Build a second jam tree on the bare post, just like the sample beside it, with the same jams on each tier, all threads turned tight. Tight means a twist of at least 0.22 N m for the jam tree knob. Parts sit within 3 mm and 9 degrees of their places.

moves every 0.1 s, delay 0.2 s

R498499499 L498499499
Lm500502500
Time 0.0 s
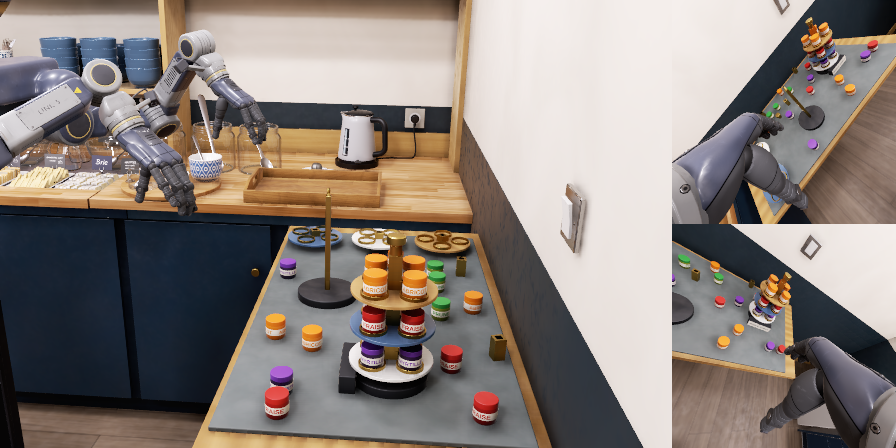C519 R421590541500600500590500457096t515488623i521606624m504606625r487607622l472604602e349566495 L438582647500600500410500543096t515512623i521394624m504394625r487393622l472396602e376582703

Li498500500m500519499r500511501l500502501
Li496500500m500544485r500542494l502524507
Li495500500m501556462r502564467l506554496
Lm502542456r503552448l507562468
Li498500500m502519468r502524453l504539454
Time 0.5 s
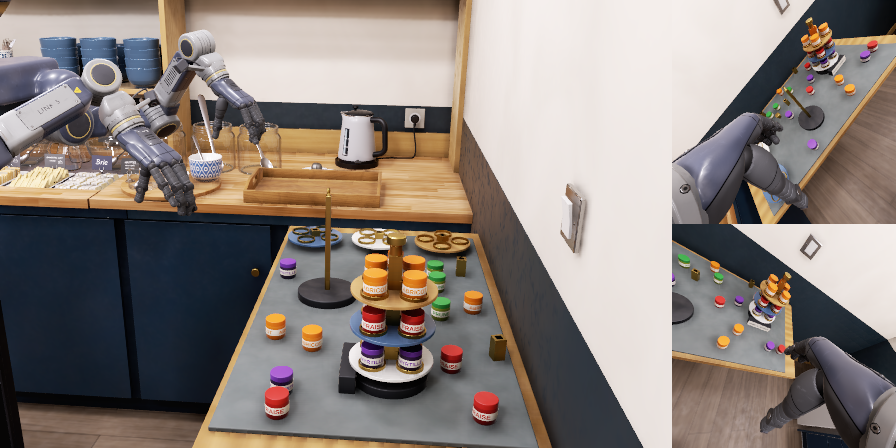C519 R421590540500600500590500457096t515488623i521606624m504606625r487607622l472604602e349566495 L438582647500600500410500543081t515512623i517394624m504438610r488436614l474422609e377582703

Lm501504487l502512463
Lm501501494l500499483
Lm500500495r500500498
Rm500498500 Lr500500498
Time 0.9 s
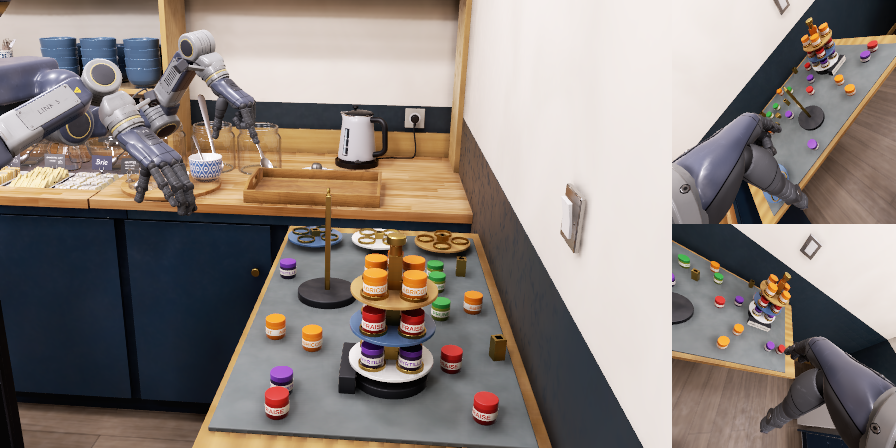C519 R421590540500600500590500457096t515488623i521606624m504606625r487607622l472604602e349566495 L438582647500600500410500543072t515512623i516395624m506456578r490460568l478461562e377582703

Ri498500500m500481499r500489501l500498501 Lr500500499l501500499
Ri496500500m500456485r500458494l502476507
Ri495500500m502444462r502436467l506446496
Rm502458456r503448447l507438468
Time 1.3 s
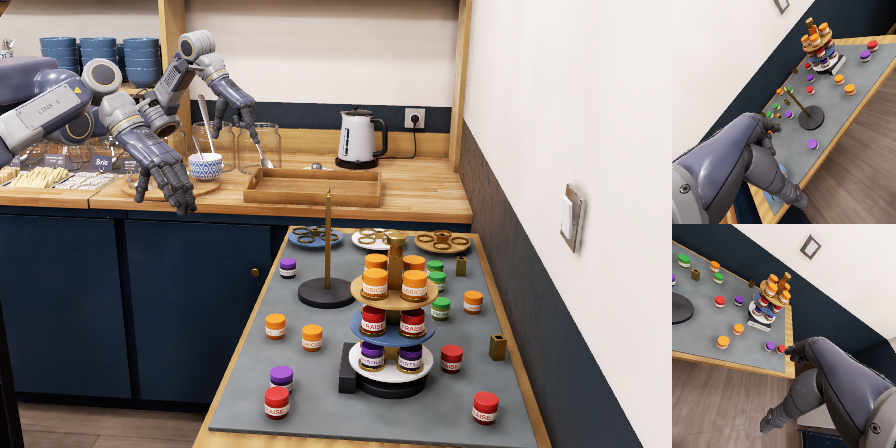C519 R421590540500600500590500457092t515488623i519606624m504585623r487591622l472598605e349566495 L438582647500600500410500543072t515512623i516394624m506456574r490460566l479461560e377582703

Ri498500500m502481468r502475456l504462454
Rl502488462
Rm500499494l500500484
Rm500500495r500501495l501500495
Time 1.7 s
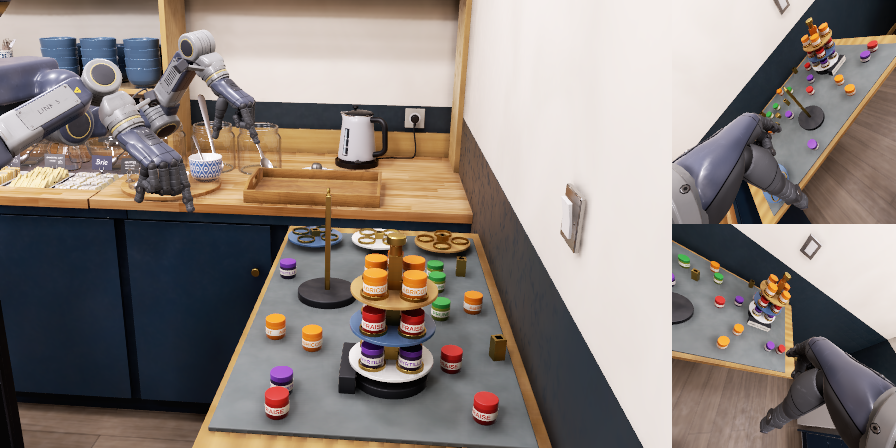C519 R421590540500600500590500457071t515488623i516605624m506543579r490539571l478539565e349566495 L438582647500600500410500543072t515512623i516394624m506456574r490460566l479461560e377582703

B502502502
B507508507
Rl500500499 B513517513
B520525519
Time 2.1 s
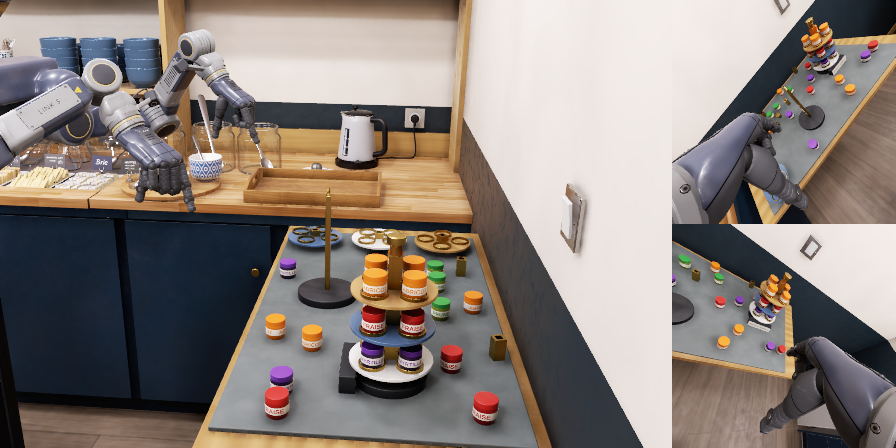C519 R423589543500600500591500458072t515488623i516605624m506543574r490540567l479539560e352566496 L439581649500600500409500542072t515512623i516394624m506456574r490460566l479461560e377582704

B526533525
B530539531
R501500503 B534545535
B537548537
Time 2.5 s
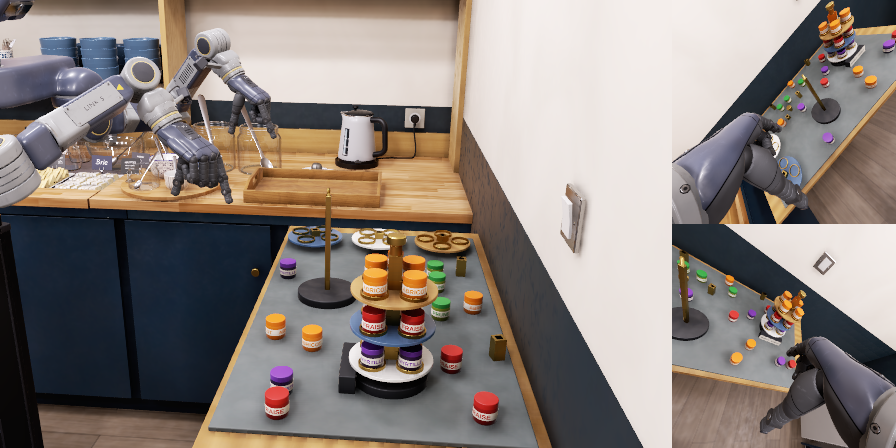C519 R446590563500600500594501466072t515488623i516605624m506543574r490540566l479539560e375566508 L453582670500600500406500534072t515512623i516394624m506456574r490460566l479461560e385581718

B539551539
B539553541
B539553541
B538551540
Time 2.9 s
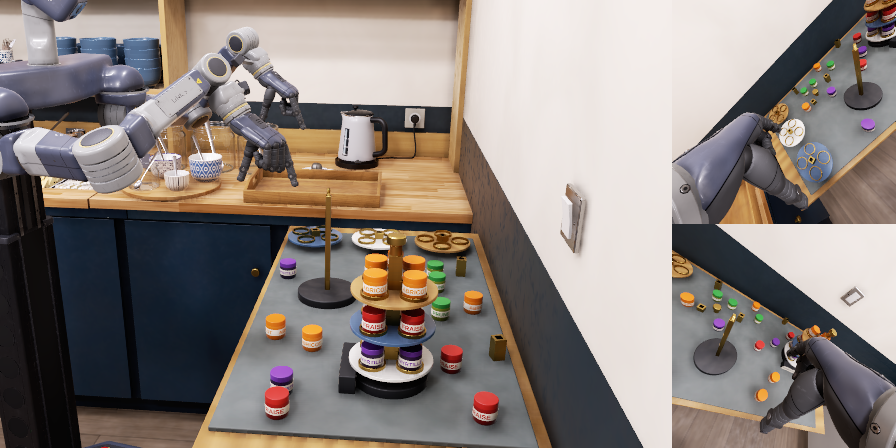C519 R471590591500600500597500476072t515488623i516605624m506543574r490540566l479539560e410566532 L466582698500600500403500524072t515512623i516394624m506456574r490460566l479461560e395582741

B537548537
L497498498 B534543534
B529538530
B524532525
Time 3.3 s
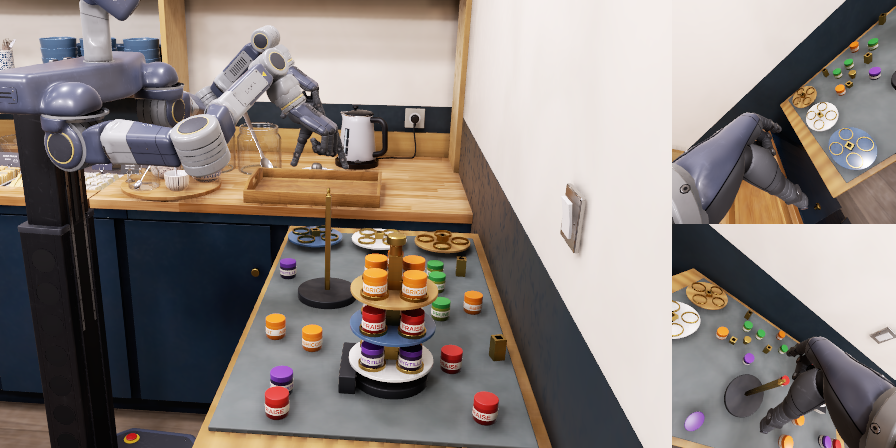C519 R497590628499600500599500489072t515488623i516605624m506543574r490540566l479539560e441566558 L479582734500600499401500511072t515512623i516394624m506456574r490460566l479461560e401582764

B519524519
B513516513
B507508507
hold
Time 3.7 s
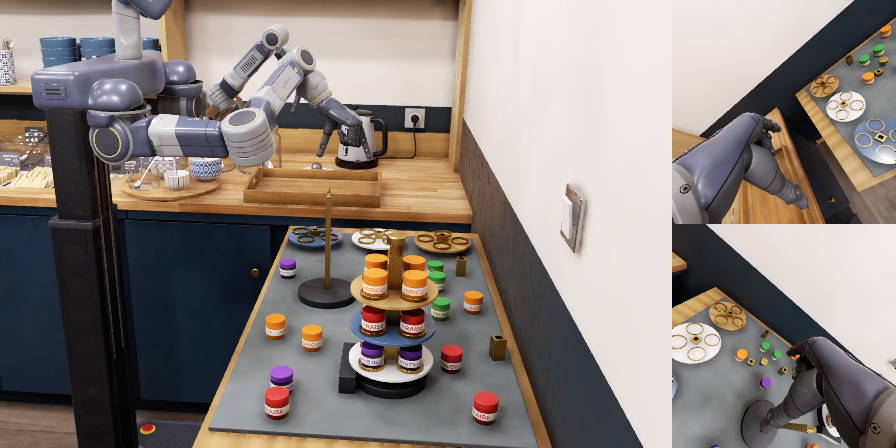C519 R506590644499600500600500494072t515488623i516605624m506543574r490540566l479539560e456566573 L482582749500600499400500506072t515512623i516394624m506456574r490460566l479461560e403581777

hold
hold
hold
hold
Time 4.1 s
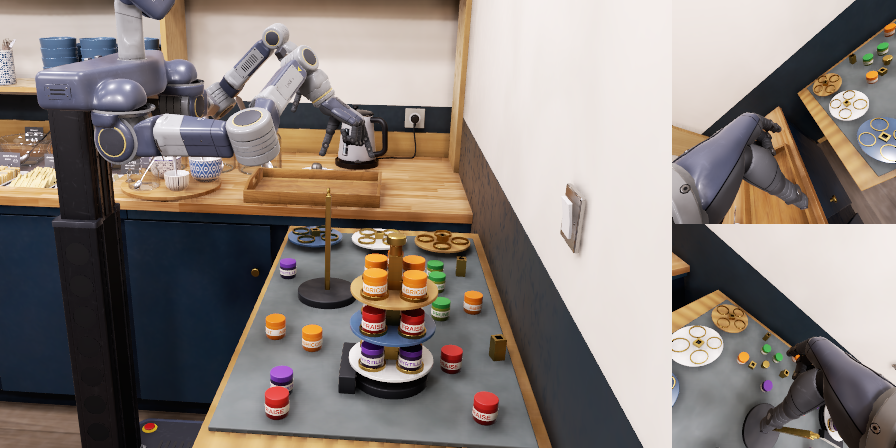C519 R505590643500600500600500494072t515488623i516605624m506543574r490540566l479539560e457566574 L481581748500600500400500506072t515512623i516394624m506456574r490460566l479461560e404581777

hold
hold
hold
R498498498t500501500i500499500 L498498497t500499500i500501500
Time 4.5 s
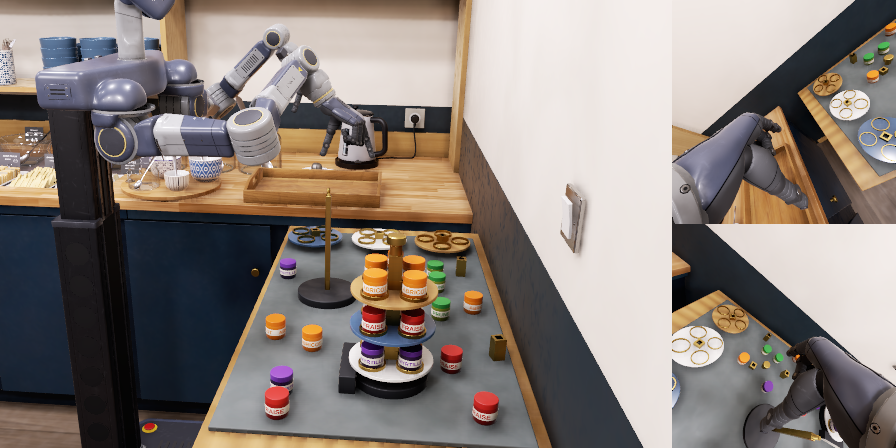C519 R506590644500600500600500494072t515488623i516605624m506543574r490540566l479539560e457566575 L482582749500600500400500506072t515512623i516394624m506456574r490460566l479461560e404582778

R500495499t500509501i500491501 L500495497t500491502i500509502
R503493500t500511501i500488501 L503493495t500489501i500512501
R510504500499500500500t500515501i500484501 L509499489499500500500t500485501i500515501
R516518499498500500500t500513500i500486500 L515508483498500500500t500488500i500512500
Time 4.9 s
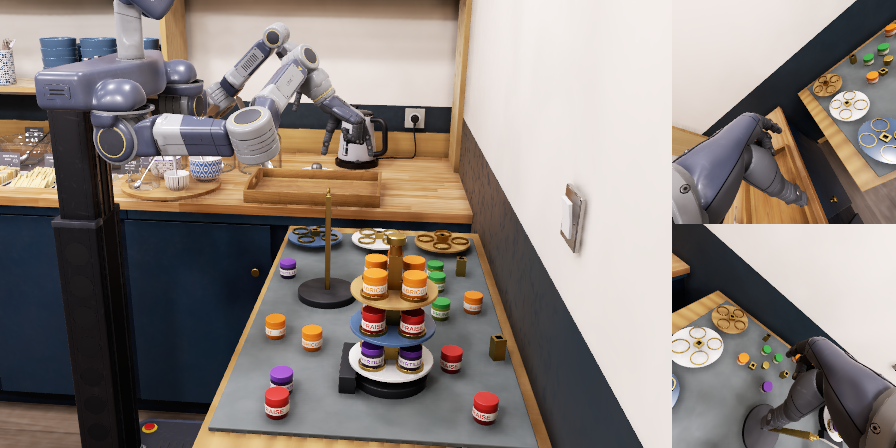C519 R506588644500600500600500494060t515495624i516597625m506543574r490540566l479539560e457565575 L483580748500600500400500506061t515505624i516403625m506456574r490460566l479461560e405580777

R520531499497500500500t500513500i500487500 L520519478497500500500t500489500i500512500
R522538499496501500500t500513500i500487500 L522526476496500500500t500488500i500512500
R523543500495501500500t500503500i500499500e503514511 L523530474495500500500t500488500i500512500e516518493
R523545501494501500500t500508500i500493500m500500499r500500499l500500499e503514513 L523533474494500500500t500490500i500505500e515519492
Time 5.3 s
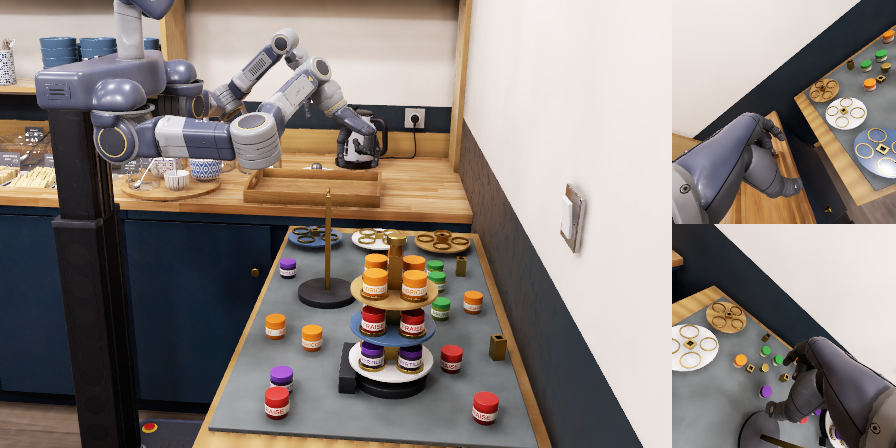C519 R517603644499600494600501493033t515513624i516578625m506543574r490540566l479539560e458571578 L492590738499600494400499506035t515488625i516421625m506456574r490460566l479461560e412584775

R523546500494501499500t500501500i500497500m501500500r500501500l501500500e503517516 L523534474494500500500t500498500i500504500e515521491
R523547500494500499500t500503500m500500501e503519518 L523534473495500499500t500498500e516522489
R523547500494500500500t500503500i499498500m500500501e502518521 L524534473495501499500i500503500e516522487
R523546500495501500500t500505499i500495499e501518524 L524535473494501500500t500491499i500509499m500500498r500499498l500500498e516521486
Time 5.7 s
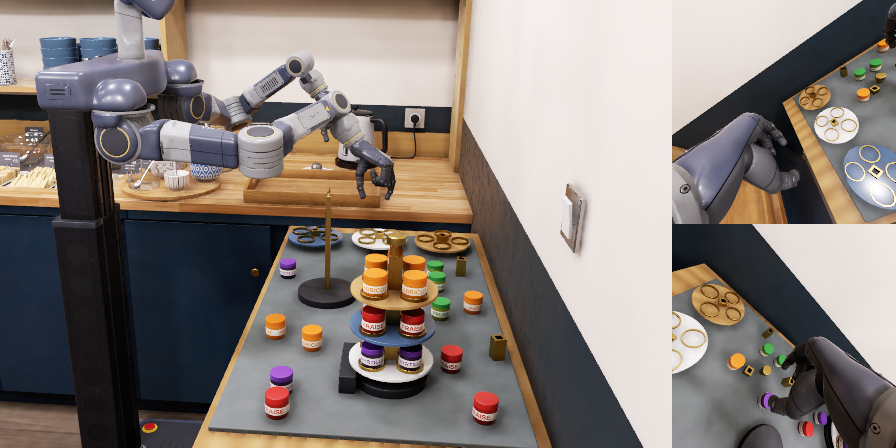C519 R526621644498599486600501493029t515516624i516575625m506543574r490540566l479539559e460578585 L502603727499599487400500506027t515483625i516426625m506457574r490460566l479461560e419593771

R521544500495501499500t501516497i501485497m500500497r500500497l500500498e500517526 L523535474494500500500t500498500i500502500m500499500r500500499l500500499e515520486
R518541500495501499500t500502500i500498500m500500499r500500499l499500500e499516527 L523535474495500499500i500498500m500500501r501500500
R514535500496500499500t500509499i500493499m500500498r500500498l500500499e498514524 L523534474495500499500i499495500r500500501l500500501
R510528500497500499500t499494502i499509502m500500502r500500501l500500501 L523535474494500500500
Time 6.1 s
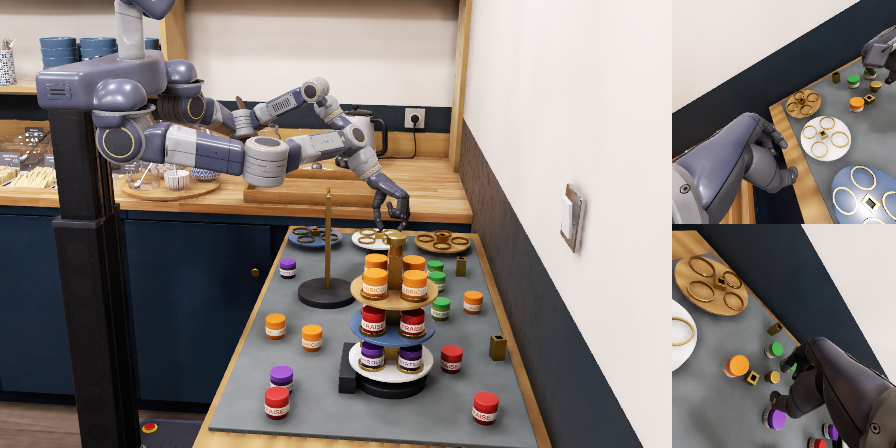C519 R536641643497597477600501491013t516526623i516565624m506543573r490540565l479539559e460585596 L513619715498598478400500507021t515479624i516429625m506456574r490460565l479461559e425602765

R506520499 L523535475494500500500
R502514499 L522535475495500500500
R500506499500500500500t500497500i500502500r500500501 L520534477495500499500
L518532479495500499500e511511483
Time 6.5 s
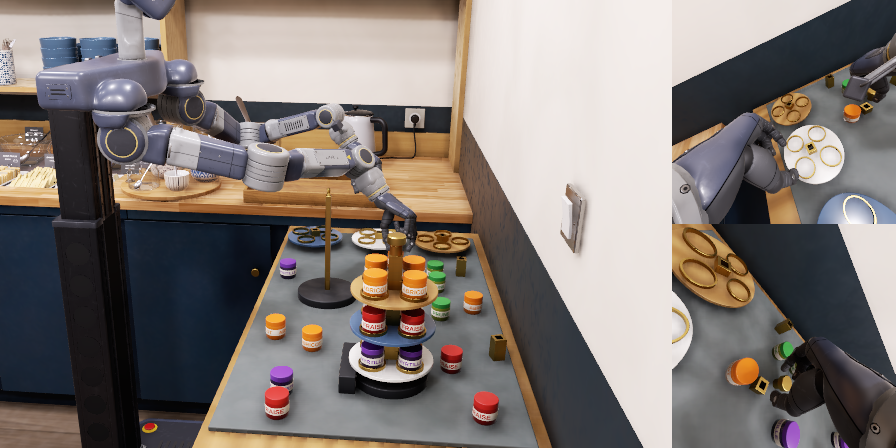C519 R540652644498597474600500491023t515521625i515574626m506543574r490540566l479539559e459589602 L524637702497595469400499508024t515480625i515426625m506457575r490460566l478461560e431609756

L515528483496500499500
L511523488497499499500
L506517492498499500500
L502511495
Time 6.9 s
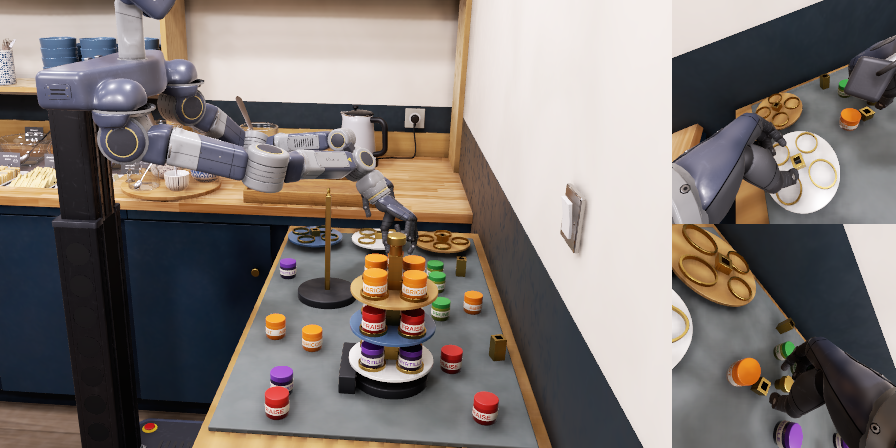C519 R540652644497597474600500491024t515520624i515574625m506543574r490540566l479539559e459589603 L531649696497593463400500507024t515480625i515426625m506457575r490460566l478461560e435614750

L500505498
hold
hold
hold
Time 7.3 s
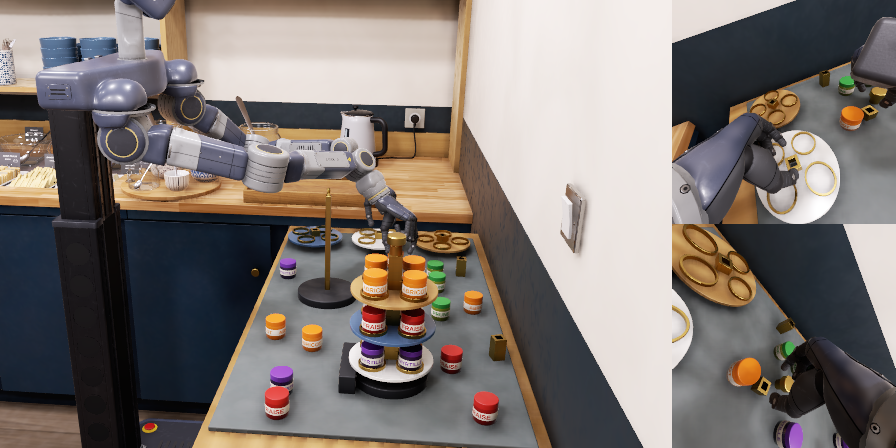C519 R540652644497597474600500491024t515520624i515574625m506543574r490540566l479539559e459589603 L531652695497593463400500507024t515480625i515426625m506457575r490460566l478461560e435615748

hold
R498499498 L498498498
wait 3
R497508499500499500500
R497516498500498499500t500505500i500496500
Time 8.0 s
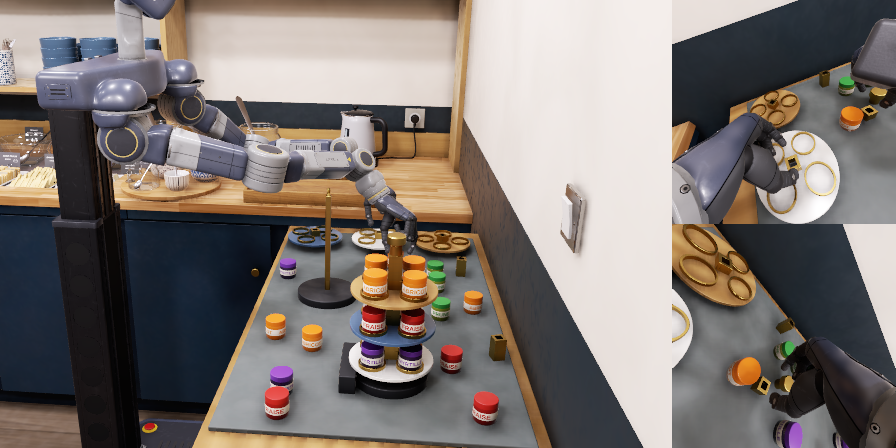C519 R540652643497597474600500491024t515520624i515574625m506543574r490540566l479539559e459589602 L531651695497593463400500507024t515480625i515426625m506457575r490460566l478461560e435615748

R498521498500498499500t500506500i500495500
R499521499i500495500
R498517499t500505499i500495499m500500499r500500499
R498510499t501500500i500499500m500501500r500499500
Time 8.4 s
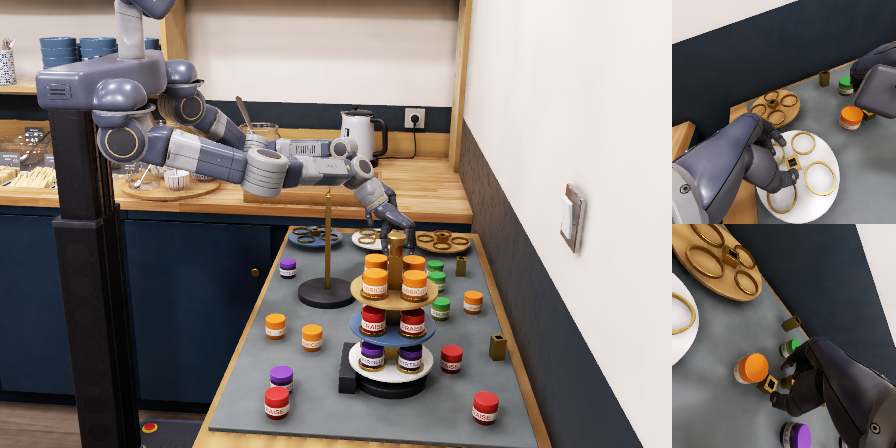C519 R539659643499597474600500493017t515524624i515570625m506543574r490540566l479539559e458594603 L531651695497593463400500507024t515480625i515426625m506457575r490460566l478461560e435615748

R499504499t501500500r500499500
Rt500499500r500500501
Rr500501500
Rt500504500i500496500
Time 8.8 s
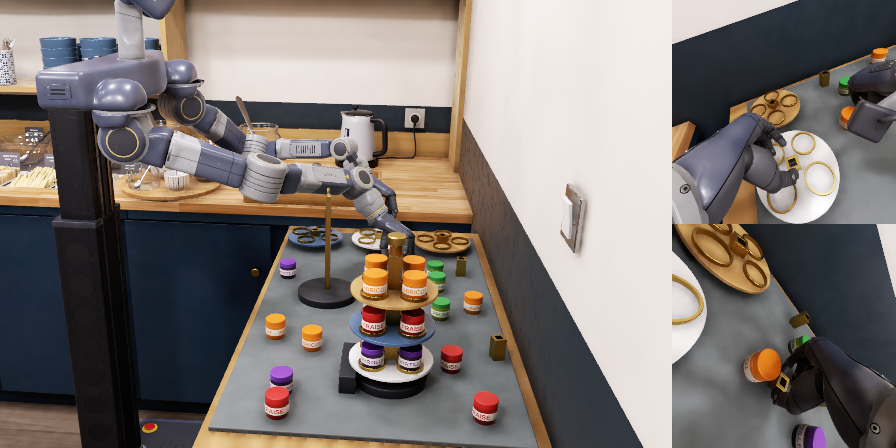C519 R539663643499597474600500493016t516526624i515568625m506544574r490540566l479539559e458595604 L531651695497593463400500507024t515480625i515426625m506457575r490460566l478461560e435615748

R498499499t500504500i500495500m500499500
Rt500504500i500495500
Rt500498500i500495500
Rt500503499i500495499
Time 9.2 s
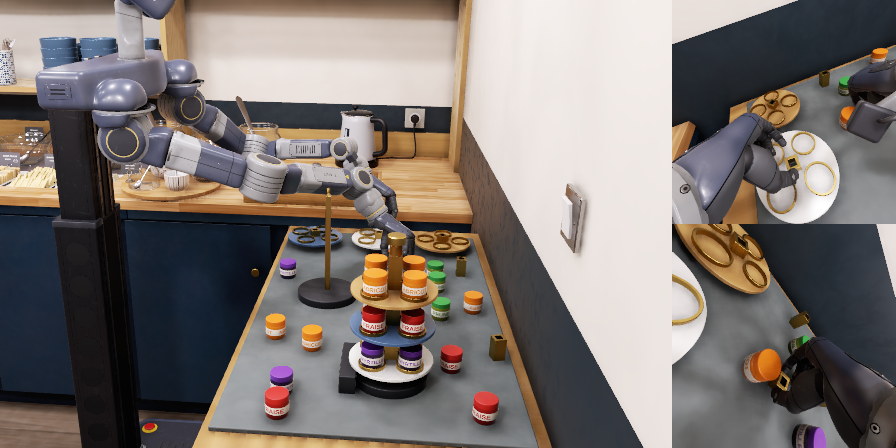C519 R539663643499597474600500493011t515528624i515565626m506543574r490540566l479539559e458595604 L531651695497593463400500507024t515480625i515426625m506457575r490460566l478461560e435615748

Rt500511497i501490496m500500497r500500498l500501498
Rt501519495i502486495r500500497l501500497
Ri503486495m500500497l501501497
R499498499t502517495i502485495m500500497r500500497l501501498
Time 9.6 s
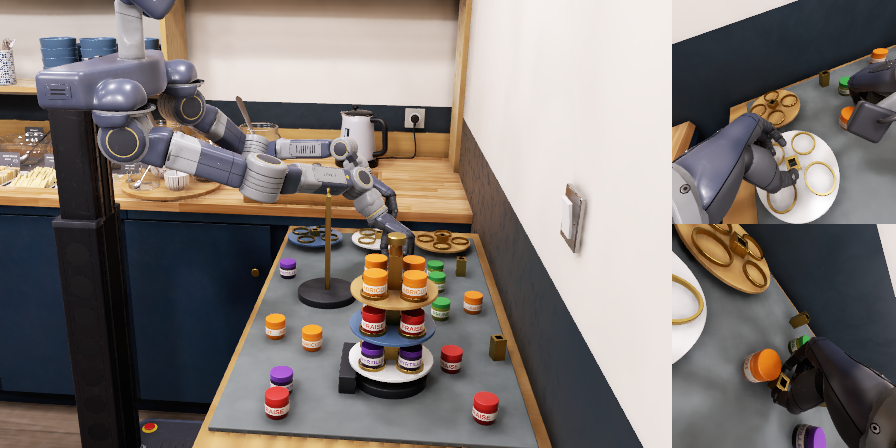C519 R539663643499597474600500493009t515529624i515563625m506543572r490540564l479540558e458595604 L531651695497593463400500507024t515480625i515426625m506457575r490460566l478461560e435615748

R498494499i502485495m500500497r500500497l501500498
R497489498m500500497l500500498
R492484498500502500500m500500497r500500497l500500498
R485482499500504500500e503491491
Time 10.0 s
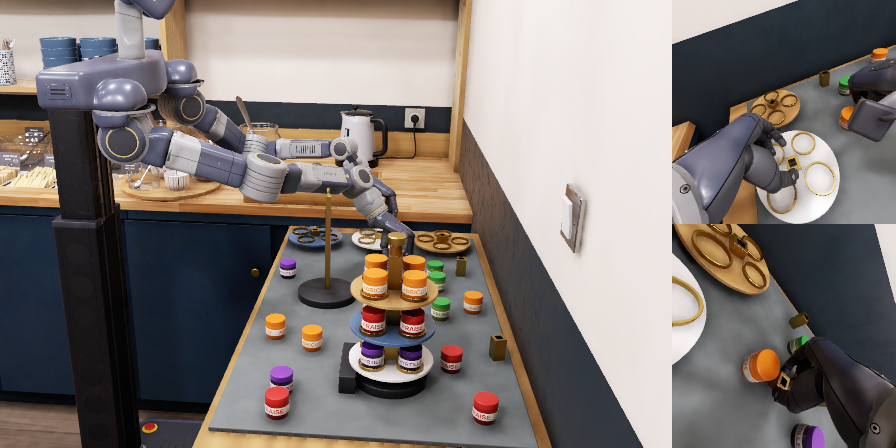C519 R539661643499597474600500493009t515529624i515563625m507543569r490540561l479540555e458594603 L531651695497593463400500507024t515480625i515426625m506457575r490460566l478461560e435615748

R475485499500507500500m500500497r500501497l500501498e502494488
R467490499500510500500e501498489
R463495499500511501500m500500497r500501498l500501498e500501492
R463498499500511501500e499503494
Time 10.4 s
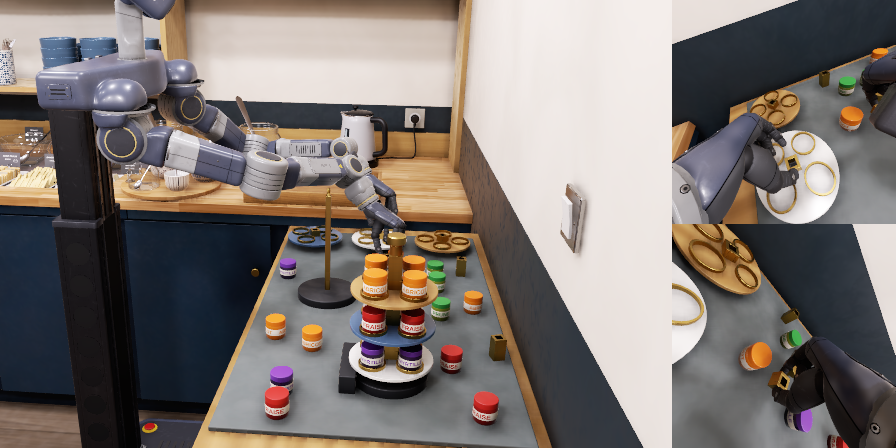C519 R527655643496597475598499481009t515529624i515563625m507544565r490541558l479541553e459592597 L531651695497593463400500507024t515480625i515426625m506457575r490460566l478461560e435616748

R468503500500509500500m500501498r499501498e499504498
R476506500500508500500e498506500
R485508499500505501500 L499499499
R492509499500502501500
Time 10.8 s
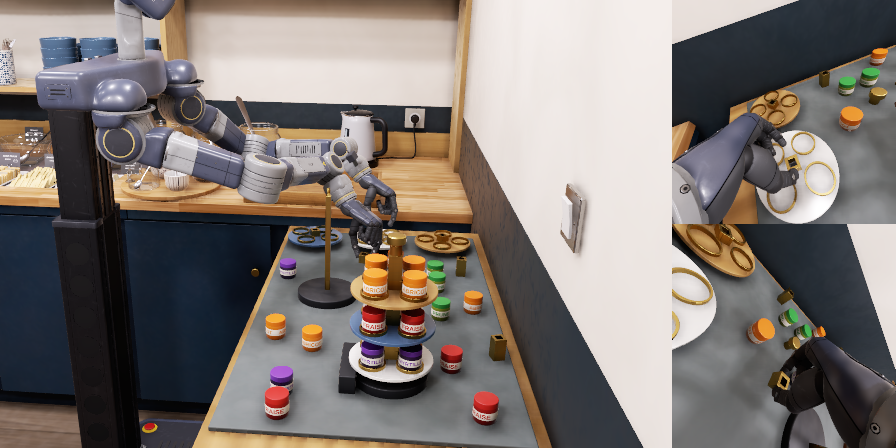C519 R515657644493597476595499469009t515529624i515563625m507544563r490542556l478541551e458594594 L531651695497593463400500507024t515480625i515426625m506457575r490460566l478461560e435616748

R497505499
hold
hold
R498502499
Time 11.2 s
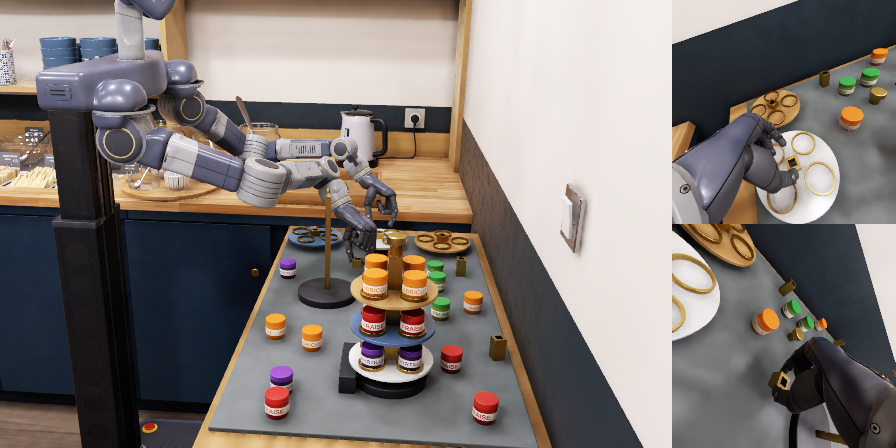C519 R514659644492597476595500468009t515529624i515563625m507544563r490542556l478541551e458596595 L531651695497593463400500507024t515480625i515426625m506457575r490460566l478461560e435616748

R499505499500500501500
R499507499
R499508499500500500500
R499507499
R499505499t502512497i502488497r500501500
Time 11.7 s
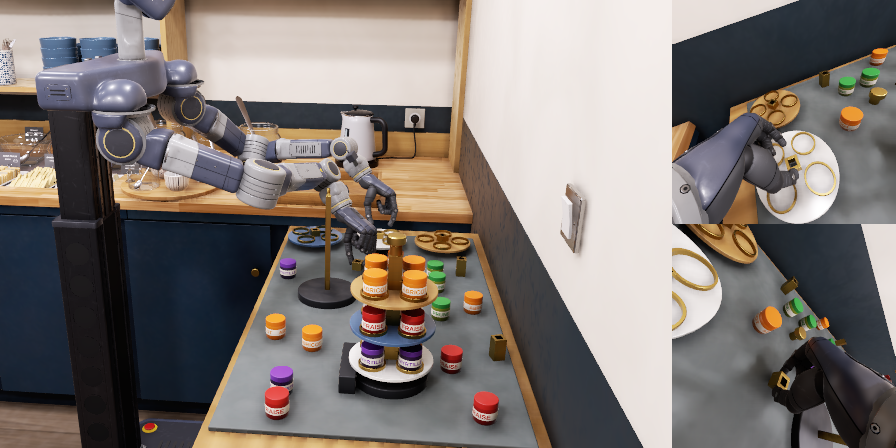C519 R514661644491596475595501468009t515529624i515563625m507544563r490542556l478541551e457597596 L531651695497593463400500507024t515480625i515426625m506457575r490460566l478461560e435616748

Rt501504499i501496499
Rt500499500i500501500r500499500
Rt500498500i500502500r500499500
Rt500497500i500503500
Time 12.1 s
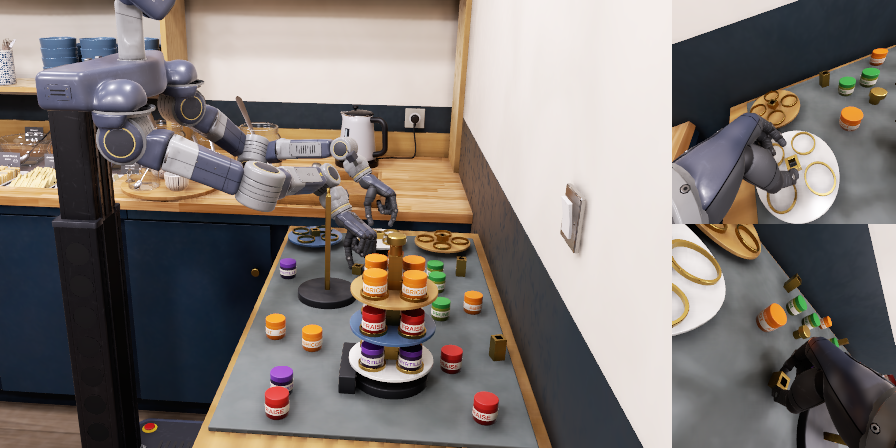C519 R514663644491597475595500468012t515528624i515565625m507544563r490542556l478541551e457598596 L531651695497593463400500507024t515480625i515426625m506457575r490460566l478461560e435616748

R498499498504500498500t500496500i500504500
R498499498509500497500t500496500i500504500m500499505r500499504l500499501
R498499496514500496500i500504500m500500506l501498506
R498500495516500495500m500501507r500499507e493507469
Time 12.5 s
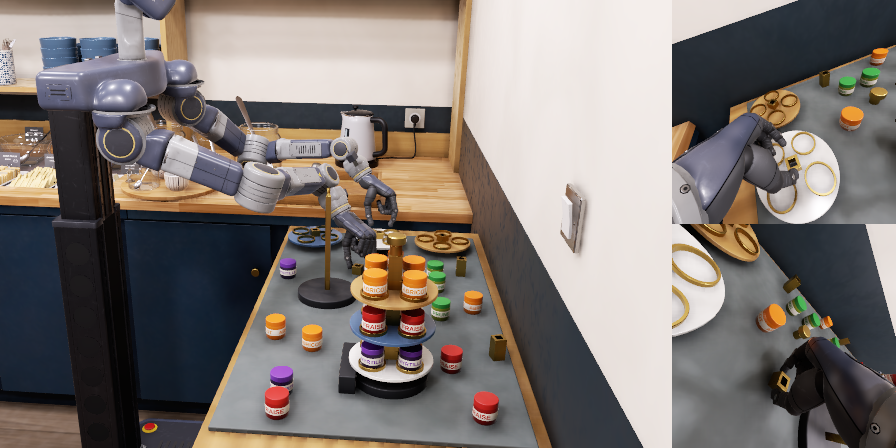C519 R514663644494598481595500468017t515524624i515568625m507544564r490541557l478541552e456599592 L531651695497593463400500507024t515480625i515426625m506457575r490460566l478461560e435616748

R498499495517500494500m500500506l500499503
R497500496517500494500m500499505r500500504l500500502
R498500496517500495500m499500502l500500502
R498500496517500495500m499500502r500500502
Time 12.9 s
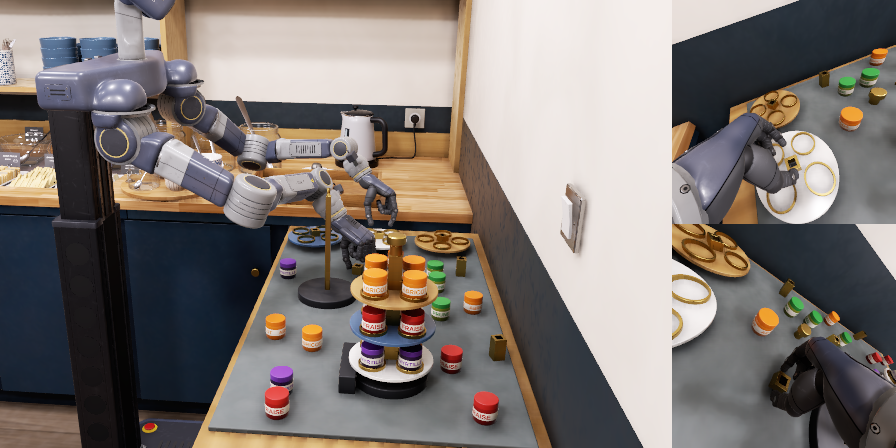C519 R514664643503599509595500468019t515523624i515571625m507543573r490540564l478539557e452603578 L531651695497593463400500507024t515480625i515426625m506457575r490460566l478461560e435616748

R498499497516501495500e483513477
R498500497514501495500l500500501
R499500497510500496500
R498500499507499498500t500503500i500496500
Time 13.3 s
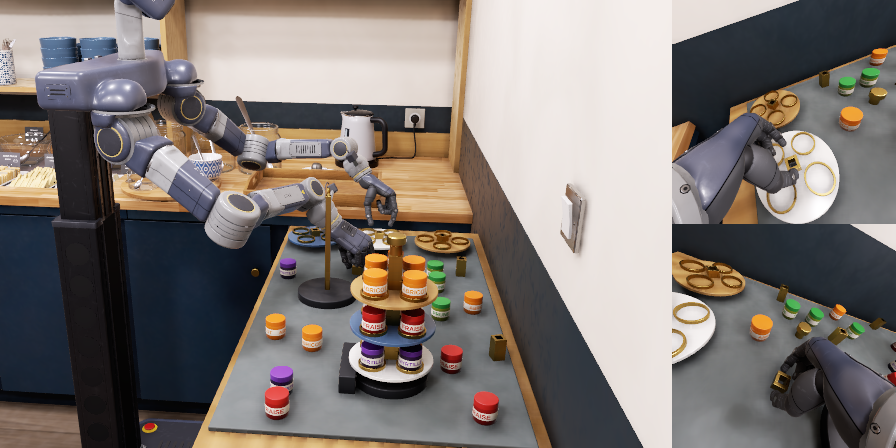C519 R514663643510595529594500467019t515523624i515571625m506544574r490540566l478539559e444609568 L531651695497593463400500507024t515480625i515426625m506457575r490460566l478461560e435615748

Rt500504500
Rt500504500i500495500
Rt500504500i500495500
Rt500503500i500495500
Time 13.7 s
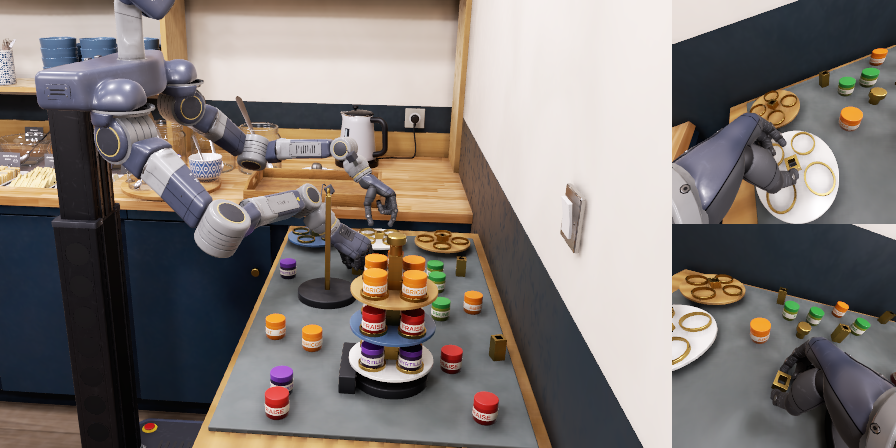C519 R514663643512593535595500468014t515527624i516567625m506544574r490540566l478539559e441611566 L531651695497593463400500507024t515480625i515426625m506457575r490460566l478461560e435615748

Rt500503500i500495500
Rt500499500i500499499
Rt500505499i500493498m500500499r500500499
Rt501512497i501487496m500500497r500500497l501500497
Rt501518495i502484495
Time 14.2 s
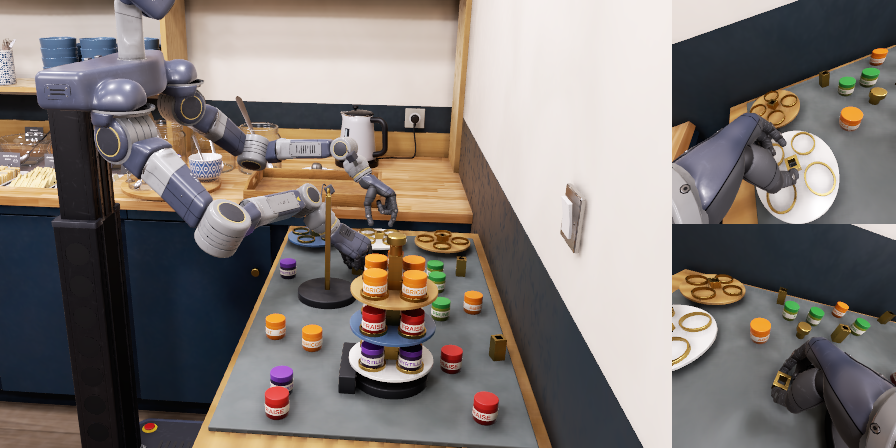C519 R514663643512593535595500468011t515528624i516564625m506544574r490540566l478539559e441611566 L531651695497593463400500507024t515480625i515426625m506457575r490460566l478461560e435615748

Rm500500497r500500497
R499499499t502518495i503484495m500500497r500500497l501501498
Rt502517495m500500497l501501498
R499498499m500500497r500500497l500500498
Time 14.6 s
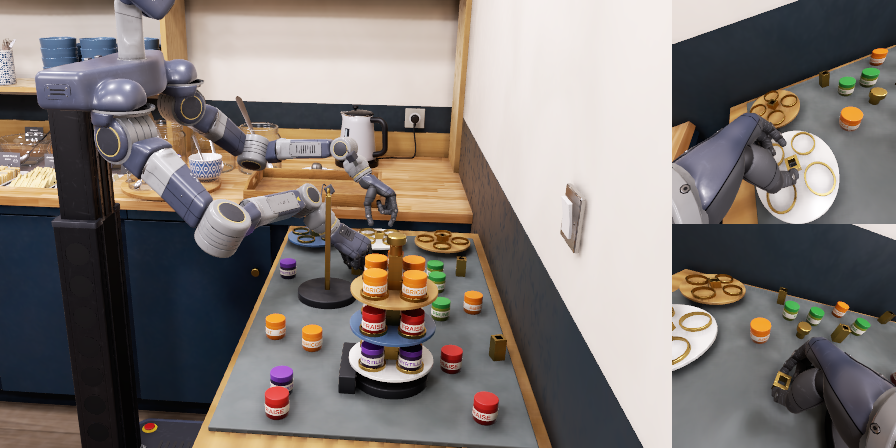C519 R514664643512593535595500468009t515529624i515563625m506544571r490540562l479539557e441611566 L531651695497593463400500507024t515480625i515426625m506457575r490460566l478461560e435615748

R499494499m500500497r500500497l500500498
R499487499
R499478499m500500497r500501498l500501498e505490497
R499470499500499500500e507485495
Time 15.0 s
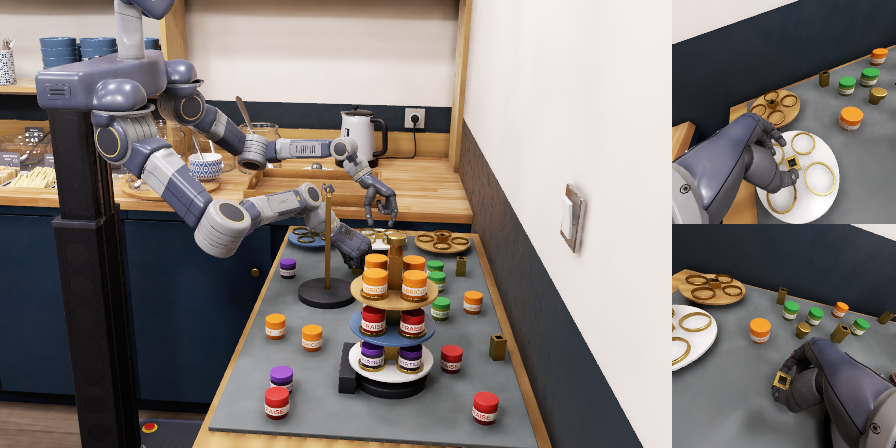C519 R514662643512593535595500468009t515530624i516563625m506544567r490540559l479540554e442611565 L531651695497593463400500507024t515480625i515426625m506457575r490460566l478461560e435615748

R498461498500497500500m500500497r500501498l500501498e507481493
R497454497500496500500e507478491
R497449495500495500500e506475489
R496447492500495500500m500501499r500502499l500501499e504474488
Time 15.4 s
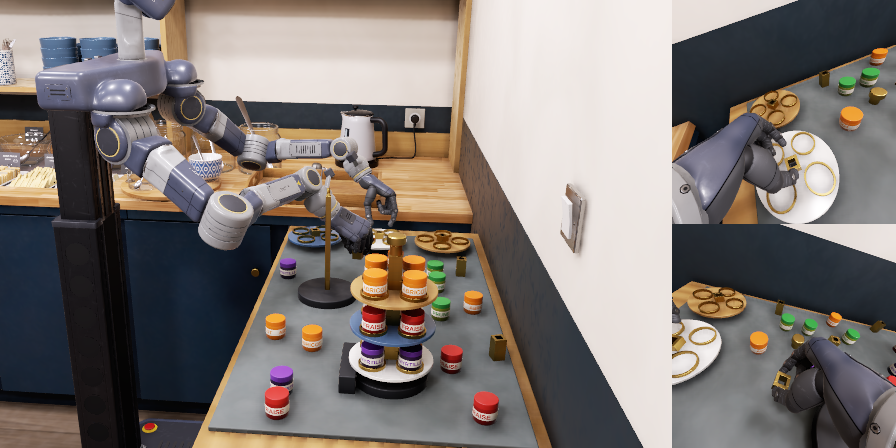C519 R513647642511593536595500470009t515530624i516563625m506544564r490541557l478541552e444603562 L531651695497593463400500507024t515480625i515426625m506457575r490460566l478461560e435616748

R494447488500495500500e501474486
R491448484500495500500e498476485
R488451479500495500500e493479481
R485456473500495500500e487481476
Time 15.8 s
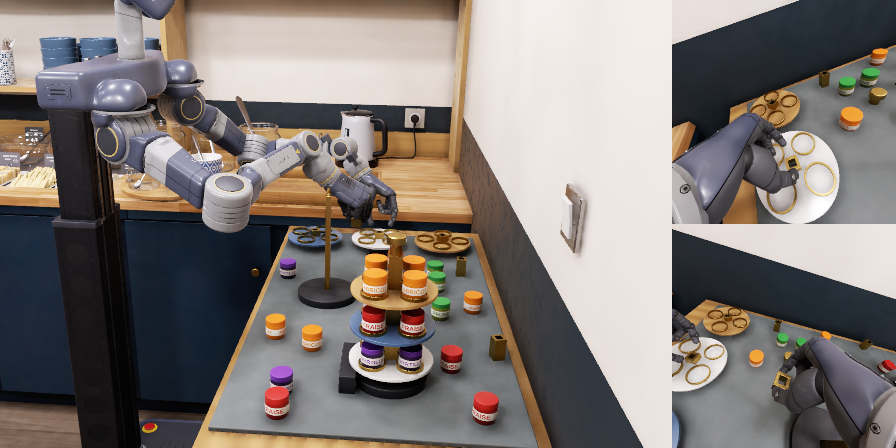C519 R511622637508593536598500478009t515530624i516563625m506545563r490543556l478542551e445591556 L531651695497593463400500507024t515480625i515426625m506457575r490460566l478461560e435615748

R482461467500495500500e481485473
R480464464500495500500e477487472
R481468464500495500500
R482471467500496500500
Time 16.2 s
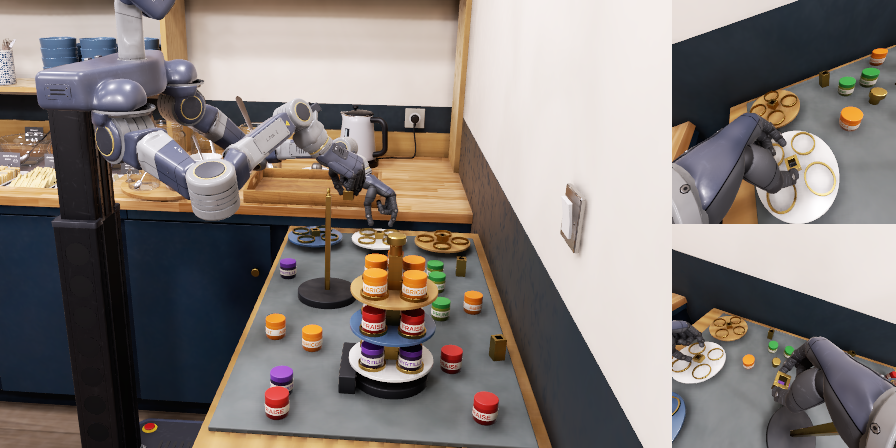C519 R504606626506593537599500485009t515530624i516563625m506545563r490543556l478542551e436584544 L531651695497593463400500507024t515480625i515426625m506457575r490460566l478461560e435616748

R484477471500496501500
R487485476500497501500
R491495484
R494503491500499500500
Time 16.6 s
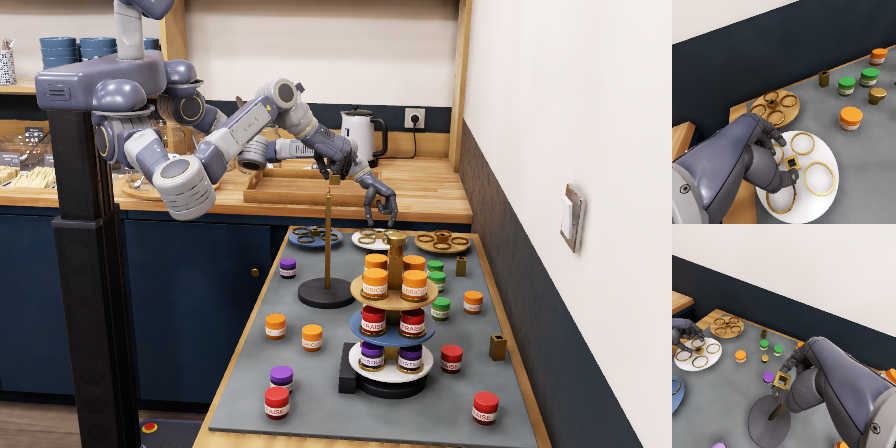C519 R496594611503593537600500491009t515530624i516563625m506545563r490543556l478542551e427582537 L531651695497593463400500507024t515480625i515426625m506457575r490460566l478461560e435616748

R497503496
hold
hold
hold
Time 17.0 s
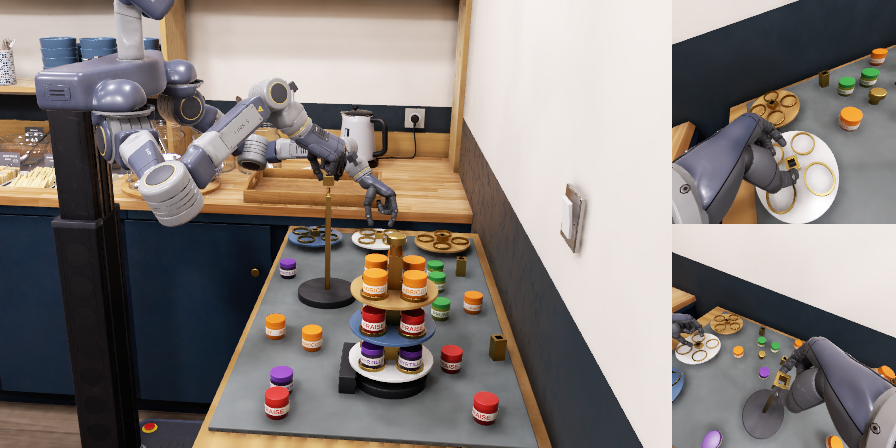C519 R495595608503593537600500492009t515530624i516563625m506545563r490543556l478542551e424584535 L531651695497593463400500507024t515480625i515426625m506457575r490460566l478461560e435616748

hold
R499500500
R499500501t503517495r499501500
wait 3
R498502500501499500500
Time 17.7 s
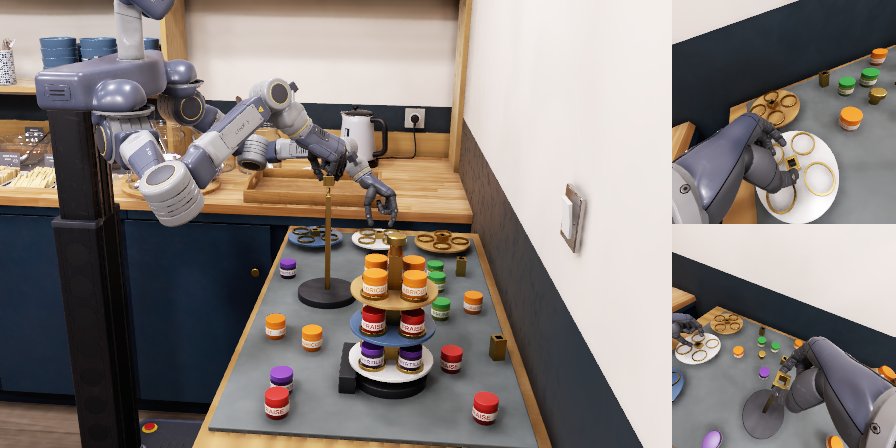C519 R495595609503593537600500492009t516530624i516563625m506545563r490543556l478542551e425584535 L531651695497593463400500507024t515480625i515426625m506457575r490460566l478461560e435616748

R498506500501499501500e497502498
R499509500e498503499
R499509501
R498509501
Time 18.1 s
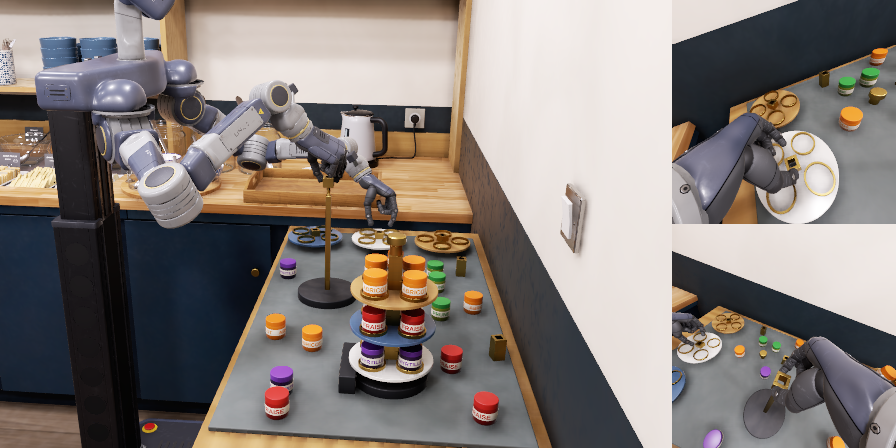C519 R495598609502593538600501493009t516530624i516563625m506545563r490543556l478542551e424585535 L531651695497593463400500507024t515480625i515426625m506457575r490460566l478461560e435616748

R499508500
R499506500
R499504500
R498503500
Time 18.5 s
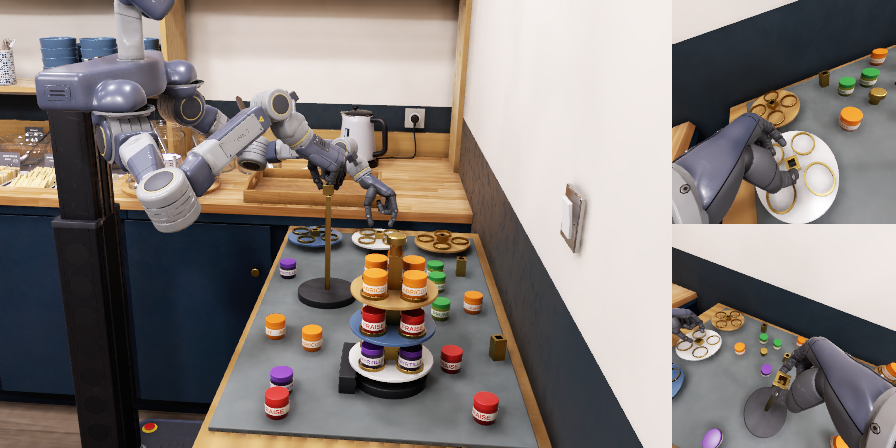C519 R495601609502593538600501493009t516530624i516563625m506545563r490543556l478542551e423588535 L531651695497593463400500507024t515480625i515426625m506457575r490460566l478461560e435616748

R498503500
hold
hold
hold
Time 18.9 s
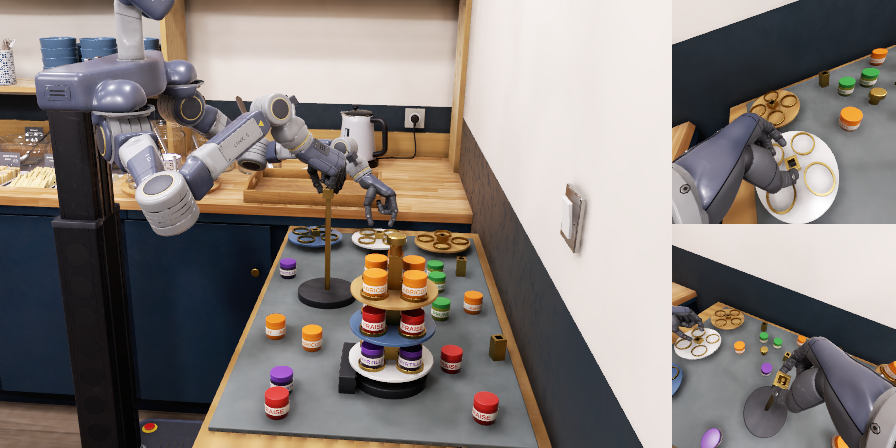C519 R495603609502593538600501493009t516530624i516563625m506545563r490543556l478542551e422589535 L531651695497593463400500507024t515480625i515426625m506457575r490460566l478461560e435616748

R499506500500499500500
R499514500501499501500
R499522500
R499529500e492515501
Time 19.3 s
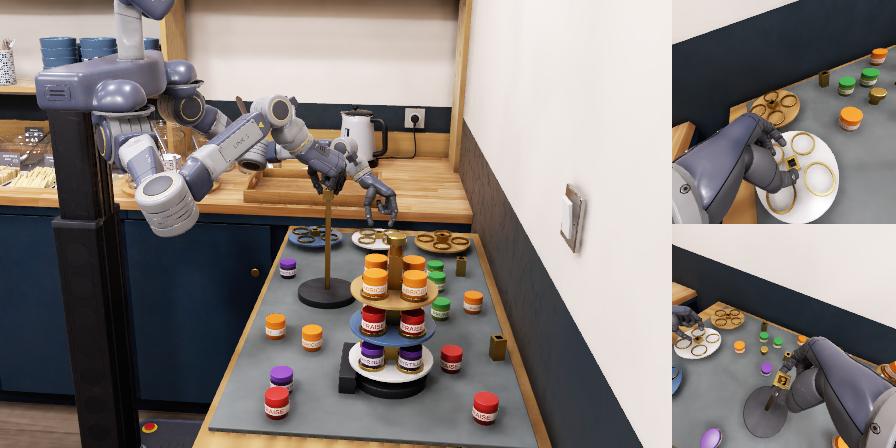C519 R495605609501592538600501494009t516530624i516563625m506545563r490543556l478542551e422591535 L531651695497593463400500507024t515480625i515426625m506457575r490460566l478461560e435616748

R499534500
R499536500
R498538501
R499538501e488521504
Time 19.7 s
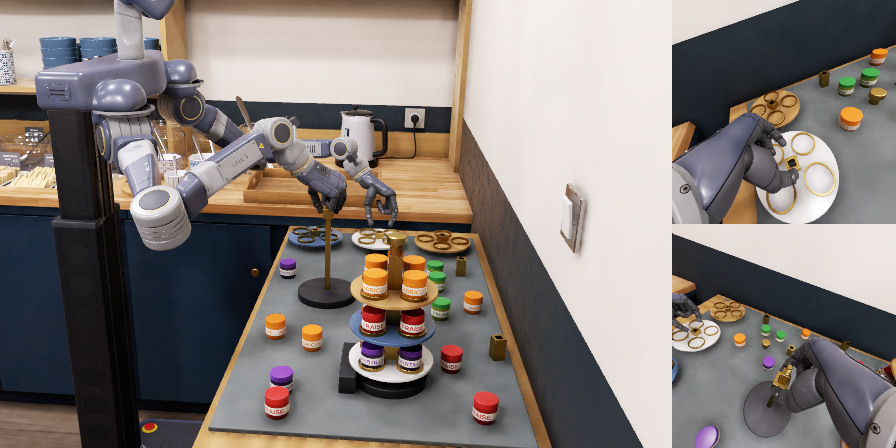C519 R495619609500592539600502494009t516530624i516563625m506545563r490543556l478542551e417600536 L531651695497593463400500507024t515480625i515426625m506457575r490460566l478461560e435615748

R499538500500501499500e488519504
R499539500e488520506
R499539500e489520508
R498537501e490518508
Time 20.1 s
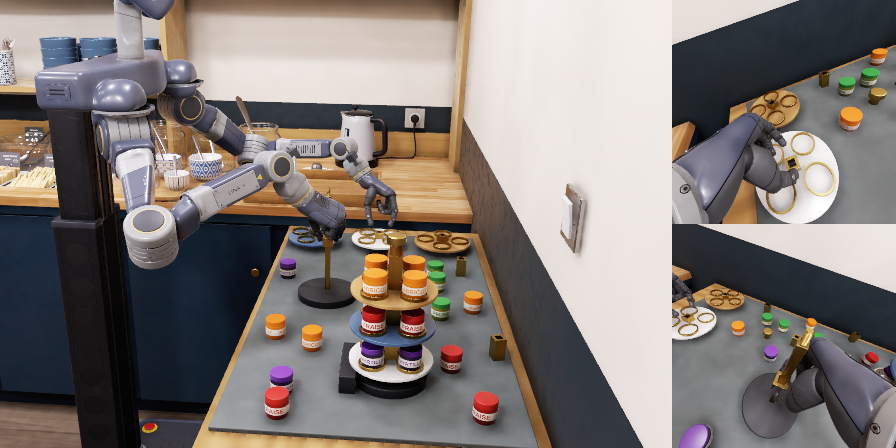C519 R495638609501592539600501493009t516530624i516563625m506545563r490543556l478542551e411610538 L531651695497593463400500507024t515480625i515426625m506457575r490460566l478461560e435616748

R498534500500501500500e491516508
R499530500e493514508 L498500500
R499524501e495510506 L497505501
R499517500 L496510501t500495500i500504500
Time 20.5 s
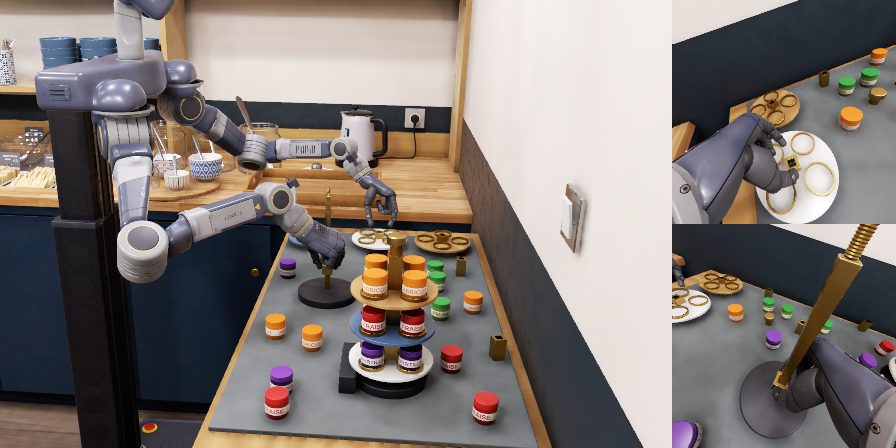C519 R495652609501592539600502493009t515530624i516563625m506545563r490543556l478542551e406617541 L531651695497593463400500507024t515480625i515426625m506457575r490460566l478461560e435616748

R499510500 L497513500500501500500
R499505501t502513496i501488496 L498514500t500495500i500504500
Rt500504499i500496499 L499511500i500501500
Rt500499500i500501500 L499507500t501493498i501506499m500500498r500500499l501500499
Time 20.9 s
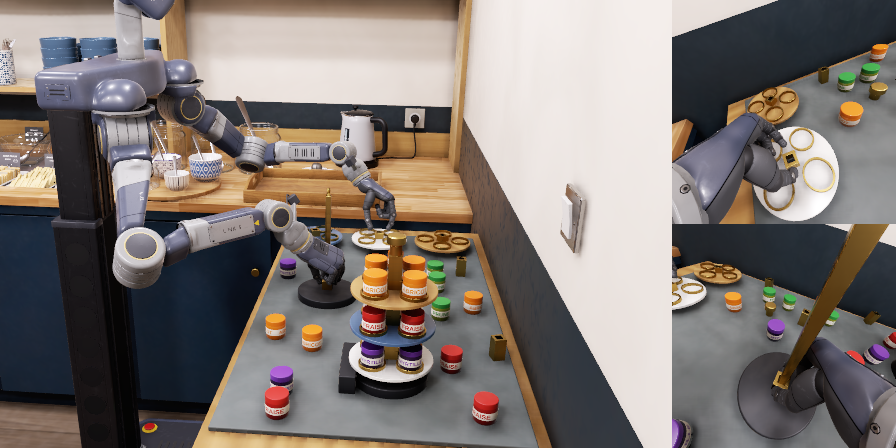C519 R495659609502592539600501493010t515530624i516563625m506545563r490543556l478542551e405619543 L530657695497593463400500508017t515475625i515429625m506457575r490460566l478461560e434618747

R499501500t500498500i500502500 Lt500498499i500502500m500500499r501500500l501500500
Rt500497500i500503500 Lt500493498i500507499m500500498r500500499l500500499
Rt500496500i500504500 Lt499501500i499499500m500500501r500500501l500500501
Rt500495500i500505500m500499505r500498503l500498503 Lt500496499i500504499m500500499r499500499l500500499
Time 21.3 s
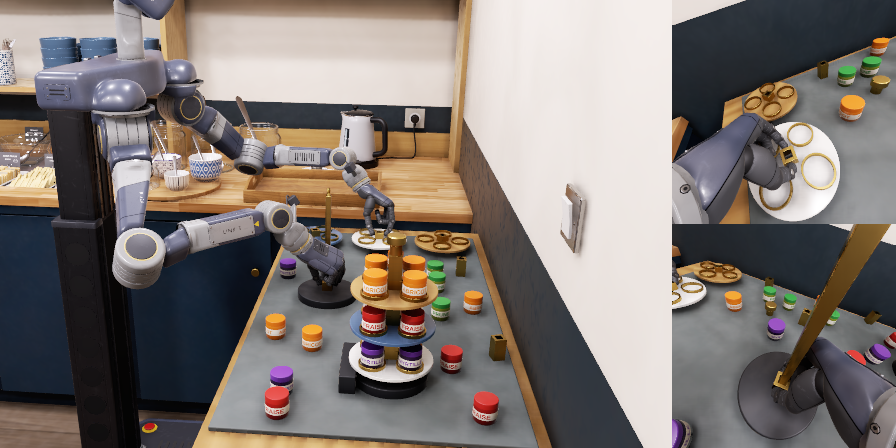C519 R495659609501592539600502493013t515528624i516565625m506545563r490543556l478542551e405619543 L530659695497593463400500508012t516471624i516432625m506457573r490460566l479461559e433619747

Rt500497500m500499506r500499503l500499503 Lt501491498i502509498m500500497r500500497l500500497
Rm500500506r500499505l501498506 Lt501486496i502514496l501500497
Rm500500506r500499503l501499503 Lm500500497r500500497l501499497
Rm500500502r501497504l501498504 Lt501486496i502514496m500500497r500500497l501499498
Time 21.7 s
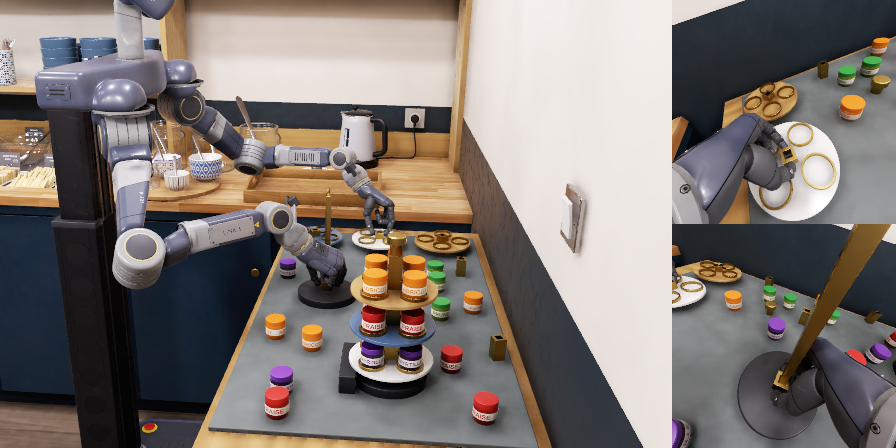C519 R495660609501592539600502493019t515523624i516570625m506544567r490542559l478541553e405619543 L530659695497593463400500508009t516469623i516435625m506457571r490460564l479461557e433619747

Rm500500502r500499504l501499503 Lm500500497l500500498
Ri499500500m500500502r500499504 Lm500500497r500500497l500500498
R499498500r500500502 L499498500m500500497l500500498
R498495497m500500502r500500502l500500501 L498494499i501514496m500500497r500499497l500499498
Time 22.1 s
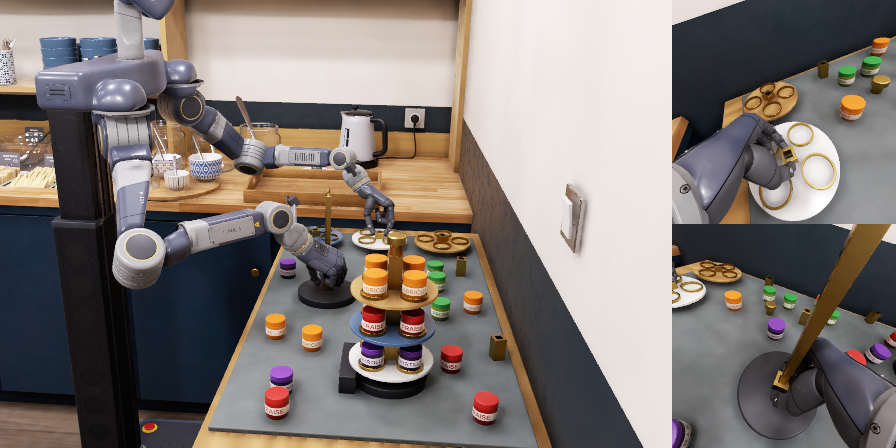C519 R495659609501592539600502493020t515523624i516571625m506544571r490540564l479539558e405619543 L530659695497593463400500508008t516469623i516435625m506457567r490460561l479460555e433619747

R497492493m500500502 L498488497e503494503
R497491484500499500500 L496479492t502486496m500499498l500499498e504492504
R496490475500498500500t500496500i500504500 L493473487r500499499e505492503
R496491465499498500500t500489500i500511500 L491468480e507491502
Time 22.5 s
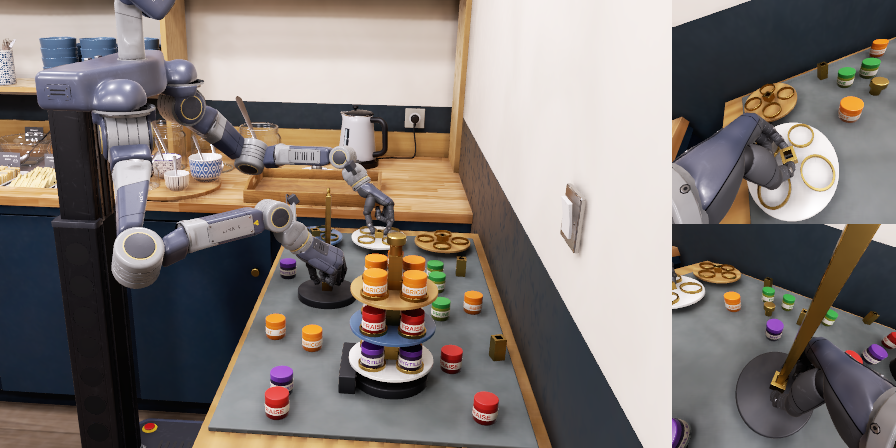C519 R495657607501592539600502493020t515523624i515571626m506543574r490540566l479539559e403617541 L530656694497593463400500508008t515469623i515435625m506457564r490459558l478459552e434617748

R495492458498497500500 L489465474e510490500
R494494453498496500500 L487463469m500499499r499499499l500499499e513489498
R494494451498496500500 L486463466e515488496
R493494451498496500500 L485463465e517486494
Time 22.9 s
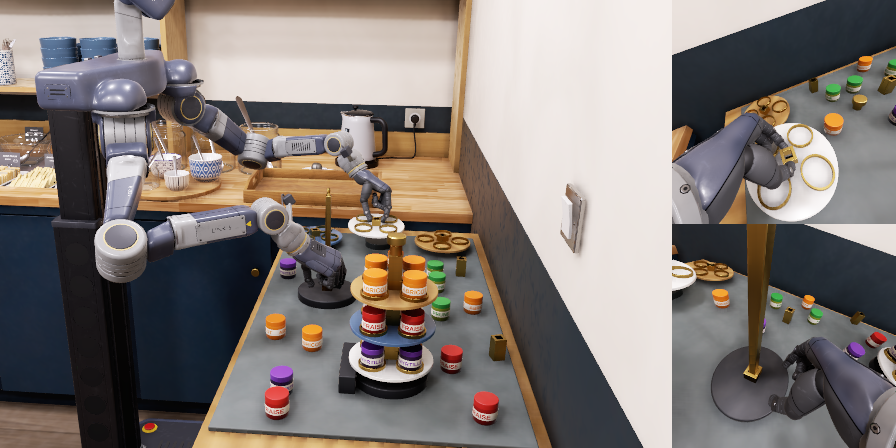C519 R492654588499593536600501498035t515513624i515582626m506544574r490540566l479539559e395610534 L525640683497593463400500508009t515469623i515435625m506455563r490458557l478459551e438613748

R492495450498496499500 L484464465500500500500e519484492
R491495450497496499500 L484465465e520483490
R490495451497495500500 L485465465e522482487
R490495452498495500500 L485465465e523481484
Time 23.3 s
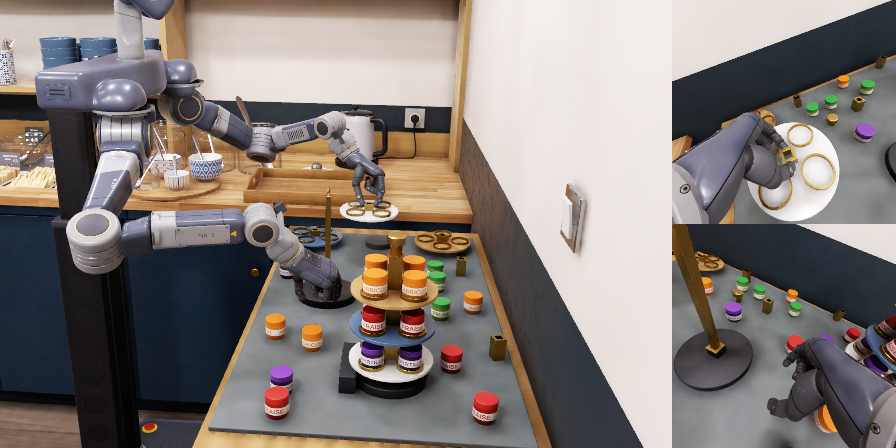C519 R489652568498594534600501503036t515512624i515582625m506544574r490540566l479539559e387605531 L519627669497593463400500508009t515469623i515435625m506455562r490458556l478458550e445606745

R490496452498496499500 L485465465e523479481
R489495451497496499500 L485465465e523477478
R488495451497496500500 L484465465e522476476
R488496452497496500500 L484465465e521475474
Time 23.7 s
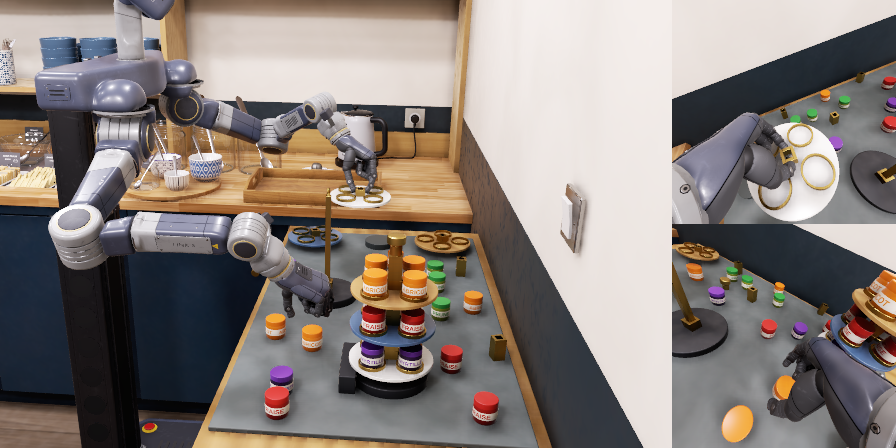C519 R484650544497595530599500510036t515512624i515582625m506544574r490540566l479539559e382603530 L512610651497593463400500508009t515469623i515435625m506455562r490458556l478458550e455597736

R489496453497496499500 L484466464e519474472
R490498455498496499500 L484467464e517474468
R490499459498496500500 L484468464e514476467
R492501466498497500500 L483470463e512475463
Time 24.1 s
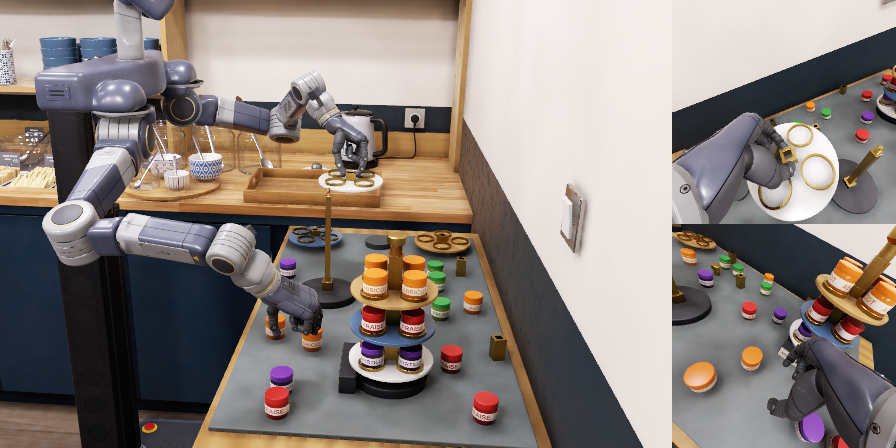C519 R479649522496596527599500516036t515512624i515582625m506544574r490540566l479539559e384600529 L505596635497593463400500508009t515469623i515435625m506455562r490458556l478458550e464586724

R493504473498498499500 L483473462e509477464
R495506483 L483484462e506482463
R497506491499499500500 L484496465499499499500e502491468
R498504497e506500501 L488510476e501502480
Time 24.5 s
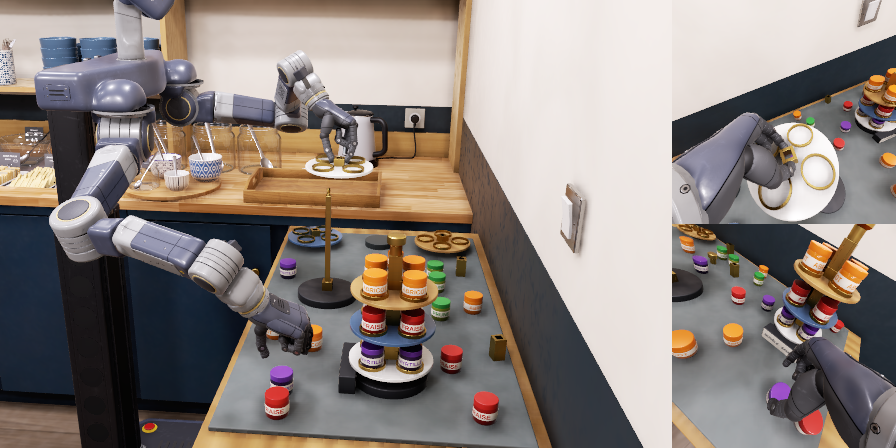C519 R476651509496597524598500519036t515512624i515582625m506544574r490540566l479539559e387599528 L498586617497593463400500508009t515469623i515435625m506455562r490458556l478458550e467576708

L493520489
L497520498
L499511501
L499506502500500500500
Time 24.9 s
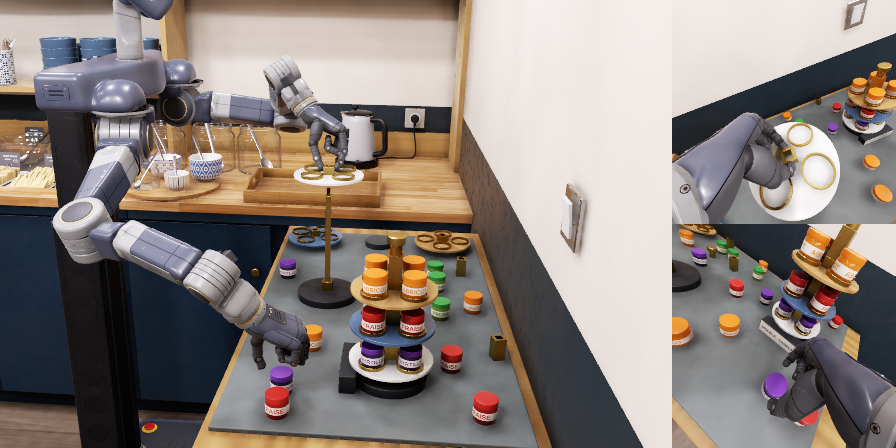C519 R476652508495597524598500520036t515512624i515582625m506544574r490540566l479539559e388599529 L494592610498593463400501507009t515469623i515435625m506455562r490458556l478458550e467579703

L498501501
hold
hold
hold
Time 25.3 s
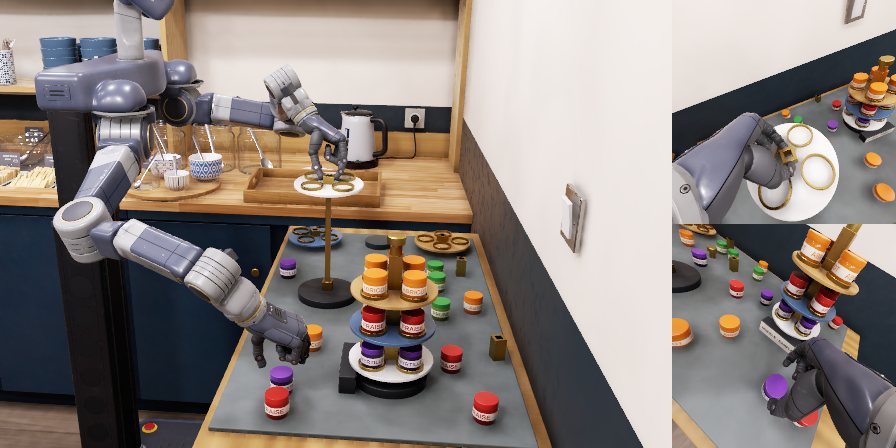C519 R476652508495597524598500520036t515512624i515582625m506544574r490540566l479539559e388599529 L494595610498593463400500507009t515469623i515435625m506455562r490458556l478458550e467581703

hold
R499498502 L499498503
R499498503 L499498504
hold
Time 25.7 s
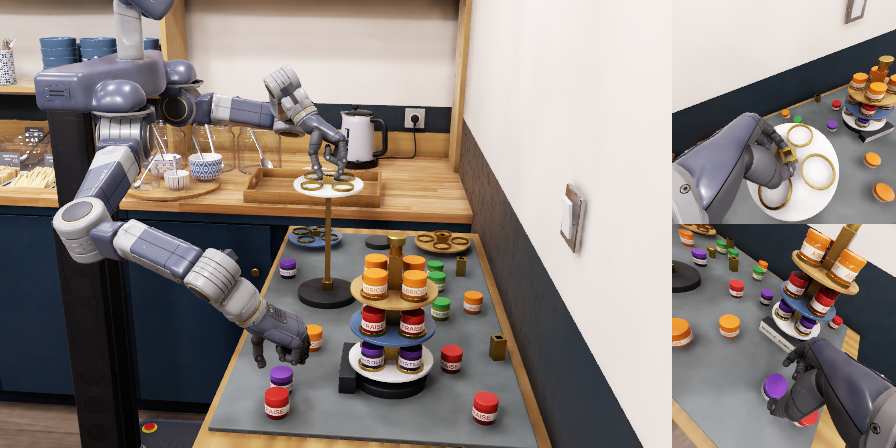C519 R476652508495597524598500520036t515512624i515582625m506544574r490540566l479539559e388599529 L495594610498593463400500507009t515469623i515435625m506455562r490458556l478458550e467581703

hold
hold
L498501501498500500500
L497504501496501499500
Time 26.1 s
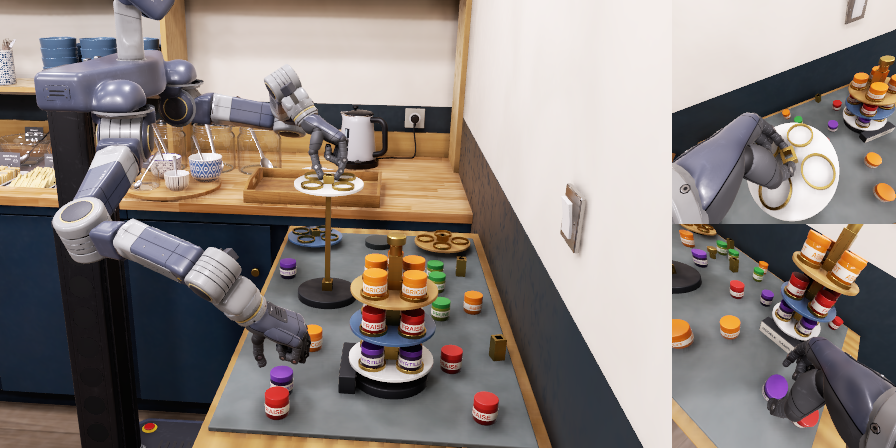C519 R476652509495597524598500520036t515512624i515582625m506544574r490540566l479539559e388599529 L495594610498593463400500507009t515469623i515435625m506455562r490458556l478458550e467581703

L498506502
L498508502498500500500
R499498501 L498508501
L499507501500500500500
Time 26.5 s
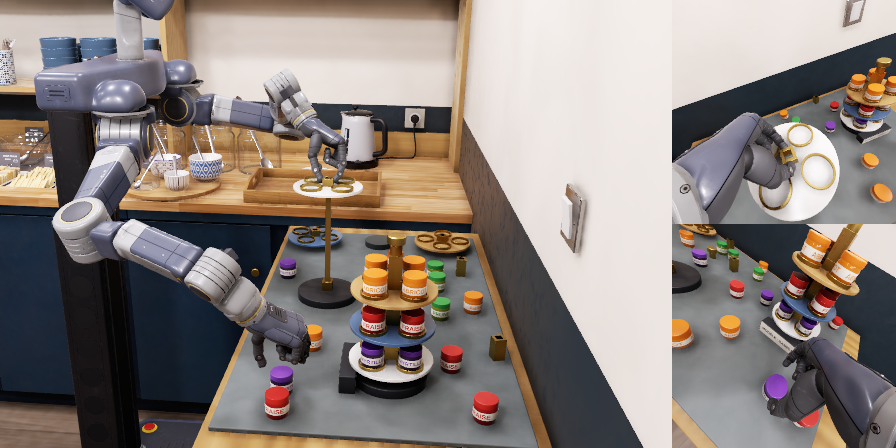C519 R476652509495597524598500520036t515512624i515582625m506544574r490540566l479539559e388599529 L494597610498591459400501508009t515469623i515435625m506455562r490458556l478458550e466585705

L499505502
L499504502
L499503502e500499501
L499501502
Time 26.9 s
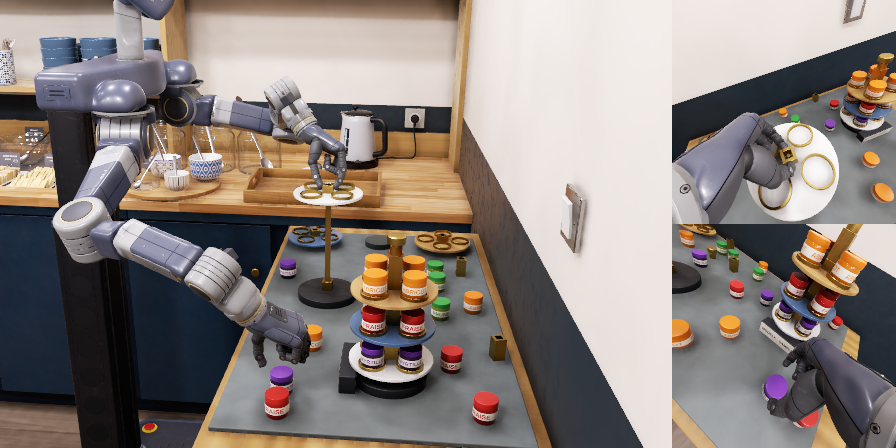C519 R476652509495597524598500520036t515512624i515582625m506544574r490540566l479539559e388599529 L494601610498591459400501508009t515469623i515435625m506455562r490458556l478458550e466587706

L498499502
L498499501
hold
hold
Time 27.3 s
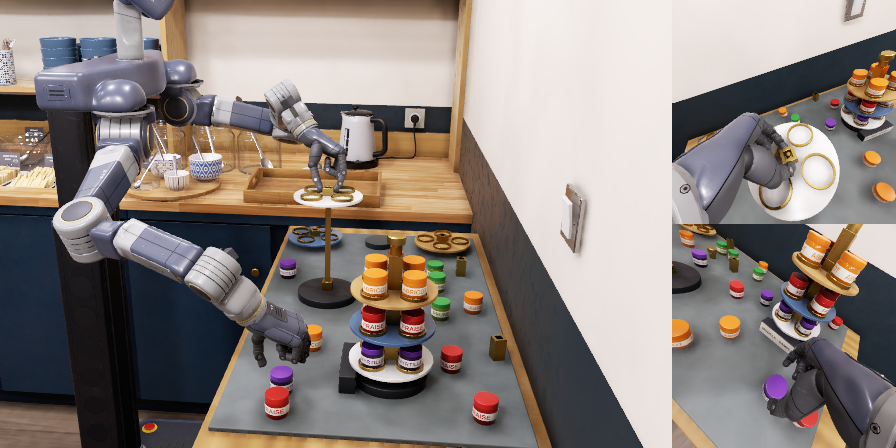C519 R476652509495597524598500520036t515512624i515582625m506544574r490540566l479539559e388599529 L494602610498591459400501508009t515469623i515435625m506455562r490458556l478458550e466586706

hold
hold
hold
hold
hold
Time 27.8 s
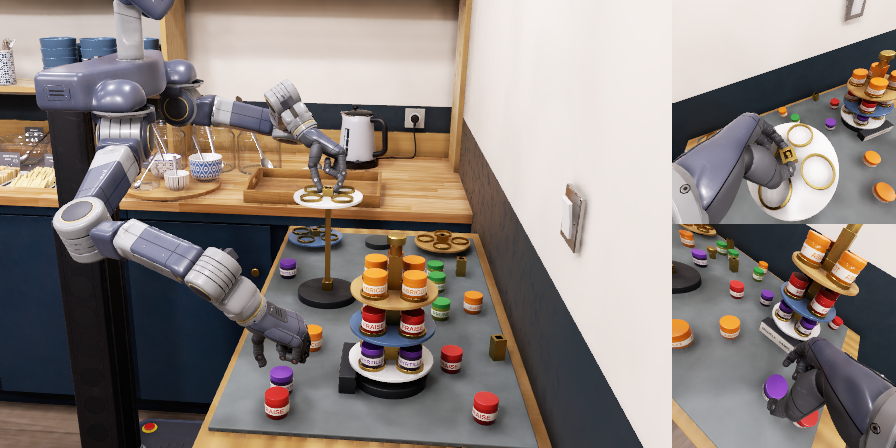C519 R476652509495597524598500520036t515512624i515582625m506544574r490540566l479539559e388599529 L494602610498591459400501508009t515469623i515435625m506455562r490458556l478458550e466586706

L498504501
L498512501
L498519502
L498524502
L498529501e495517504
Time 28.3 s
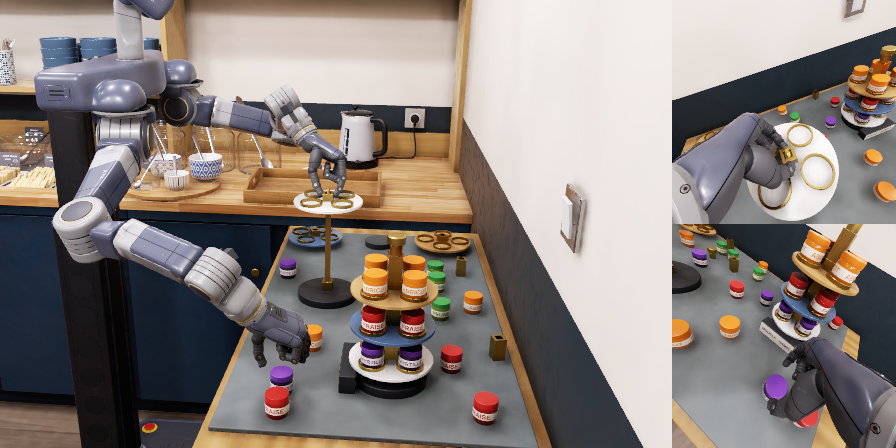C519 R476652509495597524598500520036t515512624i515582625m506544574r490540566l479539559e388599529 L494609610498591459400501508009t515468623i515435625m506455562r490458556l478458550e465590707

L498533501e495516505
L498534502e494517505
L498534502499499501500e493518504
L498533501e493518503
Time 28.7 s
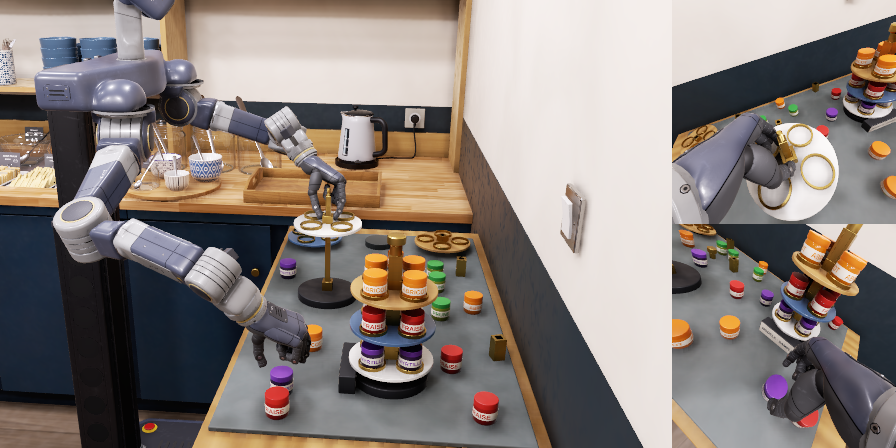C519 R476652509495597524598500520036t515512624i515582625m506544574r490540566l479539559e388599529 L494624610498591459400501507009t515468623i515434625m506455562r490458556l478458550e463598709

L498534501500500500500e492519502
L498534502e492517502
L498533502e492515502
L498531502e493514501
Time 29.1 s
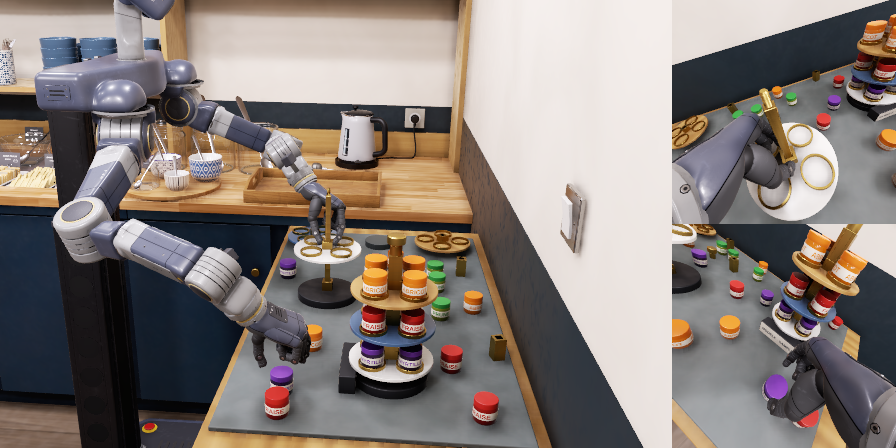C519 R476652509495597524598500520036t515512624i515582625m506544574r490540566l479539559e388599529 L494637610497591459400500507008t515468623i515434625m506455562r490458556l478458550e460606711

R499500502 L498527501e494512500
R498503501 L499521501e495509499
R497507501t500505500i500496500 L498514501e496506499
R498510501i500495500 L498508502
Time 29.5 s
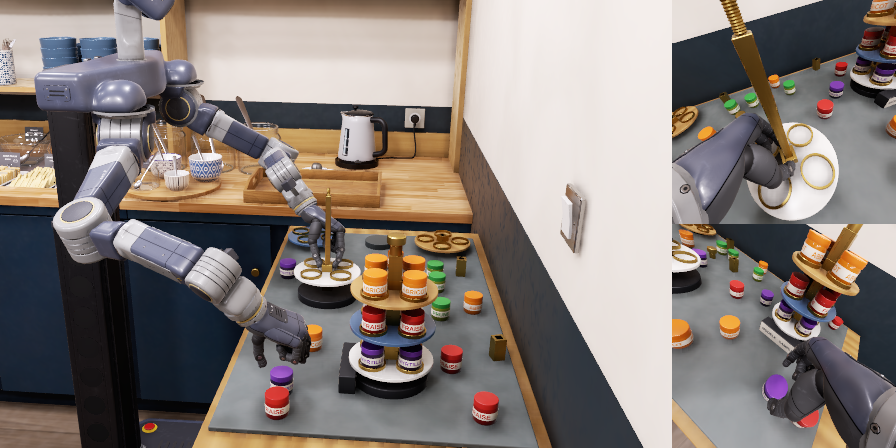C519 R476653508495597524598500520036t515512624i515582625m506544574r490540566l479539559e388600529 L494651610497591459400500507008t515468623i515434625m506455562r490458556l478458550e457611712

R499511501i500495500 L499504501t501490497i502512496r500499500
R499508501t500503500r500500499 L499501501t501497499i501504499r500499500
R498505501t501509499i501492499m500500498r500500498l500501498 L498499501500499500500t500501500i500499500r500501500
Rt500501500i500497500m500499500r500500499l500501500 Lt500502500i500498500r500501500
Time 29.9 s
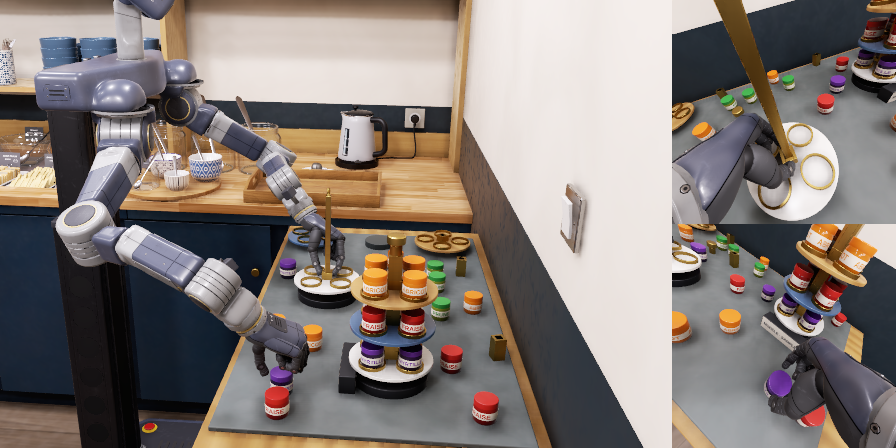C519 R476657509495597524598500520029t515517624i515577626m506544574r490540566l479539559e389602530 L494653610497591458400500507009t515468623i515434625m506455562r490457556l478458550e456612712

Ri500501500m500500501r500500501l500500501 Lt500503500i500497500
R499499501t500496500m500500501 Lt500504500i500497500
Rt500505499i500494499r500501500l501500500 Lt500503500
Rt501513498i501486498m500500497r500500497l501500497 Lt500504500i500499500m500501503r500501502l500501501
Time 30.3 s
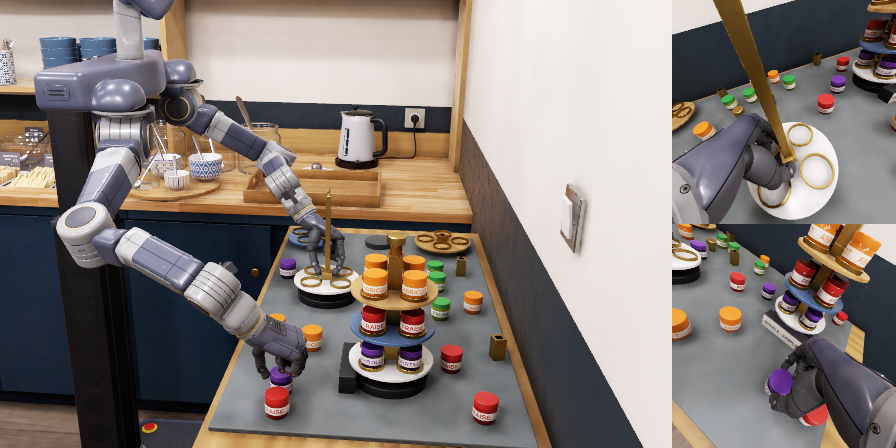C519 R476658509495597524598500520026t515518624i515576625m506543574r490540566l478539560e389602530 L494653610498591459400500506014t515471623i515430625m506455562r490458556l478458550e456612711

Rt500504500i500495500m500501500r499500500l501500500 Lm500501506r500501506l500501503
Rr500500501 Lt500503501l501502506
Rt500508499i501492498m500500499r500500499l500500499 Lt500502501m500500506l501501504
Rt501515497i502485496m500500497r500500497 Lt500502501m500500506r500500502
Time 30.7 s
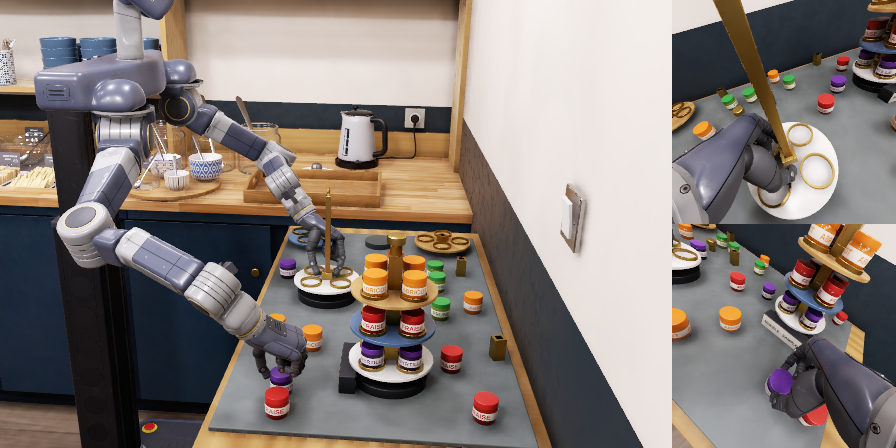C519 R476658509495597524598500520023t515521624i515572625m506544573r490540565l479539559e389602530 L494653610498591459400500506018t515475624i515429625m506456567r490459561l478459553e456612711

R499496502t501516496i502484496 L499497502m500500502r500500502l500500502
R500491503t502518496i502484496m500500497r500500497l501500497 L499491502m500500502r500500502
R501486508m500500497r500500497 L500483505501501500500m500500502r500500502
R503482516500501500500m500500497 L503477510502503500500r500500502l500500502
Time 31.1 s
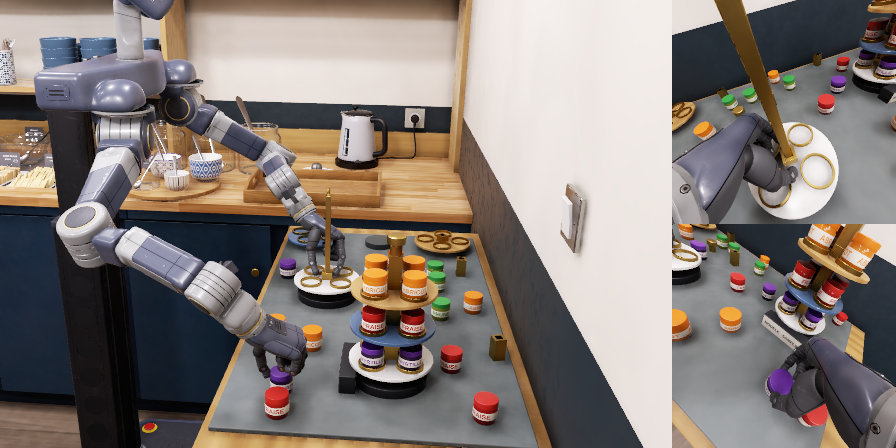C519 R476657509495597524598500520021t515522624i515571625m506544570r490540562l479539557e388602530 L494651610498591458400500506020t515477625i515429625m506456571r490459564l478460557e456612712

R505481526500502500500m500500497r500500497l500501498 L509474517503505500500t500509500i500492500e508482513
R508481535500503500500e491496498 L518475526504506500500t500511500i500489500m500500501e508478519
R510483542500504500500m500500497r500501497l500501498e492496499 L530482525505508499500r500501501e507479514
R511484546500504500500e496497499 L543491516506509499500l501501501e508480501
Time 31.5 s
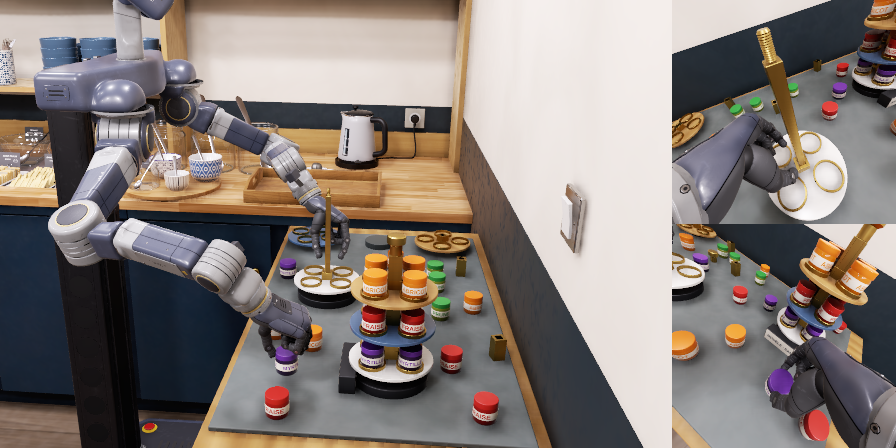C519 R479649519496597524599500517021t515522624i515571625m506544567r490540559l479540554e384600529 L499641617495593463401500513029t515484625i515423625m507456574r490459565l478460559e459605717

R512486547500504500500m500500497l500501498e500497499 L548501507506508499500e509483488
R512488548501504500500e504496498 L545510502505508499500e508489481
R512488548501504499500m500501498r500501499e508495498 L535518500505507499500
R511488549500503499500e513494498 L520523501504505498500
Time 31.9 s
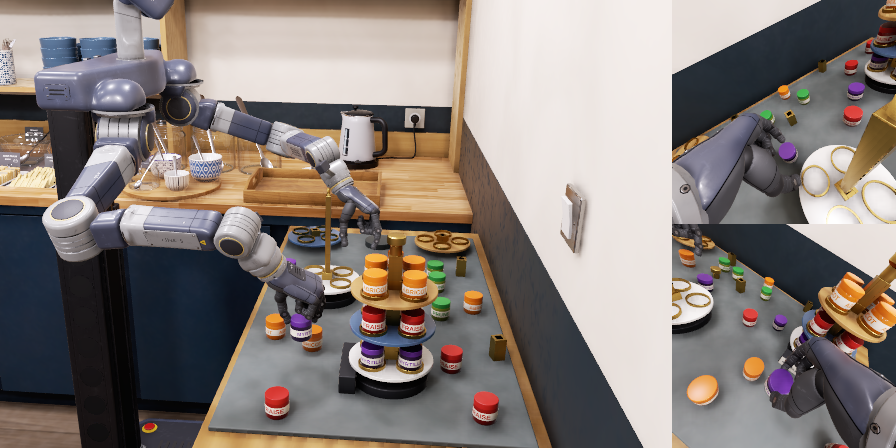C519 R485643539497597524599500511021t515522624i515571625m506544563r490541557l478541552e383599528 L519641621492596472403499526036t515488625i515418625m507456574r490460566l479461560e462598714

R511487549500504500500e517492498 L508523501503504498500
R511488550500504500500r499501499l500501499e521491498 L502519501
R512489549501504500500e524492499 L499511501
R512490549501504500500e529493501 L498505501
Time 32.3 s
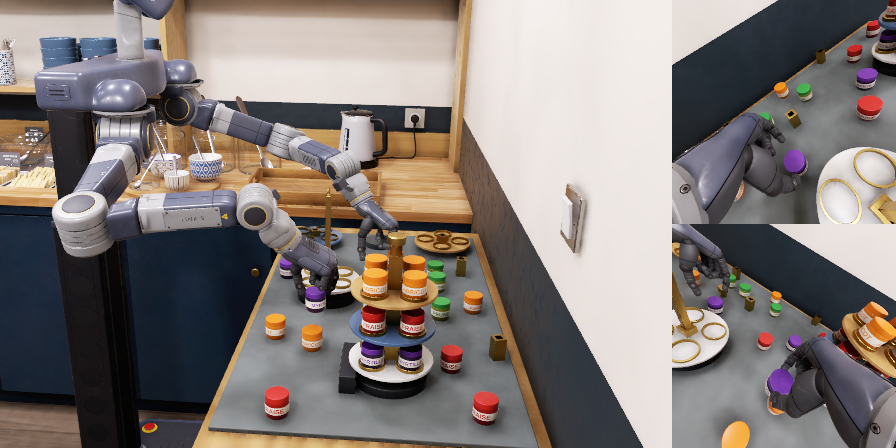C519 R491639560499597524600500506021t515522624i515571625m506545562r490542556l478541551e390595527 L525650621492597477405500532036t515488625i515418625m507456574r490460566l479461560e462599709

R512491549500504500500e533494504
R512492549500504499500e536495507
R512495547500504499500
R510500545500504500500
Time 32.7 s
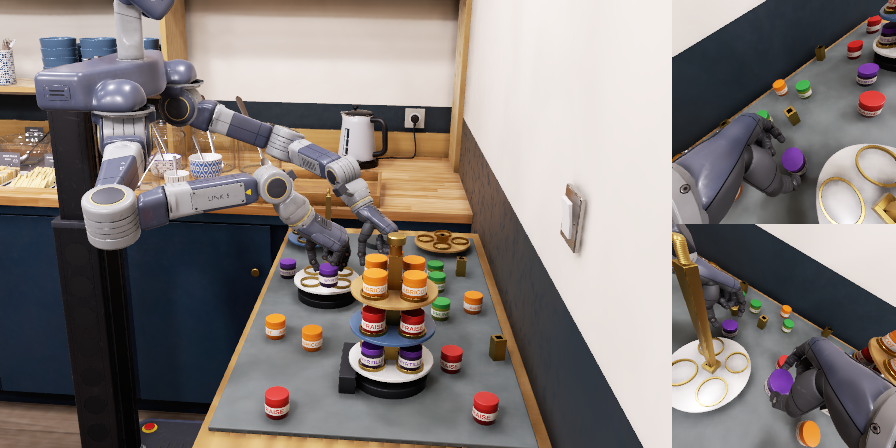C519 R497635582500597524600500500021t515522624i515571625m506545562r490542556l478542551e403592528 L525652621492597477405500532036t515488625i515418625m507456574r490460566l479461560e462600709

R509506538500504500500
R506513528500503500500
R503515518e513508509
R500514509e506505505
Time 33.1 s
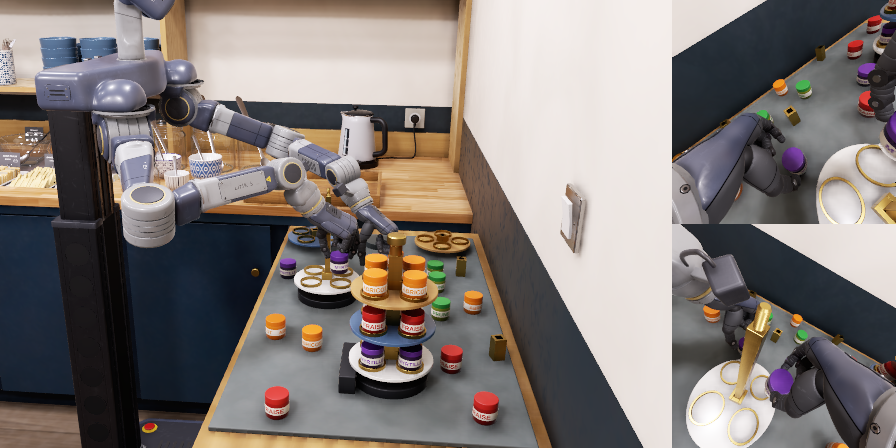C519 R502638598501597524600500495021t515522624i515571625m506545562r490542556l478542551e416595534 L525652621492597477405500531036t515488625i515418625m507456574r490460566l479461560e462600709

R499509503
hold
hold
R499499500500501500500
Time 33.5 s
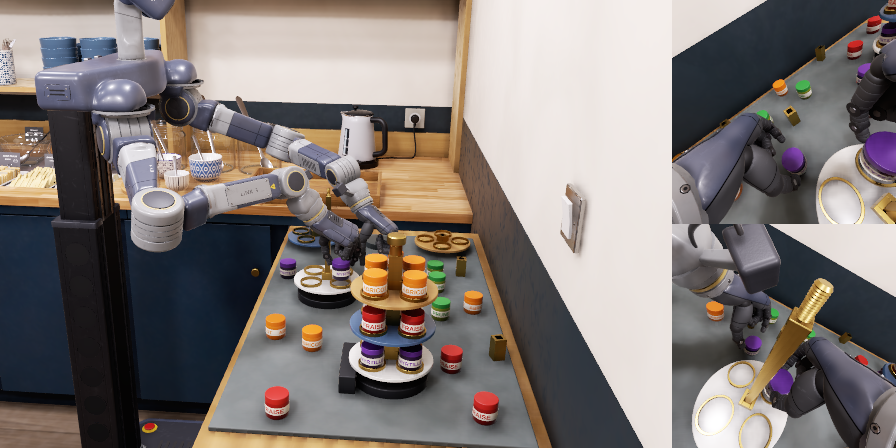C519 R503642600501597524600500494021t515522624i515571625m506545562r490542556l478542551e417596535 L525652621492597477405500532036t515488625i515418625m507456574r490460566l479461560e462600709

hold
hold
R499500501
R500501501
R500504501
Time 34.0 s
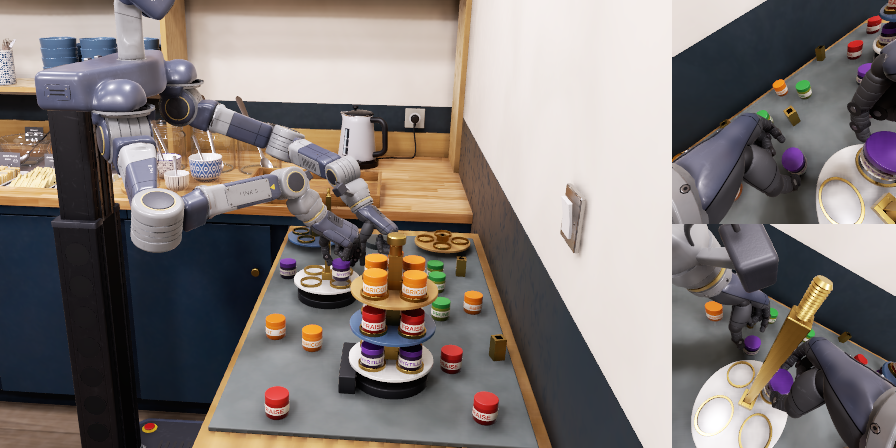C519 R503643600502597524600500493021t515522624i515571625m506545562r490542556l478542551e417597535 L525652621492597477405500532036t515488625i515418625m507456574r490460566l479461560e462600709

R499505501 L499500501
R499506501 L500504501
R499505500 L500508500t500495500i500504500
R499504500 L499511500i500505500
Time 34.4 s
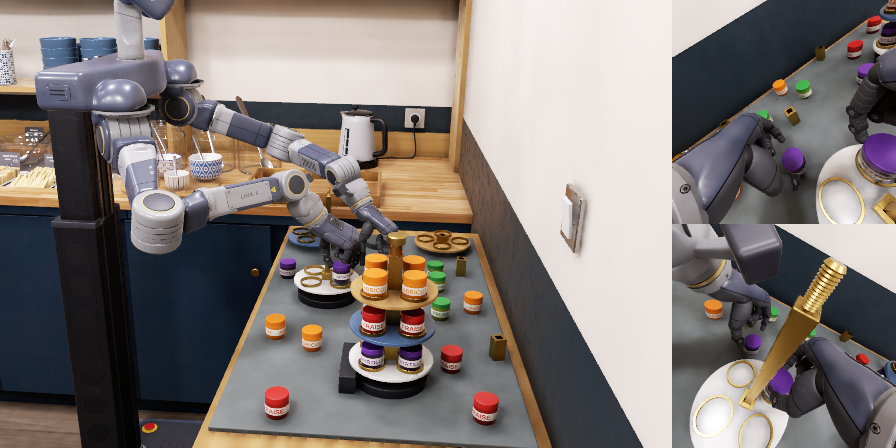C519 R503645600501597524600500494021t515522624i515571625m506545562r490542556l478542551e417598535 L525653621492597477405500532036t515488625i515418625m507456574r490460566l479461560e462600709

R498502501t501513498i501488498r500501500 L499511501t500498500i500501500
R498501501t500504499i500496499 L499509501t500495499i500504500r500500499l500500499
R499499501499499500500t500499500i500501500r500499500 L499505502t500499500i500502500l501500500
R499499501t500497500i500502500r500499500 L499502502t501495500i501507500m500500499l500500499
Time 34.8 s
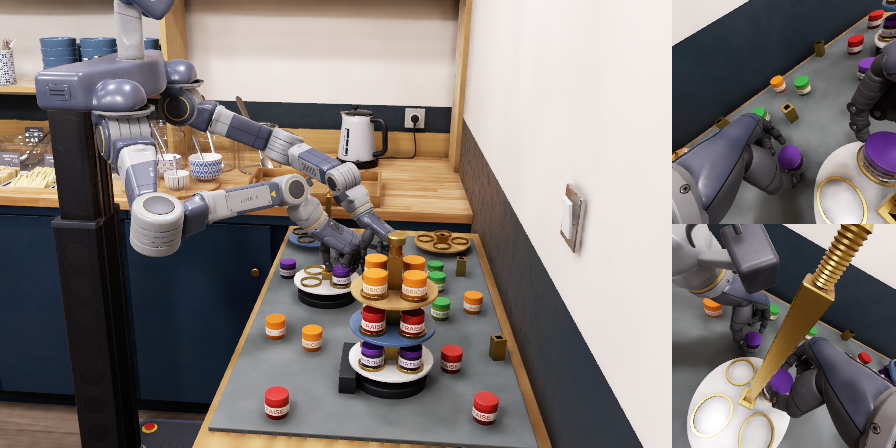C519 R503646600501597524600500494021t515522624i515571625m506545562r490542556l478542551e417599535 L525657621492597477405500532030t515484625i515421625m507456574r490460566l479461560e461602708

Rt500497500i500503500 L499500501t500501500i500500501m499500500l500500501
Rt500496500i500504500 Li500499500
Rt500495500i500504500m500499505r500499502l500498504 Lt500497500i500503500m500500501
Ri500504500m500498507r500499506l501497504 Li500506500
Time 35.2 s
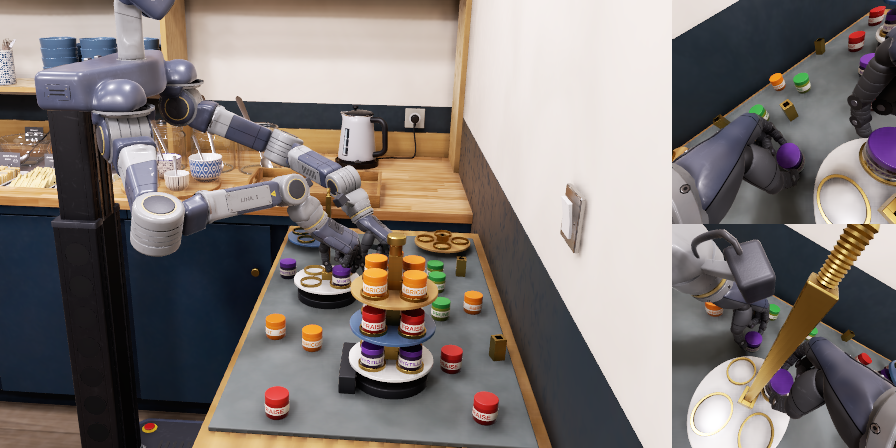C519 R503647600501597524600500494027t515518624i515575625m506545562r490542556l478542550e417599535 L525658621492597477405500532027t515482624i515424626m506456574r490460566l479461560e461603708

Rm500498508r500499505l500499504 Li500505500
Rm500500506l500500502 Lt500499500i499500500
Rm500501505r500501504l500500502 Lt500493499i500506499m500500499l500500499
Lt500487497i501513497m500500497r500499498l501500497
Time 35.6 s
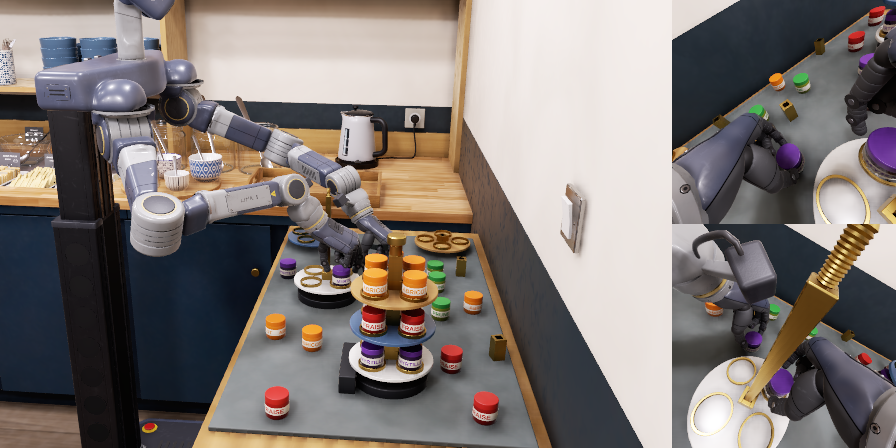C519 R503646600501597524600500494031t515515624i515579625m506543570r490540561l478540555e417599536 L525658621492597477405500532023t515480625i515427626m506456574r490460566l479461560e461603708

Rm500500502l501500502 Lt501482496i502518495r500500497
R500494500r500500502 L498494501m500500497r500500497
R500489498l500500502 L498488501t501482496i502518496m500500497r500500497l501500497
R502486491498498500500r500499501l500500502 L499480501500502500500m500500497r500500497
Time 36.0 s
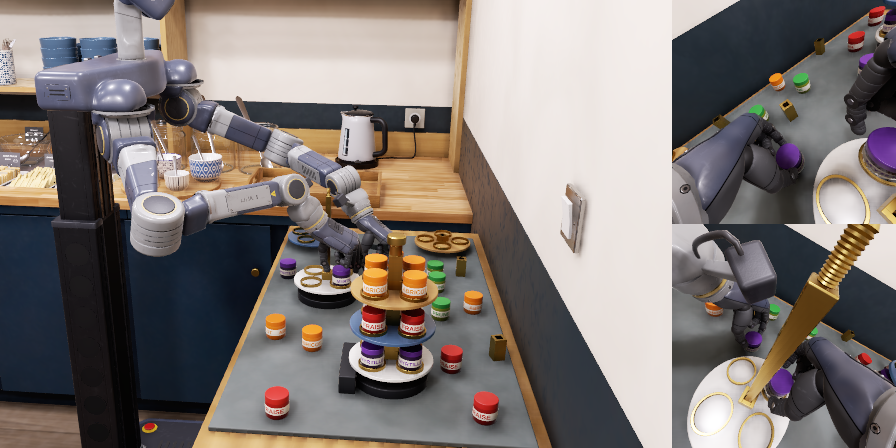C519 R503646600501597524600500494032t515514624i515579625m506544574r490541565l478540557e417598535 L525657621492597477405500532021t515478624i515429625m506456571r490460563l479461557e461602708

R503487484495497500500r500499501e502483495 L498473501500504500500m500500497r500500497
R503491476491495500500e500480493 L496465501500505500500m500500497r500500497l500500498
R501496470488492500500t500497500i500503500l501499501 L494461500500507500500e506482505
R499499466486490499500 L484463498500509500500m500500497r500499497l500499498e504484508
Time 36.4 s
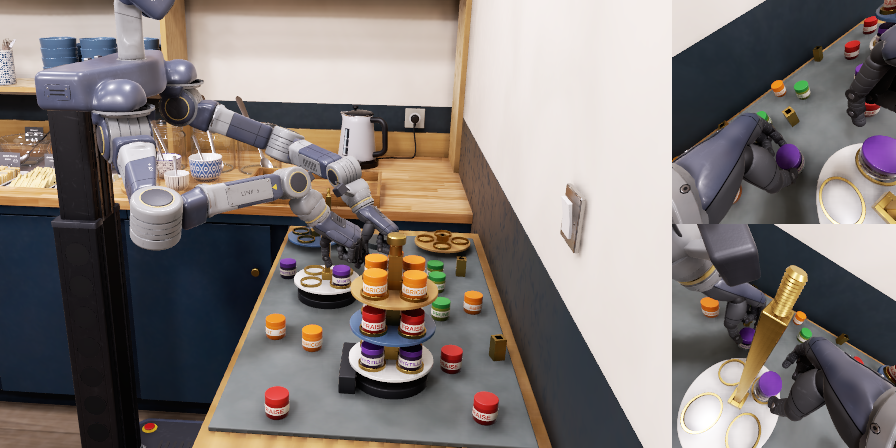C519 R504641594500598518600500498032t515514624i515579625m506543574r490540566l478540559e417592533 L525649621491597478406500535021t515478624i514429625m507456568r490460560l479461555e463598710

R499501464486490498500 L474470496500509500500e502489509
R502503464486490498500 L467488495500509500500m500500497l500499499
R508504466485490497500 L465505495500508500500
R518505472485490497500 L469514495499507500500m500499498r499499499l500499499
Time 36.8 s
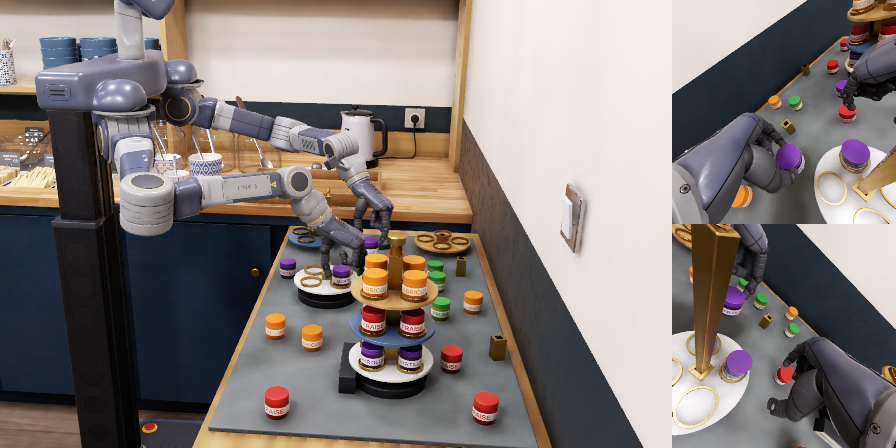C519 R505642575501600495599500514036t515512624i515582625m506543574r490540566l479539560e413586530 L515635619489597479412500548021t515478624i514429625m507456564r490459557l479460552e464594714

R527505477486490496500 L477515497499505500500
R532506484486490496500e521494509 L487513499500503501500
R533506488486491495500 L493511500r500498499l500499499
R532506489486491494500
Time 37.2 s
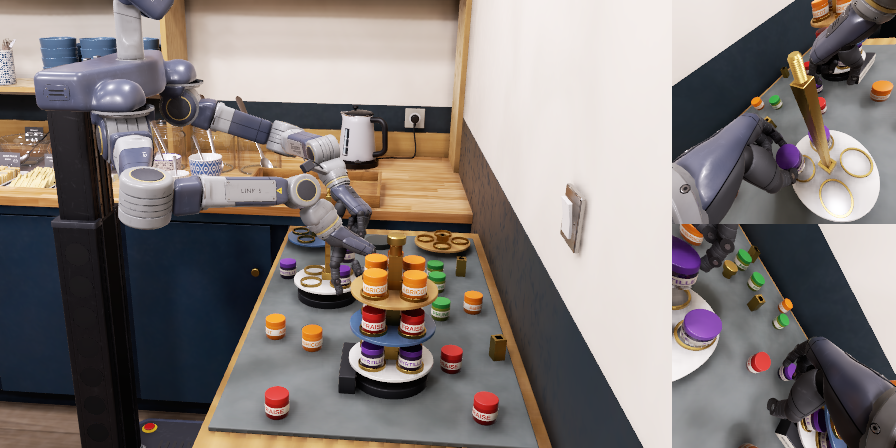C519 R514644564507597477596500528036t515512624i515582625m506543574r490540566l479539560e418584532 L505640618487597480416501555021t515478624i514429625m507455563r490459556l478459551e461599717

R528507489488491495500 L498501501
R521508490490493495500
R515509491492495495500
R508510493495496497500
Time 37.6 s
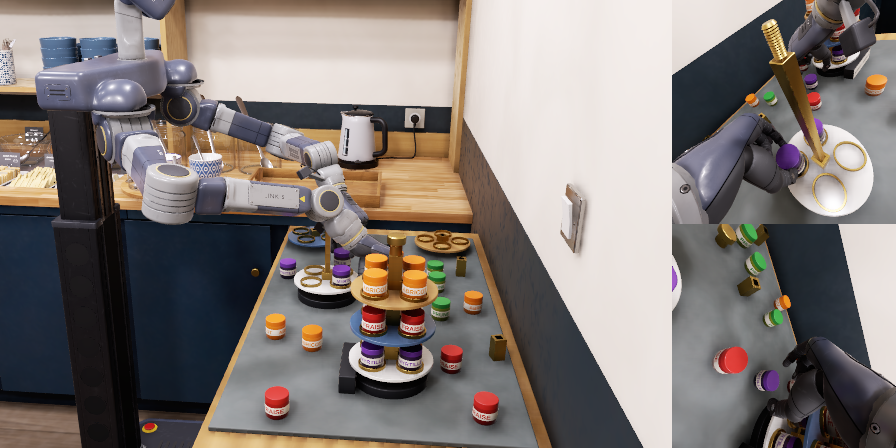C519 R529648557518589459591500541036t515512624i515582625m506543574r490540566l479539560e426585536 L504643617486597480417500555021t515478624i514429625m507455563r490457556l478458551e461600717

R503509496
R500505499
hold
hold
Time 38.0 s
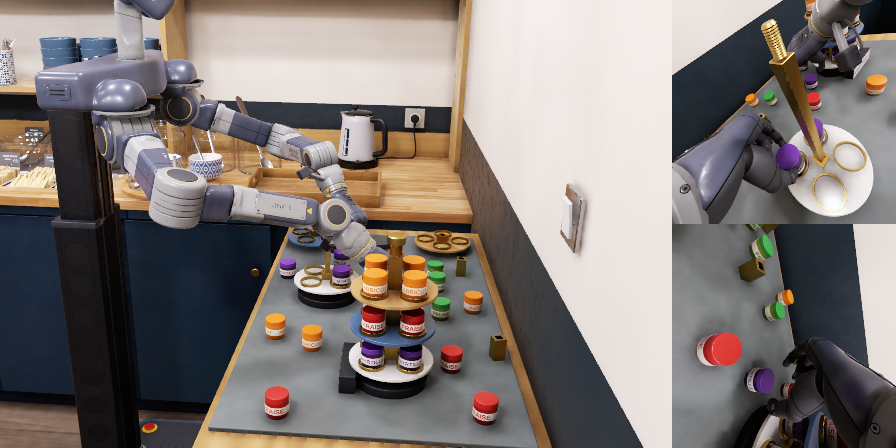C519 R532652554522587455590500544036t515512624i515582625m506543574r490540566l479539560e427587537 L504643617486597480417500555021t515478624i514429625m507455563r490457556l478458551e461600717

L499500501
L500502500499500499500
L500504500
R499500501 L499505501
R499504502e503500502 L499506501e501499499
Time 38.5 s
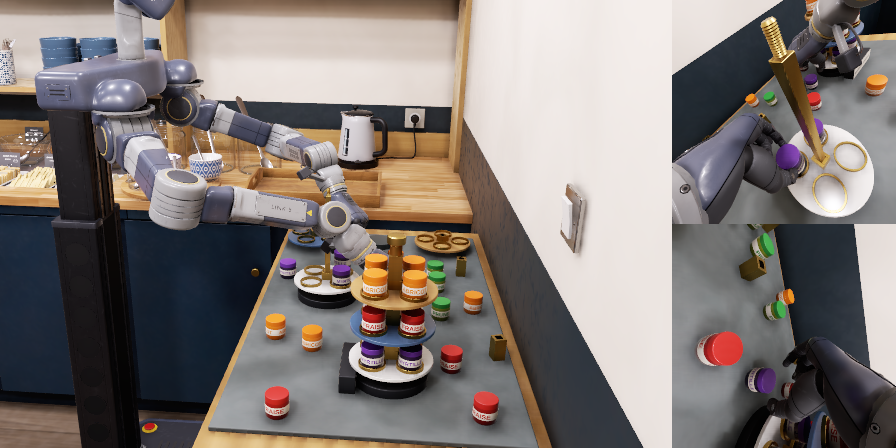C519 R532652554522587456590500544036t515512624i515582625m506543574r490540566l479539560e427587537 L504644617487597479417501555021t515478624i514429625m507455563r490457556l478458551e461601716

R498509502t500505500i500496500e503503503 L499505501e501499499
R498511501499500499500e502507503 L499503501500500500500
R498512501t501510500i501491500m500500498r500500498l500500498 L499502501t500486497i502513497
R499509501t500501500i500498500m499500500r500500499l500500499 Lt500495499i501504499
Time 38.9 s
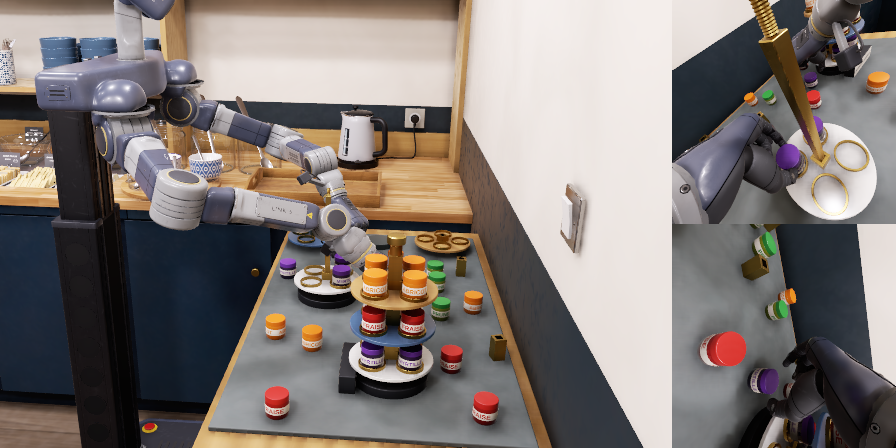C519 R532654554522587455590500544033t515514624i515580625m506543574r490540566l479539560e427588538 L504646617487597479417501555021t515478624i514429625m507455563r490457556l478458551e461601716

R499506501t500507499i500493499m500500499r500500499 L498500501t500501500i500499500
Rt500498500i500502500m500500501r500500501l500500501 Lt500502500i500498500
Lt500504500i500497500
Rt500497501i500503501 Lt500504500i500496500
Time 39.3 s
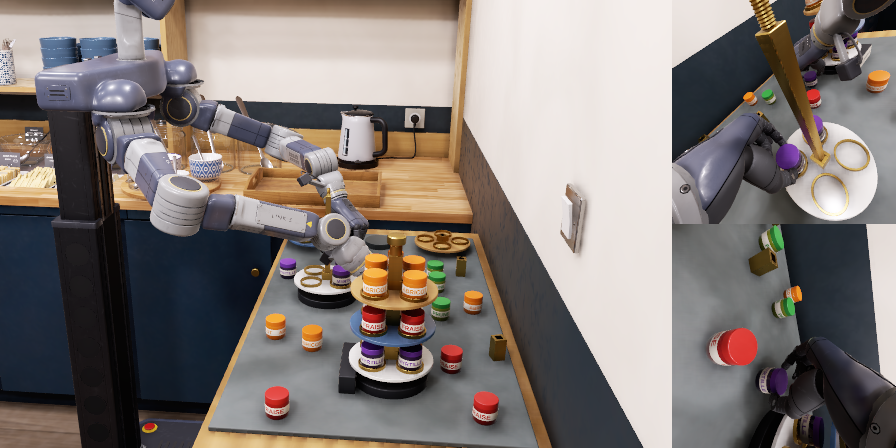C519 R532659554523586455590500544024t515520624i515573625m506543573r490540565l479539559e427591538 L504647617487597479417501555023t515479624i514427625m507455563r490457556l478458551e461601716

Rt500504500i500496500 Lt500506500i500494500m500501505r500502504l500502504
Rt500505500i500496500 Lt500504500m500501506r500501504l500501503
Rt500505500i500495500 Li501498500m500500506r500502507l501502506
Rt500499500i499500500 Lt501500500m500500506
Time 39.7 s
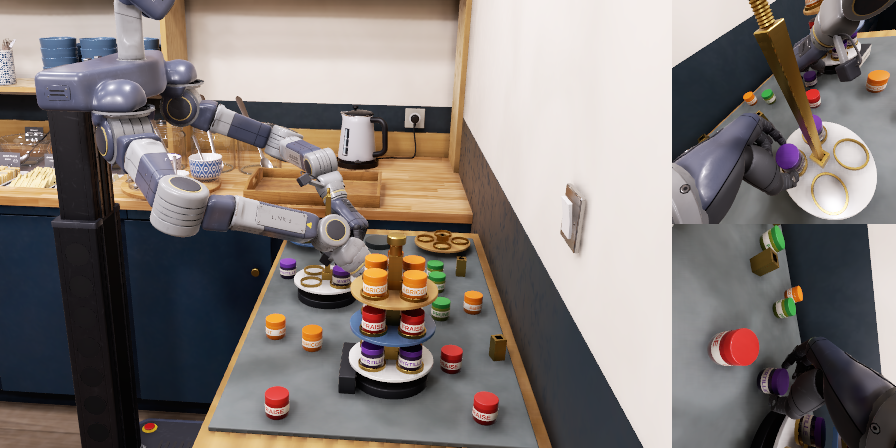C519 R532658554523586455590500544025t515519624i515574625m506543574r490540566l479539559e427591538 L504647617487597480417500555031t514485624i514422625m507456565r490458558l478459552e461601716

Rt500505499i500494499m500500499r500500499 Lm500500506r500500504l500500503
Rt500512497i501487497m500500497r500500497l501500497 Lr500500502l500500502
Rt501518496i502483496 Lr500500502l500500502
Rm500500497r500500497 Ll501501502
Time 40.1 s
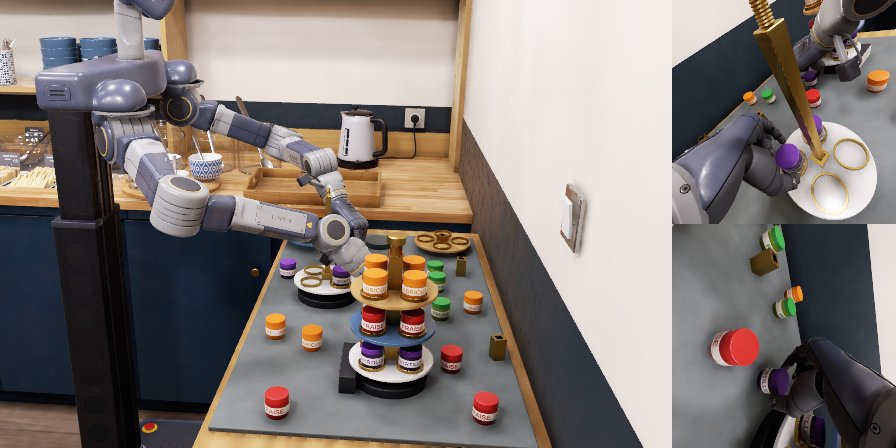C519 R532658554523586455590500544021t515521624i515572625m506543573r490540565l479539559e427591538 L504647617487597480417500555032t515485624i515421625m507456573r490459564l478460557e461601716

R499496501i502484496m500500497r500500497l501500497 L499496502r500500502
R499491502m500500497 L498491502
R497483503500499500500m500500497r500500497 L493486504
R493476504500498500500t501517496m500500497r500500497l500500498 L485483508
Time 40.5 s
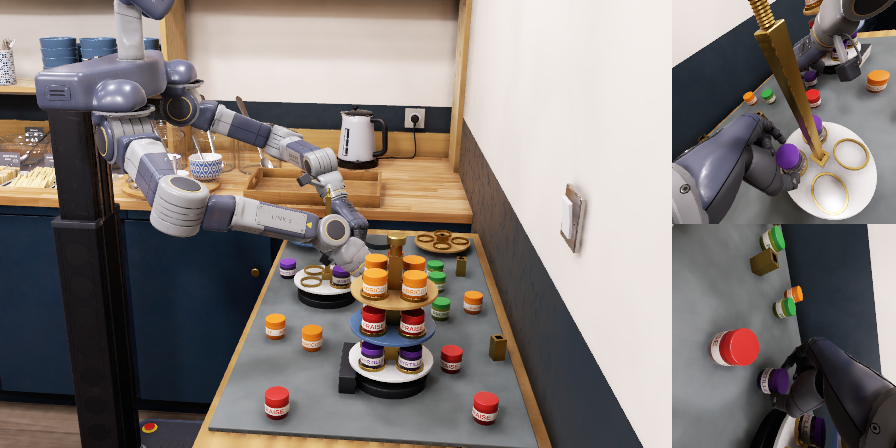C519 R532657555523586455590500544020t515522624i515571625m506544569r490540561l479539555e427590538 L504645617487597480417500555032t515485624i515421625m507456574r490459566l479461559e461601717

R485472507500495500500e491482490 L475484515t500503500i500497500
R475471512500493500500m500500497r500501498l500501498 L465489520
R464476514500491500500 L458496523e488505527
R455483514500490500500 L454500525e485507529
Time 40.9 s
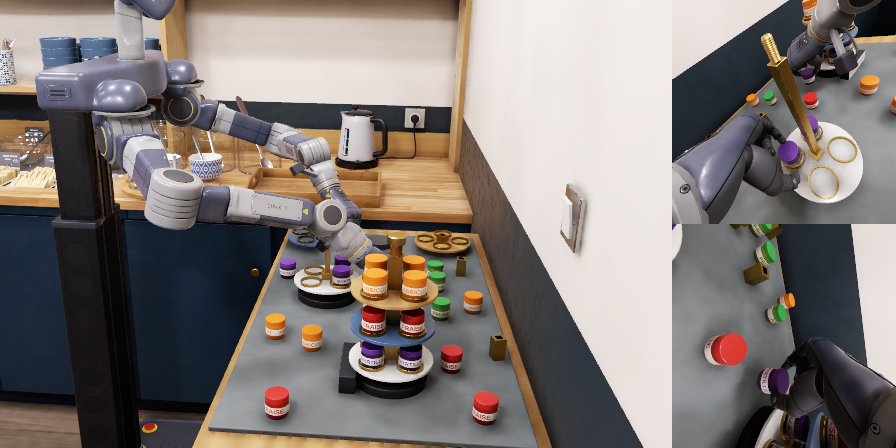C519 R528648557525586456587499549020t515522624i515572625m506544566r490539559l479539553e422583533 L497639622487597479417501555034t515486624i515420626m507456574r490459566l479461559e459601724

R451490514500490501500m500501498r500501499l500501499 L455505525e482511527
R450494517500490501500 L459511523e480515524
R454495523500490500500 L468518518e481515518
R461497532500490500500r499501499l500501499 L479524512
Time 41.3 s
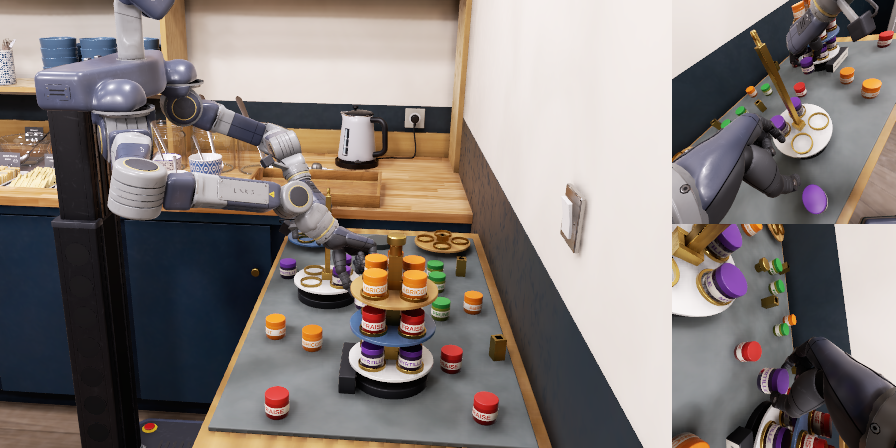C519 R509641563531586460579500562021t515522624i515572625m506544563r490541557l479541552e406579527 L478640632488597479417501555036t515488624i515418625m507456574r490459566l479461559e451606737

R470497540500490501500 L489523506
R477498545500490501500 L496517502
R483499547500490501500r500502499 L499511501
R485500545500491500500e519507506
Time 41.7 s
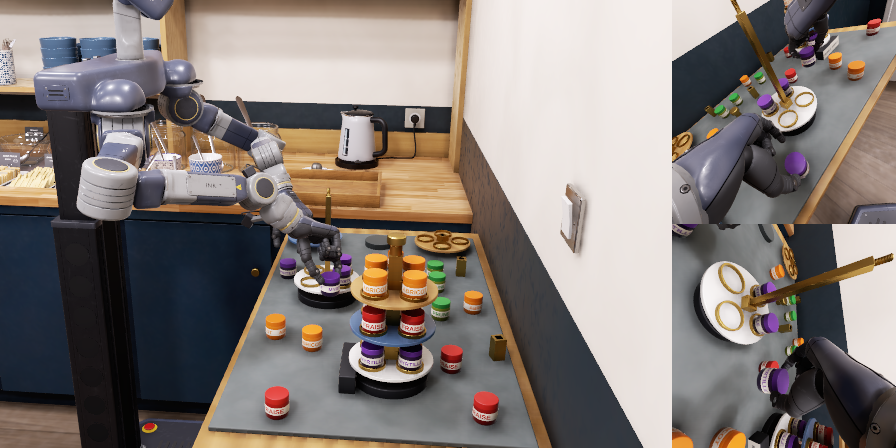C519 R493639579537586466568500573021t515522624i515572625m506545563r490542556l478542551e401580526 L470650637487597479417501555036t515488624i515418625m507456574r490459566l479461559e445612740

R486501539501492500500
R486503531501493500500
R487506522500495500500
R491508513
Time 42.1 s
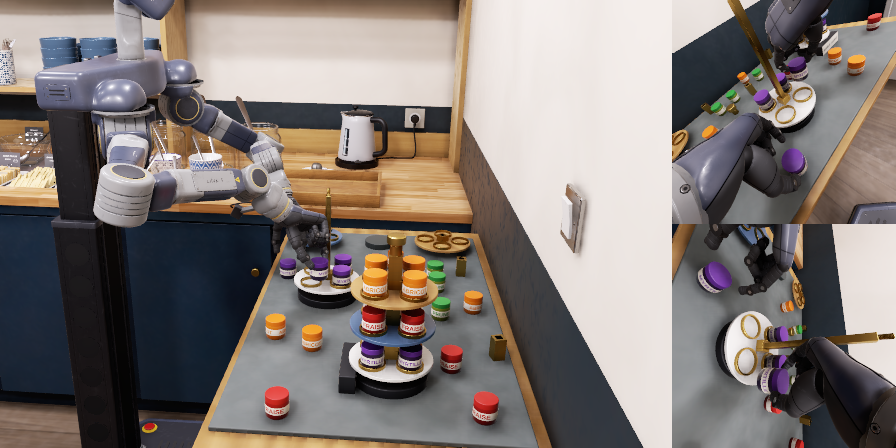C519 R488640597541586471558500581021t515522624i515572625m506545563r490543556l478542551e408584528 L470652637487597479417500555036t515488624i515418625m507456574r490459566l479461559e445612740

R495507506
hold
hold
hold
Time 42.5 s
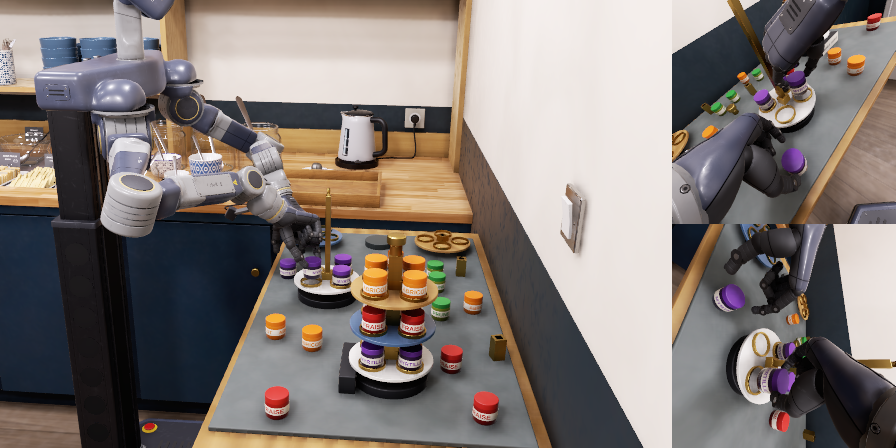C519 R485643602542586472555500583021t515522624i515572625m506545563r490543556l478542551e408588529 L470652637487597479417500555036t515488624i515418625m507456574r490459566l479461559e445612740

hold
R499499500
R499500499 L500500501
hold
L499500500
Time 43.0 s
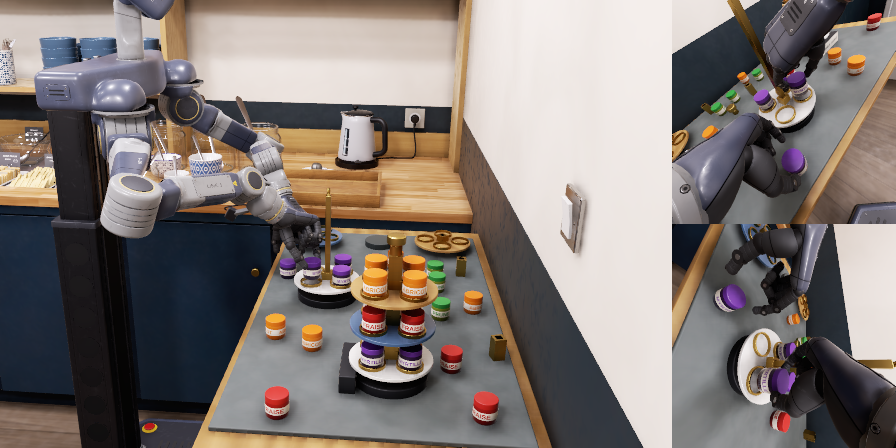C519 R485643602542586472555500583021t515522624i515572625m506545563r490543556l478542551e408588529 L470652637487597479417501555036t515488624i515418625m507456574r490459566l479461559e445612740

hold
hold
R498501500
R497502500499500500500
R497504501
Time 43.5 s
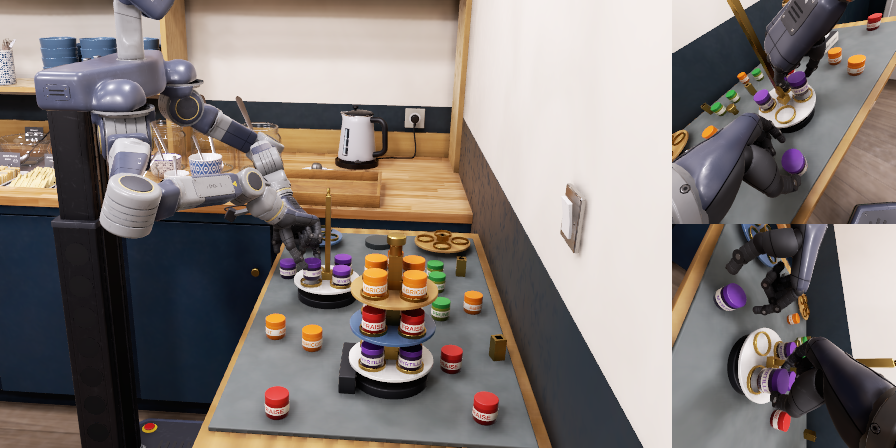C519 R485644602542586472555500583021t515522624i515572625m506545563r490543556l478542551e408588529 L470652637487597479417500555036t515488624i515418625m507456574r490459566l479461559e445612740

R498505501 L499500501
R499505500 L499504501
R499504500 L499509500t500495500i500504500
R499503501 L499511500i500505500
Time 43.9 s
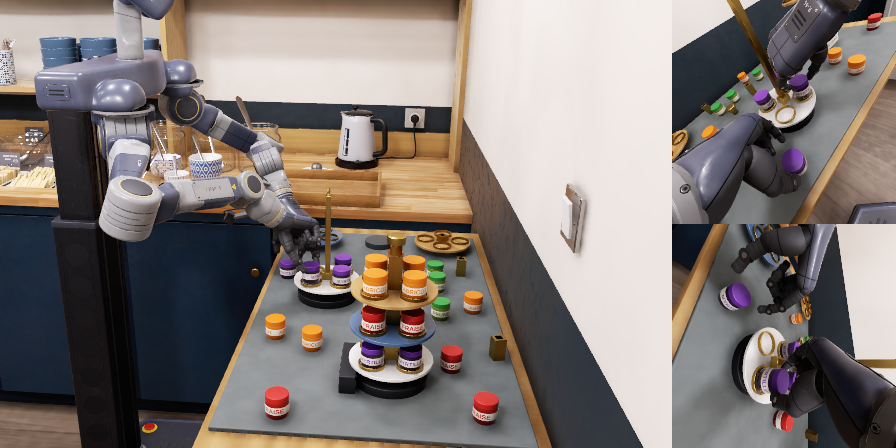C519 R484646601542586472555501583021t515522624i515572625m506545563r490543556l478542551e408590529 L470653637487597479417500555036t515488624i515418625m507456574r490459566l479461559e444613740

R499502501t502513498i502488498 L499511501i500505500
R499501501t500504499i500496499 L498509501t500496500i500504500r500500499
Rt500499500i500501500 L499506500t500499500i500501500r500501500
Rt500498500i500502500 Lt500495499i500506499r500500499
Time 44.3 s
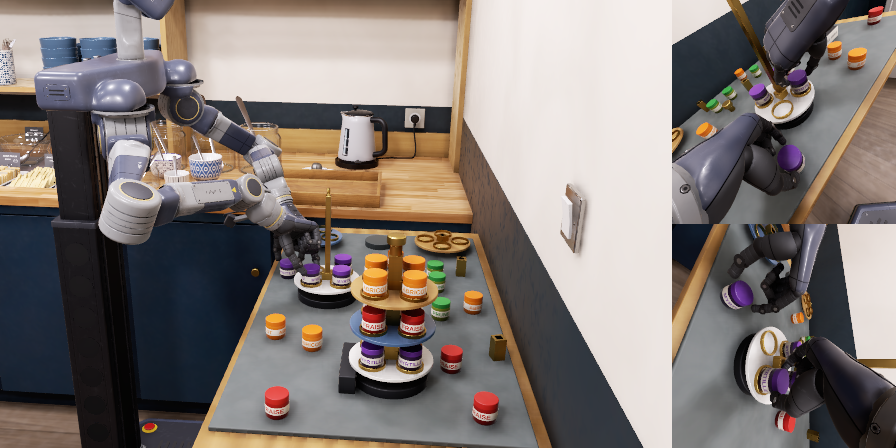C519 R484647602542586472555500583022t515522624i515572625m506545563r490543556l478542551e407591529 L470658637487597480417500555028t515483624i515423626m507456574r490459566l479461559e443615740

Rt500497500i500503500 Lt500501500i500499500r500500501
Rt500496500i500504500 Lt500497500i500504500
Rt500495500i500505500m500499505r500498504l500498504 Lt500497500i500504500
Rm500498507r500499503l500499503 Lt500496500
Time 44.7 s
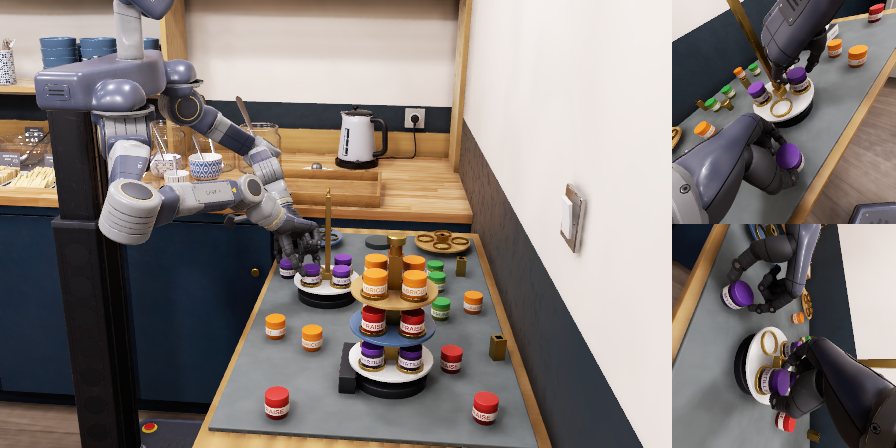C519 R484647602542586472555500583027t515518624i515575625m506545563r490543556l478542551e407591529 L470658637487597480417500555025t515481624i515425625m507456574r490460566l479461559e442615740

Rm500498508r500498507l501498506 Lt500499500i500501500
R499499500m500500506r500499504l500499503 Lt500493499i500507499m500500499r500500498l500500499
Rm500501504r500500504l500500502 Lt501487497i502513497m500500497r500500497l500500497
Rm500501503r500500502l500500502 L499499501t501483497i502517496l501500497
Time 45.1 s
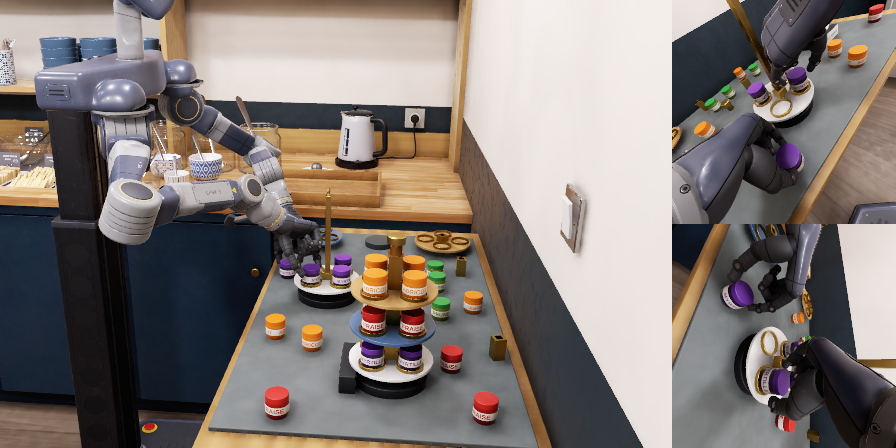C519 R484647601542586472555500583031t515515624i515579625m506543572r490541562l478539556e407591529 L470658637487597480417500555022t515479624i515428625m507456573r490460566l479461559e442615740

R498495500r500500502 L499494501m500500497r500500497
R498489498r500500502 L499488500t501483497i502517496m500500497r500500497l501499497e507492500
R499485492501502501500r500500502l501500502 L500479499500498500500t501483496m500500497
R501483485502504503500r500499501 L503471497501496500500m500500497r500500497
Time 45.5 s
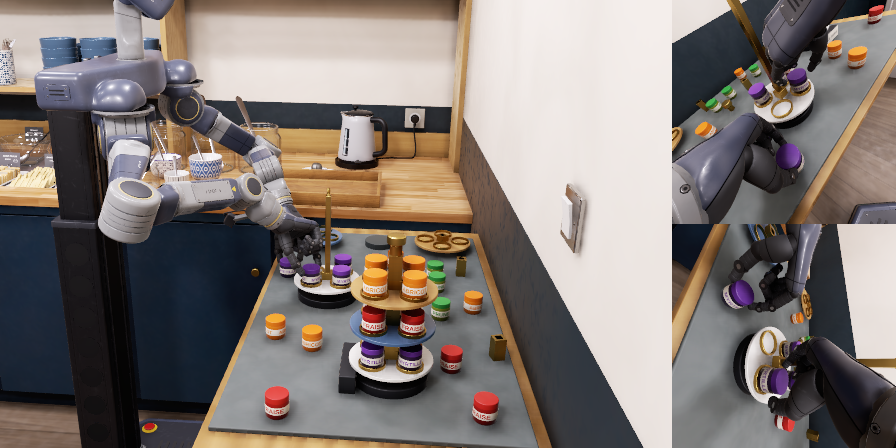C519 R484645601542586472555500583032t515515624i515579625m506543574r490541564l478539558e407589529 L470656637487597479417500555021t515478624i515429625m507456570r490460562l479461556e444614740

R507483478504507505500r500499501 L509467490500493500500m500500497r500500497l500500498
R516484474505511507500t500504500i500496500e501472497 L516468482500490500500e524486474
R523485473506513508500t500505500 L524477475500489500500t502483496m500500497r500499497l500500498e525486466
R528485474507513508500t500501500i500499500 L528488471500490500500e522489463
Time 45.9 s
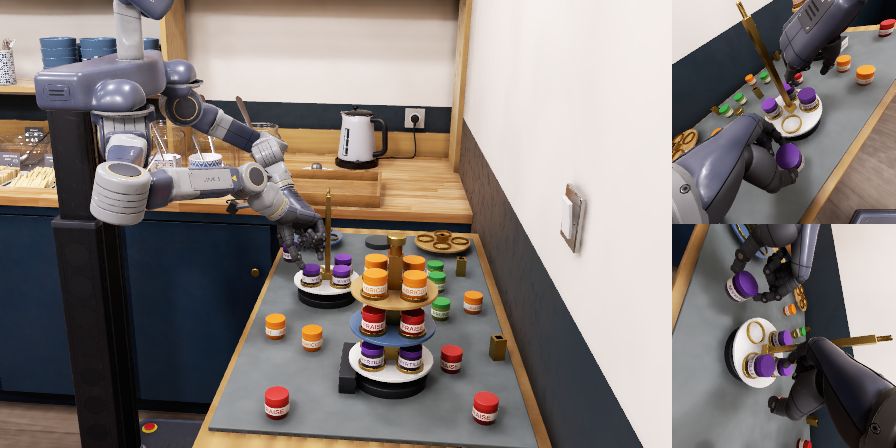C519 R487638592532591473564500577031t515515624i515578625m506543574r490540566l479539560e405578526 L474643632489597479411500546021t515478624i516429625m507456566r490460559l479460553e451609733

R531487476508513508500t500505500i500496500m500500499r500500499 L525497474500491500500e516493467
R532488479508513507500t500502500i500498500m500500501r499500500 L520501479500492499500m500499498r499499499l500499499e510496474
R533489482509513506500t500505500i500495500m500500499r500500499 L512505488
R535491486509513506500t500499500i500501500m500500501r500500501 L504508495499498499500
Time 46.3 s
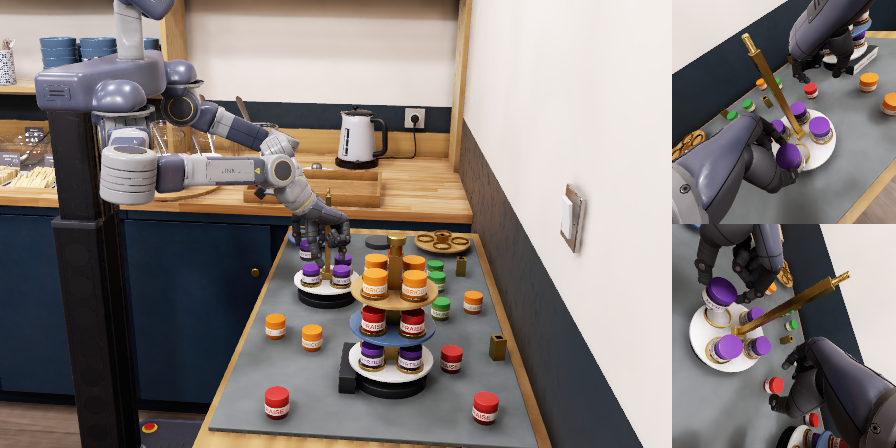C519 R500633580516596479578501562024t515520624i515574625m506543574r490540566l479539560e411573528 L486640620492597478406500533021t515478624i516429625m507456564r490459557l479460552e458605718

R537496493509513506500t500499500i500501500e530504514 L500506500r500499499l500499499
R539500501509513505500e534505518
R538504510509513504500e533507520 L500500502
R534507517509513504500e532507522
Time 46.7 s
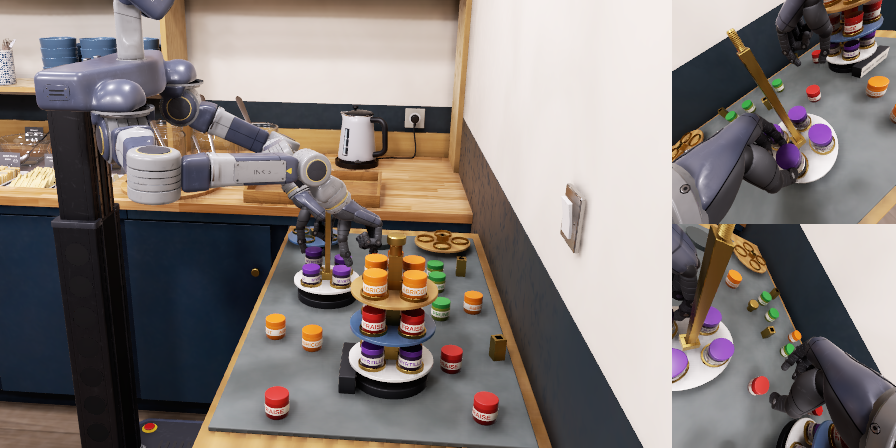C519 R517631577504600492589500546024t515520624i515574625m506543575r490540566l479539560e422575533 L487643618493597477405500532021t515478624i516429625m507455563r490458556l478458551e458606717

R530508522510514504500
R528507525510514503500
R526505528510513502500
R524504530510513501500
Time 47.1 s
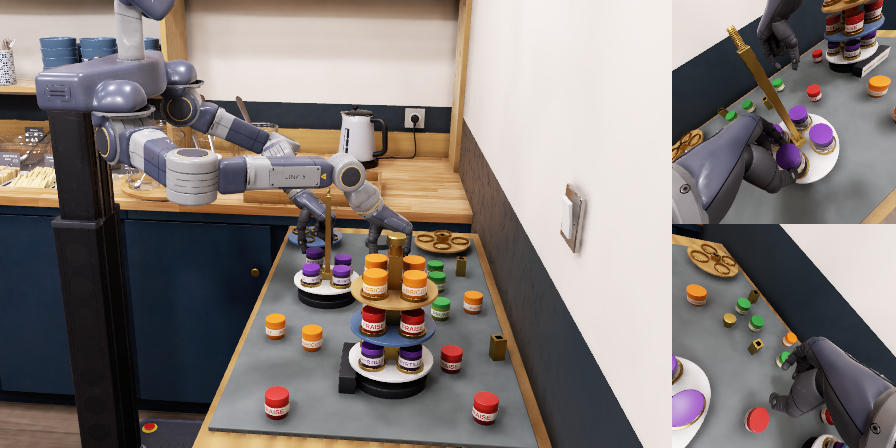C519 R531635586497600507596501526024t515520624i515574625m506543575r490540566l479539560e436578543 L487643618493597477405500532021t515478624i516429625m507455563r490458556l478458550e458607717

R524504531511513501500
R522506530511513501500e518507525
R516515523510513500500e512509519
R510524515509512499500e508515514
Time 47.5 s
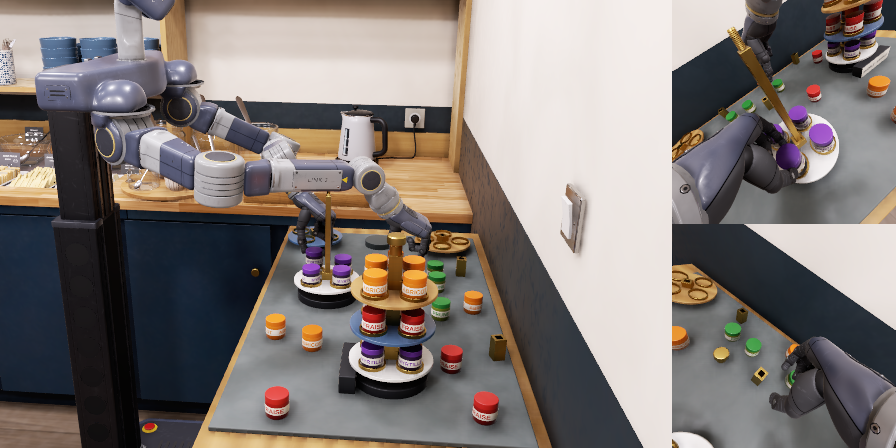C519 R544638601499596526600500504024t515520624i515574625m506543575r490540566l479539560e445582553 L487643619493597477405501532021t515478624i516429625m507455563r490458556l478458550e458607717

R504526508508510499500
R501522502506508499500
R499517501504505500500
R498512501
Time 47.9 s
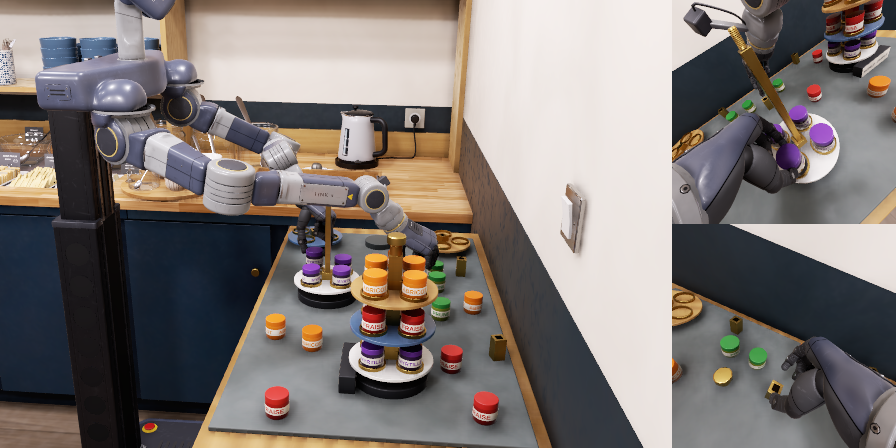C519 R546649604504593537600500490024t515520624i515574625m506543575r490540566l479539560e446588557 L487643619493597477405501532021t515478624i516429625m507455563r490458556l478458550e458607717

R498506501
hold
R499499501
hold
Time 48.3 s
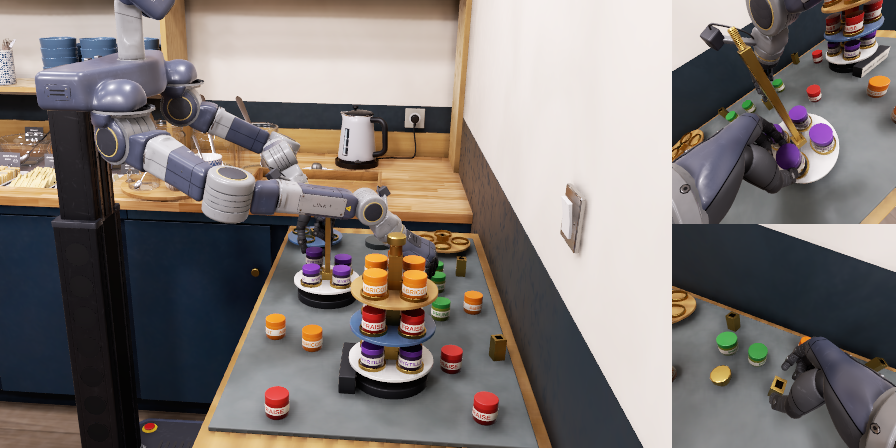C519 R546652604504593537599500489024t515520624i515574625m506543575r490540566l479539560e446591557 L487643619493597477405501532021t515478624i516429625m507455563r490458556l478458550e458607717

hold
L499500500
L499502500
L499504501
R498500501 L499505501
R499505500500501499500 L499505501
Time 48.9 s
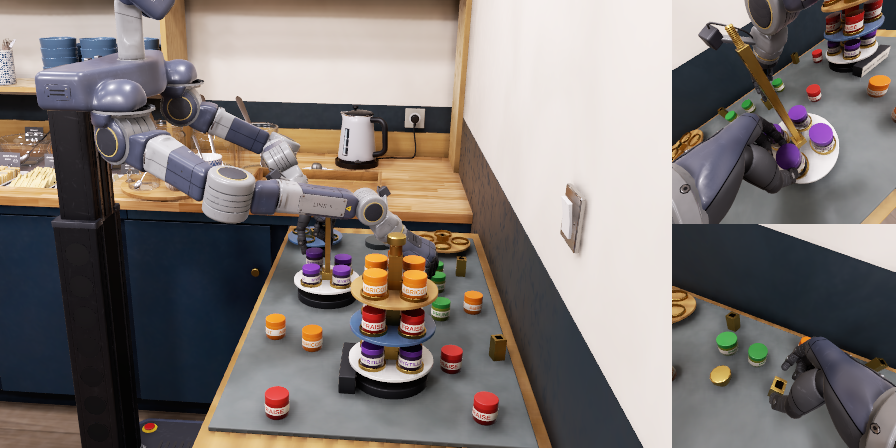C519 R546652604504593537599500490024t515520624i515574625m506543575r490540566l479539560e446591557 L487644618493597477405501532021t515478624i516429625m507455563r490458556l478458550e458607717

R499511499t500504500i500497500 L498505501t503483496r500499500
R499514500t500505500i500496500 L499503501
R499514501 L499502501t502487497i501513497
R499511501t500503500i500496500 Lt500496499i500504499r500501500
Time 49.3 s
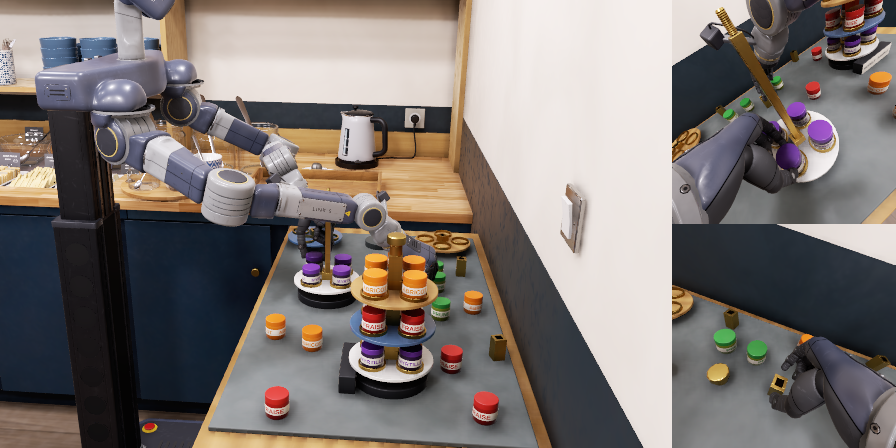C519 R546656603504593537599500489021t515522624i515572625m506543575r490540566l479539560e446593558 L487646619493597477405501532021t516478624i516429625m507455563r490457556l478458550e457608717

R498507500i500498500m500500499r500500499 Lt499501500i500499500
R498503500t501507499i501493499m500500498r500500498l500500498 Lt499502500i501498500
Rt500501500i500499500m500500499r500500499l500499500 Lt499503500i500497500
Rt500507499i500493499m500500499r500500499l500500499 Lt499504500i500496500
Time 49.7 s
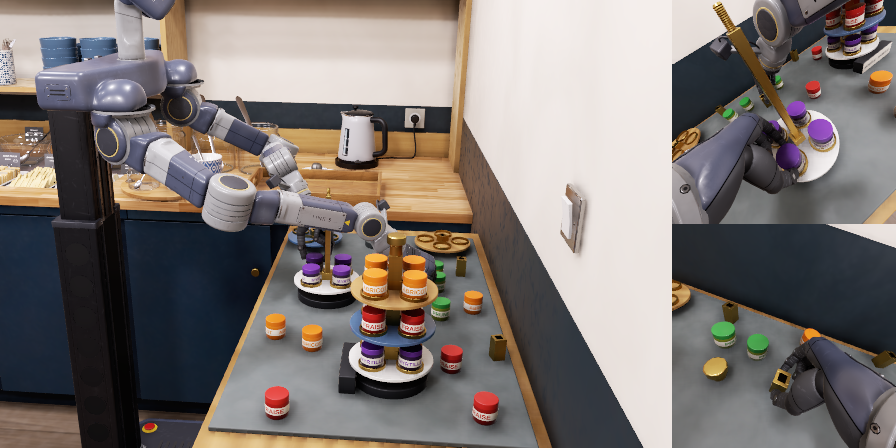C519 R546660603505593537599500489013t516528624i516567625m506543573r490540565l479539559e446596559 L487647619493597477405501532025t515480624i516426625m507455563r490458556l478458550e457609717

Rt499500500i499501500m500500501r500500501l500500501 Lt500505500i500495500m500501505r500501504l501502502
Rt500507499i500494499m500500499r500500499l500500499 Lt500504500i500496500m500501506l500502505
Rt501512497i502489497m500500497r500500497l501500497 Lm500500506r500501507l500501504
Rt501515496i502486496 Lm500500506r500501505l500501506
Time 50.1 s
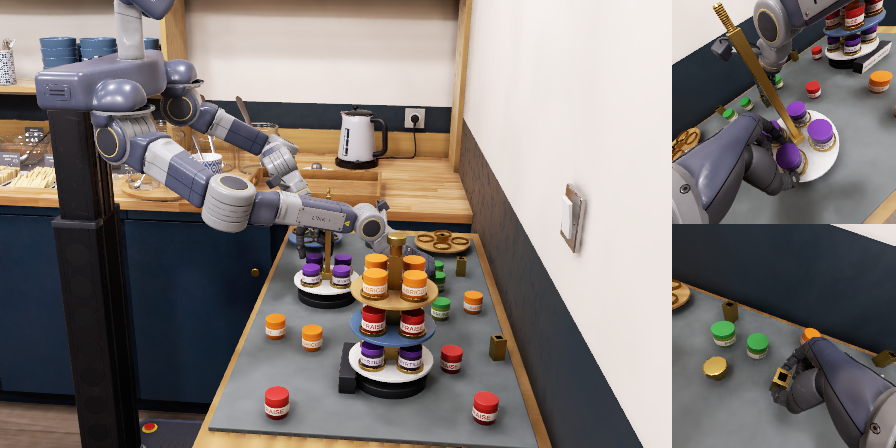C519 R546660603505593537599500489011t515529624i515566625m506543573r490540565l479539559e446596559 L487647619493597477405501532031t515485624i516422625m507456567r490459559l479460553e457609717

R499498501t501515496i502485496m500500497r500500497e503496502 Lm500500505r500501504
R498493501m500500497r500500497l501501498 L499495502m500501504r500500502l501501504
R498486501m500500497l500500498 L499489505500499500500r500500502
R496477500t502515495m500500497r500500497l500500498 L498486514500498500500
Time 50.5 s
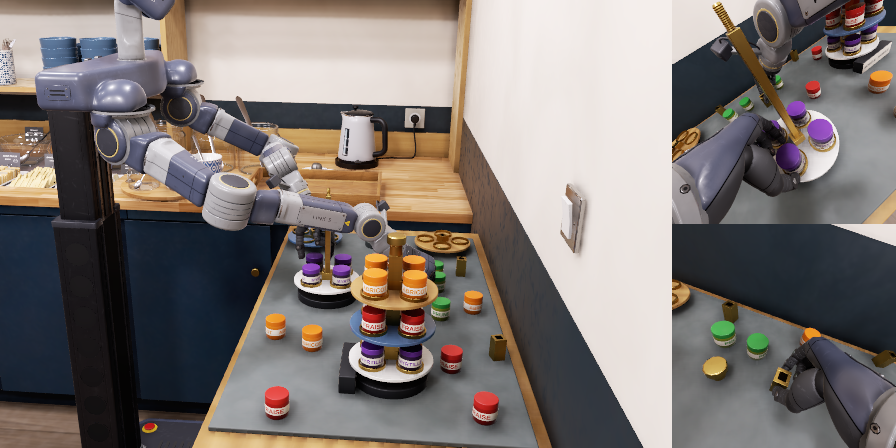C519 R546659604504593537599500489008t515531624i515564625m507543569r490540561l479539556e446594559 L487646619493597477405500532032t515486624i516421625m507456573r490460564l479461558e457609717

R492468501m500500497r500501497l500500498 L497487524499496500500t500496500i500504500e496497519
R486460502500499500500 L496491535498493501500t500495500e490501529
R480456503m500500497l500501498 L496496544498491501500t500499500i500501500e483507534
R474454503m500501498r499501498 L496500549498490501500t500495500i500504500e476511538
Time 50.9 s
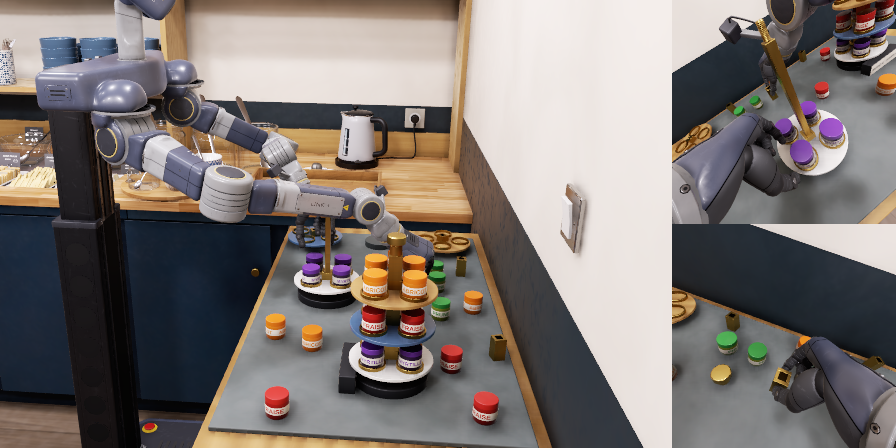C519 R542644604504593537599500489008t515531624i515565625m507543565r490541558l479540553e444587553 L487641631494597475403500524027t515482624i516424625m507457574r490460566l479461559e455608725

R469454503500499500500 L496502551497489500500t500498500i500502500e470511538
R465455503 L495504552498489500500t500495499i500505499e466511538
R464456503500499500500t502514496m500501499r500502499l500501499 L496505552498489501500t500501500i499500500e463510535
R463458503 L496505552498489501500t500501500e460508532
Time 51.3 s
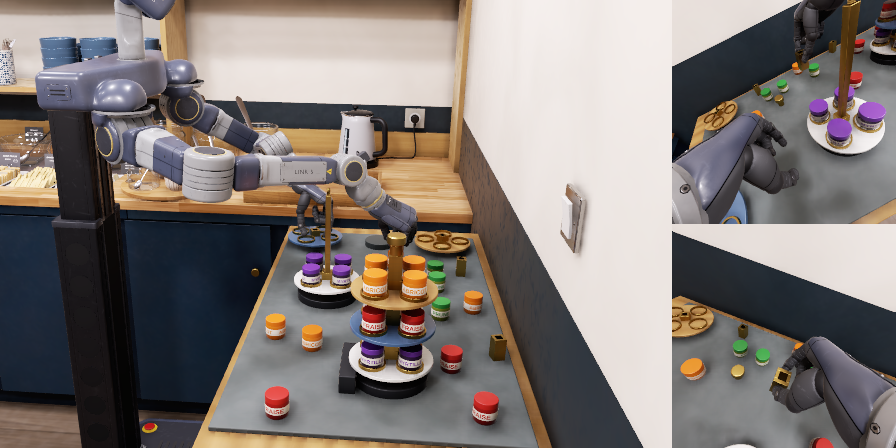C519 R529625605505593537599499490009t515531624i515565625m507544563r490541556l478541552e437575543 L486642653498595470400501507022t515479624i516428625m507457574r490460566l479461559e442613743

R462458504501498501500 L496505552498489500500e456507530
R462458504 L496505551498488500500e455505527
R462458504 L496506551498488500500e453503523
R463461503500499500500e482492490 L496507548498489500500e454502518
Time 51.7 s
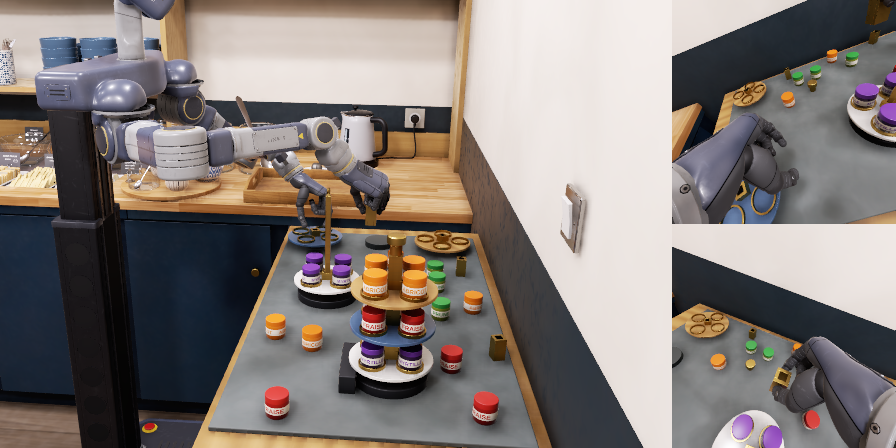C519 R515609606504593537600499491009t515531624i515564625m507545563r490543556l478541551e427563537 L485644673503594467400500492024t515480624i515426625m507457574r490460566l479461559e423616757

R465465503e487506491 L496508544498491500500e457500514
R470471502e491509494 L497509537498492500500e465500509
R476478502501498501500e492502496 L498510529499493500500e473500505
R483488502 L499510518500496500500
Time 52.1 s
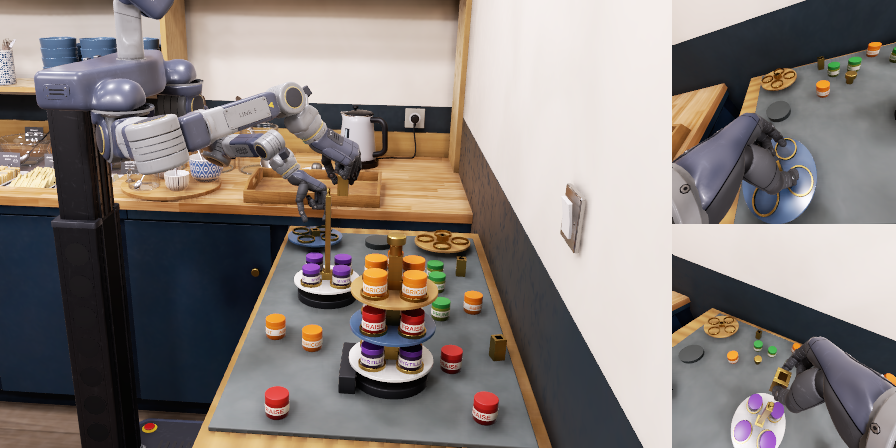C519 R498593608504593537600499492009t515531624i515564625m507545563r490543556l478541551e420562533 L485648694509593464403500476024t515480624i515426625m507457574r490460566l479461559e404617764

R488497501 L499509510
R493500500500500500500 L499506504500499500500
hold
R499499500
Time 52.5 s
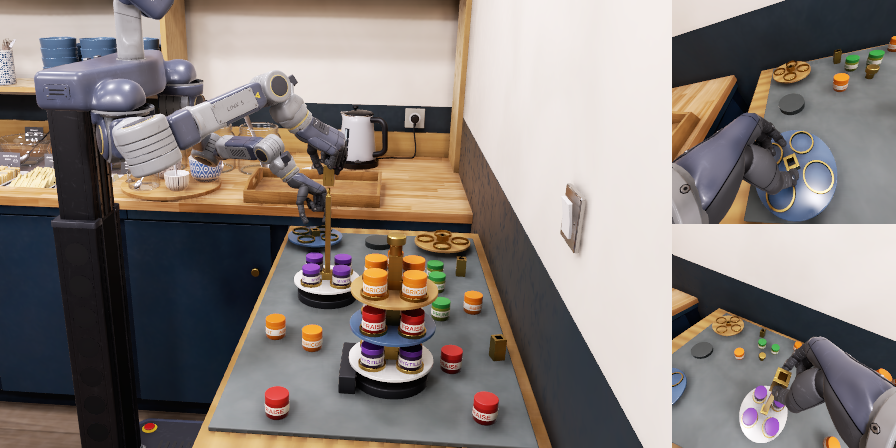C519 R494591608503593537600500493009t515531624i515564625m507545563r490543556l478541551e417562531 L485652698510593464404500473024t515480624i515426625m507457574r490460566l479461559e398617764

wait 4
L498499499
hold
hold
hold
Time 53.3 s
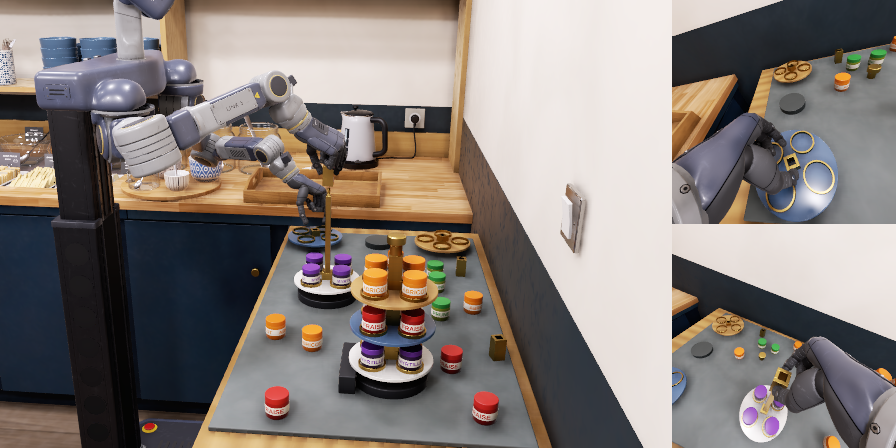C519 R494591608503593537600500493009t515531624i515564625m507545563r490543556l478541551e417562531 L485651698510593464404500473024t515480624i515426625m507457574r490460566l479461559e398617764

R499502500501499500500
R499505500501498500500
R499508500
R499509500
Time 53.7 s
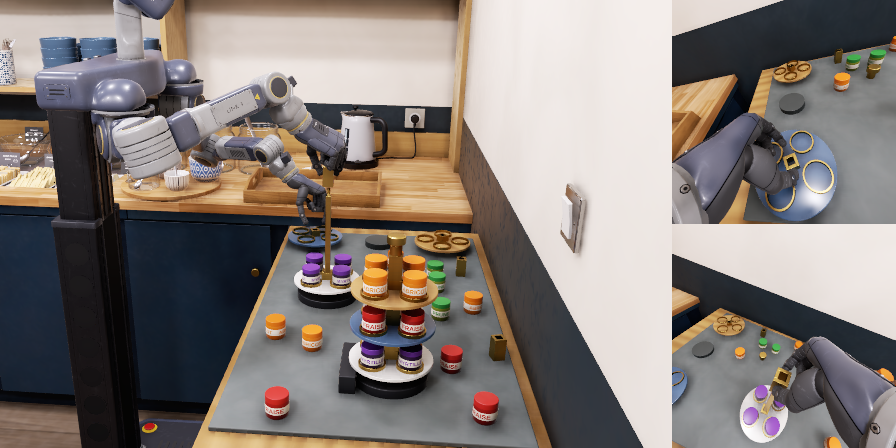C519 R494593609502592538600500495009t515531624i515564625m507545563r490543556l478541551e417563531 L485652698510593464404500473024t515480624i515426625m507457574r490460566l479461559e398617764

R498508500
R498508500
R499506500
R499504500
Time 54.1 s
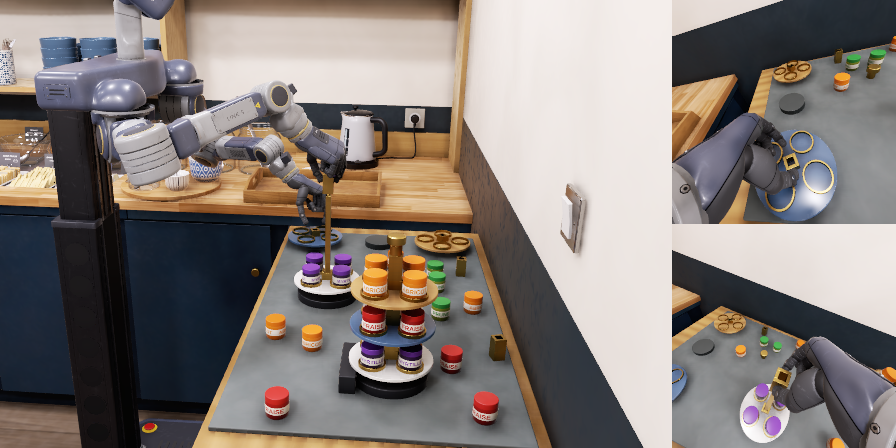C519 R494597609502592538600500495009t515531624i515564625m507545563r490543556l478541551e417566531 L485652697510593464404500473024t515480624i515426625m507457574r490460566l479461559e398617764

R499503500
R499503500
R498501500
hold
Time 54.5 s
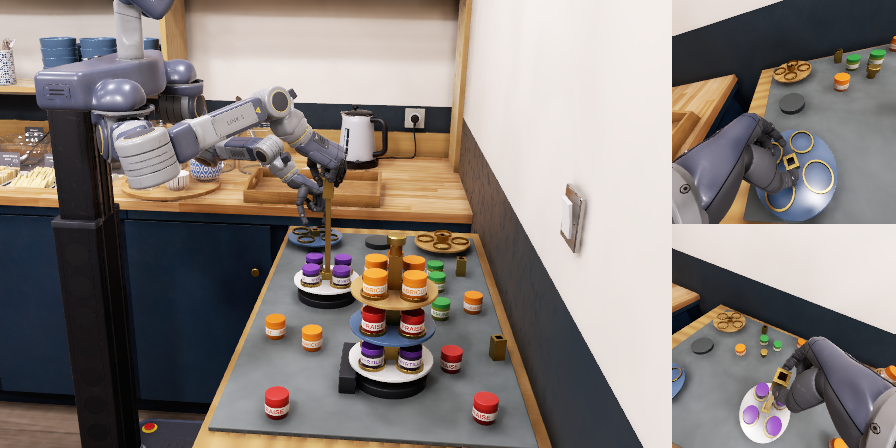C519 R495599609502592538600500495009t515531624i515564625m507545563r490543556l478541551e417567531 L485652697510593464404500473024t515480624i515426625m507457574r490460566l479461559e398617764

hold
hold
hold
R498505500501501500500
R498513500e498503499
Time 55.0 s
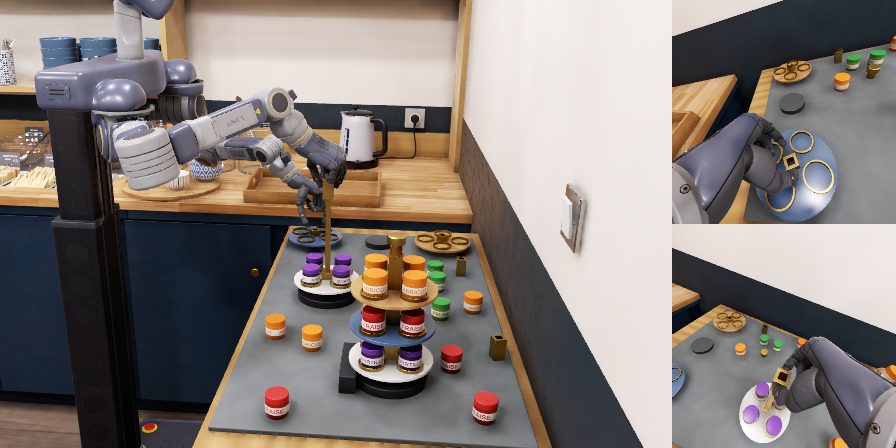C519 R494599609502592538600500495009t515531624i515565625m507545563r490543556l478541551e417567530 L485652697510593464404500473024t515480624i515426625m507457574r490460566l479461559e398617764

R499521500500501501500e499509498
R499526500e500514500 Le501500500
R499531500e500516499
R498534500e498519499
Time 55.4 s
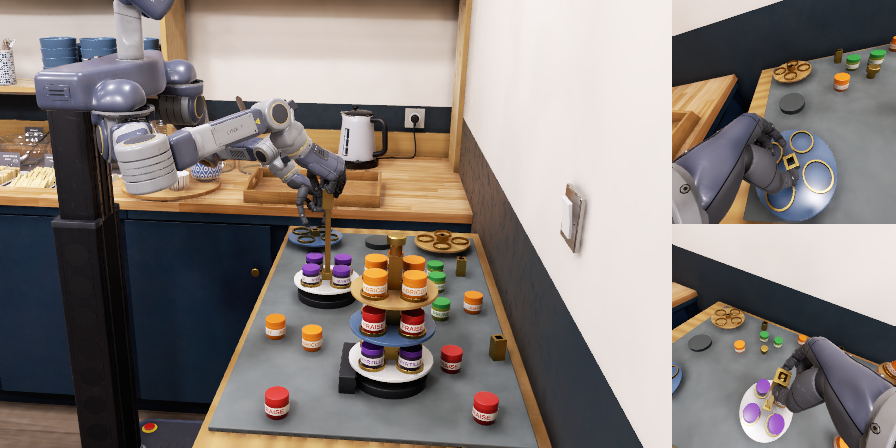C519 R494608608502592539600501494009t515531624i515565625m507545563r490543556l478541551e416571530 L485651697510593464404500473024t515480624i515426625m507457574r490460566l479461559e398618764

R498535500e498522500
R499536500e498520500
R499536500t501514496i503484495e498521501
R498535500e498522502 L499500500
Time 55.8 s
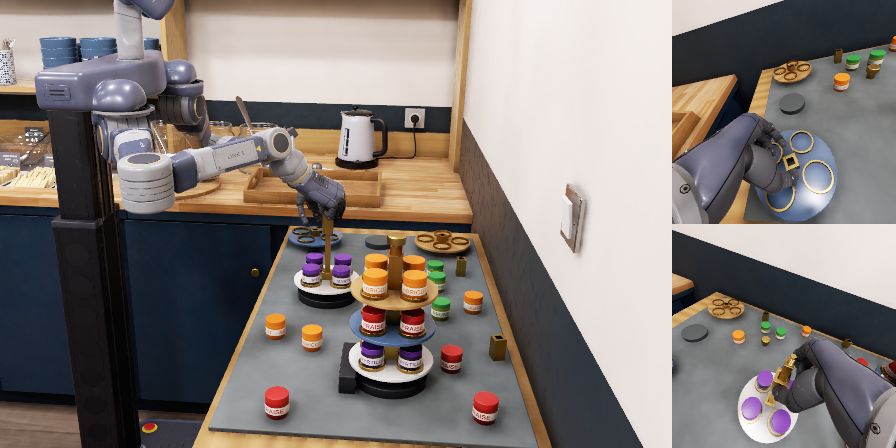C519 R494624608502592539600501494009t515531624i515565625m507545563r490543556l478541551e415580530 L485651698510593464404500473024t515480624i515426625m507457574r490460566l479461559e398617764

R499532500e498519502
R499529500e498516502 L499500500
R499522500e498513502 L499504500500500499500
R498515500e499510502 L498510500t500496500i500504500
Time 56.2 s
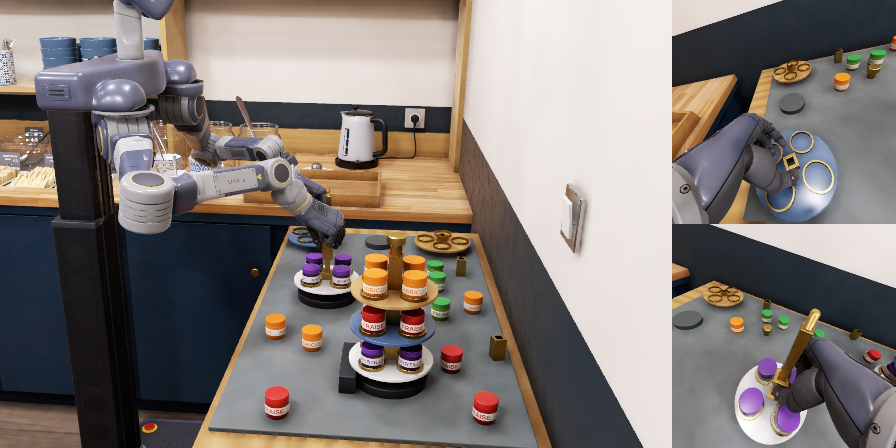C519 R495639608502592539600501494009t514531624i516564625m507545563r490543556l478541551e414589531 L485652697510593464404500473024t515480624i515426625m507457574r490460566l479461559e398618764

R498509500e499507501 L498513500t500495500i500505500
R499505500t502511497i501489496e500502500 L499513501
Rt500504499i500496499 L500510501t500499500
R499500500500500499500t500499500i500501500 L499507500t500494499i501507499m500500499r500500499l500499499
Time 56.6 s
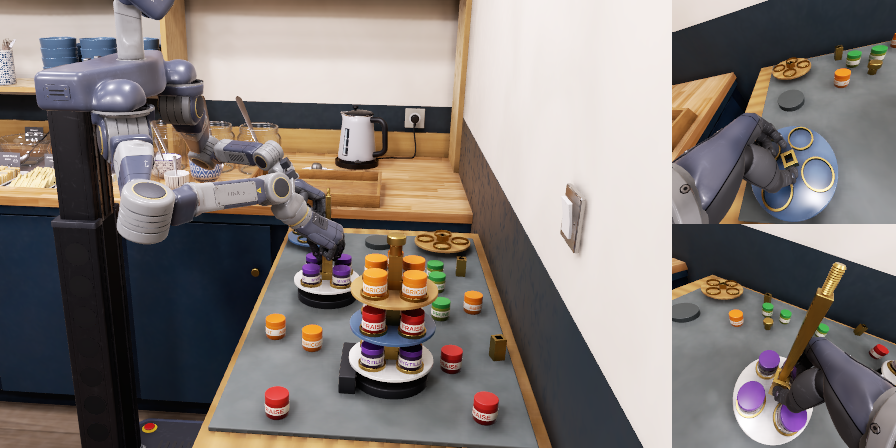C519 R494644608502592539600501494009t514531624i516564625m507545563r490543556l478541551e414592532 L485657698510593464404500473018t515476624i515430625m507457574r490460566l479461559e396619763

R499500500t500498500i501502500 Lt500499500i501503500m499500501r500500501l500499500
Rt500497500i501503500 Lt500493498i501508498m500500499r500500499l500500499
Rt500496500i500504500 Lt499501501i499498501m500500501r500500501l500500501
Lt499498501i499500501
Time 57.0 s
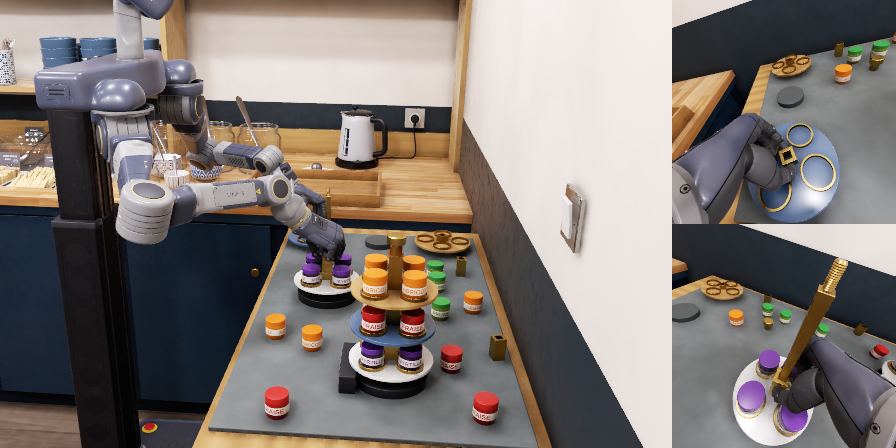C519 R494644608502592539600500494013t514528624i516567625m507545563r490543556l478541551e413592532 L485659697510593464404500473012t515473624i516435625m506457574r490460566l479461559e395620762

Rt500496500m500499505r500498504l500499504 Lt500499500i500502500
Ri499501500m500498507r500499504l500499503 Lt501489498i502512497m500499498r500500498l500500498
Rm500499508r500498507l501498506 L499500501t502483495i503518494m500500497r500500497l501500497
Rm500500506l500500503 Lt502483495i503517494m500500497
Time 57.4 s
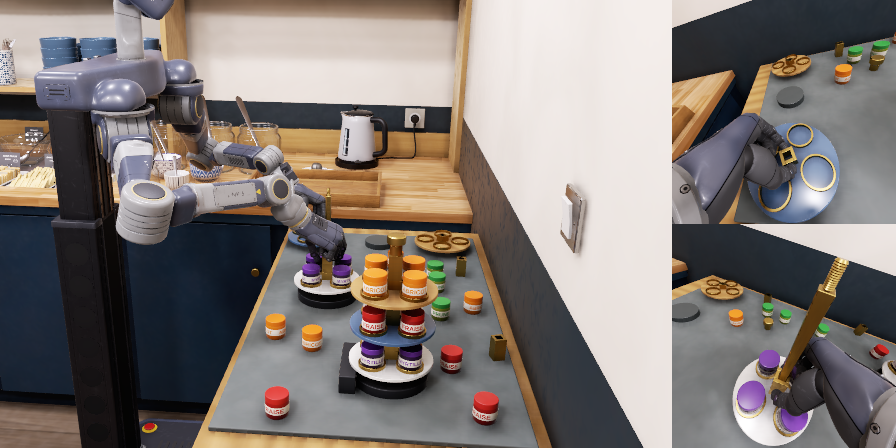C519 R494644608502592539600500494018t514524624i515570625m507543568r490542559l478540554e413592532 L485659698510593464404500473010t515471624i516436625m507456573r490460565l479461559e395620762

Rt501499500m499500505r500500504l500500503 Lm500500497r500500497l501499497
R499497498m499500502r500500502l500500502 L499496499t501484495i502516495m500500497r500500497
R499494495m500500502r500500502 L499491498m500500497l500500498
R498492487 L500483494500501500500m500500497r500500497l500500498
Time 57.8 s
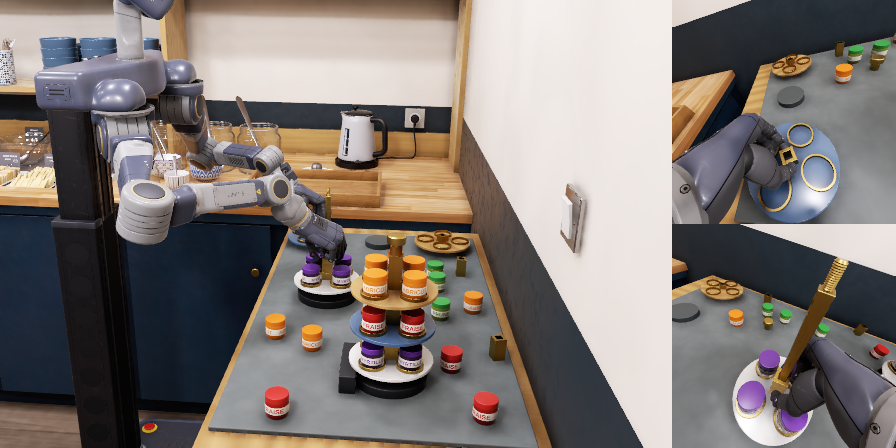C519 R494644608502592539600500494019t515523624i515571625m506543573r490541564l478540557e413592531 L485659698510593464404500473009t515470624i516437625m507456569r490460562l479460555e395620762

R496491478499501500500r500500502l501500501 L500476488500502500500
R495493468t500491500i500510500 L501468480500503499500t503484495m500500497r500500497l500500498e527495501
R494495459499502500500t500489500i500511500e474485489 L502464473500503499500e538494498
R494497453498503500500l500499501e471486490 L503462467500503500500m500500497r499499498l500499498e547493495
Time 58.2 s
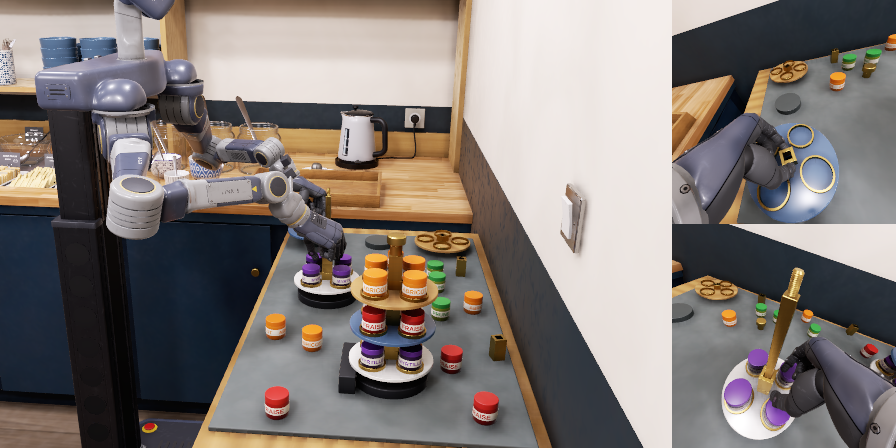C519 R493640599503593538600500493022t515521624i515572625m507543574r490541566l479540559e407588528 L485649693510593464403500475009t514470624i516437625m507456566r491460559l479460553e402619762

R494498449498504500500i500504500e470489492 L504461463500504500500e554489489
R493499448498504500500e470491494 L505460462500505500500e557484485
R492501448498503500500e472494496 L505461461499505500500m500499499r500499499l500499499e556481480
R492501448498503500500e474497498 L504462460499504500500e555477476
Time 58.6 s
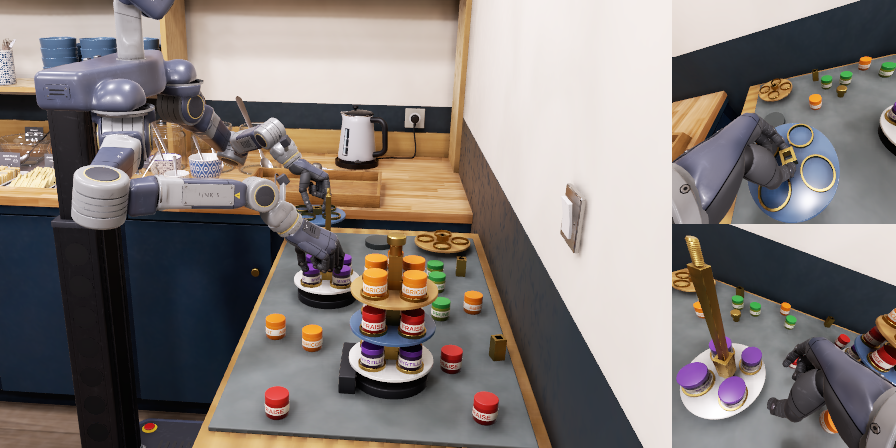C519 R491640577505594535599500487036t515512624i515582625m507543574r490541566l478539560e393582525 L487632677507593464402500481009t515470624i516437625m507456563r490459557l479459552e425614757

R491502448498503501500e477500499 L504462460500504500500e552474472
R490503449498503501500e480503501 L504461460500505499500r500498499e547472468
R490503449498504500500e482505501 L504462459500505499500e541471466
R490504449497504500500e485507502 L504462459500505500500e537469464
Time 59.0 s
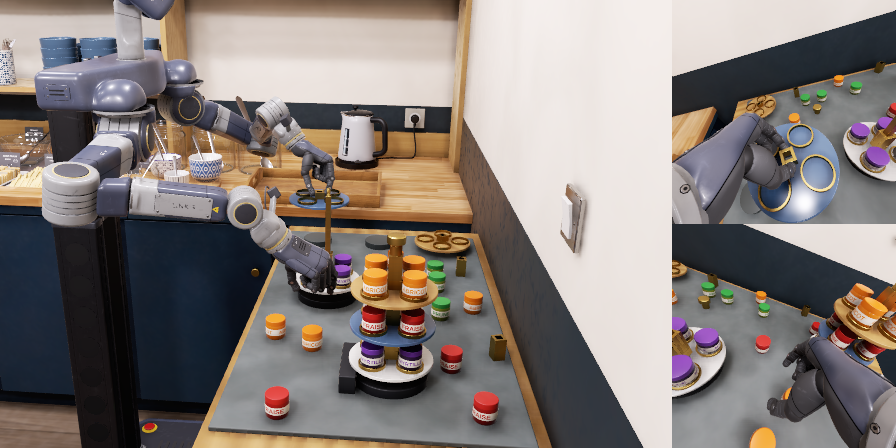C519 R487641554506594532598500482036t515512624i515582625m507543574r490541566l478539560e382582524 L489616659505593463401500488009t515470624i516437625m507455563r490458556l478458551e448603745

R490504449497503500500e489507502 L504462460499504500500e531470463
R490504450498503500500e492508502 L505463461499504500500e525471462
R490504450498503501500e495508502 L505463460500505500500e521471461
R490504450497504501500e499507501 L504465459500505499500e516471460
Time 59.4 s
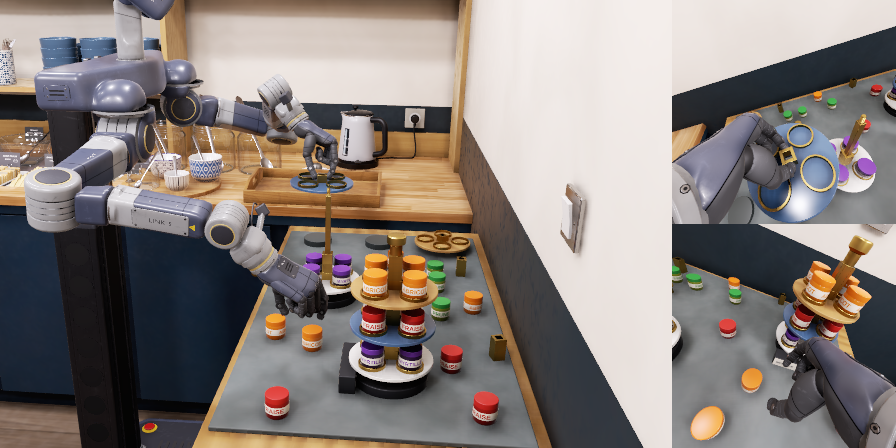C519 R483643531507595529597500477036t515512624i515582625m507543574r490541566l478539560e375585526 L491600640502593463400500495009t515470624i515437625m507455563r490457556l478458551e462589728

R490505450497504500500e502507501 L505467457499504499500e513473459
R490506452498503500500e505507501 L505474457499504500500e509477460
R491507455498503501500e510507500 L505484458499504500500e504484462
R492507461498503500500e510506500 L504499466500504499500e502495471
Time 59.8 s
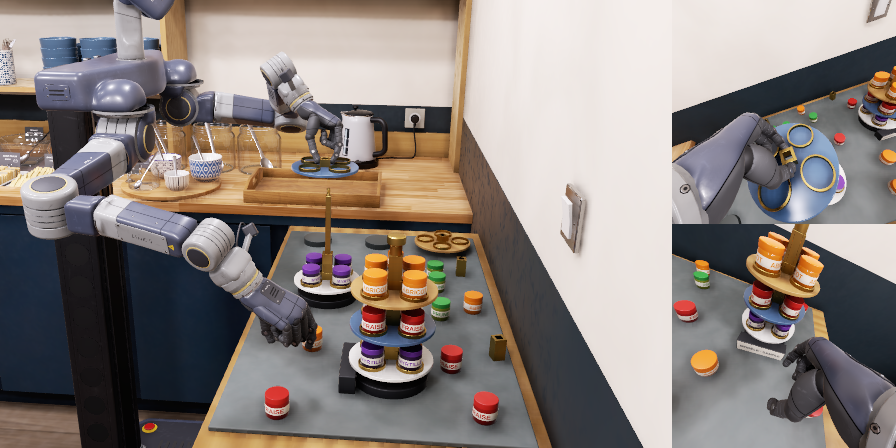C519 R478646508508596526596500472036t515512624i515582625m507543574r490541566l478539560e375589526 L493587621499593463400500502009t515470624i515437625m507455563r490457556l478458551e467577710

R493508469498502500500 L502515479500503499500e500506485
R495507478498502500500 L500522492e499514496
R497508488 L499517499499501499500e499513500
R498506496 L499510502e499508502
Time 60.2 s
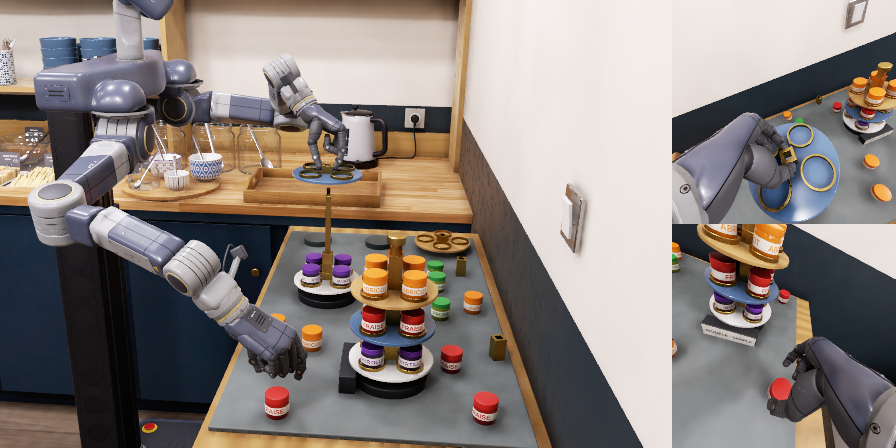C519 R475650492508597523595500468036t515512624i515582625m507543574r490541566l478539560e379591526 L494592609498593463400500506009t515470624i515437625m507455563r490457556l478458551e467578701

Le500502501
R498499500
L498498501
hold
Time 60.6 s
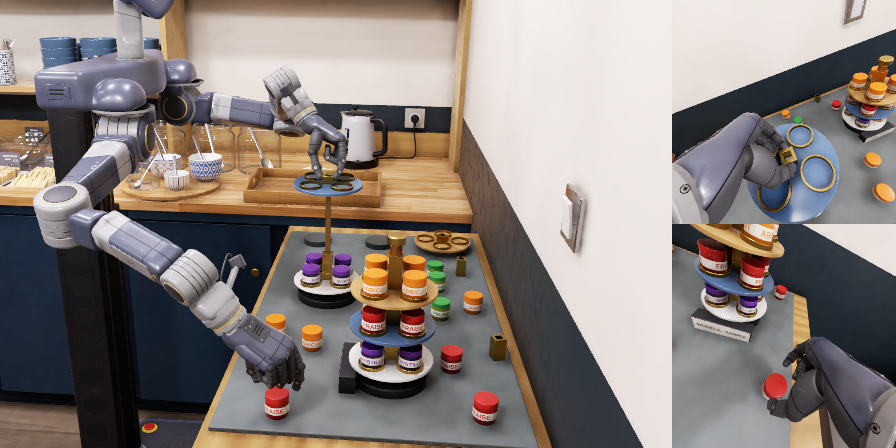C519 R475652491508597523595500468036t515512624i515582625m507543574r490541566l478539560e380592527 L494595609498593463400501507009t515470624i515437625m507455563r490457556l478458551e467580702

hold
hold
R499498502 L499498503
R499498502
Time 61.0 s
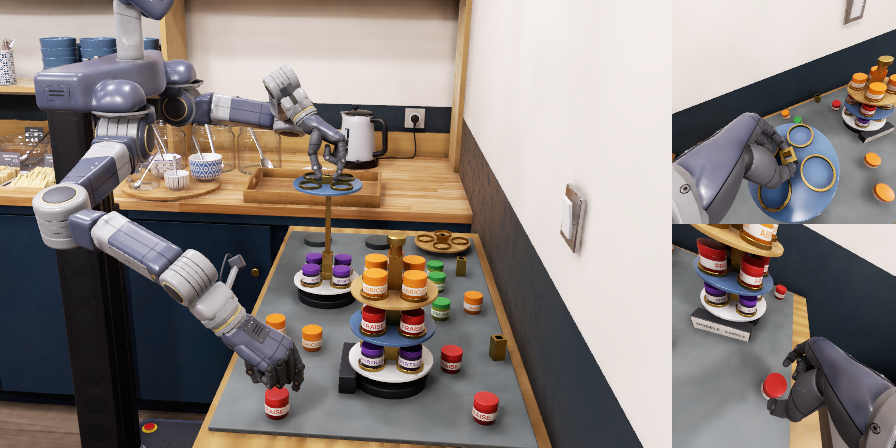C519 R475652491508597523595500468036t515512624i515582625m507543574r490541566l478539560e380592527 L494594609498593463400501507009t515470624i515437625m507455563r490457556l478458551e467580702

R499498502
L498498502
hold
L499499502
L499501502499499500500
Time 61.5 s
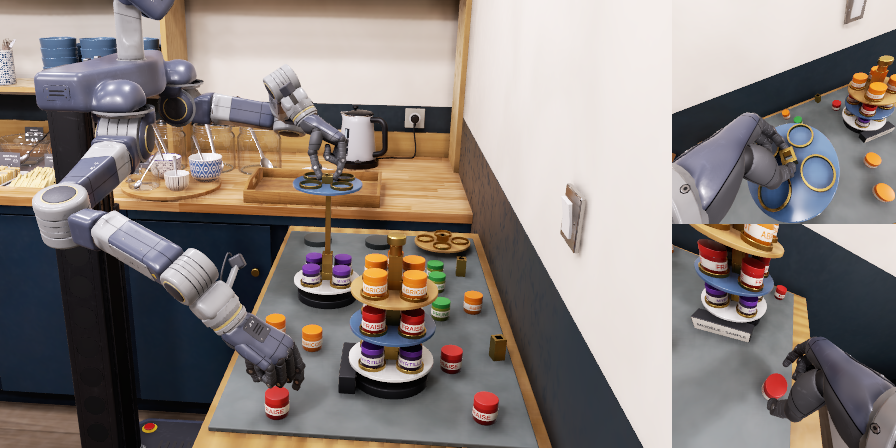C519 R475652492508597523595500468036t515512624i515582625m507543574r490541566l478539560e380592526 L494594610498593463400501507009t515470624i515437625m507455563r490457556l478458551e467580703

L499503502498498499500
L498506501
L498508501
L499509502
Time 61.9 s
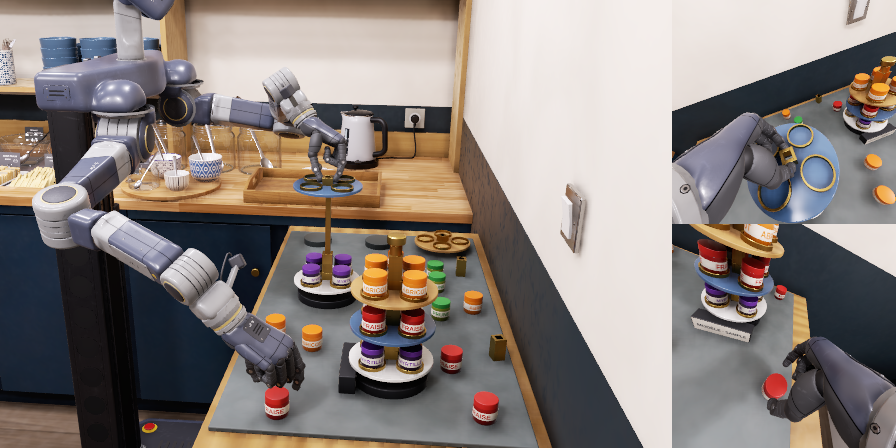C519 R475652492508597523595500468036t515512624i515582625m507543574r490541566l478539560e380592526 L494597609499592461400502505009t515470624i515437625m507455563r490457556l478458551e467582703

L499507502
L499505502
L498504502
L498502501
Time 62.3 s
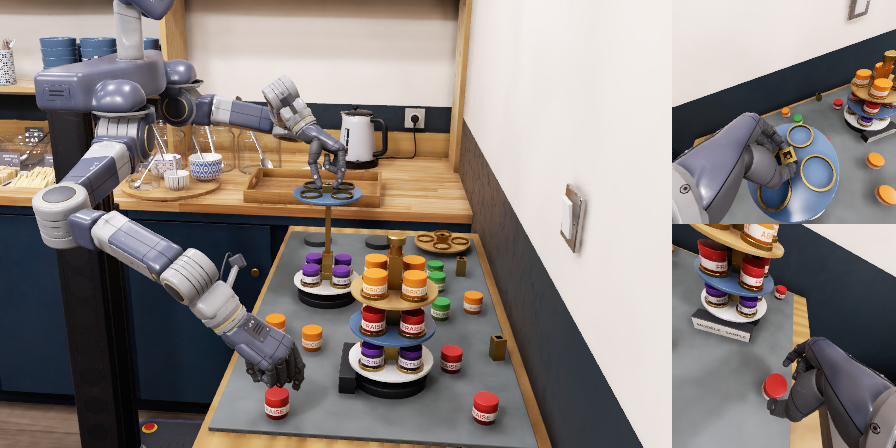C519 R475652492508597523595500468036t515512624i515582625m507543574r490541566l478539560e380592526 L495600610499592461400502505009t515470624i515437625m507455563r490457556l478458551e466585704

L498501501
hold
hold
hold
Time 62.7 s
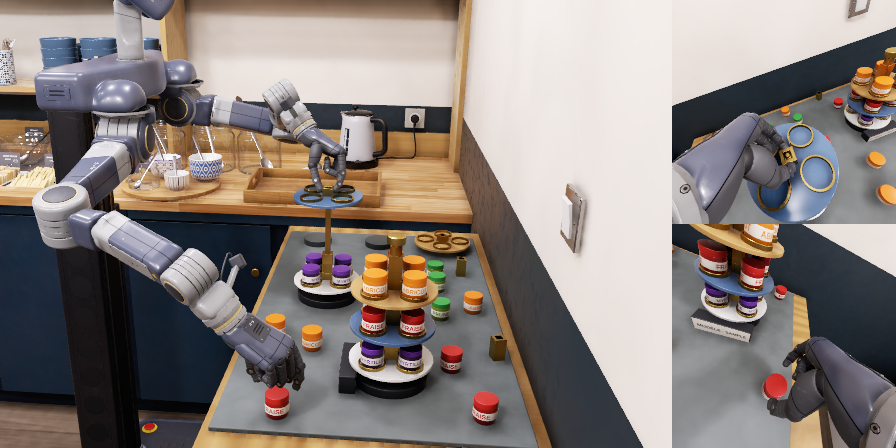C519 R475652492508597523595500468036t515512624i515582625m507543574r490541566l478539560e380592526 L495602610499592461400502505009t515470624i515436625m507455563r490457556l478458551e466586704

hold
L498504502499500501500
L498511502499499501500e499505503
L499519502499499501500e498509503
L498524501e497513503
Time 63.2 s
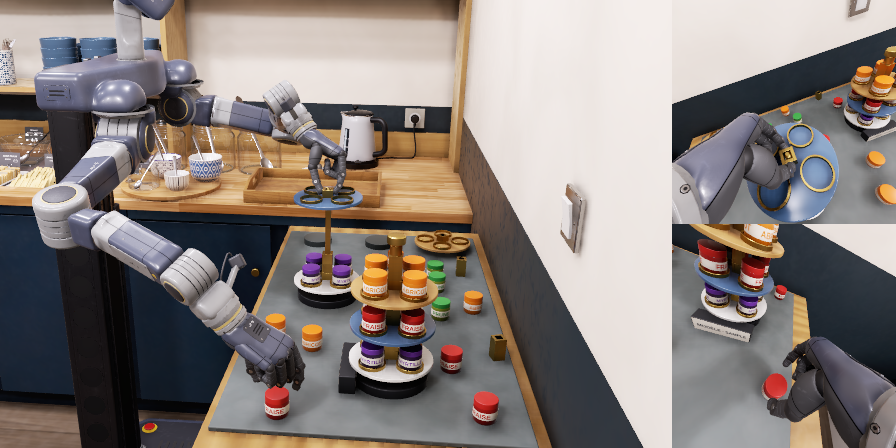C519 R475652492508597523595500468036t515512624i515582625m507543574r490541566l478539560e380592527 L495604610499592461400501505009t515470624i515436625m507455563r490457556l478458551e466587705

L498528501e496516504
L498530502500501500500t503485496e495517504
L498532502e494519504
L498532501e494518503
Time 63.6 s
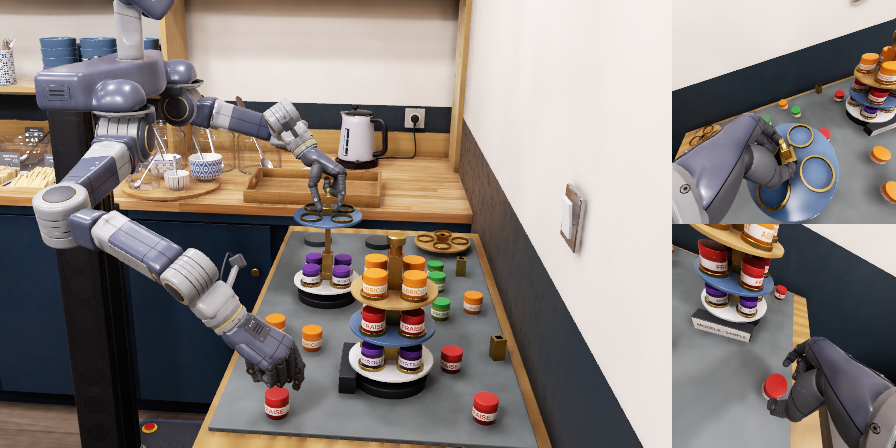C519 R475652492508597523595500468036t515512624i515582625m507543574r490541566l478539560e380592527 L495617610498592460400500505009t515470624i515436625m507455563r490457556l478458551e464594707

L498529501e495515503
R499499501 L498526502500501500500e495513503
R498503501 L498520502e496510502
R498508501t500505500i500496500 L498514502e497507501
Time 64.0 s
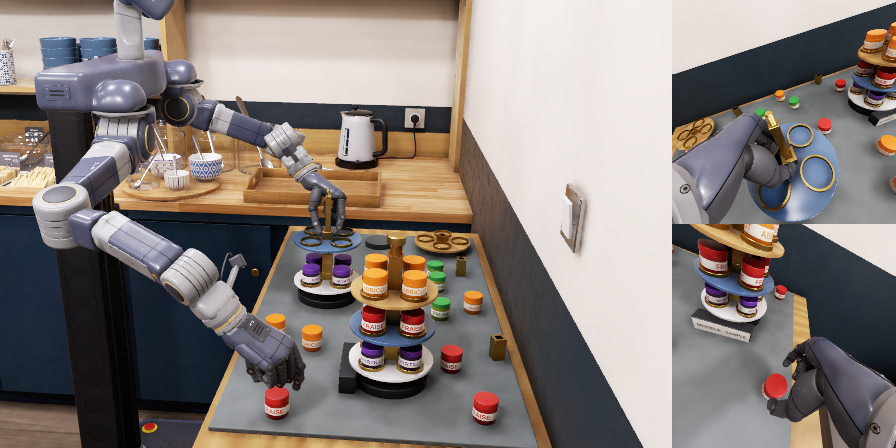C519 R475652492508597523595500468036t515512624i515582625m507543574r490541566l478539560e380592526 L495630610498592460400500506009t515469624i515436625m507455563r490457556l478458551e462601709

R498511501i500495500 L498508501
R499510501i500495500 L498504501t503489497i502513496
R499508502t500505500i500496500m500500499r500500499 L498501501t501496499i501504499
R499505501t500501500i500499500m499500500 Lt500501500i500499500
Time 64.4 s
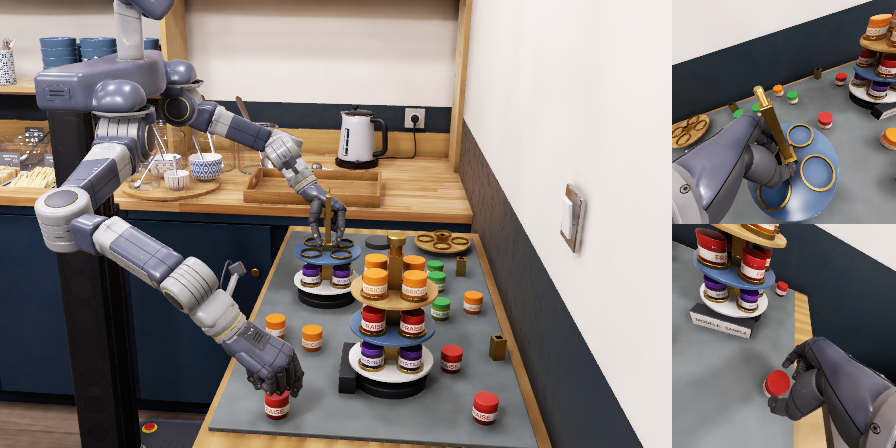C519 R475656492508597523595500468029t515516624i515577625m507543574r490541566l478539560e380595527 L495635610498592460400500506009t515470624i515436625m507455563r490457556l478458551e461603709

Rt500505500i500494500m500500499l500500499 Lt500502500i500498500
Rt500499500i500501500m500500501l501500500 Lt500504500i500497500
Ri500501500r500500501 Lt500505500i500497500
Rt500504500i499500500 Lt500505500i500496500m500501505r500502504l500502504
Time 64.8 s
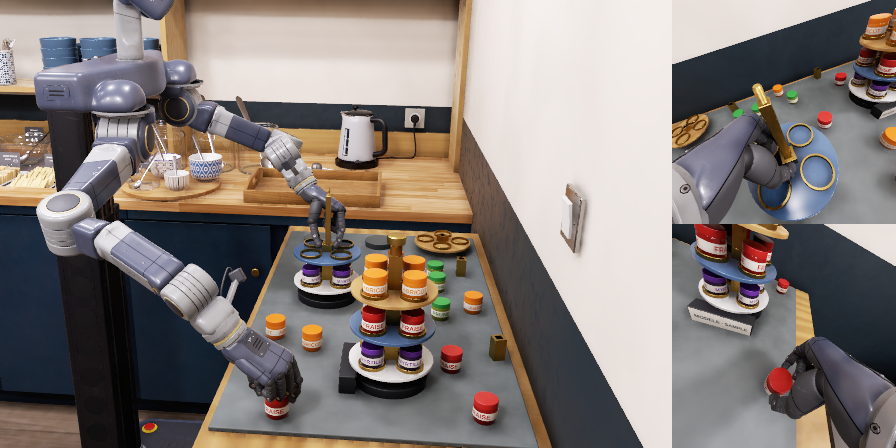C519 R475658491508597523595500468025t515519624i515575625m506543574r490541566l479539559e381596527 L494635610498592460400500506014t515473624i516432626m507455563r490457556l478458551e461603709

Rt500504500i500500501 Lm500502507l500501503
Rt500504500i500501500 Lt500502500m500502508r500502507l501502506
Rt500501500i501497500 Lm499500506l500501503
Rt500507499i501490498m500500498r500500498l500501498 Lm499499504r500500504l500500503
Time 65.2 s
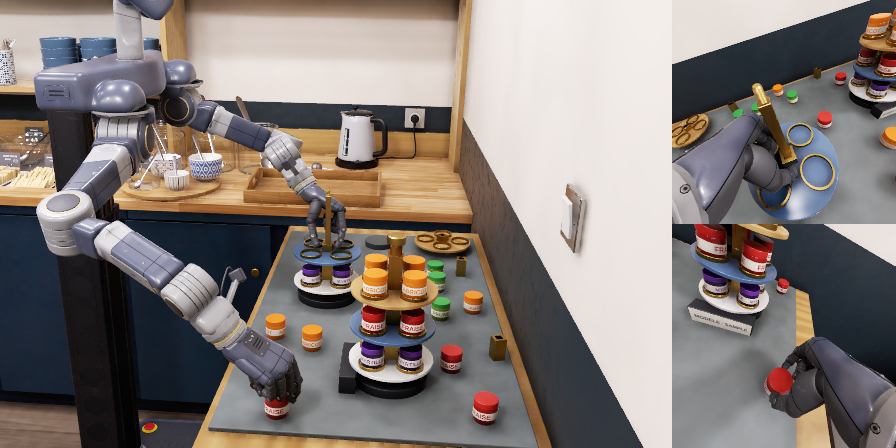C519 R475658491508597523595500468023t515522624i515576626m506543575r490541566l479539560e381596527 L494635610498592460400500506018t515477624i516429626m507458570r490459561l478460556e461603709

Rt501514497i502484497m500500497r500500497l500500497 Lm500499503r500500502l500500502
R499496502t501516496i502483496m500500497 L499497503500499500500r500500502
R499491504t501517496m500500497r500500497l501500497 L499493506r500500502
R499486509t501517496i501483496m500500497r500500497 L499490513500500500500l501500501
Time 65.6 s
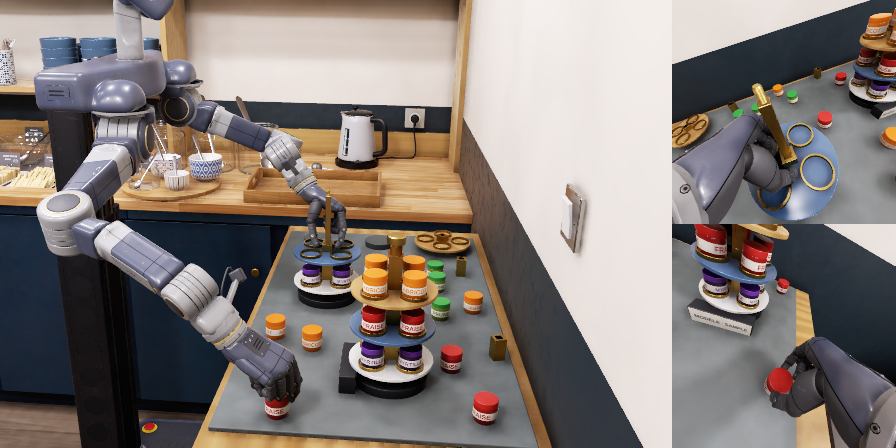C519 R475658492508597523595500468020t515523624i516572625m506543572r490541564l479539557e381596527 L494635610498592461400500506019t515477624i516428626m506457574r490459564l478460558e461603709

R500482517m500500497l501501497 L499490522500502500500
R501479527m500500497r500500497 L500491532500503500500l500500501e495499530
R502479536e488483497 L500493541500504500500e490500538
R502480543m500500497r500500497l500500498e489481497 L500495547500506500500e485502544
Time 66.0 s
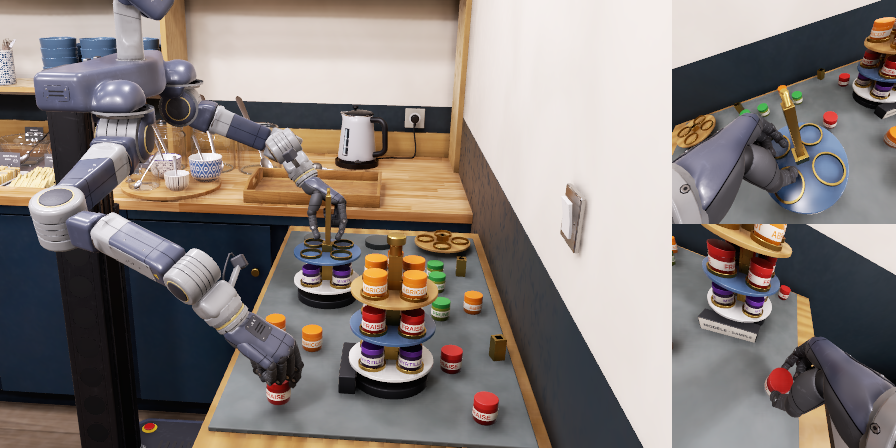C519 R476651498508597523595500468020t515523624i514572625m506544568r490541561l479540554e376592527 L495631619497592461400500508019t515477624i516428626m507457574r490459566l479461559e460603718

R502482547e491482498 L500497550500506500500e479504546
R502483549m500500497r500501498l500501498e495482498 L499499550500506500500e475504544
R503484549e499481498 L498501547500506500500e473504540
R503485550e503481497 L498505540500505501500e475505532
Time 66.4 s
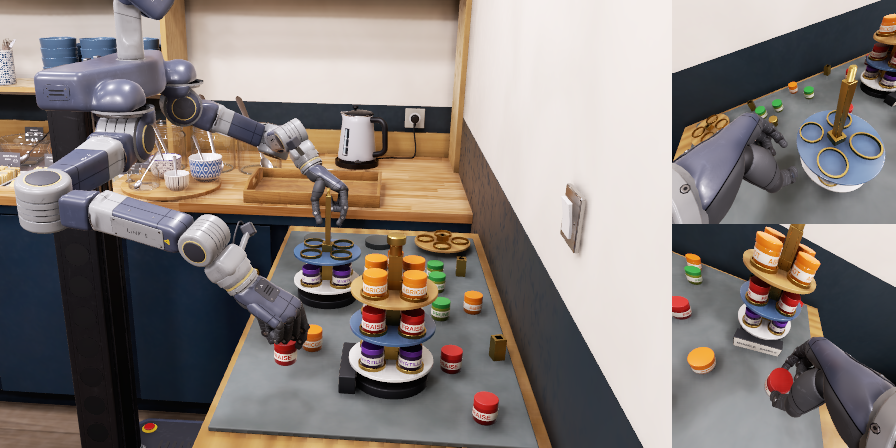C519 R477643518508597523595500468020t515523624i514572625m506544565r491541558l479540552e371583526 L495630640494592461401500516019t515477624i516428626m507457574r490459566l478461559e451604738

R503485550m500501498r499501499l499501499 L498509532500504501500e477506524
R503485550 L499511522500503500500
R503485550 L499511511500502500500
R503486550m500501500r500501499 L499509504
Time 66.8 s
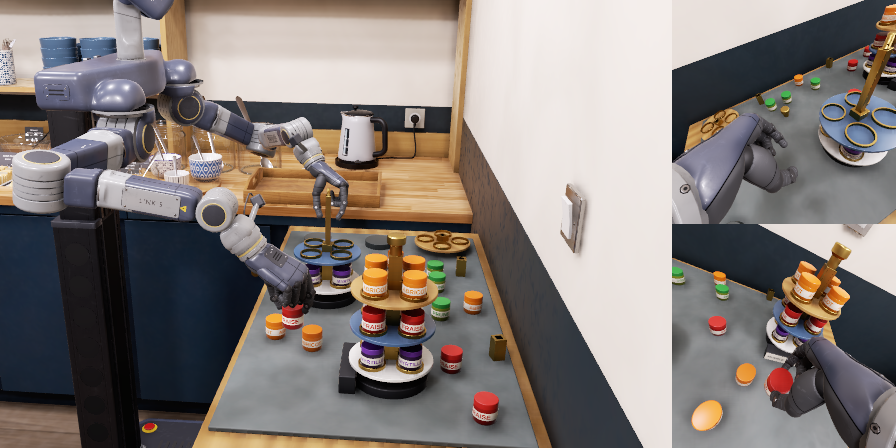C519 R480637540508597523595499468021t515523624i514572625m506544563r490542557l478541551e373575525 L495633654491592461403500523019t515477624i516428626m507457574r490459566l478461559e441607749

R503486550e521491498 L499504502
R503485550e527491499
R503486551e530492499
R503486551
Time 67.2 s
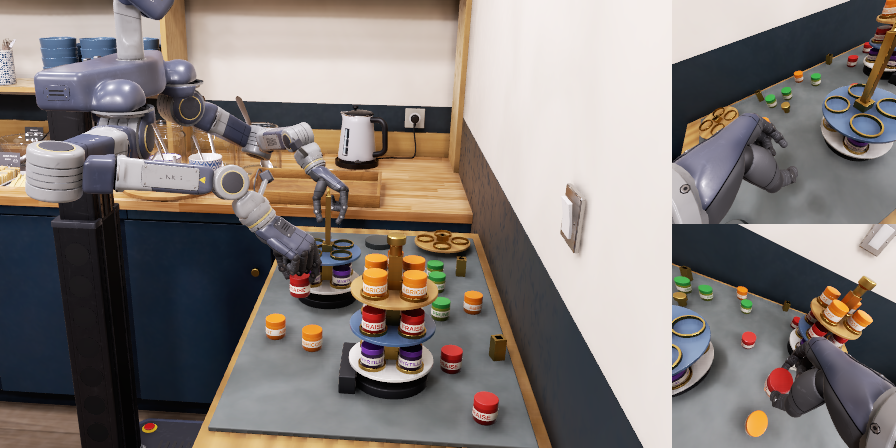C519 R482631562508597523595500468021t515523624i514572625m506545563r490543556l478542551e382571524 L495636655490592461403499523019t515477624i516428626m507457574r490459566l478461559e440608750

R502487550
R502489549e543497507
R503490546e543495509
R502492541e541496512
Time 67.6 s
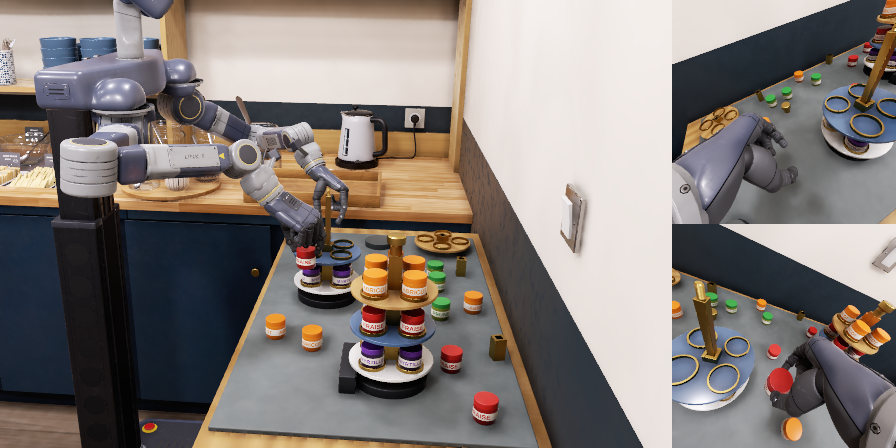C519 R484625586508597523595500468021t515523624i514572625m506545563r490543556l478542551e398569525 L495636655490592461403500523019t515477624i516428626m507457574r490459566l478461559e440608750

R501495535
R501499526
R500504516
R499504508
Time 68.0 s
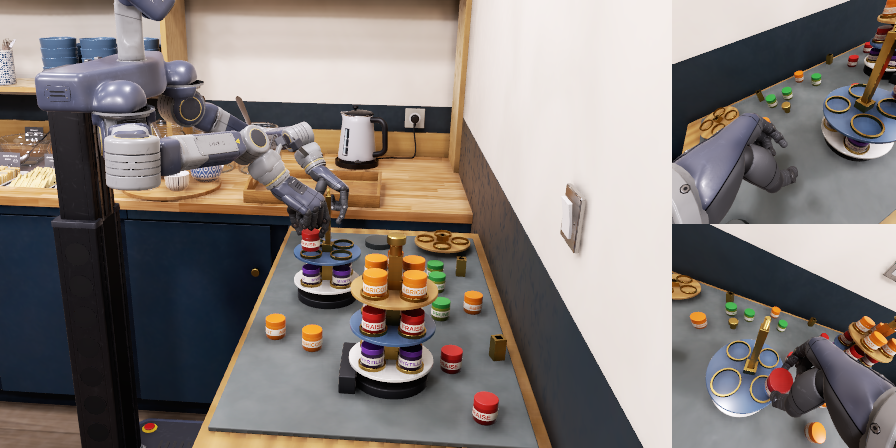C519 R485624599508597523595500468021t515523624i514572625m506545563r490543556l478542551e413568529 L495636655490592461403499523019t515477624i516428626m507457574r490459566l478461559e440609750

R499502502t500517496
hold
hold
hold
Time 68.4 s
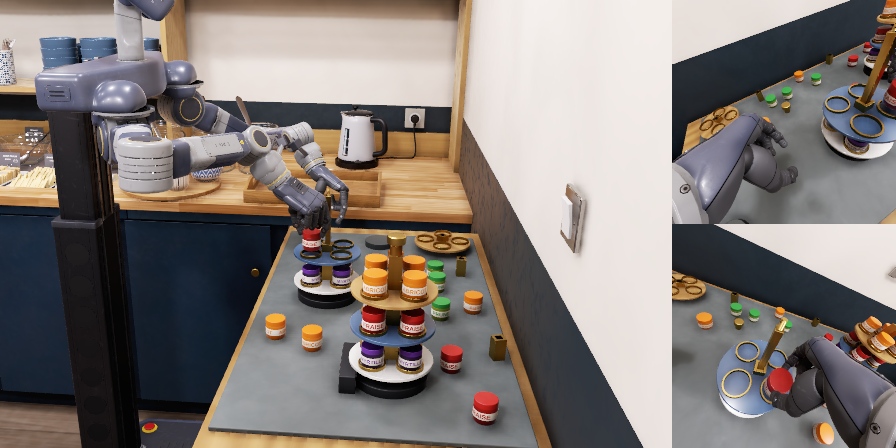C519 R486625601508597523595500468021t515523624i514572625m506545563r490543556l478542551e416570530 L495636655490592461403500523019t515477624i516428626m507457574r490459566l478461559e440609750

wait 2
R498500500 L499500499
R498500499
L499499500
hold
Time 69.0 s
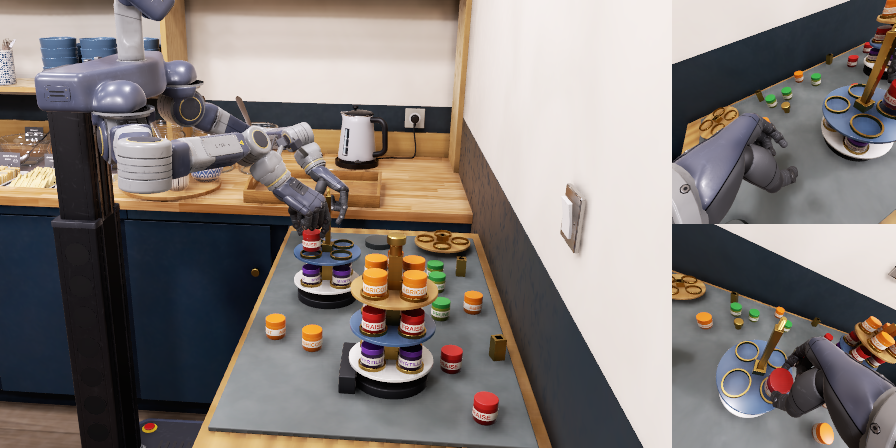C519 R485625601508597523595500468021t514523624i514572625m506545563r490543556l478542551e415570530 L495636655490592461403499523019t515477624i516428626m507457574r490459566l478461559e440609750

hold
R499502501500500501500
R499504501
R499506501
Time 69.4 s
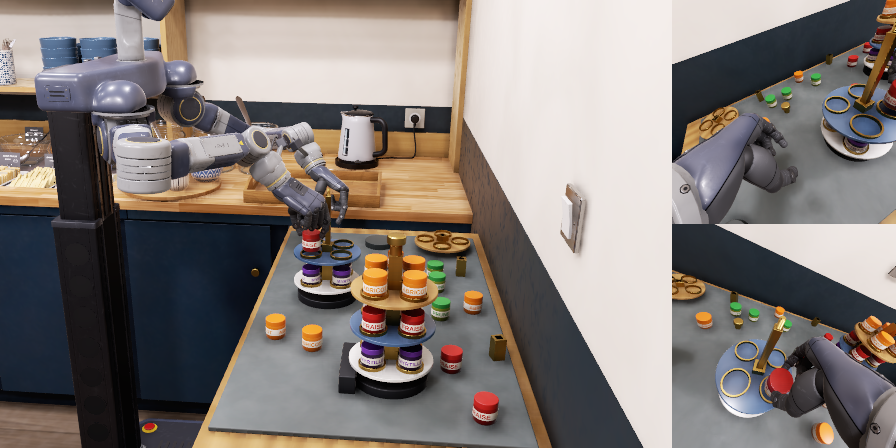C519 R485626601507597523595501468021t514523624i514572625m506545563r490543556l478542551e415570530 L495636655490592461403500523019t515477624i516428626m507457574r490459566l478461559e440609750

R499506501
R499505501
R499504500t500513498i502488498
Rt500504499i501496499
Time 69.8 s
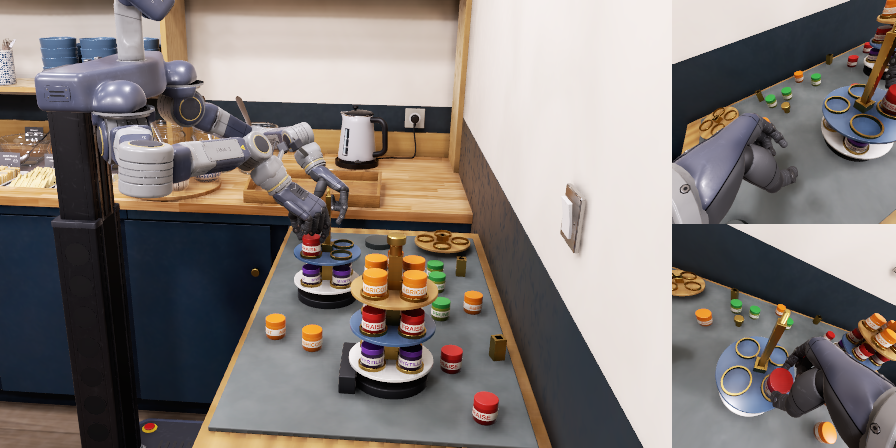C519 R485629601507597523595501468021t514523624i514572625m506545563r490543556l478542551e416572530 L495636655490592461403500523019t515477624i516428626m507457574r490459566l478461559e440609750

Rt500499500i500501500
Rt500498500i499502500
R499499501t500497500i499503500
R499494501t500496500i500504500e501493500
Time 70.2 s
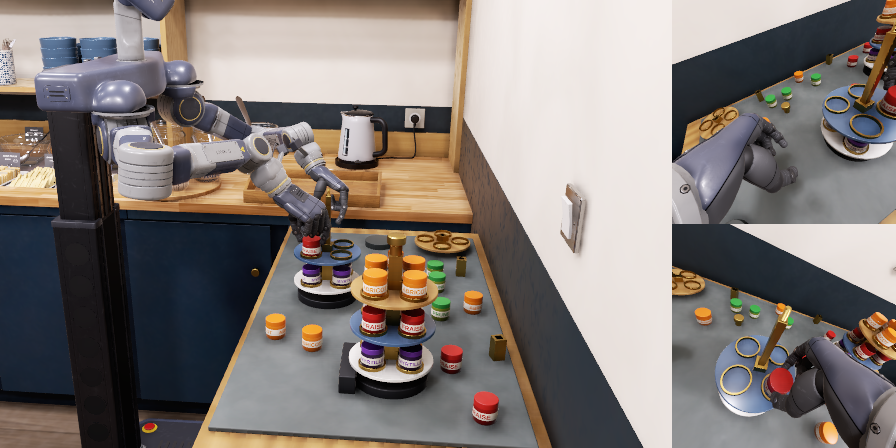C519 R485629601507597523595501468024t514521624i514574625m506545563r490543556l478542551e416572530 L495636655490592461403500523019t515477624i516428626m507457574r490459566l478461559e440609750

R499488500t501494500i501505500m500499505r500500503l501499504
R499480499500498500500i501503500m500498507r500499504l500499503
R499472498500495500500m500498507r500498507l501498506
R502464494500493500500m500500506r500499504l500499503
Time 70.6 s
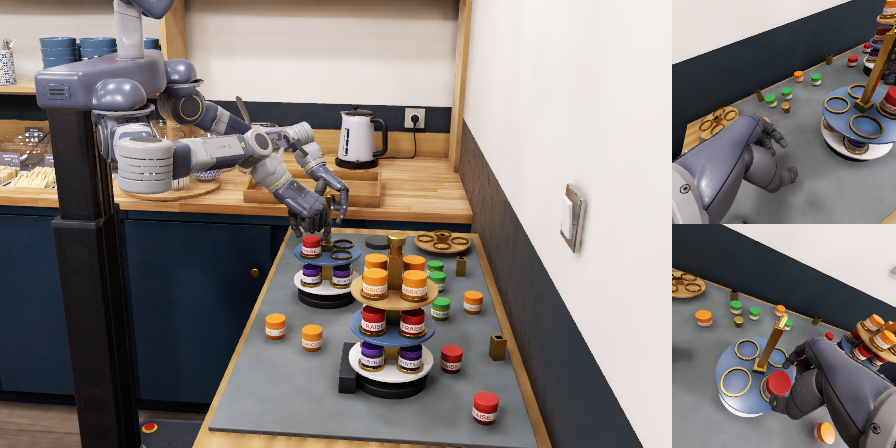C519 R485623600506597523595501470031t515515624i515579625m506544568r490542559l478541554e415569530 L495636655490592461403499523019t515477624i516428626m507457574r490459566l478461559e440608750

R504459489500491500500m500500505r500501503e483482495
R507461481500489500500r500500502l500500502e480486495
R509466475500489500500r500500502e481494495
R509474475500491500500e487501496
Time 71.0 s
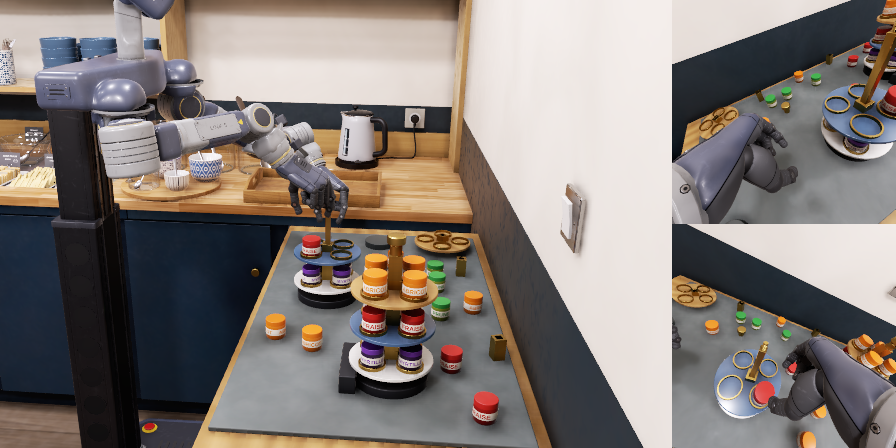C519 R488606594503597524599501484032t515514624i515579625m506543574r490541564l478539557e408561528 L495636655490592461403500523019t515477624i516428626m507457574r490459566l478461559e440608750

R508481478500492500500r500499501l501500502e492504497
R505492485r500499501e496505498
R502501491500498500500e498505499
R500503497r500500501
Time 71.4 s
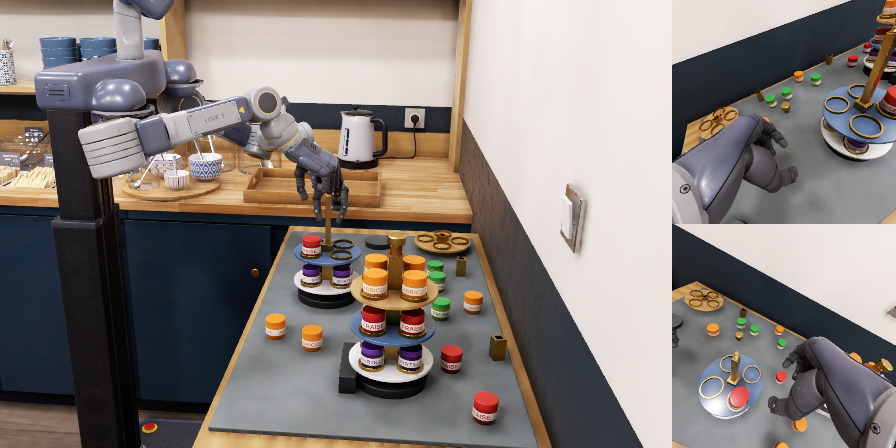C519 R491600585501597524600501494032t515514624i515579625m506543574r490540565l479539559e403562526 L495636655490592461403499523019t515477624i516428626m507457574r490459566l478461559e440608750

R499501500r500500501
hold
hold
hold
R499499501
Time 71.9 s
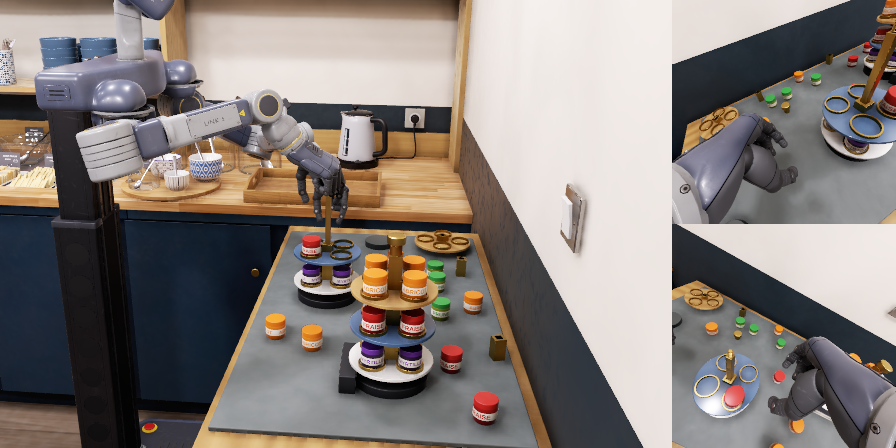C519 R491601585500597524600501494032t515514624i515579625m506543574r490540566l479539560e402563526 L495636655490592461403500523019t515477624i516428626m507457574r490459566l478461559e440608750

R499495501e501496500 L499495501e501494500
R499487501e501488500 L499487501e501486500
R499479500e501482500 L499480500e501480500
R498474500e501479500 L499475500e502478499
R498476501e501479500 L499476500e501479499
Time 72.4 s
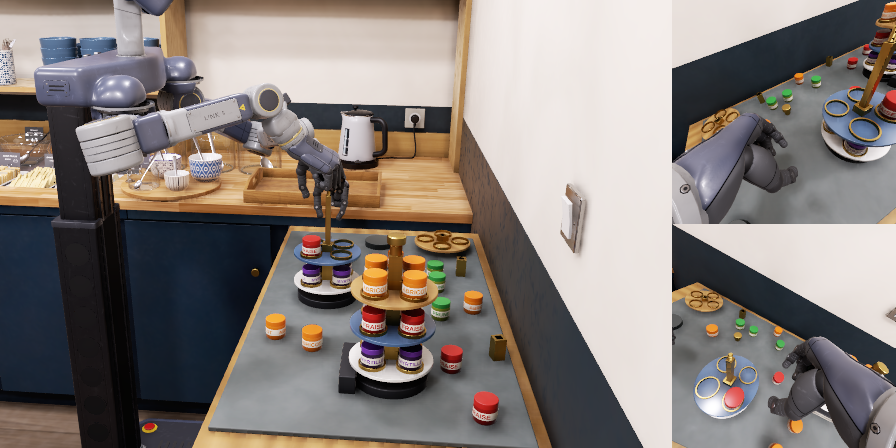C519 R491595585501597524600501494032t515514624i515579625m506543574r490540566l479539560e402558526 L495630655490592461403500523019t515477624i516428626m507457574r490459566l478461559e440603750

R499478501e501479500 L499478501e500479500
R499480501e501480500 L499479501e500479500
R499480501e501480500 L499480501e500480500
R499484501e501482500 L499484500e499482499
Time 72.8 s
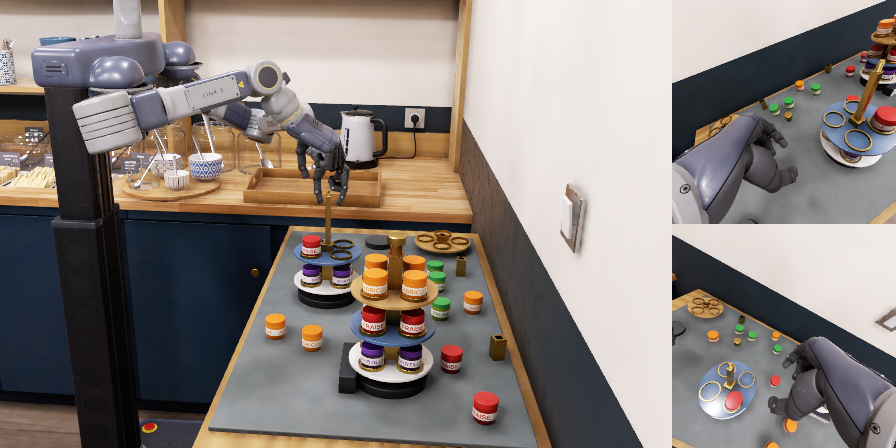C519 R491584585501597524600501494032t515514624i515579625m506543574r490540566l479539560e402549526 L495619655490592461403499523019t515477624i516428626m507457574r490459566l478461559e441593750

R499491500e500488500 L499491500e499488499
hold
hold
L499499501
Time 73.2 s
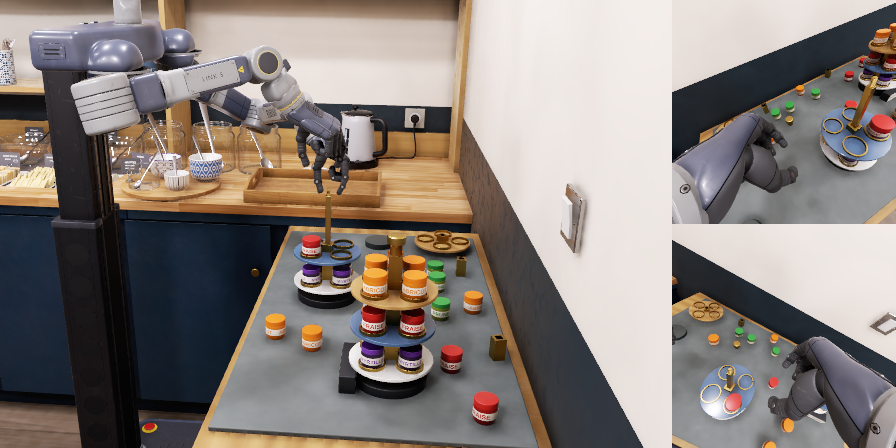C519 R491581585500597524600501494032t515514624i515579625m506543574r490540566l479539560e402543526 L495616655490592461403500523019t515477624i516428626m507457574r490459566l478461559e440588750

hold
hold
B503497500
B510488500
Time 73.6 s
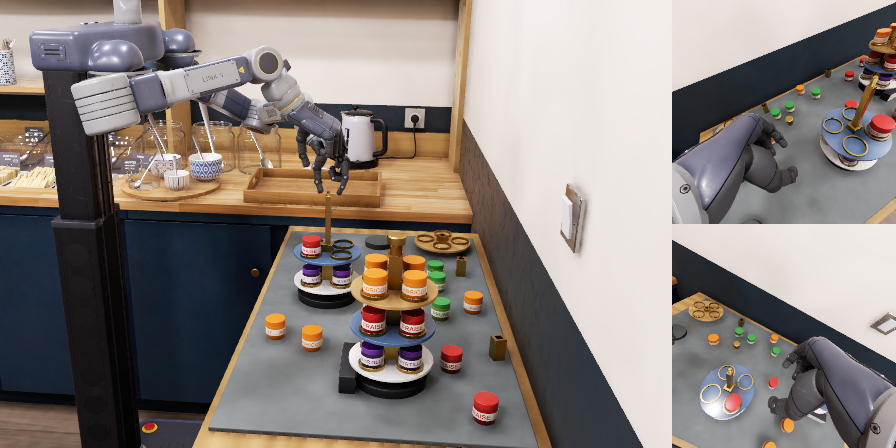C519 R491581585500597524600501494032t515514624i515579625m506543574r490540566l479539560e402543526 L495616655490592461403500523019t515477624i516428626m507457574r490459566l478461559e440588750

B518478500
B526469500
R503503493501500500500 B532461500
B537455500
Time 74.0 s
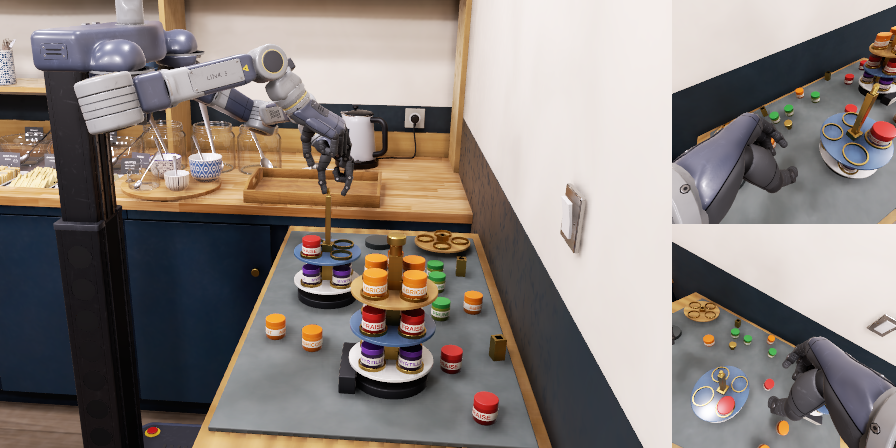C519 R497580577501597523600501494032t515514624i515579625m506543574r490540566l479539560e409543517 L501616647491592461403500523019t515477624i516428626m507457574r490459566l478461559e447588741

B539453500
B539453500
B536455500
B533460500
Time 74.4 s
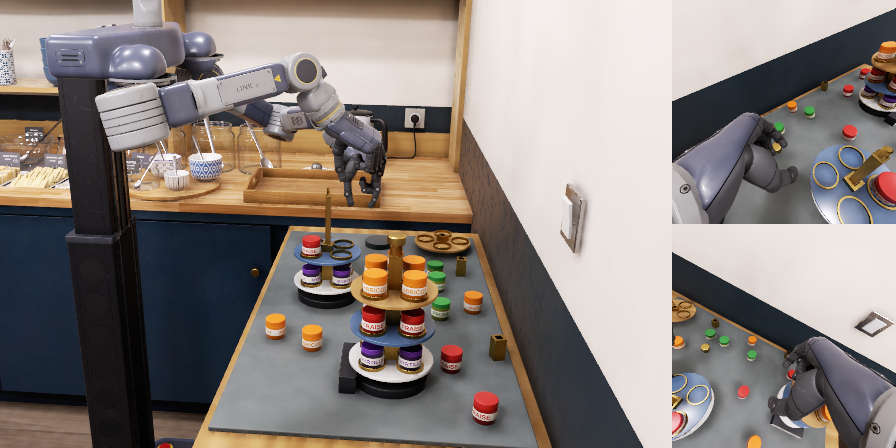C519 R514581554501597524600501494032t515514624i515579625m506543574r490540566l479539560e425543496 L518616624490592462403499523019t515477624i516428626m507457574r490459566l478461559e462588719

B528467500
B521475500
B512485500
B505494500
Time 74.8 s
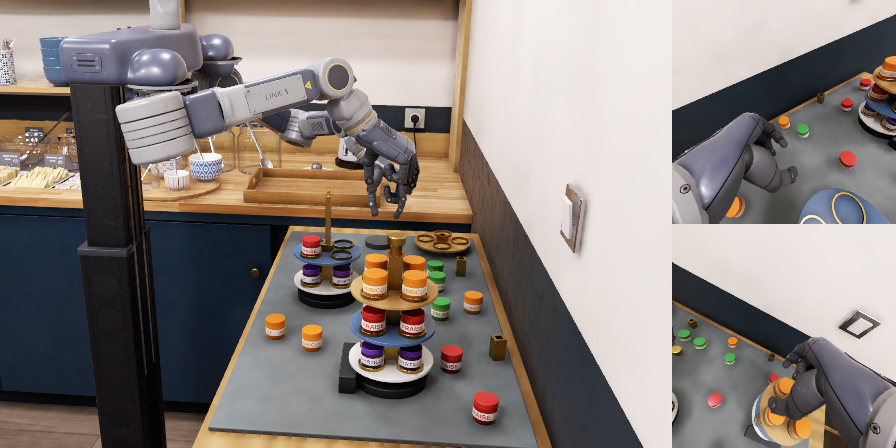C519 R527581537501597525600501494032t515514624i515579625m506543574r490540566l479539560e436543480 L531616607490592462403499523019t515477624i516428626m507457574r490459566l478461559e474588704

hold
hold
hold
hold
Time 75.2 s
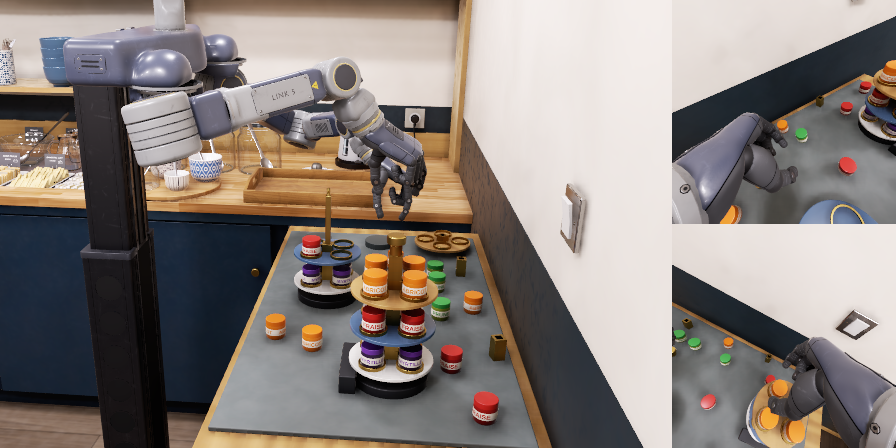C519 R526580538501597524600500494032t515514624i515579625m506543574r490540566l479539560e437543478 L530616608491592461403500523019t515477624i516428626m507457574r490459566l478461559e475588702

R502500497t500499500i500501500 L501500498t500501500
R501495498t500497500i500503500 L500495498t500510500i499491499
R500490498 L497491498t500511500i499489499
R506492491 L494495491500503500500i500491500
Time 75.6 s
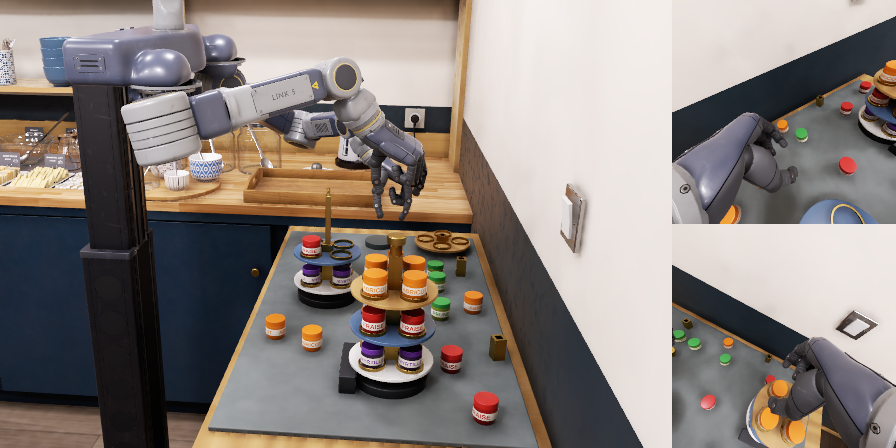C519 R527580536501597524600501494033t515514624i515580625m506543574r490540566l479539560e437543478 L531615606490592462403499523022t515479624i515427626m507457574r490459566l478461559e475588702

R513499482500502500500 L493504482499506500500i500496500
R520509474500503500500 L493516475499510500500t500502500
R525517468500503500500e507511501 L493526472499513500500e506508487
R527523466500503500500e509513501 L493532470498515500500e506508486
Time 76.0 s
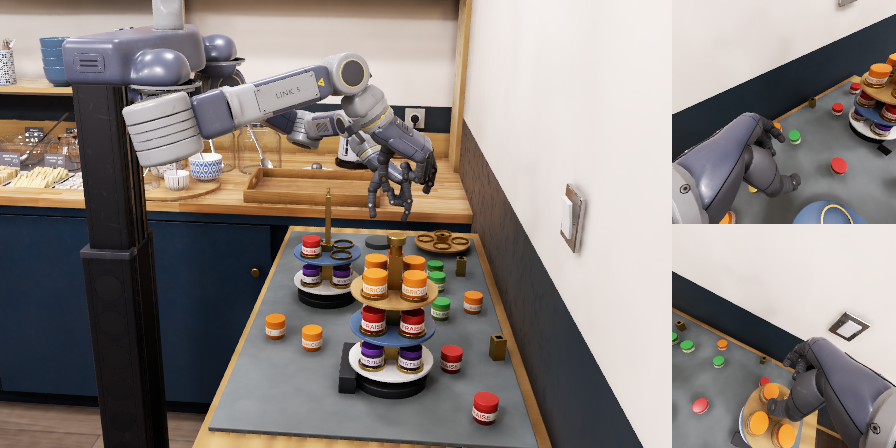C519 R532580529501597524600501492036t515512624i515582625m506543574r490540566l479539560e439545478 L528617599487591462405499532036t515488624i515418625m507457574r490459566l478461559e478589698

R527525466500504499500e510515502 L491534470498516501500
R526525467500505499500 L490534471498517501500
R526525467499504499500 L491534471498517500500
R526528468499504499500 L492533473498515500500
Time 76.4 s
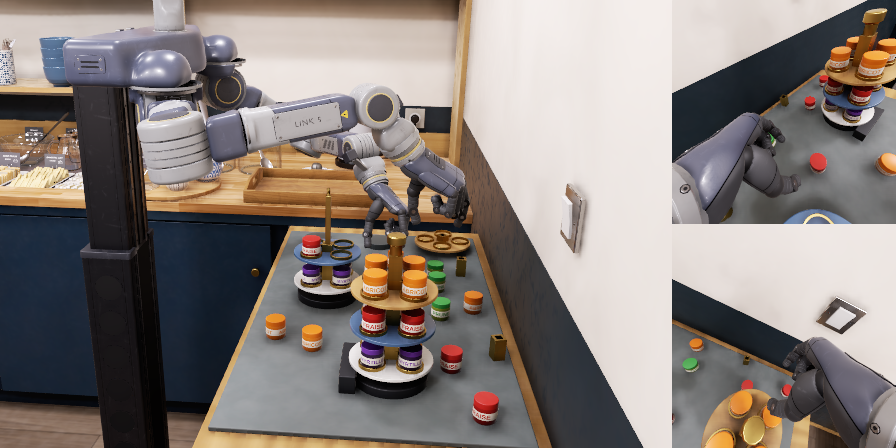C519 R545591513503597525599501486036t515512624i515582625m506543574r490540566l479539560e443552479 L524632586476590465416499554036t515489624i515418625m507457574r490459566l478461559e481593691

R525531469500504500500 L493532476498514501500
R522535472500504500500e517517508 L494528482499512500500e505505479
R519539476499504499500 L496523487499510500500e503504483
R515542481499504499500 L497517493499506500500e501505488
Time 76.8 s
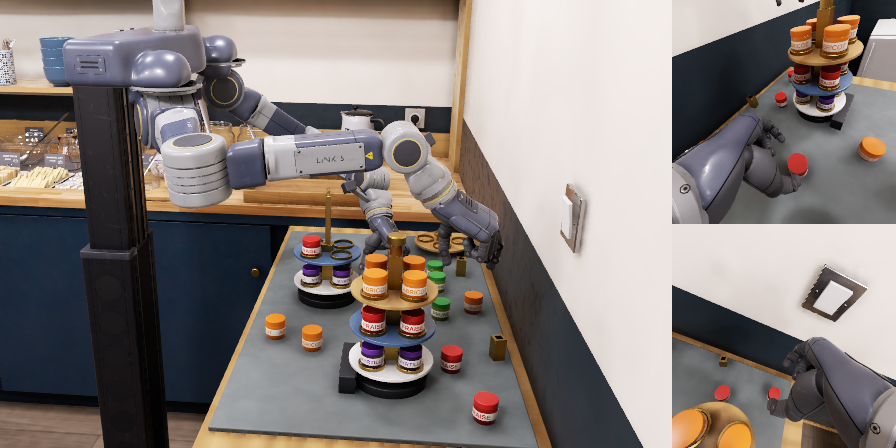C519 R557608497504597525598501480036t515512624i515582625m506543574r490540566l479539560e450560482 L521648574467589469431499572036t515489624i515418625m507457574r490459566l478461559e484596680

R512546486499505499500 L497512498
R509547489499505499500
R506548492500504500500 L499501502
R504547495500504500500e510523514
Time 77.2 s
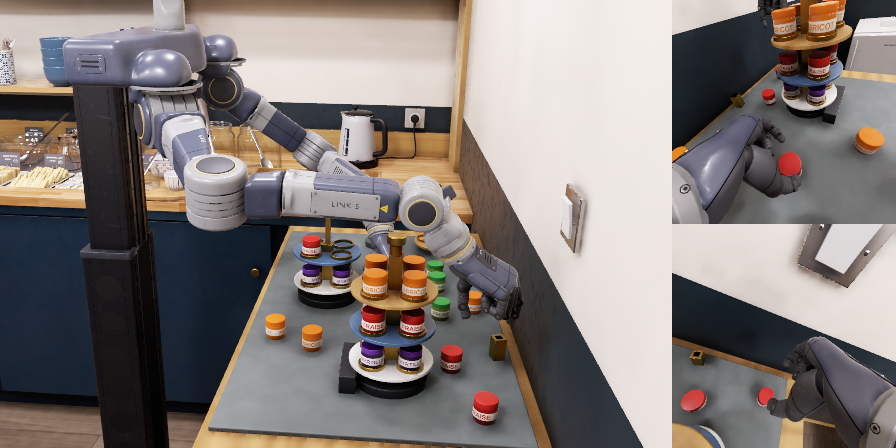C519 R562626491506597524597501474036t515512624i515582625m506543574r490540566l479539560e455571486 L520652573466589470434500575036t515489624i515418625m507457574r490459566l478461559e484598677

R502544498500504499500e509519512
R501536499499503499500
R499529500499502500500
R499520501
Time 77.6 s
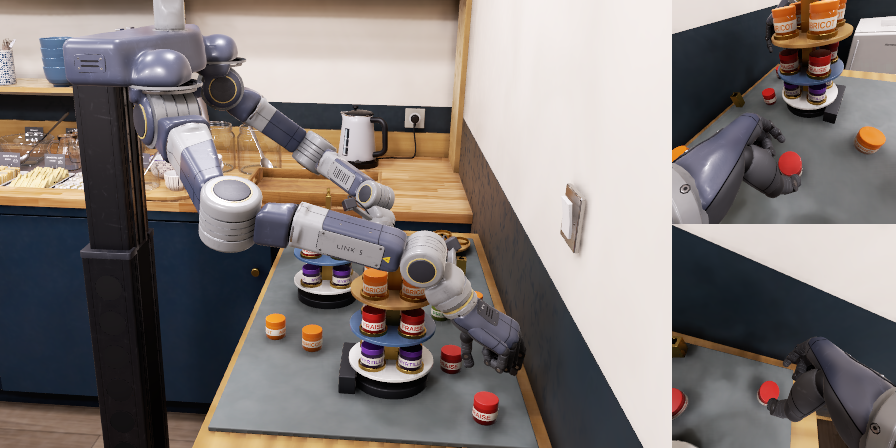C519 R564646489507597524595501469036t515512624i515582625m506543574r490540566l479539560e458580491 L520652573466589470433500575036t515489624i515418625m507457574r490459566l478461559e484598677

R499513501500501499500
R498506501
hold
hold
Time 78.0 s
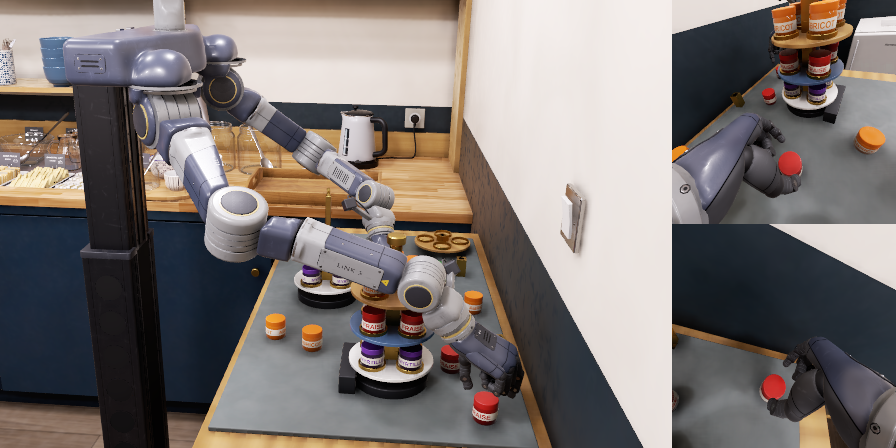C519 R564653489508597523595500468036t515512624i515582625m506543574r490540566l479539560e459584494 L520652573466589470433500575036t515489624i515418625m507457574r490459566l478461559e484598677

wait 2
R499498503
R499497503
L498499501
hold
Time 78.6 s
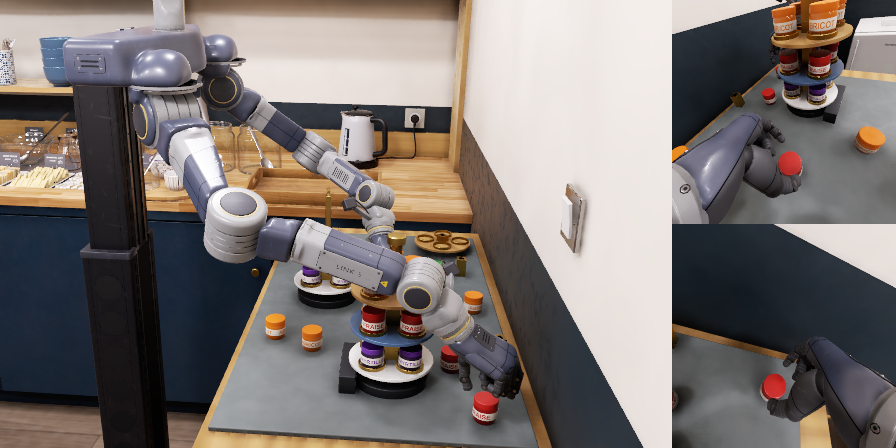C519 R564652489508597523595500468036t515512624i515582625m506543574r490540566l479539560e459583493 L520652573466589470433500575036t515489624i515418625m507457574r490459566l478461559e484598677

hold
hold
L499504502
L498509503500501500500t500495500i500504500
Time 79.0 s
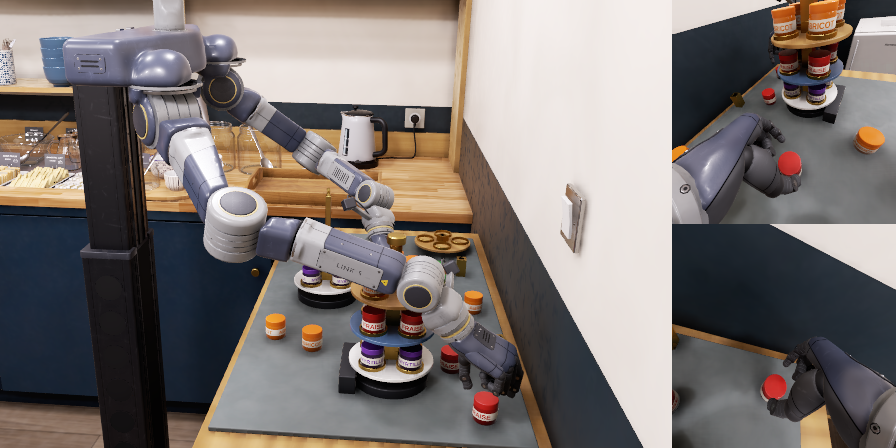C519 R564652489508597523595500468036t515512624i515582625m506543574r490540566l479539560e459583493 L520652573466589470433500575036t515489624i515418625m507457574r490459566l478461559e484598677

L498511503i500505500
L499511502t500495500i500505500
L499508501t500496500i500504500
L499504500t500499500i500502500
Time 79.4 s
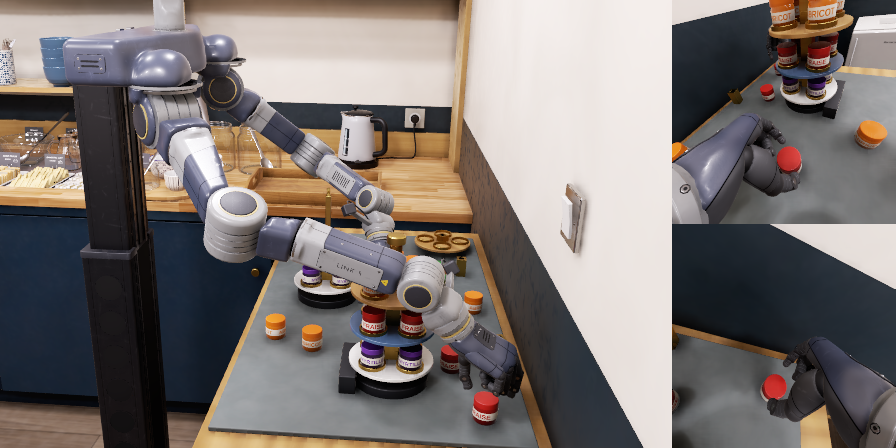C519 R564652489508597523595500468036t515512624i515582625m506543574r490540566l479539560e459583493 L520657574466589470434500575030t515484624i515422625m507457574r490459566l478461559e482600677

L499502501t500496500i500505500m500500499
Lt500501500i500499500m499500500
Lt500501500i500499500
Lt500497500i500504500m500500501
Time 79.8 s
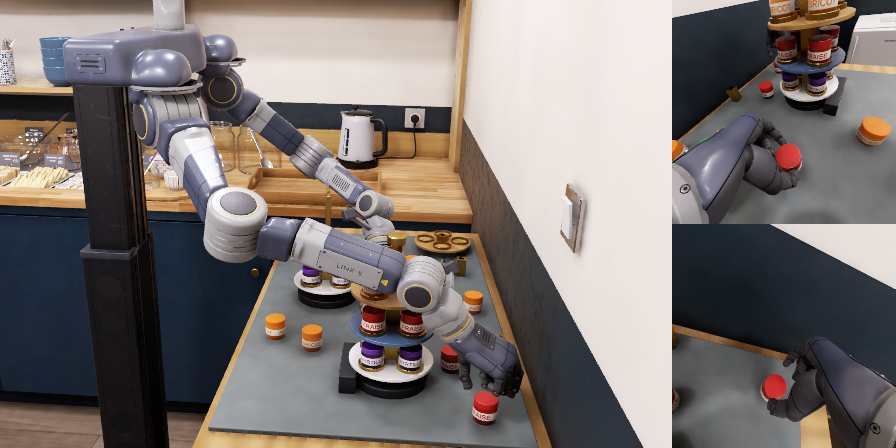C519 R564652489508597523595500468036t515512624i515582625m506543574r490540566l479539560e459583493 L520659574466589470434500575026t515482624i515425625m506457574r490459566l478461559e482601676

Li500504500
Lt500495500i500504500
Lt499500500i500501500
Lt500494499i500507499m500500499
Lt501488497i501513497m500500497r500500497l501500498
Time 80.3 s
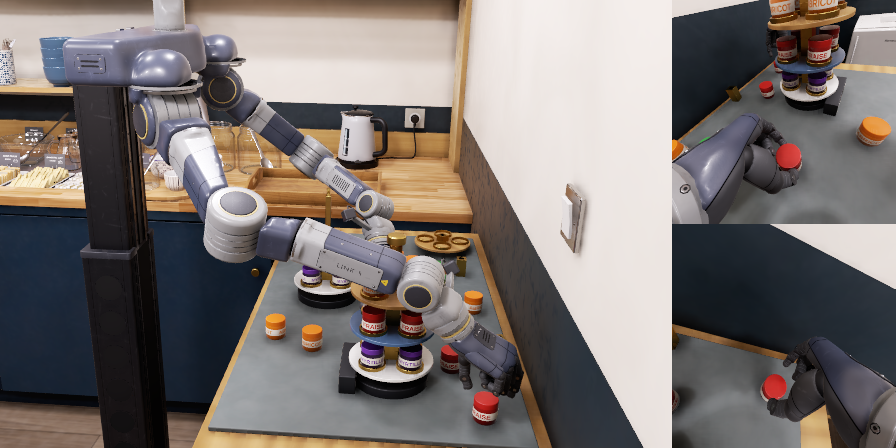C519 R564652489508597523595500468036t515512624i515582625m506543574r490540566l479539560e459583493 L520659574466589470434500575023t515480624i515427625m506457574r490459566l478461559e482601676

L499498501t502483496i502517496
L499494500m500500497l501499497
L499488500t501483496i502517496m500500497r500500497
L499479502m500500497l500500498e506490505
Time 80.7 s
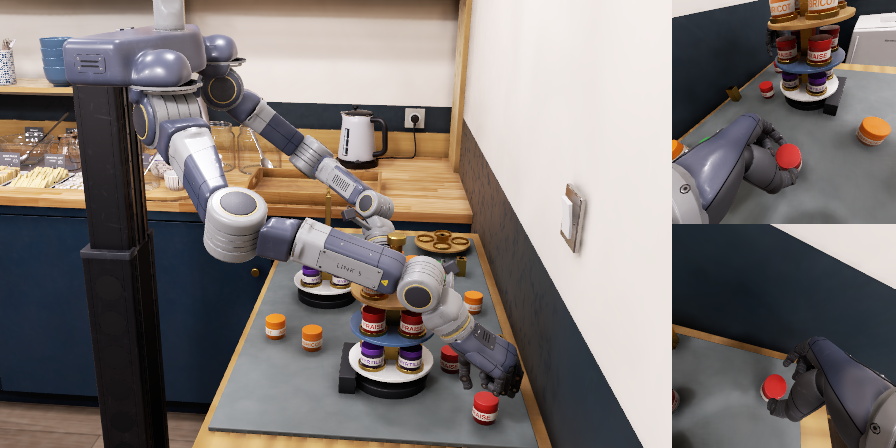C519 R564652489508597523595500468036t515512624i515582625m506543574r490540566l479539560e459583493 L520658574466589470434500575021t515478624i515429625m507457572r490459563l479461557e482601676

L499471506m500500497r500500497l500500498e507487509
L499465513m500500497r500500497l500500498e504486515
L500462520e502486519
L505465530i503517496m500500497r500499497l500499498e498487523
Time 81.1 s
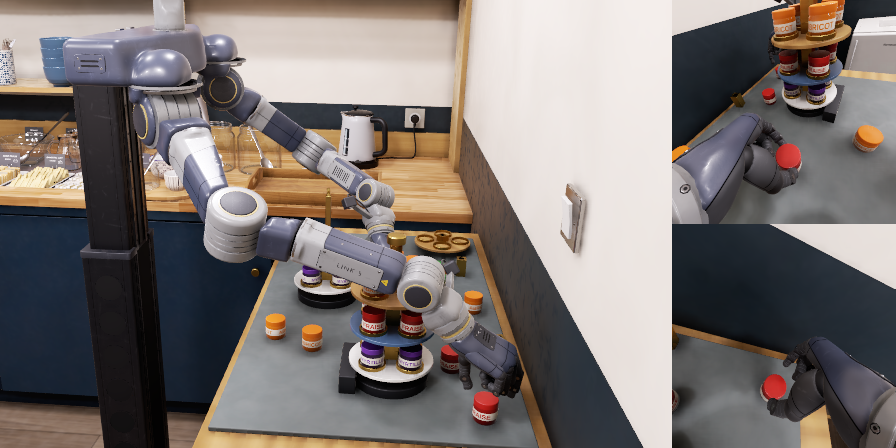C519 R564652489508597523595500468036t515512624i515582625m506543574r490540566l479539560e459583493 L520648575466589470434500575021t515478624i514429625m507457568r490459560l479460555e484596681

L510470539e494489525
L510475545e489491526
L504479547m500499498r499499499l500499498e485493527
L489482543e479496529
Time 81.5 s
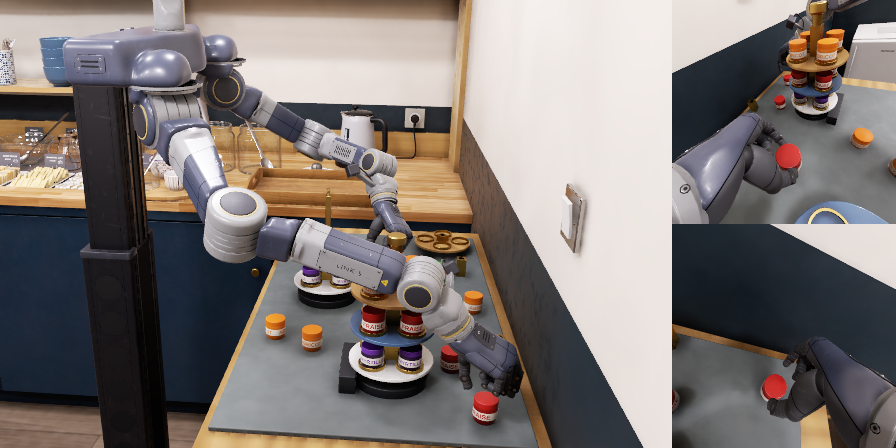C519 R564652489508597523595500468036t515512624i515582625m506543574r490540566l479539560e459583493 L524634589466589470434500575021t515478624i515429625m507457565r490459557l478459553e481591692

L474483537
L465485530m500499499r500499499
L463488524
L468493521e473500519
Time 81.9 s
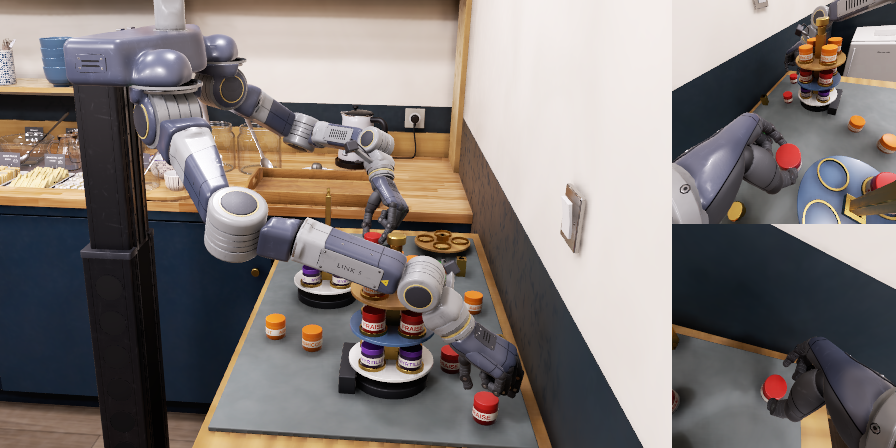C519 R564652489508597523595500468036t515512624i515582625m506543574r490540566l479539560e459583493 L518626607466589470434500575021t515478624i515429625m507456563r490458557l478458551e469590706

L475497518
L485503513
L493507508
L497505504
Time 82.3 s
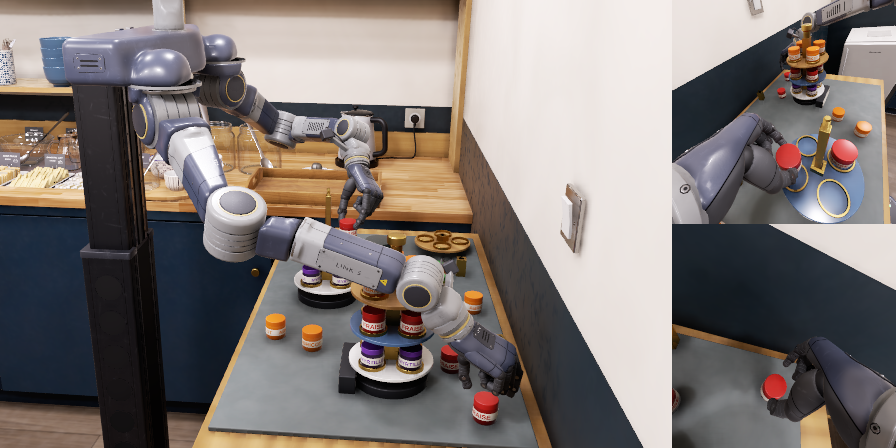C519 R564652489508597523595500468036t515512624i515582625m506543574r490540566l479539560e459583494 L505624616466589470434500575021t515478624i515429625m507455563r490457556l478458551e458591713

hold
hold
hold
hold
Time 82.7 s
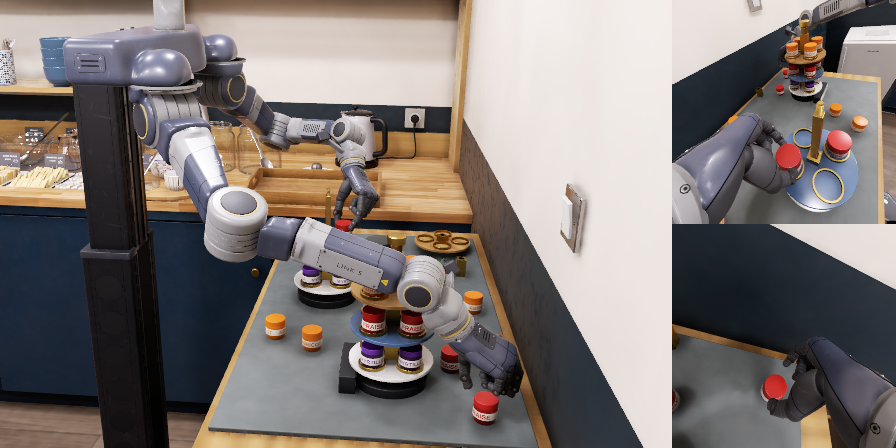C519 R564652489508597523595500468036t515512624i515582625m506543574r490540566l479539560e459583494 L505625617466589470434500575021t515478624i515429625m507455563r490457556l478458551e457592713

L499501500
L500502500
L500504500
R499500501 L499506500
R497504502 L498506500
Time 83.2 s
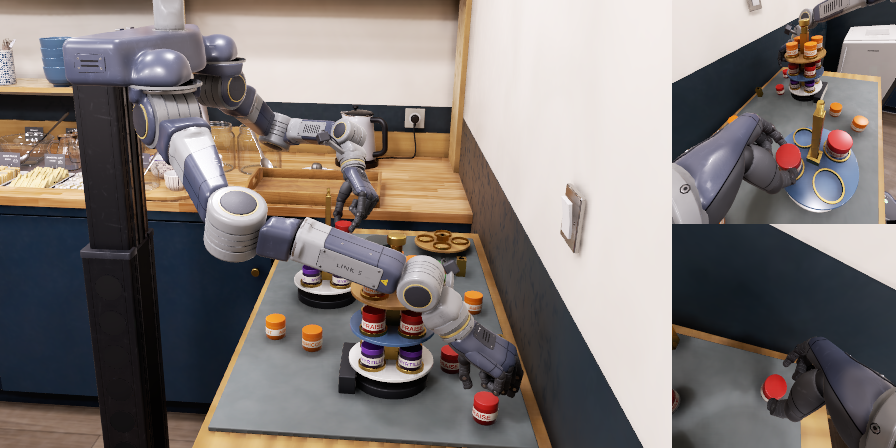C519 R564652489508597523595500468036t515512624i515582625m506543574r490540566l479539560e459583494 L505627617466589470434500575021t515478624i515429625m507455563r490457556l478458551e457592713

R496508503t500505500i500496500 L499505501
R497510502499500500500i500495500 L499504501
R498510500t500501500i500498500 Lt501487498i501513498
R499508500t501505500i501495500m500500499r500500499 L499501500t500496499i500504499
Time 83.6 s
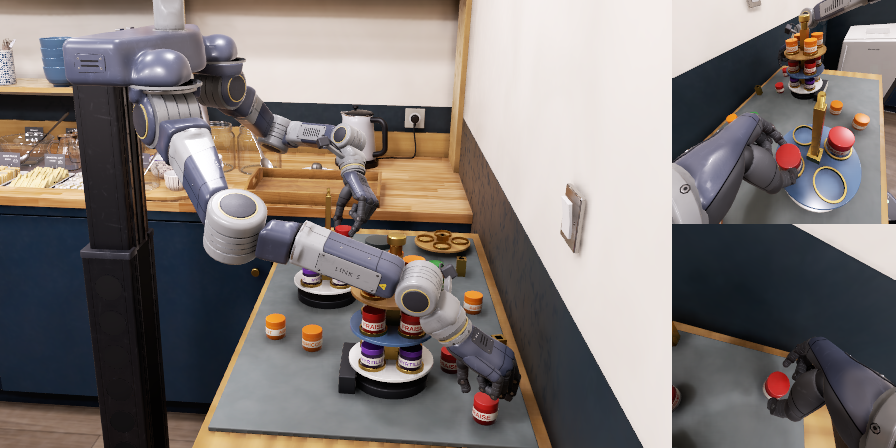C519 R563656490508597523595500468030t515516624i515578625m506543574r490540566l479539560e459585494 L505629617466589470434500575021t515478624i515429625m507455563r490457556l478458551e456594712

R499505501t500502500i500498500m499500500r500499500 Lt500501500i500499500
Rt501505500i501495500r500500499 Lt500502500i500498500
Rt500499500i500501500m500500501r500500501 Lt500503500i500497500
Rt500503500i500497500 Lt500504500i500496500
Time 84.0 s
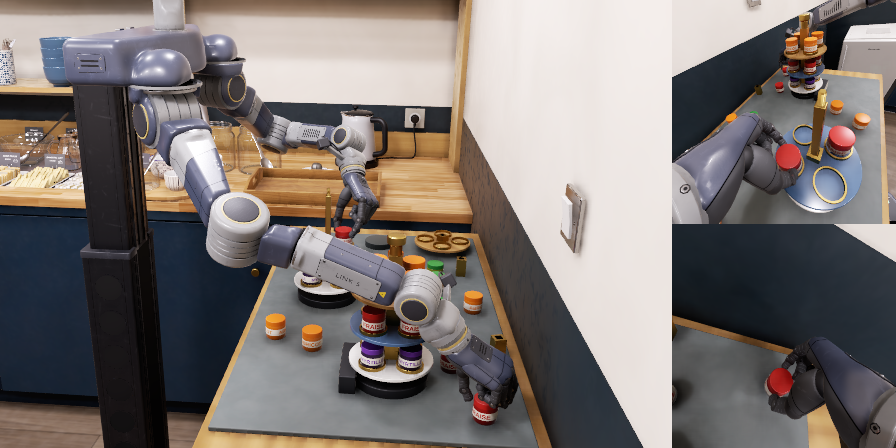C519 R563658490508597523595500468025t515519624i515575625m506543574r490540566l479539560e460586496 L505630617466589470434500575025t515481624i515427625m507455563r490457556l478458551e456594712

R499499500t500504500i500496500 Lt500505500i500495500m500501505r500500503l500502504
Ri500496500 Lt500503500m500502507r500501504l500501503
Rt500501500i500496500 Lm500501508r500502507l501502506
Rt500505499i500495499m500500499r500500499 Lm500500506l500500503
Rt500511498i501489498m500500497r500500497l500500497 Lm500500505r500500503l500500503
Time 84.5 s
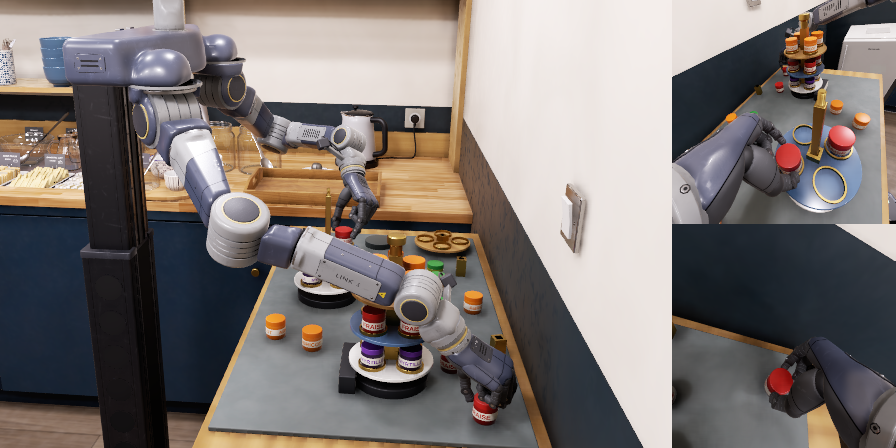C519 R563658490508597523595500468023t515520624i515573625m506543574r490540567l479539560e460586496 L505630617466589470434500575031t515485624i515422625m507457569r490458560l478460554e456594712

R498498501t501518496i502484496 L499499501r500500502l500500502
R498493501m500500497r500500497l501500497 L501495502r500500502
R499487501t502518496i502483496m500500497r500500497l501501498 L505491505500499500500r500501503
R498478502500499500500m500500497r500500497l501501498e499487492 L514492509501497500500r500500502l501500501
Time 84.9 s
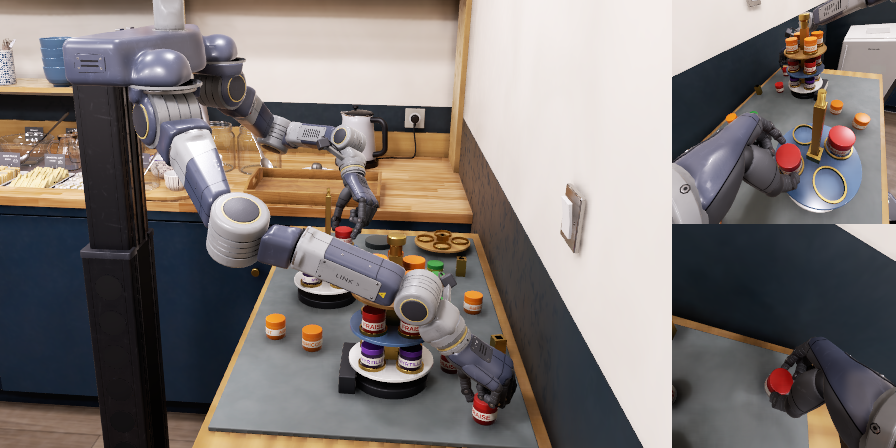C519 R563658490508597523595500468020t515522624i515571625m506543572r490540564l479539557e459586495 L505629617466589470434500575031t515485624i515421625m507457574r490459564l478460558e456594712

R497471506500497500500m500500497r500500497l500500498e497484489 L523495514501495499500t500496500i500504500r500501501l501501501
R495464513500495500500m500500497r500500497l500500498e494483488 L531499518500492499500t501496500e507494501
R493461522500493500500e493483488 L537503521500489499500t501491499i501509499m500500498r500500498l500500499
R493464533500493500500m500500497r500501497l500501498e496483491 L542506522501488499500t500499500i500501500m499500500r500499500l500500501
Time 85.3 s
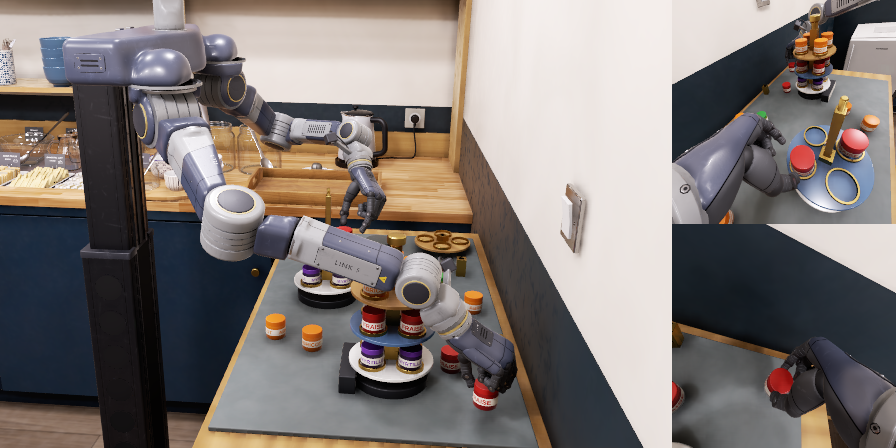C519 R563648492507597523596500471020t515522624i515571625m506543568r490540561l479540555e457580490 L513627621468590469430499571029t515484624i515423625m507457574r490460566l479461559e459591713

R494470543501492500500e501486495 L545510521502487499500t500494499i501507499m500500499r500500499l500500499
R497477548501492501500 L547513519502486498500t500502501i500498501m500500501r500500501l500500501
R501483550500492501500m500501498r499501499l500501498 L547515517502486498500
R504487553500492500500e518493509 L546516516501486498500
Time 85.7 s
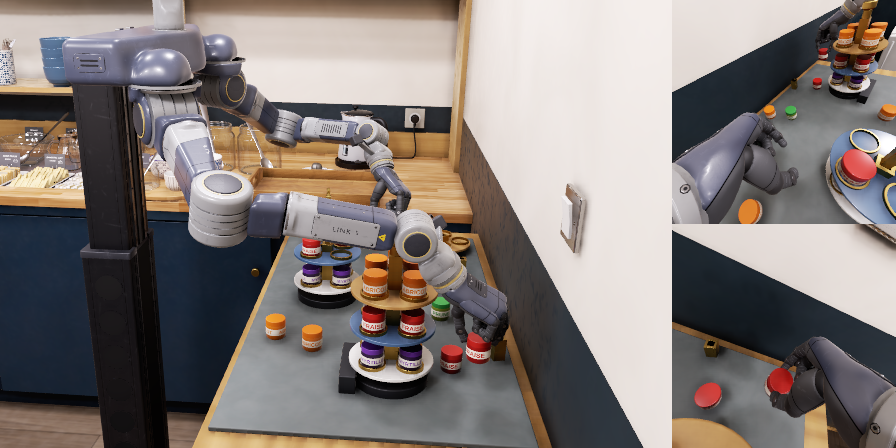C519 R561633510504597524599500483020t515522624i515571625m506543565r491541557l479541552e456573487 L536631631476591465416499555020t515478624i516430625m506457573r490460565l479461559e464590710

R504489553500492499500e520493511 L546517516501486499500
R502491553501492500500m500501499r500501499e520496513 L546516516502486499500
R500493553501492500500e521498515 L545516515502486498500
R497494553500492500500e520497515 L542517514502487498500
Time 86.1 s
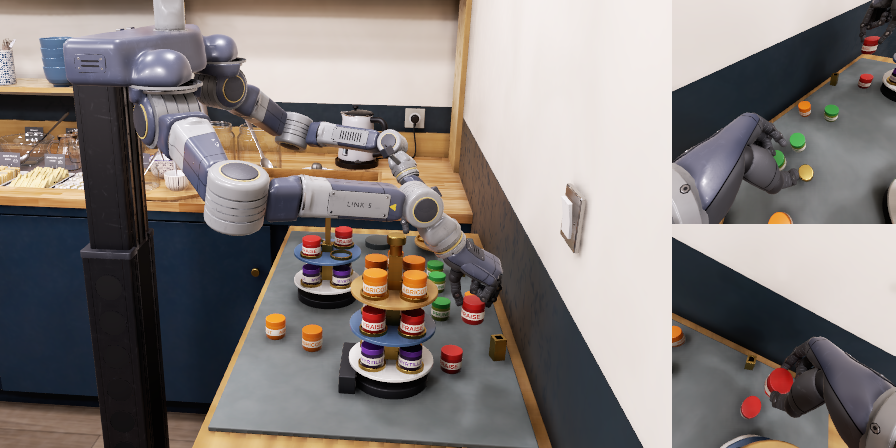C519 R563628530501597524600500494021t515522624i515571625m506544563r490542557l478542551e463570491 L555638637483591463408499539024t515481625i515426626m506457574r490460566l478461559e472590704

R492494552500492500500e518496514 L538518513502488499500
R484494550500492500500e513497511 L531516510502489499500
R476495547500492500500e508498507 L524515507501492499500
R468495542501492499500e503498502 L514513504501495499500
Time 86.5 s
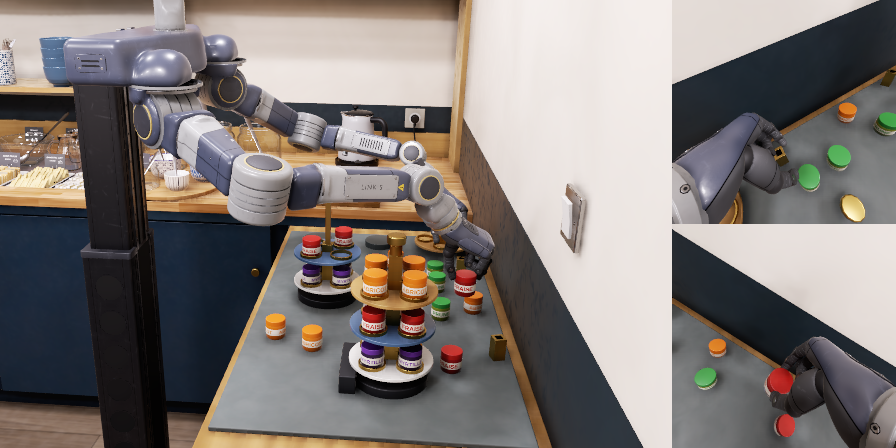C519 R560626556497597524600501508021t515522624i515571625m506545563r490542556l478542551e470569496 L575647643492592463402499519024t515481625i515426626m506457574r490460566l478461559e481589695

R461495536501492500500e499500499 L506511502
R456494531500492500500e496501497 L501505501
R454495527500492500500e494501495
R452497524500491500500e494501495
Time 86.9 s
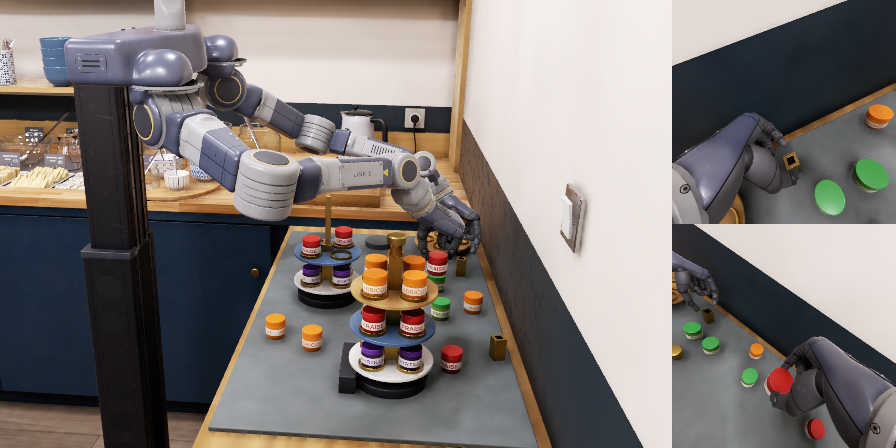C519 R545624573495597524598500520021t515522624i515571625m506545563r490542556l478542551e470568496 L580651644494593463401499515024t515481625i515426626m506457574r490460566l478461559e483589690

R451498523500491501500e494502495
R451497523500492501500e496503497
R452497523500492500500e498504500
R456499524500493500500e502506503
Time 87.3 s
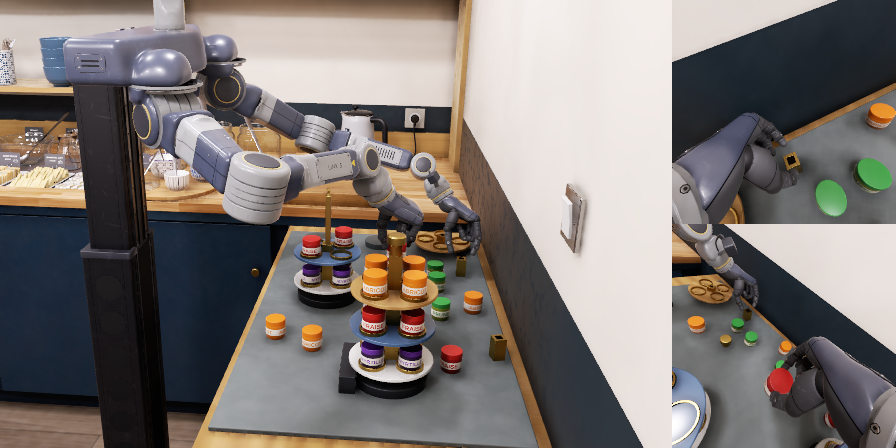C519 R526623583493597523595500531021t515522624i515571625m506545563r490542556l478542551e467569493 L580651644494593463401500514024t515481625i515426626m506457574r490460566l478461559e483589690

R461500525501493501500e506506507
R468502524500494501500
R476503521500495500500
R485505515500497500500
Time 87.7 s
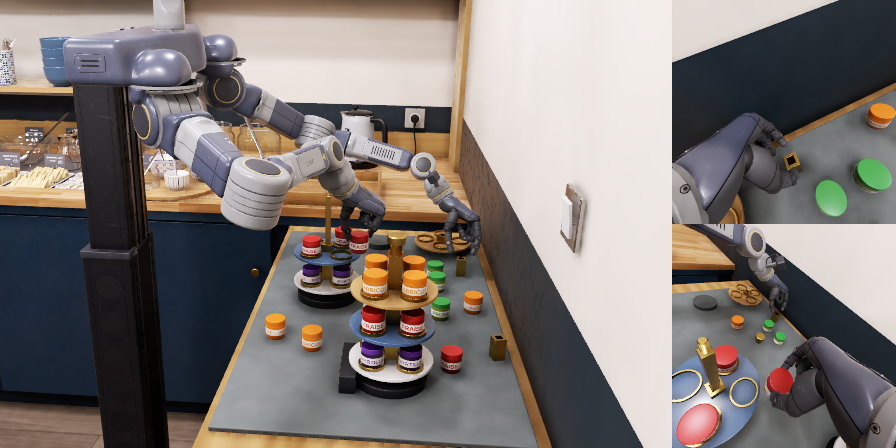C519 R508623594490597522591500541021t515522624i515571625m506545563r490542556l478542551e469572496 L580651644494593463401500514024t515481625i515426626m506457574r490460566l478461559e483589690

R491506509
R495504504500499500500
hold
hold
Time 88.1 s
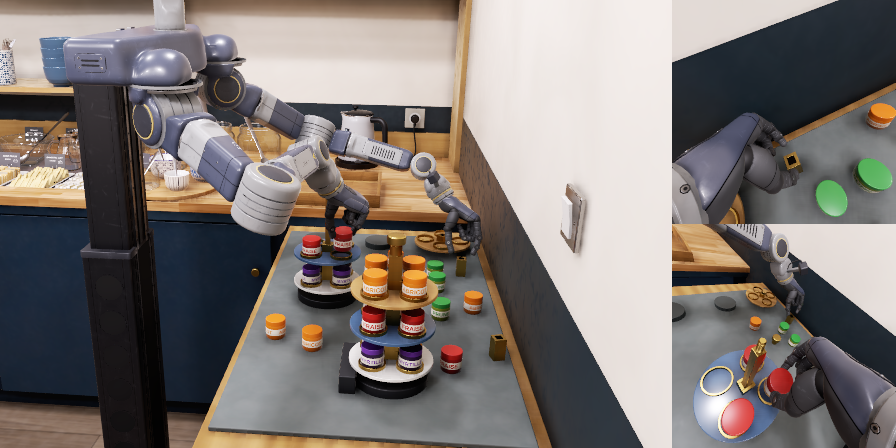C519 R503625600489597521590500545021t515522624i515571625m506545563r490542556l478542551e471575499 L580651644494593463401500514024t515481625i515426626m506457574r490460566l478461559e483589690

hold
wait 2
R499500498 L498499499
R499501498 L498499498
hold
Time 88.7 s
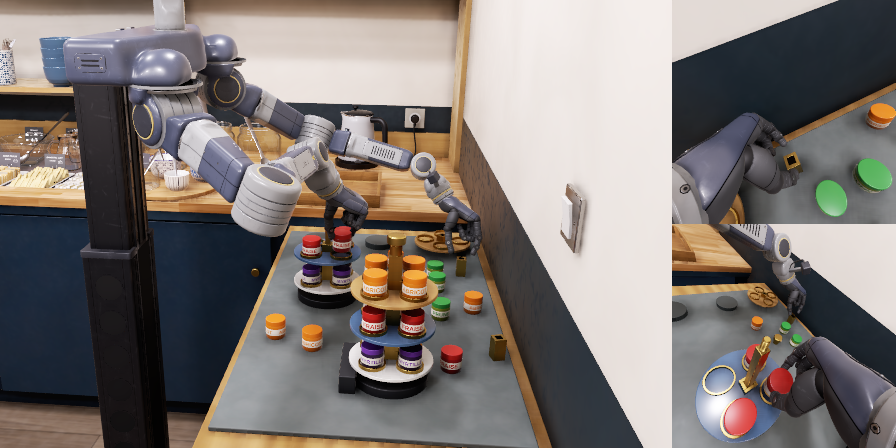C519 R503625600489597521589500545021t515522624i515571625m506545563r490542556l478542551e470575499 L580651644494593463401500514024t515481625i515426626m506457574r490460566l478461559e483589690

hold
hold
R499501500
R498502500
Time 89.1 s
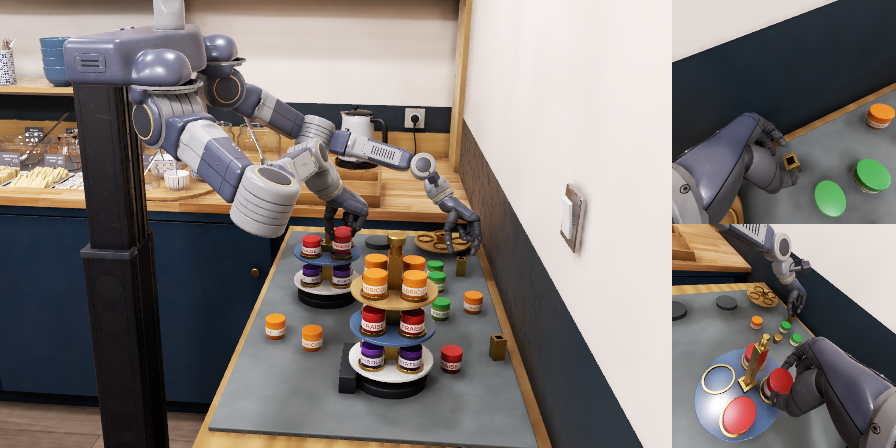C519 R503626599489597522589500545021t515522624i515571625m506545563r490542556l478542551e470575498 L580651644494593463401500514024t515481625i515426626m506457574r490460566l478461559e483589690

R498504500
R498505500 L499500500
R499505500 L498505500500499500500
R499504500 L497511499t500495500i500505500
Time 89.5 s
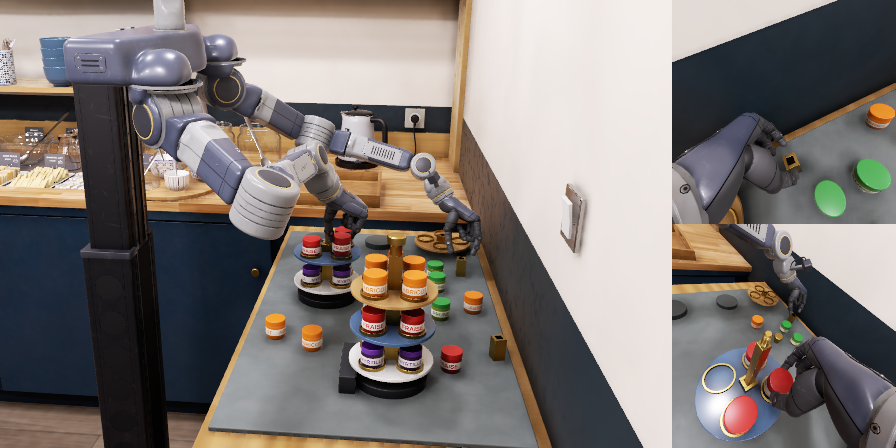C519 R503628600489597522589500545021t515522624i515571625m506545563r490542556l478542551e470577499 L580652644494593463401500514024t515481625i515426626m506457574r490460566l478461559e483590690

R499503500 L497514500t500494500i500506500
R499502500t501513497i501487497r500501500 L498514500500500499500t500498500i500503500
Rt500504499i500496499 L499511500t500493499i500507499m500500499r500500499l501500499
Rt500499500i500501500r500499500 L498507499t500498500i500501500m500500501r500501500l501500500
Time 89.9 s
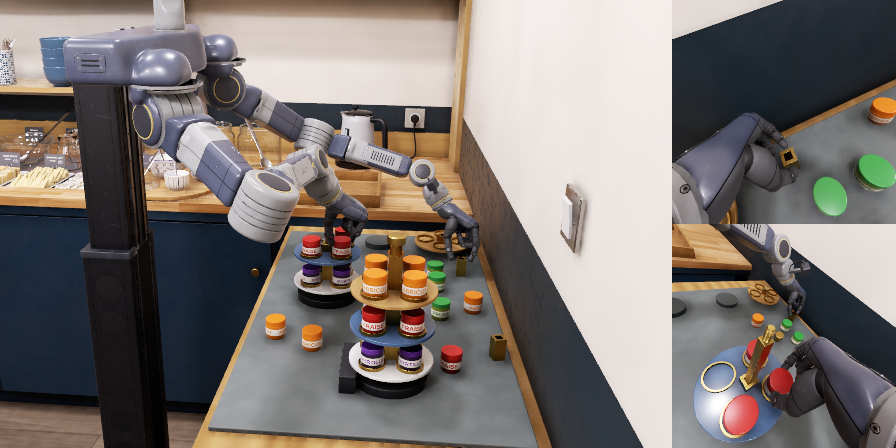C519 R503629600489597521589500545021t515522624i515571625m506545563r490543556l478542551e469578499 L580658644495593463401500514018t515476625i515431626m506457574r490460566l478461559e483592688

Rt500498500i500502500r500499500 L498503500r500501500
Rt500497500i500503500 Lm500500501r500500501l500500501
Rt500496500i500504500
Rt500495500i500505500m500499505r500500503l500498503 Lt500496500i500506500
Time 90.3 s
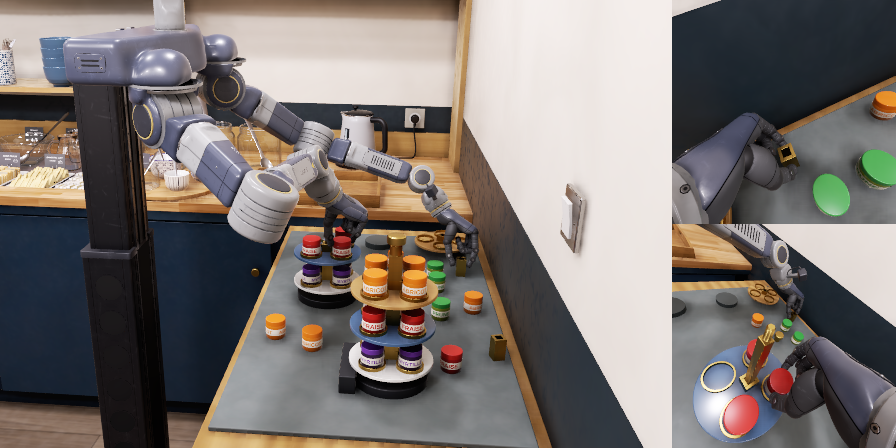C519 R503629600489597522589500545026t515519624i515574625m506545563r490542556l478542551e469578499 L580660644495593463401500514015t515474624i516432626m506457574r490460566l479461560e483593687

Rm500498507r500499504l500499503 Lt500495500
Rm500499508r500499507l501498506 Lt500495500i500507500
Rm500500506l500499503 Lt500499500i500504499r500500499
Rm500500505r500499504 Lt500492498i501510497m500500499r500500498l500500499
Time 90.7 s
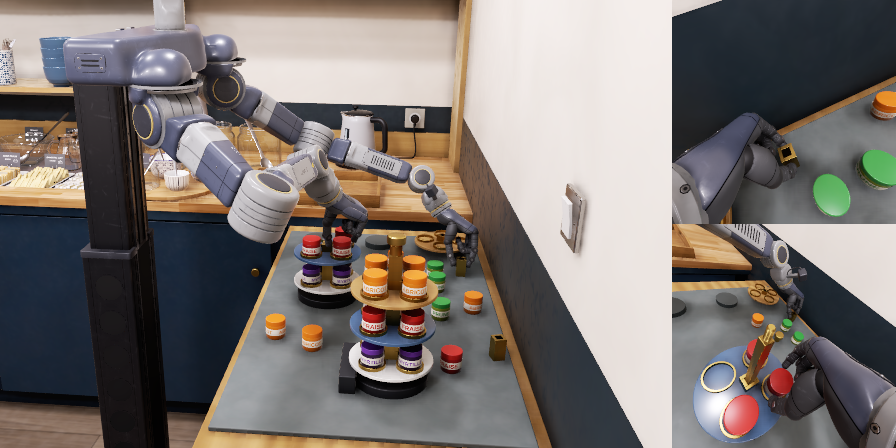C519 R503629600489597521589500545031t515515624i515579625m506543570r490541562l479540555e469578499 L580660644495593463401500514010t515472625i515436627m506457574r490460567l479461560e483593687

Rr500500502l500500502 Lt501485496i502515495m500500497r500500497l500500497
R499499499r500500502 L499498499t501481494i503518494r500500497l501500497
R499495499r500500502 L498494499m500500497r500500497
R499490498l500500502e503490498 L496488498t502481494i503519494m500500497r500500497l501499498
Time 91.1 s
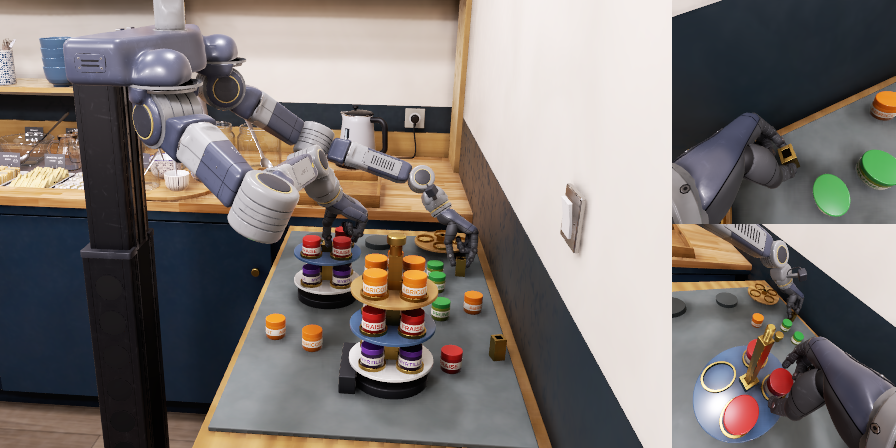C519 R503629600489597521589500545032t515515624i515579625m506543574r490540565l478539557e469578499 L580660644495593463401500514009t515471625i515437626m507457572r490460564l479461557e483593687

R499485493 L491480497m500500497r500500497l500500498e496492515
R500481486 L484475494m500500497r500500497l500500498
R502481476l501500501 L476471491m500500497r500500497l500500498
R504483467 L470468487500499500500
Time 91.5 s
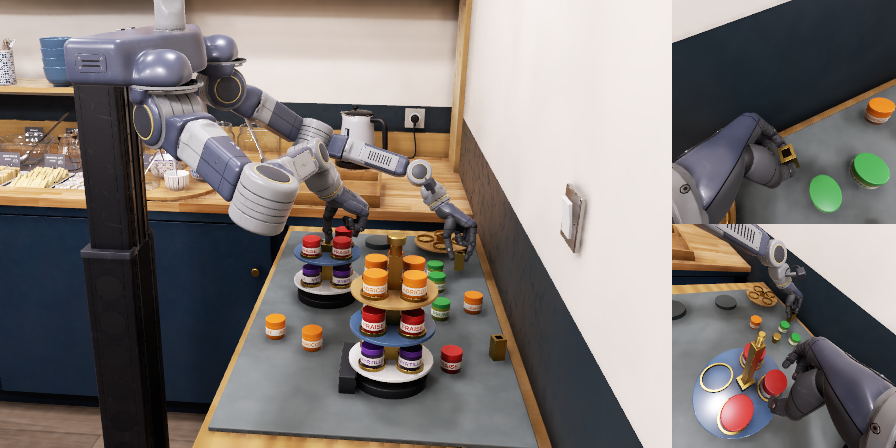C519 R503623596489597521589500545032t515515624i515579625m506543574r490540566l478539559e468572496 L576653642495593463401501514009t515470624i515437626m507456569r490460561l479460555e481591693

R505486460 L466467485m500500497r500499497l500499498
R506488457e466478475 L463467483499499501500e486490521
R506491458 L462467483m500500497l500499498
R505493461 L462468483
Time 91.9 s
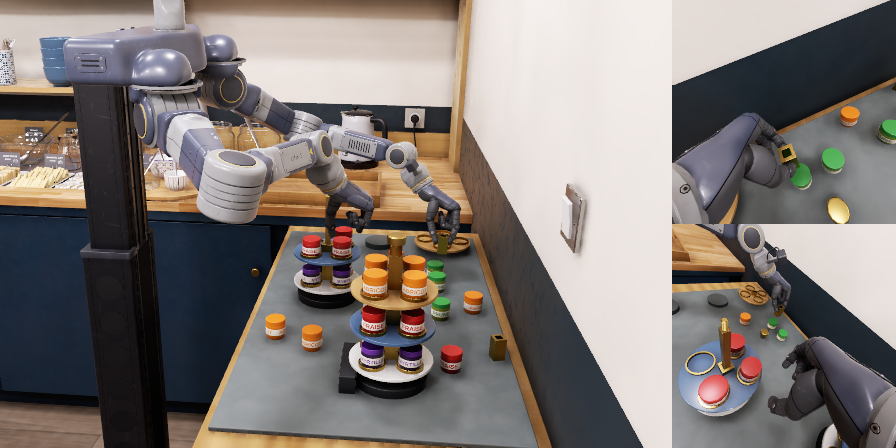C519 R506617580489597522589500545032t515515624i515579625m506543574r490540566l479539560e455564485 L562639637496593463401501512009t515470624i515437626m507456565r491459557l479459553e473587705

R504497468 L461469483500499500500m500499498r499499499l500499499
R504502475 L461469483e492494510
R502506484 L461469483e495492508
R500508492 L461470483500500501500r500498499e497492506
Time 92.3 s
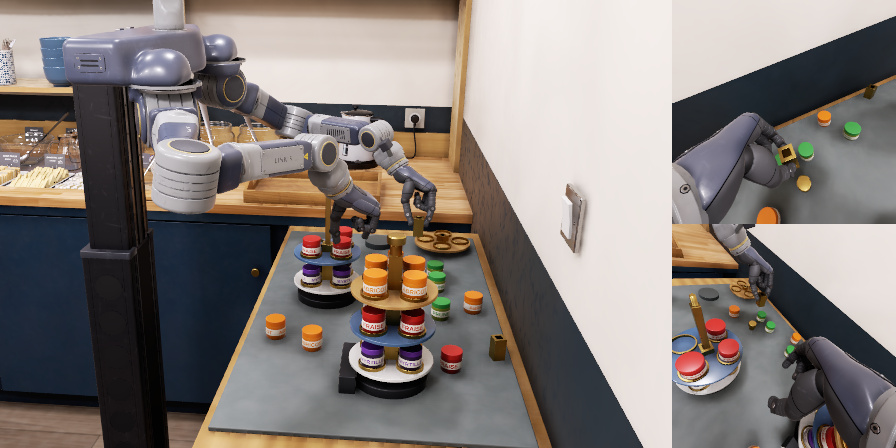C519 R508616564489597522590500545032t515515624i515579625m506543574r490540566l479539560e442561479 L543624629497593463401501510009t515470624i515437626m507455563r490459556l478458551e468585711

R499506498 L461469483e500492504
R499502500 L461469483499499501500e503492502
L461470483e506491500
L460470483e510489498
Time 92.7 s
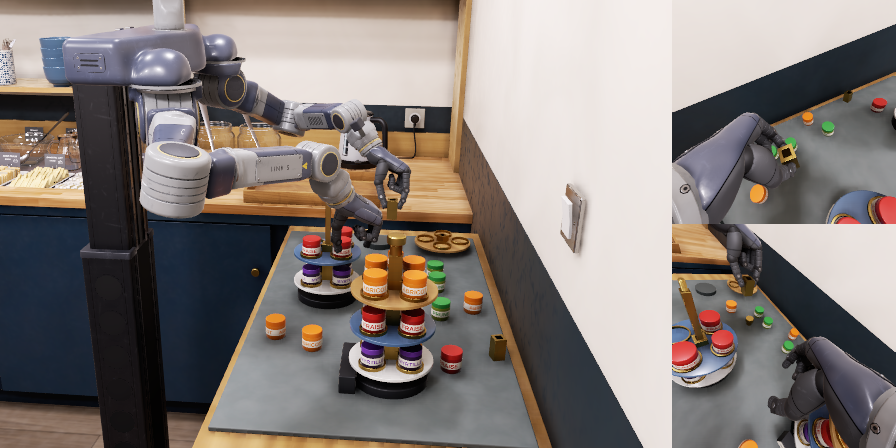C519 R508618563489597522589500545032t515515624i515579625m506543574r490540566l479539560e441562479 L528612623497593463400501509009t515470624i515437626m507455563r490457556l478458551e467582713

L460470482500500500500e515488495
L461471483e519486491
L462473483500500501500e522484490
L464476484500500501500
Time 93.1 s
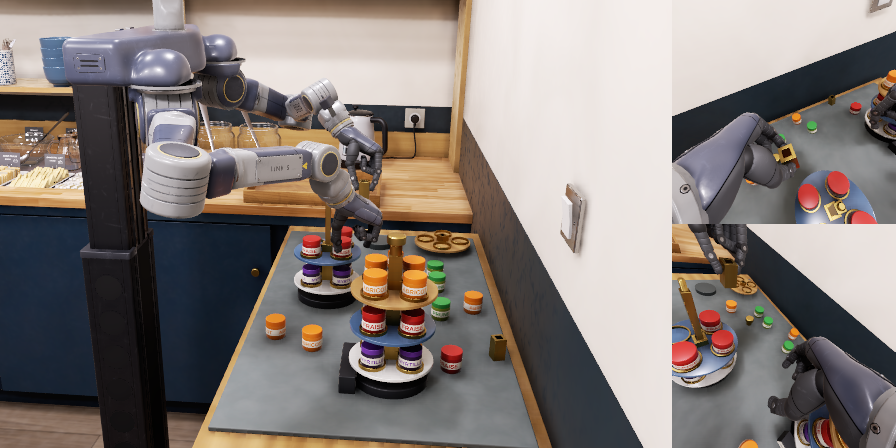C519 R508618563489597522589500545032t515515624i515579625m506543574r490540566l479539560e441562479 L511599616498593463400501508009t515470624i515437626m507455563r490457556l478458551e472577711

L469481487
L474486489500500501500
L482493492
L489500496500500500500
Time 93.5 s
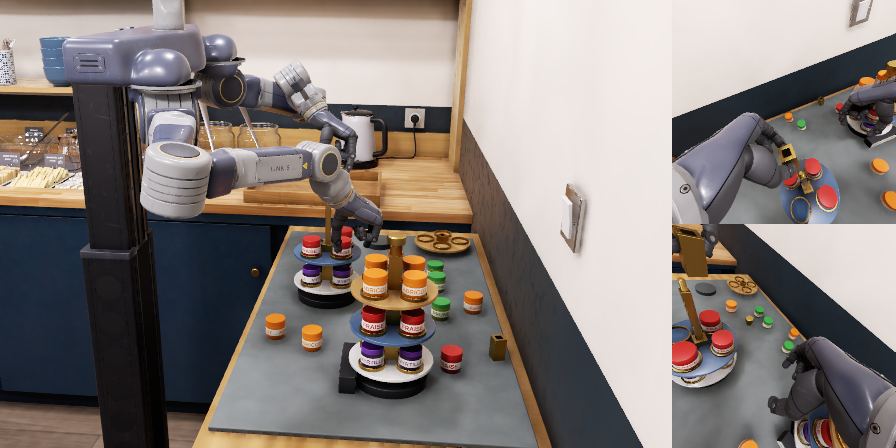C519 R508618563489597522589500545032t515515624i515579625m506543574r490540566l479539560e441562479 L498591610498593463400500507009t515470624i515437626m507455563r490457556l478458551e482571705

L494501499
L497500500
hold
hold
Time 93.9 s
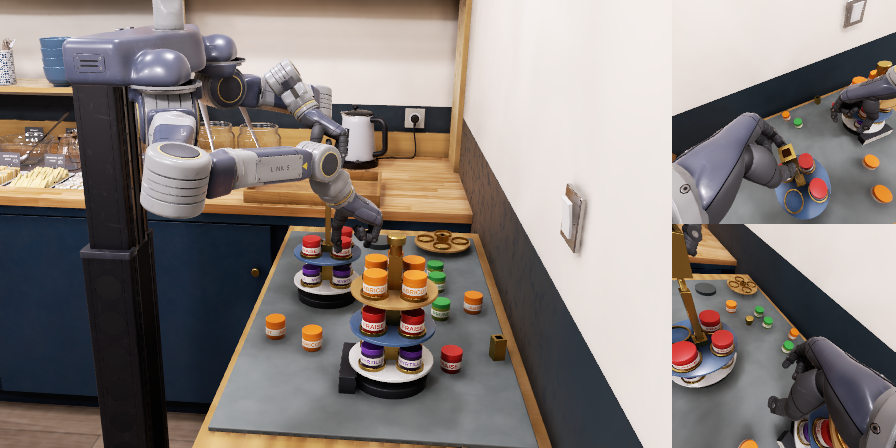C519 R508618563489597522589500545032t515515624i515579625m506543574r490540566l479539560e441562479 L495591609498593463400500507009t515470624i515437626m507455563r490457556l478458551e483570703

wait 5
L499503501499499500500
L499506502498498501500
L499508502
L499509501
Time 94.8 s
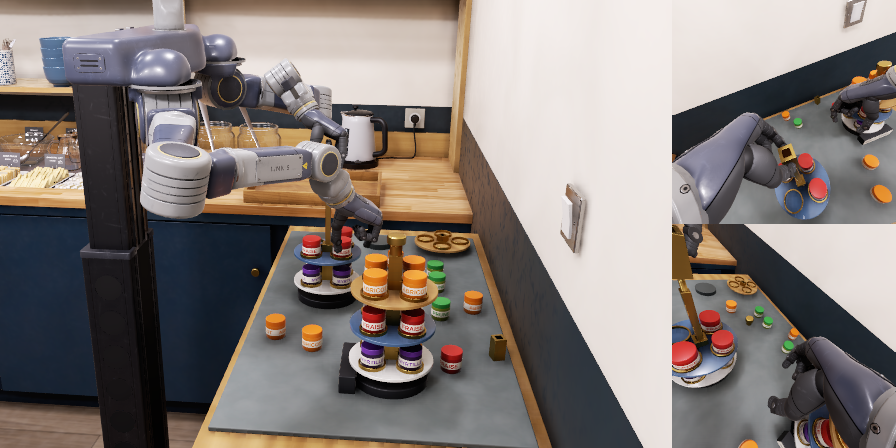C519 R508618563489597522589500545032t515515624i515579625m506543574r490540566l479539560e441562479 L495592609497592462400500506009t515470624i515437626m507455563r490457556l478458551e482572704

L498509500e496503503
L498508500
L499506501
L499504501
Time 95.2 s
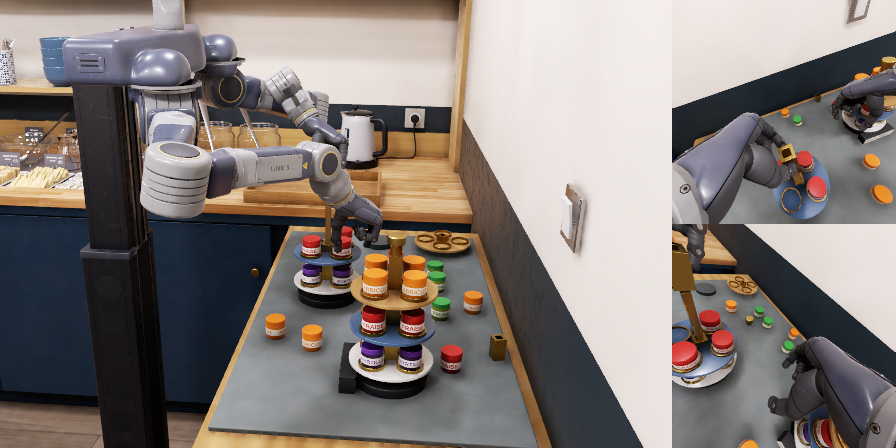C519 R508618563489597522589500545032t515515624i515579625m506543574r490540566l479539560e441562479 L495596609497592461400499505009t515470624i515437626m507455563r490457556l478458551e480574705

L499503501
L499503500
hold
hold
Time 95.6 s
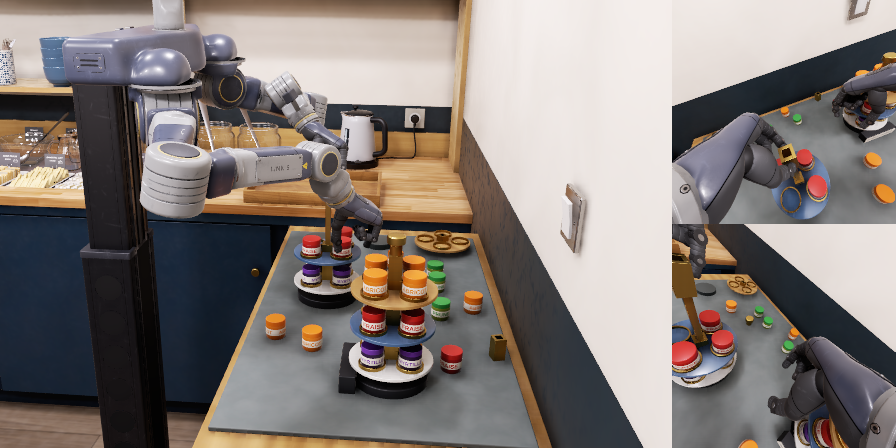C519 R508618563489597522589500545032t515515624i515579625m506543574r490540566l479539560e441562479 L495599609497592461400499505009t515470624i515437626m507455563r490457556l478458551e479576705

hold
L498506501500500499500
L498513501499500498500
L499520501
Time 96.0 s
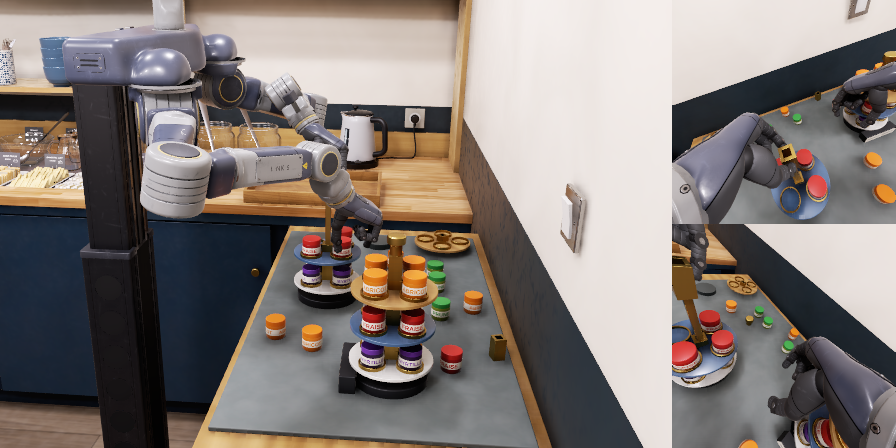C519 R508618563489597522589500545032t515515624i515579625m506543574r490540566l479539560e441562479 L495599609498592461400500505009t515470624i515437626m507455563r490457556l478458551e479576705

L499525501e487512506
L499530501e486512505
L499532500500501500500e484514506
L499531500e484513505
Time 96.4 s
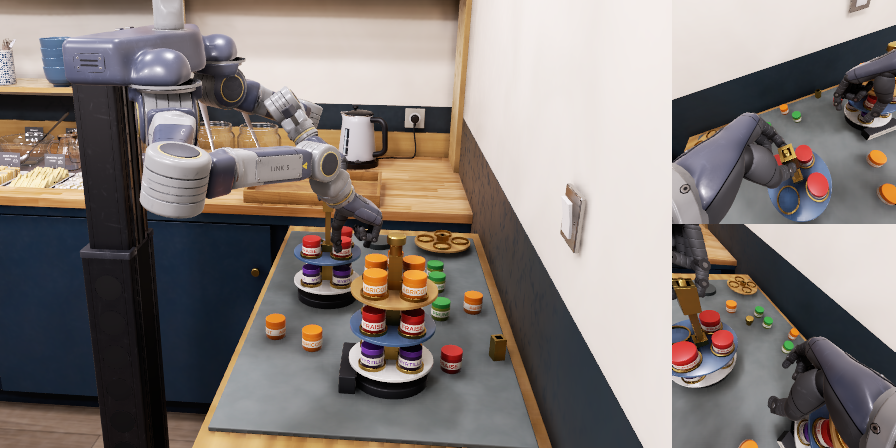C519 R508618563489597522589500545032t515515624i515579625m506543574r490540566l479539560e441562479 L495611610499592460400501506009t515470624i515437626m507455563r490457556l478458551e473582708

L499528501e487510504
L499521501e491507502
L499515500e494505501
L499509500e496503501
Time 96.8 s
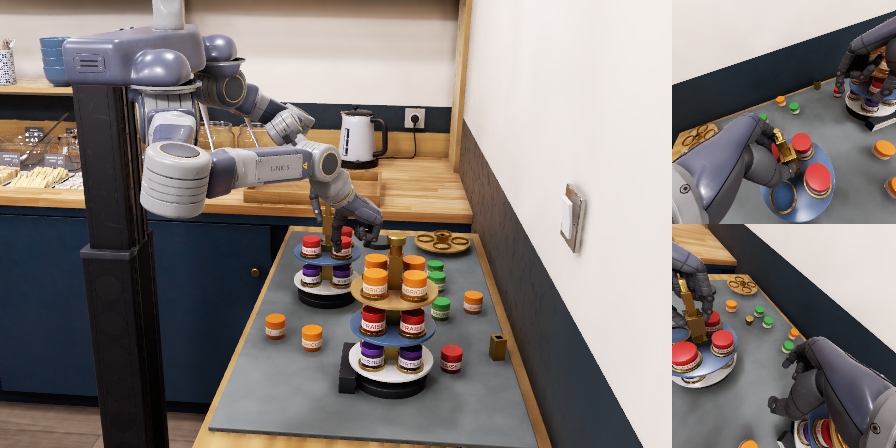C519 R508618563489597522589500545032t515515624i515579625m506543574r490540566l479539560e441562479 L495623610498592460400501506009t515470624i515437626m507455563r490457556l478458551e467587710

L499504500t502486496i502514495e499501500
L499501501t501495499i501505499
Lt500501500i500499500
Lt500502500i500498500
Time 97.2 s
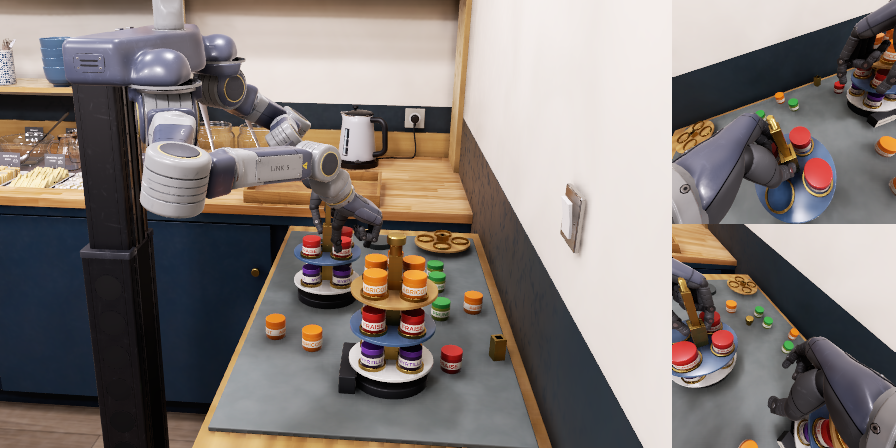C519 R508618563489597522589500545032t515515624i515579625m506543574r490540566l479539560e441562479 L495626609498592460400501506009t515471625i515437626m507455563r490457556l478458551e466588710

Lt499503500i499497500
Lt500504500i500496500
L498500500t500507500i500493500m500499503r500502504l501502502
Lt500503500i500495500m500501504l500501503
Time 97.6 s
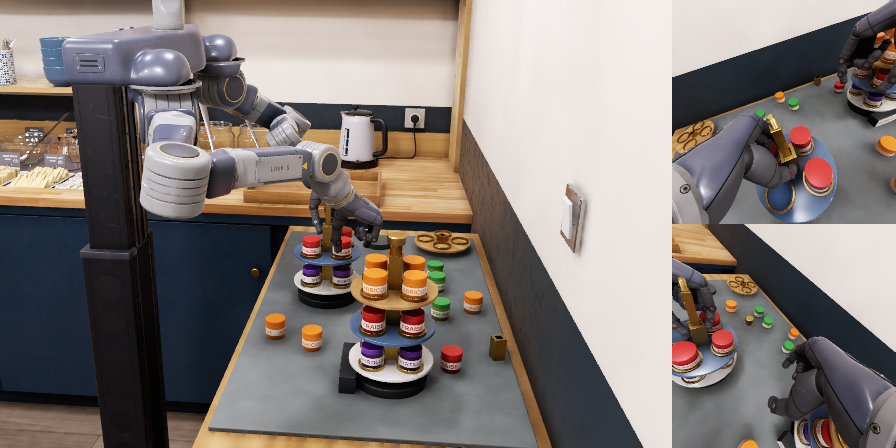C519 R508618563489597522589500545032t515515624i515579625m506543574r490540566l479539560e441562479 L495627610498592460400501506015t515474625i515433626m507455563r490457556l478458551e466588710

Li500498499m500500506r500502507l501502506
L499499501m499500506
R499495501 L500495503m499500506l500500503
R501489501 L500491506m500500502r500500502l500500502
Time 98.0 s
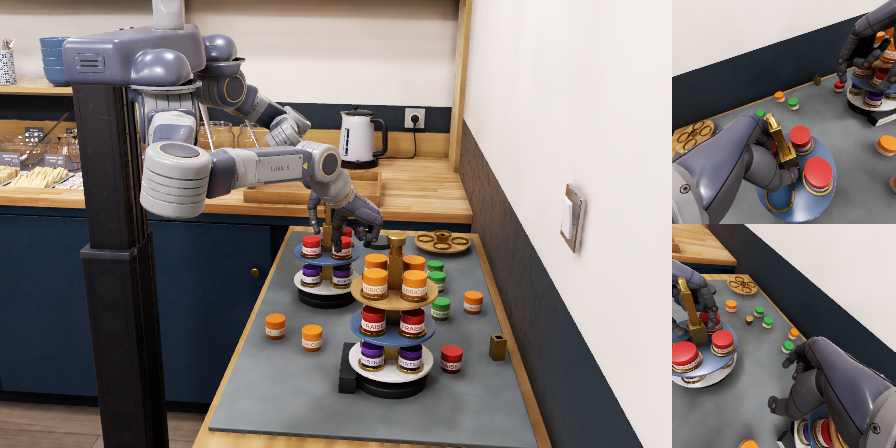C519 R508618563489597522589500545032t515515624i515579625m506543574r490540566l479539560e441562479 L495627610498592460400501506020t515477625i515429626m507456568r490459561l479460556e466588710

R507484500 L500489514m500500502r500500502l500500502
R515481499e512488503 L502488523m500500502r500500502
R522478500e517487505 L504488532r500500502
R526475500e520487507 L506487538
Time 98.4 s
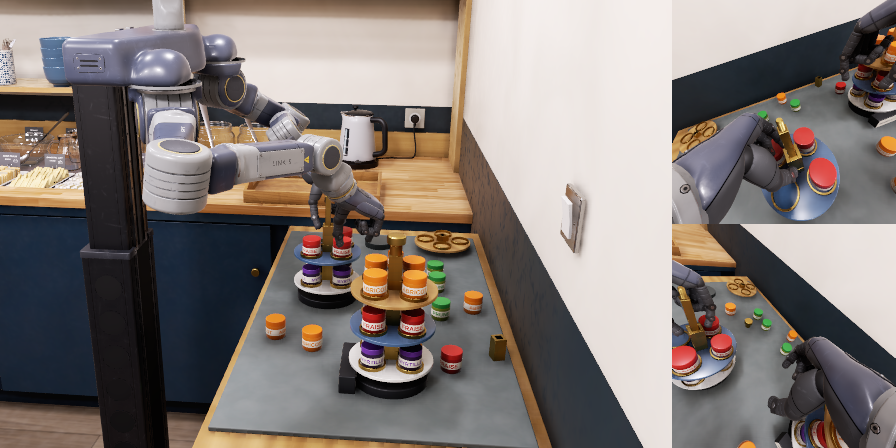C519 R512612563489597522589500545032t515515624i515579625m506543574r490540566l479539560e444558479 L496622615498592460400501506020t515477625i515429625m506456572r490459565l478461559e461583716

R515470501 L512483538m500500501
R498465501 L518479533
R480470500 L524478521e495461508
R470482500 L528482509e511474500
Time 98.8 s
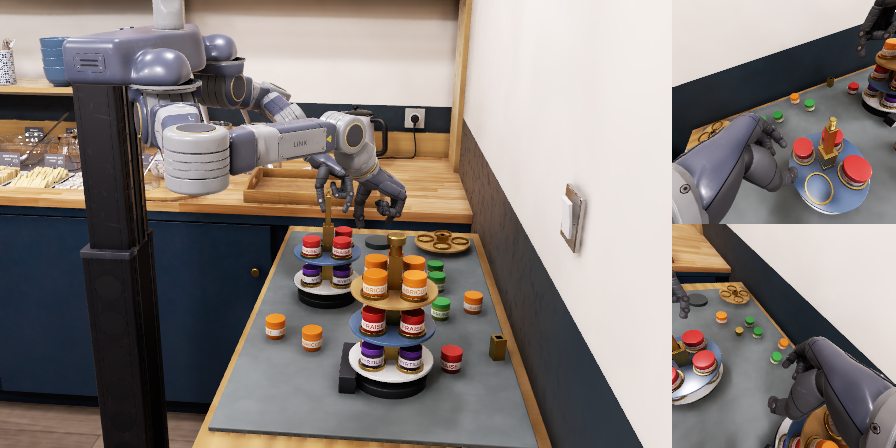C519 R518599563489597521589500545032t515515624i515579625m506543574r490540566l479539560e448552481 L502615631498592460400501506020t515477625i515429625m506456574r490460566l479461559e448565727

R475499500 L521499501e513495497
R485513500 L511516500e506512497
R493516501 L504519501e501515498
R498512501 L500514501e499512499
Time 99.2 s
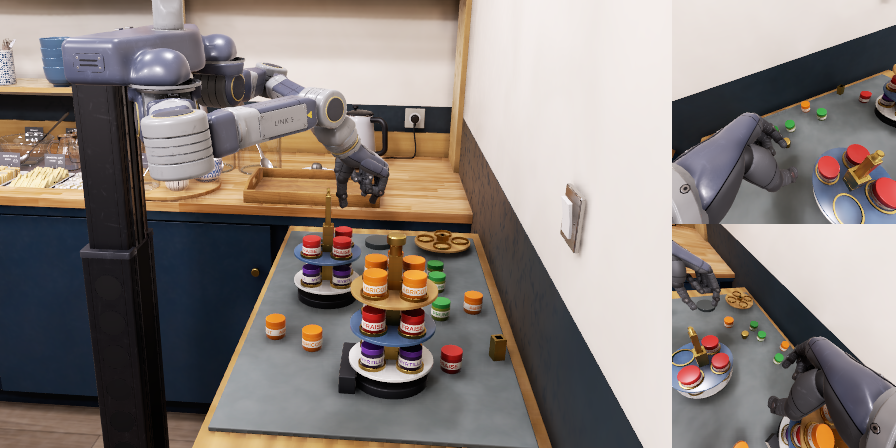C519 R508597563489597522590500545032t515515624i515579625m506543574r490540566l479539560e441551479 L511614633498592460400501507020t515477625i515429625m506456574r490460566l479461559e451561727

R499506500 L498507500e500507499
Le501501500
hold
hold
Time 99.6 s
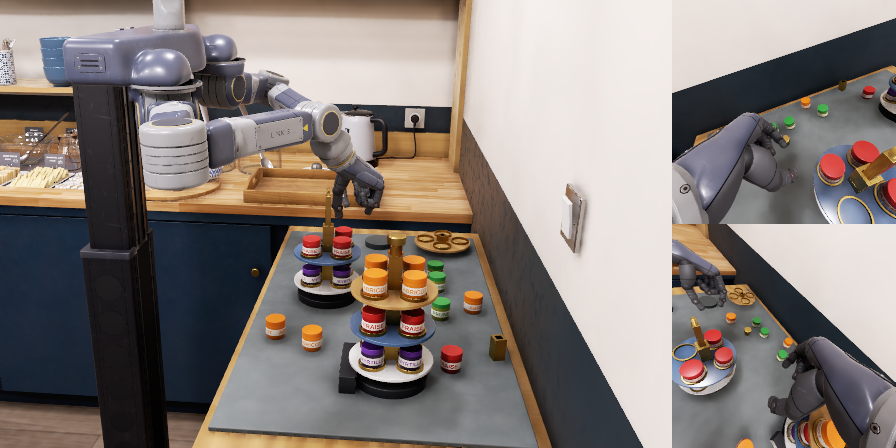C519 R508601563489597522589500545032t515515624i515579625m506543574r490540566l479539560e441552479 L512618634498592460400501506020t515477625i515429625m506456574r490460566l479461559e451564726

B500501500
B500509500
B499523500
L499500504 B499537500
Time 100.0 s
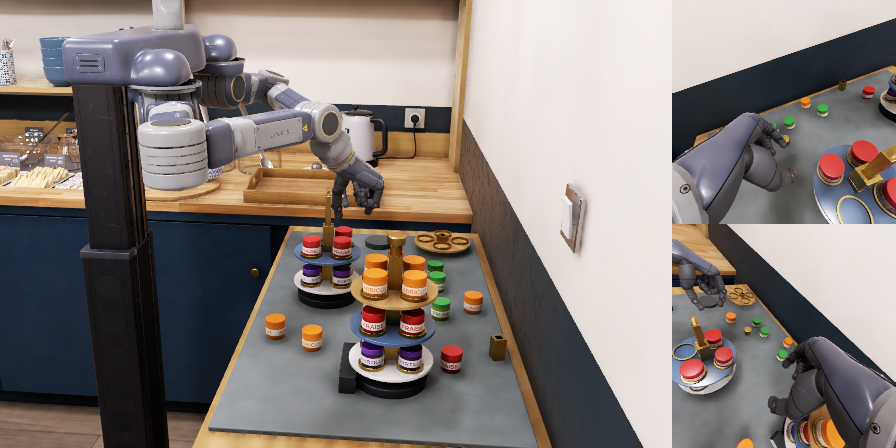C519 R508601563489597522589500545032t515515624i515579625m506543574r490540566l479539560e441552480 L512618634498592460400501506020t515477625i515429625m506456574r490460566l479461559e451564728

B500546500
B500549500
B499545499
R499500497500500500500 B499536499
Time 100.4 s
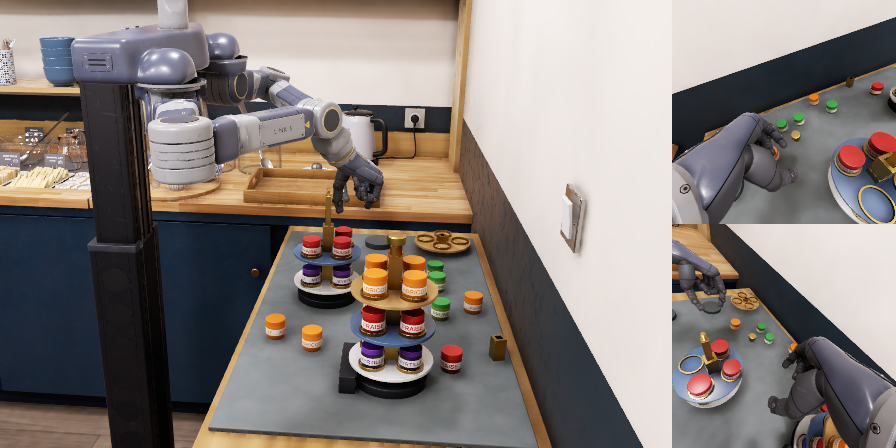C519 R509600584489597521589500545032t515515624i515579625m506543574r490540566l479539560e443552499 L512618654498592460400501506020t515477625i515429625m506456574r490460566l479461559e451564747

B500522500
hold
R499501492
hold
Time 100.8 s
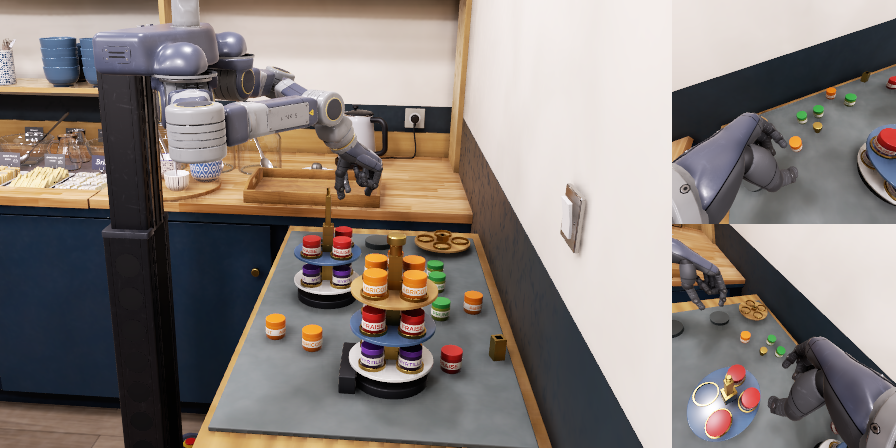C519 R509600595489597521589501545032t515515624i515579625m506543574r490540566l479539560e442552509 L513618666498592460400501506020t515477625i515429625m506456574r490460566l479461559e453564757

hold
hold
hold
hold
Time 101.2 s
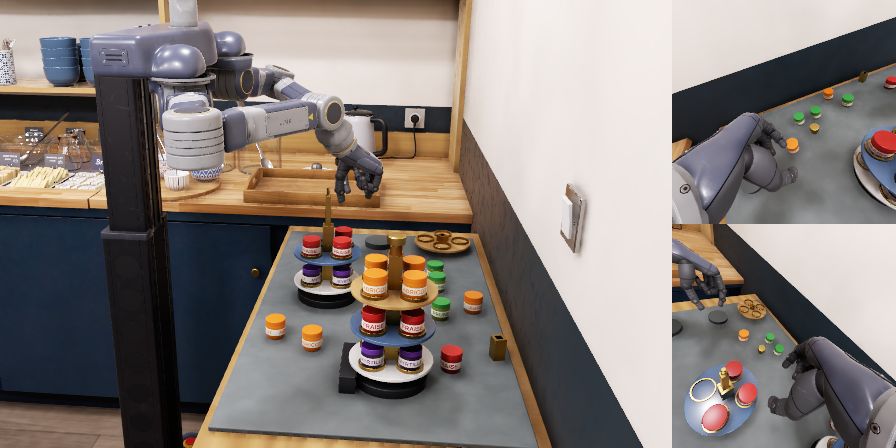C519 R509601593489597522589500545032t515515624i515579625m506543574r490540566l479539560e443552509 L513618663498592461400501507020t515477625i515429625m506456574r490460566l479461559e452564756

hold
hold
hold
Re501505500
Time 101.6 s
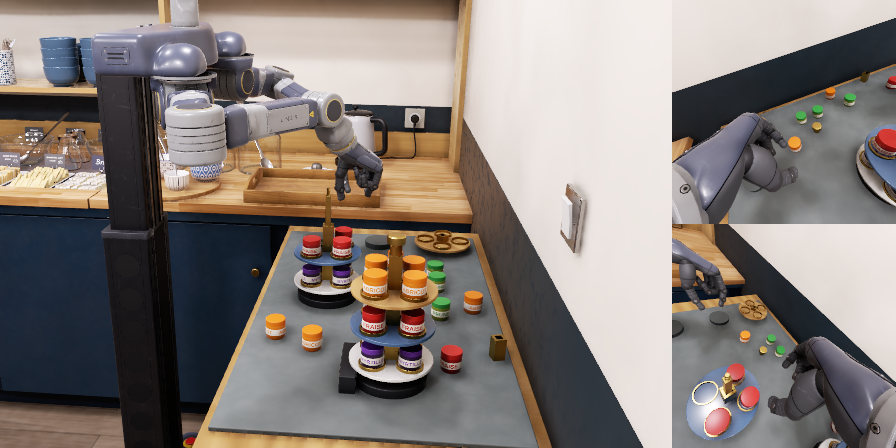C519 R509601594489597521589500545032t515515624i515579625m506543574r490540566l479539560e443552509 L513618664498592460400501506020t515477625i515429625m506456574r490460566l479461559e452564757

Re502518501
Re502529502
Re503532504
Re503533506
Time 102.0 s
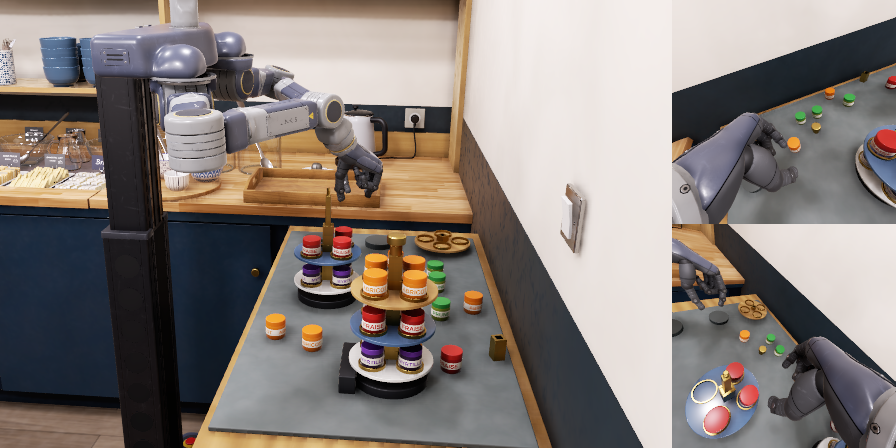C519 R509601594489597521589500545032t515515624i515579625m506543574r490540566l479539560e443559509 L513618664498592460400501506020t515477625i515429625m506456574r490460566l479461559e453564757

Re504534508
Re503525507
hold
hold
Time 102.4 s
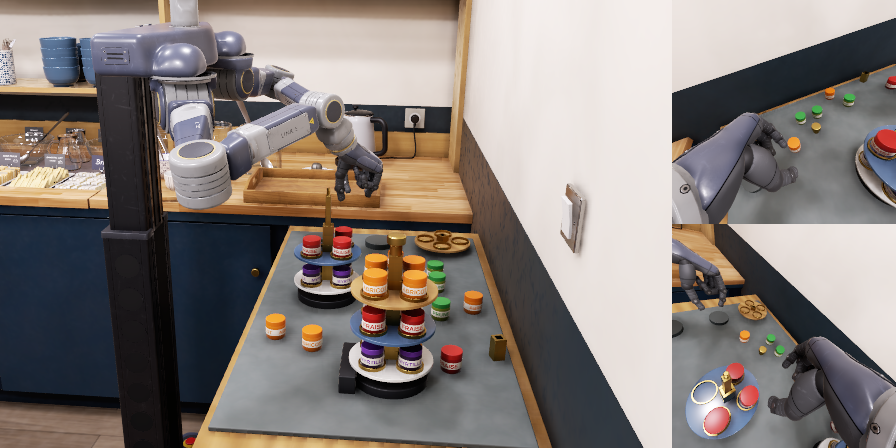C519 R509601594489597522589500545032t515515624i515579625m506543574r490540566l479539560e444573512 L513618664498592460400501507020t515477625i515429625m506456574r490460566l479461559e452564757

hold
R500495499t500497500i500503500 L500495501t500503500i500497500
R503491497 L503491502
R512495492499503499500 L511492505500498500500i500498500
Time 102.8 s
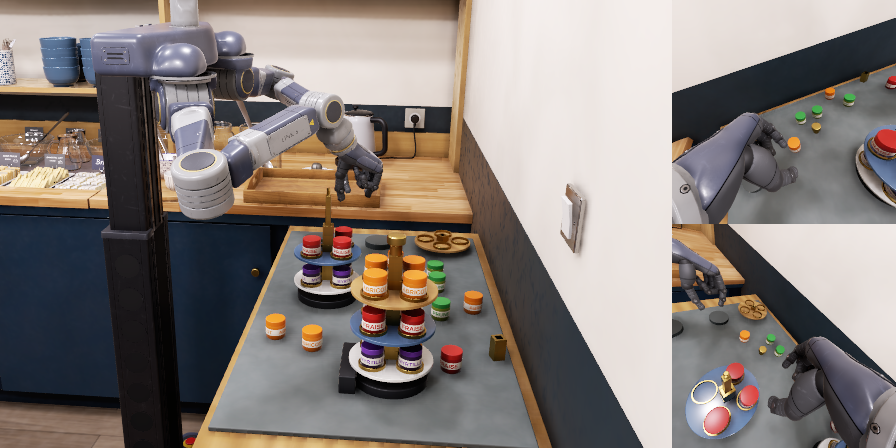C519 R509600594489597521589500545032t515515624i515579625m506543574r490540566l479539560e444572512 L513618664498592460400501506020t515477625i515429625m506456574r490460566l479461559e452563757

R522502489498507499500 L520497510499496500500
R531509490496511499500 L528506513499492500500
R538514492495514498500 L533513516499489500500e510512495
R542517495494516497500 L536519518499488500500e510517494
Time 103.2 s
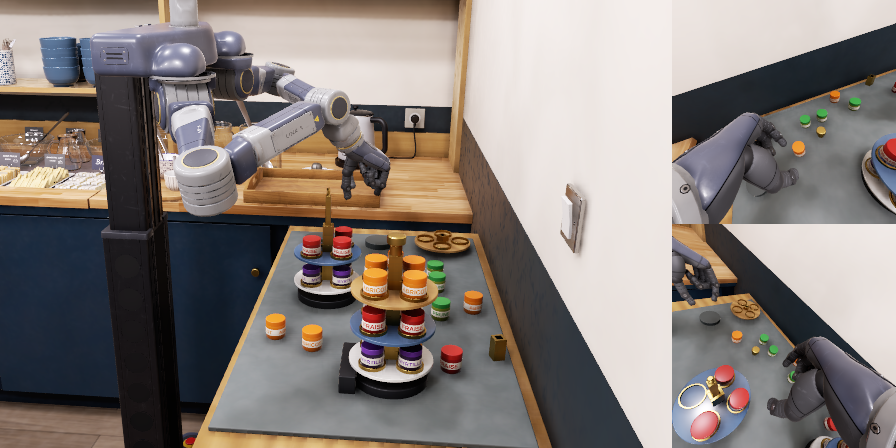C519 R519600589492598519593501536036t515512624i515581625m506543574r490540566l479539560e448571513 L522617668501591459400501500024t515480625i515426625m506456574r490460566l479461559e454563756

R545518497493517498500 L537521518498487499500e511521491
R545519497493517498500 L537522518498487499500e511520491
R544521495493518498500 L536523518499487499500
R542522490493518499500e529501522 L536523518499486499500
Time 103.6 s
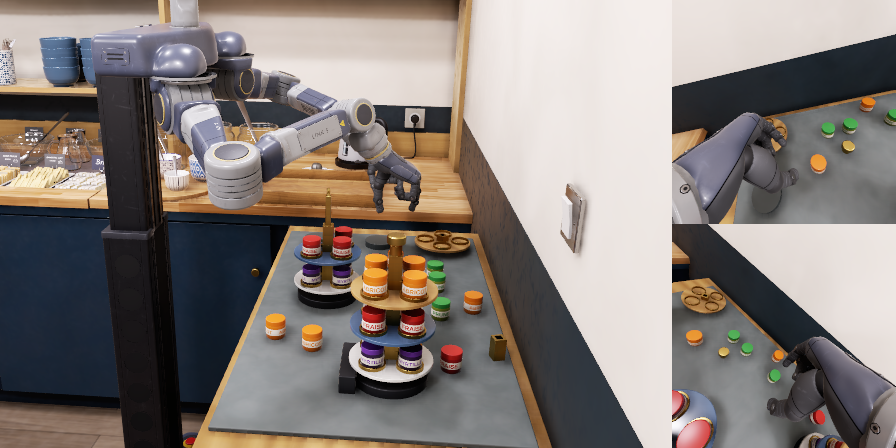C519 R539609586498599511599501512036t515512624i515581625m506543574r490540566l479539560e462569519 L539626675508590458402500481024t515480625i515426625m506456574r490460566l479461559e459570753

R538524485493518499500e525501521 L536523518499486499500
R530526476493518499500e517503516 L536523517499486499500
R522528467493517500500e510505511 L535523516499487499500
R510527460494517501500e503507505 L533523515499487499500
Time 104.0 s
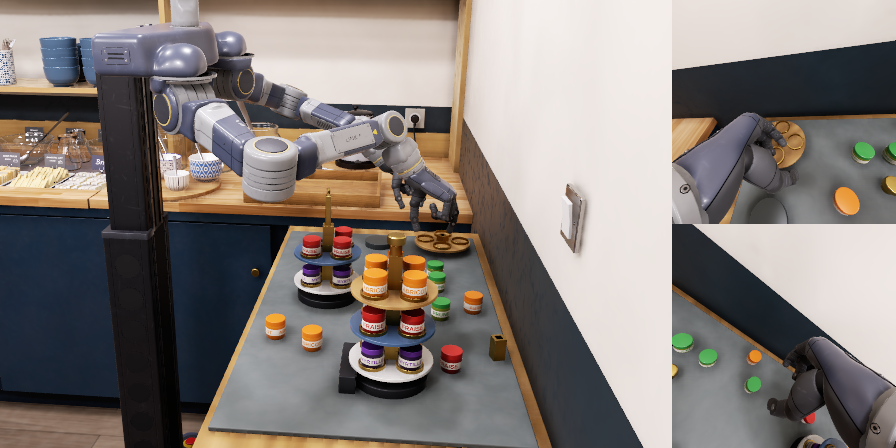C519 R556620579500600500599501485036t515512624i515581625m506543574r490540566l479539560e472570528 L557637683517590459408500461024t515480625i515426625m506456574r490460566l479461559e465580747

R501524457494518501500e498507501 L529522514499488499500
R495522455493518501500e496507499 L524520511499490499500
R492522455493517502500e496507499 L518518508499492499500
R491522455494517503500e498507500 L510514505500495499500
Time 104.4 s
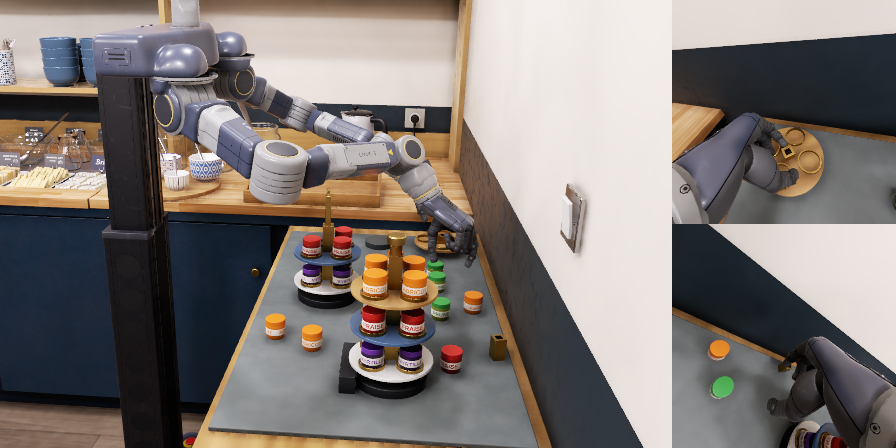C519 R558631560496600491591500459036t515512624i515581625m506543574r490540566l479539560e472573528 L570647689525589461416499446024t515480625i515426625m506456574r490459566l479461559e471586739

R491523456494517504500e499507502 L504510503
R494523460495516504500e503507506 L501505502
R498522464495515503500e507507510
R501521471496513503500e511508514
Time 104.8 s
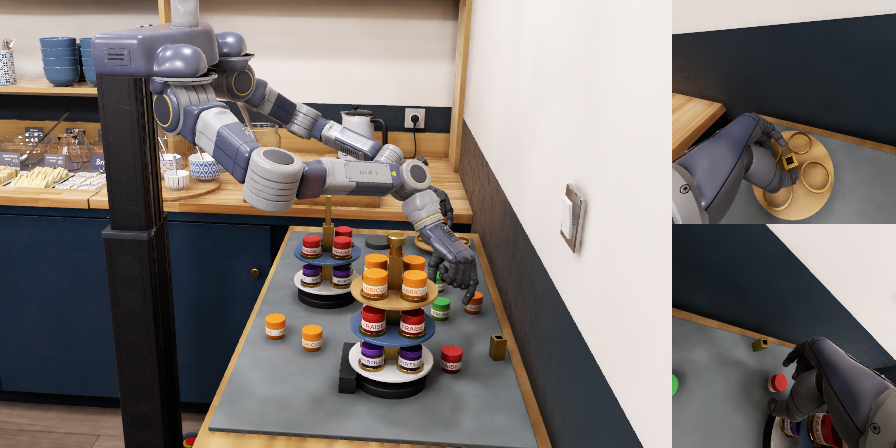C519 R554641541487598485578501437036t515512624i515581625m506543574r490540566l479539560e471576528 L574652690527588462419500442024t515480625i515426625m506456574r490459566l479461559e473589736

R503519479497510502500e512507515
R503515487498506501500 L499499500
R502512494
R500506498499501500500
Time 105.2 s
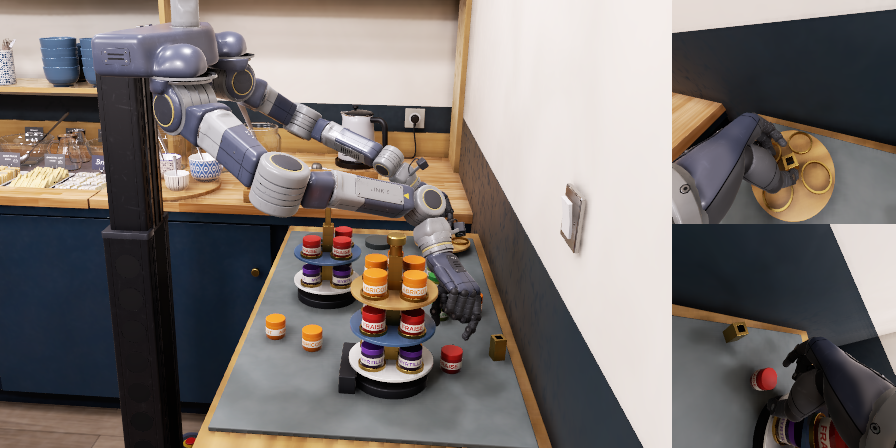C519 R555649531481597483567500426036t515512624i515581625m506543574r490540566l479539560e474579533 L574652690527588462419500442024t515480625i515426625m506456574r490459566l479461559e473589736

hold
hold
hold
hold
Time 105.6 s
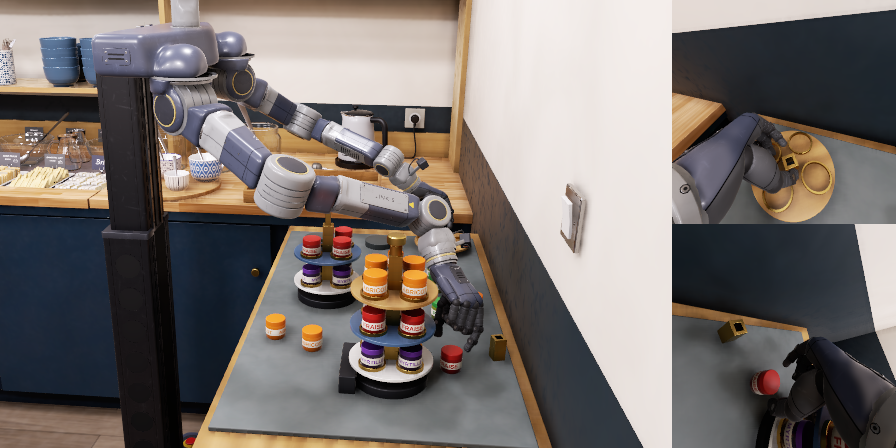C519 R555652530481597483566500425036t515512624i515581625m506543574r490540566l479539560e475580534 L574652690527588462418500442024t515480625i515426625m506456574r490459566l479461559e473589736

hold
R500499501 L500499499
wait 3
R498503499
R498508499t500505500i500496500
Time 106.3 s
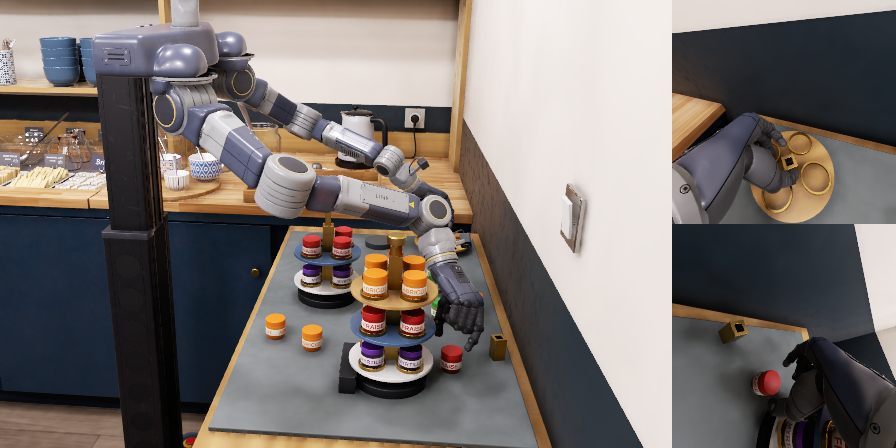C519 R556652530481597483566500425036t515512624i515581625m506543574r490540566l479539560e475580534 L574652690527588462418500442024t515480625i515426625m506456574r490459566l479461559e473589736

R498512500
R498512500t501510499i501491499m500500498r500500498l500500498
R499509500t500501500i500498500m500501500r499500500l500499500
R499505500t500507500i500493500m500500499r500500499l500500499
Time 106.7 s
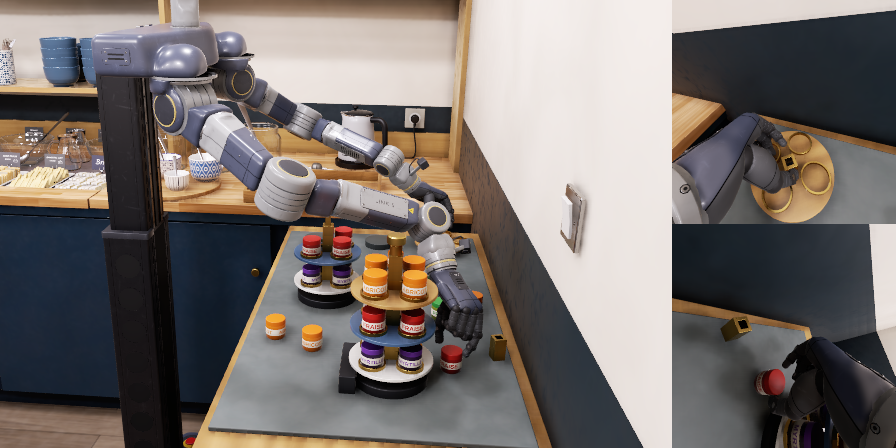C519 R556657530481597483566500425025t515519624i515575625m506543573r490540565l479539559e475582536 L574652690527588462418500442024t515480625i515426625m506456574r490459566l479461559e473589736

Rt500498501i500502501m500500501r500500501l500500501
R498500500
Rt500501500i500498500
R499500500t500509498i500490498m500500499r500500499l500500499
Rt501516497i501483497m500500497r500500497l501500497
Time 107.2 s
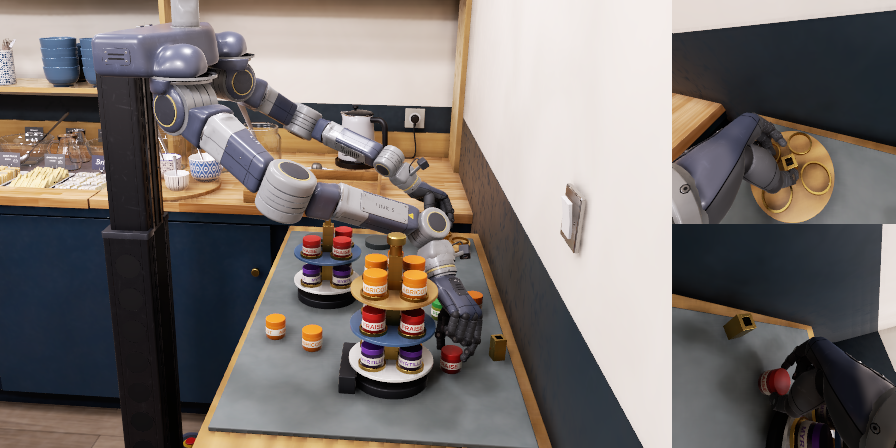C519 R556658530481597483566500425026t515518625i515575626m506544574r490540566l479539560e475583536 L574652690527588462418500442024t515480625i515426625m506456574r490459566l479461559e473589736

Rt500501500i500499500m500500501r499500500l501500500
Rt500507499i501494499m499500500r500501500l501500500
Rt501514497i502487497m500500497r500501498l500501498
Rt501518496i502484496m500500497r500500497l500500497
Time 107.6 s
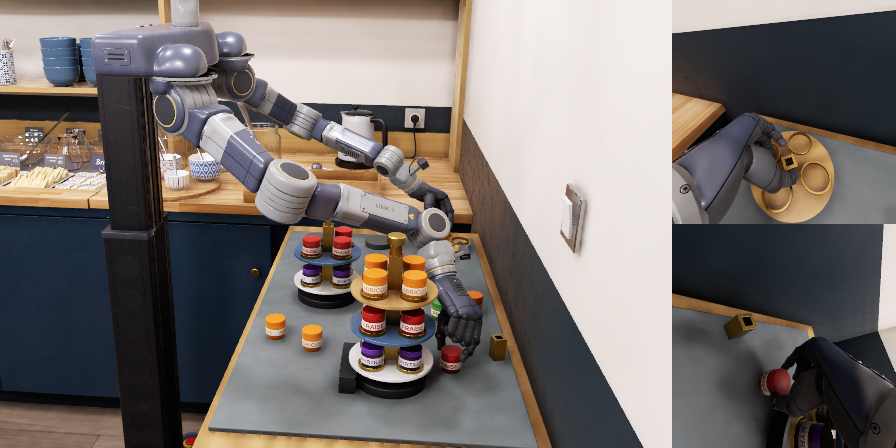C519 R556658530481597483566500425022t515521624i515572625m506543573r490540565l479539559e475583537 L574652690527588462418500442024t515480625i515426625m506456574r490459566l479461559e473589736

Ri502484496m500500497r500500497
Rm500500497r500500497l500500498
Ri502484496l501501498
Rm500500497r500500497l501501498
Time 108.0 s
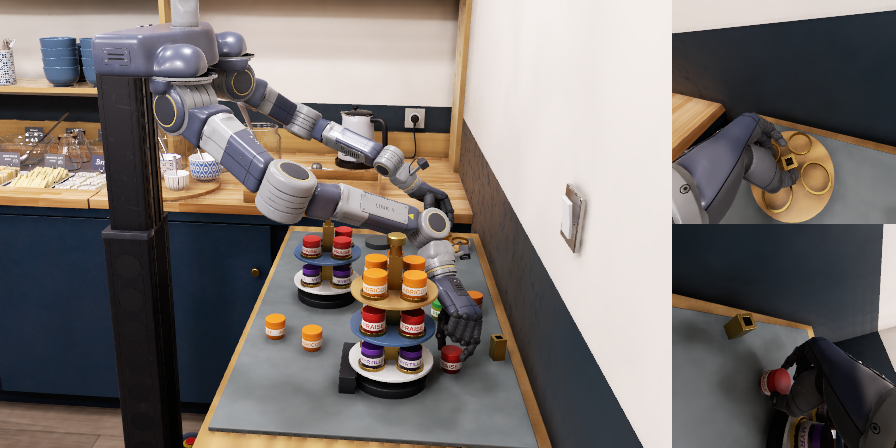C519 R556658530481597483566500425020t515522624i516571625m506544568r490540561l479540555e475583537 L574652690527588462418500442024t515480625i515426625m506456574r490459566l479461559e473589735

Rm500500497r500501497l500501498
hold
Rt502517496m500500497r500501498l500500498
R498500500
Rm500501498r499501498l500501499
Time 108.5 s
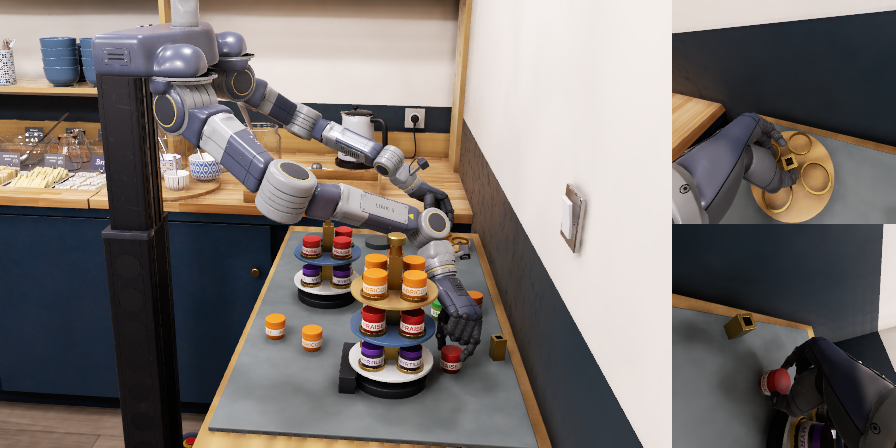C519 R556658530481597483566500425020t515522624i516571625m506544564r490541557l479541552e475583537 L574652690527588462418500442024t515480625i515426625m506456574r490459566l479461559e473589736

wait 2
R500495498
R502491498
R508489509
R513489522
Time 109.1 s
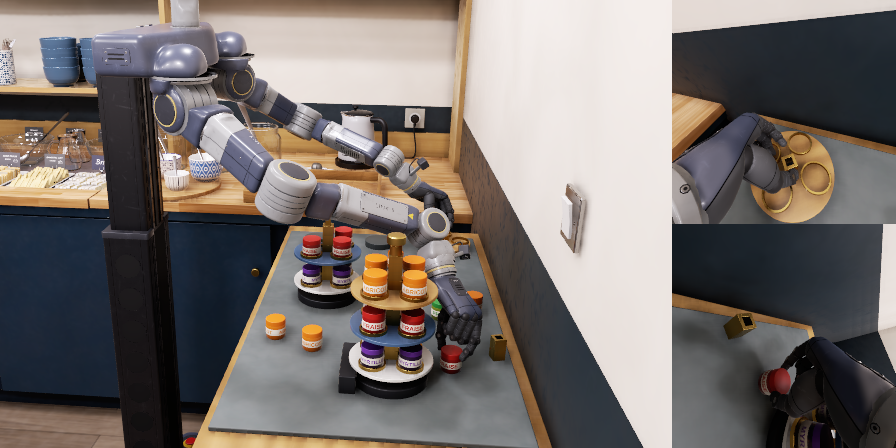C519 R556657529481597483566500425021t515522624i516571625m506545563r490542556l478542551e475582536 L574652690527588462418500442024t515480625i515426625m506456574r490459566l479461559e473589736

R516487534e521492525 L499499501
R516485541e522490529
R516483546e522491534
R515481548500499500500e521491537
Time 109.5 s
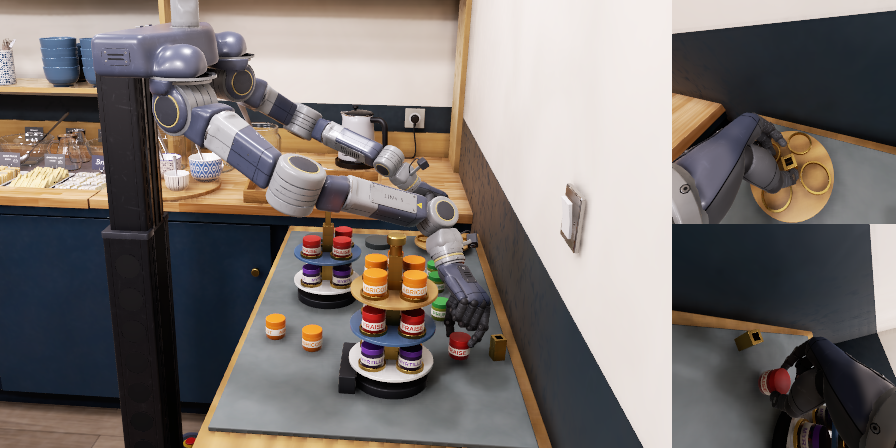C519 R562652540481597483566500425021t515522624i516571625m506545563r490542556l478542551e483579545 L574652690527588462418500442024t515480625i515426625m506456574r490459566l479461559e473589736

R513480550500497500500e518491537
R512480548500494500500e515491534
R509483543500489500500e509492522
R506484538500484500500
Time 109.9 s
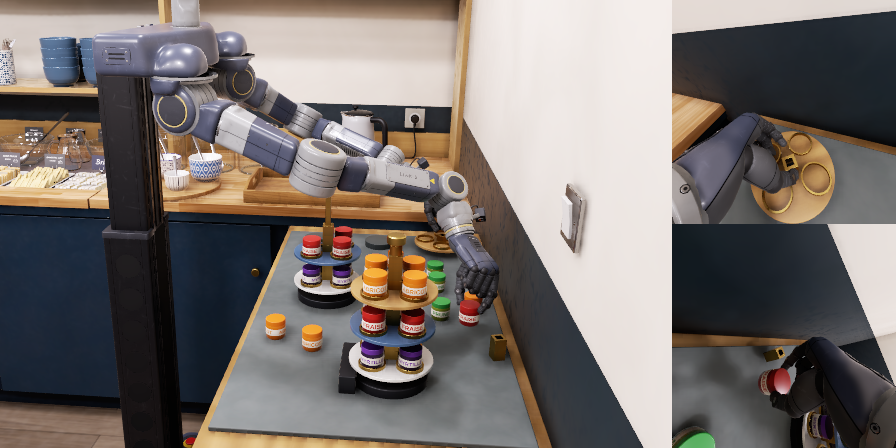C519 R570644562481597482569500427021t515522624i516571625m506545563r490542556l478542551e491575560 L574652690527588462418500442024t515480625i515426625m506456574r490459566l479461559e473589736

R503485536501481500500
R502485534501481499500
R501484534500481499500
R499484535500481500500e503493504
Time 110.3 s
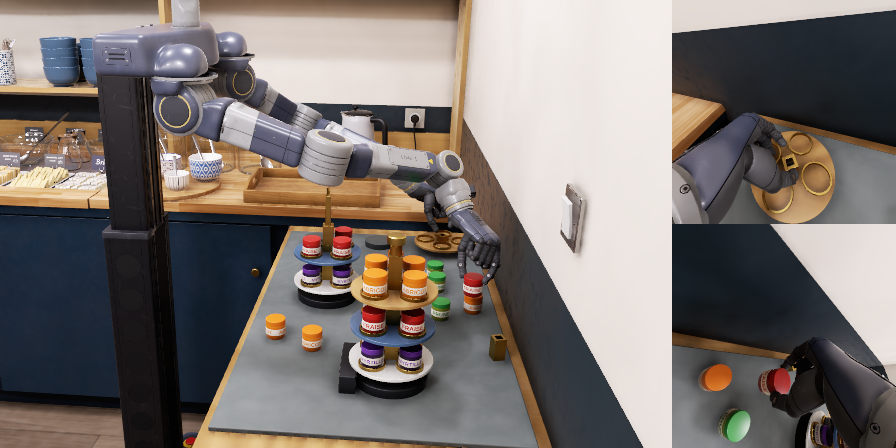C519 R574638579486597478584500446021t515522624i516571625m506545563r490542556l478542551e492572561 L574652690527588462418500442024t515480625i515426625m506456574r490459566l479461559e473589736

R496485535500481500500e502491501
R494485535500481500500
R492484533500481500500
R489484533501481500500
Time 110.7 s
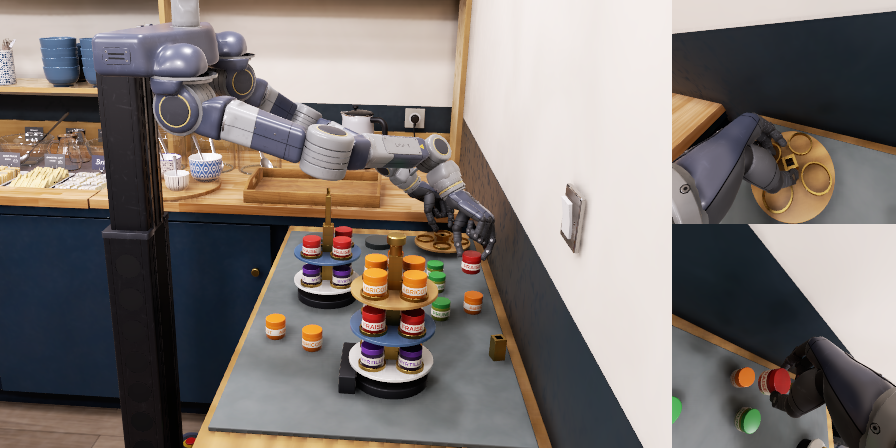C519 R574631594493596475596500473021t515522624i516571625m506545563r490542556l478542551e493569561 L574652691527588462418500442024t515480625i515426625m506456574r490459566l479461559e473589736

R484484531501481500500
R481485530500481500500e499494494
R477486528500481500500e499494493
R474487525501481500500e498495490
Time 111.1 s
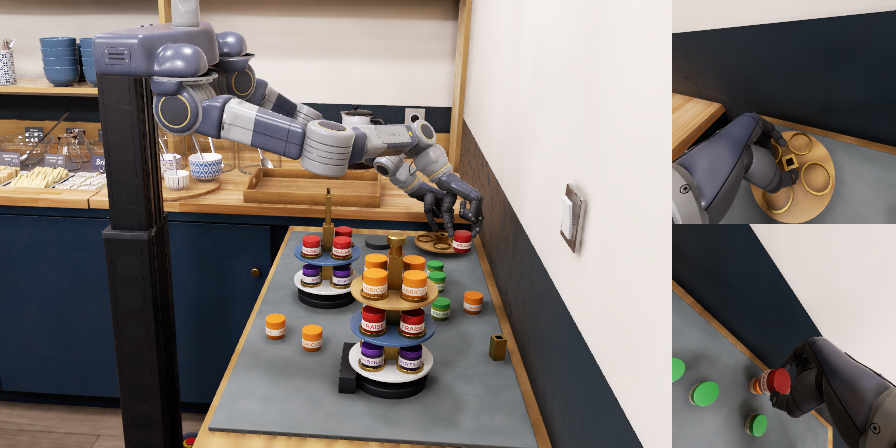C519 R569625609501597474600500502021t515522624i516571625m506545563r490542556l478542551e493567559 L574652690527588462418500442024t515480625i515426625m506456574r490459566l479461559e473589736

R471487522501481500500
R468488520500481500500
R466489518500481501500
R465490515500482501500e496496488
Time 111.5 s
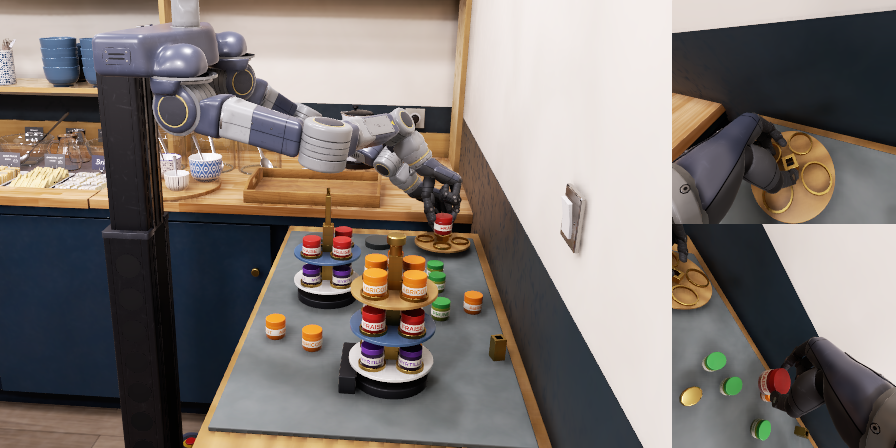C519 R557618622510596476594499535021t515522624i516571625m506545563r490542556l478542551e492565554 L574652690527588462418500442024t515480625i515426625m506456574r490459566l479461559e473589736

R464490513500482500500e495495486
R463491511500481500500e494497486
R463492509500481501500t503517496r500501500e493498484
R462493506500481501500e492500484
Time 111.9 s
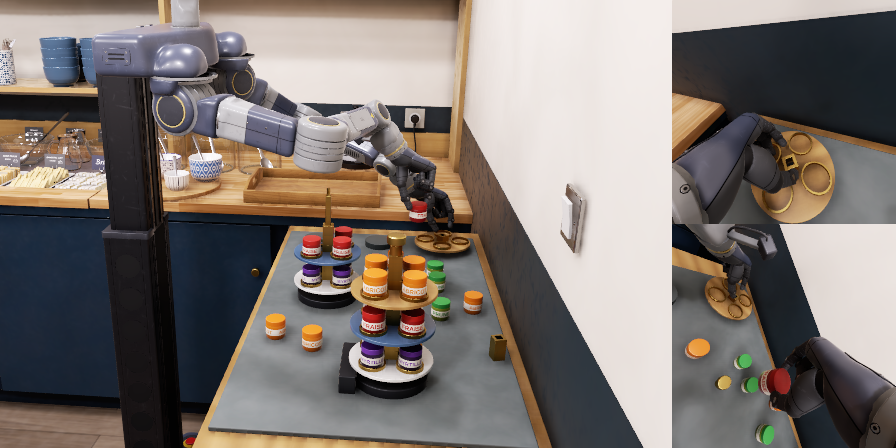C519 R544615628515596478582500557021t515522624i516571625m506545563r490542556l478542551e489564548 L574652691527588462418500442024t515480625i515426625m506456574r490459566l479461559e473589736

R461494504500481500500e491500483
R461495503500481500500e491498483
R460496501500481501500e491497485
R460496498500481501500e489497483
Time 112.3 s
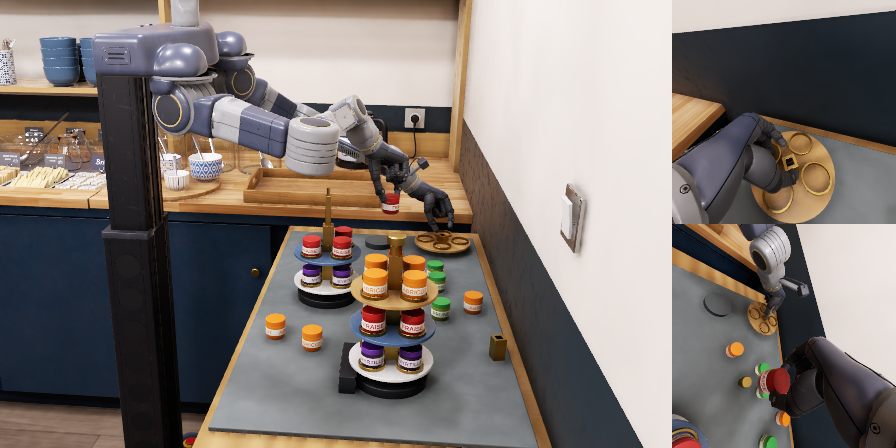C519 R525612632522596485559500581021t517522624i516571625m506545563r490543556l478542551e485563541 L574652690527588462418500442024t515480625i515426625m506456574r490459566l479461559e473589736

R461497496501481501500e486499480
R461498493501481500500e484500480
R462500489500481500500e482500478
R463503486500481501500t500517496e480499479
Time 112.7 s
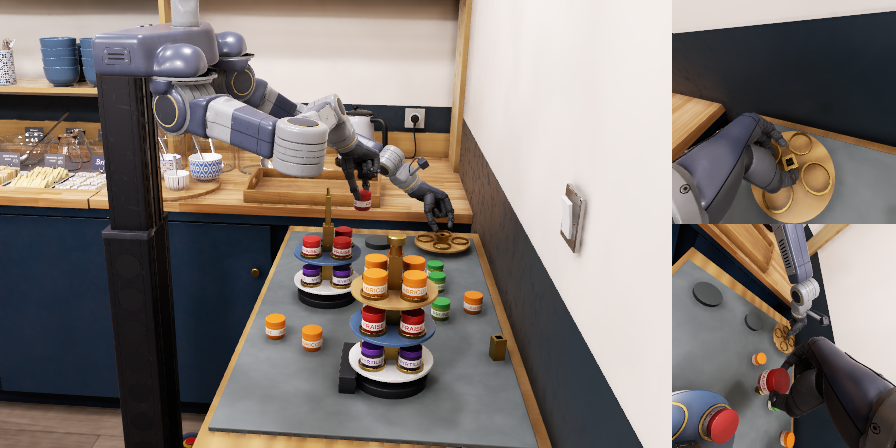C519 R510611631524597491536499593021t517522624i516571625m506545563r490543556l478542551e479562533 L574652691527588462418500442024t515480625i515426625m506456574r490459566l479461559e473588735

R465506482500482501500
R468509480500482500500
R473514480500482500500
R479518481500483500500
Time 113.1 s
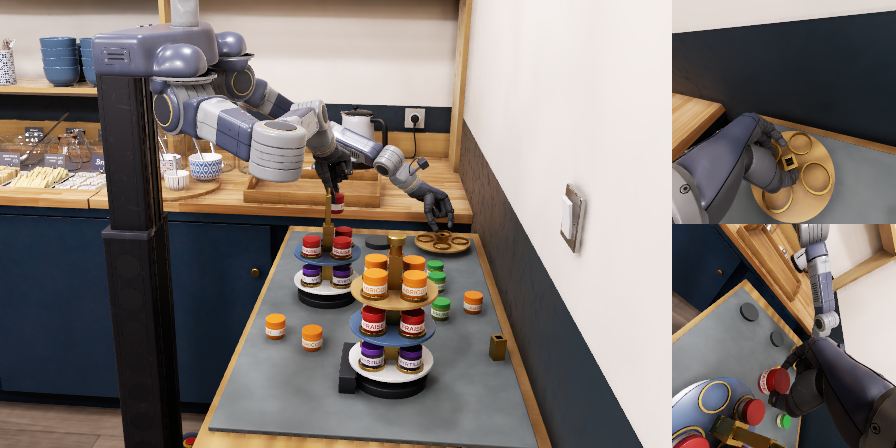C519 R495613625526597498509499600021t516522624i516571625m506545563r490543556l478542551e468563522 L574652690527588462418500442024t515480625i515426625m506456574r490459566l479461559e473589736

R487519486499486500500
R492519491499489500500
R496517495500493500500
R497513498500496501500
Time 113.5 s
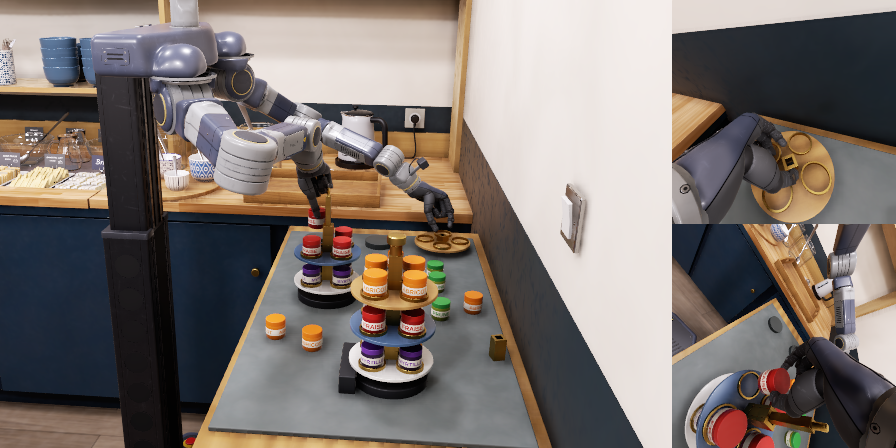C519 R487622618526596505484500599021t516522624i516571625m506545563r490543556l478542551e459566517 L574652690527588462418500442024t515480625i515426625m506456574r490459566l479461559e473589735

R498507499
hold
hold
hold
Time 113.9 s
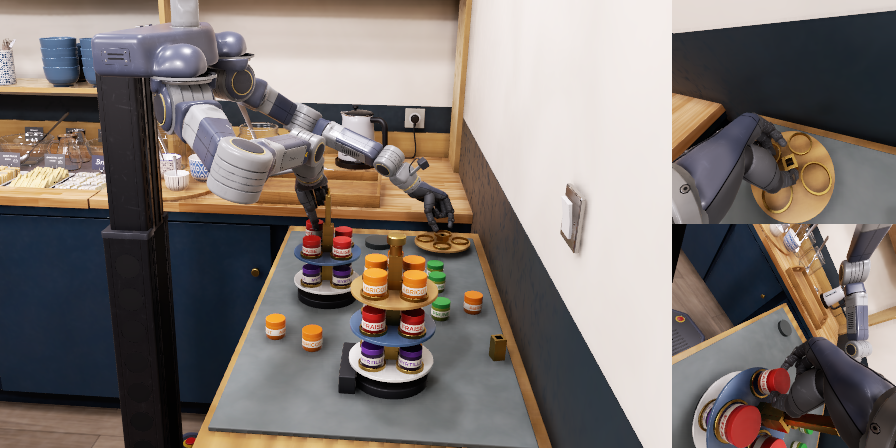C519 R486625618525597506480499598021t516522624i516571625m506545563r490543556l478542551e458568517 L574652690527588462418500442024t515480625i515426625m506456574r490459566l479461559e473589735

R499500500500500499500
R500502500e501499500
R500504500e502499501
R499505500 L498500500
R499505500 L498504500
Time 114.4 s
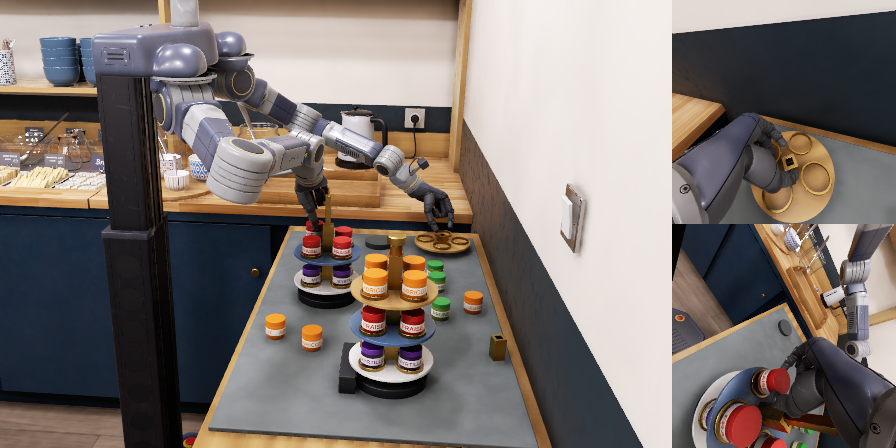C519 R487626618526596505480500598021t516522624i516571625m506545563r490543556l478542551e458568517 L574652690527588462418500442024t515480625i515426625m506456574r490459566l479461559e473589735

R499505499 L498509499t500494500i500504500
R499503499 L499512499499499499500
R499502500t501512498i501488498 L499513500t500495500i500505500
Rt500504499i500496499 L499510500500500500500t500496499
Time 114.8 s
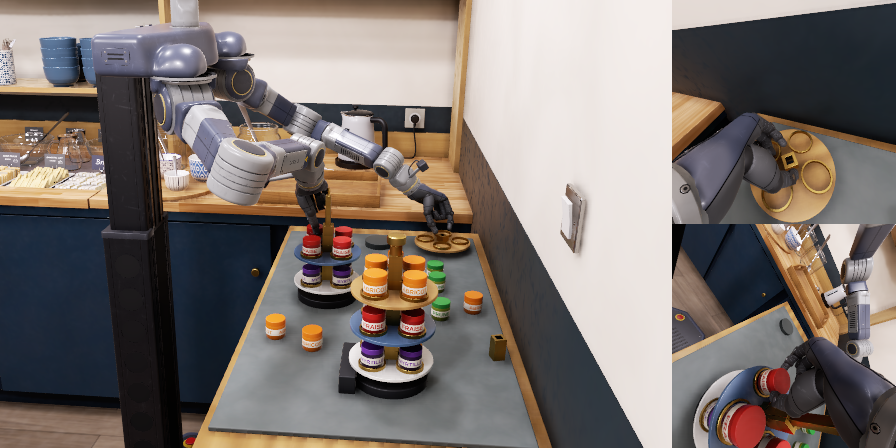C519 R487629618526597506480500598021t516522624i516571625m506545563r490543556l478542551e458569517 L574655690528588462419500442019t515476625i515429625m506456574r490459566l479461559e472591734

Rt500499500i500501500 L499506500t501492498i501508499m500500498r500500498l500500499
R499500500500499499500t500498500i500502500 Lt500501500i500501500m500501500r500501500l500500501
Rt500497500i500503500 Lm500500501
R498499500500500500500t500496500i500504500 Lr500500501
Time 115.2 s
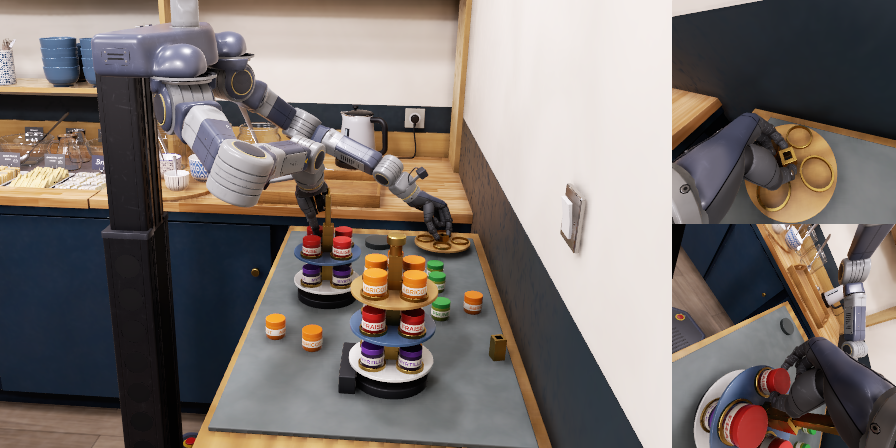C519 R487629618526596506480500598023t516521624i515573625m506545563r490543556l478542551e458569517 L574659690527588462419500442011t515471624i516434625m506456573r490460565l478461559e472593733

Rt500495500i500505500m500499505r500499502l501498502 Lt500497500i500503500
Ri500503500m500498507r500498506l500499503 Lt500495500i500504500
R499500499t499498500m500499509r500499505l501498506 Lt500494500i500505500
Rt499499500m500500506r500499503 Lt500495500i499500500
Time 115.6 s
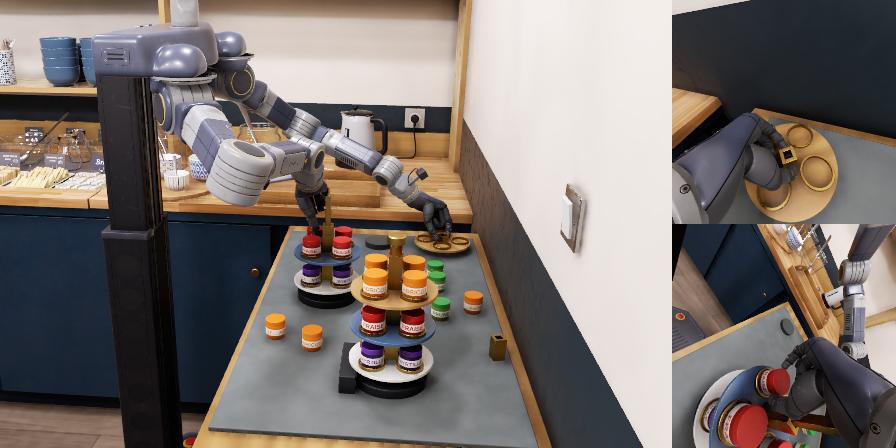C519 R486629618526596506479500598030t516516624i515578625m506543567r490542559l478540553e458569517 L574659690528588462419500442012t515472624i516434625m506456574r490460566l478461560e472593733

Rm500501504r500500502l500500503 Lt500495498i500506498m500500499l501500499
Ri500501500r500500502l500500502 Lt501489496i502512496m500500497r500500497l501500497
R499499500r500500502l500500502 L499499500t502484494i503518494
R498494500m500500501r500500502 L499494500m500500497r500500497e503494502
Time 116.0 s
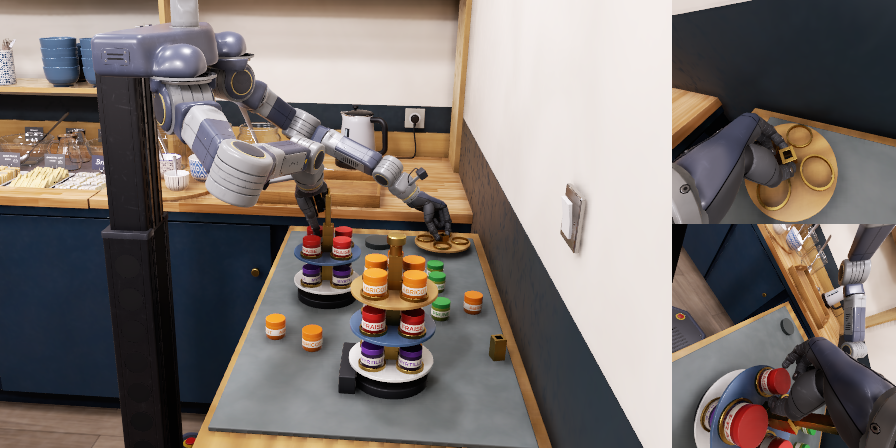C519 R486629618526596506479500598031t515515624i515578625m506544573r490541563l478540558e458569517 L574659690528588462419500442009t515470624i515435625m506456573r490460565l479460559e472593733

R497489500r500500502 L498487499i502516495m500500497r500500497l500500498
R494483498499502502500 L497477499500501500500m500500497r500500497l500500498
R490479496499505504500r500499501 L496469497500503500500m500500497r500500497l501500498
R484483488499509505500r500499501 L492462493500505500500m500500497r500500497l501499498e501481512
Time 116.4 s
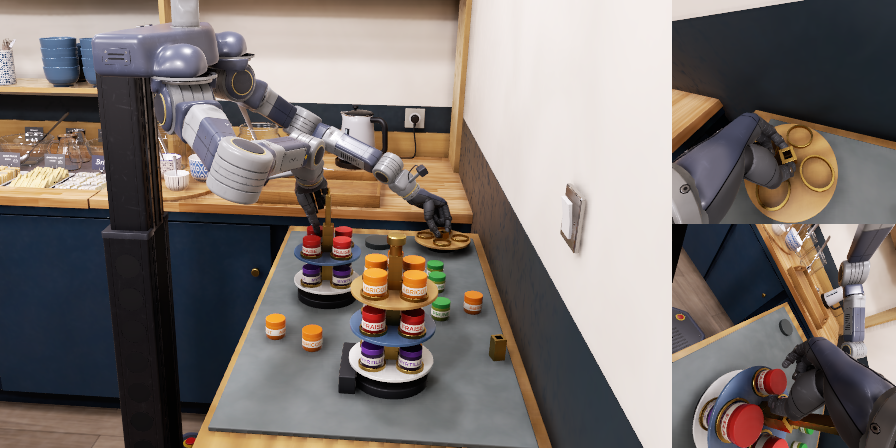C519 R485623617524597504482500598032t515515624i515579625m506544574r490541565l478539559e458567516 L574652690527588461418500443008t515469624i515436625m507456569r490460561l479460556e472590735

R478490479499511507500t500497500i500503500 L488458488500506500500e500478514
R477499471499513509500 L482457482500507500500m500500497r500499497l500500498e499478513
R479505466500514510500 L477458477500507500500t501485496m500500497l500500498e498481511
R482508464500514510500 L473462472500507500500e498485508
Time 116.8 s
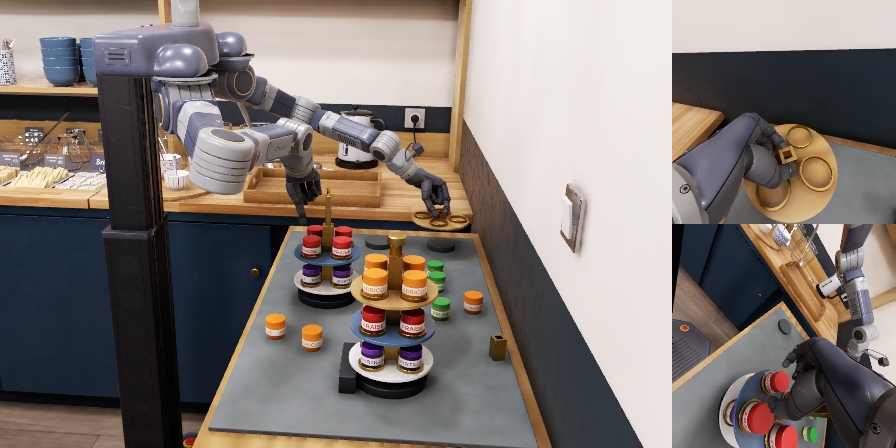C519 R476620607513599500500500600035t515513624i515581625m506544574r490540566l478539559e446563511 L567634684523588459413500450008t515469624i515436625m507456566r491460558l479460553e472581741

R486510462500513510500 L471466469500508500500m500499498r499499499l500499498e500486506
R493512461501514510500 L470470468500508500500e501489504
R498513461502514510500 L469473468500507500500e504490501
R504512461502514510500 L468475466499507500500m500500499r500498499l500499499e506490499
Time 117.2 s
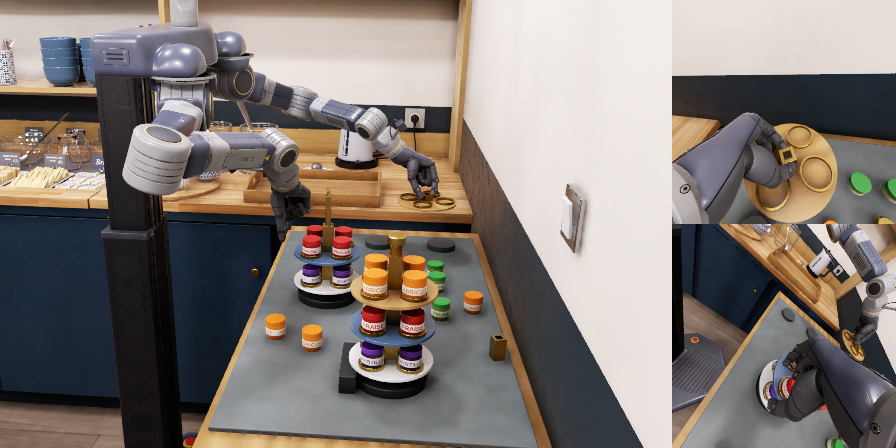C519 R471625592500600500518500598036t515512624i515582625m506544574r490540566l478539559e421561507 L556622672520588457409501459009t514469624i515436625m507455563r490459557l479459551e471576744

R510512461502514509500 L468475465500508500500e508490498
R516512462503513509500 L468477465500508500500e511491495
R519513464503513509500 L467478465500508500500e513491493
R521513465503514509500 L467478465500508501500e516491490
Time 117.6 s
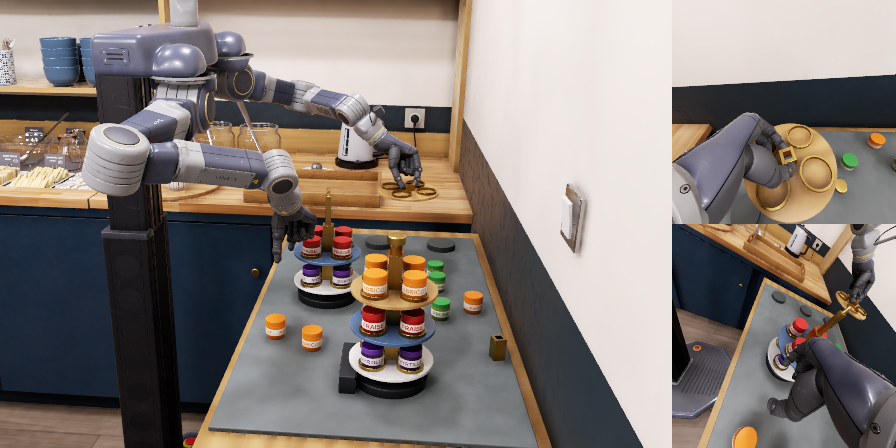C519 R475631574484598508541499591036t515512624i515582625m506544574r490540566l478539559e410563508 L540610655514588455404501471009t514469624i515436625m507455563r490457556l478458551e474571743

R521513466504514509500 L467478465500508501500e518491488
R520515467505514508500 L466478465499507500500e520490484
R519518468505514507500 L465478465499507500500e522489481
R515520470505513507500 L466479465500508500500e524490476
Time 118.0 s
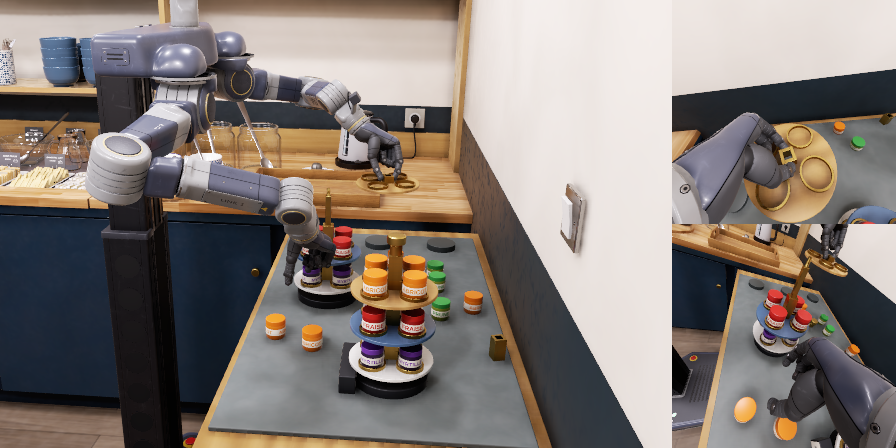C519 R483636560475595518558499582036t515512624i515582625m506544574r490540566l478539559e412567508 L527602642509588454402500481009t514469624i515436625m507455563r490457556l478458550e482567737

R511522474505512506500 L466480465500508500500e525488471
R506522481504510505500 L466481464500507500500e526488467
R503521488503508504500 L466482465500507500500e525488463
R501517494502505502500 L467486466500507500500e522489461
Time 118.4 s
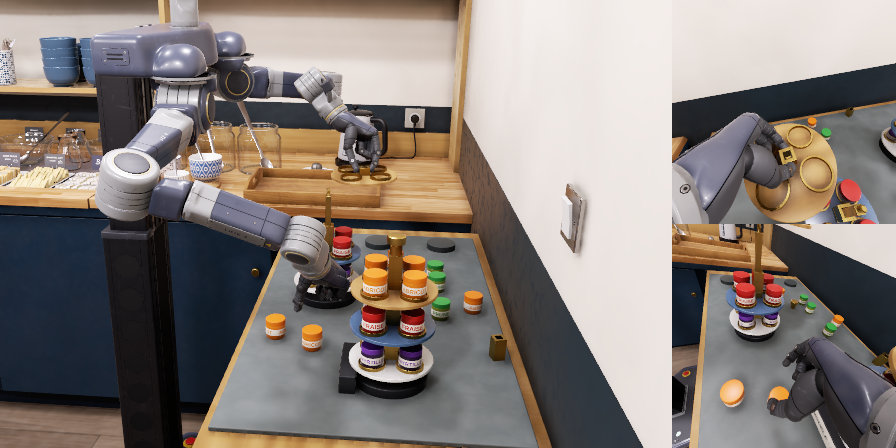C519 R488647548470590532573500569036t515512624i515582625m506544574r490540566l478539559e414574510 L509592624504588453400500493009t514469624i515436625m507455563r490457556l478458550e493562724

R499512498 L468492469500507500500e518493463
R499505500 L474500475499506500500e511497468
L480508482499504500500e507502477
L488510490500503500500
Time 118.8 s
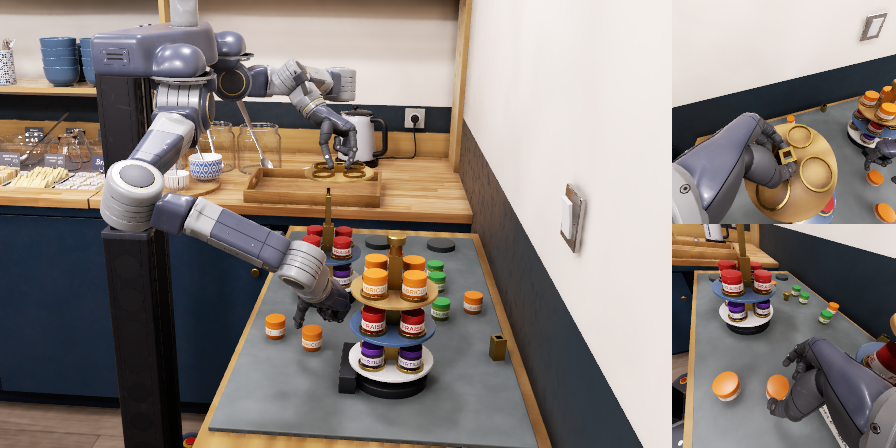C519 R488652547470589534575499567036t515512624i515582625m506544574r490540566l478539559e415578511 L498590612500588453400501502009t514469624i515436625m507455563r490457556l478458550e501558708

L494510497
L498506501
hold
hold
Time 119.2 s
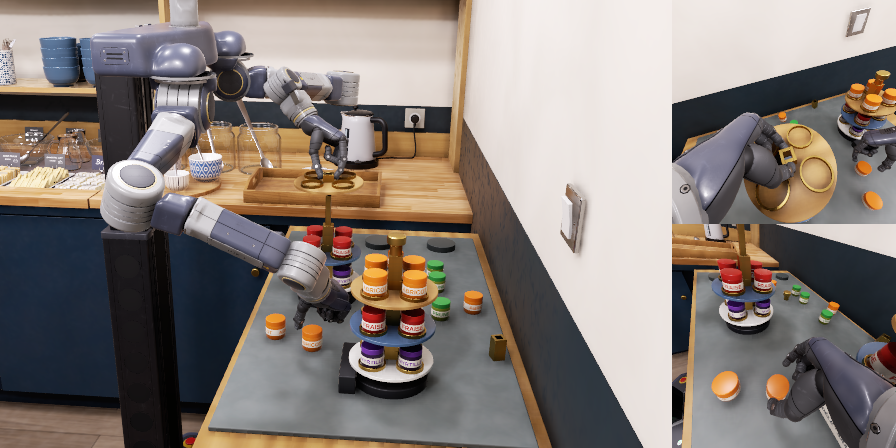C519 R489652547470589534575499567036t515512624i515582625m506544574r490540566l478539559e415578511 L495594609498588453400500505009t514470624i515436625m507455563r490457556l478458550e501560704

L499499501
L499500501
L499502502498499501500
L499504503498498501500t503484495
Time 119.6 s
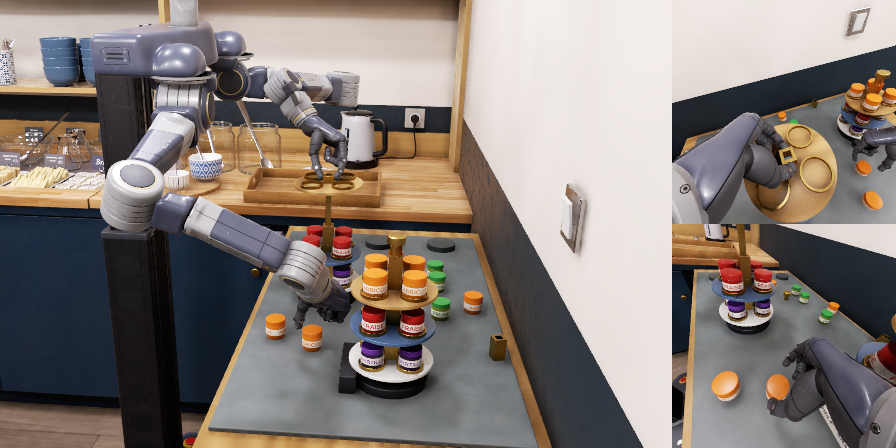C519 R489652547470589534575499567036t515512624i515582625m506544574r490540566l478539559e415578511 L495595609498588453400500505009t514470624i515436625m507455563r490457556l478458550e501560704

L499507503499498501500
L499509502
L499509501
L498508501
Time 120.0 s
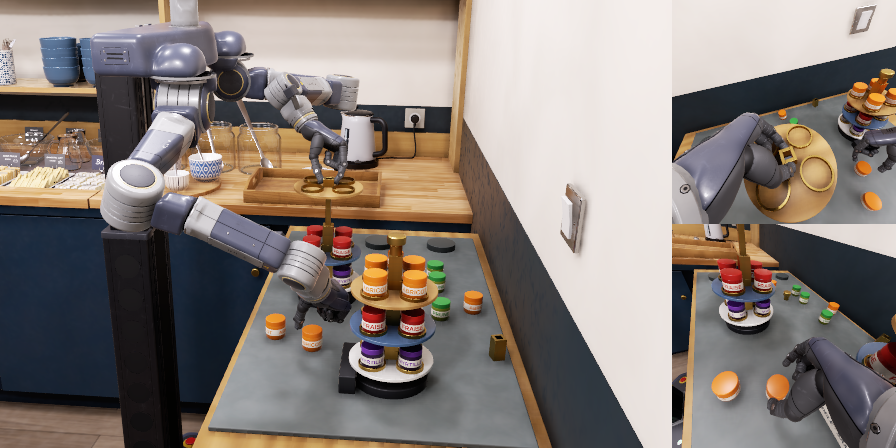C519 R489651547470589534575500567036t515512624i515582625m506544574r490540566l478539559e415578511 L495598609498587452400499502009t515469624i515436625m507455563r490457556l478458550e501564705

L498506501
L499504501e500500502
L499503501e500500501
L499502502e500500502
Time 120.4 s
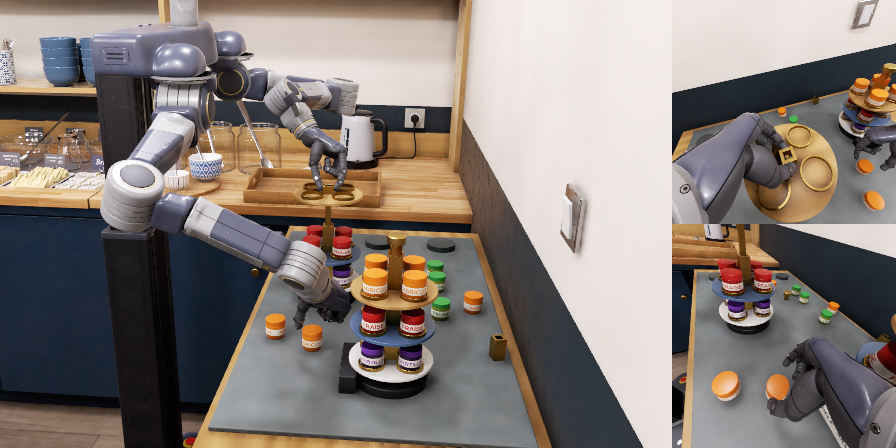C519 R489652547470589534575499567036t515512624i515582625m506544574r490540566l478539559e415578511 L495601609498587451400499502009t515469624i515436625m507455563r490457556l478458550e500565705

hold
hold
hold
hold
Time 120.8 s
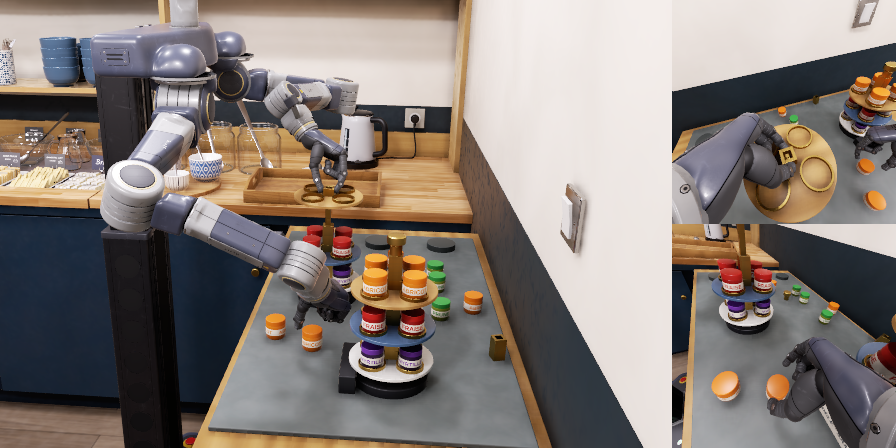C519 R489651547470589534575500567036t515512624i515582625m506544574r490540566l478539559e415578511 L495602609498587452400499502009t515469624i515436625m507455563r490457556l478458550e500565706

hold
L498500502
hold
hold
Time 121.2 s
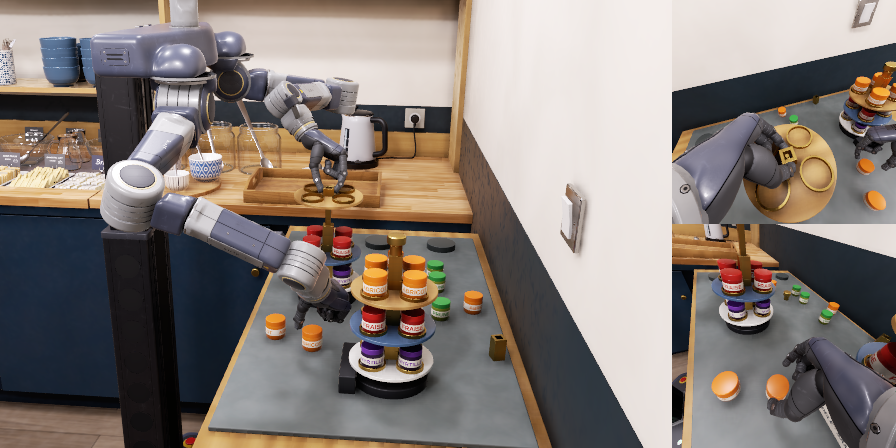C519 R489651547470589534575500567036t515512624i515582625m506544574r490540566l478539559e415578511 L495602609498587452400499502009t515469624i515436625m507455563r490457556l478458550e500565706

hold
L499504501499501499500
L499510502499502499500
L499515502499502499500
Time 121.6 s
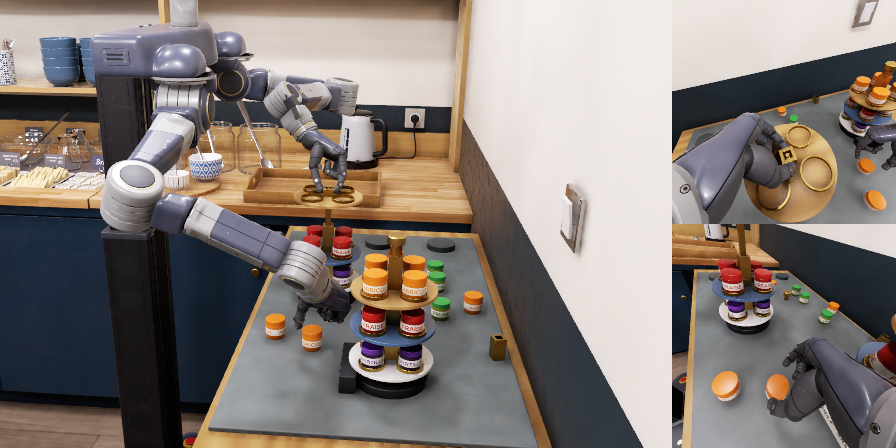C519 R489652547470589534575499567036t515512624i515582625m506544574r490540566l478539559e415578511 L495603609498587451400499503009t515469624i515436625m507455563r490457556l478458550e500566706

L499520501e496511503
L498522501e497510502
R499501501 L498521501e497510503
R499505501500501501500 L499517501e497509502
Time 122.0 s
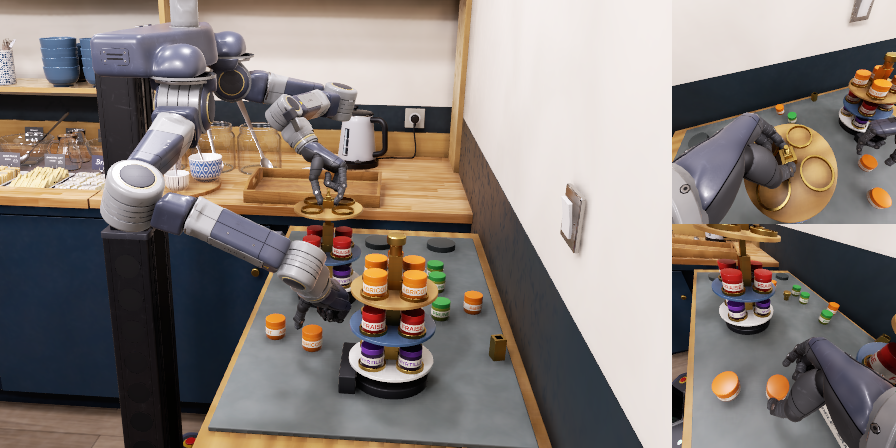C519 R489652547470589534575499567036t515512624i515582625m506544574r490540566l478539559e415578511 L495613610498587451400500505009t515469624i515436625m507455563r490457556l478458550e499570708

R498509502t500505500i500496500 L499512501e498506502
R498511502i500495500 L499507502
R499512502i500495500 L499503501t501488497i502512497
R499509501t500504500i500496500 L499501501t500496499i500504499
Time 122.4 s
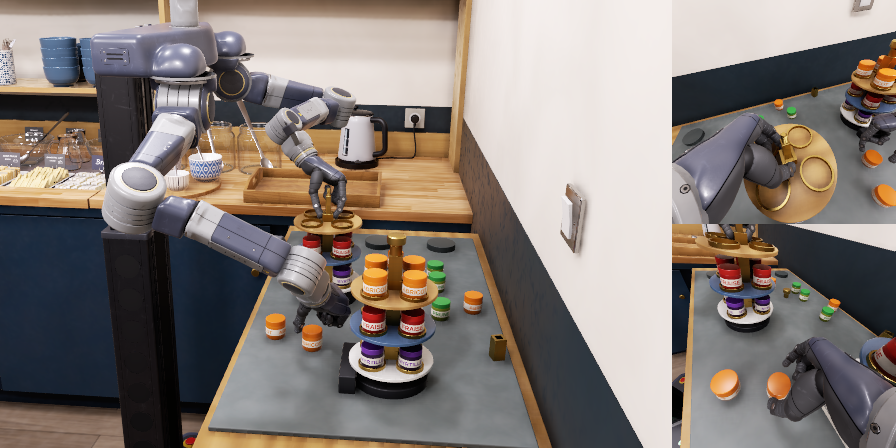C519 R488656547470589534575500566030t515516624i515578625m506544574r490540566l478539559e416580511 L495618610498587451400500505009t515469624i515436625m507455563r490457556l478458550e498574709

R499505501t500501500i500499500 L499500501t500501500i500499500
R499502501t500505500i500495500m500500499r500500499 Lt500502500i500498500
Rt500499500i500501500m500500501r500501500 Lt500503500i500497500
Rm500500501r500500501 Lt500504500i500496500
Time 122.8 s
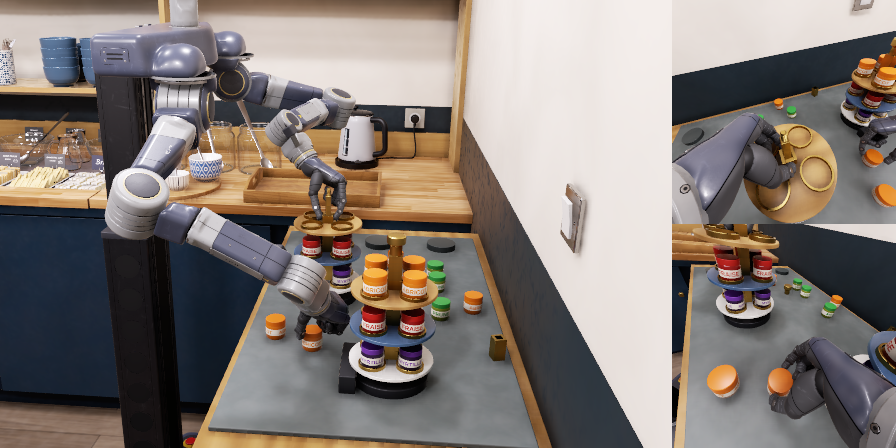C519 R488658547470589534575500566025t515519624i515574625m506544574r490540566l478539559e416582512 L495618609498587451400500505012t515471624i515434625m507455563r490457556l478458550e497574709

Rt500503500i500497500m500500501r500500501
Lt500504500m500501505r500502504l500502504
Lm500501506r500501504l500501503
Rt500501500i500499500 Lm500500506r500502507l501502506
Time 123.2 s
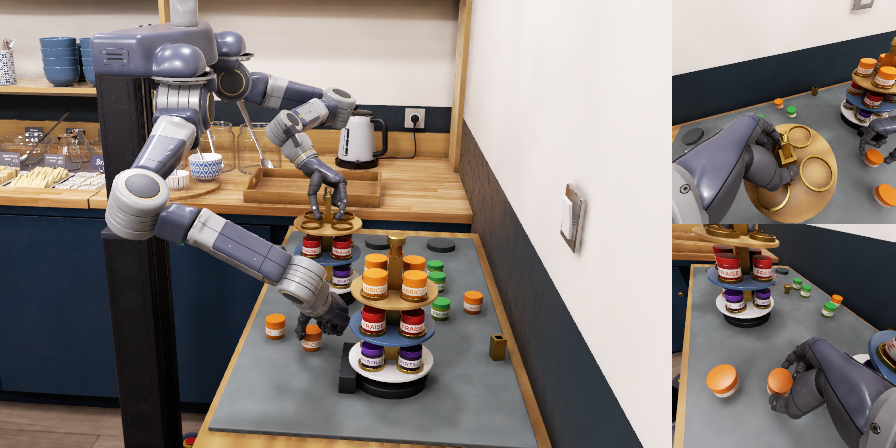C519 R488658547470589534575500566023t515521624i515573625m506543575r490540566l478539559e416582512 L495618609498587451400500505018t515476624i515430625m507456565r490458558l478459552e497574709

Rt500507499i500493499m500500498r500500498l501500499 Lm500500506r500500504l500501502
Rt501513497i501487497m500500497r500500497l501500497 Lm500500502r500500504l500500502
R499498501t501517496i502483496m500500497 L499498502m500500502r500500502l500500502
R499494501m500500497r500500497 L499495502500499500500m499500502r500500502
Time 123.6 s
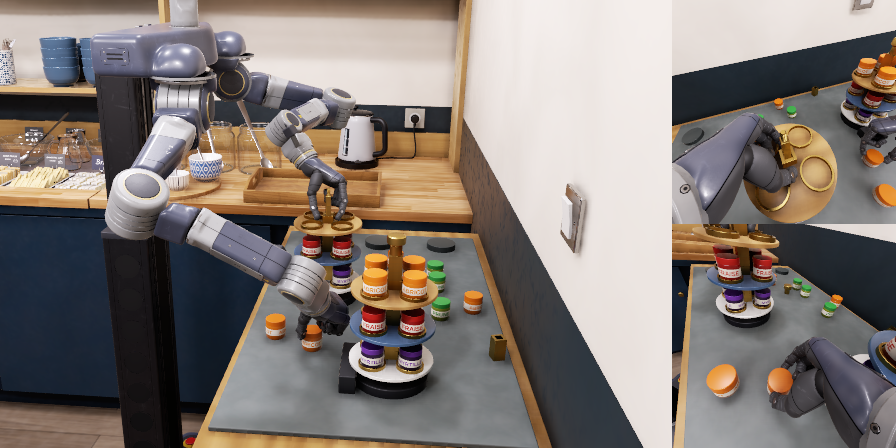C519 R488658547470589534575500566021t515522624i515572625m506544573r490540565l479539558e416582512 L495618609498587451400500505019t515477624i515430625m507456571r490459563l478460556e497574709

R499487502t501517496i502483496m500500497r500500497l501500498 L500490503
R499478502500502500500m500500497l501500498e497487495 L502484508501502500500m500500502r500501501l500500502
R500474502500503500500m500500497r500500497l500500498 L504482514501504500500m500500502r500501501
R499482503m500500497l500500498e494497500 L503487511e498486515
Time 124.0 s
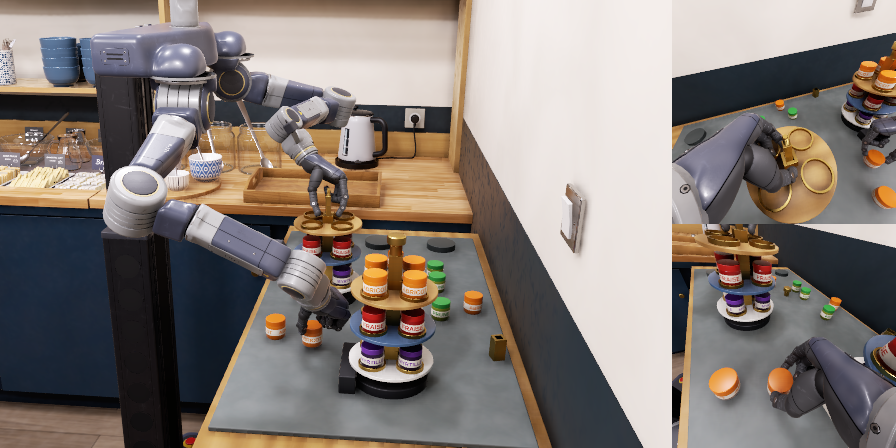C519 R489652547470589535576500565020t514522624i515572625m506544569r490540561l479540555e415579511 L496613612497587452400500506019t515477624i515429625m506456573r490459565l478460559e498571710

R499493502e495511505 L500495504500501500500r500500501l501501501e500493505
R499496502t502516496m500500497r500501497l500501498e496514506 L500499502500501500500t500504500i500496500
R500482504500503500500e494498500 L510499512502505500500t500512500i500488500
R500465511500506500500e490480494 L522498524504509500500i500489500
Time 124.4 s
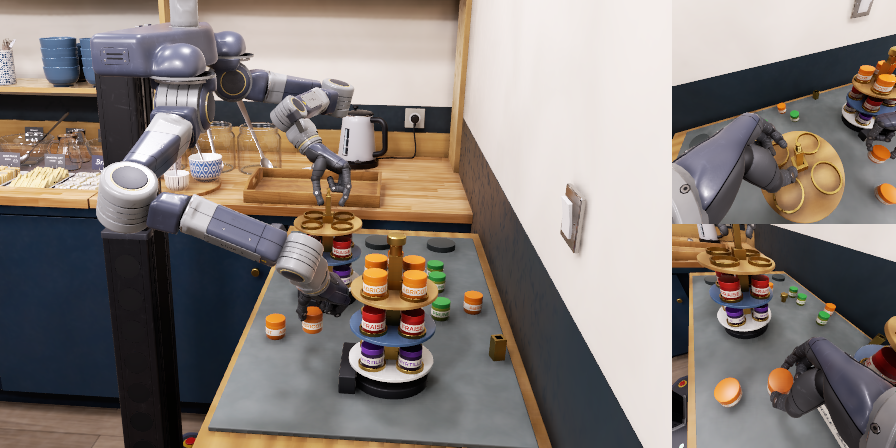C519 R489648548471589535577500564020t514522624i515572625m506544566r490540559l479540553e412580512 L497611614496587452400500508020t515477624i515429625m506456574r490460566l479461560e497568715

R497461524500508500500m500501498r500501499l500501499 L533503527504512500500
R493466537500509500500 L539510523503514499500e483479528
R484476542500509500500 L542515518504514499500
R474485542500509500500r499501499l500501499e474487504 L542518514504514498500
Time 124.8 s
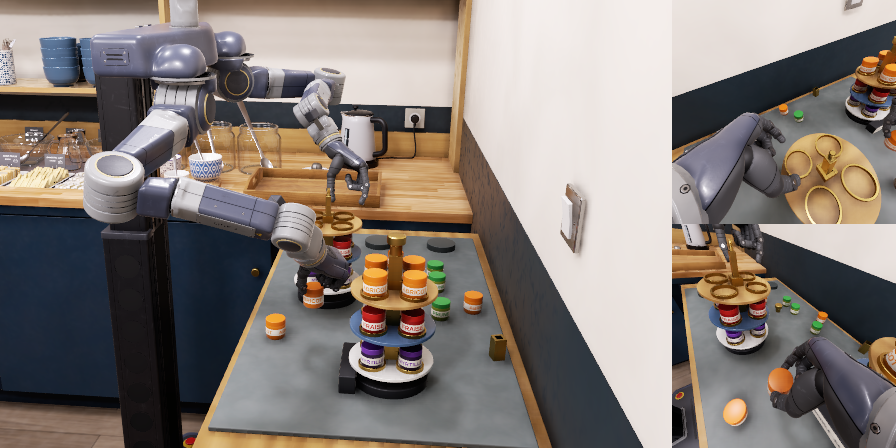C519 R488633558475589538584500555021t515523624i515572625m506544563r490541557l478541552e406572510 L510613623489590458403499525036t514488624i515418625m506456574r490460566l479461560e490559730

R469487540501509500500e473482505 L538522515504514498500
R468483540501508499500e480465501 L533525522504513498500
R473476540500508499500e495452497 L525525530504513497500
R481469539500509500500e506450496 L518524536504514496500
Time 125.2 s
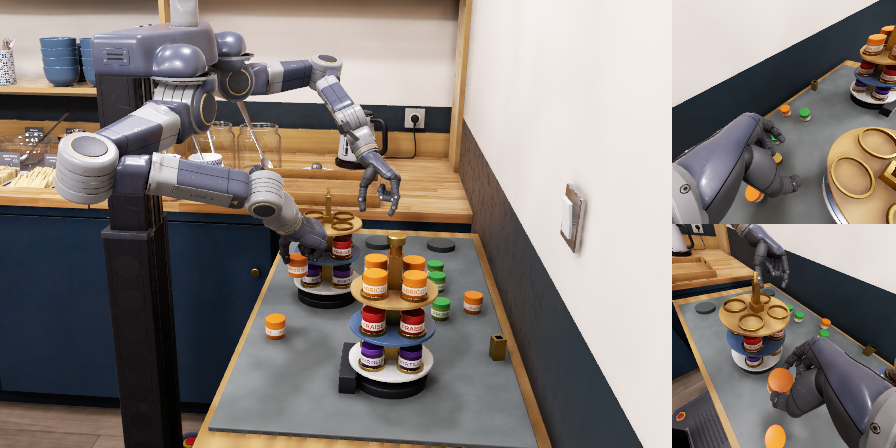C519 R475625578481589541591500542021t515522624i515572625m506545563r490542556l478542551e395562512 L529624632482593468411499546037t515489624i515418625m506456574r490460566l479461560e489552731

R491464537500509501500 L512526538503514497500
R501462534501508500500 L508527537503513497500
R512466530501508500500 L508529532503513497500
R521472526501508500500e549487494 L509531525504513497500
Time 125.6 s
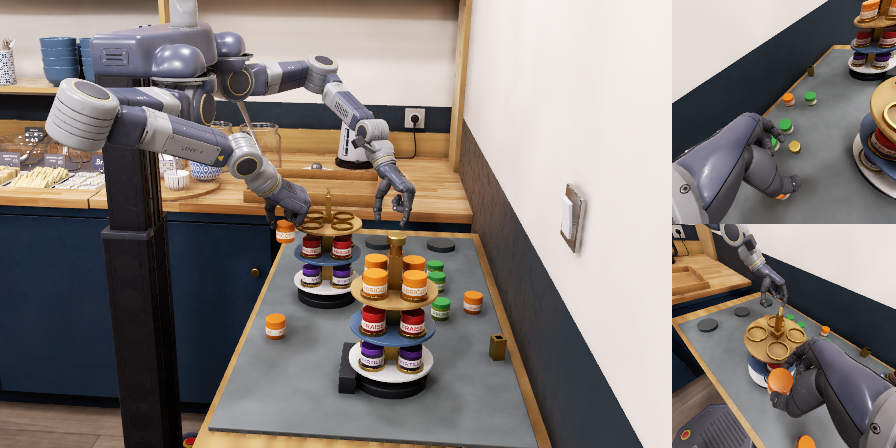C519 R473612592486590542595500531021t515523624i515572625m506545563r490542556l478542551e402541510 L534635647481595476421500561037t515489624i515418625m506456574r490460566l479461560e484559737

R526484518501507500500 L508530516503511497500
R526498509501507501500 L506526509502509497500
R518507504501505501500 L502520504502506498500
R508510502 L499514501
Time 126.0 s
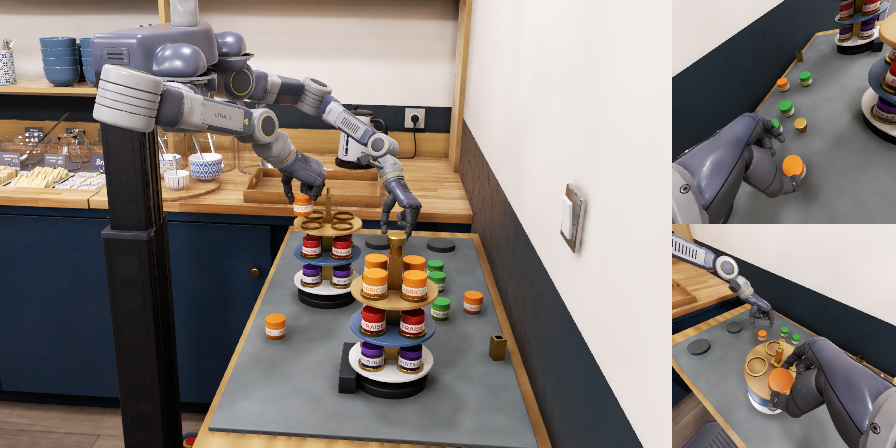C519 R484605600490589544598501522021t515523624i515572625m506545563r490542556l478542551e421540507 L539648655481597482432500573037t515489624i515418625m506456574r490460566l479461560e480574737

R501507500 L498507500
hold
hold
hold
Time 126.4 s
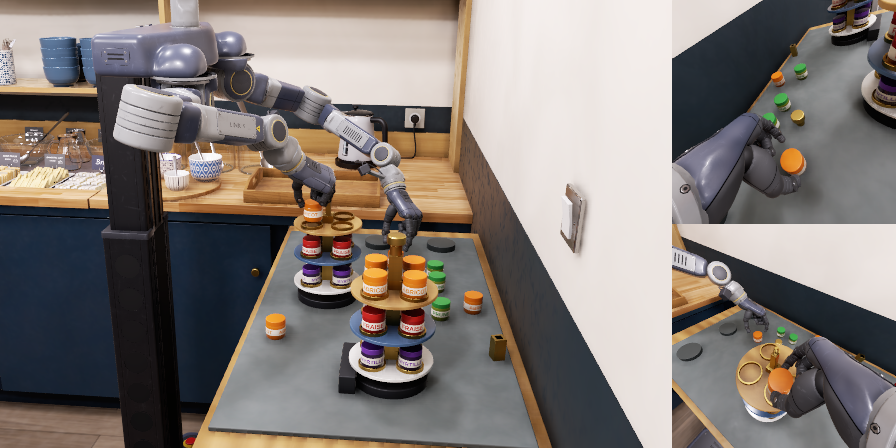C519 R486608600490589544598501520021t515523624i515572625m506545563r490542556l478542551e425545507 L539652655482597484433500575037t515489624i515418625m506456574r490460566l479461560e480577736

hold
hold
hold
L499499500
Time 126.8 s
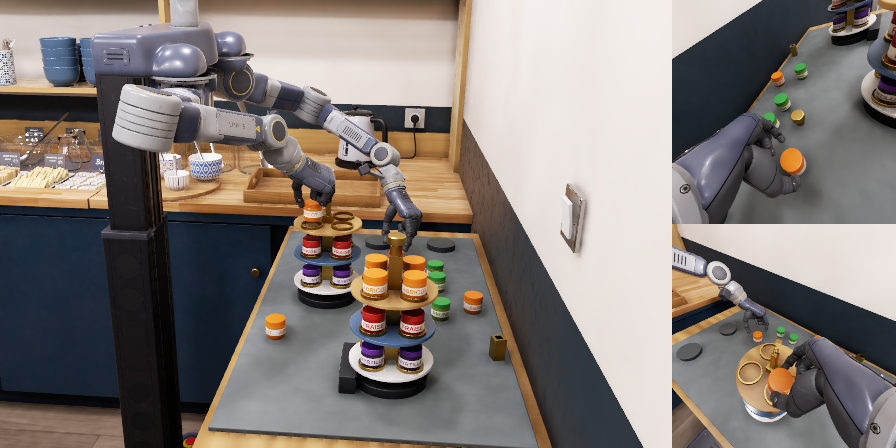C519 R486608600490589544598501520021t515523624i515572625m506545563r490542556l478542551e425545507 L539652655482597484433500575037t515489624i515418625m506456574r490460566l479461560e480577736

hold
L500499500
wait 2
R498501500500500499500t503516496r500501499
R497502500
R497504501
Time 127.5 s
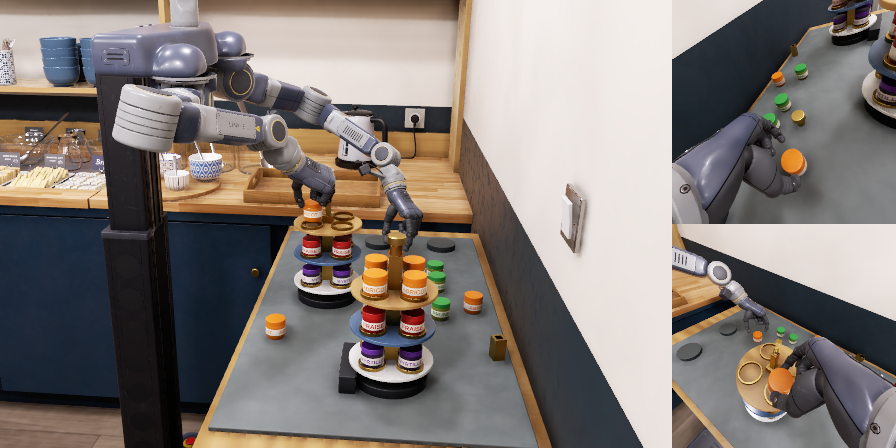C519 R487608600491589544598500520021t515523624i515572625m506545563r490542556l478542551e424546507 L539652655482597484433500575037t515489624i515418625m506456574r490460566l479461560e480577736

R498506501 L498500500
R499506500 L499504500
R499505500 L499509500500501500500t501495500i500504500e502504496
R499504500 L499511500t501494500i500505500
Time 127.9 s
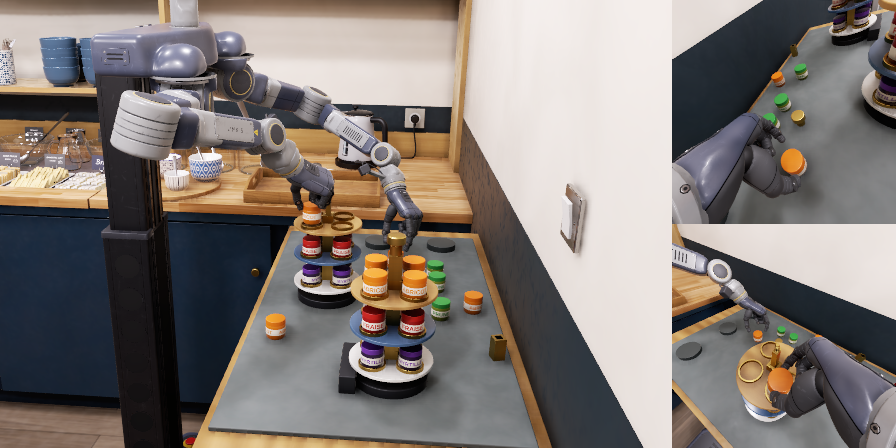C519 R486610600491589545598500520021t516522624i515572625m506545563r490543555l478542551e424549506 L539652655482597484433500575037t515489624i515418625m506456574r490460566l479461560e480577736

R499503500t500512498i501487498 L499511500i500505500
Rt500504499i500496499 L499509500t500496500i500504500r500500499l500500499
Rt500499500i500501500 L499506500t500499500i500501500r499500500
Rt500498500i500502500 Lt500496500i501505500m500500499r500500499
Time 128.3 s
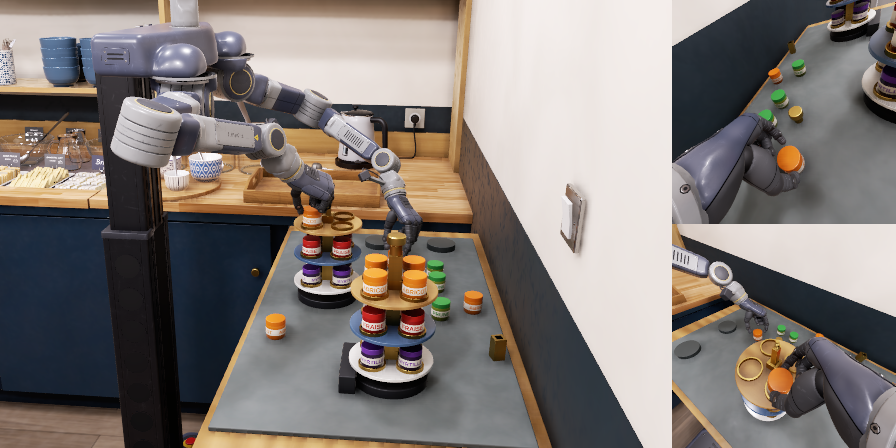C519 R486612600491589545598500520021t516522624i515572625m506545563r490543555l478542551e424551506 L539657655481597484434500575029t515483624i515423625m506456574r490460566l479461560e480580734

Rt500497500i500503500 Lt499500500i499500500m500501500r500500501
Rt500496500i500504500 Lt500497500i500503500m500500501
Rt500495500i500504500m500499505r500498504l500498503 Lt500496500i500505500m500500501l500500501
Ri500503500m500500506r500499503l501497505 Lt500496500i500505500
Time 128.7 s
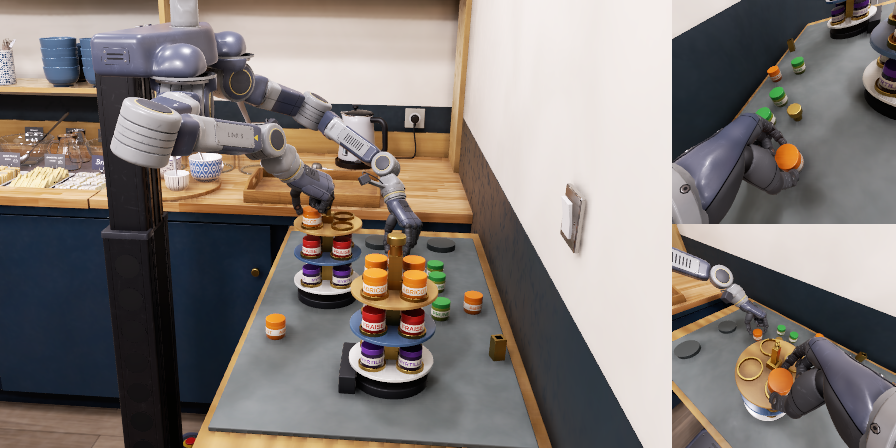C519 R486612600491589544598500520027t515519624i515576625m506545563r490543555l478542551e424551506 L539658655482597484434500575025t515481624i515425625m506457574r490460566l479461559e480581734

Rm500500506r500498507l501498506 Lt500501500i500501500
Rm500500506r500499504 Lt500494499i500506499m500500499r500500499l500500499
Rm500499505l500500503 Lt501487497i502512497m500500497r500500497l501500497
R499498500r500500502 L499499501t501482496i502517496
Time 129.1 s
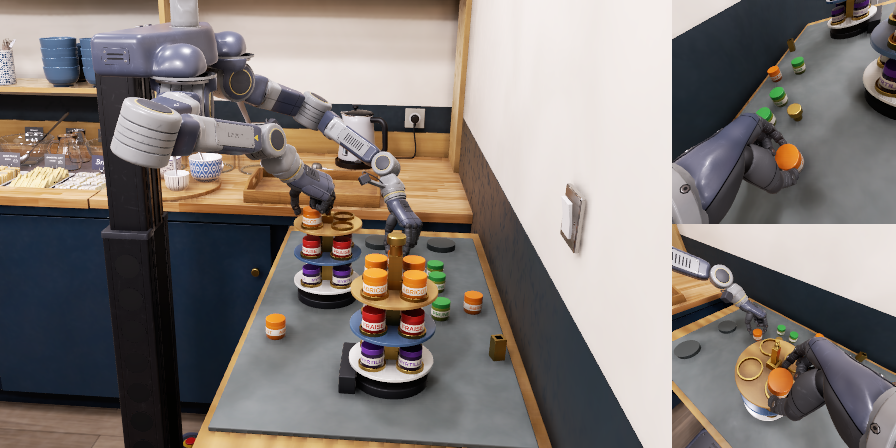C519 R486612600491589544598500520031t515515624i515578625m506544569r490541561l478539556e424551506 L539658655482597484434500575023t515480624i515427626m506457575r490460567l478461560e480580734

R500494500m500500502r500500502l500500502 L499494500m500500497r500500497l501499497
R501489501r500500502e505484501 L498488500t501483496i501517496m500500497r500500497l501499497
R507482501500501500500r500500502 L497479499m500500497r500500497
R515480500499503500500t500497500i500504500r500500502 L495472496500501500500m500500497r500500497l500500498
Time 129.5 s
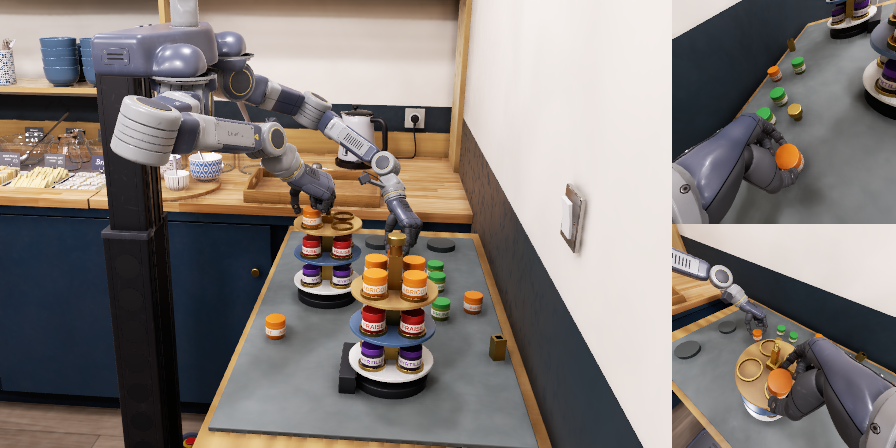C519 R487609600491589544598500520031t515515624i515578625m506544574r490540564l478540559e425547506 L539656655482597484434500575020t515478624i515429625m506457570r490460563l479460556e480579734

R528490498498505499500 L492465491500503500500m500500497r500500497l500500498e505476505
R540502497497506499500i500503500l501499501 L488460486500504500500e506472504
R546511496497507500500 L483459481500505500500m500500497r500499497l500499498e506472502
R547518496497508500500 L479460477500506500500e507473499
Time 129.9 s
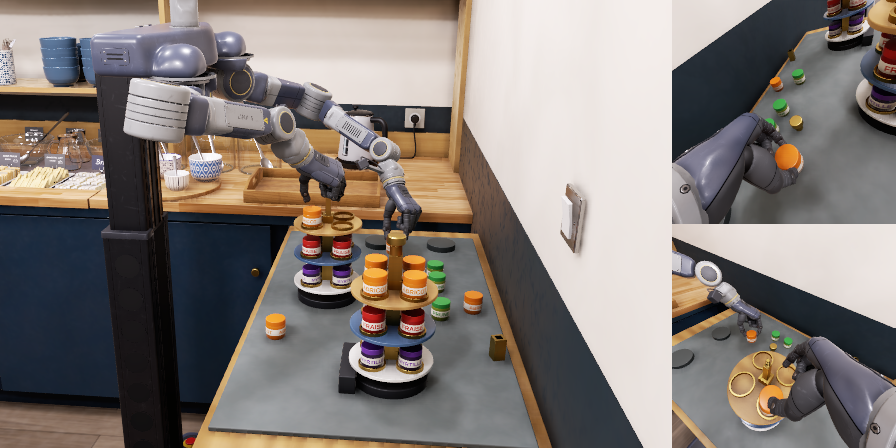C519 R496605599494590543599500515035t515513624i515582625m506544574r490540566l478540559e435544508 L536644652481597485436500577020t515478624i514429625m506457567r490460560l479460554e482569737

R546522496497508499500 L476461474500505500500e507473498
R545523497496508499500 L474462473500505500500m500499498r499499499l500499499e508474495
R545524497496508499500 L474464472499505500500e510475491
R545525497496508499500 L474465471499505501500e510476489
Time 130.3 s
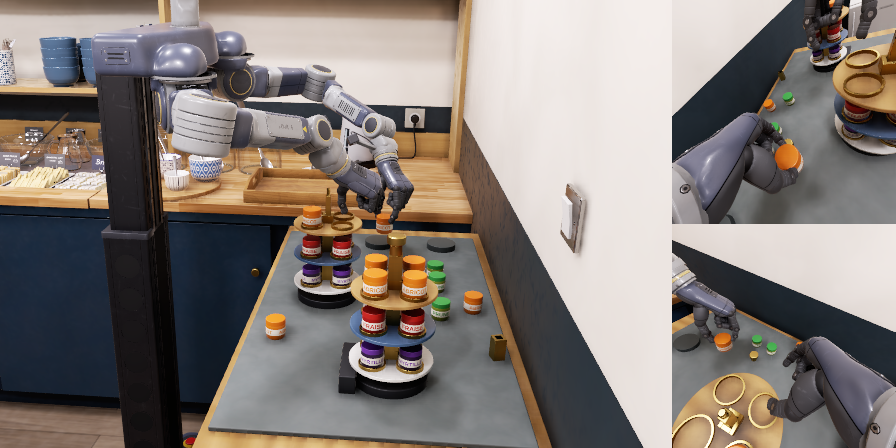C519 R520615597499592538600501502036t515512624i515582625m506544574r490540566l479539560e451552512 L526624641481597487443500582021t515478624i514429625m506456564r490459557l479459552e485556736

R545526496496509499500 L473465471500505501500i503517496m500499499r500499499e510477487
R545526496497509499500 L473467471500505500500e510479485
R545526497497508500500 L473470471500505500500e510480483
R545525497496508500500 L475476473500505500500e510482482
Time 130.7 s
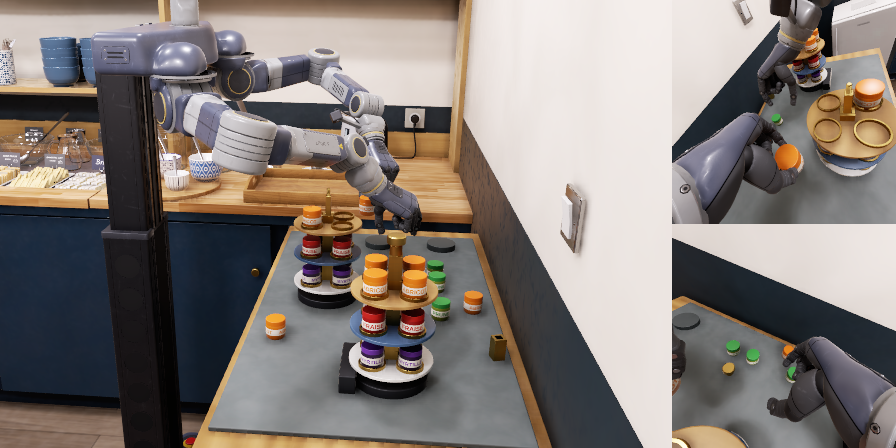C519 R541626595503594534599500489036t515512624i515582625m506544574r490540566l479539560e465560520 L514609628479597488450500586021t515478624i515429625m506455563r490458556l478459551e489545731

R545526497496508500500 L478491477499504500500
R544526497496508499500e526516531 L483504483499503500500
R541526497497508499500e524514532 L490510491
R537525497497507500500 L496511497
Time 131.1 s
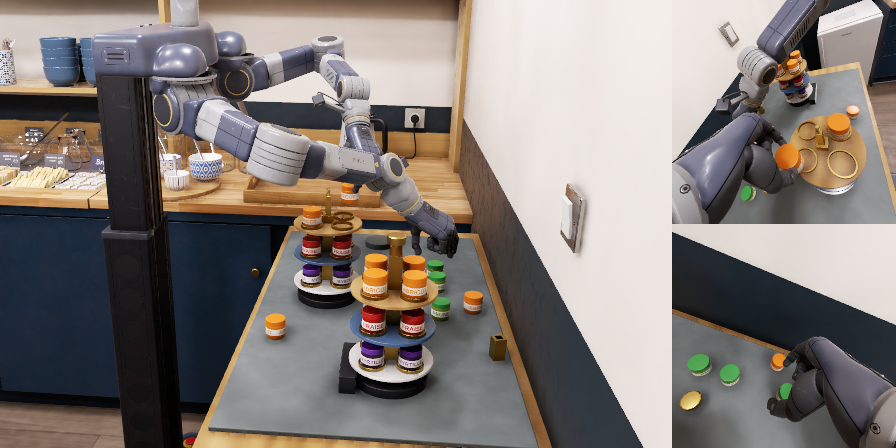C519 R561638593506596528597501478036t515512624i515582625m506544574r490540566l479539560e478566532 L505605618479597489455500589021t515478624i515429625m506455563r490458556l478459551e493540723

R530522498497506500500 L498507500
R523519498498505500500
R514515498
R506511499499501499500
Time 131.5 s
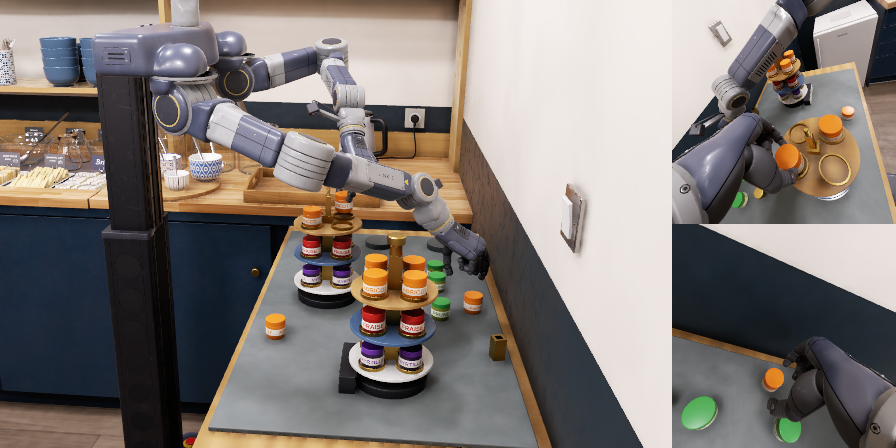C519 R575647591507597524595501470036t515512624i515582625m506544574r490540566l479539560e485572544 L504608617478597489455500589021t515478624i515429625m506455563r490458556l478459551e494541722

R501506499
hold
hold
hold
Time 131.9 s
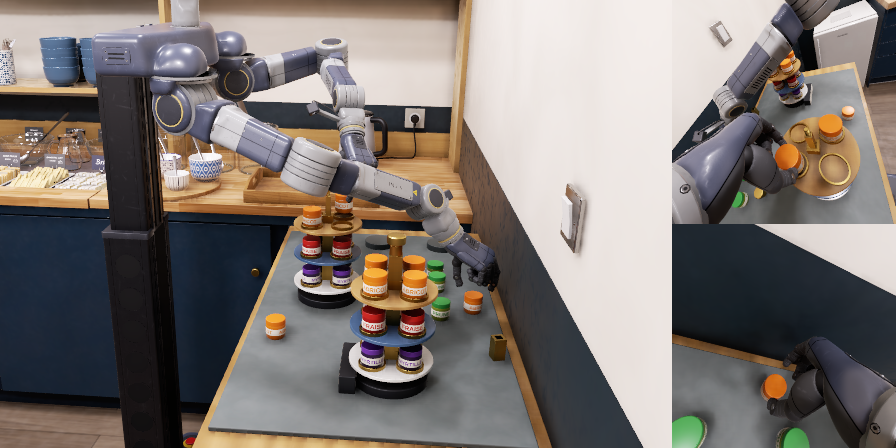C519 R578652591508597523595500468036t515512624i515582625m506544574r490540566l479539560e486574547 L504608617479597489455500589021t515478624i515429625m506455563r490458556l478459551e494541722

L499501499
L498502499
L498504499
R499500500 L499505500
R498504501 L499506500
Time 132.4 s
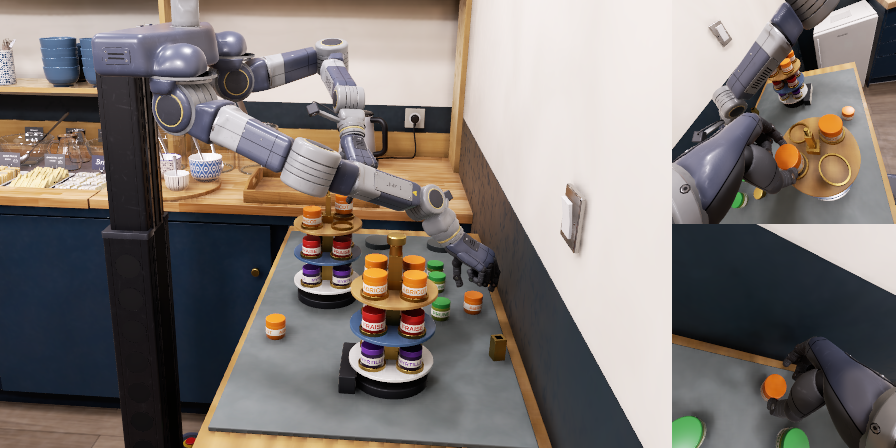C519 R578652591508597523595500468036t515512624i515582625m506544574r490540566l479539560e486574547 L504609617478597489455500589021t515478624i515429625m506455563r490458556l478459551e494542722

R498508501t500505500i500496500 L499506500
R498511500i500495500 L499504500
R498512500i500495500e502504507 L499502501t501487497i502513497
R498509501t500504500i500496500l500500499 L498501500t500496499i500504499
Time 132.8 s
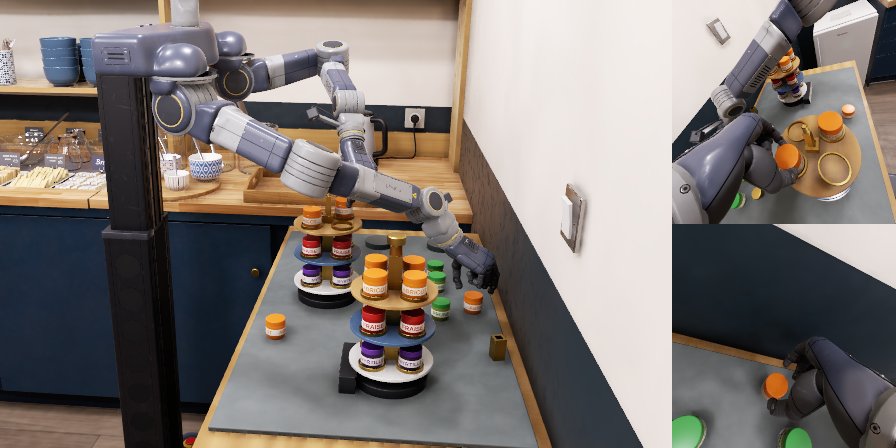C519 R578654591508597523595500468033t515514624i515580625m506544574r490540566l479539560e486576548 L504611617478597489455500589021t515478624i515429625m506455563r490458556l478459551e494543722

R499504501t500501500i500499500 L498500500t500501500i500499500
R498502500t500505500i501494500m500500499r500500499 L498500500501500500500t500502500i500498500
Rt500499500i500500501m500500501r501500500 Lt500503500i500497500
Ri500501500m500500501r500500501 Lt500504500i500496500
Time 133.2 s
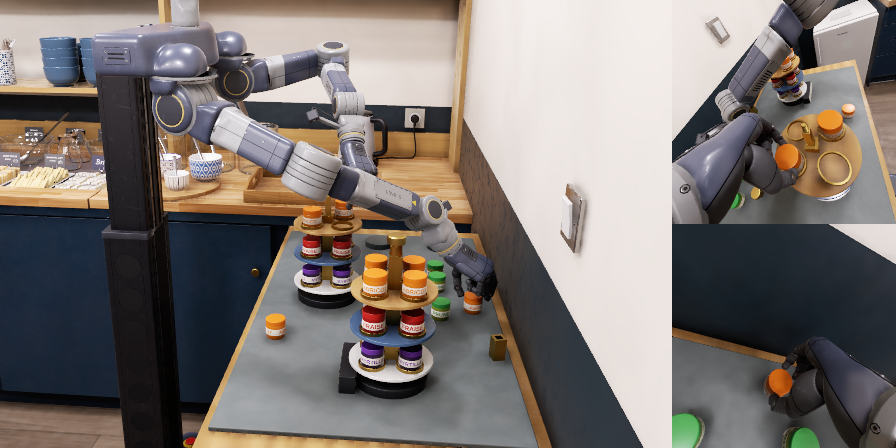C519 R578658591508597523595500468027t515518624i515576625m506544574r490540566l479539559e486577549 L504612617478597489455500589024t515480624i515427625m506455563r490458556l478459551e495543721

R499499500t500503500i500496500l500500501 Lt500505500i500495500m500501505r500501502l500501501
Ri500493499r499500500 Lm500502507r500502506l500502505
Ri500495500m500500499 Lm500501508r500500505l500501504
Rt500502500 Li500499500m500500506r500501503l500501503
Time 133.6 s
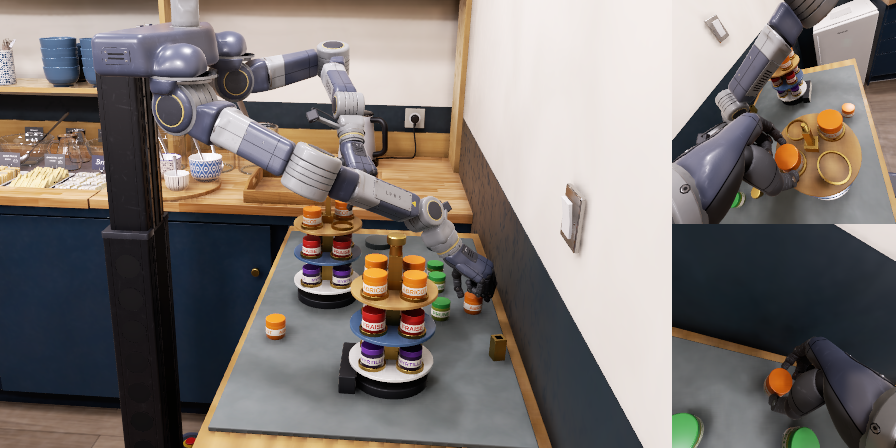C519 R578658591508597523595500468024t515519624i515573626m506544575r490540567l479539560e486577549 L504612617478597490455500589030t515484624i515423625m506456565r490458557l478459552e495543721

Rt500509498i501491498m500500498r500500498l501501498 Lm500500505r500500502l500500502
Rt501515497i502485496m500500497r500500497 Lr500500502
Rt501517496i502483495m500500497l501500497 L499498501r500499503l501500502
R497494500t502518496i502483496m500500497r500500497l501500497 L498494502r500500502
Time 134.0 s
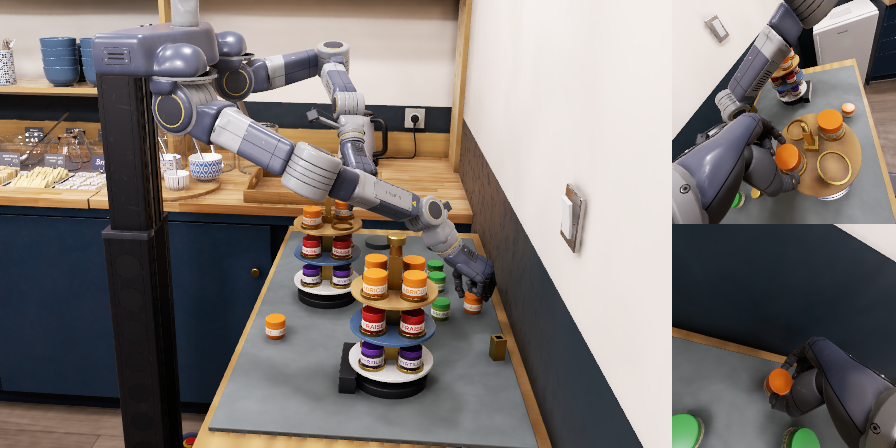C519 R578658591508597523595500468022t515521624i515571625m506544573r490540565l479539559e486577549 L504612617478597490455500589032t515486624i515421625m506456573r490460562l478460556e495543721

R495487500m500500497r500500497 L496490504r500500502l501500502e497494503
R490480501m500500497r500500497l501500498 L490486509500499500500e493490508
R484474502500498500500m500500497r500500497l500500498 L482484513t500503500i500497500r500501501e489487513
R474470502500497500500 L471487515500498500500r500501501l500500501e486483515
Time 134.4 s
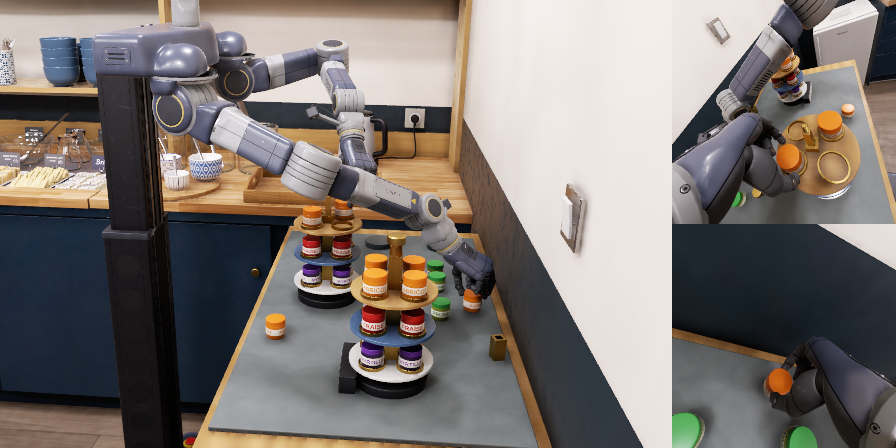C519 R576653591508597523595500468021t515521624i516571625m506544569r490540561l479539555e485574546 L503608619478597489455500589032t515486624i515421625m506457574r490459565l479460559e493540724

R467467503500496500500m500500497r500501497l500500498 L460493514500497500500i500497500
R461466504500496500500 L452500509500497500500e492496510
R458466504500496501500m500500497r500501498l500501498 L450505503500497500500e500505503
R457467504500495501500e484479477 L450508497500497500500
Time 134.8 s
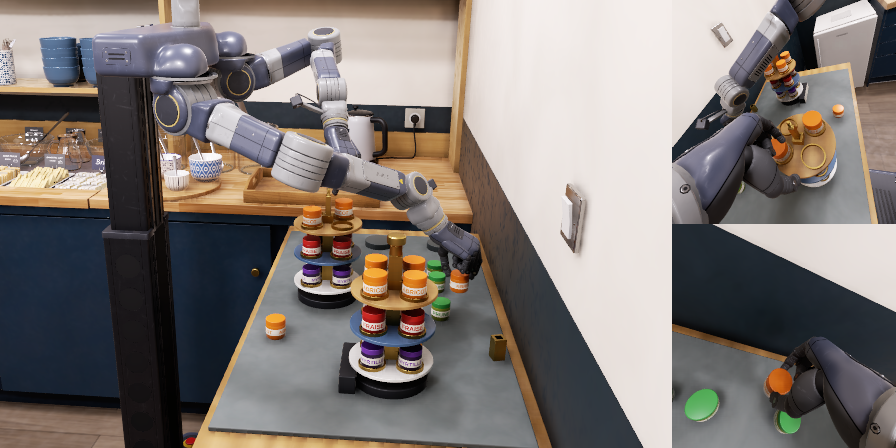C519 R563640593507597523596499473021t515521624i515571625m506544565r490540558l479539553e480567534 L487605625479597489451500587036t515488624i515418625m506457574r490460566l479461559e487534729

R457468504500495501500e483479479 L451512492500497501500
R457468504500495501500m500501499r500501499l500501499 L455516484500497501500
R456468505500495500500 L461519476500497500500
R456468505500496500500e483478484 L471523468500497500500
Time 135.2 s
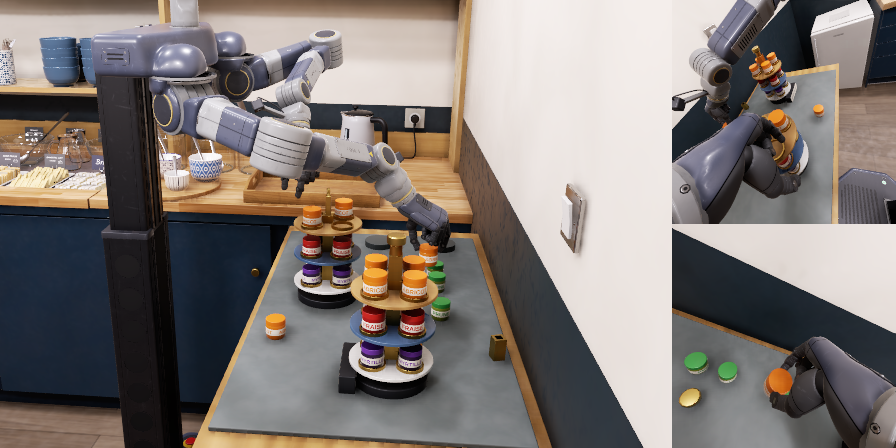C519 R544625595505597523598499480021t515521624i515571625m506544564r490541557l478541552e471558524 L466610622479597487448500585036t515488624i515418625m506457574r490460566l479461560e495543720

R456468504501496501500r500501499e482473486 L481525462500497500500
R455469504501495501500e480477487 L491526459500497499500
R454471505500495501500e481480490 L498526458500497499500
R455474506500495501500e482483492 L504525458500496500500
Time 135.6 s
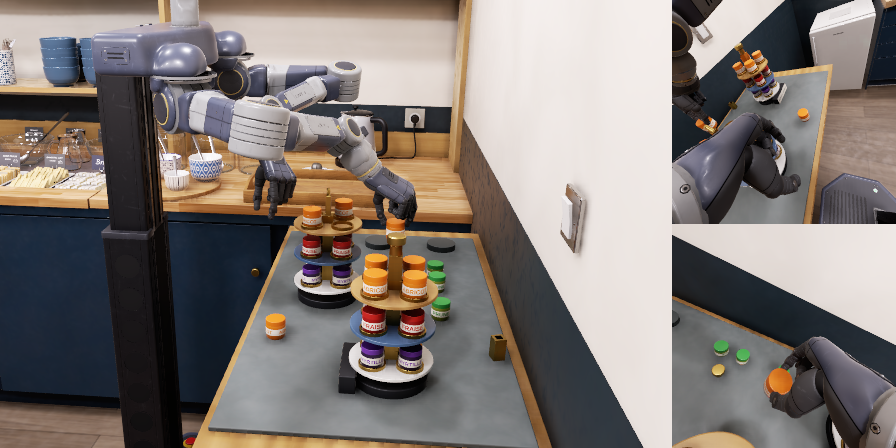C519 R525612597504597524599499486021t515521624i515571625m506545563r490542556l478541551e462548518 L457621606480597487444500583036t515488624i515418625m506457574r490460566l479461560e503560694

R458480506500496501500e483486492 L508524458499496500500
R465491505500497500500e487493494 L511523458499497500500
R473503505500497500500e493502496 L514522459500497500500
R484509503e498507499 L516521458499497499500
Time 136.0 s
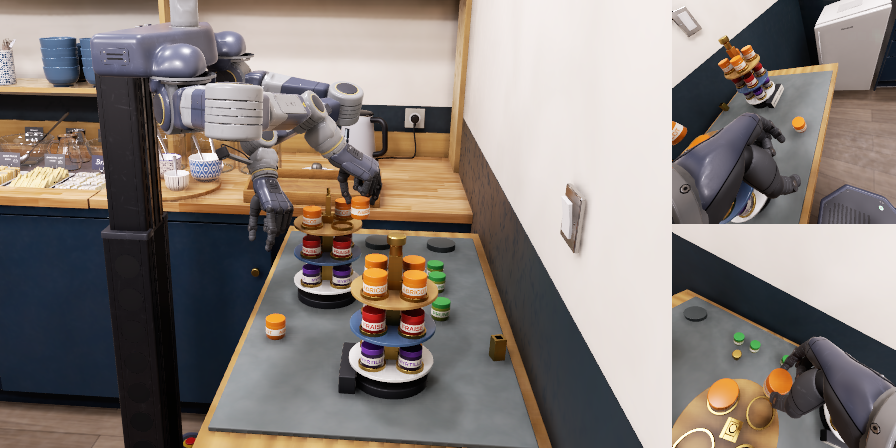C519 R507604598503597524600499492021t515521624i515571625m506545563r490542556l478541551e455542514 L459632586480597486440499580036t515488624i515418625m506457574r490460566l479461560e502569676

R493511502e501508499 L516520458499497499500
R498507502 L516517460499497500500
L514515464499497500500e489507473
L510517475e490509480
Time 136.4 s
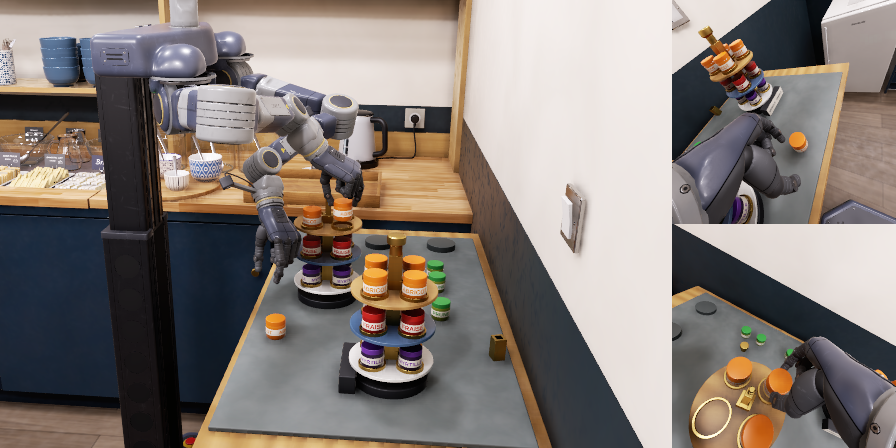C519 R503608599502597524600500493021t515521624i515571625m506545563r490542556l478541551e454545514 L465641570481597486437499577036t515488624i515418625m506457574r490460566l479461560e497574662

L505519486499498500500e492511489
L501517495e494510495
L500512500e497507499
hold
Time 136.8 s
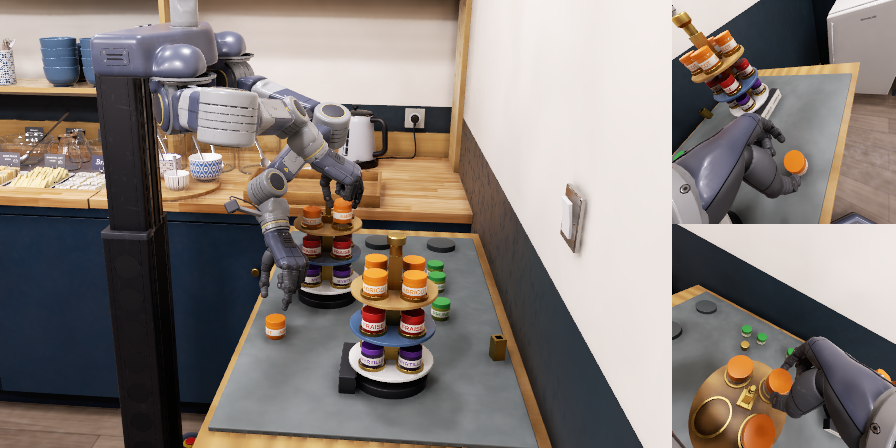C519 R503608599502597524600500493021t515521624i515571625m506545563r490542556l478541551e455545514 L468650560482597485434499575036t515488624i515418625m506457574r490460566l479461560e493578656

L500501501
hold
hold
hold
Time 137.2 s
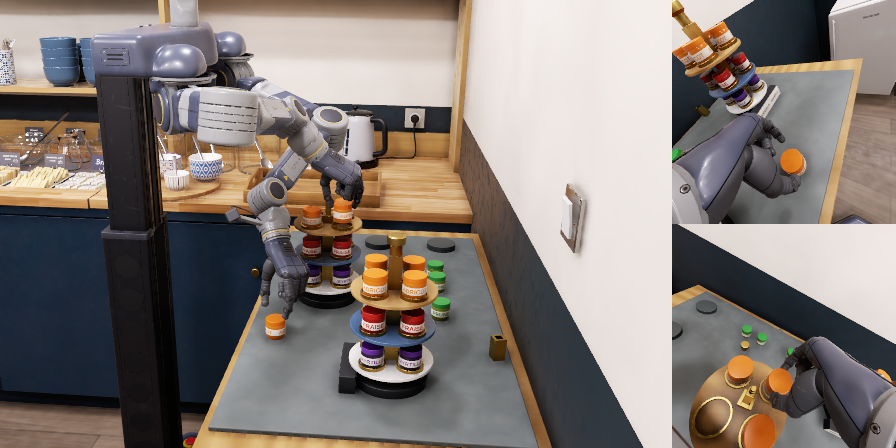C519 R503608599502597524600500493021t515521624i515571625m506545563r490542556l478541551e455545514 L469652560482597484434500575036t515488624i515418625m506457574r490460566l479461560e493579656

L499499502
R498499502
R498500503
hold
R499499501
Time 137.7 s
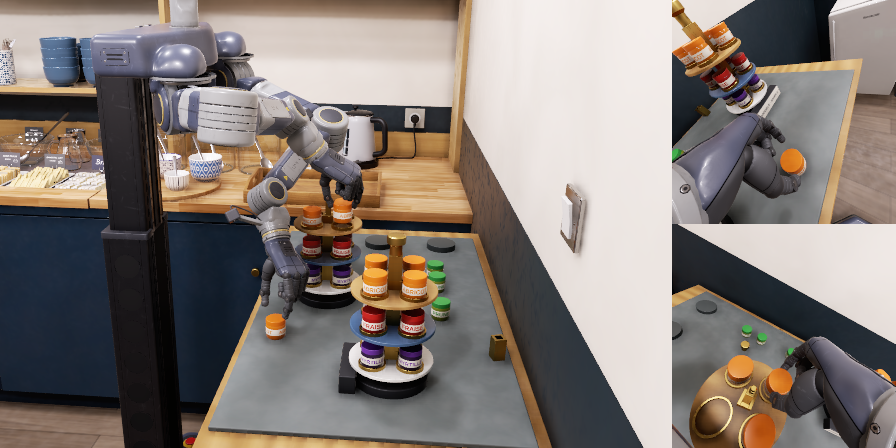C519 R503608600502597524600500493021t515521624i515571625m506545563r490542556l478541551e455545514 L469652560482597484434500575036t515488624i515418625m506457574r490460566l479461560e493579656

hold
R499499501
R499500501
R500501501
R500503501
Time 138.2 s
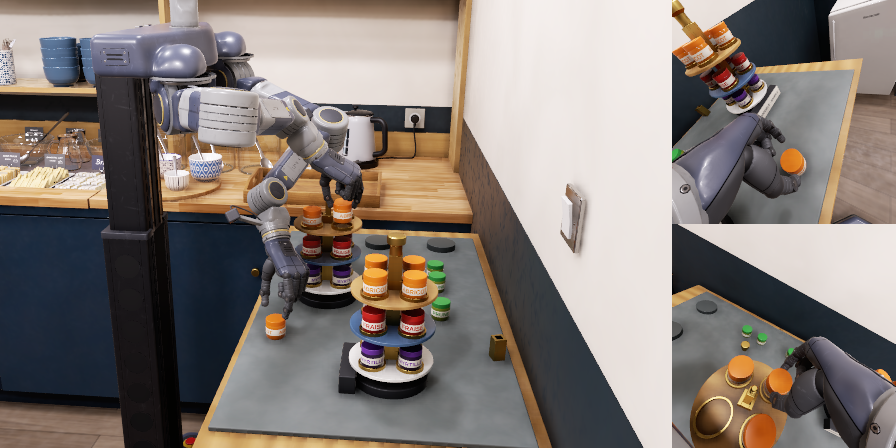C519 R503608599502597524600500493021t515521624i515571625m506545563r490542556l478541551e455545514 L469652560482597484434500575036t515488624i515418625m506457574r490460566l479461560e493579656

R499505501
R499506501 L499502501
R499505501 L499506501
R499504501 L499510501t500494500i500505500
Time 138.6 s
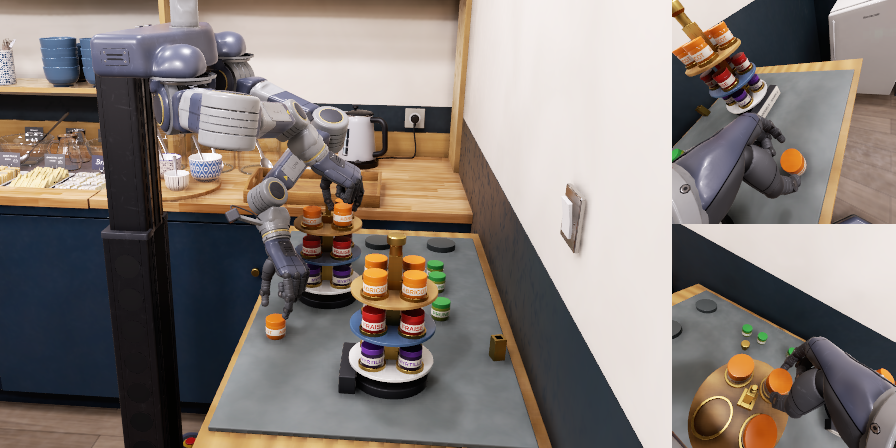C519 R503610599502597524600500493021t515521624i515571625m506545563r490542556l478541551e455547514 L469653560482597484434500575036t515488624i515418625m506457574r490460566l479461560e493579656

R499503501 L499512501
R499502502t501509498i501492498 L499510501i500505500
R499500502500499500500t500501500i500499500 L499507501t501496500i501504500r500500499
Rt500498500i500501500 L499504501t500499500i500501500r500499500
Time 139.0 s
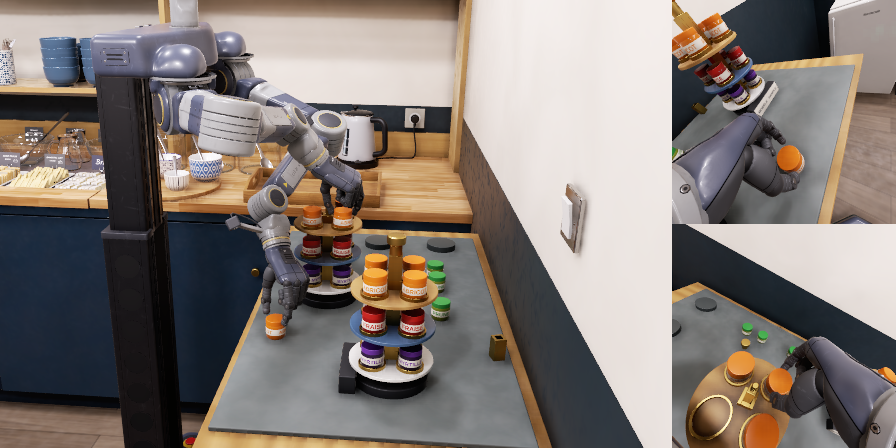C519 R503612599502597524600500493022t515521624i515571625m506545563r490542556l478541551e455549514 L469657560482597484434500575029t515483624i515423625m506457574r490460566l479461560e491582656

Rt500497500i500502500 Lt500496500i500505500m500500499r500500499l500500499
Rt500496500i500503500 Lt500501500i500499500m500500501r500500501l500501500
Rt500495500i500506500m500499503r500499502l500499501 Lt500497500i500503500m500500501
Rm500500506r500497503l501497503 Lt500497500i499500500m500500501
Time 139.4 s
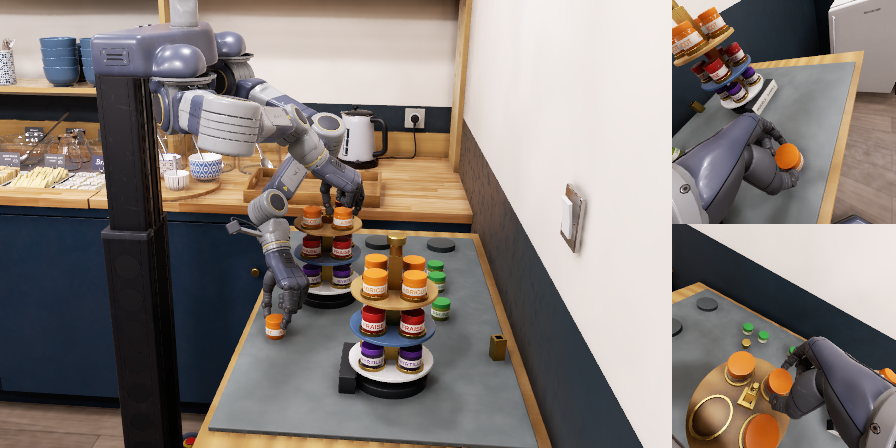C519 R503612599502597524600500494026t515518624i515574625m506545563r490542556l478541551e455549514 L469658560482597484434500575024t515481624i515426625m506457574r490460566l478461559e491583656

Rt500498500m500498507r500499506l501498505 Li499500500
Rm500500506r500499504 Lt500501500i500501500
Rm500500505r500500503 Lt500495499i501508499m500500498r500500499l501499499
Rr500500502l500501503 Lt501488498i502514498m500500497r500500497l501499497
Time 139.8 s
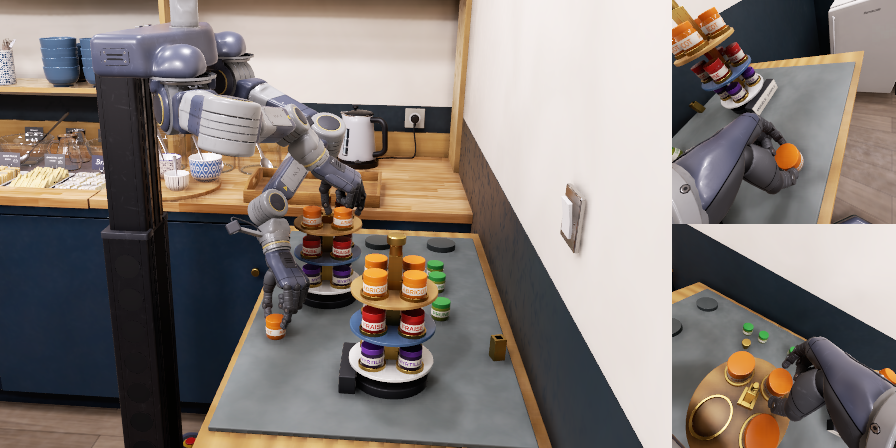C519 R503612599502597524600500494031t515515624i515578625m506543570r490540561l479539555e455549514 L469658560482597484434500575023t515479624i515425625m506457575r490460567l478461560e491583656

R499499501m500500502r500500502 L499499501t501483497i502517496m500500497
R499494500m500500501r500500502l500500503 L499494502m500500497r500500497l501500497
R501488499500501500500m500500501r500500502 L499488504t502482496i502517496m500500497r500500497l500500498e504492502
R508484494500504500500r500500502 L498481509500498500500m500500497r500500497l500500498e507489506
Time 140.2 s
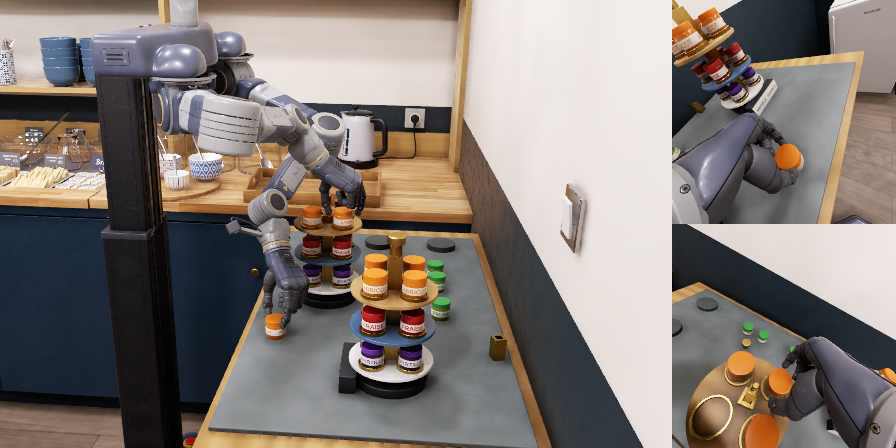C519 R503611599502597524600500494032t515515624i515578625m506544574r490540564l478540558e455548514 L469657560482597484434500575021t515478624i515428625m506457571r490460564l479460557e491582656

R516484487500507500500t500504500i500496500 L496475516500497500500m500500497r500500497l500500498e509489511
R524490480501511500500e492492497 L490471523500495500500m500500497r500500497l500499498e509492514
R532497473502515500500t501509499i501491499m500500498r500500499l501500498e494499497 L483470530500494500500e508493515
R537506470502517499500t500501500i500499500m499500500r500500501l501500500e499507499 L476471534500493500500m500500497r500499497l500499498e506494512
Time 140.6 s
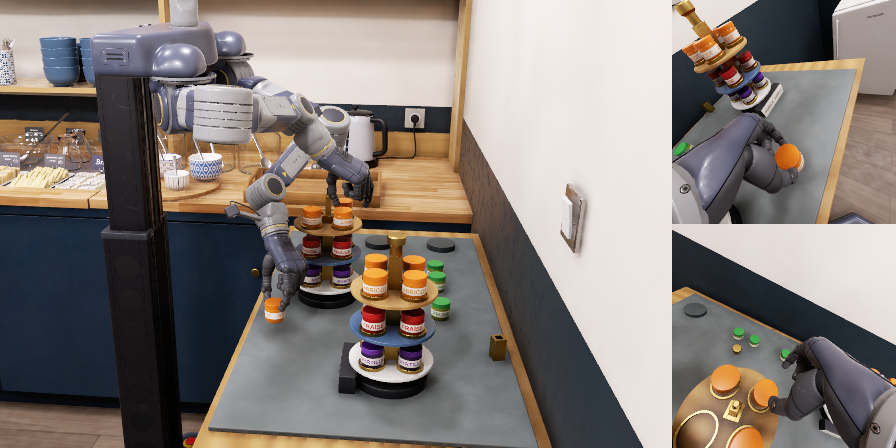C519 R510605593504597525599500483028t515517624i515576625m506544574r490540566l478539559e452543513 L467647566482597483431500572020t515478624i516428625m506457567r490460560l479460554e495578661

R539513469502518499500t500506500i500493499m500500499r500500499l500500499e505513501 L471473536500492500500e504497508
R539518470502519499500t499499501i499502501m500500501r500500501l500500501e510517503 L469474537500492500500e502499505
R539521471501519499500e513519505 L471473538500492500500m500499498r499499499l500499499e501499502
R538524473501519499500t500498500e516521507 L475472540501492500500e501498501
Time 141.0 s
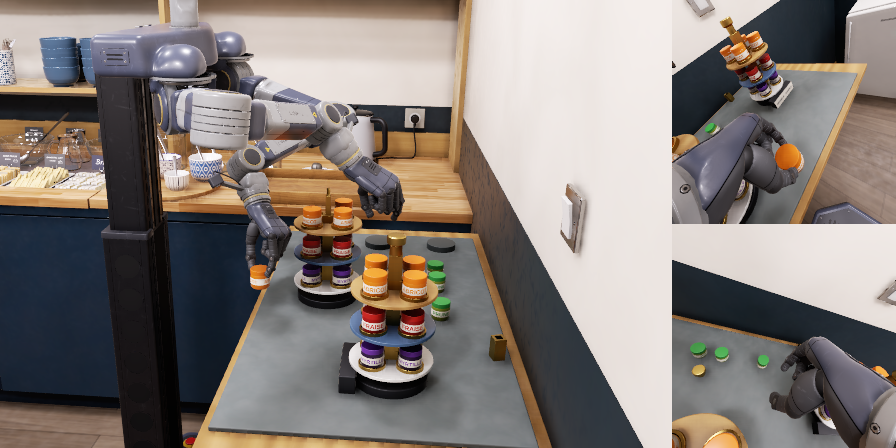C519 R528610579512596526590501457020t515522624i516570625m506544573r490540565l479539559e453548513 L456635581485597481423500564020t515478624i516428625m506457565r490459557l478459552e497577665

R537525474501519498500i500501500e517522509 L483470540501493500500e502497504
R537526474501519498500e518522511 L498468538501493500500m500499499r500499499e506492514
R537527474501519498500e519522513 L515467535500492500500e509487527
R537527475501519498500e520522516 L529469529500492500500e510484538
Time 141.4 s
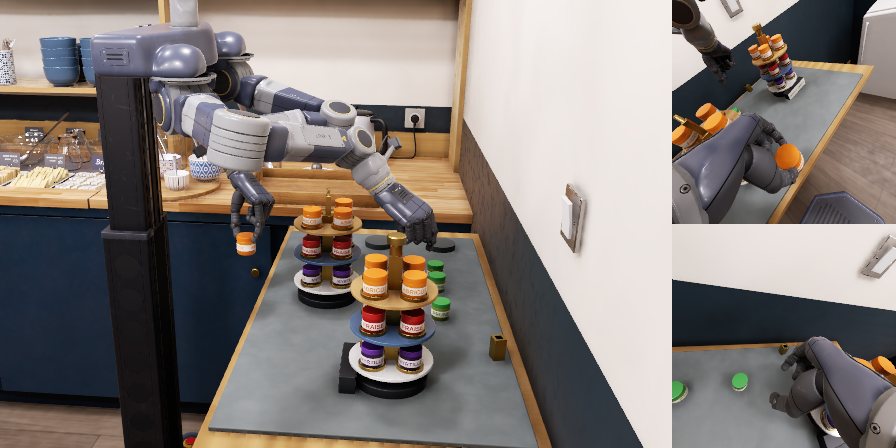C519 R547623564521595523572501431024t515520624i515574626m506544574r490540566l479539559e460557516 L452620600487597479415500553021t515478624i516428625m506455563r490458556l478458551e498575668

R537527476501519498500e522522519 L538473523501492500500e509484545
R537527475500519498500e523521522 L542476519501492500500e505485547
R536527475500518497500e524520526 L543478517500492500500e501486547
R533527478501518497500e524519529 L541481517500493500500e498488546
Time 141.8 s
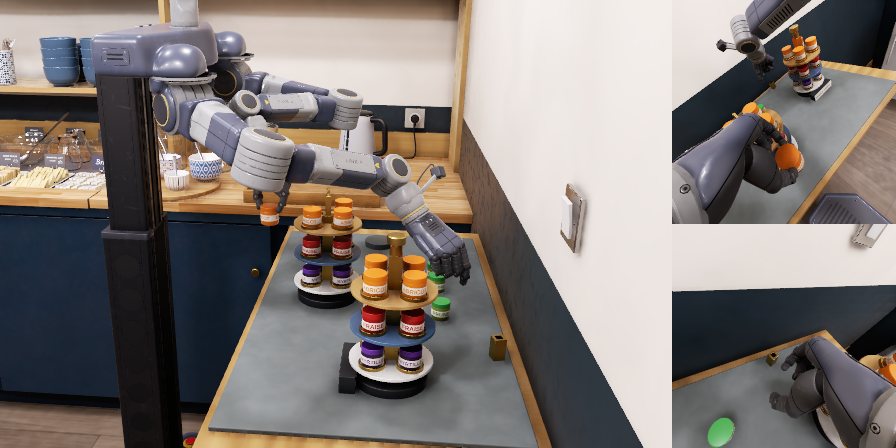C519 R564636552529594517550500413024t515520624i515574626m506544574r490540566l479539559e470567524 L469608609490597478409500542021t515478624i516428625m506455562r490458556l478458551e502568686

R530525480501516498500e524518532 L537485518500494500500e495492542
R524522484500514498500e521516532 L529494518500494500500e493498535
R519519488500511498500e518513530 L519503517500495500500e492503528
R511516493500507499500 L508509511e494504519
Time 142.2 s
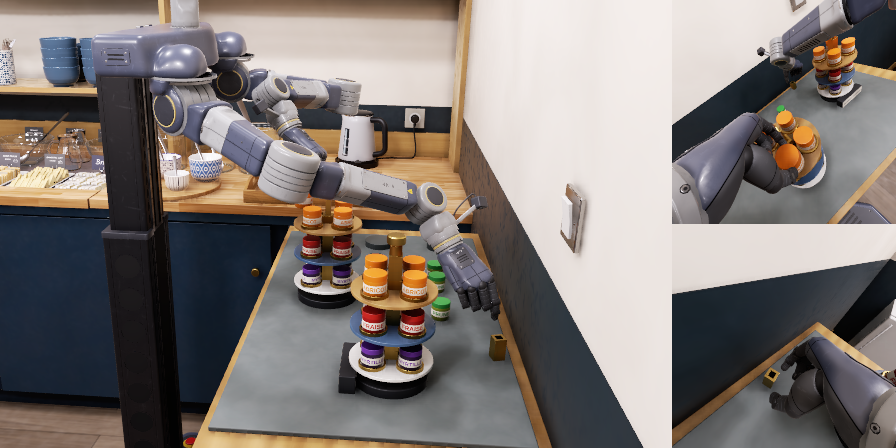C519 R576646543534593512531501405024t515520624i515574626m506544574r490540566l479539559e479574536 L484604615491597477406500534021t515478624i516428625m506455562r490458556l478458551e501565704

R505511497500503499500 L501510505500499499500e496507508
R501505500 L499507501e498505503
hold
hold
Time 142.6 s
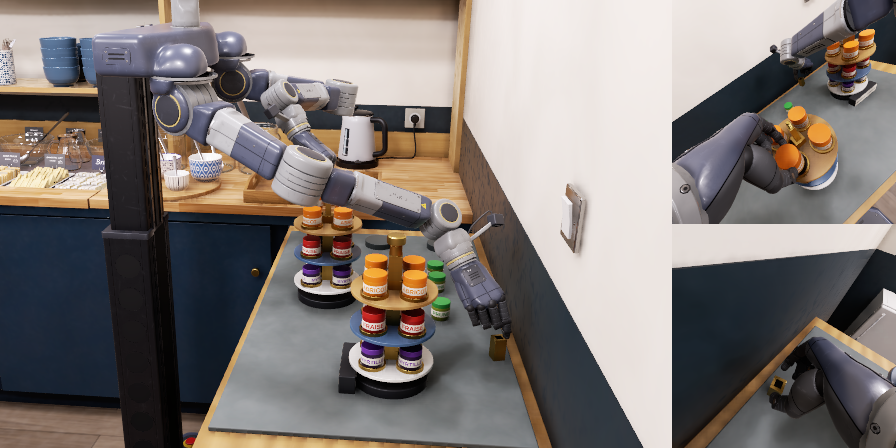C519 R580651541536593510525501403024t515520624i515574626m506544574r490540566l479539559e482577543 L487608618492597477405500532021t515478624i516428625m506455562r490458556l478458551e499567709

R499499501
hold
L499500500
L499502500500500501500
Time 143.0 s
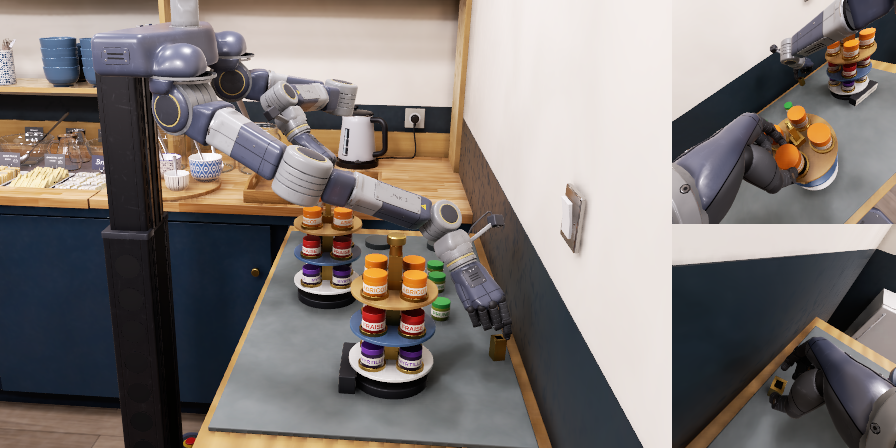C519 R580651541536593510525500403024t515520624i515574626m506544574r490540566l479539559e483577543 L487608618492597477405500532021t515478624i516428625m506455562r490458556l478458551e499567709

L499504500
R498500500 L499505500
R498505500499501500500 L499506500
R498511500499502500500t500504500i500495499 L499505501
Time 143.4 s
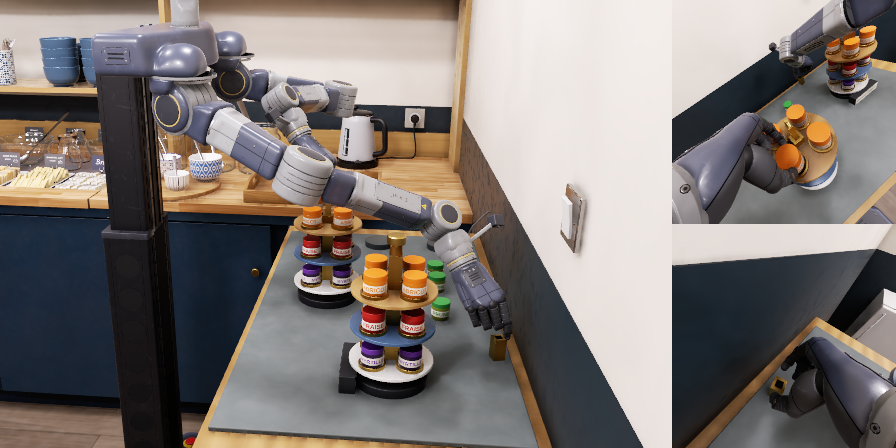C519 R580652541536593510525500403024t515520624i515574626m506544574r490540566l479539559e482577543 L487610618492597477405499532021t515478624i516428625m506455562r490458556l478458551e499568709

R498514501 L499504501
R498514501t500504500i500495500 Lt502487497i501512497r500499500
R499511501t500501500i500499500 L498501501t500496499i500504499
R498507500t500506499i500493499m500500499r500500498l500500499 Lt500501500i500499500r500501500
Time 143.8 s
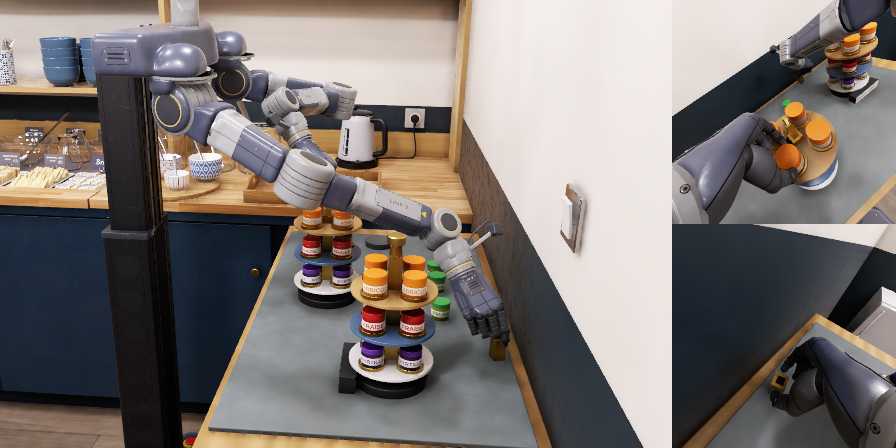C519 R579658541536593508523500403017t515524624i515569625m506544574r490540566l479539559e483580546 L487612618492597477405499532022t515478624i515428625m506455562r490458556l478458551e499569709

R498502500t500501500i500498500m500500501r499500500l500500501 Lt500502500i501498500r500501500
R498500500t501507499i501492499m500500499r500500499l500500499 Lt500503500i501497500
Rt500500501i500499500m500500501r500500501l500500501 Lt500504500i500496500
Rt500501501i500498501 Lt500505500i500495500m500501505r500500503l501502502
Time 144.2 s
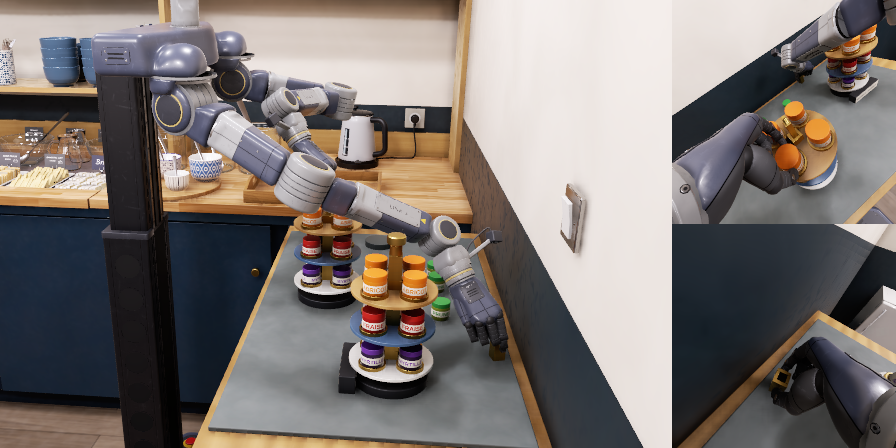C519 R579660540536593508523500403012t515527624i516565625m506543574r490540565l479539559e483582548 L487612618492597477405499532025t515480624i516426625m506455562r490458556l478458551e499569709

Rt500501500i500498500 Li499497500m500502507r500501504l500501503
Rt501509498i501491498m500500498r500501498l500500498 Lm500501508r500501508l500502506
R499499501t501515496i502485495m500500497r500500497l501500497 Lm500500506r500501506
R499498501t501515496m500500497 Lm500500505l500500503
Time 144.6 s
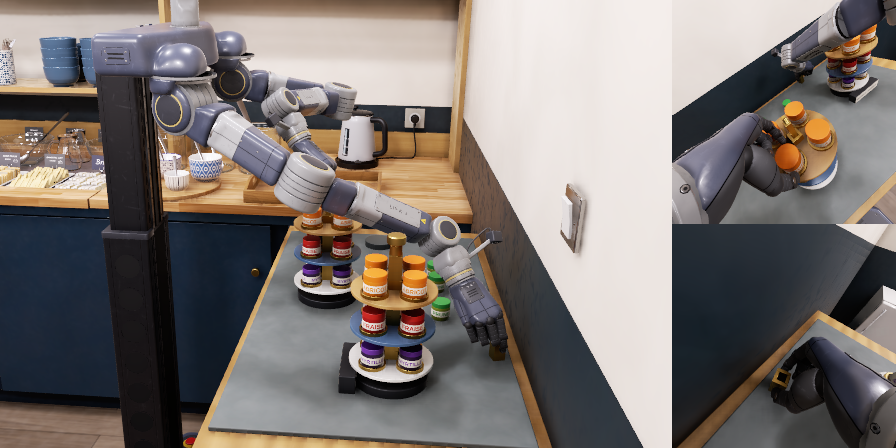C519 R579660540536593508523500403010t515529624i516564625m506543573r490540565l478539559e483582548 L487612618492597477405499532031t515485624i515421625m506456570r490460562l478460556e499569709

R497493502t501517495i502484495m500500497r500500497l501501497 Lr500500502l501500502
R495487503500499500500m500500497r500500497
R491480507500497500500m500500497l500500498 Lr500500501
R486474512500495500500t502516495m500500497r500500497l500500498 Ll500500501
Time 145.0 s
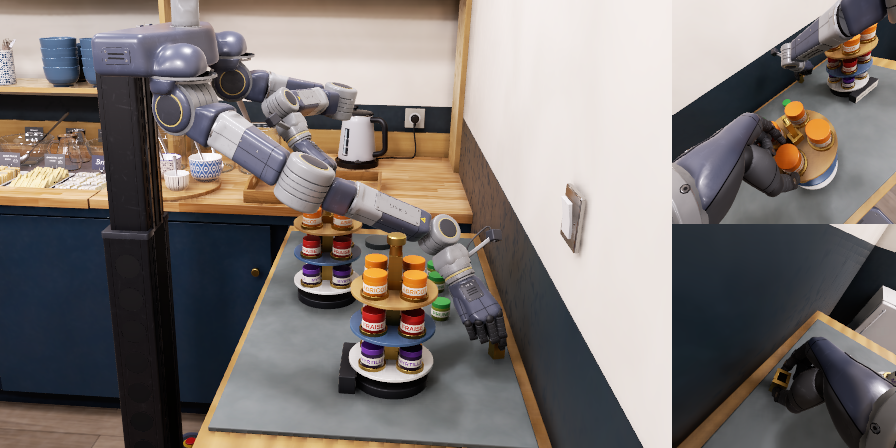C519 R579658541536593509524500403009t515529624i516563625m506544570r490540562l479540556e483581545 L487612618491597477405499532031t515485624i515421625m506457574r490460565l479461558e499569709

R481470519500491500500e488483473
R477468526500487500500m500500497r500501497l500501498e487481473
R474467532500485500500e487482476
R474467536500484500500m500500497l500501498e489483481 L499499501
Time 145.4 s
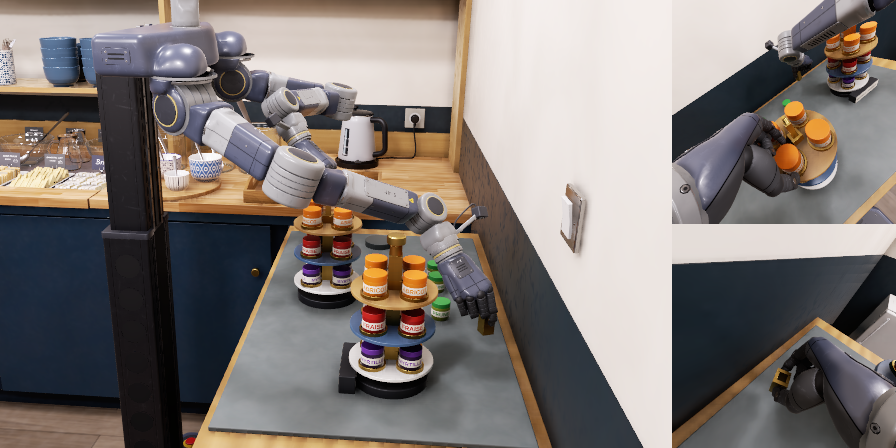C519 R571646549535593513536500407009t515530624i515563625m507544567r491540559l479540553e477574534 L487612618491597477405499532031t515485624i515421625m506457574r490460566l479461559e499569709

R475468538500484500500r499501498e492483486 L499495503
R475468539501484500500e493485489 L500492507
R474468539501484501500m500501498r499501499l500501499e495483491 L503497517500499499500
R473468538500484501500e496483493 L506504525501498499500e488497530
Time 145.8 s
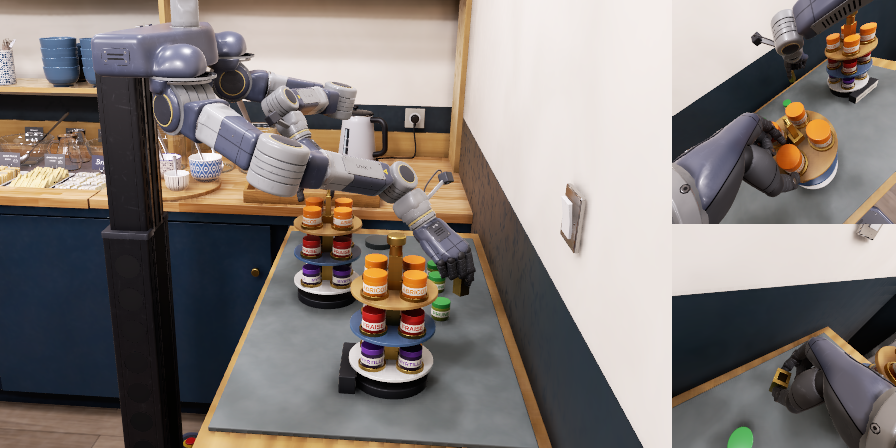C519 R559630568530593522560500420009t515530624i515563625m507544564r490542556l478541551e472566526 L487610620492597477405499532031t515485624i515421625m506457574r490460566l479461559e498568710

R470468537500484500500e496483493 L513512531503497499500e483497536
R468468535500484500500e494482493 L520518534504496499500e479498538
R466469531500484500500e493482492 L526523533504495499500e477501535
R463469527500484500500e490482491 L532525529504495499500e479502527
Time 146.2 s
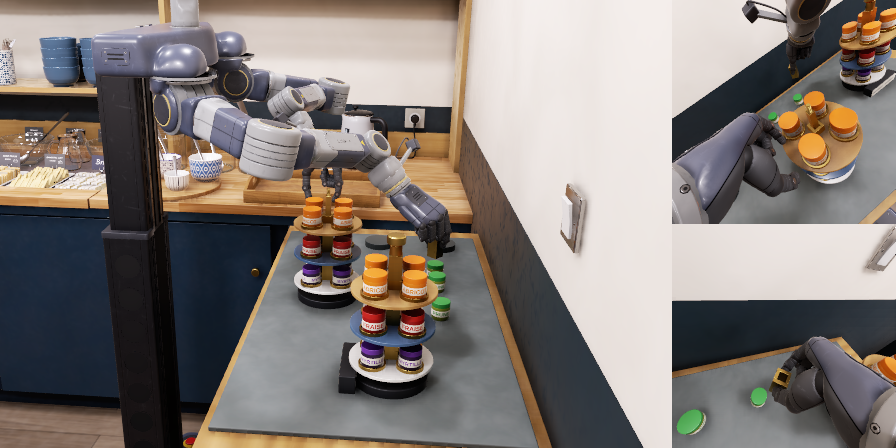C519 R548618582525593528575500434009t515530624i515563625m507545562r490542556l478542551e469559523 L493615632494598481404499528031t515485624i515421625m506457574r490460566l479461559e492567725

R460469523501484501500e487482490 L537526520505495499500e489503513
R459470519501485501500e485481489 L540527511505495498500e499505499
R457471516500485500500e482482489 L542527500505495498500e509506486
R456471515500484500500e480482489 L543525491505495499500e516507476
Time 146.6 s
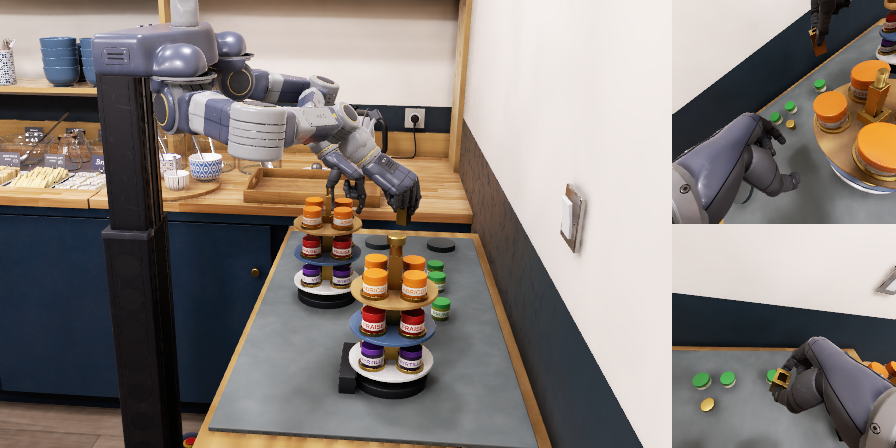C519 R531605593517593533588500453009t515530624i515563625m507545562r490542556l478542551e463550518 L510627641497599487402500520031t515485624i515421625m506457574r490460566l479461559e486569732

R455472515501484501500e479483490 L542524485505495499500e519509469
R454473516501484501500e479485491 L541524481504495499500e518510466
R456476517500485500500e483488493 L538524482504495499500e516509464
R460481518500486500500e491501496 L534523485504495499500e512509466
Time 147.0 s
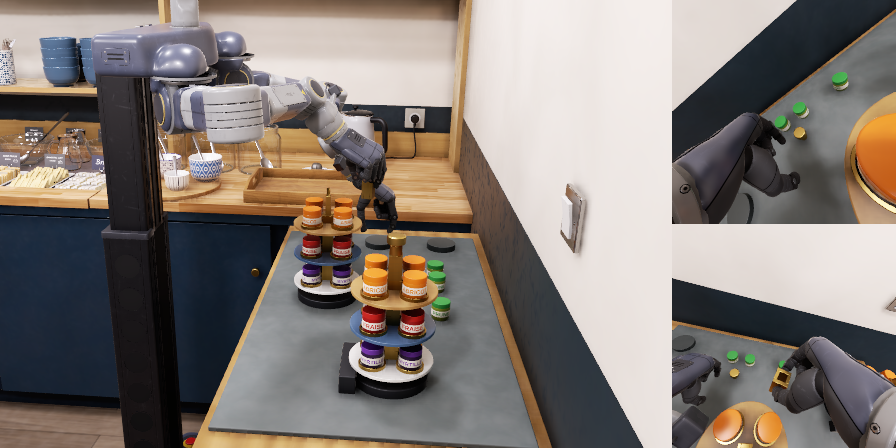C519 R509591601508593536598500478009t515530624i515563625m507545562r490542556l478542551e454543514 L532640634498600495401499512031t515485624i515421625m506457574r490460566l479461559e493573719

R466490517501488501500e500515498 L528521490503496499500e508510473
R474500515501491501500 L522519494502497499500e505508479
R484507511501494500500 L513516497501498499500e503506486
R493509506 L506512500
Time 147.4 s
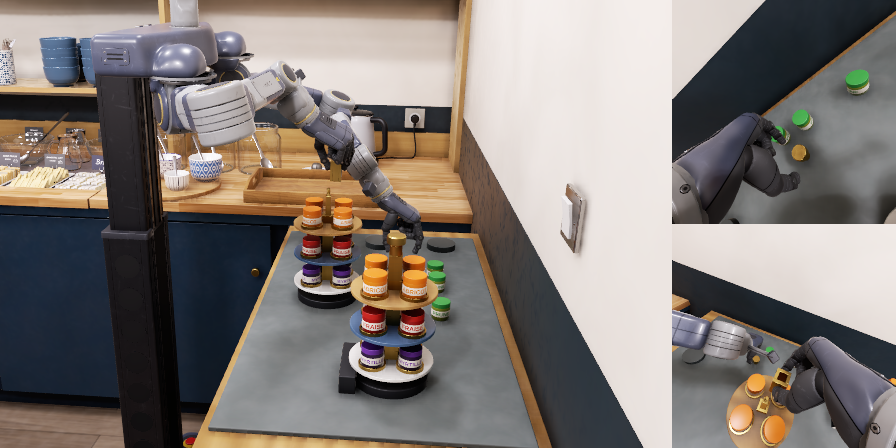C519 R496589608502593537600500494009t515530624i515563625m507545562r490542556l478542551e453545513 L543649630499600500400499506031t515485624i515421625m506457574r490460566l479461559e497576707

R497506503500499500500 L501506501500500499500
hold
L498499500
hold
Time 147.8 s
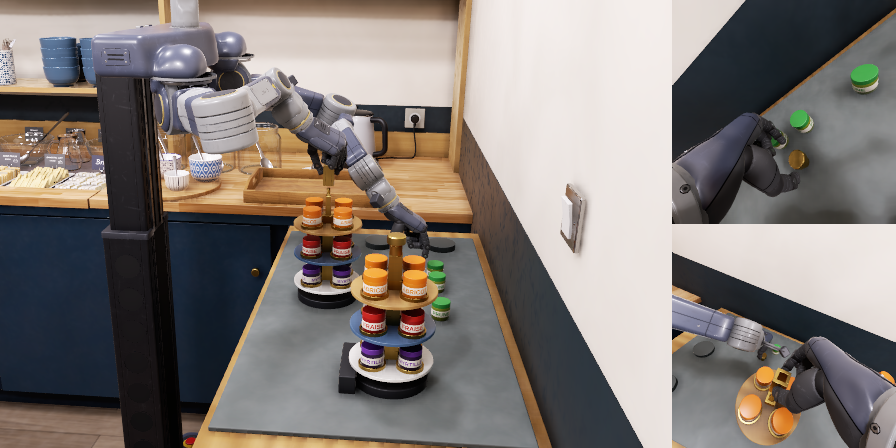C519 R495591609502593537600500496009t515530624i515563625m507545562r490542556l478542551e454547513 L545652630500600500400500506031t515485624i515421625m506457574r490460566l479461559e497578705

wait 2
R499499500
R499499500
R499499500
hold
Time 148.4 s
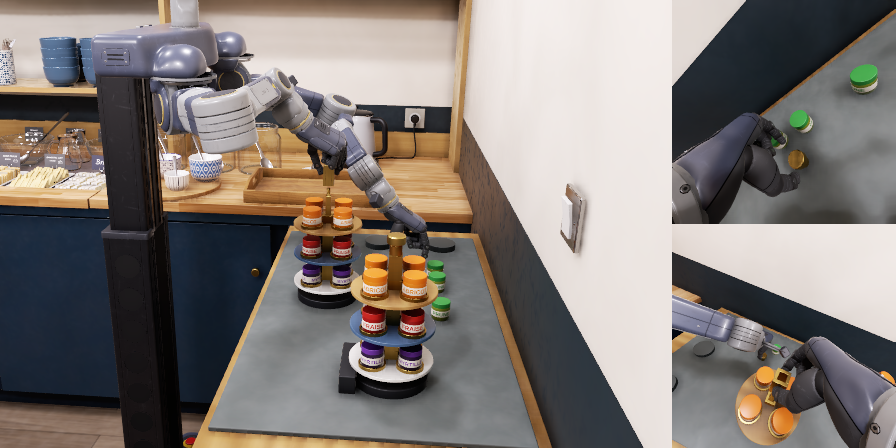C519 R495591608502593537600500496009t515530624i515563625m507545562r490542556l478542551e453547513 L544652630500600500400500506031t515485624i515421625m506457574r490460566l479461559e497578705

hold
hold
R498502501500500501500
R498505501
R498508501
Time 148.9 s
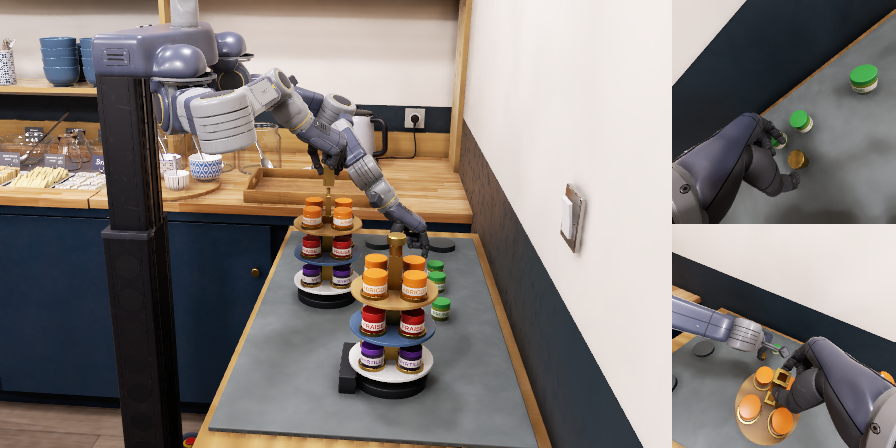C519 R495592608501593537600501496009t515530624i515563625m507545562r490542556l478542551e453547513 L544652630500600500400500506031t515485624i515421625m506457574r490460566l479461559e497578705

R498510501
R499509501
R499507501
R499506501500500500500
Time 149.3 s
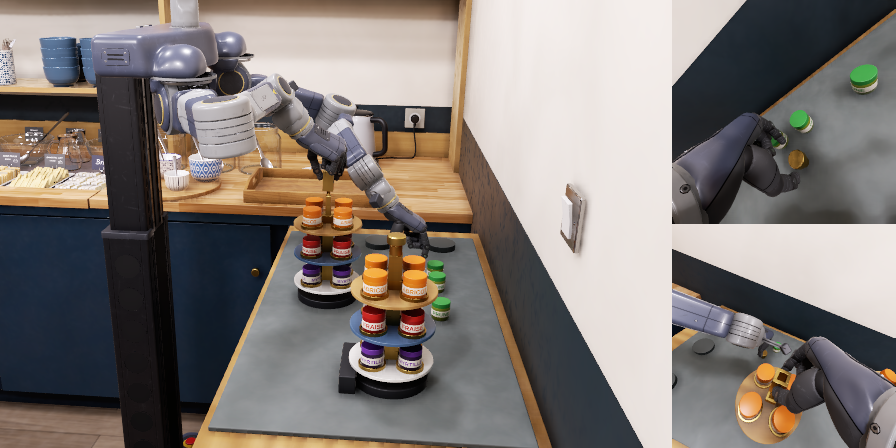C519 R495596608501593537600501496009t515530624i515563625m507545562r490542556l478542551e453550513 L544652630500600500400500506031t515485624i515421625m506457574r490460566l479461559e497578705

R498505501
R498503501
R498502501
R499501501
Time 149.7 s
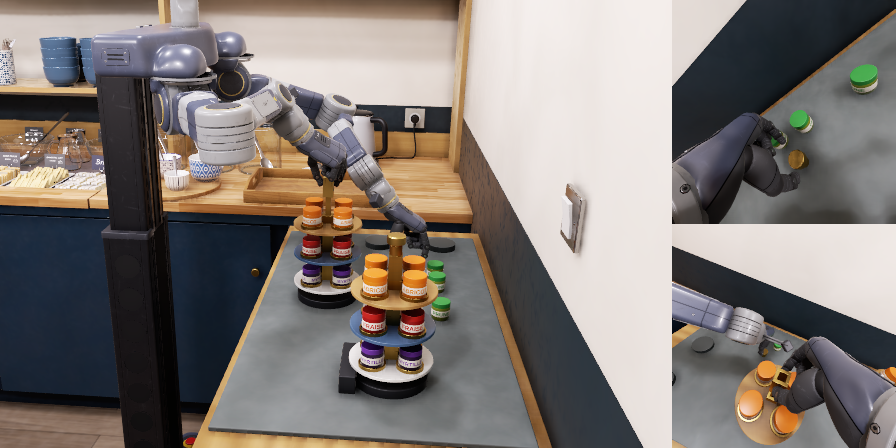C519 R495599608501593537600501496009t515530624i515563625m507545562r490542556l478542551e454552513 L544652630500600500400500506031t515485624i515421625m506457574r490460566l479461559e497578705

hold
hold
R498504500501500501500
R498509500502500501500
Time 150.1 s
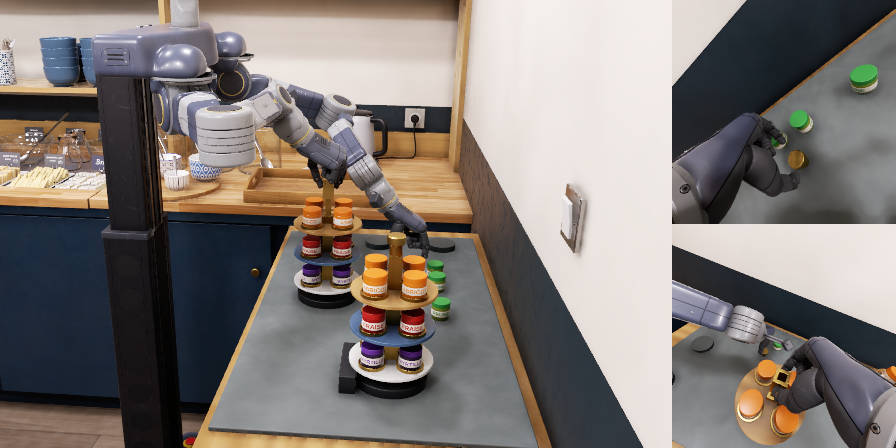C519 R495599609501593537600501496009t515530624i515563625m507545562r490542556l478542551e454553513 L544652630500600500400500506031t515485624i515421625m506457574r490460566l479461559e497578705

R498514500e496509499
R498517501
R498515501 L499504500
R498511501 L499510500t500496500i500504500
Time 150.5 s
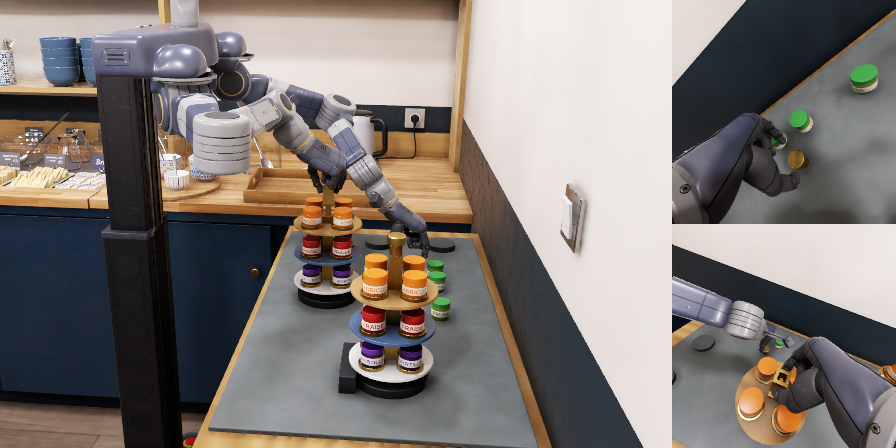C519 R495604608500592539600502496009t515530624i515563625m507545562r490542556l478542551e452557512 L544652630500600500400500506031t515485624i515421625m506457574r490460566l479461559e497578705

R498506501 L499514500t500495500i500505500
R499503501t503512497i502487496r500501500 L499514501
Rt501504499i501496499 L498511501t500498500
Rt500499500i500501500r500499500 L499507501t500493499i501507499m500500499r500500499l500500499
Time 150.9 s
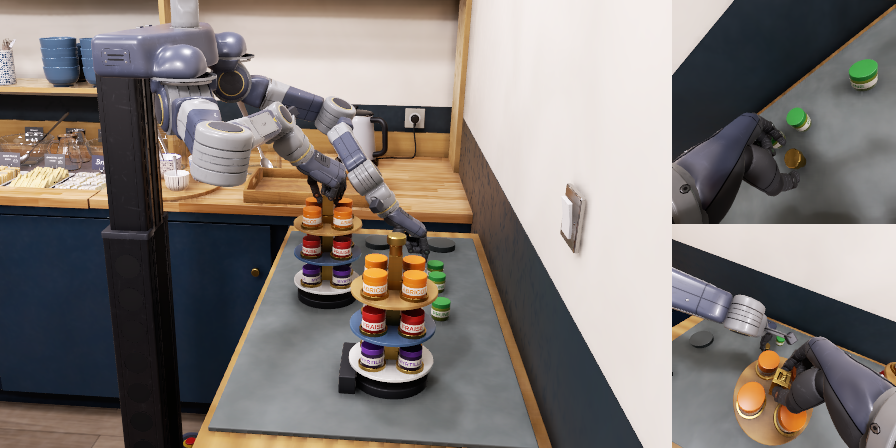C519 R495609608500592539600502496009t515530624i515563625m507545562r490542556l478542551e452560512 L545657630500600500400500506025t515481624i515426625m506457574r490460566l479461559e496581704

Rt500498500i500502500r500499500 Lt500499500i500502500m500500501r500500501l501500500
R499500501t500497500i500503500 L499501501t500493499i501508499m500500499r500500499l500500499
Rt500496500i500504500 Lt500502501i500497501m500500501r500500501l500500501
Rt500495500i500505500m500499505r500500503l500498504 Lt500497501i500503501
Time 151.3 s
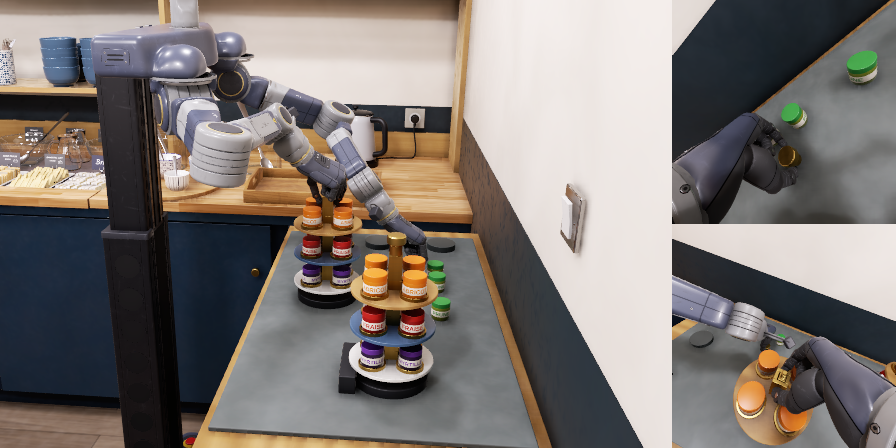C519 R495609608500592539600502496013t515528624i515566625m507545562r490541556l478542551e452560512 L544659630500600500400500506020t515478624i515429625m506457574r490460566l479461559e496582704

Rt500497500m500499506r500499503l500499503 Lt500499500i500501500
Rm500500506r500499507l501498506 Lt500491498i500510498m500500498r500500498l501500499
Rm500500506l500500503 Lt501484496i502516496m500500497r500500497l501500497
R499497501m500500506l500500503 Lt501482495i502517495m500500497
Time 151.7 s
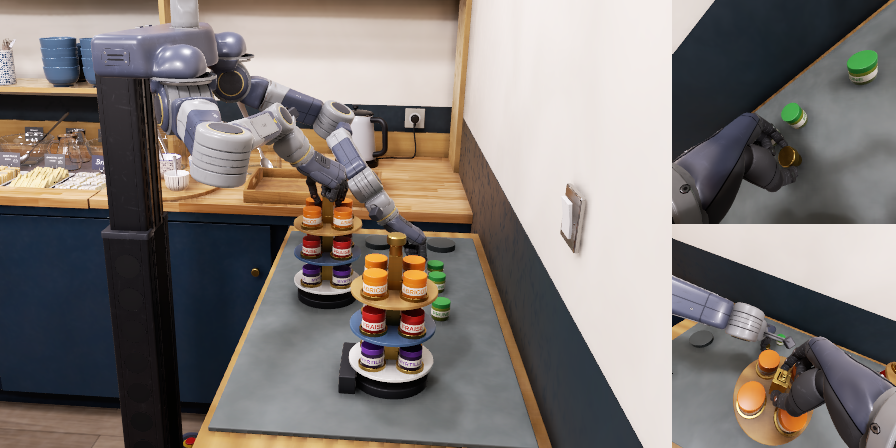C519 R495609608500592539600502496019t515523624i515571625m507544567r490541559l478541554e452560512 L545660630500600500400500506017t515476624i516431626m506457574r490460566l478461560e496582704

R499492501r500500502l500500502 Lt501483496m500500497r500500497l501500497
R499486497r500500502 L499496500m500500497r500500497e502495499
R500481492500499500500r500500502 L498491500m500500497l500500498
R502480482500498500500l501500501e471478489 L495483498500501499500m500500497r500500497l500500498e501496501
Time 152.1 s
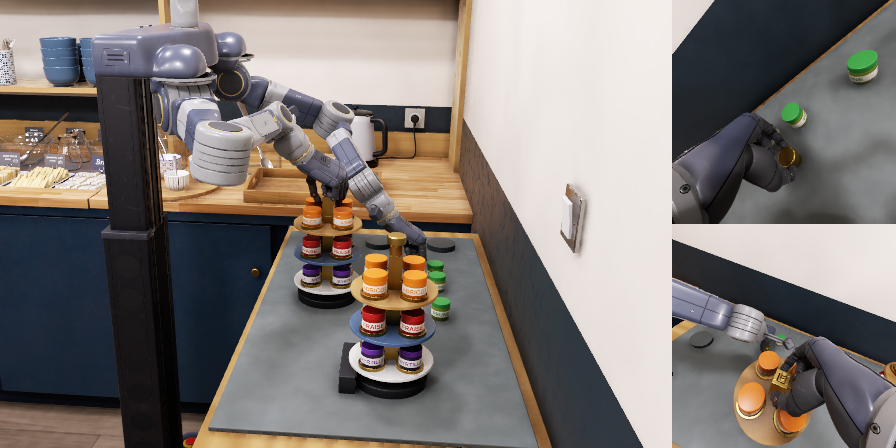C519 R495606608500592539600502496019t515523624i515571625m507544574r490540564l478540558e451558512 L545659630500600500400500506015t515475624i516433625m507457570r490460562l479461556e496582704

R504484471500497500500r500500501e454479486 L492475496500503499500e503488504
R506491463500496500500l501499501 L488468491500506500500m500500497r500500497l500499498e506481503
R510501459500496499500 L485462484500509500500e507479501
R513511459500496499500 L483459478500512500500t502483496m500500497r500499498l500499498
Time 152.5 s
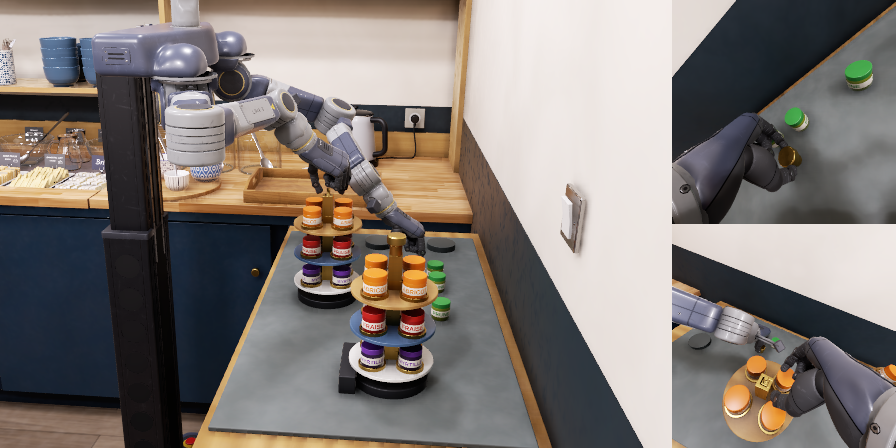C519 R496599598498592539600502499019t515523624i515571625m507544574r490540566l479540559e432550507 L542651629501600500400501509015t515475624i516433625m507457567r491460559l479460554e498576705

R515519461500496500500 L482459474500513501500
R516523465500495500500 L482459471500513501500e508478488
R515524469499495500500 L481458471500513500500m500499499r499499499l500499499e508476486
R512522474499496500500 L478457474500513500500e506478489
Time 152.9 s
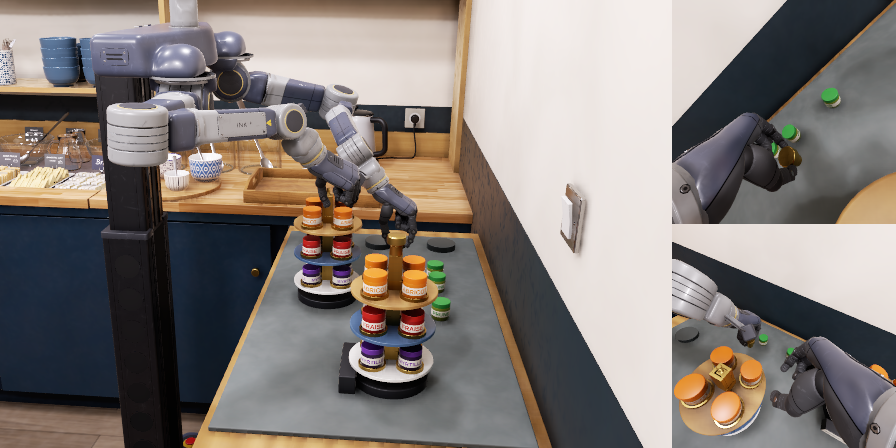C519 R503607579496592540600502506019t515523624i515571625m507544574r490540566l479539560e418554506 L534631617500600500404500529015t515474624i516433625m507457564r491459557l479459552e501567703

R507520481 L474457479500513500500e504480493
R504517488499498499500t500491500i499509500 L471457486500513500500m500499499r500498499e502480498
R502513495t500483500i499517500 L467457493500513500500e501479502
R500508499t500476500i500524500e502505500 L465458500499513500500e499478507
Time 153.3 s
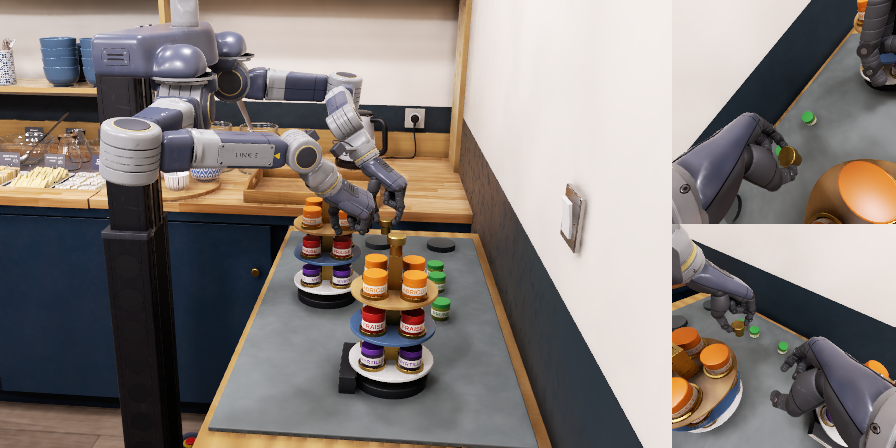C519 R507615569494592539599502510020t515523624i515571625m507544574r490540566l479539560e417560507 L525615607500600500411500546015t515474624i516433625m507456563r490459556l478458551e503558699

R499503501t500480500i500519500e502503500 L463460505500513500500e498480511
Rt500486500i500512500 L464461507500513501500e497482512
L464466507500512501500e497485510
L467475505500510500500e498489506
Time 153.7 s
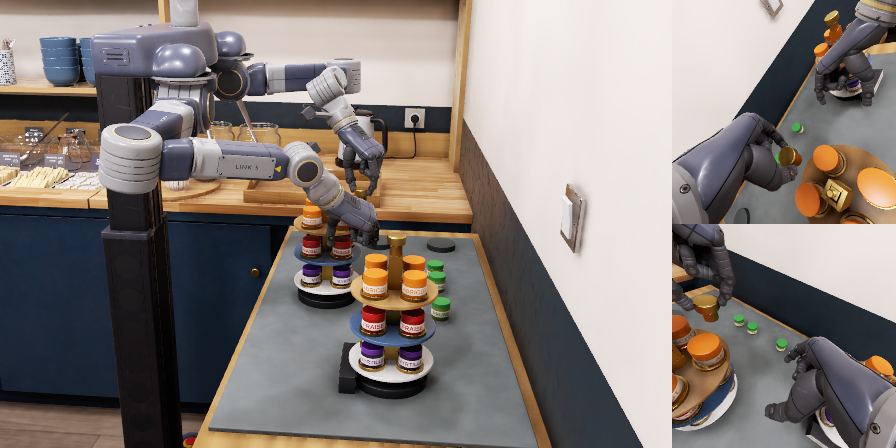C519 R508618568494592538599502511057t515498624i515597626m507544574r490540566l479539560e417561507 L509597607501600500422501563016t515474624i516433625m507455562r490457556l478458551e502548703

L470487502500509500500e499494501
L479498500500506501500e500499498
L489507499500503501500e501504499
L496509500
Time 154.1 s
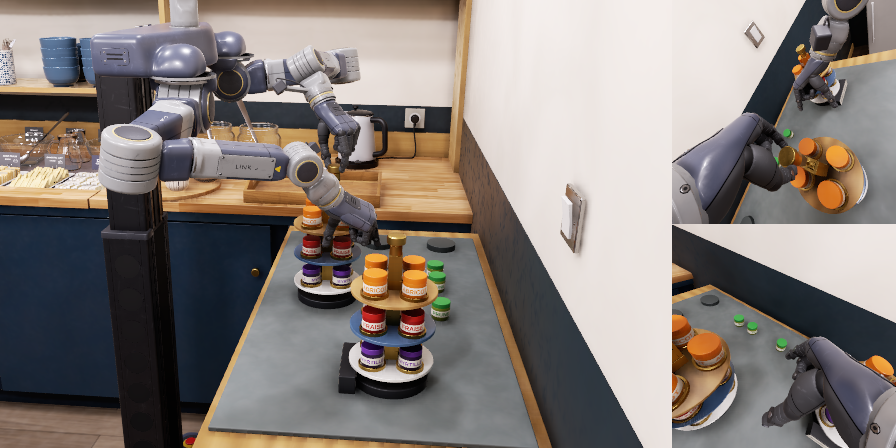C519 R508618568494592538599502511063t515494624i515599626m507544574r490540566l479539560e417561507 L495589609501600500433501574016t515474624i516433625m507455562r490457556l478458551e501545704

hold
hold
hold
hold
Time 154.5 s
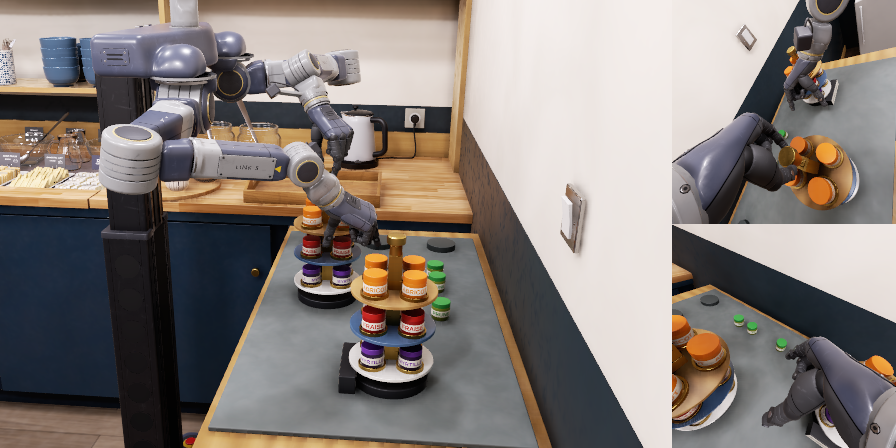C519 R508618568494592538599502511063t515494624i515599626m507544574r490540566l479539560e417561507 L494591609500600500434500575016t515474624i516433625m507455562r490457556l478458551e502546704

hold
hold
L499500502
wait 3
L500502501503500500500
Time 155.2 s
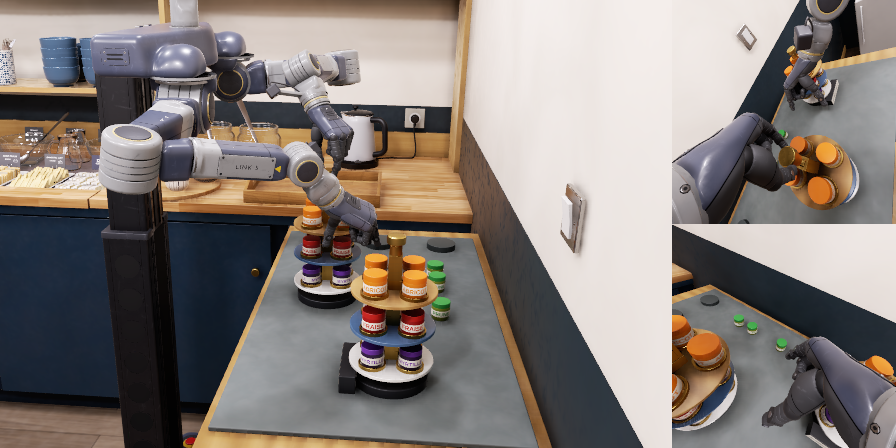C519 R508618568494592538599502511063t515494624i515599626m507544574r490540566l479539560e417561507 L495591609500600500434500575016t515474624i516433625m507455562r490457556l478458551e502546704

L501505501505500499500
L500506500
L499507501501500500500
L499507502
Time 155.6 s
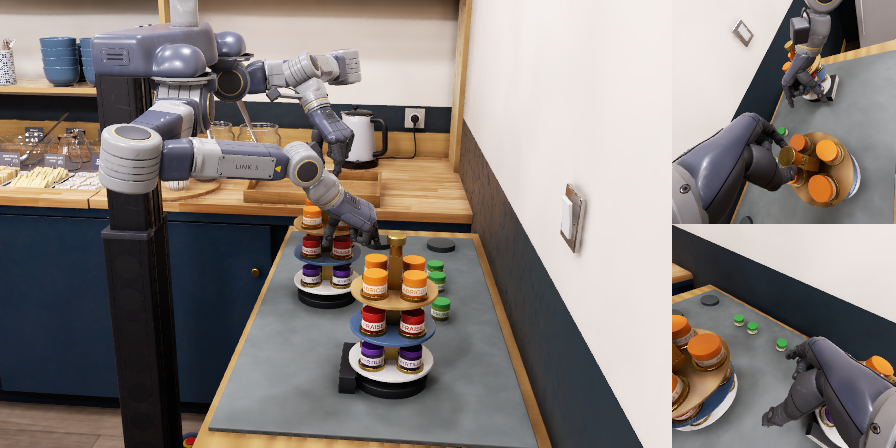C519 R508618568494592538599502511063t515494624i515599626m507544574r490540566l479539560e417561507 L495594609501600504434497575016t515474624i516433625m507455562r490457556l478458551e502546701

L499505502
L499504502
L499502501
L499501501
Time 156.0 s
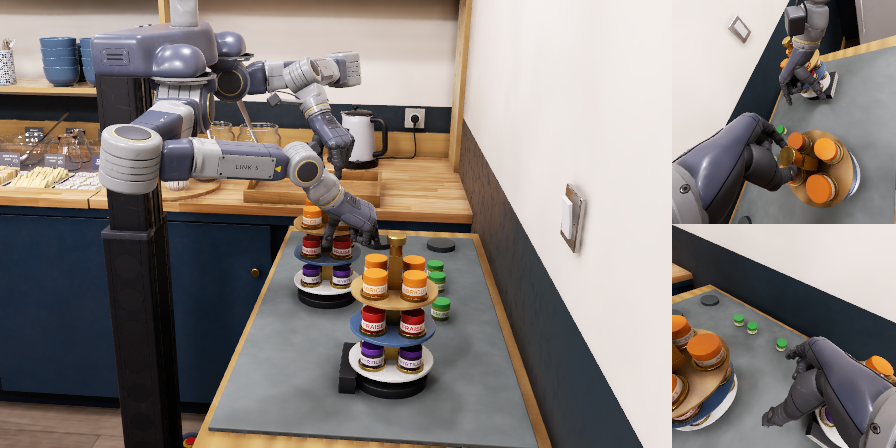C519 R508618568494592538599502511063t515494624i515599626m507544574r490540566l479539560e417561507 L495596609500600504434497575016t516474624i516433625m507455562r490457556l478458551e502548702

hold
hold
L499501502500518501500t500483495i502515496e496500516
L499501502500537502500e493506527
L499501502500543502500
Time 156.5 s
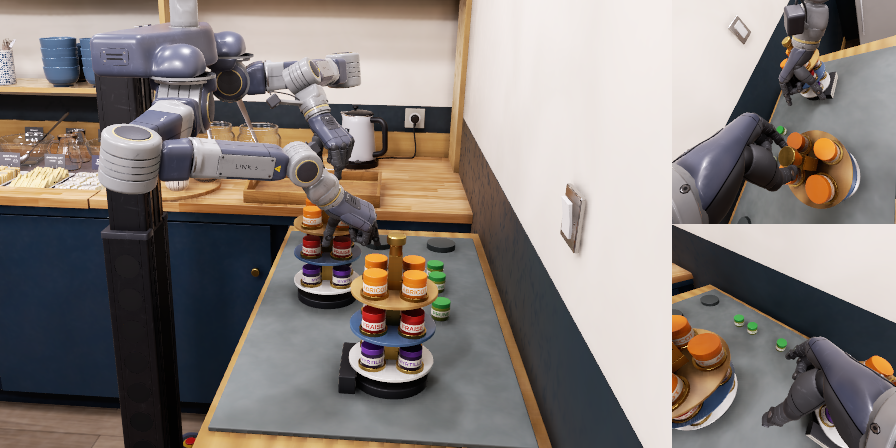C519 R508618568494592538599502511063t515494624i515599626m507544574r490540566l479539560e417561507 L495596609500600505436497577016t516475624i515433625m507455562r490457556l478458551e502547704

L499501502500544502500
L499501502500545502500
L499501502500546502500
L499501501500548502500e505519479
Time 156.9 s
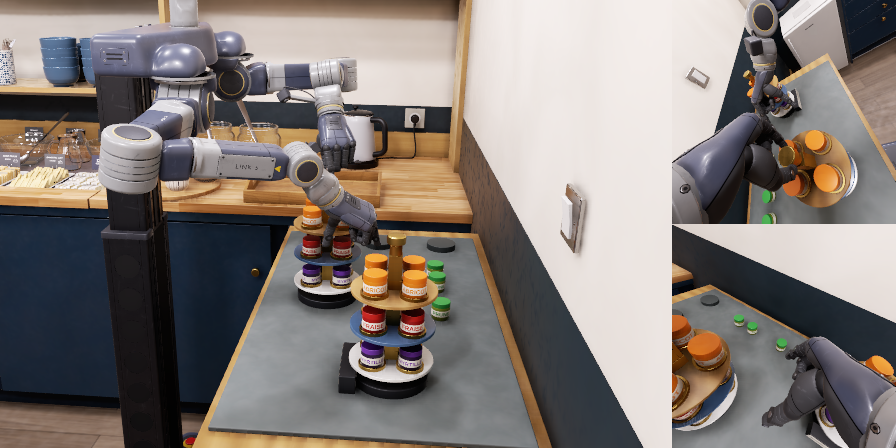C519 R508618568494592538599502511063t515494624i515599626m507544574r490540566l479539560e417561507 L495596609501600505504495600015t516474624i515432625m507455562r490457556l478458551e500556709

L499501502500550503500
L499501502501552503500e508504458
L499501502501553502500e507493455
L499501501500550502500t500488497i502512497
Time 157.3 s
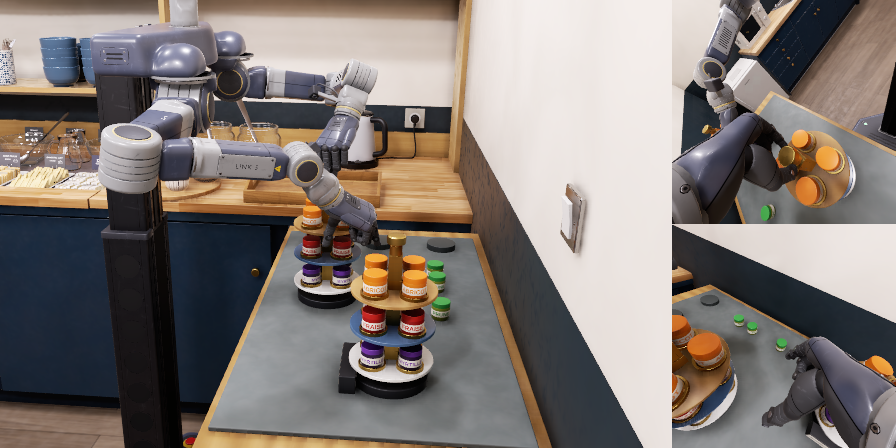C519 R508618568494592538599502511063t515494624i515599626m507544574r490540566l479539560e417561507 L495596609500600504570497571015t516474624i515432625m507455562r490457556l478458551e503562696

L499501502500531502500t500496499i501504499e502493469
Lt500501500i500499500
L499500502500502499500t500502500i500498500
L499500502t500503500i500497500
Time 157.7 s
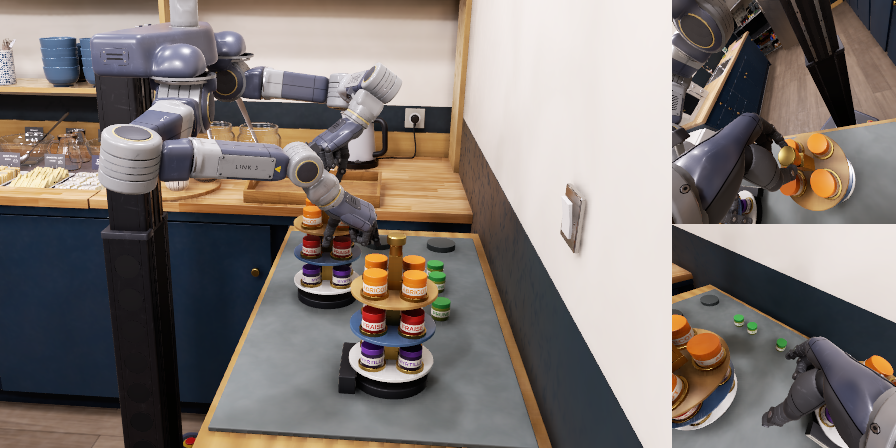C519 R508618568494592538599502511063t515494624i515599626m507544574r490540566l479539560e417561507 L495596608500600504595499532016t516474624i516431625m507455562r490457556l478458551e504559684

L499500502500501500500t500504500i500496500
L499500501500497500500t500506500i500494500m500501505r500502504l500502504
L499500500500481499500t499505500m500502507r500501504l500501503
L499499501500465498500i500498500m500501508r500502507l501502506
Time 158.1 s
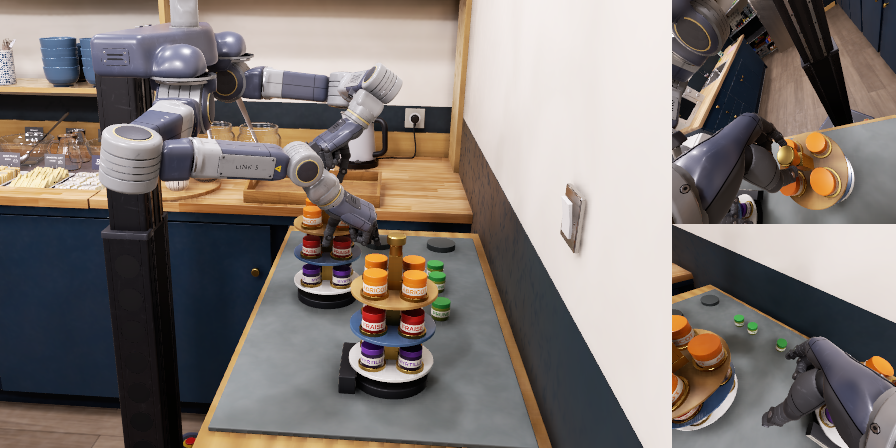C519 R508618568494592538599502511063t515494624i515599626m507544574r490540566l479539560e417561507 L495596609501600504595498531022t516478624i515427625m507455562r490457556l478458551e504559684

L498493503500467499500m500500506e498497529
L498487502499477499500t500501500m500500505r500500504l500500503
L499484500499481499500r500500502l500500502
L499484499500482499500r500500502l500500502
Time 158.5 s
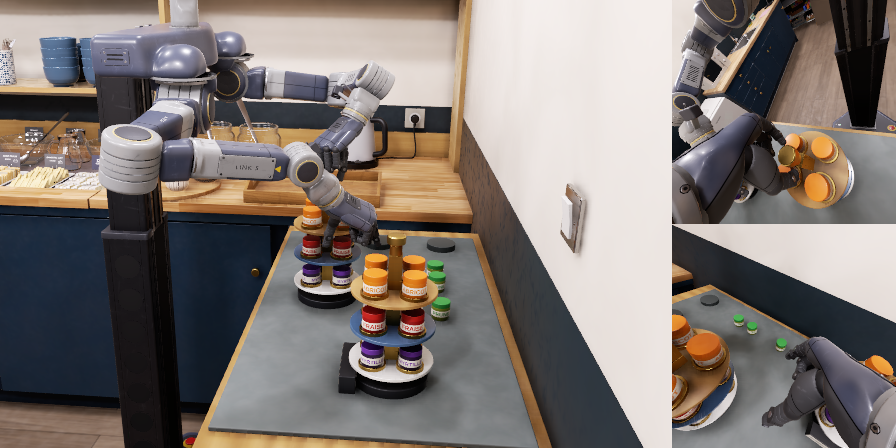C519 R508618568494592538599502511063t515494624i515599626m507544574r490540566l479539560e417561507 L495595609501600505574496567027t515482624i515424625m507456571r490459563l479461557e503558696

L499487500500482499500
L499491501499483500500e498490513
L498495502499490500500r500500501e499492508
L498498502e500498502
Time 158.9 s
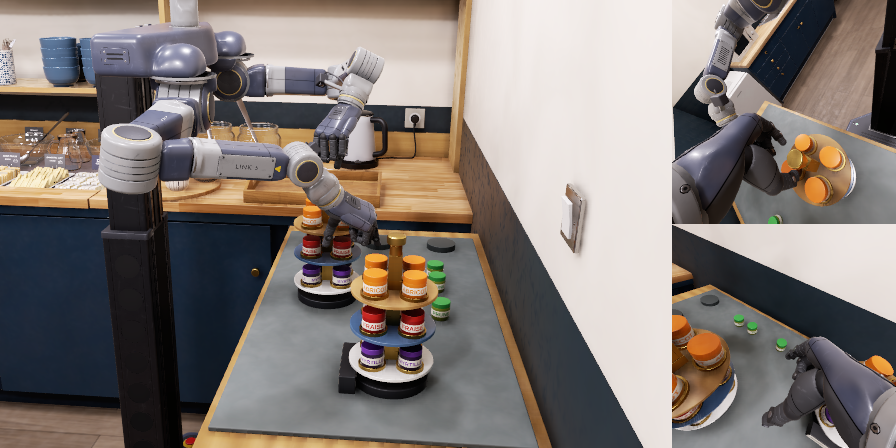C519 R508618568494592539599502511063t515494624i515599626m507544574r490540566l479539560e417561507 L495589608501600505553496585027t515482624i515424625m507457574r490459565l478461559e502554701

Le500501499
L499500501500500500500
hold
hold
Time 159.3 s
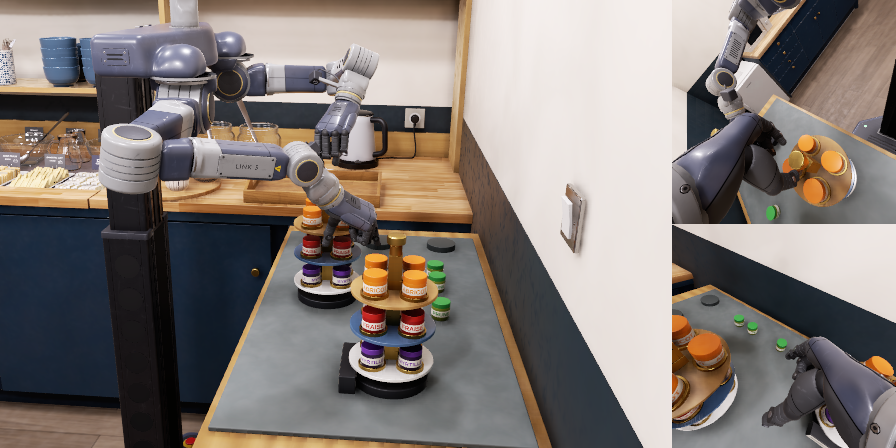C519 R508618568494592538599502511063t515494624i515599626m507544574r490540566l479539560e417561507 L495588608500600504548496588027t515482624i515424625m507457574r490459566l479461559e502553702

Lt500503501i500495501m499500505
Lt500512502i503488502m499495523
Lt500522501i504478501m498472544
Lt500522499i506479499m499448544
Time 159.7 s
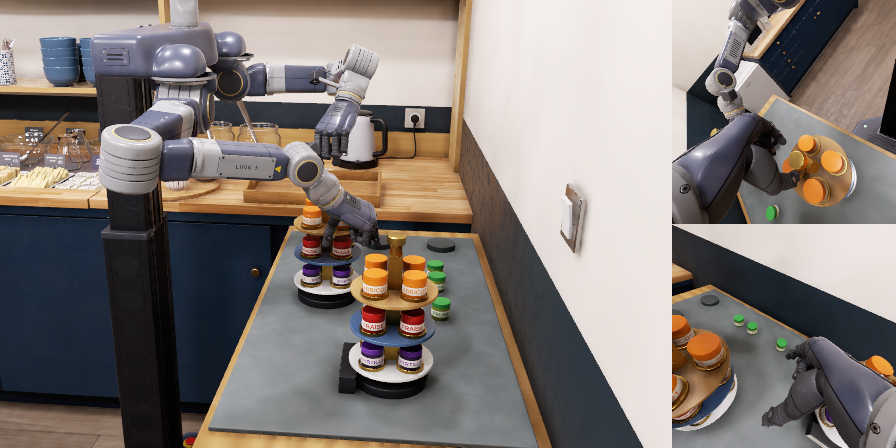C519 R508618568494592538599502511063t515494624i515599626m507544574r490540566l479539560e417561507 L495588608500600504548496588039t515490626i517415627m507456589r490459566l479461559e502553702

Lt500518497i506483497m499449527
L499499501m503468508
Lm502482501
Lm502490500
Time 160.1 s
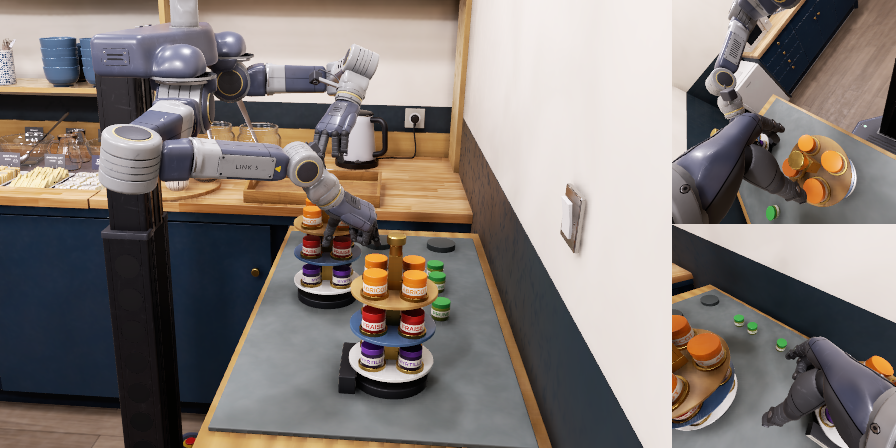C519 R508618568494592538599502511063t515494624i515599626m507544574r490540566l479539560e417561507 L495588608500600504548496588096t515510624i523395625m505404625r490459566l479461559e502553702

L499501501500499500500t500497501i500504501m501505500
L499507502500492499500t500489501i500512501m500511499
L499515502500485499500i500512501
L499518502500482499500t500488500i500511500m500512500
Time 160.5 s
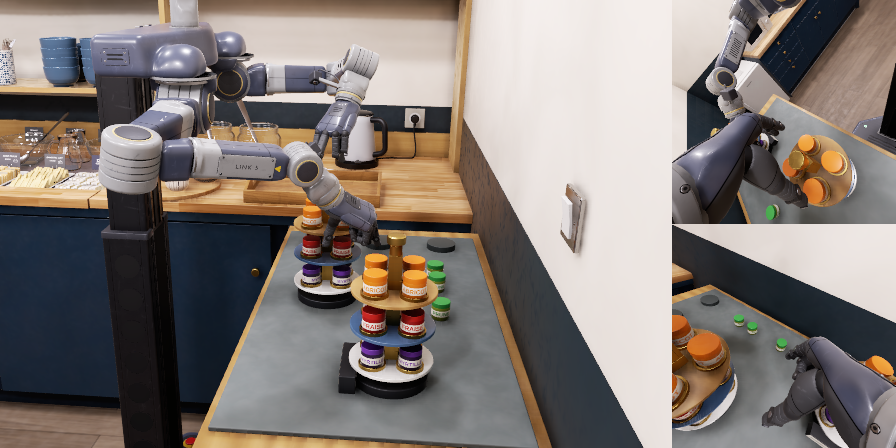C519 R508618568494592538599502511063t515494624i515599626m507544574r490540566l479539560e417561507 L495589608500600505543496590092t515508624i523400626m507403626r490459566l479461559e502554703

L499517503500480499500t500489500i500511500m500512501
L498510502500472499500t500488500i500511500m500512500e496488513
L498503501500463498500t500487500i500511500m500512500e496474510
L498499501499460497500t500489500i500510500m500505500
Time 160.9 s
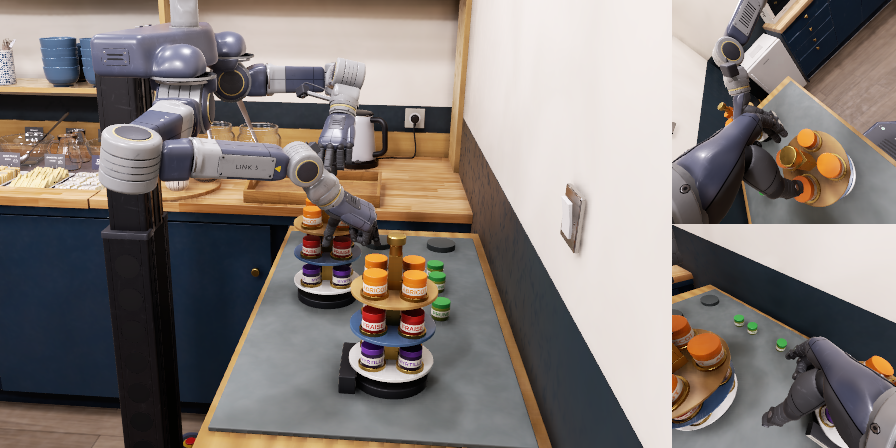C519 R508618568494592538599502511063t515494624i515599626m507544574r490540566l479539560e417561507 L495596609500600505510495599062t515493625i523415626m506417626r490459566l479461559e500552709

L498499501499459498500t500497500i500505500m500505500e500478495
L499499500499458499500t500498500i500503500
L499500500500457498500i500502500
L499499501500456498500i500501500e505481463
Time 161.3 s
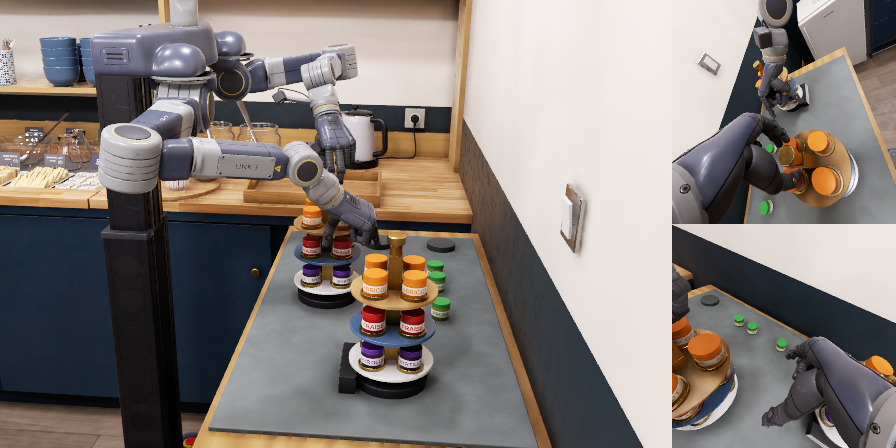C519 R508618568494592538599502511063t515494624i515599626m507544574r490540566l479539560e417561507 L495596609500600505444496583045t515484625i523424626m506424626r490459566l479461559e500541706

L499499501499454498500t500496499i500503499m500502499
L499499500500453498500t500498500i501500500m500500499e502487449
L499499501500453498500m500499500
L499499501499459498500t500499500i501500500m500500501
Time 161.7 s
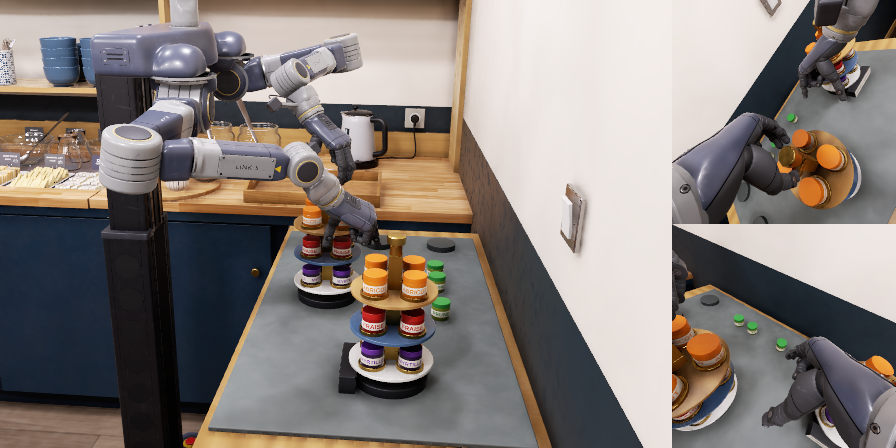C519 R508618568494592538599502511063t515494624i515599626m507544574r490540566l479539560e417561507 L495596609500600504407499536041t515482624i523426625m506426625r490459566l479461559e502534688

L498500502497471499500t500494499i499504499m500503500r500500499l500500499e499501476
L498500504497484500500t500498500i499502500m500501500r500501500l501500500
L499500504498493500500t500493499i499504500m500503499r500500499l500500499
L498500502t500501500i500499500m500500501r500500501l500500501
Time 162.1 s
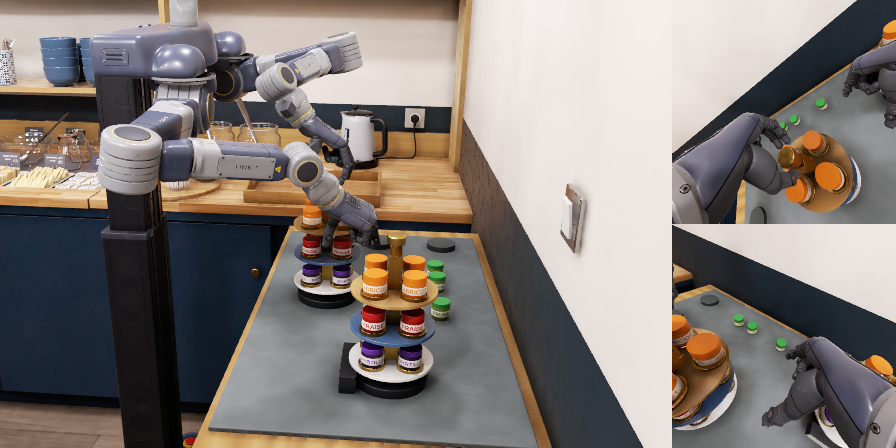C519 R508618568494592538599502511063t515494624i515599626m507544574r490540566l479539560e417561507 L495596609501600501400501491036t515478624i523428625m506427625r490460565l479461559e501534676

Lm500500501
Li501504500m500504500
Lt500502501i500504501m500506500
Li500504500m500506499
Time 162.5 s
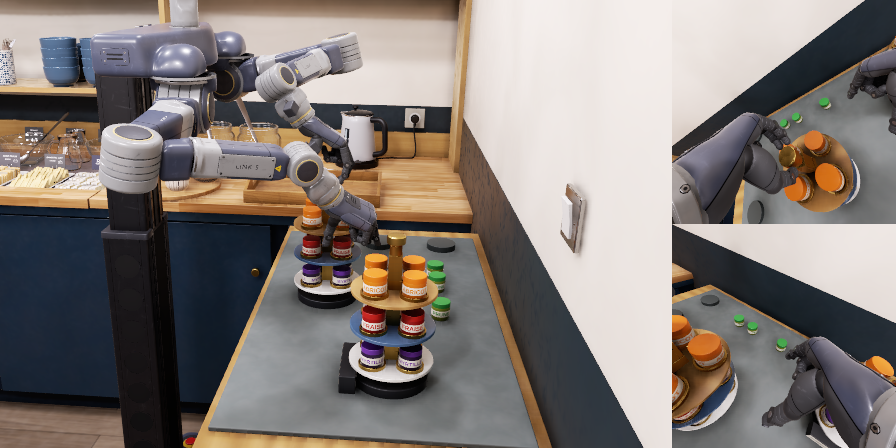C519 R508618568494592538599502511063t515494624i515599626m507544574r490540566l479539560e417561507 L495596609501600500401501490035t515479624i524430625m506429626r490460566l478461560e501535676

Li500505500m500505500
Li500506500m500503500
Li500502500m500500499
Lt500494499m500502499r500500499l501500499
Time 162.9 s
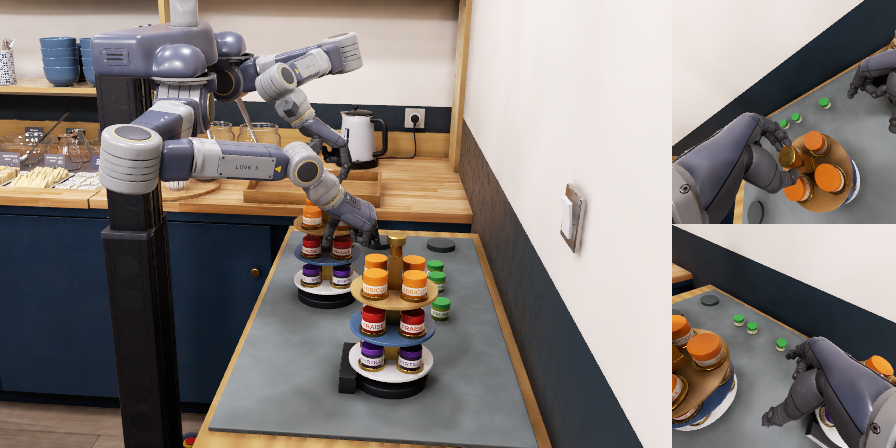C519 R508618568494592538599502511063t515494624i515599626m507544574r490540566l479539560e417561507 L495596609500600500401501490032t515480625i524434626m506434626r490460566l478461560e501534676

Lt501488498i499504498m500504498r500500497l501500498
Lt501482496i499507498m500507498l501500497
Li499508497m500508497r500500497
L499500501500509500500t501484496i499510497m499509497r500500497l500500497
L499500501500527500500r500500497
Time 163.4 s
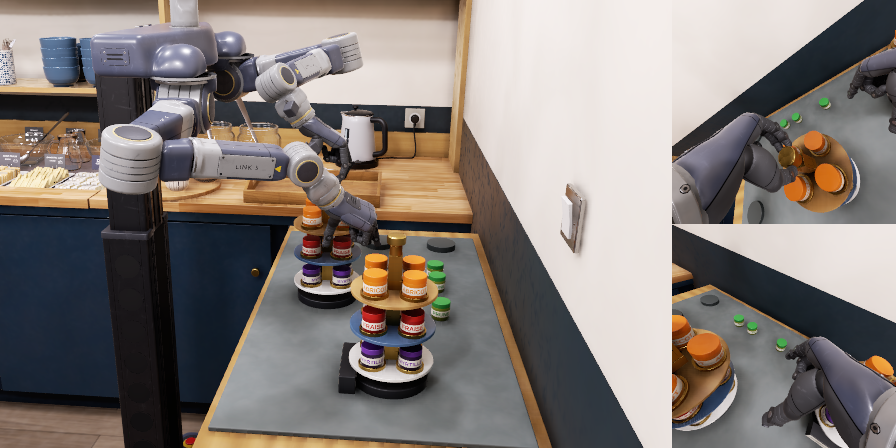C519 R508618568494592538599502511063t515494624i515599626m507544574r490540566l479539560e417561507 L495596609500600500401500490026t515475624i524434625m506434625r490460563l479461557e501534676

L499499502500541500500r500500497l500500498e501500544
L498499502500546500500r500500497l501499498
L498500502500546500500e496508550
L498500502500546501500i498509498r500499497l500499498
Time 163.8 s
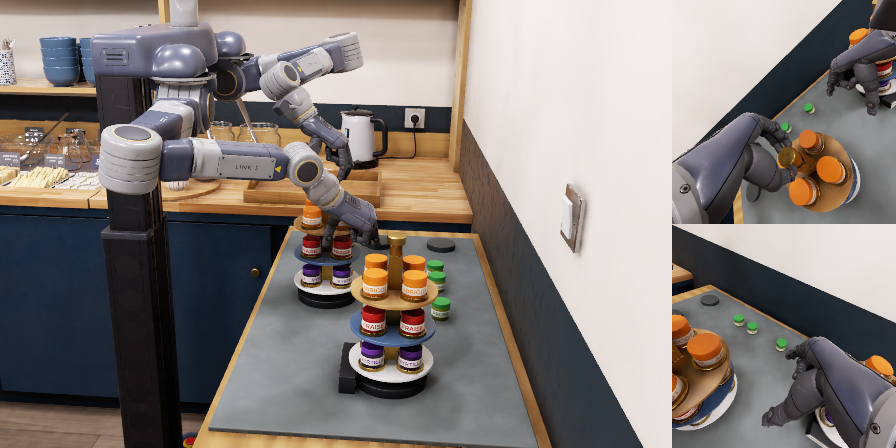C519 R508618568494592538599502511063t515494624i515599626m507544574r490540566l479539560e417561507 L495596609500600501406500534025t516475624i524434625m505435625r490460560l479461555e502535692

L498500502500544501500
L498500502499541500500e492511531
L498500502499539500500t500485496r499499499l500499498
L498499502500538501500
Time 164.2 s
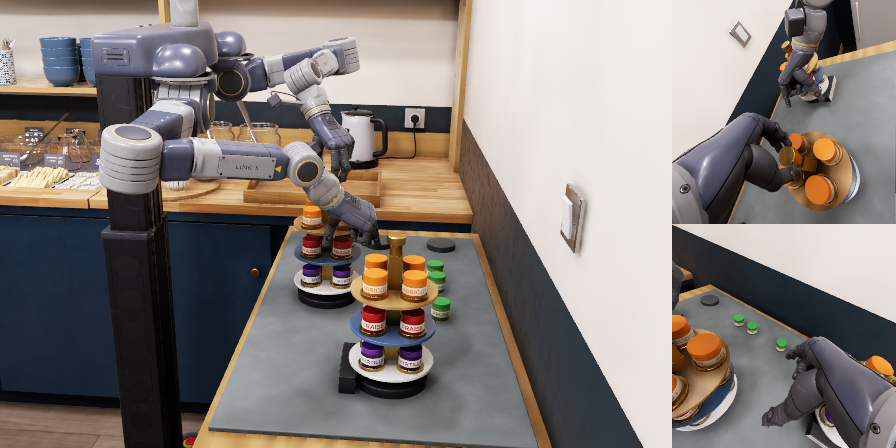C519 R508618568494592538599502511063t515494624i515599626m507544574r490540566l479539560e417561507 L495596609500600501448499585025t516475624i524434625m505435625r491459557l479459552e499540709

L499499502500538501500
L499500502500541501500i499510497m501509497r500499499
L498500502501544500500
L498499502500534500500
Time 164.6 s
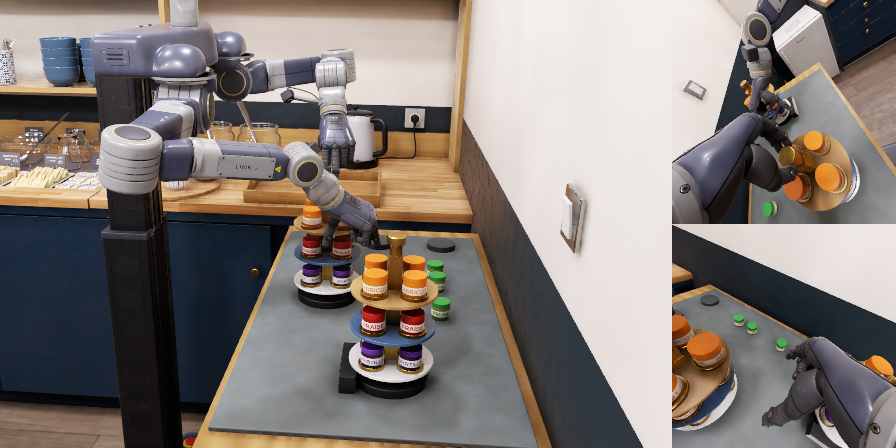C519 R508618568494592538599502511063t515494624i515599626m507544574r490540566l479539560e417561507 L495596609501600500504500600025t516474624i524434625m505435625r490458557l478458551e500552712

L498499502500516501500
hold
L498499503
hold
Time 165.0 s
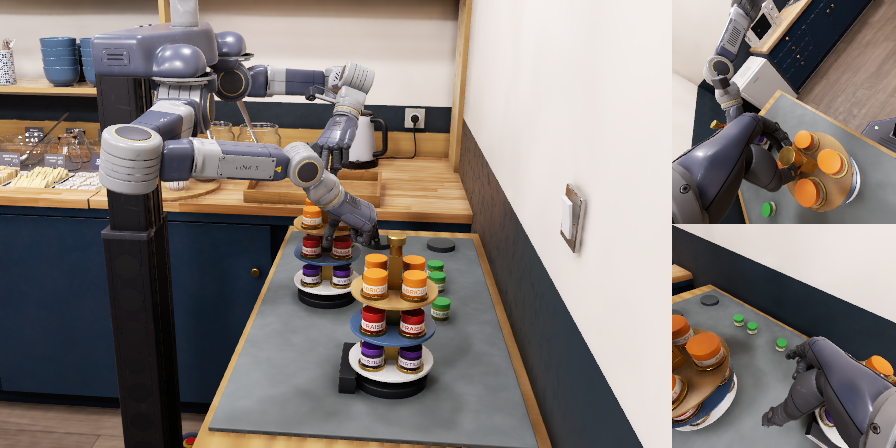C519 R508618568494592538599502511063t515494624i515599626m507544574r490540566l479539560e417561507 L495596608500600500542500591025t516475624i524434625m506435625r490458556l478458551e501558707

L499500503501514500500
L499500503501536500500e507507471
L499500503501551500500
L499500503501555500500t500486497i499509498e507499449
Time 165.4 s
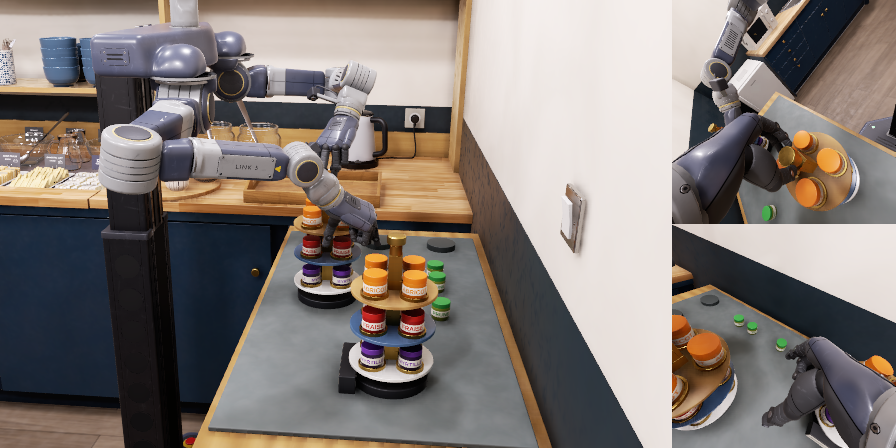C519 R508618568494592538599502511063t515494624i515599626m507544574r490540566l479539560e417561507 L495596609500600500563500578025t515475624i524434625m506435625r490458556l478458551e502559701

L499499503500541500500t500493499i499504499m500504499
L499499503500518500500t500501500i500499500m500499500
Lt500501500i500498500m500498500
Lt500503500i500497500m500497500
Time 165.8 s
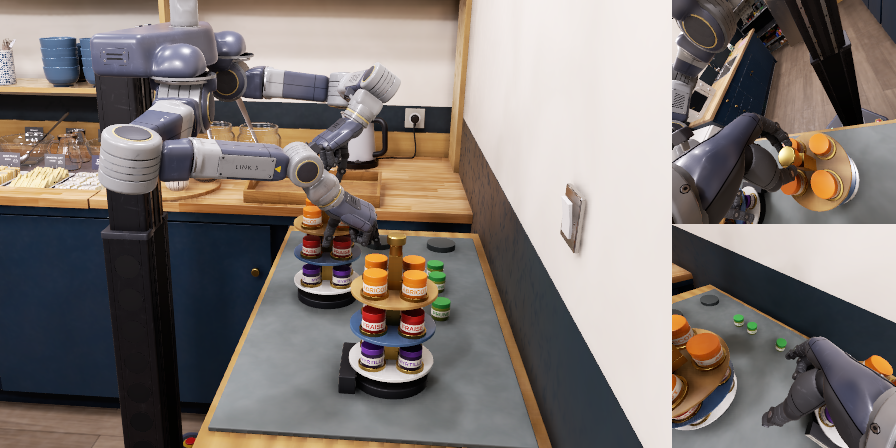C519 R508618568494592539599502511063t515494624i515599626m507544574r490540566l479539560e417561507 L495596608500600500595500532026t515475624i524434625m506434625r490458556l478458551e504559686

Lt500504500i500496500m500497500
Lt500506500i500493500m500493500r500501502l500501502
L499500500500486500500t500504500m500493499r500501504l500501503e500499511
L499500500500465500500r500503505l501502506
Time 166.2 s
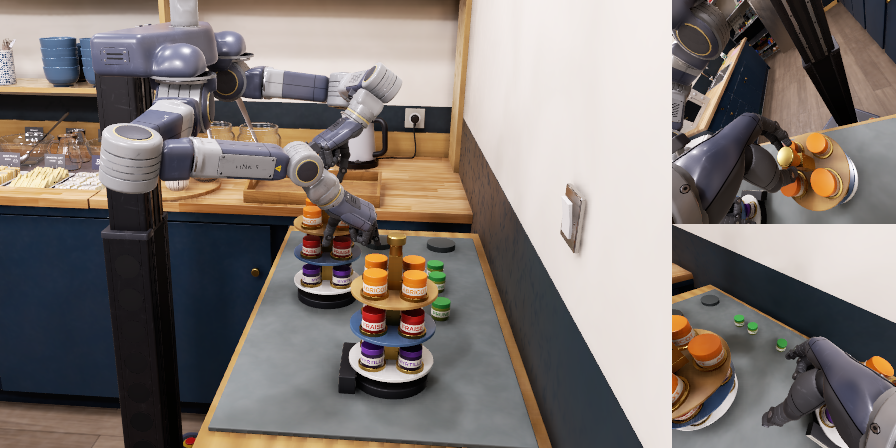C519 R508618568494592538599502511063t515494624i515599626m507544574r490540566l479539560e417561507 L495596609500600500595500531036t515480624i524428626m506429626r490458556l478459551e504559686

L499499502500451499500m500499500r500501506l500500504e494502546
L498499503500447499500l500501502e492494545
L498499502499450500500r500499503l500500502
L498499500498454500500r500500502e492480530
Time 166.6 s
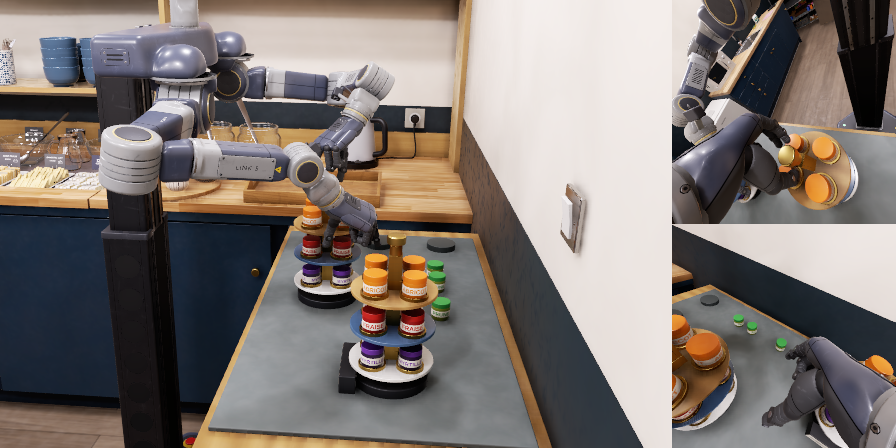C519 R508618568494592538599502511063t515494624i515599626m507544574r490540566l479539560e417561507 L495596609501600501565498576042t515482624i524425626m506424625r490460562l478460556e502558703

L498499499499456500500r500500502e492463522
L498500500500459500500l500500502
L499500501500461500500r500500501
L499499501499462500500e500483493
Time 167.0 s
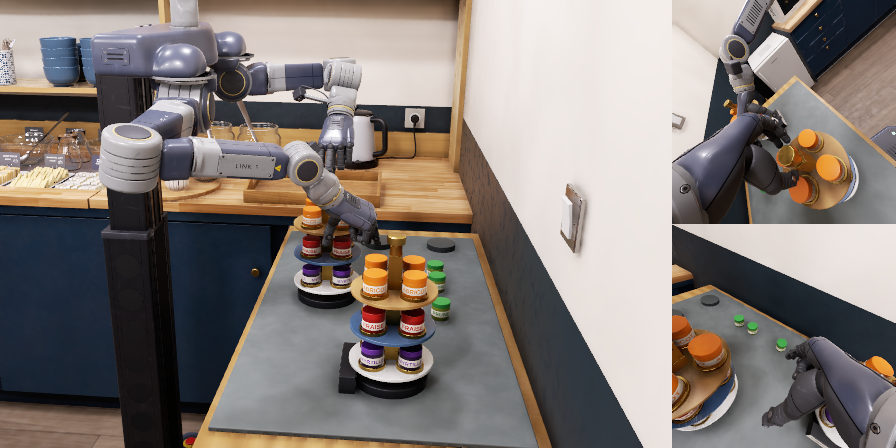C519 R508618568494592538599502511063t515494624i515599626m507544574r490540566l479539560e417561507 L495596609501600501494499600042t515482624i524425626m506425625r490460565l478460558e499545712

L498499501499461500500l501501501
L499499501499459500500
L499499501500455500500
L499499500500451500500
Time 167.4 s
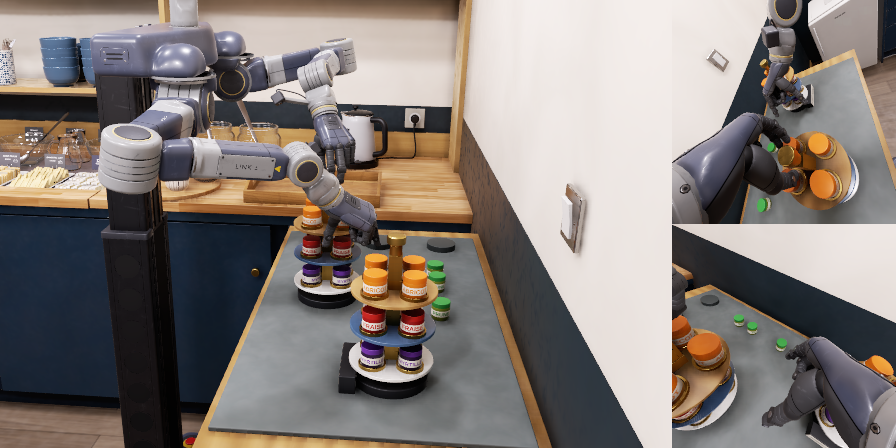C519 R508618568494592538599502511063t515494624i515599626m507544574r490540566l479539560e417561507 L495596609500600501439500579042t515482624i524425626m506425625r490460566l479461560e500537706

L499499500500449500500e504488444
L499500500500448499500t500498500i499502500m500502500
L499500501500458499500t500496500e499498454
L498500502500473500500t500499500m500501500
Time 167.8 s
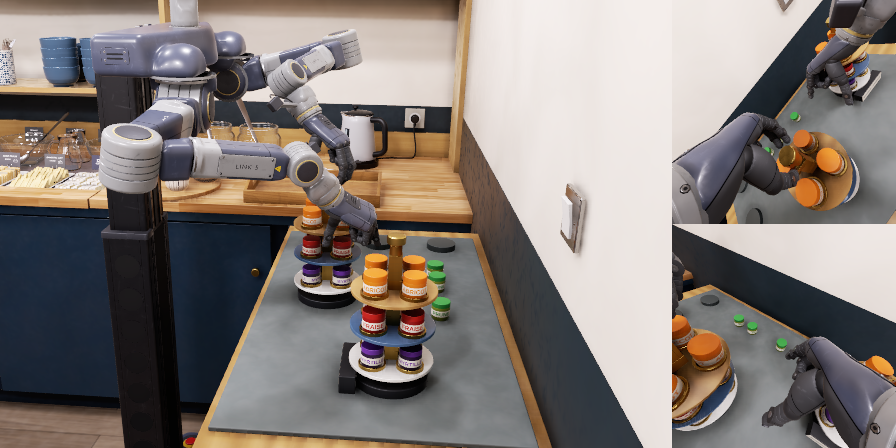C519 R508618568494592538599502511063t515494624i515599626m507544574r490540566l479539560e417561507 L495596609500600500403500525042t515482624i524425626m506425625r490460566l479461560e501532683

L499500503501486500500t500499500m500501500
hold
hold
Lt500499500i500502500m500502500
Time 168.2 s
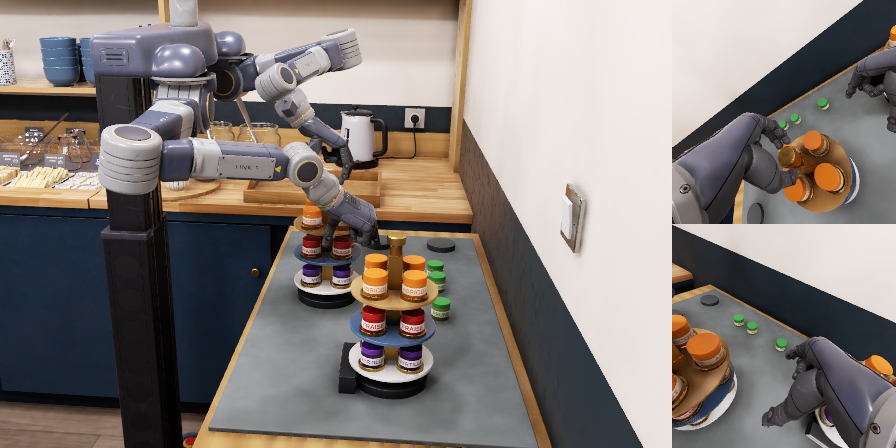C519 R508618568494592538599502511063t515494624i515599626m507544574r490540566l479539560e417561507 L495596609501600501401501490038t515480624i523427625m506426625r490460566l479461560e500533675

Lt500496500i500505500m500505500
Li500505500m500505500
Lt500496500i500505500m500505500
Lt500496500i500505500m500505500
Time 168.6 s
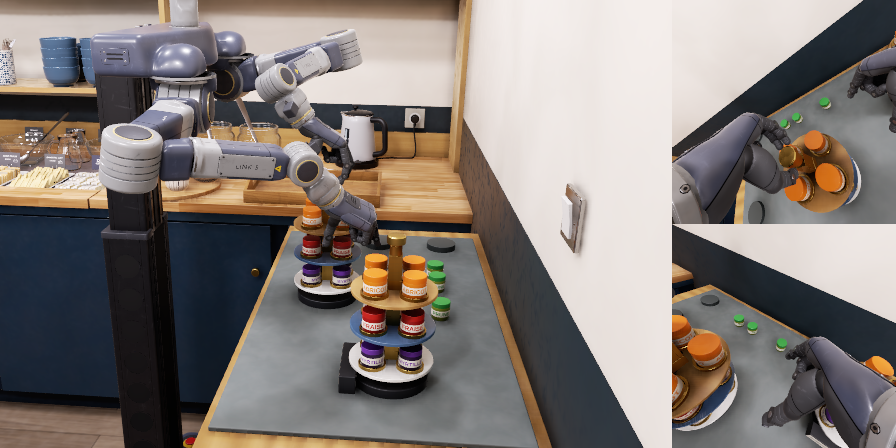C519 R508618568494592538599502511063t515494624i515599626m507544574r490540566l479539560e417561507 L495596609501600501401501490033t515478624i523430626m506430625r490460566l479461560e500533675

Lt500501500i500501500m500505500
Lt500498499i500502499m500501499
Lt501491498i500504498m500503498r500500499l500499499
Lt501485497i499506498m500504498r500500497l500500497
L498499501499514500500t501487497l501500497
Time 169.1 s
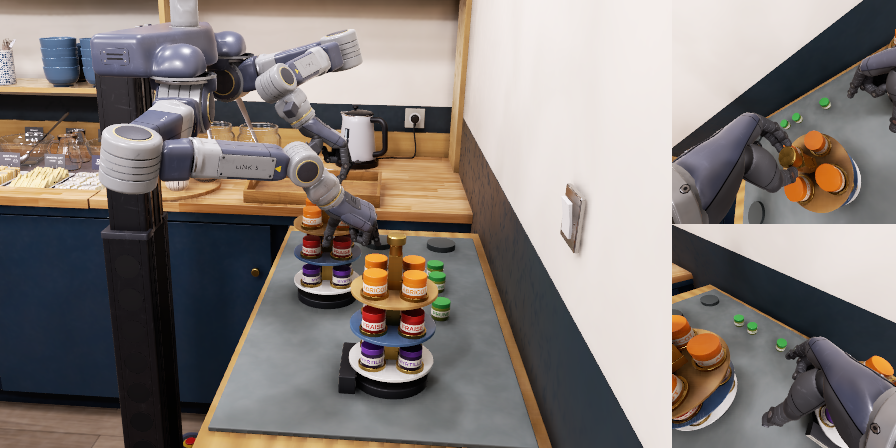C519 R508618568494592538599502511063t515494624i515599626m507544574r490540566l479539560e417561507 L495596609501600501400501490028t515476624i524433625m506434625r490460566l479461560e500533675

L499499501499533501500i499506499m500505498r500500497l501500497e501497535
L499500501500543501500r500500497l501499497
L499500501500545500500r500500497e499506550
L498499501500546500500t500488497i499507498r500500497l500500498
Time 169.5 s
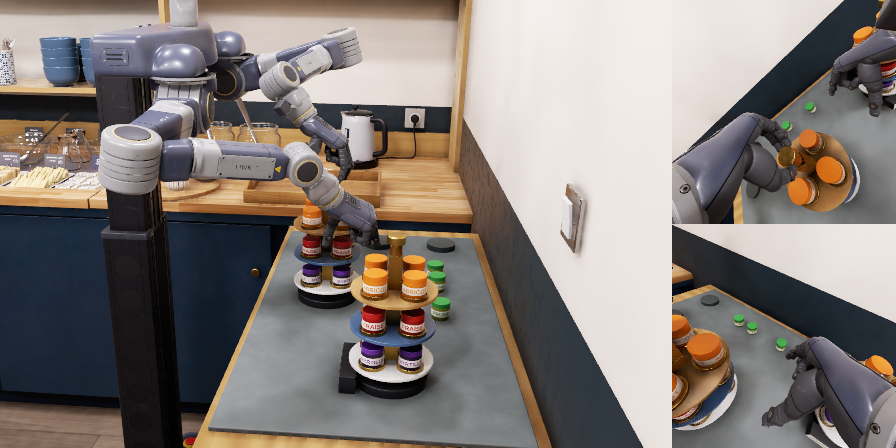C519 R508618568494592538599502511063t515494624i515599626m507544574r490540566l479539560e417561507 L495597609500600501405500530026t515475624i524433625m506434625r490460562l479461556e501533688

L498499501500546500500t500486497i499508498m500506498r500500497l500500498e494514548
L498500501500544501500t500485496i499509498m499507498l500500498e493513539
L498500502500541501500t500484496r500499498l500499498e493510529
L498499502499539500500
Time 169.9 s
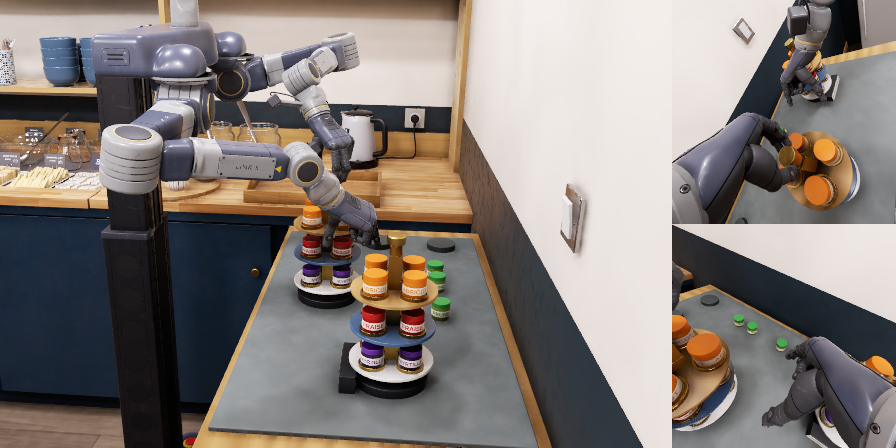C519 R508618568494592538599502511063t515494624i515599626m507544574r490540566l479539560e417561507 L495597609500600501446499584026t516474624i524433625m506434625r491460559l479460553e499537707

L498499501499538500500r499499499l500499499
L499499501500538501500r499499499
L499499502500541501500
L498500502500543500500
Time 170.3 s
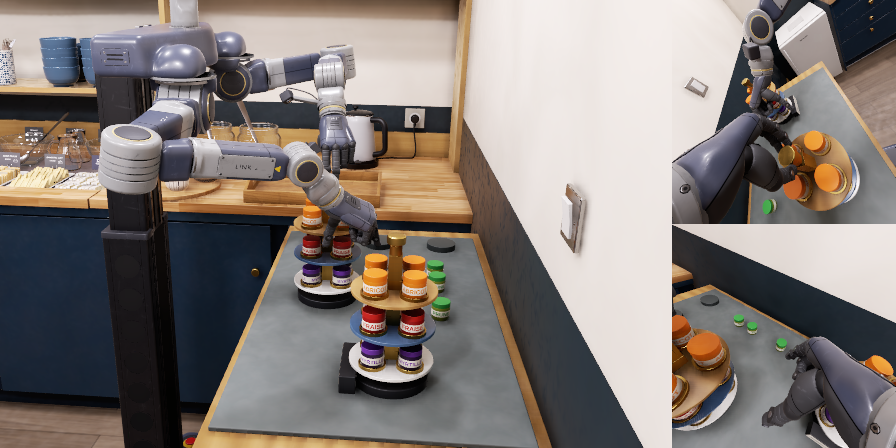C519 R508618568494592538599502511063t515494624i515599626m507544574r490540566l479539560e417561507 L495596609500600500508500600025t515474624i524433626m505434625r490459557l479459552e499548712

L498499501500529499500i499510497r500499499l500499499
L498499502500511499500
hold
L498499502500500500500
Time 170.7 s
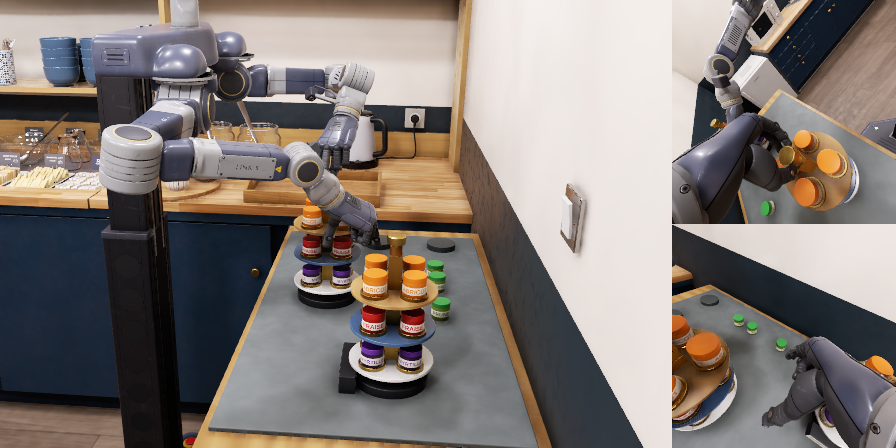C519 R508618568494592538599502511063t515494624i515599626m507544574r490540566l479539560e417561507 L495596609500600500541500591025t515474624i524433625m505434625r490458556l478458551e501556707

L498499502500503500500
L499499502501521500500
L499500502501542500500e508508465
L499500502501553500500
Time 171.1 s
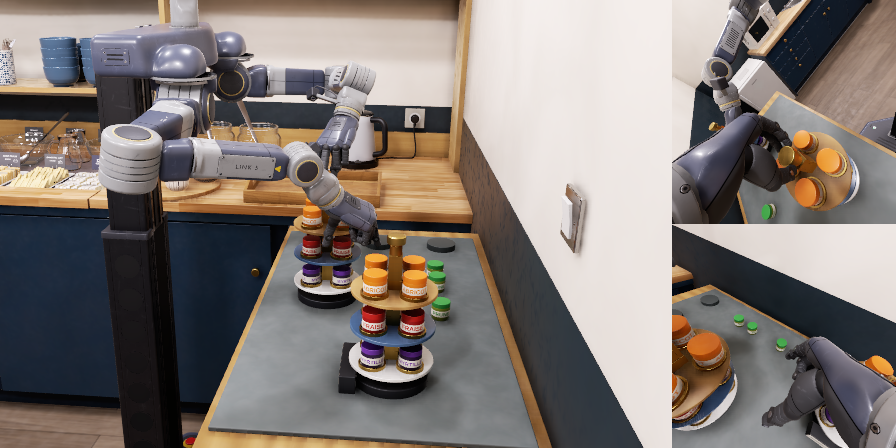C519 R508618568494592538599502511063t515494624i515599626m507544574r490540566l479539560e417561507 L495596609500600500553500585025t515474624i524433625m505434625r490458556l478458551e502558704

L499499502500552500500t501488497i499507498m501507497r500499500e506498451
L498499502500534500500t500495499i499503499m500502499
Lt500501500i500499500m500499500r500501500
L499499503500502499500t499502500i500498500m499498500r500501500
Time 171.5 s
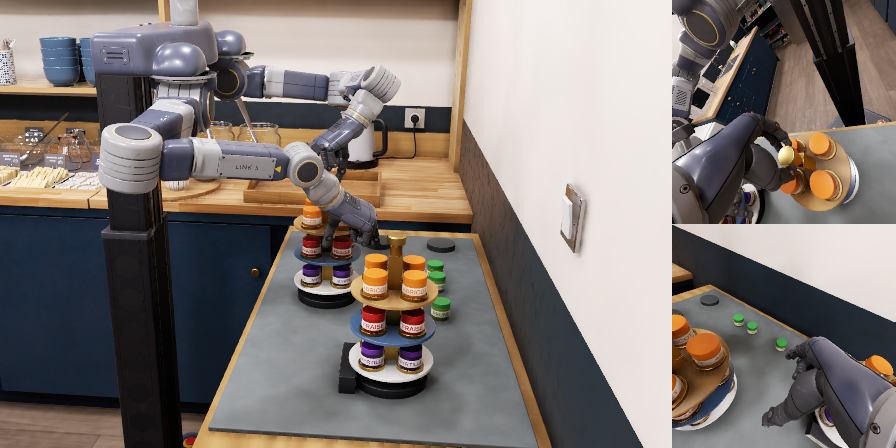C519 R508618568494592539599502511063t515494624i515599626m507544574r490540566l479539560e417561507 L495597609500600500595500531026t515475624i524433625m506434625r490457556l478458551e504558687

Lt500502500i500497500m500496500
Lt500504500i500496500m500496500
L499500501500498500500t500505500i500494500m501492500r500502502l500501501
L499500500500480500500m501494500r500501506l501502505e499501519
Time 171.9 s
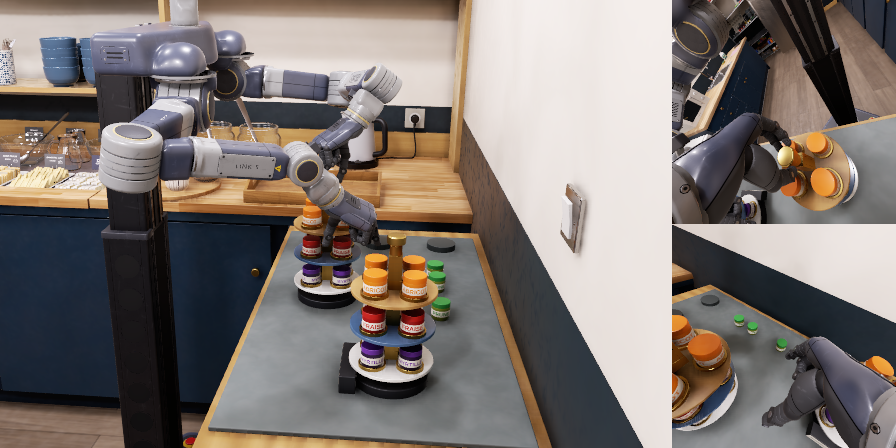C519 R508618568494592538599502511063t515494624i515599626m507544574r490540566l479539560e417561507 L495596609500600500595500531032t515477624i524430625m505430625r490458556l478458551e504558686

L499500501500459500500m501497500r500501506l500502504
L499499503500449500500l501502504e493500548
L498498503499448499500r500500502l500501504
L498499501499451499500r500500502e491484536
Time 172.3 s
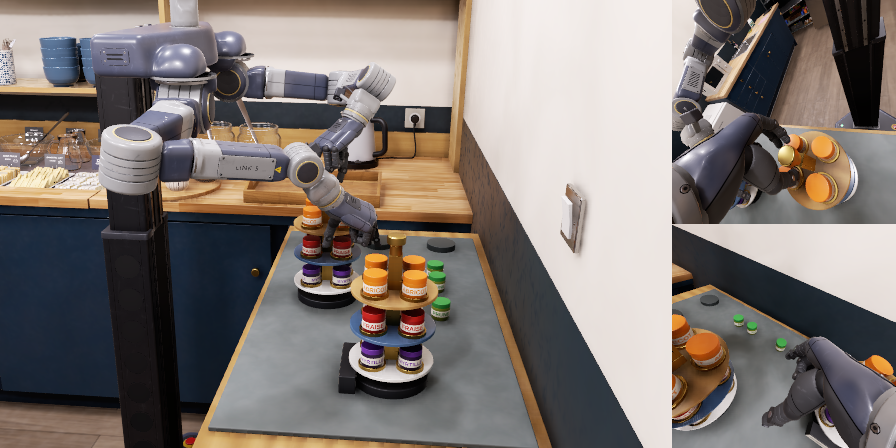C519 R508618568494592539599502511063t515494624i515599626m507544574r490540566l479539560e417561507 L495597609500600501568499573041t514481624i524425625m506425625r490460562l478460555e503559700

L498499499499454500500r500500502e492470526
L499499500499457500500r500500502l500500502e492463517
L499500500499460500500r500500502
L498500501499461500500e495465498
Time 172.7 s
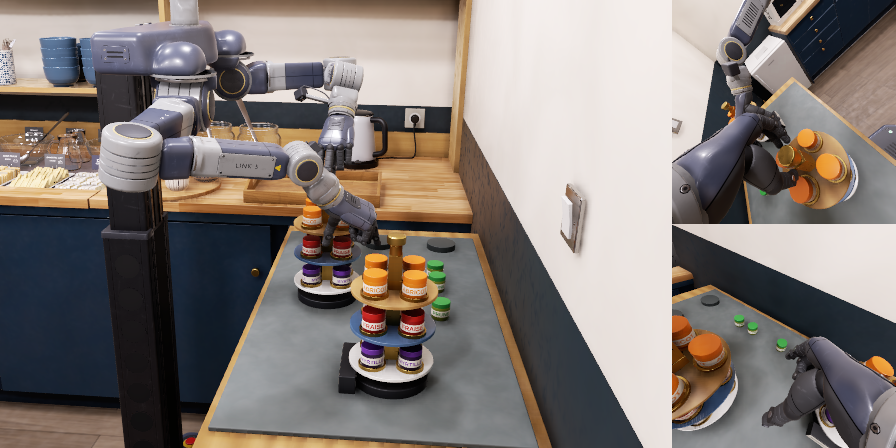C519 R508618568494592538599502511063t515494624i515599626m507544574r490540566l479539560e417561507 L495596609501600501504499600041t514481624i524425625m506425625r490460564l478461559e499547712

L498499501500461500500e501480490
L498499501500461500500e508505481
L499499501499458500500
L500499501499454500500
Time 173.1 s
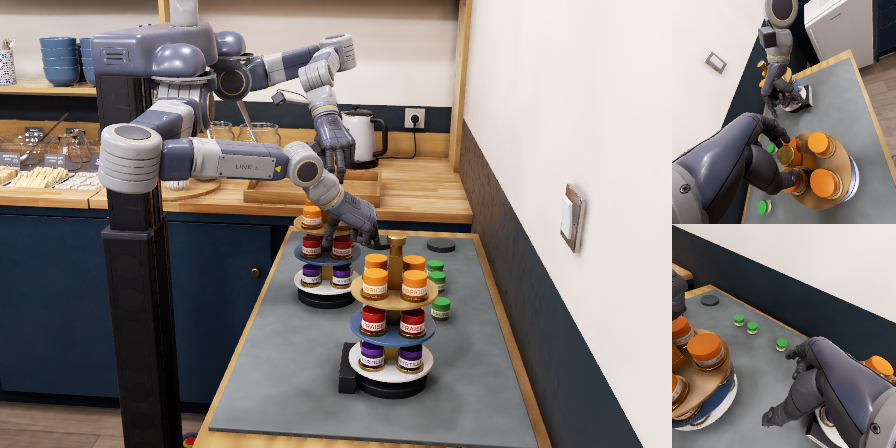C519 R508618568494592538599502511063t515494624i515599626m507544574r490540566l479539560e417561507 L495596609500600501442500581041t514481624i524425625m506425625r490460566l478461560e499539708

L500500500500451500500e507487450
L499499500500448500500
L498499500500449499500e501495443
L498500501501462499500t501495500i499502500m500502500l501500499
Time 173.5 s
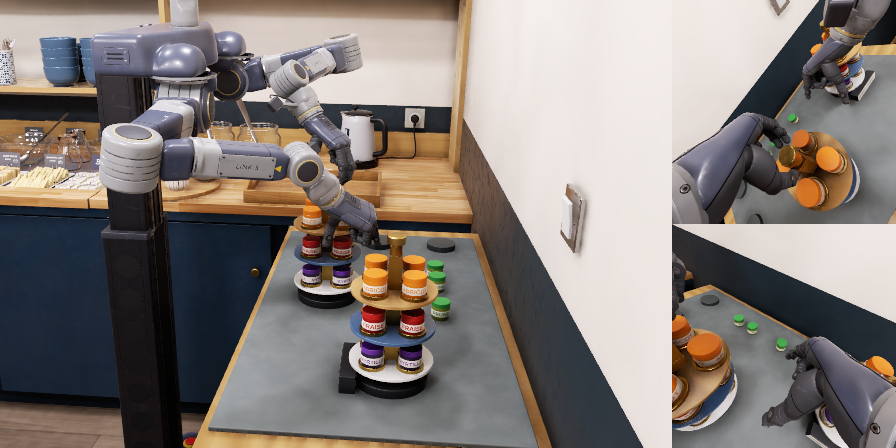C519 R508618568494592538599502511063t515494624i515599626m507544574r490540566l479539560e417561507 L495596609500600499402500520041t514481624i524425625m506425625r490460566l478461560e502536688

L499500502501477500500t501498500l501500500
L499500503500489501500t501494500i499503500m500503500l501500499
Lt500501500i500501500m500501500l500500501
hold
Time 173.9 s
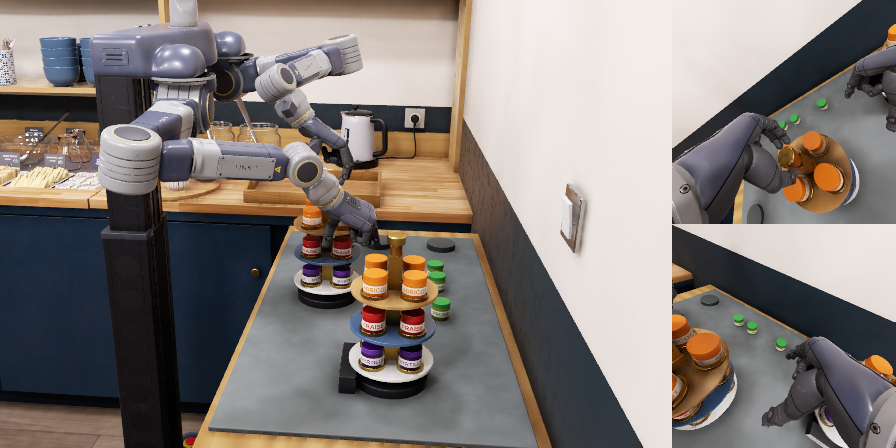C519 R508618568494592539599502511063t515494624i515599626m507544574r490540566l479539560e417561507 L495596609500600500400500490036t515478624i523427625m506427625r490460566l479461559e501536676

Lt500502500i501503500m500504500
Li500504500m500505500
Li500504500m500505500
Li500505500m500505500
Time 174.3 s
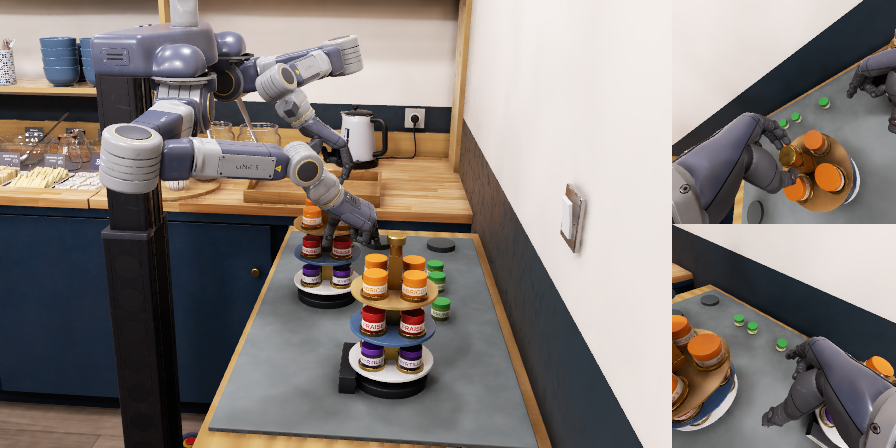C519 R508618568494592538599502511063t515494624i515599626m507544574r490540566l479539560e417561507 L495597609500600500401500490034t515479624i524430625m506430625r490460566l479461560e501536676

Li500504500m500505500
Li500499500m500501500
Lt500495500i500501500m500502499l500500499
Lt500489498i499504499m500504498r500500497l500500497
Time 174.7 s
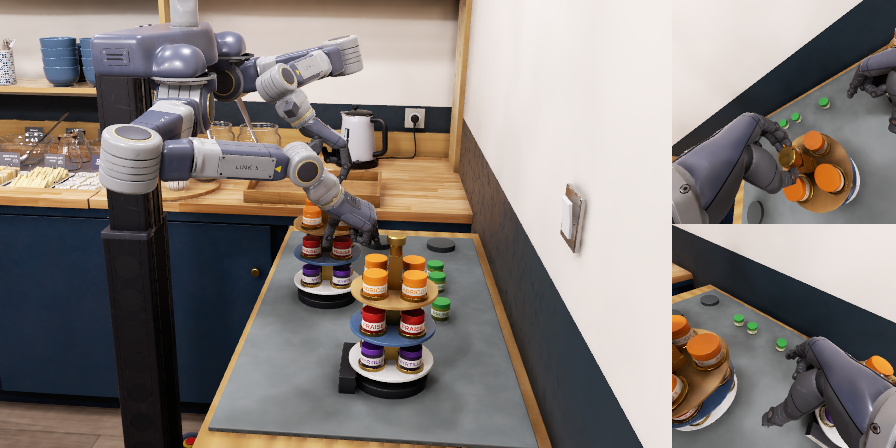C519 R508618568494592538599502511063t515494624i515599626m507544574r490540566l479539560e417561507 L495597609500600500401500490030t515479624i524433625m506434626r490460566l479461560e501536676

Lt501483496i499508498m500507497l501500497
Lt501491498i499505499m500505498r500500497
L499499502500503500500t501490498i499507498m499508498r500500497l501499497
L499499501500519500500t501489498e501496519
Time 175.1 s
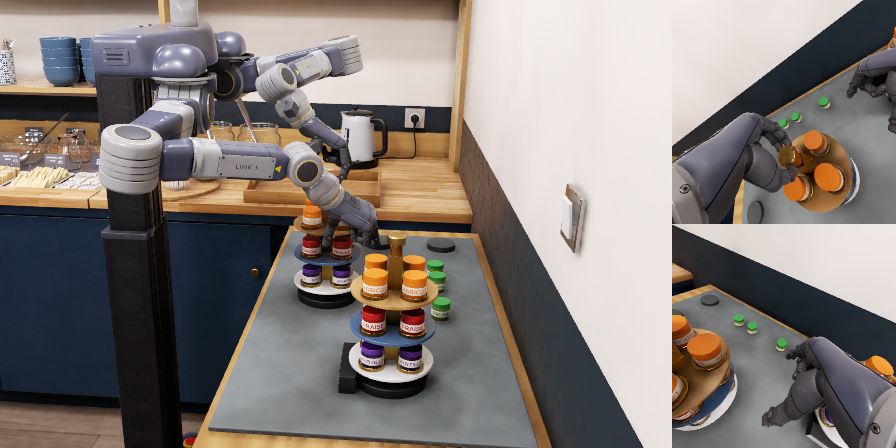C519 R508618568494592538599502511063t515494624i515599626m507544574r490540566l479539560e417561507 L495597609500600500400500491027t515475624i524433625m507434625r490460563l479461557e501536676

L499500501500537500500i499508498r500500497
L498500502500545500500t500488497r500500497l500500498e500502549
L498500502500546500500t500487497l500500498
L498500502500546500500t499486497i499508498m500508497r500499497l500500498e495512551
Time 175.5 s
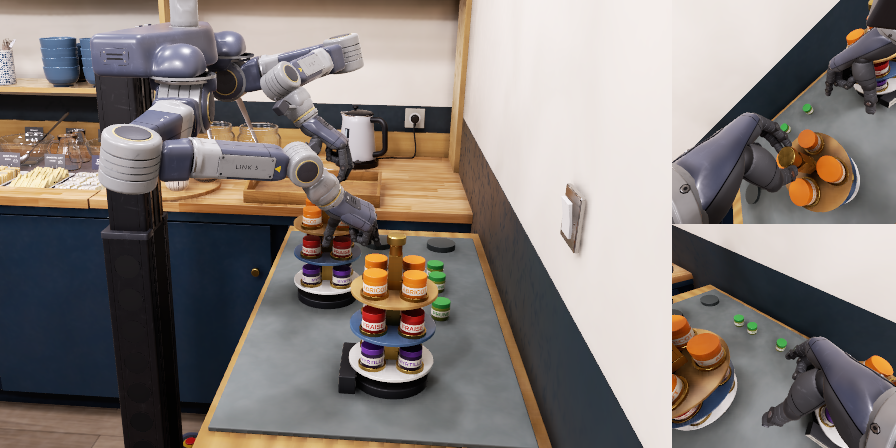C519 R508618568494592538599502511063t515494624i515599626m507544574r490540566l479539560e417561507 L495597609500600501410500544026t516475624i524434625m505435625r490460559l479460554e502536690

L498500502500545501500t499484496i499509498l500499498
L498500502500542501500e492512535
L498500502499540500500t499485496m501509496r499499499e493511526
L499500502499539500500l500499499
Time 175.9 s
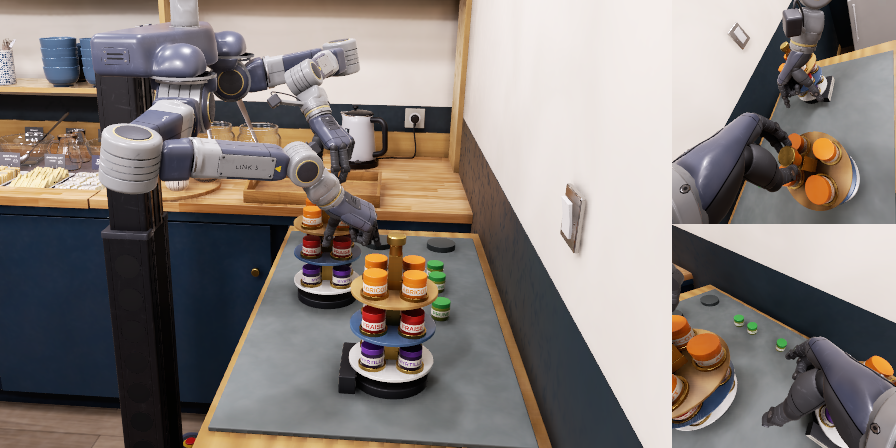C519 R508618568494592538599502511063t515494624i515599626m507544574r490540566l479539560e417561507 L495597609501600501456499590025t516475624i524434625m505435625r491459557l479459552e500541708

L499500502500538501500
L499499502501539501500r500498499
L498500502501542500500
L498500502500539501500
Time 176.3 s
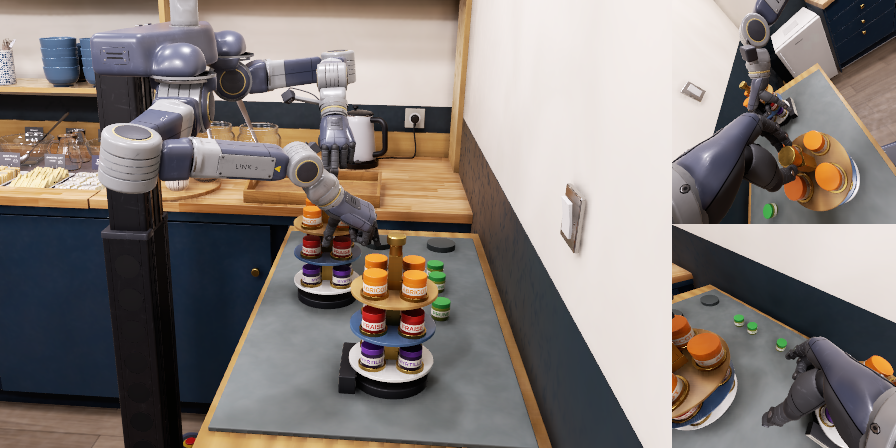C519 R508618568494592538599502511063t515494624i515599626m507544574r490540566l479539560e417561507 L495597609501600501506499600026t516475624i524434626m507434625r490458556l478458551e499550712

L498499502500523501500
L498499503500508500500
hold
hold
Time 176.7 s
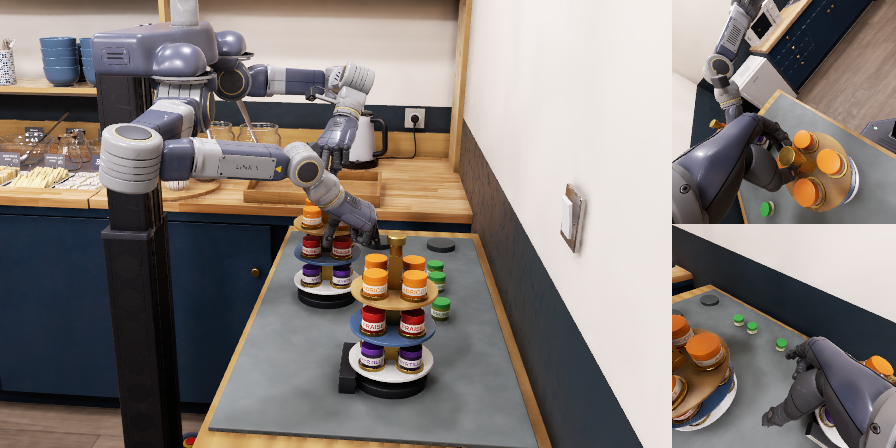C519 R508618568494592538599502511063t515494624i515599626m507544574r490540566l479539560e417561507 L495597609500600500541500591026t515475624i524434625m507434625r490457556l478458551e501557707

L499500502501523500500
L499500502501546500500
L499500502500554500500e509502451
L499499502500551500500t500489497i499507498m499508497
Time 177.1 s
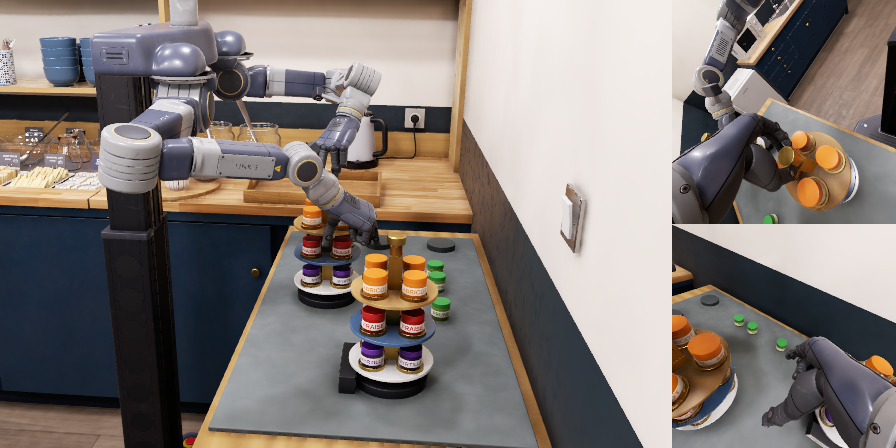C519 R508618568494592538599502511063t515494624i515599626m507544574r490540566l479539560e417561507 L495597609500600501569499572026t515474624i524434626m507434625r490457556l478458551e503560699

L499499502500532500500t500496499i500502499m500503499
Lt500501500i500499500m500499500
Lt500502500i500498500m501497500
L499499503500500499500t499503500i500497500m500496500
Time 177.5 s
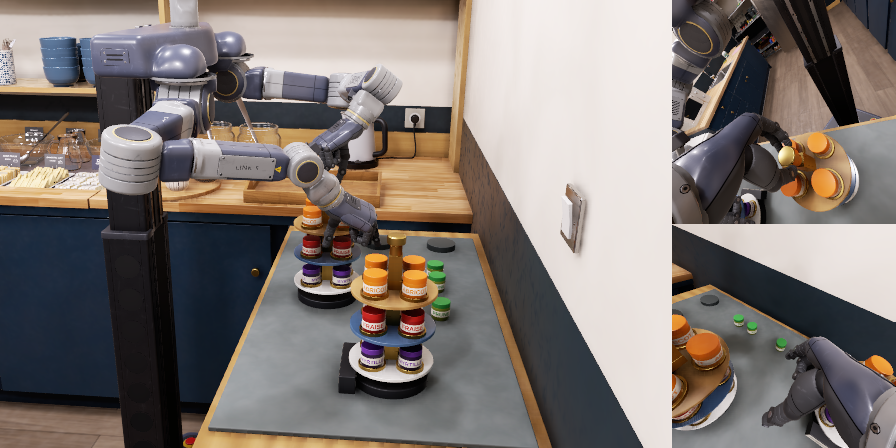C519 R508618568494592539599502511063t515494624i515599626m507544574r490540566l479539560e417561507 L495597609500600500595500531027t515476624i524433625m506433625r490457556l478458551e504559686

Lt500504500i500496500m500496500
L499500501500497500500t500505500i500493500m500493500r500502504l500501504
L499500500500478500500r500501503l500501503e499500520
L499500501500458500500m500497500r500502507l501502506
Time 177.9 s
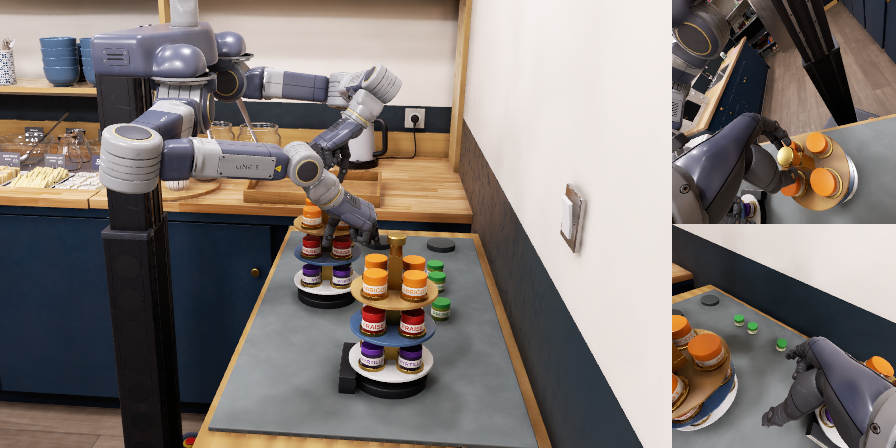C519 R508618568494592538599502511063t515494624i515599626m507544574r490540566l479539560e417561507 L495597609500600500593500537039t515480624i524427626m507426626r490458558l478459553e504559686

L499499503500449499500r500501504l500501503e493500547
L498499503499447499500r500500504l500500503e491492544
L498499501499450500500r500500502l500500502
L498499500499454500500r500500502e492474526
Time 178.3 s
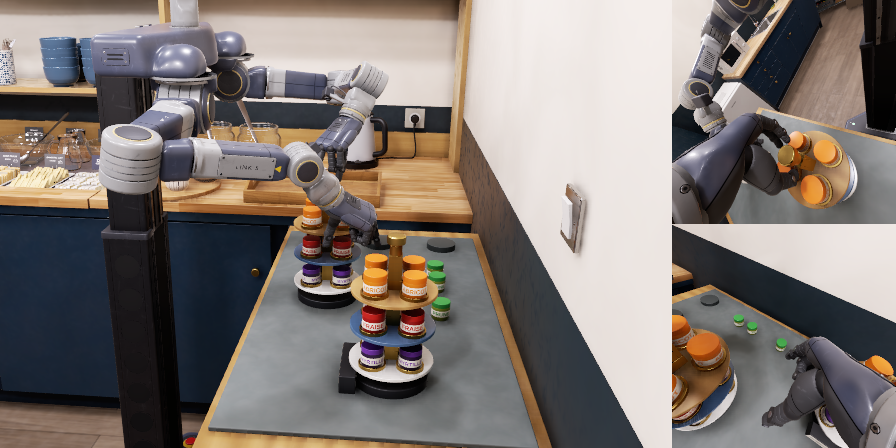C519 R508618569494592538599502511063t515494624i515599626m507544574r490540566l479539560e417561507 L495597609501600501542499591042t515482624i524425625m507425626r490459563l478460557e502558705

L499499500499458500500r500500502e493463517
L499500500499461500500r500500502l501500501
L498500501499462500500r500501501
L498500501499461500500r500501501e501484488
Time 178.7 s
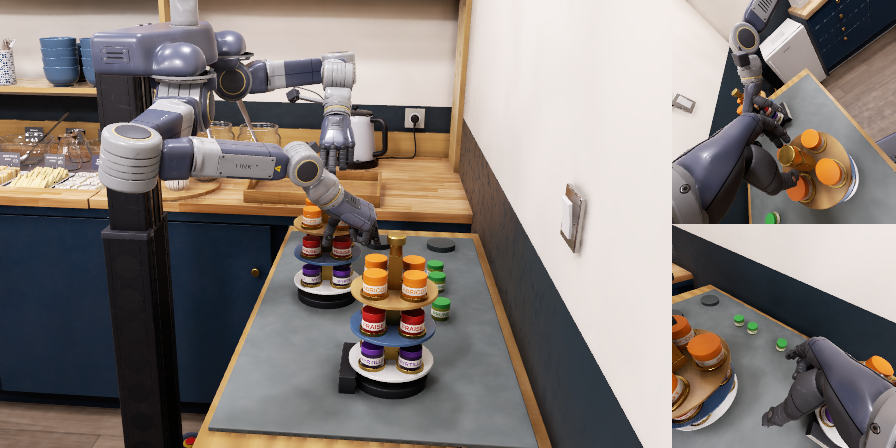C519 R508618568494592539599502511063t515494624i515599626m507544574r490540566l479539560e417561507 L495597609501600501481499598042t515482624i524425625m507425626r490459565l479461559e499544713

L499499501500460500500
L499498501500458500500
L499499500500454500500
L499500500500450500500e506486447
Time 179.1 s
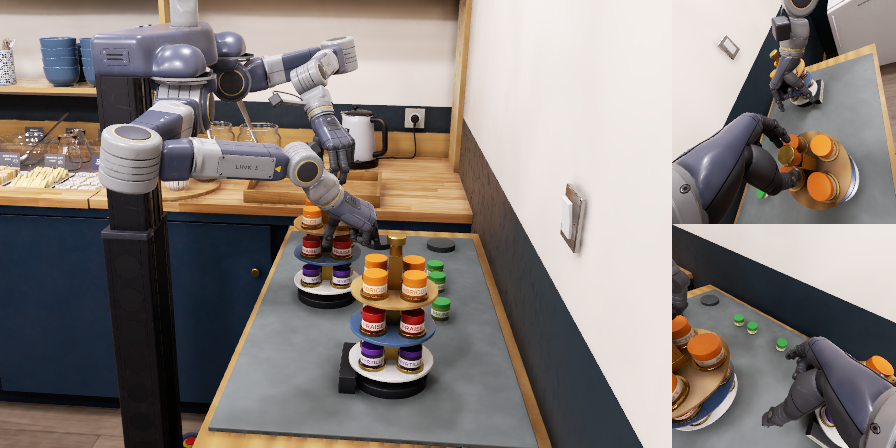C519 R508618568494592538599502511063t515494624i515599626m507544574r490540566l479539560e417561507 L495597609500600501428500569042t515482624i524425625m507425626r490460566l479460559e500537704

L499499501500448500500
L499499501500451499500i499501500m500501500
L499500501500464499500t500495500i499503500m500503499r500500499e498500459
L498501502501478500500t500498500i500502500m500502500r499500500
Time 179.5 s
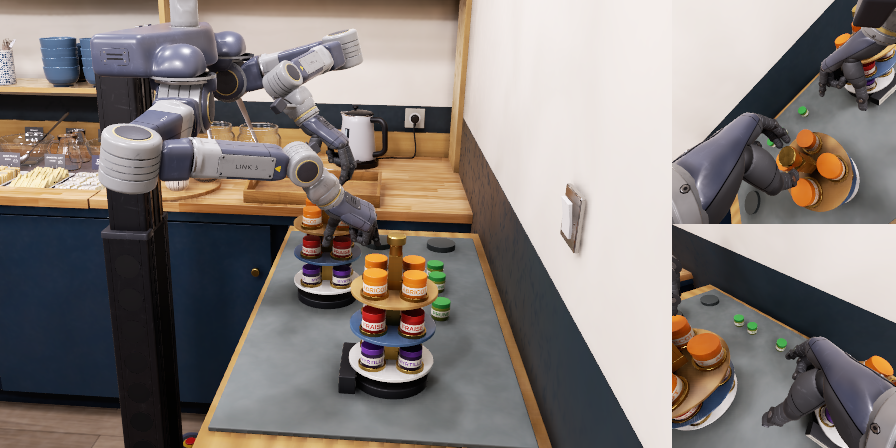C519 R508618568494592538599502511063t515494624i515599626m507544574r490540566l479539560e417561507 L495596609500600500401500510042t515482624i524425625m507425626r490460566l479460559e501534682

L498501503501490501500t500494499i500503499m500503499r500500499
L499500503500497500500t500501500i500501500m499500500r500500501
hold
Lt500498501i500504501m500504501
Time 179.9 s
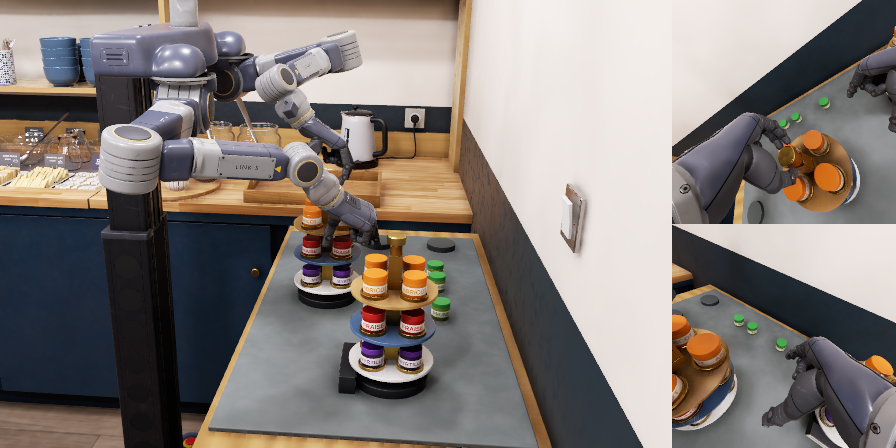C519 R508618568494592538599502511063t515494624i515599626m507544574r490540566l479539560e417561507 L495597609501600500401501490035t515477624i524428625m506428625r490460566l479460559e501534676

Li500505500
Lt500496500i500506500m500505500
Lt499500500i500506500m500506500
Lt500501500i500506500m500506500
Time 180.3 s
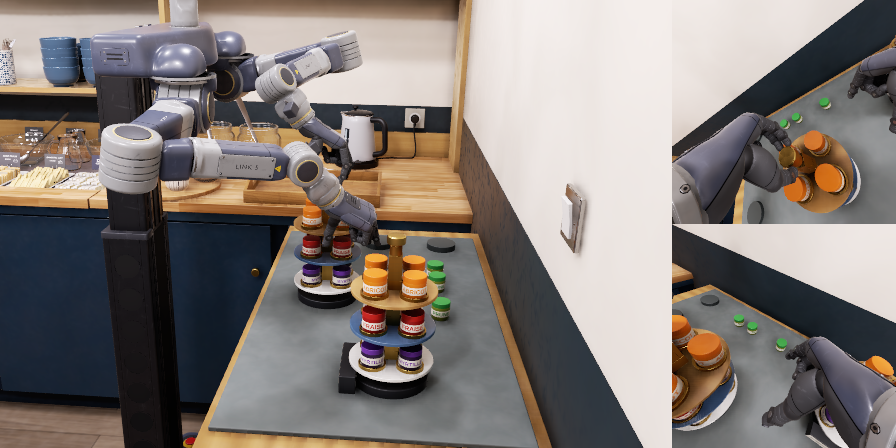C519 R508618568494592538599502511063t515494624i515599626m507544574r490540566l479539560e417561507 L495597609501600500401501490029t515477625i524432626m506432625r490460566l479460559e501534675

Li500500499m500505500
L498500501t501494499i500503499m500501499r500500499
Lt501486497i499505498m500503498r500500497l500500498
Lt502480495i499509498m500506497
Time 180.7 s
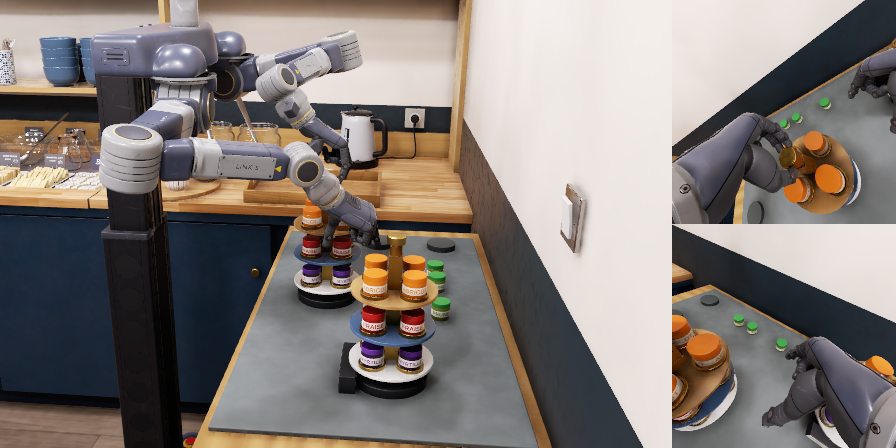C519 R508618568494592538599502511063t515494624i515599626m507544574r490540566l479539560e417561507 L495597609501600500401501490028t515477624i524434625m506435626r490460566l479460559e501534675

Li498510498m500508497r500500497l501500497
L499500501500505500500r500500497
L499500501500521501500i498511497r500500497l501499498
L499500501500537501500t501483496r500500497l500500498e502498541
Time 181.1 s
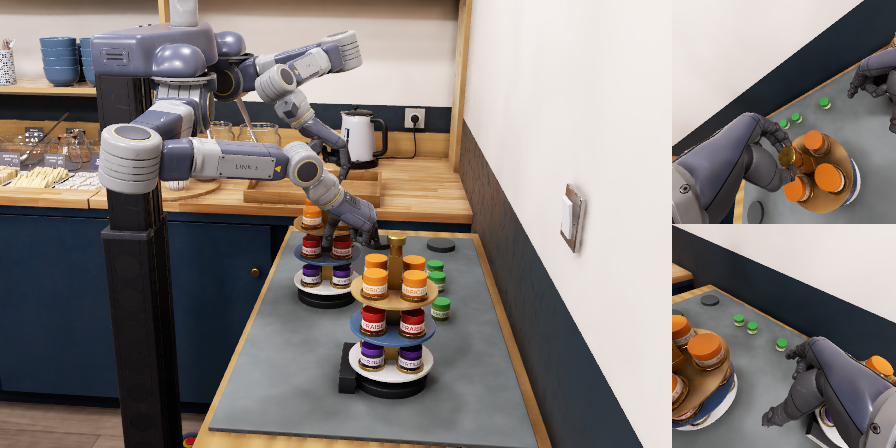C519 R508618568494592538599502511063t515494624i515599626m507544574r490540566l479539560e417561507 L495597609501600501400501497026t515475624i523434626m506435625r490460562l479460556e501534676

L498500502500545500500r500500497l500500498
L498500502500546500500e497506551
L498500502500546501500r500499497l500499498
L498500502500545501500
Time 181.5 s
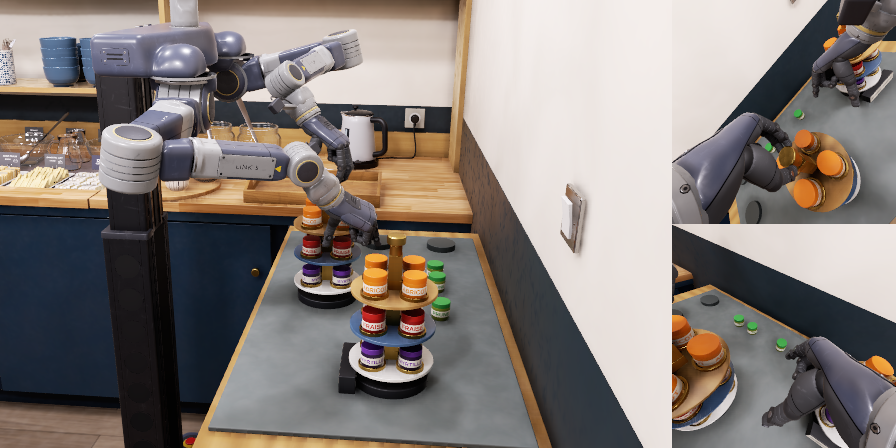C519 R508618568494592538599502511063t515494624i515599626m507544574r490540566l479539560e417561507 L495597609500600501420500560026t515475624i524434626m507435625r490460559l479460554e501534695

L498500502500543500500e492509534
L498500502500540500500r499499499l500499498
L498500502500538501500
L498500502500538501500
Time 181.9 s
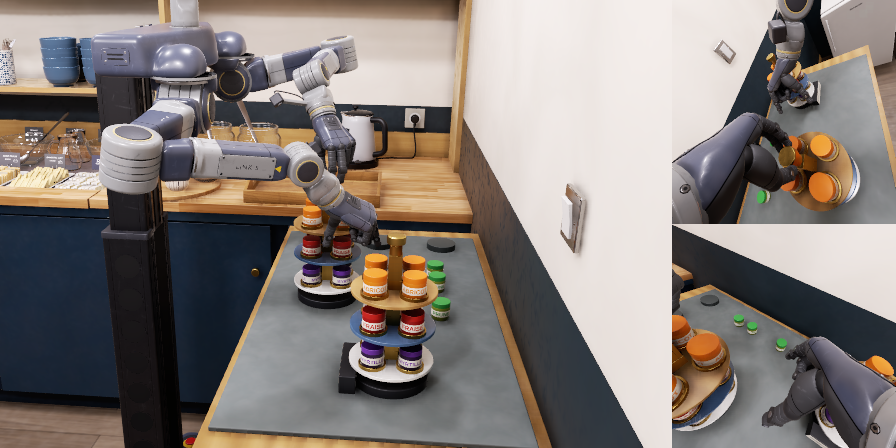C519 R508618568494592538599502511063t515494624i515599626m507544574r490540566l479539560e417561507 L495597609501600501464500593026t515475624i524434626m507435625r490459557l479459552e499540711

L498500503500539501500r500499499
L499500503500543501500
L498500502500539500500
L498499503500521500500
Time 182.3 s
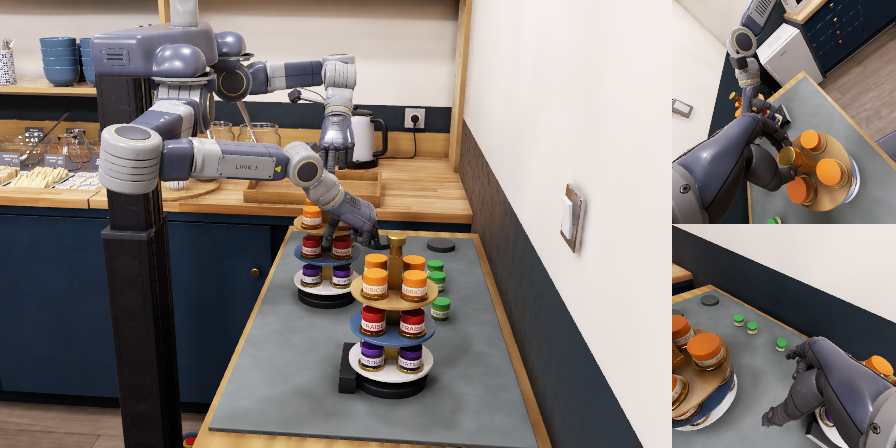C519 R508618568494592538599502511063t515494624i515599626m507544574r490540566l479539560e417561507 L495597609500600500530500595025t515475624i524434626m507434625r490458556l478458551e500554710

hold
L498500503501501500500
hold
hold
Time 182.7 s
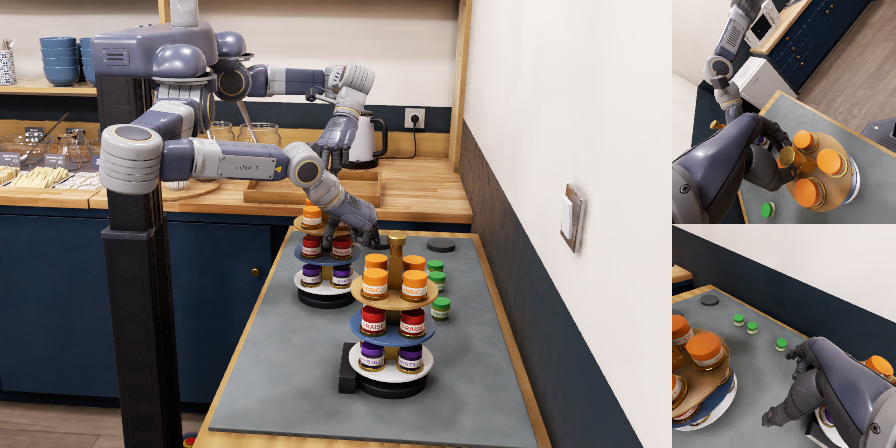C519 R508618568494592538599502511063t515494624i515599626m507544574r490540566l479539560e417561507 L495597609501600500541500591025t515475624i524434626m507434626r490458556l478458551e501557708

L499500503501523500500
L499500503501546500500e509508462
L499500502501554500500i499511497m499510496r500499500
L499500502501551500500t501488497i499509498m499507497e506497451
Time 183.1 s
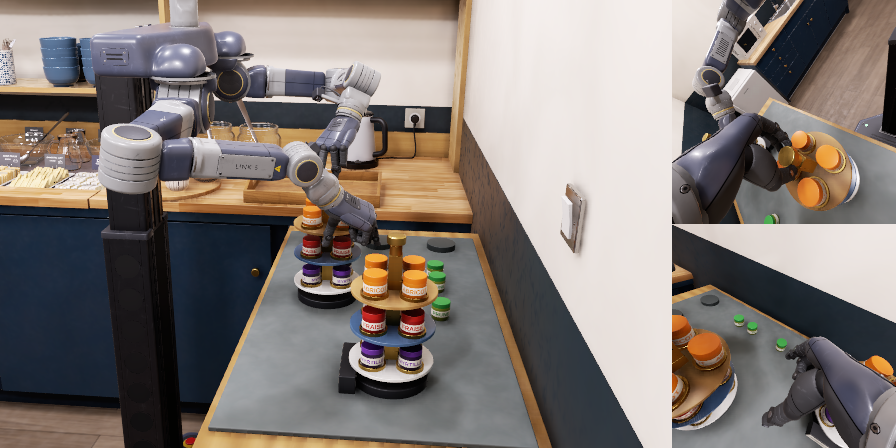C519 R508618568494592538599502511063t515494624i515599626m507544574r490540566l479539560e417561507 L495597609501600500576500565025t515474624i524434626m507434626r490458556l478458551e503559700

L499499503501532500500t500496499i500503499m500502499
Lt500501500i500499500m501499500r500501500
L499499503500502500500t500502500i500498500m501498500
Lt500503500i499497500m500497500
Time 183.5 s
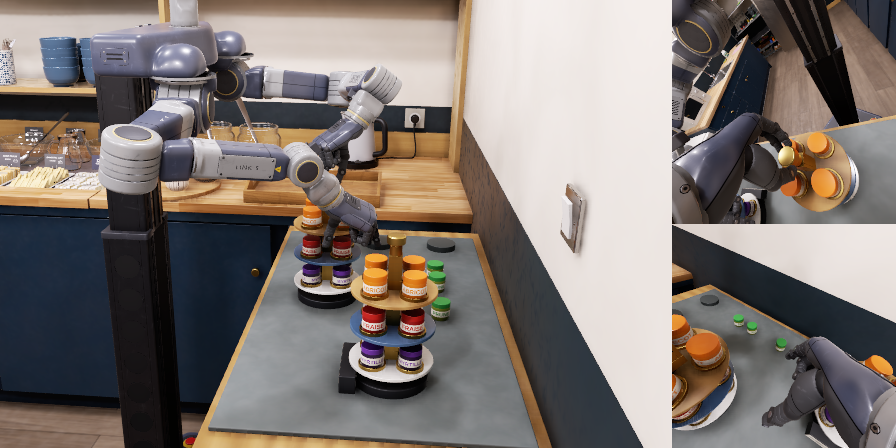C519 R508618568494592539599502511063t515494624i515599626m507544574r490540566l479539560e417561507 L495597609500600500595500531028t515476624i524433626m506433625r490458556l478458551e504558687

Lt500504500i499496500m500496500
L499500500500496499500t500505500i500493500m500492500r500500503l500501503
L499500500500478499500r500501504
L499500501500458500500m500496499r500501507l501502506e496503540
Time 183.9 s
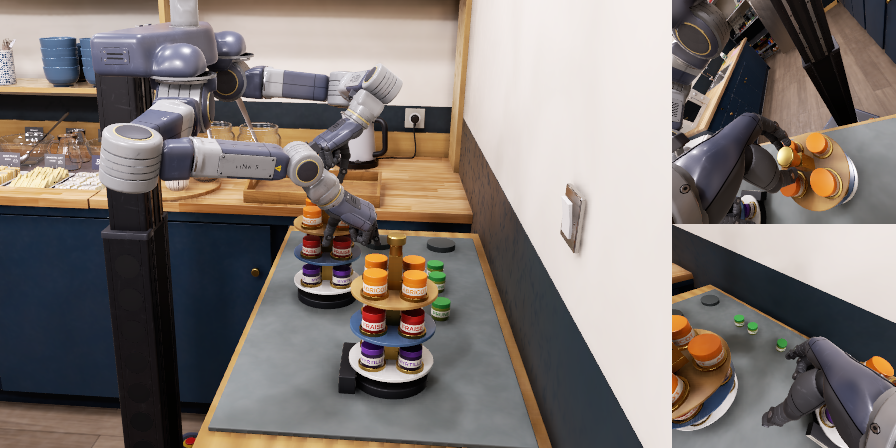C519 R508618568494592538599502511063t515494624i515599626m507544574r490540566l479539560e417561507 L495597609500600500594499533037t515479624i523428626m506428626r490458557l478459551e504558687

L498499503500449500500m500500499l500501503
L498499503499448500500m500501500r500500504e491492543
L498499501499451500500r500500502l500500502
L499499500499454500500r500500502e491468527
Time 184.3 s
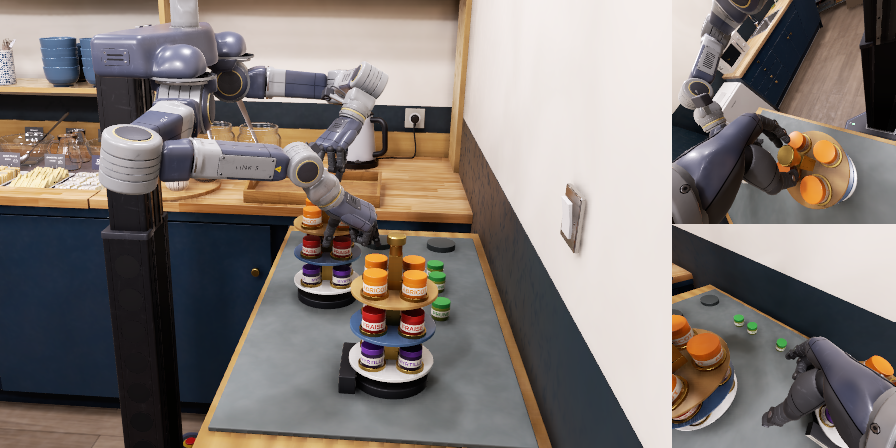C519 R508618568494592538599502511063t515494624i515599626m507544574r490540566l479539560e417561507 L495597609501600501551499586042t515481624i524424626m507424625r490460564l478460556e501558705

L499499499499457500500r500500502
L498499500500460500500l500500502
L498500501500462500500
L498500501499461500500e502485490
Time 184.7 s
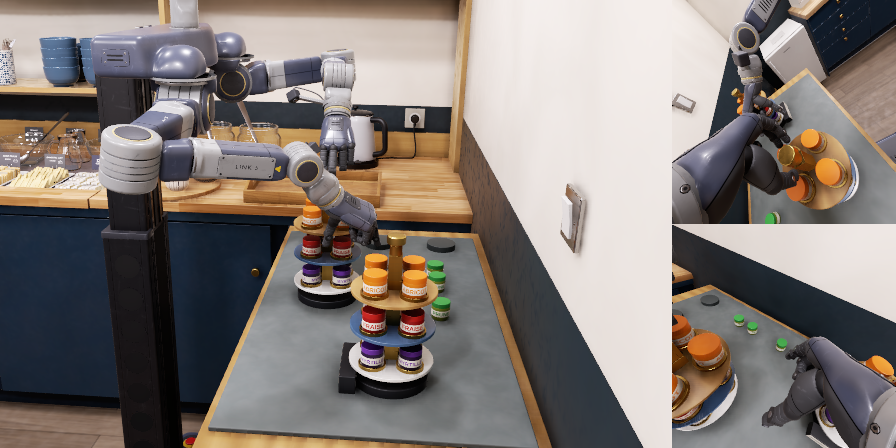C519 R508618568494592539599502511063t515494624i515599626m507544574r490540566l479539560e417561507 L495597609501600501481499598042t515482624i524424626m507424625r490460566l478461559e498543713

L499499501499460500500l501500501
L500499501499458500500
L500500501500454500500e506483458
L499499500500451500500
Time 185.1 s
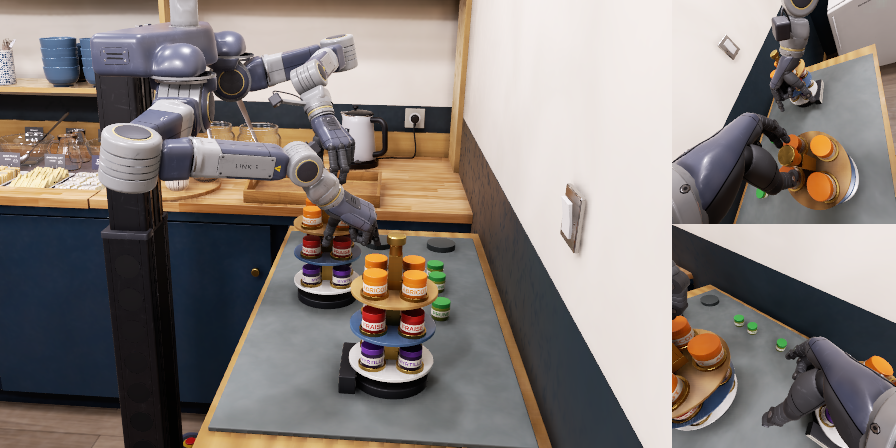C519 R508618568494592538599502511063t515494624i515599626m507544574r490540566l479539560e417561507 L495597609500600500434500575042t515482624i524424626m507424625r490460566l479461560e500536704

L499499500500448499500e503489442
L498499500500450499500t500499500i500502499m500501500
L498499501500464500500t501495499i500505499m500503499r500500499l500500499
L498500502501479500500t501500500i500502500m500501500r500501500l500501500e498500477
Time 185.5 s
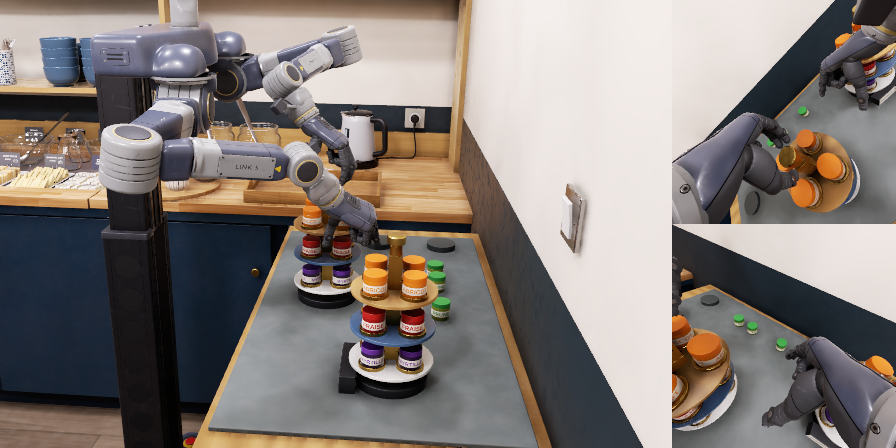C519 R508618568494592538599502511063t515494624i515599626m507544574r490540566l479539560e417561507 L495597609501600500400501510042t515481624i524425626m507425625r490460566l479461560e501531681

L499501503501490500500t501495500i500503500m500502500r500500499l500500499
Lt500501500i500499500r500500501l500500501
Lm500501500
Lt499497500i500505500m500505500
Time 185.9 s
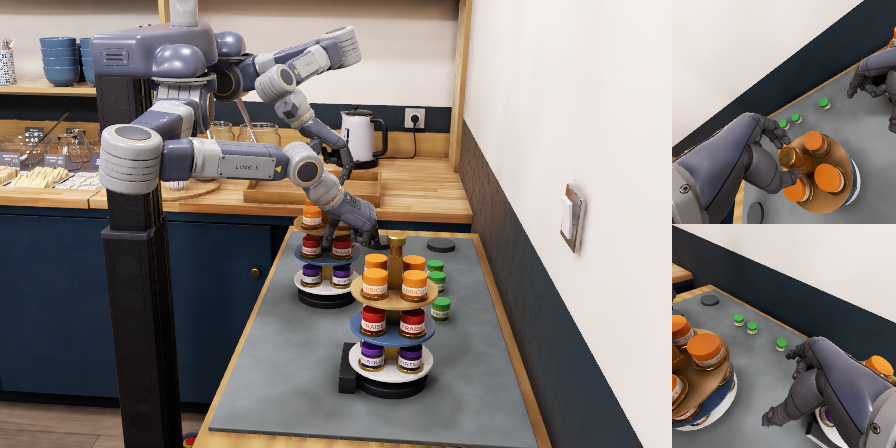C519 R508618568494592538599502511063t515494624i515599626m507544574r490540566l479539560e417561507 L495597609501600500401501490035t516478624i524428625m507427625r490460566l479461559e500531675

Li500504500
Li500505500m500505500r500500499
Lt500501500i500505500m500505500
Lm500505500
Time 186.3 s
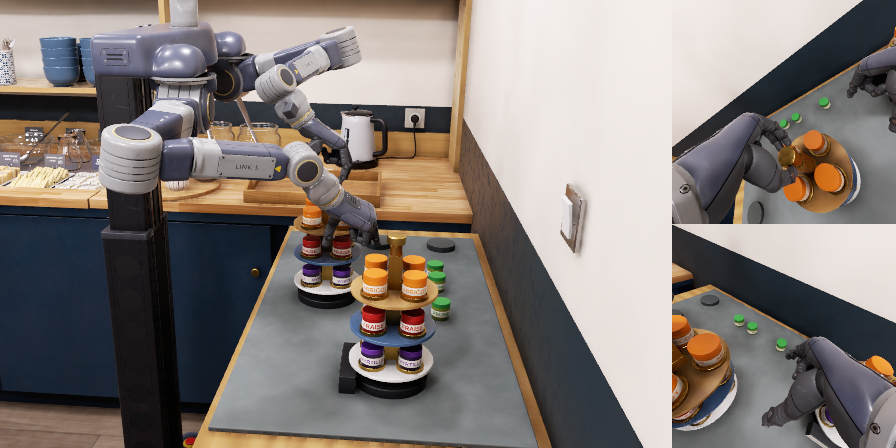C519 R508618568494592538599502511063t515494624i515599626m507544574r490540566l479539560e417561507 L495597609501600501400501490029t515476624i524432625m506432625r490460566l479461560e500531675

Lt501499500i499500500m500501500l500500499
Lt501491499i499502499m500503498r500500499l500500498
Lt501484497i499505498m499505497r500500497l500500497
L498499502500504500500t501482496i499508498m499507497l501500497
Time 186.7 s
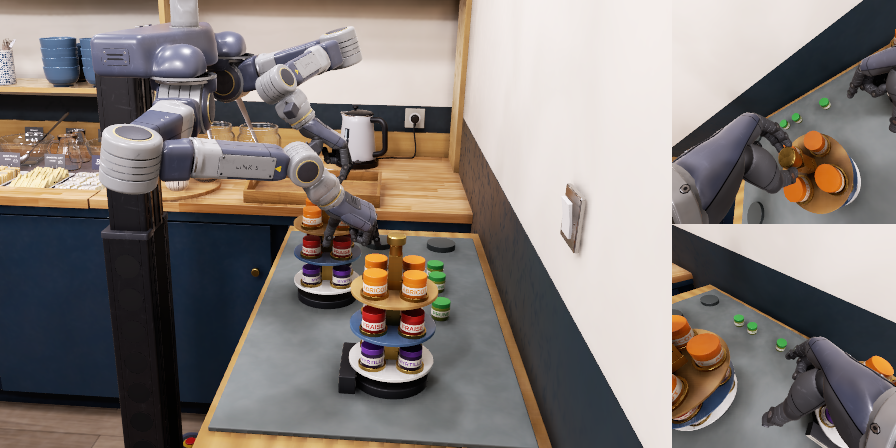C519 R508618568494592538599502511063t515494624i515599626m507544574r490540566l479539560e417561507 L495597609501600501400501490027t515476624i523433625m507434625r490460565l479461559e500531675

L499500502500521501500t501484496r500500497
L499500501500538501500t501484496i499510497m500509497r500500497l501499498e502499540
L499499502499545500500l500500498
L499500502499546500500r500500497l500500498e497507551
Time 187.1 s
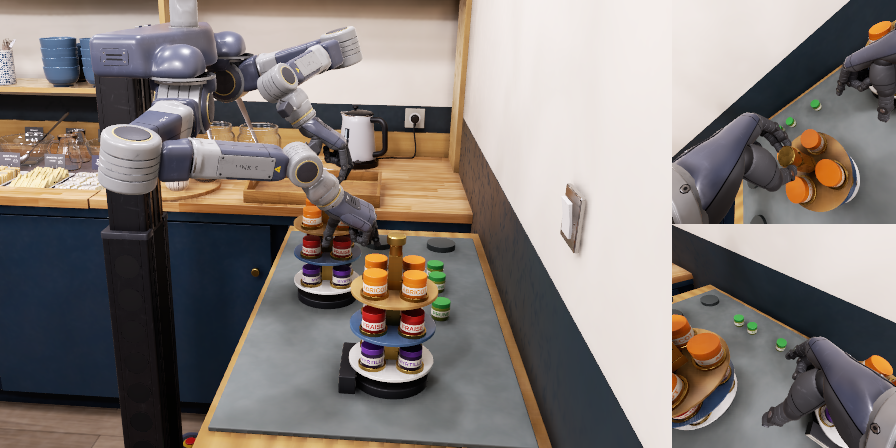C519 R508618568494592539599502511063t515494624i515599626m507544574r490540566l479539560e417561507 L495597609500600501402500520026t515474624i523433625m506434625r490460562l479460556e501531685

L498500502500546500500t500484496i499509498r500500497l500500498
L498500502500545500500
L498500502500542500500r500499498l500499498e492509534
L498499502500539500500
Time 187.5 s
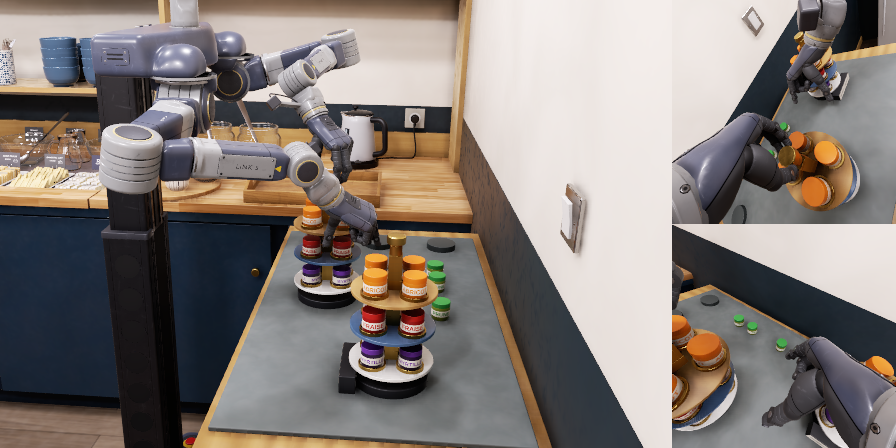C519 R508618568494592538599502511063t515494624i515599626m507544574r490540566l479539560e417561507 L495597609500600501438500578025t516474624i524433625m506434625r491460559l479460554e499536705

L498500502500538501500
L498500502500538501500t499485496i498510497r499499499l500499499
L498499502500540501500
L498500502500543501500
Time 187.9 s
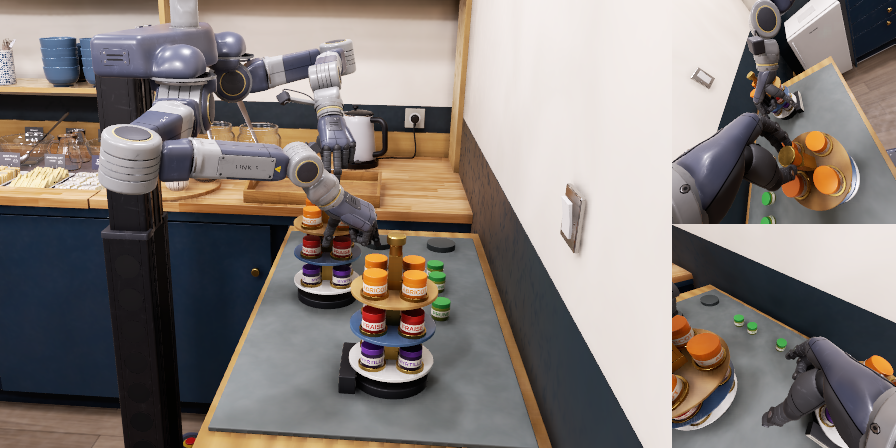C519 R508618568494592538599502511063t515494624i515599626m507544574r490540566l479539560e417561507 L495597609501600501491500600025t515474624i524433625m506434625r490459557l479459552e499544713

L498500502500538501500i499510497r500499499
L498499502500521501500
L498499502500507500500
hold
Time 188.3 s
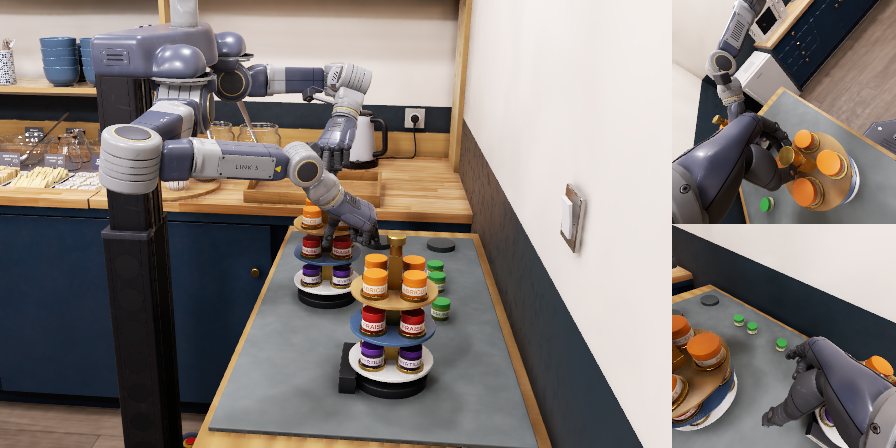C519 R508618568494592538599502511063t515494624i515599626m507544574r490540566l479539560e417561507 L495597609500600500540500592025t515474624i524434625m506434625r490458556l478458552e501556708

hold
L499500502501523500500
L499500502501546500500e509509462
L499499502501554500500
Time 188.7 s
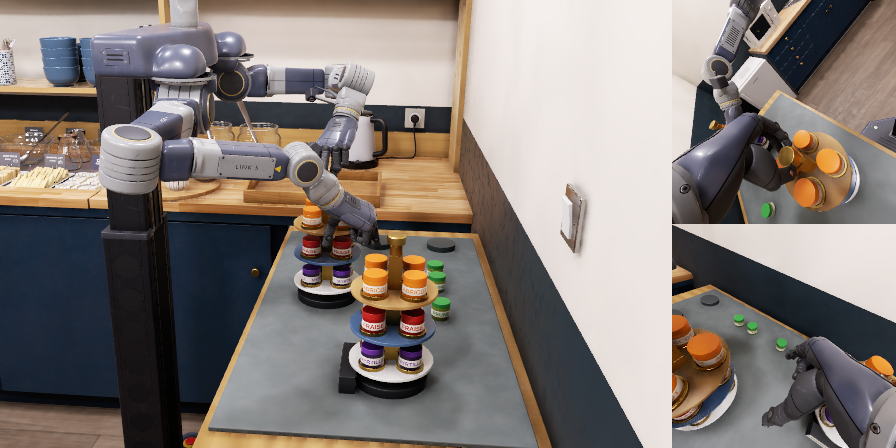C519 R508618568494592538599502511063t515494624i515599626m507544574r490540566l479539560e417561507 L495597609501600500553499585025t514474624i524434625m506434625r490458556l478458551e502558704

L499499502501551500500t501488497i499507498m500507498e506497451
L499499502500532500500t500496499i500502499m500502499
L499499503500511500500t500501500i500499500m500499500
L499499503t499502500i500498500m500498500
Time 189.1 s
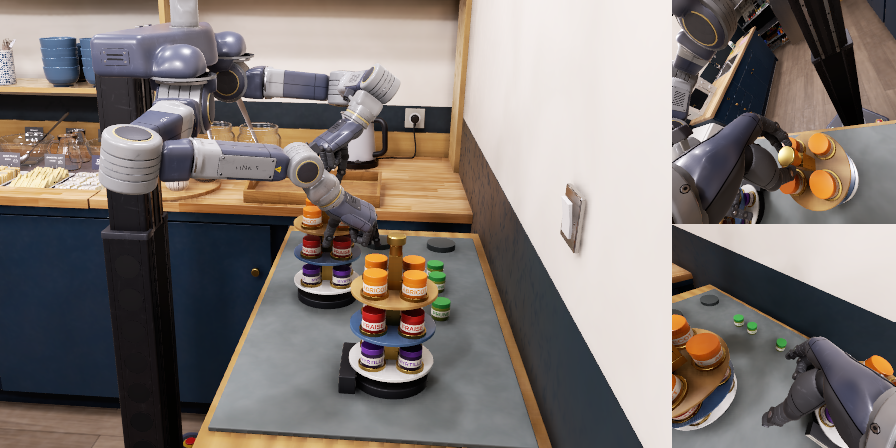C519 R508618568494592539599502511063t515494624i515599626m507544574r490540566l479539560e417561507 L495597609500600500595500532026t514475624i524433625m506434625r490458556l478458551e504558687

Lt500503500i500497500m500497500
Lt500504500i500496500m500496500
L499500501500497500500t501506500i500494500m500493500r500501502l500501502
L499500500500478500500t501504500r500502506l501502505e499500520
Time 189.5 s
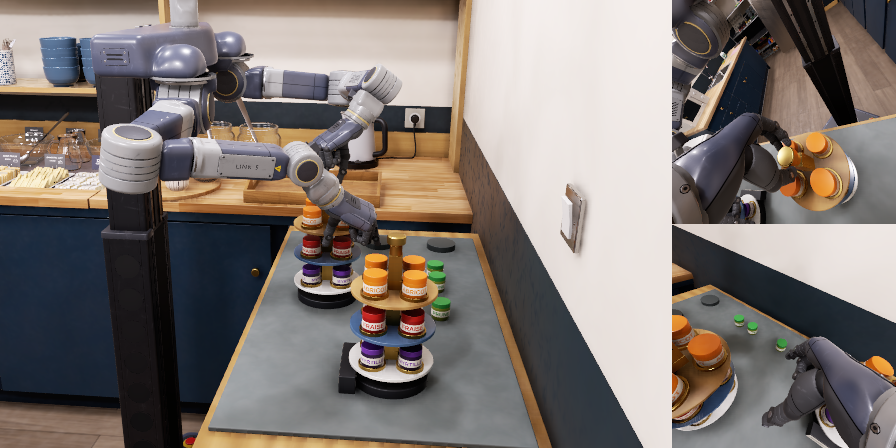C519 R508618568494592538599502511063t515494624i515599626m507544574r490540566l479539560e417561507 L495597609500600500595500531033t514478624i524430625m506430625r490458556l478458551e504558686

L499500501500458499500m500497500r500500505
L498499503500449499500r500501503l500501502e493498547
L498499503499447500500r500500502l500500502
L498499502499450500500r500500502e491483537
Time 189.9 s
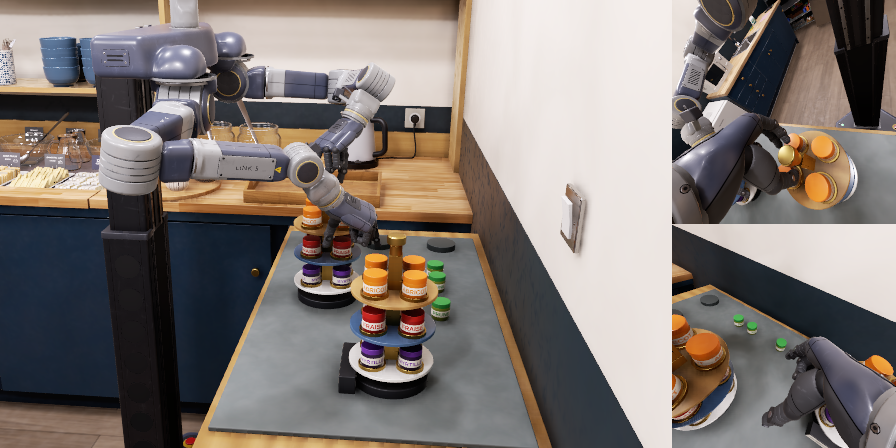C519 R508618568494592538599502511063t515494624i515599626m507544574r490540566l479539560e417561507 L495597609501600502559498581042t515481624i524425625m506424626r490459562l478460556e503557700

L498499500499455500500r500500502e491468526
L499499499499458500500r500500502l500500502
L499500500499461500500r500500502e493462505
L498499501499463500500r500500502e495467497
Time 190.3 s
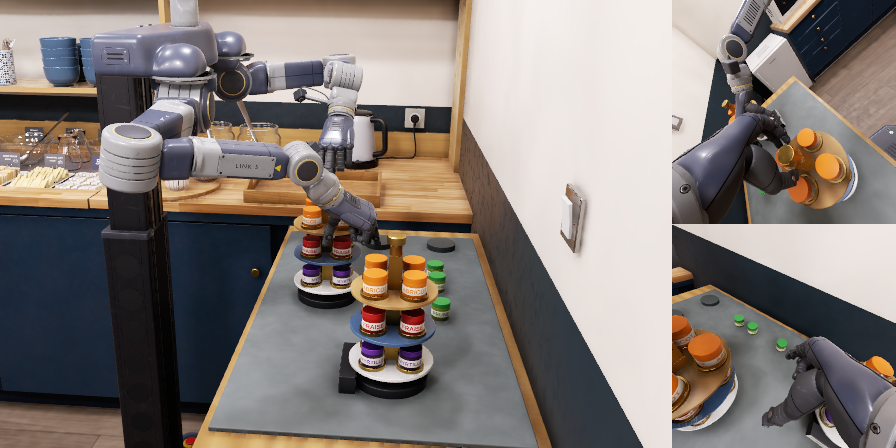C519 R508618568494592538599502511063t515494624i515599626m507544574r490540566l479539560e417561507 L495597609500600501495499600042t515482624i524425625m506425626r490459564l478460558e499546712

L498499501500463500500e502490490
L498499501500461500500e508506481
L499499501499458500500
L500500500499454499500
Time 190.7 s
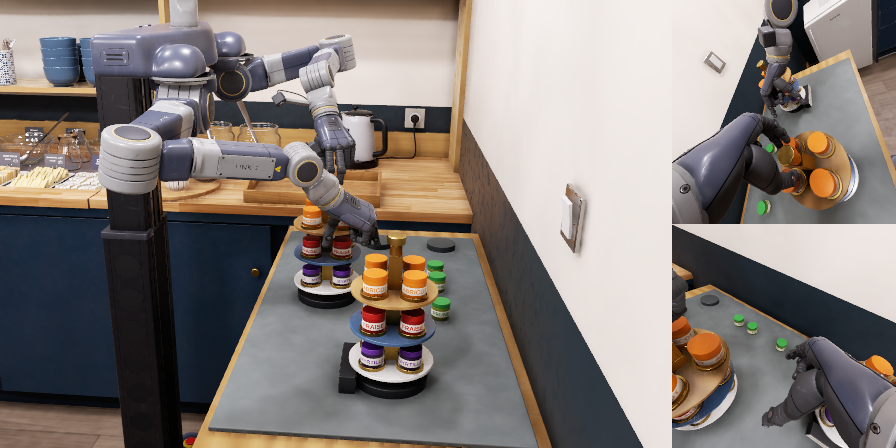C519 R508618568494592538599502511063t515494624i515599626m507544574r490540566l479539560e417561507 L495597609500600501442499581042t515482624i524425625m506425626r490459566l478460559e499539708

L499500500500450499500e507486448
L499499500500448500500
L499499501500450500500e500494445
L499500502501462500500t501495499i499502500m500503499
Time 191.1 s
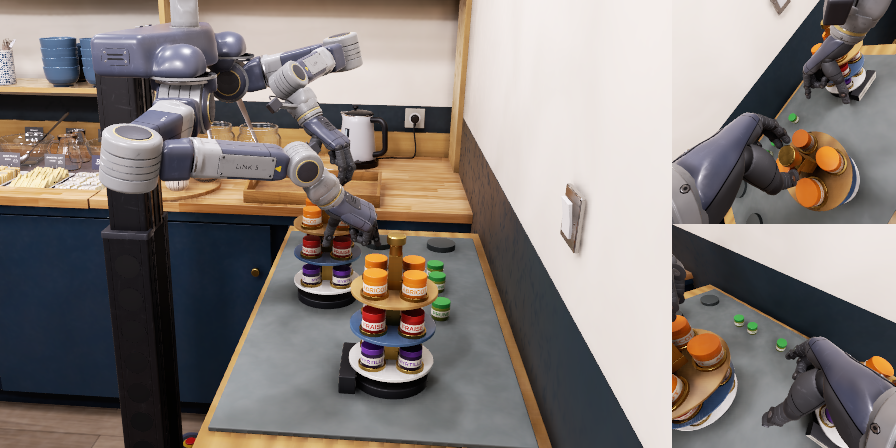C519 R508618568494592538599502511063t515494624i515599626m507544574r490540566l479539560e417561507 L495597609500600500404500529042t515482624i524425625m506425626r490459566l478460559e502535688

L499500502501477500500t500498500i500502500m500502500
L499501503501489500500t501494500i499503500m500503500l501500500
Lt500501500i500499500m500499500
L498499502500500500500t500501500i500499500m501500500
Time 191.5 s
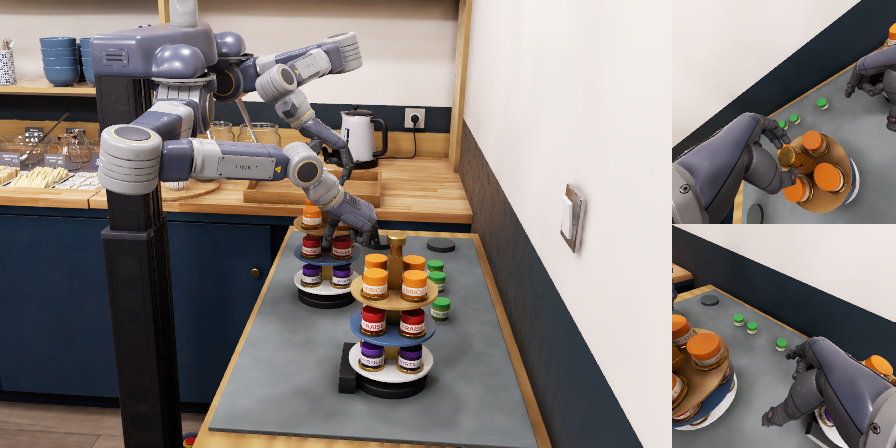C519 R508618568494592538599502511063t515494624i515599626m507544574r490540566l479539560e417561507 L495597609501600500401501490036t515478624i524427625m506427625r490459566l478460559e501535676

L498499501i500504500m500504500l500501501
Li500504500
Lt500501500i500504500m500505500
Li500504500m500505500
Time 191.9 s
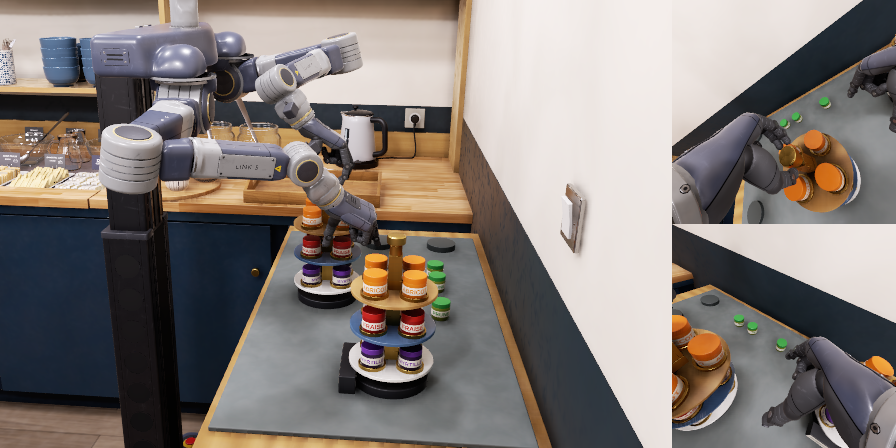C519 R508618568494592538599502511063t515494624i515599626m507544574r490540566l479539560e417561507 L495597609501600500401501490034t515479624i523430625m506430625r490459566l479461560e501535676

Li500504500m500505500
Li500505500m500505500
Lt500498500i500501500m500501499
Lt500492499i500502499m500503498r500500499l500499498
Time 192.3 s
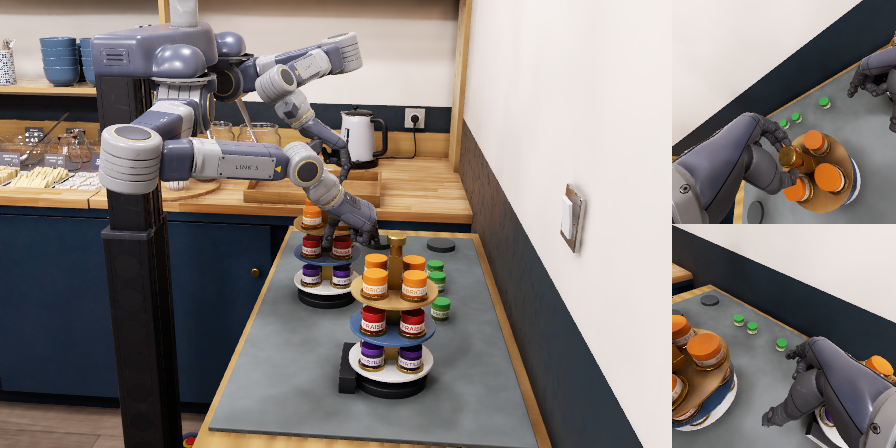C519 R508618568494592538599502511063t515494624i515599626m507544574r490540566l479539560e417561507 L495597609501600500401501490031t515480624i524433626m506435626r490459566l479461560e501535676

Lt501486497i499505498m500505497r500500497l501500497
Lt501484497i499507498m500507498l501500497
L498499501500503500500t501487497m500507497r500500497l501499497
L499499501500519500500t501486497i499509498m500509497r500500497l501500497e501496519
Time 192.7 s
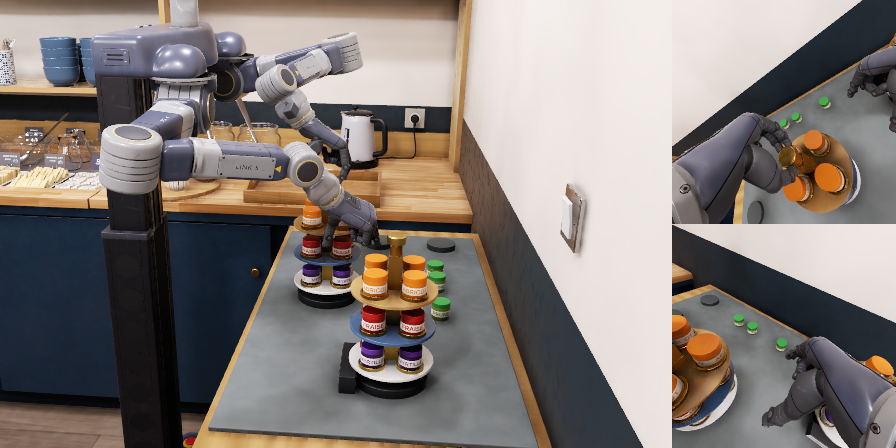C519 R508618568494592538599502511063t515494624i515599626m507544574r490540566l479539560e417561507 L495597609501600501401501490026t515475623i524433625m506435625r490460563l479461557e501535676

L499500501500537500500i499510498l500500498
L499500501500545501500r500500497l500500498e501503550
L498500501500546501500i499509498l500500498
L498500501499546500500r500499497l500499498e495513551
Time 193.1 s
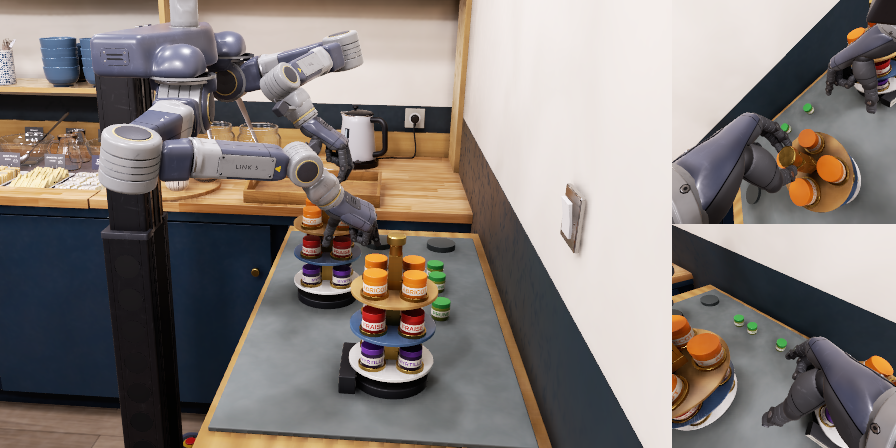C519 R508618568494592538599502511063t515494624i515599626m507544574r490540566l479539560e417561507 L495597609500600501406500535025t515475624i524434625m507435625r490460560l479461554e502534689

L497500501500545500500
L497500502500542501500e492510536
L497500502500540501500r499499498l500499499
L497500502500539500500e497519518
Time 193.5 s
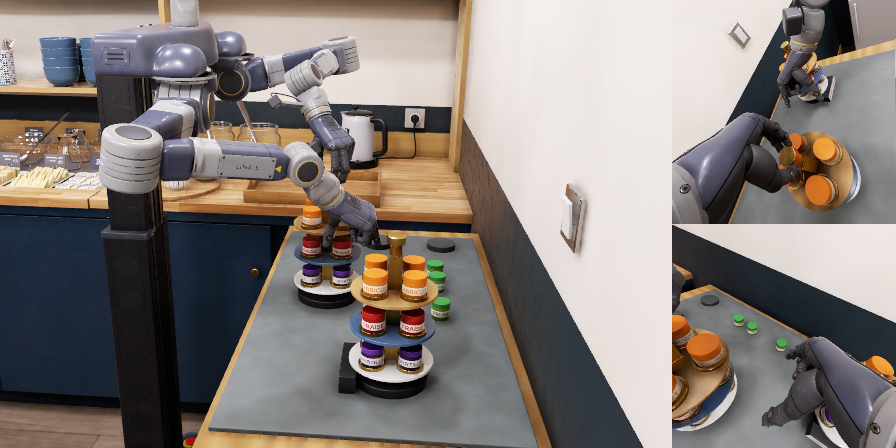C519 R508618568494592538599502511063t515494624i515599626m507544574r490540566l479539560e417561507 L495597609501600501449499586025t516475624i524434625m507435625r491459558l479460552e499539708

L497500502500538501500
L498500502500539501500
L498500503500542501500
L497500503500540501500
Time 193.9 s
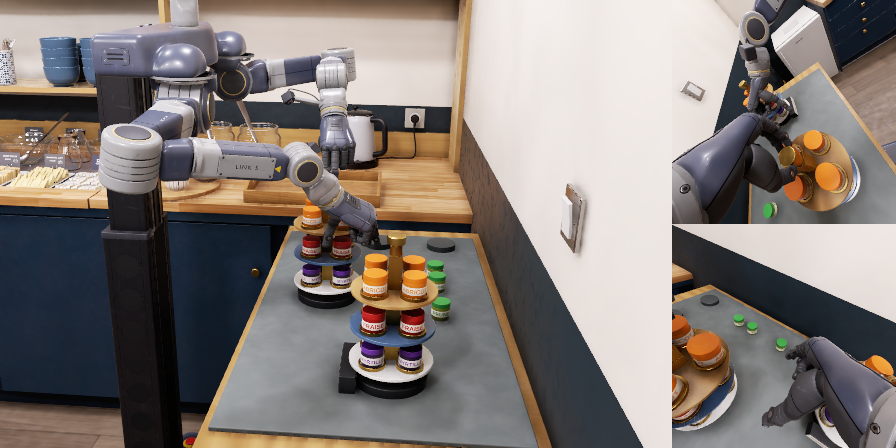C519 R508618568494592538599502511063t515494624i515599626m507544574r490540566l479539560e417561507 L495597609501600500513500599025t516475624i524434626m507435625r490458556l478459552e499549712

L497499503500524501500
hold
hold
L498500503502523500500
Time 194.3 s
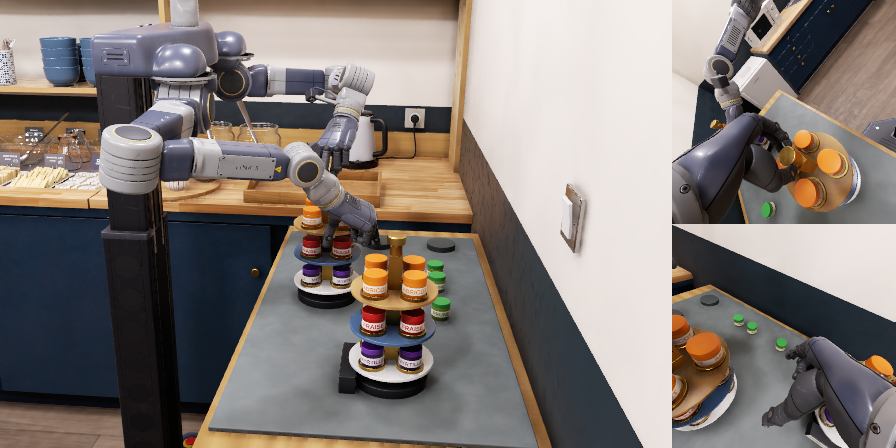C519 R508618568494592539599502511063t515494624i515599626m507544574r490540566l479539560e417561507 L495597608500600499541501591025t515475624i524434626m507435625r490458556l478459552e501557708

L498500503502546500500
L498500503501555500500e509503451
L499500503501552500500t501490498i499507498m499507498r500499499l500499499
L499499503501532500500t500497499i500502499m500502499r500499500l500499500
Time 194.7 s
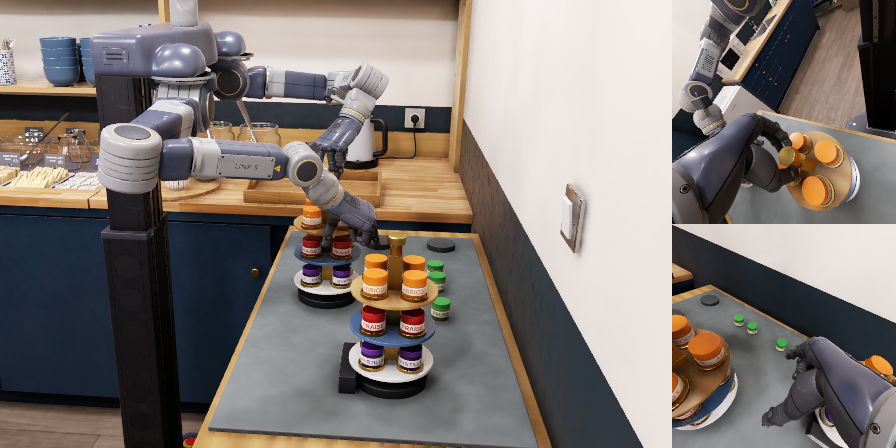C519 R508618568494592538599502511063t515494624i515599626m507544574r490540566l479539560e417561507 L495597608501600500583500556025t515475624i524434626m507435625r490458556l478459552e503560694

Lt500501500i500499500m500499500r500501500l500500501
Lt499502500i500498500m501497500r500501500l500501501
L499500504501500500500t500503500i500497500m500497500
Lt500504500i500496500m500496500
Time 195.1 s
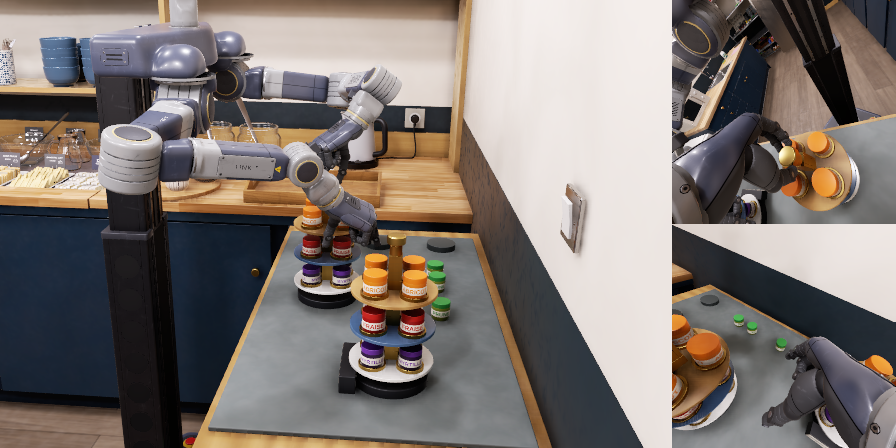C519 R508618568494592538599502511063t515494624i515599626m507544574r490540566l479539560e417561507 L495597609501600500595500531029t515476624i525432626m506433625r490459556l478459552e504559686

L499500501500497500500t500505500i500493500m500493499r500500503l501500502
L499500500500478500500i499494500m500492500r500501503l501503503e499498521
L499500501500458500500m500495500r500501507l501501505
L498499502499449499500i499499500m500499501
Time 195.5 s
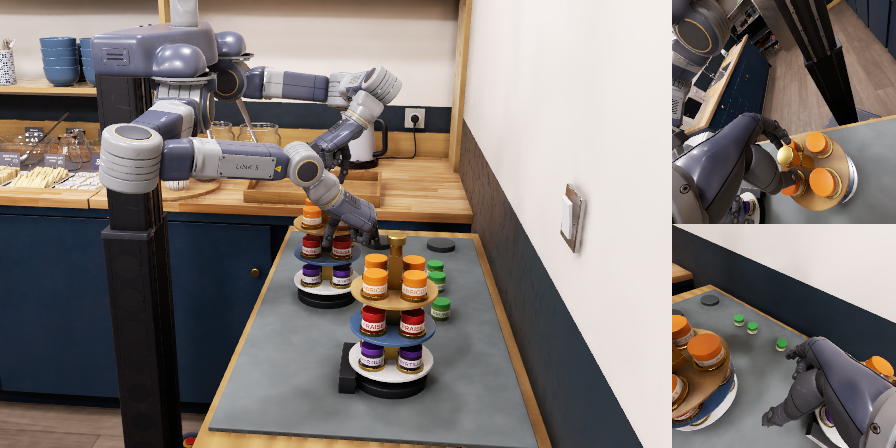C519 R508618568494592539599502511063t515494624i515599626m507544574r490540566l479539560e417561507 L495597609500600501586499552042t515481624i524425626m507424625r490459559l478461554e504559690

L498498502499447499500m500501500l501500503e491492544
L498498502499451500500r500500502l500500502
L498499500499455500500r500500502l500500502e492472525
L498500499499457500500r500500502l500500502e492460518
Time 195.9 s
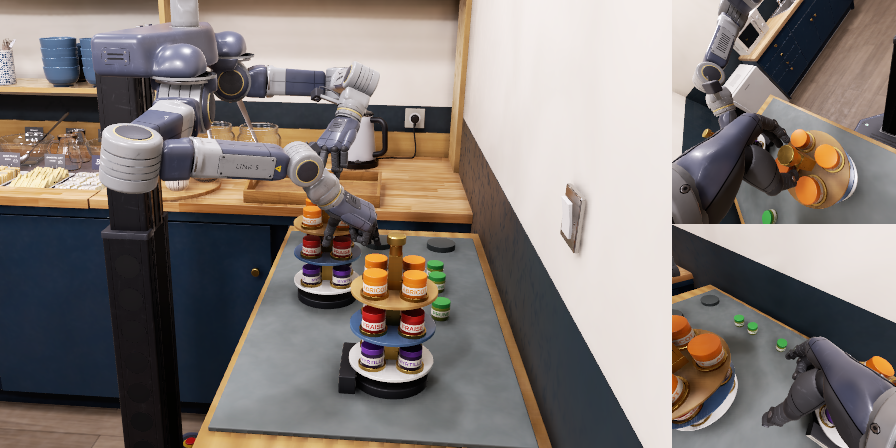C519 R508618569494592538599502511063t515494624i515599626m507544574r490540566l479539560e417561507 L495597609501600501526499596043t515482624i523424626m507424625r490460564l478461558e501556708

L499500500499460500500
L498499501500462500500e497472497
L498499501500461500500e503486490
L499500501499460500500
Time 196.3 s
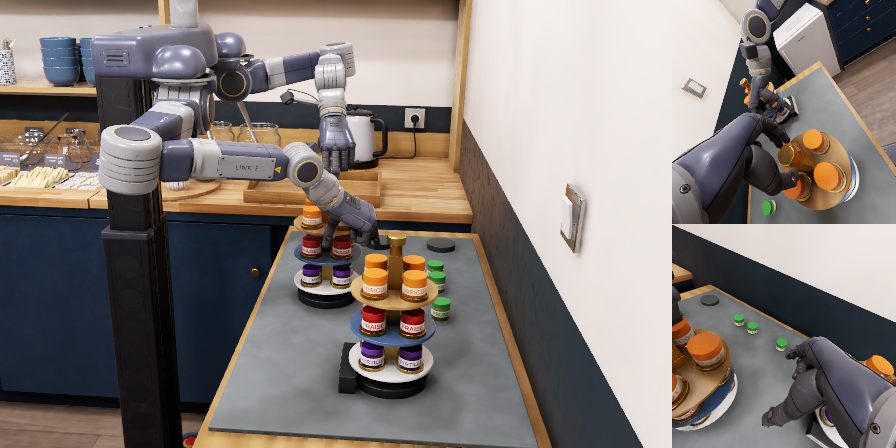C519 R508618568494592538599502511063t515494624i515599626m507544574r490540566l479539560e417561507 L495597609501600501467499594043t515482624i523424626m507424625r490460566l478461560e498540712

L500500501499458500500
L499499501500454500500e506483457
L499499500500451500500
L499499500500448499500e504491443
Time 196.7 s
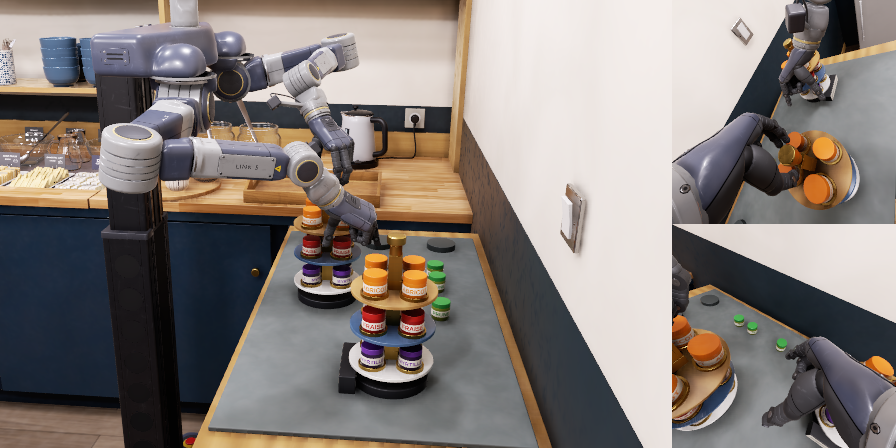C519 R508618568494592538599502511063t515494624i515599626m507544574r490540566l479539560e417561507 L495597609500600501421499562043t515482624i523424626m507424625r490460566l478461560e500534699

L499499500500450499500i500501500
L499499501500464500500t500495500i500503499m500503499l500500499e498499461
L498500502500478500500t500498501i500502500m500503500l501500500
L499500503500490500500t500495500i500503500m500503500l501500499
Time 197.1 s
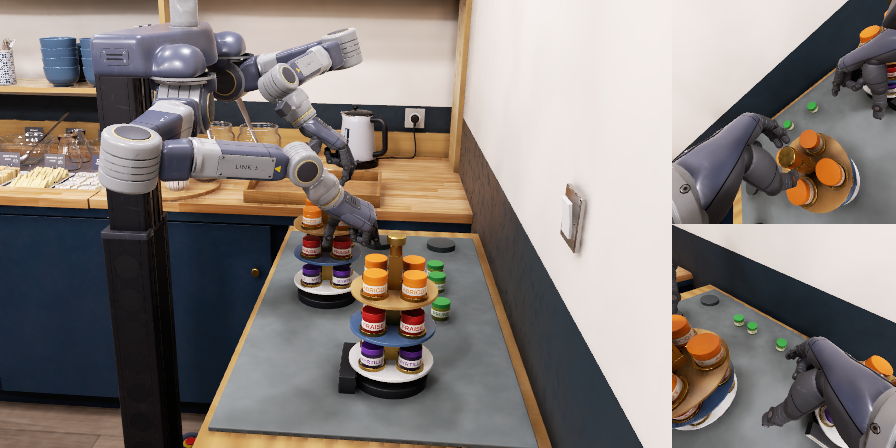C519 R508618568494592539599502511063t515494624i515599626m507544574r490540566l479539560e417561507 L495597609501600500400501495039t515480624i523426625m507426625r490460566l478461559e501532678

Lt500501500i500499500m500499500l501500500
Lt500501500i501500500m499500500
Lt500496500i500505500m500505500
Lt500496500i500504500m500504500
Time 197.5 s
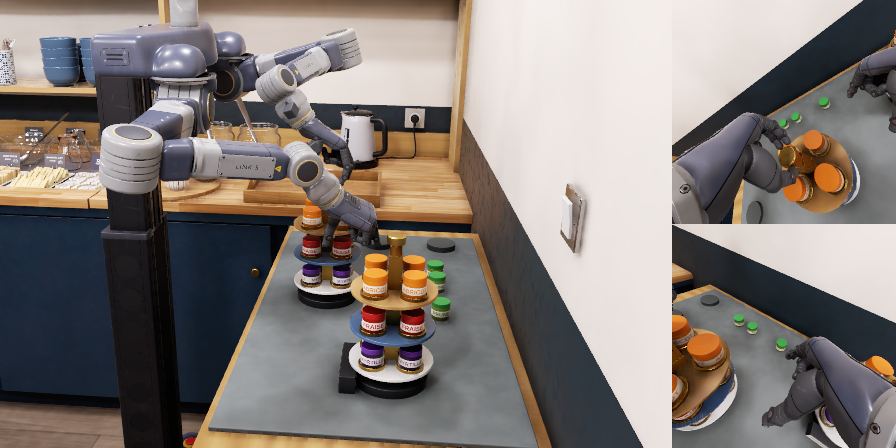C519 R508618568494592538599502511063t515494624i515599626m507544574r490540566l479539560e417561507 L495597609500600500401500490038t515479624i524427625m506426625r490460566l479461559e500532676

Lt500496500i500505500m500505500
Lt500501500i500505500m500505500
hold
Li499500500m500505500
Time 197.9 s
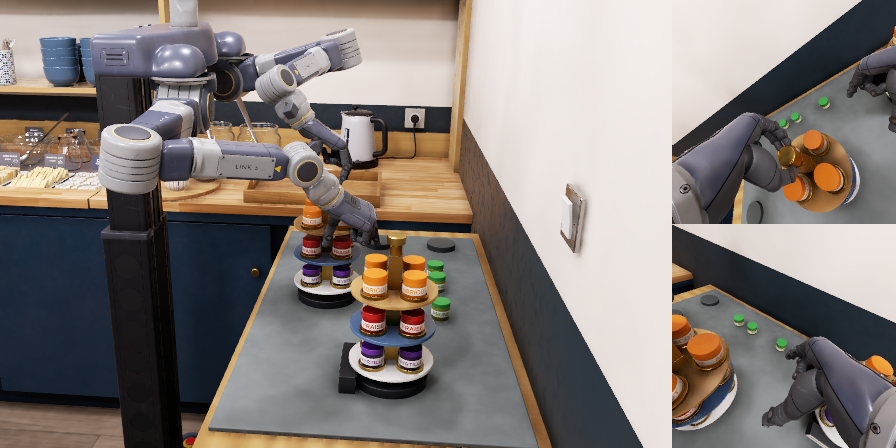C519 R508618568494592538599502511063t515494624i515599626m507544574r490540566l479539560e417561507 L495597609500600500400500490029t515477624i524433626m506433625r490460566l479461559e500533676

Lt501495499i500502499m500501499
Lt501488498i499505499m500503499r500500498l500500498
Lt501486497i500506498m500504498r500500497
Ll501500497
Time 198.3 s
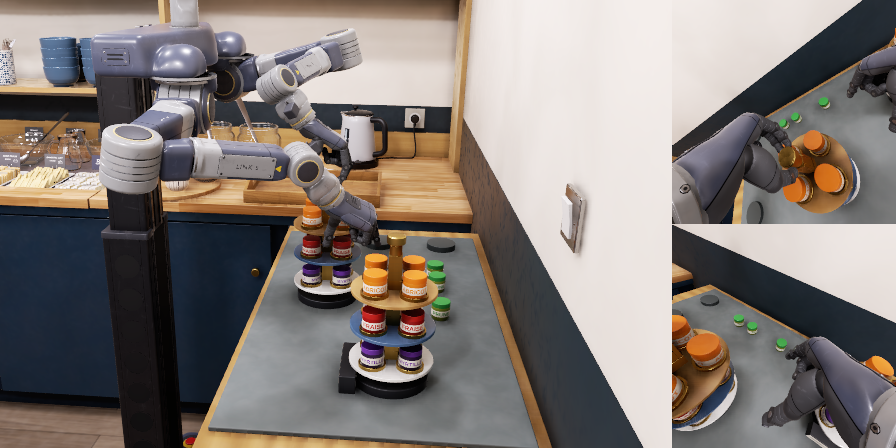C519 R508618568494592538599502511063t515494624i515599626m507544574r490540566l479539560e417561507 L495597609500600500400500490027t515476624i524433625m506434625r490460565l479461558e500532676

L499499501500504500500i499507499m500506498r500500497
L499499501500521500500t501489498i499507499r500500497l501500498
L499499501500538500500l500500498e501498539
L499500502500545500500r500500497l500500498
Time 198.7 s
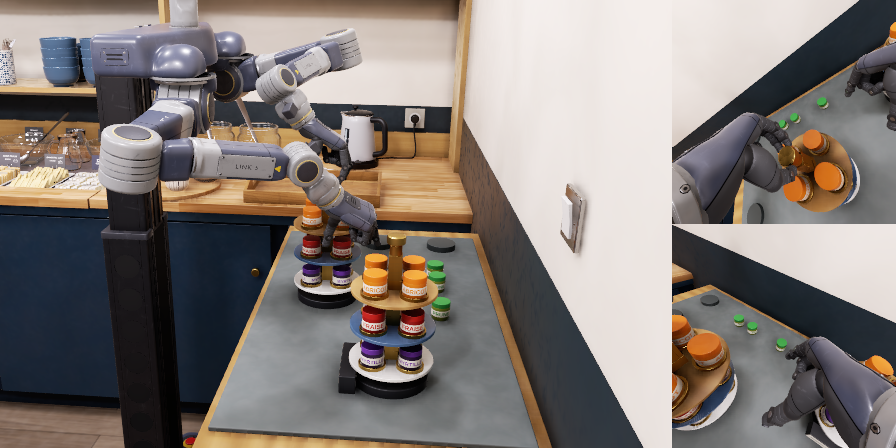C519 R508618568494592539599502511063t515494624i515599626m507544574r490540566l479539560e417561507 L495597609500600501401500512026t515475624i524434626m506434625r490460561l479461556e501533680

L498500502500546500500e498508552
L498500501500545501500t500486497i499508498r500499497l500499498
L498500501500545501500t500485496m500507497l500499498e493513543
L498500502500543501500t500484496i498510497e492508536
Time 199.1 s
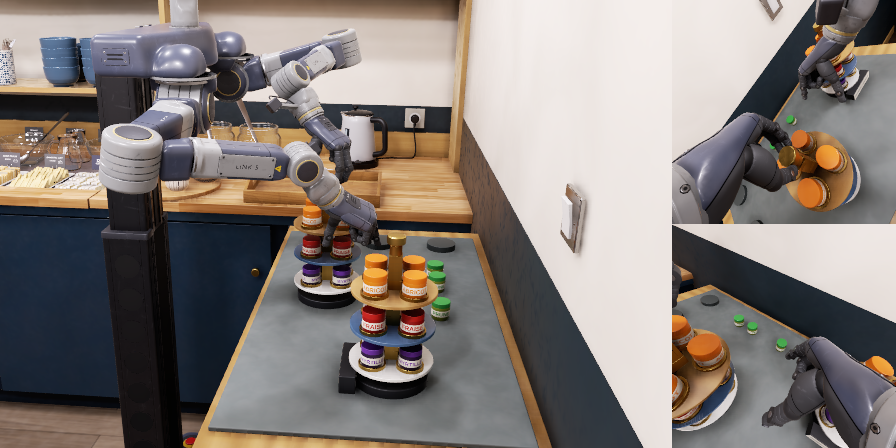C519 R508618568494592538599502511063t515494624i515599626m507544574r490540566l479539560e417561507 L495597609500600501425500566026t516475624i524433626m506434625r490460559l479460554e500535701

L498500502499540500500r500499498l500499499
L498500502499538500500m499508497l500499499
L498499502500538501500r499499499
L498499502500540501500
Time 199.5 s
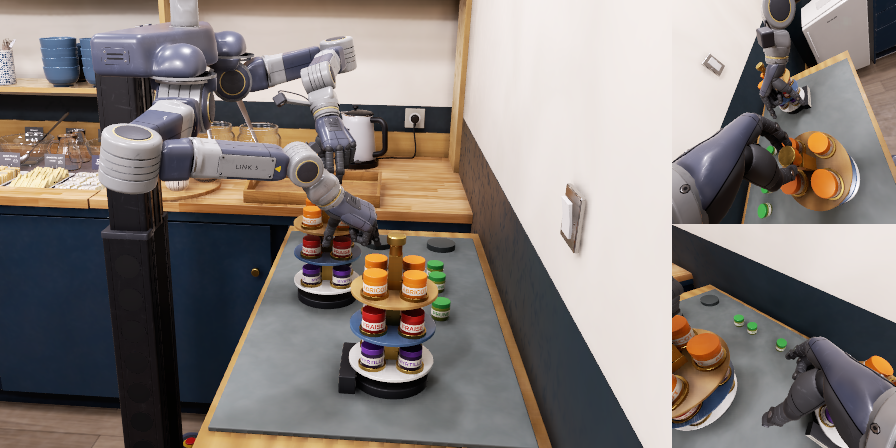C519 R508618568494592538599502511063t515494624i515599626m507544574r490540566l479539560e417561507 L495597609501600500477500597026t516474624i524433626m506434625r490459557l478459552e498542712

L498500502500543500500r499498499l500499499
L498499502500538500500
L498499502500521500500t499486496i499510497m500507497
hold
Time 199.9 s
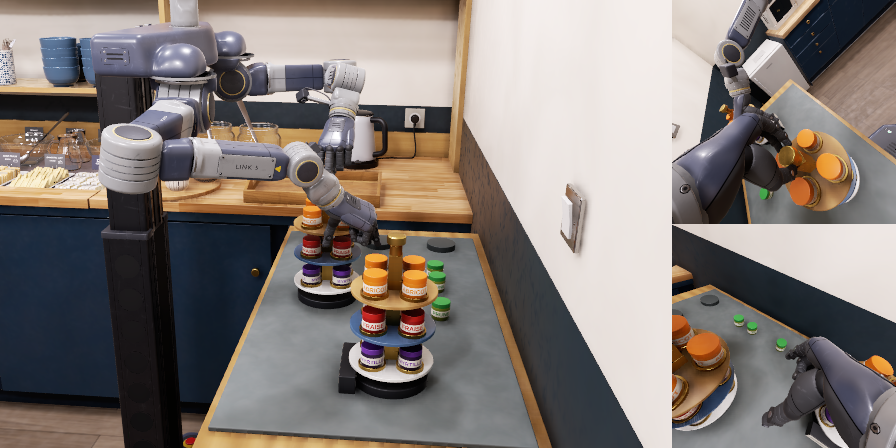C519 R508618568494592538599502511063t515494624i515599626m507544574r490540566l479539560e417561507 L495597609500600500539500592025t516474624i523433626m506434625r489457556l478458551e501555709

L498499502500501500500t499490498i499508498m501505498
Lt500489497
Lt500487497i499509498m500507498
L499499502501509500500t501484496i499510497m500508497
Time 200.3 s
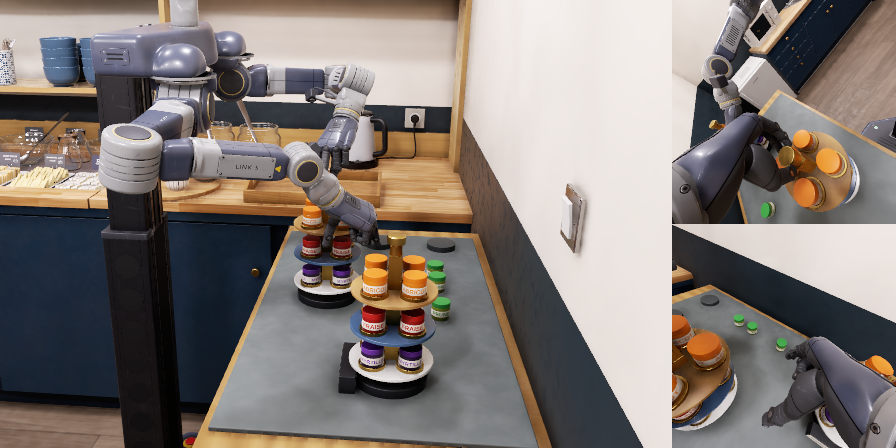C519 R508618568494592538599502511063t515494624i515599626m507544574r490540566l479539560e417561507 L495597609500600500541500591026t514475624i524433625m506434625r489457556l478458551e501556708

L499499502501530500500
L499500502501547500500t501486496e509506459
L499500502500554500500
L499499502500546500500t500491498i499506498m500505498e505496455
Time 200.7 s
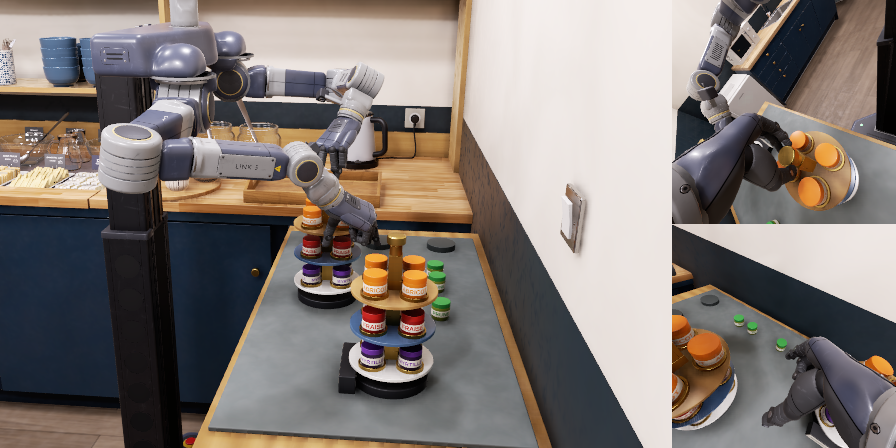C519 R508618568494592538599502511063t515494624i515599626m507544574r490540566l479539560e417561507 L495597609500600500574500568025t514474624i524433625m506434625r489457556l478458551e503559698

L499499503500525500500t500498500i500501500m500501500
L499499503t500501500i500499500m500498500
Lt500502500i500497500m500497500
Lt500503500i500496500m500496500
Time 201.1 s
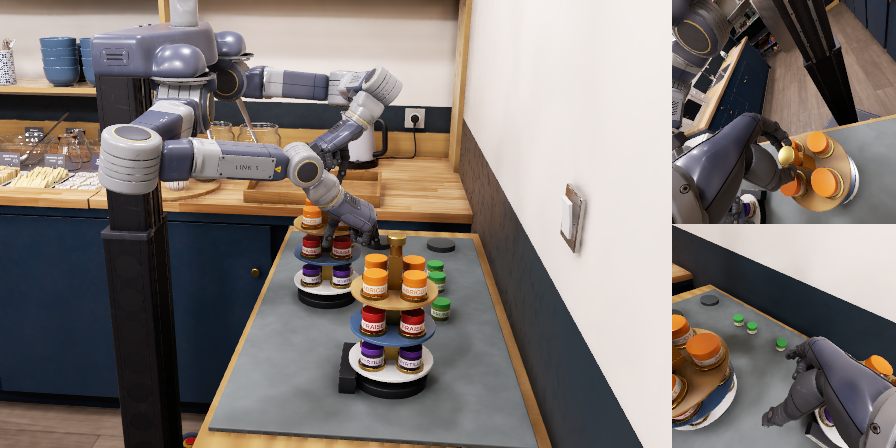C519 R508618568494592539599502511063t515494624i515599626m507544574r490540566l479539560e417561507 L495597609500600500595500531028t515475624i524432626m506433625r489457556l478458551e504558686

Lt500506500i500493500m500494500r500501501l500501501
L499500501500492500500m500493500r500501502l501503503
L498500500500472499500m500495500r500502506l500501504e498502527
L498500501500454499500m500498500r500501504l501502504
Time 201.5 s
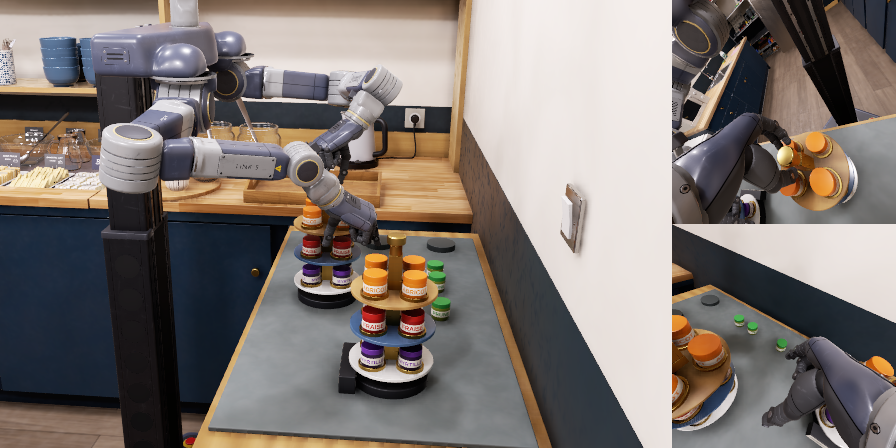C519 R508618568494592538599502511063t515494624i515599626m507544574r490540566l479539560e417561507 L495597609500600501591500541041t514481624i524425626m506425625r490458557l478460552e504558688

L499499503500448500500r501503504l501501505e492496547
L499499503499448500500m500501500r500501505l500500503
L498499501499452500500l500499503e491478532
L498499500499456500500r500499503l500500502e491463524
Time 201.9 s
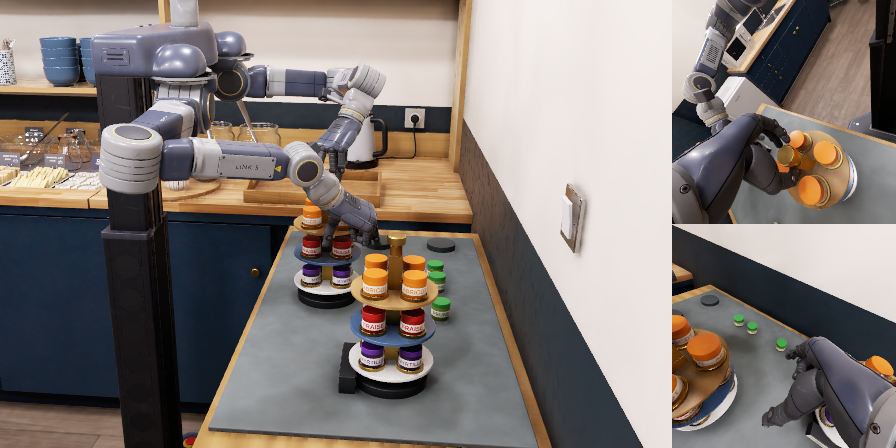C519 R508618569494592538599502511063t515494624i515599626m507544574r490540566l479539560e417561507 L495597609501600501545499589043t514482624i524425626m506424625r490461562l478461557e501556706

L498499500499459500500
L498499500499462500500r500500501
L498499501500463500500l501500501e498475494
L498500501500462500500e505498487
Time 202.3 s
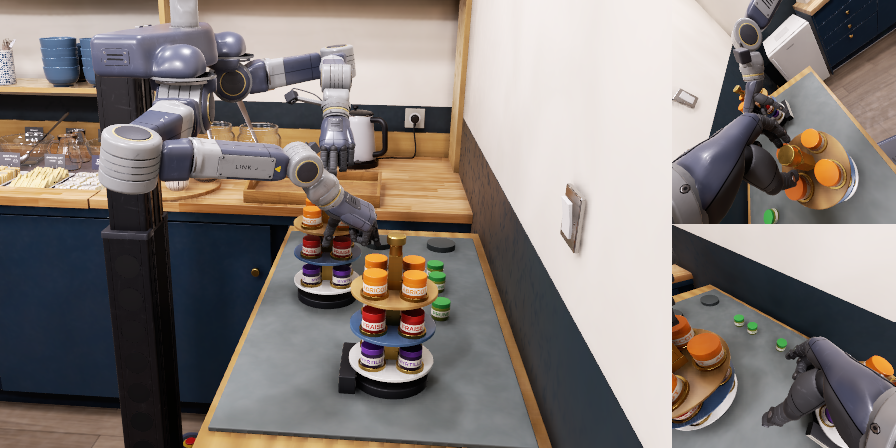C519 R508618568494592538599502511063t515494624i515599626m507544574r490540566l479539560e417561507 L495597609501600501485499599042t514482624i524425626m506425625r490460565l478461559e498540713

L499500501499460500500e508505478
L500499501499457500500
L500499500500453500500
L499499500500450499500e506487445
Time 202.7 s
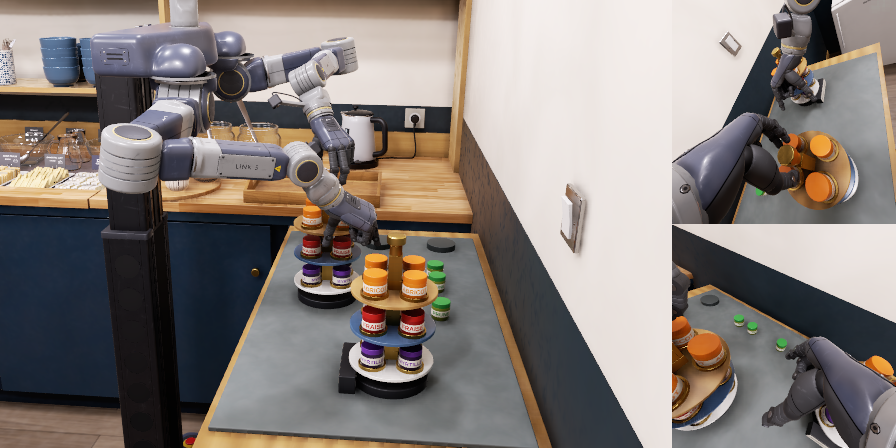C519 R508618568494592538599502511063t515494624i515599626m507544574r490540566l479539560e417561507 L495597609500600500431500573042t514482624i524425626m506425625r490460566l479461560e500538704

L499499500500448499500
L499499501500453500500t501498500i499501500m500501500e500497449
L498500502501466500500t501493499i499504499m500503499r500500499l500500499
L499500502501480500500t501498500i500501500m500501500r500499500l500501500
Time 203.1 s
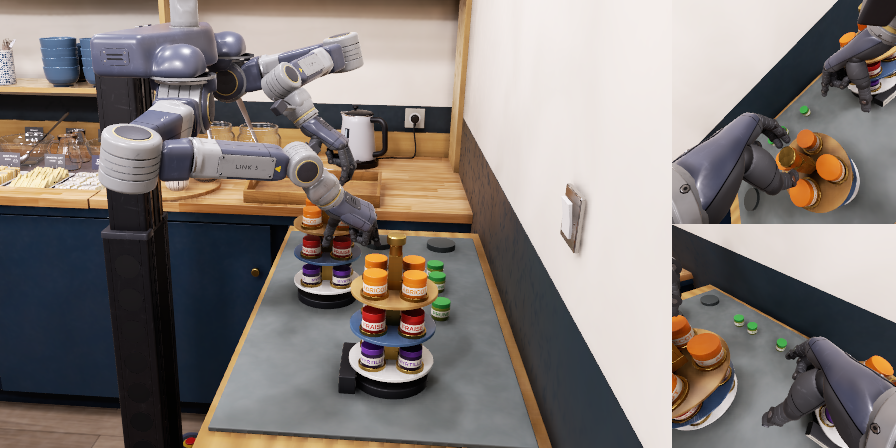C519 R508618568494592539599502511063t515494624i515599626m507544574r490540566l479539560e417561507 L495597609500600500400500501041t515481624i524425625m506425625r490460566l479461560e502535681

Lt501493499i500504499m500504499r500500499l500500499
Lt500502500i500500501m500500501r500500501l500500501
L498500502500500500500
Lt499503501i500504501m500504501
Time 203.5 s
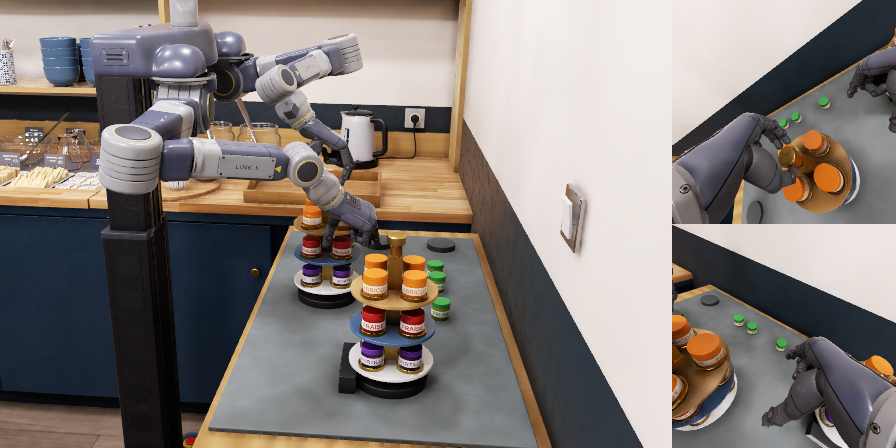C519 R508618568494592538599502511063t515494624i515599626m507544574r490540566l479539560e417561507 L495597609500600500401500490034t516477624i524428625m506428625r490460566l479461559e501535676

Li500506500
Li500507499m500506499l500500499
Li500507500m500506500
Li500502500m500506500
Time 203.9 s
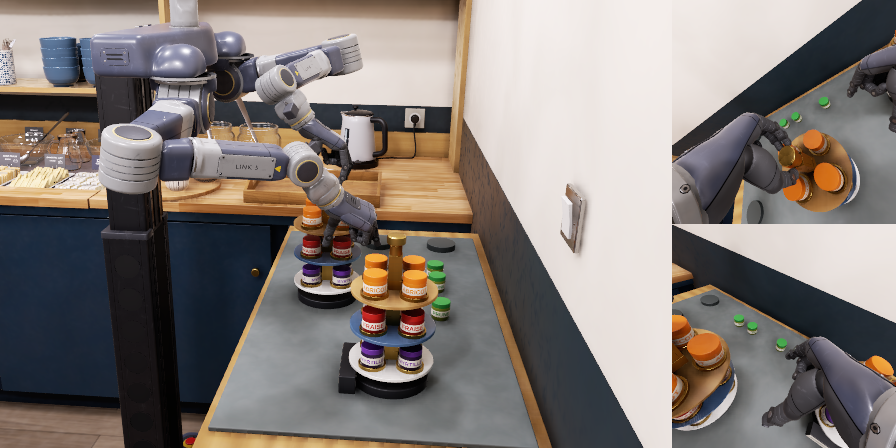C519 R508618568494592538599502511063t515494624i515599626m507544574r490540566l479539560e417561507 L495597609500600500401500490033t515480625i524432626m506432625r490460566l478461560e501535675

Lt500497500m500501500
Lt501492498i499503498m500502498r500500499
Lt501486497i499507498m500504497r500500497l501500497
Lt501483496i499509497m500508497
Li499510497r500500497
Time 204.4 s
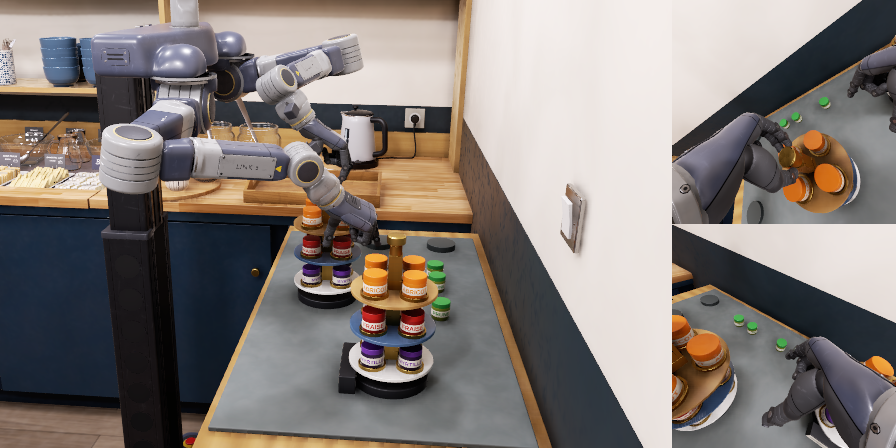C519 R508618568494592538599502511063t515494624i515599626m507544574r490540566l479539560e417561507 L495597609500600500401500490027t515476624i524433625m506434625r490460565l478461559e501535675

L499499501500507500500i499511497m499509497r500500497l501499498
L499499501500525500500r500500497l501499498e501497525
L498499501500540500500t501485496r500500497l501499498
L498499502500545500500r500500497l500500498e500503551
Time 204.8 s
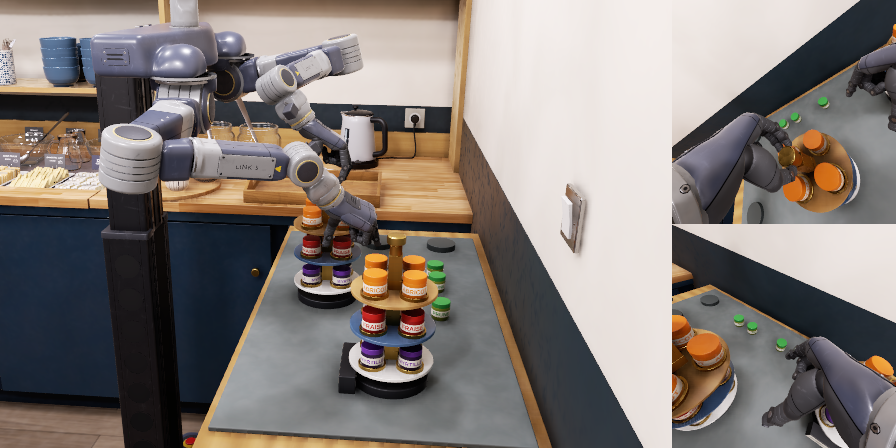C519 R508618568494592539599502511063t515494624i515599626m507544574r490540566l479539560e417561507 L495597609500600501400500507026t515475624i524434625m506435625r490460562l479460555e501535680

L498500502500546500500
L498500502500546500500r500499497l500500498e494511550
L498500502500545501500
L498500502500542501500e492509534
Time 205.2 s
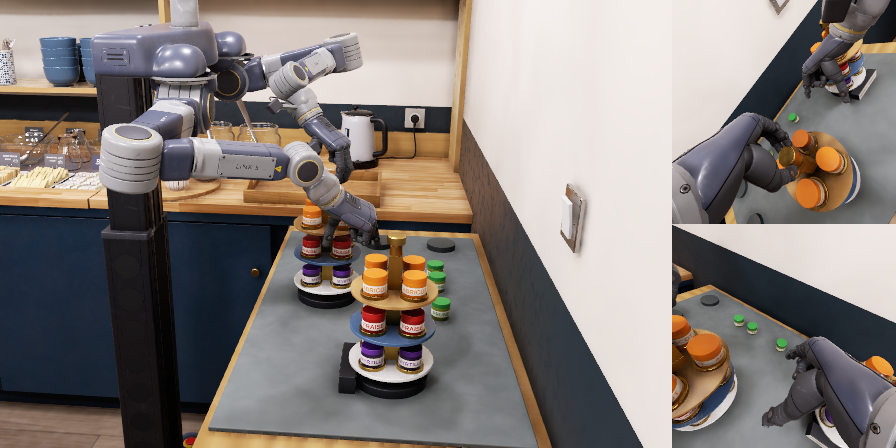C519 R508618568494592538599502511063t515494624i515599626m507544574r490540566l479539560e417561507 L495597609501600501422500562025t516475624i524434625m506435625r490460559l479460553e501537701

L498499502499539501500r500499499l500499499
L498499502499538501500
L498499502500538501500
L498499502500540500500r499499499l500499499
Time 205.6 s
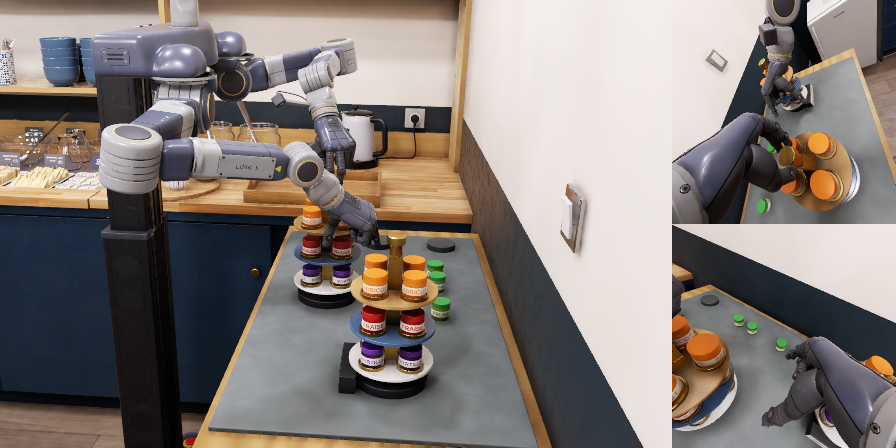C519 R508618568494592538599502511063t515494624i515599626m507544574r490540566l479539560e417561507 L495597609501600501480500598025t516475624i524434625m506435625r490459557l479459552e499544712

L498499503500543500500
L498499503500535501500
L498499502500518501500
hold
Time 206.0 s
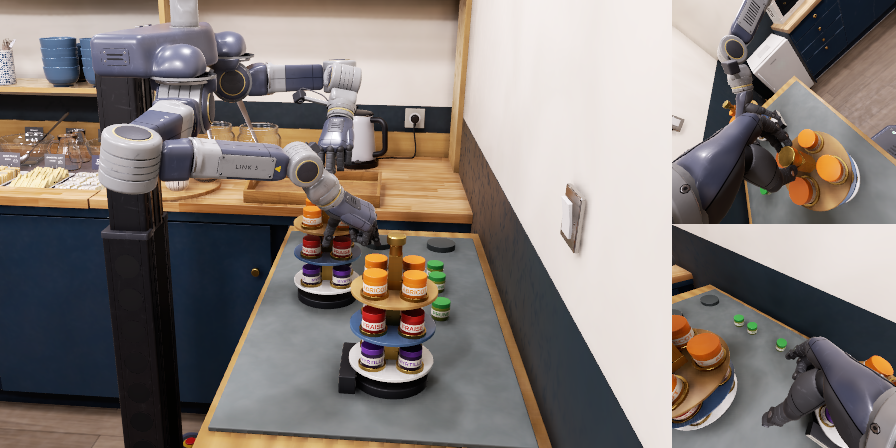C519 R508618568494592538599502511063t515494624i515599626m507544574r490540566l479539560e417561507 L495597609501600500532500595025t516475624i524434625m506435625r490458556l478458551e501557708

L498499503
hold
L499499503501512500500t501477493i497514496m500512495r500499500
L499499503501534500500t501473491i497516495m500514494e507507472
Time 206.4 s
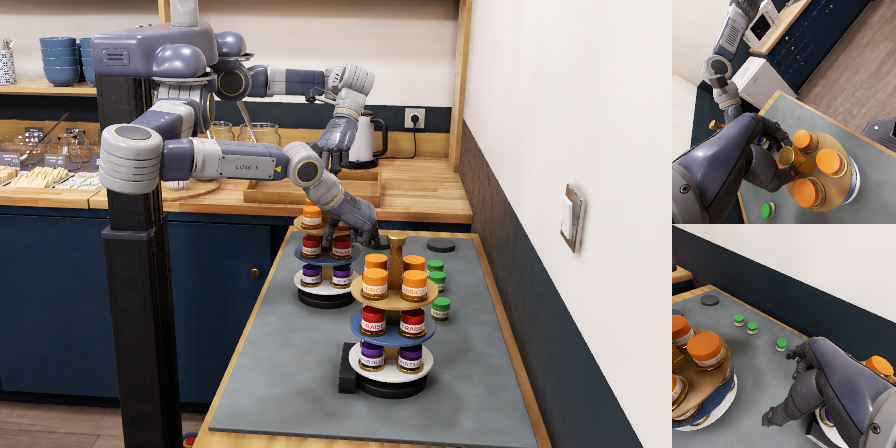C519 R508618568494592538599502511063t515494624i515599626m507544574r490540566l479539560e417561507 L495597609501600499541500591025t515475624i524434625m505435625r490458556l478458551e501558708

L499499502501550500500
L499499502501555500500i498517494e508499448
L499499502501543500500t501486497i499509498m500507498
L499499502500520500500t501500500i499500500m500501500
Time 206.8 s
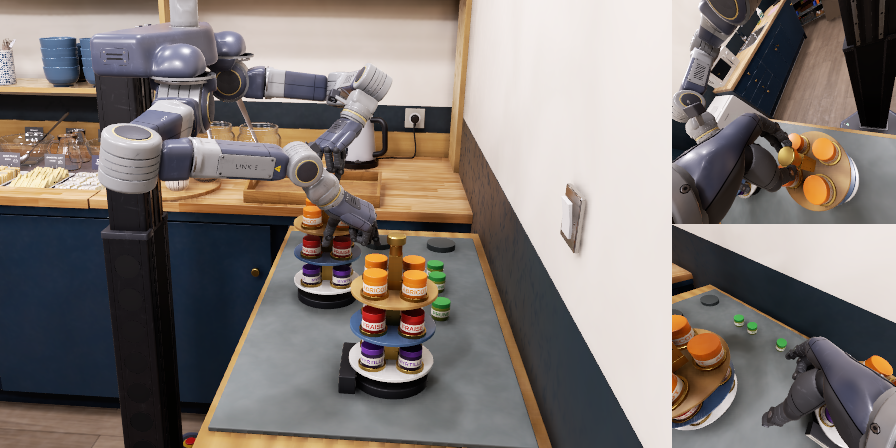C519 R508618568494592538599502511063t515494624i515599626m507544574r490540566l479539560e417561507 L495597609500600500588500547024t515474624i524434625m505435625r490457556l478458551e504560691

Lt500501500i499498500m500498500
L499500503500500500500t499502500i499497500m500497500
Lt500503500i500496500m500496500
L499500501t500507500i500492500m500492500r500501502l500501501
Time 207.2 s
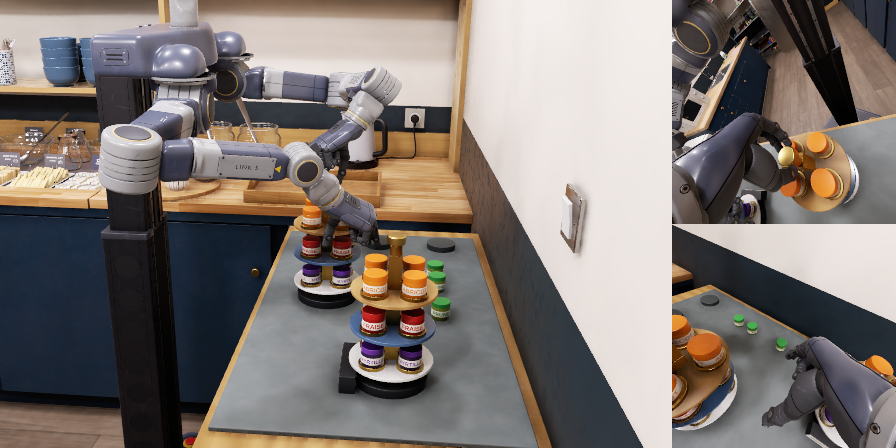C519 R508618568494592538599502511063t515494624i515599626m507544574r490540566l479539560e417561507 L495597609500600500595500531029t515476624i524432626m505432626r490457556l478458551e504559686

L499500500500489500500t500505500i500494500m501492499r500500504l501503503
L499499501500469499500m501495499r500501505l500501504e498500529
L498499502500455499500r500501503l500501503
L498499503500450500500m500501500r500503504l500501506e492497545
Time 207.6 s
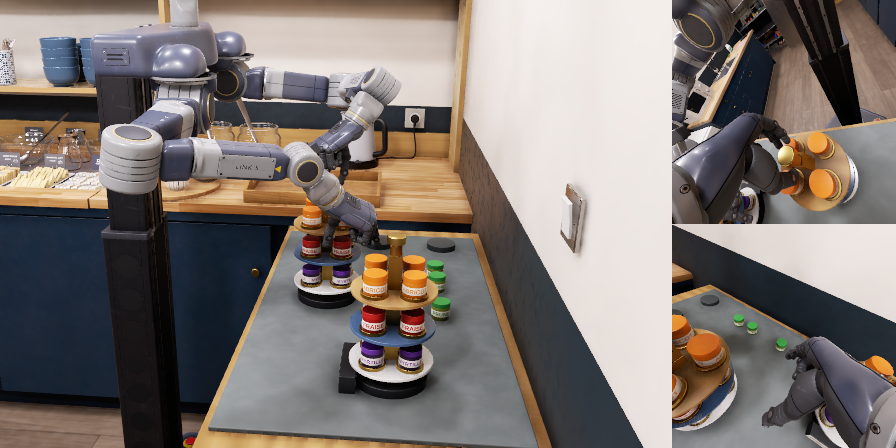C519 R508618568494592539599502511063t515494624i515599626m507544574r490540566l479539560e417561507 L495597609501600501586499551042t515481624i524425626m506424625r490458560l478460553e503559692

L498499502499450500500r500502504
L499499501499452499500r500501504e492479533
L499499500499455500500l501500501
L498499500499458500500
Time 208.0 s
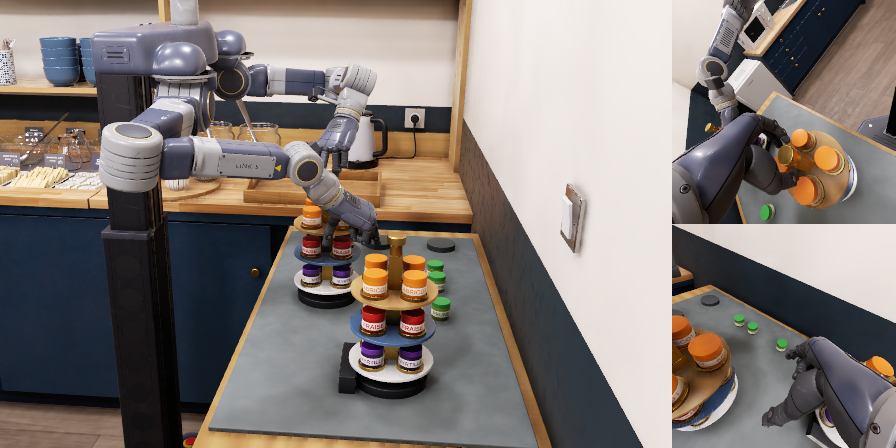C519 R508618569494592538599502511063t515494624i515599626m507544574r490540566l479539560e417561507 L495597609501600501529499596042t515482624i524425626m506425625r490460565l478461559e500555709

L498499500499460500500
L498500501499461500500r500500501e501487494
L498499501500461500500e508513485
L499499501500458500500e511521472
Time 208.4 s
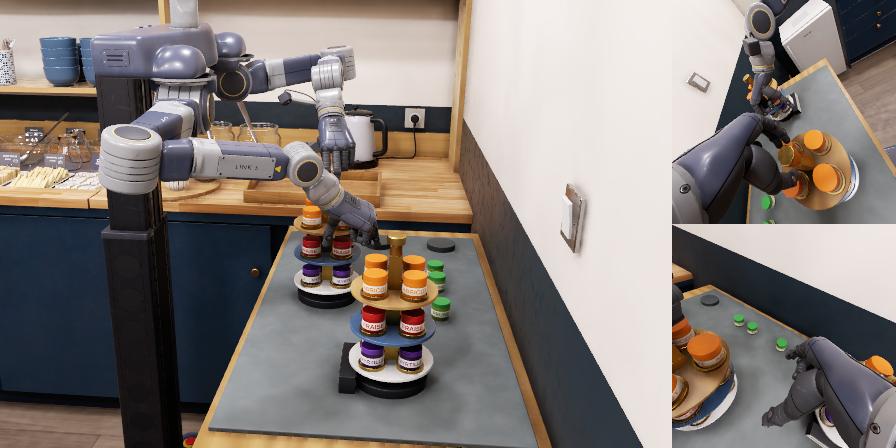C519 R508618568494592538599502511063t515494624i515599626m507544574r490540566l479539560e417561507 L495597609501600501468500595042t515482624i524425626m506425625r490460566l479461559e499544712

L500500500500454500500
L500500500499456500500t500499500i500502499
L500499500500468499500t500494499i500505499m500502499r500499499
L499499501500481499500t500499500i500501500m500500501r500499500
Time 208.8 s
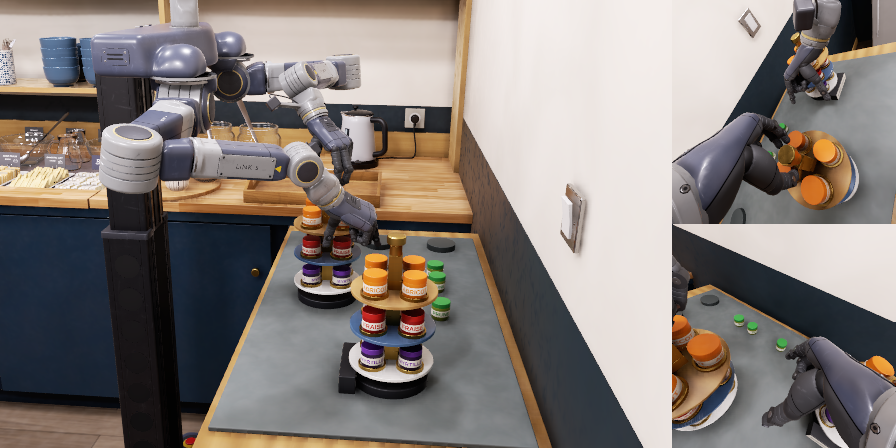C519 R508618568494592538599502511063t515494624i515599626m507544574r490540566l479539560e417561507 L495597609500600500414500552041t515481624i523426625m506425625r490460566l479461559e503548697

L499500502500491500500t500493499i500503500m500503500r500500499l500500499
L499500503t500500501i500499500m500500501r500500501l500500501
Lt500501501m500501500
Lt500498501i500504500m500505500l500500501
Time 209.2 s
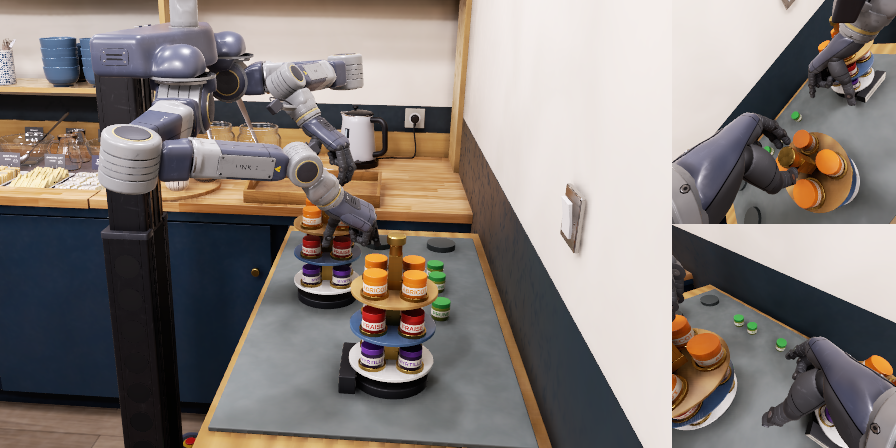C519 R508618568494592538599502511063t515494624i515599626m507544574r490540566l479539560e417561507 L495597609500600500409500541034t515477624i524428625m506427625r490460566l479461559e504548692

Lt500495500i500504500
Lt500494500i500504500m500505500
Lt500499500i500504500m500505500
Li500504500m500505500
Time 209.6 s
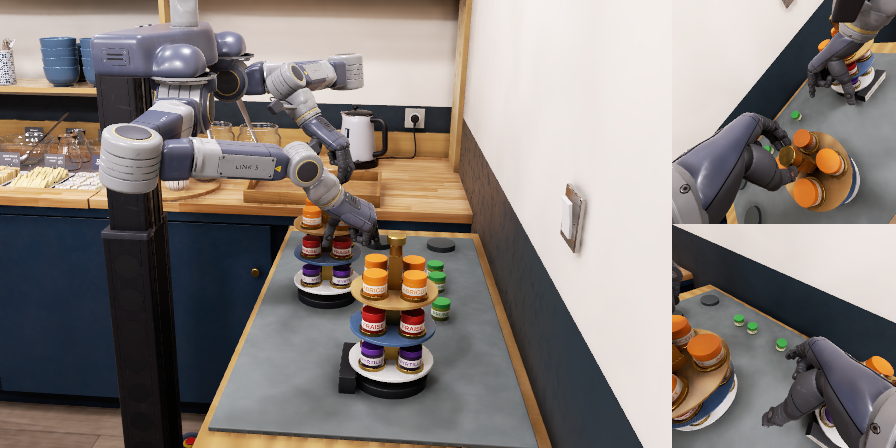C519 R508618568494592538599502511063t515494624i515599626m507544574r490540566l479539560e417561507 L495597609500600500409500541029t515475625i524431625m506431625r490460567l478461560e504547691

Lt501495499i500501500m500501500r500500499
Lt502482495i499505498m500505497r500500497l501499498
Lt503471491i498510497m500510495l501500497
L499500501500508500500t503469489i498513496m500513495r500500497l501500497
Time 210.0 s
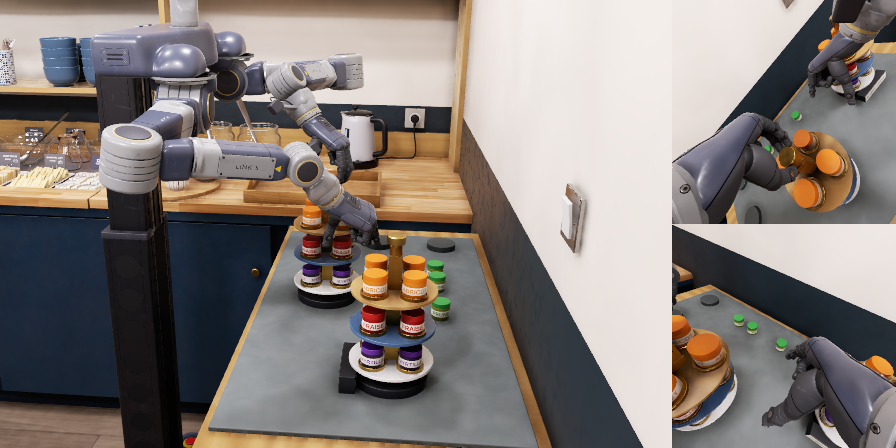C519 R508618568494592538599502511063t515494624i515599626m507544574r490540566l479539560e417561507 L495597609500600500409500541026t515474624i524432625m506433625r490460565l479461559e504547692

L500500501500527500500i498514496m499513495r500500497l501500497e496504531
L499500501500542500500r500500497
Re501501500 L499500501500545500500r500500497l501500498e490511541
L499500501500544500500r500500497l500500498e490506532
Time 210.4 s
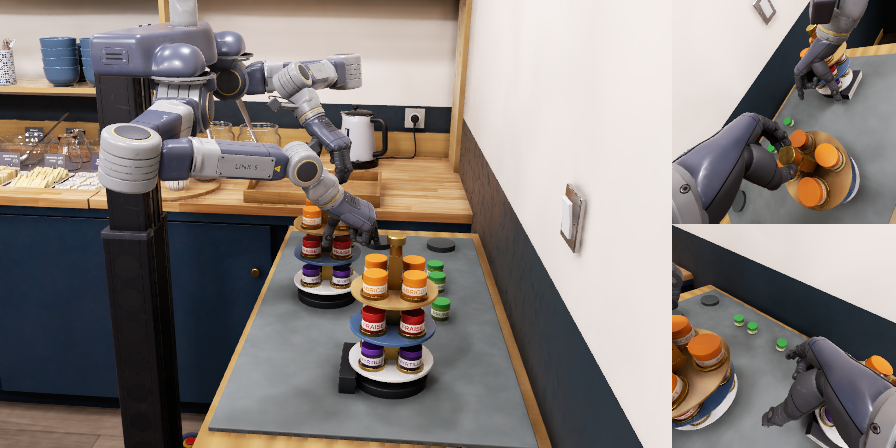C519 R508618568494592538599502511063t515494624i515599626m507544574r490540566l479539560e417561507 L495598609500600501435500576024t516472624i523432625m505434625r490460561l479461556e502549702

L499499501500543500500
L499499501500542501500t500471489i499515495r500499497l500500498
L498499501499536501500e499518501
L498499501499527500500
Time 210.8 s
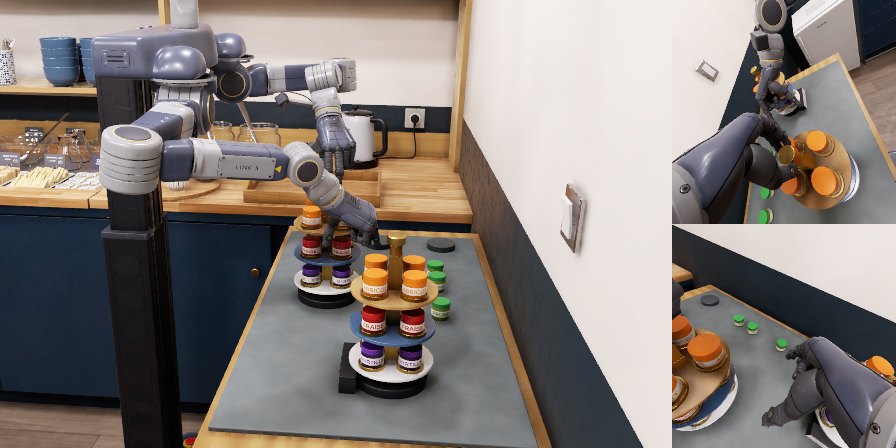C519 R508618568494592538599502511063t515494624i515599626m507544574r490540566l479539560e417562507 L495598609500600501486499599024t517472624i523432625m505434625r490460559l479461554e499555712

L498499501500521499500t499471489i498515496m501512495r499499498l500499499
L497499501500520500500
L497499501500520500500
L497499501500520500500t498471489r500498499l500499499e503504488
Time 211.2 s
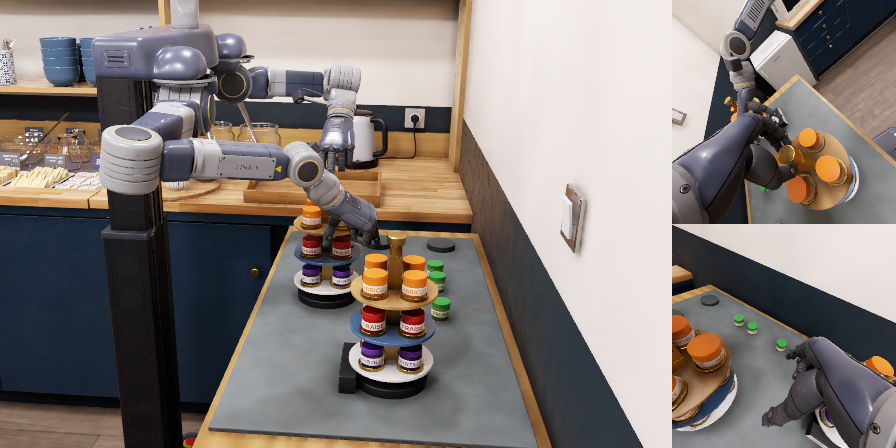C519 R508618568494592538599502511063t515494624i515599626m507544574r490540566l479539560e417562507 L495598609500600500525500597024t517472624i523432625m506434625r490459556l478460552e500560710

L497499502500515500500
hold
hold
Lt497471489l500499500
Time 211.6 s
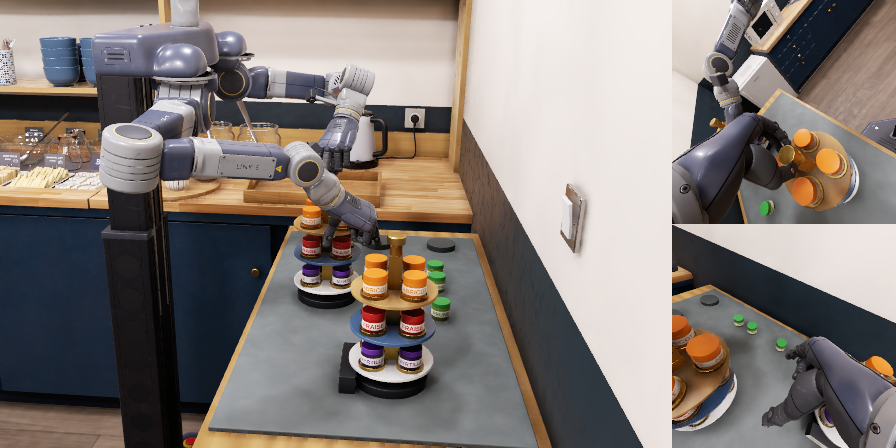C519 R508618568494592538599502511063t515494624i515599626m507544574r490540566l479539560e417561507 L495598609500600500540500592024t517472624i523432625m506434625r490457556l478459551e501562707

hold
L497499502501506499500
L497499502501513499500t496471489
L497499502500518500500
L498499502500519500500
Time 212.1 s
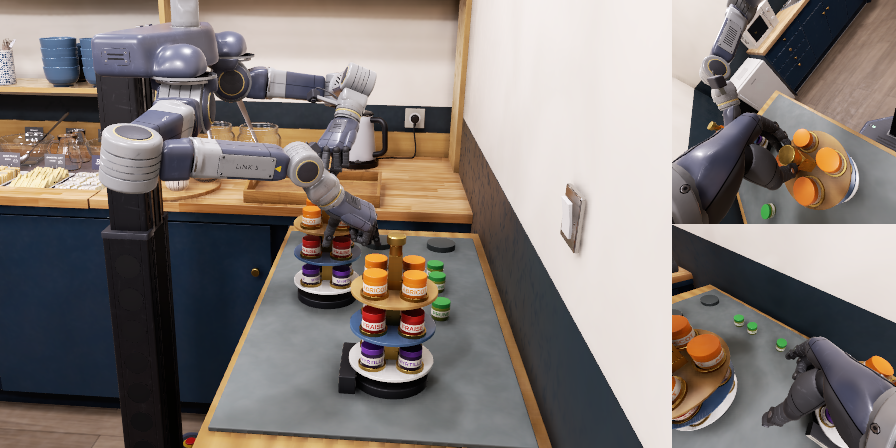C519 R508618568494592538599502511063t515494624i515599626m507544574r490540566l479539560e417561507 L495598609501600500548499588024t517472624i523432625m506434625r490457556l478458551e501562705

L497499502500519500500
L497499502501519500500t495472489e504498482
L497499502501519500500
L497499502500520500500
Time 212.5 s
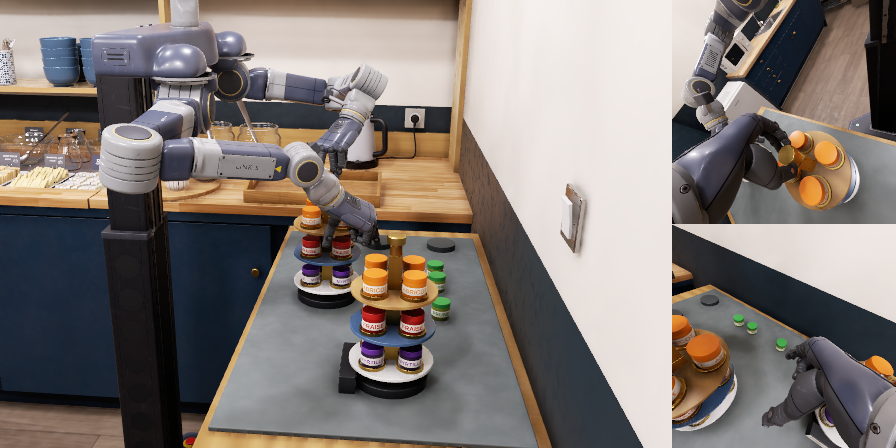C519 R508618568494592538599502511063t515494624i515599626m507544574r490540566l479539560e417561507 L495598609500600500570500571024t517472624i523432625m506434625r490457556l478458551e502563699

L497499503500520500500t493471489i499515495
L498499502501519499500e503494480
L499499502501519499500
L499499502500519500500t494473490i499513497
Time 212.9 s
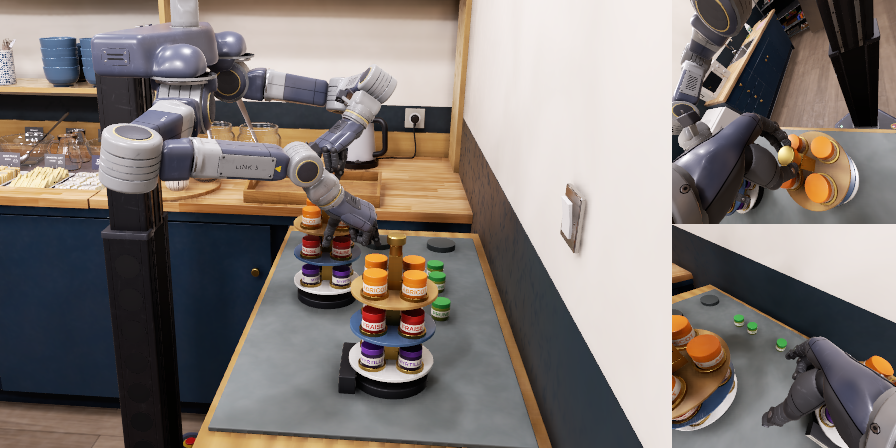C519 R508618568494592538599502511063t515494624i515599626m507544574r490540566l479539560e417561507 L495598609500600500587500549024t518472624i523433625m505434625r490457556l478458551e503562691

L499499502500514500500t495487496i500506498m500506498
Lt499500500i499500500m500499500
Lt498502500i500499500m500498500
L498500502500502499500t498503500i500498500m501497500
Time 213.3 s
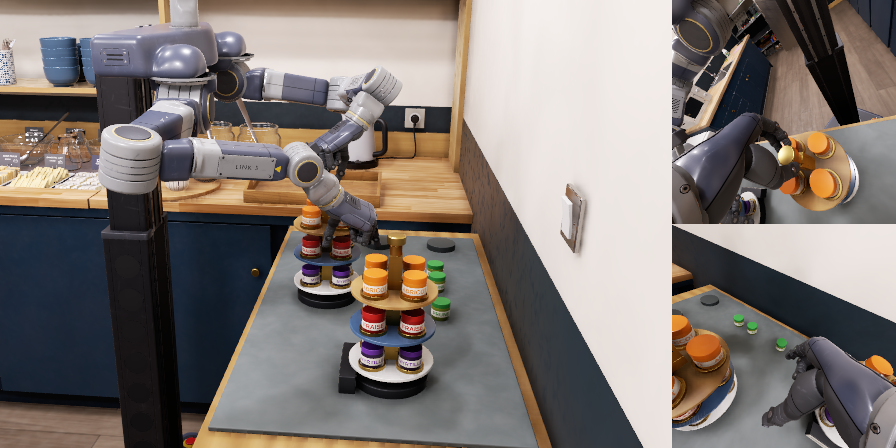C519 R508618568494592538599502511063t515494624i515599626m507544574r490540566l479539560e417561507 L495597609500600500595500532025t521473624i524432625m505434625r490457556l478458551e503562686

L499500501t498504500i500496500m500497500
Lt498510500i500491500m500492500r500502502l501501502
Lt497510500m500491500r500501504l500501503
Lt497507500m501493500r500502507l501502505
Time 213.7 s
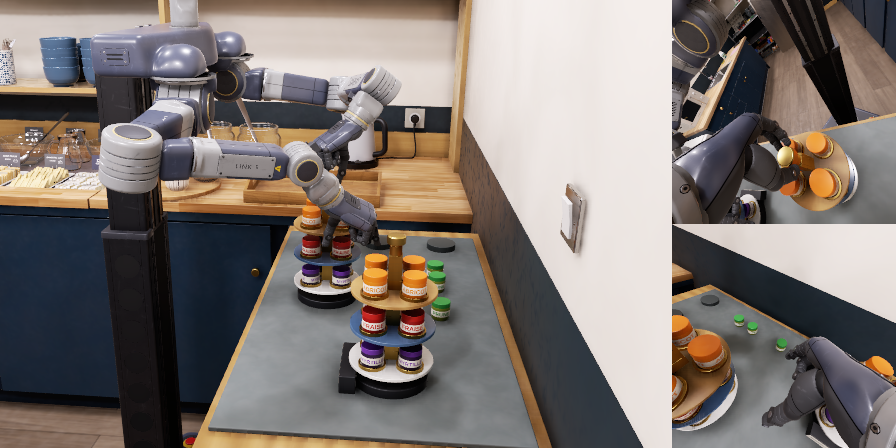C519 R508618568494592538599502511063t515494624i515599626m507544574r490540566l479539560e417561507 L495597609501600500595499531040t518481625i523425625m505427625r490458557l478459552e504562685

L499496502500499500500l500501503
L500492502r500500504l501502504
L506488506500498500500t499500500r500500502
L512486512500496500500r500500502l501501503e501489508
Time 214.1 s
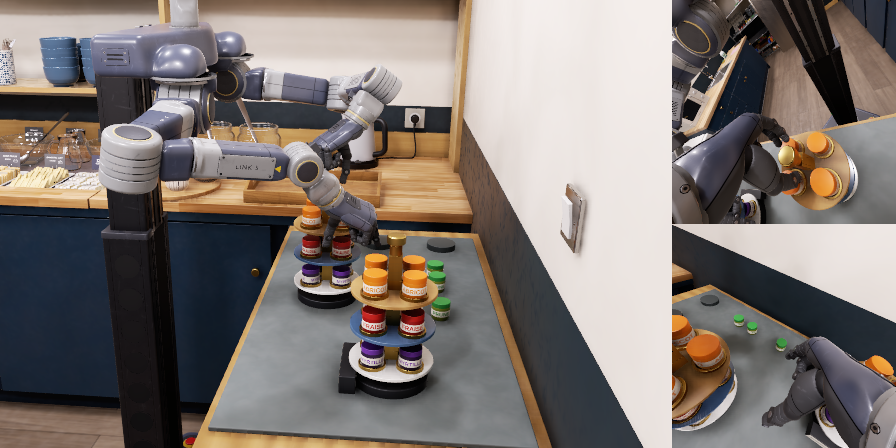C519 R508618568494592538599502511063t515494624i515599626m507544574r490540566l479539560e417561507 L495596609501600500595499532048t516485625i523422625m506422625r490459563l478460556e504561685

L520490518500492500500
L528497525500489500500r500500502
L533503529499487500500r500501501
L535507531499486500500r500501501e496501526
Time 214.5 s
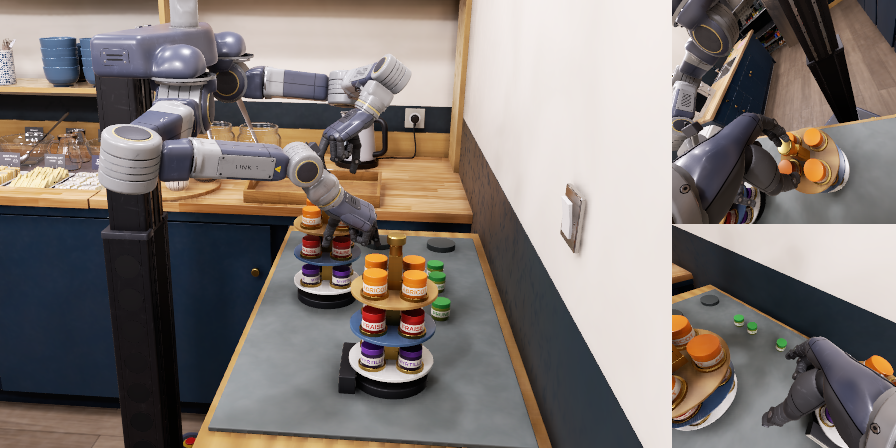C519 R508618568494592538599502511063t515494624i515599626m507544574r490540566l479539560e417561507 L506592617500600500590500544048t515485625i523422625m506422625r490459565l479461559e504559692

L536510531500486500500e496503521
L535514530500486500500e495506519
L530523527500486499500e495511517
L525532523501486499500e494514515
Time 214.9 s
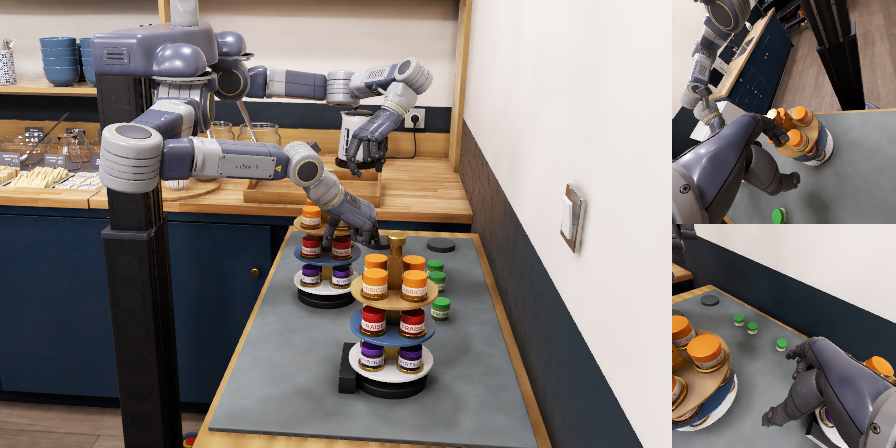C519 R508618568494592538599502511063t515494624i515599626m507544574r490540566l479539560e417561507 L521597629500600500580501560048t515485625i523422625m506422625r490460566l479461559e502561703

L518539517500486500500e493519513
L512544512500485500500e492522512
L508545508500486499500e491524510
L504543505500487499500e491523508
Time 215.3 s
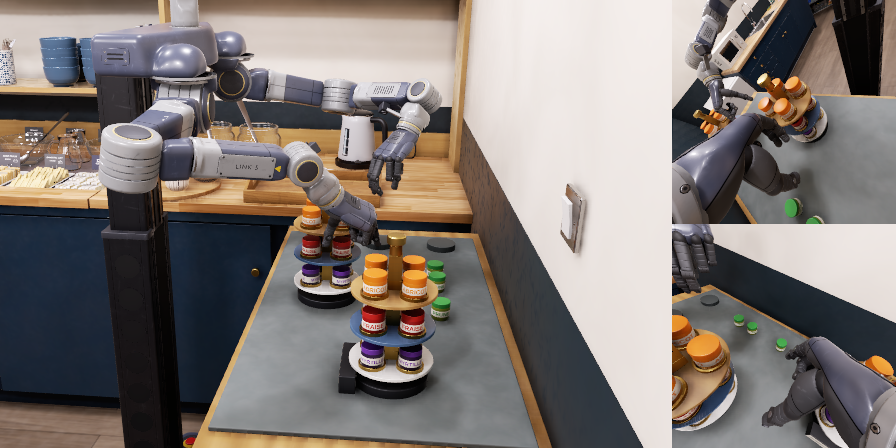C519 R508618568494592538599502511063t515494624i515599626m507544574r490540566l479539560e417561507 L530614636500600500564500577048t515485625i523422625m506422625r490460566l479461559e499569709

L501537503500489499500e491520507
L500531502500491499500t500501500i500499500m500499500e492517505
L500523501500493500500t500509500i500490500m500491500e495512501
L499516501t500517500i500483500m500482500
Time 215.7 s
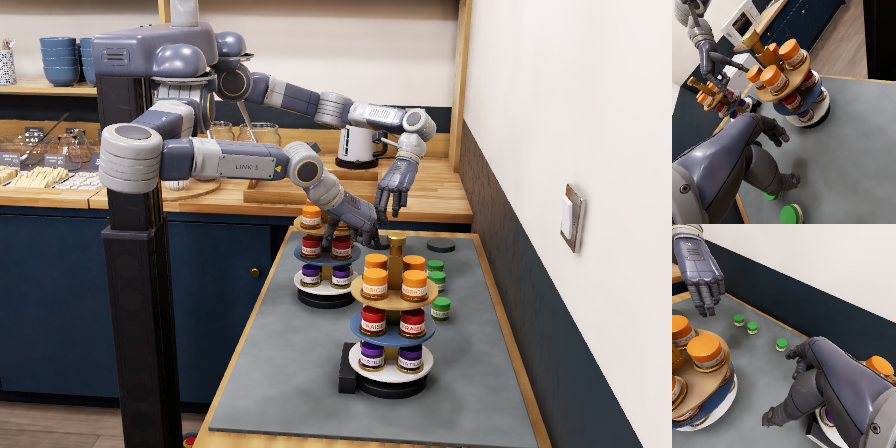C519 R508618568494592538599502511063t515494624i515599626m507544574r490540566l479539560e417561507 L532631637501600500550499587048t515485625i523422625m506422625r490460566l479461559e495578713

L499508501t500519500i500481500m500481500
hold
L499500501
hold
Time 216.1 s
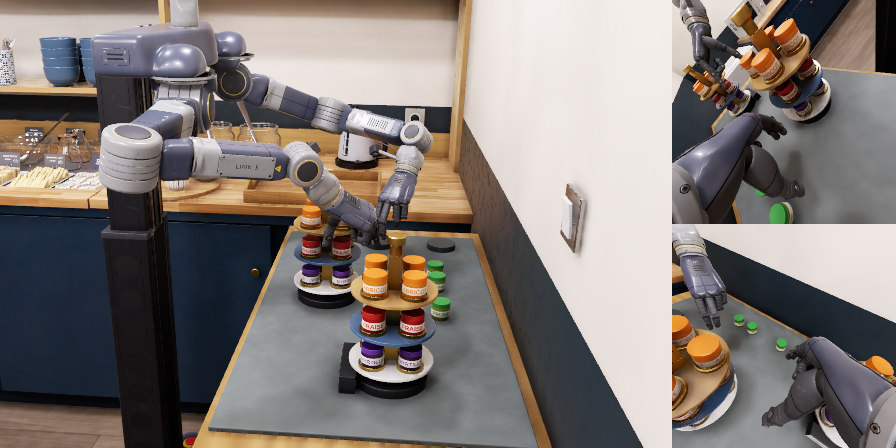C519 R508618568494592538599502511063t515494624i515599626m507544574r490540566l479539560e417561507 L532636637500600501548499588087t515505625i524402625m506402625r490460566l479461559e494580712

hold
hold
hold
hold
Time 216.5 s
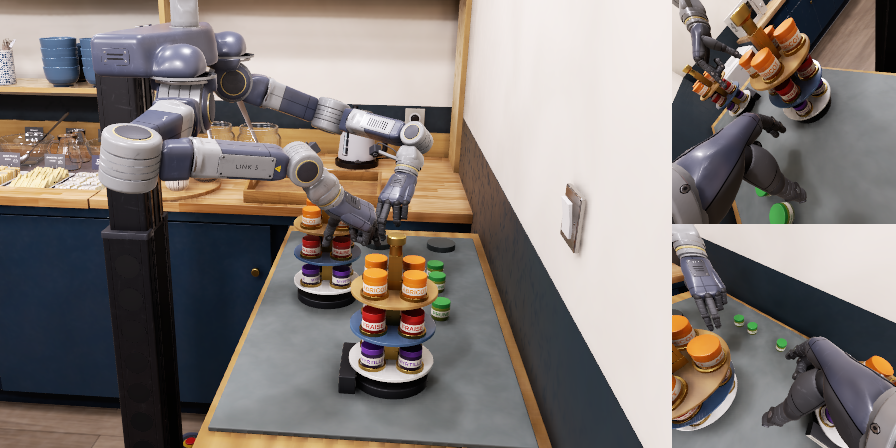C519 R508618568494592538599502511063t515494624i515599626m507544574r490540566l479539560e417561507 L532636637500600501548499588090t515506625i524401625m506401625r490460566l479461559e494580712

hold
hold
hold
hold
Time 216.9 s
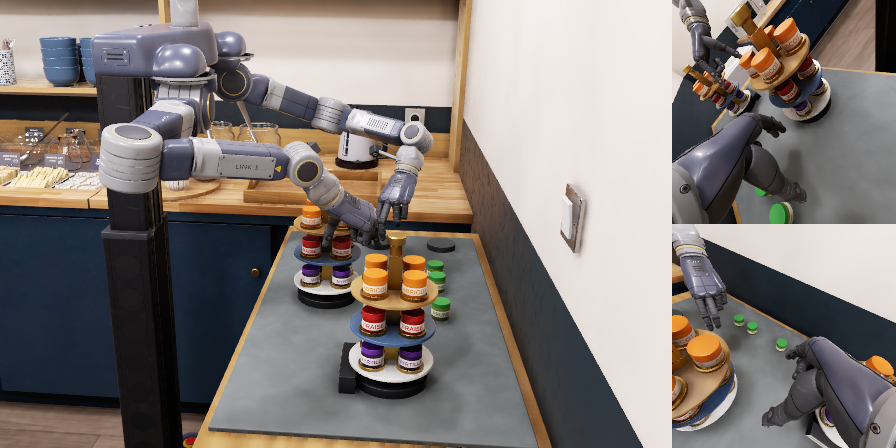C519 R508618568494592538599502511063t515494624i515599626m507544574r490540566l479539560e417561507 L532636637500600501548499588090t515506625i524401625m506401625r490460566l479461559e494580712

done
